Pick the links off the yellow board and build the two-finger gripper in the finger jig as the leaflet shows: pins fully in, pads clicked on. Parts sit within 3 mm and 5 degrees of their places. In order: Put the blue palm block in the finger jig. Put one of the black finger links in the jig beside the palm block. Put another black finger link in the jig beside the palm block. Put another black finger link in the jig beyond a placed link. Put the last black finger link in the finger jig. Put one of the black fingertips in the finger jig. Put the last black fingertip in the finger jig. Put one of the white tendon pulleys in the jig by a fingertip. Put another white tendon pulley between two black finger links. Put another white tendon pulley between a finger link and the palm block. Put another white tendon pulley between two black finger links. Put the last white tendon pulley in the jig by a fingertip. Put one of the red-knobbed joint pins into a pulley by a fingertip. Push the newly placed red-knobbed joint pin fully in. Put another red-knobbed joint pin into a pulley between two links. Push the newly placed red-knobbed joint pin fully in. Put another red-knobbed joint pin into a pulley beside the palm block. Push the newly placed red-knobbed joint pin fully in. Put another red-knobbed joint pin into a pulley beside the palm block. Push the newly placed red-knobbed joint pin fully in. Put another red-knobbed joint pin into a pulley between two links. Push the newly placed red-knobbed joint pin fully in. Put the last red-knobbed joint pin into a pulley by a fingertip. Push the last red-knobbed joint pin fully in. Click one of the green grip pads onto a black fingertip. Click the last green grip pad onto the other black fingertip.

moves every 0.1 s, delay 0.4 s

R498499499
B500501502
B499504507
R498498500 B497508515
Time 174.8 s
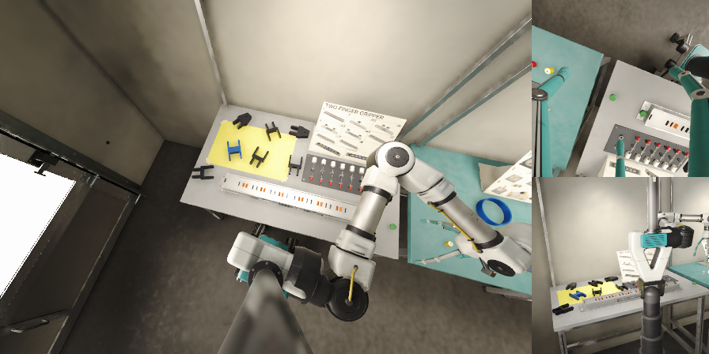C569 R663705264500600500408500539175t500404700i583548700m417548700e588629319 E523569

B496512523
B494517531
B493521538
B491524545
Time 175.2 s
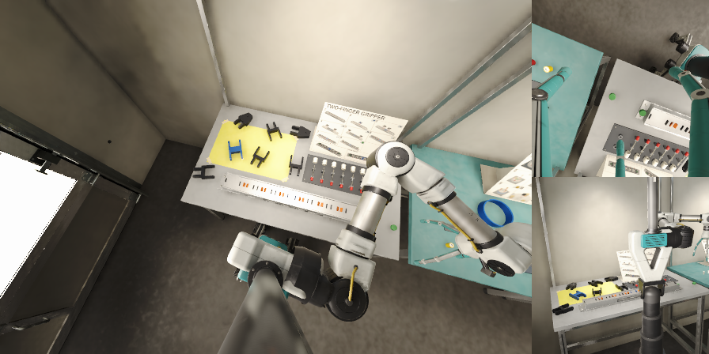C569 R663706264499600500408499539175t500404700i583548700m417548700e588629319 E523569

B490527552
B489530558
B488533564
B486535569
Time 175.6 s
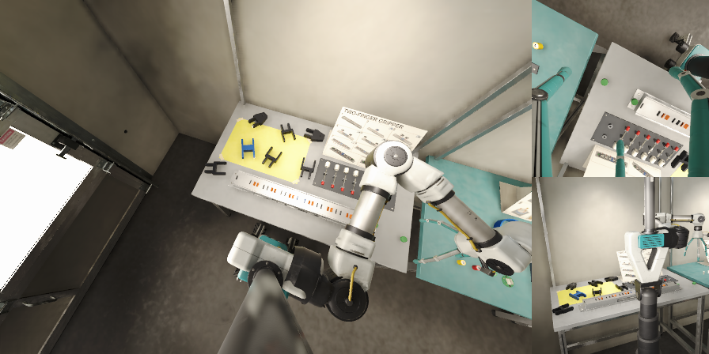C569 R662706265499600500408500539175t500404700i583548700m417548700e588629318 E523569

B485538574
B484540578
B484542582
B483543585
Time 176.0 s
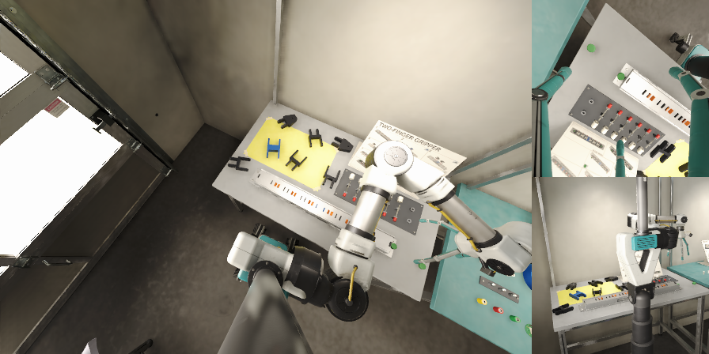C569 R662705264500600500408500539175t500404700i583548700m417548700e589629317 E523569

B482545587
B481545588
B481546588
B482545588
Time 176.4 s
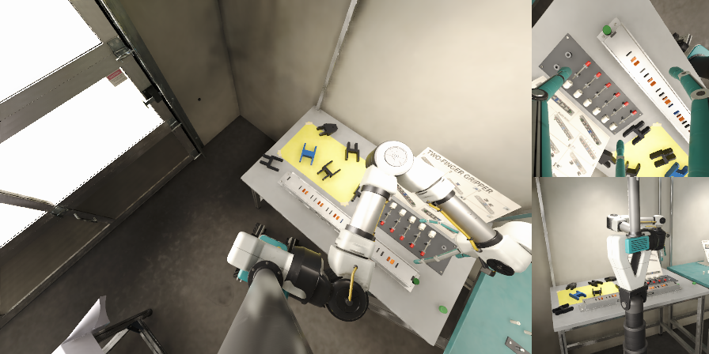C569 R662705264500600500408500539175t500404700i583548700m417548700e591629316 E523569

B482545588
B482544587
B483543584
B484542581
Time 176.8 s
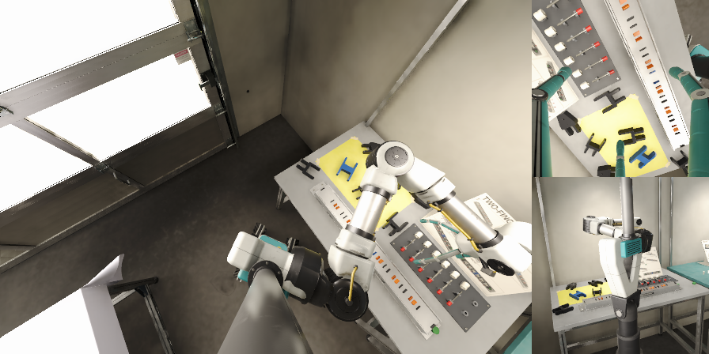C569 R663705264500600500408500539175t500404700i583548700m417548700e587629319 E523569

B484540577
B485538573
B486535569
B488533564
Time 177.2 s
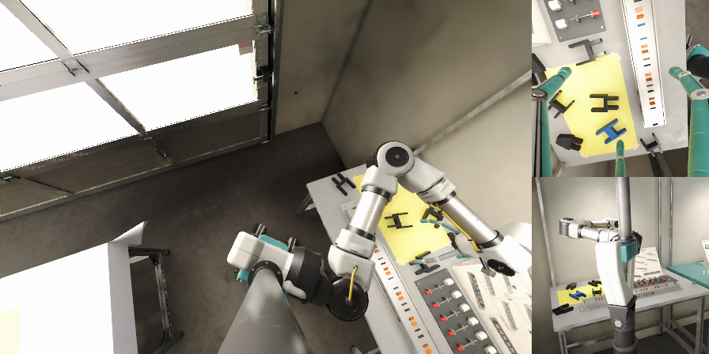C569 R663705264500600500408500539175t500404700i583548700m417548700e592629315 E523569

B489530557
B490526551
B491523544
B493519537
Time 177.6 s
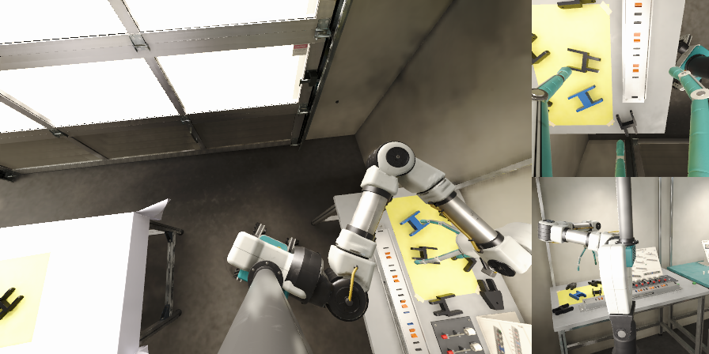C569 R664705263500600500408500539175t500404700i583548700m417548700e593629316 E523569

B495516530
B496511522
B497507514
hold
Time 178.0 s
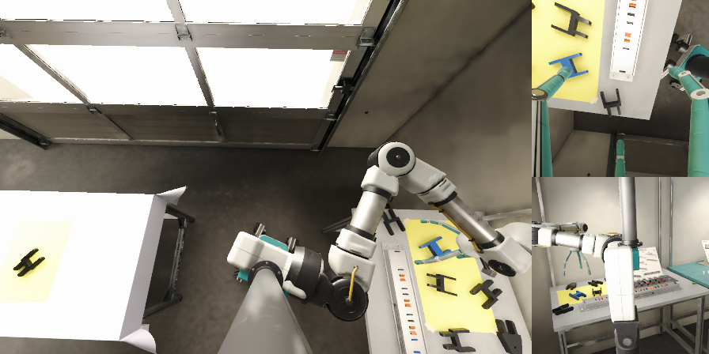C569 R664705263500600500408500540175t500404700i583548700m417548700e592629317 E523569

hold
hold
hold
hold
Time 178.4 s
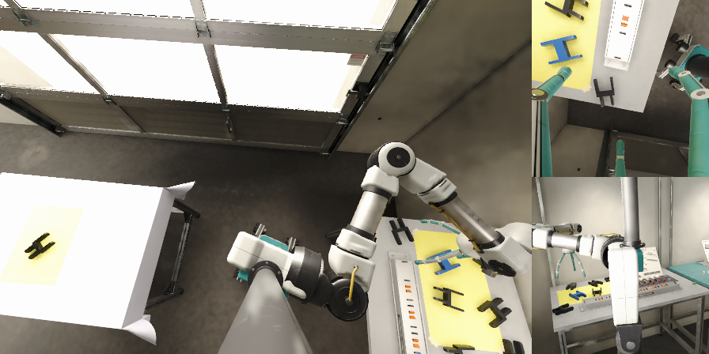C569 R665705263500600500408500539175t500404700i583548700m417548700e591629317 E523569

hold
E495500
E478500
E450500
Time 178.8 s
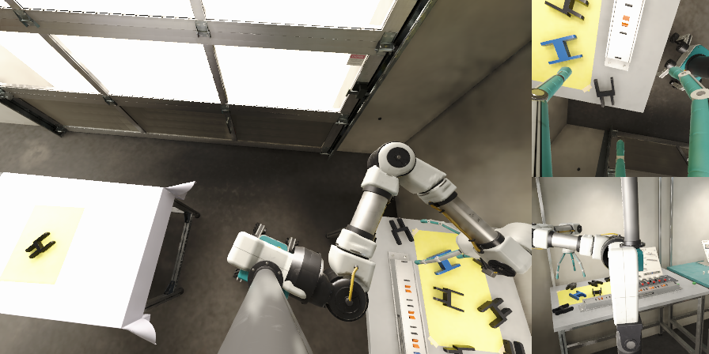C569 R664706264499600500408500539175t500404700i583548700m417548700e589629318 E523569

E417500
E386500
E361500
E343500
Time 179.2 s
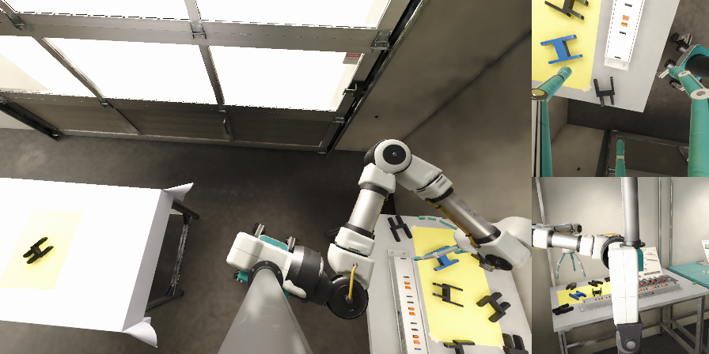C569 R663705267500600500407500537175t500404700i583548700m417548700e586629320 E522569

E335500
E336500
E347500
E366500
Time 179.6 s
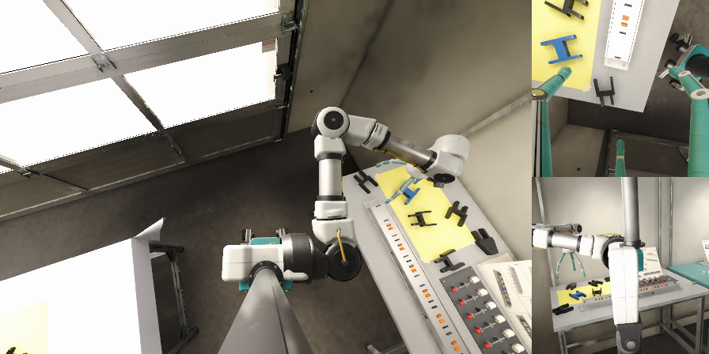C569 R632705340500600500401500490175t500404700i583548700m417548700e540629351 E494569

E394500
E427500
hold
hold
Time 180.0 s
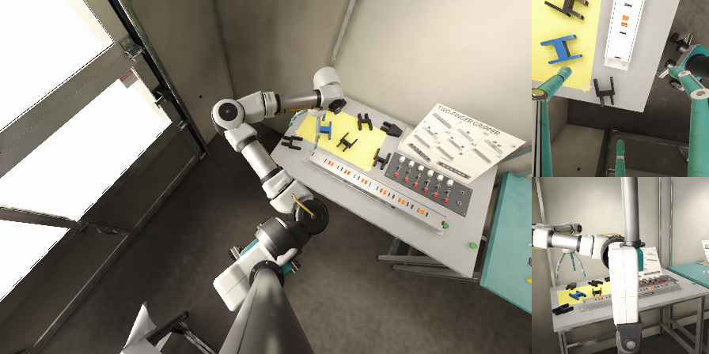C569 R554705397500600500424500435175t500404700i583548700m417548700e472629354 E460569

hold
hold
hold
hold
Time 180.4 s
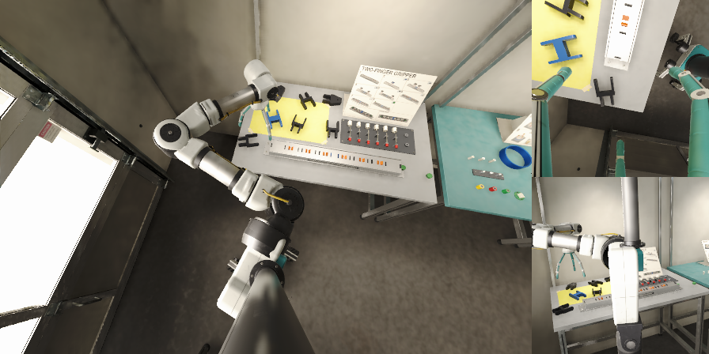C569 R492705405500600500454500411175t500404700i583548700m417548700e432629335 E438569

hold
R502503505t500505500i496498500m504498500
R505507512500501500500t500510500i491495500m509495500
R508515523500503500500t500512500i490494500m510494500
R511521533500505500500t500511500i491494500m509494500
R513527542500506500500t500511500i491495500m509494500
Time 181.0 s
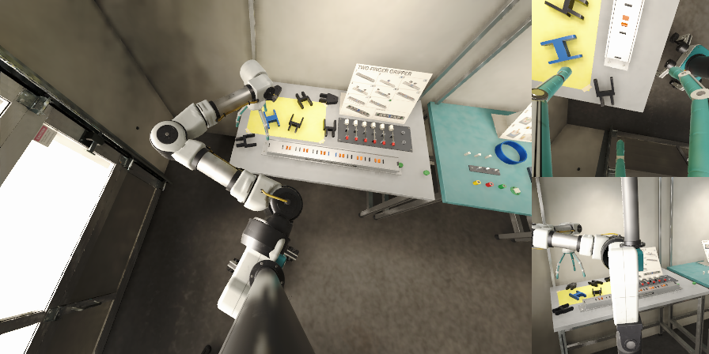C569 R490705405500600500455500411175t500404700i583548700m417548700e431629334 E437569

R515529548501507500500t500511500i490495500m510495500
R516532551501508500500t500511500i490495500m510495500
R516532552502509501500t500511500i490494500m510495500
R516532551502509501500t500511500i491494500m510494500
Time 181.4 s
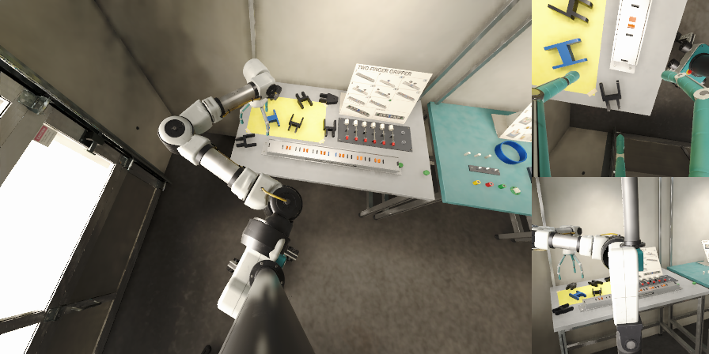C569 R493711414500600499451499413150t500419700i571540700m429540700e434632340 E437569

R516532551502508501500t500504500i499499500m501499500
R516531551501508500500t500510500i487492500m513492500
R516532551501508500500t500502500i498499500m501499500
R516532551501508500500t500503500i497498500m503498500
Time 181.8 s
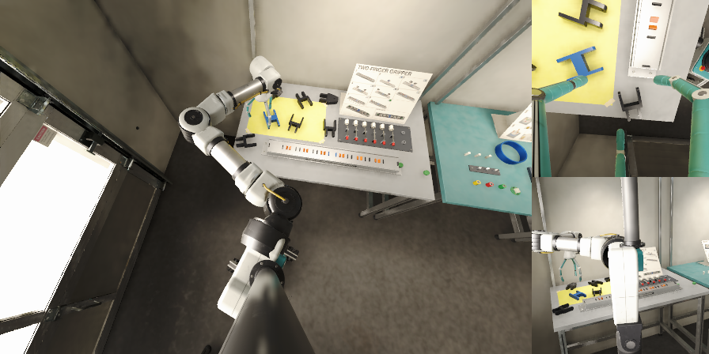C569 R498722431500600499443499418121t500434700i558534700m442534700e443639354 E437569

R515534548502508500500i502501500m498501500
R513536540502507500500
R509538528502505500500
R505534515
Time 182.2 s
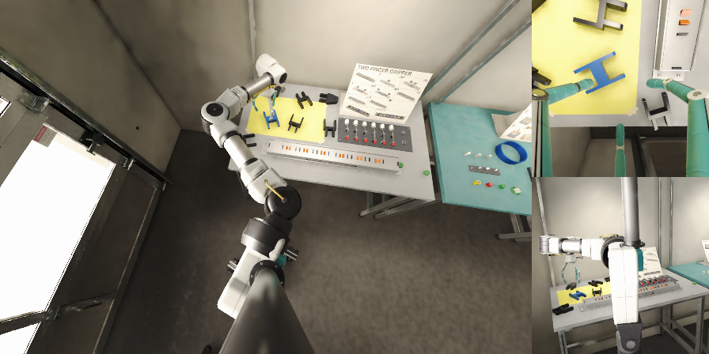C569 R502732447500600499437499423101t500442700i549528700m451528700e457647367 E437569

R502526505
R500515500
hold
hold
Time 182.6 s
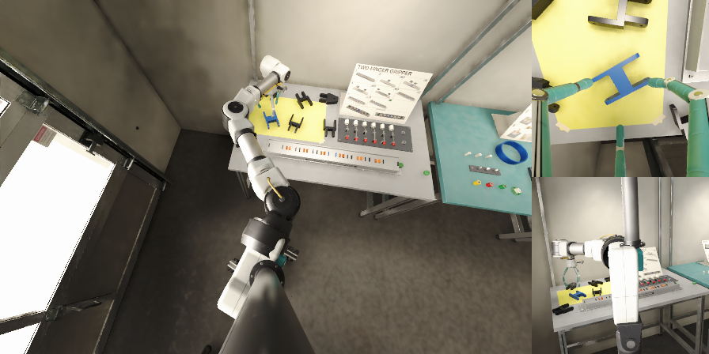C569 R507747462501600499430500428105t500441700i551529700m449529700e472656376 E437569

hold
hold
hold
hold
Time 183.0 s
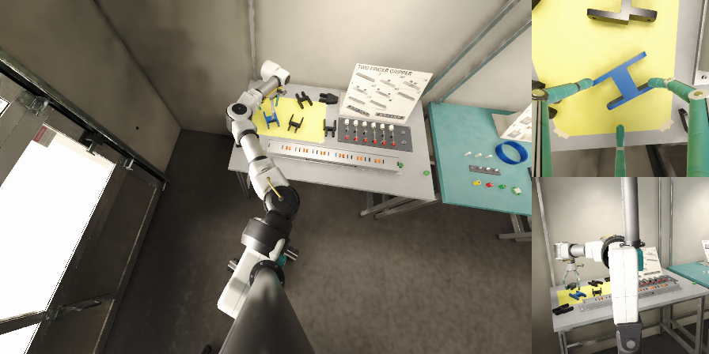C569 R507753464500600500430500429105t500441700i551529700m449529700e475660377 E437569

R501497496
hold
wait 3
R502504498500501501500
R504510499
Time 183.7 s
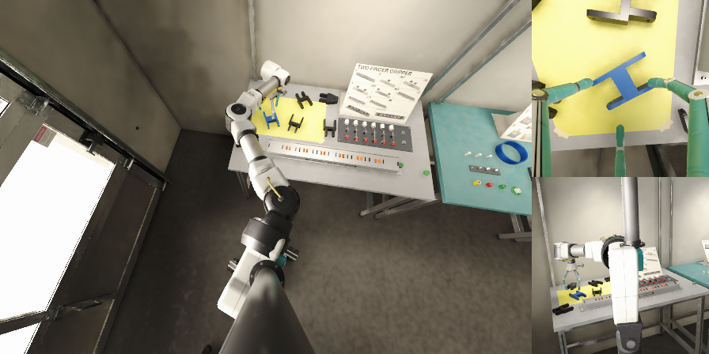C569 R507752463500600500430500429105t500441700i551529700m449529700e474660377 E437569

R505519500
R505524500500501501500
R503527499
R502526498
R501522498
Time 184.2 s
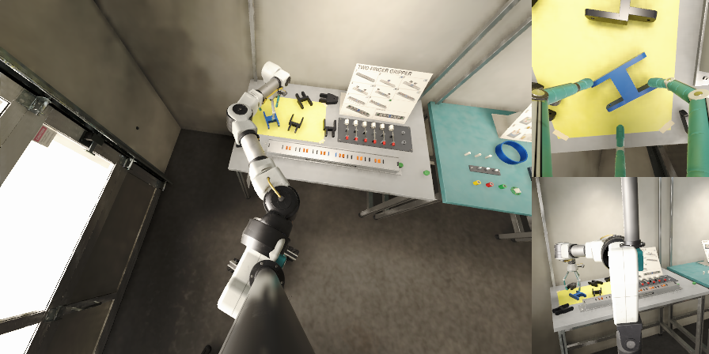C569 R508755464500600500429500429105t500441700i551529700m449529700e475661377 E437569

R501516497
R501508498
hold
hold
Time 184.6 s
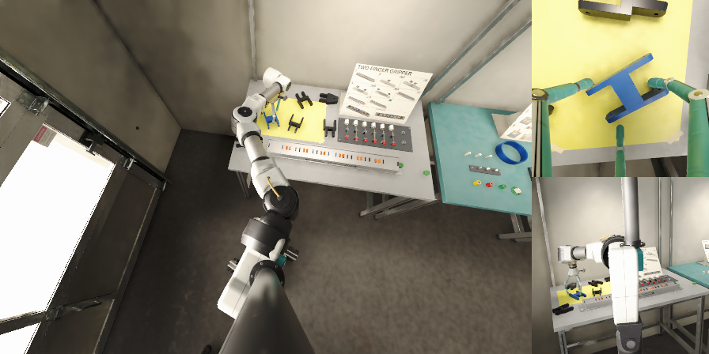C569 R508763464499600500429499430105t500441700i551529700m449529700e479666378 E437569

Rt500502500i498499500m502499500
Rt500508500i493496500m507496500
Rt500511500i490495500m510495500
Rt500511500i490495500m510495500
Rt500500499i499500500m501500500
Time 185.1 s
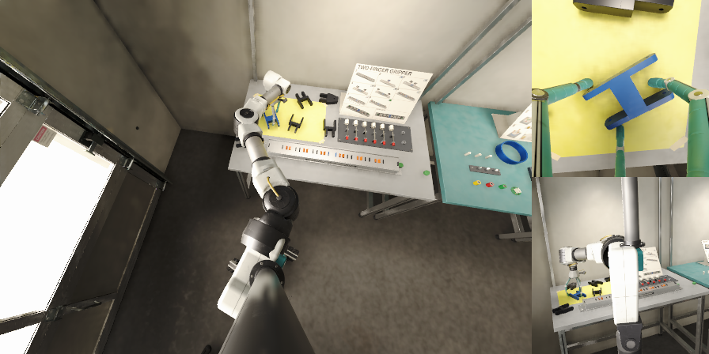C569 R508767464499600500429499430105t500441700i551529700m449529700e481668378 E437569

Rt500507499i492495499m509493499
Rt500515498i483490497m519486497
Rt500522497i475486495m527482495
Ri482490496m525481495
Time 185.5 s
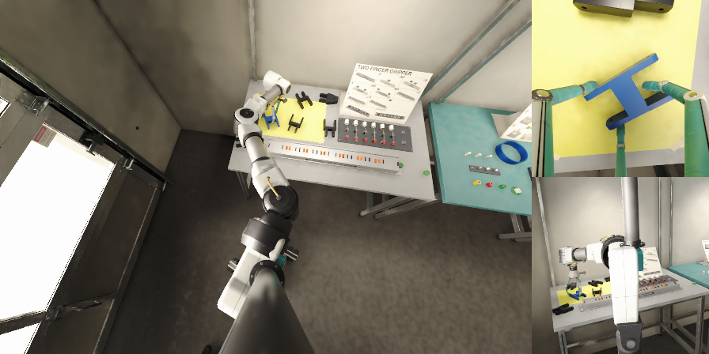C569 R508767464499600500429499430086t500451700i541524700m457527700e481668378 E437569

hold
R500498497m524479494
hold
hold
Rm523478495
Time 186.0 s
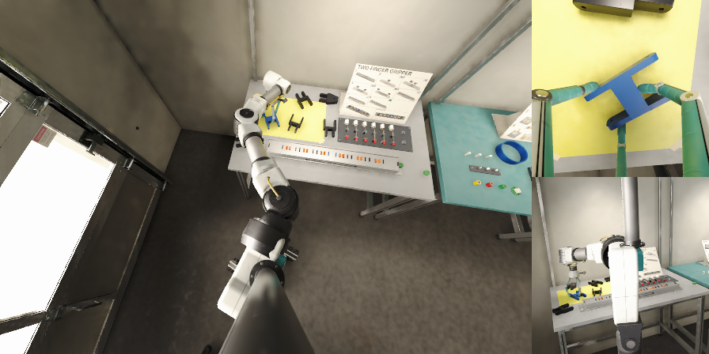C569 R508768464499600500429499430078t500452699i534520699m459527700e481668378 E437569

hold
R500495498
R500491498
R501483497i484491497m523477495
R501473497
R502461496
R505449494i485492497m522478495
R514446486500497500500
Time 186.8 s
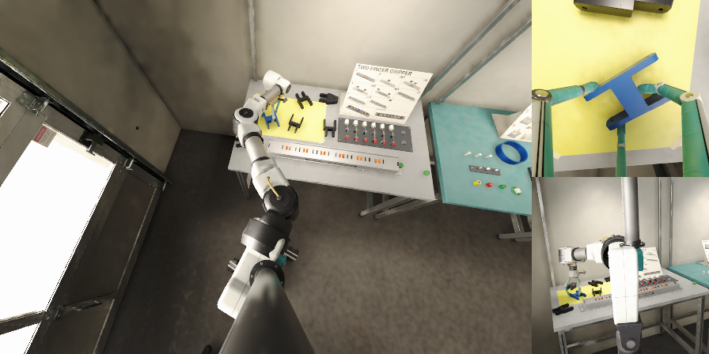C569 R508766464499600500429499430078t500452699i534520699m459526699e480668378 E437569

R526452476500491500500
R539466466500486500500
R547481459499482500500i486491497m523477495
R552491456499481500500e503497501
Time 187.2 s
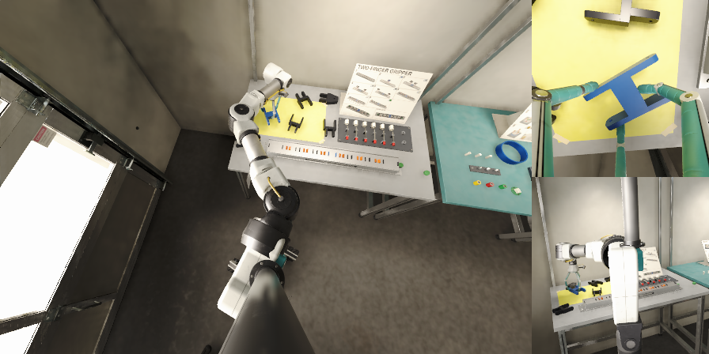C569 R509754463499600500429499430078t500452699i533520699m458525700e477661377 E437569

R552497455499479500500e506503503
R553498455500479499500e508504504
R553499455500479499500
R553497455500479499500
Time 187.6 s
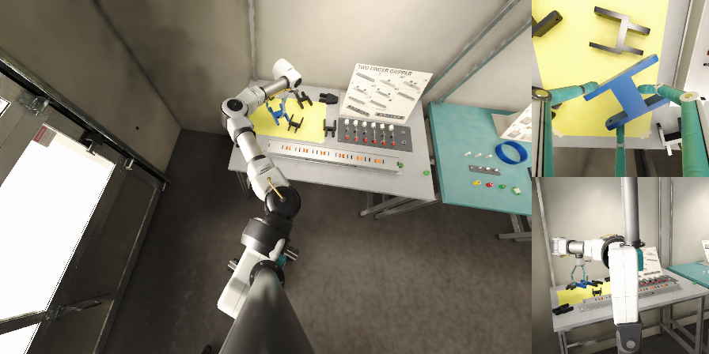C569 R522743453498600500441499419078t500452699i533520699m457525699e471653376 E437569

R553498455499479500500
R553499455499479500500
R553499455500479500500
R553499455500479499500
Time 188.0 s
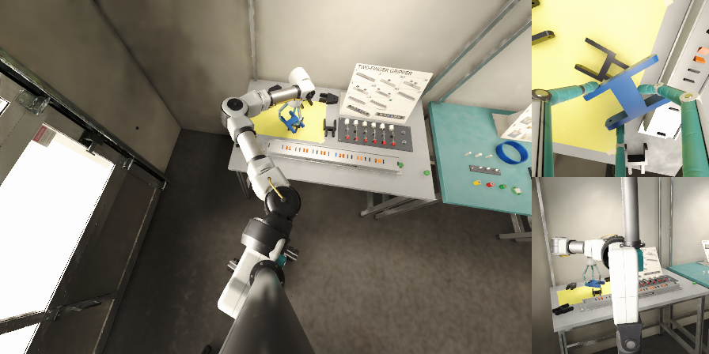C569 R540742438499600500462500407078t500452699i532520699m457525700e472652376 E437569

R553498454500479499500i487491497m522477495
R553498455499480499500
R553498455499480500500e538507511
R553498455500479500500e540509510
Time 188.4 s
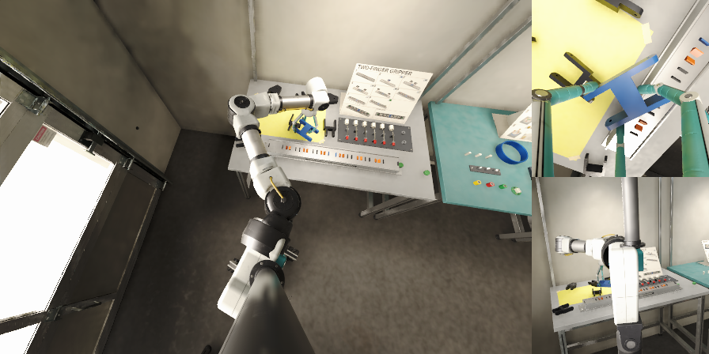C569 R557743423498600500486500401078t500452699i532520699m457525700e477652379 E437569

R553498454500479500500
R548504458500481499500t499520498i488492498
R541514463500486499500
R530522474500491499500
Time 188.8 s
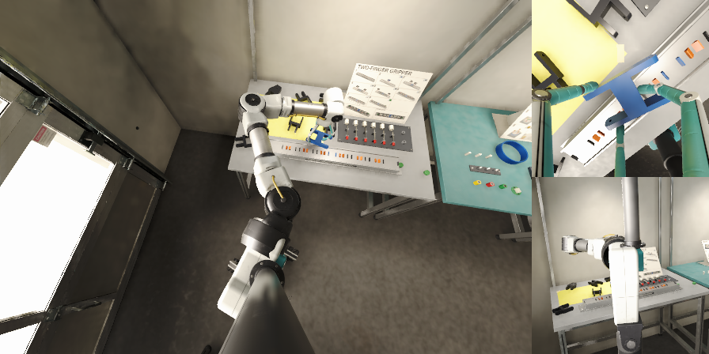C569 R573743411499600499507499400078t500452699i532520699m457524700e487652382 E437569

R517524485t499520497i489492497
R507520493
hold
R500503498500500500500i490492497m523477494
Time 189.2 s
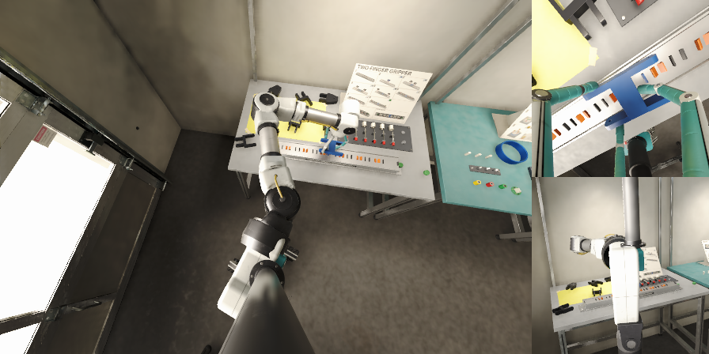C569 R591746395499600499530499405078t500451699i532520699m457524700e499655385 E437569

hold
hold
hold
Rt499521498i491493498
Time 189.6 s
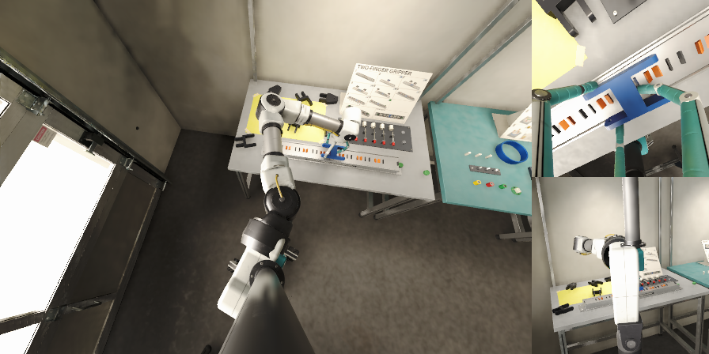C569 R594752393500600499533499406078t500451699i532519699m457524699e504656385 E437569

R499499499
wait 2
R501500499
R501502498501498500500
R502504497501497500500
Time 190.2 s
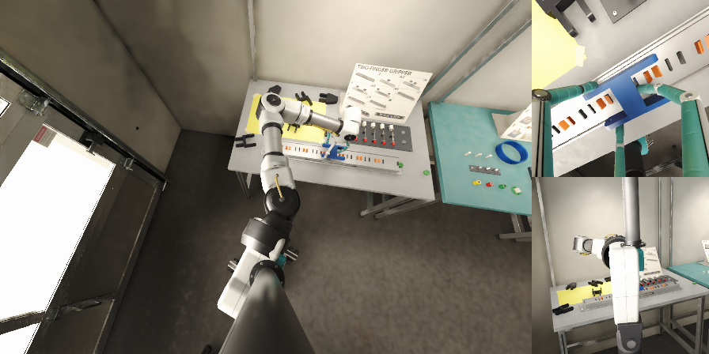C569 R594752393499600499533499406078t500451699i533519698m457524699e504656385 E437569

R501505497t499521497i492494498
R500505498
R500505499t499521498
R500505499
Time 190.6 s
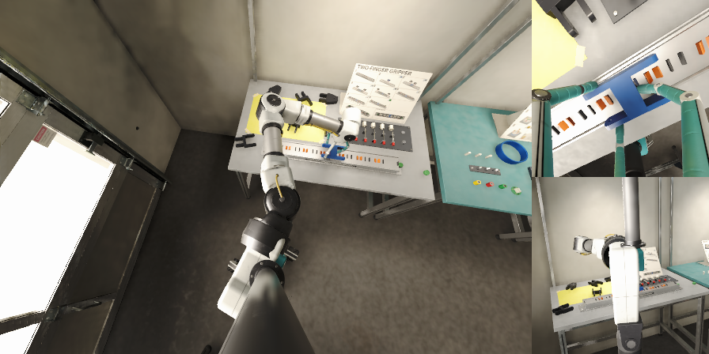C569 R594753393500600499534500406078t500451699i533519698m457524699e504656385 E437569

R500505498
R500504498t499521498i493494499
R500504498t499521498
R500502499t499521498
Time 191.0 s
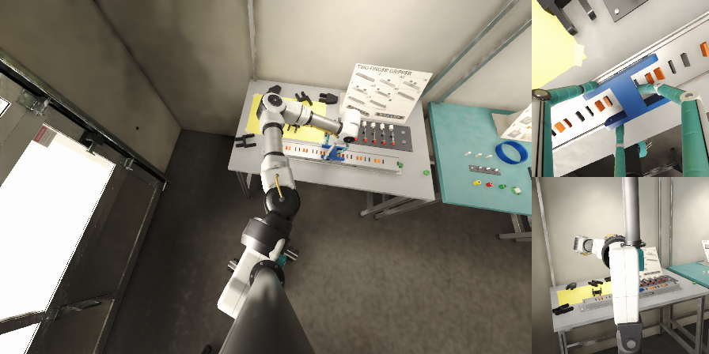C569 R594755393499600500535500406078t500451699i533519698m457524699e505656385 E437569

hold
hold
R500499499t499511499i496497499m512487498
R500498499t500501500i499500500m501499500
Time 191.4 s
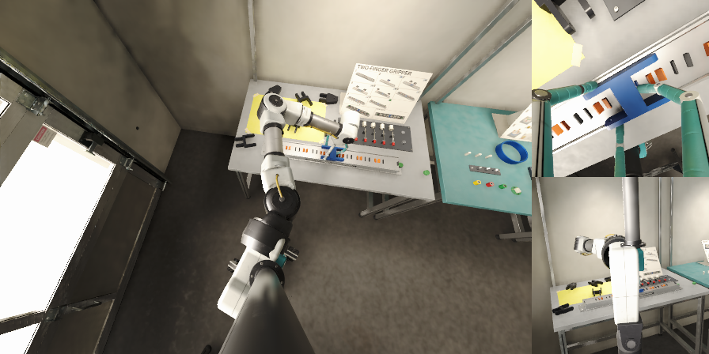C569 R594757393499600500535500406078t500451699i533519698m457524699e506657385 E437569

R500497499t500499500i501500500m499500500
R500496499t500498500i502501500m499500500
R500492498t500498500i502501500m499500500
R500486498t500498500i503501500m498501500
R499475499t500493500i510506500m493504500
R497467502500501501500t500503500i504503501m502499500
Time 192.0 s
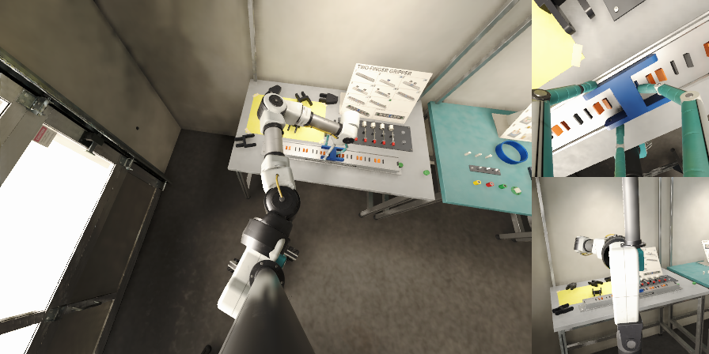C569 R594757393499600500535500406081t500449699i534520699m456525699e506657385 E437569

R487464515500505501500t500505500m505498500
R476469529500510501500t500506500m505498500
R464480543500515500500t500505500m505498500e472500496
R459489550500519500500t500506500i493496500m506496500
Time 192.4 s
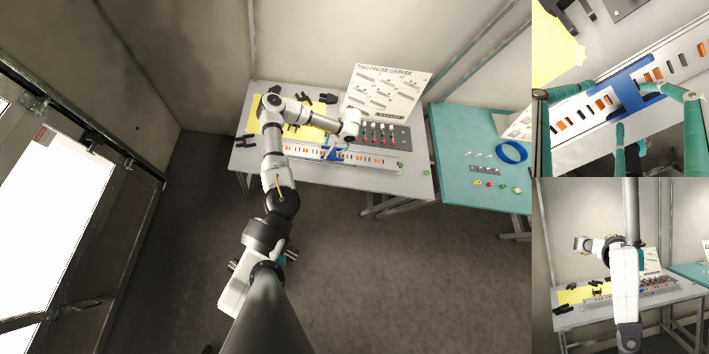C569 R594752393500600500535500406093t500444699i541523699m451528699e505656385 E437569

R456496553500520500500t500514499i483490497m517490498
R457498553500521500500t500502500i499499500m502499500
R456499553501521500500t500496501i507504501m496502501
R456498553501521500500t500493501m491505501
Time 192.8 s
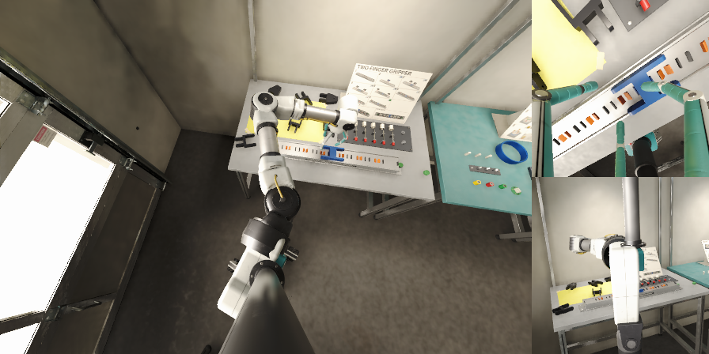C569 R586743404499600500524500403082t500452699i540523700m458525699e498654385 E437569

R456498553501521500500i505503500
R457499554500520500500
R457501553501521500500
R459505551501520500500
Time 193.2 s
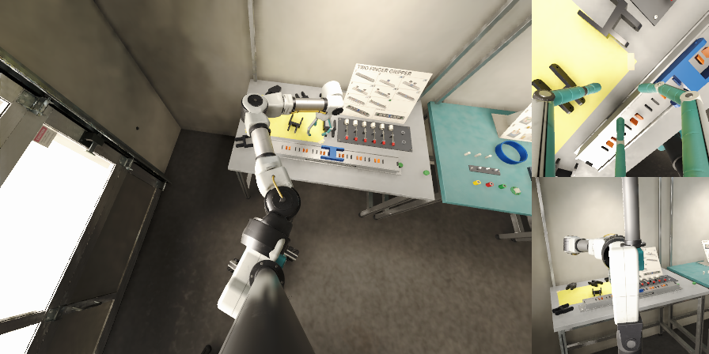C569 R571743422500600500499500400075t500455700i537522700m462522700e489654383 E437569

R465517542501517500500
R474529531501512500500e516522504
R486534517
R494530507
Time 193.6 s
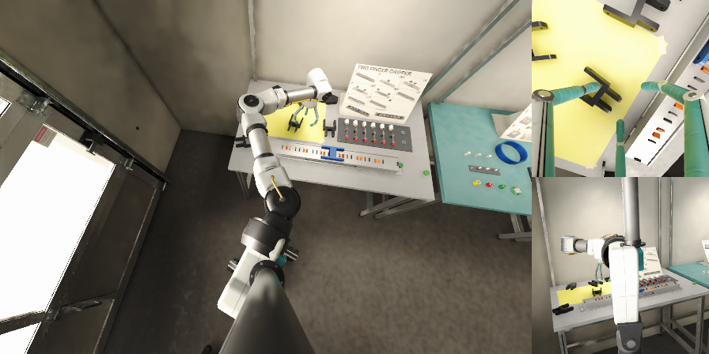C569 R556743441500600500475500403080t500454700i540523699m460523699e486653382 E437569

R499518500
hold
hold
hold
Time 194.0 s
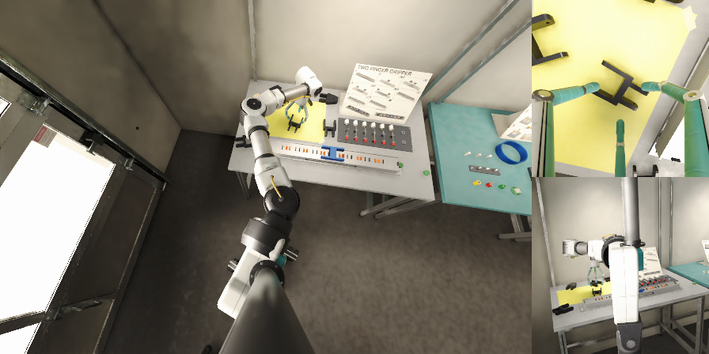C569 R548753451500600500463500407080t500454700i540523699m460523699e488658382 E437569

hold
hold
hold
R500498497
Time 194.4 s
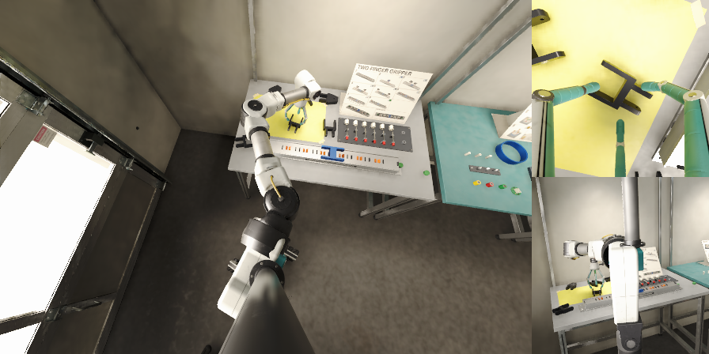C569 R548756452500600500462500407080t500454700i540523699m460523699e488661382 E437569

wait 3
R500505498
R500513498
R500521498
R500525498
R500523498500501500500
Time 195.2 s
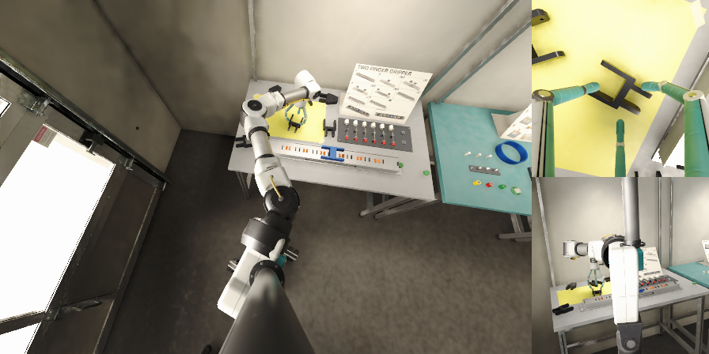C569 R548756451500600500462500407080t500454700i540523699m460523699e488660382 E437569

R500517498
R501509498
R501503498
hold
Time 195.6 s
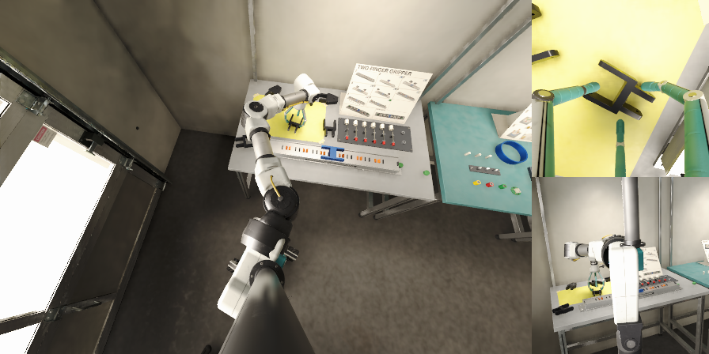C569 R547761451500600500463500407080t500454700i540523699m460523699e489663382 E437569

Rt500503500i498499500m502499500
Rt500505500i496497500m504498500
Rt500505500
Rt500505500i496497500m504498500
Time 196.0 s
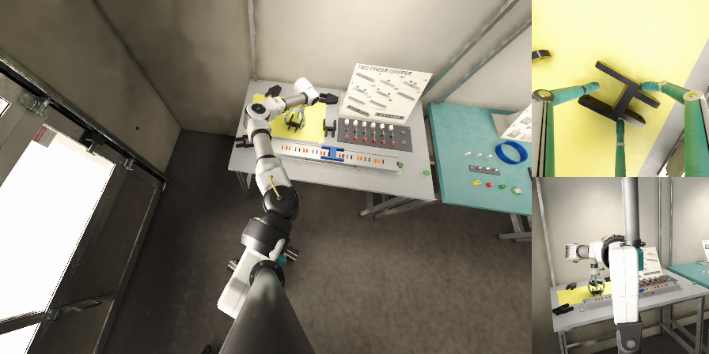C569 R547767451500600500462500408080t500454700i540523699m460523699e491666382 E437569

Rt500505500i496498500m504497500
Rt500505500i496498500m504497500
Rt500505500i496498500m504497500
Rt500505500i499500500m501500500
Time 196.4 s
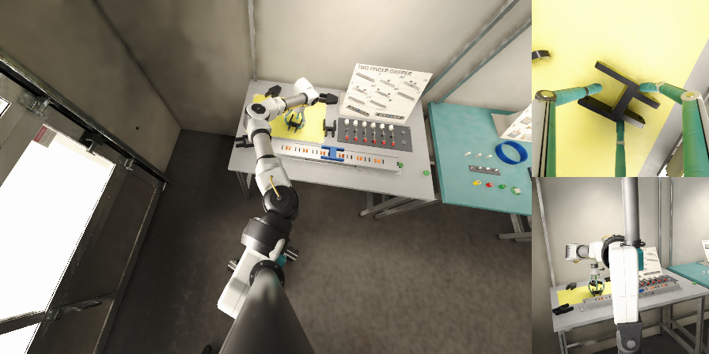C569 R547767451500600500462500408071t500459700i537521699m463521700e491666382 E437569

Rt500505500i500501500m500501500
Rt500505500
Rt500506500
Rt500506500
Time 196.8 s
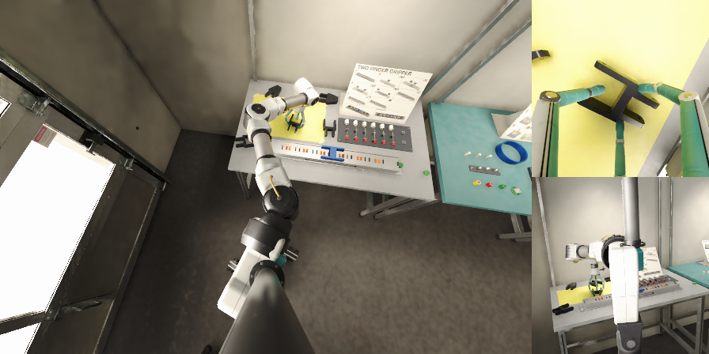C569 R547767451500600500462500408062t500465700i534519700m466519700e491666382 E437569

Rt500505500
Rt500505500
Rt500505500
Rt500505500
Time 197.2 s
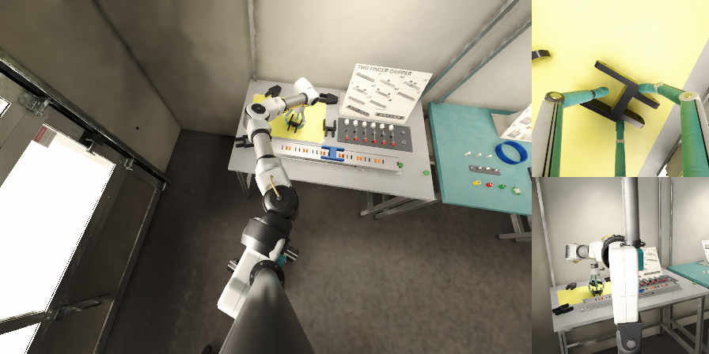C569 R547767451500600500462500408059t500471700i534520700m465520700e491666382 E437569

Rt500505500
Rt500505500
Rt500505500
Rt500505500
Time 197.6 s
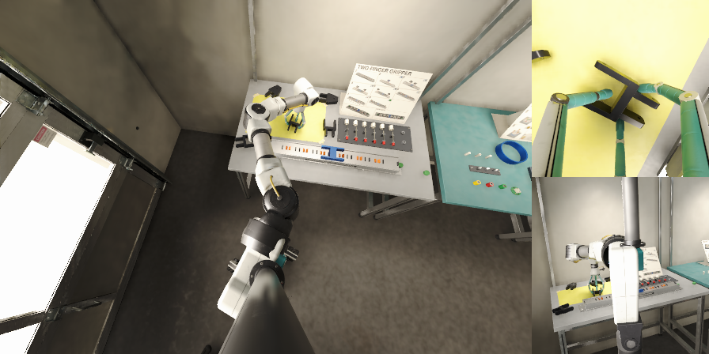C569 R547767451500600500462500408055t500478700i534520700m465520700e491666382 E437569

Rt500505500
Rt500505500
Rt500505500
Rt500505500
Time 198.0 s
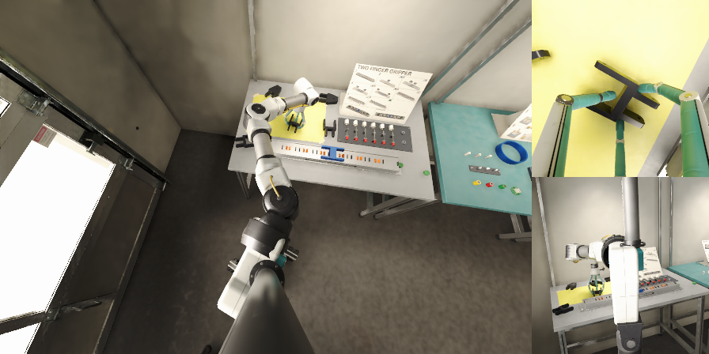C569 R547767451500600500462500408050t500485700i534520700m465520700e491666382 E437569

Rt500506500
Rt500504498i495496499m506497499
Rt500508496i486491497m514491497
Rt500514493i478486494m522486494
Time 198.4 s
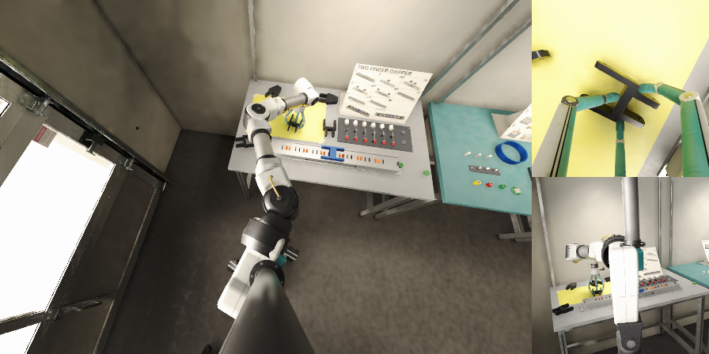C569 R547767451500600500462500408046t500492700i534520700m465520700e491666382 E437569

Rt500515493i477487494m522486494
Ri478488495m522488495
hold
hold
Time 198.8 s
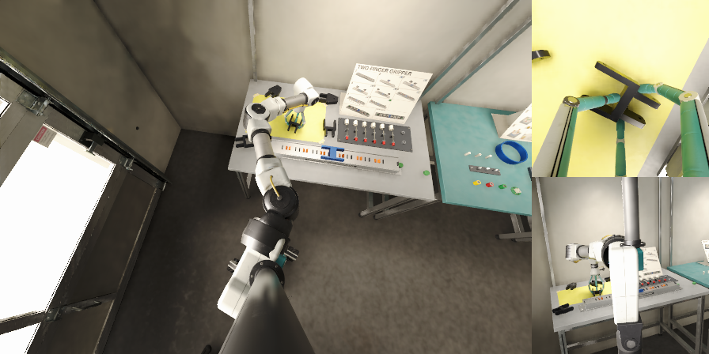C569 R547767451500600500462500408042t500494699i533519699m467519699e491666381 E437569

R500494498t500514495
R500487498
R500477498
R500466497
R504453495
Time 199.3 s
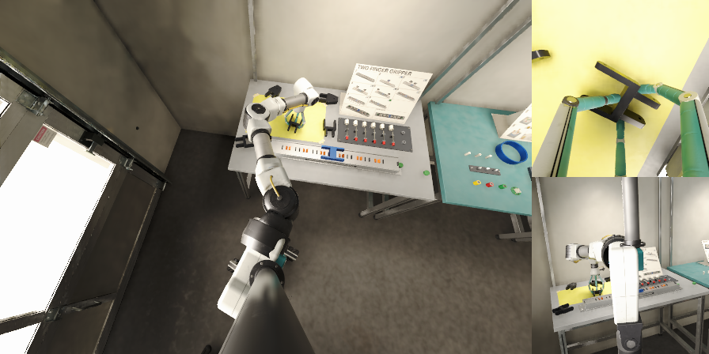C569 R547767451500600500462500408041t500494698i532519699m467519699e491666382 E437569

R509445491500502501500
R520449482500508501500
R531461472500514501500
R540477465500520501500
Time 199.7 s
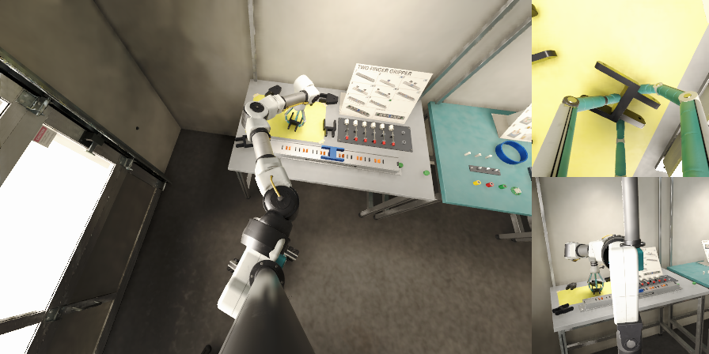C569 R547761451500600500462500408041t500494698i532519699m467519699e489663381 E437569

R544488462500522501500e517499504
R545495461500523502500e522503505
R545498461501524501500e523502505
R545498461501524501500e527501506
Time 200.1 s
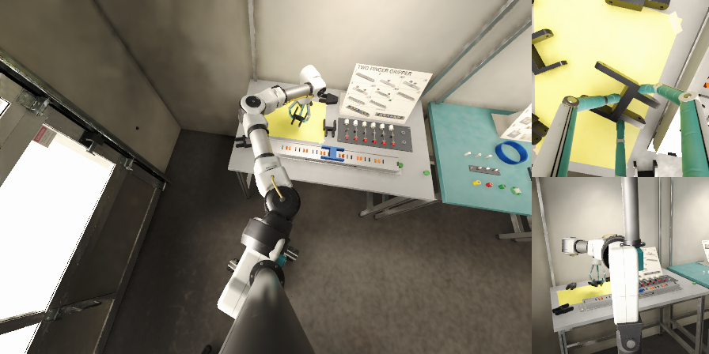C569 R553745447499600501455500411041t500494698i532519699m467519699e487654382 E437569

R544498461501524501500e527500505
R545499461501523501500
R545499461501523501500
R545499461501523501500
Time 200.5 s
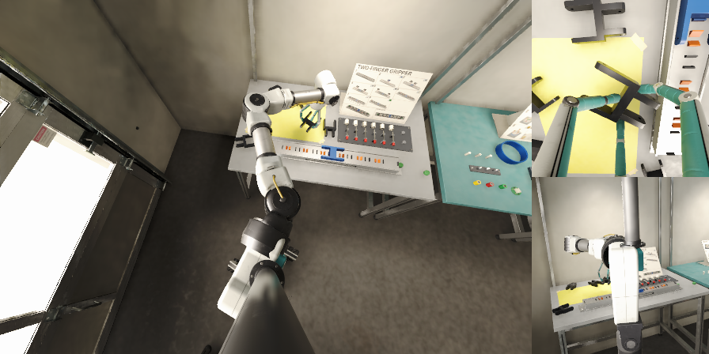C569 R568742434498600502433500426041t500494698i532519699m467519699e492653383 E437569

R545499460501524500500
R545498461501524500500
R544498461501524500500
R544498461502523500500
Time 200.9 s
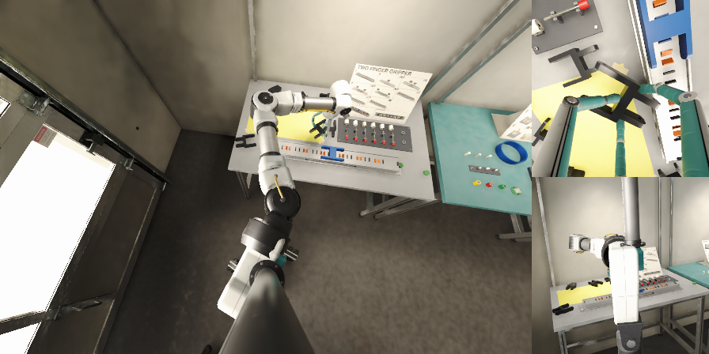C569 R583743422497600504415500447041t500494698i532519699m467519699e499653384 E437569

R544499461502523500500
R544499460502523500500e540504498
R544499461501523500500t500513495i478489495m521487495
R543500462501521500500
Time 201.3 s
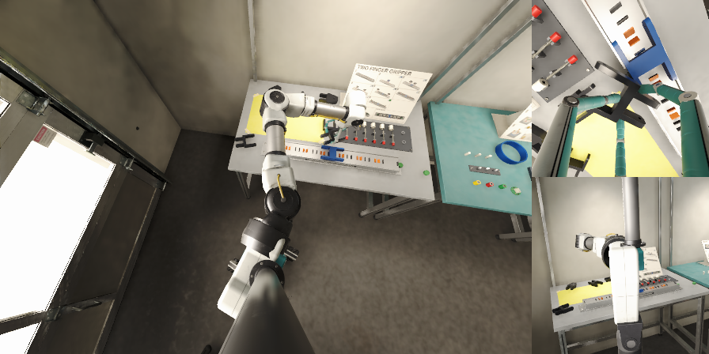C569 R598743410498600506404500473041t500494698i532519699m467519699e510652385 E437569

R540503465501518500500
R529510474501512500500
R516515484i478487495m523489495
R506512494
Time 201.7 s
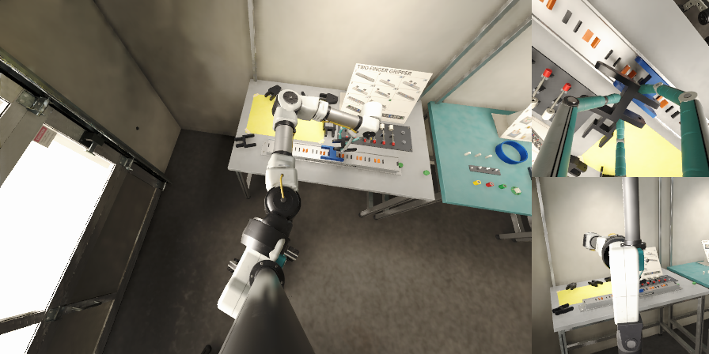C569 R613743397500600508400500500041t500494698i532519699m467519699e521652385 E437569

R500506498
R499501499500500499500
R499499498
hold
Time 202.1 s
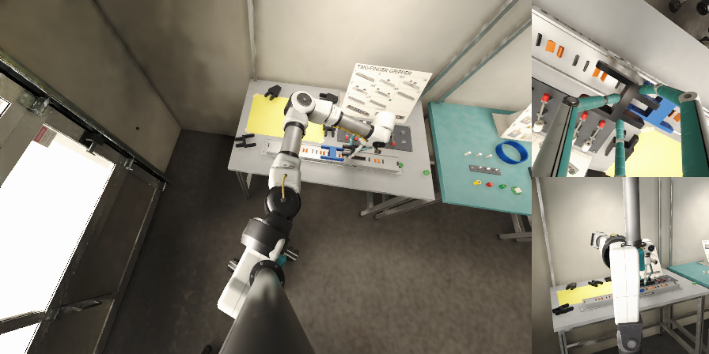C569 R623746388501600509401499516041t500494698i532520699m467518699e532652384 E437569

hold
hold
hold
R499498500
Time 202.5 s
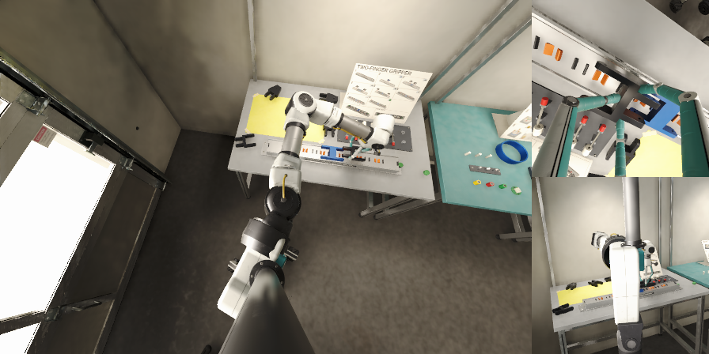C569 R624748388501600509401500517041t500494698i532519699m467519699e533652383 E437569

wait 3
R499499499500500501500
R499500499500499502500
R500501499501499504500
R500503499
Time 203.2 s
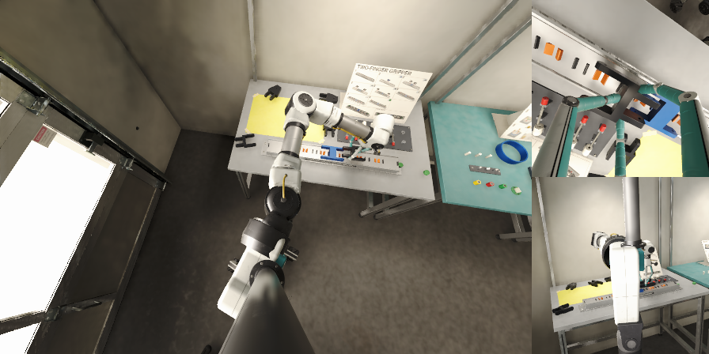C569 R624747388502600509401500517041t500494698i532519699m467519699e533652383 E437569

R500504499
R499505499
R499504499
R499503498
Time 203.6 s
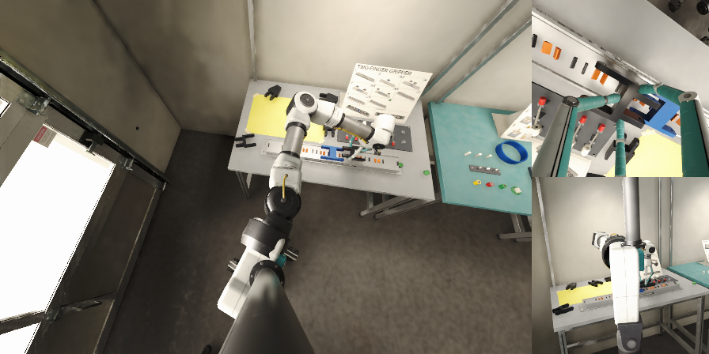C569 R624748388499600509401497516041t500494698i532519699m467519699e534652383 E437569

R499501497t500512496
R499500497499500500500
R499500497498500500500
R499501499496500501500
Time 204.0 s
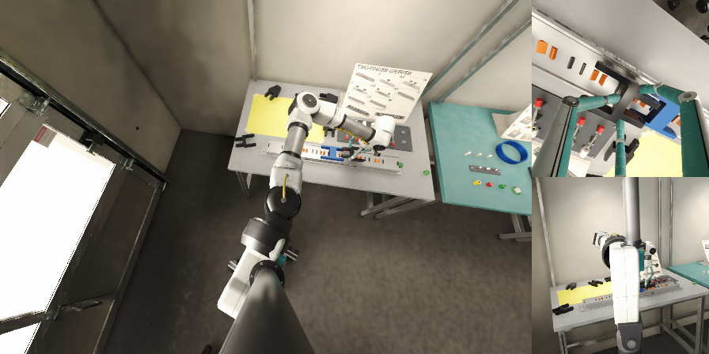C569 R624750388498599510401496516041t500494698i532519699m467519699e536652383 E437569

R500502500494500501500
R500503501494500501500
R500504502495500501500
R500504502496500500500
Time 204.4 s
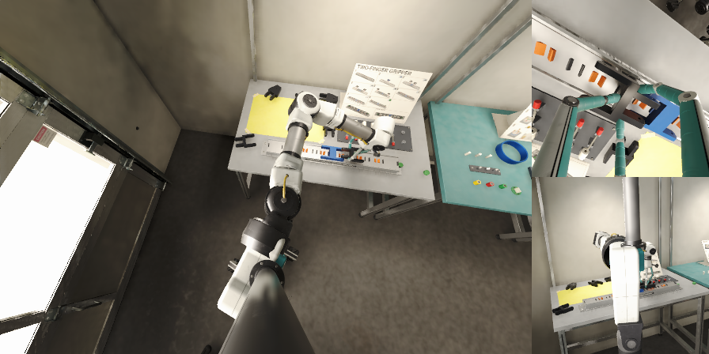C569 R624751388498600509401496516041t500494699i532519699m467518699e536652383 E437569

R499505501
R499505501498500500500
R499506500
R499506499
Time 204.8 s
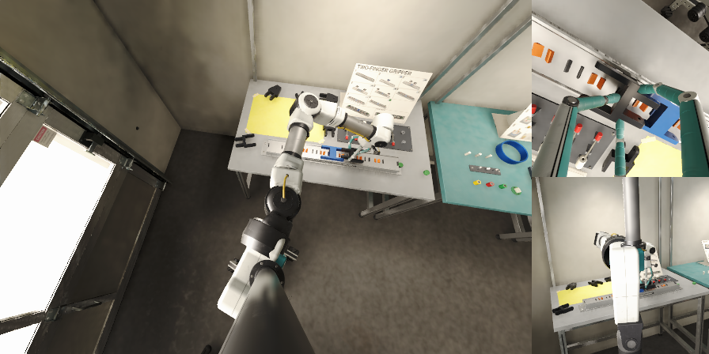C569 R624752388496600502401496516041t500494699i532519699m467518699e537653382 E437569

R499505499
R499504499
R499503499
R499503498
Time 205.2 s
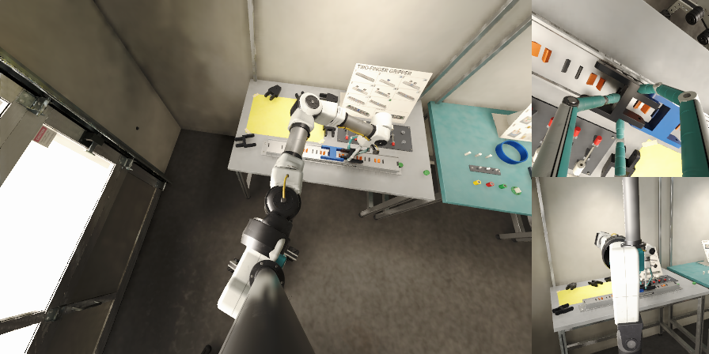C569 R624755388496600499401496516041t500494699i532518699m467518699e538653382 E437569

hold
hold
hold
R499499499t500507498i487494498m513494498
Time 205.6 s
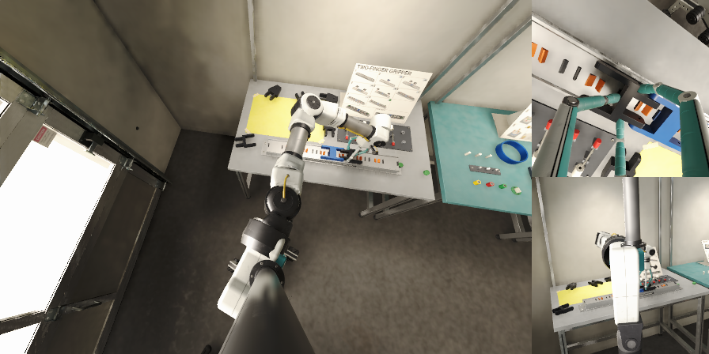C569 R624757388496600499401496516041t500494699i532518699m467518699e539653382 E437569

R499498499t500501500i499499500m501499500
R499497499t500499500i501500500m499500500
R499496499t500499500i501501500m499501500
R499492499t500498500i501501500m498501500
R499487499t500498500i502501500m498501500
R499477499t500487500i507504500m493504500
R498468502t500491500i502501500m498501500
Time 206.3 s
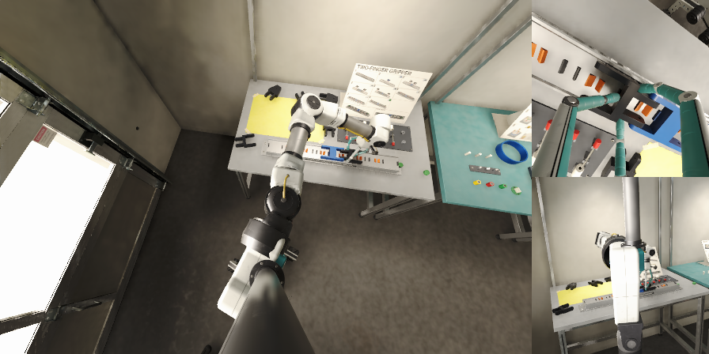C569 R624757388496600500401496516045t500492699i534519700m466519699e539653382 E437569

R492465516500503500500t500483500i505503500m495503500
R486468532500507500500t500480500i508504500m492505500
R479479548500511499500t500477500i513507500m487508500
R476489557500514499500t500483500i511506500e487504503
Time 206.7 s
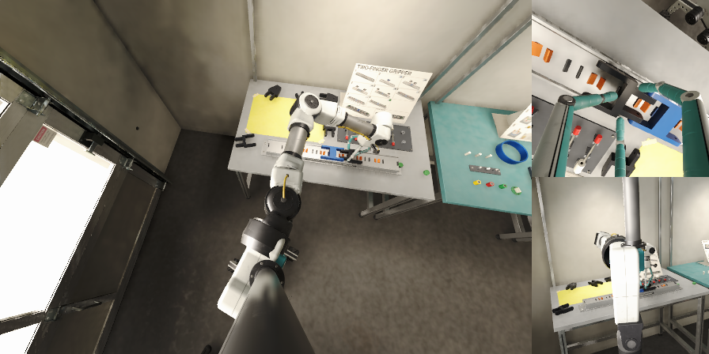C569 R624753388496600500401496516052t500488699i536521700m463521699e538653382 E437569

R474496561500515499500i505503500m495503500
R474498562500515499500i499500500m501500500
R473498562501515499500i497499500m502499500
R473499561501515499500i496498500m504498500
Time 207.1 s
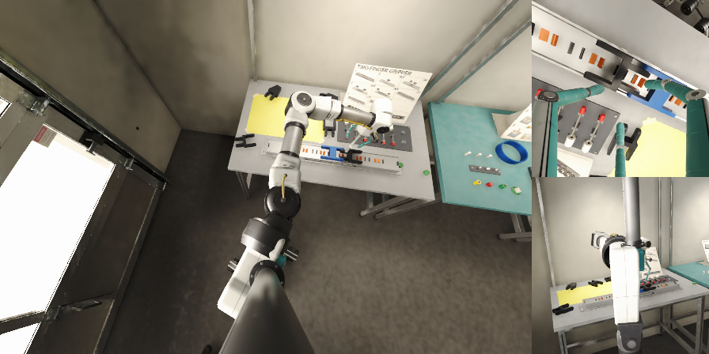C569 R620743400497600500403497525089t500459700i548527700m451528700e532652384 E437569

R473501560501516499500i496498500m504498500
R475506558500515499500i496498500m504497500
R480519547500513499500i496498500m504497500
R486531533501509499500i496498500m504497500
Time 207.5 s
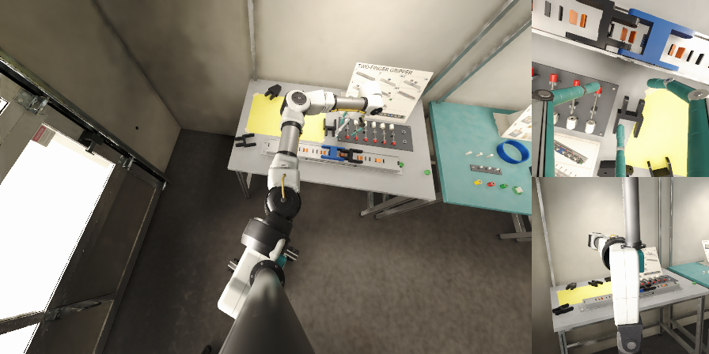C569 R611741421499600500409499541094t500454700i549528700m450529699e528652384 E437569

R492533517i496497500m504498500
R496527506i496498500m504498500
R498515500
Ri499499500
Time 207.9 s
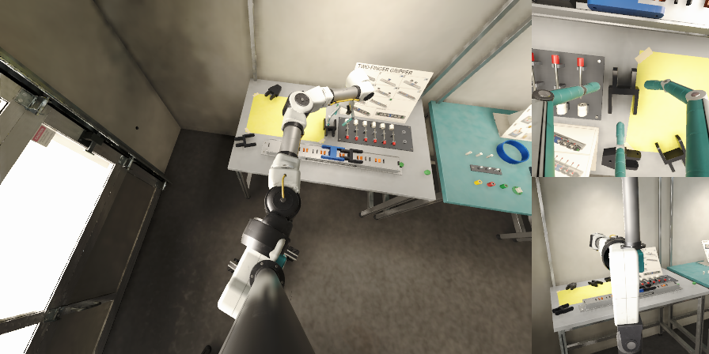C569 R604744438500600499416500555088t500454700i545526700m454526699e530653384 E437569

hold
R498499496
hold
hold
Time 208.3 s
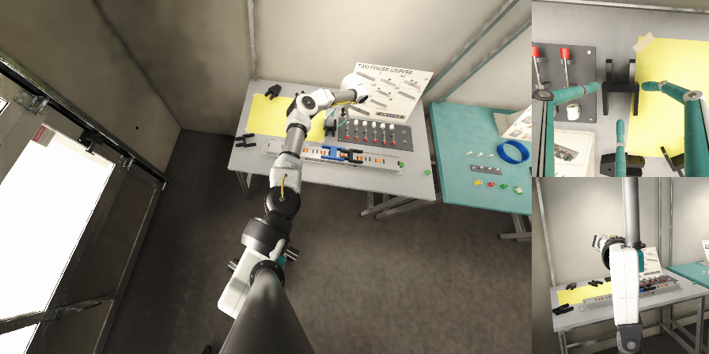C569 R602754444500600500419500558081t500454700i540524700m459524699e535655382 E437569

R498506496
R498513495
R498522495499500501500
R498525495
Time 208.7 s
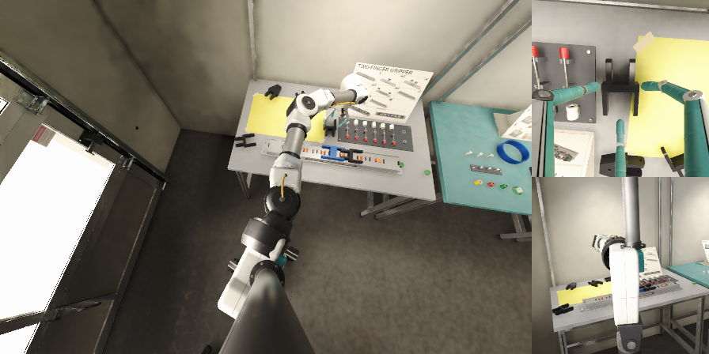C569 R602755444500600500419500558080t500454700i541523700m459523699e535655382 E437569

R499522495
R498516496
R497508495
hold
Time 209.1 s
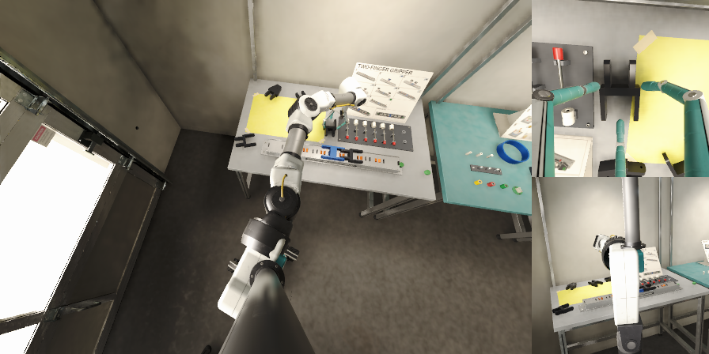C569 R602760443500600500419500558080t500454700i541523700m459523699e537656382 E437569

hold
Rt500503500i497499500m502499500
Rt500505500i496498500m504498500
Rt500505500i496498500m504498500
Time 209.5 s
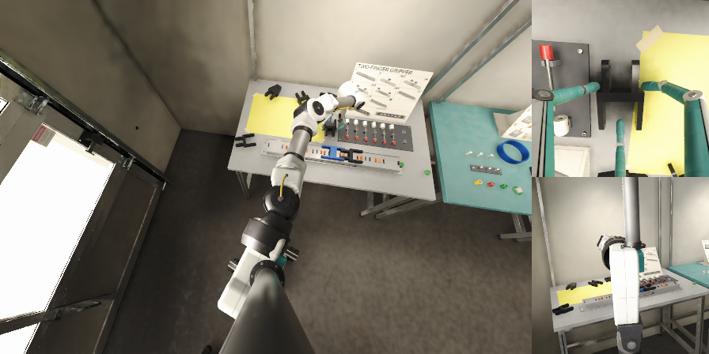C569 R602766444499600499419500558080t500454700i541523700m459523699e542658380 E437569

Rt500505500i496497500m504497500
Rt500505500i496497500m504497500
Rt500505500i495497500m504497500
Rt500501500i495497500m504498500
Ri500500499m505498500
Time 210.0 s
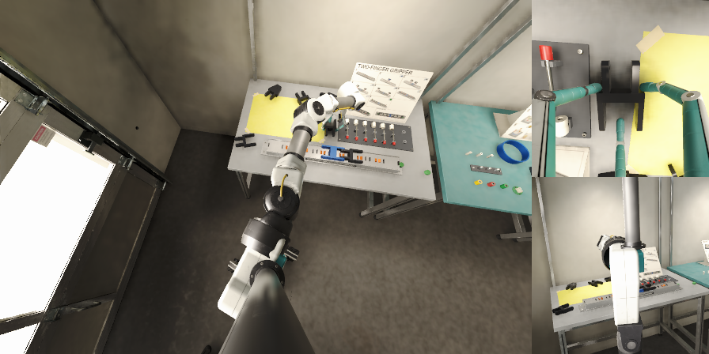C569 R602766443499600499419500558073t500458700i537522700m462522699e542658380 E437569

Rm505498500
Rm504498500
Rm504497500
Rm504497500
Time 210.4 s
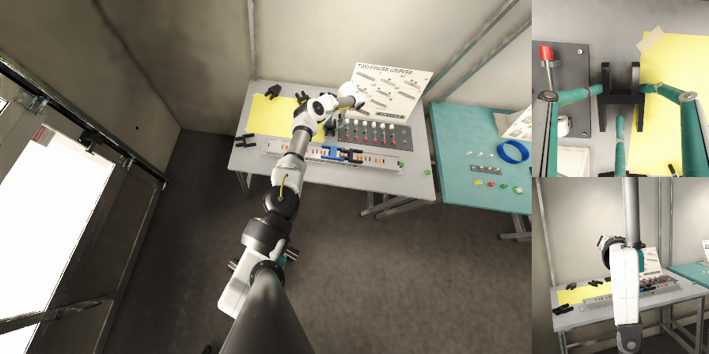C569 R602766443499600499419500558064t500462700i534520700m467519700e542658380 E437569

Rm504497500
Rm505498500
Rm505498500
Rm505498500
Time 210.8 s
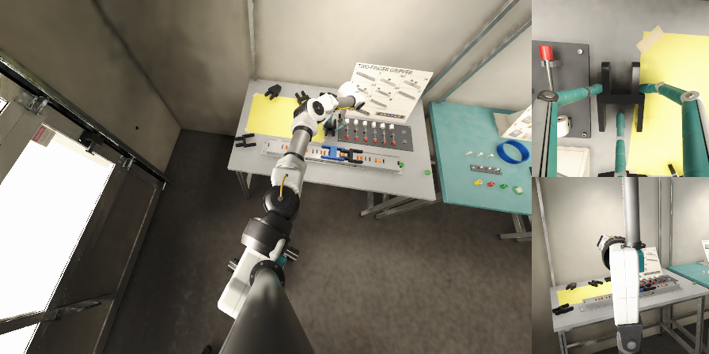C569 R602766443499600499419500558061t500461700i535521699m472516700e542658380 E437569

Rm504497500
Rm504497500
Rm504497500
Rm504497500
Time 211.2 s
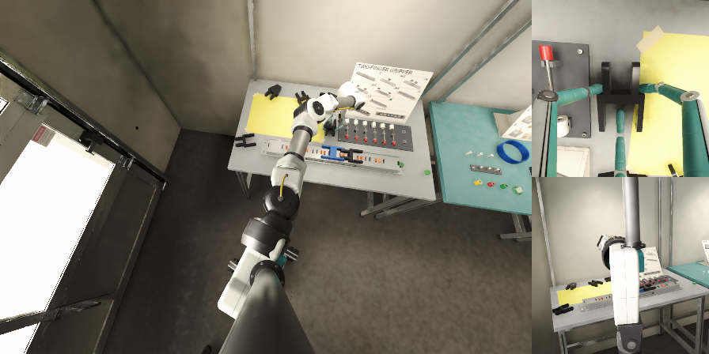C569 R602766443499600499419500558057t500461700i535521699m478513700e542658380 E437569

Rm504498500
Rm504498500
Rm505498500
Rm504498500
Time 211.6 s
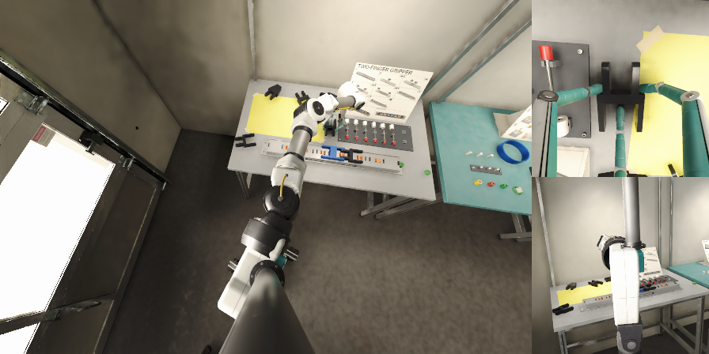C569 R602766443499600499419500558053t500461700i535521699m483510700e542658380 E437569

Rm504497500
Rm504497500
Rm504497500
Rm505498500
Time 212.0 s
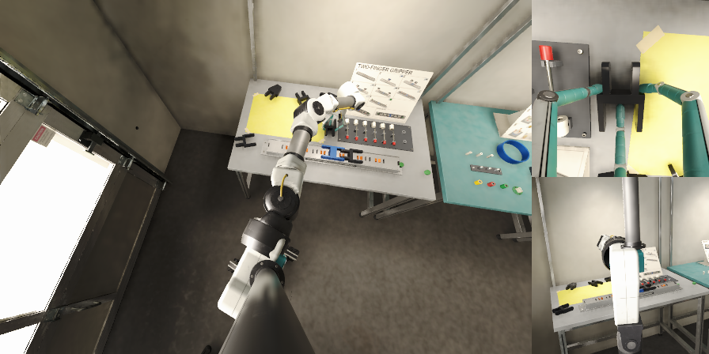C569 R602766443499600499419500558049t500461700i535521699m488507700e542658380 E437569

Rt500504499i496497500m504498498
Rt500511498i487493498m511494495
Rt500517497i479488496m518489491
Rt500518496i478488495m519488490
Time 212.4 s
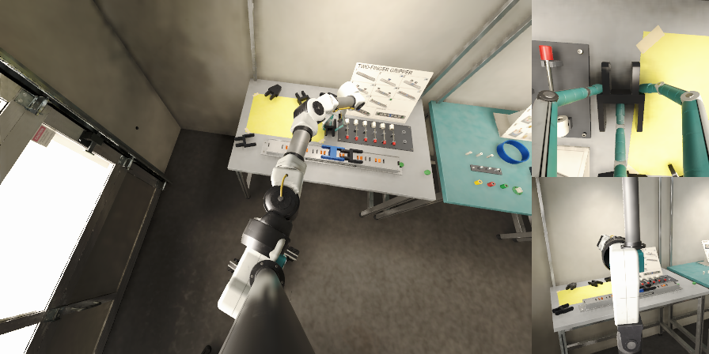C569 R602766443499600499419500558046t500461700i535520699m493504700e542658380 E437569

Rm519488490
Ri479487495
Rt500515497
hold
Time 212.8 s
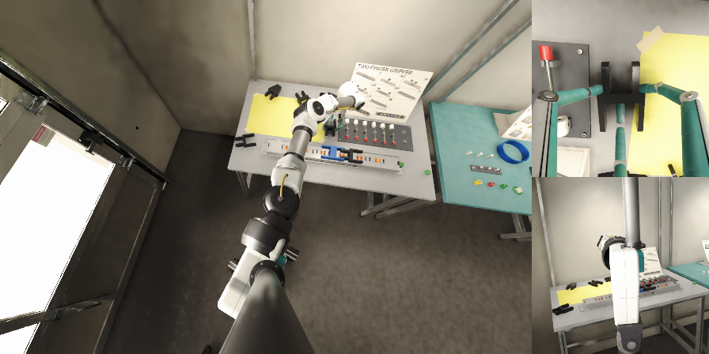C569 R602766443499600499419500558042t500463699i534520699m494504699e542658380 E437569

hold
hold
hold
R496497493
R496496492
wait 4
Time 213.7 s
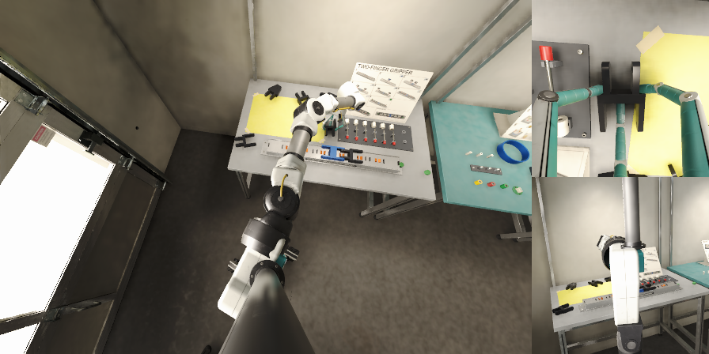C569 R602766443499600499419500558041t500464699i533520699m495504699e542658380 E437569

R496493495
R496487495
R497477495
R497468495
R497457493
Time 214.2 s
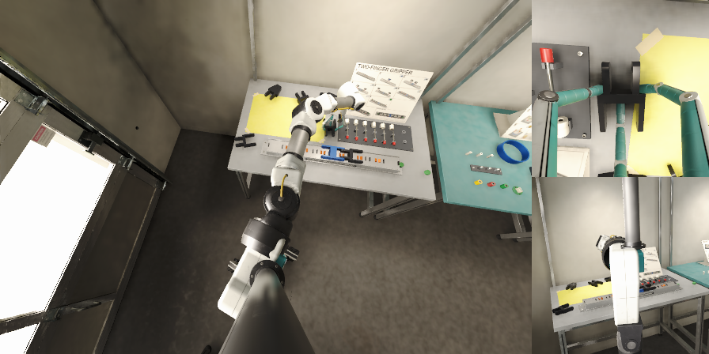C569 R602766443499600499419500558041t500464699i533520699m495504699e541657381 E437569

R495451491500499500500
R492454487500493500500
R490463484500486501500
R487474480500480502500
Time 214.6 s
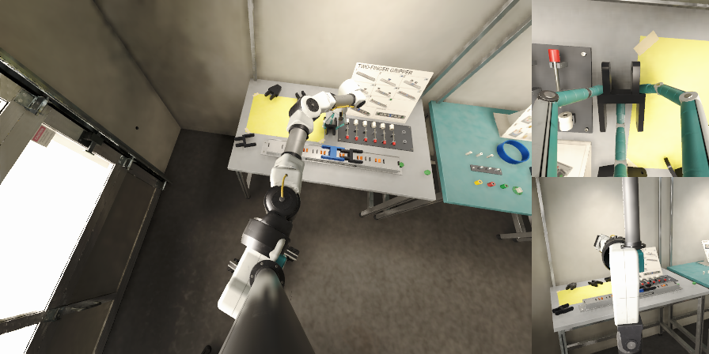C569 R602760442499600500419500558041t500464699i533520699m495503699e537656382 E437569

R487482477500478502500
R485489476500477502500
R484493475499477501500
R484497475499477501500
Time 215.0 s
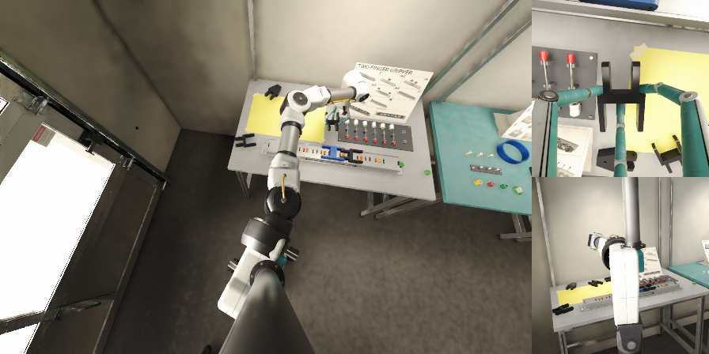C569 R600745440499600500415500553041t500464699i533520699m495504699e527652384 E437569

R484498474499477501500
R485498474499477502500e485502500
R484498474498477502500e486501499
R484499474498477502500
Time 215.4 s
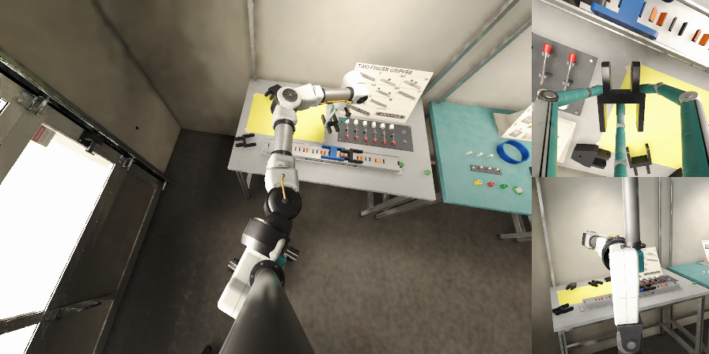C569 R595741432497600500404498528041t500464699i533520699m495503699e518649385 E437569

R484499475498477501500
R484498475499477501500
R484498475499477501500
R484498475498477502500
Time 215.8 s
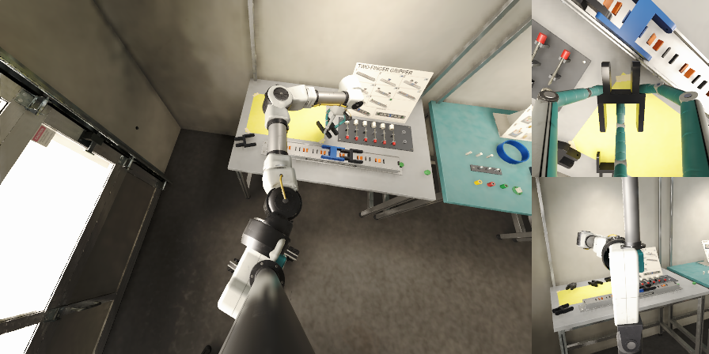C569 R590741424496600498400496502041t500464699i533520699m495503699e510648385 E437569

R484499474498477501500
R484499474498477501500
R484499475498477501500
R484498475498477501500
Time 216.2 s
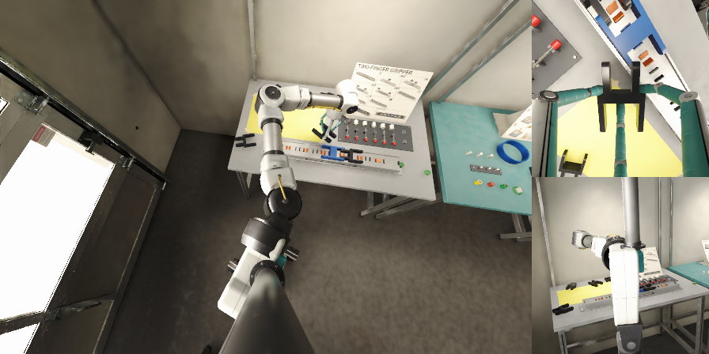C569 R584741416496600496403495475041t500464699i533520699m495503699e503646385 E437569

R484499475498477501500i478487494m518487491
R484501474498477501500
R484504475498479500500e482504496
R488510480499485500500
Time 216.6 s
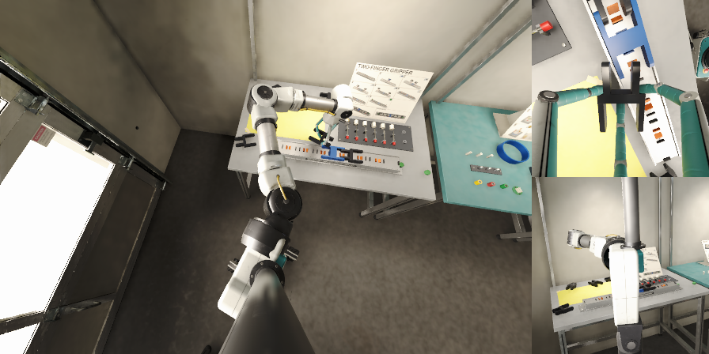C569 R579741407496600493414493450041t500464699i533520699m495503699e496644384 E437569

R493515487
R497513494
R500507497
hold
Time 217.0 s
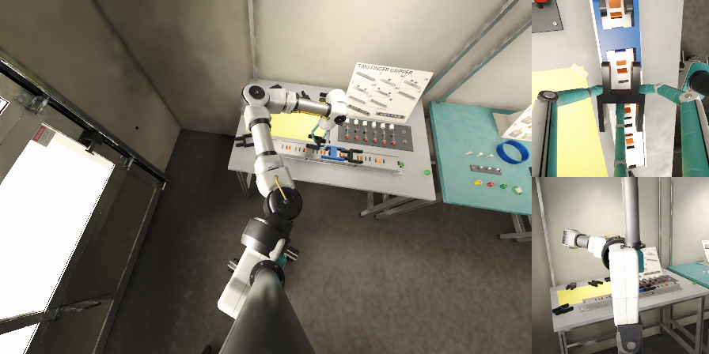C569 R573741399498599490431491429041t500464699i533520699m494503699e489643382 E437569

R500499498500500500500
hold
hold
hold
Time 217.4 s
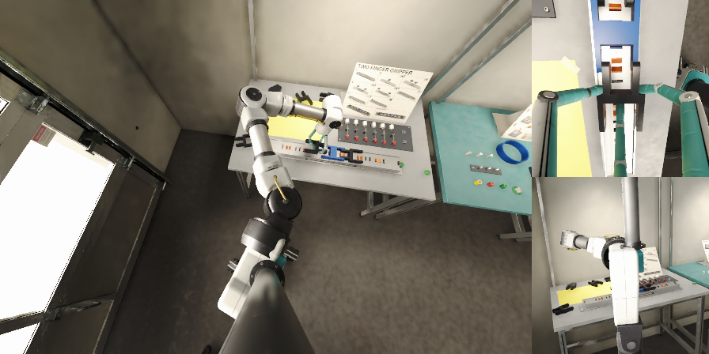C569 R572746397499599489436491424041t500464699i533520699m494503699e487645382 E437569

hold
R502499500
R503499501
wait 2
Ri480486494m519489491
hold
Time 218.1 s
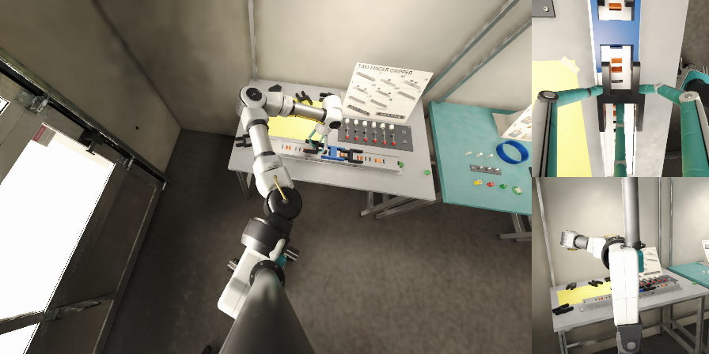C569 R572746397499599489436491424041t500464699i533520699m494503699e487645382 E437569

hold
R500499498
R500500498501499500500
R500502497501498500500
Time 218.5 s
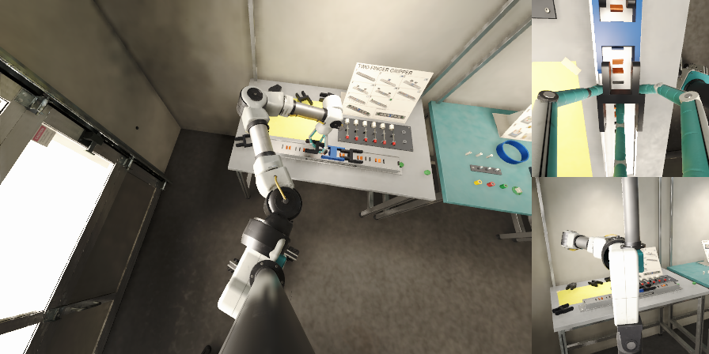C569 R572746397499599489435491424041t500464699i533519699m494503699e488645382 E437569

R500503498
R500504498
R501504498
R501505498
R501503499
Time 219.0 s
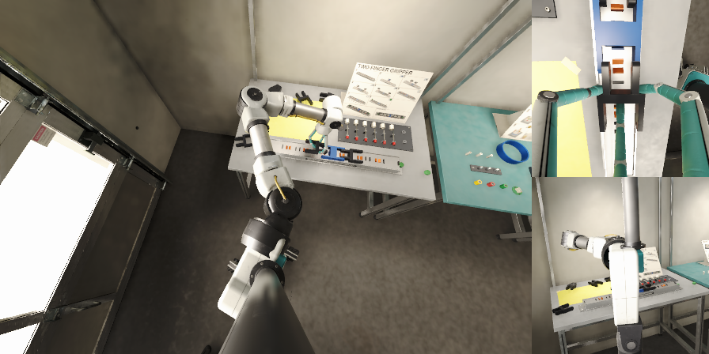C569 R572747397499599490436491423041t500464699i533519699m495503699e487645382 E437569

R500501500501500500500
R500500501
R500500500503500499500
R500501498504500499500
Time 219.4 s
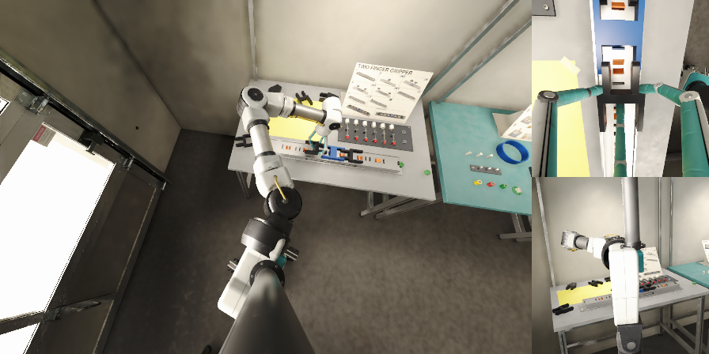C569 R572749397499599490437491423041t500464699i533519699m495503699e488645382 E437569

R500502497506500499500
R500503496506500499500
R500505496506500499500
R500505496
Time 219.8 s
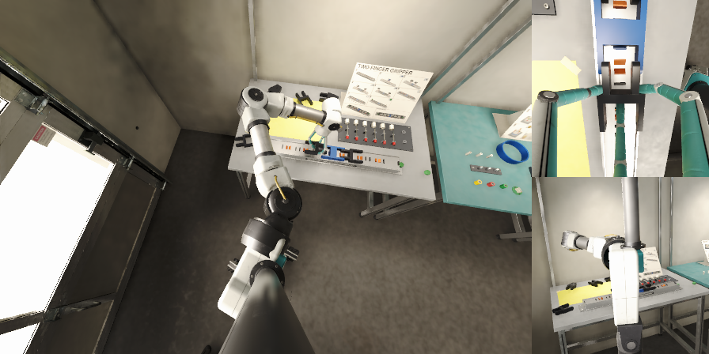C569 R572750397499600491437492423041t500464699i533519699m495503699e488645382 E437569

R500505496503500500500
R500505496
R500506497501500500500
R500506498
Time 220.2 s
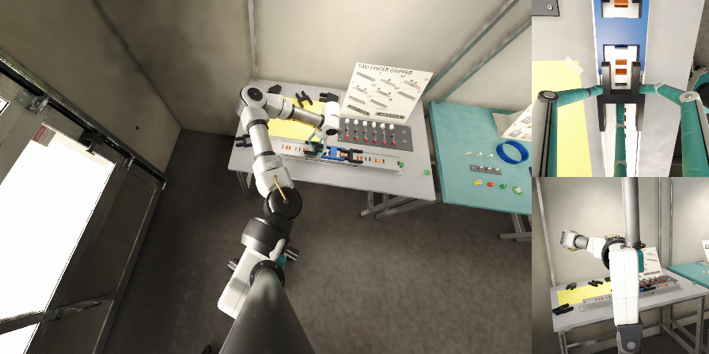C569 R572751397500600497437498423041t500464699i533520699m494503699e487645382 E437569

R500505499
R501505499
R501504498
R501503498
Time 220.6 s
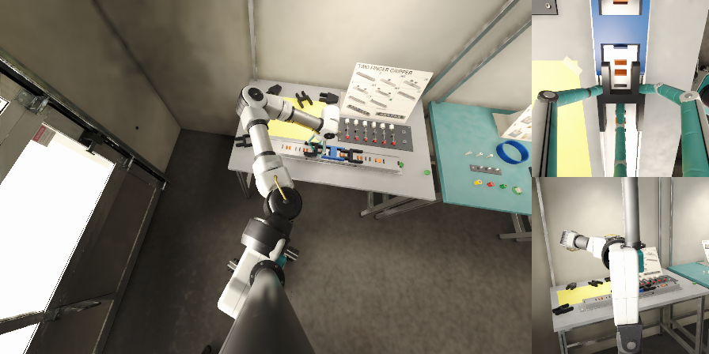C569 R572753397500600500437500423041t500464699i533519699m495503699e487645382 E437569

R500501498
hold
hold
R500498498t500508499i490493498m509494496
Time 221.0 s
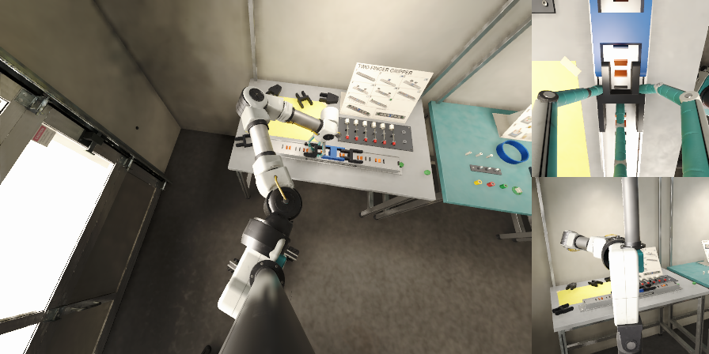C569 R572756397501600500437500423041t500464699i533519699m494503699e488645382 E437569

R500497498t500501500i500500501m500500501
Rt500499500i501501500m499501500
R500496499t500499500i501501500m499501500
R500492499t500498500i502501499m499501499
R500486499t500498500i502501500m498501500
R499475498t500491500i507504500m489506500
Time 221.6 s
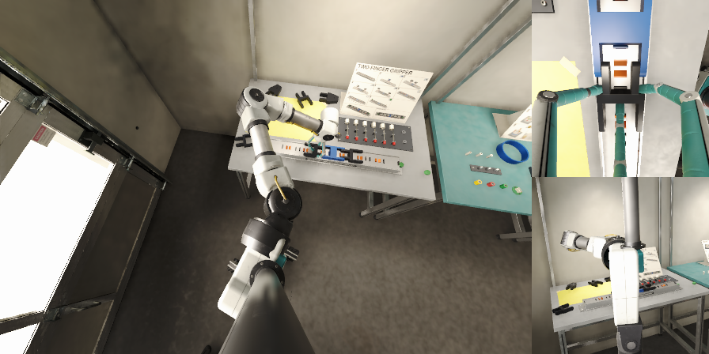C569 R572756397501600500437500423043t500462699i533520699m494503699e488645382 E437569

R496467499500499500500t500497500i503501500m490506500
R482464502500495500500t500493500i506503500m483510500
R465469506500489500500t500492500i508504500m479513500
R451480509500483500500t500493500i506504500m479512500
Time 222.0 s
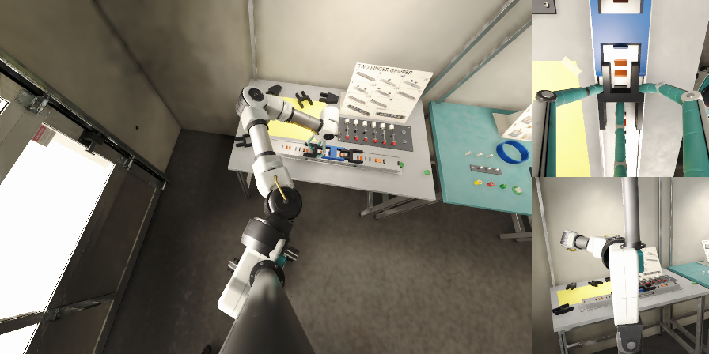C569 R572754397501600500437501423048t500460699i536521699m492504699e487645382 E437569

R444489511500479500500t500498501i502501501
R442496511500478501500t500503501i498499501
R442498511500477501500t500504500i497498500
R442499511500477501500t500504500i496498500
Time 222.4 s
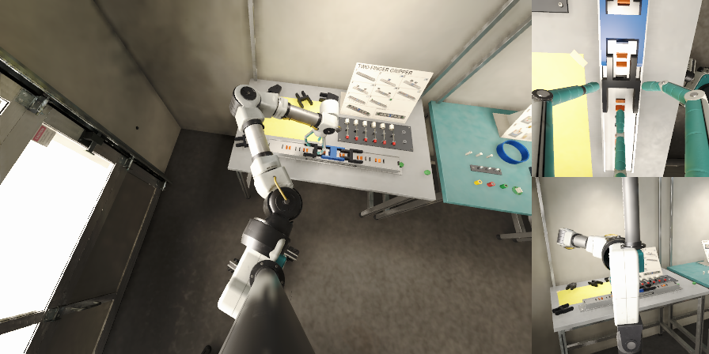C569 R567743398501600500441501420073t500451699i543525699m473515700e479641379 E437569

R443499511500476500500i496498500
R443499511500476500500
R443499511500476501500
R442499511500477501500
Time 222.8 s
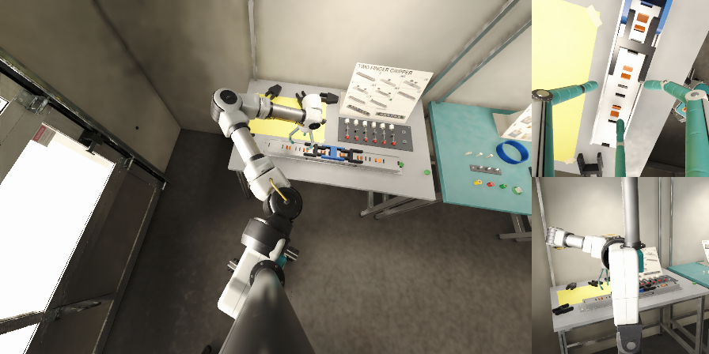C569 R548741402501600500462501407085t500451700i544526700m460523699e465638371 E437569

R442499511500477501500
R442499511500477500500
R443498511500476500500
R443498511500476500500
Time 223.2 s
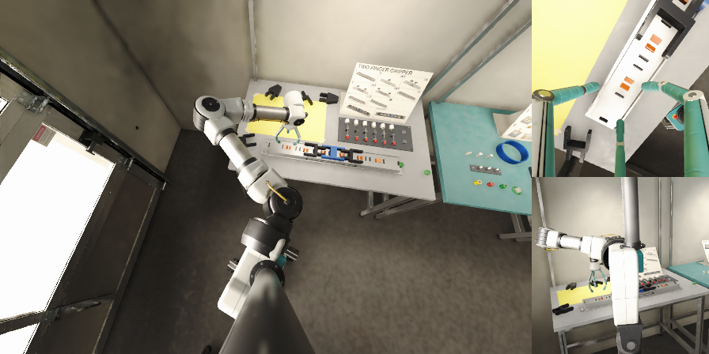C569 R529741406501600500490501401080t500453700i540524700m460523699e452636362 E437569

R442498511500476501500
R442499511500477501500
R442499511500477501500
R443501511500477501500
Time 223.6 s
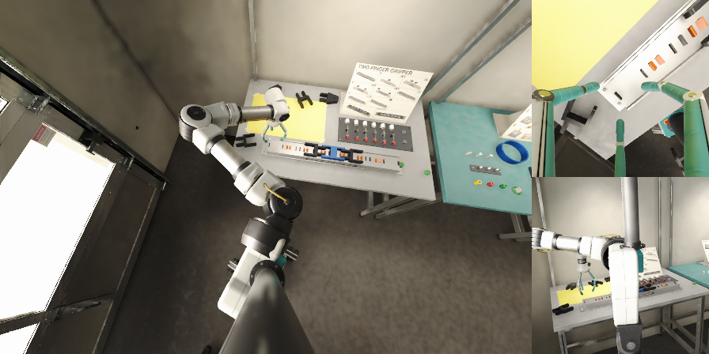C569 R509741411501600500517500402080t500453700i540524700m460523699e442636353 E437569

R444505511500477501500
R453518509500482500500
R464530506500488500500
R479534503500494500500
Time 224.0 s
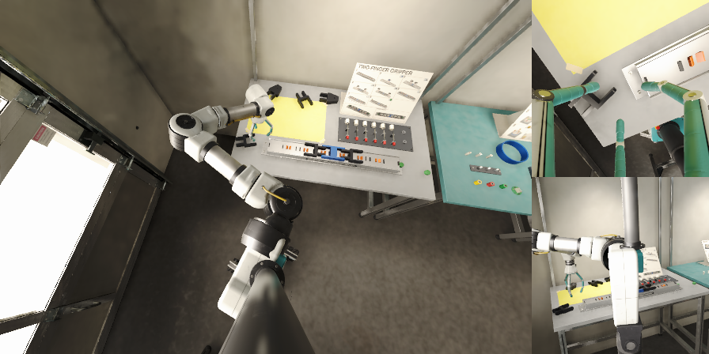C569 R489741415500600500544500410080t500453700i540524700m460523699e436636345 E437569

R491529501
R498518499501499501500
hold
hold
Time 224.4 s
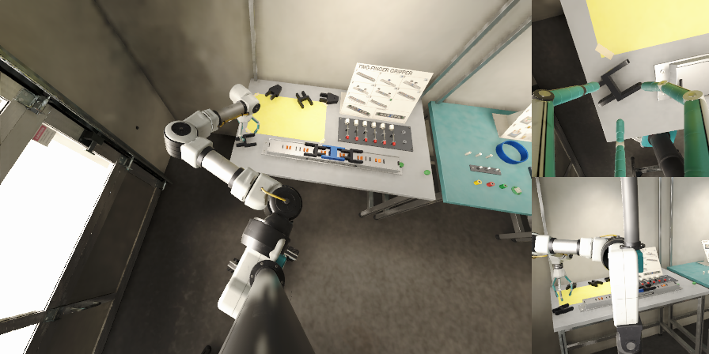C569 R473746419501600500563499422080t500453700i540524700m460523699e433640341 E437569

hold
R501498499
hold
hold
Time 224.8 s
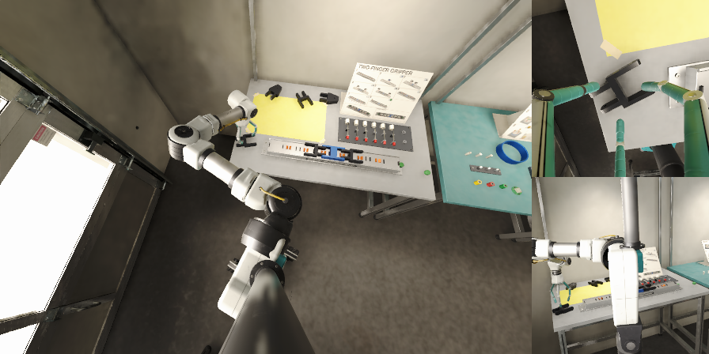C569 R470755419500600500565500424080t500453700i540524700m460523699e433645341 E437569

R501505499
R501513499500501500500
R501522498
R501525499
R501523498
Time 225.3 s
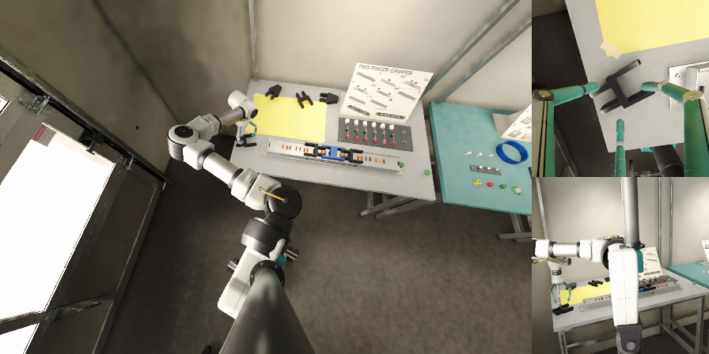C569 R470755419500600500565500424080t500453700i540524700m460523699e433645341 E437569

R501517499
R500509498
hold
hold
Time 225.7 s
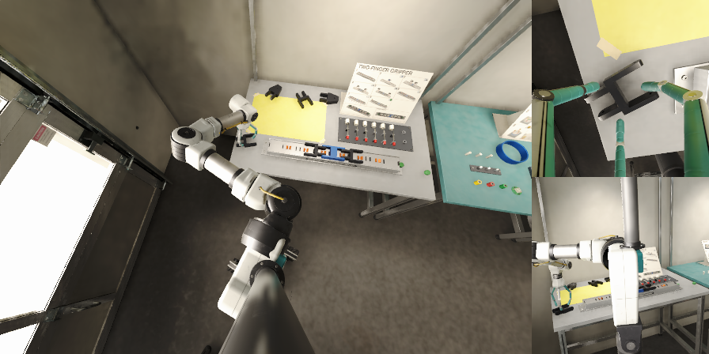C569 R470762419500600500564500423080t500453700i540524700m460523699e434649343 E437569

Rt500503500i498498500m503499500
Rt500505500i496497500m504498500
Rt500505500i496497500m504498500
Rt500505500i495498500m504497500
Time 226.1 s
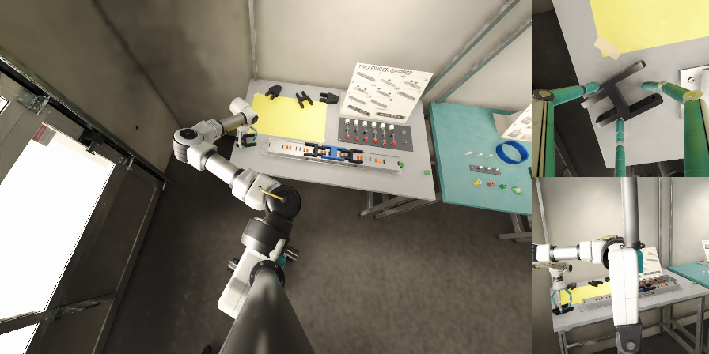C569 R470766419500600500564500423080t500453700i540524700m460523699e434652343 E437569

Rt500506500i495498500m504497500
Rt500506500i495497500m504498500
Rt500501500i496497500m501500500
Ri495497500
Ri495497500m500499500
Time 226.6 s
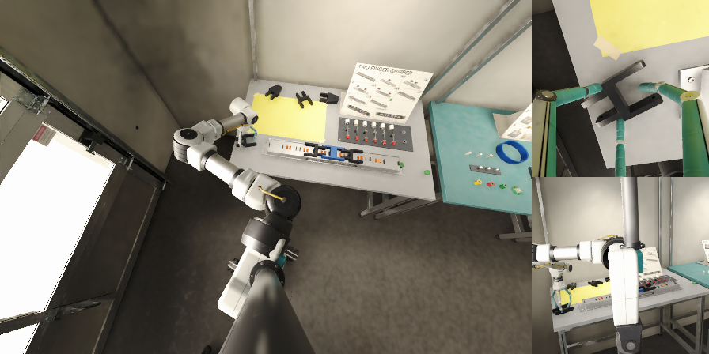C569 R470766419500600500564500423070t500459700i536521700m464521700e434652343 E437569

Ri495497500
Ri495497500
Ri495497500
Ri495497500
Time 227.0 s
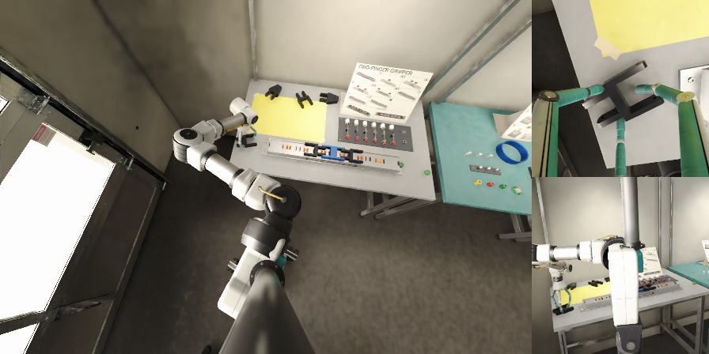C569 R470766419500600500564500423063t500461700i530517700m466521700e434652343 E437569

Ri495497500
Ri495497500
Ri495497500
Ri495497500
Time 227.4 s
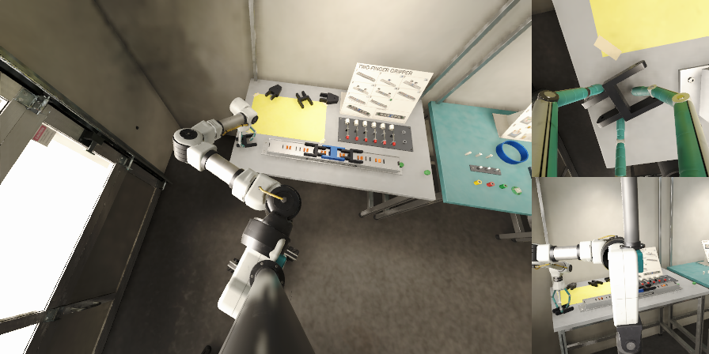C569 R470766419500600500564500423059t500461700i525514700m465520700e434652343 E437569

Ri495497500
Ri495497500
Ri495497500
Ri495497500
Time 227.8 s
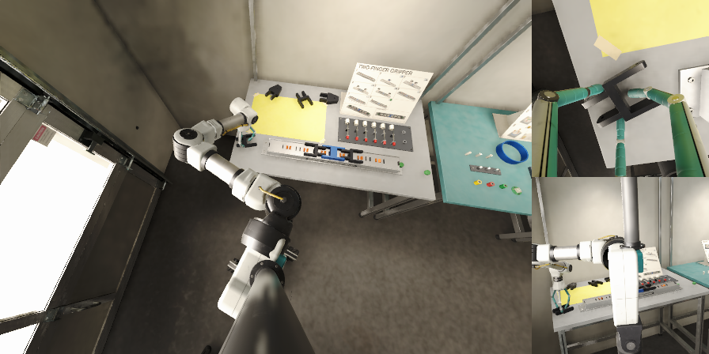C569 R470766419500600500564500423053t500461700i518510700m465520700e434652343 E437569

Ri495497500
Ri495497500
Ri495497500
Rt500506499i495497498m506496499
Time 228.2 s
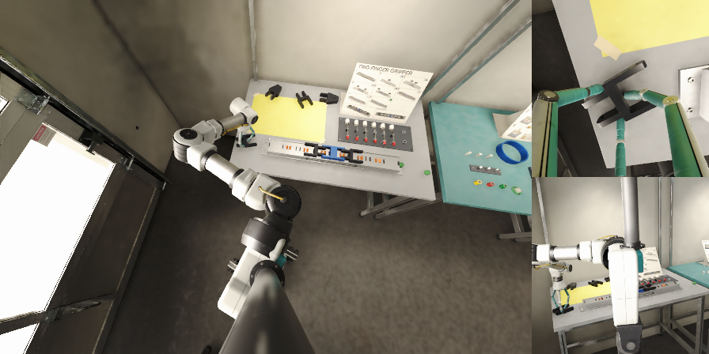C569 R470766419500600500564500423049t500461700i511507700m465520700e434652343 E437569

Rt500513497i488493494m515492497
Rt500519496i482489490m523487495
Rt500518496i481489490m523487494
Rm522486494
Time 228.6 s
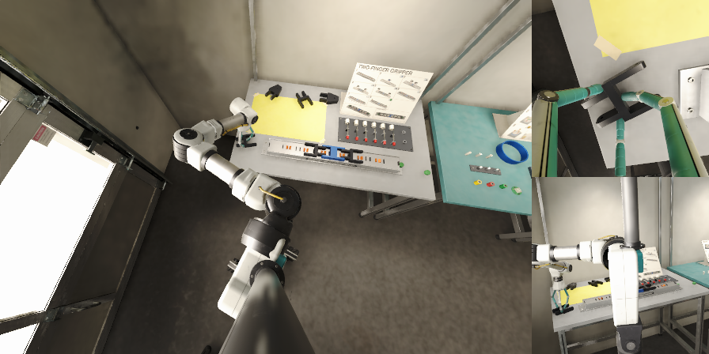C569 R470766419500600500564500423045t500461700i507504700m465520700e434652343 E437569

hold
hold
R501493499
R501487499
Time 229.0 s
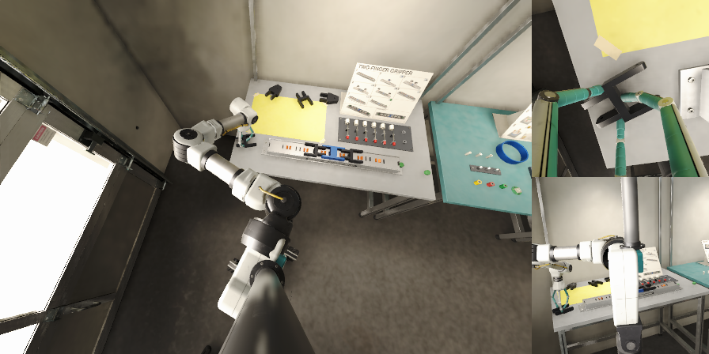C569 R470766419500600500564500423041t500464699i505504699m467520699e434652343 E437569

R500475499
R500466498e500479500
R503455497500501500500
R507450497500503500500
R512456495500509500500
R515467494500516500500
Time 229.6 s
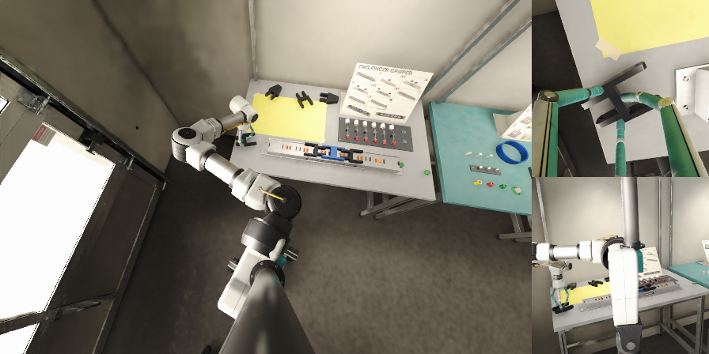C569 R470761419500600500564500423041t500464699i505504699m467520699e434650343 E437569

R517479494500521500500
R517486495500524500500
R518490495500525500500
R518493495501525500500
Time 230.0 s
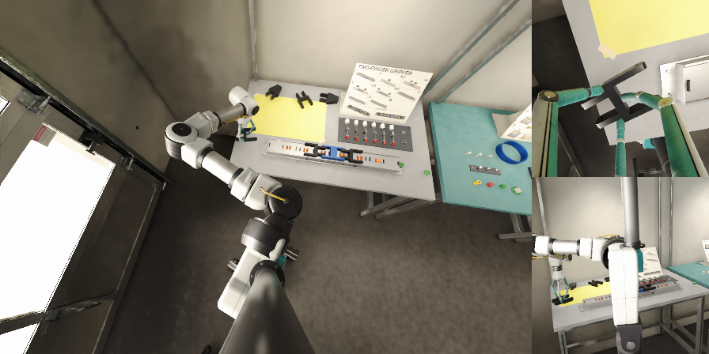C569 R472747419500600500560501420041t500464699i505504699m467520699e433641341 E437569

R518495494501524500500
R518497494501524499500
R518497494500524499500
R518498494500524499500
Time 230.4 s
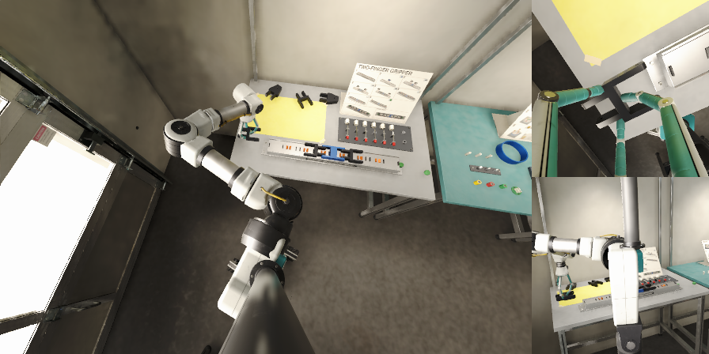C569 R478742417500600501535501406041t500464699i505504699m467520699e434638341 E437569

R519498494501524500500
R519498494501524500500
R519498494501524500500
R518498495501524499500
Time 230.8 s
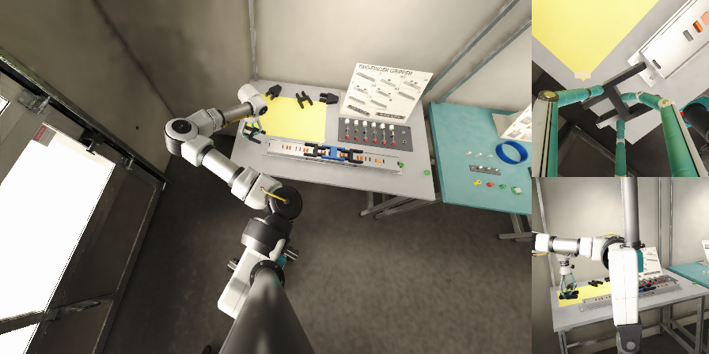C569 R484741416501600501507501400041t500464699i505504699m467520699e434637342 E437569

R518499495500524499500
R518499494500524499500
R518499494500524499500
R518498494501524499500
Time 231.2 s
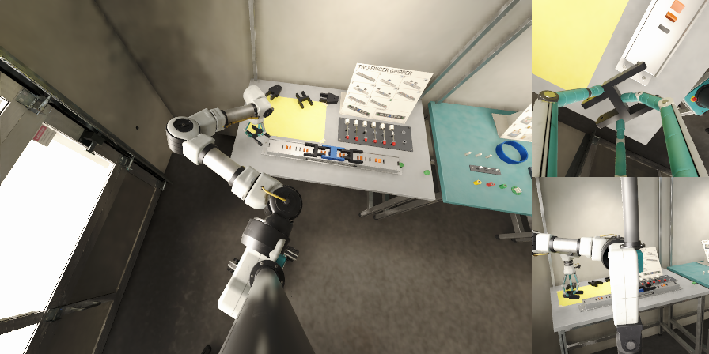C569 R490741415501600502479502402041t500464699i505504699m467520699e435638344 E437569

R518498494501524499500
R518498494501524500500t500516497m522485494
R519499494500525500500e509500512
R519499494500525500500e510498512
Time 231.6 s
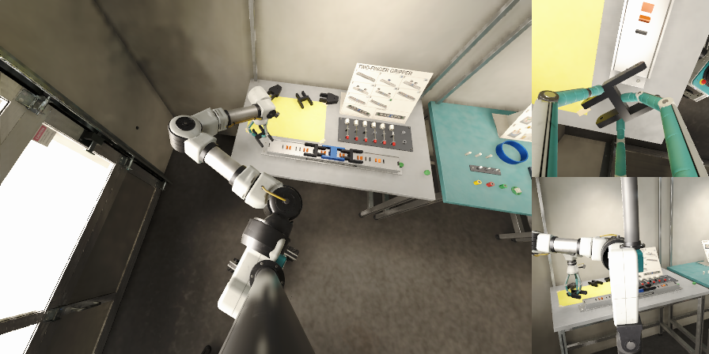C569 R497741413503600501452503412041t500464699i505504699m467520699e436638345 E437569

R518498494500524499500e510500512
R518498494500524499500
R518497495500524499500
R518499495500524499500
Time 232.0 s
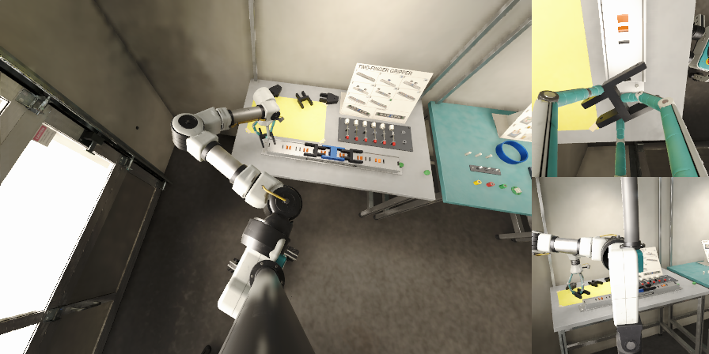C569 R502741412504600501432504427041t500464699i505504699m467519699e438639347 E437569

R519499495500524499500
R519499494500524499500
R518498494500524500500
R518498494500524500500
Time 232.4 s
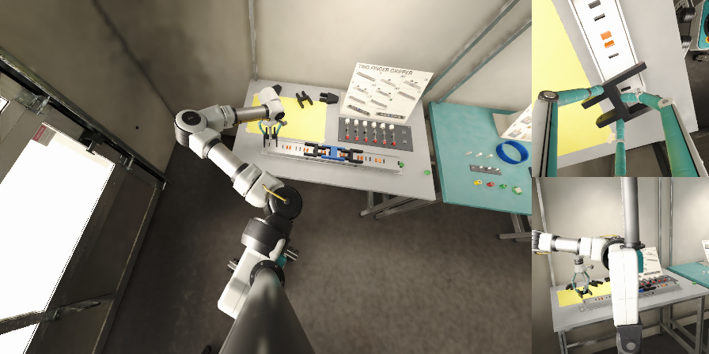C569 R508741410505600500414504449041t500464699i505504699m467519699e440638350 E437569

R518498495500524500500
R519499495500524499500
R519499495500524499500
R519498494500524499500
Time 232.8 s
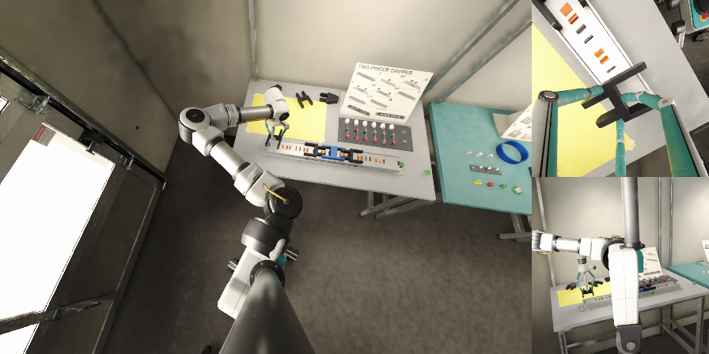C569 R515741409505600498402505479041t500464699i505504699m467519699e443638353 E437569

R518498494500524499500
R518498494499524500500
R518498495499524500500
R519498495499524500500
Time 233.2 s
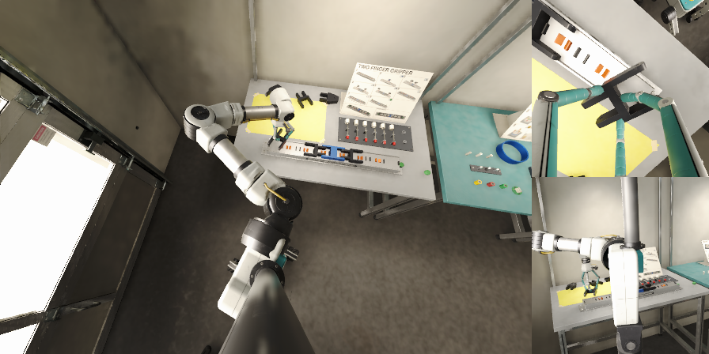C569 R521741407505600496400506508041t500464699i505504699m467519699e446639357 E437569

R519499495500524499500
R519499494500525499500
R518498494500525500500
R519498494499524500500
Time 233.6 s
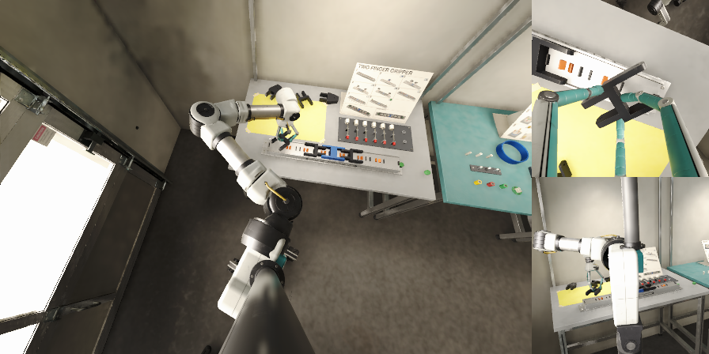C569 R527741406504600494407506535041t500464699i505504699m467519699e449640360 E437569

R519498495499524500500
R519499495500524500500
R519498495500524500500
R519499494500524500500
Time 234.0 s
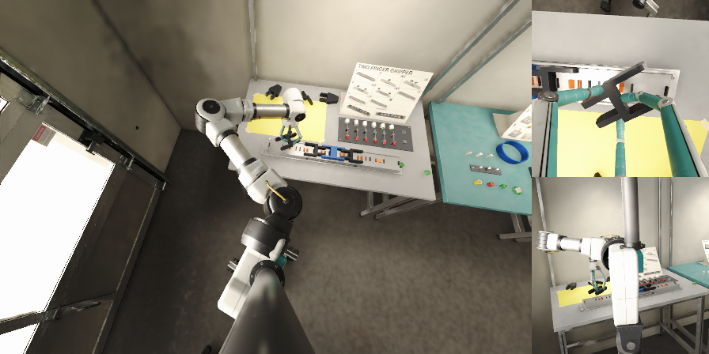C569 R533741404503600493421507561041t500464699i505504699m467519699e454640364 E437569

R521499494499524500500
R523502493499523500500
R520508494500517500500t499516497i483489492
R515514495
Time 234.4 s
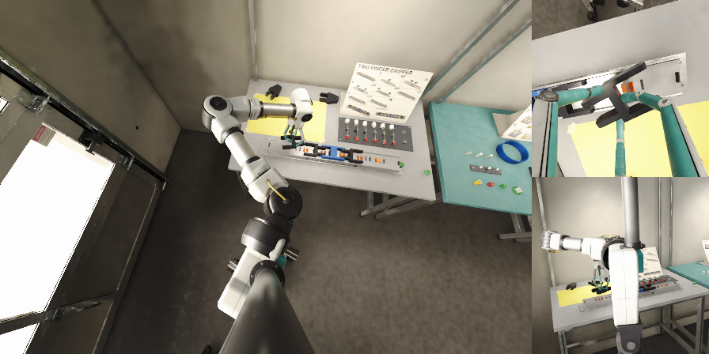C569 R539741403501600491441508581041t500464699i505503699m467519699e459641368 E437569

R508512496500504500500
hold
hold
hold
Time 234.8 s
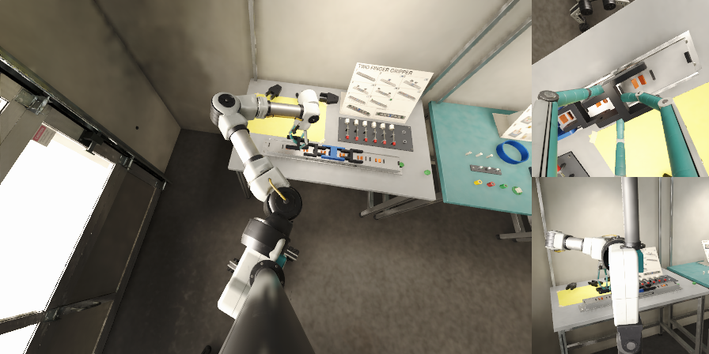C569 R546743401498600490462508592041t500464699i505503699m467519699e465642372 E437569

hold
R500500499500499500500
R500502499
R500503499
R500504499
R500504499
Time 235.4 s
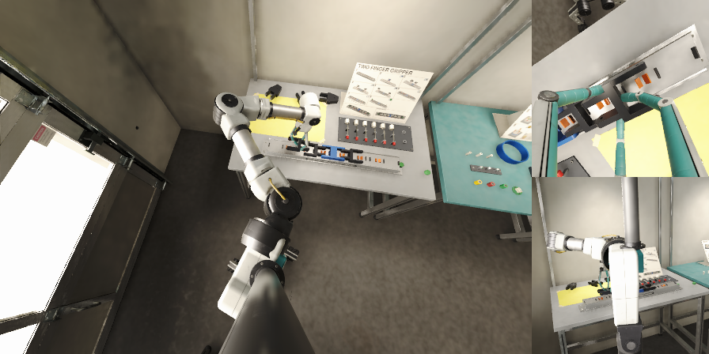C569 R547745401498600490464509593041t500464699i505503699m467519699e467644373 E437569

R500504499
R500503499
R500501500
R501500500501500500500
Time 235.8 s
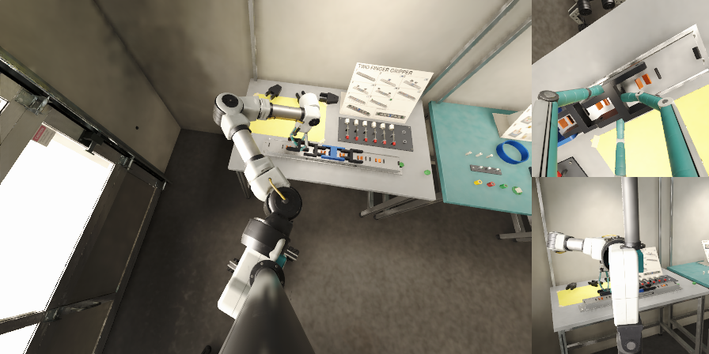C569 R547747401498599490464509593041t500464699i505503699m467519699e467644374 E437569

R501500500502500499500
R501501498504500499500
R500502496506499499500
R499503496506500499500
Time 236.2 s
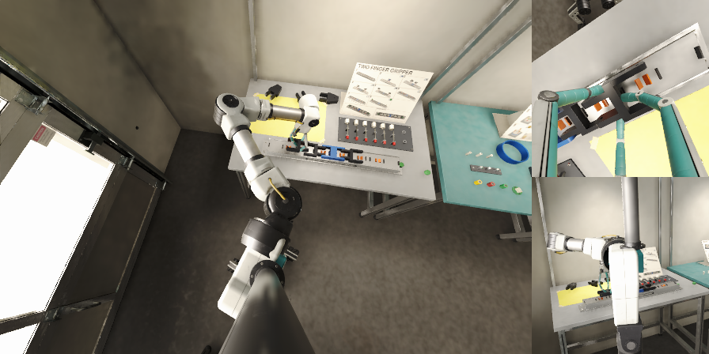C569 R547748401498599490464509593041t500464699i505503699m467519699e467645374 E437569

R499504495506500499500
R500505496
R500505496503500500500
R501506497
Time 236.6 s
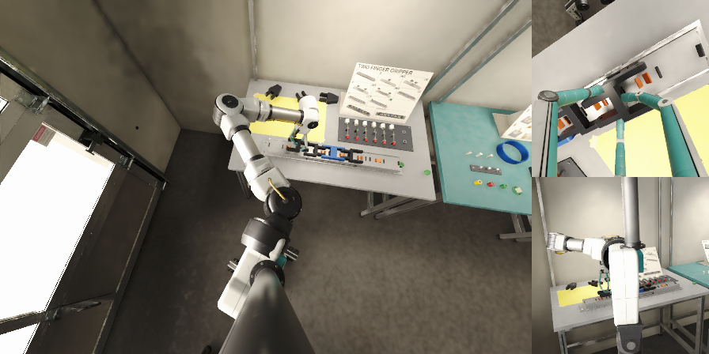C569 R547749401499600494464506593041t500464699i505503699m467519699e466645373 E437569

R501506497
R500506498
R500505498
R500504498
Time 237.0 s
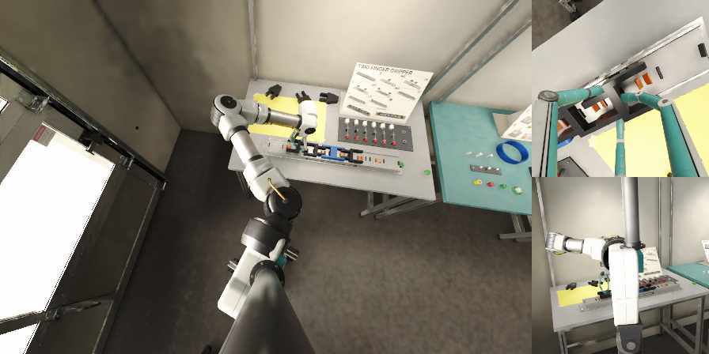C569 R547751401500600499464501593041t500464699i505503699m467519699e465645373 E437569

R500504498
R500503499
hold
hold
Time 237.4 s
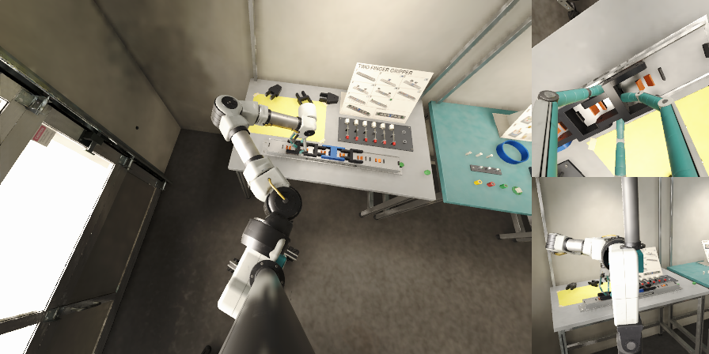C569 R547754401500600500464500593041t500464699i505503699m467519699e465646373 E437569

Rt499516497i484490492
hold
hold
R501498498t499509499i491494496m512492497
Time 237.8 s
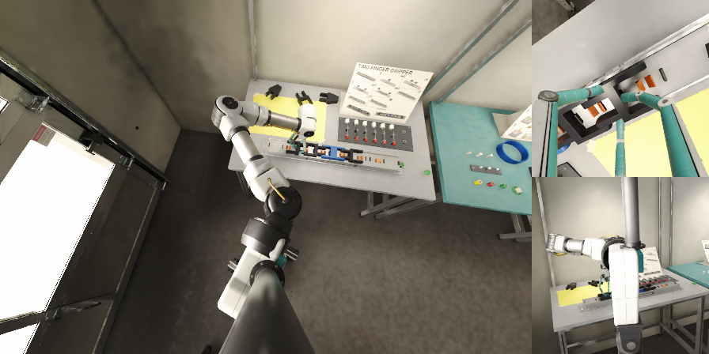C569 R547755401500600500464500593041t500464699i505503699m467519699e466647373 E437569

R501497498t500501500i499499500m501499500
Rt500499500i501500500m499500500
R500496498t500498500i501501500m499501500
R500492498t500498500i501501500m499501500
R500487499t500498500i502501500m498501500
R500477499t500492500i510505500m493504500
R500469499t500497500i508504500m498501500
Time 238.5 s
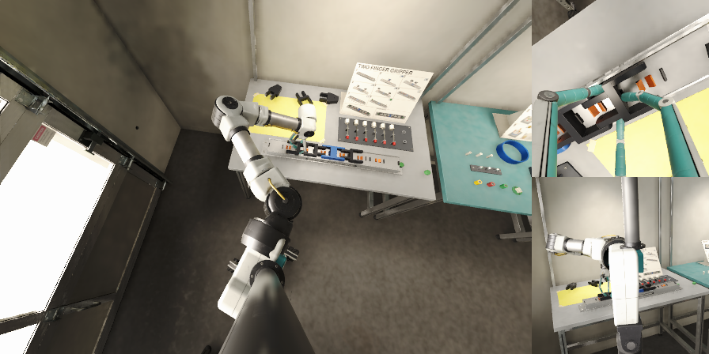C569 R547755400500600500464500593044t500463699i507504700m466520699e466647373 E437569

R501466498t500494500i516509500m495503500
R501470498t500491500i521512500m492504500
R501480498t500492500i523513500m493504500
Rt500497500m497501500
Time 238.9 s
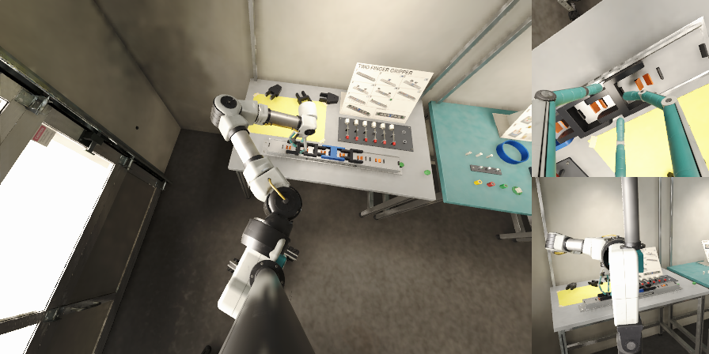C569 R547750401500600500464500593056t500456699i513507700m461523699e465645372 E437569

Rt500502500m502499500
Rt500504500m503498500
Rt500504500m504498500
Rt500503500m504498500
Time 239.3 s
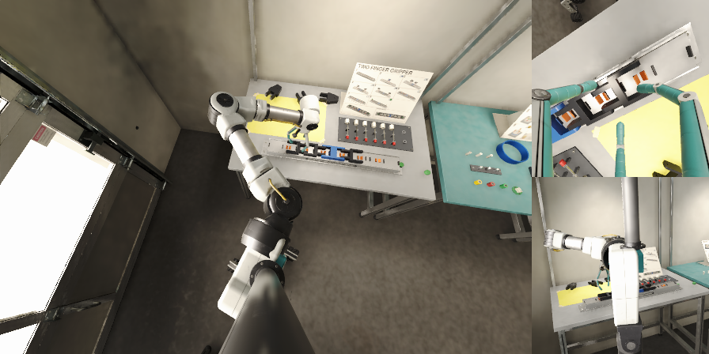C569 R547741401500600500464500593085t500448699i536521700m454527699e463640371 E437569

Rm503498500 B500497500
B501490500
B502480500
B502469500
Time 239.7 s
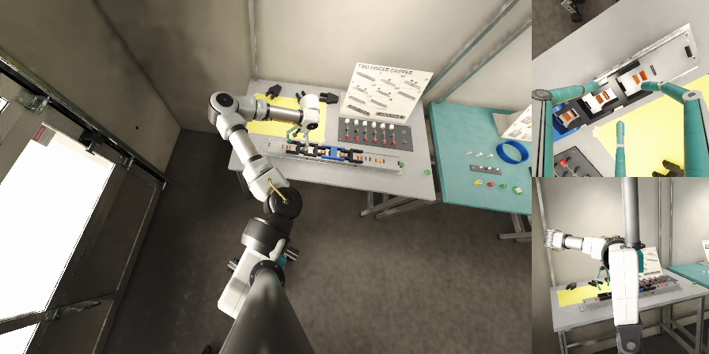C569 R547741401500600500464500593083t500452699i540523700m457525699e463640371 E437569

B503459499
B503450499
B504445499
R501501502 B504441499
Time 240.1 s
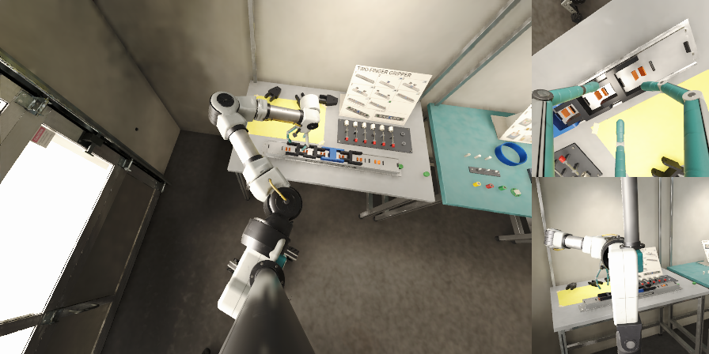C568 R548740403500600500464500593080t500453699i540523700m460523700e465640374 E437569

B505440499
B504439499
B504442499
B504446499
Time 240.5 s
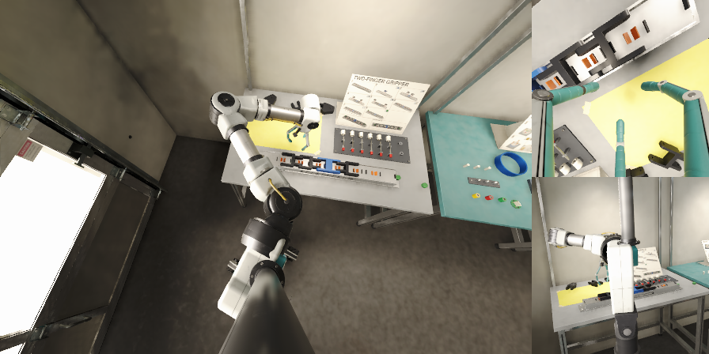C569 R548741403500600500464500593080t500453699i540523700m460523700e464641371 E437569

B504452500
B503459500
B502468499
B502479499
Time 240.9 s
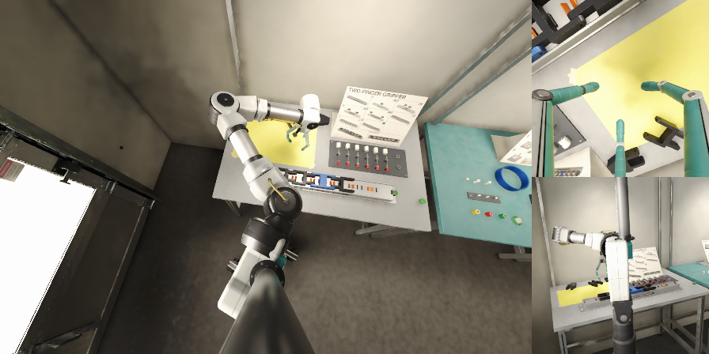C569 R547742401500600499464501593080t500453699i540523700m460523700e463640368 E437569

B501490500
hold
hold
hold
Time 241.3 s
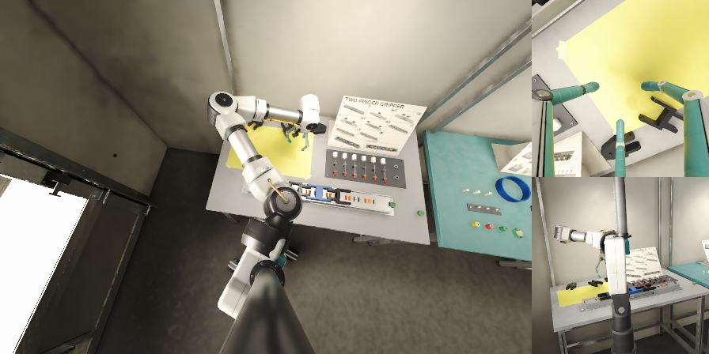C569 R546741398500600499464501593080t500453699i540523700m460523700e461640367 E437569

hold
hold
hold
hold
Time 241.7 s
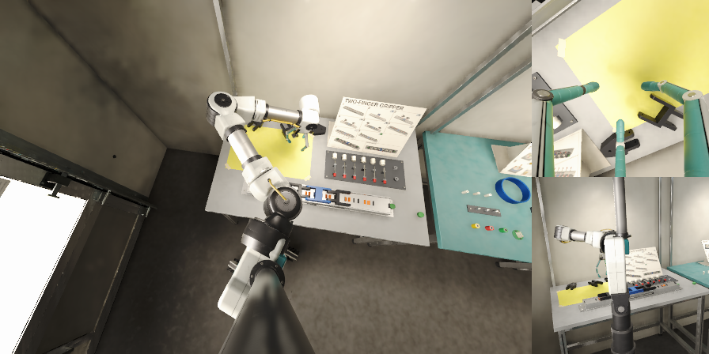C569 R546740399500600500464500593080t500453699i540523700m460523700e462639369 E437569

hold
hold
R498498505
R496499514
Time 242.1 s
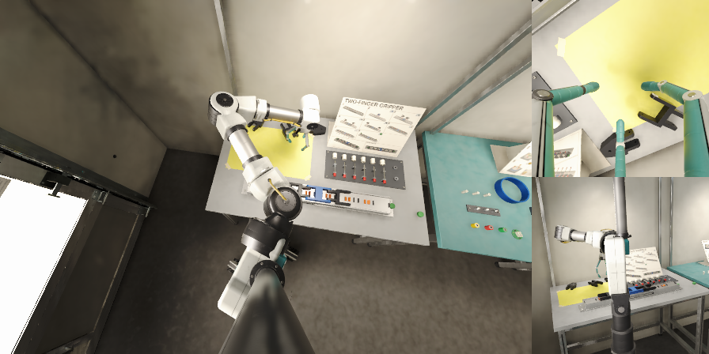C569 R547741401500600500464500593080t500453699i540523700m460523700e463640371 E437569

R492499528500499500500
R489499539
R485498550501498500500
R483499556501498500500
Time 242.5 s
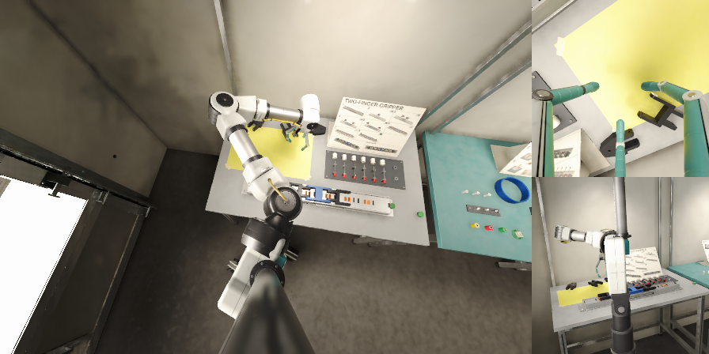C569 R547741401500600500464500593080t500453699i540523700m460523700e463640371 E437569

R482502559501498500500
R483507557501498500500
R487519546
R491530532
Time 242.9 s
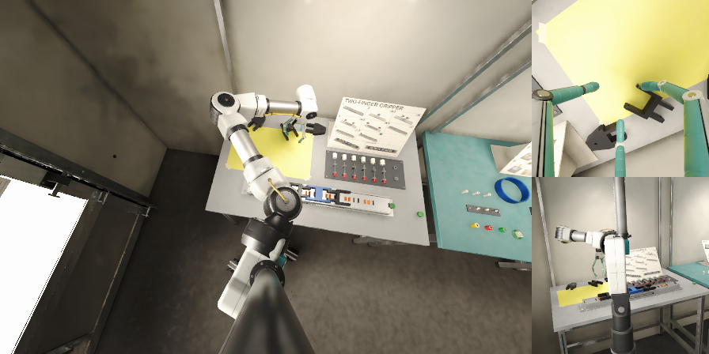C569 R543741413500600499463501593080t500453699i540523700m460523700e464641372 E437569

R495533516501499501500
R498527506
R500515500
hold
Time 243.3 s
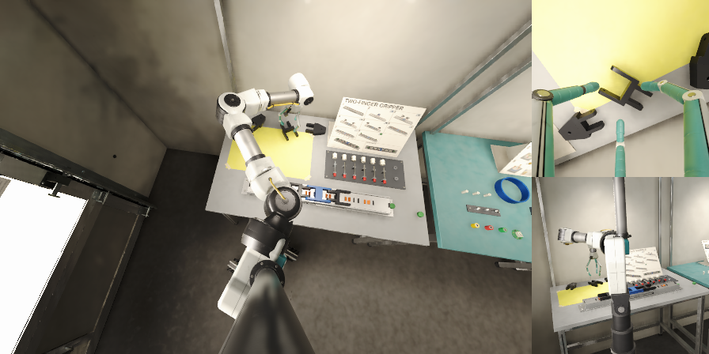C569 R537745434500600499460501592080t500453699i540523700m460523700e469645374 E437569

hold
R500499498
hold
hold
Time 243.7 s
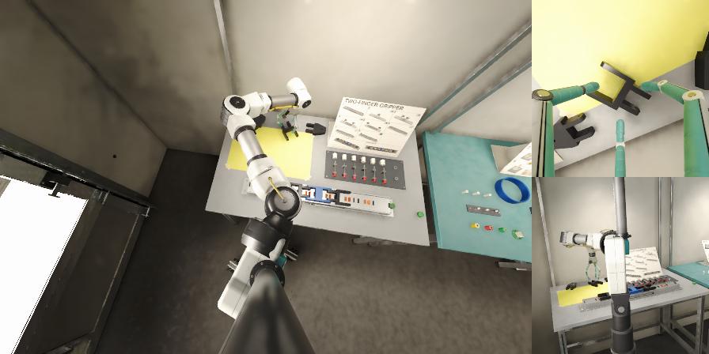C569 R536754437500600500460500591080t500453699i540523700m460523700e472650376 E437569

R501505500
R501513501500500499500
R502522501
R501525500
R501523499
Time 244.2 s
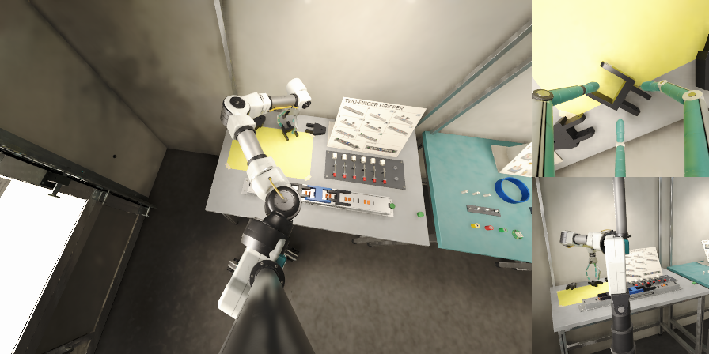C569 R536755437500600500460500591080t500453699i540523700m460523700e472650376 E437569

R500517498
R501510498
hold
hold
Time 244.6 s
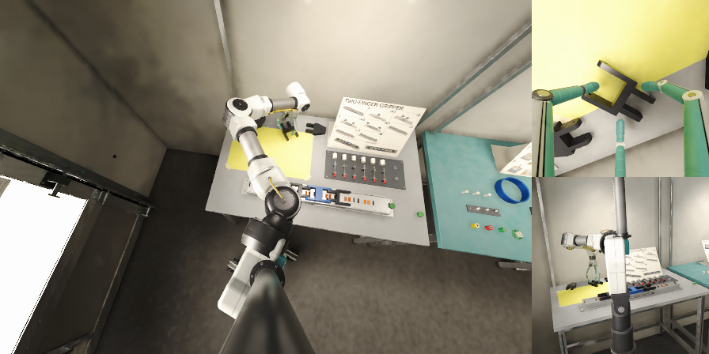C569 R537761438500600500460500591080t500453699i540523700m460523700e474654377 E437569

Rt500503500i497499500m502499500
Rt500505500i495498500m504498500
Rt500505500m504498500
Rt500505500i496497500m504498500
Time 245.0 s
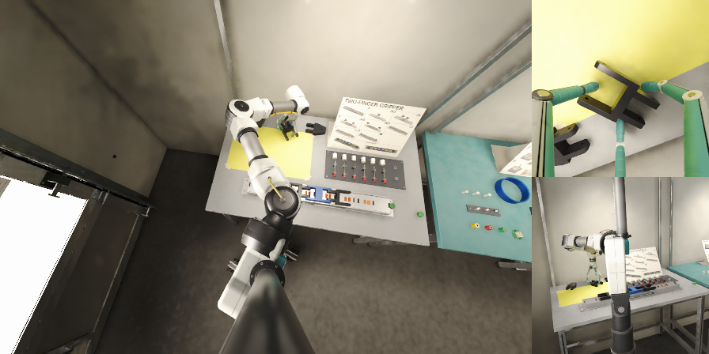C569 R537766438500600500460500591080t500453699i540523700m460523700e475656377 E437569

Rt500505500i496497500m504497500
Rt500505500i496497500m504497500
Rt500505500i495497500m504497500
Rt500505500i499500500m501500500
Rt500505500m500501500
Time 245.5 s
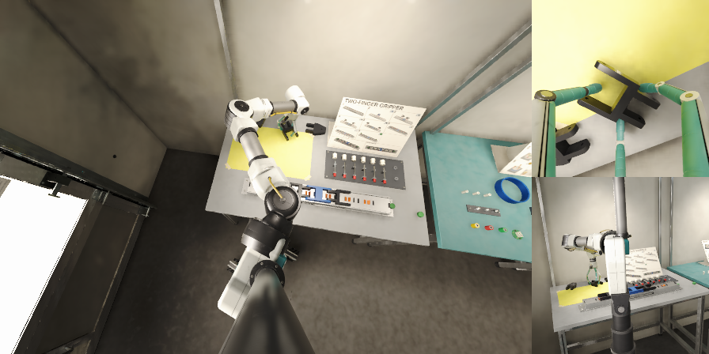C569 R537766438501600500460500591070t500459699i535521700m464521700e475656377 E437569

Rt500505500
Rt500505500
Rt500505500
Rt500505500
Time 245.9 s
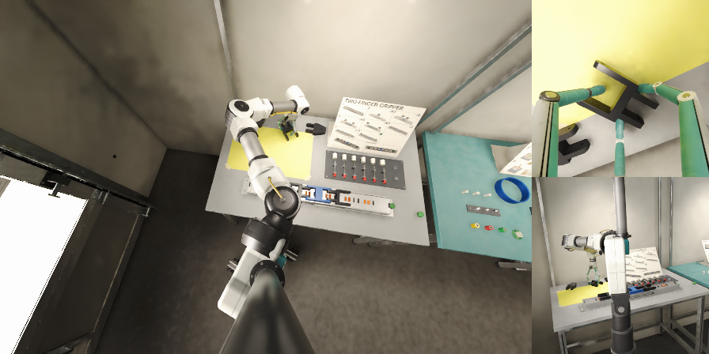C569 R537766438501600500460500591062t500465699i533518700m466519700e475656377 E437569

Rt500505500
Rt500505500
Rt500505500
Rt500505500
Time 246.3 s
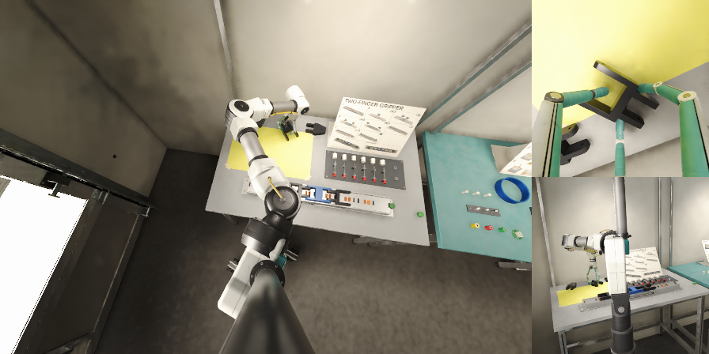C569 R537766438501600500460500591058t500472699i534519700m465519700e475656377 E437569

Rt500505500
Rt500505500
Rt500505500
Rt500505500
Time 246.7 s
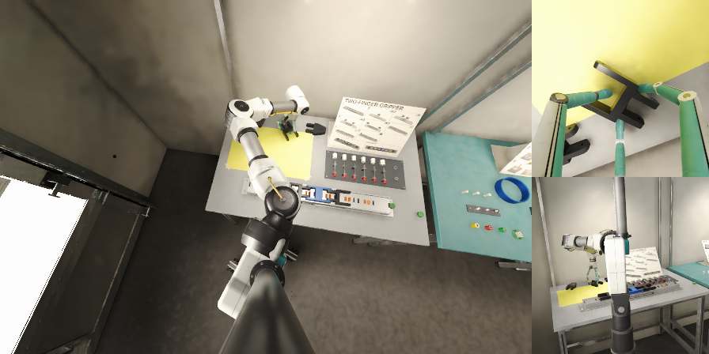C569 R537766438501600500460500591054t500478699i534519700m465519700e475656377 E437569

Rt500505500
Rt500505500
Rt500505500
Rt500505500
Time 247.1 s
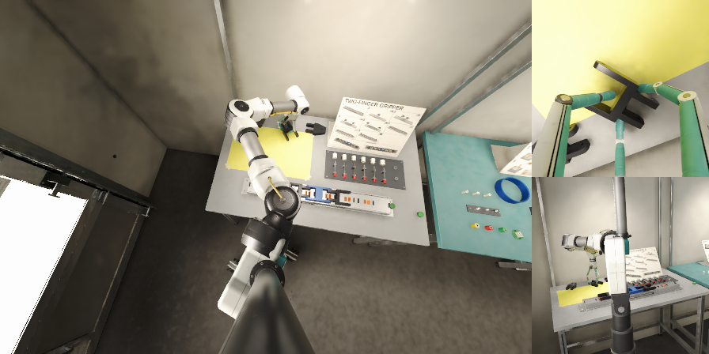C569 R537766438501600500460500591050t500485699i534519700m465519700e475656377 E437569

Rt500502499i495497499m505498499
Rt500507497i486492497m513492498
Rt500513494i478487494m521487495
Rt500515494i477487494m523487495
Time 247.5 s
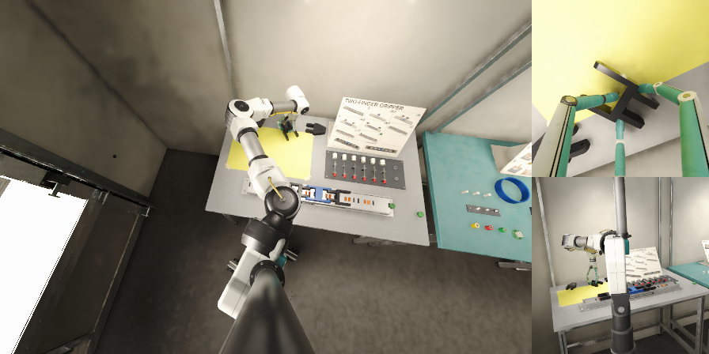C569 R537766438501600500460500591046t500490700i534519700m465520700e475656377 E437569

hold
Rt500514494
Rm522489494
hold
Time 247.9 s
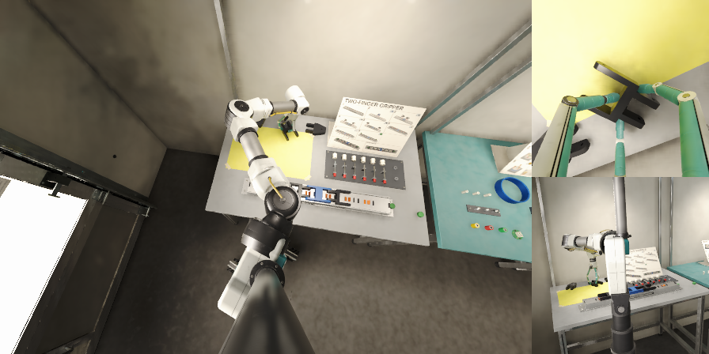C569 R537766438500600500460500591042t500493699i532518699m466518699e475656377 E437569

hold
R500493499
R500487499
R500476498
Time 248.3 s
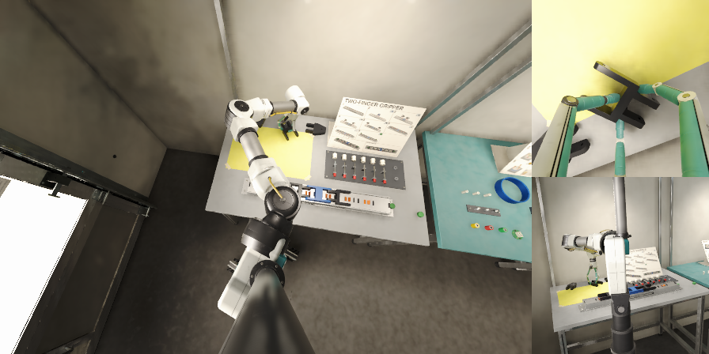C569 R537766438501600500460500591041t500493698i532518699m467519699e475656377 E437569

R500465497
R503452494
R507444488500499500500
R518449474500496500500t500513495i477489494m522487494
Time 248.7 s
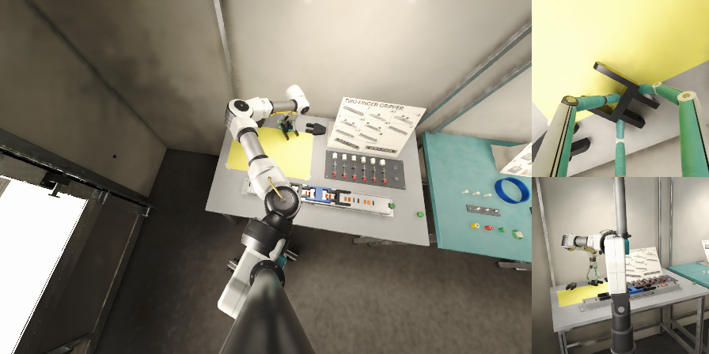C569 R537765438501600500460500591041t500494698i532518699m467519699e474656377 E437569

R528461460500492500500
R537478449500489499500
R541489444501486499500
R543496442501486498500e510502505
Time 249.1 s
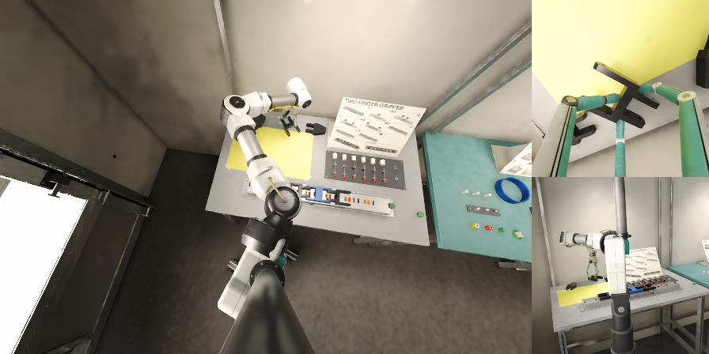C569 R537751436501600500459500591041t500494698i532518699m467519699e472648376 E437569

R542498441501485498500m523489494
R542499441500485498500
R542498441500485499500
R543499441500485499500
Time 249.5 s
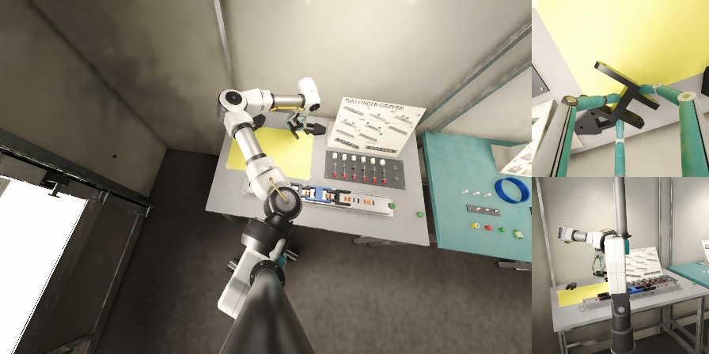C569 R548741422501600501449499586041t500494698i531519699m467518699e471642375 E437569

R543499441501485499500
R542499441501485498500
R542498440501485498500
R542498440501485499500
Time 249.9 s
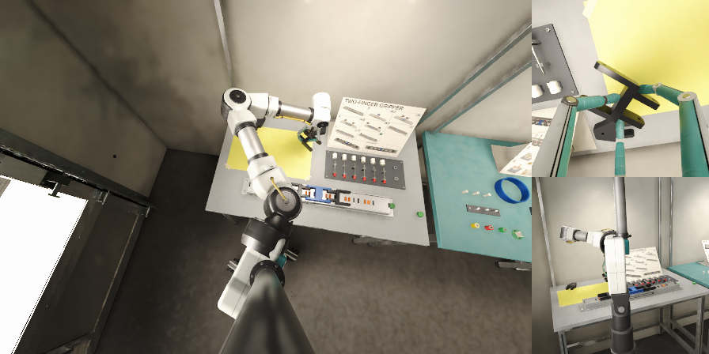C569 R563741403502600503435499576041t500494698i531519699m467518699e475642377 E437569

R543498441501486499500
R543499441501486499500t500512495i478487494m523490494
R543499441501486499500
R542499441501485499500
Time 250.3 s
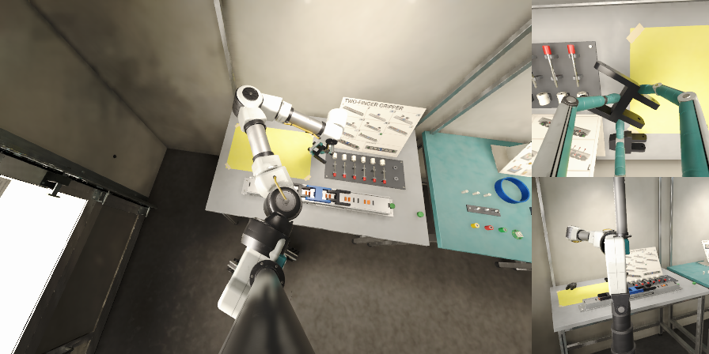C569 R577741383503600505423499563041t500494698i531519699m467518699e486643381 E437569

R543498441501485499500
R543498441501485499500
R543498441501485499500t500512496i476490494m522488494
R542499441501485499500
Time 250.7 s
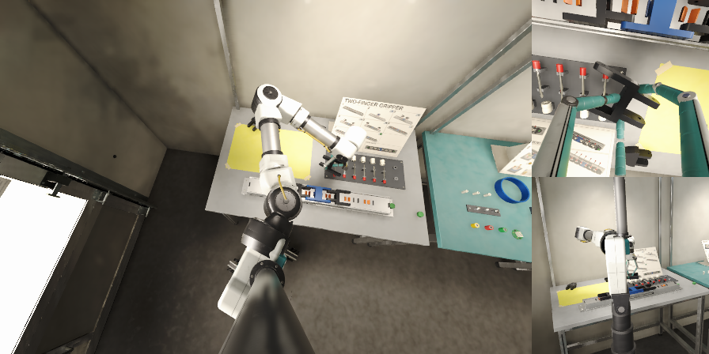C569 R589741367503600507414499552041t500494698i532518699m467519699e504646385 E437569

R541499441501486499500
R539501444501488499500
R535503450501491499500
R525510465501494500500
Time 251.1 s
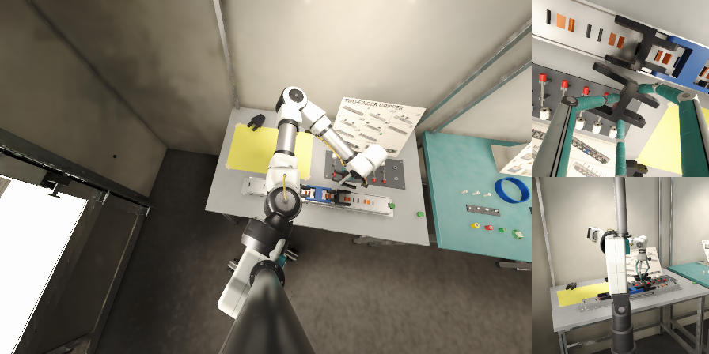C569 R606741345502600509406499534041t500493698i532517699m468519699e527649385 E437569

R514515480
R504513492
hold
R498501499
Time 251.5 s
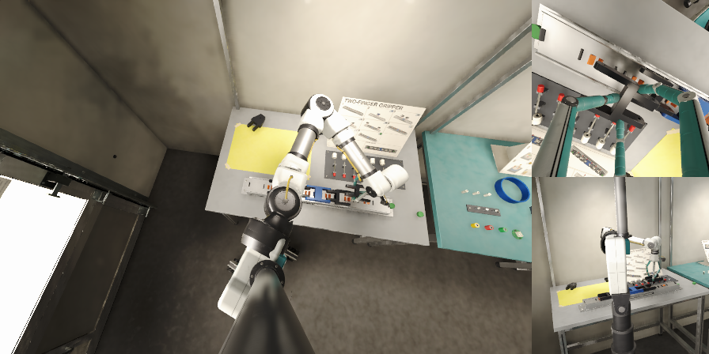C569 R619742326501599511402499519041t500493698i532518699m467518699e550651378 E437569

hold
hold
hold
R498499500
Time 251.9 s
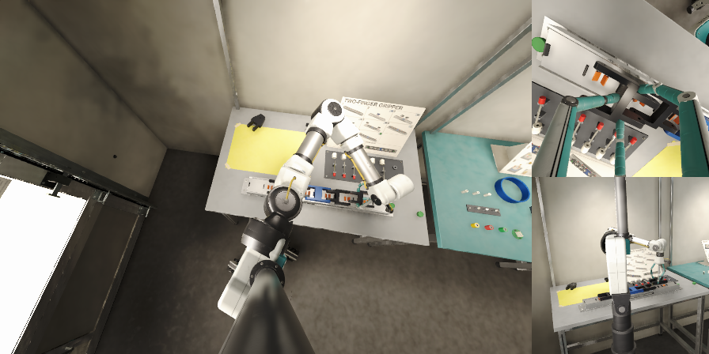C569 R623746322500599511401499517041t500493698i532518699m467518699e557652375 E437569

R497499501
hold
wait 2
R499498499
hold
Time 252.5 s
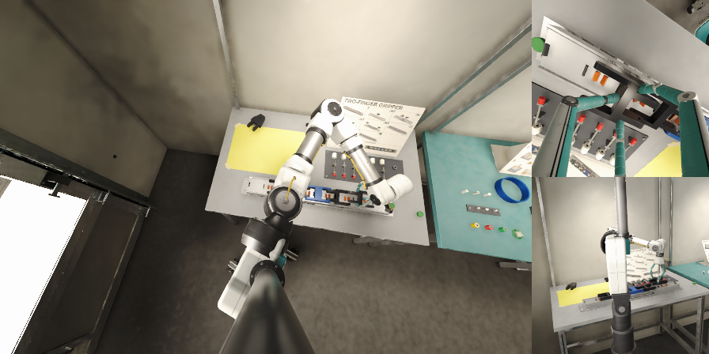C569 R622746322501599511401499517041t500493698i532518699m467518699e557652375 E437569

hold
R499499500
R499500501500499501500m523490494
R500502501499499502500
R500503501
R500504500
R499505500
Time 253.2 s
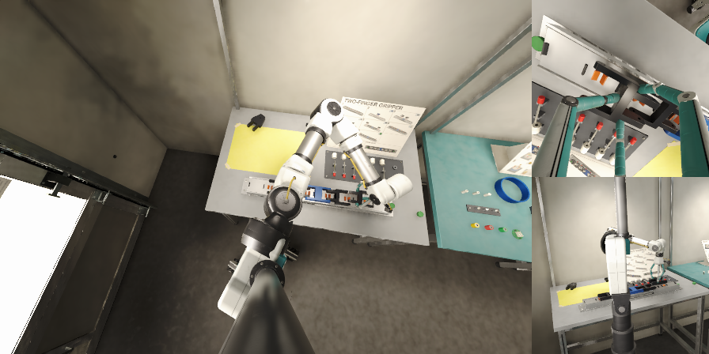C569 R622746322501599511401499517041t500493698i532518699m467518699e557652375 E437569

R498504499
R498502498
hold
R499500498499500500500
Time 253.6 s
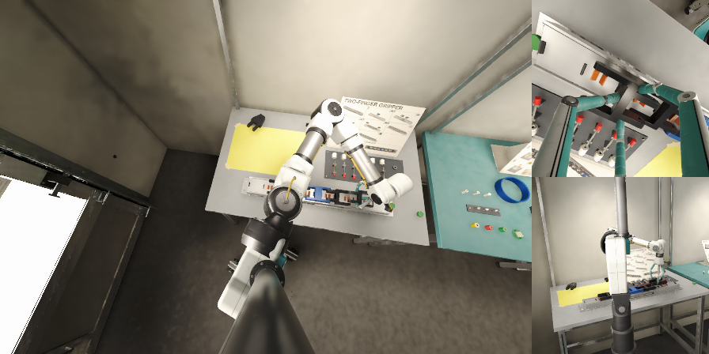C569 R622748322499599510401497516041t500493698i532518699m467519699e557652375 E437569

R499501499498500500500
R499502500495500500500
R499502501494500500500
R499503502494500501500
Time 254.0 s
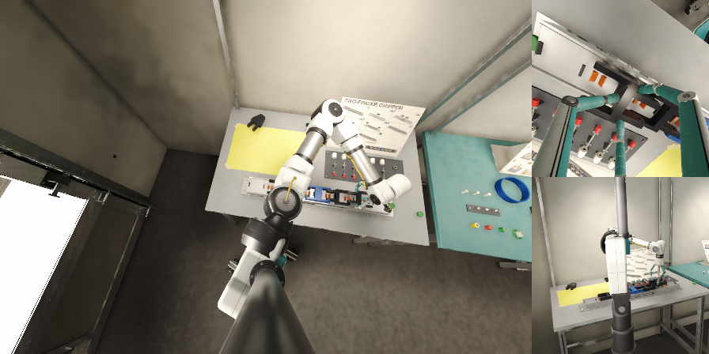C569 R622749322499599510401497516041t500493698i532518699m467519699e558653375 E437569

R499504502495500501500
R499505502
R499506501498499500500
R499506501
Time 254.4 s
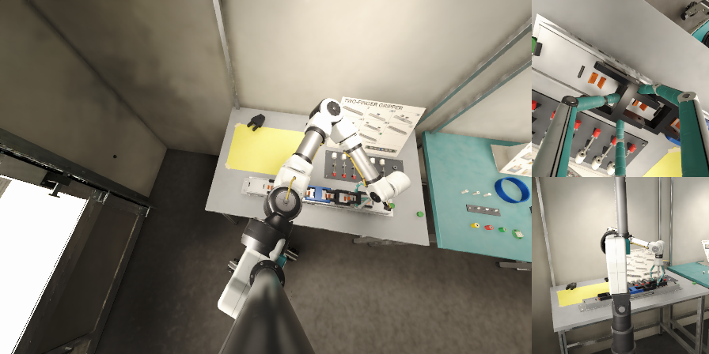C569 R622750322498600505401498516041t500493698i532518699m467519699e556652376 E437569

R499506500499500500500
R499506499
R499505499
R499504499
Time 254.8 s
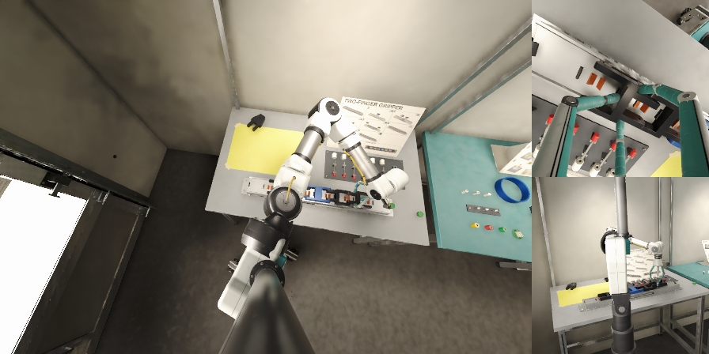C569 R622753323498600501401498516041t500493698i532518699m467519699e555652376 E437569

R499503500
R499502499
hold
hold
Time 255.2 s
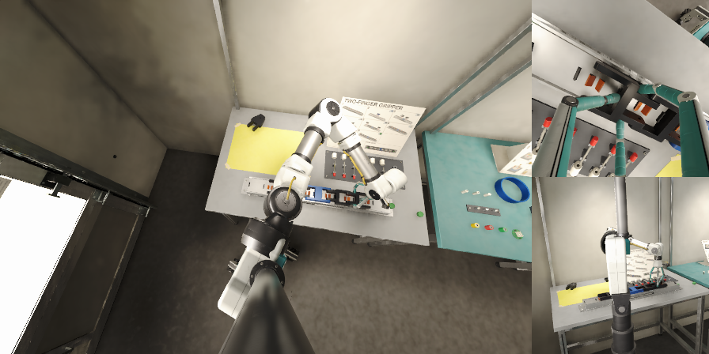C569 R622755323497600500401497516041t500493698i532518699m467519699e555652376 E437569

hold
hold
Rt500511496m524490494
R499499499
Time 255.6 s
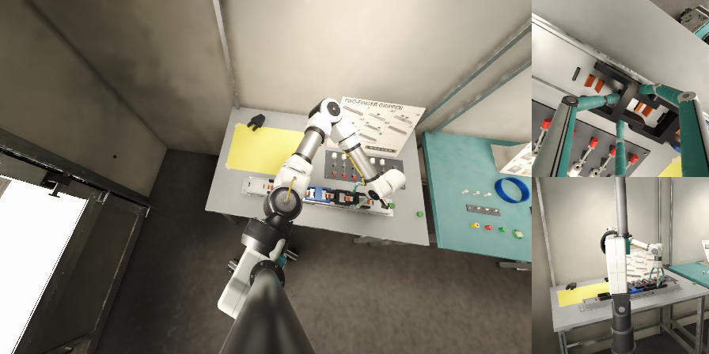C569 R622756323498600500401497516041t500494698i532518699m467519699e556653376 E437569

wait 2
R499498499t500506498i487494497m513494497
R499497499t500501500i499499500m501499500
Rt500499500i501500500m499500500
R499496499t500498500i501501500m499501500
R499492499t500498500i501501500m499501500
R499486500t500498500i502501500m498501500
R498474501t500488500i507504500m493504500
R496465505t500490500i502501500m497502500
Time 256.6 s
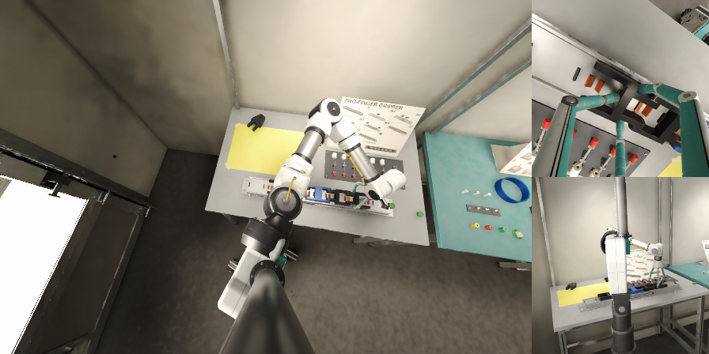C569 R622756323498600500401497516044t500492699i533519700m466520699e556653376 E437569

R489464519501504500500t500482501i505503500m495503500
R480470536501508500500t500479501i508504500m493504500e460498515
R473481552501512499500t500477500i513507500m488507500e447500518
R468491560500515499500t500484500i510506500
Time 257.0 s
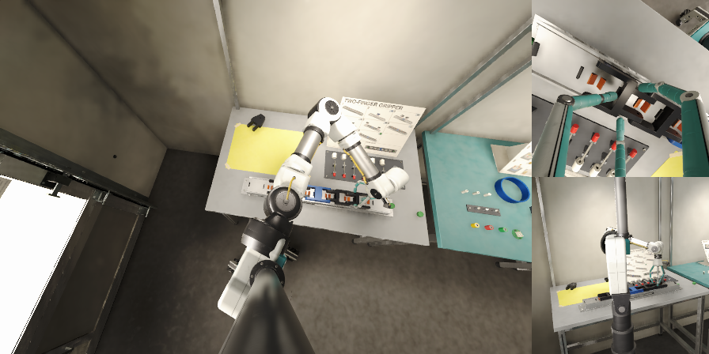C569 R622752323498600500401498516052t500487699i536521700m463521699e554652376 E437569

R467497563501517499500i504503500m496503500
R467499563501519499500i499500500m501500500
R467499563501519499500i497498500m503498500
R468499563501519499500i496498500m503498500
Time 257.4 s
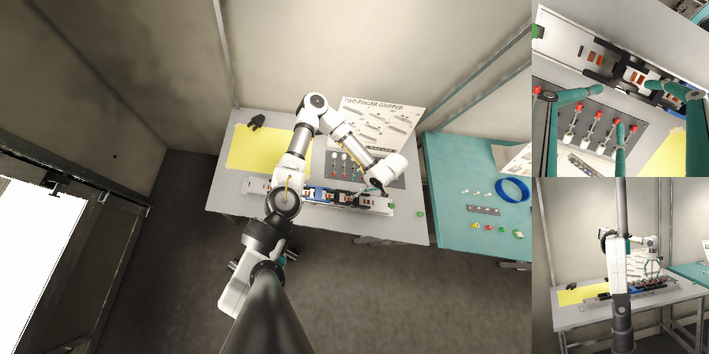C569 R616741335499600501403499525089t500458700i548527700m452528700e543651381 E437569

R468499564501519499500i496498500m504497500
R468499564501519499500i496498500m504498500
R468499564501518499500i496497500m504498500
R468498563501518499500i496497500m504498500
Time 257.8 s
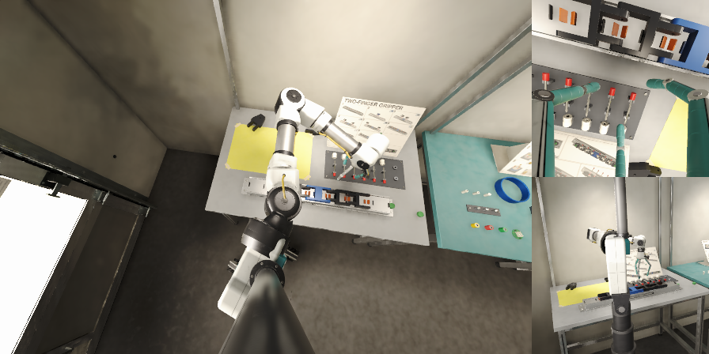C569 R607741354500600501410500543094t500454700i549528700m451529699e522650385 E437569

R469499563501518499500i496498500m504497500e467499496
R470499563501519499500m504498500e472502496
R473499565500519499500
R476499566500519499500
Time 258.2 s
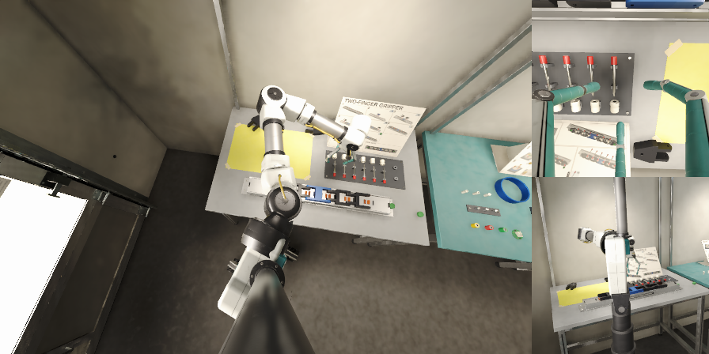C569 R597741376502600502421501562086t500454700i544525700m455526699e505647385 E437569

R482499567500519499500
R488499568501519499500
R496500568501519499500
R503504566501518499500
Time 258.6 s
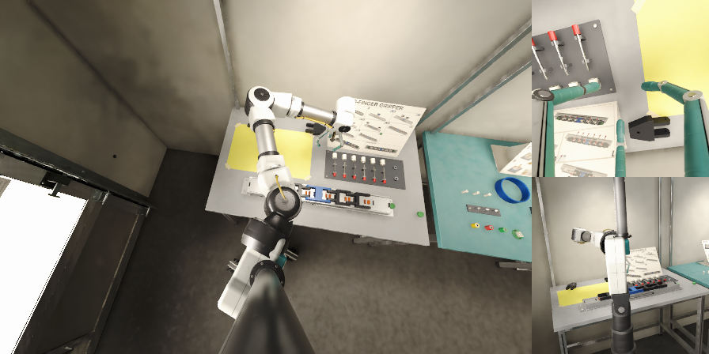C569 R586741401504600501439502579080t500454700i540523700m460524699e494647384 E437569

R507517555501514499500
R507530541501509500500
R504534524
R502529510
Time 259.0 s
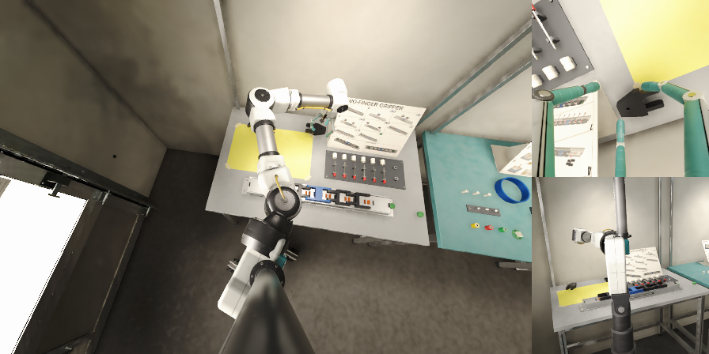C569 R582741422506600499455503589080t500454700i540523700m460524699e495648384 E437569

R501517501
hold
hold
hold
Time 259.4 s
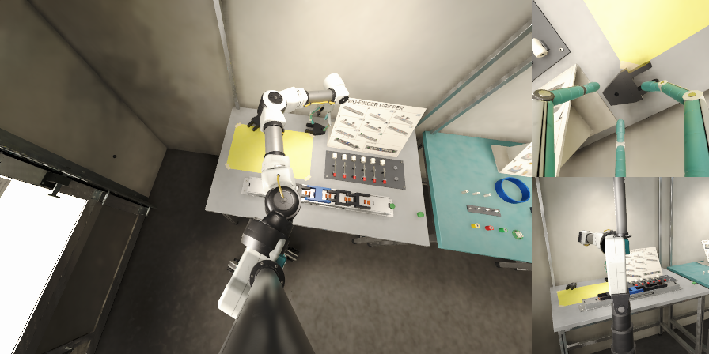C569 R583751438506600498467504594080t500454700i540523700m460524699e506653385 E437569

hold
hold
hold
hold
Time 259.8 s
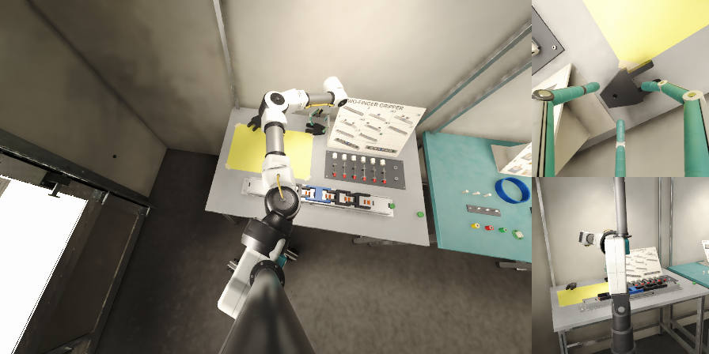C569 R584754438506600499467503595080t500454700i540523700m460524699e507654385 E437569

R501498497
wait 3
R500506499
R500513501
R501522501
R501525500
R500523498
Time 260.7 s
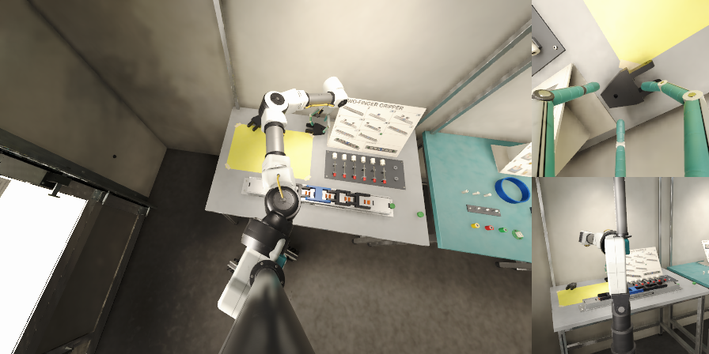C569 R584754438506600499467503595080t500454700i540523700m460524699e507654385 E437569

R500517498
R500509498
hold
R500500498500501500500
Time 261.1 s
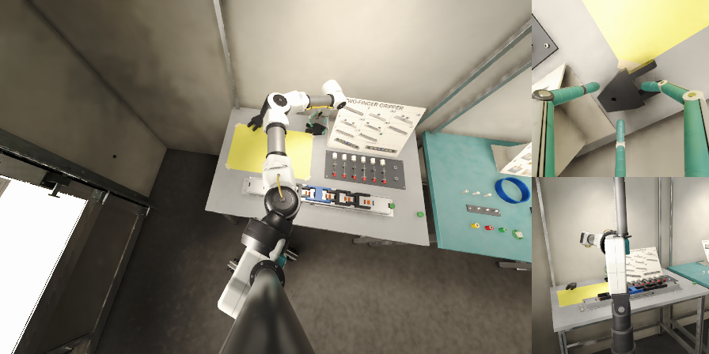C569 R584761439506600499467503594080t500454700i540523700m460524699e510657385 E437569

Rt500503500i498498500m502498500
Rt500509500i493496500m507495500
Rt500512500i490494500m510494500
R500498497t500511500i490494500m510494500
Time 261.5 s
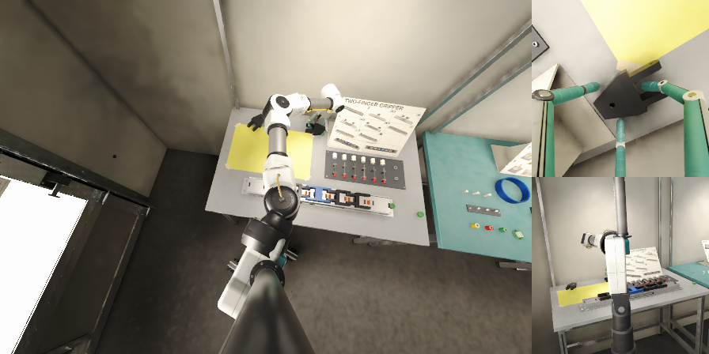C569 R584766439506600499467503594080t500454700i540523700m460524699e511658385 E437569

Rt500505499i494497499m506497499
Rt500509498i487492497m512492497
Rt500515496i479487494m521488494
Rt500516496
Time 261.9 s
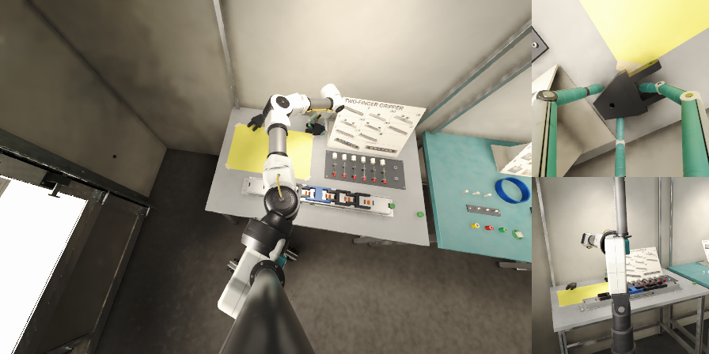C569 R584766439506600499468503595065t500462700i534520700m466520700e512658385 E437569

hold
Rm520487495
hold
hold
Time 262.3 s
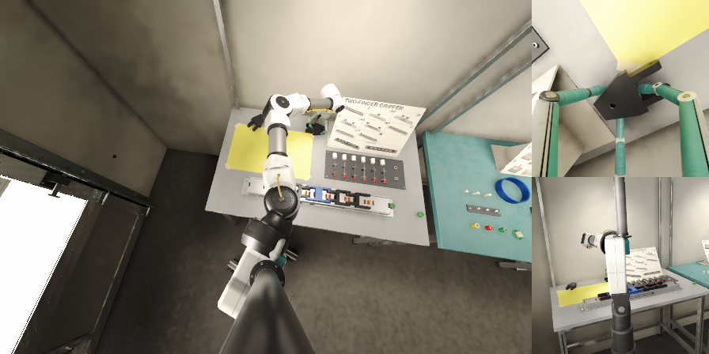C569 R584766439506600499468503595060t500464699i532518700m468519699e511658385 E437569

R499493498
R499487498
R499476498e500498500
R500466497e497496500
R499452492
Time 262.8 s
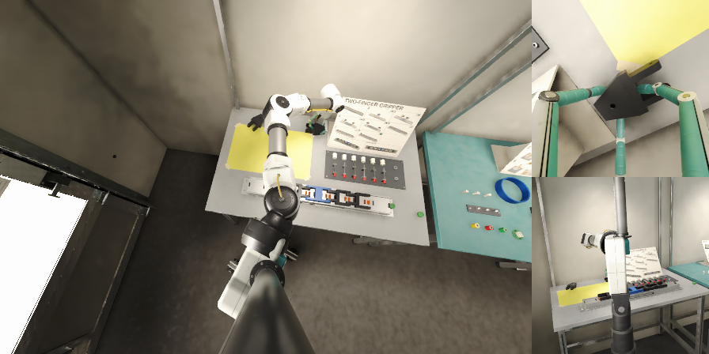C569 R584766439506600499468503595059t500465699i532518699m469519699e511658385 E437569

R498444484
R495449468
R493461451501500500500
R496478437
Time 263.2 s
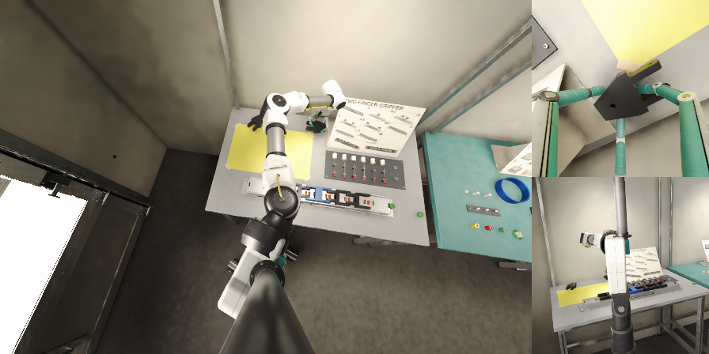C569 R584758439506600499468503595059t500465699i532518699m469519699e509657385 E437569

R502489430501499500500t500514497i479489495m519486495
R513496429501499500500
R522499431501499500500
R531499435501500500500e518503504
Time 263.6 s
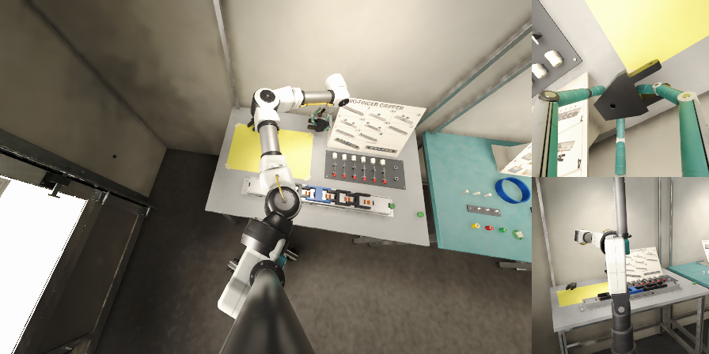C569 R583743430506600500468502595059t500465699i532518699m469519699e499650384 E437569

R536499437501500499500
R540499440501500499500
R542499440501500500500t500515497i481488495m521488495
R543499441501500500500
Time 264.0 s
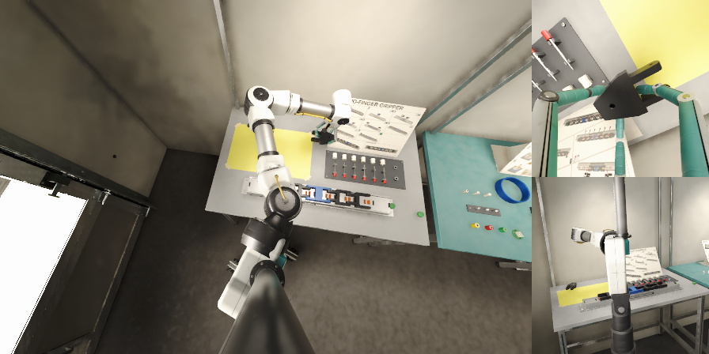C569 R587741405506600502467500594059t500465699i531519700m468518699e494646383 E437569

R544498441
R543498442501500499500
R543498441502500499500
R543498441
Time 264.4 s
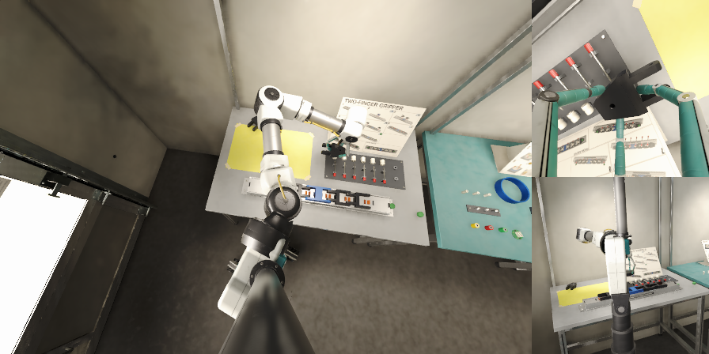C569 R600741386507600504467499594059t500465699i531519700m468518699e503647385 E437569

R543498441502500500500
R543498442
R543499442502500499500
R543499442
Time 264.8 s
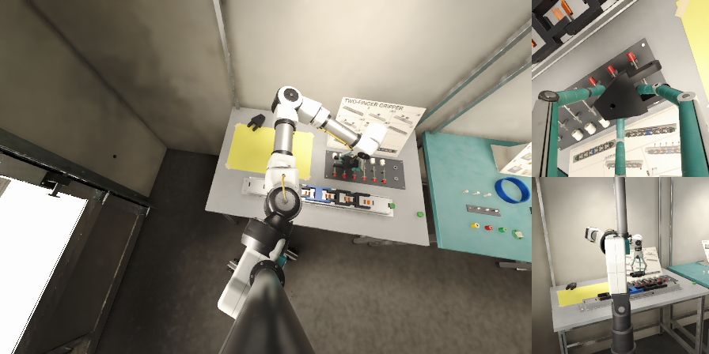C569 R615741366507600506467497594059t500465699i531518700m468518699e520648385 E437569

R542499441502499499500
R542498442
R542498442502500499500
R540499446
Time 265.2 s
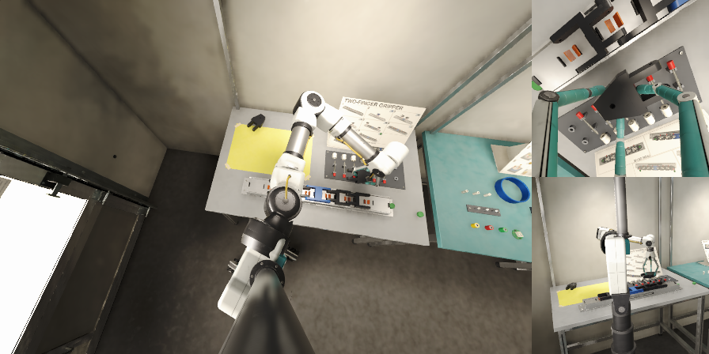C569 R629741347507599508467495594059t500465699i531518700m468518699e540650382 E437569

R535502451501500499500
R524509465
R513515480
R504513493
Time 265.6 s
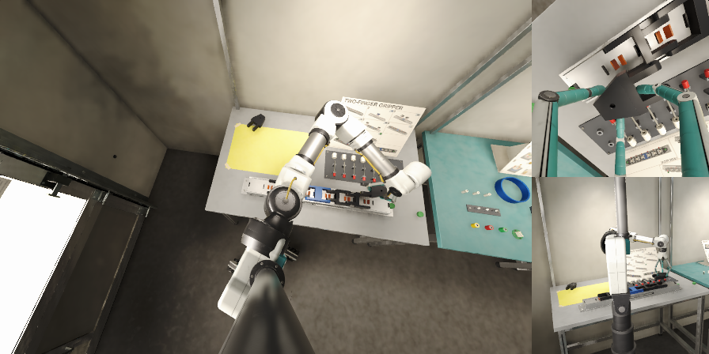C569 R644741328508599510466493594059t500465699i531518700m468518699e561652373 E437569

hold
hold
R498498499
hold
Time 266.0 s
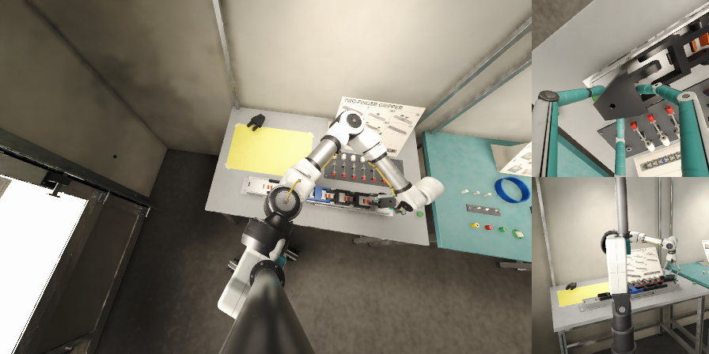C569 R652744318508599511466493594059t500465699i531518700m468518699e573654364 E437569

hold
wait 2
R497498501
hold
hold
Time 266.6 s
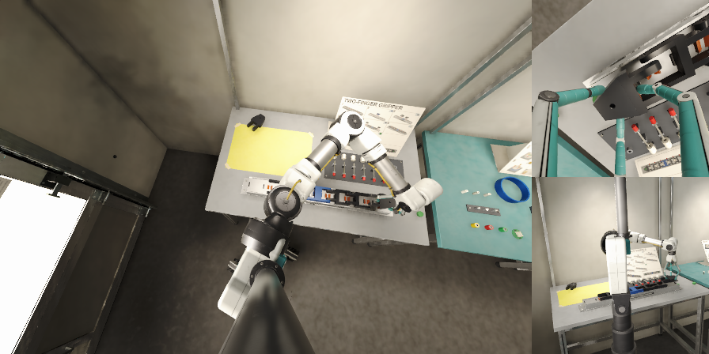C569 R652746317508599510466493594059t500465699i531518700m468518699e574655363 E437569

hold
R498498499501500501500t500514497i481487494m520487494
hold
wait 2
R498500501
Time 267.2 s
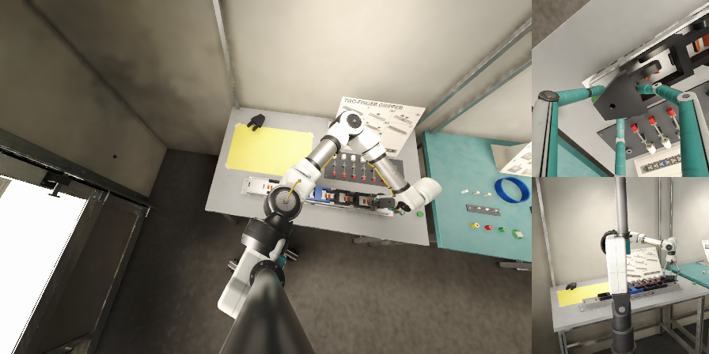C569 R652746318508599510466493594059t500465699i531518700m468518699e574655364 E437569

R498502501500499499500
R498504501i480489495m519488495
R498504500
R498504500
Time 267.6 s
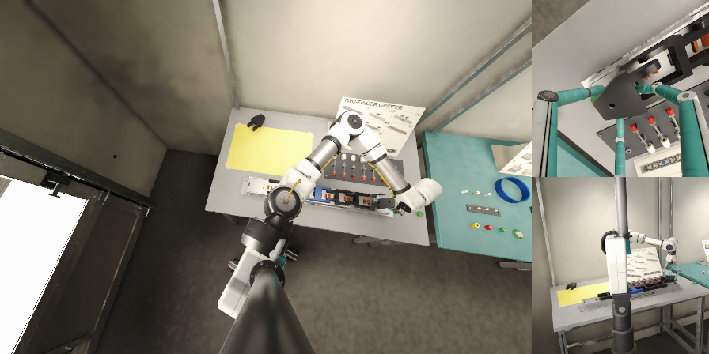C569 R652746318507599511466492594059t500464699i532517699m468518699e574655363 E437569

R499504499
R498503498
hold
R498500498499500500500
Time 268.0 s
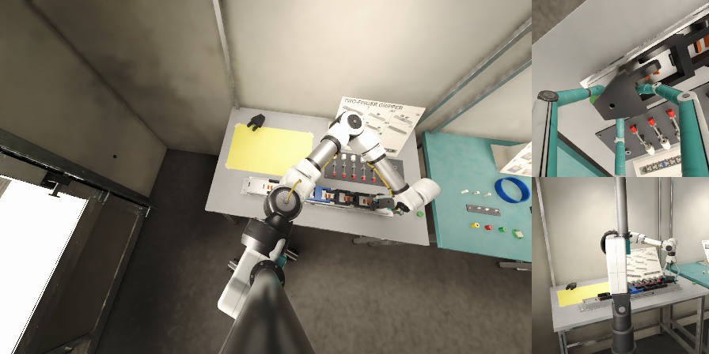C569 R652748318508599511465492593059t500464699i531518699m468518699e574655364 E437569

R499500499498500500500
R499500500496500501500
R499501501494500501500
R499503502494500501500
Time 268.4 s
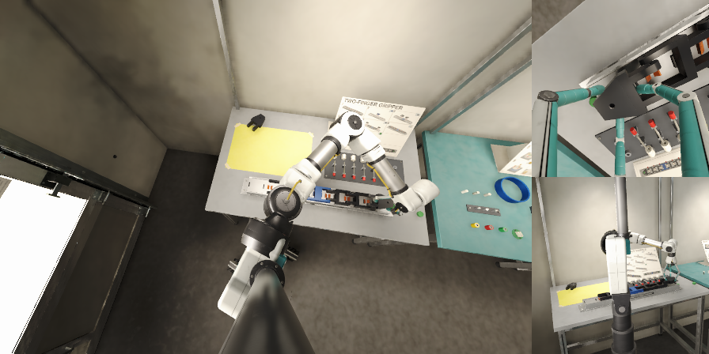C569 R652749318508599511465492593059t500464699i531518699m468518699e574655363 E437569

R499504503495500501500
R499505502496500500500
R499505502
R498505501498500500500
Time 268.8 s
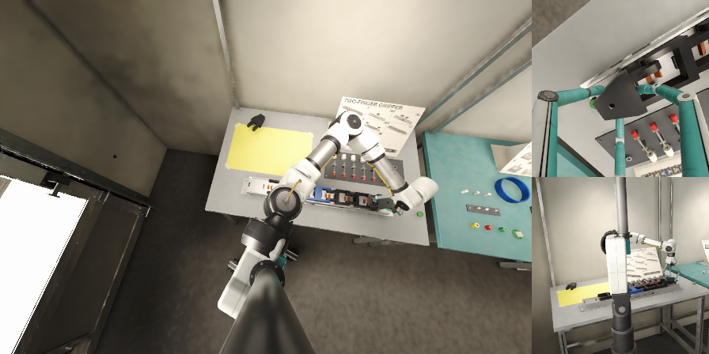C569 R652750318507600506465496594059t500464699i531518699m468517699e574655364 E437569

R498505500
R498505499
R498505499
R498504500
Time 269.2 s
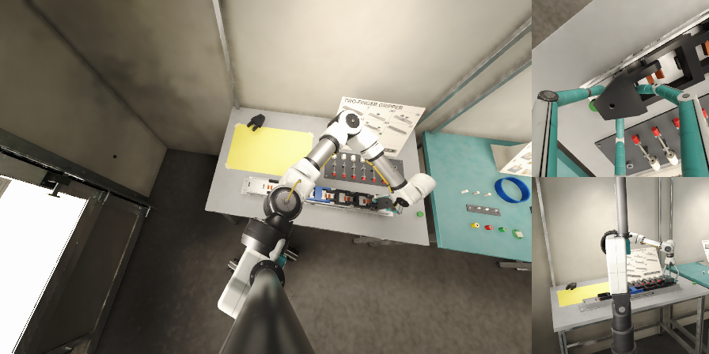C569 R652752318506600502465500594059t500464699i531518699m468517699e572655365 E437569

R498504500
hold
R499501499
hold
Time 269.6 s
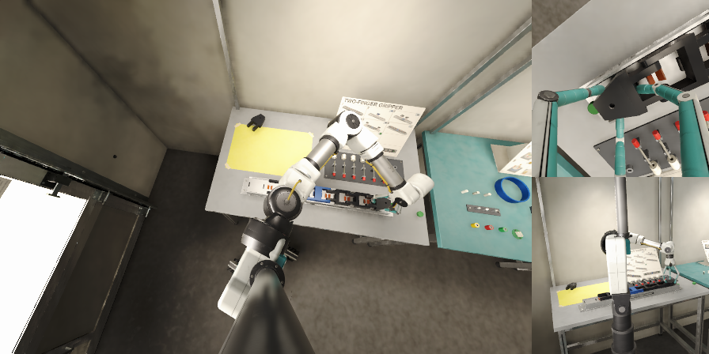C569 R652755318506600501465501594059t500464699i531518699m468517699e572655365 E437569

hold
R499499499t500511499i487491497m514491497
R499497499t500503499i496497499m504497499
Rt500499500i501500500m499500500
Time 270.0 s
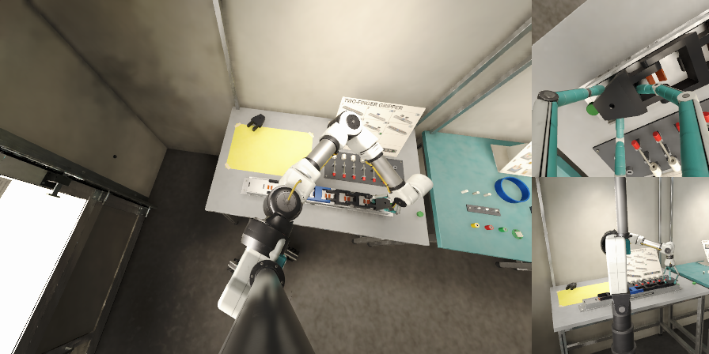C569 R652756318506600501465501594059t500464699i531518699m468518699e573656365 E437569

R498496499t500499500i501501500m499501500
R498492500t500498500i501501500m499501500
R498486500t500498500i502501500m498501500
R498475500t500494500i505503500m495503500
R495467503t500497500i503502500m498502500
R483464513500499500500t500495500i505503500m495503500
R469468525500498500500
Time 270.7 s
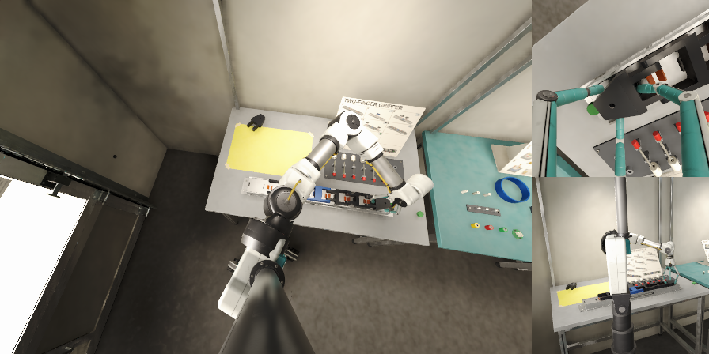C569 R652755318506600501465501594064t500462699i533519699m466519699e573656365 E437569

R456479536500495501500t500497500
R450489541500493501500
R447496543500491501500e445495528
R446499544500490501500e441497526
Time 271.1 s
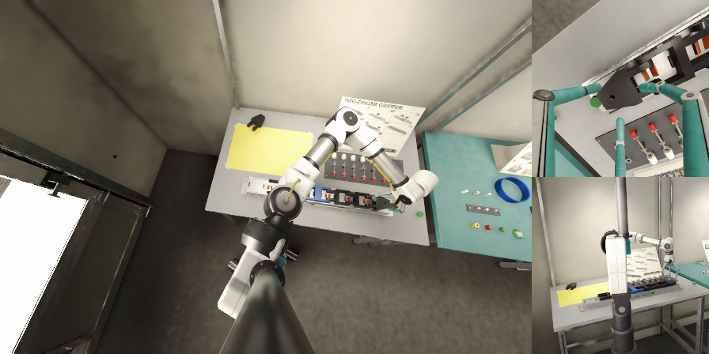C569 R650746320506600501465501594073t500457699i537521699m463521699e569654367 E437569

R446499545500490501500e440497523
R446499545500490501500e439495520
R447499544500490501500e439495516
R446499544500490501500
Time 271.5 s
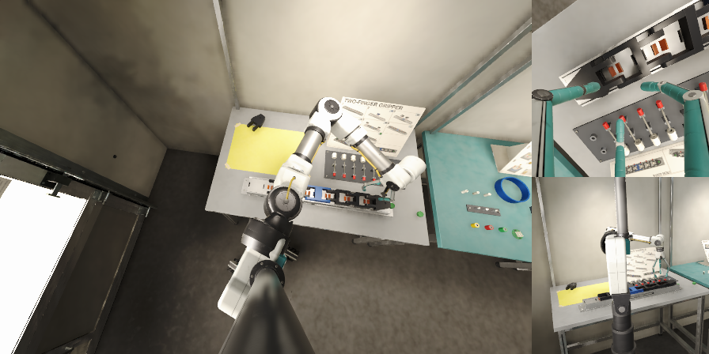C569 R635741332506600502458501591079t500454699i540523699m460523699e553651377 E437569

R447499544500490501500
R447499544500490501500
R447499544500490501500
R447499544500490501500
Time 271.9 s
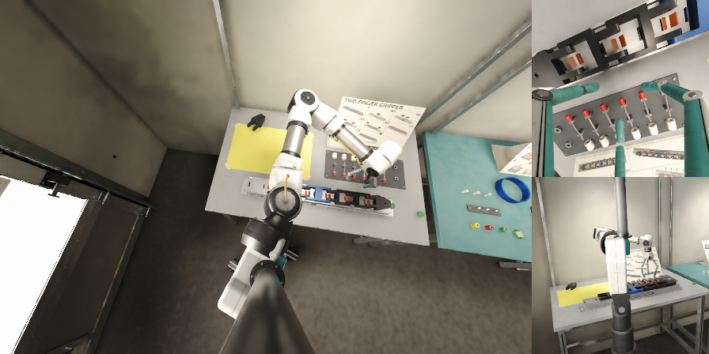C569 R618741348505600502448501585079t500454699i540523699m460523699e532649384 E437569

R447499544500490501500e443495494
R447499544500490501500e447497491
R448499543500490501500
R448499544500490501500
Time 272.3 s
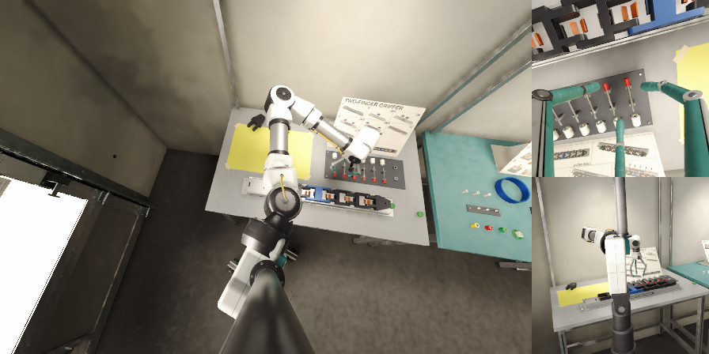C569 R600741363504600502438501579079t500454699i540523699m460523699e510647386 E437569

R448499544500490501500
R448499544500490501500
R448499544500490501500
R448499544500490501500
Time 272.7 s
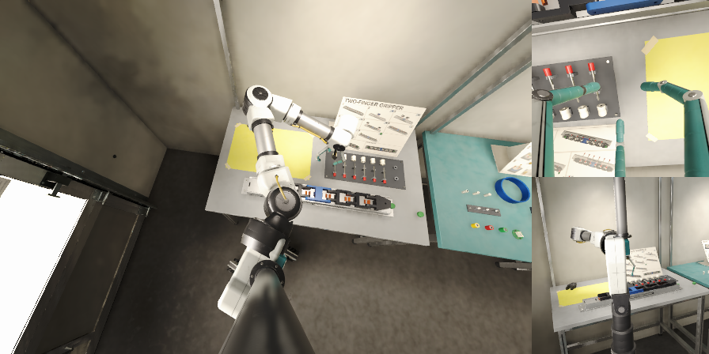C569 R582740378503600502429501571079t500454699i540523699m460523699e490645383 E437569

R448499544500490501500
R448499544500490501500
R448499543499490501500
R447499543500490501500
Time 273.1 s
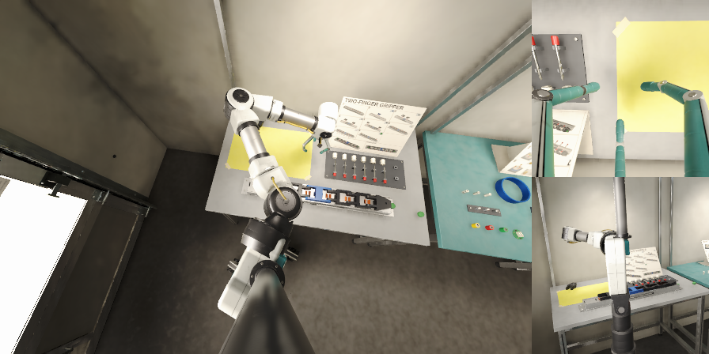C569 R564740394503600502421501562079t500454699i540523699m460523699e474642377 E437569

R448499543500490501500
R448498544500490501500
R448498544500490501500
R448498544500490501500
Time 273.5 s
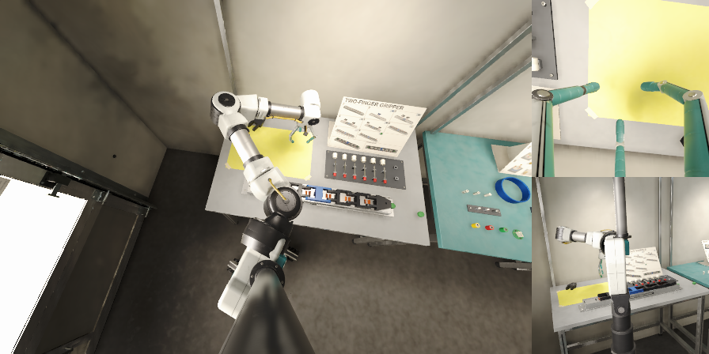C569 R547740409502600501415501552079t500454699i540523699m460523699e464641372 E437569

R448499543500490501500
R448499543500490500500
R448499543500490500500
R448499544500490501500
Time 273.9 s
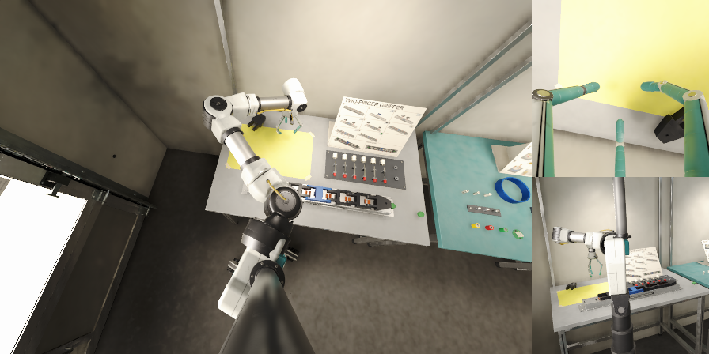C569 R529740424501600501409501542079t500454699i540523699m460523699e458641368 E437569

R448500543500490501500
R451505542500492501500
R459518534501494501500
R470531524
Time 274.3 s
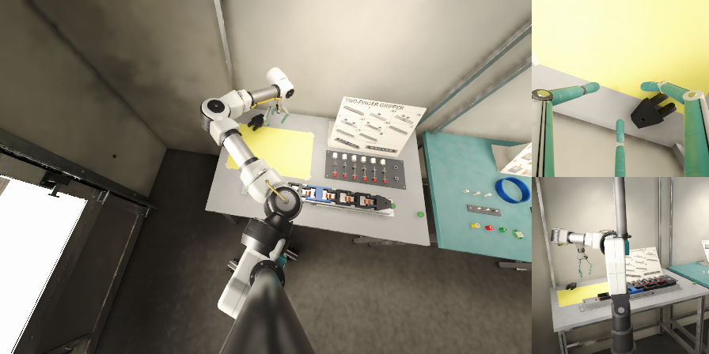C569 R513740438501600500405501532079t500454699i540523699m460523699e457643367 E437569

R484534513
R493529505
R499516500
hold
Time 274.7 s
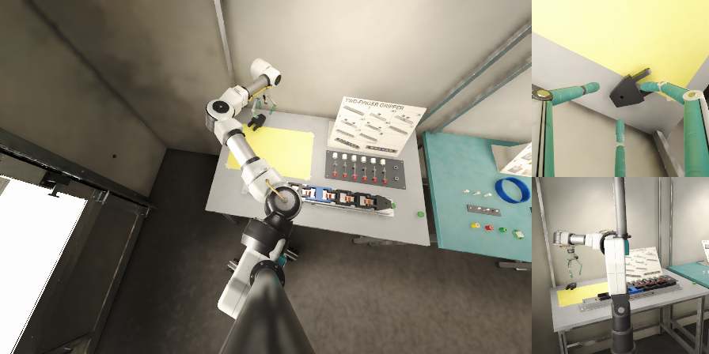C569 R494743454501600499402501521079t500454699i540523699m460523699e461648370 E437569

hold
hold
hold
hold
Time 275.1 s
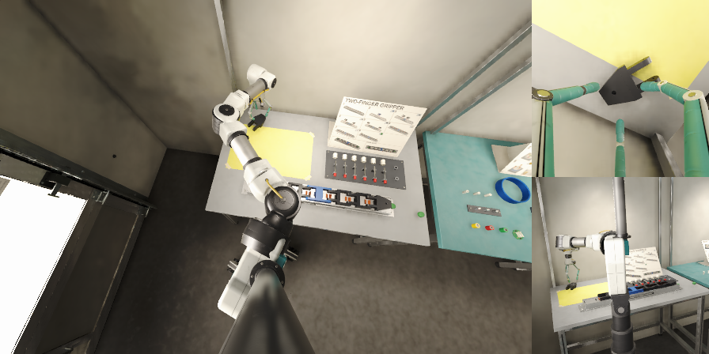C569 R490754458500600500402500520079t500454699i540523699m460523699e463655371 E437569

hold
R501499497
R502499497
hold
R502498497
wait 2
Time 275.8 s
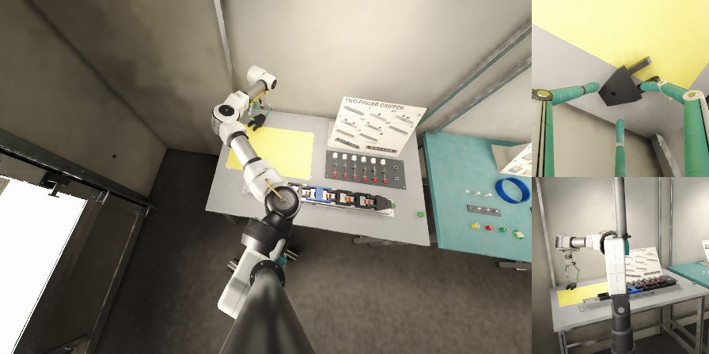C569 R490754458500600500402500520079t500454699i540523699m460523699e463655371 E437569

hold
R500505497
R500512496
R500521496
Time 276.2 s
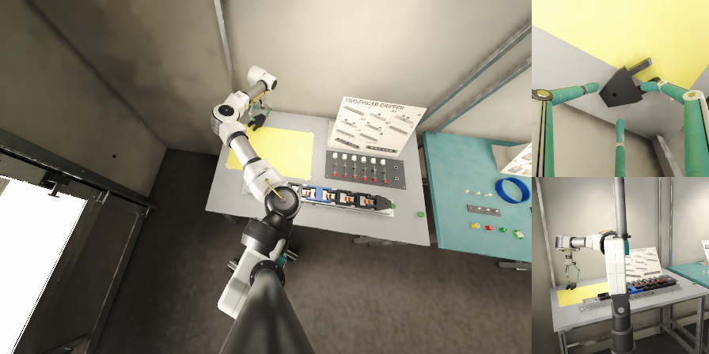C569 R490754457500600500402500520079t500454699i540523699m460523699e463655371 E437569

R501525497
R501523497
R501517498500500500500
hold
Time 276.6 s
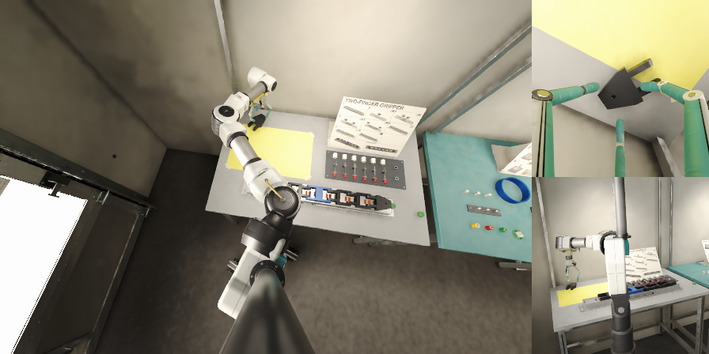C569 R490757457500600500402500520079t500454699i540523699m460523699e463656371 E437569

hold
R501499498
Rt500503500i498499500m503499500
Rt500508500i493496500m507496500
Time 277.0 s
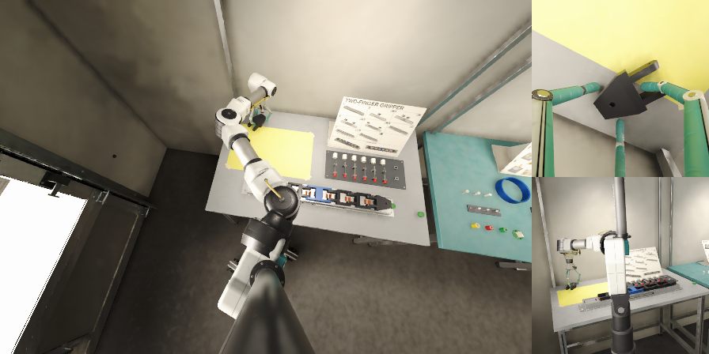C569 R490764457500600500402500520079t500454699i540523699m460523699e464661371 E437569

Rt500512500i490494500m510495500
Rt500511500i490495500m510495500
Rt500504499i495497499m506497499
Rt500508498i487493497m512492497
Rt500515497i479488495m520488495
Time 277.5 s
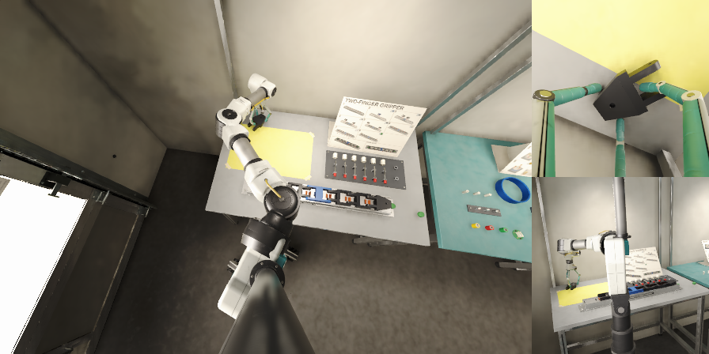C569 R490765457500600500402500520069t500460699i536520699m464520699e465661371 E437569

Rt500516497i479488495m520488495
Ri480489495
Rt500515497m520488495
Ri481488495
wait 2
R500493498
R500487498
R500475498
R500464498
R500452498
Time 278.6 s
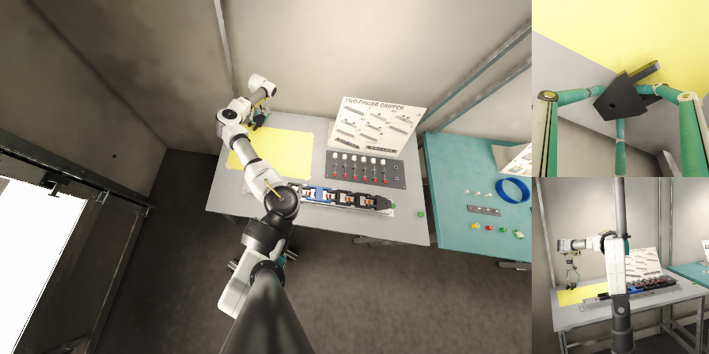C569 R490765457500600500402500520059t500464699i531518699m468518699e465661371 E437569

R500446497
R500450498
R501461498
R501477498
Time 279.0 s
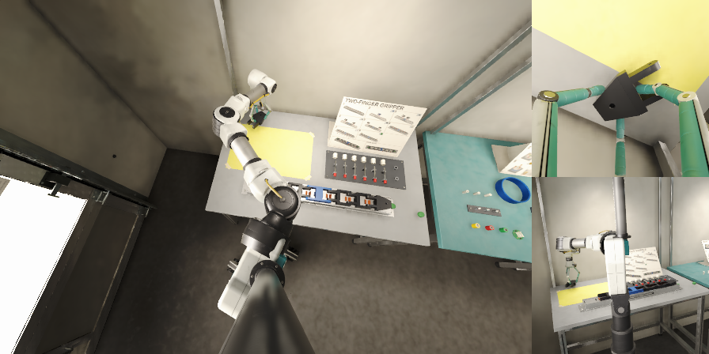C569 R490759457500600500402500520059t500464699i531518699m468518699e463658371 E437569

R501488498
hold
hold
hold
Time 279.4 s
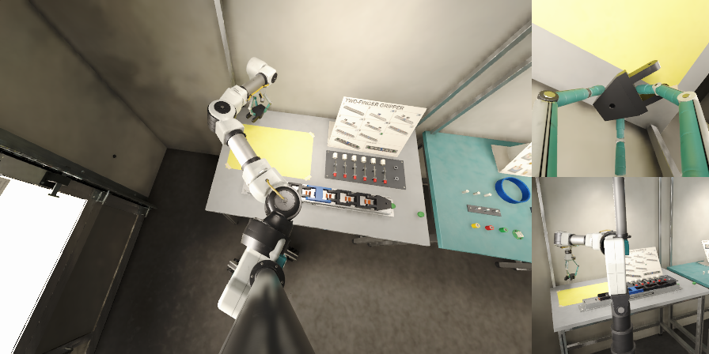C569 R490742457500600500402500520059t500464699i531518699m468518699e461648370 E437569

hold
B496501503
B490503508
B483507513
B475510518
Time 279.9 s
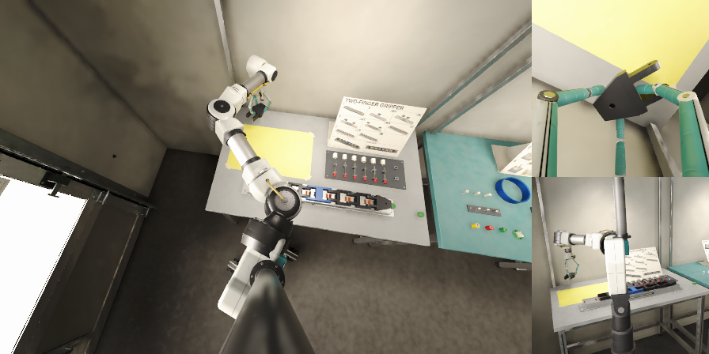C569 R490740457500600500402500520059t500464699i531518699m468518699e461647369 E437569

B468513524
B461515530
B455517534
B449519539
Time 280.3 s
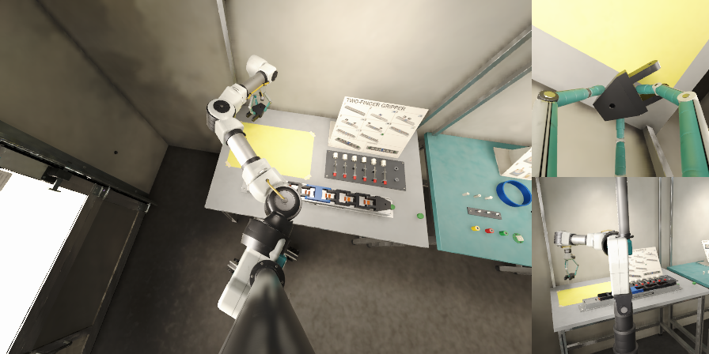C569 R490741455500600500402500520059t500464699i531518699m468518699e460647369 E437569

B444520543
R501499498 B439521546
B435523548
Rm519487495 B433524550
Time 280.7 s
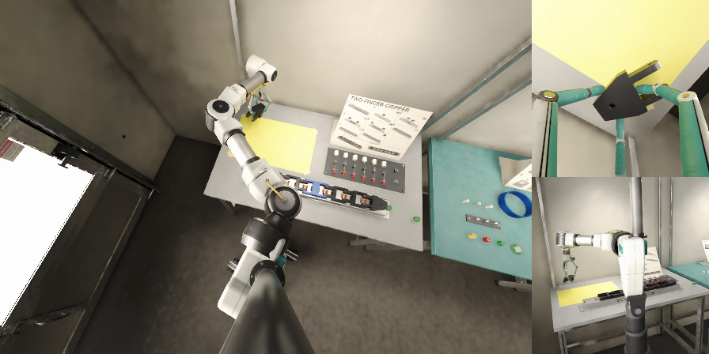C569 R490740456500600500402500520059t500464699i531518699m468518699e460647371 E437569

B431525552
B429525554
B428525554
B428525554
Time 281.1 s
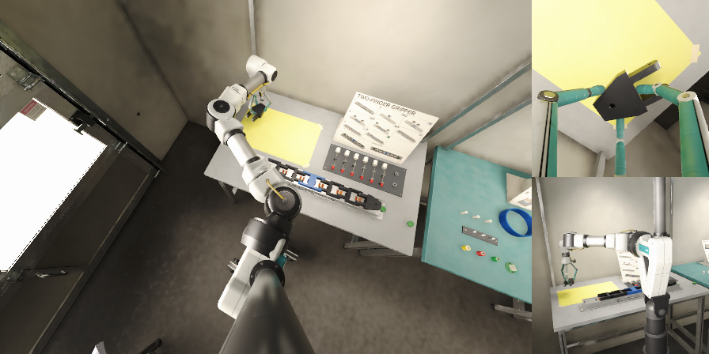C569 R490740456500600500402500520059t500464699i531518699m468518699e460647372 E437569

B430525553
B432524552
B435523549
B438522547
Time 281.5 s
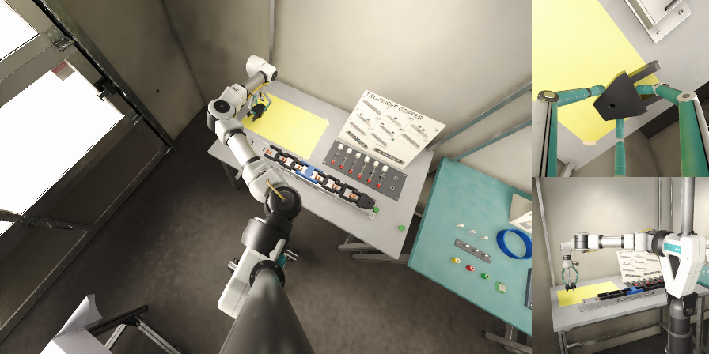C569 R491740457500600500402500520059t500464699i531518699m468518699e461647374 E437569

B442521543
B447519540
B453517536
B459515531
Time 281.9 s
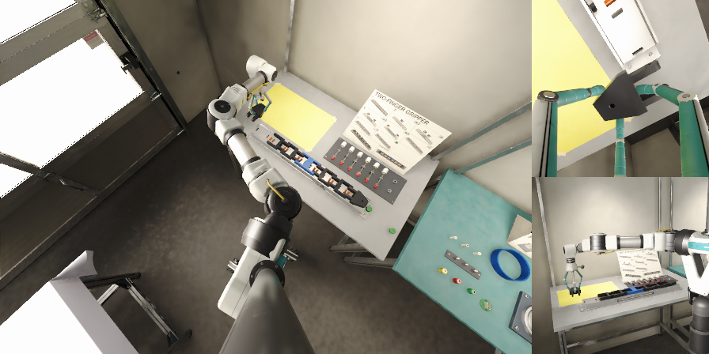C569 R491740457500600500402500520059t500464699i531518699m468518699e461647374 E437569

B466513526
B473511521
B480508515
B487505510
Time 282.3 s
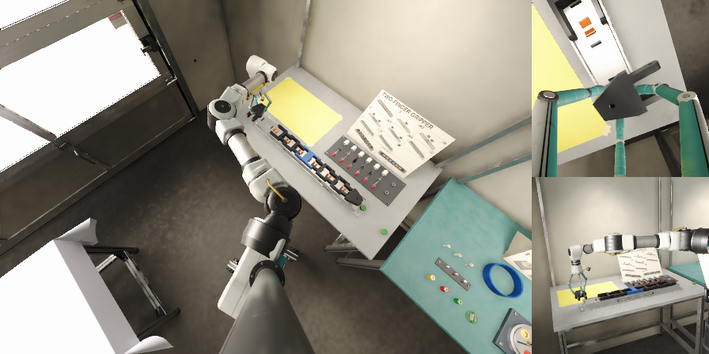C569 R491740458500600500402500520059t500464699i531518699m468518699e461648373 E437569

hold
hold
hold
R504498498500494500500 B500500500
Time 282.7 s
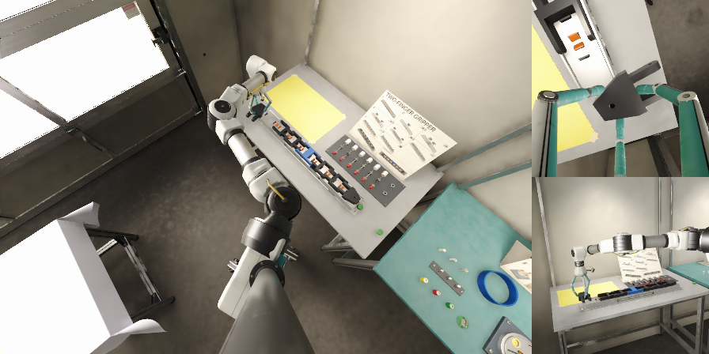C569 R491740458500600500402500520059t500464699i531518699m468518699e462648372 E437569

R508496497501487501500
R511496497502481501500
R511497497502478502500
R511498498501476501500
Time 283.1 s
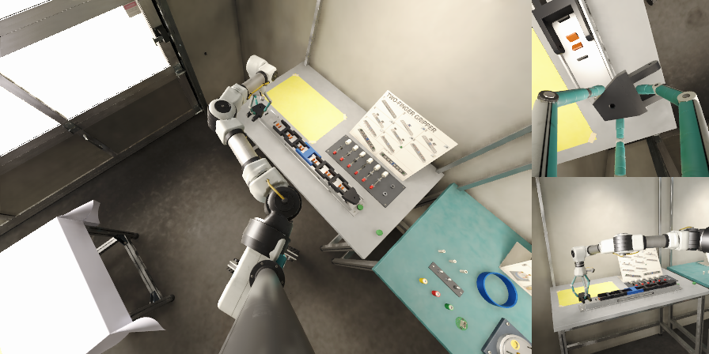C569 R491741457500600500402500520059t500464699i531518699m468518699e462648370 E437569

R511498498501476501500i482487495
R511498498501476501500
R511498498501476502500
R511498498501476502500
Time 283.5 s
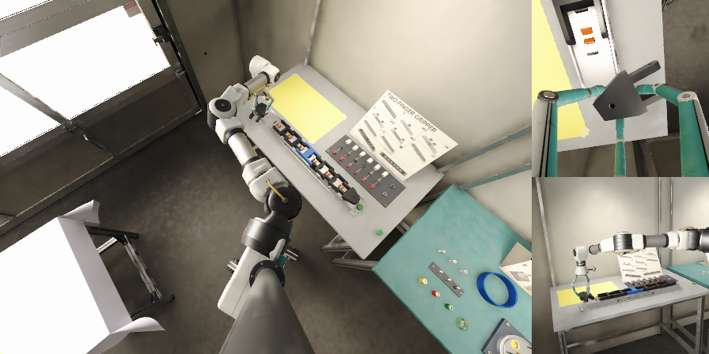C569 R493740457499600501400499498059t500464699i531518699m468518699e462646370 E437569

R511498499501476502500
R510498499500476502500
R510498499500476502500
R510498499500476502500
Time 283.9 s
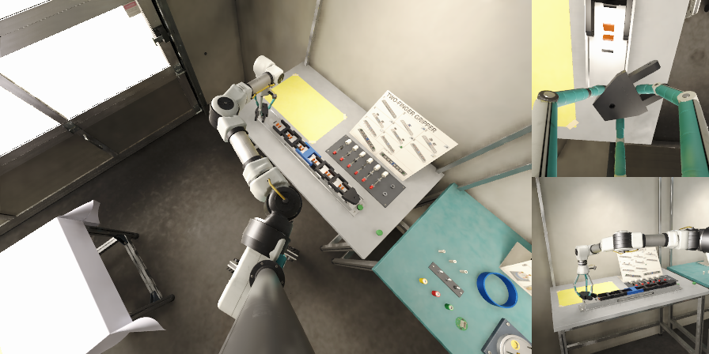C569 R497740457497600501405497470059t500464699i531517699m468518699e464645371 E437569

R511498498500476502500
R511498498500476502500
R511498499500476502500
R511499499500476502500
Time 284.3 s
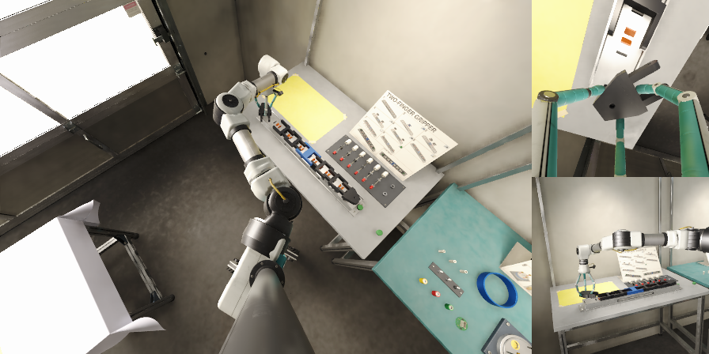C569 R500741457494600500417495444059t500464699i531517699m468518699e467644373 E437569

R511500499500476502500
R509501499500476502500
R508503499500477501500
R507508498500483501500
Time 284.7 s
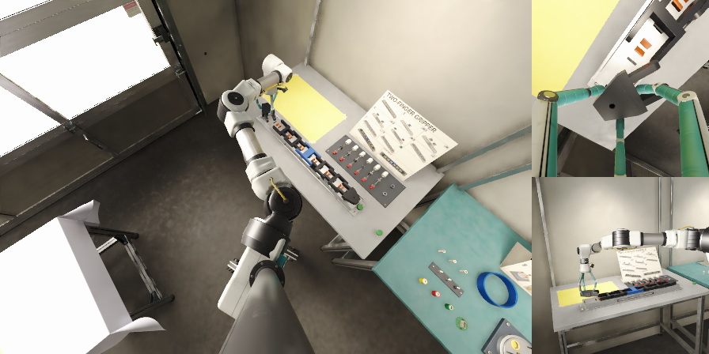C569 R503741457492600498436493423059t500464699i531517699m468518699e471643375 E437569

R506512498500489500500
R503510498
R501505498
hold
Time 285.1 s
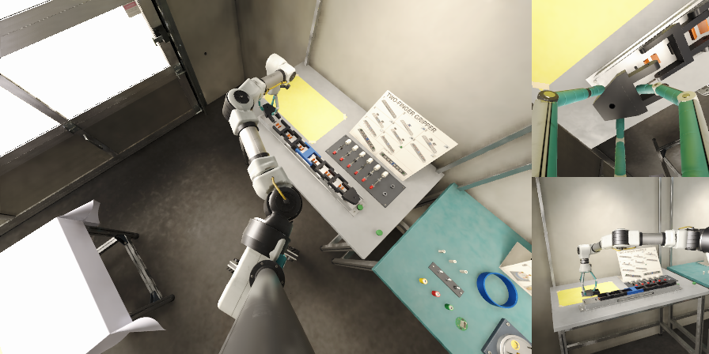C569 R506742457491599495460492409059t500464699i531517699m468518699e476644377 E437569

hold
hold
hold
hold
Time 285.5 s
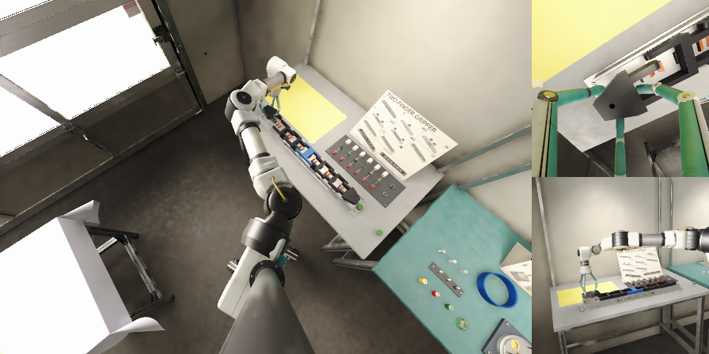C569 R507745457491599494466492406059t500464699i531517699m468518699e478646378 E437569

Ri481489495m519487495
R499498497
hold
hold
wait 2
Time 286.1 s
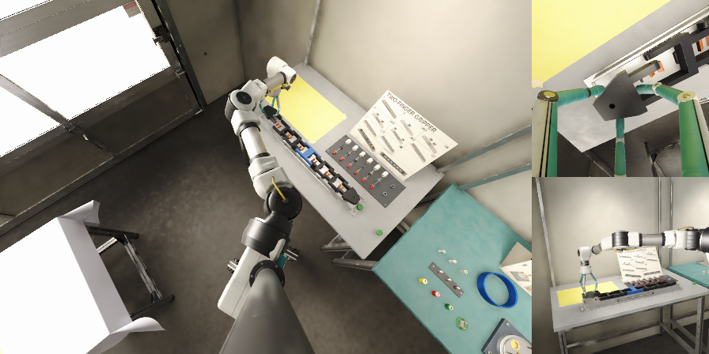C569 R507745457491599495466492406059t500464699i531518699m468518699e477646378 E437569

R501498497
R503498495500500501500
R504498494
R506499493
R506499492
R505499492
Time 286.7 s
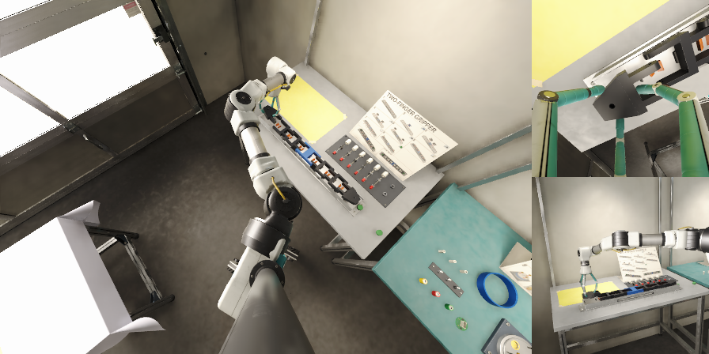C569 R507746457491599495466492406059t500464699i531518699m468518699e477646378 E437569

R503500494
R502502496
R501504498
R501504498
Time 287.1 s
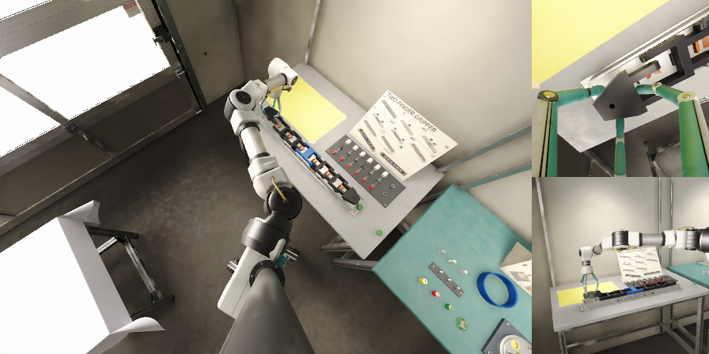C569 R509746455490599494466491406059t500464699i531518699m468518699e477645378 E437569

R501503498500501500500
R502501499
hold
R502499499501500499500
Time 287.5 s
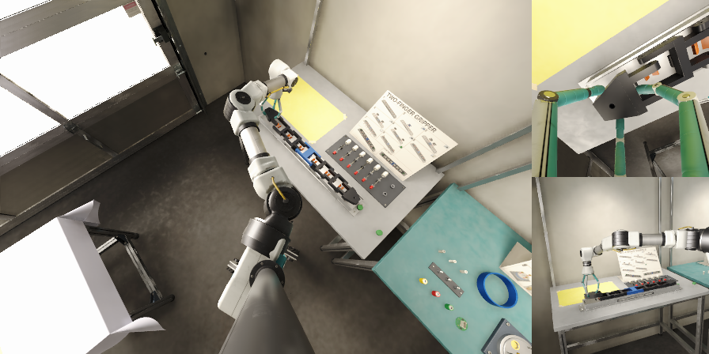C569 R509747454490599494466491406059t500464699i531518699m468518699e477645378 E437569

R500500498502500497500i482487495
R499501496504500496500
R497502496504500495500
R498503496504500496500
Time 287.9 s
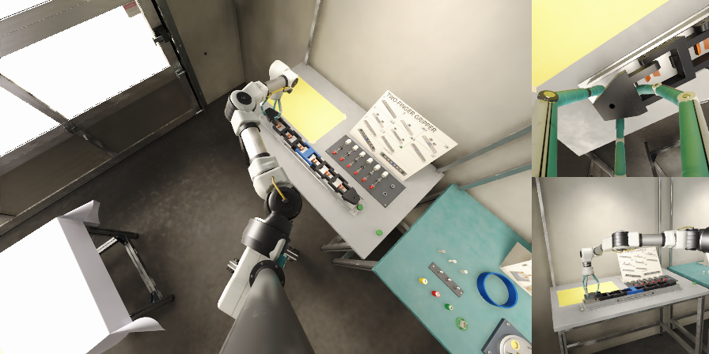C569 R510748455490599494465491407059t500464699i531518699m468518699e477646378 E437569

R498504496503500496500
R500505496
R499506497
R500506497
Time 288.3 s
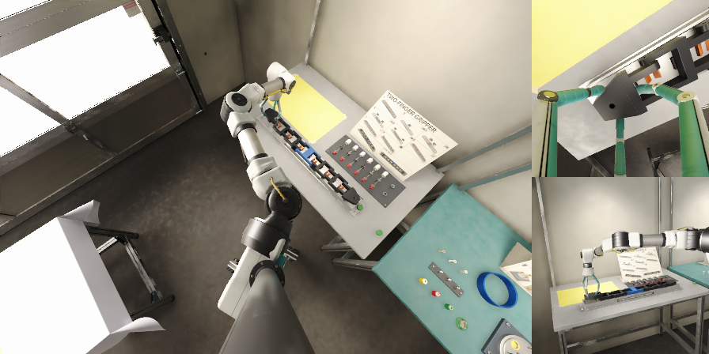C569 R510749454494600498465496406059t500464699i531517699m468518699e473646376 E437569

R500505498
R500504498
R500504498
R500504498
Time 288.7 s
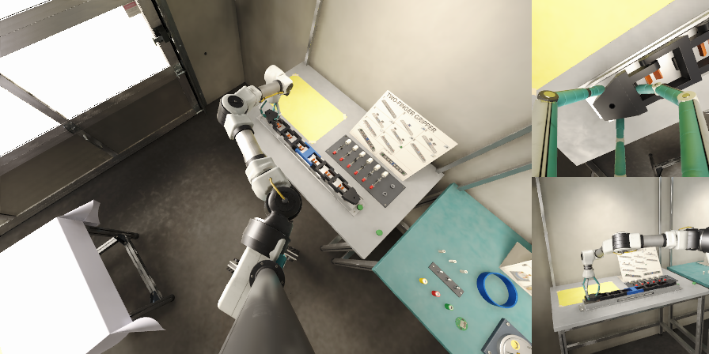C569 R509751454498600500465499406059t500464699i531517699m468518699e470647375 E437569

R500503498
hold
Ri481489495m518486495
hold
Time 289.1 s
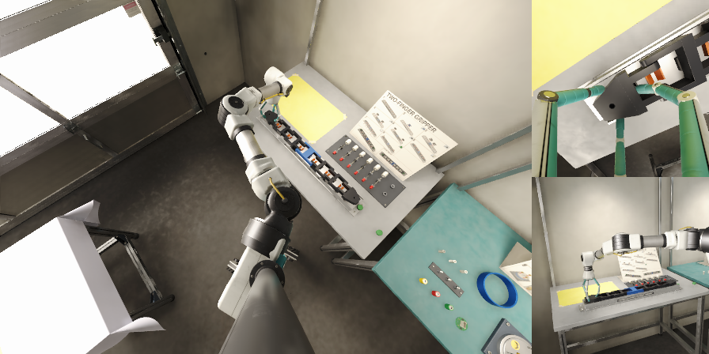C569 R509754454497600500465499406059t500464699i531517699m468518699e471649375 E437569

hold
R500498498t500509499i488493498m511492498
R500497498t500502500i498499500m502499500
Rt500499500i501500500m499500500
R500496498t500499500i501501500m499501500
R500492498t500498500i501501500m498501500
R501486498t500498500i502501500m498501500
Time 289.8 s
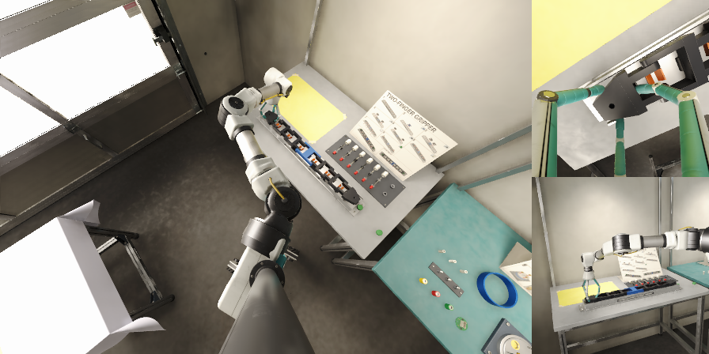C569 R509755454498600500465499406060t500463699i532517699m468518699e470649375 E437569

R502476498t500494500i505503500m495503500
R505467496t500502500i497499500m503499500
R518465488500503500500t500504500i494498500m505498500
R534469479500506500500t500512499i485492498m514492498
R548480471500512500500t500502500i498499500m502499500
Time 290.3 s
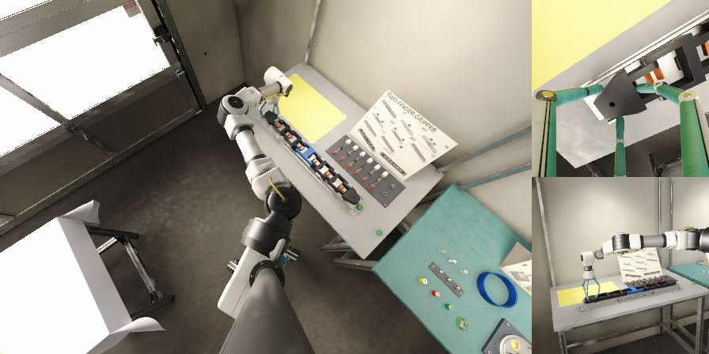C569 R509753454498600500465499406065t500460699i534518699m466519699e470648375 E437569

R555489468500517500500t500503500i497498500m504498500
R558497466500521499500t500498501i506503501m496503501
R559499466500523499500
R559499465499524499500
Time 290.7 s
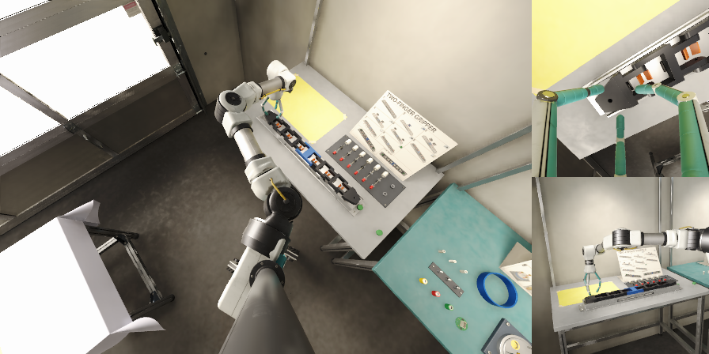C569 R514743451498600501462500407056t500464699i529516699m470517699e470642374 E437569

R559499465499523500500i501501500
R559499465499523500500m499500500
R559499465500523500500
R558498465500523499500
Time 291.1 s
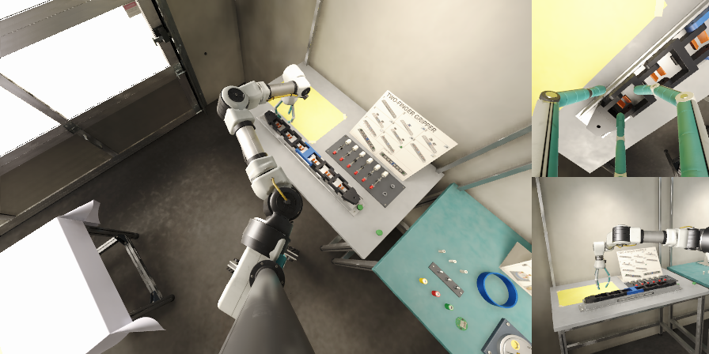C569 R530740443498600501446500416054t500465699i528516699m472517699e473638375 E437569

R558498465500523499500
R559498465499523499500
R559499466499523500500
R559499466499523500500
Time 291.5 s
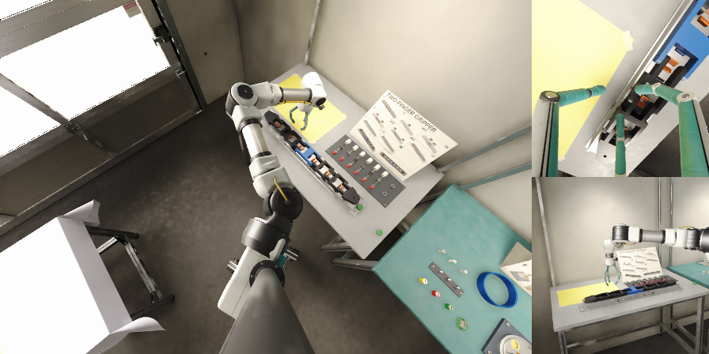C569 R553740430498600501423499436057t500465699i530517699m470518699e481638379 E437569

R559499466500524500500
R558499465500524499500
R558499465500523499500
R558499465500523499500e551514504
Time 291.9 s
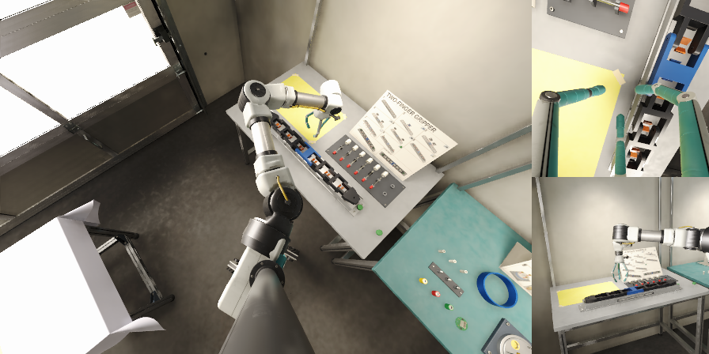C569 R573740419499600501408499460057t500465699i530517699m470518699e492639382 E437569

R559499465500523500500
R559499465500523500500
R559498466500523500500
R558498466500523500500
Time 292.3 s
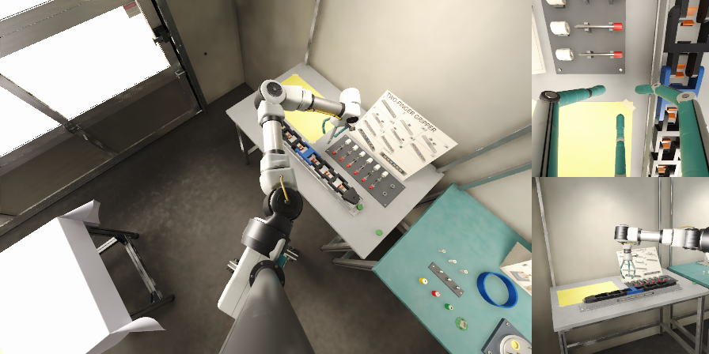C569 R592741408499600501401500487057t500465699i530517699m470518699e506641385 E437569

R558499466500523500500
R558499465500523500500
R558499465500523499500
R558499465500523499500
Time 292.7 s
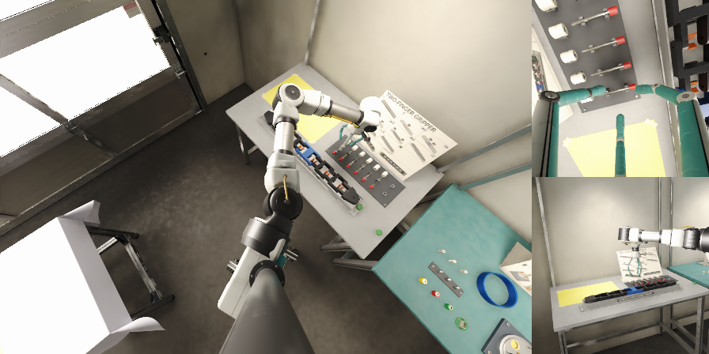C569 R612741396499600501401499514057t500465699i530517699m470518699e523645385 E437569

R558499466500523499500
R558498466500523500500
R557499466500523500500
R556504466500522500500
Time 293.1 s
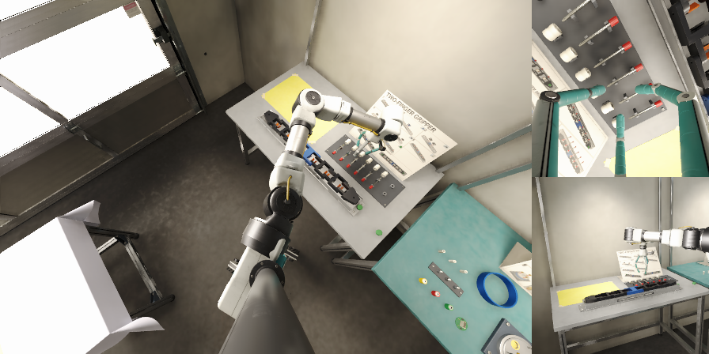C569 R632741385499600500408499540057t500465699i530517699m470518699e541648381 E437569

R553511467500519500500
R542525474500513499500
R529536482500508499500
R513537491
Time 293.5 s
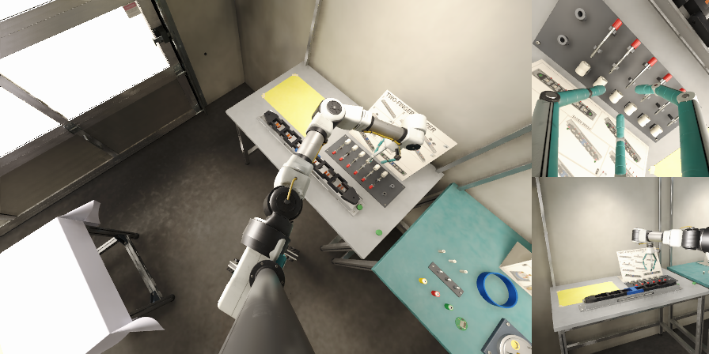C569 R649741376499600500420499561057t500465699i530517699m470518699e560652373 E437569

R504530496
R499517498
hold
hold
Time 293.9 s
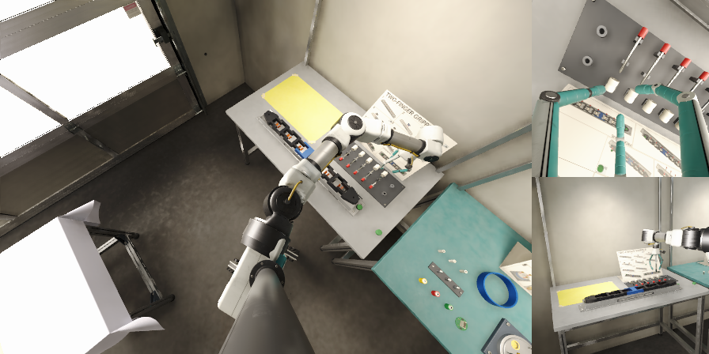C569 R666746366499600500435500576058t500465699i530517699m470518699e576656361 E437569

hold
hold
hold
R498498500
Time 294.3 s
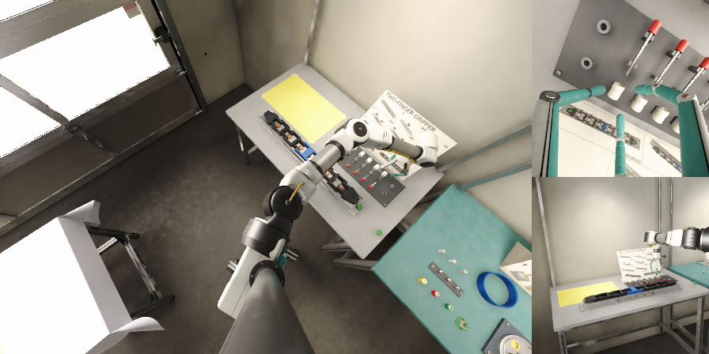C569 R669757364499600500436500577058t500465699i530517699m470518699e579659358 E437569

R497498501
R496498501
hold
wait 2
R498499500
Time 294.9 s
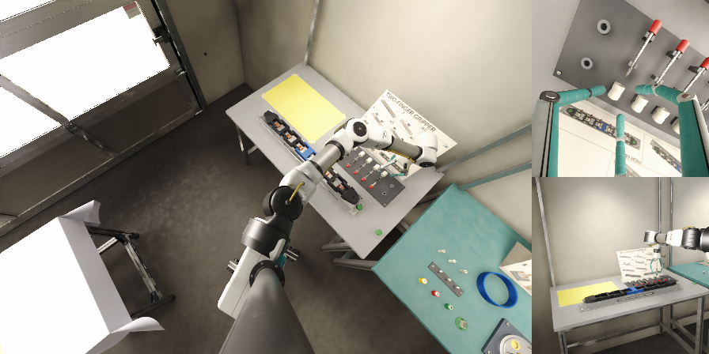C569 R669757364500600500436500577058t500465699i530517699m470518699e579659358 E437569

R498503501
R499509501
R499515501
R499519500
R498517499
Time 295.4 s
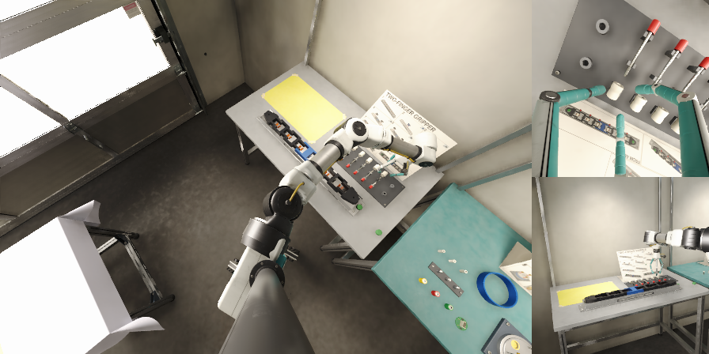C569 R668757365500600500436500577058t500465699i530517699m470518699e578658359 E437569

R498512499
R497506499
R498502499
hold
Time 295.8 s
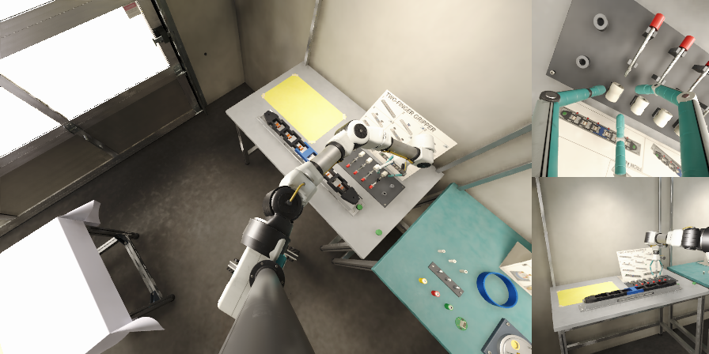C569 R669761365500600499436500577058t500465699i530517699m470518699e580660357 E437569

R498498499t500503500i498499500m502499500
Rt500505500i496498500m504498500
Rt500505500
Rt500505500i496498500m504498500
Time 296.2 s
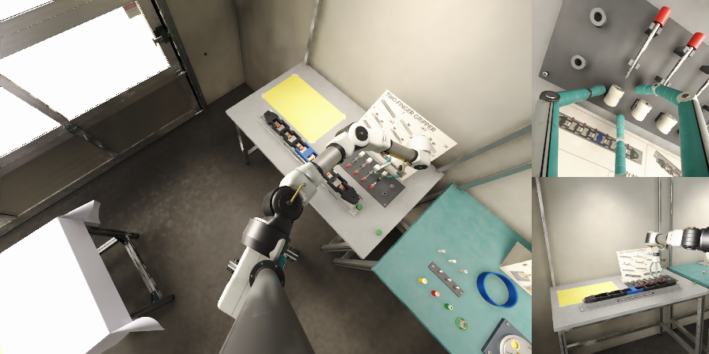C569 R669765366500600500436500577058t500465699i530517699m470518699e581661356 E437569

Rt500501500i496498500m504498500
Rt500499500i496498500m504498500
Rt500499500i496498500m504498500
Ri496498500m504498500
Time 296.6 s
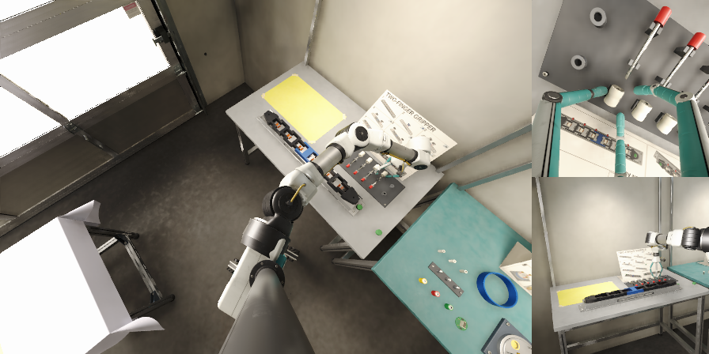C569 R669765365500600500436500577051t500468700i528516699m472516699e581661356 E437569

Ri496498500m503498500
Ri496498500m503498500
Ri496498501m503498501
Ri496498501m503498501
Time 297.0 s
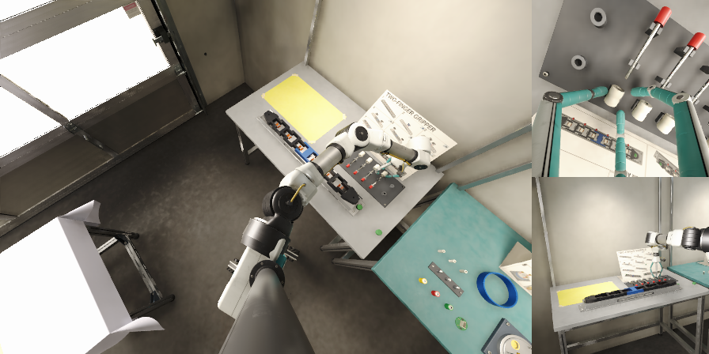C569 R669765365500600500436500577044t500469700i523514699m477514699e581661356 E437569

Ri496497500m504498500
Ri495496500m505497500
Ri495497500m505497500
Ri495497500m505497500
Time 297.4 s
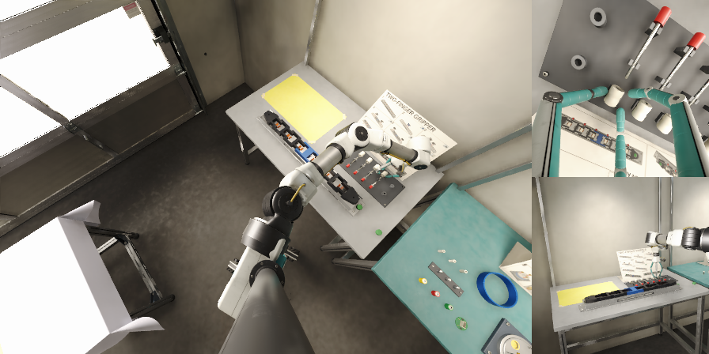C569 R669765366500600500436500577037t500469700i518511699m481511699e581661356 E437569

Ri495497500m505497500
Ri495497500m505497500
Ri495497500m505497500
Ri494496499m505497500
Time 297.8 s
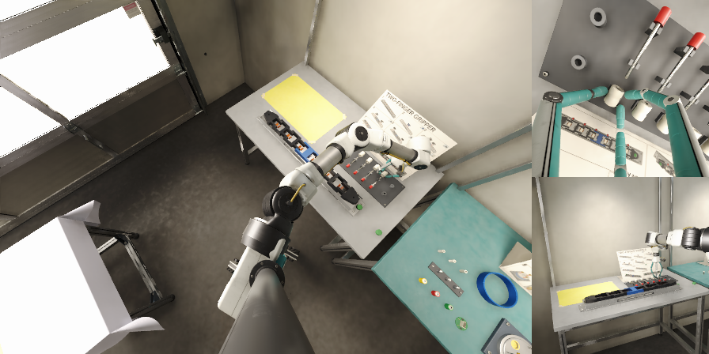C569 R669765366500600500436500577028t500469700i512507700m486508700e581661356 E437569

Ri494496499m505496500
Rt500502499i496497498m503498498
Rt500507498i492495496m507495496
Rt500509498i490493495m510494495
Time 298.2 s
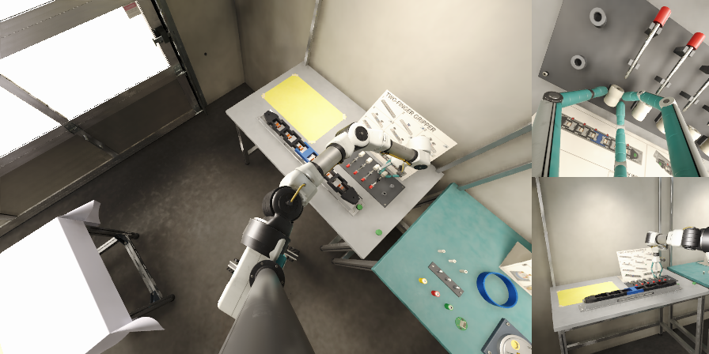C569 R669765366500600500436500577021t500469700i508505700m492505700e581661356 E437569

Rt500509498i489492495m511493495
Rt500509498i488491494m512492494
Rt500510498i487490494m513491494
Ri486490493
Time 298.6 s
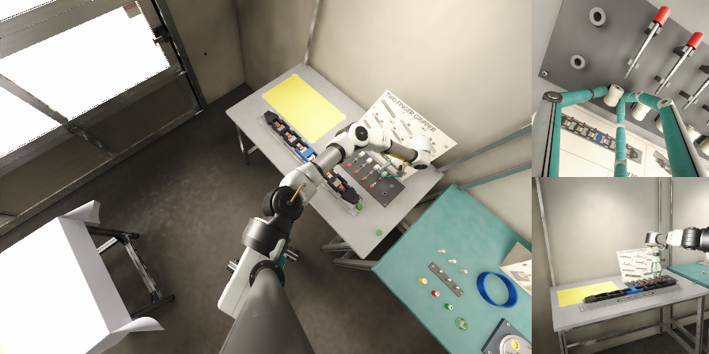C569 R669765366500600500436500577016t500470699i505504700m494504700e581661356 E437569

hold
hold
R498494498
R498487498
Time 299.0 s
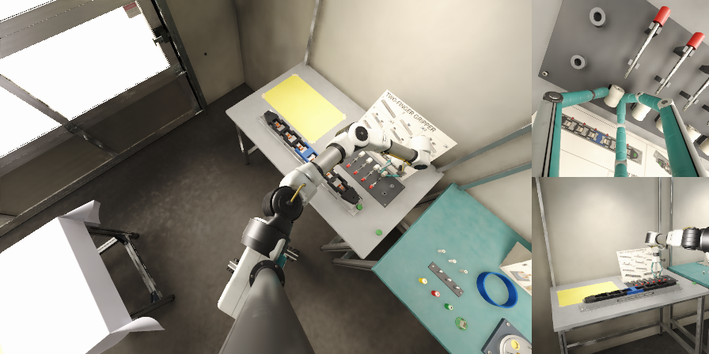C569 R669765366500600500436500577014t500472698i504504699m495504699e581661356 E437569

R499476499
R498464499i487491494
R492451499
R484444496
R467449490
R451462485
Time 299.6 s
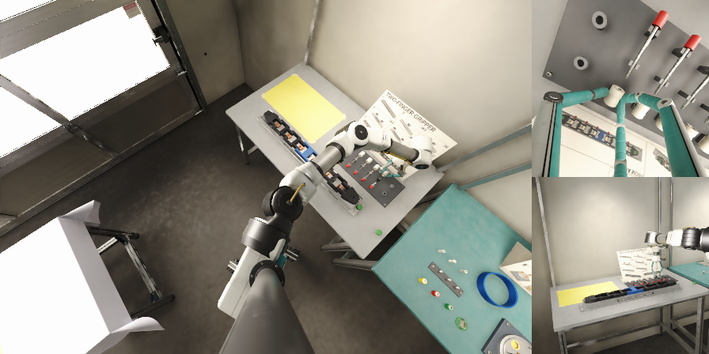C569 R669762365500600499436500577013t500472699i504503699m495503699e580660357 E437569

R438479481
R433490479
R431496478
R431499477
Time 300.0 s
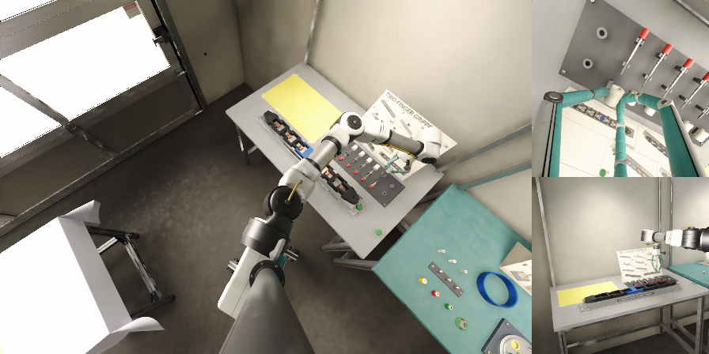C569 R665746364500600500436500577013t500471699i503503699m495503699e572655364 E437569

R430499477e452494520
R430499477499500502500
R431499477
R432500478
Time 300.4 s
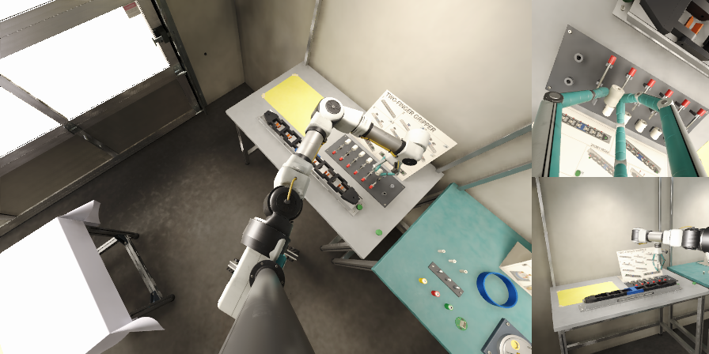C569 R647741358501600500436500577013t500471699i503503699m495503699e554650376 E437569

R437506480
R445512482
R463518488
R481521493
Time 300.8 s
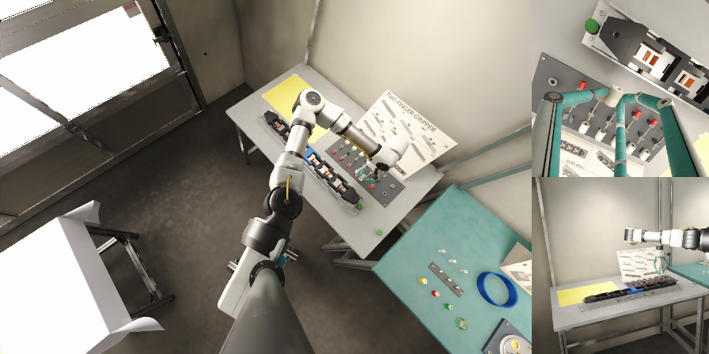C569 R621740350500600500436500577013t500471699i503503699m495503699e537648383 E437569

R494516497
hold
hold
hold
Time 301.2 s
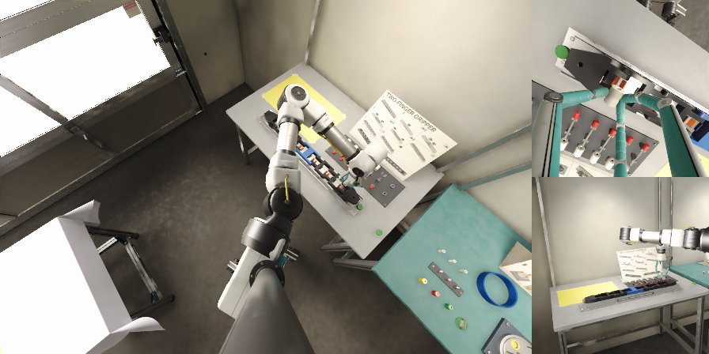C569 R602744344500600500436500577013t500471699i503503699m495503699e525645385 E437569

hold
hold
R501499498
R502500498
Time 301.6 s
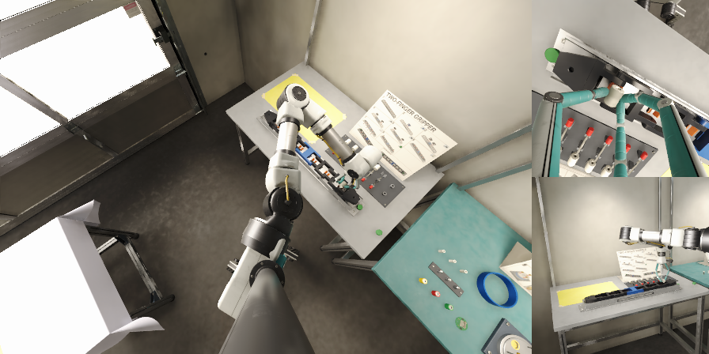C569 R601748344499600499436500577013t500471699i503503699m495503699e525645385 E437569

hold
hold
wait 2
R499501499501499498500
R499503499503499497500
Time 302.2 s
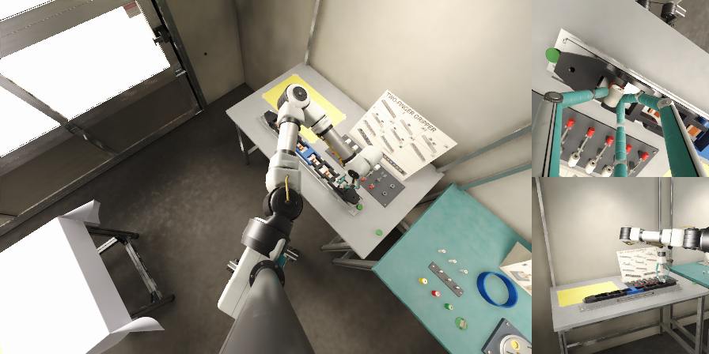C569 R601748344499600499436500577013t500471699i503503699m495503699e525645385 E437569

R498506499503499497500
R499508499
R499510499
R500511499
R500511499
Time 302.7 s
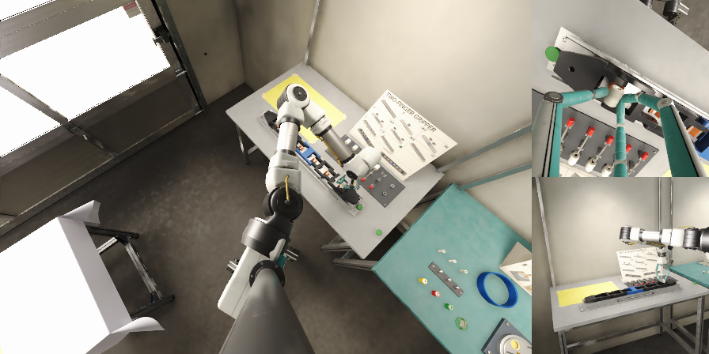C569 R601749344501600501436500576013t500471699i503503699m495503699e525645385 E437569

R500510499
R500507499500500499500
R500504499t500508499i490493496m510494496
Rt500503500i497498499m503498499
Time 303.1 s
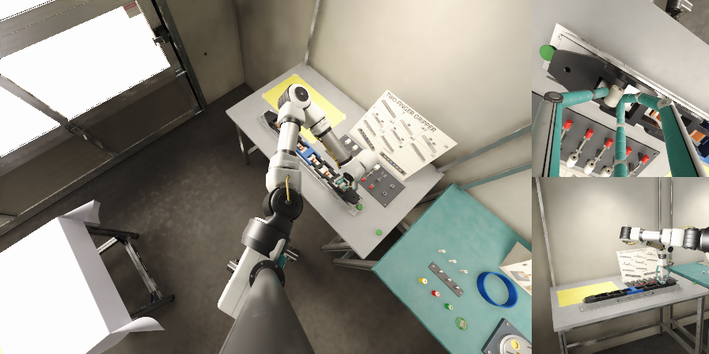C569 R601753344502600502435500576013t500471699i503503699m495503699e526645385 E437569

R499498499500500500500t500499500i501500500m499500500
R499497499i501501500m499501500
R499494499t500499500i502501500m499501500
R499492499t500498500i502501500m498501500
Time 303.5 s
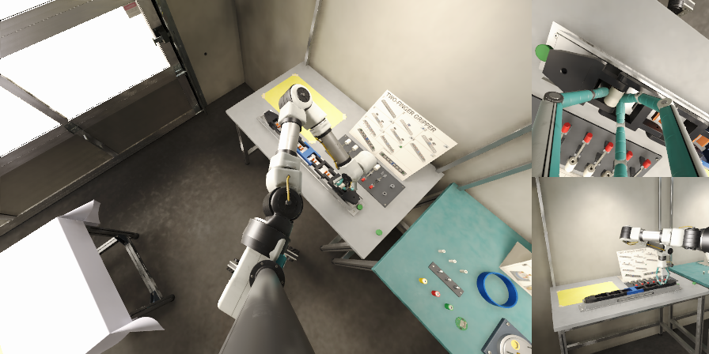C569 R601755344502600502435500576014t500471699i503503699m495503699e527645385 E437569

R500491499t500494500i506503500m494503500
R500493499t500489500i516508500m485508500
R500495499t500503500i509504500m493504500
R500496498t500512500
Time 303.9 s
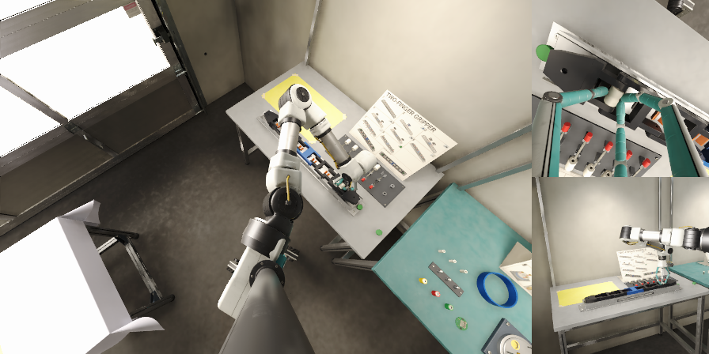C569 R601755344502600502435500576018t500469699i505505699m493505700e527645385 E437569

R500496498t500512500
Rt500510500
Rt500501500i498499500m502498500
R499498499t500505499i492495498m507495498
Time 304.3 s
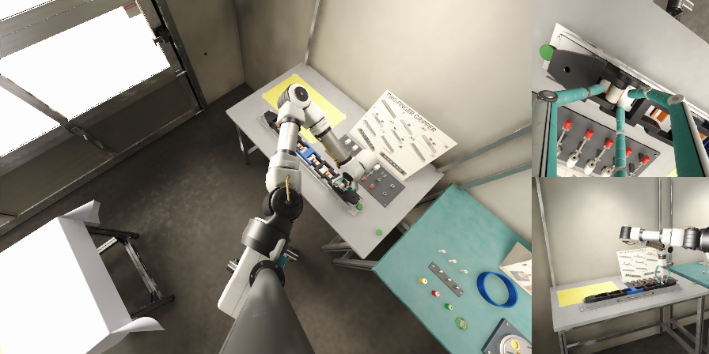C569 R601753344502600502435500576038t500465699i517510699m482510700e526645385 E437569

Rt500503500i500499500m499500500
Rt500504500i502501500m498502500
Rt500499501m496503501
Rt500502499i496498499m504498499
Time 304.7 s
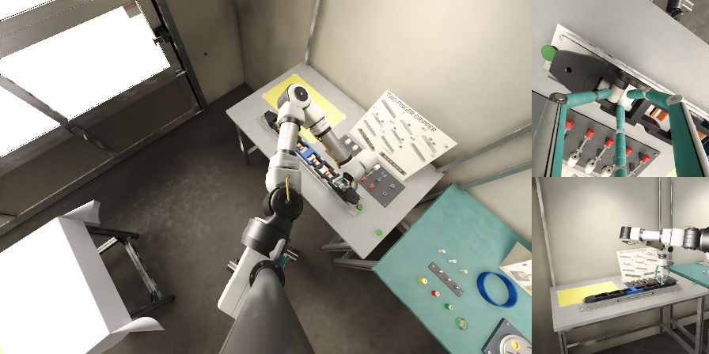C569 R601752344502600502435500576026t500476699i515509699m485508699e526645385 E437569

Rt500502500i501500500m499500500
R500495499t500504499i497498499m503498499
R500490499t500501501i503502501m497502501
R500480499
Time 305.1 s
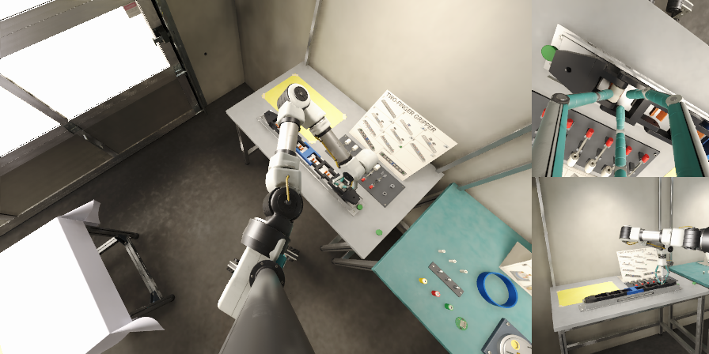C569 R601752344502600502435500576025t500479699i515509699m485509699e525645385 E437569

R503472501
R516471508
R532476517t500497500i503501500m498501500
R547486524500500501500t500492500i507504500m493504500
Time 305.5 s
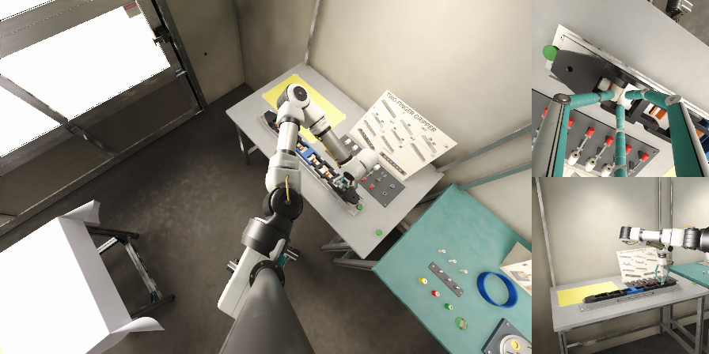C569 R601750344502600502435500576021t500482699i514508699m486508699e525644385 E437569

R555493528t500487500i512507500m488507500
R558497530499500501500t500486500i512507500m487507500
R558498531
R558499531m496502500
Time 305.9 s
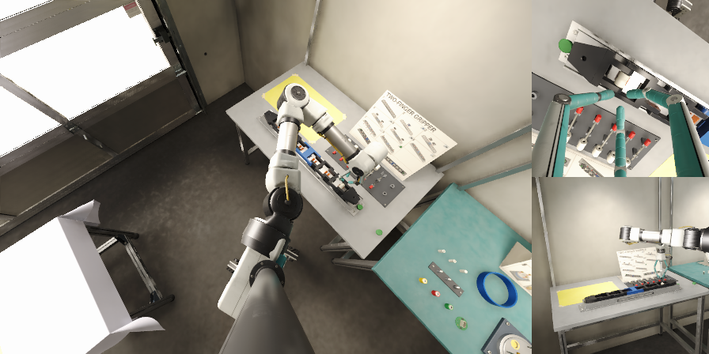C569 R608741348502600502436500576026t500480700i517510699m483510700e525644385 E437569

R557499531500500500500
R557498530
R557499530
R556505529501501500500
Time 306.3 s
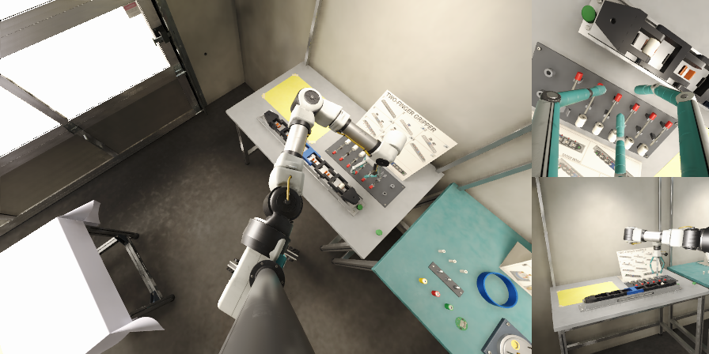C569 R625741357501600500435500576056t500465700i529517700m470517700e538647383 E437569

R552513528
R540526521
R526535514
R511536507
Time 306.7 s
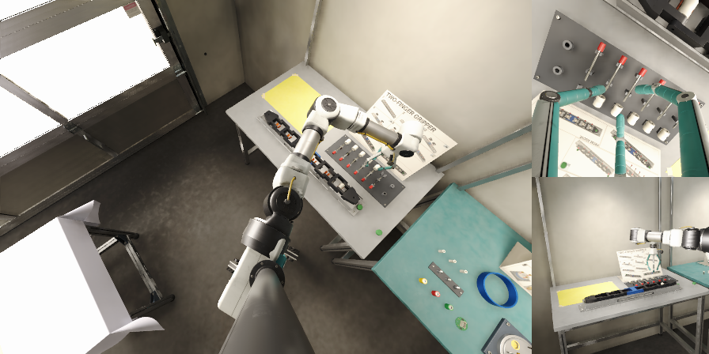C569 R647741369500600499436501576058t500464700i530517699m469517700e553650377 E437569

R503529503
R499516501
hold
R498500499
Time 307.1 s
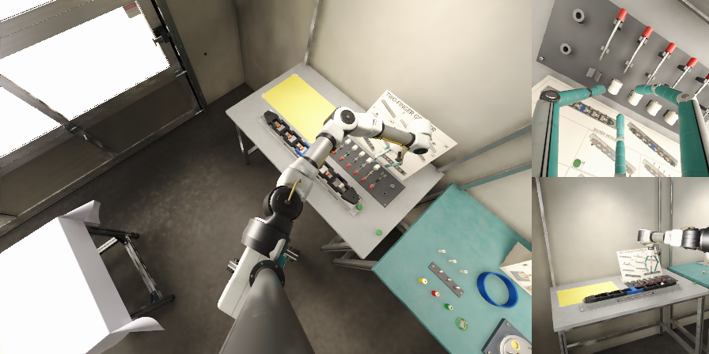C569 R659750376499600500436500577058t500464700i530517699m469517700e568654367 E437569

R497499499500500500500
hold
hold
R497503498
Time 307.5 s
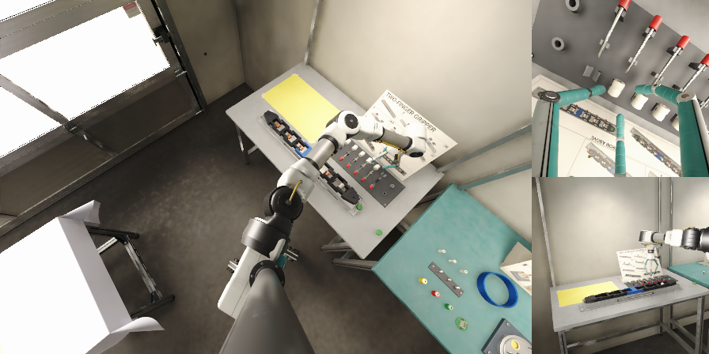C569 R660756376500600500436500577058t500464700i530517699m469517700e571656365 E437569

R497509497
R497516497
R497519498
R498517499
R497513499
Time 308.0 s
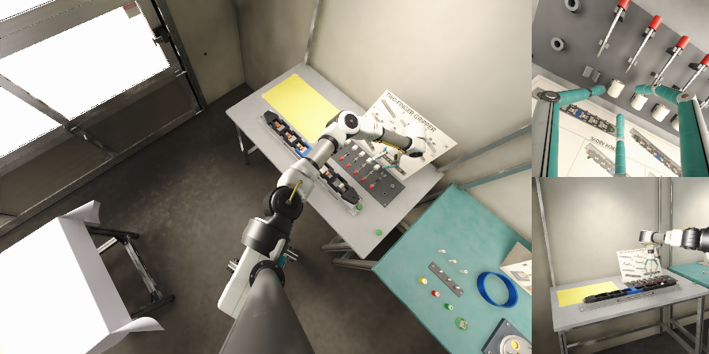C569 R660757376500600500436500577058t500464700i530517699m469517700e571656365 E437569

hold
hold
R498499499
Rt500503500i498499500m503499500
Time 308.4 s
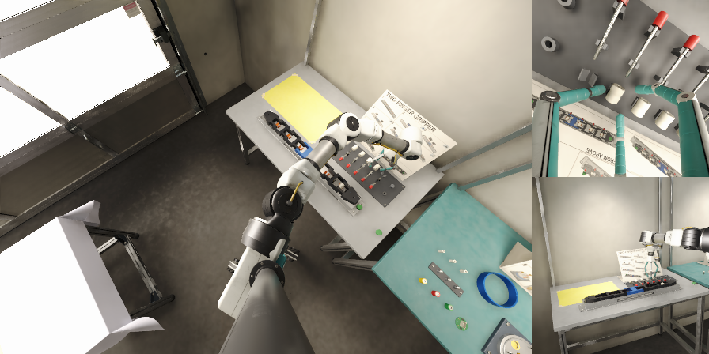C569 R660763376500600500436499577058t500464700i530517699m469517700e573658364 E437569

Rt500505500i496498500m505498500
Rt500505500i496498500m505497500
Rt500506500i496498500m504497500
Rt500506500i496498500m504497500
Rt500501500i496497500m505497500
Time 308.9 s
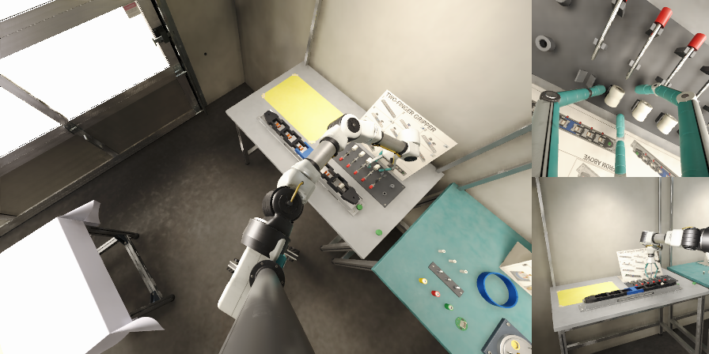C569 R660765376500600500436500577057t500465700i530517699m470517700e573659363 E437569

Ri496497500m505497500
Ri496498500m505497500
Ri496498500m505497500
Ri496498500m505498500
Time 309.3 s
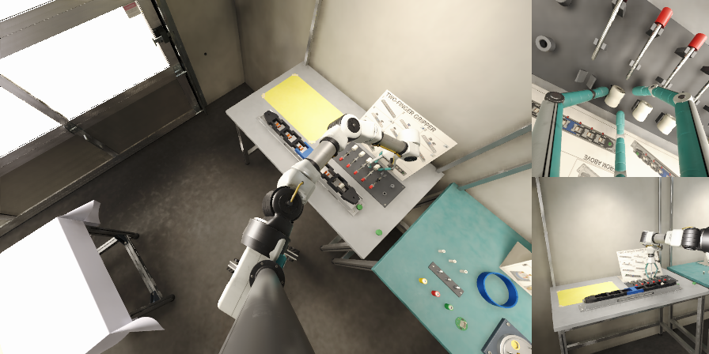C569 R660765376500600500436500577044t500471700i525515699m476514700e573659363 E437569

Ri496498500m505498500
Ri496498500m504497500
Ri496498500m504497500
Ri496498500m504497500
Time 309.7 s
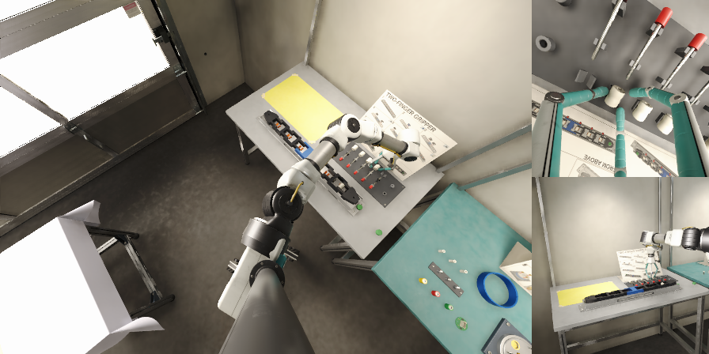C569 R660765376500600500436500577036t500470700i520512699m482510700e573659363 E437569

Ri496498500m505498500
Ri496498500m501500500
Ri496497500
Ri496497500
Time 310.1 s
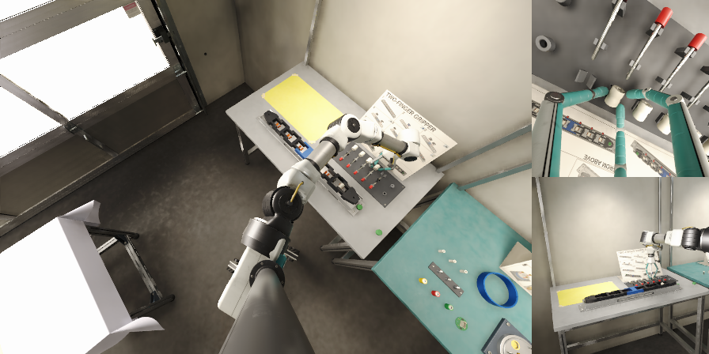C569 R660765376500600500436500577028t500470700i515509699m487507700e573659363 E437569

Ri496497500
Ri495497500
Ri495496500
Ri495496499
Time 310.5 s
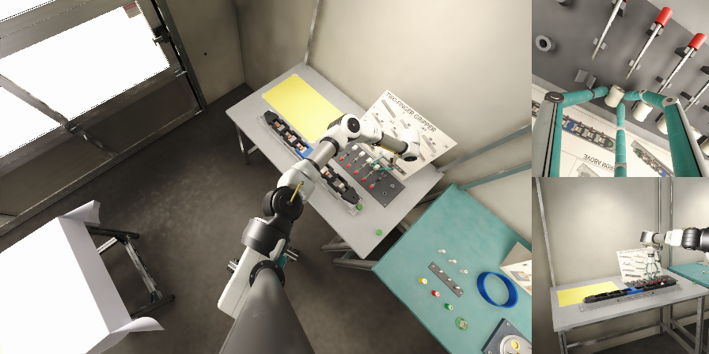C569 R660765376500600500436500577024t500470700i510506700m489507700e573659363 E437569

Rt500502499i497497498m502499499
Rt500507498i493494496m507496497
Rt500509498i491493496m509494497
Rt500509498i490492495m509494496
Rt500509498i490491495m510493496
Rt500509498i490490495m511493495
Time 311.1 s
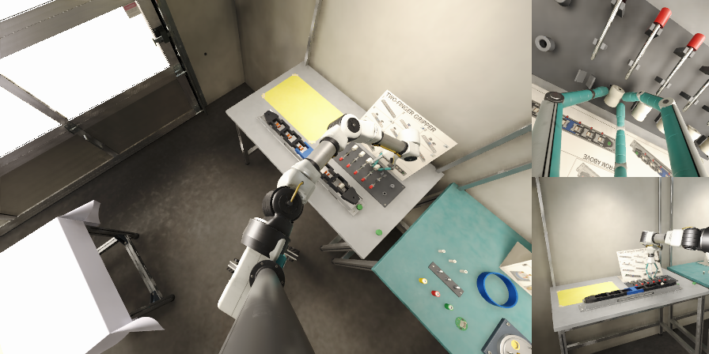C569 R660765376500600500436500577021t500470700i507506700m489507700e574659363 E437569

Rt500510498i490490495m513492495
hold
hold
R498494498
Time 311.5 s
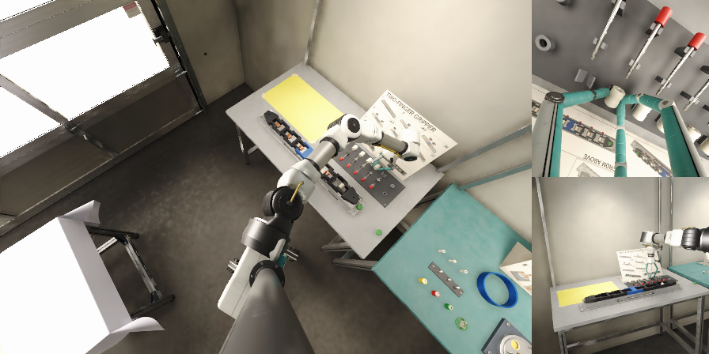C569 R660765376500600500436500577016t500473699i503506698m492506699e573659363 E437569

R498488498
R498478498
R497468499
R494455499
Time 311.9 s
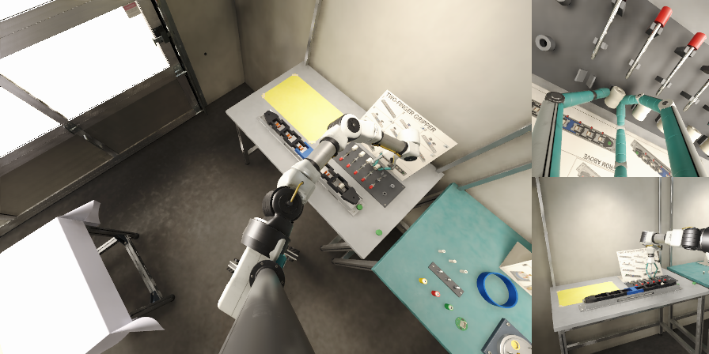C569 R660765376500600500436500577016t500473699i502506698m492506699e573659363 E437569

R488447499
R474449495499499500500
R457458493500499500500
R443474490500498500500
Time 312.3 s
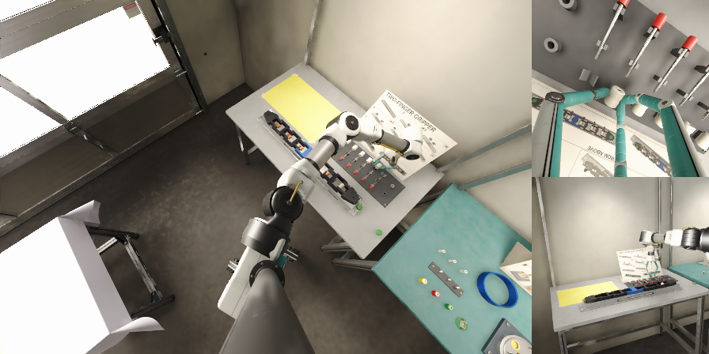C569 R660760376500600500436500577014t500473699i502505698m493505699e571657365 E437569

R435486489
R433495487500499500500t500511497i492490496m511493495e441492525
R432498487500499500500
R432499487500499499500
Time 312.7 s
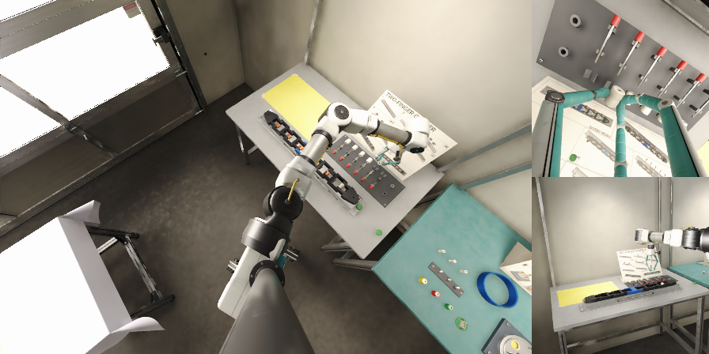C569 R653744375500600500436500577014t500473699i502505698m493505699e561652372 E437569

R432499487500498500500
R432499487500498500500
R433499487
R432499487500499500500
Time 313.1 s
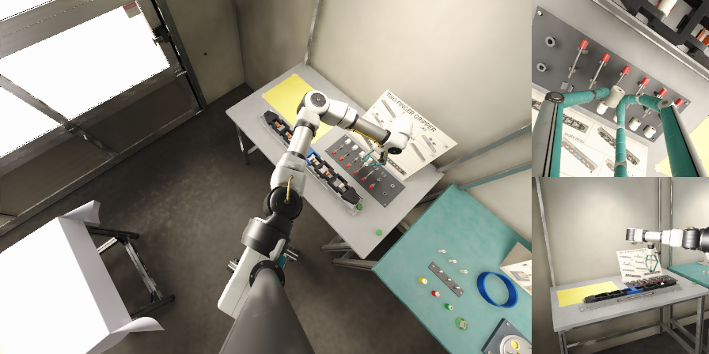C569 R632740371501600501435500576014t500473699i503505699m493505699e540648381 E437569

R433500488500499500500
R440506488
R450513490500499500500
R468520493
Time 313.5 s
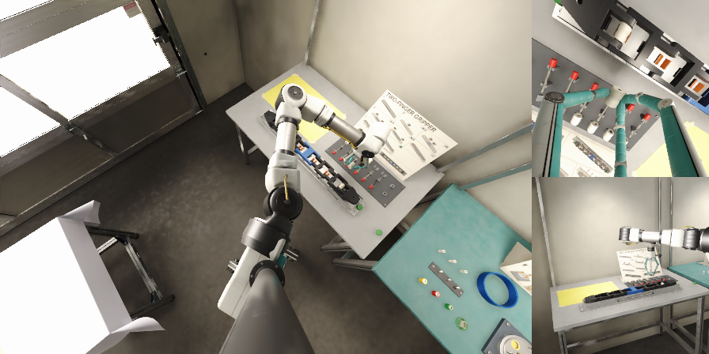C569 R612740367502600502433500574014t500473699i503505699m493505698e520644385 E437569

R484521496
R495515498i491491495m510492495
hold
hold
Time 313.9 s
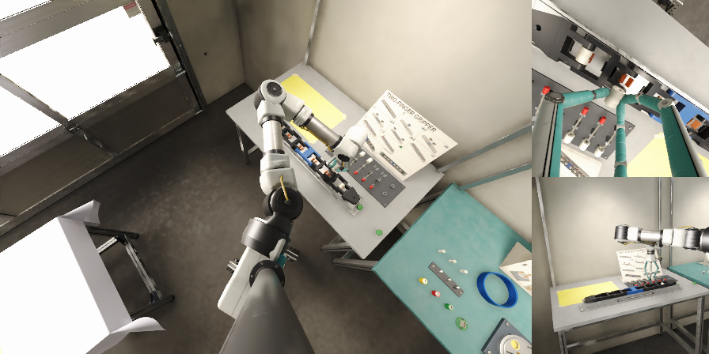C569 R589742363503600503432500574014t500473699i503505699m493505698e502640385 E437569

hold
R500501499500501500500
R501504499500502500500
R501507499
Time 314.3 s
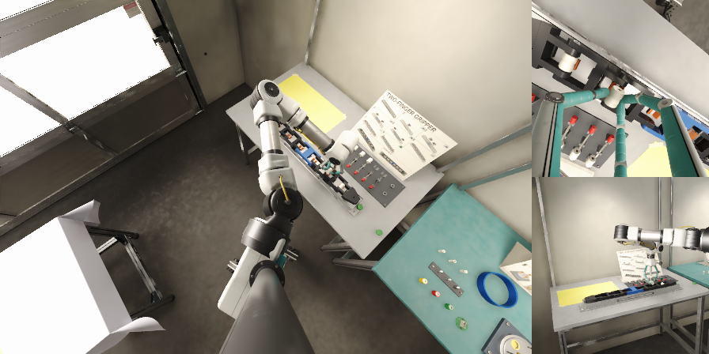C569 R585748363503600502432500573014t500473699i503505699m493504698e500640384 E437569

R500508499
R500509499
R500511499
R500511498
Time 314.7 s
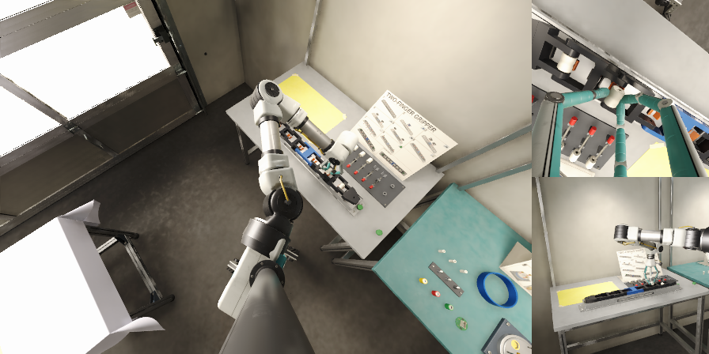C569 R585749363503600502433500574014t500473699i502505698m493504698e501640385 E437569

R501509498
R500507499
R500504499t500508498i494493497m507494497
Rt500503499i498498499m502498499
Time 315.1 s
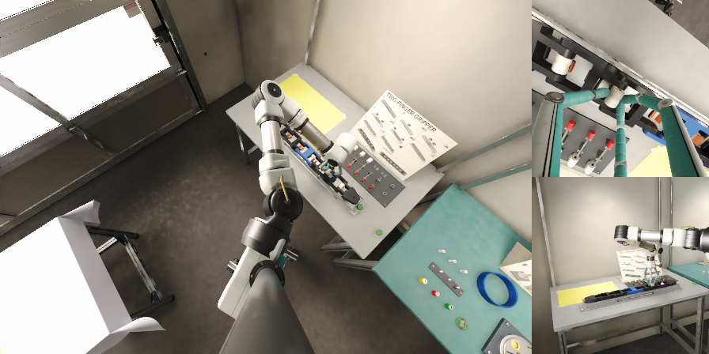C569 R585753363503600502433500575014t500473699i502505698m493504698e502641385 E437569

R500499498t500499500i501500500m499500500
R500496498t500499500i501501500m499501500
R500493498t500499500i502501500m499501500
R500492499t500498500i502501500m498501500
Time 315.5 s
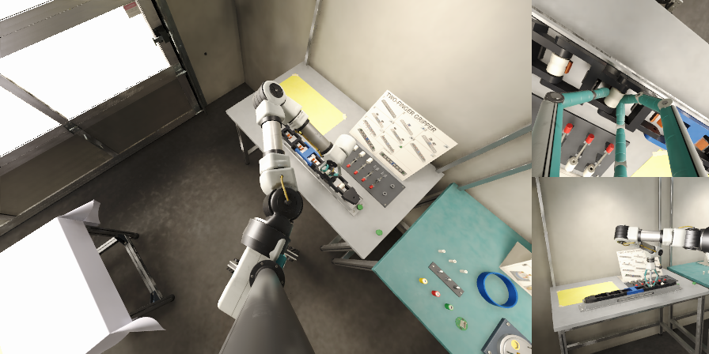C569 R585755363503600502433500574014t500472699i503504699m493504699e503641385 E437569

R500491499t500494500i507503500m493504500
R501493499t500490500i516507500m484509500
R501495499t500502501i510503501m495503501
R500496498t500511501
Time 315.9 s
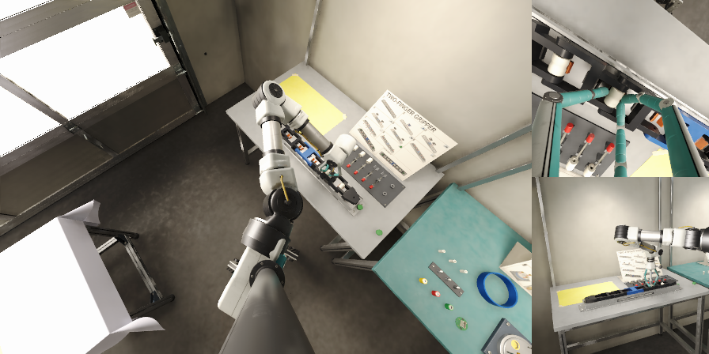C569 R585754363503600502433500575019t500470699i504506699m492506699e503641385 E437569

R500496498t500511500m503497500
Rt500511500i499499500m502498500
Rt500506500
Rt500505500
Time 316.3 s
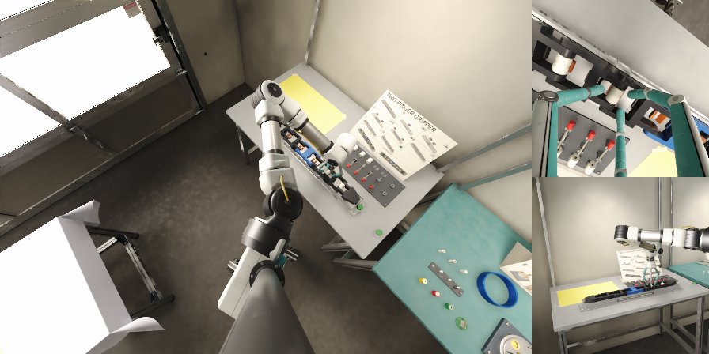C569 R585752363503600502433500575038t500466700i517511699m481512699e502641385 E437569

Rt500503499i496497499m504498499
Rt500502500i500499500m500501500
Rm499501500
R500496499
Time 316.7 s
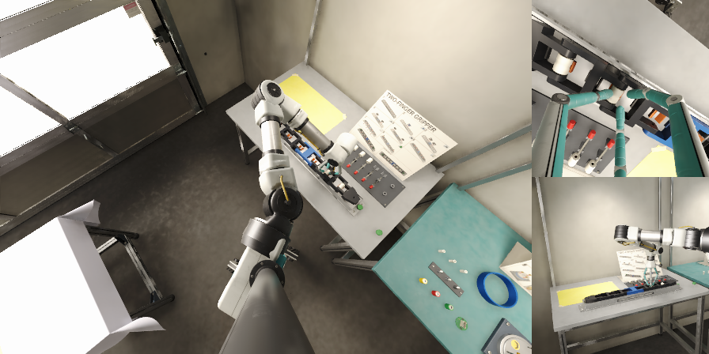C569 R585752363503600502433500575026t500479700i516510700m484509700e502641385 E437569

R500493499i501501500m499500500
R501484499
R501475499e494500499
R511470503e501502500
R528474508
R547482514500501501500t500495500i504503500m495503500
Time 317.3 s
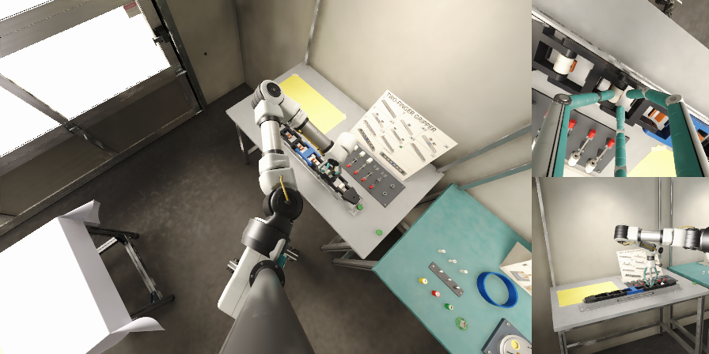C569 R585751363503600502433500575024t500482700i516509700m484509699e501640385 E437569

R559491519t500489500i509506500m490506500
R564496521499501502500t500484500i513508500m486508500
R564498521i511506500
R564498521
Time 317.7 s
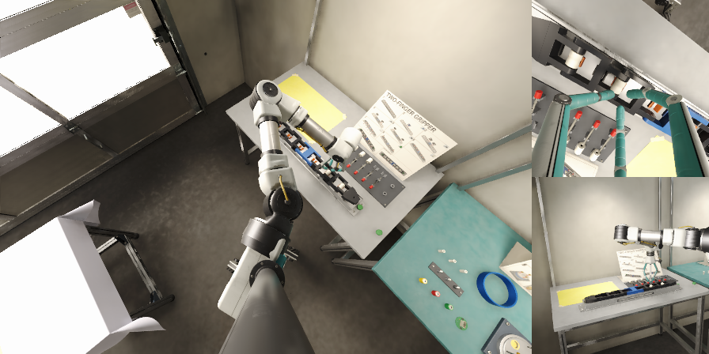C569 R587744364503600502433500574024t500482700i516509699m484509699e501641385 E437569

R564499521500501500500
R564499521
R564498521500501500500
R563501521501501500500
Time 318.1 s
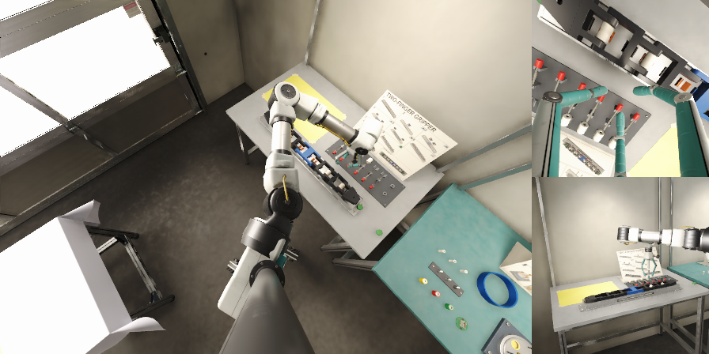C569 R605740370501600501434500575050t500468700i527516700m473516700e519644386 E437569

R562507520501501500500
R553518517501501500500
R539531512
R522537507
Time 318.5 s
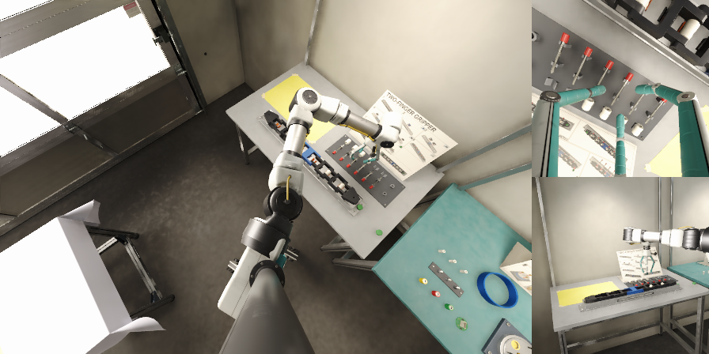C569 R630741379500600500435500576058t500465700i531518700m469518699e539648382 E437569

R509534504
R502523501
R499511500
hold
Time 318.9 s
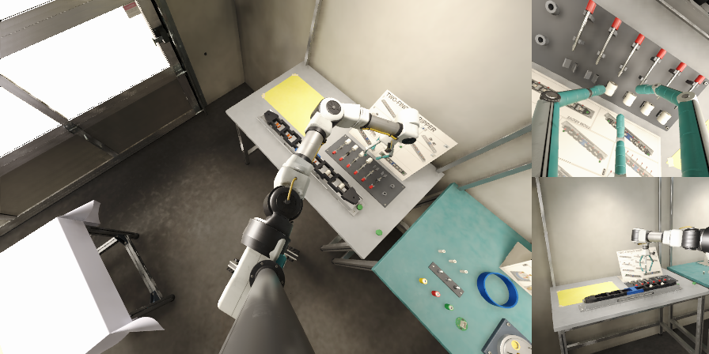C569 R648746385499600499436500577058t500465700i531518700m469518699e558652374 E437569

hold
hold
R498499499
hold
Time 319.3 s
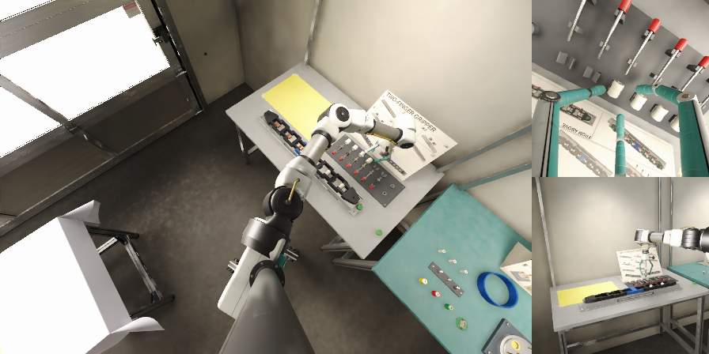C569 R651755386499600500436500577058t500465700i531518700m469518699e563654371 E437569

R498502499
R498506499
R498513499
R498518499499500500500
R498518499
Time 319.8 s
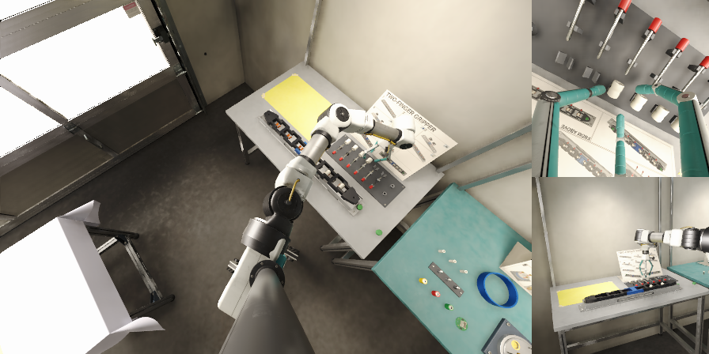C569 R651756386500600500436500577058t500465700i531518700m469518699e563654371 E437569

R498515499
R498509498
R498504499
hold
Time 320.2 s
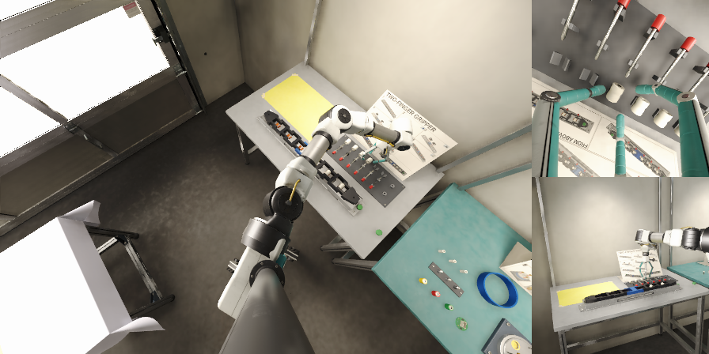C569 R651761386500600500436500577058t500465700i531518700m469518699e565655370 E437569

hold
Rt500506500i496497500m504498500
hold
Rt500506500i496497500m504497500
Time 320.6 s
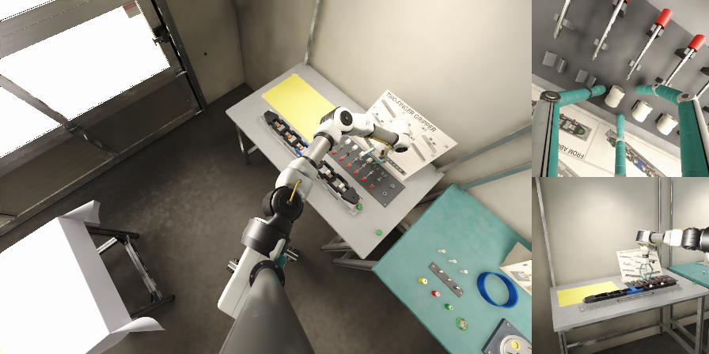C569 R651765386500600500436500577058t500465700i531518700m469518699e566656369 E437569

Rt500506500i495498500m504497500
Rt500501500i495498500m504497500
Ri495498500m504498500
Ri496497500m504498500
Ri496497500m504498500
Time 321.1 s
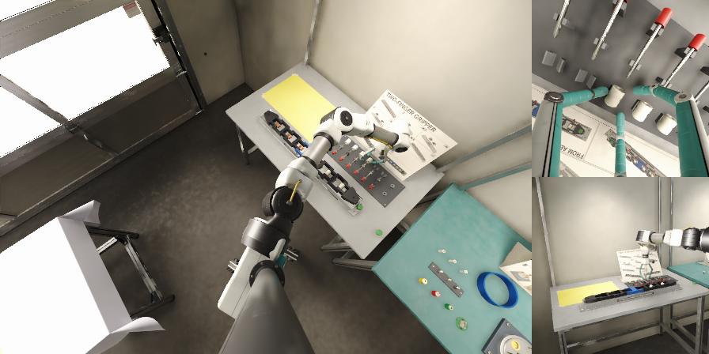C569 R651765386500600500436500577049t500470700i527515700m473516699e566656369 E437569

Ri496497500m504498500
Ri496498500m504498500
Ri496498500m504498500
Ri496498500m504498500
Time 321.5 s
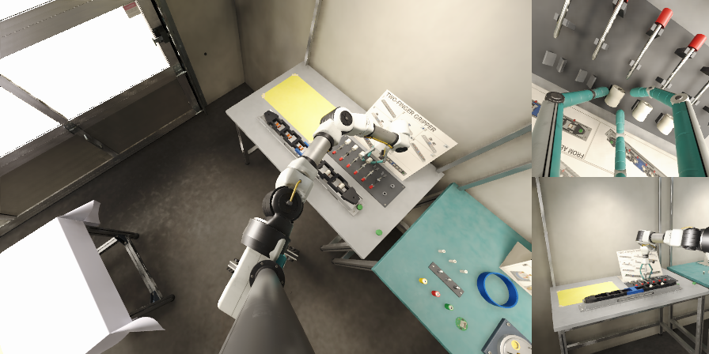C569 R651765386500600499436500577040t500471700i521513700m478513699e566656369 E437569

Ri496498500m504498500
Ri496498500m504498500
Ri496498500m504498500
Ri496498500m504498500
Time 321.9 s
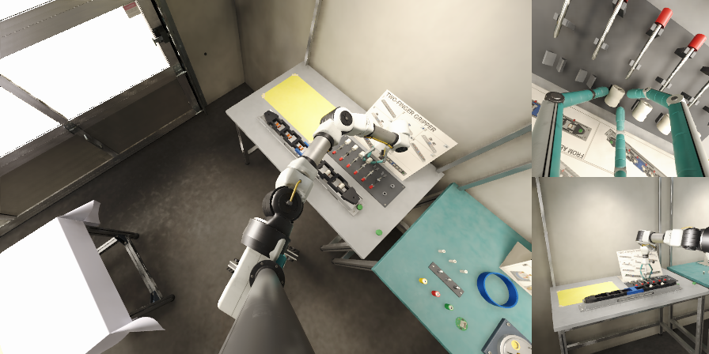C569 R651765387500600500436500577033t500470700i516509699m483510699e566656369 E437569

Ri496497500m504498500
Ri496497500m504497500
Ri495497500m504497500
R498499498i495496500m504497500
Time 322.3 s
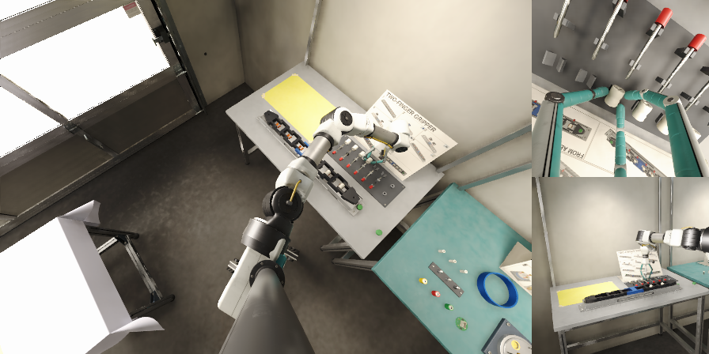C569 R651765387500600500436500577025t500470700i512507699m488507699e566656369 E437569

Ri495496499m500500499
Rt500504499i497497498m504498498
Rt500508498i492494496m509495496
Rt500512497i487491494m513492495
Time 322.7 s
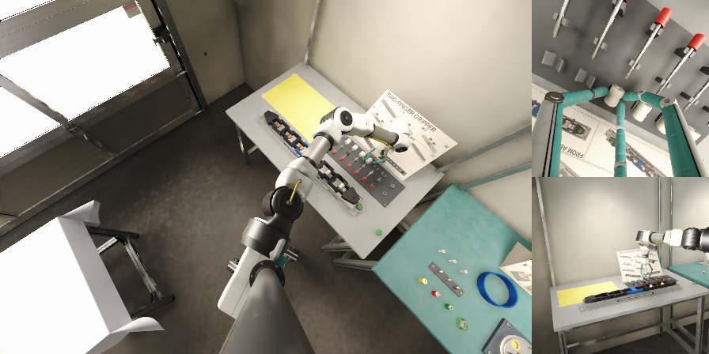C569 R651765387500600500436500577021t500470700i509506700m491506700e566656369 E437569

Ri488490494m511491495
Rt500511498i487489494m511490495
Rt500510498m512491495
hold
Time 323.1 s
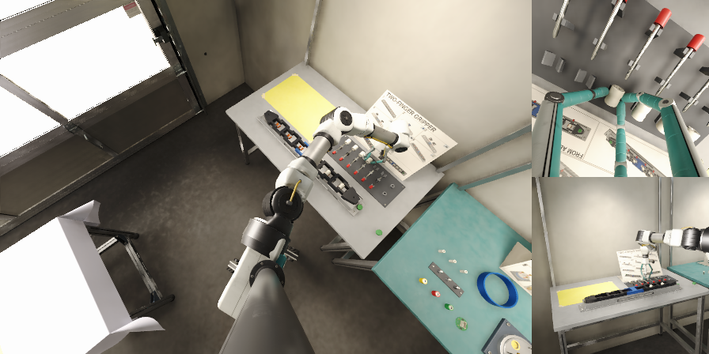C569 R651765387500600500436500577017t500471699i505505700m493505699e566656369 E437569

Ri489489494
hold
R499498498
R499494498
R499488498
R499476498i488490494
R497465499t500509498i490493495m509493496
R493452499t500507498i492494496m506495497
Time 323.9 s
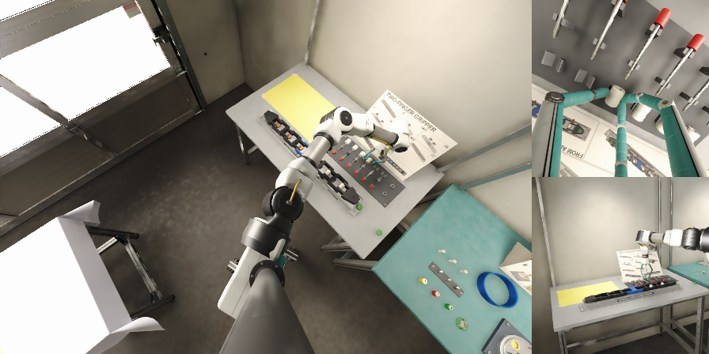C569 R651765386500600500436500577015t500473699i504505699m495505699e566656369 E437569

R485445500
R468450498m507494496
R450462498t500508498i491493496m508494496
R436478497t500510498i490492495m510493496
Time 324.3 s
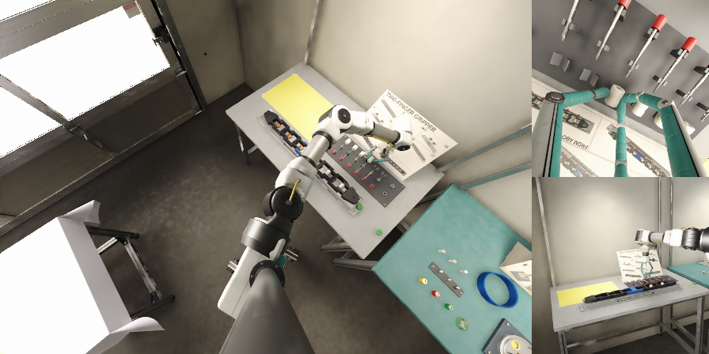C569 R651759386500600500436500577014t500473699i504504699m496504699e564654370 E437569

R430489497499501501500i489492494m511492495e438492522
R428496496t500511498i488491494e438492517
R428499496
R428499496
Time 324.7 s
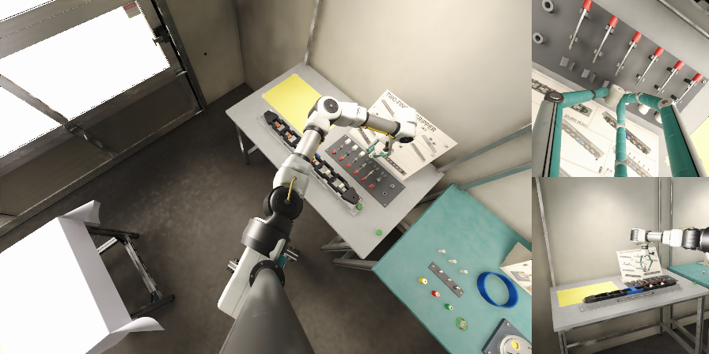C569 R643743386500600500436500577014t500472699i504504699m495504698e551650377 E437569

R428499496499500501500t500510498i490493495m510493496
R429499496t500511498i488492495m512492495
R429499496499500502500t500508499i492494497m507495497
R430499496
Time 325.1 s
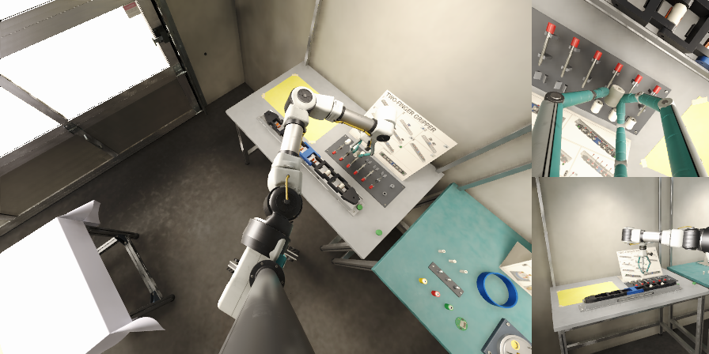C569 R623740385500600500436500577014t500472699i504504699m495504699e528647384 E437569

R430500496t500508498i492494496
R435505496499500501500
R445511496e456498489
R463518497499500501500
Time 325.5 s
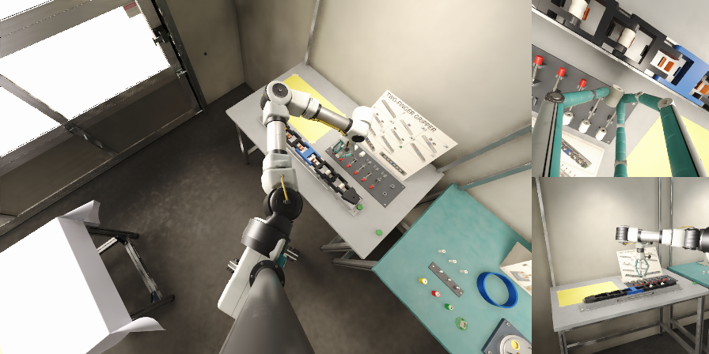C569 R596740384500600499436500577014t500472699i504504699m495504699e506642385 E437569

R482521497
R495516498
hold
hold
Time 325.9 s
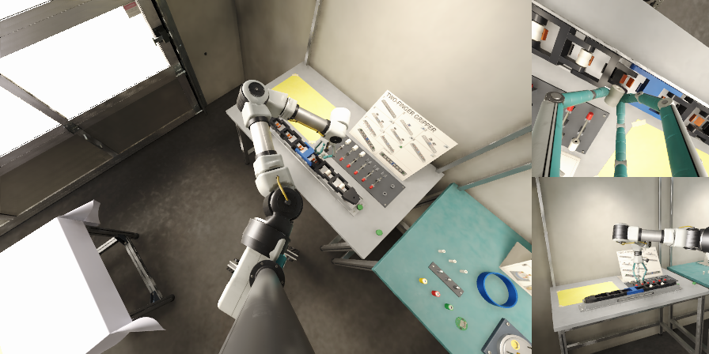C569 R573742383499600499436500577014t500472699i504504699m495504699e487638381 E437569

R500499499
hold
hold
R500501499502500499500
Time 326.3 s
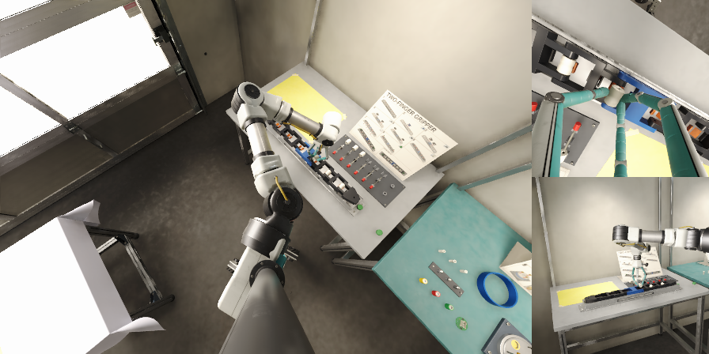C569 R569748383498600498436501577014t500472699i504504699m495504699e484639381 E437569

R500503499503500497500
R499506498
R500507498
R500509499
R501511499
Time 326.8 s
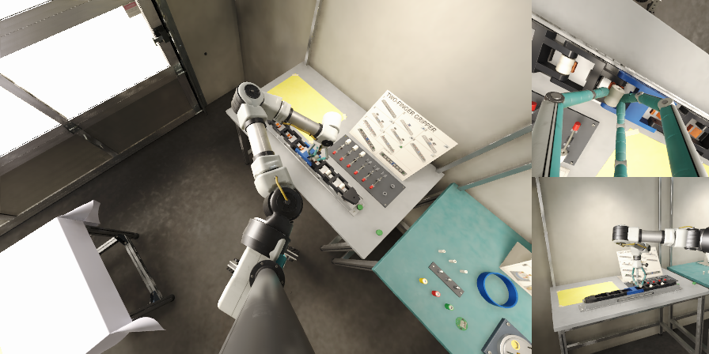C569 R569748383499600499436500577014t500472699i504504699m495504699e484639381 E437569

R500511498
R501509498
R500507498
R501504499t500506499i494495497m506496498
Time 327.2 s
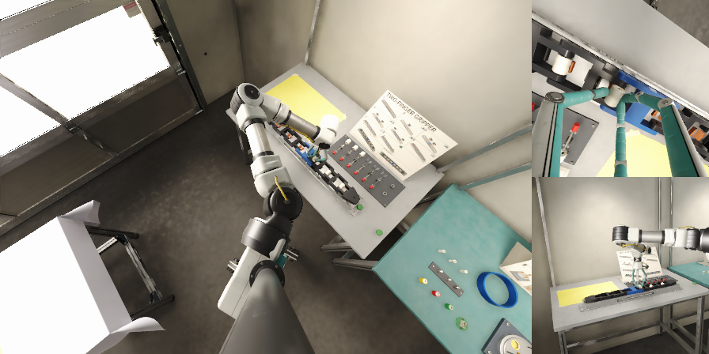C569 R569751383501600500436500577014t500472699i504504699m495504699e483640380 E437569

Rt500502499i498498499m502499499
R500498498t500499500i501500500m499500500
R500496498t500499500i501501500m499501500
R500494498t500498500i502501500m498501500
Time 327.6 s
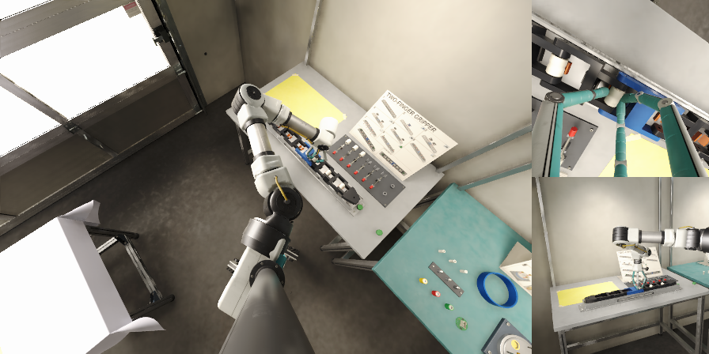C569 R569755383501600500436500577014t500472699i504504699m495504699e485641381 E437569

R500492499t500498500i502501500m498501500
R500491499t500495500i506503500m493503500
R500492499t500491500i516508500m484508500
Rt500503500i508503500m493503500
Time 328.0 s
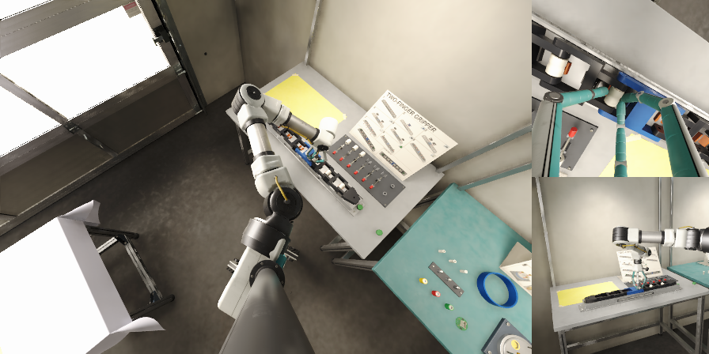C569 R569755383501600500436500577018t500470699i505505699m494505699e485641381 E437569

R501496498t500512500
R501496498t500512500
Rt500511500
Rt500502499i496498499m503498499
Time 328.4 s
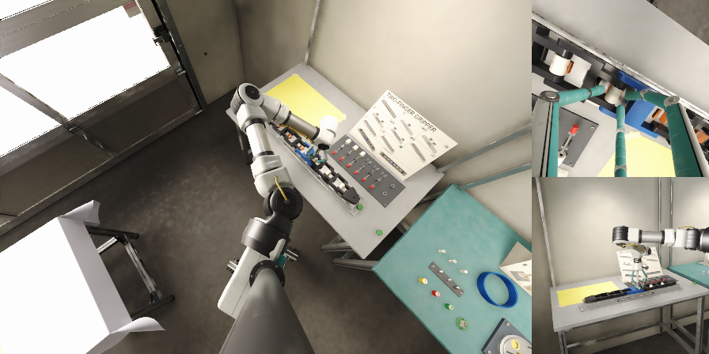C569 R569752383501600500436500577032t500464699i512508699m486508699e484641381 E437569

Rt500505498i491495497m509495497
Rt500503500i501500500m500500501
Rt500504500i499499500m501499500
Rt500498501i506503502m495503502
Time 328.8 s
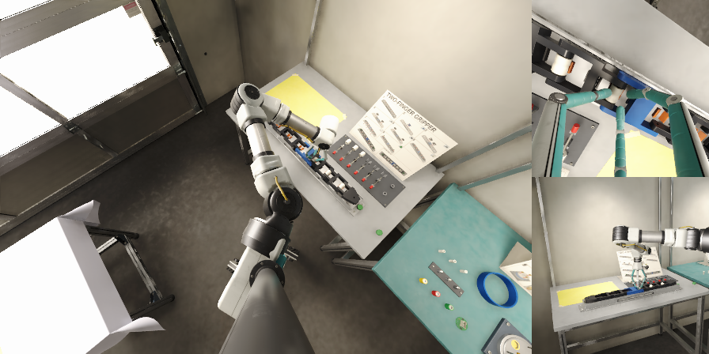C569 R569752383501600500436500577028t500476699i516509699m484509699e484640381 E437569

R500496499t500499500i501501500m499501500
R500492499t500500501i503502501m497502501
R501484499
R502473498
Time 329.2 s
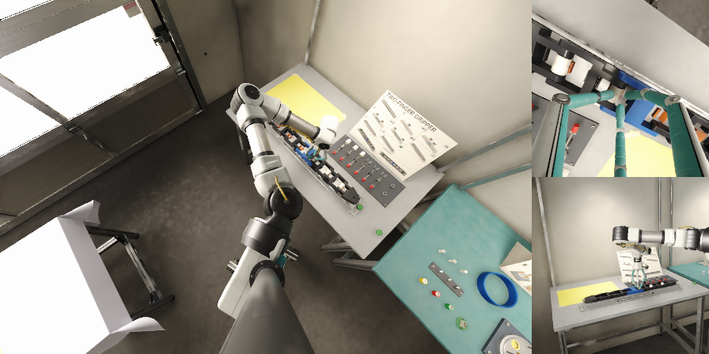C569 R569751383501600500436500577019t500482699i513507698m487507698e484640381 E437569

R513469500500504500500
R531474502500510500500
R549484504500517500500t500495500i505503500m495503500
R560492506500521500500t500489500i510506500m490506500
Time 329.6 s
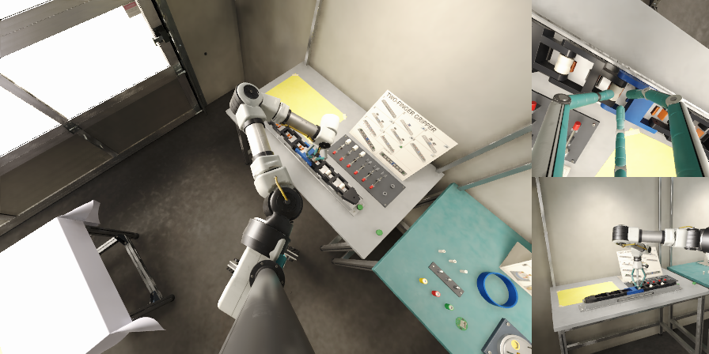C569 R569749383501600500436500577024t500481700i515509699m485509699e483640380 E437569

R563497506500523501500t500485500i514508500m486508500
R563498506500524500500t500489500
R563498506501525500500
R562498505501525500500
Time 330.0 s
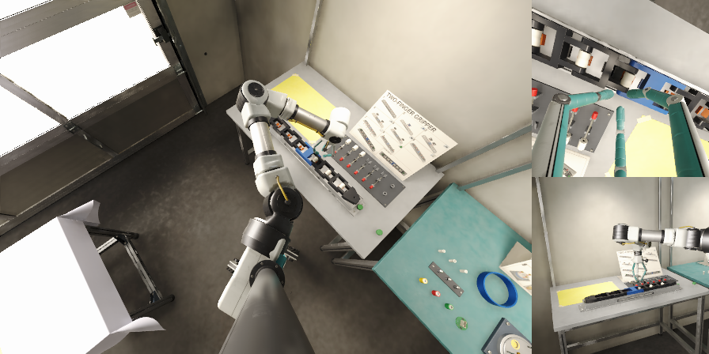C569 R577741385501600500444501583026t500480700i517510700m483510699e489638382 E437569

R562498505501525500500
R562499505501524500500
R562499505500524500500
R562499506501524500500
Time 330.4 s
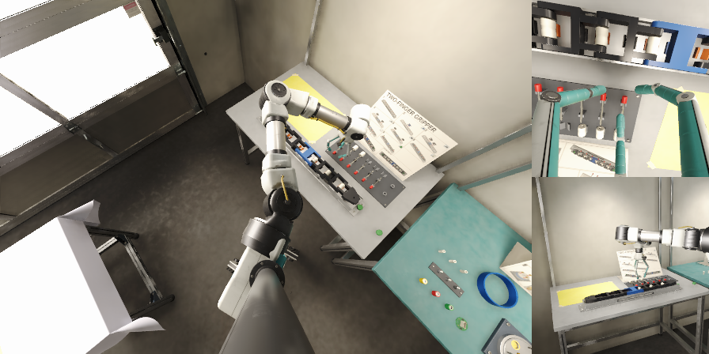C569 R600740387500600499473501596057t500465700i530518700m470518699e508642385 E437569

R561501506501525499500
R560505505501525499500
R553515505501522499500
R542530503501516500500
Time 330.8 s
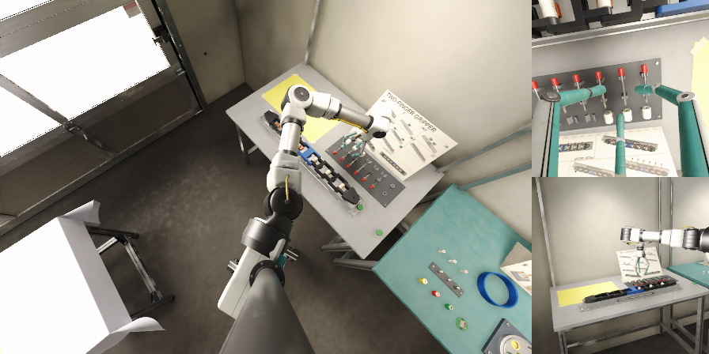C569 R621740390500600499501501600057t500465700i530518700m470518699e528645384 E437569

R527538502501510500500
R513536500
R503525500
hold
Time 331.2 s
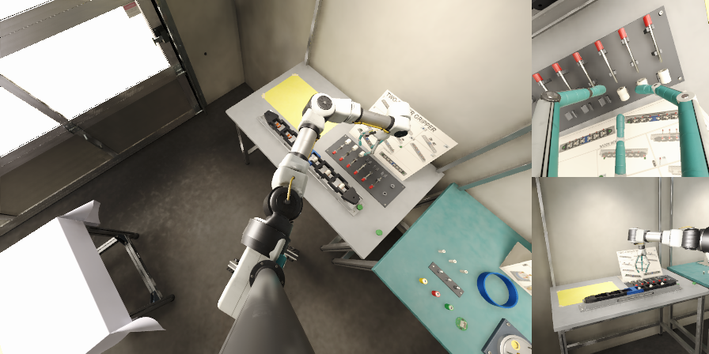C569 R639742392500600499526501597057t500465700i530518700m469518699e549650378 E437569

hold
R498499499
hold
hold
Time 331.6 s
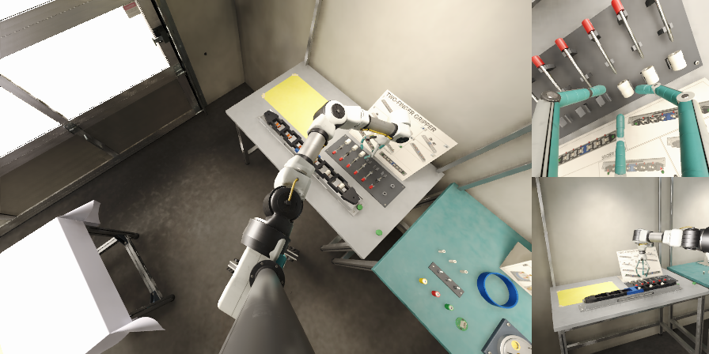C569 R646755392499600500535501594057t500465700i530518700m469518699e559653373 E437569

hold
hold
R497498499
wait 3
R498498499
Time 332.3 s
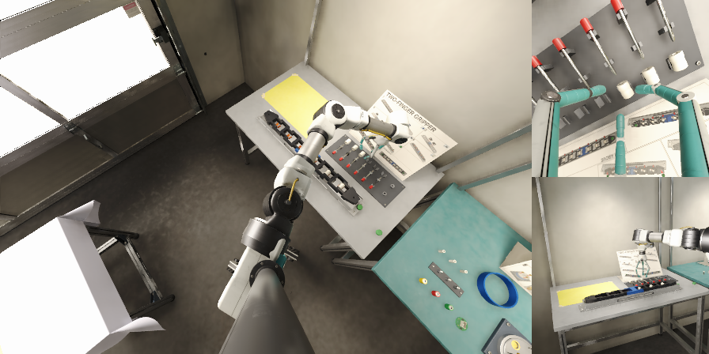C569 R646756392500600500534500594057t500465700i530518700m469518699e559653373 E437569

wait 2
R498504499
R499510499
R499516498
R499519499
R498517498
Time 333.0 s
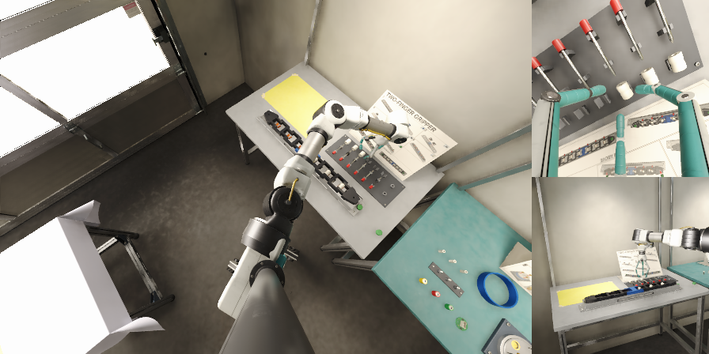C569 R645756393500600500534500594057t500465700i530518700m469518699e559653373 E437569

R498513499
R498506499
R498502499
hold
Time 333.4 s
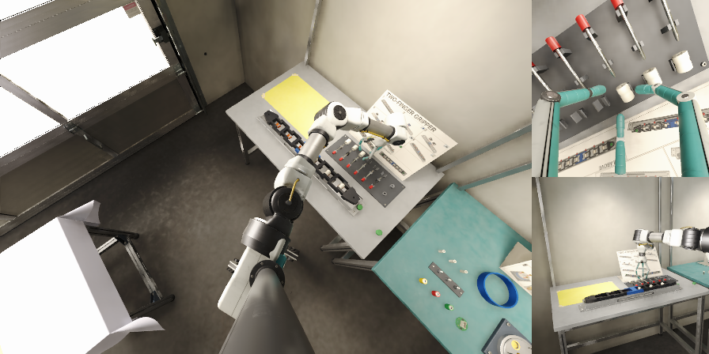C569 R646761393500600500534500594057t500465700i530518700m469518699e561654372 E437569

Rt500503500i497498500m502499500
Rt500506500i496497500m504497500
Ri496497500
Rt500506500i495498500m504497500
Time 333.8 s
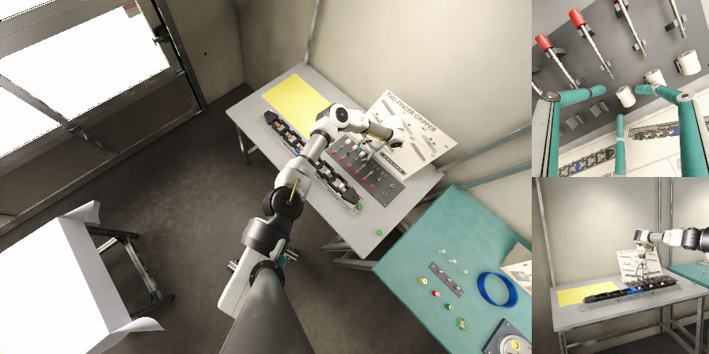C569 R646765393500600500534500594057t500465700i530518700m469518699e562654372 E437569

Rt500506500i495498500m504498500
Rt500506500i495498500m504498500
Rt500506500i500500499m504498500
Rt500506500i501500500m504498500
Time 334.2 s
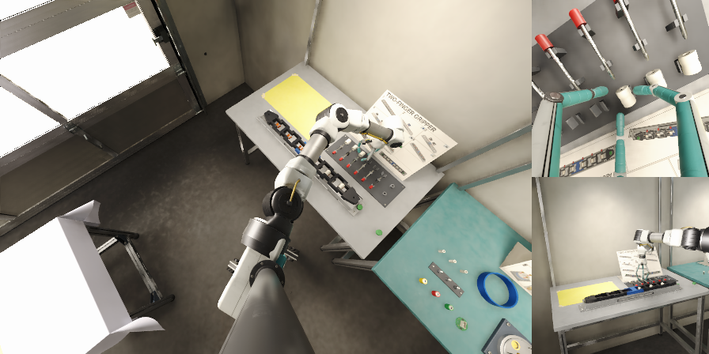C569 R646765393500600500534500594049t500470700i527515700m473516700e562654371 E437569

Rt500506500m504498500
Rt500506500m504498500
Rt500506500m504498500
Rt500506500m504498500
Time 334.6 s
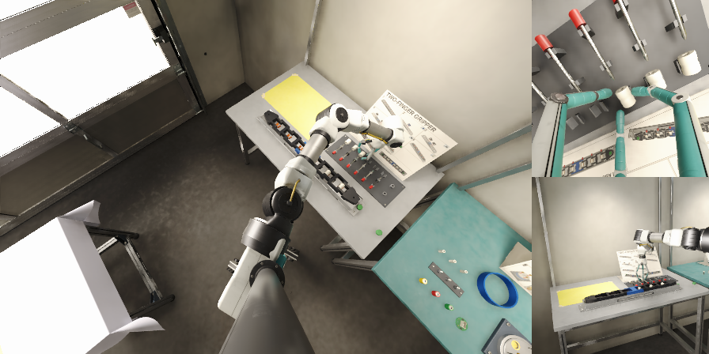C569 R646765393500600500534500594038t500478700i524514700m477513699e562654371 E437569

Rt500506500m504498500
Rt500506500m504498500
Rt500501499m504497500
Rm504497500
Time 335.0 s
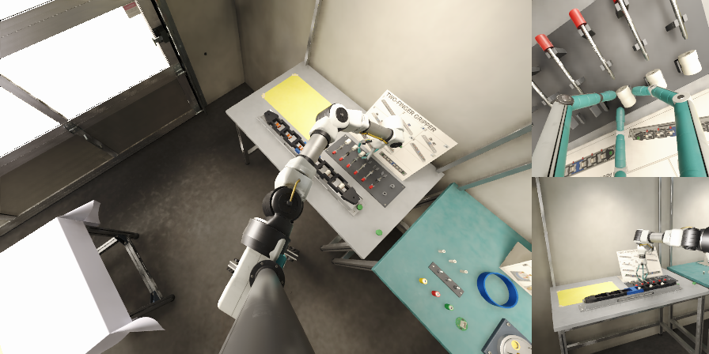C569 R646765393500600500534500594030t500486700i525514700m482510699e562654371 E437569

Rm504497500
Rm504498500
Rm504498500
Rt500501500i497498499m502499499
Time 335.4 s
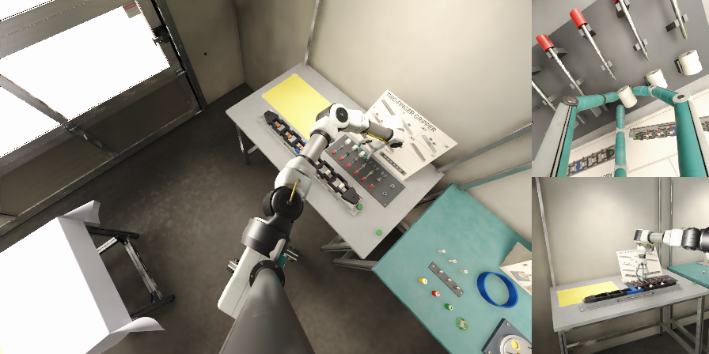C569 R646764393500600500534500594024t500490700i526515700m486508699e562654372 E437569

Rt500505499i491495498m507496497
Rt500509497i486492496m512493495
Rt500510496i485491496m515492494
Rt500507498i491494498m510494496
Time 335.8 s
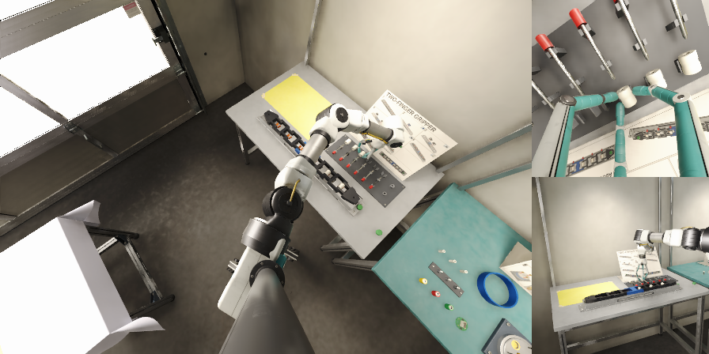C569 R646764393500600500534500594022t500489699i526515700m490505700e562654372 E437569

Ri492495498
Rt500508497i491494497m512493495
Rt500509496i489493497m513493494
Rt500510496i488492497m515492494
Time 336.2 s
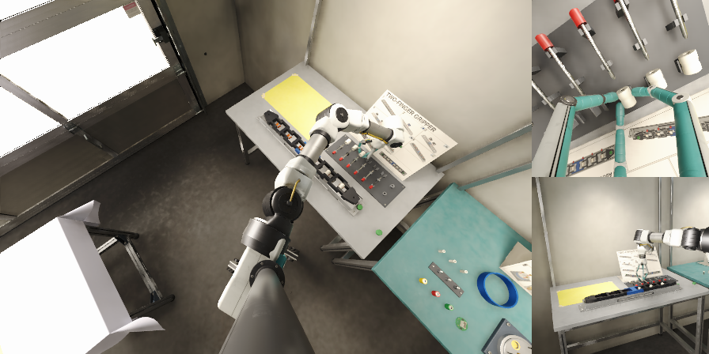C569 R646765393500600500534500594019t500490699i523514699m490505700e562654372 E437569

hold
R497496499i487492496m514492494
R497491499
R497482499
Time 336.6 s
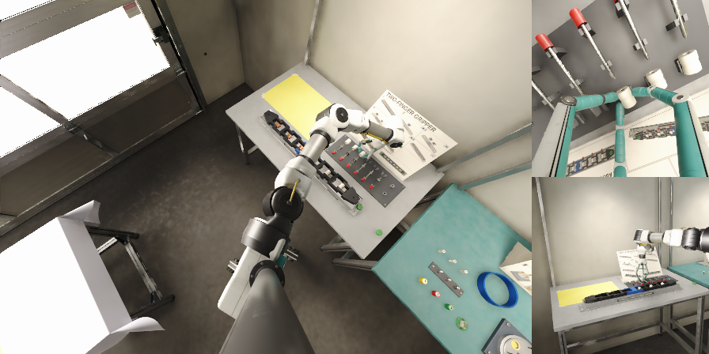C569 R646765393500600500534500594019t500490699i523514699m490505700e562654372 E437569

R498472500t500507498i489492497m506502499
R496460499t500505499i491492498m504504500
R492448499i491491497
R479446501i489490497m505502499
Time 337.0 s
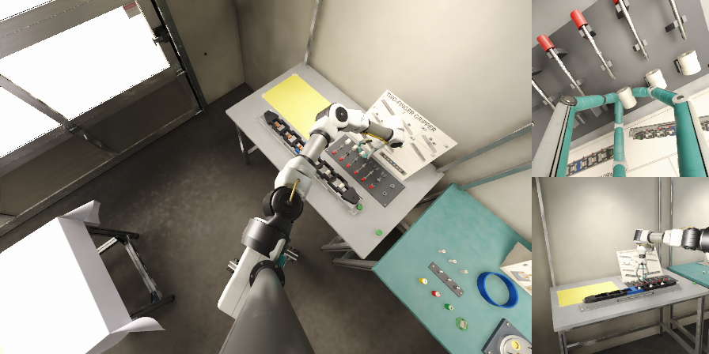C569 R645763393500600500534500594015t500492698i523515699m494500697e562654372 E437569

R462454502t500504498i490494497m506497497
R445469503t500505498i488494497m507496497
R435484504t500506497i486493496m509496496e441491520
R430493504499499501500t500508497i485491495m510496496e439491516
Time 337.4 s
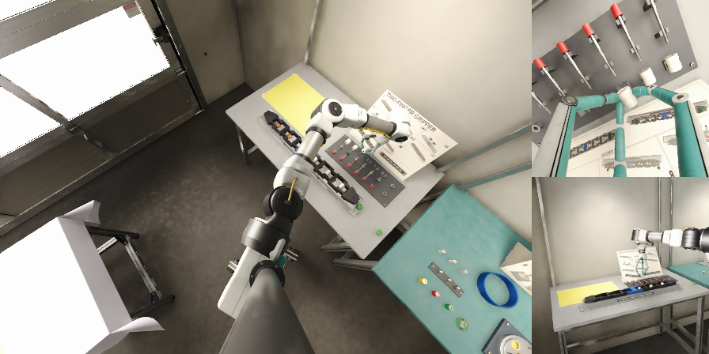C569 R644750393500600500534500594016t500492698i525514700m494503698e557652375 E437569

R430498504t500506498i488492496m508498497e440493512
R430499504t500504499i491493497m505499498
R430499504
R430499504499500501500
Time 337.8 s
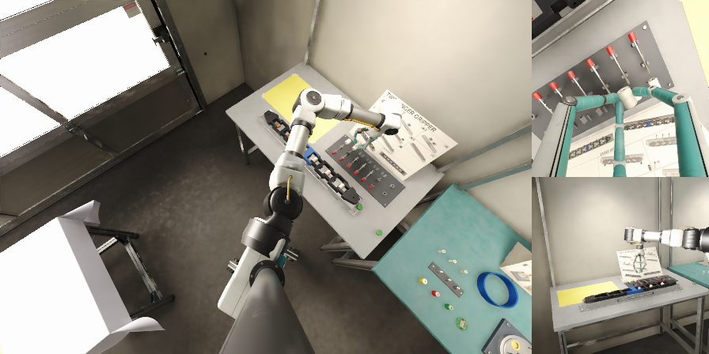C569 R627740394500600501534499594015t500493698i524515700m495501697e539647382 E437569

R430499504m506499498
R431499504499499501500
R431499504
R431499504499499502500
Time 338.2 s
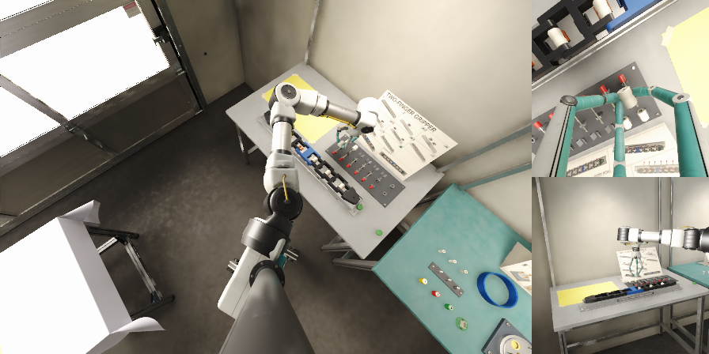C569 R603740396500600500534500594015t500492698i524515699m494501697e517644385 E437569

R431498503e445494485
R435502503
R441508502
R455515502
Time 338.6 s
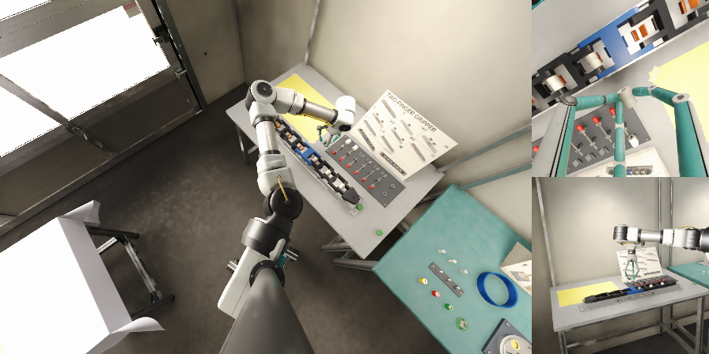C569 R580740398499600499533501594015t500492698i524515699m494501697e496640383 E437569

R474520501
R489518500
R498512499
hold
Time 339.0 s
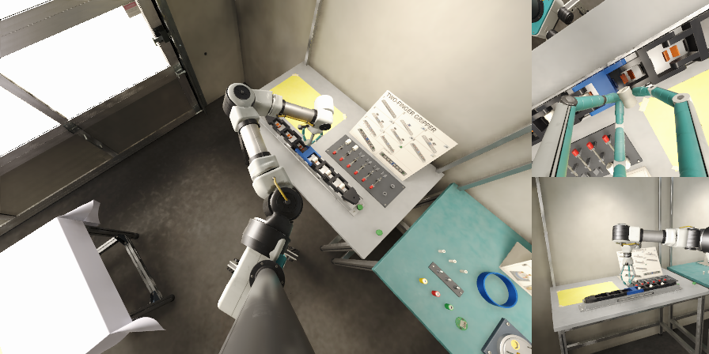C569 R559742399498600499533502595015t500492698i524515699m494501697e477637378 E437569

hold
hold
hold
R501498499
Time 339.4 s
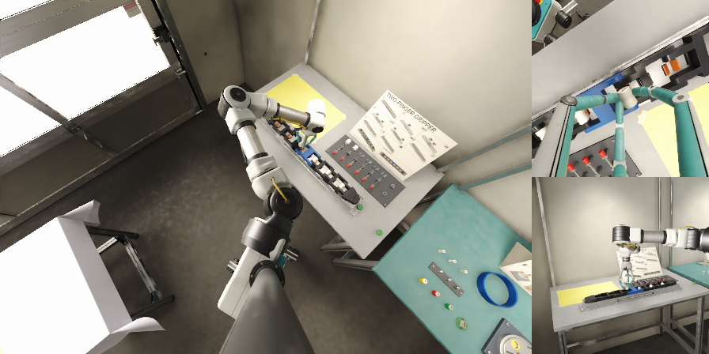C569 R554747400498600498533502595015t500492698i524515699m494501697e473639376 E437569

R502498499
R503498499
hold
R502499498
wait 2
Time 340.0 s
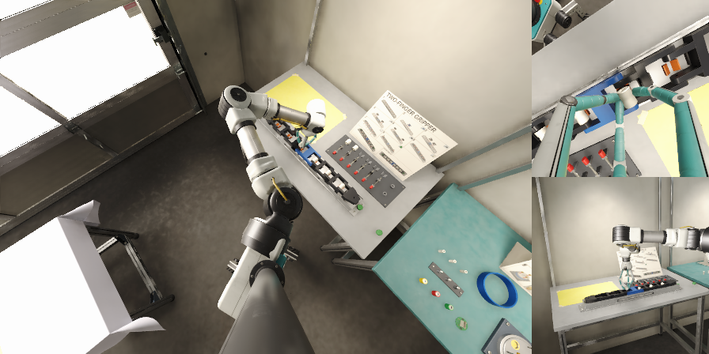C569 R554748400498600498533502595015t500492698i524515699m494501697e473639376 E437569

R501501497
R500504496500501499500
R500506496
R500508498
R500509499
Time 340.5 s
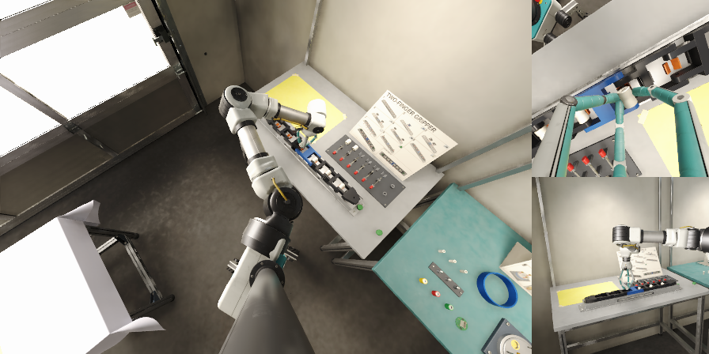C569 R555748400498600498533502595015t500492698i524515699m494501697e474639376 E437569

R501511499
R501510498
R500509498
R500507498
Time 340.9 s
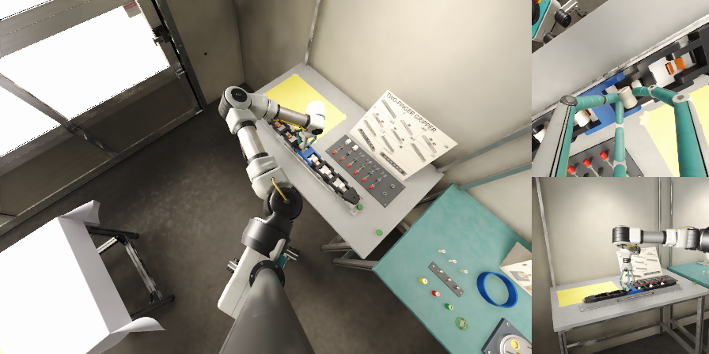C569 R555750399499600498533502594015t500492698i524515699m494501697e474640376 E437569

R500504499t500504499i493494498m504499499
Rt500501500i498498500m501500500
Rt500499500i500501500m499500500
R501496498t500499500i501501500m499501500
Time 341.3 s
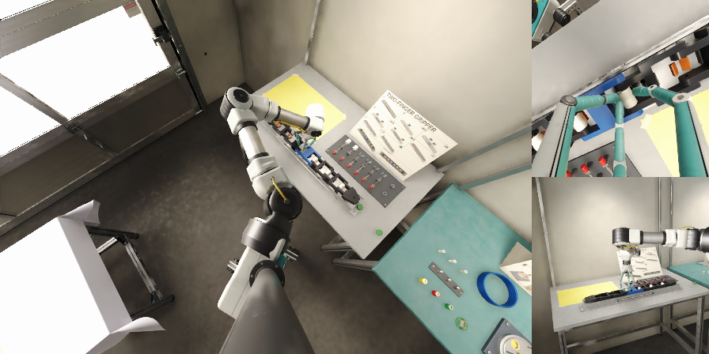C569 R555754399499600498533502594015t500492698i524515699m494501697e475641377 E437569

R501493498t500498500i501501500m498501500
R500491498t500497500i502501500m498502500
R500491499t500492500i505502499m493504500
R500493499t500484501i509505500m485510501
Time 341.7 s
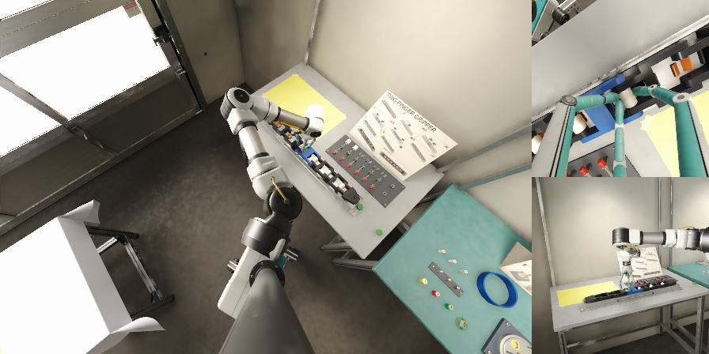C569 R555755399499600498533502594018t500491699i525516700m493502698e475642377 E437569

R500494499t500495501i499499500m494505502
R500495498i495496500m499502501
Ri492495500
R500497498i494496500m501500500
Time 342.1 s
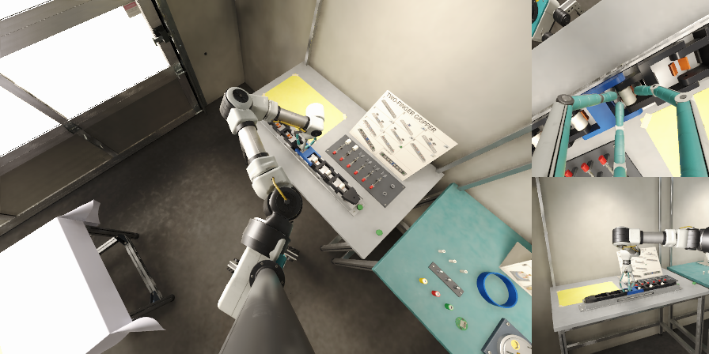C569 R555753399499600498533502594028t500485699i529517699m489505698e474641377 E437569

Ri495497500
R501498499i496498500
Ri496498500
Ri496498500
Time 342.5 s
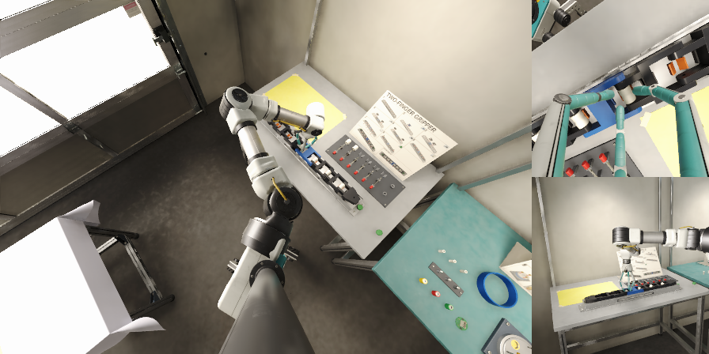C569 R555752399499600498533502594031t500482699i525515700m484509699e474641377 E437569

Ri496498500
Ri496498500
hold
R499499498i499499500
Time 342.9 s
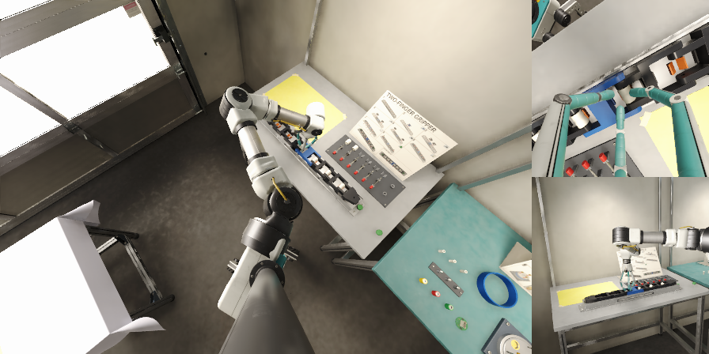C569 R555751399499600498533502594027t500482699i520512700m484509699e474640377 E437569

hold
hold
hold
hold
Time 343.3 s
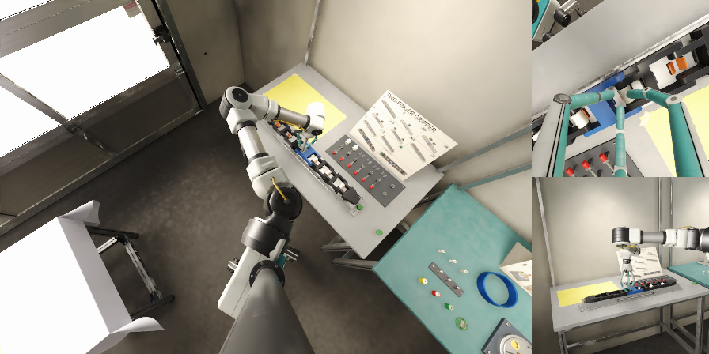C569 R555751399499600498533502594024t500482699i516509700m484509699e474640377 E437569

R500495499
R500489499
R501479499
R505471498
R522471499
R541477500t500497500i502501500m498501500
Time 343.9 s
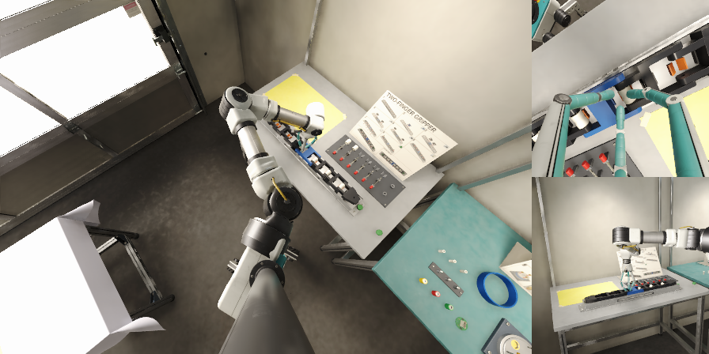C569 R554751399499600498533502594024t500482699i516509700m484509699e474640377 E437569

R558487501t500491500i507504500m493504500
R566494502t500486500i512507500m488507500
R569498502501500500500t500486500i512507500m487507500
R569499502
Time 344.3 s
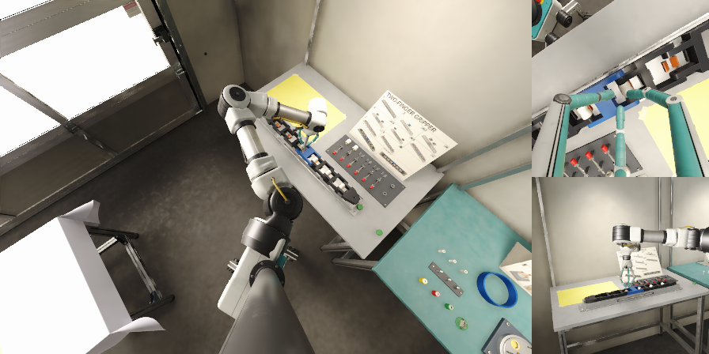C569 R555745399499600498533502594024t500482699i516509700m484509699e474637376 E437569

R569499501501501499500
R569498501m499501500
R568498501
R568498501501500499500
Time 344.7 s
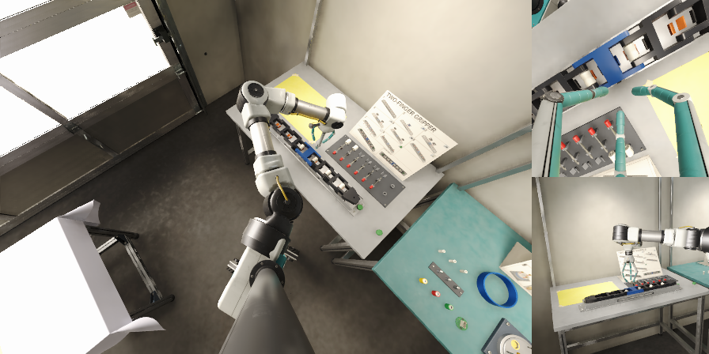C569 R577741400498600498533502594050t500468700i527515700m473515699e491639383 E437569

R568498501
R569499502
R568504502
R564511501501501499500
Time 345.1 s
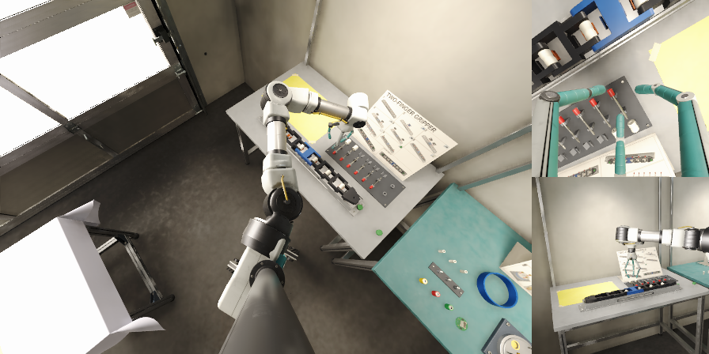C569 R600741401499600498534502594058t500464700i530517700m469518699e512643385 E437569

R550525500
R533535500
R516537500
R506529499
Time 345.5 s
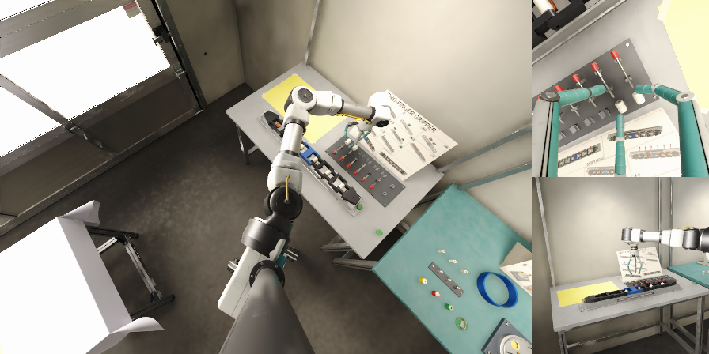C569 R623741403499600499534502594058t500464700i530517700m469518699e535647383 E437569

R500517499
hold
R498501499
hold
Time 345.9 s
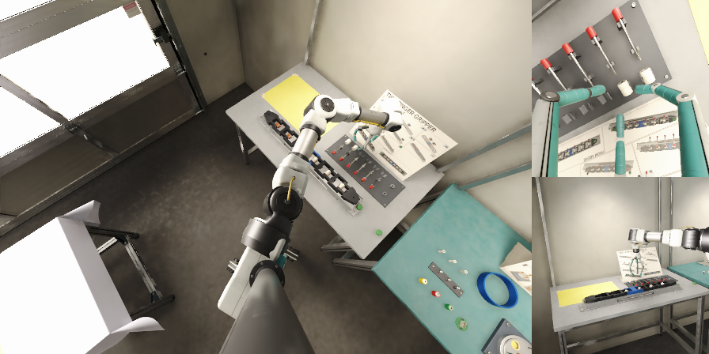C569 R636751403499600499535501594058t500464700i530517700m469518699e551651377 E437569

hold
hold
hold
R497498498
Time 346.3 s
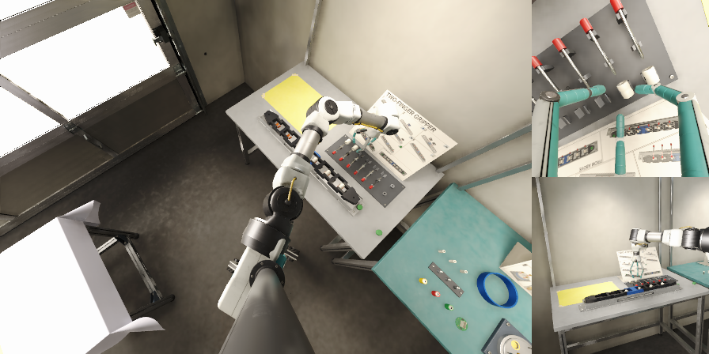C569 R637756403500600500535500594058t500464700i530517700m469518699e553652376 E437569

hold
hold
R498498499
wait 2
R498504499
R498510499501499500500
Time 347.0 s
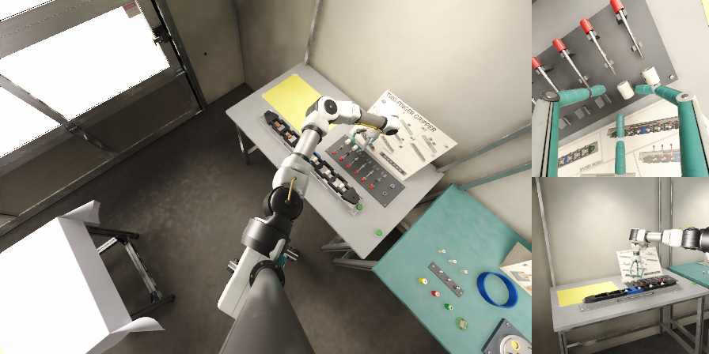C569 R637756403500600500535500594058t500464700i530517700m469518699e552651377 E437569

R499516499
R499519498
R499517498
R498513498
R498506499
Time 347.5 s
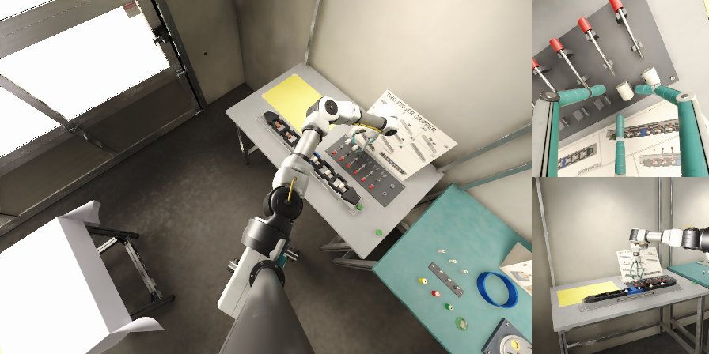C569 R637758403500600500535500594058t500464700i530517700m469518699e553652376 E437569

hold
hold
Rt500503500i497498500m502499500
Rt500505500i495497500m504498500
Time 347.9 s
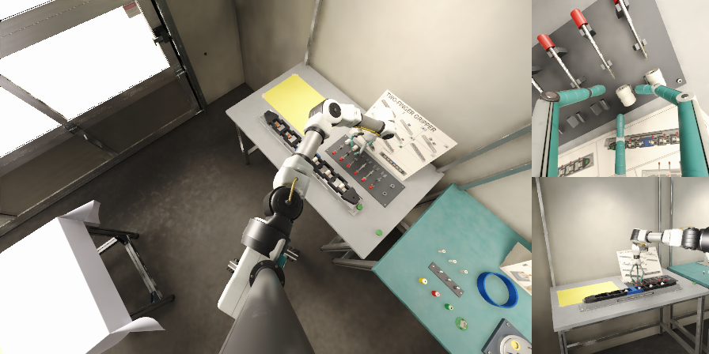C569 R637764403500600500534500594058t500464700i530517700m469518699e556653375 E437569

Rt500505500
Rt500505500i495497500m504498500
Rt500505500i495497500m504497500
Rt500505500i495497500m504497500
Rt500505500i500500499m504498500
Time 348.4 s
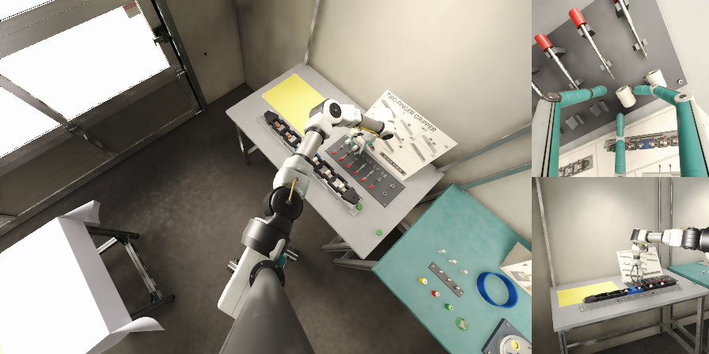C569 R637765403500600500534500594051t500468700i527515700m472516699e556653375 E437569

R499499498t500505500i500500499m504498500
Rt500505500m504498500
Rt500505500m504498500
Rt500505500i500500501m504498500
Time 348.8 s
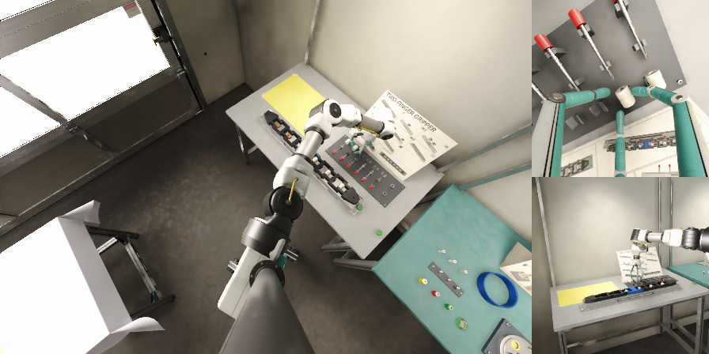C569 R637765403500600500534500594040t500474700i524513700m477513699e556653375 E437569

Rt500505500i500501500m504498500
Rt500505500m504498500
Rt500505500m504498500
Rt500505500m504498500
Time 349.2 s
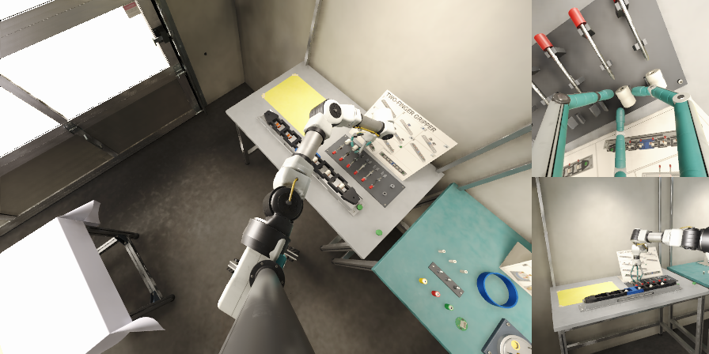C569 R637765403500600500534500594033t500481700i525514699m481511699e556653375 E437569

Rt500505500m504497500
Rt500506500m504497500
Rt500501500i500499500m504497500
Ri500499500m504498500
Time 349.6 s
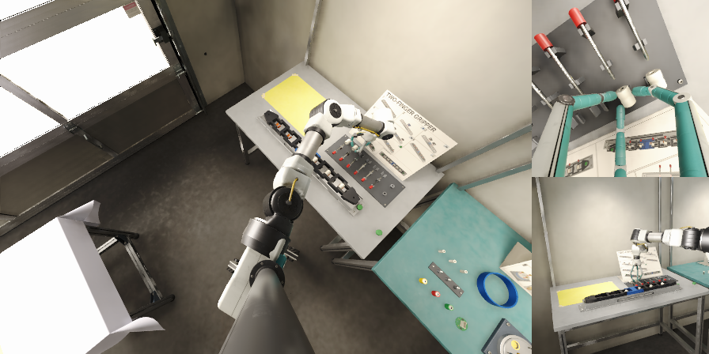C569 R637765403500600500534500594026t500487700i525515699m486508699e556653375 E437569

Rt500503499m501500500
Rt500508497i494496498m506497497
Rt500512496i488493497m511494495
Rt500514495i485491496m514492494
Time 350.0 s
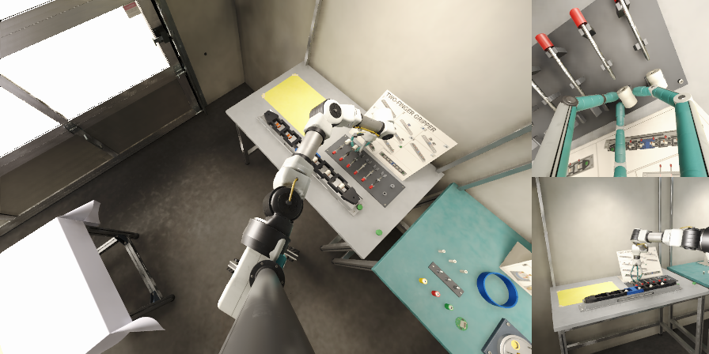C569 R637765403500600500534500594021t500490700i525515699m490505700e556653375 E437569

hold
hold
R498494499
R498488499
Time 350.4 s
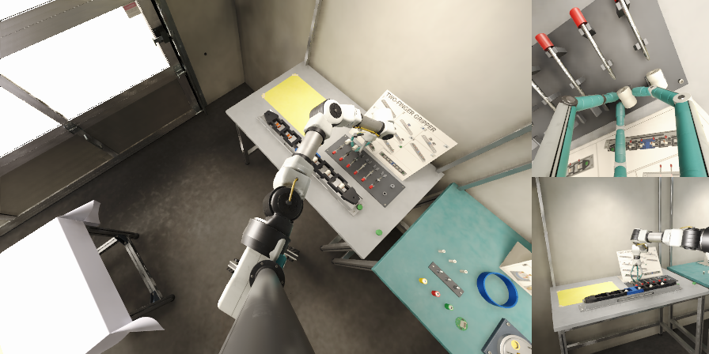C569 R637765403500600500534500594020t500490700i524514699m490506699e556653375 E437569

R497477500
R497467499t500508497i489492497m505500498
R495455499t500506498i492492497m503501499
R489447499i491491497m504501499
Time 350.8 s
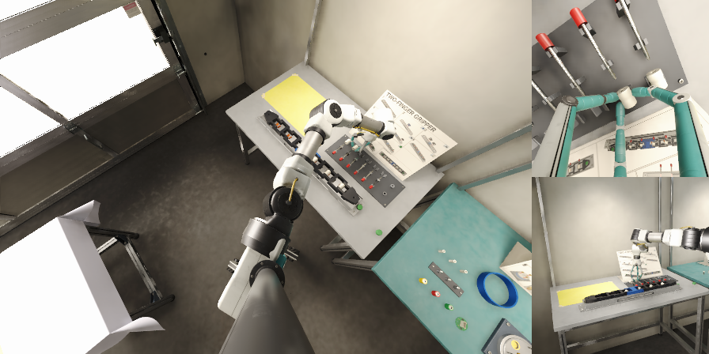C569 R637764403500600500534500594015t500493699i524515699m494501698e556653375 E437569

R473450502i489490496
R456459505i490494498m506497498e455495517
R442475508t500507497i488493497m507496497e447495516
R435487509t500506498i490494498m506497498e442493513
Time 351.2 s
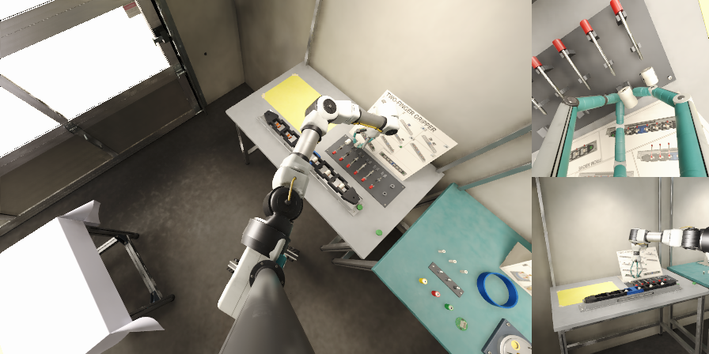C569 R636753403500600500534499594015t500494699i525515699m494503698e552651377 E437569

R433496509e443490509
R432498509499500501500i490493497e444492506
R432499509e446493503
R432499509
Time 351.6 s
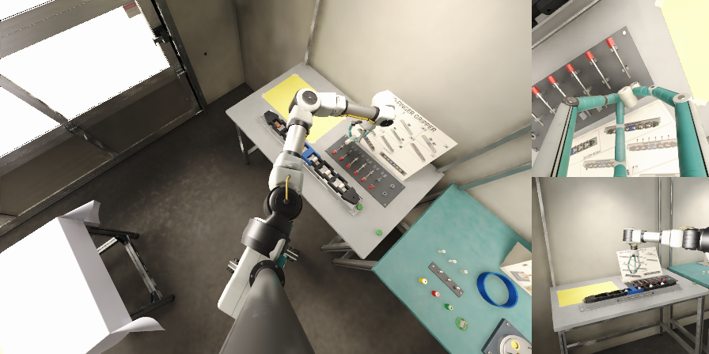C569 R622741405500600501534499594014t500494698i525515700m495503698e536648383 E437569

R432500509
R433499509
R433498509
R433499509
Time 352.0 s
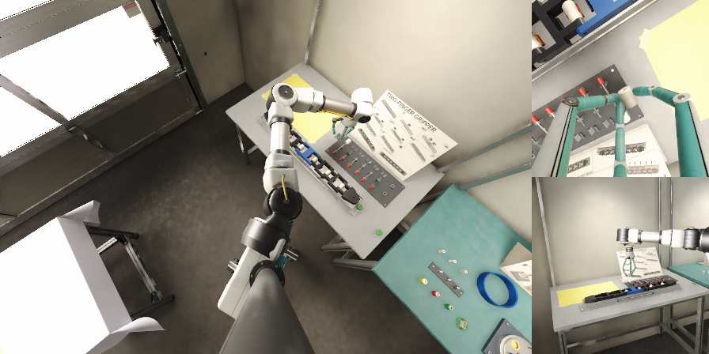C569 R600740409500600500534500594015t500494699i525515699m495503698e514645385 E437569

R433499509
R433499509
R433499509499500501500
R434499508
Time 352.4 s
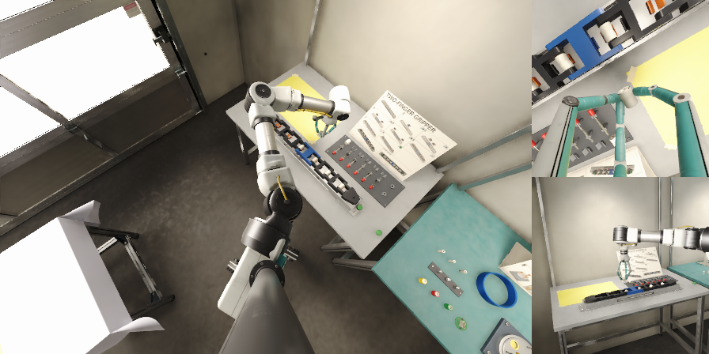C569 R580741412500600500534500594015t500494699i525515699m495503698e494642383 E437569

R441505507
R450512506
R467518504
R483520502
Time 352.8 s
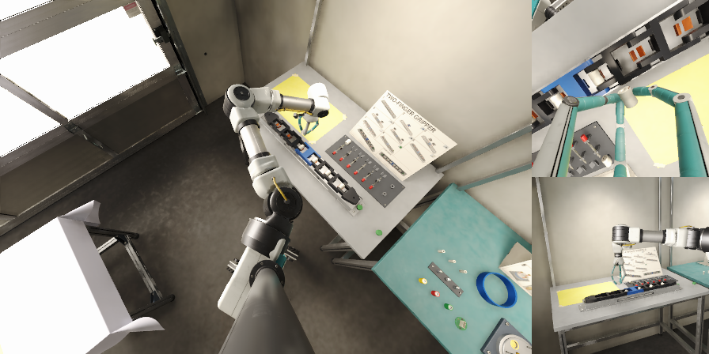C569 R557741416500600500534500594015t500494699i525515699m495503698e477639378 E437569

R495514500
hold
hold
R500499498501500500500
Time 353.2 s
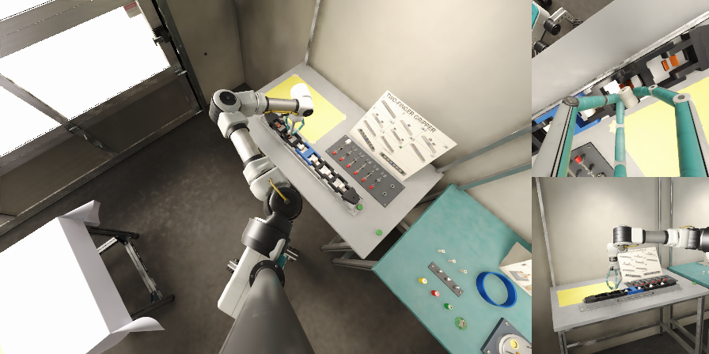C569 R538745419500600499534501594015t500494699i525515699m495503698e466639372 E437569

hold
hold
hold
hold
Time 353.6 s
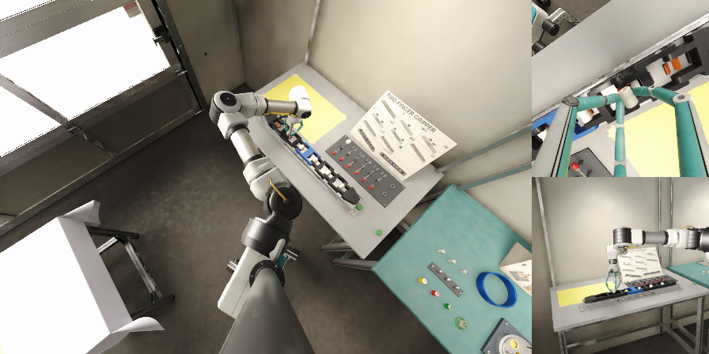C569 R538748419499600499534501594015t500494699i525515699m495503698e465641372 E437569

R501498498
R502498498
R503499498
hold
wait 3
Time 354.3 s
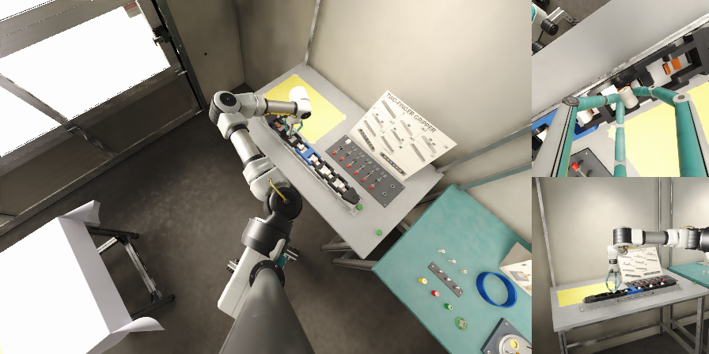C569 R538748419499600500534500594015t500494699i525515699m495503698e465641372 E437569

R500500498500501500500
R500503497500502499500
R500506497
R500508497
R501509498
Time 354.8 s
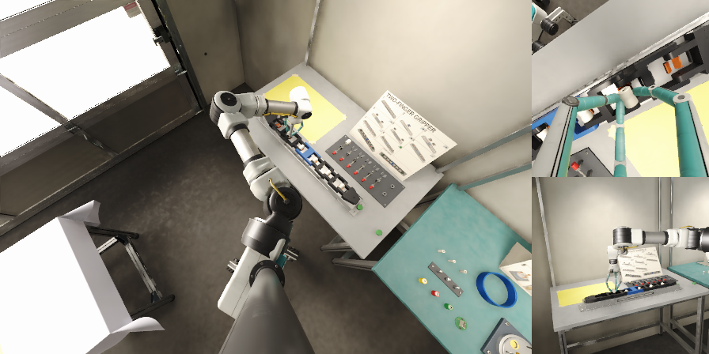C569 R538749419499600500534501594015t500494699i525515699m495503698e465641372 E437569

R501511498
R500510499
R500509499
R500506499501500500500
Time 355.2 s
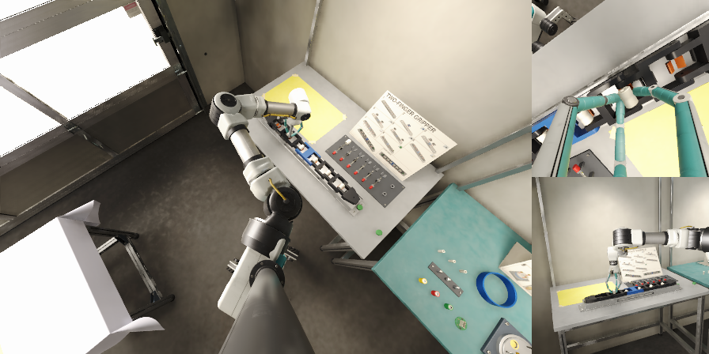C569 R538751418500600499536500593015t500494699i525515699m495503698e465642372 E437569

R501504498m505497498
Rt500499499i493495498m499501499
R500498498t500486500i498498499m488508501
R500496498t500477501i501500500m480512502
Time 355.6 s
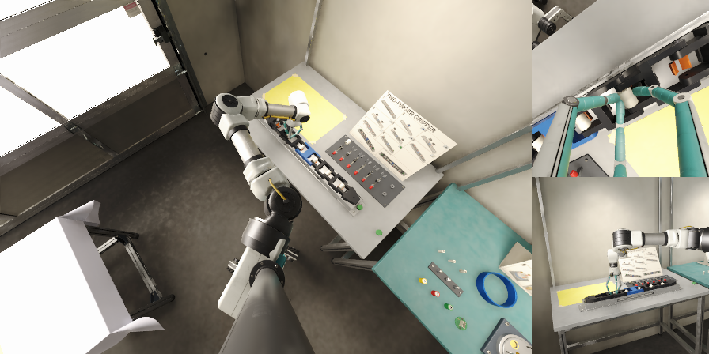C569 R538755418500600500536500593015t500494699i525515699m495503698e466644373 E437569

R500493499t500478501i502501500m481513502
R500492498t500484501
R499491497t500484501m490508501
R498492496t500483502m490509502
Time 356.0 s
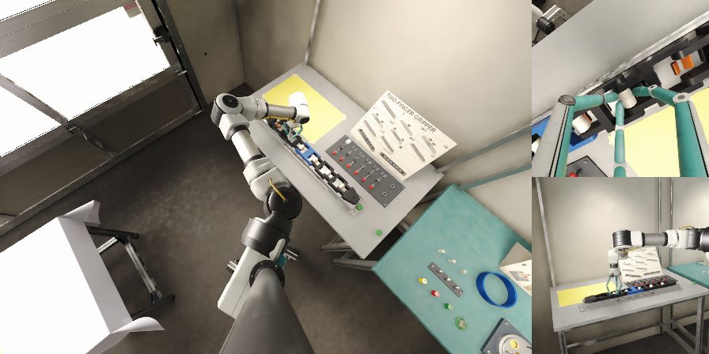C569 R538756418500600500536500593024t500485698i524514699m488506698e466644373 E437569

R498494497t500494502i498499500m498505502
R499496497t500505502i493496500m502502502
R500496498t500507502i490494500
Rt500503501m504498500
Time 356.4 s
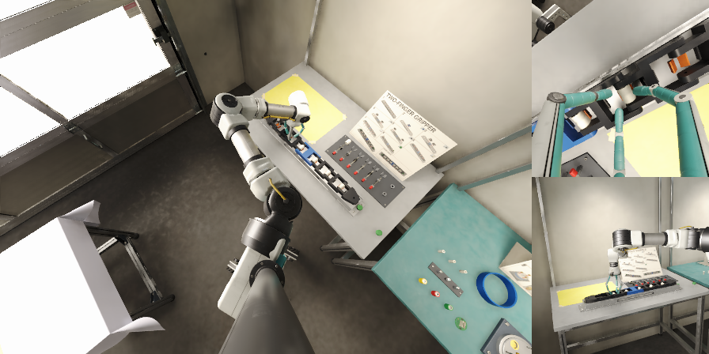C569 R538754418501600500536499593039t500476697i526516699m479509698e465643372 E437569

Rt500502500m504497500
Rt500504499i498498499m504497499
Rt500509497i493496497m509495497
Rt500501500i499499500m502499500
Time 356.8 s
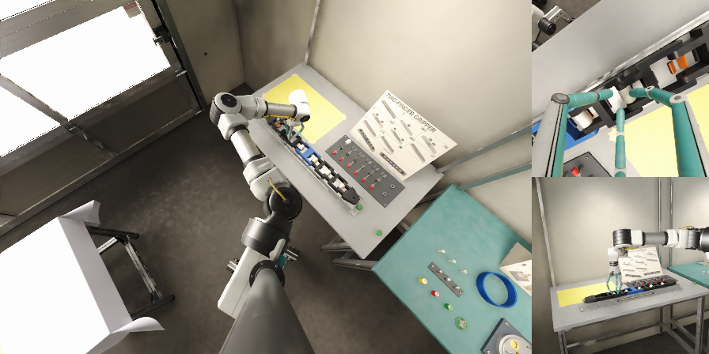C569 R538752418500600500536500593030t500480700i519511699m480512700e465643372 E437569

Rt500497501i501501501m499501501
R500496498i504502502
R500493498
R500485499i502501501
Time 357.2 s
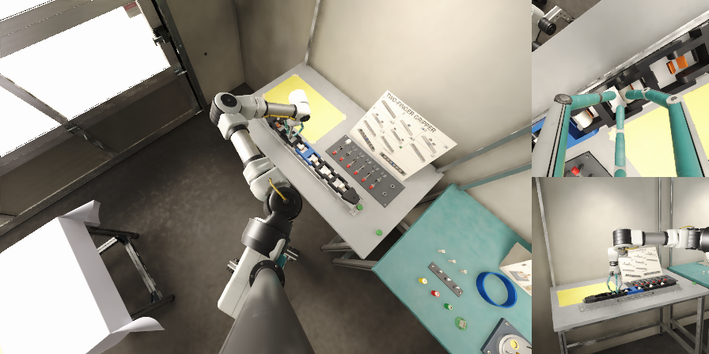C569 R538752418500600500536500593015t500487698i513507697m487507698e465642372 E437569

R501475498
R512470498
R529473497
R547481496t500494500i504503500m495503500
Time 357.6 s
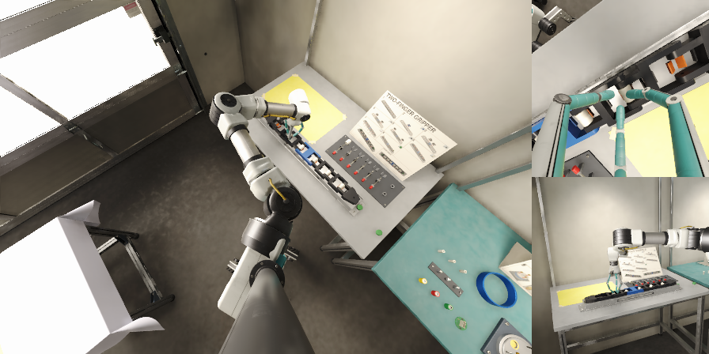C569 R538751418500600500536500593023t500482699i516509699m485509699e465642372 E437569

R560490496t500488500i509505500m490506500
R566496495t500484500i513508500m486508500
R567498496m489506500
R567499495
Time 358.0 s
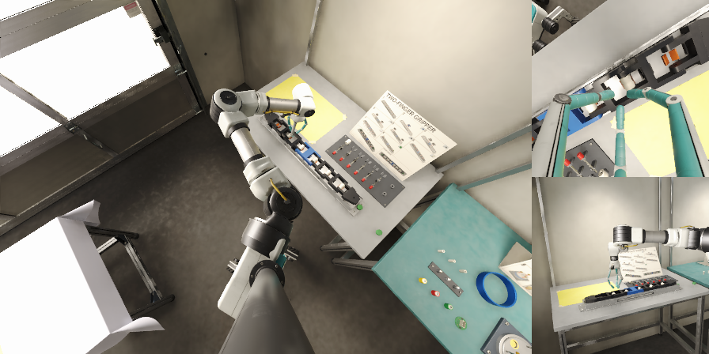C569 R544742418500600500536499593024t500482699i516509700m485509699e466639373 E437569

R567498495500499500500i502501500
R567498494
R567498494
R566498494
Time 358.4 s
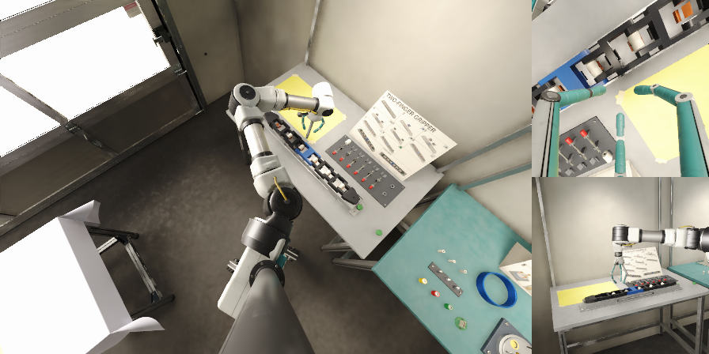C569 R565741417500600500536500593056t500465699i529517700m470517699e482640380 E437569

R566499495
R566499495
R567498495
R566502495
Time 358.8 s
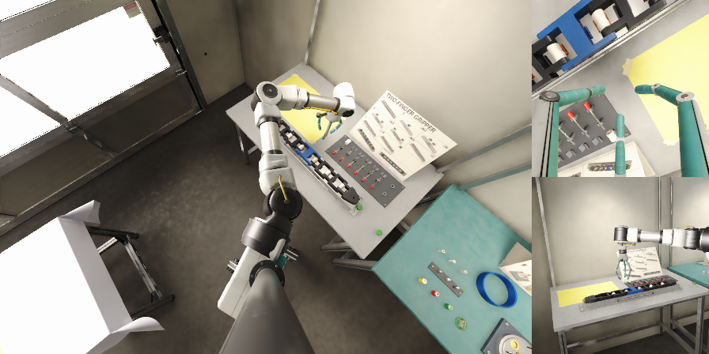C569 R587741416500600499535501594057t500465699i530518700m469517699e501642384 E437569

R564508495
R554519495
R539531496
R522536497501499499500
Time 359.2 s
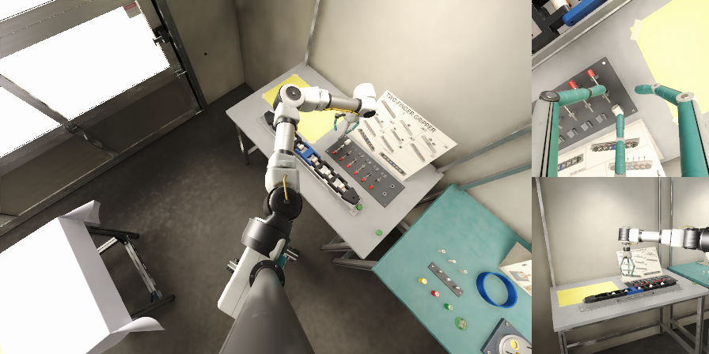C569 R609741415499600499535501594057t500465699i530518700m469517699e521646385 E437569

R509533498
R502522498
R499511498
hold
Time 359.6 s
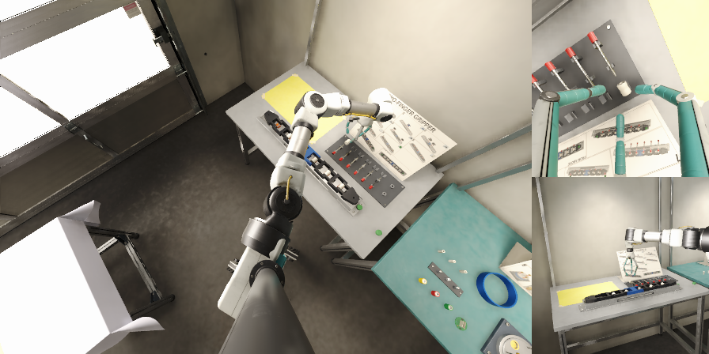C569 R626749414499600499535501594057t500465699i530518700m469517699e541650381 E437569

hold
hold
R498504499
R498510499
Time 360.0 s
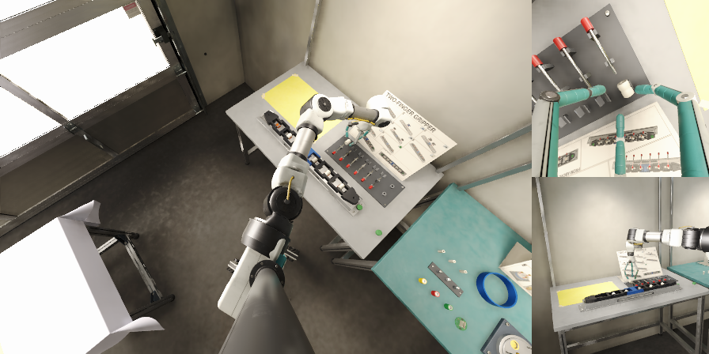C569 R628756414500600500534500594057t500465699i530518700m469517699e547651379 E437569

R498516499
R499519498
R498517498
R498513498
R498507498
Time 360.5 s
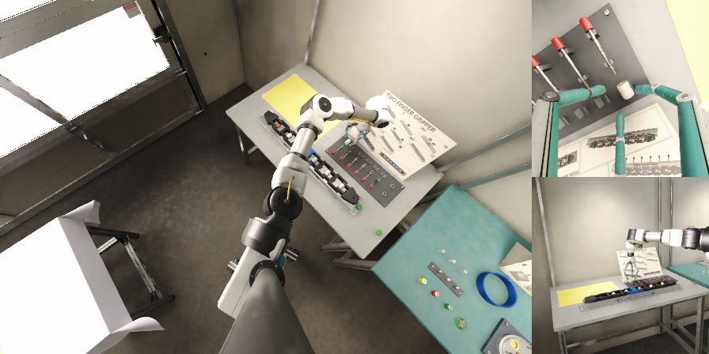C569 R628758414500600500534500594057t500465699i530518700m469517699e548651379 E437569

hold
hold
Rt500503500i497498500m502499500
Rt500505500i495497500m504498500
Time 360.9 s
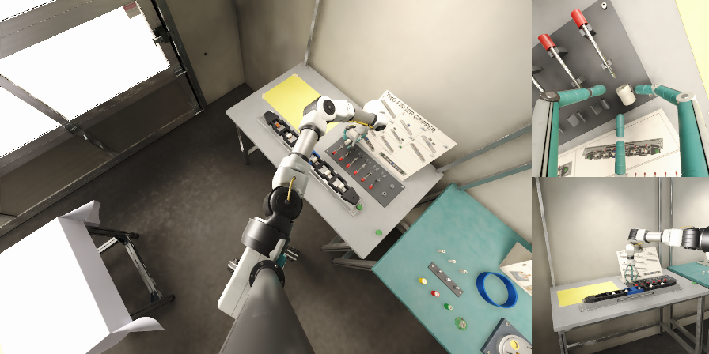C569 R628764414500600500534500594057t500465699i530518700m469517699e550652377 E437569

Rm504498500
Rt500505500i495497500m504498500
Rt500505500i499499500m504498500
Rt500505500m504498500
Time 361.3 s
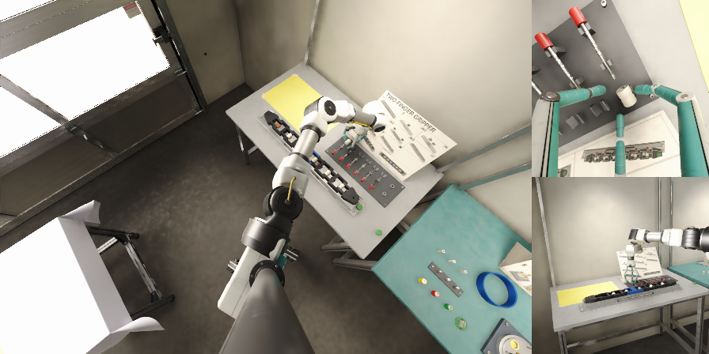C569 R628765414500600500534500594055t500466699i529517700m470517699e551652377 E437569

R499498498t500505500m504498500
Rt500505500m504498500
Rt500505500m504497500
Rt500505500m504497500
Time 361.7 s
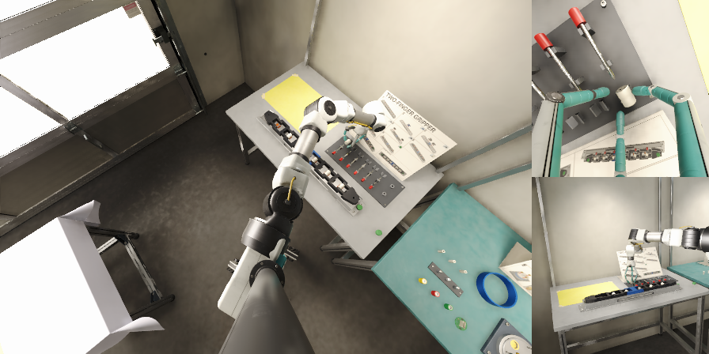C569 R628765414500600500534500594044t500473699i526515700m475514699e551652377 E437569

Rt500505500m504498500
Rt500505500m504498500
Rt500505500m504498500
Rt500505500m504498500
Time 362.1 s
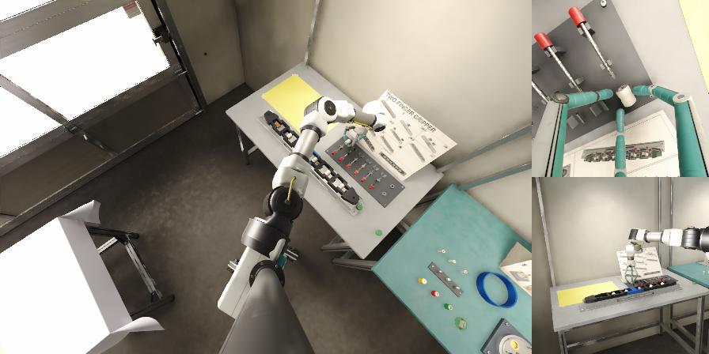C569 R628765414500600500534500594036t500479699i526515700m480511699e551652377 E437569

Rt500505500m504498500
Rt500505500m504498500
Rt500505500m504498500
Rt500505500m504497500
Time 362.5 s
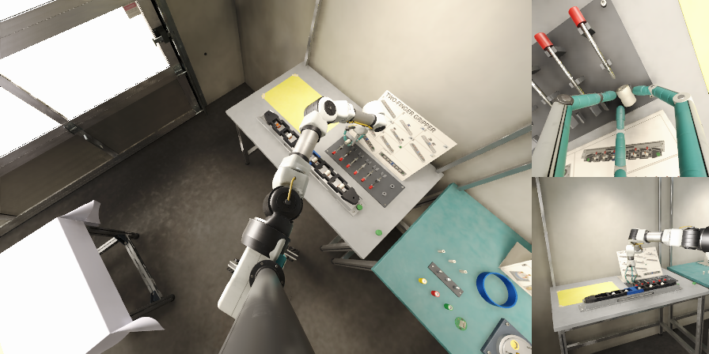C569 R628765414500600500534500594028t500486699i526515700m485509699e551652377 E437569

Rt500499500m504497500
Rt500499499m504497500
Rt500502499i498499499m501500499
Rt500508498i492496498m506497497
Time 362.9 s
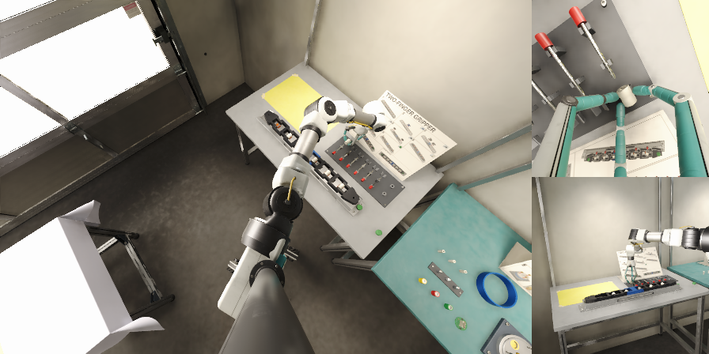C569 R628765414500600500534500594021t500491700i527515700m490506699e551652377 E437569

Rt500511497i487493497m511494495
Rt500511496i487492496m512493495
Rt500511496i486492496m513493495
Rt500511496i486491496m511495496
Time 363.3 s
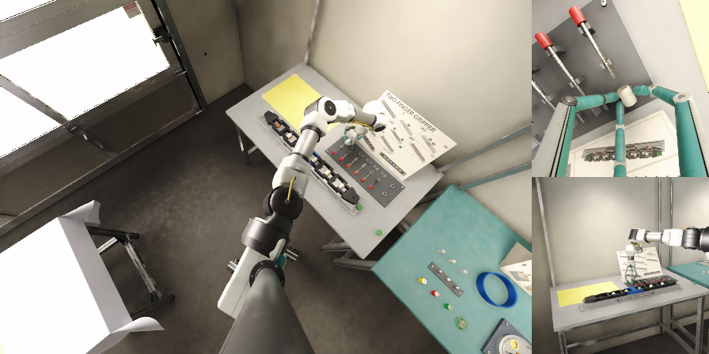C569 R628765414500600500534500594020t500491699i526515700m492504700e551652377 E437569

hold
hold
R497494499
R497487499
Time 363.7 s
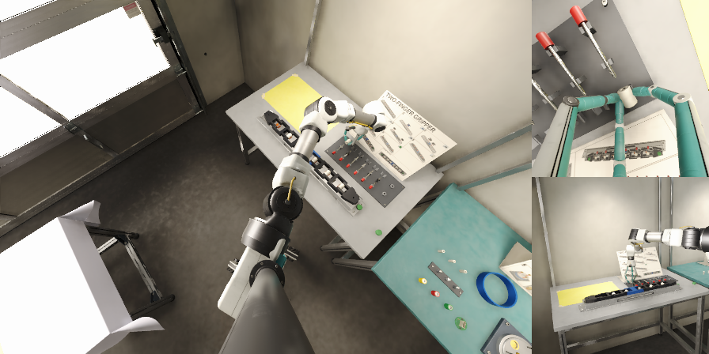C569 R628765414500600500534500594014t500494699i524515699m494501698e551652377 E437569

R497475499
R497464498t500508497i488492497m508497497
R493452499t500506498i491493498m506498498e483499507
R485444501
R467450506i490493497
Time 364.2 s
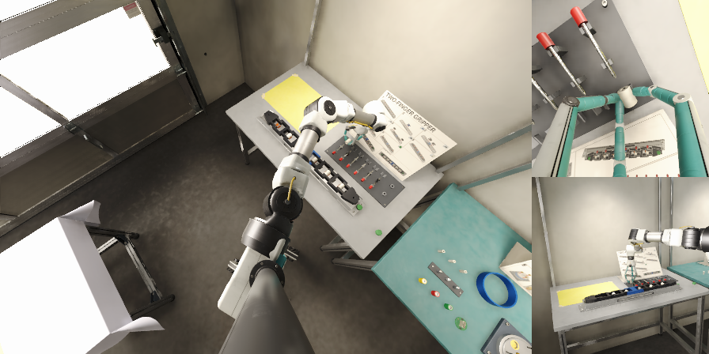C569 R628764414500600500534500594014t500494699i524515699m495501698e550652378 E437569

R449463511499500501500t500508497i488492496m508496496
R436480513t500509497i486492496m509496496
R431491514t500508498i488493497m508496497
R430497514499499501500t500506498i490494497m506497498
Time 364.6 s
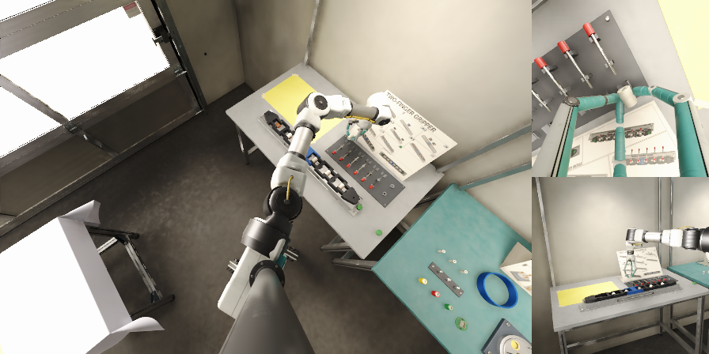C569 R626750414500600500534500594014t500494699i525515700m495502698e542650381 E437569

R430498515i490493497e448495502
R430499515e451497500
R430499515e450498497
R430499514499500501500
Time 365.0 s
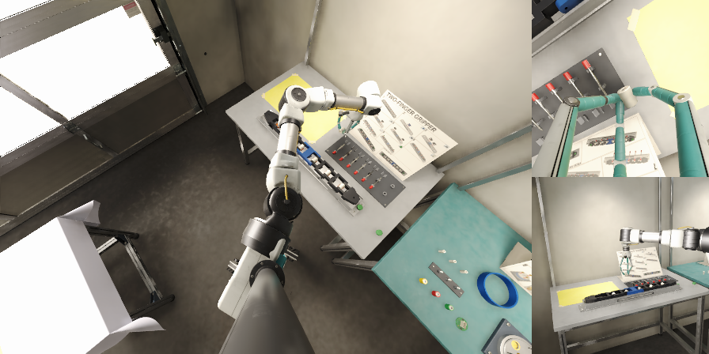C569 R608740418500600500534500594014t500494699i525515699m495502698e523646385 E437569

R430498514499500502500
R430498514499499502500
R430499515
R430499515
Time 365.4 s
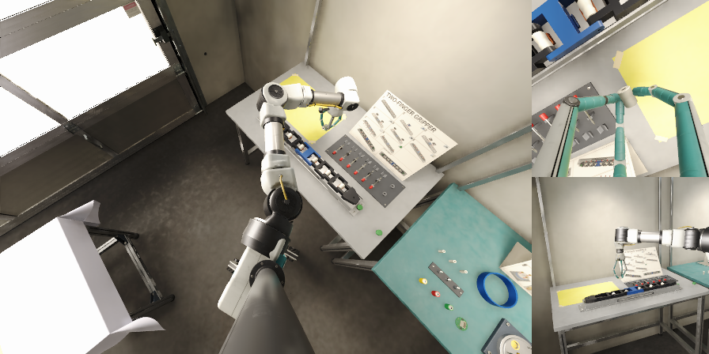C569 R585740424499600499533501594014t500494699i525515699m495502698e503644385 E437569

R430499515499500501500
R431498515
R432499514499499501500
R436504513500499501500
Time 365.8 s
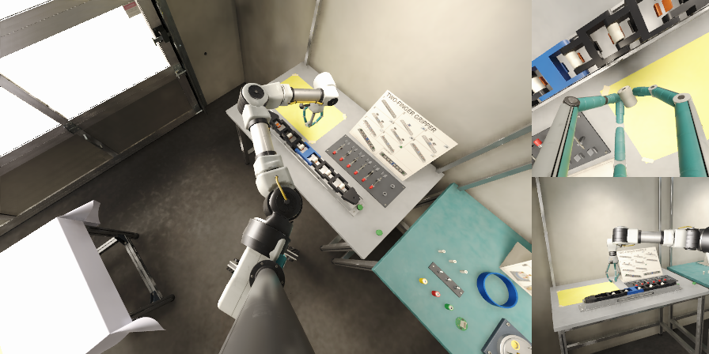C569 R561740429498600498533502594014t500494699i525515699m495502698e486641381 E437569

R444510511
R463517507
R481520503
R495515500
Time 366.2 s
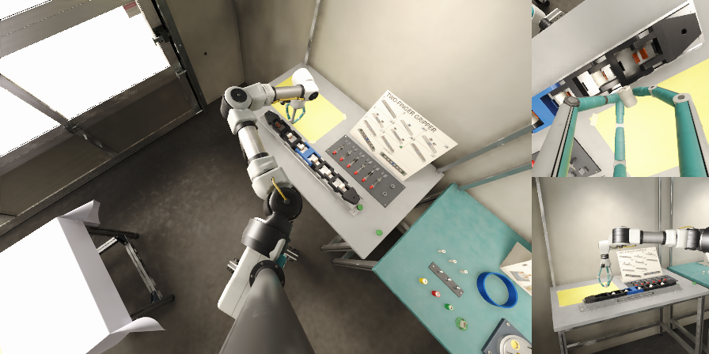C569 R537740435498600497533503594014t500494699i525515699m495502698e473640376 E437569

R500508499
hold
hold
hold
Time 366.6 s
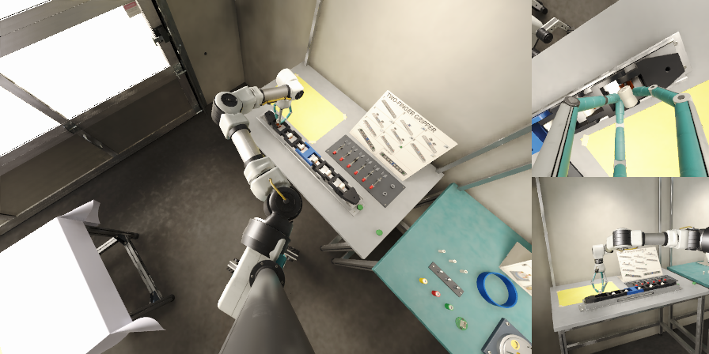C569 R523745438497600497532503595014t500494699i525515699m495502698e467643373 E437569

R500501497501500499500
R500504497502500498500
R499507497
R500508498
R500509498
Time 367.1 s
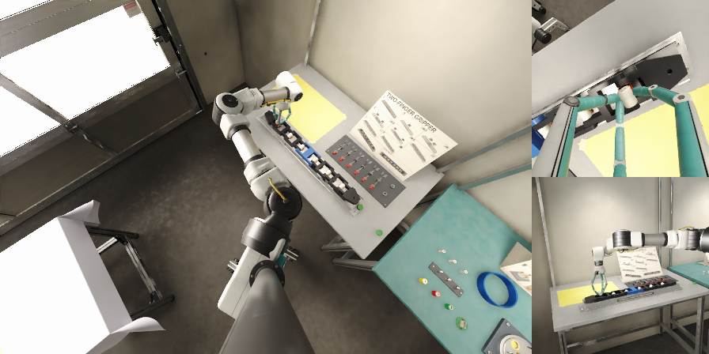C569 R522748438497600497532503595014t500494699i525515699m495502698e467644373 E437569

R501510499
R500510498
R500509498
R501506498
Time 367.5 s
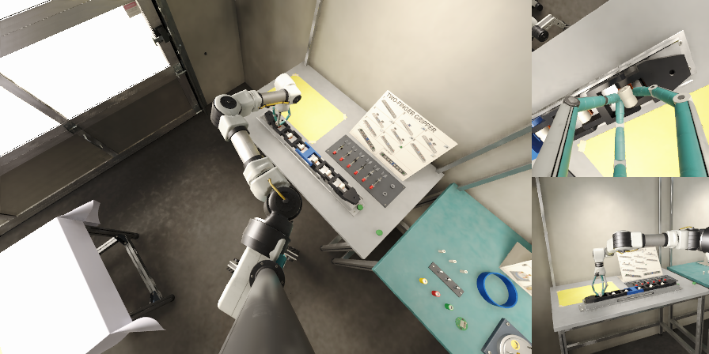C569 R522750438499600499532501595014t500494699i525515699m495502698e465645372 E437569

R501504499t500505498i492495498m505498498
Rt500502499i497498499m502499499
R500498498t500499500i501500500m499500500
R500495498t500499500i501500500m499501500
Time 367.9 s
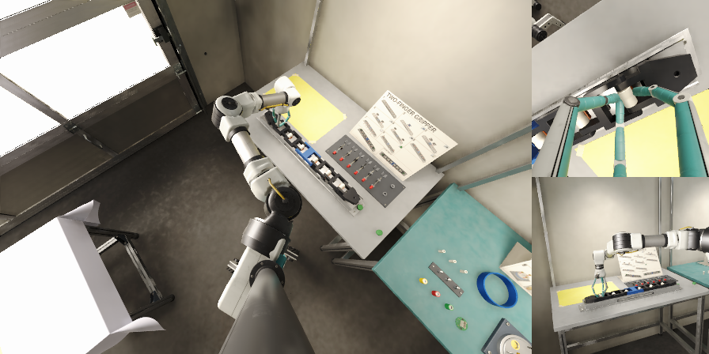C569 R522754438499600499532501595014t500494699i525515699m495502698e466647373 E437569

R500493498t500498500i501501500m498501500
R500491498t500498500i502501500m498501500
R500491498t500492500i505503500m494504500
R500492498t500483500i509505500m486509501
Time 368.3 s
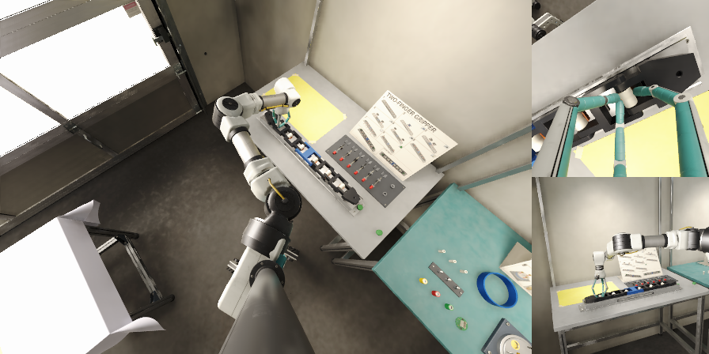C569 R522755438499600499532501595016t500493699i526516699m494502698e466648373 E437569

R501494499t500492500i501500500m494505501
R501495499i497498500m498502501
R501496499i494496500m502499500
Ri495497500
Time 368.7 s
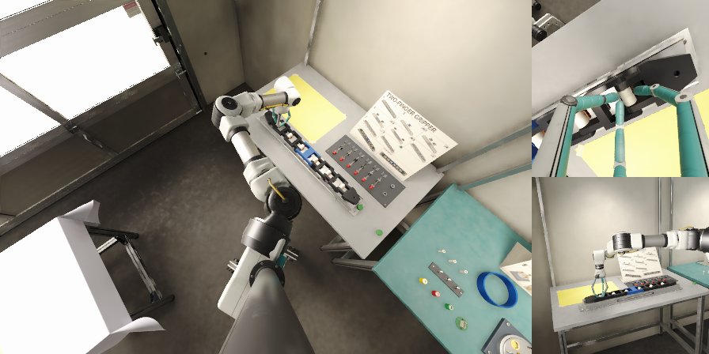C569 R522753438499600499532501595023t500490699i528517700m491504698e465647372 E437569

R500497498i496497500
Ri496497500
Ri496497500
Ri496498500
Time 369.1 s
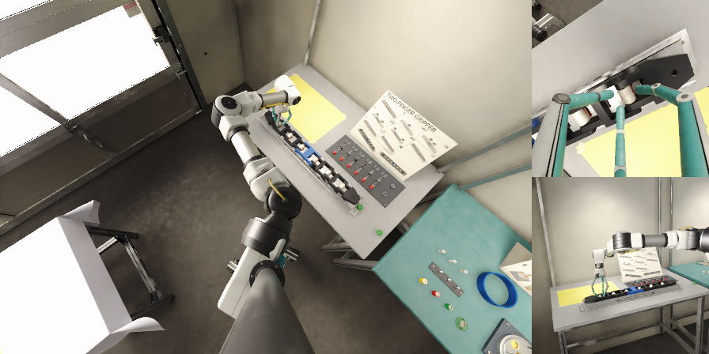C569 R522752438499600499532501595034t500481699i529517700m484509700e465646372 E437569

Ri496498500
R500497498i496498500
R500493498i496498500
R501484498i496498500
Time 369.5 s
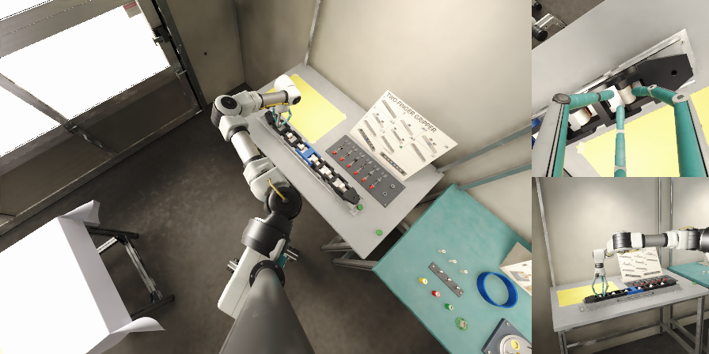C569 R522751438499600499532501595030t500482699i524514700m484509699e465646372 E437569

R501474498i497498500
R510470494500498500500
R525473485500493499500
R541481477499488497500t500494500i505503500m494504500
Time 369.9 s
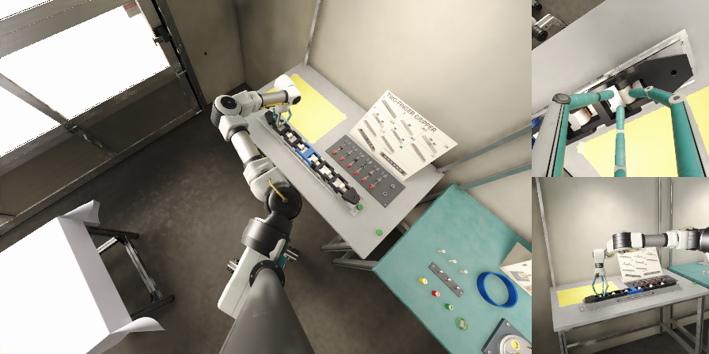C569 R522751438499600499532501595026t500482699i519511700m484509699e465646372 E437569

R551489472499483496500t500492500i507504500m493504500
R555495470499480495500
R556498469500478495500
R556499469500478495500
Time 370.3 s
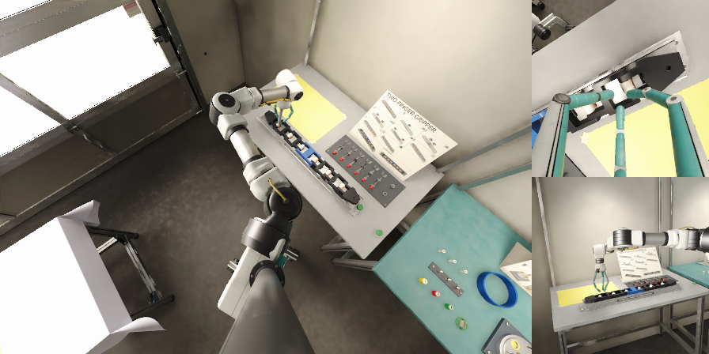C569 R525743437499600499530501595024t500482699i516509700m484509699e465641372 E437569

R556499468500478495500
R556499468500478495500
R556499468501478494500
R556499468501478494500
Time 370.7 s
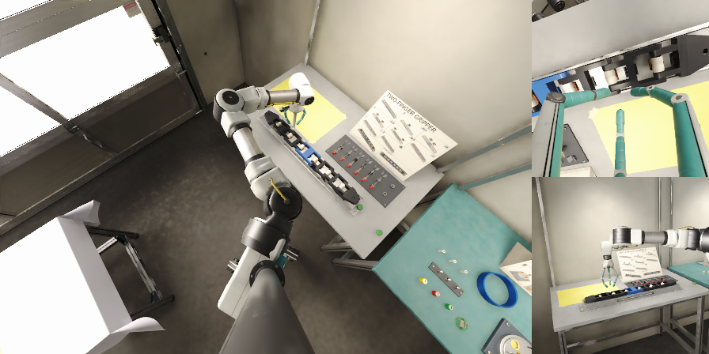C569 R543740428504600499508501600039t500474699i523513700m478513699e469640374 E437569

R556498468502478495500
R556498468502478495500
R556499468502478495500
R556501468502478495500
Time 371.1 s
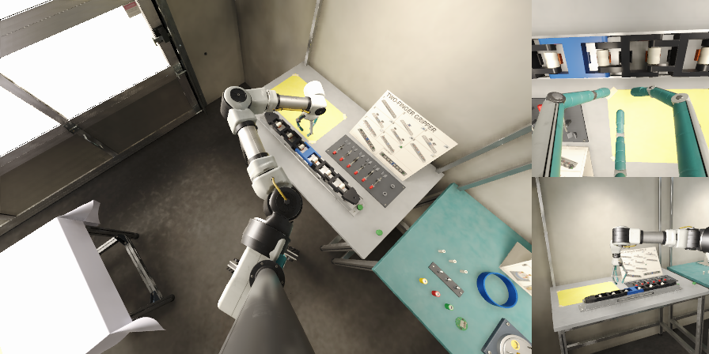C569 R562740418510600501483500598040t500474699i523513700m478513699e475640377 E437569

R556505468503478495500e543514512
R549515471503481496500
R537528477502486497500
R522535486501492498500
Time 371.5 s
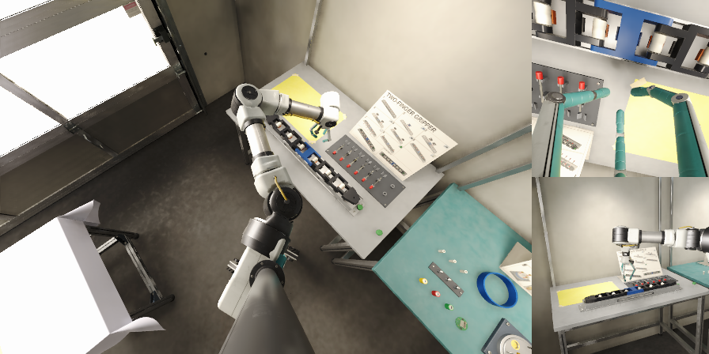C569 R581740408514599507458500591040t500474699i523513700m478513699e485641381 E437569

R510533493
R504523497
R501511498
hold
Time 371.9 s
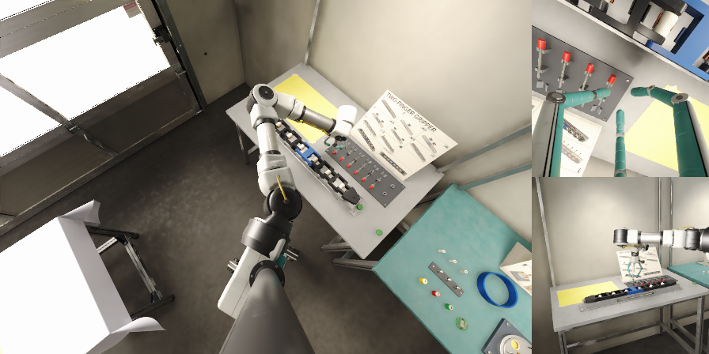C569 R598745399516598513439499579040t500474699i523513700m478513699e498645384 E437569

hold
hold
hold
hold
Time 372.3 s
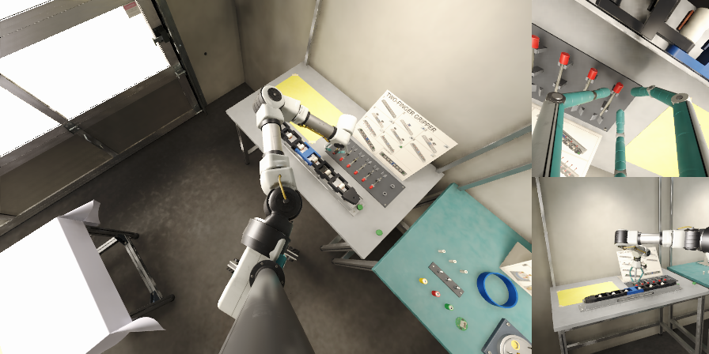C569 R601754398517598514436500577040t500474699i523513700m478513699e503648385 E437569

R499499499
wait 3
R500508498
R500516498
R501521498
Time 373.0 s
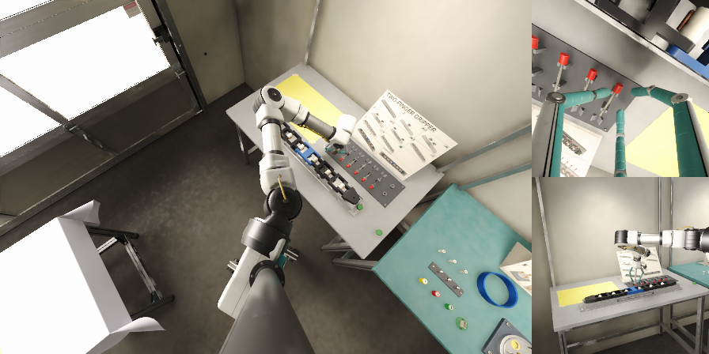C569 R600754398517598514436500577040t500474699i523513700m478513699e503648385 E437569

R501518499
R501511499
hold
R500501498
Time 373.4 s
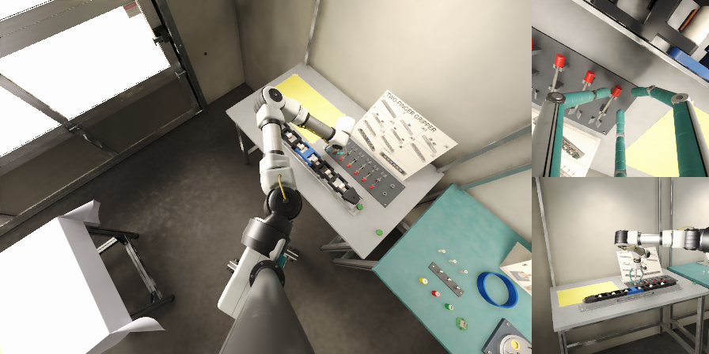C569 R600757398517598514436500577040t500474699i523513700m478513699e503648385 E437569

hold
R500499498
hold
hold
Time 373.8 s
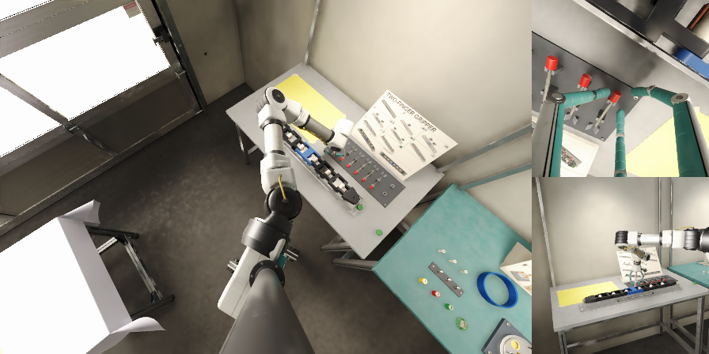C569 R600762398517598514436500577040t500474699i523513700m478513699e505649385 E437569

hold
Rt500504500i496497500m504498500
hold
Rt500504500i496497500m504498500
Rt500504500i495498500m504498500
Rt500504500i495498500m504498500
Rt500500501i495498500m504498500
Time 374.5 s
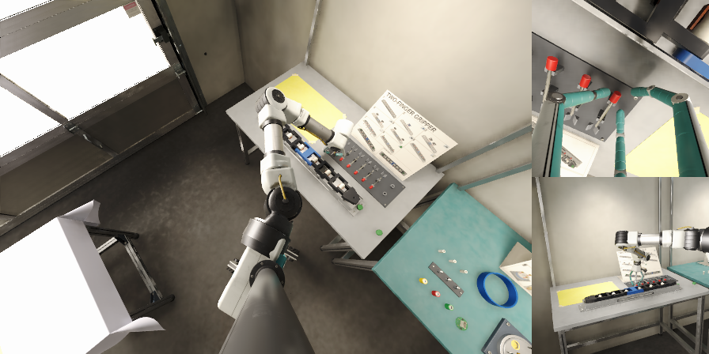C569 R600762397517598514436500577038t500474699i522513700m478513699e505649385 E437569

Rt500499500i496497500m504498500
Ri496497500m504498500
Ri496497500m504497500
Ri495498500m504497500
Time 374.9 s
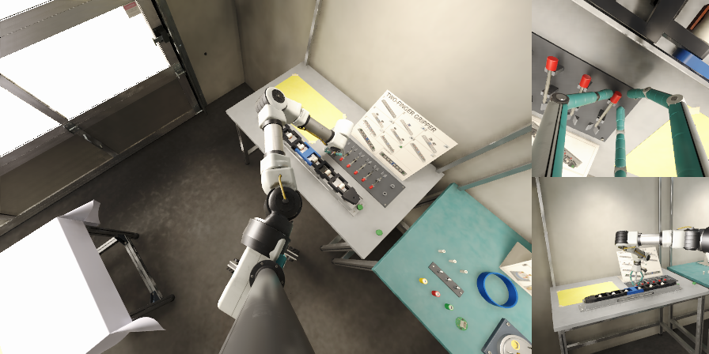C569 R600762397517598514436500577026t500479699i516509700m484510699e505649385 E437569

Ri495498500m504497500
Ri495498500m504498500
Ri496497500m504498500
Ri496497500m504498500
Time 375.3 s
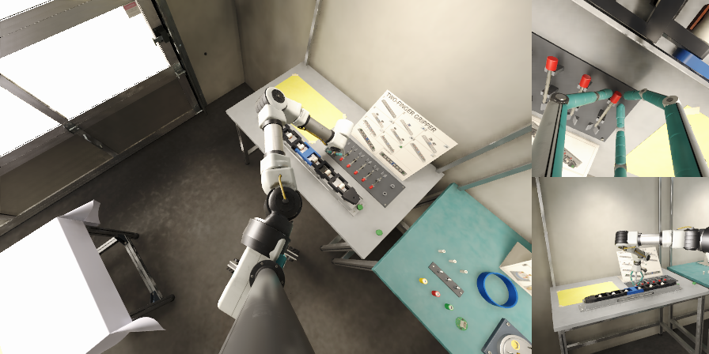C569 R600762397517598514436500577020t500478700i512506700m488507699e505649385 E437569

Rm504498500
Rt500503499i496498498m503498498
Rt500509497i489494494m510494495
Rt500515495i481489490m518490491
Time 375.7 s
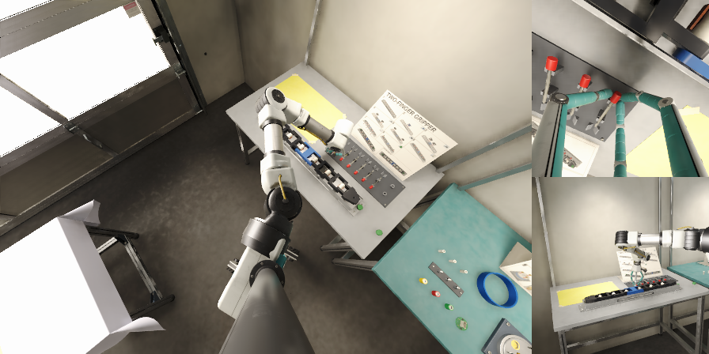C569 R600762398517598514436500577012t500478700i505504700m493504699e505649385 E437569

Rt500517495i479488489m520489490
hold
hold
R500493499
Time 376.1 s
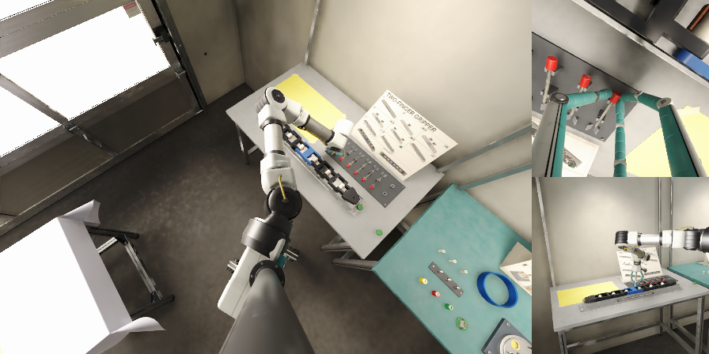C569 R600762398517598514436500577008t500479699i504502699m495502699e505649385 E437569

R500487499
R500477499i480488490
R499468498
R493456499
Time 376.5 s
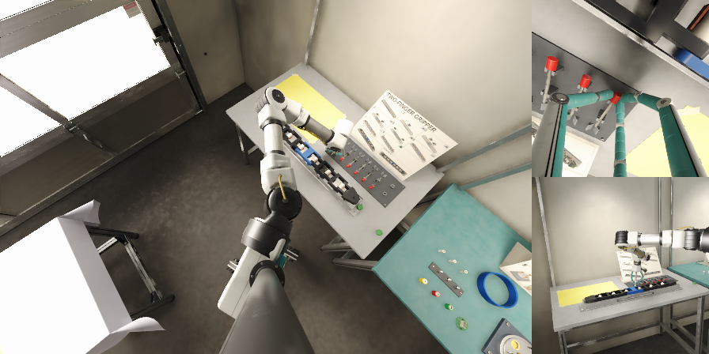C569 R600762397517598514436500577006t500481698i503502699m495502699e505649385 E437569

R484449501
R466456505
R450470507
R438485509500499500500
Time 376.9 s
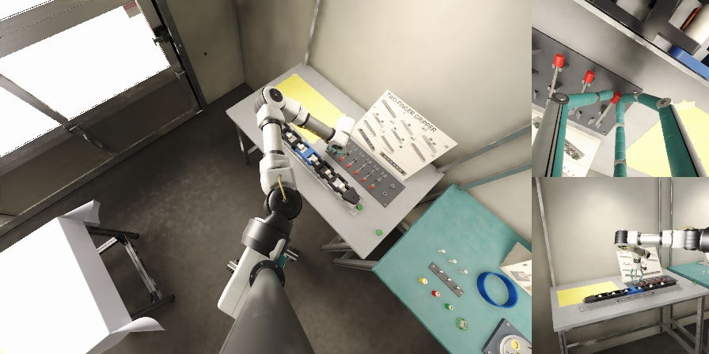C569 R600756398517598514436500577006t500481698i503502699m495502699e503648385 E437569

R433493509501499499500
R432497509
R432499509
R432499510
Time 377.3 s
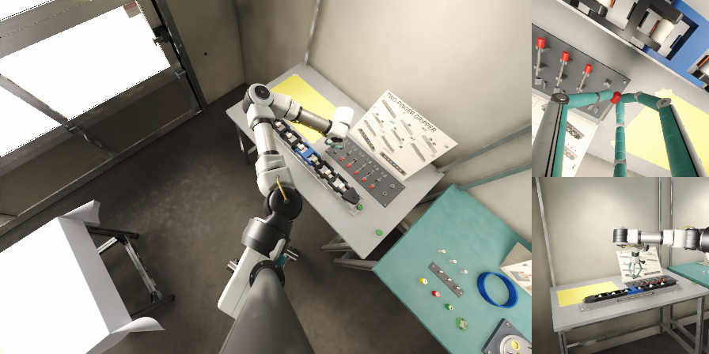C569 R591742399517598514436500577006t500481698i503502699m495502699e490643383 E437569

R432499510500500500500
R432499510
R432499510
R432499510501500500500
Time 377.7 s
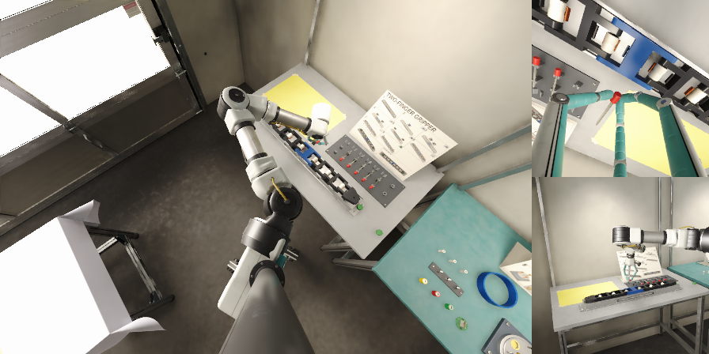C569 R569740403518597515436500576006t500481698i503502699m495502699e470639374 E437569

R432498510
R432498509501499499500
R432498510
R432499510
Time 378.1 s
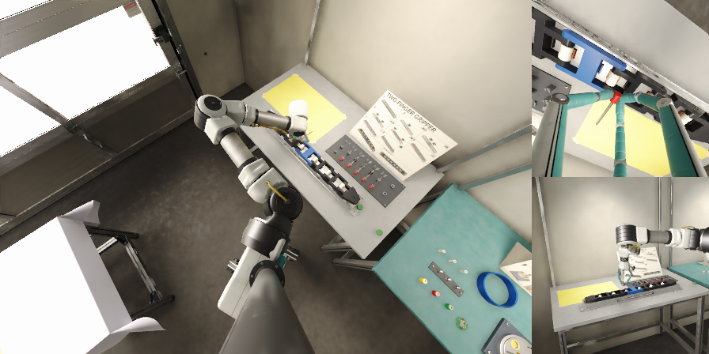C569 R546740407519597515436500576006t500481698i503502699m495502699e452636362 E437569

R432499510501500500500
R432499510501500500500
R435501510e483503473
R449513510e490510486
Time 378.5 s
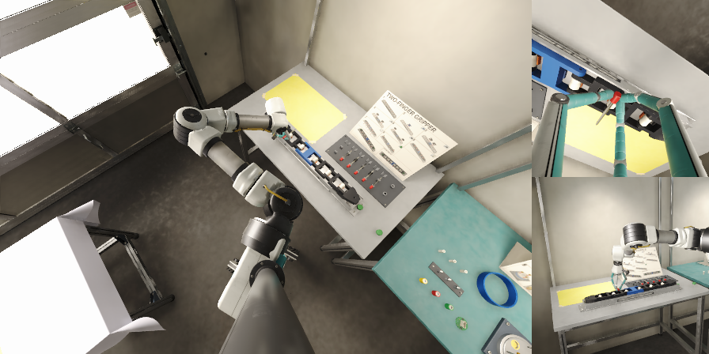C569 R523740411520597516435500576006t500481698i503502699m495502699e439634348 E437569

R466526509e496519499
R485532507e500522507
R497527506e503519511
R502516503501500500500e504513510
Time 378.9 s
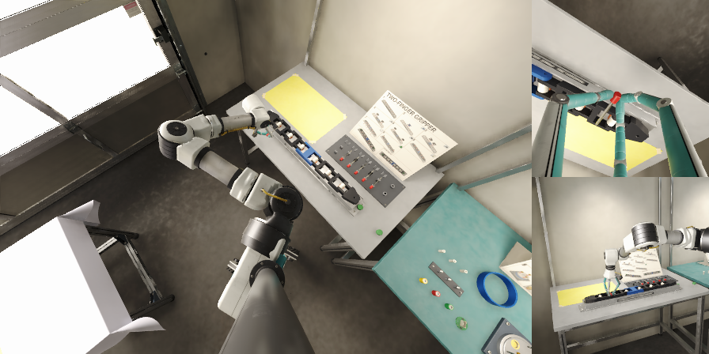C569 R500740415520596517435500576006t500481698i503502699m496502699e431634336 E437569

hold
R501501498
hold
hold
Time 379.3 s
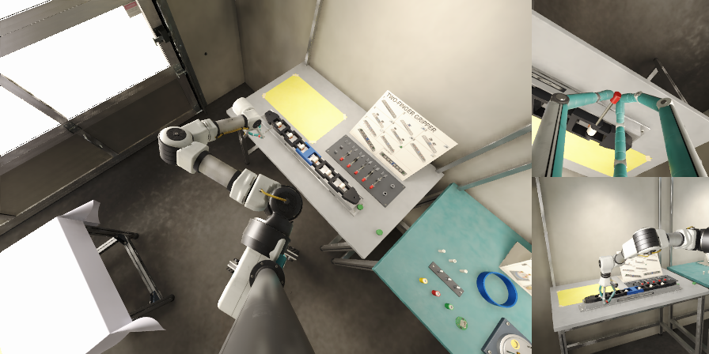C569 R491750418520596517435500576006t500481698i503502699m496502699e430640336 E437569

hold
hold
hold
hold
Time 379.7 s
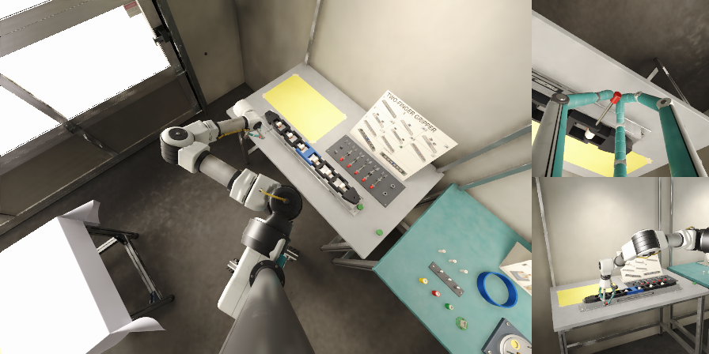C569 R492752419520596517435500576006t500481698i503502699m496502699e430641336 E437569

R501498499
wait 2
R501499499
R501501500
R502503501
R502505501
R502505502
R501505502
R502505502
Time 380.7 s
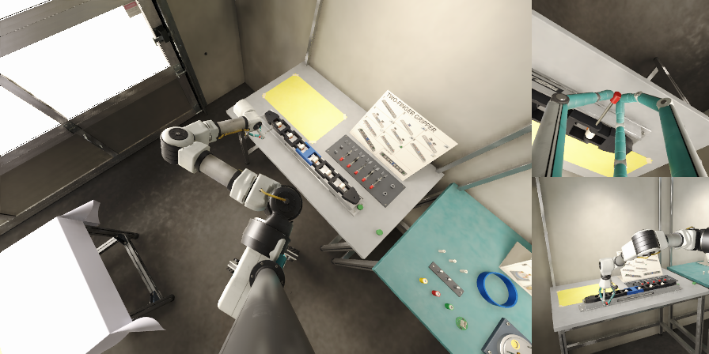C569 R492752419520596518435500576006t500481698i503502699m496502699e430641336 E437569

R502505502501499500500
R503503502
R504500502
R504499501500500500500
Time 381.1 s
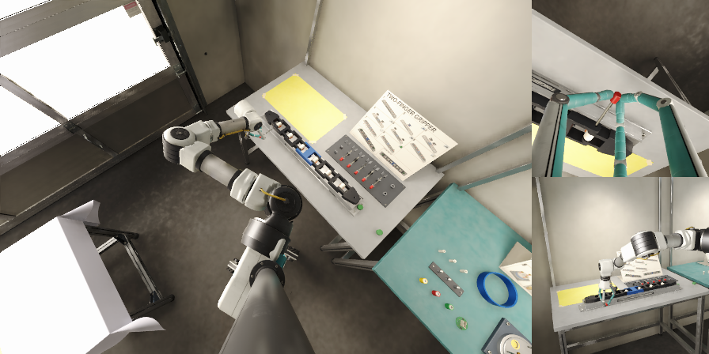C569 R492754420520596517435500576006t500481698i503502699m496502699e431643338 E437569

R504498501
R503498501
R503498501
R503498501
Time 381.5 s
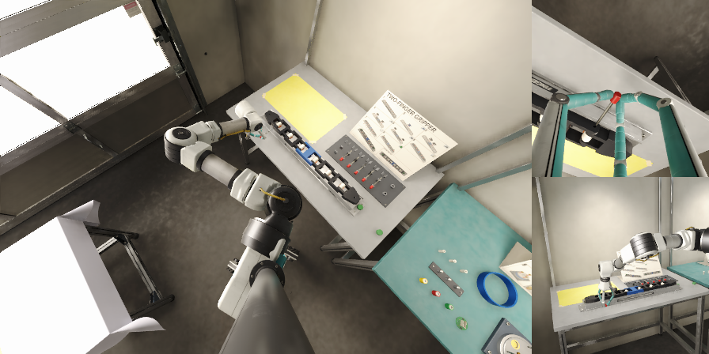C569 R493756421520596518434500575006t500481698i503502699m496502699e431644339 E437569

R503498501
R503498501
R503498500
R503499500
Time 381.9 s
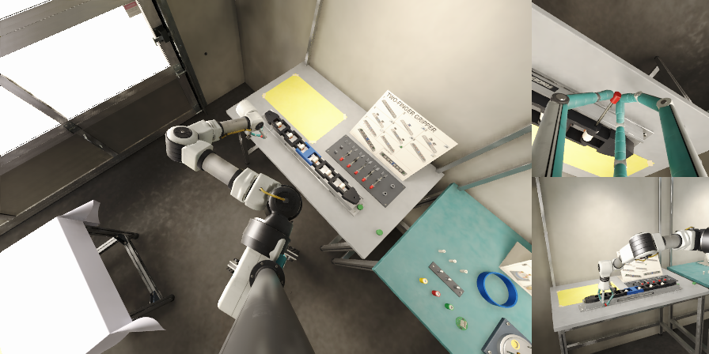C569 R494756422520596518435500576006t500481698i503502699m496502699e432644340 E437569

R503499501
R504499502
R505498502
R506498503
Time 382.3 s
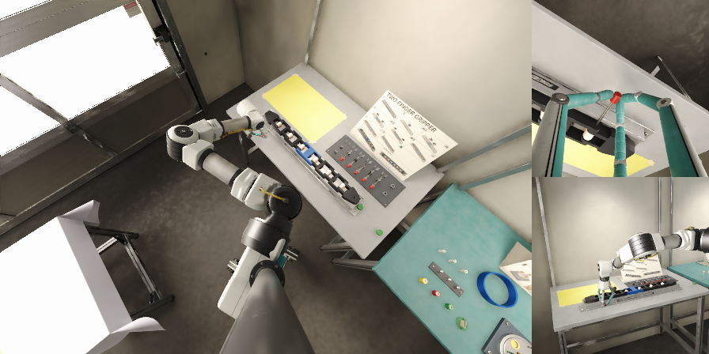C569 R495756423520596518435500576006t500481698i503502699m496502699e433644341 E437569

R506498502
R504499502
hold
hold
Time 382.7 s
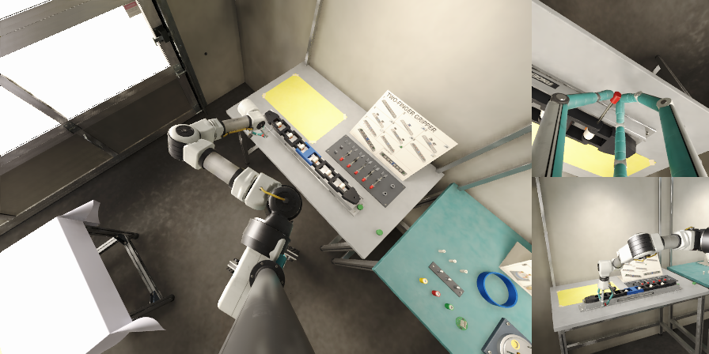C569 R496756424520596518435500576006t500481698i503502699m496502699e433645342 E437569

R501498498
hold
hold
R505498503
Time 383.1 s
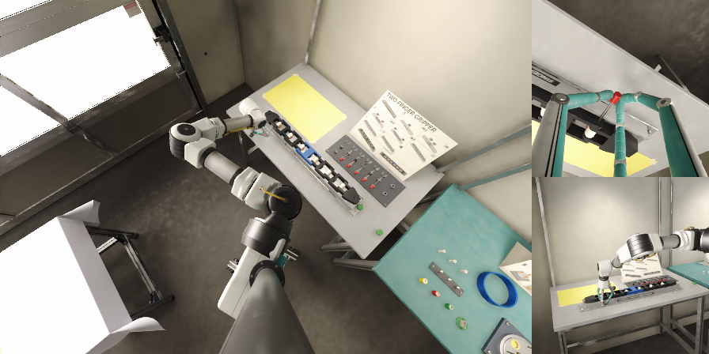C569 R497756425520596518434500576006t500481698i503502699m495502699e434645343 E437569

R511498507
R516499511
R518499513
R517499513
R516498511
R511498507
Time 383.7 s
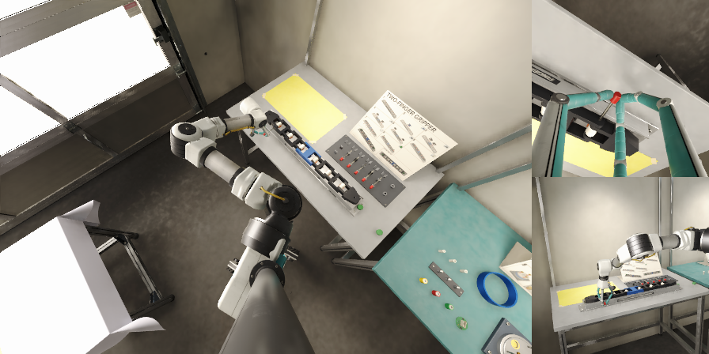C569 R499756426521596518435500576006t500481698i503502699m495502699e435645345 E437569

hold
hold
hold
Rt500511497i485491493m515492493
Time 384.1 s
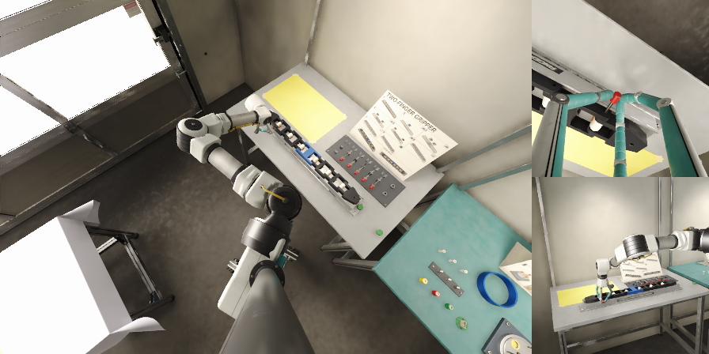C569 R504756430520596518435500576006t500481698i503502699m495502699e439647350 E437569

Rt500504499i495497498m505497498
Rt500499500i501500500m499500500
Rt500499500i501501500m499501500
Rt500498500i501501500m498501500
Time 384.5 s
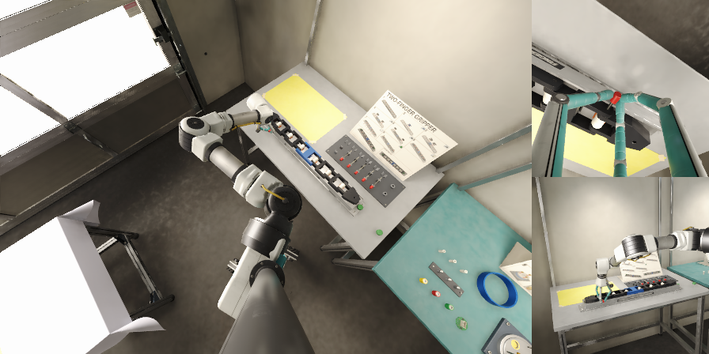C569 R506756431520596518434500576006t500481698i503502699m496502699e440647351 E437569

Rt500498500i502501500
Rt500497500i502501500m498501500
Rt500499500
Ri506503500m493504500
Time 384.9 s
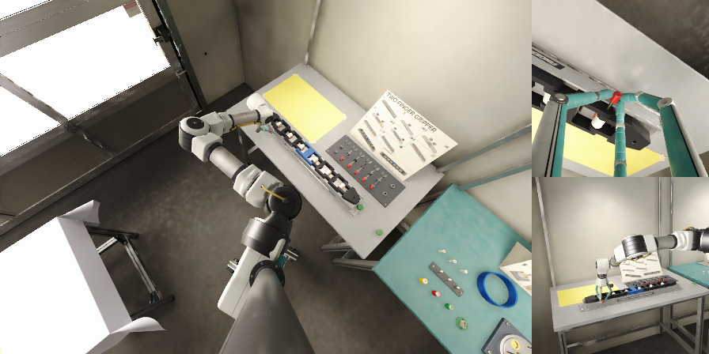C569 R506756431520596518435500576010t500479699i505503699m494503699e439647351 E437569

Ri509505500m492505500
Rt500502501
R501498497t500503501i505503500
R501498496t500504501i502501500
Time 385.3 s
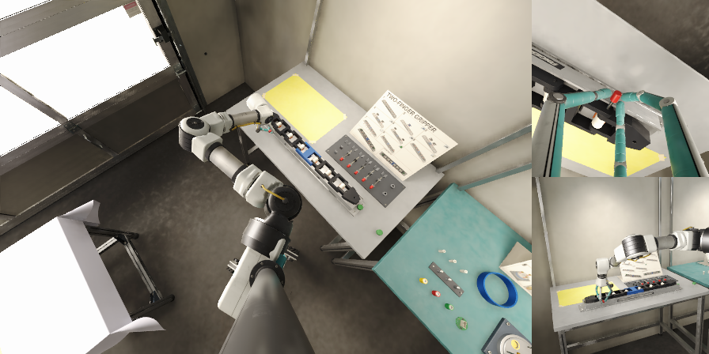C569 R506756431520596518435500576015t500476699i507505700m492505699e439647351 E437569

R497498492m499500500
R492498489
R487498486499501501500
R485498485
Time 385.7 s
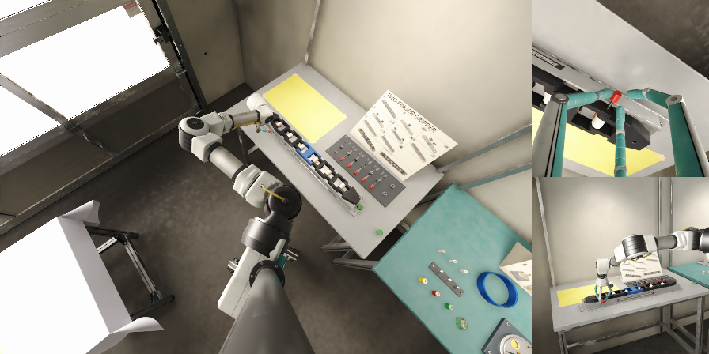C569 R506756431520596518435500576026t500479700i516510700m484509699e439647350 E437569

R489499484498501502500
R494499484
R503498488499501502500
R511498494499501502500e507497510
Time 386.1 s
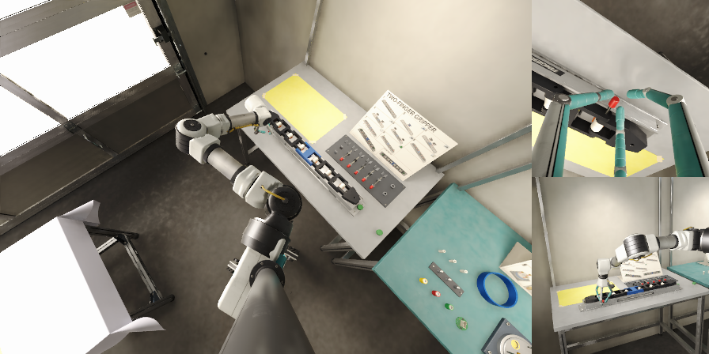C569 R503755428520596517435500576025t500481700i516510700m483509699e438646348 E437569

R516499502e513498517
R517499508498500501500
R515500509499500501500
R511497508
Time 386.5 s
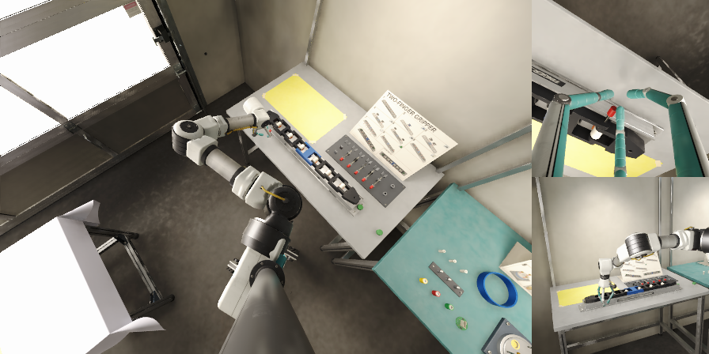C569 R501755424518597516436500577026t500481700i516510700m483509699e436645346 E437569

R506498504
R503498501
R502499499500500500500m498501501
Rm497501502
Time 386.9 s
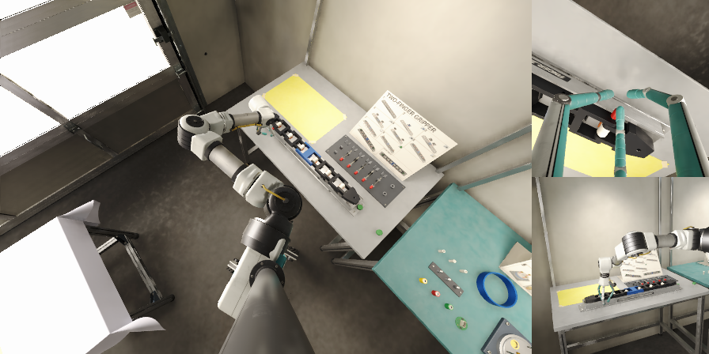C569 R506756426517597514436500577025t500481700i516510700m484509699e440644351 E437569

Rm496501502
Rm495501502
R500499498
R498499497m494501502
R497494496
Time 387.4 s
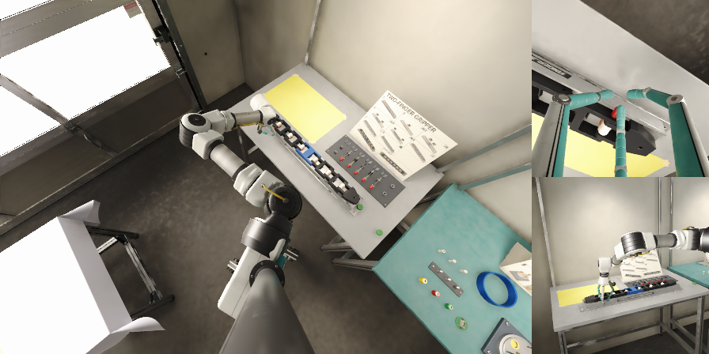C569 R507756427517598514436500577024t500481700i516510700m486509699e441644352 E437569

R498487497m494501501
R499477498t500495500i504502500m491503500
R500466498t500493500i506503500m495503499
R500463498m498502499
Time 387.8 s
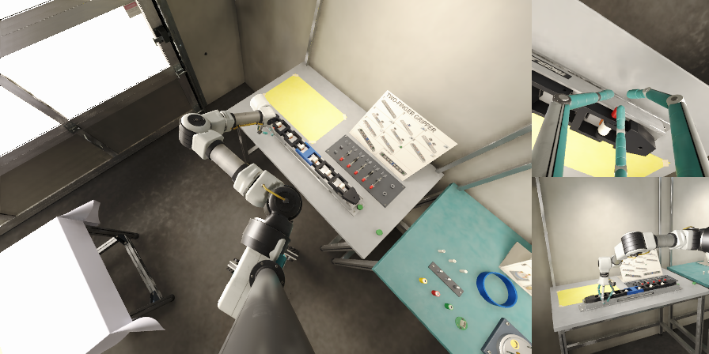C569 R507756427517598514436500577025t500481700i516510700m484510700e441644352 E437569

R501466498i503502500
R501476498
hold
R500494499
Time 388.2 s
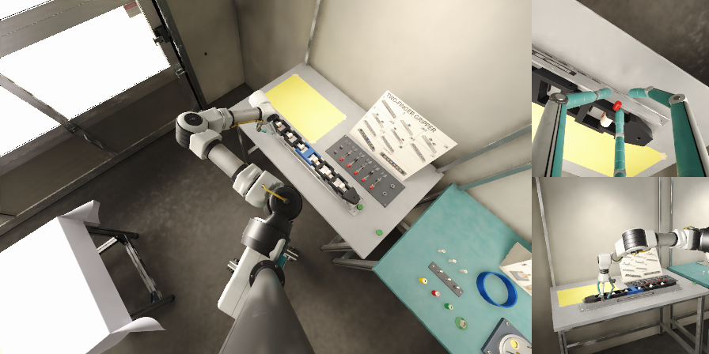C569 R506750426517598514436500577036t500476700i520511700m476512700e440640350 E437569

hold
R500498499
hold
B500501499
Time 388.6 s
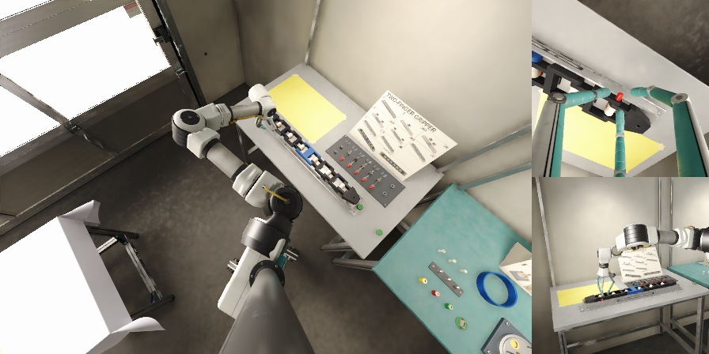C569 R506741426517598514436500577040t500474700i523513700m477513700e439635349 E437569

B501507492
B502519478
B505534462
B507547448
B509556436
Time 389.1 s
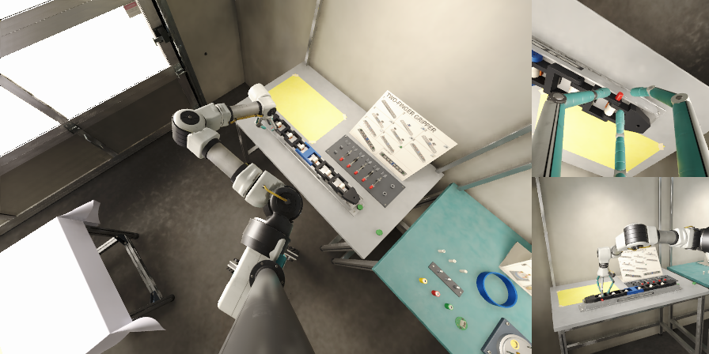C569 R506740426517598514436500577040t500474700i523513700m477513700e439635348 E437569

B510562429
B511564425
B511563426
B511558430
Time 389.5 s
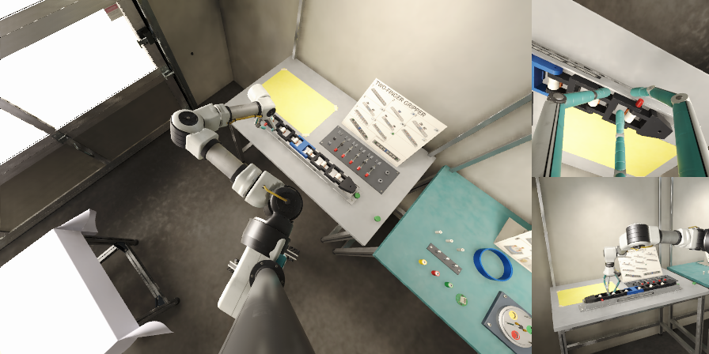C570 R505741422517598514436500577040t500474700i523513700m477513700e436634342 E437569

B509551439
B507541451
B505529466
B502515483
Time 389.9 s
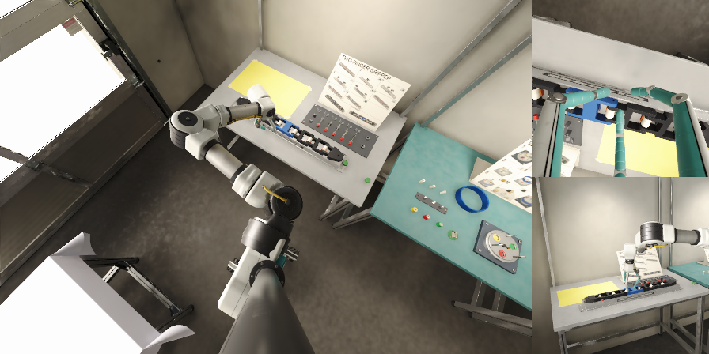C569 R505740425517597514436500577040t500474700i523513700m477513700e438634347 E437569

hold
hold
hold
hold
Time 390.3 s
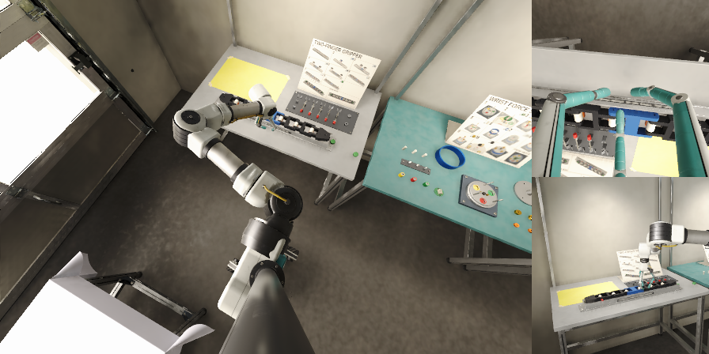C568 R507740429517598514436500577040t500474700i523513700m477513700e441635353 E437569

hold
hold
hold
hold
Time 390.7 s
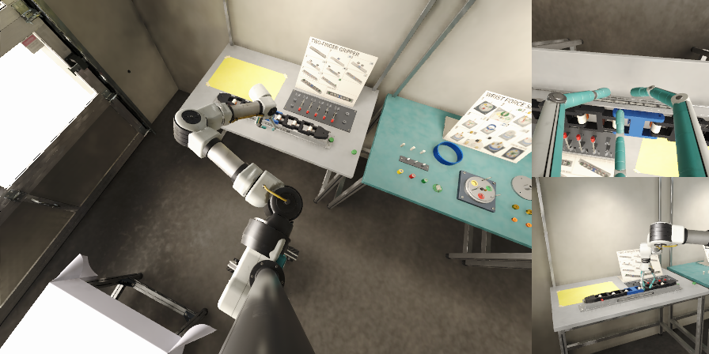C569 R507741428517598514436500577040t500474700i523513700m477513700e440635350 E437569

hold
hold
R506499504
R513498510500502501500
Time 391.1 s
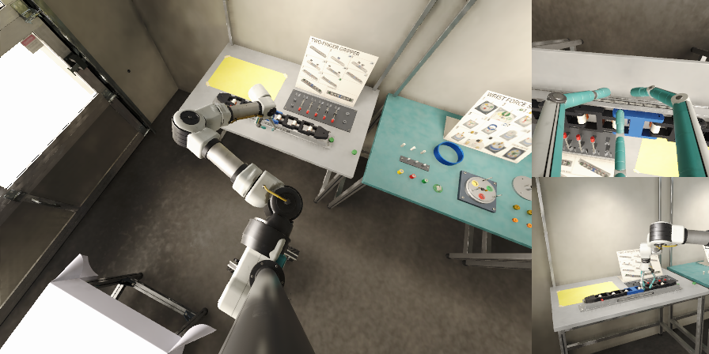C569 R506741426517598514436500577040t500474700i523513700m477513700e439635348 E437569

R524498520501505502500
R533499528502509503500
R541499536502512504500
R546499540503514505500
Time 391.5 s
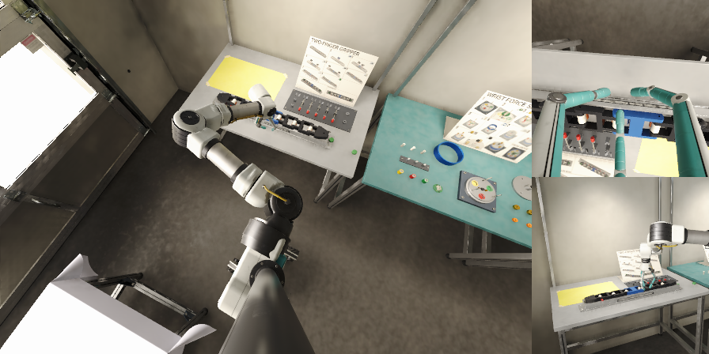C569 R507740427517598514436500577040t500474700i523513700m477513700e440635349 E437569

R549499543503515505500
R550499543504516506500
R549498543504516505500
R549498542505516505500
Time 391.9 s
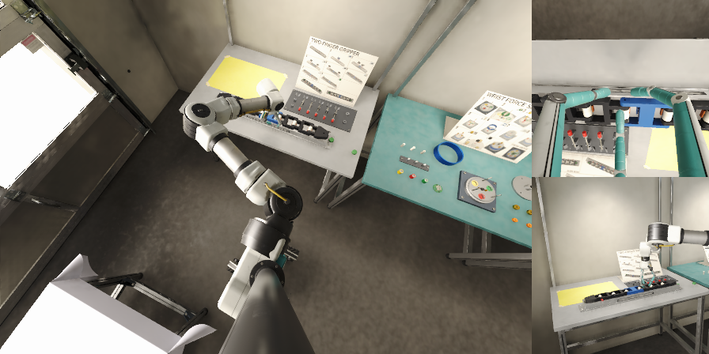C569 R516740436515598514443497582040t500474700i523513700m477513700e448637359 E437569

R549498542505515505500
R549499542505515505500
R548502542505515504500
R546508539505515504500
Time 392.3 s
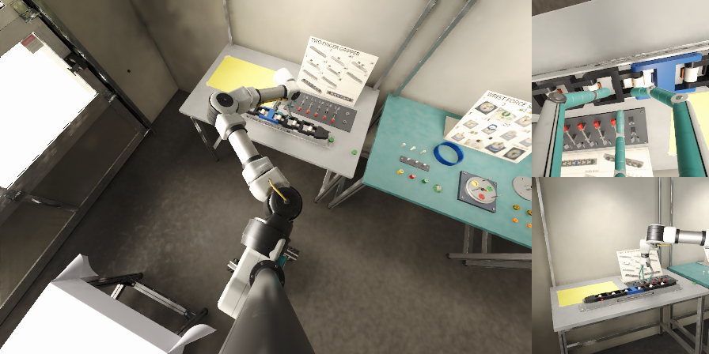C569 R532741451512598514459492591040t500474700i523513700m477513700e466640372 E437569

R536521531505512503500
R525532521504508502500
R513533510
R505526503
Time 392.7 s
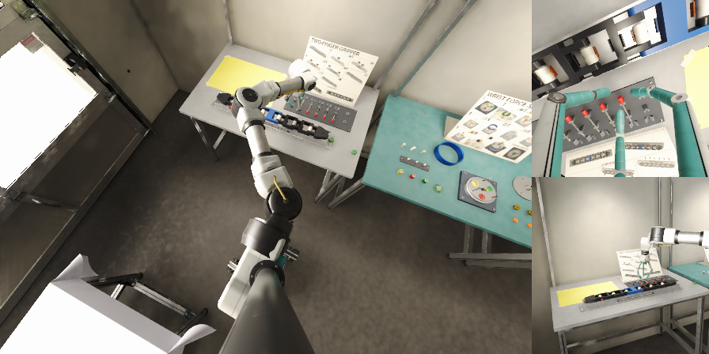C569 R546741464509598516475487596040t500474700i523513700m477513700e486645381 E437569

R501515498
hold
hold
hold
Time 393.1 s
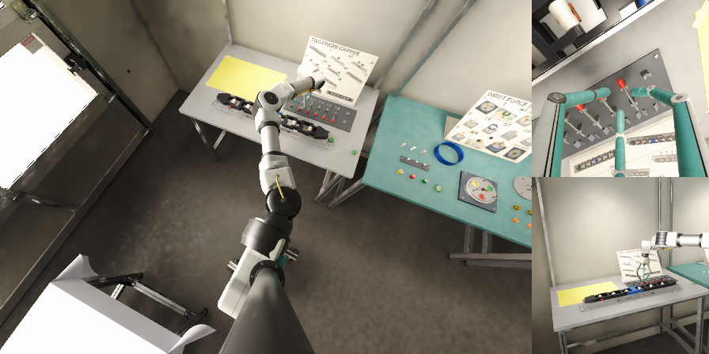C569 R557751475509598519489482598040t500474700i523513700m477513700e502654384 E437569

hold
hold
hold
R499498497
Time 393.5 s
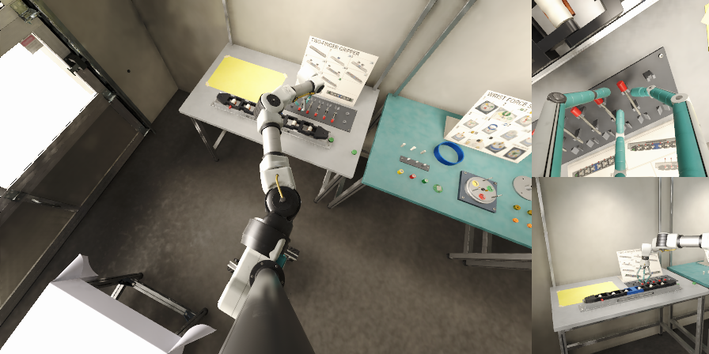C569 R558755475509598520489481598040t500474700i523513700m477513700e503656384 E437569

R499498496
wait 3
R499507496
R498515495
R498520495
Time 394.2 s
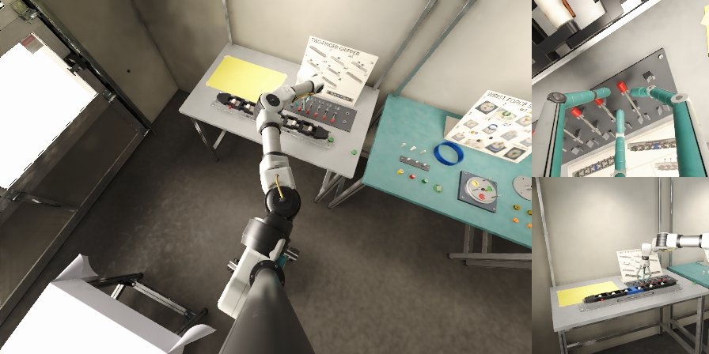C569 R558755475509598520489481598040t500474700i523513700m477513700e503655384 E437569

R499518496
R499511497
R500504497
R500500497
hold
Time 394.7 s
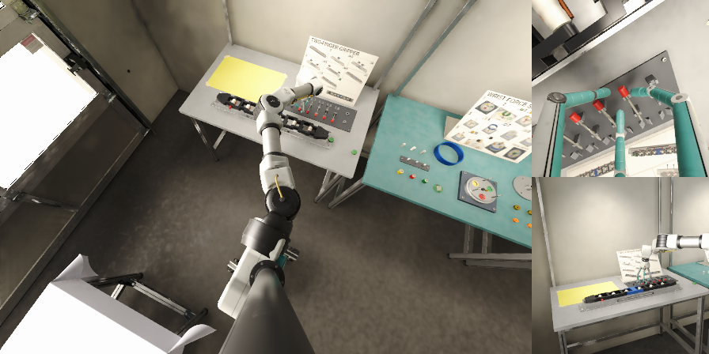C569 R557758474509598520489481598040t500474700i523513700m477513700e503658384 E437569

hold
Rt500504500i497498500m503499500
Rt500506500i496497500m505498500
Rt500506500i496497500
Rt500506500i496497500m505497500
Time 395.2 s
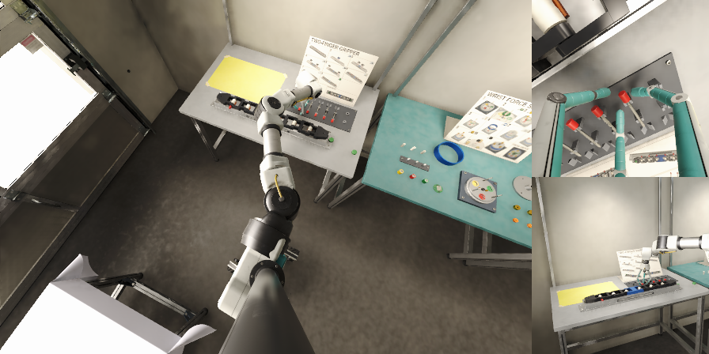C569 R557762474509598520489481598040t500474700i523513700m477513700e504659384 E437569

Rt500506500i495497500m504497500
Rt500506500m504497500
Rt500506500i500500499m504498500
Rt500506500m505498500
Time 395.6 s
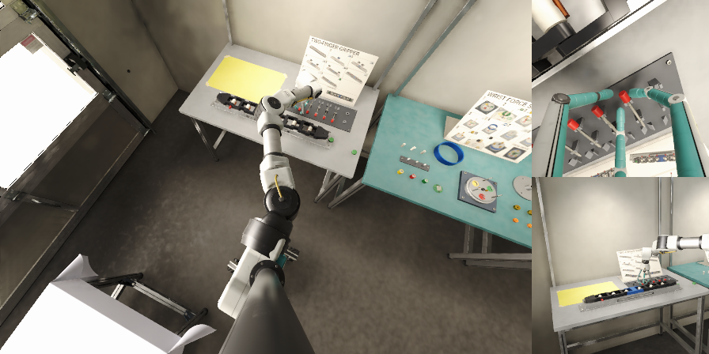C569 R557762474509598520489481598029t500480700i519511700m481511700e504659384 E437569

Rt500506500m505498500
Rt500506500m504497500
Rt500506499m504497500
Rt500501499i500501500m504497500
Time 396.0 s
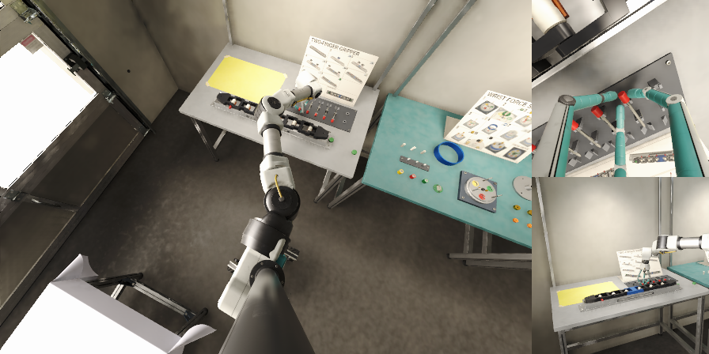C569 R557762474509598520489481598019t500488700i517510700m486508700e504659384 E437569

Rm505498500
Rm505498500
Rt500502499i497498499m503499498
Rt500509497i489493497m510494495
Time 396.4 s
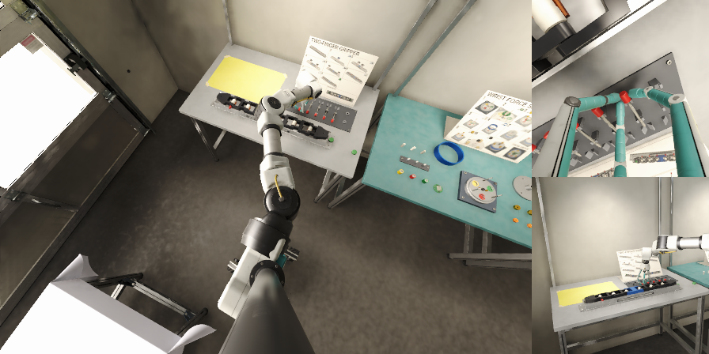C569 R557762474509598520489481598012t500494700i519511699m492504700e504659384 E437569

Rt500515494i482489493m517490491
Rt500516493i480488492m520489490
Rt500515494
hold
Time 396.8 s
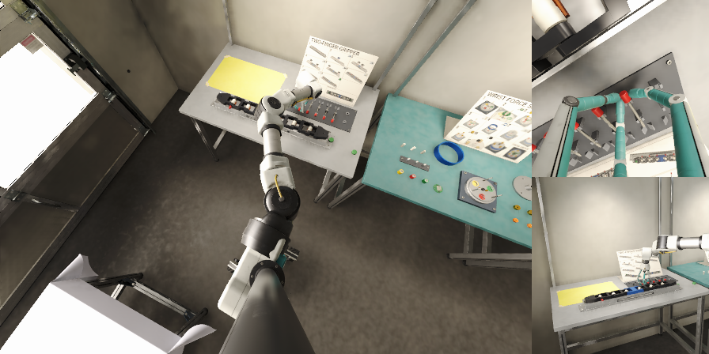C569 R557762474509598520489481598010t500493699i519511699m495503699e504659384 E437569

hold
R500493497
R500487497
R499476497
R498466497
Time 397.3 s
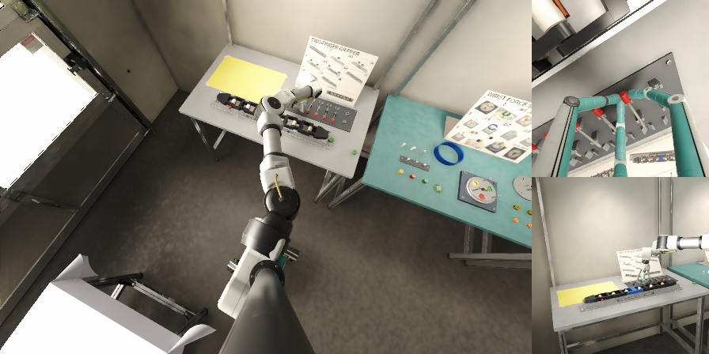C569 R557762474509598520489481598006t500496698i517510699m496503698e504659384 E437569

R492454494
R483448491
R466456484
R450470479501500500500
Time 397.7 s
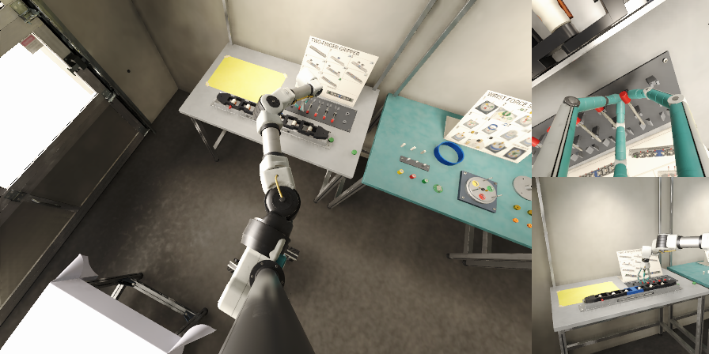C569 R557758474509598520489481598006t500496698i517510699m496503698e502657384 E437569

R439485474
R435493473501500499500
R435497472
R434498473
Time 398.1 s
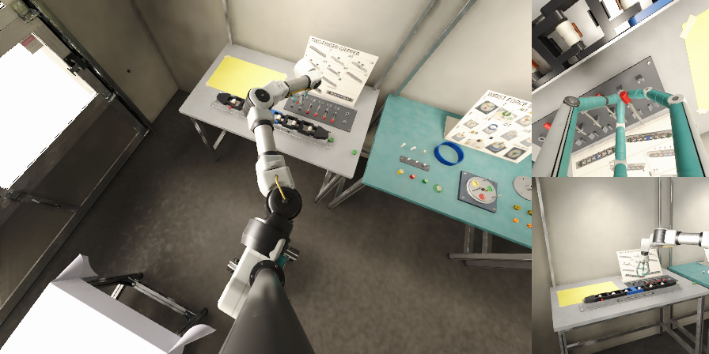C569 R550743471509598520489481597006t500496698i517510699m496503698e493648383 E437569

R434498473501500500500
R434499473
R434499472501500500500
R435499473500500499500
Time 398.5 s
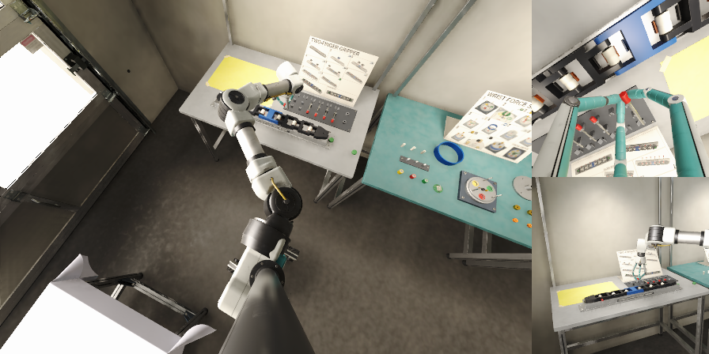C569 R528740463509597522488479597006t500496698i517510699m496503698e472642375 E437569

R435498473
R434499473500500499500
R435499473
R434499473501500500500
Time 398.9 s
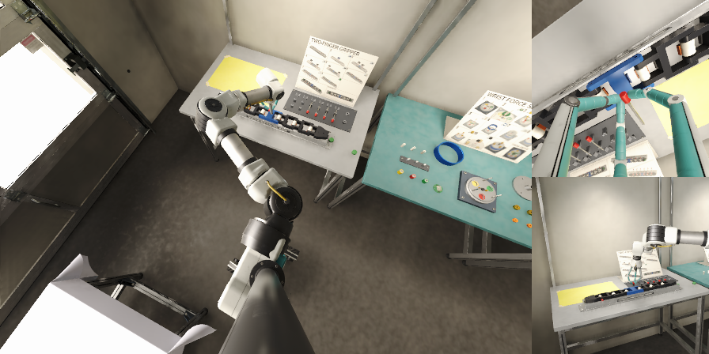C569 R506741455510597523488478597006t500496698i517510699m496503698e454639364 E437569

R435498473501500500500
R437500474501500500500
R448512481
R463525489e492519490
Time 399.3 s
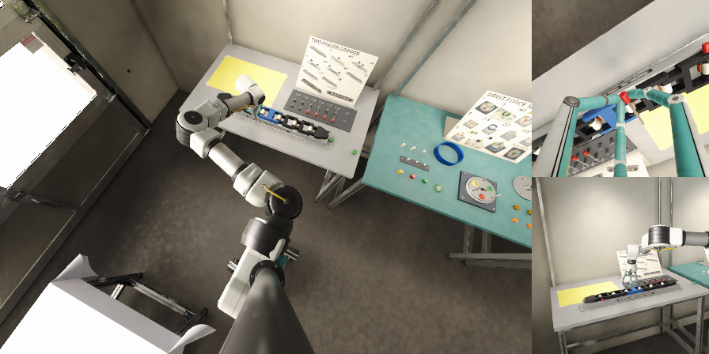C569 R484741446511597523488478597006t500496698i517510699m496503698e441639351 E437569

R481532498e500521503
R494528503e504519510
R501517503e504512509
Re503506507
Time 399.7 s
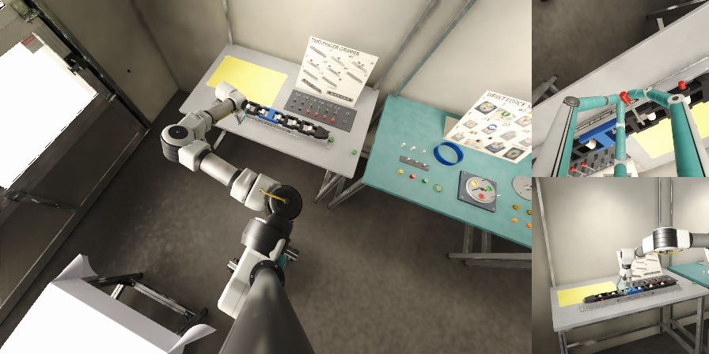C569 R464743439511596524488477597006t500496698i517510699m496503698e431640338 E437569

hold
R500498498501500500500
hold
hold
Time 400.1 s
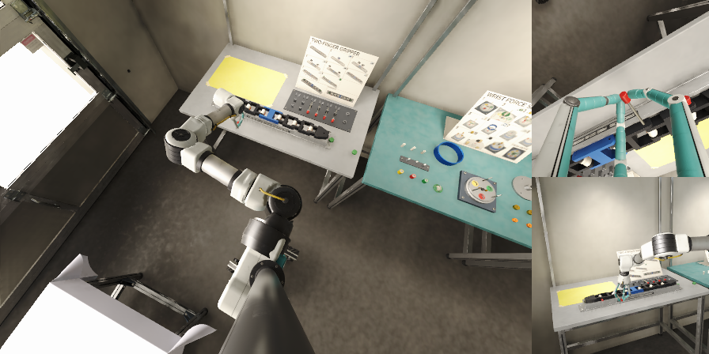C569 R461752440511596524488477597006t500496698i517510699m496503698e431645338 E437569

hold
hold
hold
R502498499
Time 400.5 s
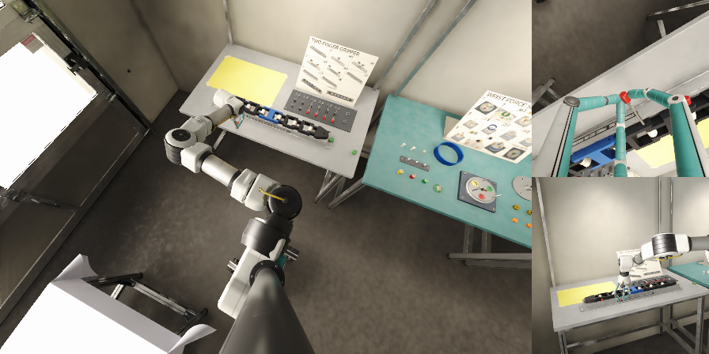C569 R461752440511596525488477596006t500496698i517510699m496503698e431646338 E437569

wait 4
R500500499
R500502500
R500504501
R500504502501500500500
R499505502
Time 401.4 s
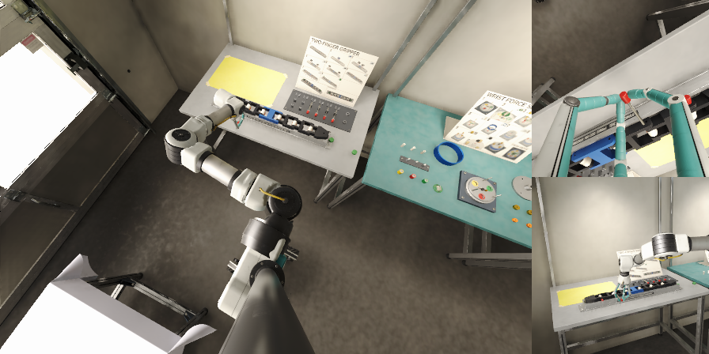C569 R461752440511596525488477596006t500496698i517510699m496503698e431646338 E437569

R499505502
R499505502
R500504502
R501502503
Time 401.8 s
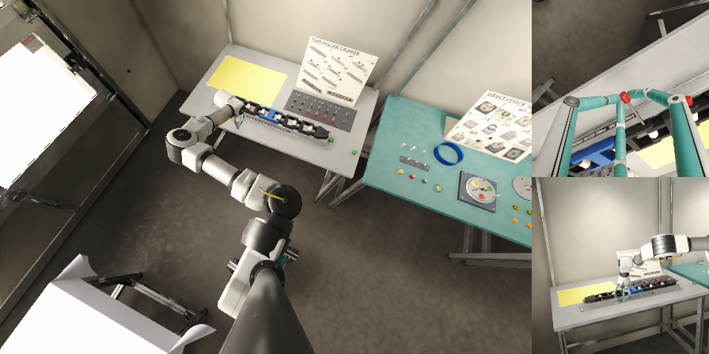C569 R461753441511596525488477596006t500496698i517510699m496503698e432647339 E437569

R502500503
R502499503
R503498503
R502498502
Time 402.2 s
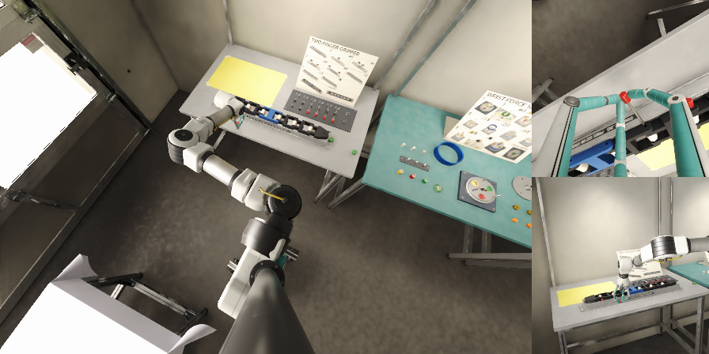C569 R461756442511596525488476596006t500496698i517510699m496503698e432649340 E437569

R502498502
R502498501
R502498501
R502498501
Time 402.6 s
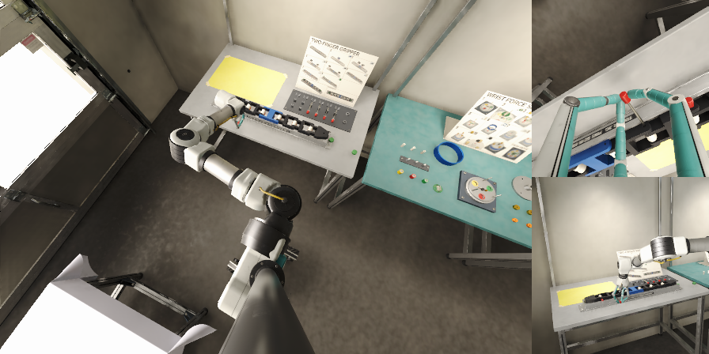C569 R461756444511596525488476596006t500496698i517510699m496503698e433649341 E437569

R501498501
R501498502
R502498502
R503499503
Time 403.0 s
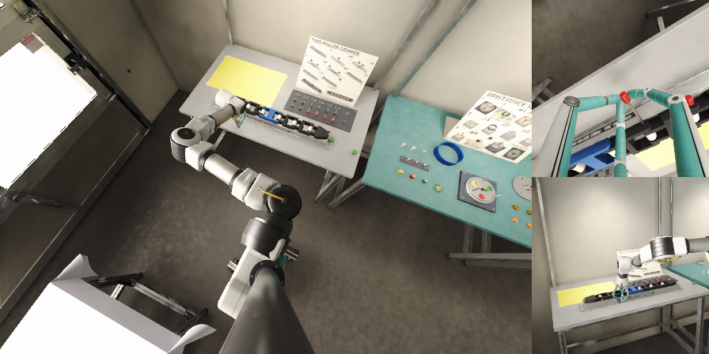C569 R462756445511596525488476596006t500496698i517510699m496503698e433650342 E437569

R503499503
R503499504
R503498504
R503498503
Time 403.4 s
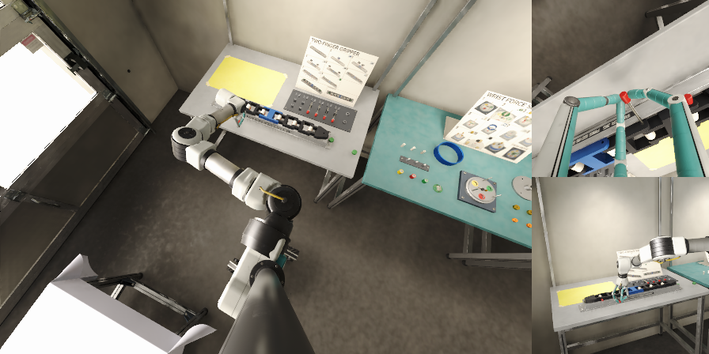C569 R462756446511596525488476596006t500496698i517510699m496503698e434650343 E437569

hold
R501498499
hold
hold
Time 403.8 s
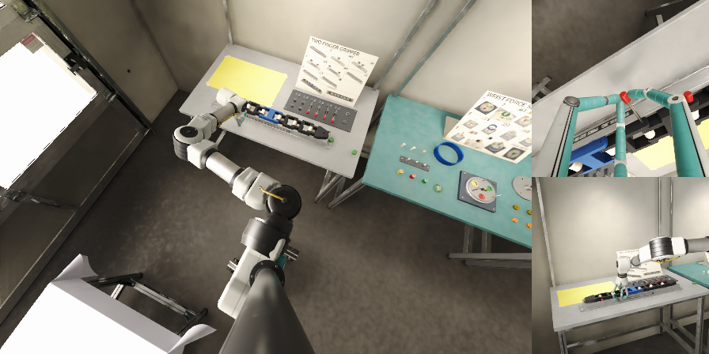C569 R463756447511596525488476596006t500496698i517510699m496503698e435650345 E437569

R503498504
R506498511
R509498517
R510498519
R510498519
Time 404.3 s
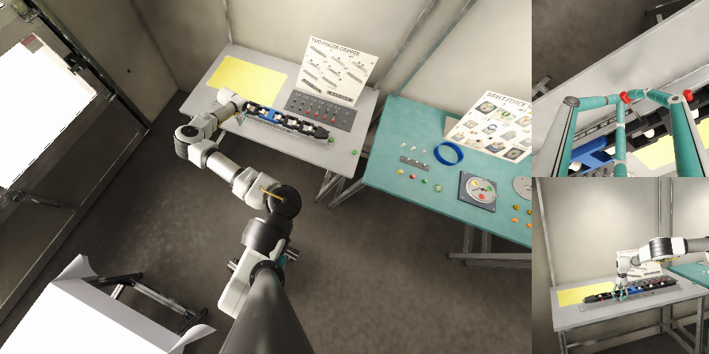C569 R463756448511596525488476596006t500496698i517510699m496503698e435651345 E437569

R509498517
R506498511501500500500
hold
hold
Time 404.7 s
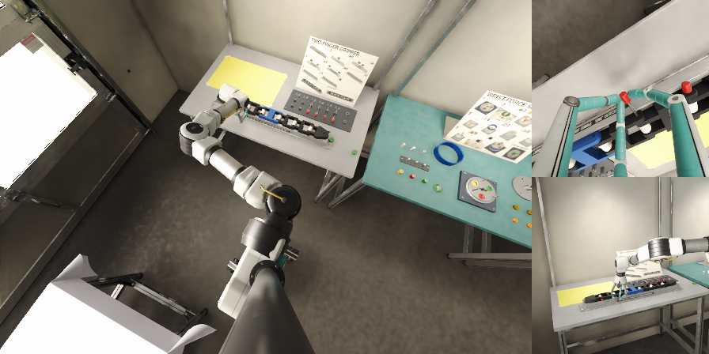C569 R466756454511596525488476596006t500496698i517510699m496503698e439652349 E437569

hold
Rt500511496i486491495m514492493
Rt500504499i495497499m505497498
Rt500499500i501500500m499500500
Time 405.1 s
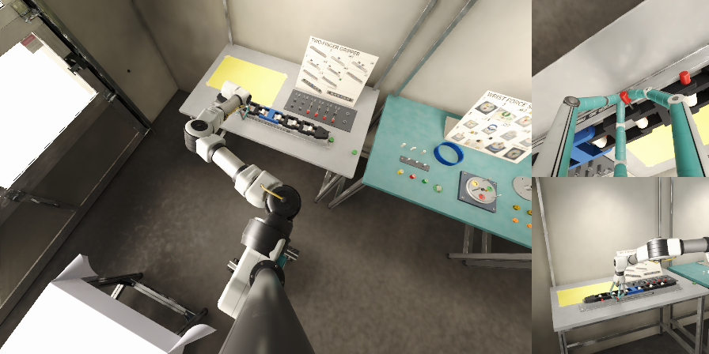C569 R468756458511596526488476596006t500496698i517510699m496503698e442653353 E437569

Rt500499500i501501500m499501500
Rt500498500i501501500m499501500
Rt500498500i501501500m498501500
Rt500493500i504502500m494503500
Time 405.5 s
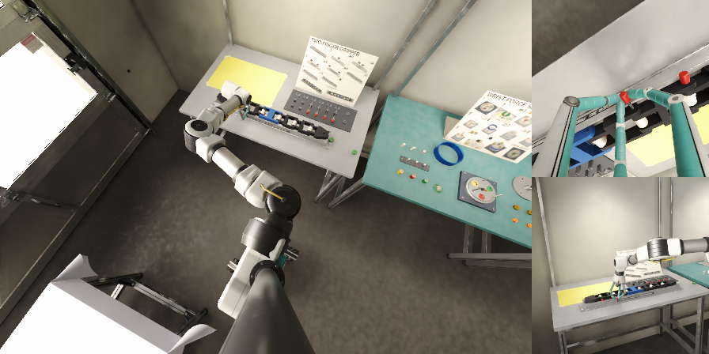C569 R468756458511596526488475596008t500495698i518511699m495503699e442653353 E437569

Rt500489500i506503500m491505500
Rt500490501i504502500m492505501
Ri501500500
Ri498498500m498501500
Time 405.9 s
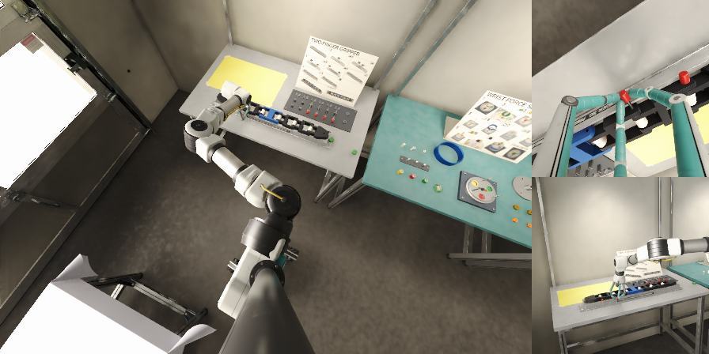C569 R468756458511596526488475596013t500492699i519512699m493504699e442653353 E437569

R499498499t500499500i497498500
R497498498i496498500m499500500
R495498493i496498500
R493498487499500500500i496498500
R492498483498500501500i497498500
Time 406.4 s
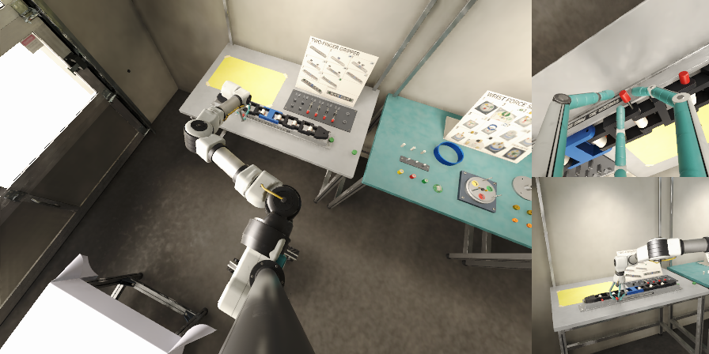C569 R468756458511596526488475596030t500481699i524514699m484509700e442653353 E437569

R491498481
R490498483498500501500
R488498487498500501500
R490498497498500501500
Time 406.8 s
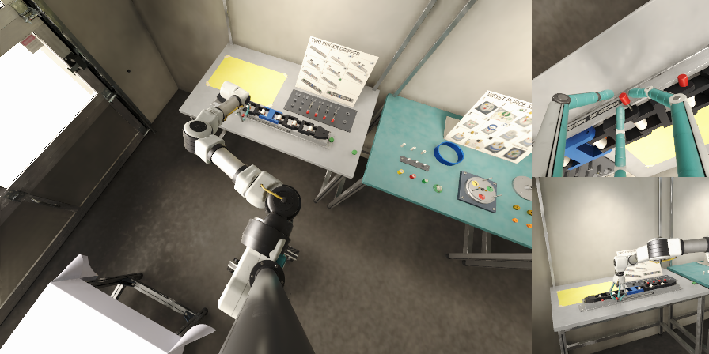C569 R466756456511596526488476596027t500481699i519511699m483509700e440653351 E437569

R494498508498500501500
R501498515498500501500
R506499517498500501500
R507499515m499504501
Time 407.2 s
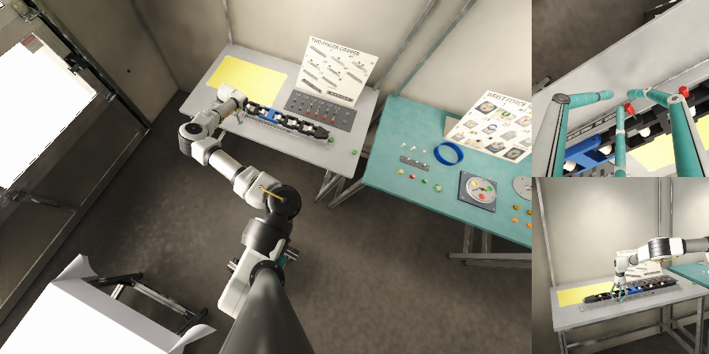C569 R463756451510597523488478597026t500481699i517510699m483509700e438651348 E437569

R506499513m497509502
R505499510m493512504
Rm490515505
Rm497507501
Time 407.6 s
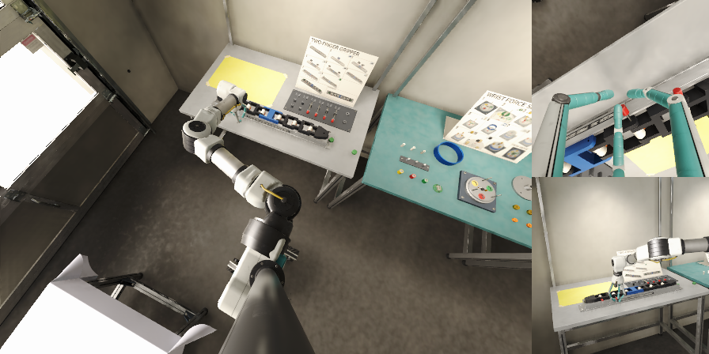C569 R461756455510597521489480597023t500481699i517510699m486502698e441653353 E437569

Rm497507502
Rm497508502
hold
R500499498m496508502
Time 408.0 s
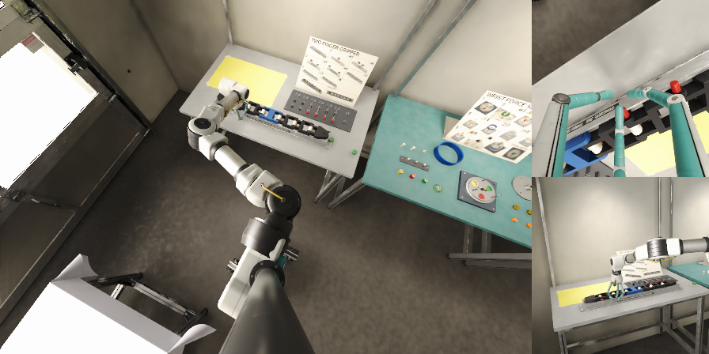C569 R463756459509597520489481597024t500481699i517510699m484506699e444654356 E437569

R499498496m495509502
R499494495
R499486496m495508502
R503474498m496506502
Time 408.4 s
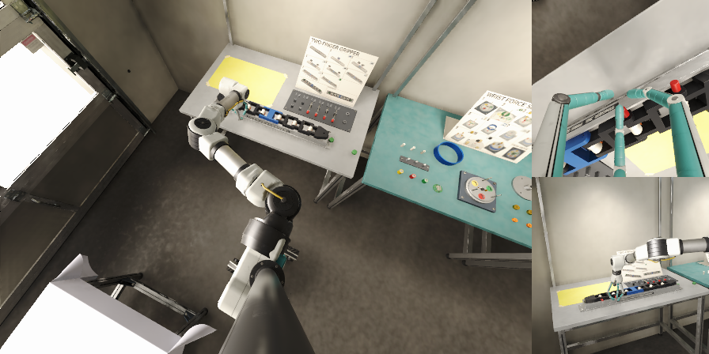C569 R463756459509597520489481597024t500481699i517510699m485507698e444654356 E437569

R506461499m499501501
R519458500t500493500i505503500m497498499e507475507
R537466502i506503500
R555480504499500500500i505503500m497498499
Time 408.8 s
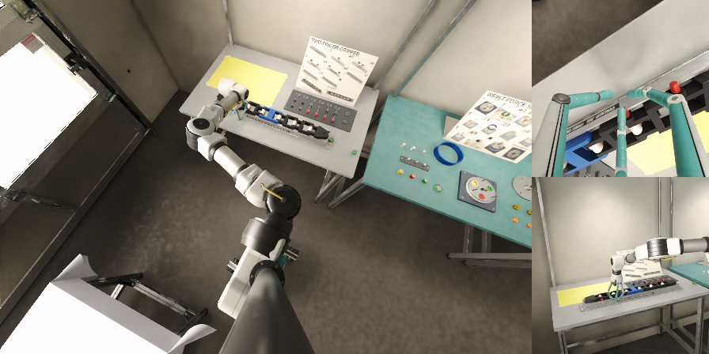C569 R463754457509597521489480597029t500481699i517510699m482514700e443653355 E437569

R565491505
R568496506
R569498506
R569498505
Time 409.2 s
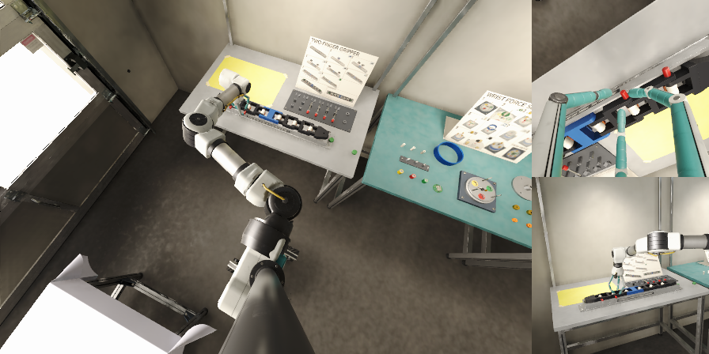C569 R468743458509597521489480597037t500475699i521512699m478514700e444644355 E437569

R568498506
R568498505
R568498505
R568498505
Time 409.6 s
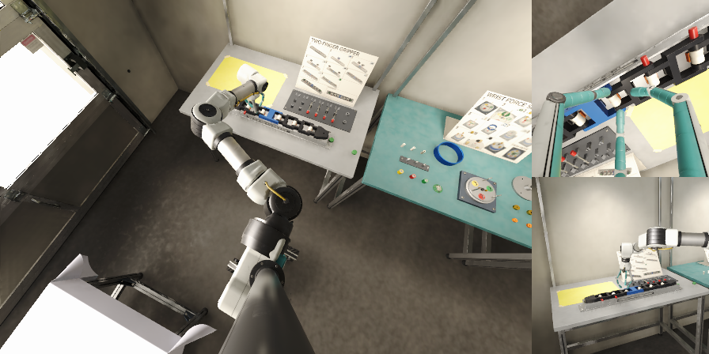C569 R490741460509598520489481598040t500474699i523513699m477513700e451642362 E437569

R568498506
R568499506
R568499505
R568498505
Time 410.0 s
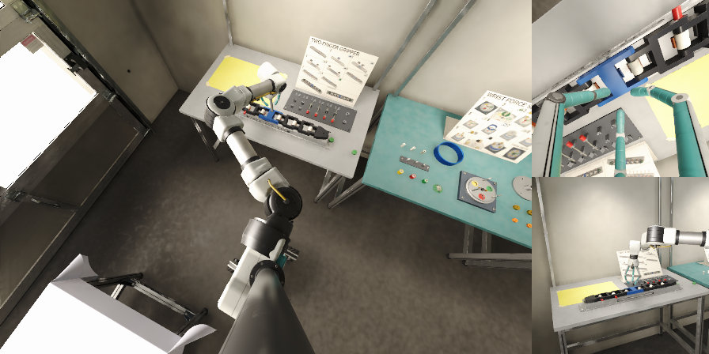C569 R513741462509598520489481598040t500474699i523513699m477513700e462641370 E437569

R568498505
R567500505
R566504505
R558514504
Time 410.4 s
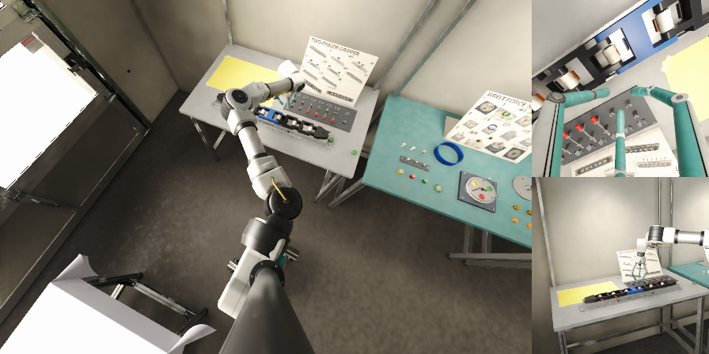C569 R532741465509598520489481598040t500474699i523513699m477513700e477643378 E437569

R545527503
R528534501
R513532500
R504522498
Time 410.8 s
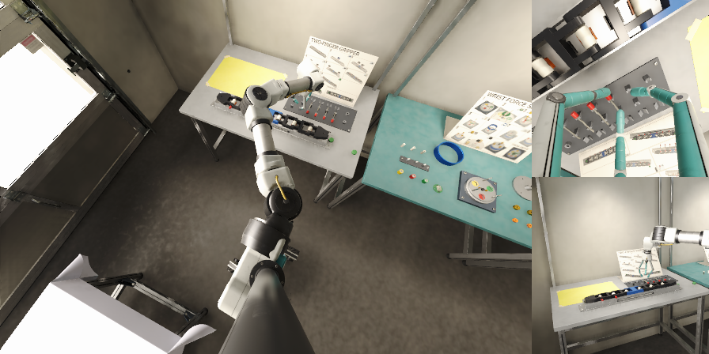C569 R558741468509598519489482598040t500474699i523513699m477513700e494645383 E437569

R500511497
hold
hold
hold
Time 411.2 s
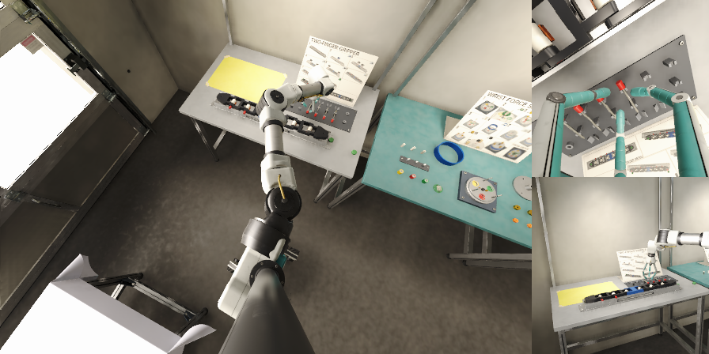C569 R570752469509598519489482598040t500474699i523513699m477513700e506652385 E437569

hold
R500507498
R500515498
R500520498
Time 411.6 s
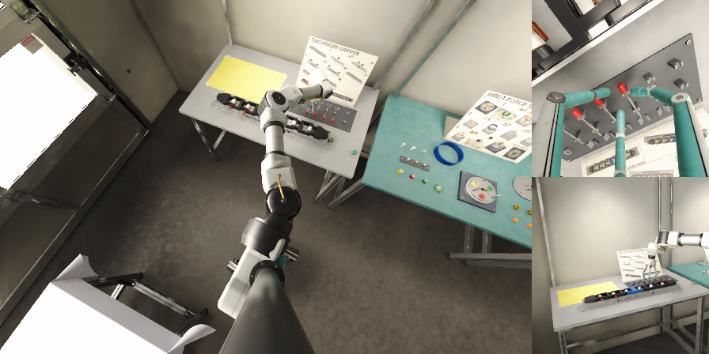C569 R570755469509598520489481598040t500474699i523513699m477513700e507653385 E437569

R500517498
R500510497
R500504497
hold
hold
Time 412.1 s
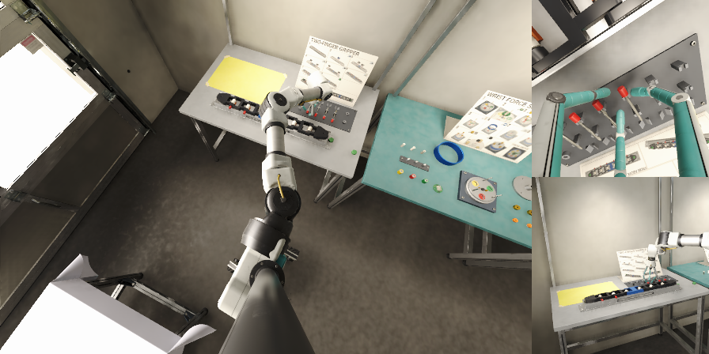C569 R570759469509598520489481598040t500474699i523513699m477513700e509655385 E437569

hold
Rt500505500i496498500m505497500
hold
Rt500505500i496498500m505497500
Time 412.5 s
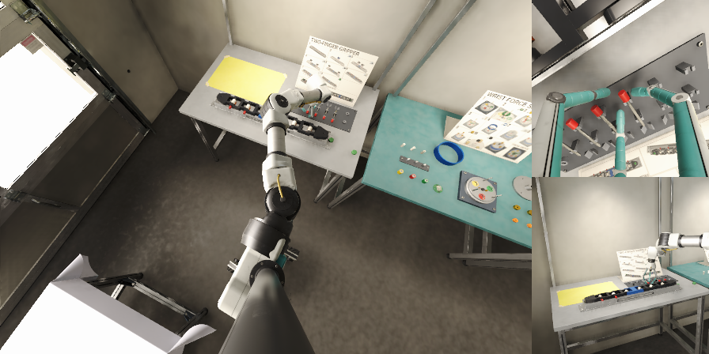C569 R570762469509598520489481598040t500474699i523513699m477513700e510657385 E437569

Rt500505500i496498500m505497500
Rt500505500i496498500m505497500
Rt500505500i496498500m505497500
Rt500505500i501500500m505497500
Rt500505500i501500500m505497500
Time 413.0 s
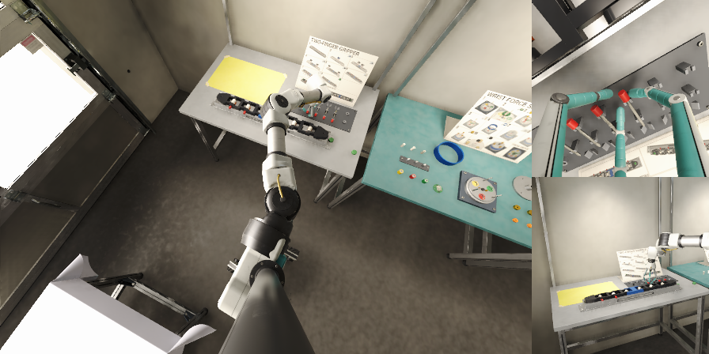C569 R570762469509598520489481598029t500479699i519511699m482510700e510657385 E437569

Rt500505500m505497500
Rt500505500m505497500
Rt500505500m505497500
Rt500505500m506497499
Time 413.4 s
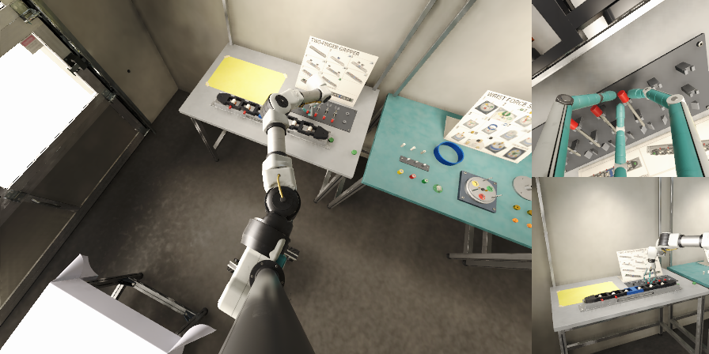C569 R570762469509598520489481598019t500486699i517510700m489506700e510657385 E437569

Rt500501500i497499499m503499499
Rt500504498i490495497m508496496
Rt500509496i486492495m513493494
Rt500511495i485491495m515493493
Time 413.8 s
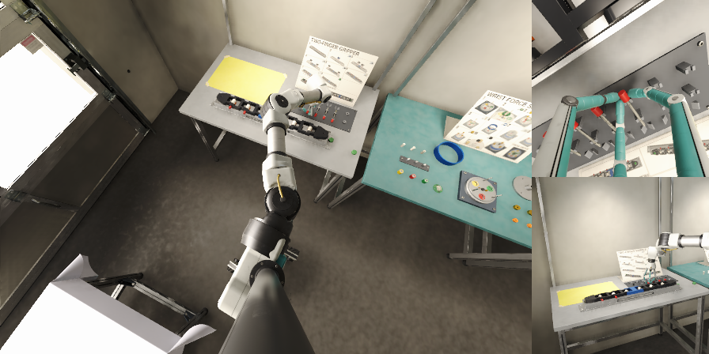C569 R570762469509598520489481598011t500492700i518510700m494503700e510657385 E437569

Ri485491495
Rm515493493
Rt500510496i484491494m515492493
Ri484490494
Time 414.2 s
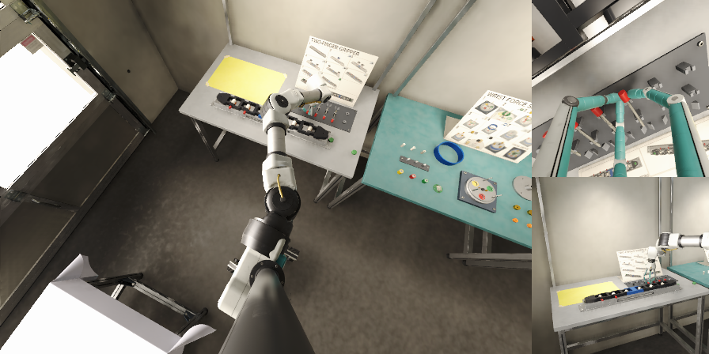C569 R570762469509598520489481598008t500494699i517510699m495502699e510657385 E437569

Ri483490494
Rt500511496m516492493
Ri482490493m517491492
R500493497
R500487497t500512495i482489493
R499475497i481489493m518491491
R498465496
R490453493
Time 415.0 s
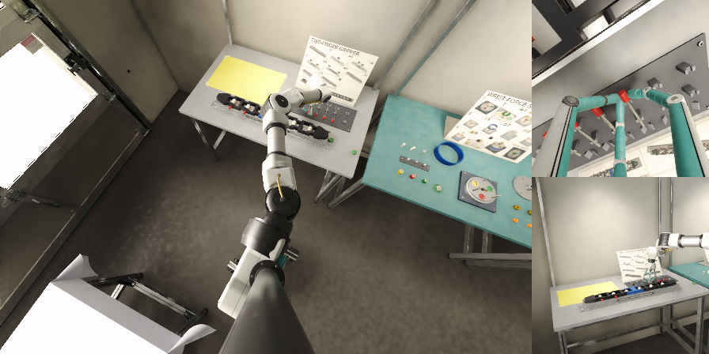C569 R570762469509598520489481598007t500494698i516510699m496502699e510657385 E437569

R481448488t500512495m518490491
R464456480t500513495i480488492
R449471473501500500500m519490491
R439486469
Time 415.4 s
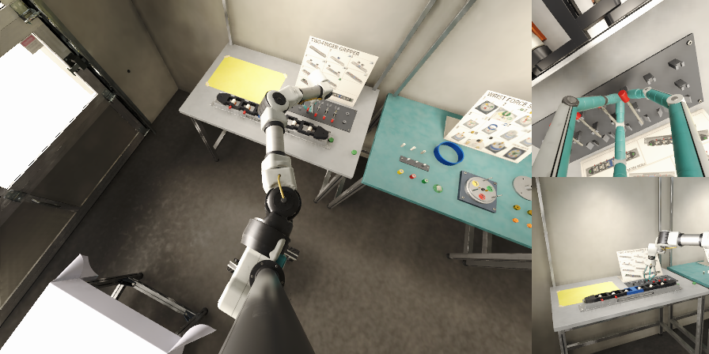C569 R570756469509598520489481598006t500495698i516509699m496502699e507653385 E437569

R435494467501500499500
R435498467
R435499467500500499500
R435499467501500500500
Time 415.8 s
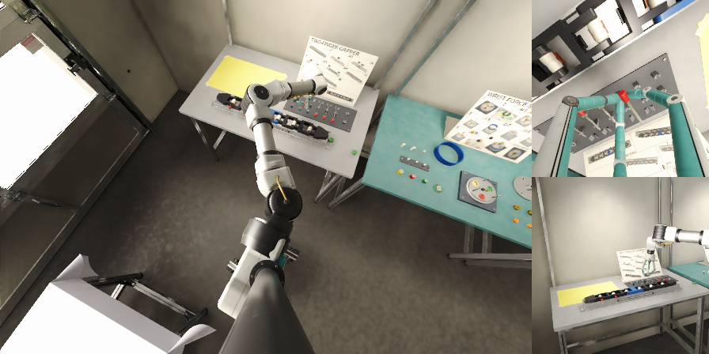C569 R557741463509597521489480597006t500495698i516509699m496502699e492643382 E437569

R435499467501500500500
R435498466
R435498466500500499500
R435499467
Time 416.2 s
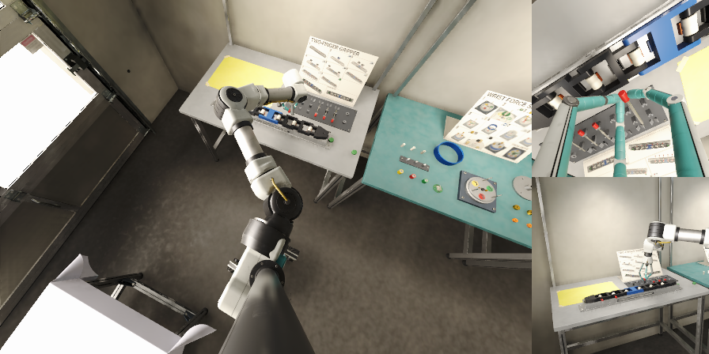C569 R535741452510597522488479597006t500495698i516509699m496502699e470637374 E437569

R435499467501500499500
R435499467
R438500468501500500500e467496457
R448512476e477504470
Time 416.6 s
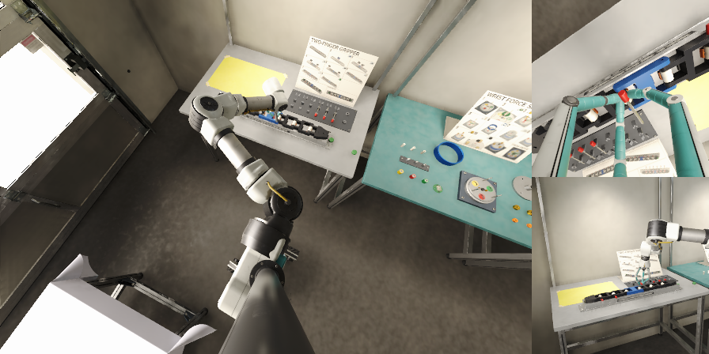C569 R513740442510597523488478597006t500495698i516509699m496502699e452634361 E437569

R462524485e486514484
R480531495e494522498
R493529501e501523508
R500518503e504515510
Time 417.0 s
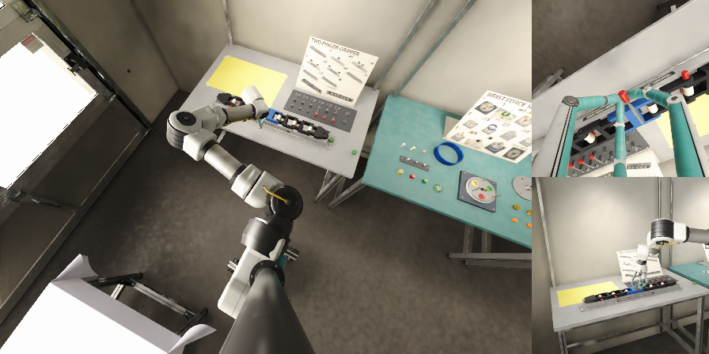C569 R492741431511596525488477596006t500495698i516509699m496502699e437632345 E437569

Re504508508
hold
hold
R500498498501500500500
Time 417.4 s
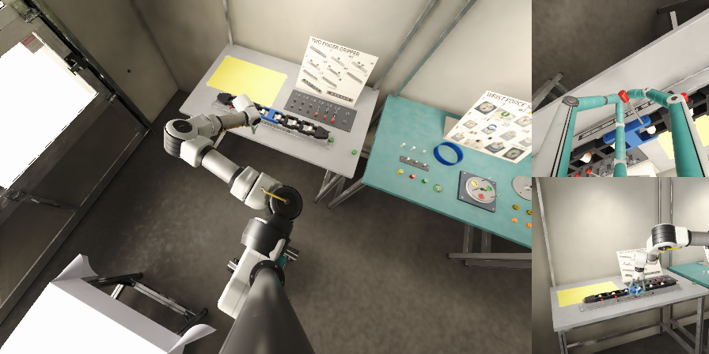C569 R485749430511596525488477597006t500495698i516509699m496502699e434637341 E437569

hold
hold
hold
R501499499
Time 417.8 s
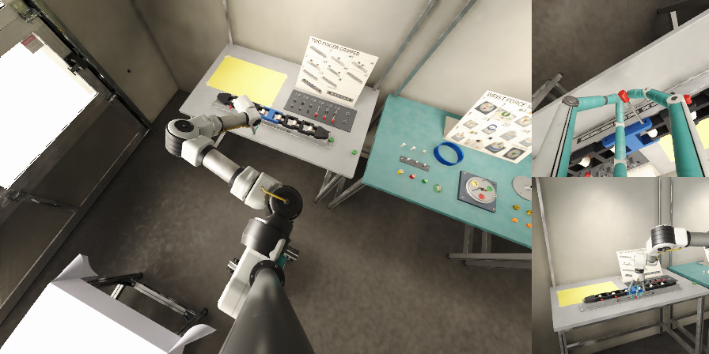C569 R485752430511596524488477597006t500495698i516509699m496502699e434638342 E437569

R500501500
R500503501501499500500
R500505502
R500505502502500499500
R500505502
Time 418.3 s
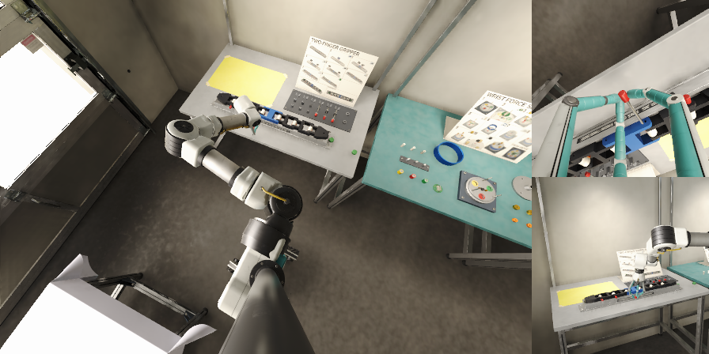C569 R485752430511596525488476596006t500495698i516509699m496502699e434639341 E437569

R499505501
R500504501501499500500
R501503502
R502500503
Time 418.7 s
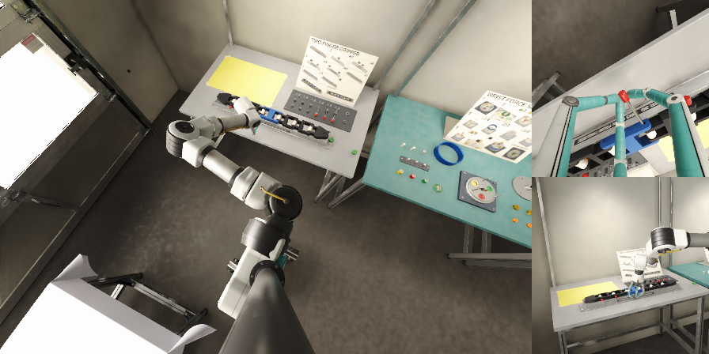C569 R485754432511596526487475596006t500495698i516509699m496502699e434640342 E437569

R502499504
R502498503
R502499502
R502498501
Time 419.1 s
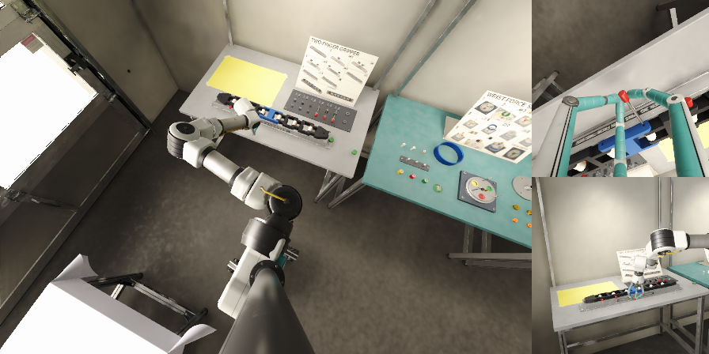C569 R485756433511596527487475596006t500495698i516509699m496502699e434642342 E437569

R502498501
R502498501
R502498502
R502499502
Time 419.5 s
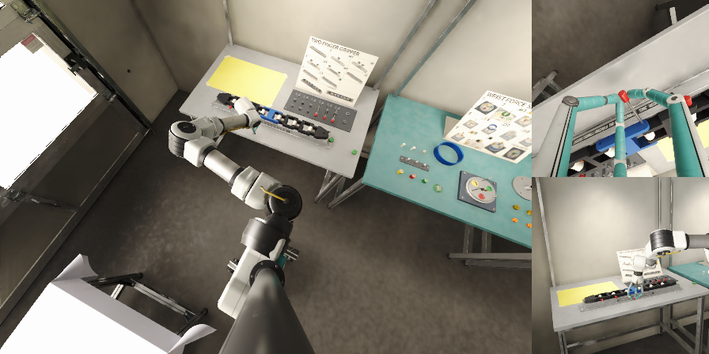C569 R485756434511596527487474596006t500495698i516509699m496502699e434643343 E437569

R502498502
R502498503i479490492
R503498504
R501499498
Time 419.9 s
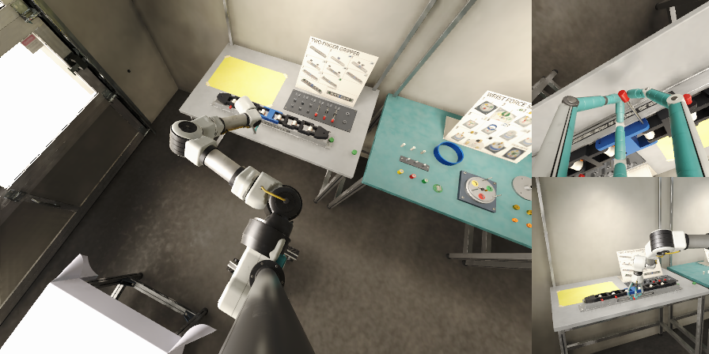C569 R485756435511596527487475596006t500495698i517509699m496501699e435643344 E437569

R501499497
hold
hold
hold
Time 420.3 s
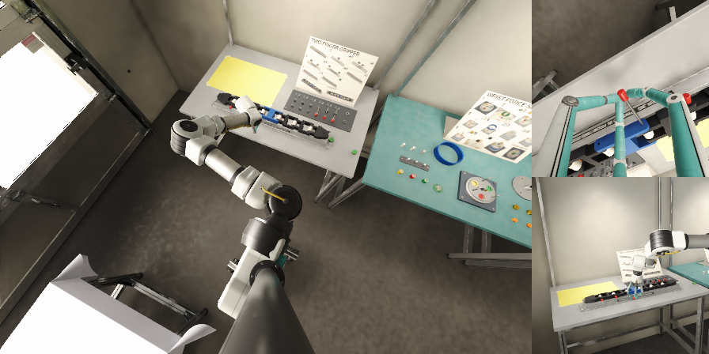C569 R486756436511596527487475596006t500494698i517507699m496500698e436643345 E437569

hold
R498498494
R496498489
R495496486
R496493485500501500500
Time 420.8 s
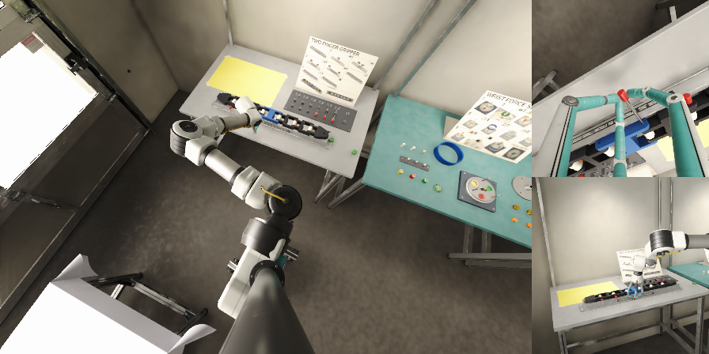C569 R486756436511596527487474596006t500494698i517508699m496501698e435643345 E437569

R500488489500501499500
R502486493
R503488496
hold
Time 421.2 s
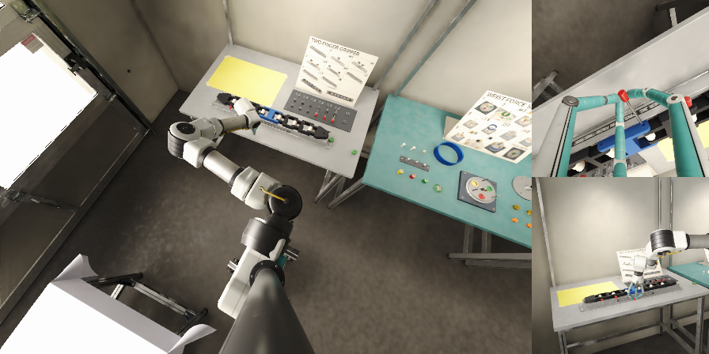C569 R485756433511596527487474596006t500494698i517509699m496501699e434643342 E437569

hold
hold
hold
R500500500
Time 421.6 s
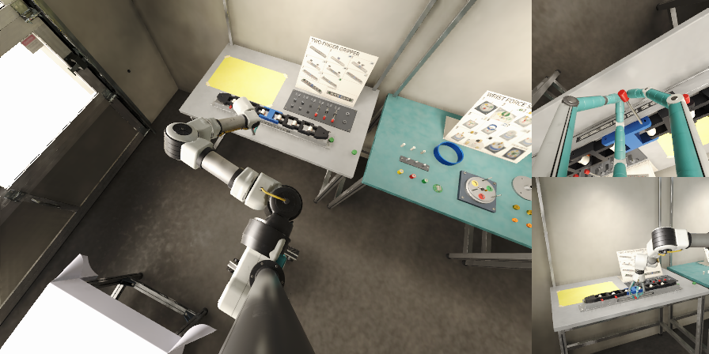C569 R485752431512595527487474596006t500494698i517509699m496501699e433640340 E437569

R500502501
R500504502500499501500
R500505503
R500505503
R500505502500499500500
R500504502500499500500
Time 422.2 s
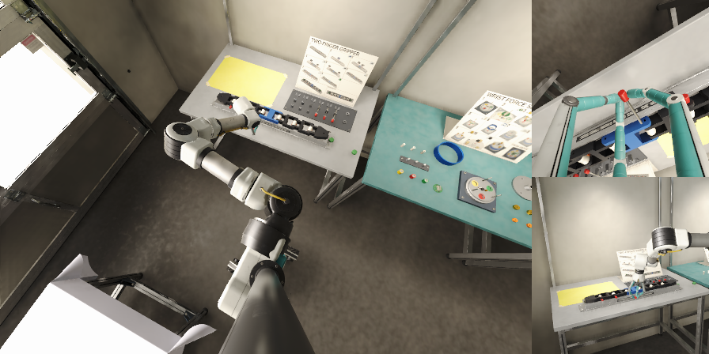C569 R485752431512596527487475596006t500494698i517509699m496501699e433640340 E437569

R501503503
R502501504
R503499503
R503498503
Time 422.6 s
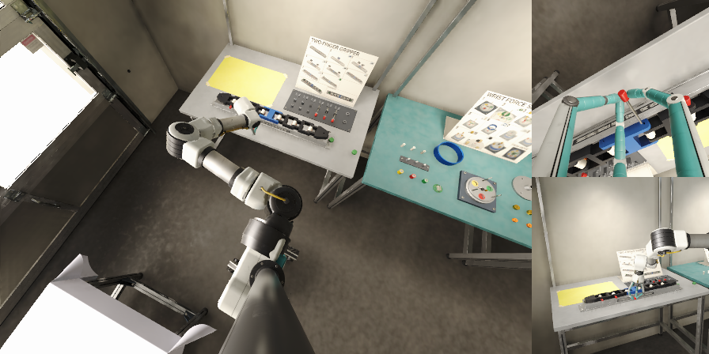C569 R485755432511596527487475596006t500494698i517509699m496501699e433642342 E437569

R502498502
R502499502
R502499501
R502498501
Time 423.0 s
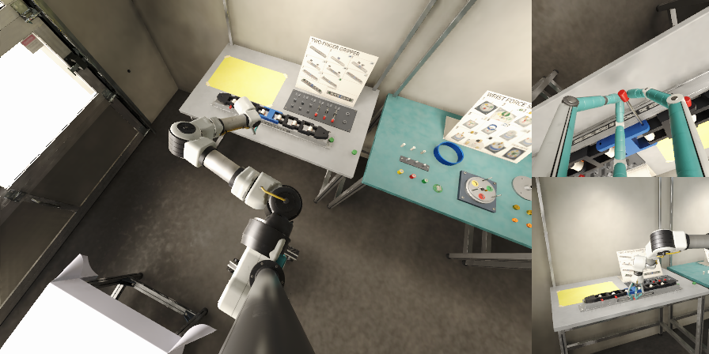C569 R485756434511596527486475596006t500494698i517509699m496501699e434643343 E437569

R501498501
R501498502
R501498502
R502498502
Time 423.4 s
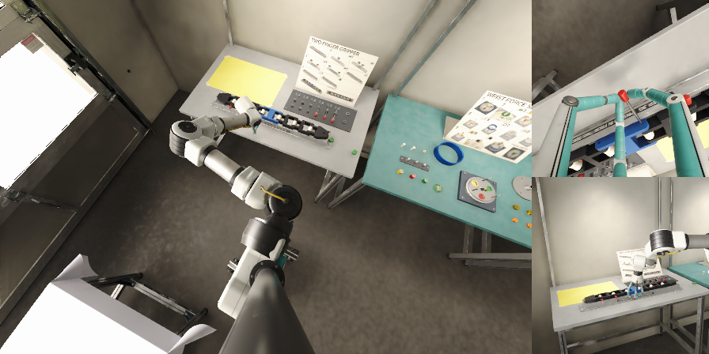C569 R485756435511596527486475596006t500494698i517509699m496501699e435643344 E437569

R503499502
R503499503
R504499504
R503499505
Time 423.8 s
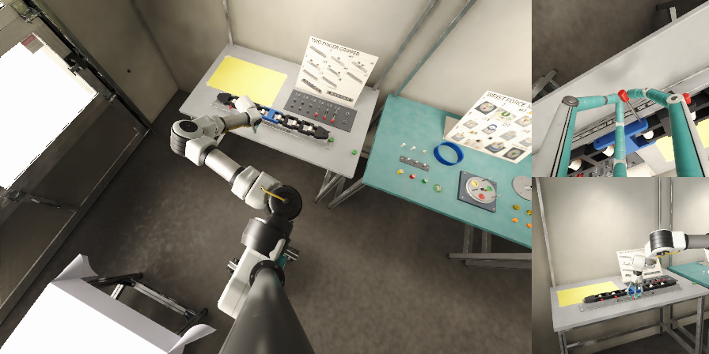C569 R486756436511596527486475596006t500494698i517509699m496501699e435643345 E437569

hold
R501498501
R501498499
hold
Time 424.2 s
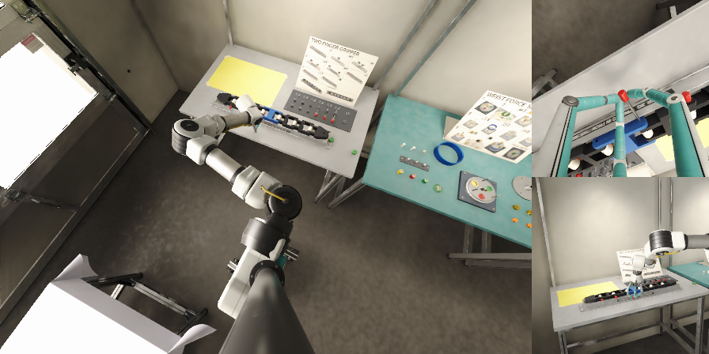C569 R486756437511596527486475596006t500494698i517509699m496501699e436644346 E437569

hold
R503498505
R506498511
R508498516
R510499518
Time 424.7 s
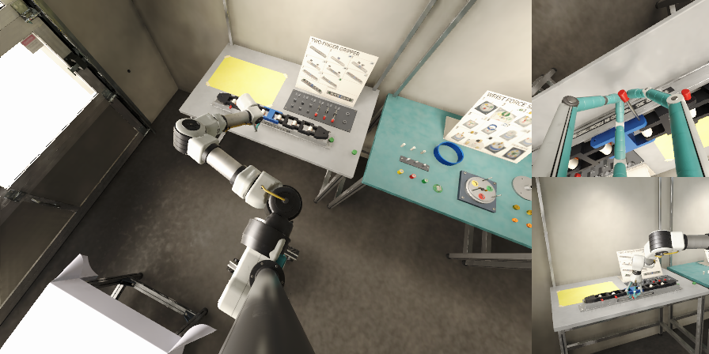C569 R487756439511596527486475596006t500494698i517509699m496501699e437644347 E437569

R509499518
R509498516
R506498510
hold
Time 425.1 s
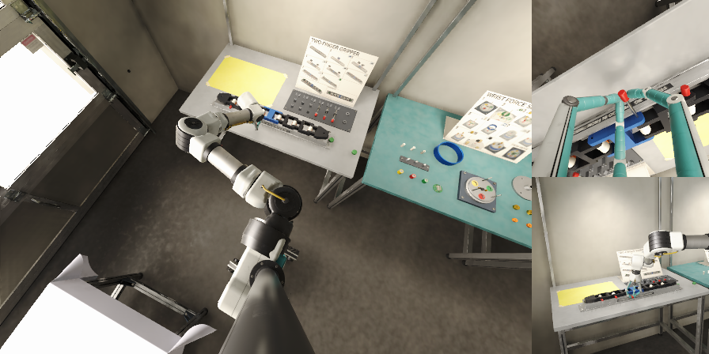C569 R488756441511596527486475596006t500494698i517509699m496501699e439645350 E437569

R501498500
hold
hold
Rt500507498i489494497m510495496
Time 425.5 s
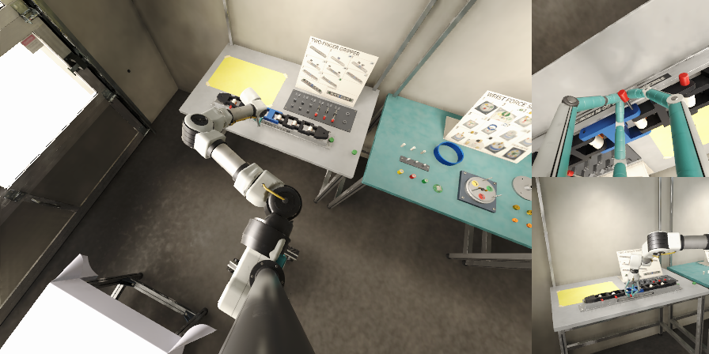C569 R491756447511596526486475596006t500494698i517509699m496501699e443646354 E437569

Rt500501500i500500501m500500501
Rt500499500i501500500m499500500
Rt500498499i501501499m499501499
Rt500498499i501501499m499501499
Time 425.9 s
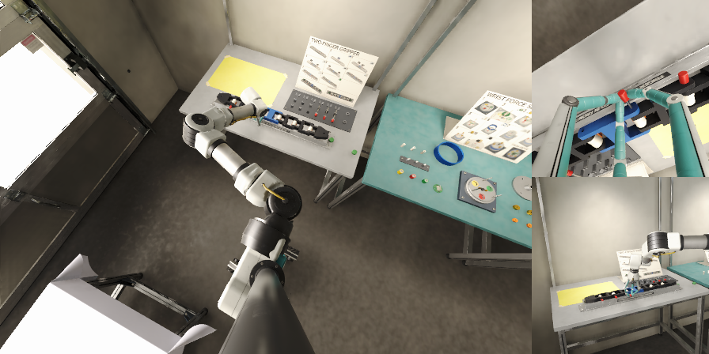C569 R491756448511596527486475596006t500494698i517509699m496501699e443646354 E437569

Rt500498500i502501500m498501500
Rt500491501i505503500m491506500
Rt500491501i504503500m490507500
Rt500492501i501501500m492506500
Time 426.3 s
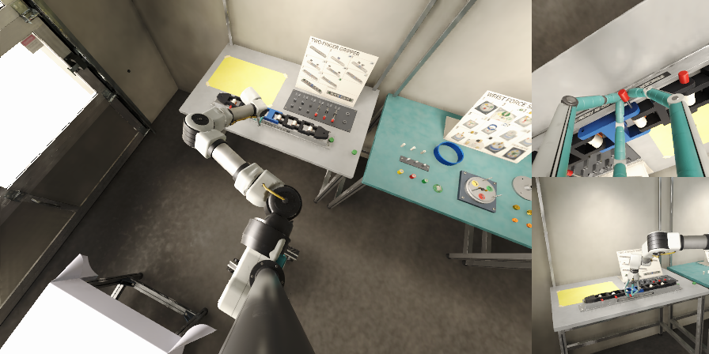C569 R491756448511596527486475596011t500492698i519510700m494502699e443646354 E437569

Rm496503501
R499498499i497498500
R498498499i496498500
R496498496i496498500
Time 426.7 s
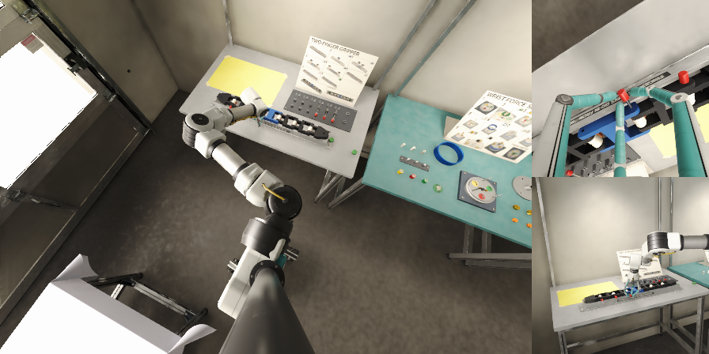C569 R491756448511596527486475596025t500484699i523513699m487507699e443646354 E437569

R495498491499500500500i496498500
R494498486499500501500
R493498483498500501500
R493498481498501501500
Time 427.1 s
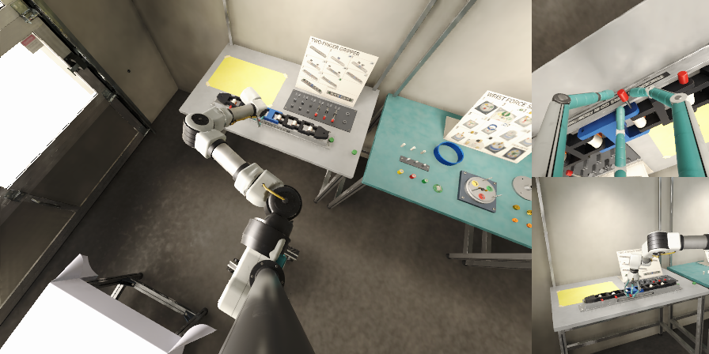C569 R491756448511596527486475596028t500481699i520511699m483510700e443646354 E437569

R492498481498501501500
R490498485498501501500
R488499492
R489499501498501501500
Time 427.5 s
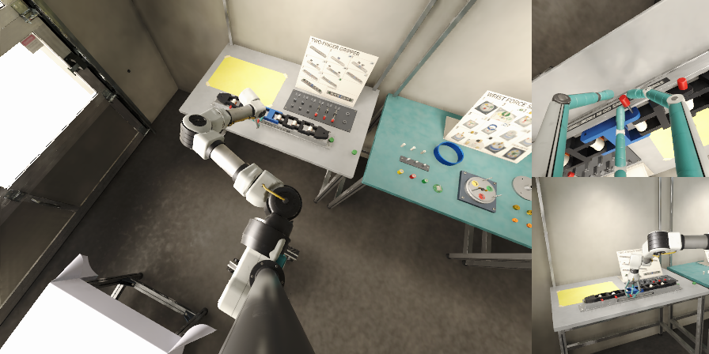C569 R489756445511596526486476596026t500481699i517509699m483510700e441645352 E437569

R494499509
R502498514498501501500
R506498516498500501500
R508498516498500501500
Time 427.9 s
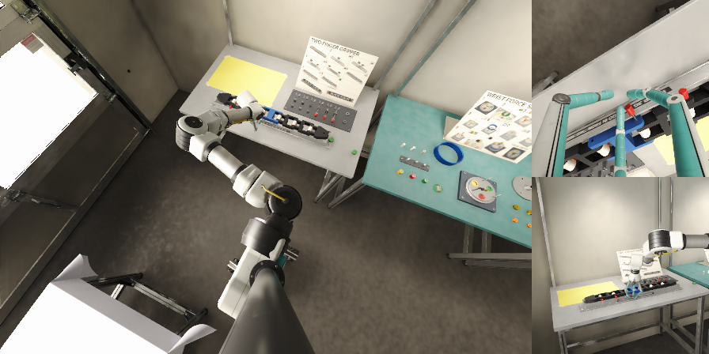C569 R486756440510597524487478597026t500481699i516509699m483510700e439644349 E437569

R507499514m497506501
R505500510m495509502
Rm497504501
hold
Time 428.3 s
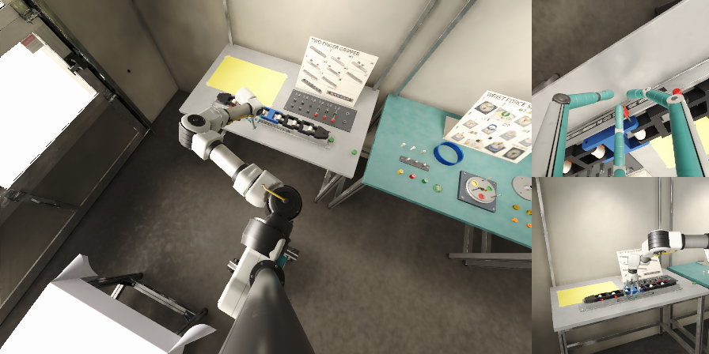C569 R485756444509597521488480597022t500481699i516509699m486504698e441644353 E437569

hold
Rm496504502
Rm495505502
R501499499
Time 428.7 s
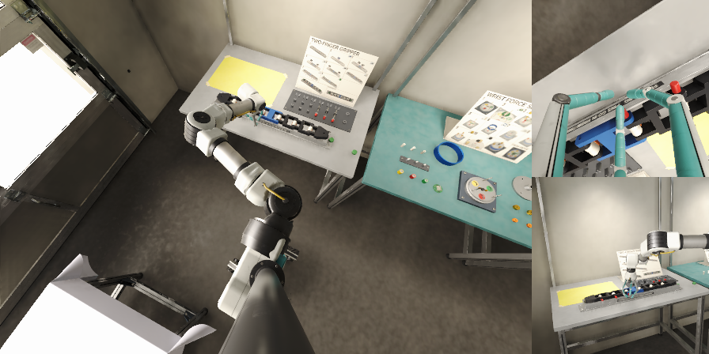C569 R486756448509598520488482598024t500481699i516509699m485508698e444645356 E437569

R500499497m495505502
R500497496m494505503
R499490495m494505503
R501482497
R504468498e503482501
R510459500500499500500t500497500i503502500m499499499e507476504
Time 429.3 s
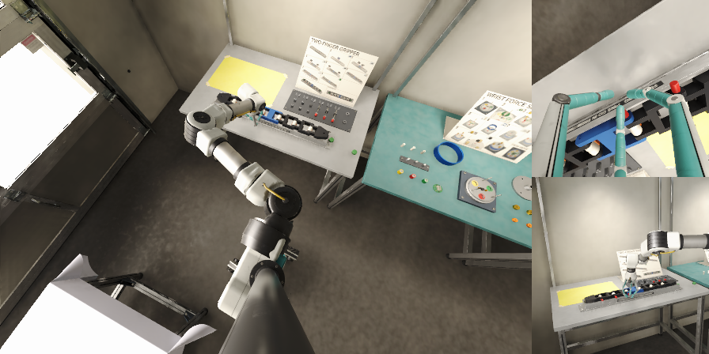C569 R486756448509598520488481598024t500481699i516509699m485509699e444645356 E437569

R527462503499494499500t500493500i506504500m497500498
R545472507498488498500m498500498
R559486511497483498500t500496500
R565494513496480497500
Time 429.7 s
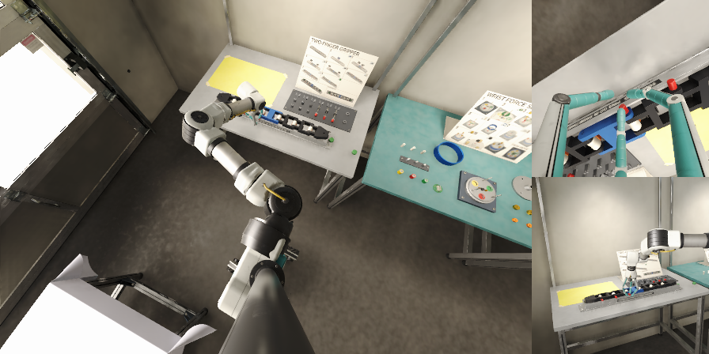C569 R486751447509598520488481597029t500481699i516509699m479514702e443642354 E437569

R566498513497479497500
R567498512497478496500
R566498511498478496500
R566498511498478496500
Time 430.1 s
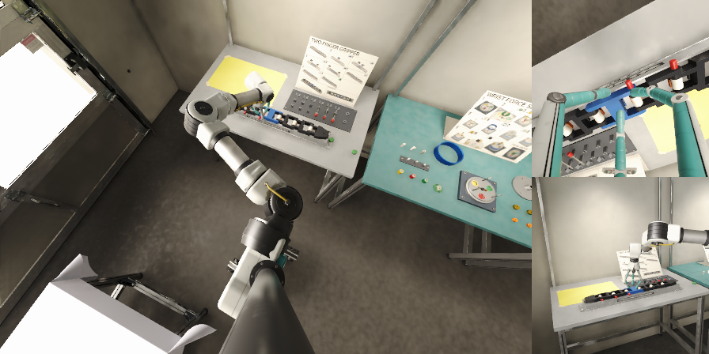C569 R498741449508598519477483596039t500474699i522513699m477513699e450635360 E437569

R566498511498479496500
R566498511499479496500
R566498511499479496500
R566498511500479495500
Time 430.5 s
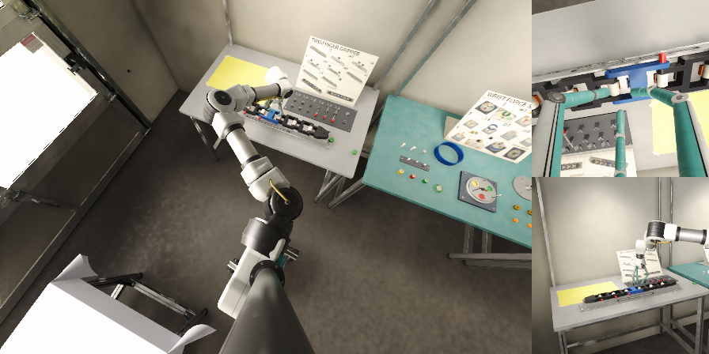C569 R520741454507598517453488588039t500474699i522513699m477513699e463636370 E437569

R566498511500478495500
R566499510500478495500
R565503510500479496500
R562508510500480496500
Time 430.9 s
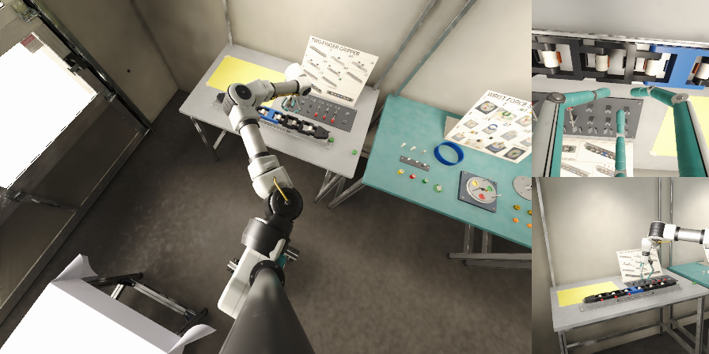C569 R542741458507598517432493573039t500474699i522513699m477513699e479638378 E437569

R550521508501485497500
R534532505501490497500
R518534501
R507527499501498499500
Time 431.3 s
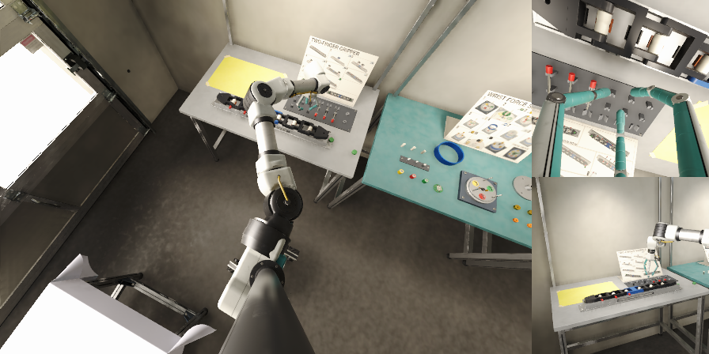C569 R564741462508598518416497554040t500474699i522513699m477513699e497641384 E437569

R501515498
R500506497
hold
hold
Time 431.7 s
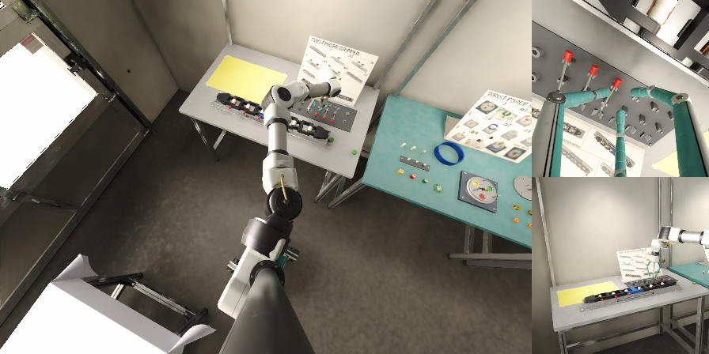C569 R577749465508598519409500541040t500474699i522513699m477513699e512648385 E437569

hold
R500507496
R500515496
R500520496
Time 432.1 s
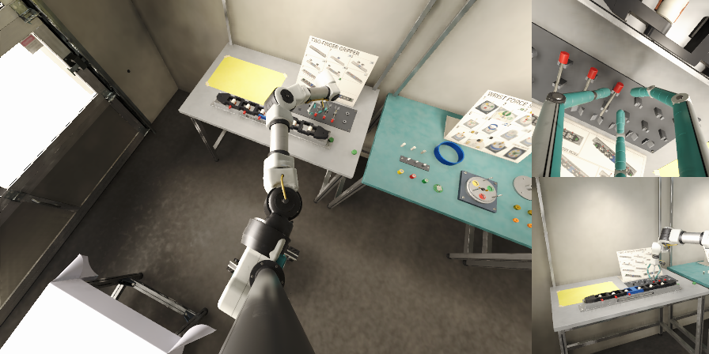C569 R578755465509598520409500541040t500474699i522513699m477513699e513649385 E437569

R500518497
R499511497
hold
hold
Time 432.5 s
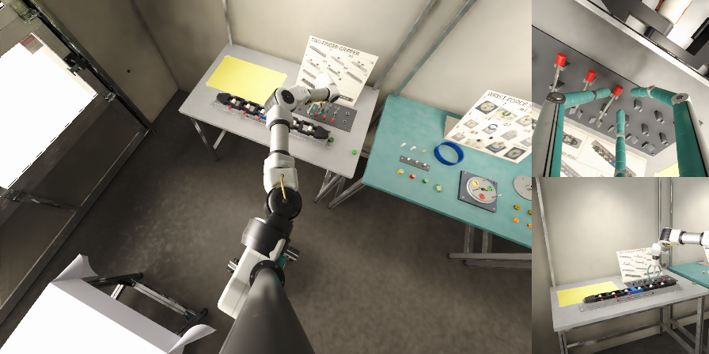C569 R579757465509598520409500541040t500474699i522513699m477513699e514650385 E437569

hold
Rt500502500i498499500m502498500
Rt500505500i496498500m504497500
hold
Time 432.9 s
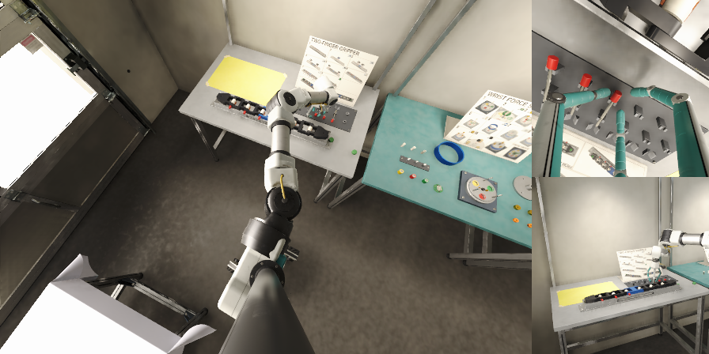C569 R578762465509598520409500541040t500474699i522513699m477513699e516652385 E437569

Rt500505500i497498500m504498500
Rt500505500i497498500m504498500
Rt500501500i497498500m504498500
Rt500499500i497498500m504498500
Ri497498500m504498500
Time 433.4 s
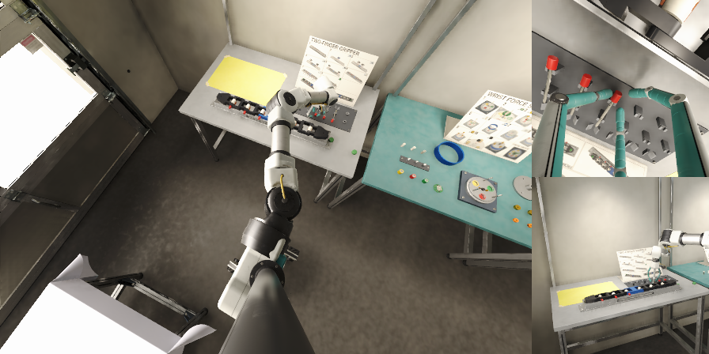C569 R578762465509598520409500541031t500478699i519511699m481511699e516653385 E437569

Ri497498500m504498500
Ri497498500m504498500
Ri497498500m504498500
Ri497498500m504498500
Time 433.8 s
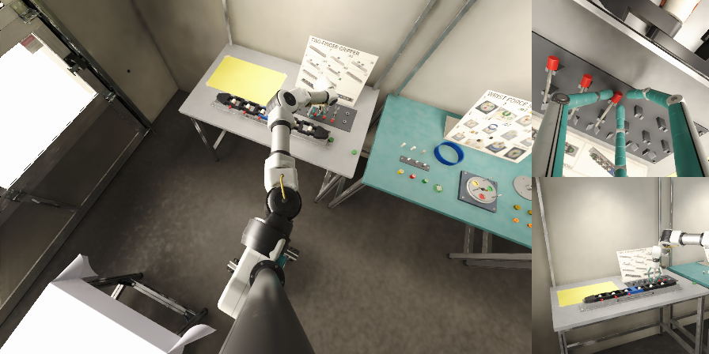C569 R578762465509598520409500541024t500479700i515509699m486508699e516653385 E437569

Ri497498500m504498500
Ri497498500m504497500
Ri497498500m504497500
Ri497498501m504497500
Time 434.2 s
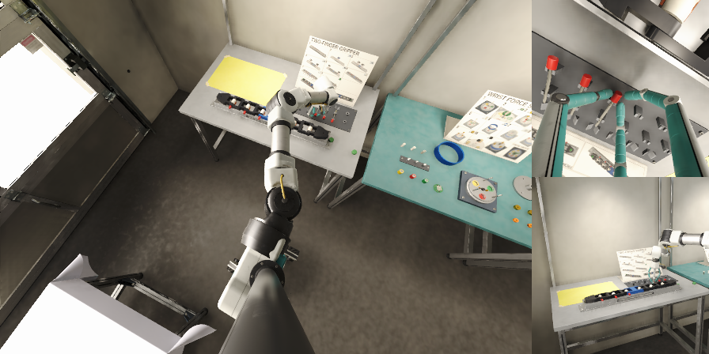C569 R578762465509598520409500541018t500478700i512507699m491506699e516653385 E437569

Ri497498501m500499500
Ri496498500m499500500
Rt500502500i498499499m503498499
Rt500508498i491495496m511494496
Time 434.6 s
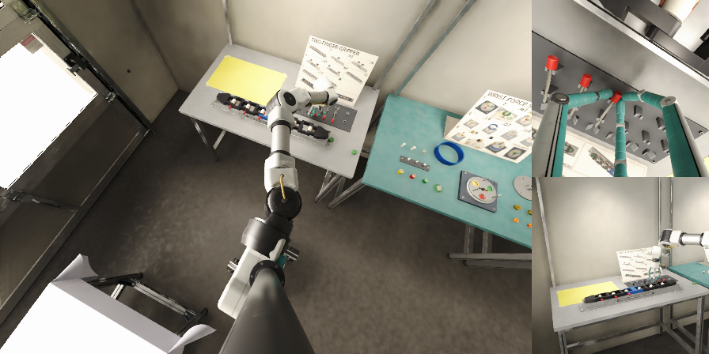C569 R578762465509598520409500541012t500478700i508504699m495503700e516653385 E437569

Rt500514496i484491492m519489492
Rt500518494i479488490m522487489
hold
hold
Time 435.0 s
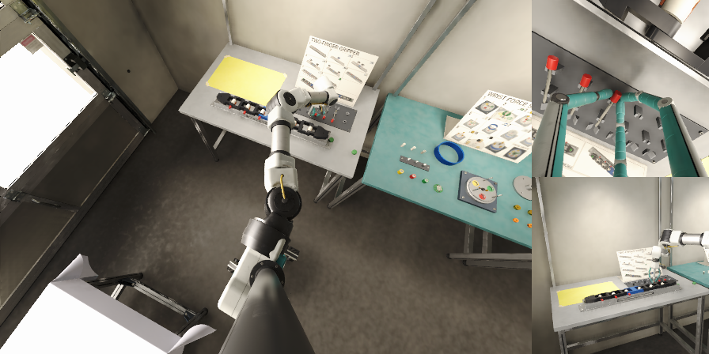C569 R578762465509598520409500541011t500478700i506503700m494503700e516652385 E437569

R500494497
R500488497
R499477497
R498468497
R493455494
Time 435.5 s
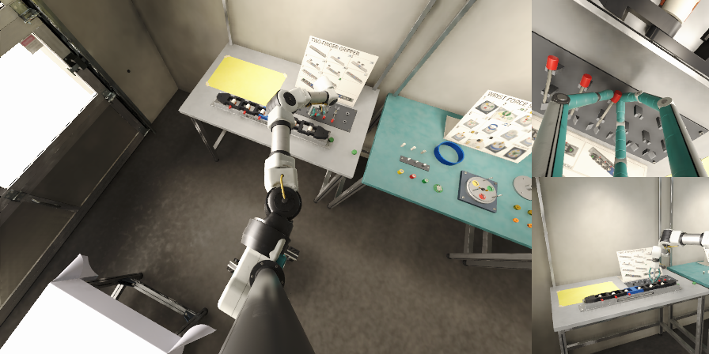C569 R578762465509598520409500541006t500481699i505502699m497502699e516653385 E437569

R486449489
R471455480
R457468472501500500500
R446483466
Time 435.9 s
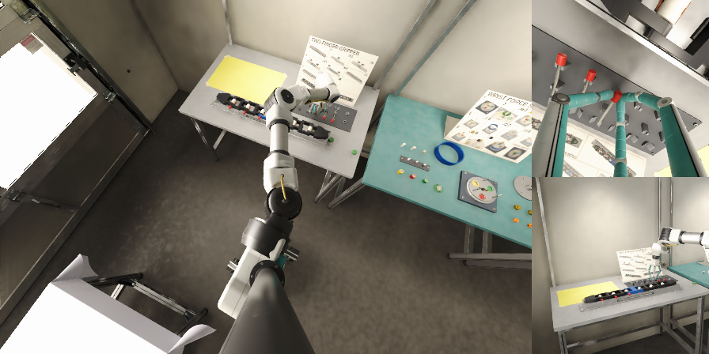C569 R578755465509598520409500541006t500481699i505502699m497502699e513650385 E437569

R442492463501500499500
R441497462
R441499462501500499500
R441499463
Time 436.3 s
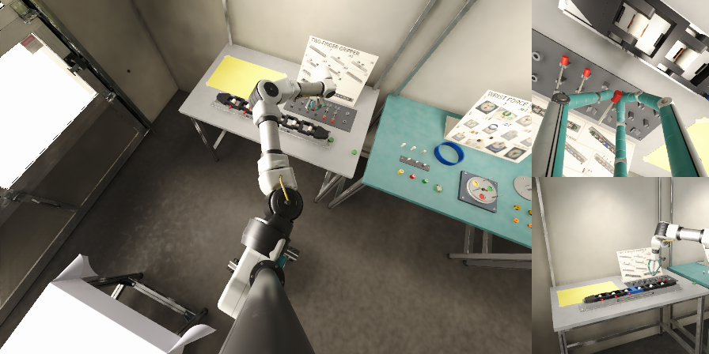C569 R568741458509597521409499541006t500481699i505502699m497502699e499640383 E437569

R442499463
R441499463500500500500
R441499463
R441499463501500500500
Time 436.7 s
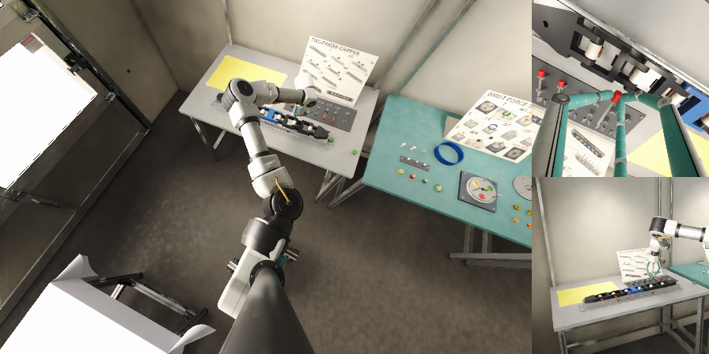C569 R548740447510597522409500540006t500481699i505502699m497502699e478632377 E437569

R441498462
R442498462
R444501464501500499500
R454513473e472505471
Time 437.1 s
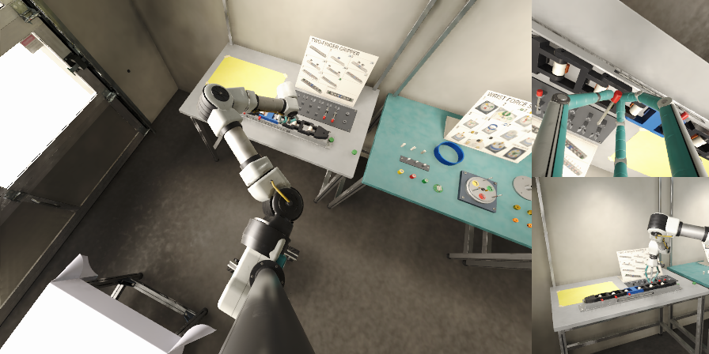C569 R528740435510597523409500540006t500481699i505502699m497502699e460627366 E437569

R468526484
R484531495
R496528501
R501517503
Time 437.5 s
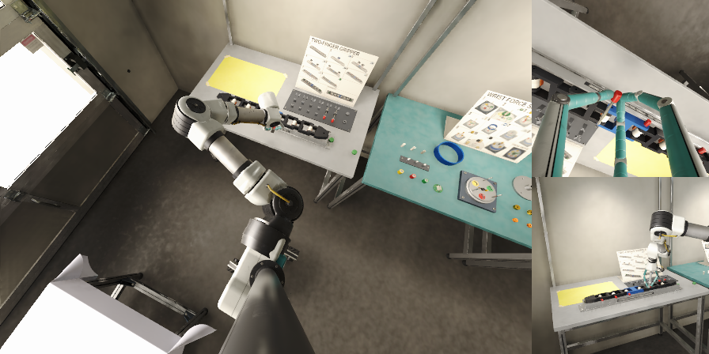C569 R509741423511596525409500540006t500481699i505502699m497502699e445624351 E437569

hold
hold
hold
hold
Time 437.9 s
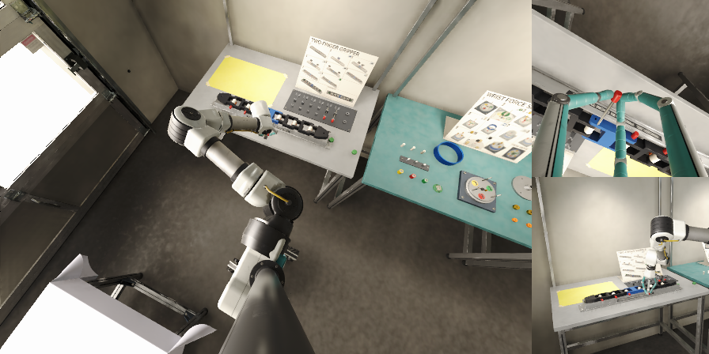C569 R503751422511596524409500540006t500481699i505502699m497502699e440630348 E437569

R501500499
R502503499500501500500
R503505500
R504505500
R504504500
R504504500
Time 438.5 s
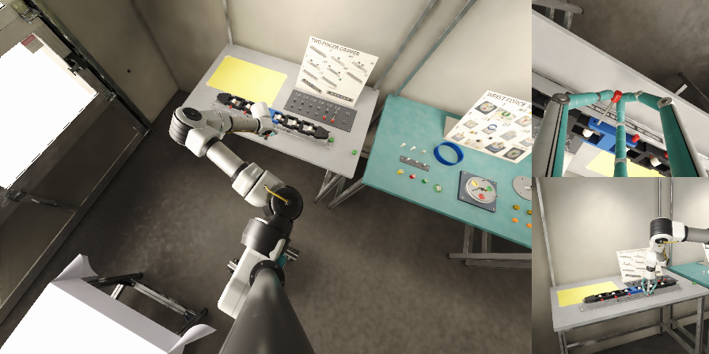C569 R503752422511596525409500540006t500481699i505502699m497502699e440632348 E437569

R504505500501501501500
R504504501
R503502502
R503500503
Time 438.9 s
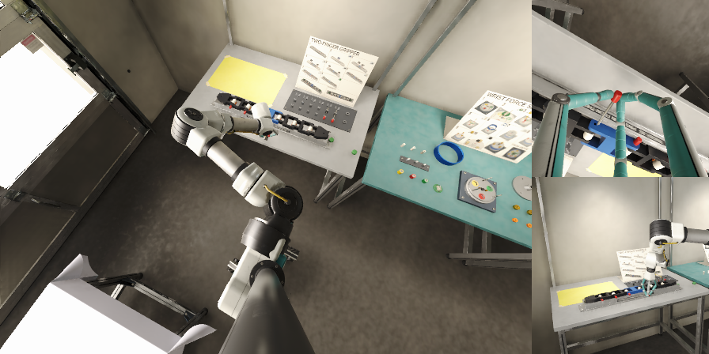C569 R504754422511596524409500541006t500481699i505502699m497502699e440633349 E437569

R502499503
R502498502
R502498502
R502498501
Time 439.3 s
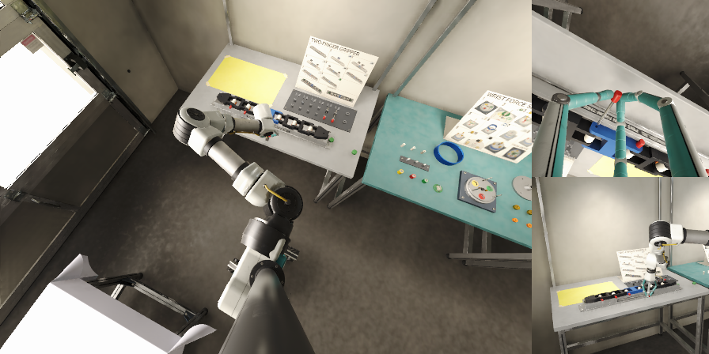C569 R506756423511596525409499542006t500481699i505502699m497502699e441635351 E437569

R502499501
R502499501
R502498502
R502498502
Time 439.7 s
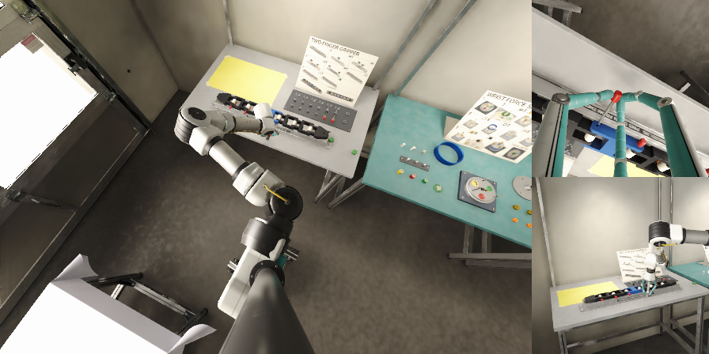C569 R506756425511596525409499542006t500481699i505502699m497502699e442635352 E437569

R501498502
R501498502
R502499503
R503499504
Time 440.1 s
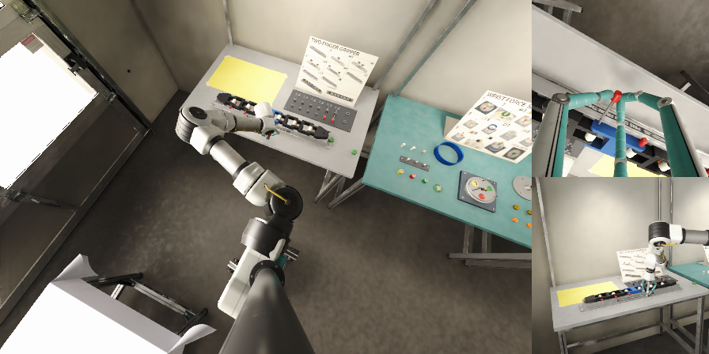C569 R507756426511596525409499542006t500481699i505502699m497502699e443636353 E437569

R504499505
R503498504
hold
hold
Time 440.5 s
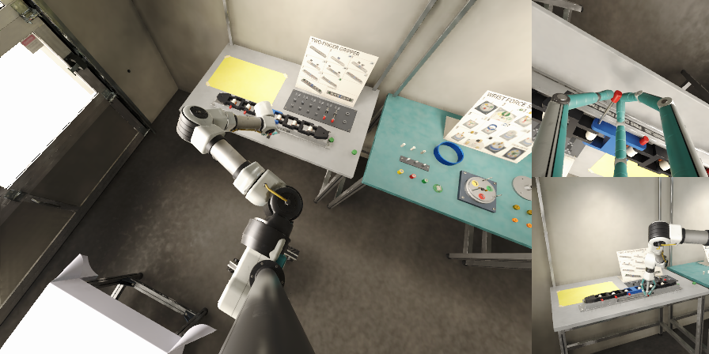C569 R507756427511596525409499542006t500481699i505502699m497502699e443636353 E437569

hold
hold
hold
R503499504
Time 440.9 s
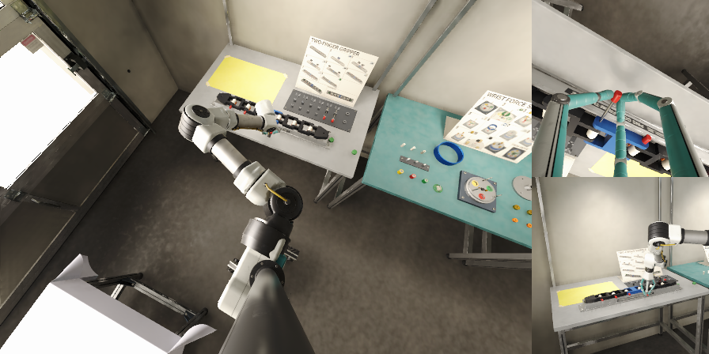C569 R508756428511596525409499542006t500481699i505502699m497502699e444636355 E437569

R506499511
R509499517
R510498519e517502517
R510498518
R508498517
R506498511
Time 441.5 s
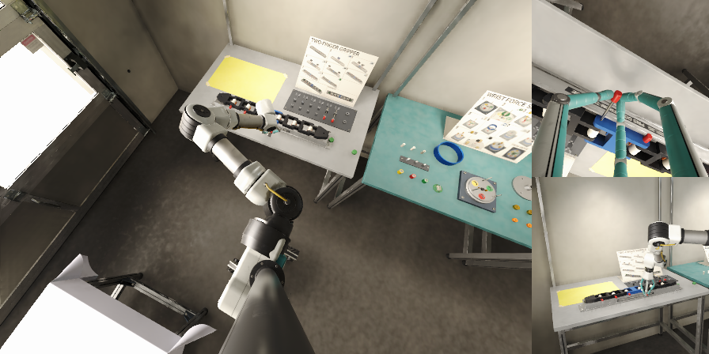C569 R509756430511596525409499542006t500481699i505502699m497502699e445636356 E437569

hold
hold
hold
Rt500512496i484491493m516490492
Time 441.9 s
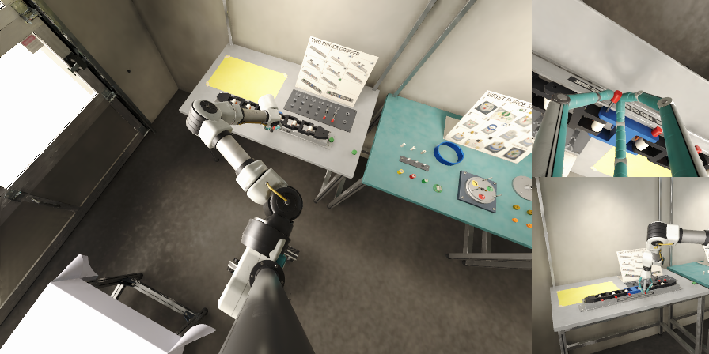C569 R512756437511596525409499542006t500481699i505502699m497502699e450637360 E437569

Rt500504499i495497498m505497498
Rt500499500i501500500m499500500
Rt500499500i501501500m499501500
Rt500499500i501501500m498501500
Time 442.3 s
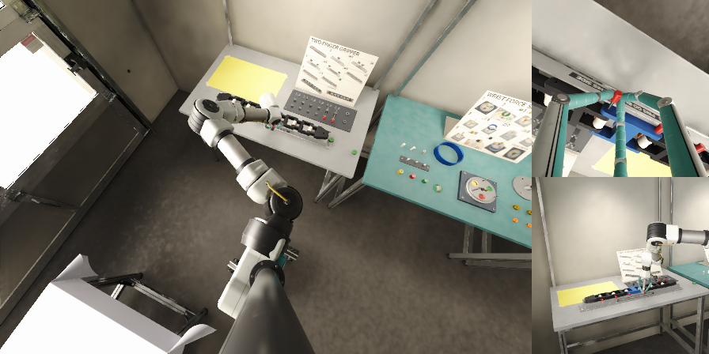C569 R512756438511596525409499542006t500481699i505502699m497502699e451637361 E437569

Rt500498500i502501500
Rt500495500i505503500m495503500
Rt500495500i509505500m490505500
Rt500498500m489505500
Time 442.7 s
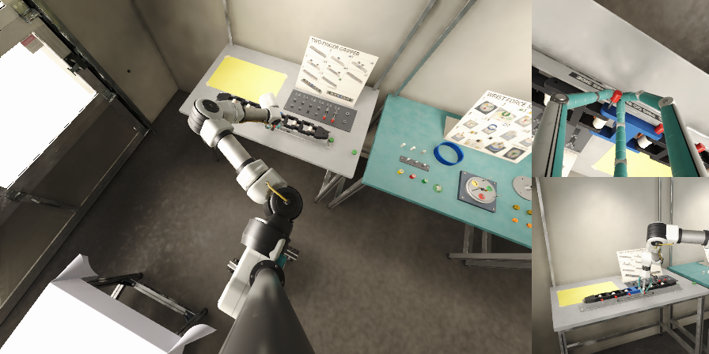C569 R512756438511596525409499542011t500479699i507504700m495504700e451637361 E437569

Rt500502500i505503500
Rt500503500
R502499498t500504501
R502498496t500504501
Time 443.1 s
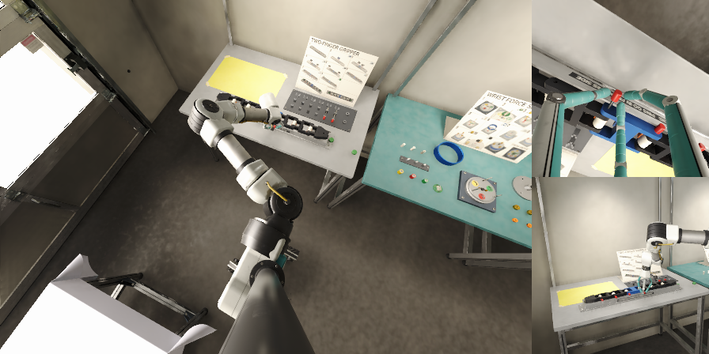C569 R512756438511596525409499542021t500474699i512507700m491506700e451637361 E437569

R500498491t500504500
R497498485499500500500
R494499481
R493499479498499500500
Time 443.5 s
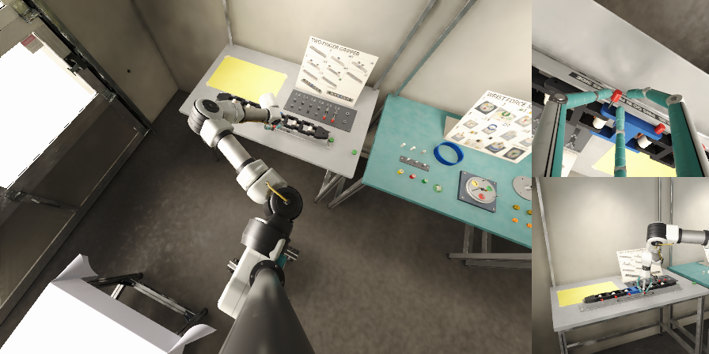C569 R512756438511596525409499542028t500477700i517509700m483510700e451637361 E437569

R495499479498499501500
R499498481
R506498488498500501500
R511499497
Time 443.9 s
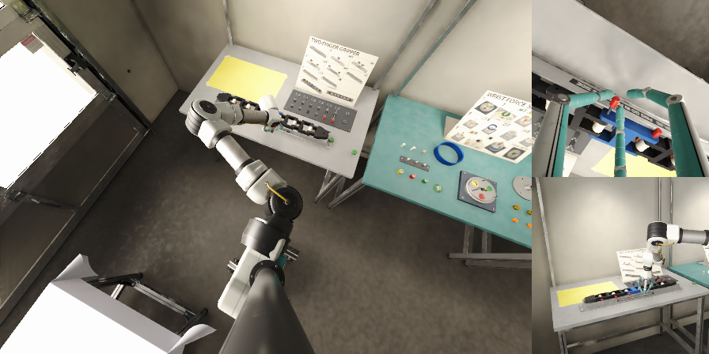C569 R511756434511596524409500542026t500481699i517509700m483510700e449636359 E437569

R514499507498499501500
R513499514
R510498515
R509499513499500500500m493499502
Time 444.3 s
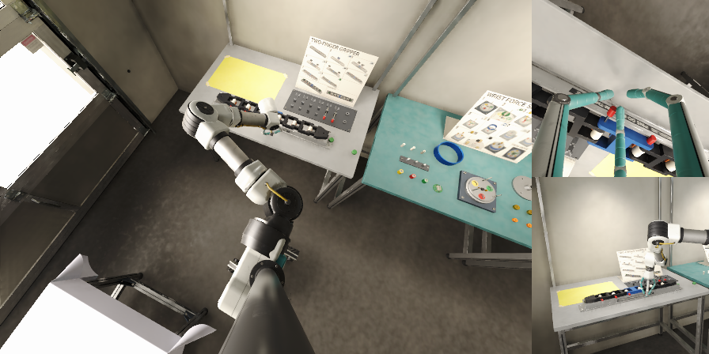C569 R511756429510597522409500541026t500481699i517509700m483510700e447635358 E437569

R506500508m492499502
hold
hold
hold
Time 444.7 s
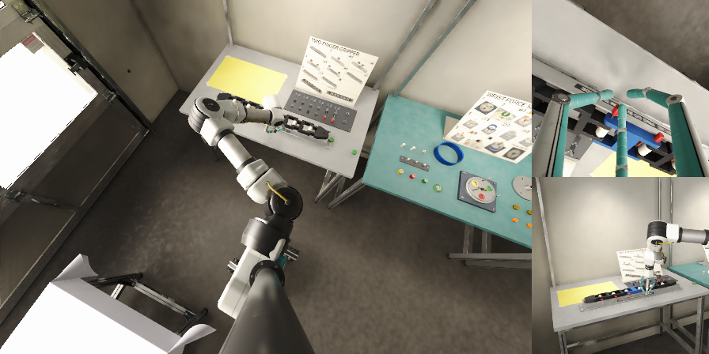C569 R515756433509597521409500540024t500481699i517509700m486510699e452636362 E437569

Rm494501501
R500499498m493501501
R499498496m492501502
R499493495m492501502
R499485496m493501502
R503472498m495501501
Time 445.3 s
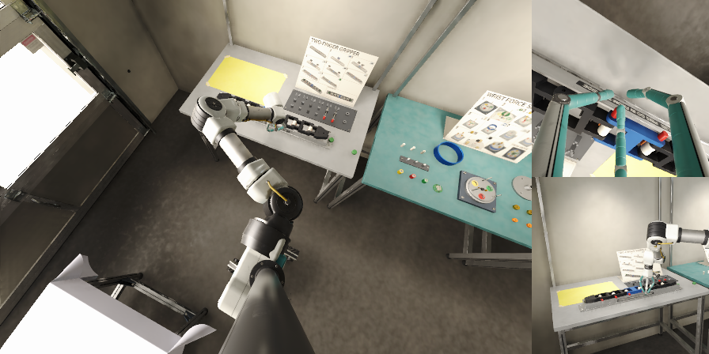C569 R515756435509598520408500540024t500481699i517509700m486509699e453636363 E437569

R508459501m502500500e506476499
R522458505t500494500i505503500m499503499
R542468512t500493500i506504500
R558483517
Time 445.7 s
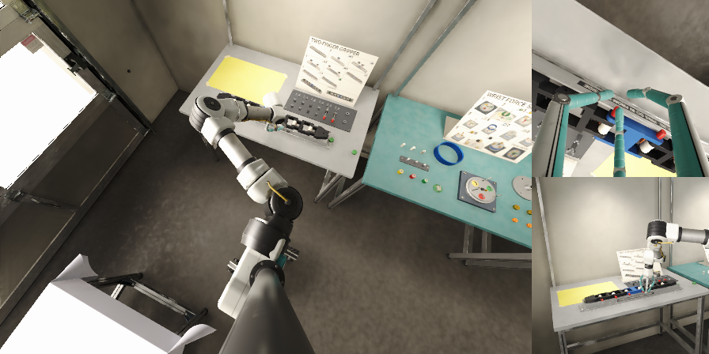C569 R515753434509598520409500540029t500481699i517509700m479510701e452635362 E437569

R567493521
R569498522
R569498521
R569498521
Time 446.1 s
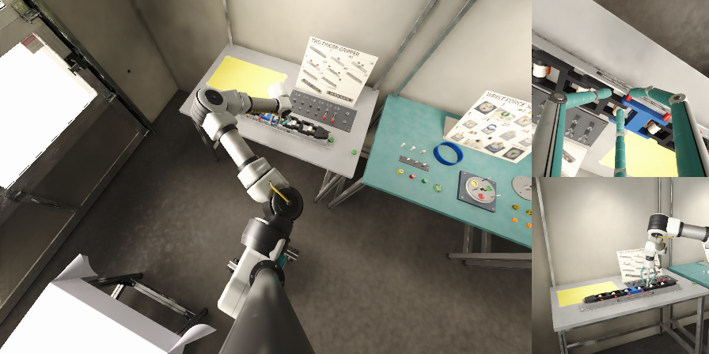C569 R524741437509598520409500540038t500475699i521512700m478513700e456628364 E437569

R569498521
R569498521
R569498520
R568499520
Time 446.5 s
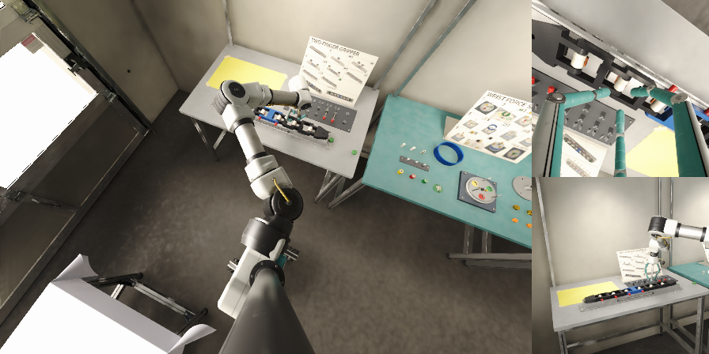C569 R546741444508598519409500540040t500474699i523513700m477513700e472631374 E437569

R568502520
R561512518
R549526514
R531534509
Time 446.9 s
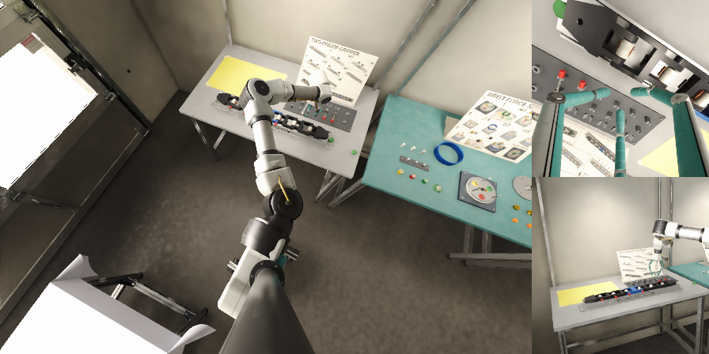C569 R569741452508598519409500540040t500474699i523513700m477513700e492636382 E437569

R516533504
R505523500
R500512498
hold
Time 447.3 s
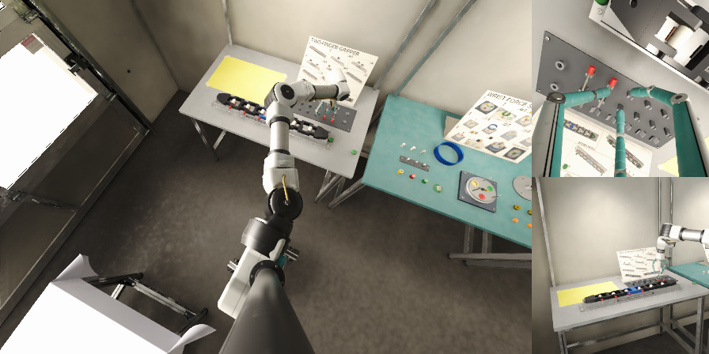C569 R588747458508598519409500540040t500474699i523513700m477513700e513644385 E437569

hold
hold
hold
R499507497
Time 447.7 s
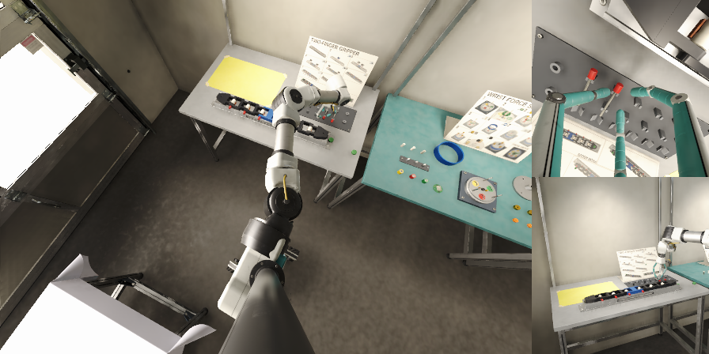C569 R591755459509598520409500540040t500474699i523513700m477513700e521648385 E437569

R499515497
R500520497
R500518497
R500511497
hold
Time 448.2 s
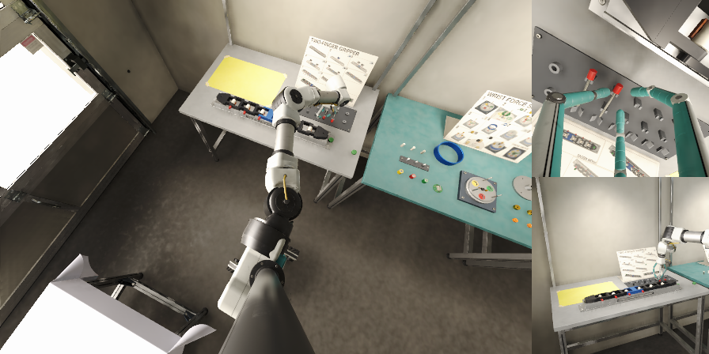C569 R591756459509598520409500540040t500474699i523513700m477513700e521648385 E437569

hold
hold
Rt500503500i497498500m503498500
Rt500505500i495497500m505497500
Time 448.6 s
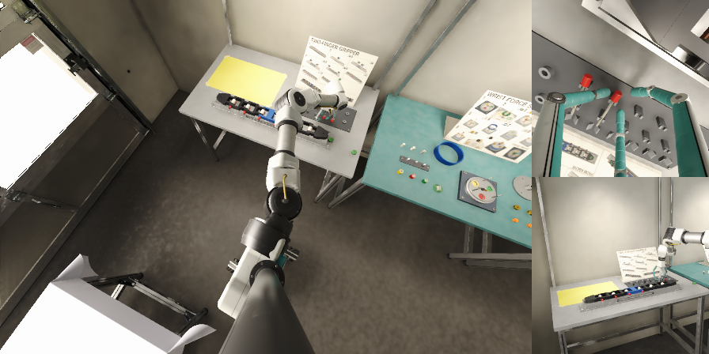C569 R591762459509598520409500540040t500474699i523513700m477513700e524651385 E437569

R499499497t500505500
Rt500505500i495497500m505497500
Rt500505500i495497500m505497500
Rt500501500i495497500m505497500
Rt500499500i495497500m505497500
Ri495497500m505497500
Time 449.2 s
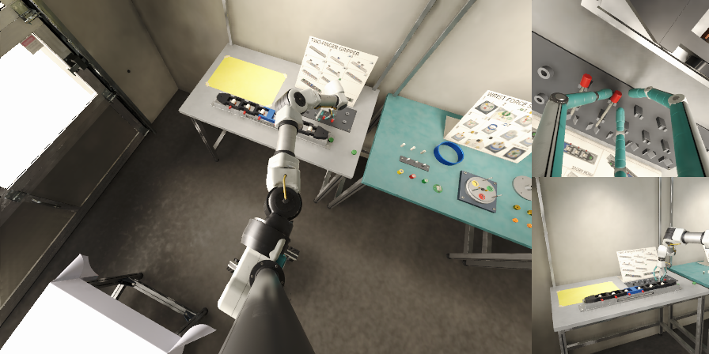C569 R591762459509598520409500540030t500478699i518511700m482510700e524651385 E437569

Ri495497500m505497500
Ri495497500m505497500
Ri495497500m505497500
Ri495497500m505497500
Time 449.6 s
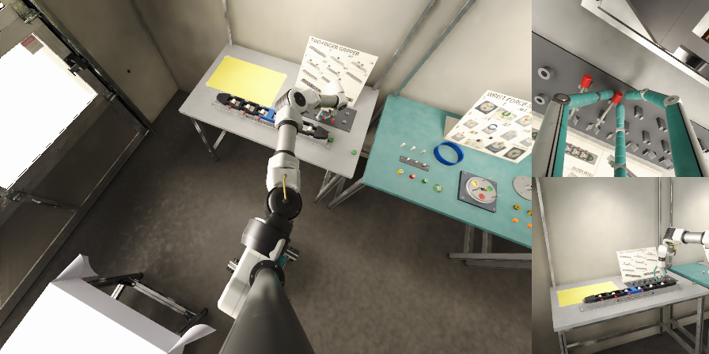C569 R591763459509598520409500541020t500479700i513507700m487507700e524651385 E437569

Rt500502499i498499499m502499499
Rt500509498i491495496m508495496
Rt500515495i484491491m516491491
Rt500518494i480488489m520488489
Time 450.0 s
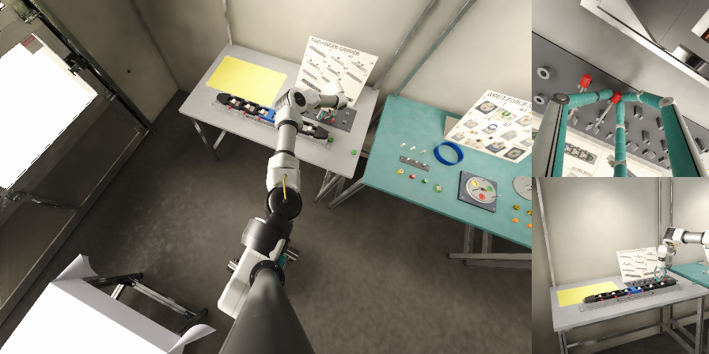C569 R591763459509598520409500540012t500479700i507504700m493504700e524651385 E437569

hold
hold
R499493497m519489491
R499486497
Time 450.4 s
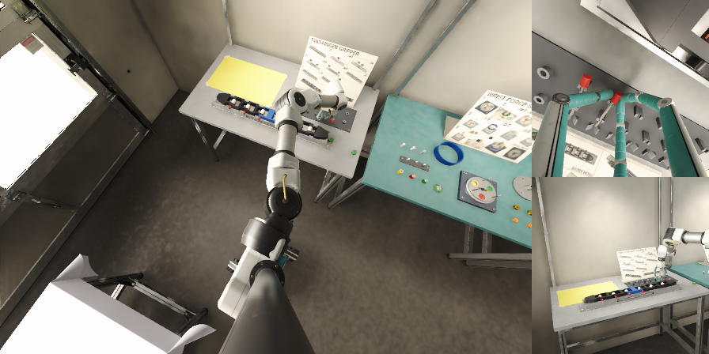C569 R591763459509598520409500540007t500480699i504503699m495503699e524651385 E437569

R499475497
R498465496
R492454491
R483448485
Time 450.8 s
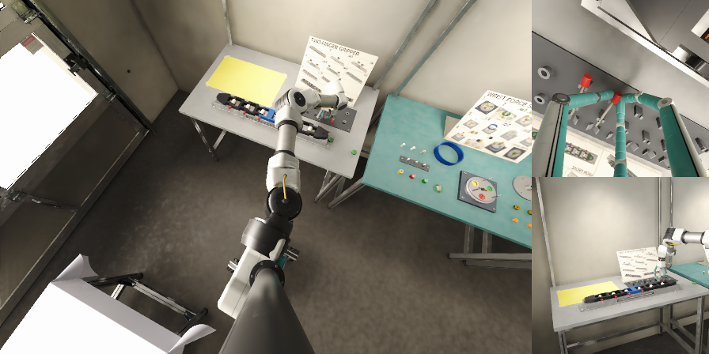C569 R591762459509598520409500540006t500481699i504503699m496503699e524651384 E437569

R467456474
R455471464501500499500
R446486457
R444494454501499499500
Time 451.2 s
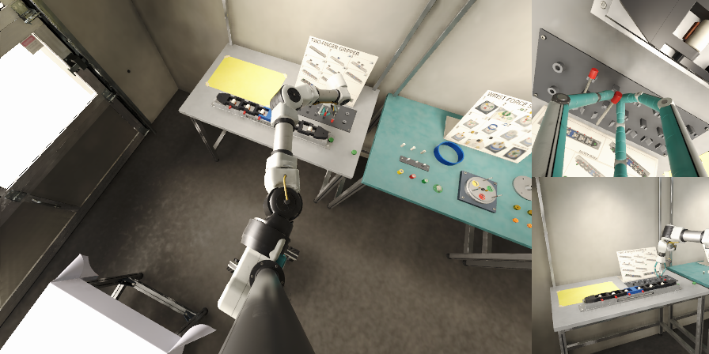C569 R590750458509598520409500540006t500482699i504503699m496503699e519647385 E437569

R443497453
R443499453501499500500
R443499454
R443499454
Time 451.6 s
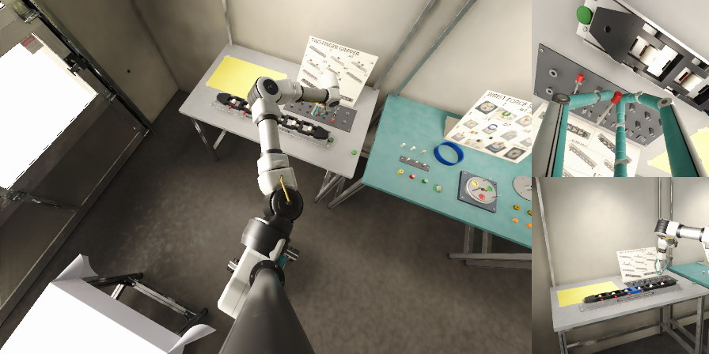C569 R575741447509597522408500540006t500482699i504503699m496503699e499636383 E437569

R444499454500500499500
R444499454501500499500
R444499454
R445501455501499500500
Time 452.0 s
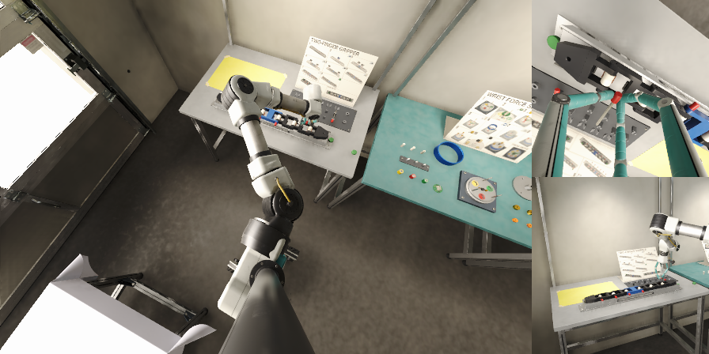C569 R556741432509597523408500539006t500482699i504503699m496503699e478628376 E437569

R455513465
R467526476
R484532490
R495529499
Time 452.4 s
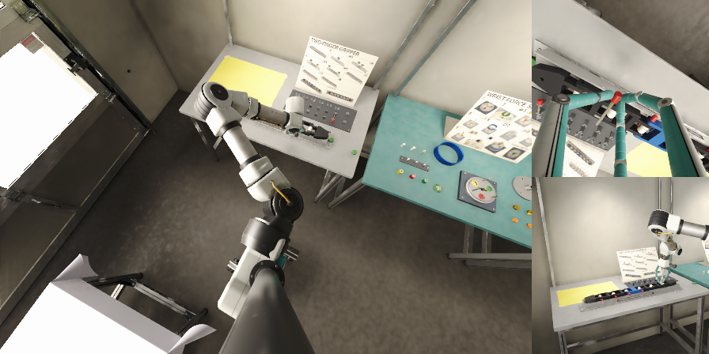C569 R539741419511596525408500539006t500482699i504503699m496503699e460624364 E437569

R501518502
hold
hold
hold
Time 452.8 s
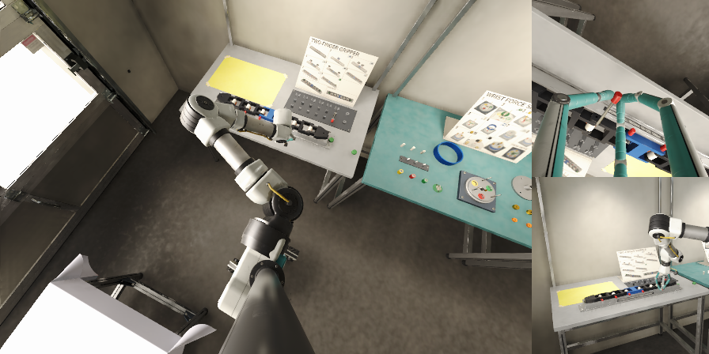C569 R527749411510596525408500539006t500482699i504503699m496503699e449628358 E437569

hold
R501500499
R502502500
R503504500
R503504500
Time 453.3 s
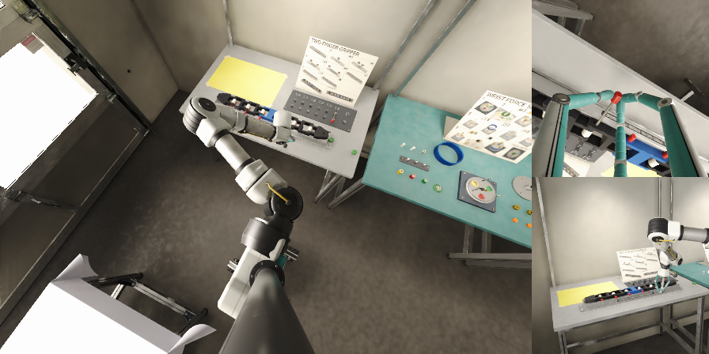C569 R527752411510596525408500539006t500482699i504503699m496503699e449632359 E437569

R503505500501501500500
R503505501
R503505501
R503504501
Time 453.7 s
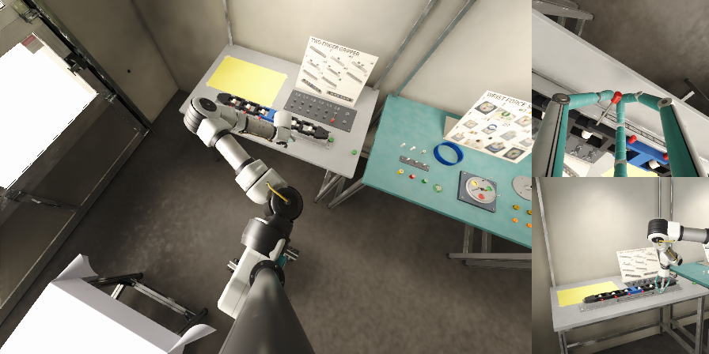C569 R527753411510596525408500539006t500482699i504503699m496503699e449633359 E437569

R504503501
R504501502
R503499503
R502498503
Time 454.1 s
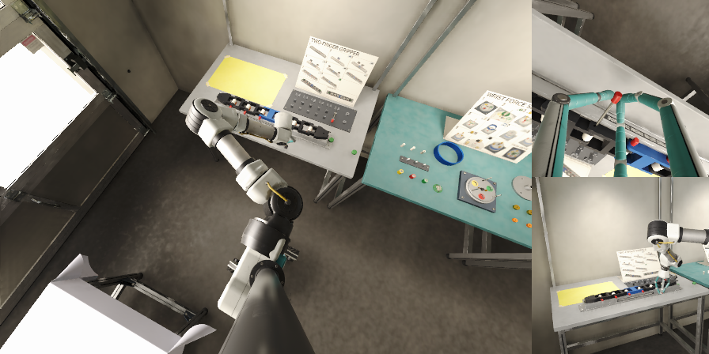C569 R528756412510596525408500539006t500482699i504503699m496503699e450635360 E437569

R502498502
R501499501
R502499502e506498505
hold
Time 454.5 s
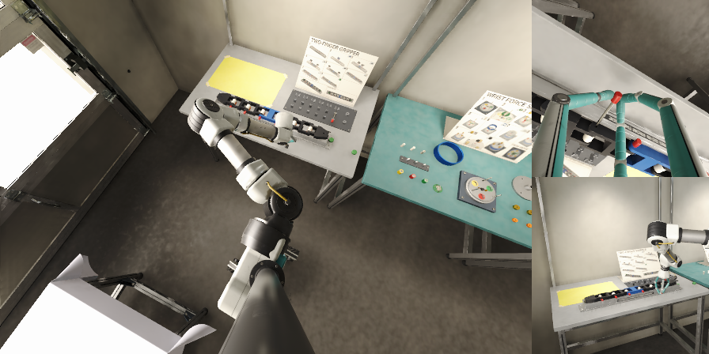C569 R529756413510596525408500539006t500482699i504503699m496503699e451637361 E437569

R502498502
R502498501
R502498502
R502499502
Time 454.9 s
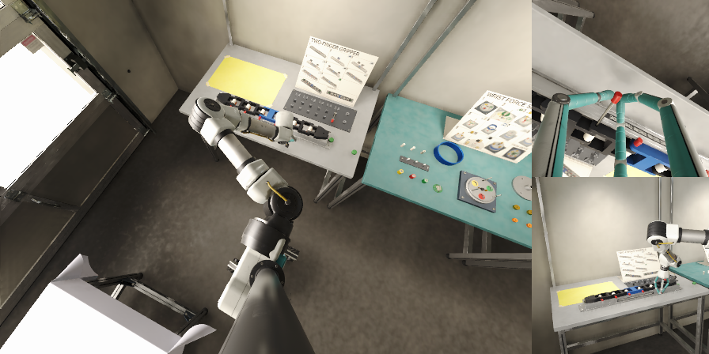C569 R530756414510596525408500539006t500482699i504503699m496503699e452636362 E437569

R502499503
R503499503
R503498504
R503498504
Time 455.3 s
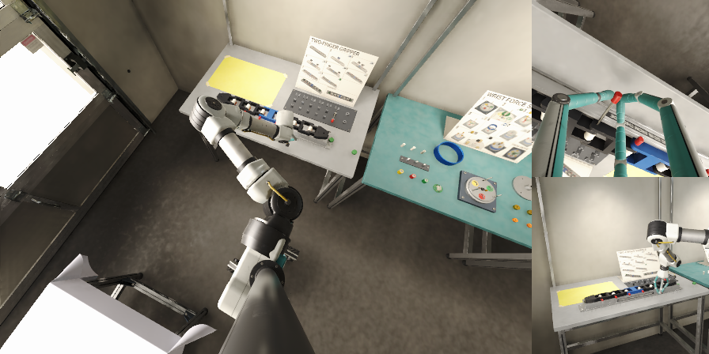C569 R530756415510596525408500539006t500482699i504503699m496503699e453635363 E437569

R502498503
hold
hold
hold
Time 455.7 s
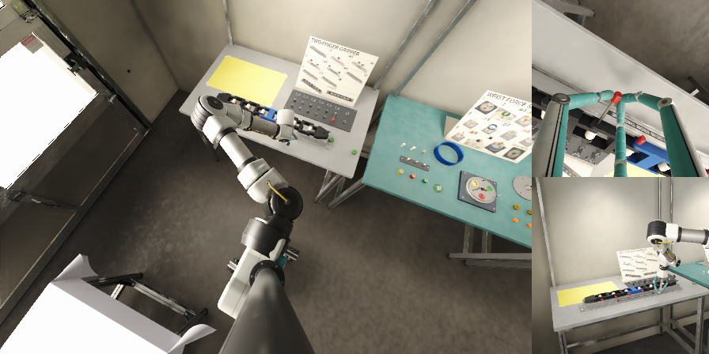C569 R531756417510596525408500539006t500482699i504503699m496503699e454636363 E437569

R503499505
R506499511
R509499517
R510499518
R509498518
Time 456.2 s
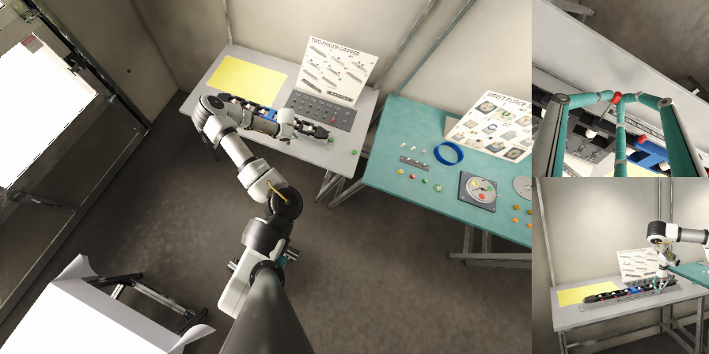C569 R531756418510596525408500539006t500482699i504503699m496503699e454635364 E437569

R509498516
R506498512
hold
hold
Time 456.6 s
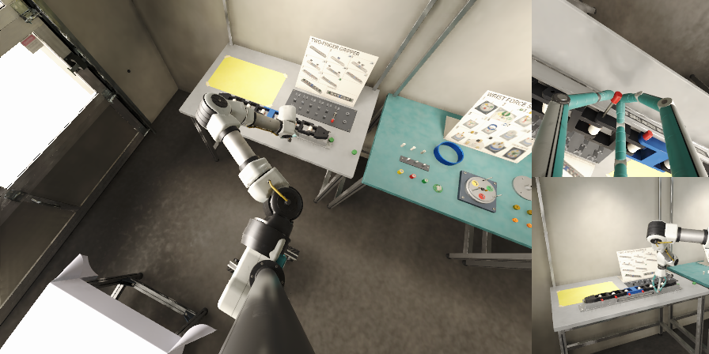C569 R533756423510596525408500539006t500482699i504503699m496503699e457636366 E437569

hold
hold
Rt500508498i490494496m510494496
Rt500499500i500500501m501500500
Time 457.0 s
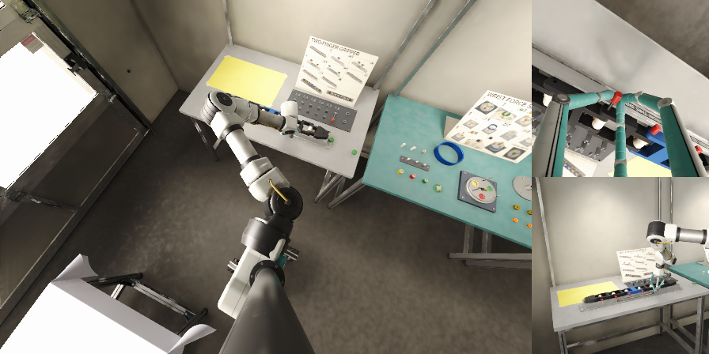C569 R535756428510596525408500539006t500482699i504503699m496503699e460636369 E437569

Ri501500500m499500500
Rt500499500i501500500m499501500
Rt500499500i501501499m498501500
Rt500498499i502501499m498501499
Rt500496499i503502499m497501499
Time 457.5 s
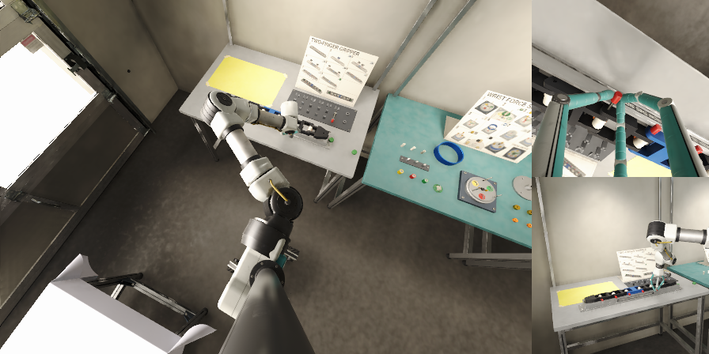C569 R536756428510596525408500539008t500481699i504503699m495504699e460637368 E437569

Rt500497500
Rt500499501i507504501m493504501
Rt500502501i508504501m492504501
R501498498t500503501
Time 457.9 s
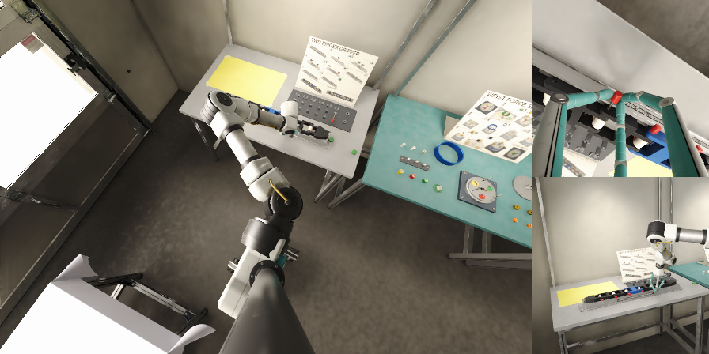C569 R536756428510596525408500539012t500478699i506505699m493505699e460637368 E437569

R502498497t500503500
R501498493t500503500
R498498488i501500500
R494498484499501500500
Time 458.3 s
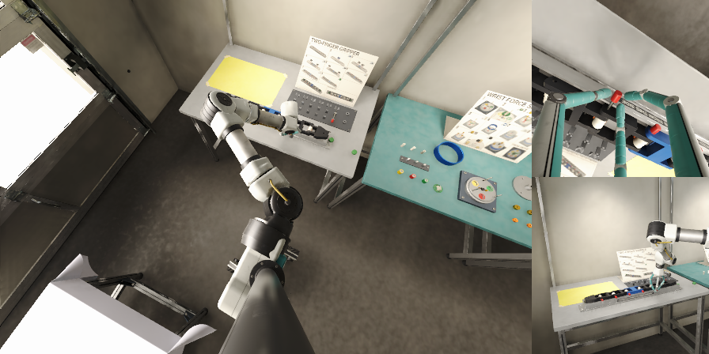C569 R536756428510596525408500539024t500476699i513508699m487508699e460637368 E437569

R492498481e498494497
R494498480498501501500e499494498
R498498480498500501500
R504498485498500501500
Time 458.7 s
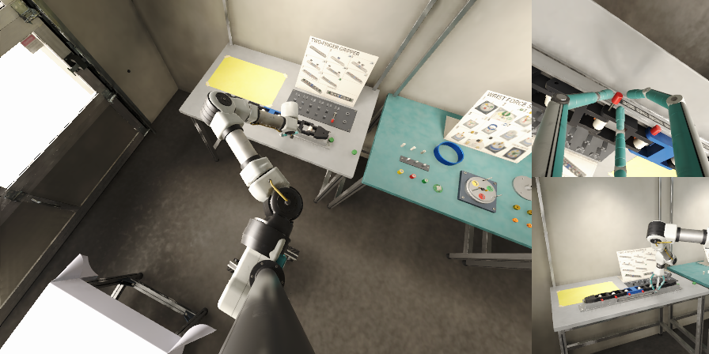C569 R536756426510596525408500539026t500480699i516510699m483509700e460636368 E437569

R509499494498500501500
R512499503
R513499511498501501500
R510498514
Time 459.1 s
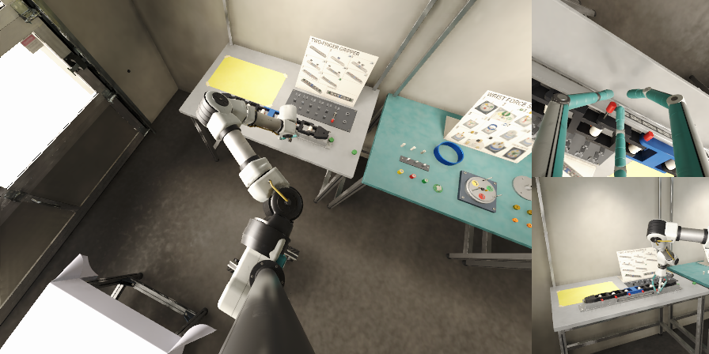C569 R534756420510597523408500540026t500480699i517510700m483509700e458634366 E437569

R509498514m495499501
R507499511m490499502
Rm494500501
R501499501500500500500m498500501
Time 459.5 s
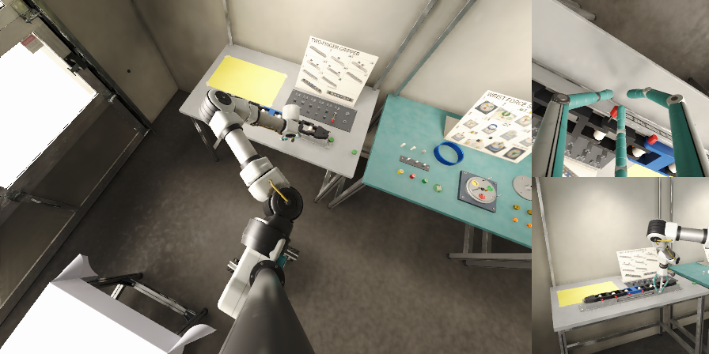C569 R536756420509597521408500540024t500480699i517510700m488511698e461634368 E437569

hold
Rm496500502
hold
Rm495500501
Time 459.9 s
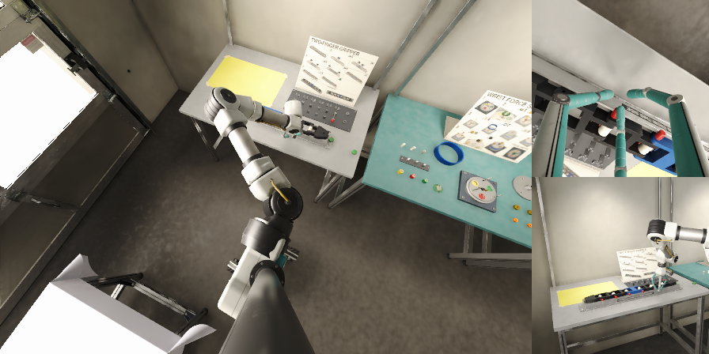C569 R539756424509598520409500541025t500480699i517510700m485510698e464634370 E437569

R500499497m494501501
R499497495
R499490495
R500481497
R503468499m501500500
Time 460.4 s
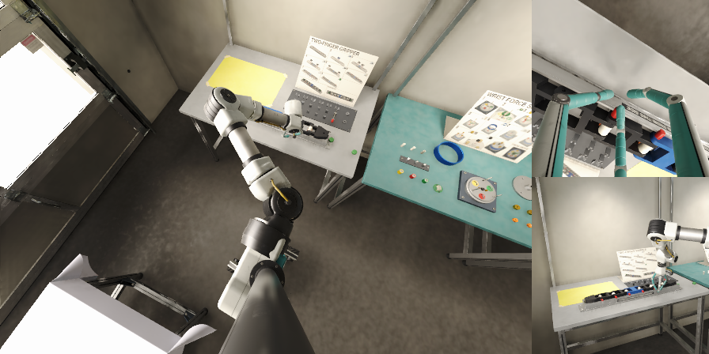C569 R539755424509597520409500541025t500480699i517510700m485509699e464634371 E437569

R509459502t500497500i503502500m500502499
R525462509t500493500i506503500m497503499
R541473517
R555486524e548505527
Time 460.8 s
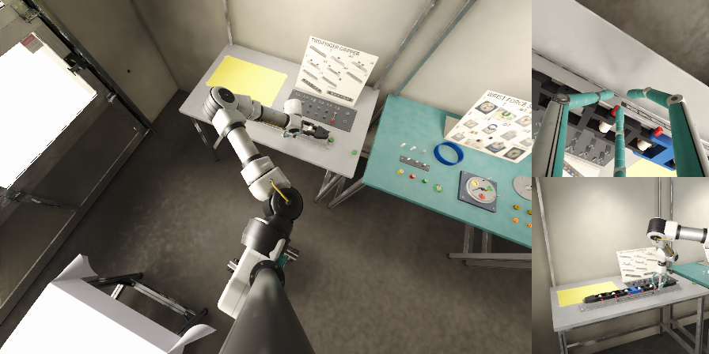C569 R538753423509597520409500541028t500480699i517510700m480510700e463633369 E437569

R561494527i501501500e555511529
R562497528e559515528
R562498527e560518525
R561498526
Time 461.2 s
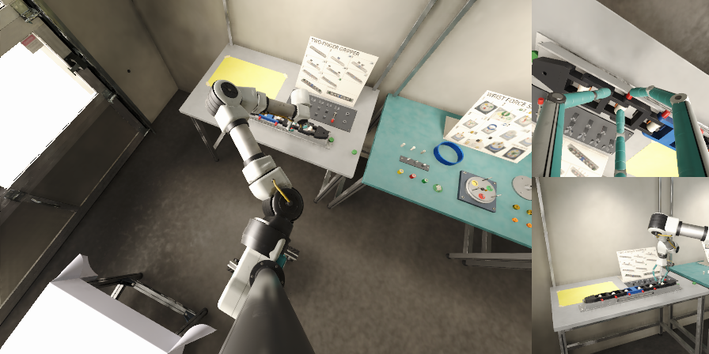C569 R547741427509597520409500541039t500474699i522513700m478513699e467627371 E437569

R561498526
R561498526
R561498526
R561502526
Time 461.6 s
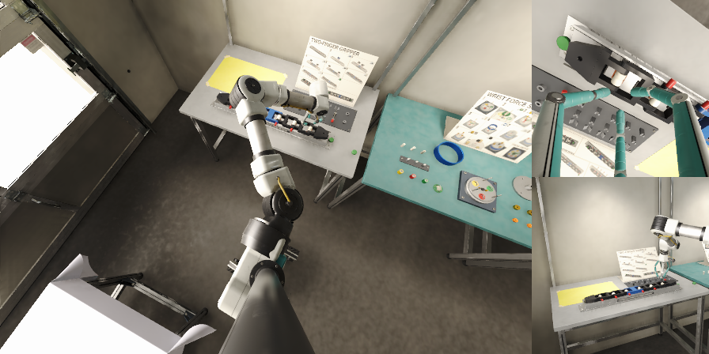C569 R565741436509598520409500541040t500473699i523513700m477513699e485631379 E437569

R558508524
R547521519
R533532513
R517533506
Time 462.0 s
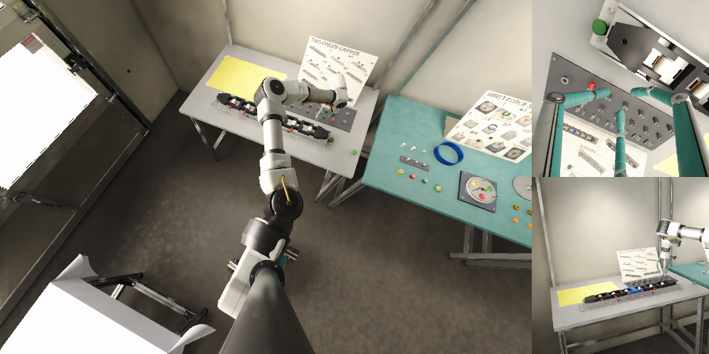C569 R588741446509598519409500541040t500473699i523513700m477513699e504637384 E437569

R506527502
R501515499
hold
hold
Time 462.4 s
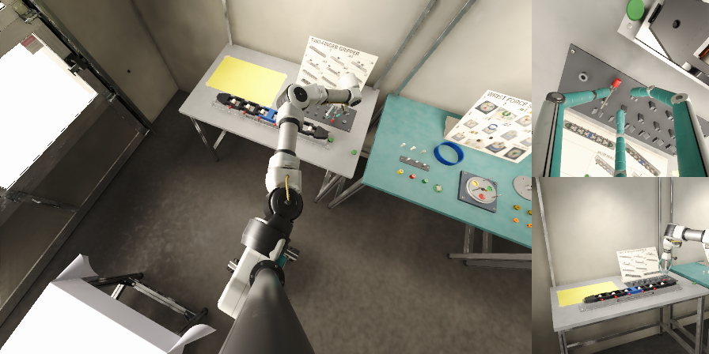C569 R603749453509598519409500541040t500473699i523513700m477513699e525645384 E437569

hold
hold
R498507497500499500500
R498516496
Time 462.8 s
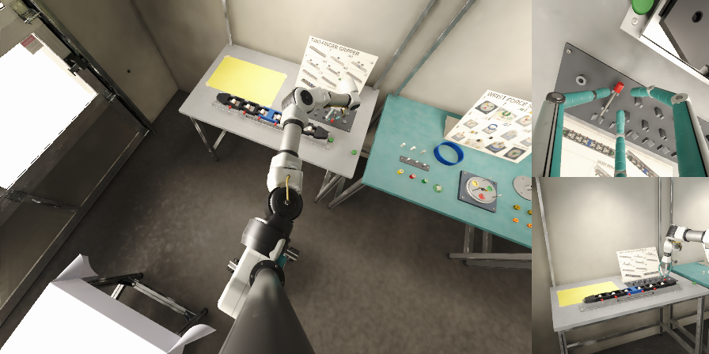C569 R604754454509598520409500541040t500473699i523513700m477513699e530648384 E437569

R498521496499499500500
R499519496
R499511497
hold
hold
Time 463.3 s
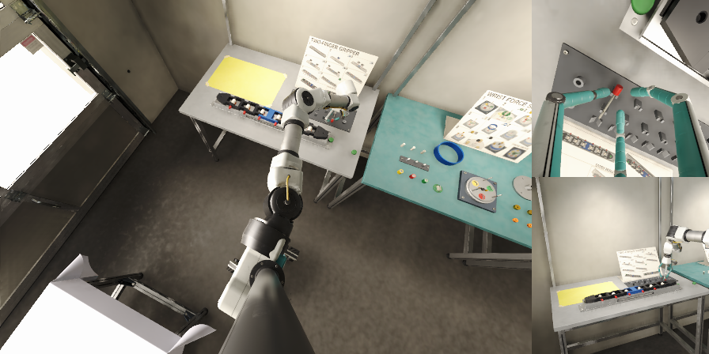C569 R604758454509598520408500540040t500473699i523513700m477513699e531648383 E437569

hold
Rt500502500i497498500m502499500
Rt500504500i496497500m504498500
Rt500504500i496497500
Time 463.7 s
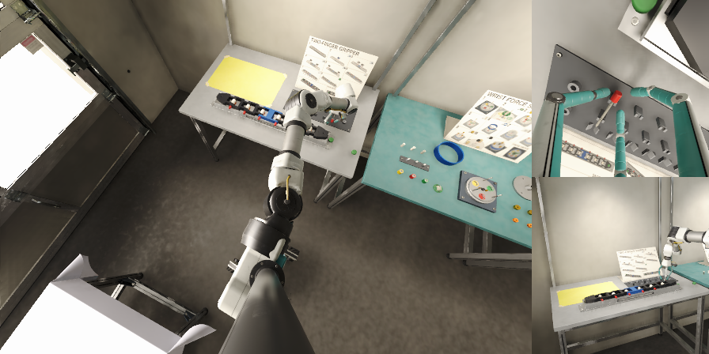C569 R604762453509598520408500540040t500473699i523513700m477513699e533650383 E437569

Rt500504500i496497500m504498500
Rt500504500i495498500m504498500
Rt500504500i495498500
Rt500504500i495498500m503498500
Rt500499500i496497500m503498500
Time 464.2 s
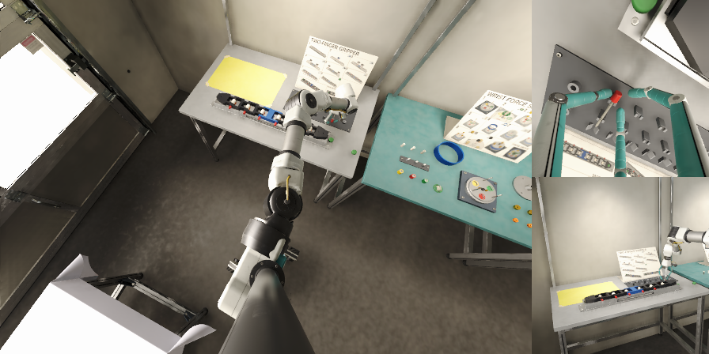C569 R604762453509598520408500540031t500477699i519510700m481511699e533650383 E437569

Rt500499500i496497500m503498500
Ri496497500m503498500
Ri495498500m503498500
Ri495498500m503498500
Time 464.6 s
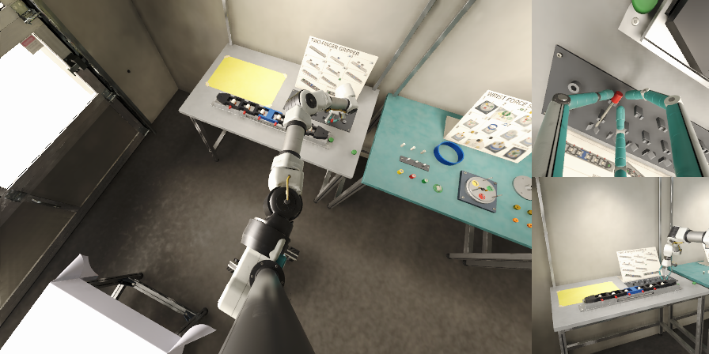C569 R604762453509598520408500540023t500481700i513508700m484509699e533650383 E437569

Ri495497500m503498501
Ri495497500m503498501
Ri500499500m504498500
Rm505497500
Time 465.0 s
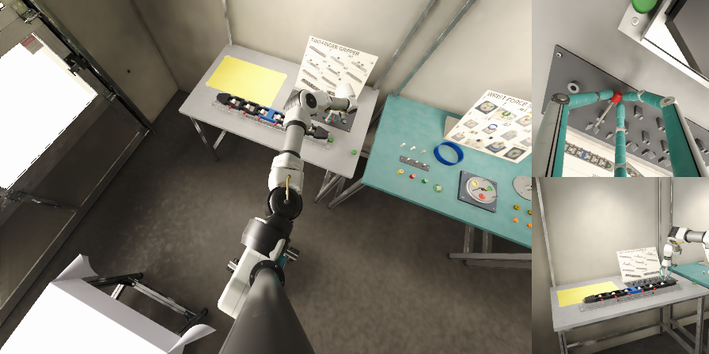C569 R604762453509598520408500540016t500479700i508505700m489507699e533650383 E437569

Rm505497500
Rm505497500
Rt500507498i490494496m507496496
Rt500514496i483490492m514492492
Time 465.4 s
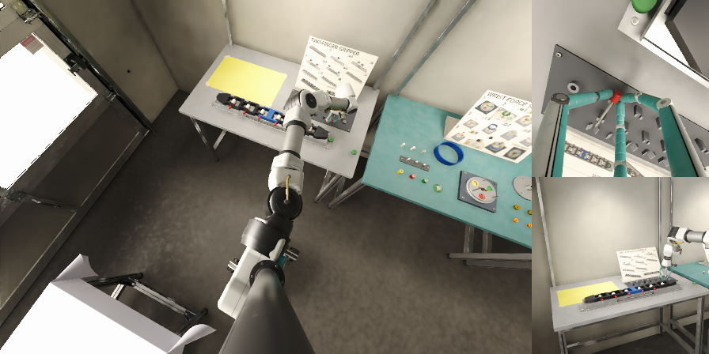C569 R604762453509598520408500540011t500479700i505504700m492505700e533650383 E437569

Rt500518494i477487489m519488489
hold
hold
Rm519489490
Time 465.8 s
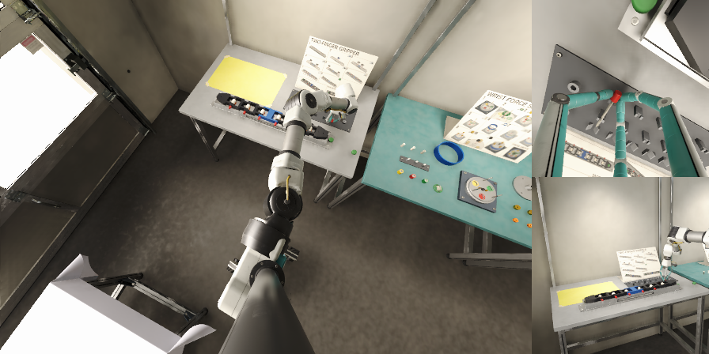C569 R604762453509598520408500540008t500480699i505503700m495503700e533650383 E437569

hold
R497498497
hold
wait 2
R498494497
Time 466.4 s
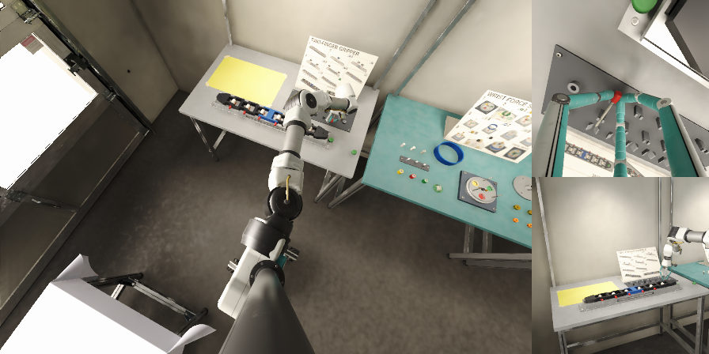C569 R604762453509598520408500540006t500481699i504503699m496503699e533650383 E437569

R498488497
R498477497
R498467496
R493455492
R487449485
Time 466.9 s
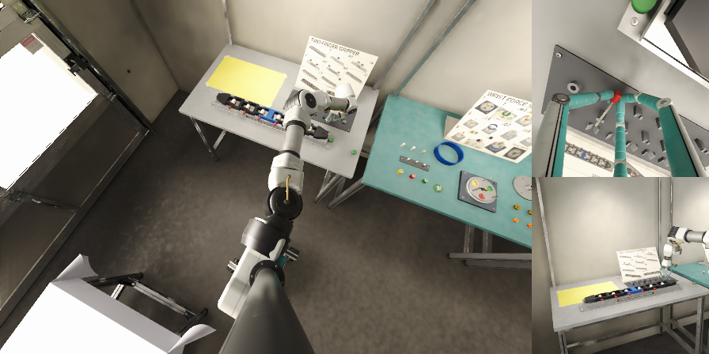C569 R603762453509598520408500540006t500481699i504503699m496502699e533650383 E437569

R475455473501500500500
R464469462
R455484453501499499500e441478497
R452492450501499499500e443481494
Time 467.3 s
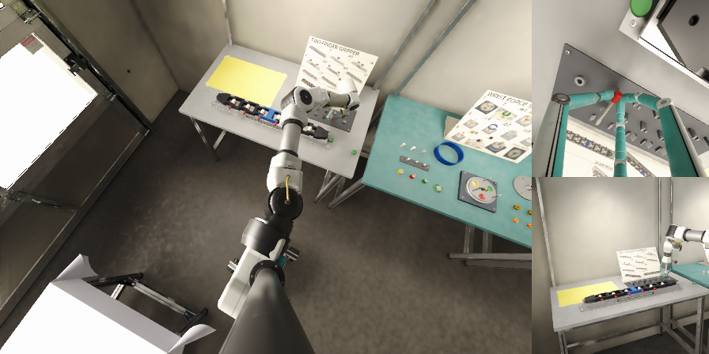C569 R603753453509598520408500540006t500481699i504503699m496503699e528647384 E437569

R451497448
R451499449
R452499448500500500500
R452499449500499499500
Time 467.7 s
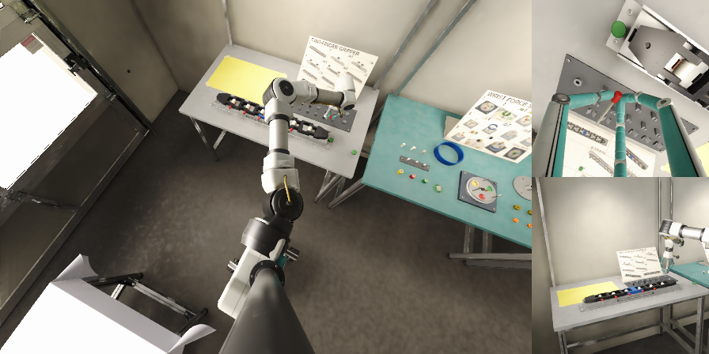C569 R593741442509597521408500540006t500481699i504503699m496503699e509637384 E437569

R452499448501499499500
R452499449
R452499448
R453502451500500500500
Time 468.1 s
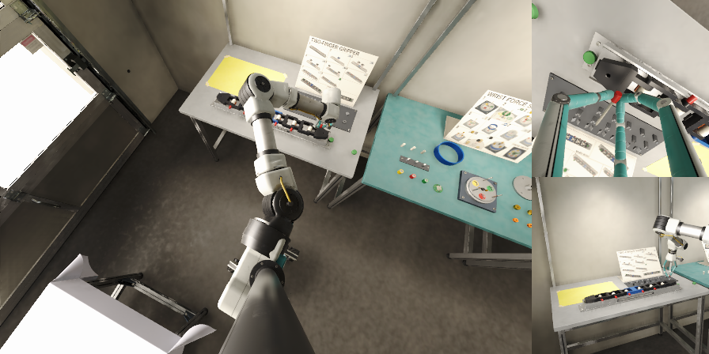C569 R576740426510597523408500539006t500481699i504503699m496503699e490630380 E437569

R462513461
R474525474501500500500
R488531489
R497528498
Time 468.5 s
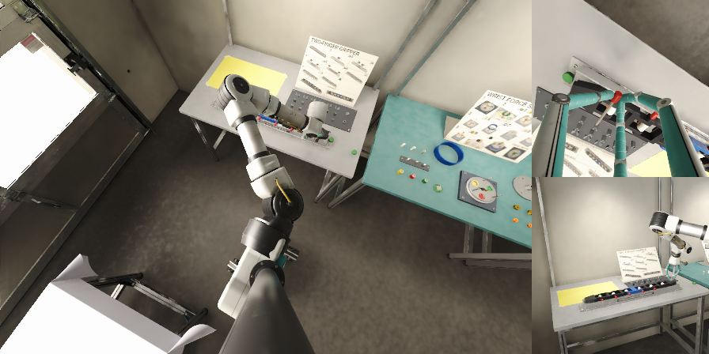C569 R560740409511596524408501538006t500481699i504503699m496503699e473625373 E437569

R501518502
hold
hold
hold
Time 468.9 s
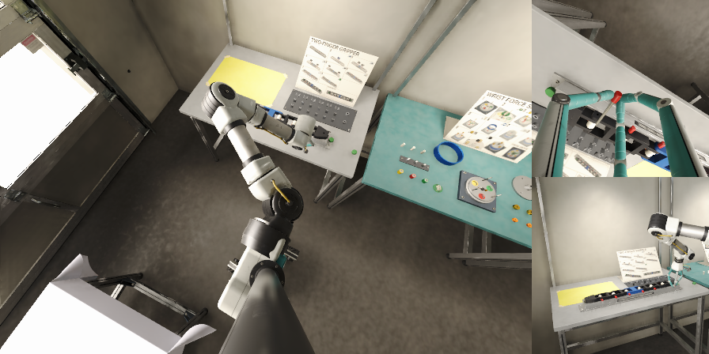C569 R550747400511596525408501538006t500481699i504503699m496503699e464629370 E437569

hold
hold
R501498499
R501498500
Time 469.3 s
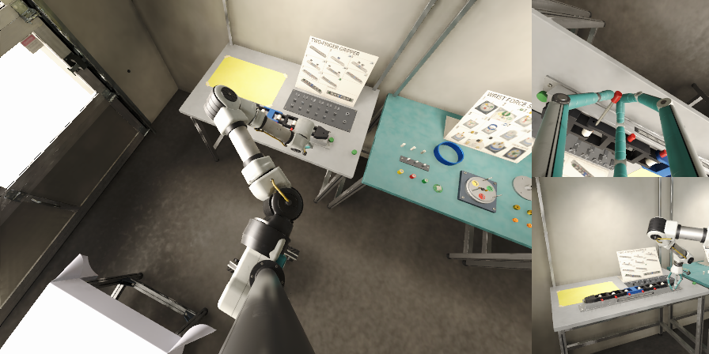C569 R550752400511596525408500538006t500481699i504503699m496503699e464632370 E437569

hold
R501499499
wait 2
R501500499
R502502500
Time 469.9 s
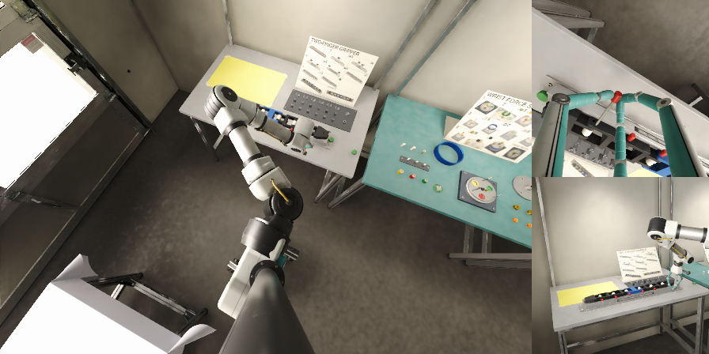C569 R550751400511596525408500538006t500481699i504503699m496503699e465632370 E437569

R503503500499500500500
R504504500
R504505500
R503505500
R503505501500500501500
R503505501e510502506
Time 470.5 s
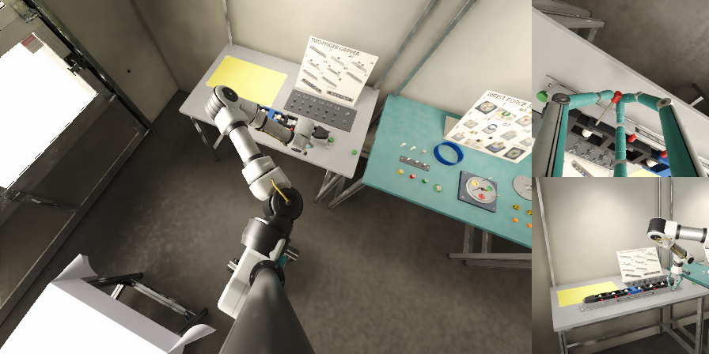C569 R550752401511596525408500538006t500481699i504503699m496503699e465633371 E437569

R504504501
R503502502499500500500
R503500503
R502499503
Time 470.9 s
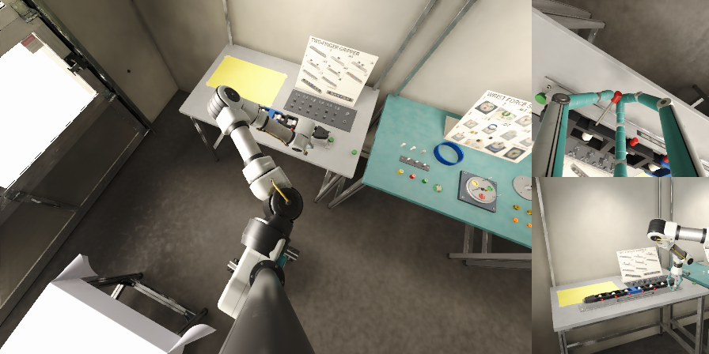C569 R551754401511597524408501538006t500481699i504503699m496503699e467634372 E437569

R502499503
R502498502
R501498502
R501498501
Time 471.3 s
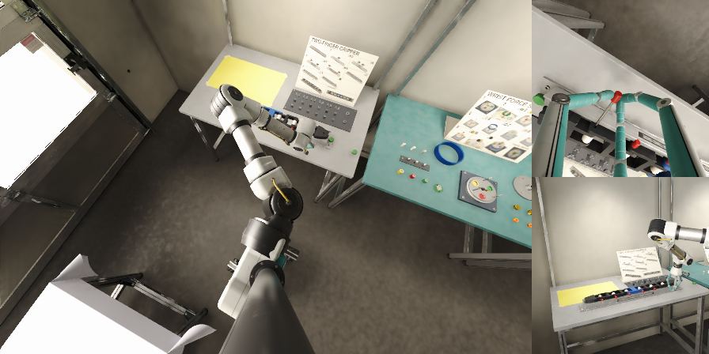C569 R552755402510597523408500538006t500481699i504503699m496503699e469634373 E437569

R501499501
R502499501
R502499501
R502499501
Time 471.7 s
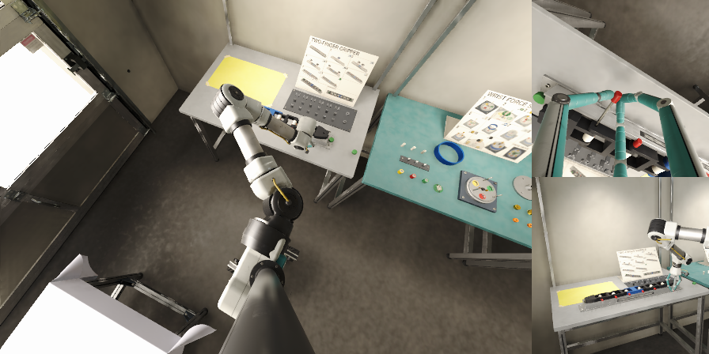C569 R553755403510597523408501538006t500481699i504503699m496503699e469634374 E437569

R502499502
R503499503
R503498505
R503498505
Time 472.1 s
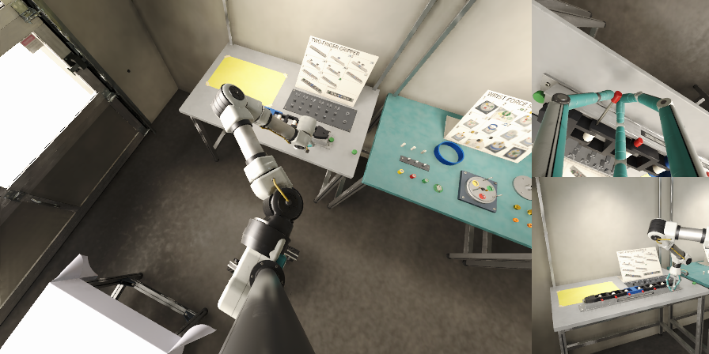C569 R553756404510597523408501538006t500481699i504503699m496503699e470634374 E437569

R503498504
hold
R501499500
hold
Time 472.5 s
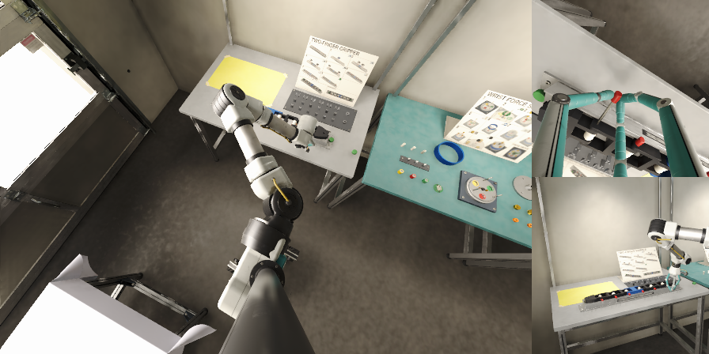C569 R554756406510597523408501538006t500481699i504503699m496503699e471634374 E437569

hold
hold
R503498505
R506498511
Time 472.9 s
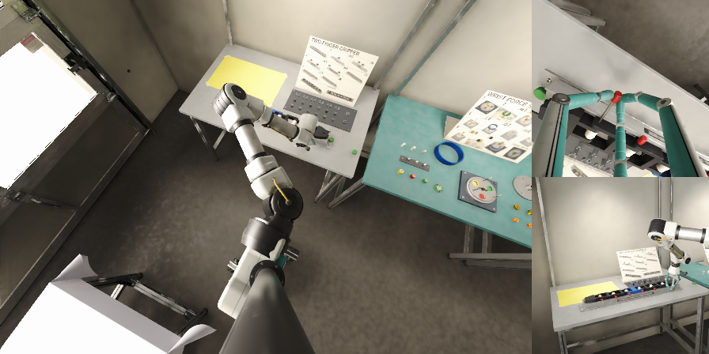C569 R555756407510597523408501538006t500481699i504503699m496503699e471634375 E437569

R509498517
R509499518
R509499519
R508499517
R506498511
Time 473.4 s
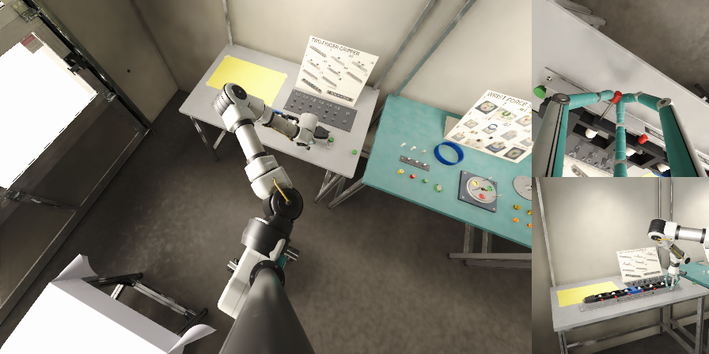C569 R555756408510597523408501538006t500481699i504503699m496503699e472634375 E437569

hold
hold
hold
Rt500512496i484490492m515491493
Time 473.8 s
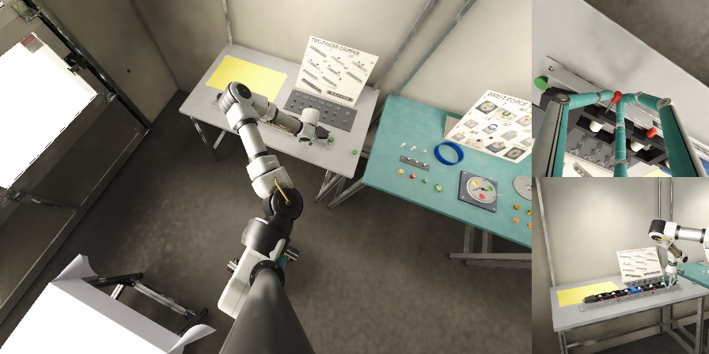C569 R558756416510597523408501538006t500481699i504503699m496503699e476635377 E437569

Rt500504499i495497498m505497498
Rt500499500i501500500m499500500
Rt500499500i501501500m499501500
R501499499t500499500i501501500m498501500
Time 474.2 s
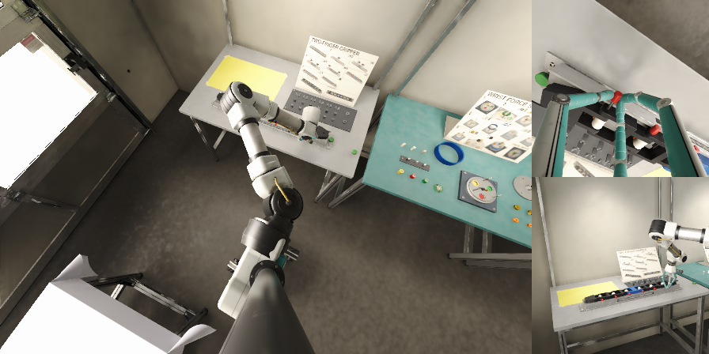C569 R559755417510597523408501538006t500481699i504503699m496503699e477635377 E437569

Rt500498500i502501500
Rt500495500i505502500m495503500
Rt500495500i510505500m490505500
Rt500498500i509505500
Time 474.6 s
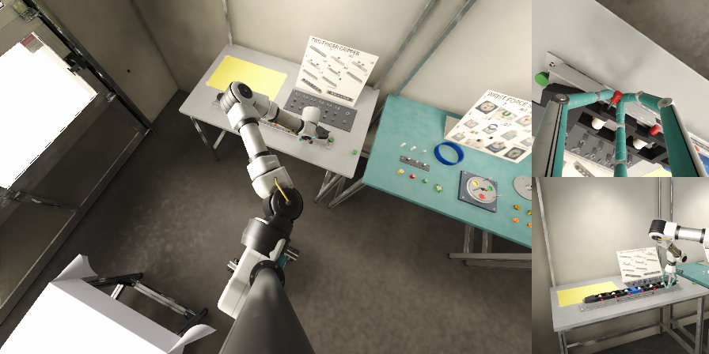C569 R559755417510597523408501538010t500479699i505504700m494504699e477635377 E437569

Rt500501500
Rt500503500
R501498497t500504500
R501498496t500504500
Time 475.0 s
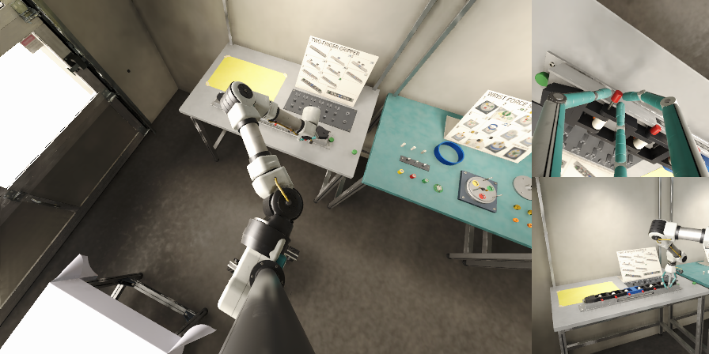C569 R559756417510597523408501538021t500475699i510507700m489507699e477635377 E437569

R499498491t500504500
R496499486500500501500
R494499482
R493499479499501501500
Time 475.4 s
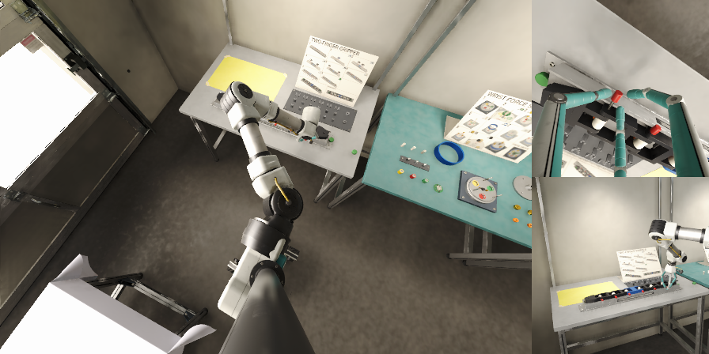C569 R559756417510597523408501538028t500477699i516510700m483509699e477635377 E437569

R496499480
R500499481e502498501
R506499489499501501500
R511499498
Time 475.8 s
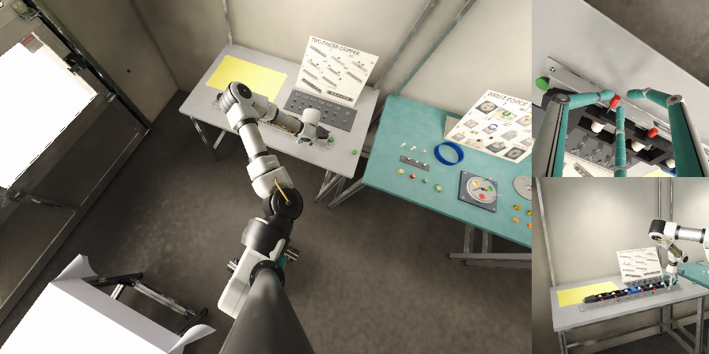C569 R558756414510597523408500538025t500481699i516510700m483509699e476635376 E437569

R513499508499501501500
R512499514
R510498514499501500500
R508499513m491498503
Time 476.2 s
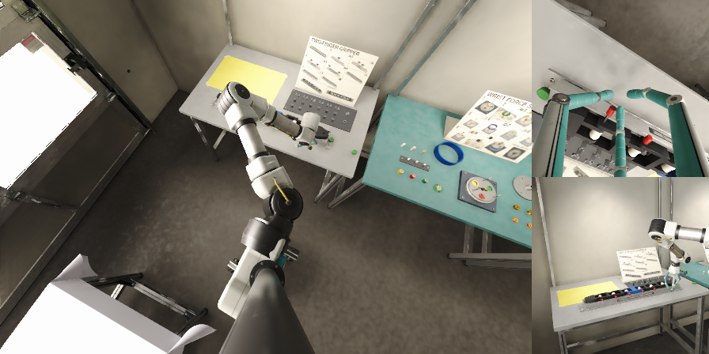C569 R558756408509597522408500539025t500481699i516510700m483509699e475634376 E437569

Rm487499504
R503500503500500500500m496500501
hold
Rm494500501
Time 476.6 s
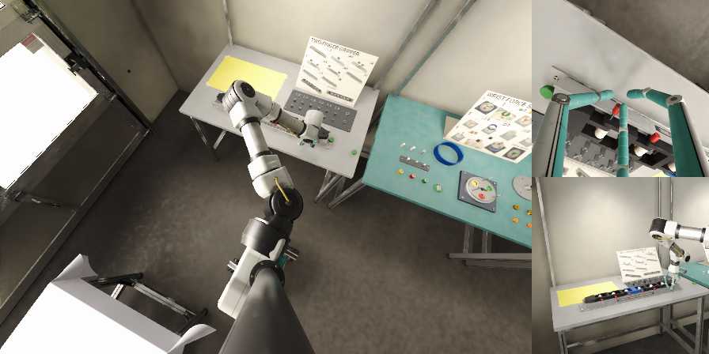C569 R561756412508597521408499540021t500481699i516510700m494511697e479634378 E437569

hold
Rm493500502
R500499498m492500502
R499498496m491500502
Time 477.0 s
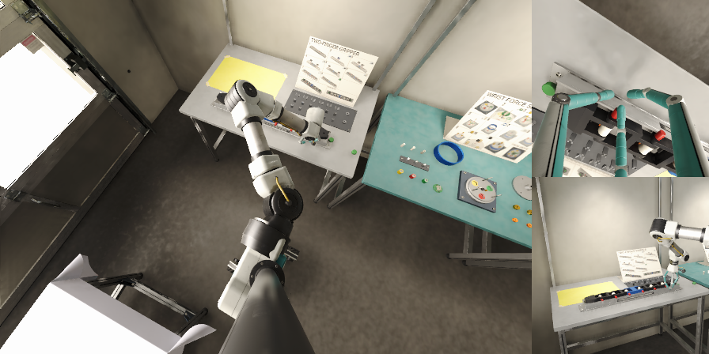C569 R562756414509598520408500540024t500481699i516510700m487510699e481635379 E437569

R499493496m491500502
R499485497m492500502
R502473498m494500501
R507461499499500501500m500501500
R521458502498500503500t500494501i506503500m499503499
R542467505496499506500t500490501i508504500m497505499
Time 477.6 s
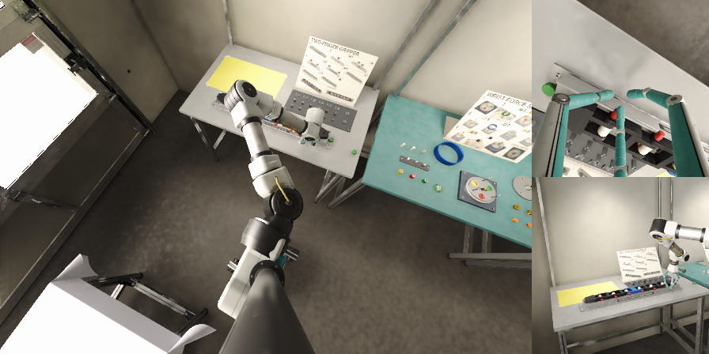C569 R562756413509598520408500540026t500481699i516510700m483509700e480634379 E437569

R560481508495499509500m497504499
R571492509493499511500t500496500
R573499509493500511500
R572504509493499511500
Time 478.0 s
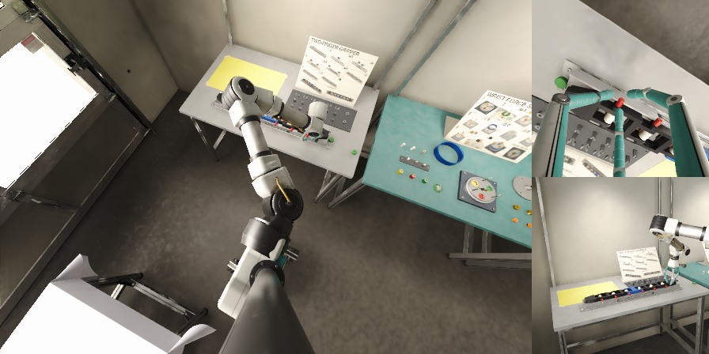C569 R564745413508598520408499540030t500480699i517511700m478510700e480629377 E437569

R563514506495499509500
R549528504496499507500
R530535501498500505500
R514534500
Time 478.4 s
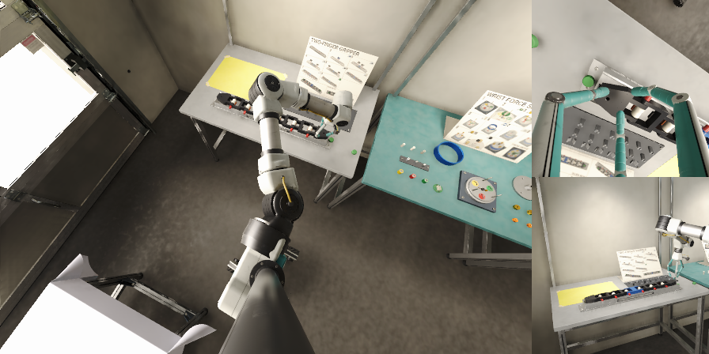C569 R584741417497599512409492540044t500472700i524514700m475514700e504632384 E437569

R504523499
R500512499
hold
hold
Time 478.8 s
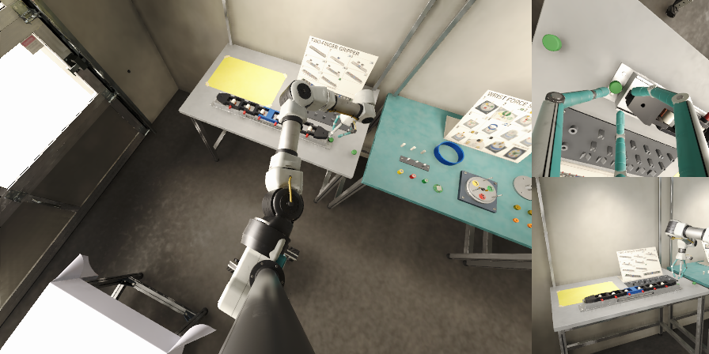C569 R601749418487599505409486539044t500472700i524514700m475514700e529641383 E437569

hold
hold
hold
hold
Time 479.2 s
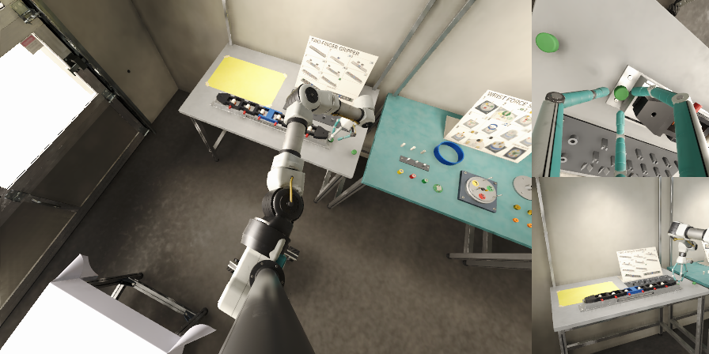C569 R603755418486599506409485540044t500472700i524514700m475514700e533643383 E437569

R498499499
hold
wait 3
R500504499499500498500
R500510499499500497500
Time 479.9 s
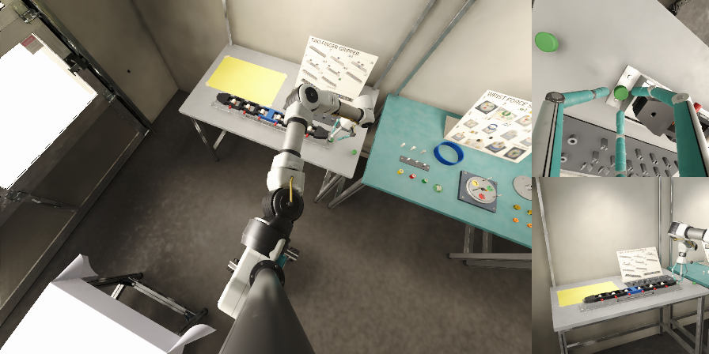C569 R602755418486599506409485540044t500472700i524514700m475514700e533643383 E437569

R500516499499500497500
R500517499
R499515498
R500511498
R499507498
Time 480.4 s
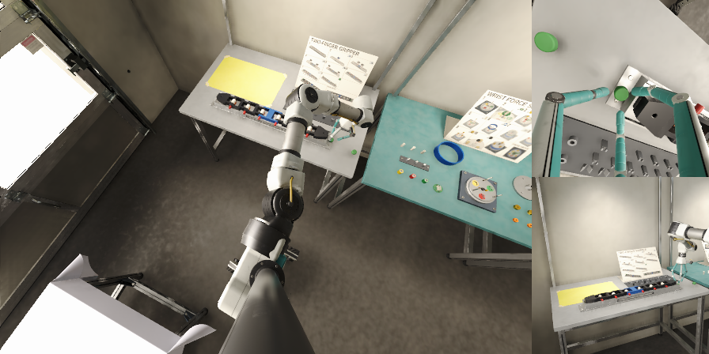C569 R602757418488599505409487540044t500472700i524514700m475514700e533643383 E437569

hold
hold
hold
Rt500504500i497498500m502499500
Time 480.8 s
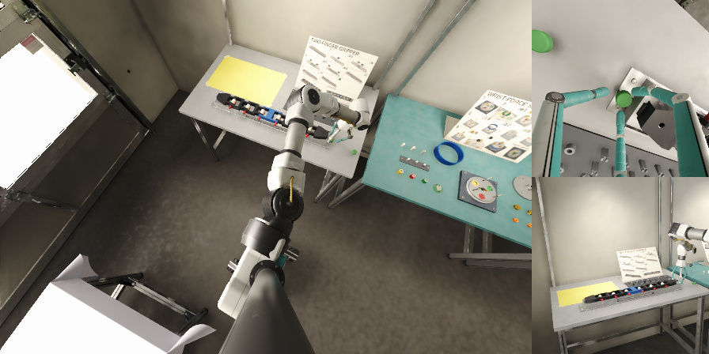C569 R602763418489599505409488540044t500472700i524514700m475514700e535644383 E437569

Rt500506500i495497500m507496500
Rt500506500m509495500
Rt500506500i495497500m504497500
Rt500502499i498499499
Rt500505498i491495497m507497497
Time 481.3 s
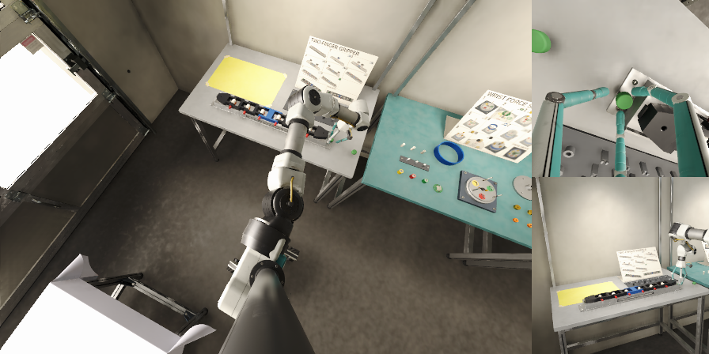C569 R603764418489599505409488540043t500472700i524514700m476514700e536645382 E437569

Rt500511496i483491494m517491494
Rt500518494i475486490m525487490
Rt500515495i475488490m525488490
Rm525489490
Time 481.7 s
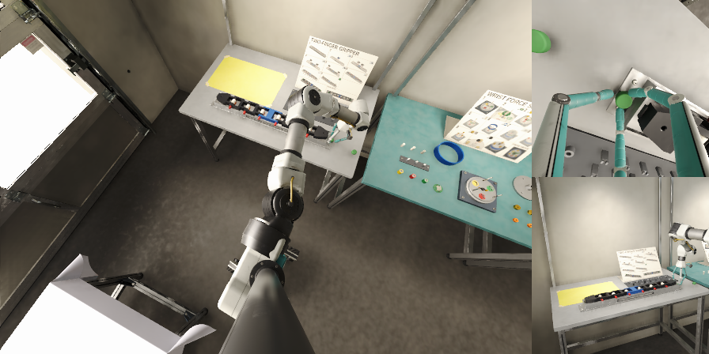C569 R603764418489599505409488540029t500480700i519511700m481510700e536645382 E437569

Rt500512496i475489490m526489490
hold
hold
R499494499
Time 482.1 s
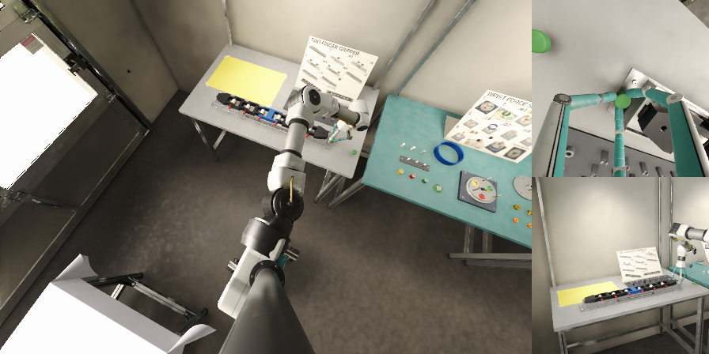C569 R603764418489599505409488540021t500487697i517507699m483507699e535645382 E437569

R499489499
R499481499
R499474498
R498462498
R495453500
R484451503
R472458508i474490490
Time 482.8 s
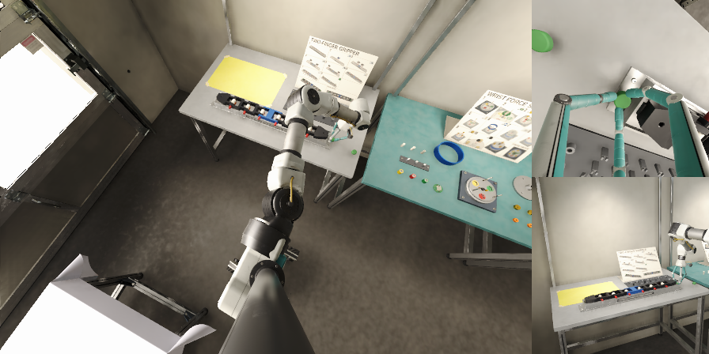C569 R603761418489599505409488540021t500487697i517507699m483507699e534644383 E437569

R462475511
R461493511500500501500
R471508508m527490490
R484515504
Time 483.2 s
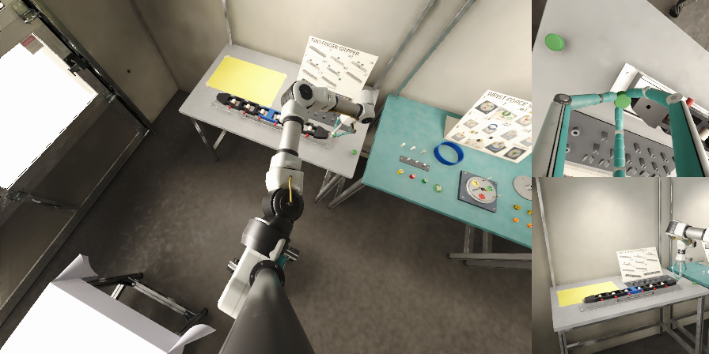C569 R601747419490599505409488540021t500487697i517507699m483507699e527640384 E437569

R495512500
R499506499
hold
hold
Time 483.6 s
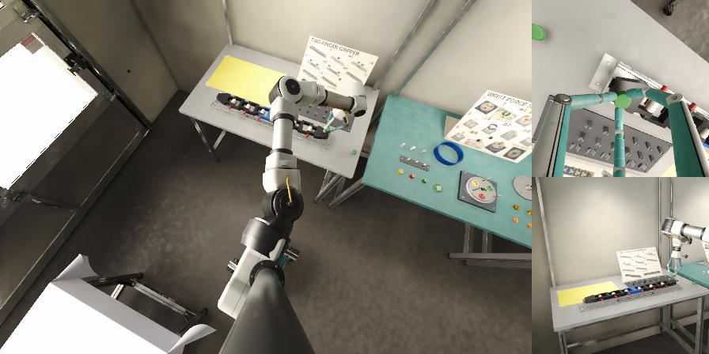C569 R590742422489599505409488540021t500487697i517507699m483507699e517636384 E437569

hold
hold
hold
R501499498t500511496i473491489m527490489
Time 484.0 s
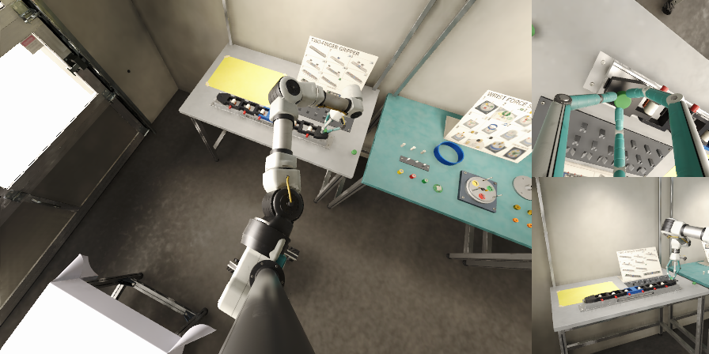C569 R588746423489599505409488540021t500487697i517507699m483508699e517637384 E437569

R501499497
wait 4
R500500499
R500502498
R500504498m528491489
R500504498
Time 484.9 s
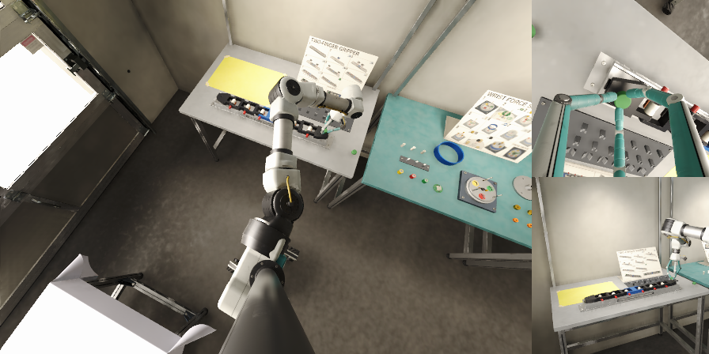C569 R588746423489599505409488540021t500487697i517508699m483508699e517637384 E437569

R500504498
R500504498
R500505498500500499500
R501504499
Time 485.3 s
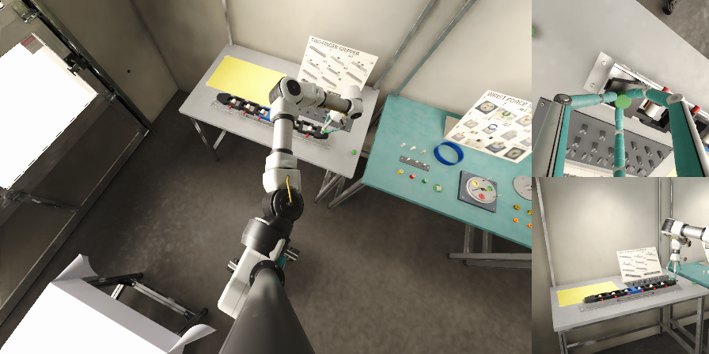C569 R588747423489599505409488540021t500487697i517508699m483508699e518637384 E437569

R500502499
R500501498
hold
Rt500509497i472491489m528491489
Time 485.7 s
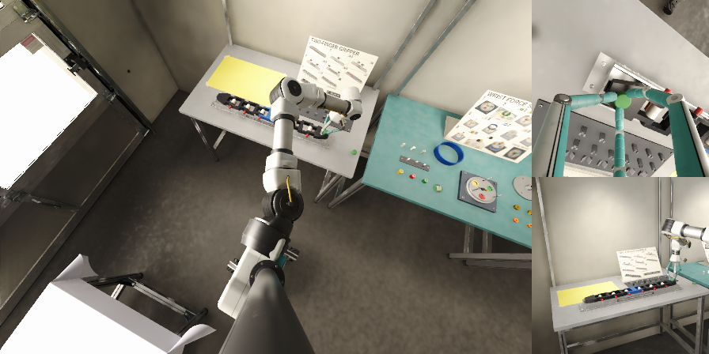C569 R588749423489599505409488540021t500487697i517508699m483508699e518637384 E437569

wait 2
R500502498
R500504498
R500507498m528492489
R500508498i473492489
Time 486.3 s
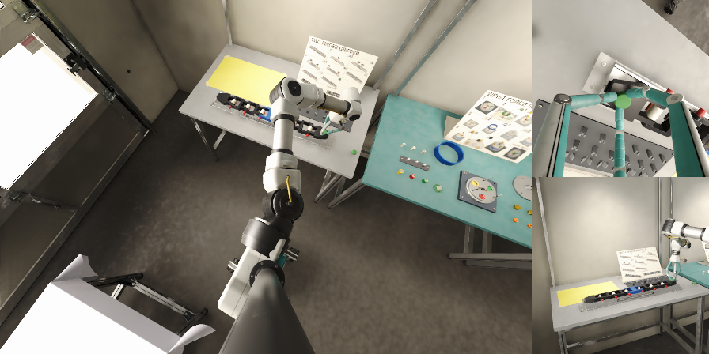C569 R588750423490599505409488540021t500487697i517508699m483508699e518638384 E437569

R500510498
R500511499
R500511499t500511496i476487491m525487491
R500511499
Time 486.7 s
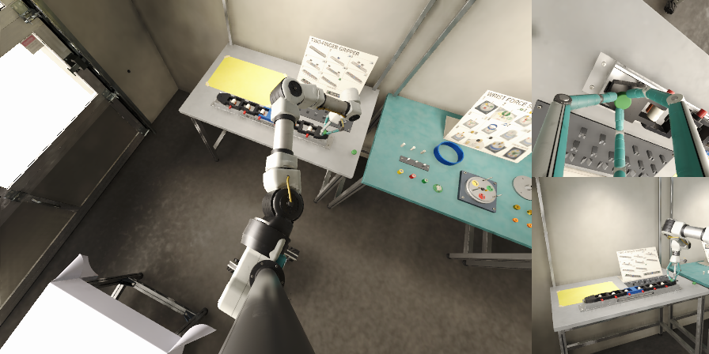C569 R588751423490599505409488540021t500487696i516508698m482508698e519638385 E437569

hold
R500510499
R499506499
R499502499
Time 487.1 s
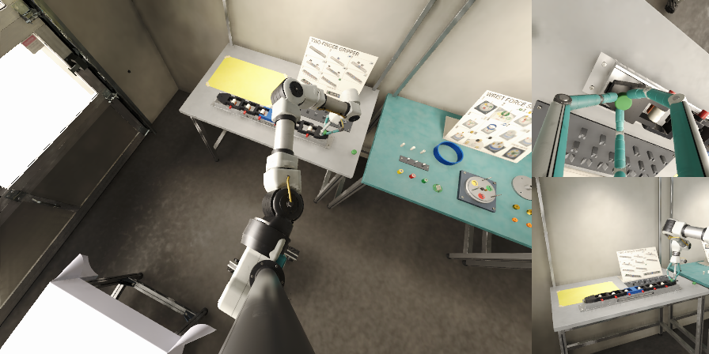C569 R589751425490599506409488540021t500488696i517509697m482509698e521638386 E437569

R499499499
R500496498
R500494498
R500492498
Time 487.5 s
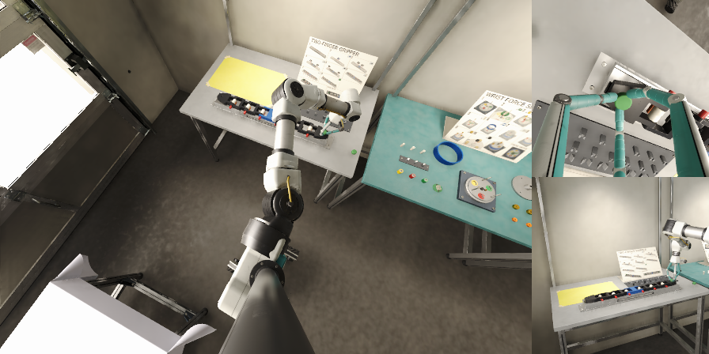C569 R589751425490599505409488540021t500488696i517508697m482508698e521639386 E437569

hold
hold
hold
hold
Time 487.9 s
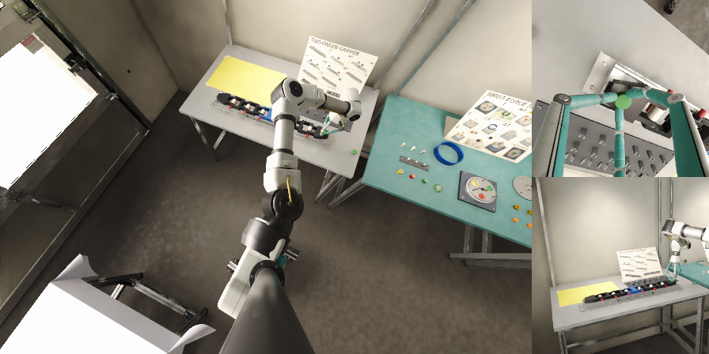C569 R588751423489599505409488540021t500487696i517508698m482508698e520638385 E437569

hold
R500499498
R500501498
hold
R501501498t500509497i482491493m519491493
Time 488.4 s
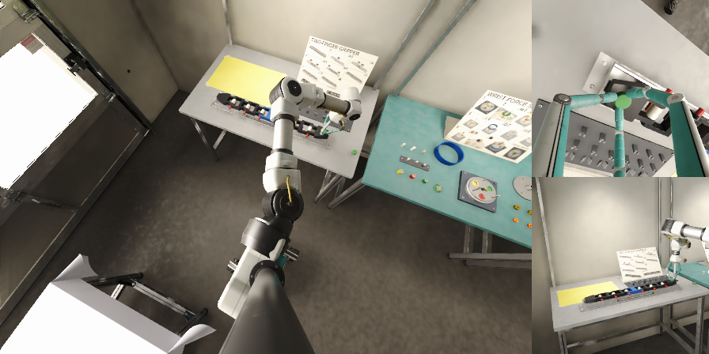C569 R588749423490599505409488540021t500488696i517508698m482508698e518637384 E437569

Rt500503499i494497498m506497498
Rt500499500i501500500m499500500
Rt500498500i501500500m499500500
Rt500498500i501500500m499500500
Rt500497500i501501500m499501500
Rt500493501i505503500m495503500
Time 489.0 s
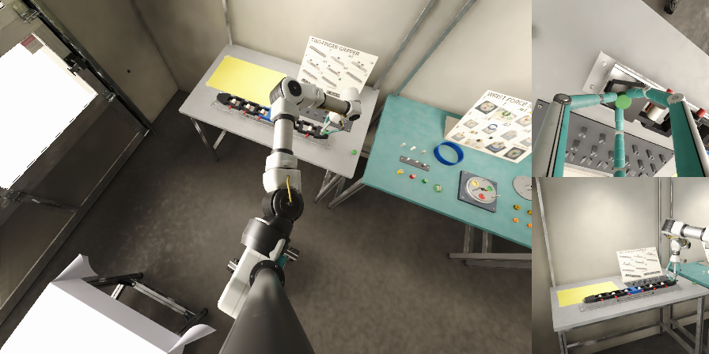C569 R588750423490599505409488540021t500487696i517508698m482508698e519637384 E437569

Rt500491502i505504501m495504501
Rt500491503m497503501
Rt500494502i501502501m499502501
Rt500496501
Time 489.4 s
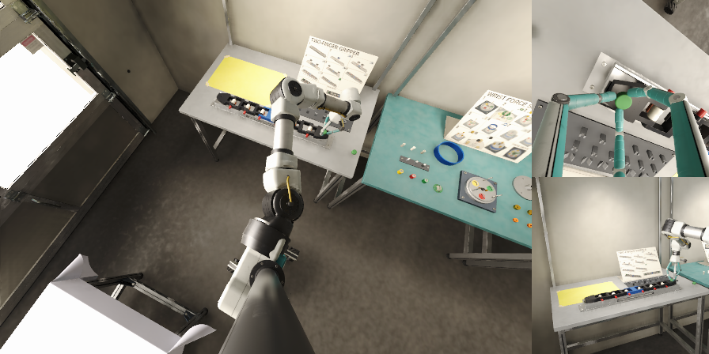C569 R588750423490599505409489540026t500485696i519509698m480509699e519638384 E437569

Ri500501500m500501500
R499497498
R499493498
R500486498
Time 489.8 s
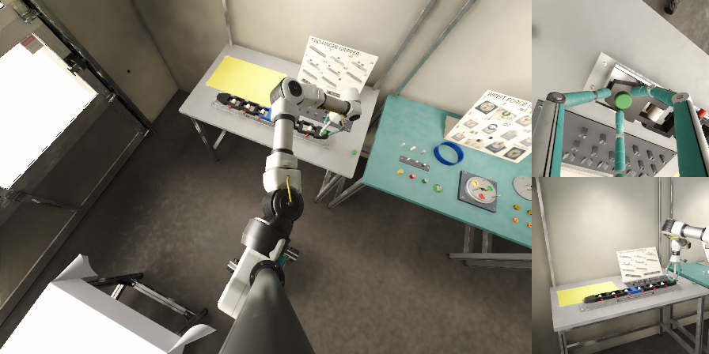C569 R588750423490599505409489540041t500474699i524513699m476513700e519638384 E437569

R505477496
R512470492i499500500m501499500
R528474483499500499500i499500500m501500500
R543484475499500497500i500500501
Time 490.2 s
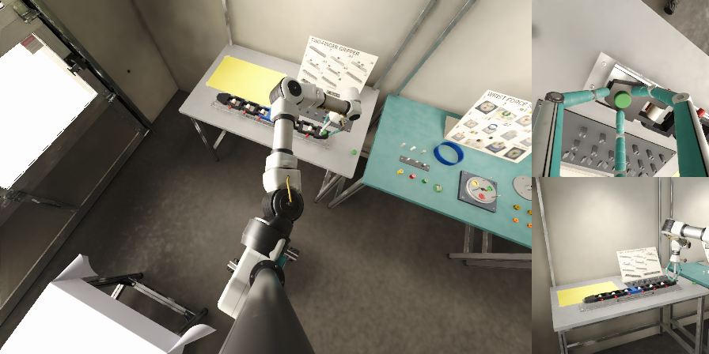C569 R588749423490599505409489540043t500472699i524514699m476514700e518637384 E437569

R554494468498500496500i501500500
R559498466498500496500
R559498466498500496500
R559499466498500496500
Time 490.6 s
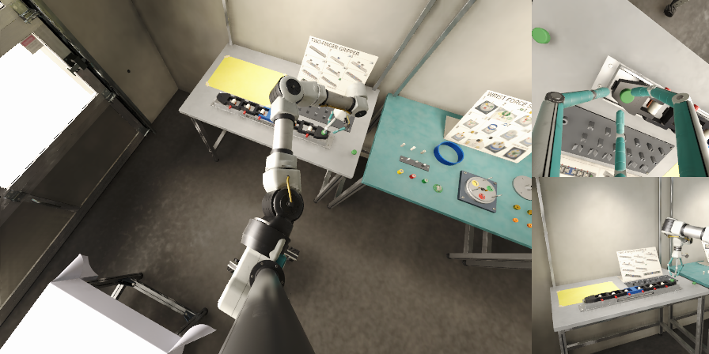C569 R594741420490599504409489540042t500472699i523514699m476514700e518636384 E437569

R557505467498500495500
R554513469i499500500
R542527475499500496500
R528537482
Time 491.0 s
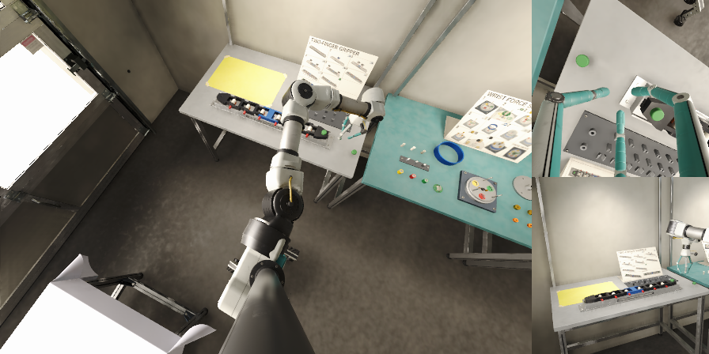C569 R613740409495600502409494540042t500472699i524514699m476514700e529640383 E437569

R513538491
R504530496
R500517498
hold
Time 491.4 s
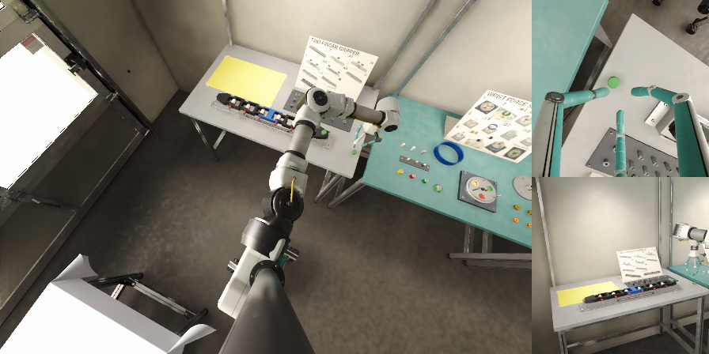C569 R631746400499600500408499540042t500472699i524514699m476514700e543645380 E437569

R498501499
hold
hold
hold
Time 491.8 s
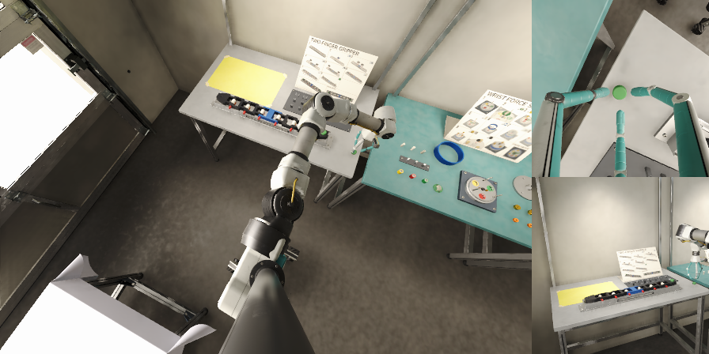C569 R633756398500600500408500540042t500472699i523514699m476514700e549648378 E437569

hold
hold
R498498499
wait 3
R500504500
R501510501
R501517501
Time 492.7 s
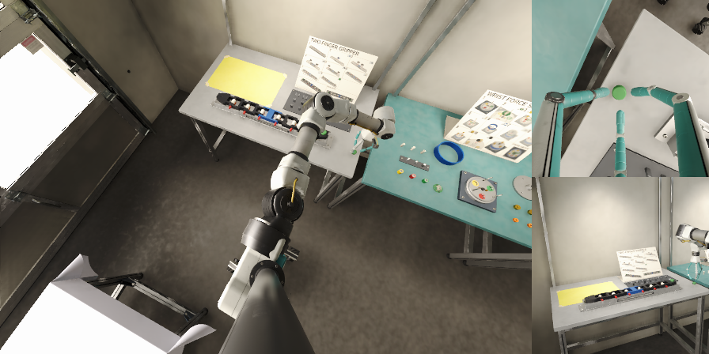C569 R633756399500600500408500540042t500472699i523514699m476514700e548648378 E437569

R501520500
R499518499
R499514499
hold
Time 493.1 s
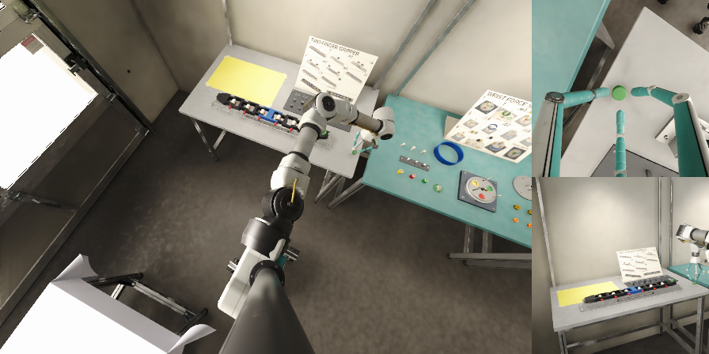C569 R633759399500600500409500540042t500472699i523514699m476514700e550648378 E437569

hold
hold
R498499498t500502500i498498500m502498500
Rt500504500i496497500m504497500
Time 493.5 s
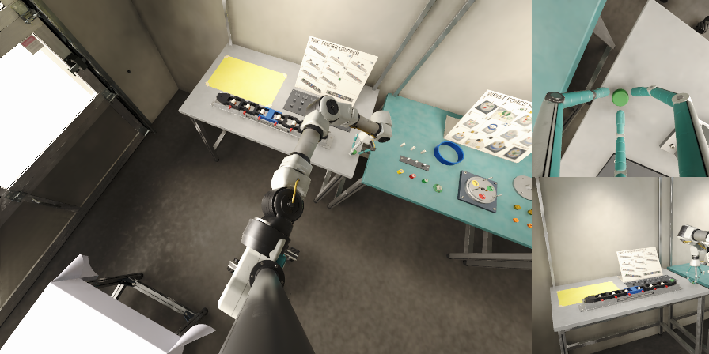C569 R634765399500600500408500540042t500472699i523514699m476514700e552650377 E437569

Rt500504500m504497500
Rt500504500i496498500m504498500
R499498499t500504500i496498500m504498500
Rt500504500i496498500m504498500
Rt500504500i496498500m504498500
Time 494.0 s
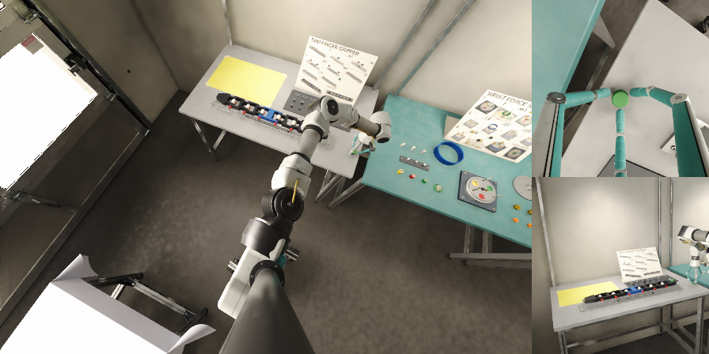C569 R634766399500600500408500540038t500474699i522512699m478512700e553650377 E437569

Rt500504500i496498500m505498500
Rt500504499i494497498m506497498
Rt500511496i485491494m515491494
Rt500518493i475486489m524485489
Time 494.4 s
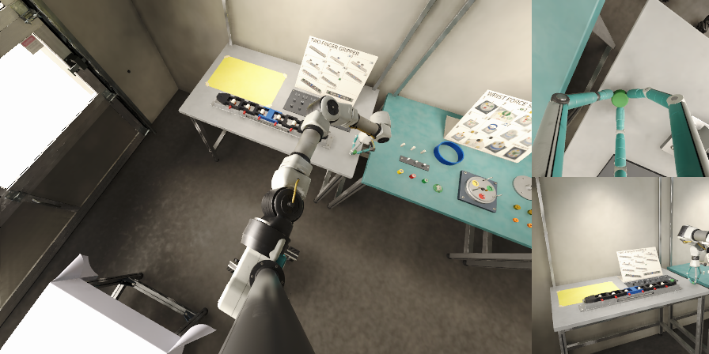C569 R634766399500600500408500540026t500480699i517510700m483510700e553650377 E437569

Rt500520492i474485488m525485488
Ri475485489
Rt500518494
Rm524484489
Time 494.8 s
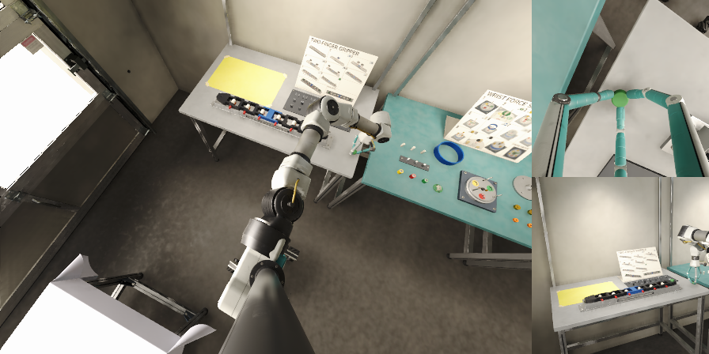C569 R634765399500600500408500540023t500482699i515509699m485509699e553650377 E437569

hold
hold
R499493499
R499486499
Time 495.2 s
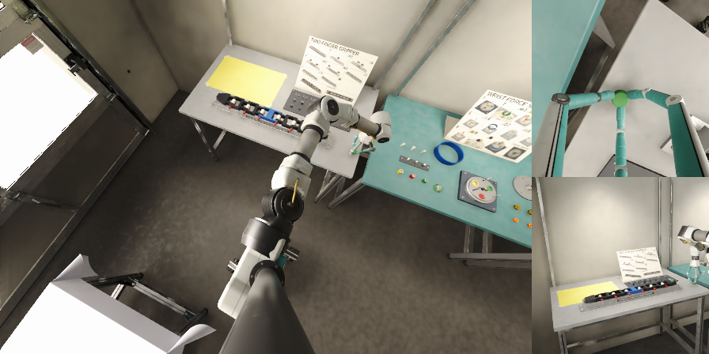C569 R634766399500600500408500540022t500482698i515509699m486509699e553650377 E437569

R498474499
R498464498
R498452498
R499446498
R499450499
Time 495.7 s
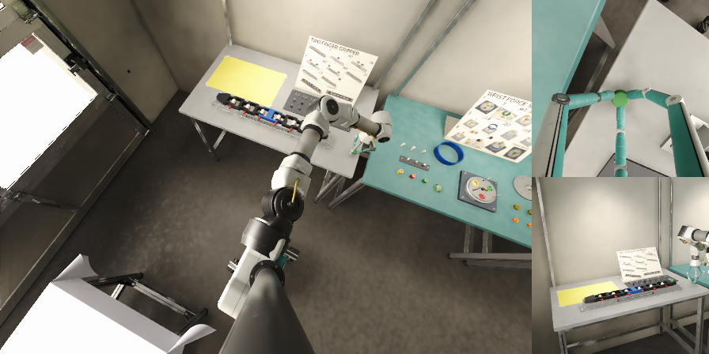C569 R634764399500600500409500540022t500482698i515509699m486509699e552650377 E437569

R499461499
R499477499
hold
R499496499
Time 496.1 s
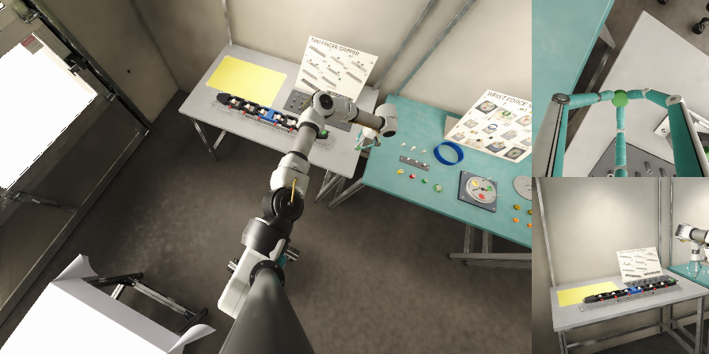C569 R634750399500600500409500540022t500482698i515509699m486509699e547647379 E437569

hold
hold
B502500502
B509498507
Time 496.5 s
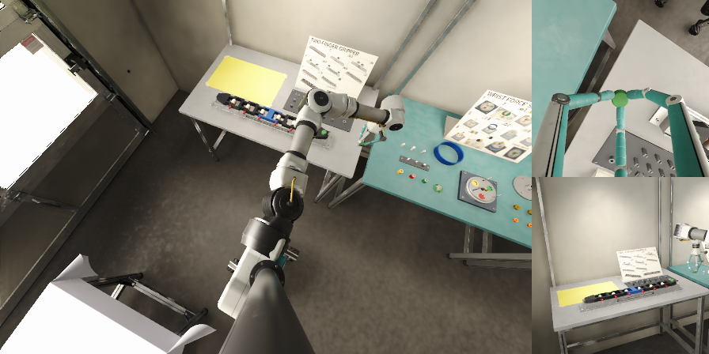C569 R634740399500600500409500540022t500482698i515509699m486509699e544645380 E437569

B520496515
B531494522
B540493530
B549492537
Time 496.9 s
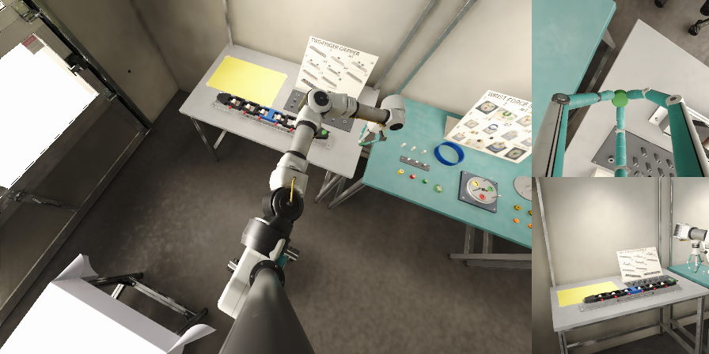C569 R633740399500600500409500540022t500482698i515509699m486509699e544646380 E437569

B557491543
B563490547
B567490550
B570489553
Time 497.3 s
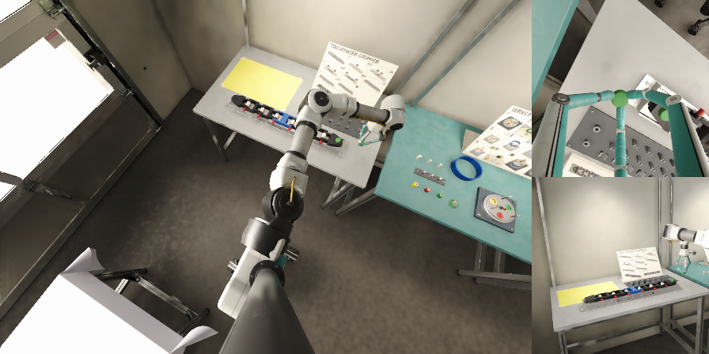C569 R633740400500600500408500540022t500482698i515509699m486509699e548646378 E437569

B571489554
B570489553
B567490550
B563491547
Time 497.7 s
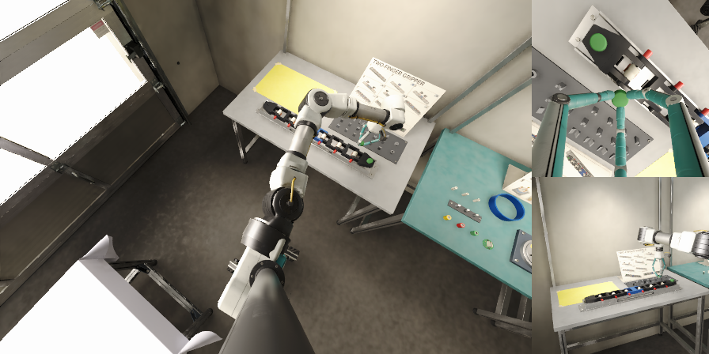C569 R633741399500600500408500540022t500482698i515509699m486509699e549645376 E437569

B557491543
B550492538
B541493532
Rt500517495m524483489 B531495524
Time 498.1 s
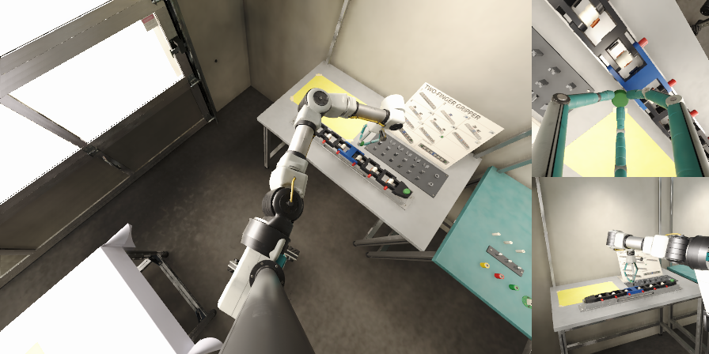C569 R633740398500600500409500540022t500482698i515509699m486509699e549645376 E437569

B520496516
B510498508
hold
hold
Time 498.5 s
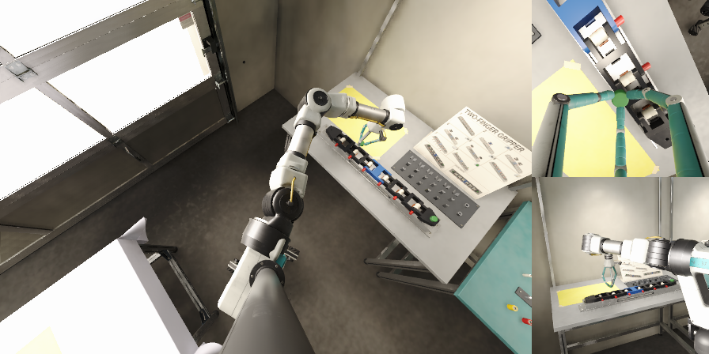C569 R634740398501600500409501540022t500482698i515509699m486509699e547645377 E437569

hold
hold
hold
R496499502500501500500
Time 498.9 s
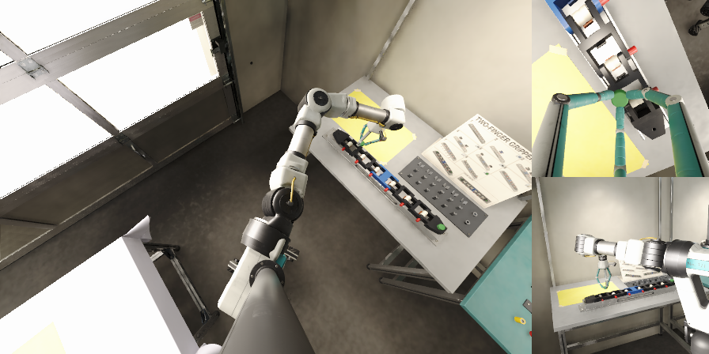C569 R633740399500600500409500540022t500482699i514509699m485508699e544645379 E437569

R493499506500502500500m525485488
R486498513500506500500
R480498518500511500500
R473498525500516500500
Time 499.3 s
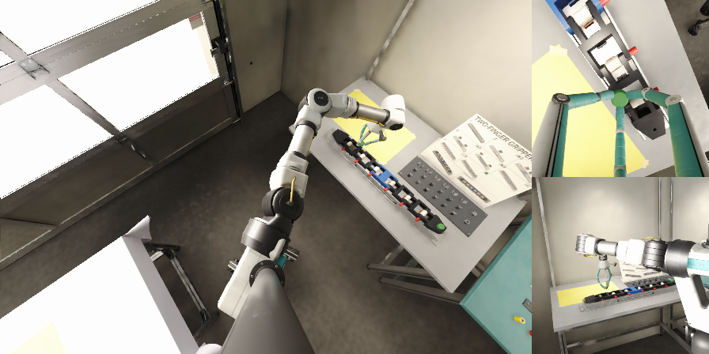C569 R634740399500600500409500540022t500482699i514509699m485508699e544645380 E437569

R467499530500519500500
R464499534500521500500
R463500535500522500500
R465501534500521500500
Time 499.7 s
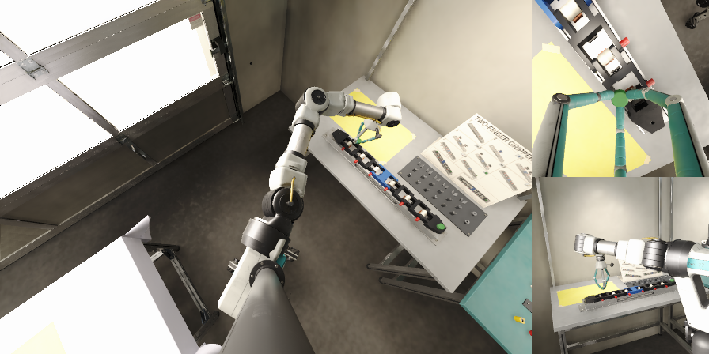C569 R629740404500600500412500548022t500482699i515508699m486508699e542645381 E437569

R468505530500519500500
R477511521501513500500
R487515511501508500500i475485488m524485489
R495512503
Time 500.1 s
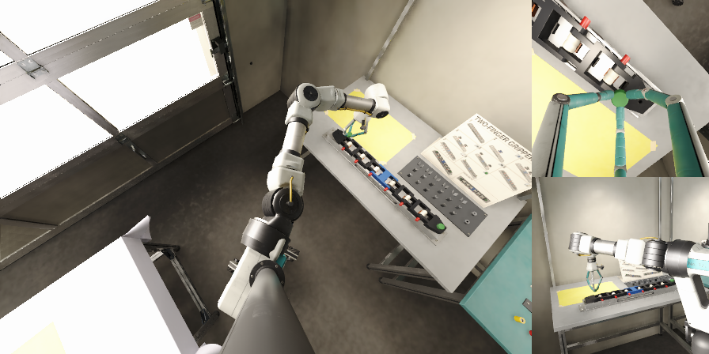C569 R618741416500600500427500568022t500482699i515508699m486508699e534642383 E437569

hold
hold
hold
R499499498
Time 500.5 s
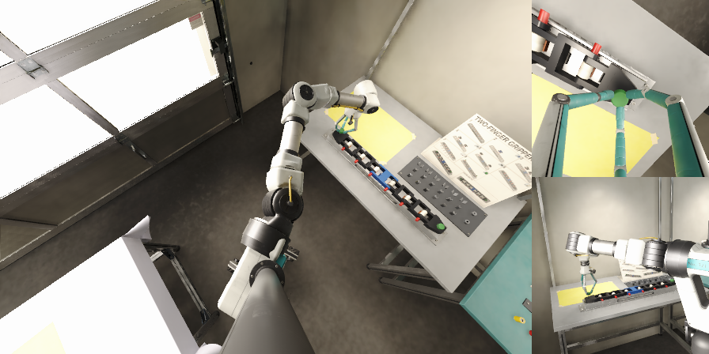C569 R610745423500600500438500578022t500481699i515508699m486508699e530642383 E437569

R498500499
R496502499
R496503499
R497504498
R499504498
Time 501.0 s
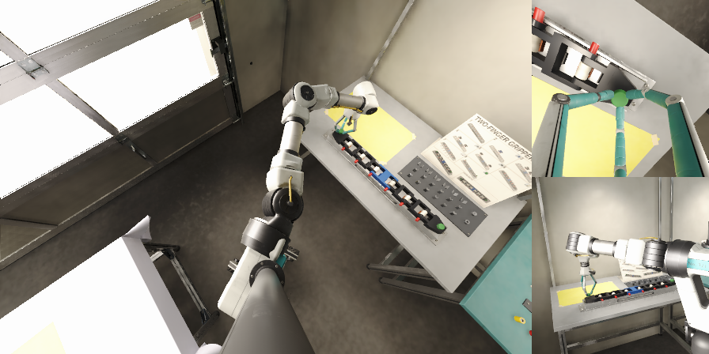C569 R610746423500600500438500578022t500481699i515508699m485508699e530642383 E437569

R500505498
R500505498
R499505498
R499503498
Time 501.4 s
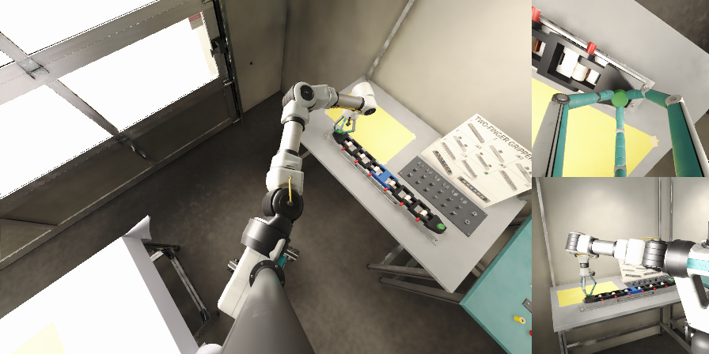C569 R609747423500600500438500578022t500481699i515508699m485508699e530642383 E437569

hold
hold
hold
R500501498
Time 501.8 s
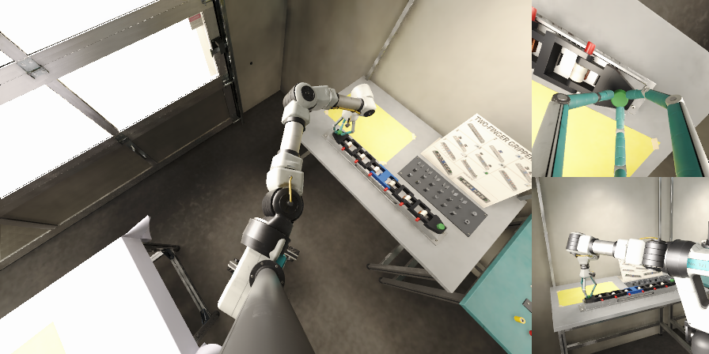C569 R609750423500600500438500578022t500481699i515508699m485508699e531642383 E437569

R500504498i476484489
R500507498
R499509498
R499511498
R500513498499500501500
R500512498
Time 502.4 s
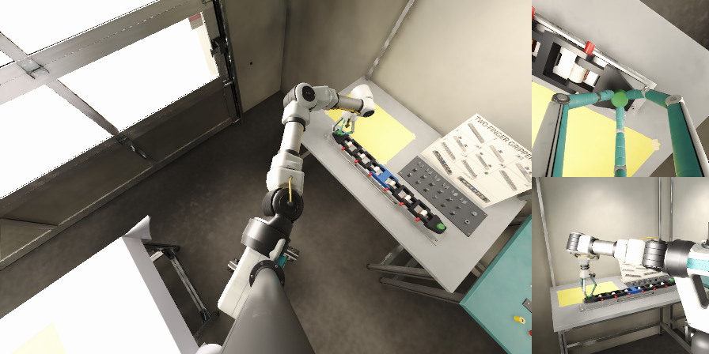C569 R609750423500600500438500578022t500481699i515508699m486508699e531643383 E437569

R500512498t500520493i476487490m525486490
hold
hold
R499508498
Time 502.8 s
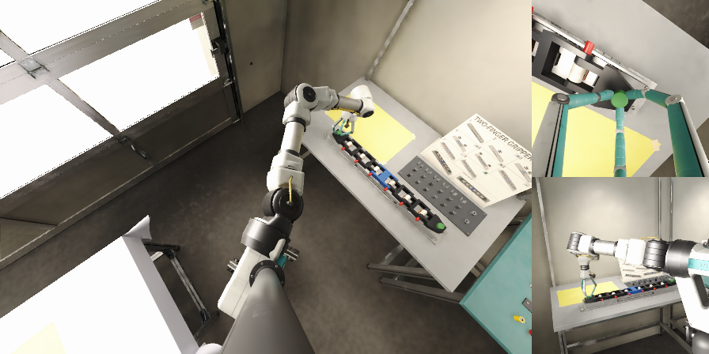C569 R610751424501600501438500578022t500481699i514508698m485508698e533643384 E437569

R499504499
R499500499
R499497499
R499495498
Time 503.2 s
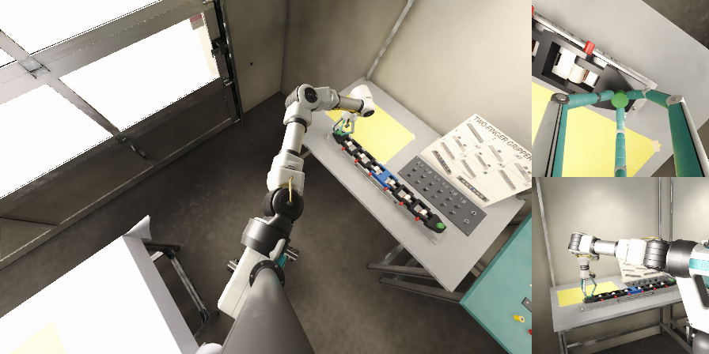C569 R611751425501600500438500578022t500482698i514509698m485509698e534644385 E437569

R499493498
hold
hold
hold
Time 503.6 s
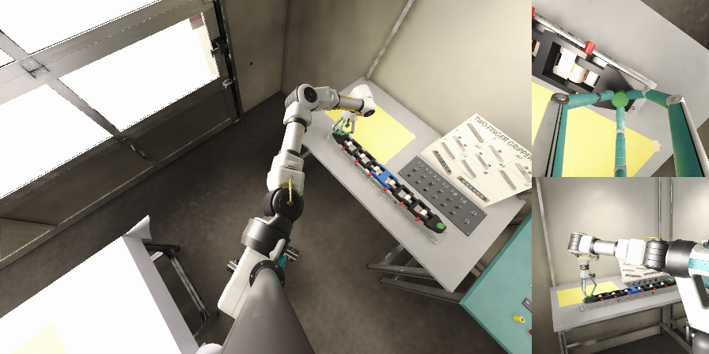C569 R610751425500600500438500578022t500482698i515508698m486508698e533643384 E437569

hold
hold
hold
hold
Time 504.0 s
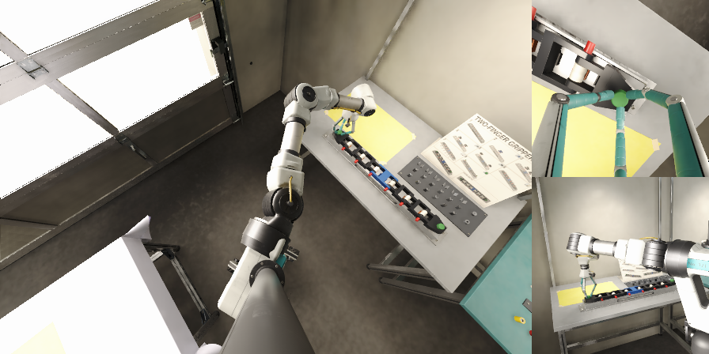C569 R609750423500600500438500578022t500482698i515509698m485508699e531643383 E437569

R499499499
R499501499
hold
R499501498t500515496i481489493m519489493
Rt500505499i494496498m506496498
Rt500499500i500501500m500501500
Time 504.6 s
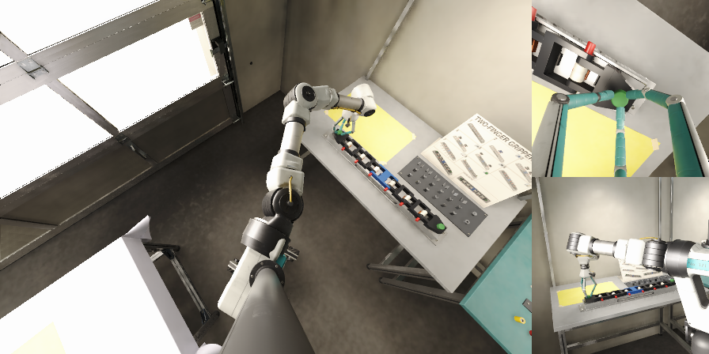C569 R609749423500600500438500578022t500482698i515508698m486508699e531642383 E437569

Ri501501500m499501500
Rt500499500i501501500m499501500
Rt500498500i502501500m498501500
Rt500496500i503502500m497502500
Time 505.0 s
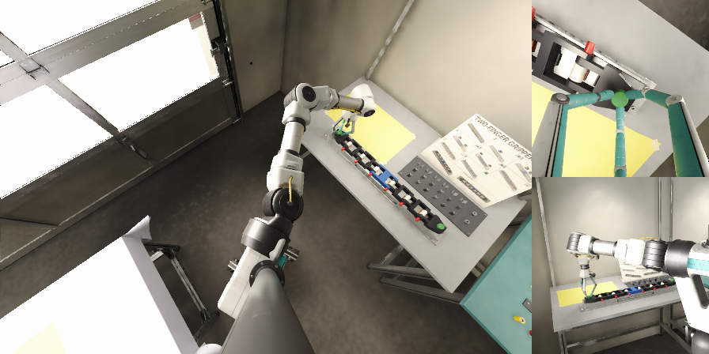C569 R609750423500600500438500578023t500481698i515508699m485508699e532643383 E437569

hold
Ri504502500m496502500
Ri503502500m497502500
Rt500499500
Rt500499501
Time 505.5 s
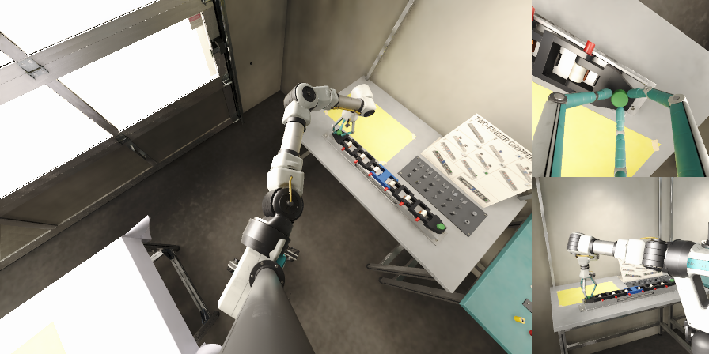C569 R609750423500600500438500578030t500477699i518510699m482510699e532643383 E437569

R499497498t500499501i501500500m499500500
R499492498
R499484499t500497500i503502500m497502500
R499471499t500491500i508505500m492505500
R499458498t500486500i512507500m488507500
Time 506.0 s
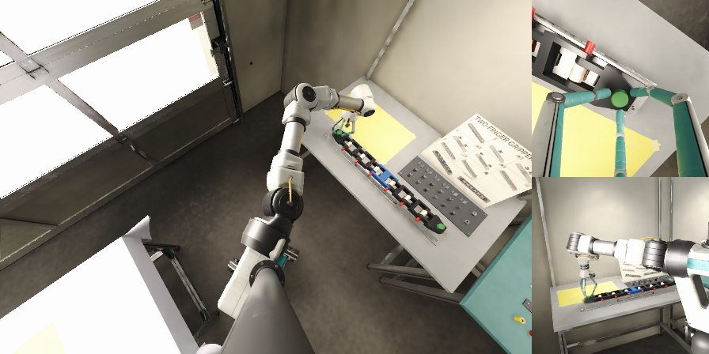C569 R609750423500600500438500578038t500475699i522513699m478513699e532643383 E437569

R497445497t500484500i514508500m486508500
R495436495t500484500i514508500m486508500
R492434493
R491437491t500495500
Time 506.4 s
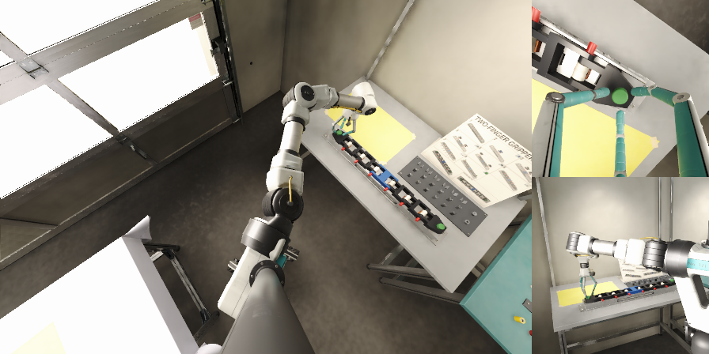C569 R609746423500600500438500578046t500470700i526515699m475515699e530642383 E437569

R491449491
R493462493
R495478495
hold
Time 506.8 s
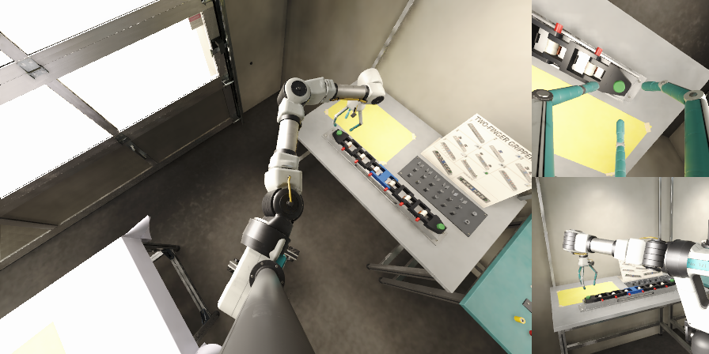C569 R608727422500600500438500578085t500451700i542524699m458524699e524637384 E437569

hold
hold
hold
hold
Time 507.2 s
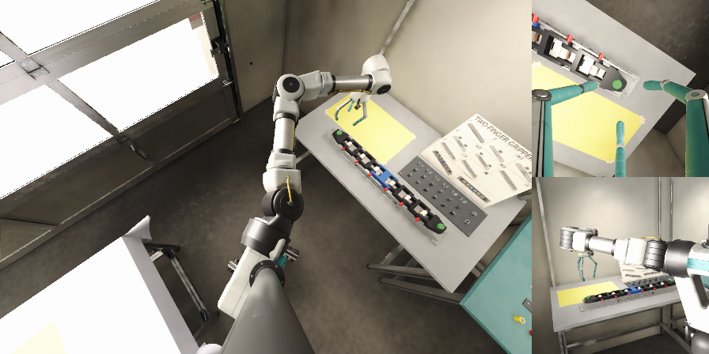C569 R606712420500600500438500578088t500450700i543525699m457525699e519634384 E437569

hold
R501499498
hold
hold
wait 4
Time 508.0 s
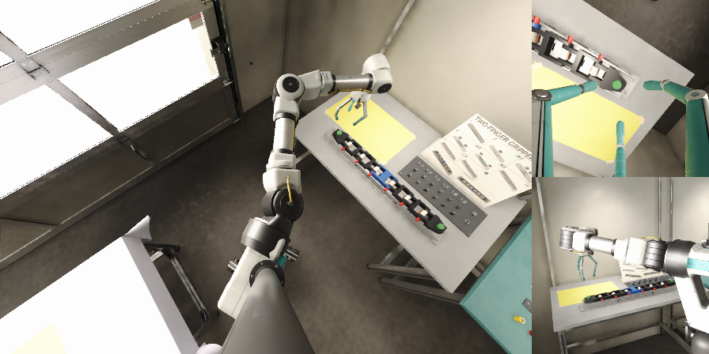C569 R605712420500600500438500578088t500450700i543525699m457525699e519634384 E437569

hold
hold
hold
hold
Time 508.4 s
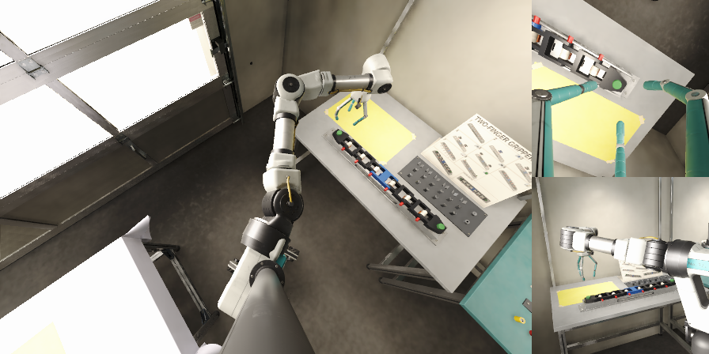C569 R605712420500600500438500578088t500450700i543525699m457525699e519634384 E437569

hold
hold
hold
hold
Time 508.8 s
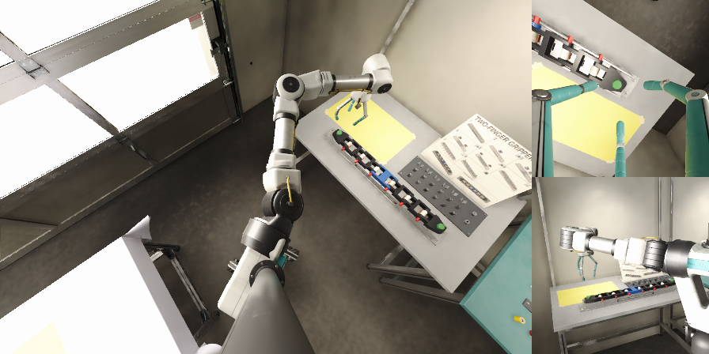C569 R605712420500600500438500578088t500450700i543525699m457525699e519634384 E437569

done
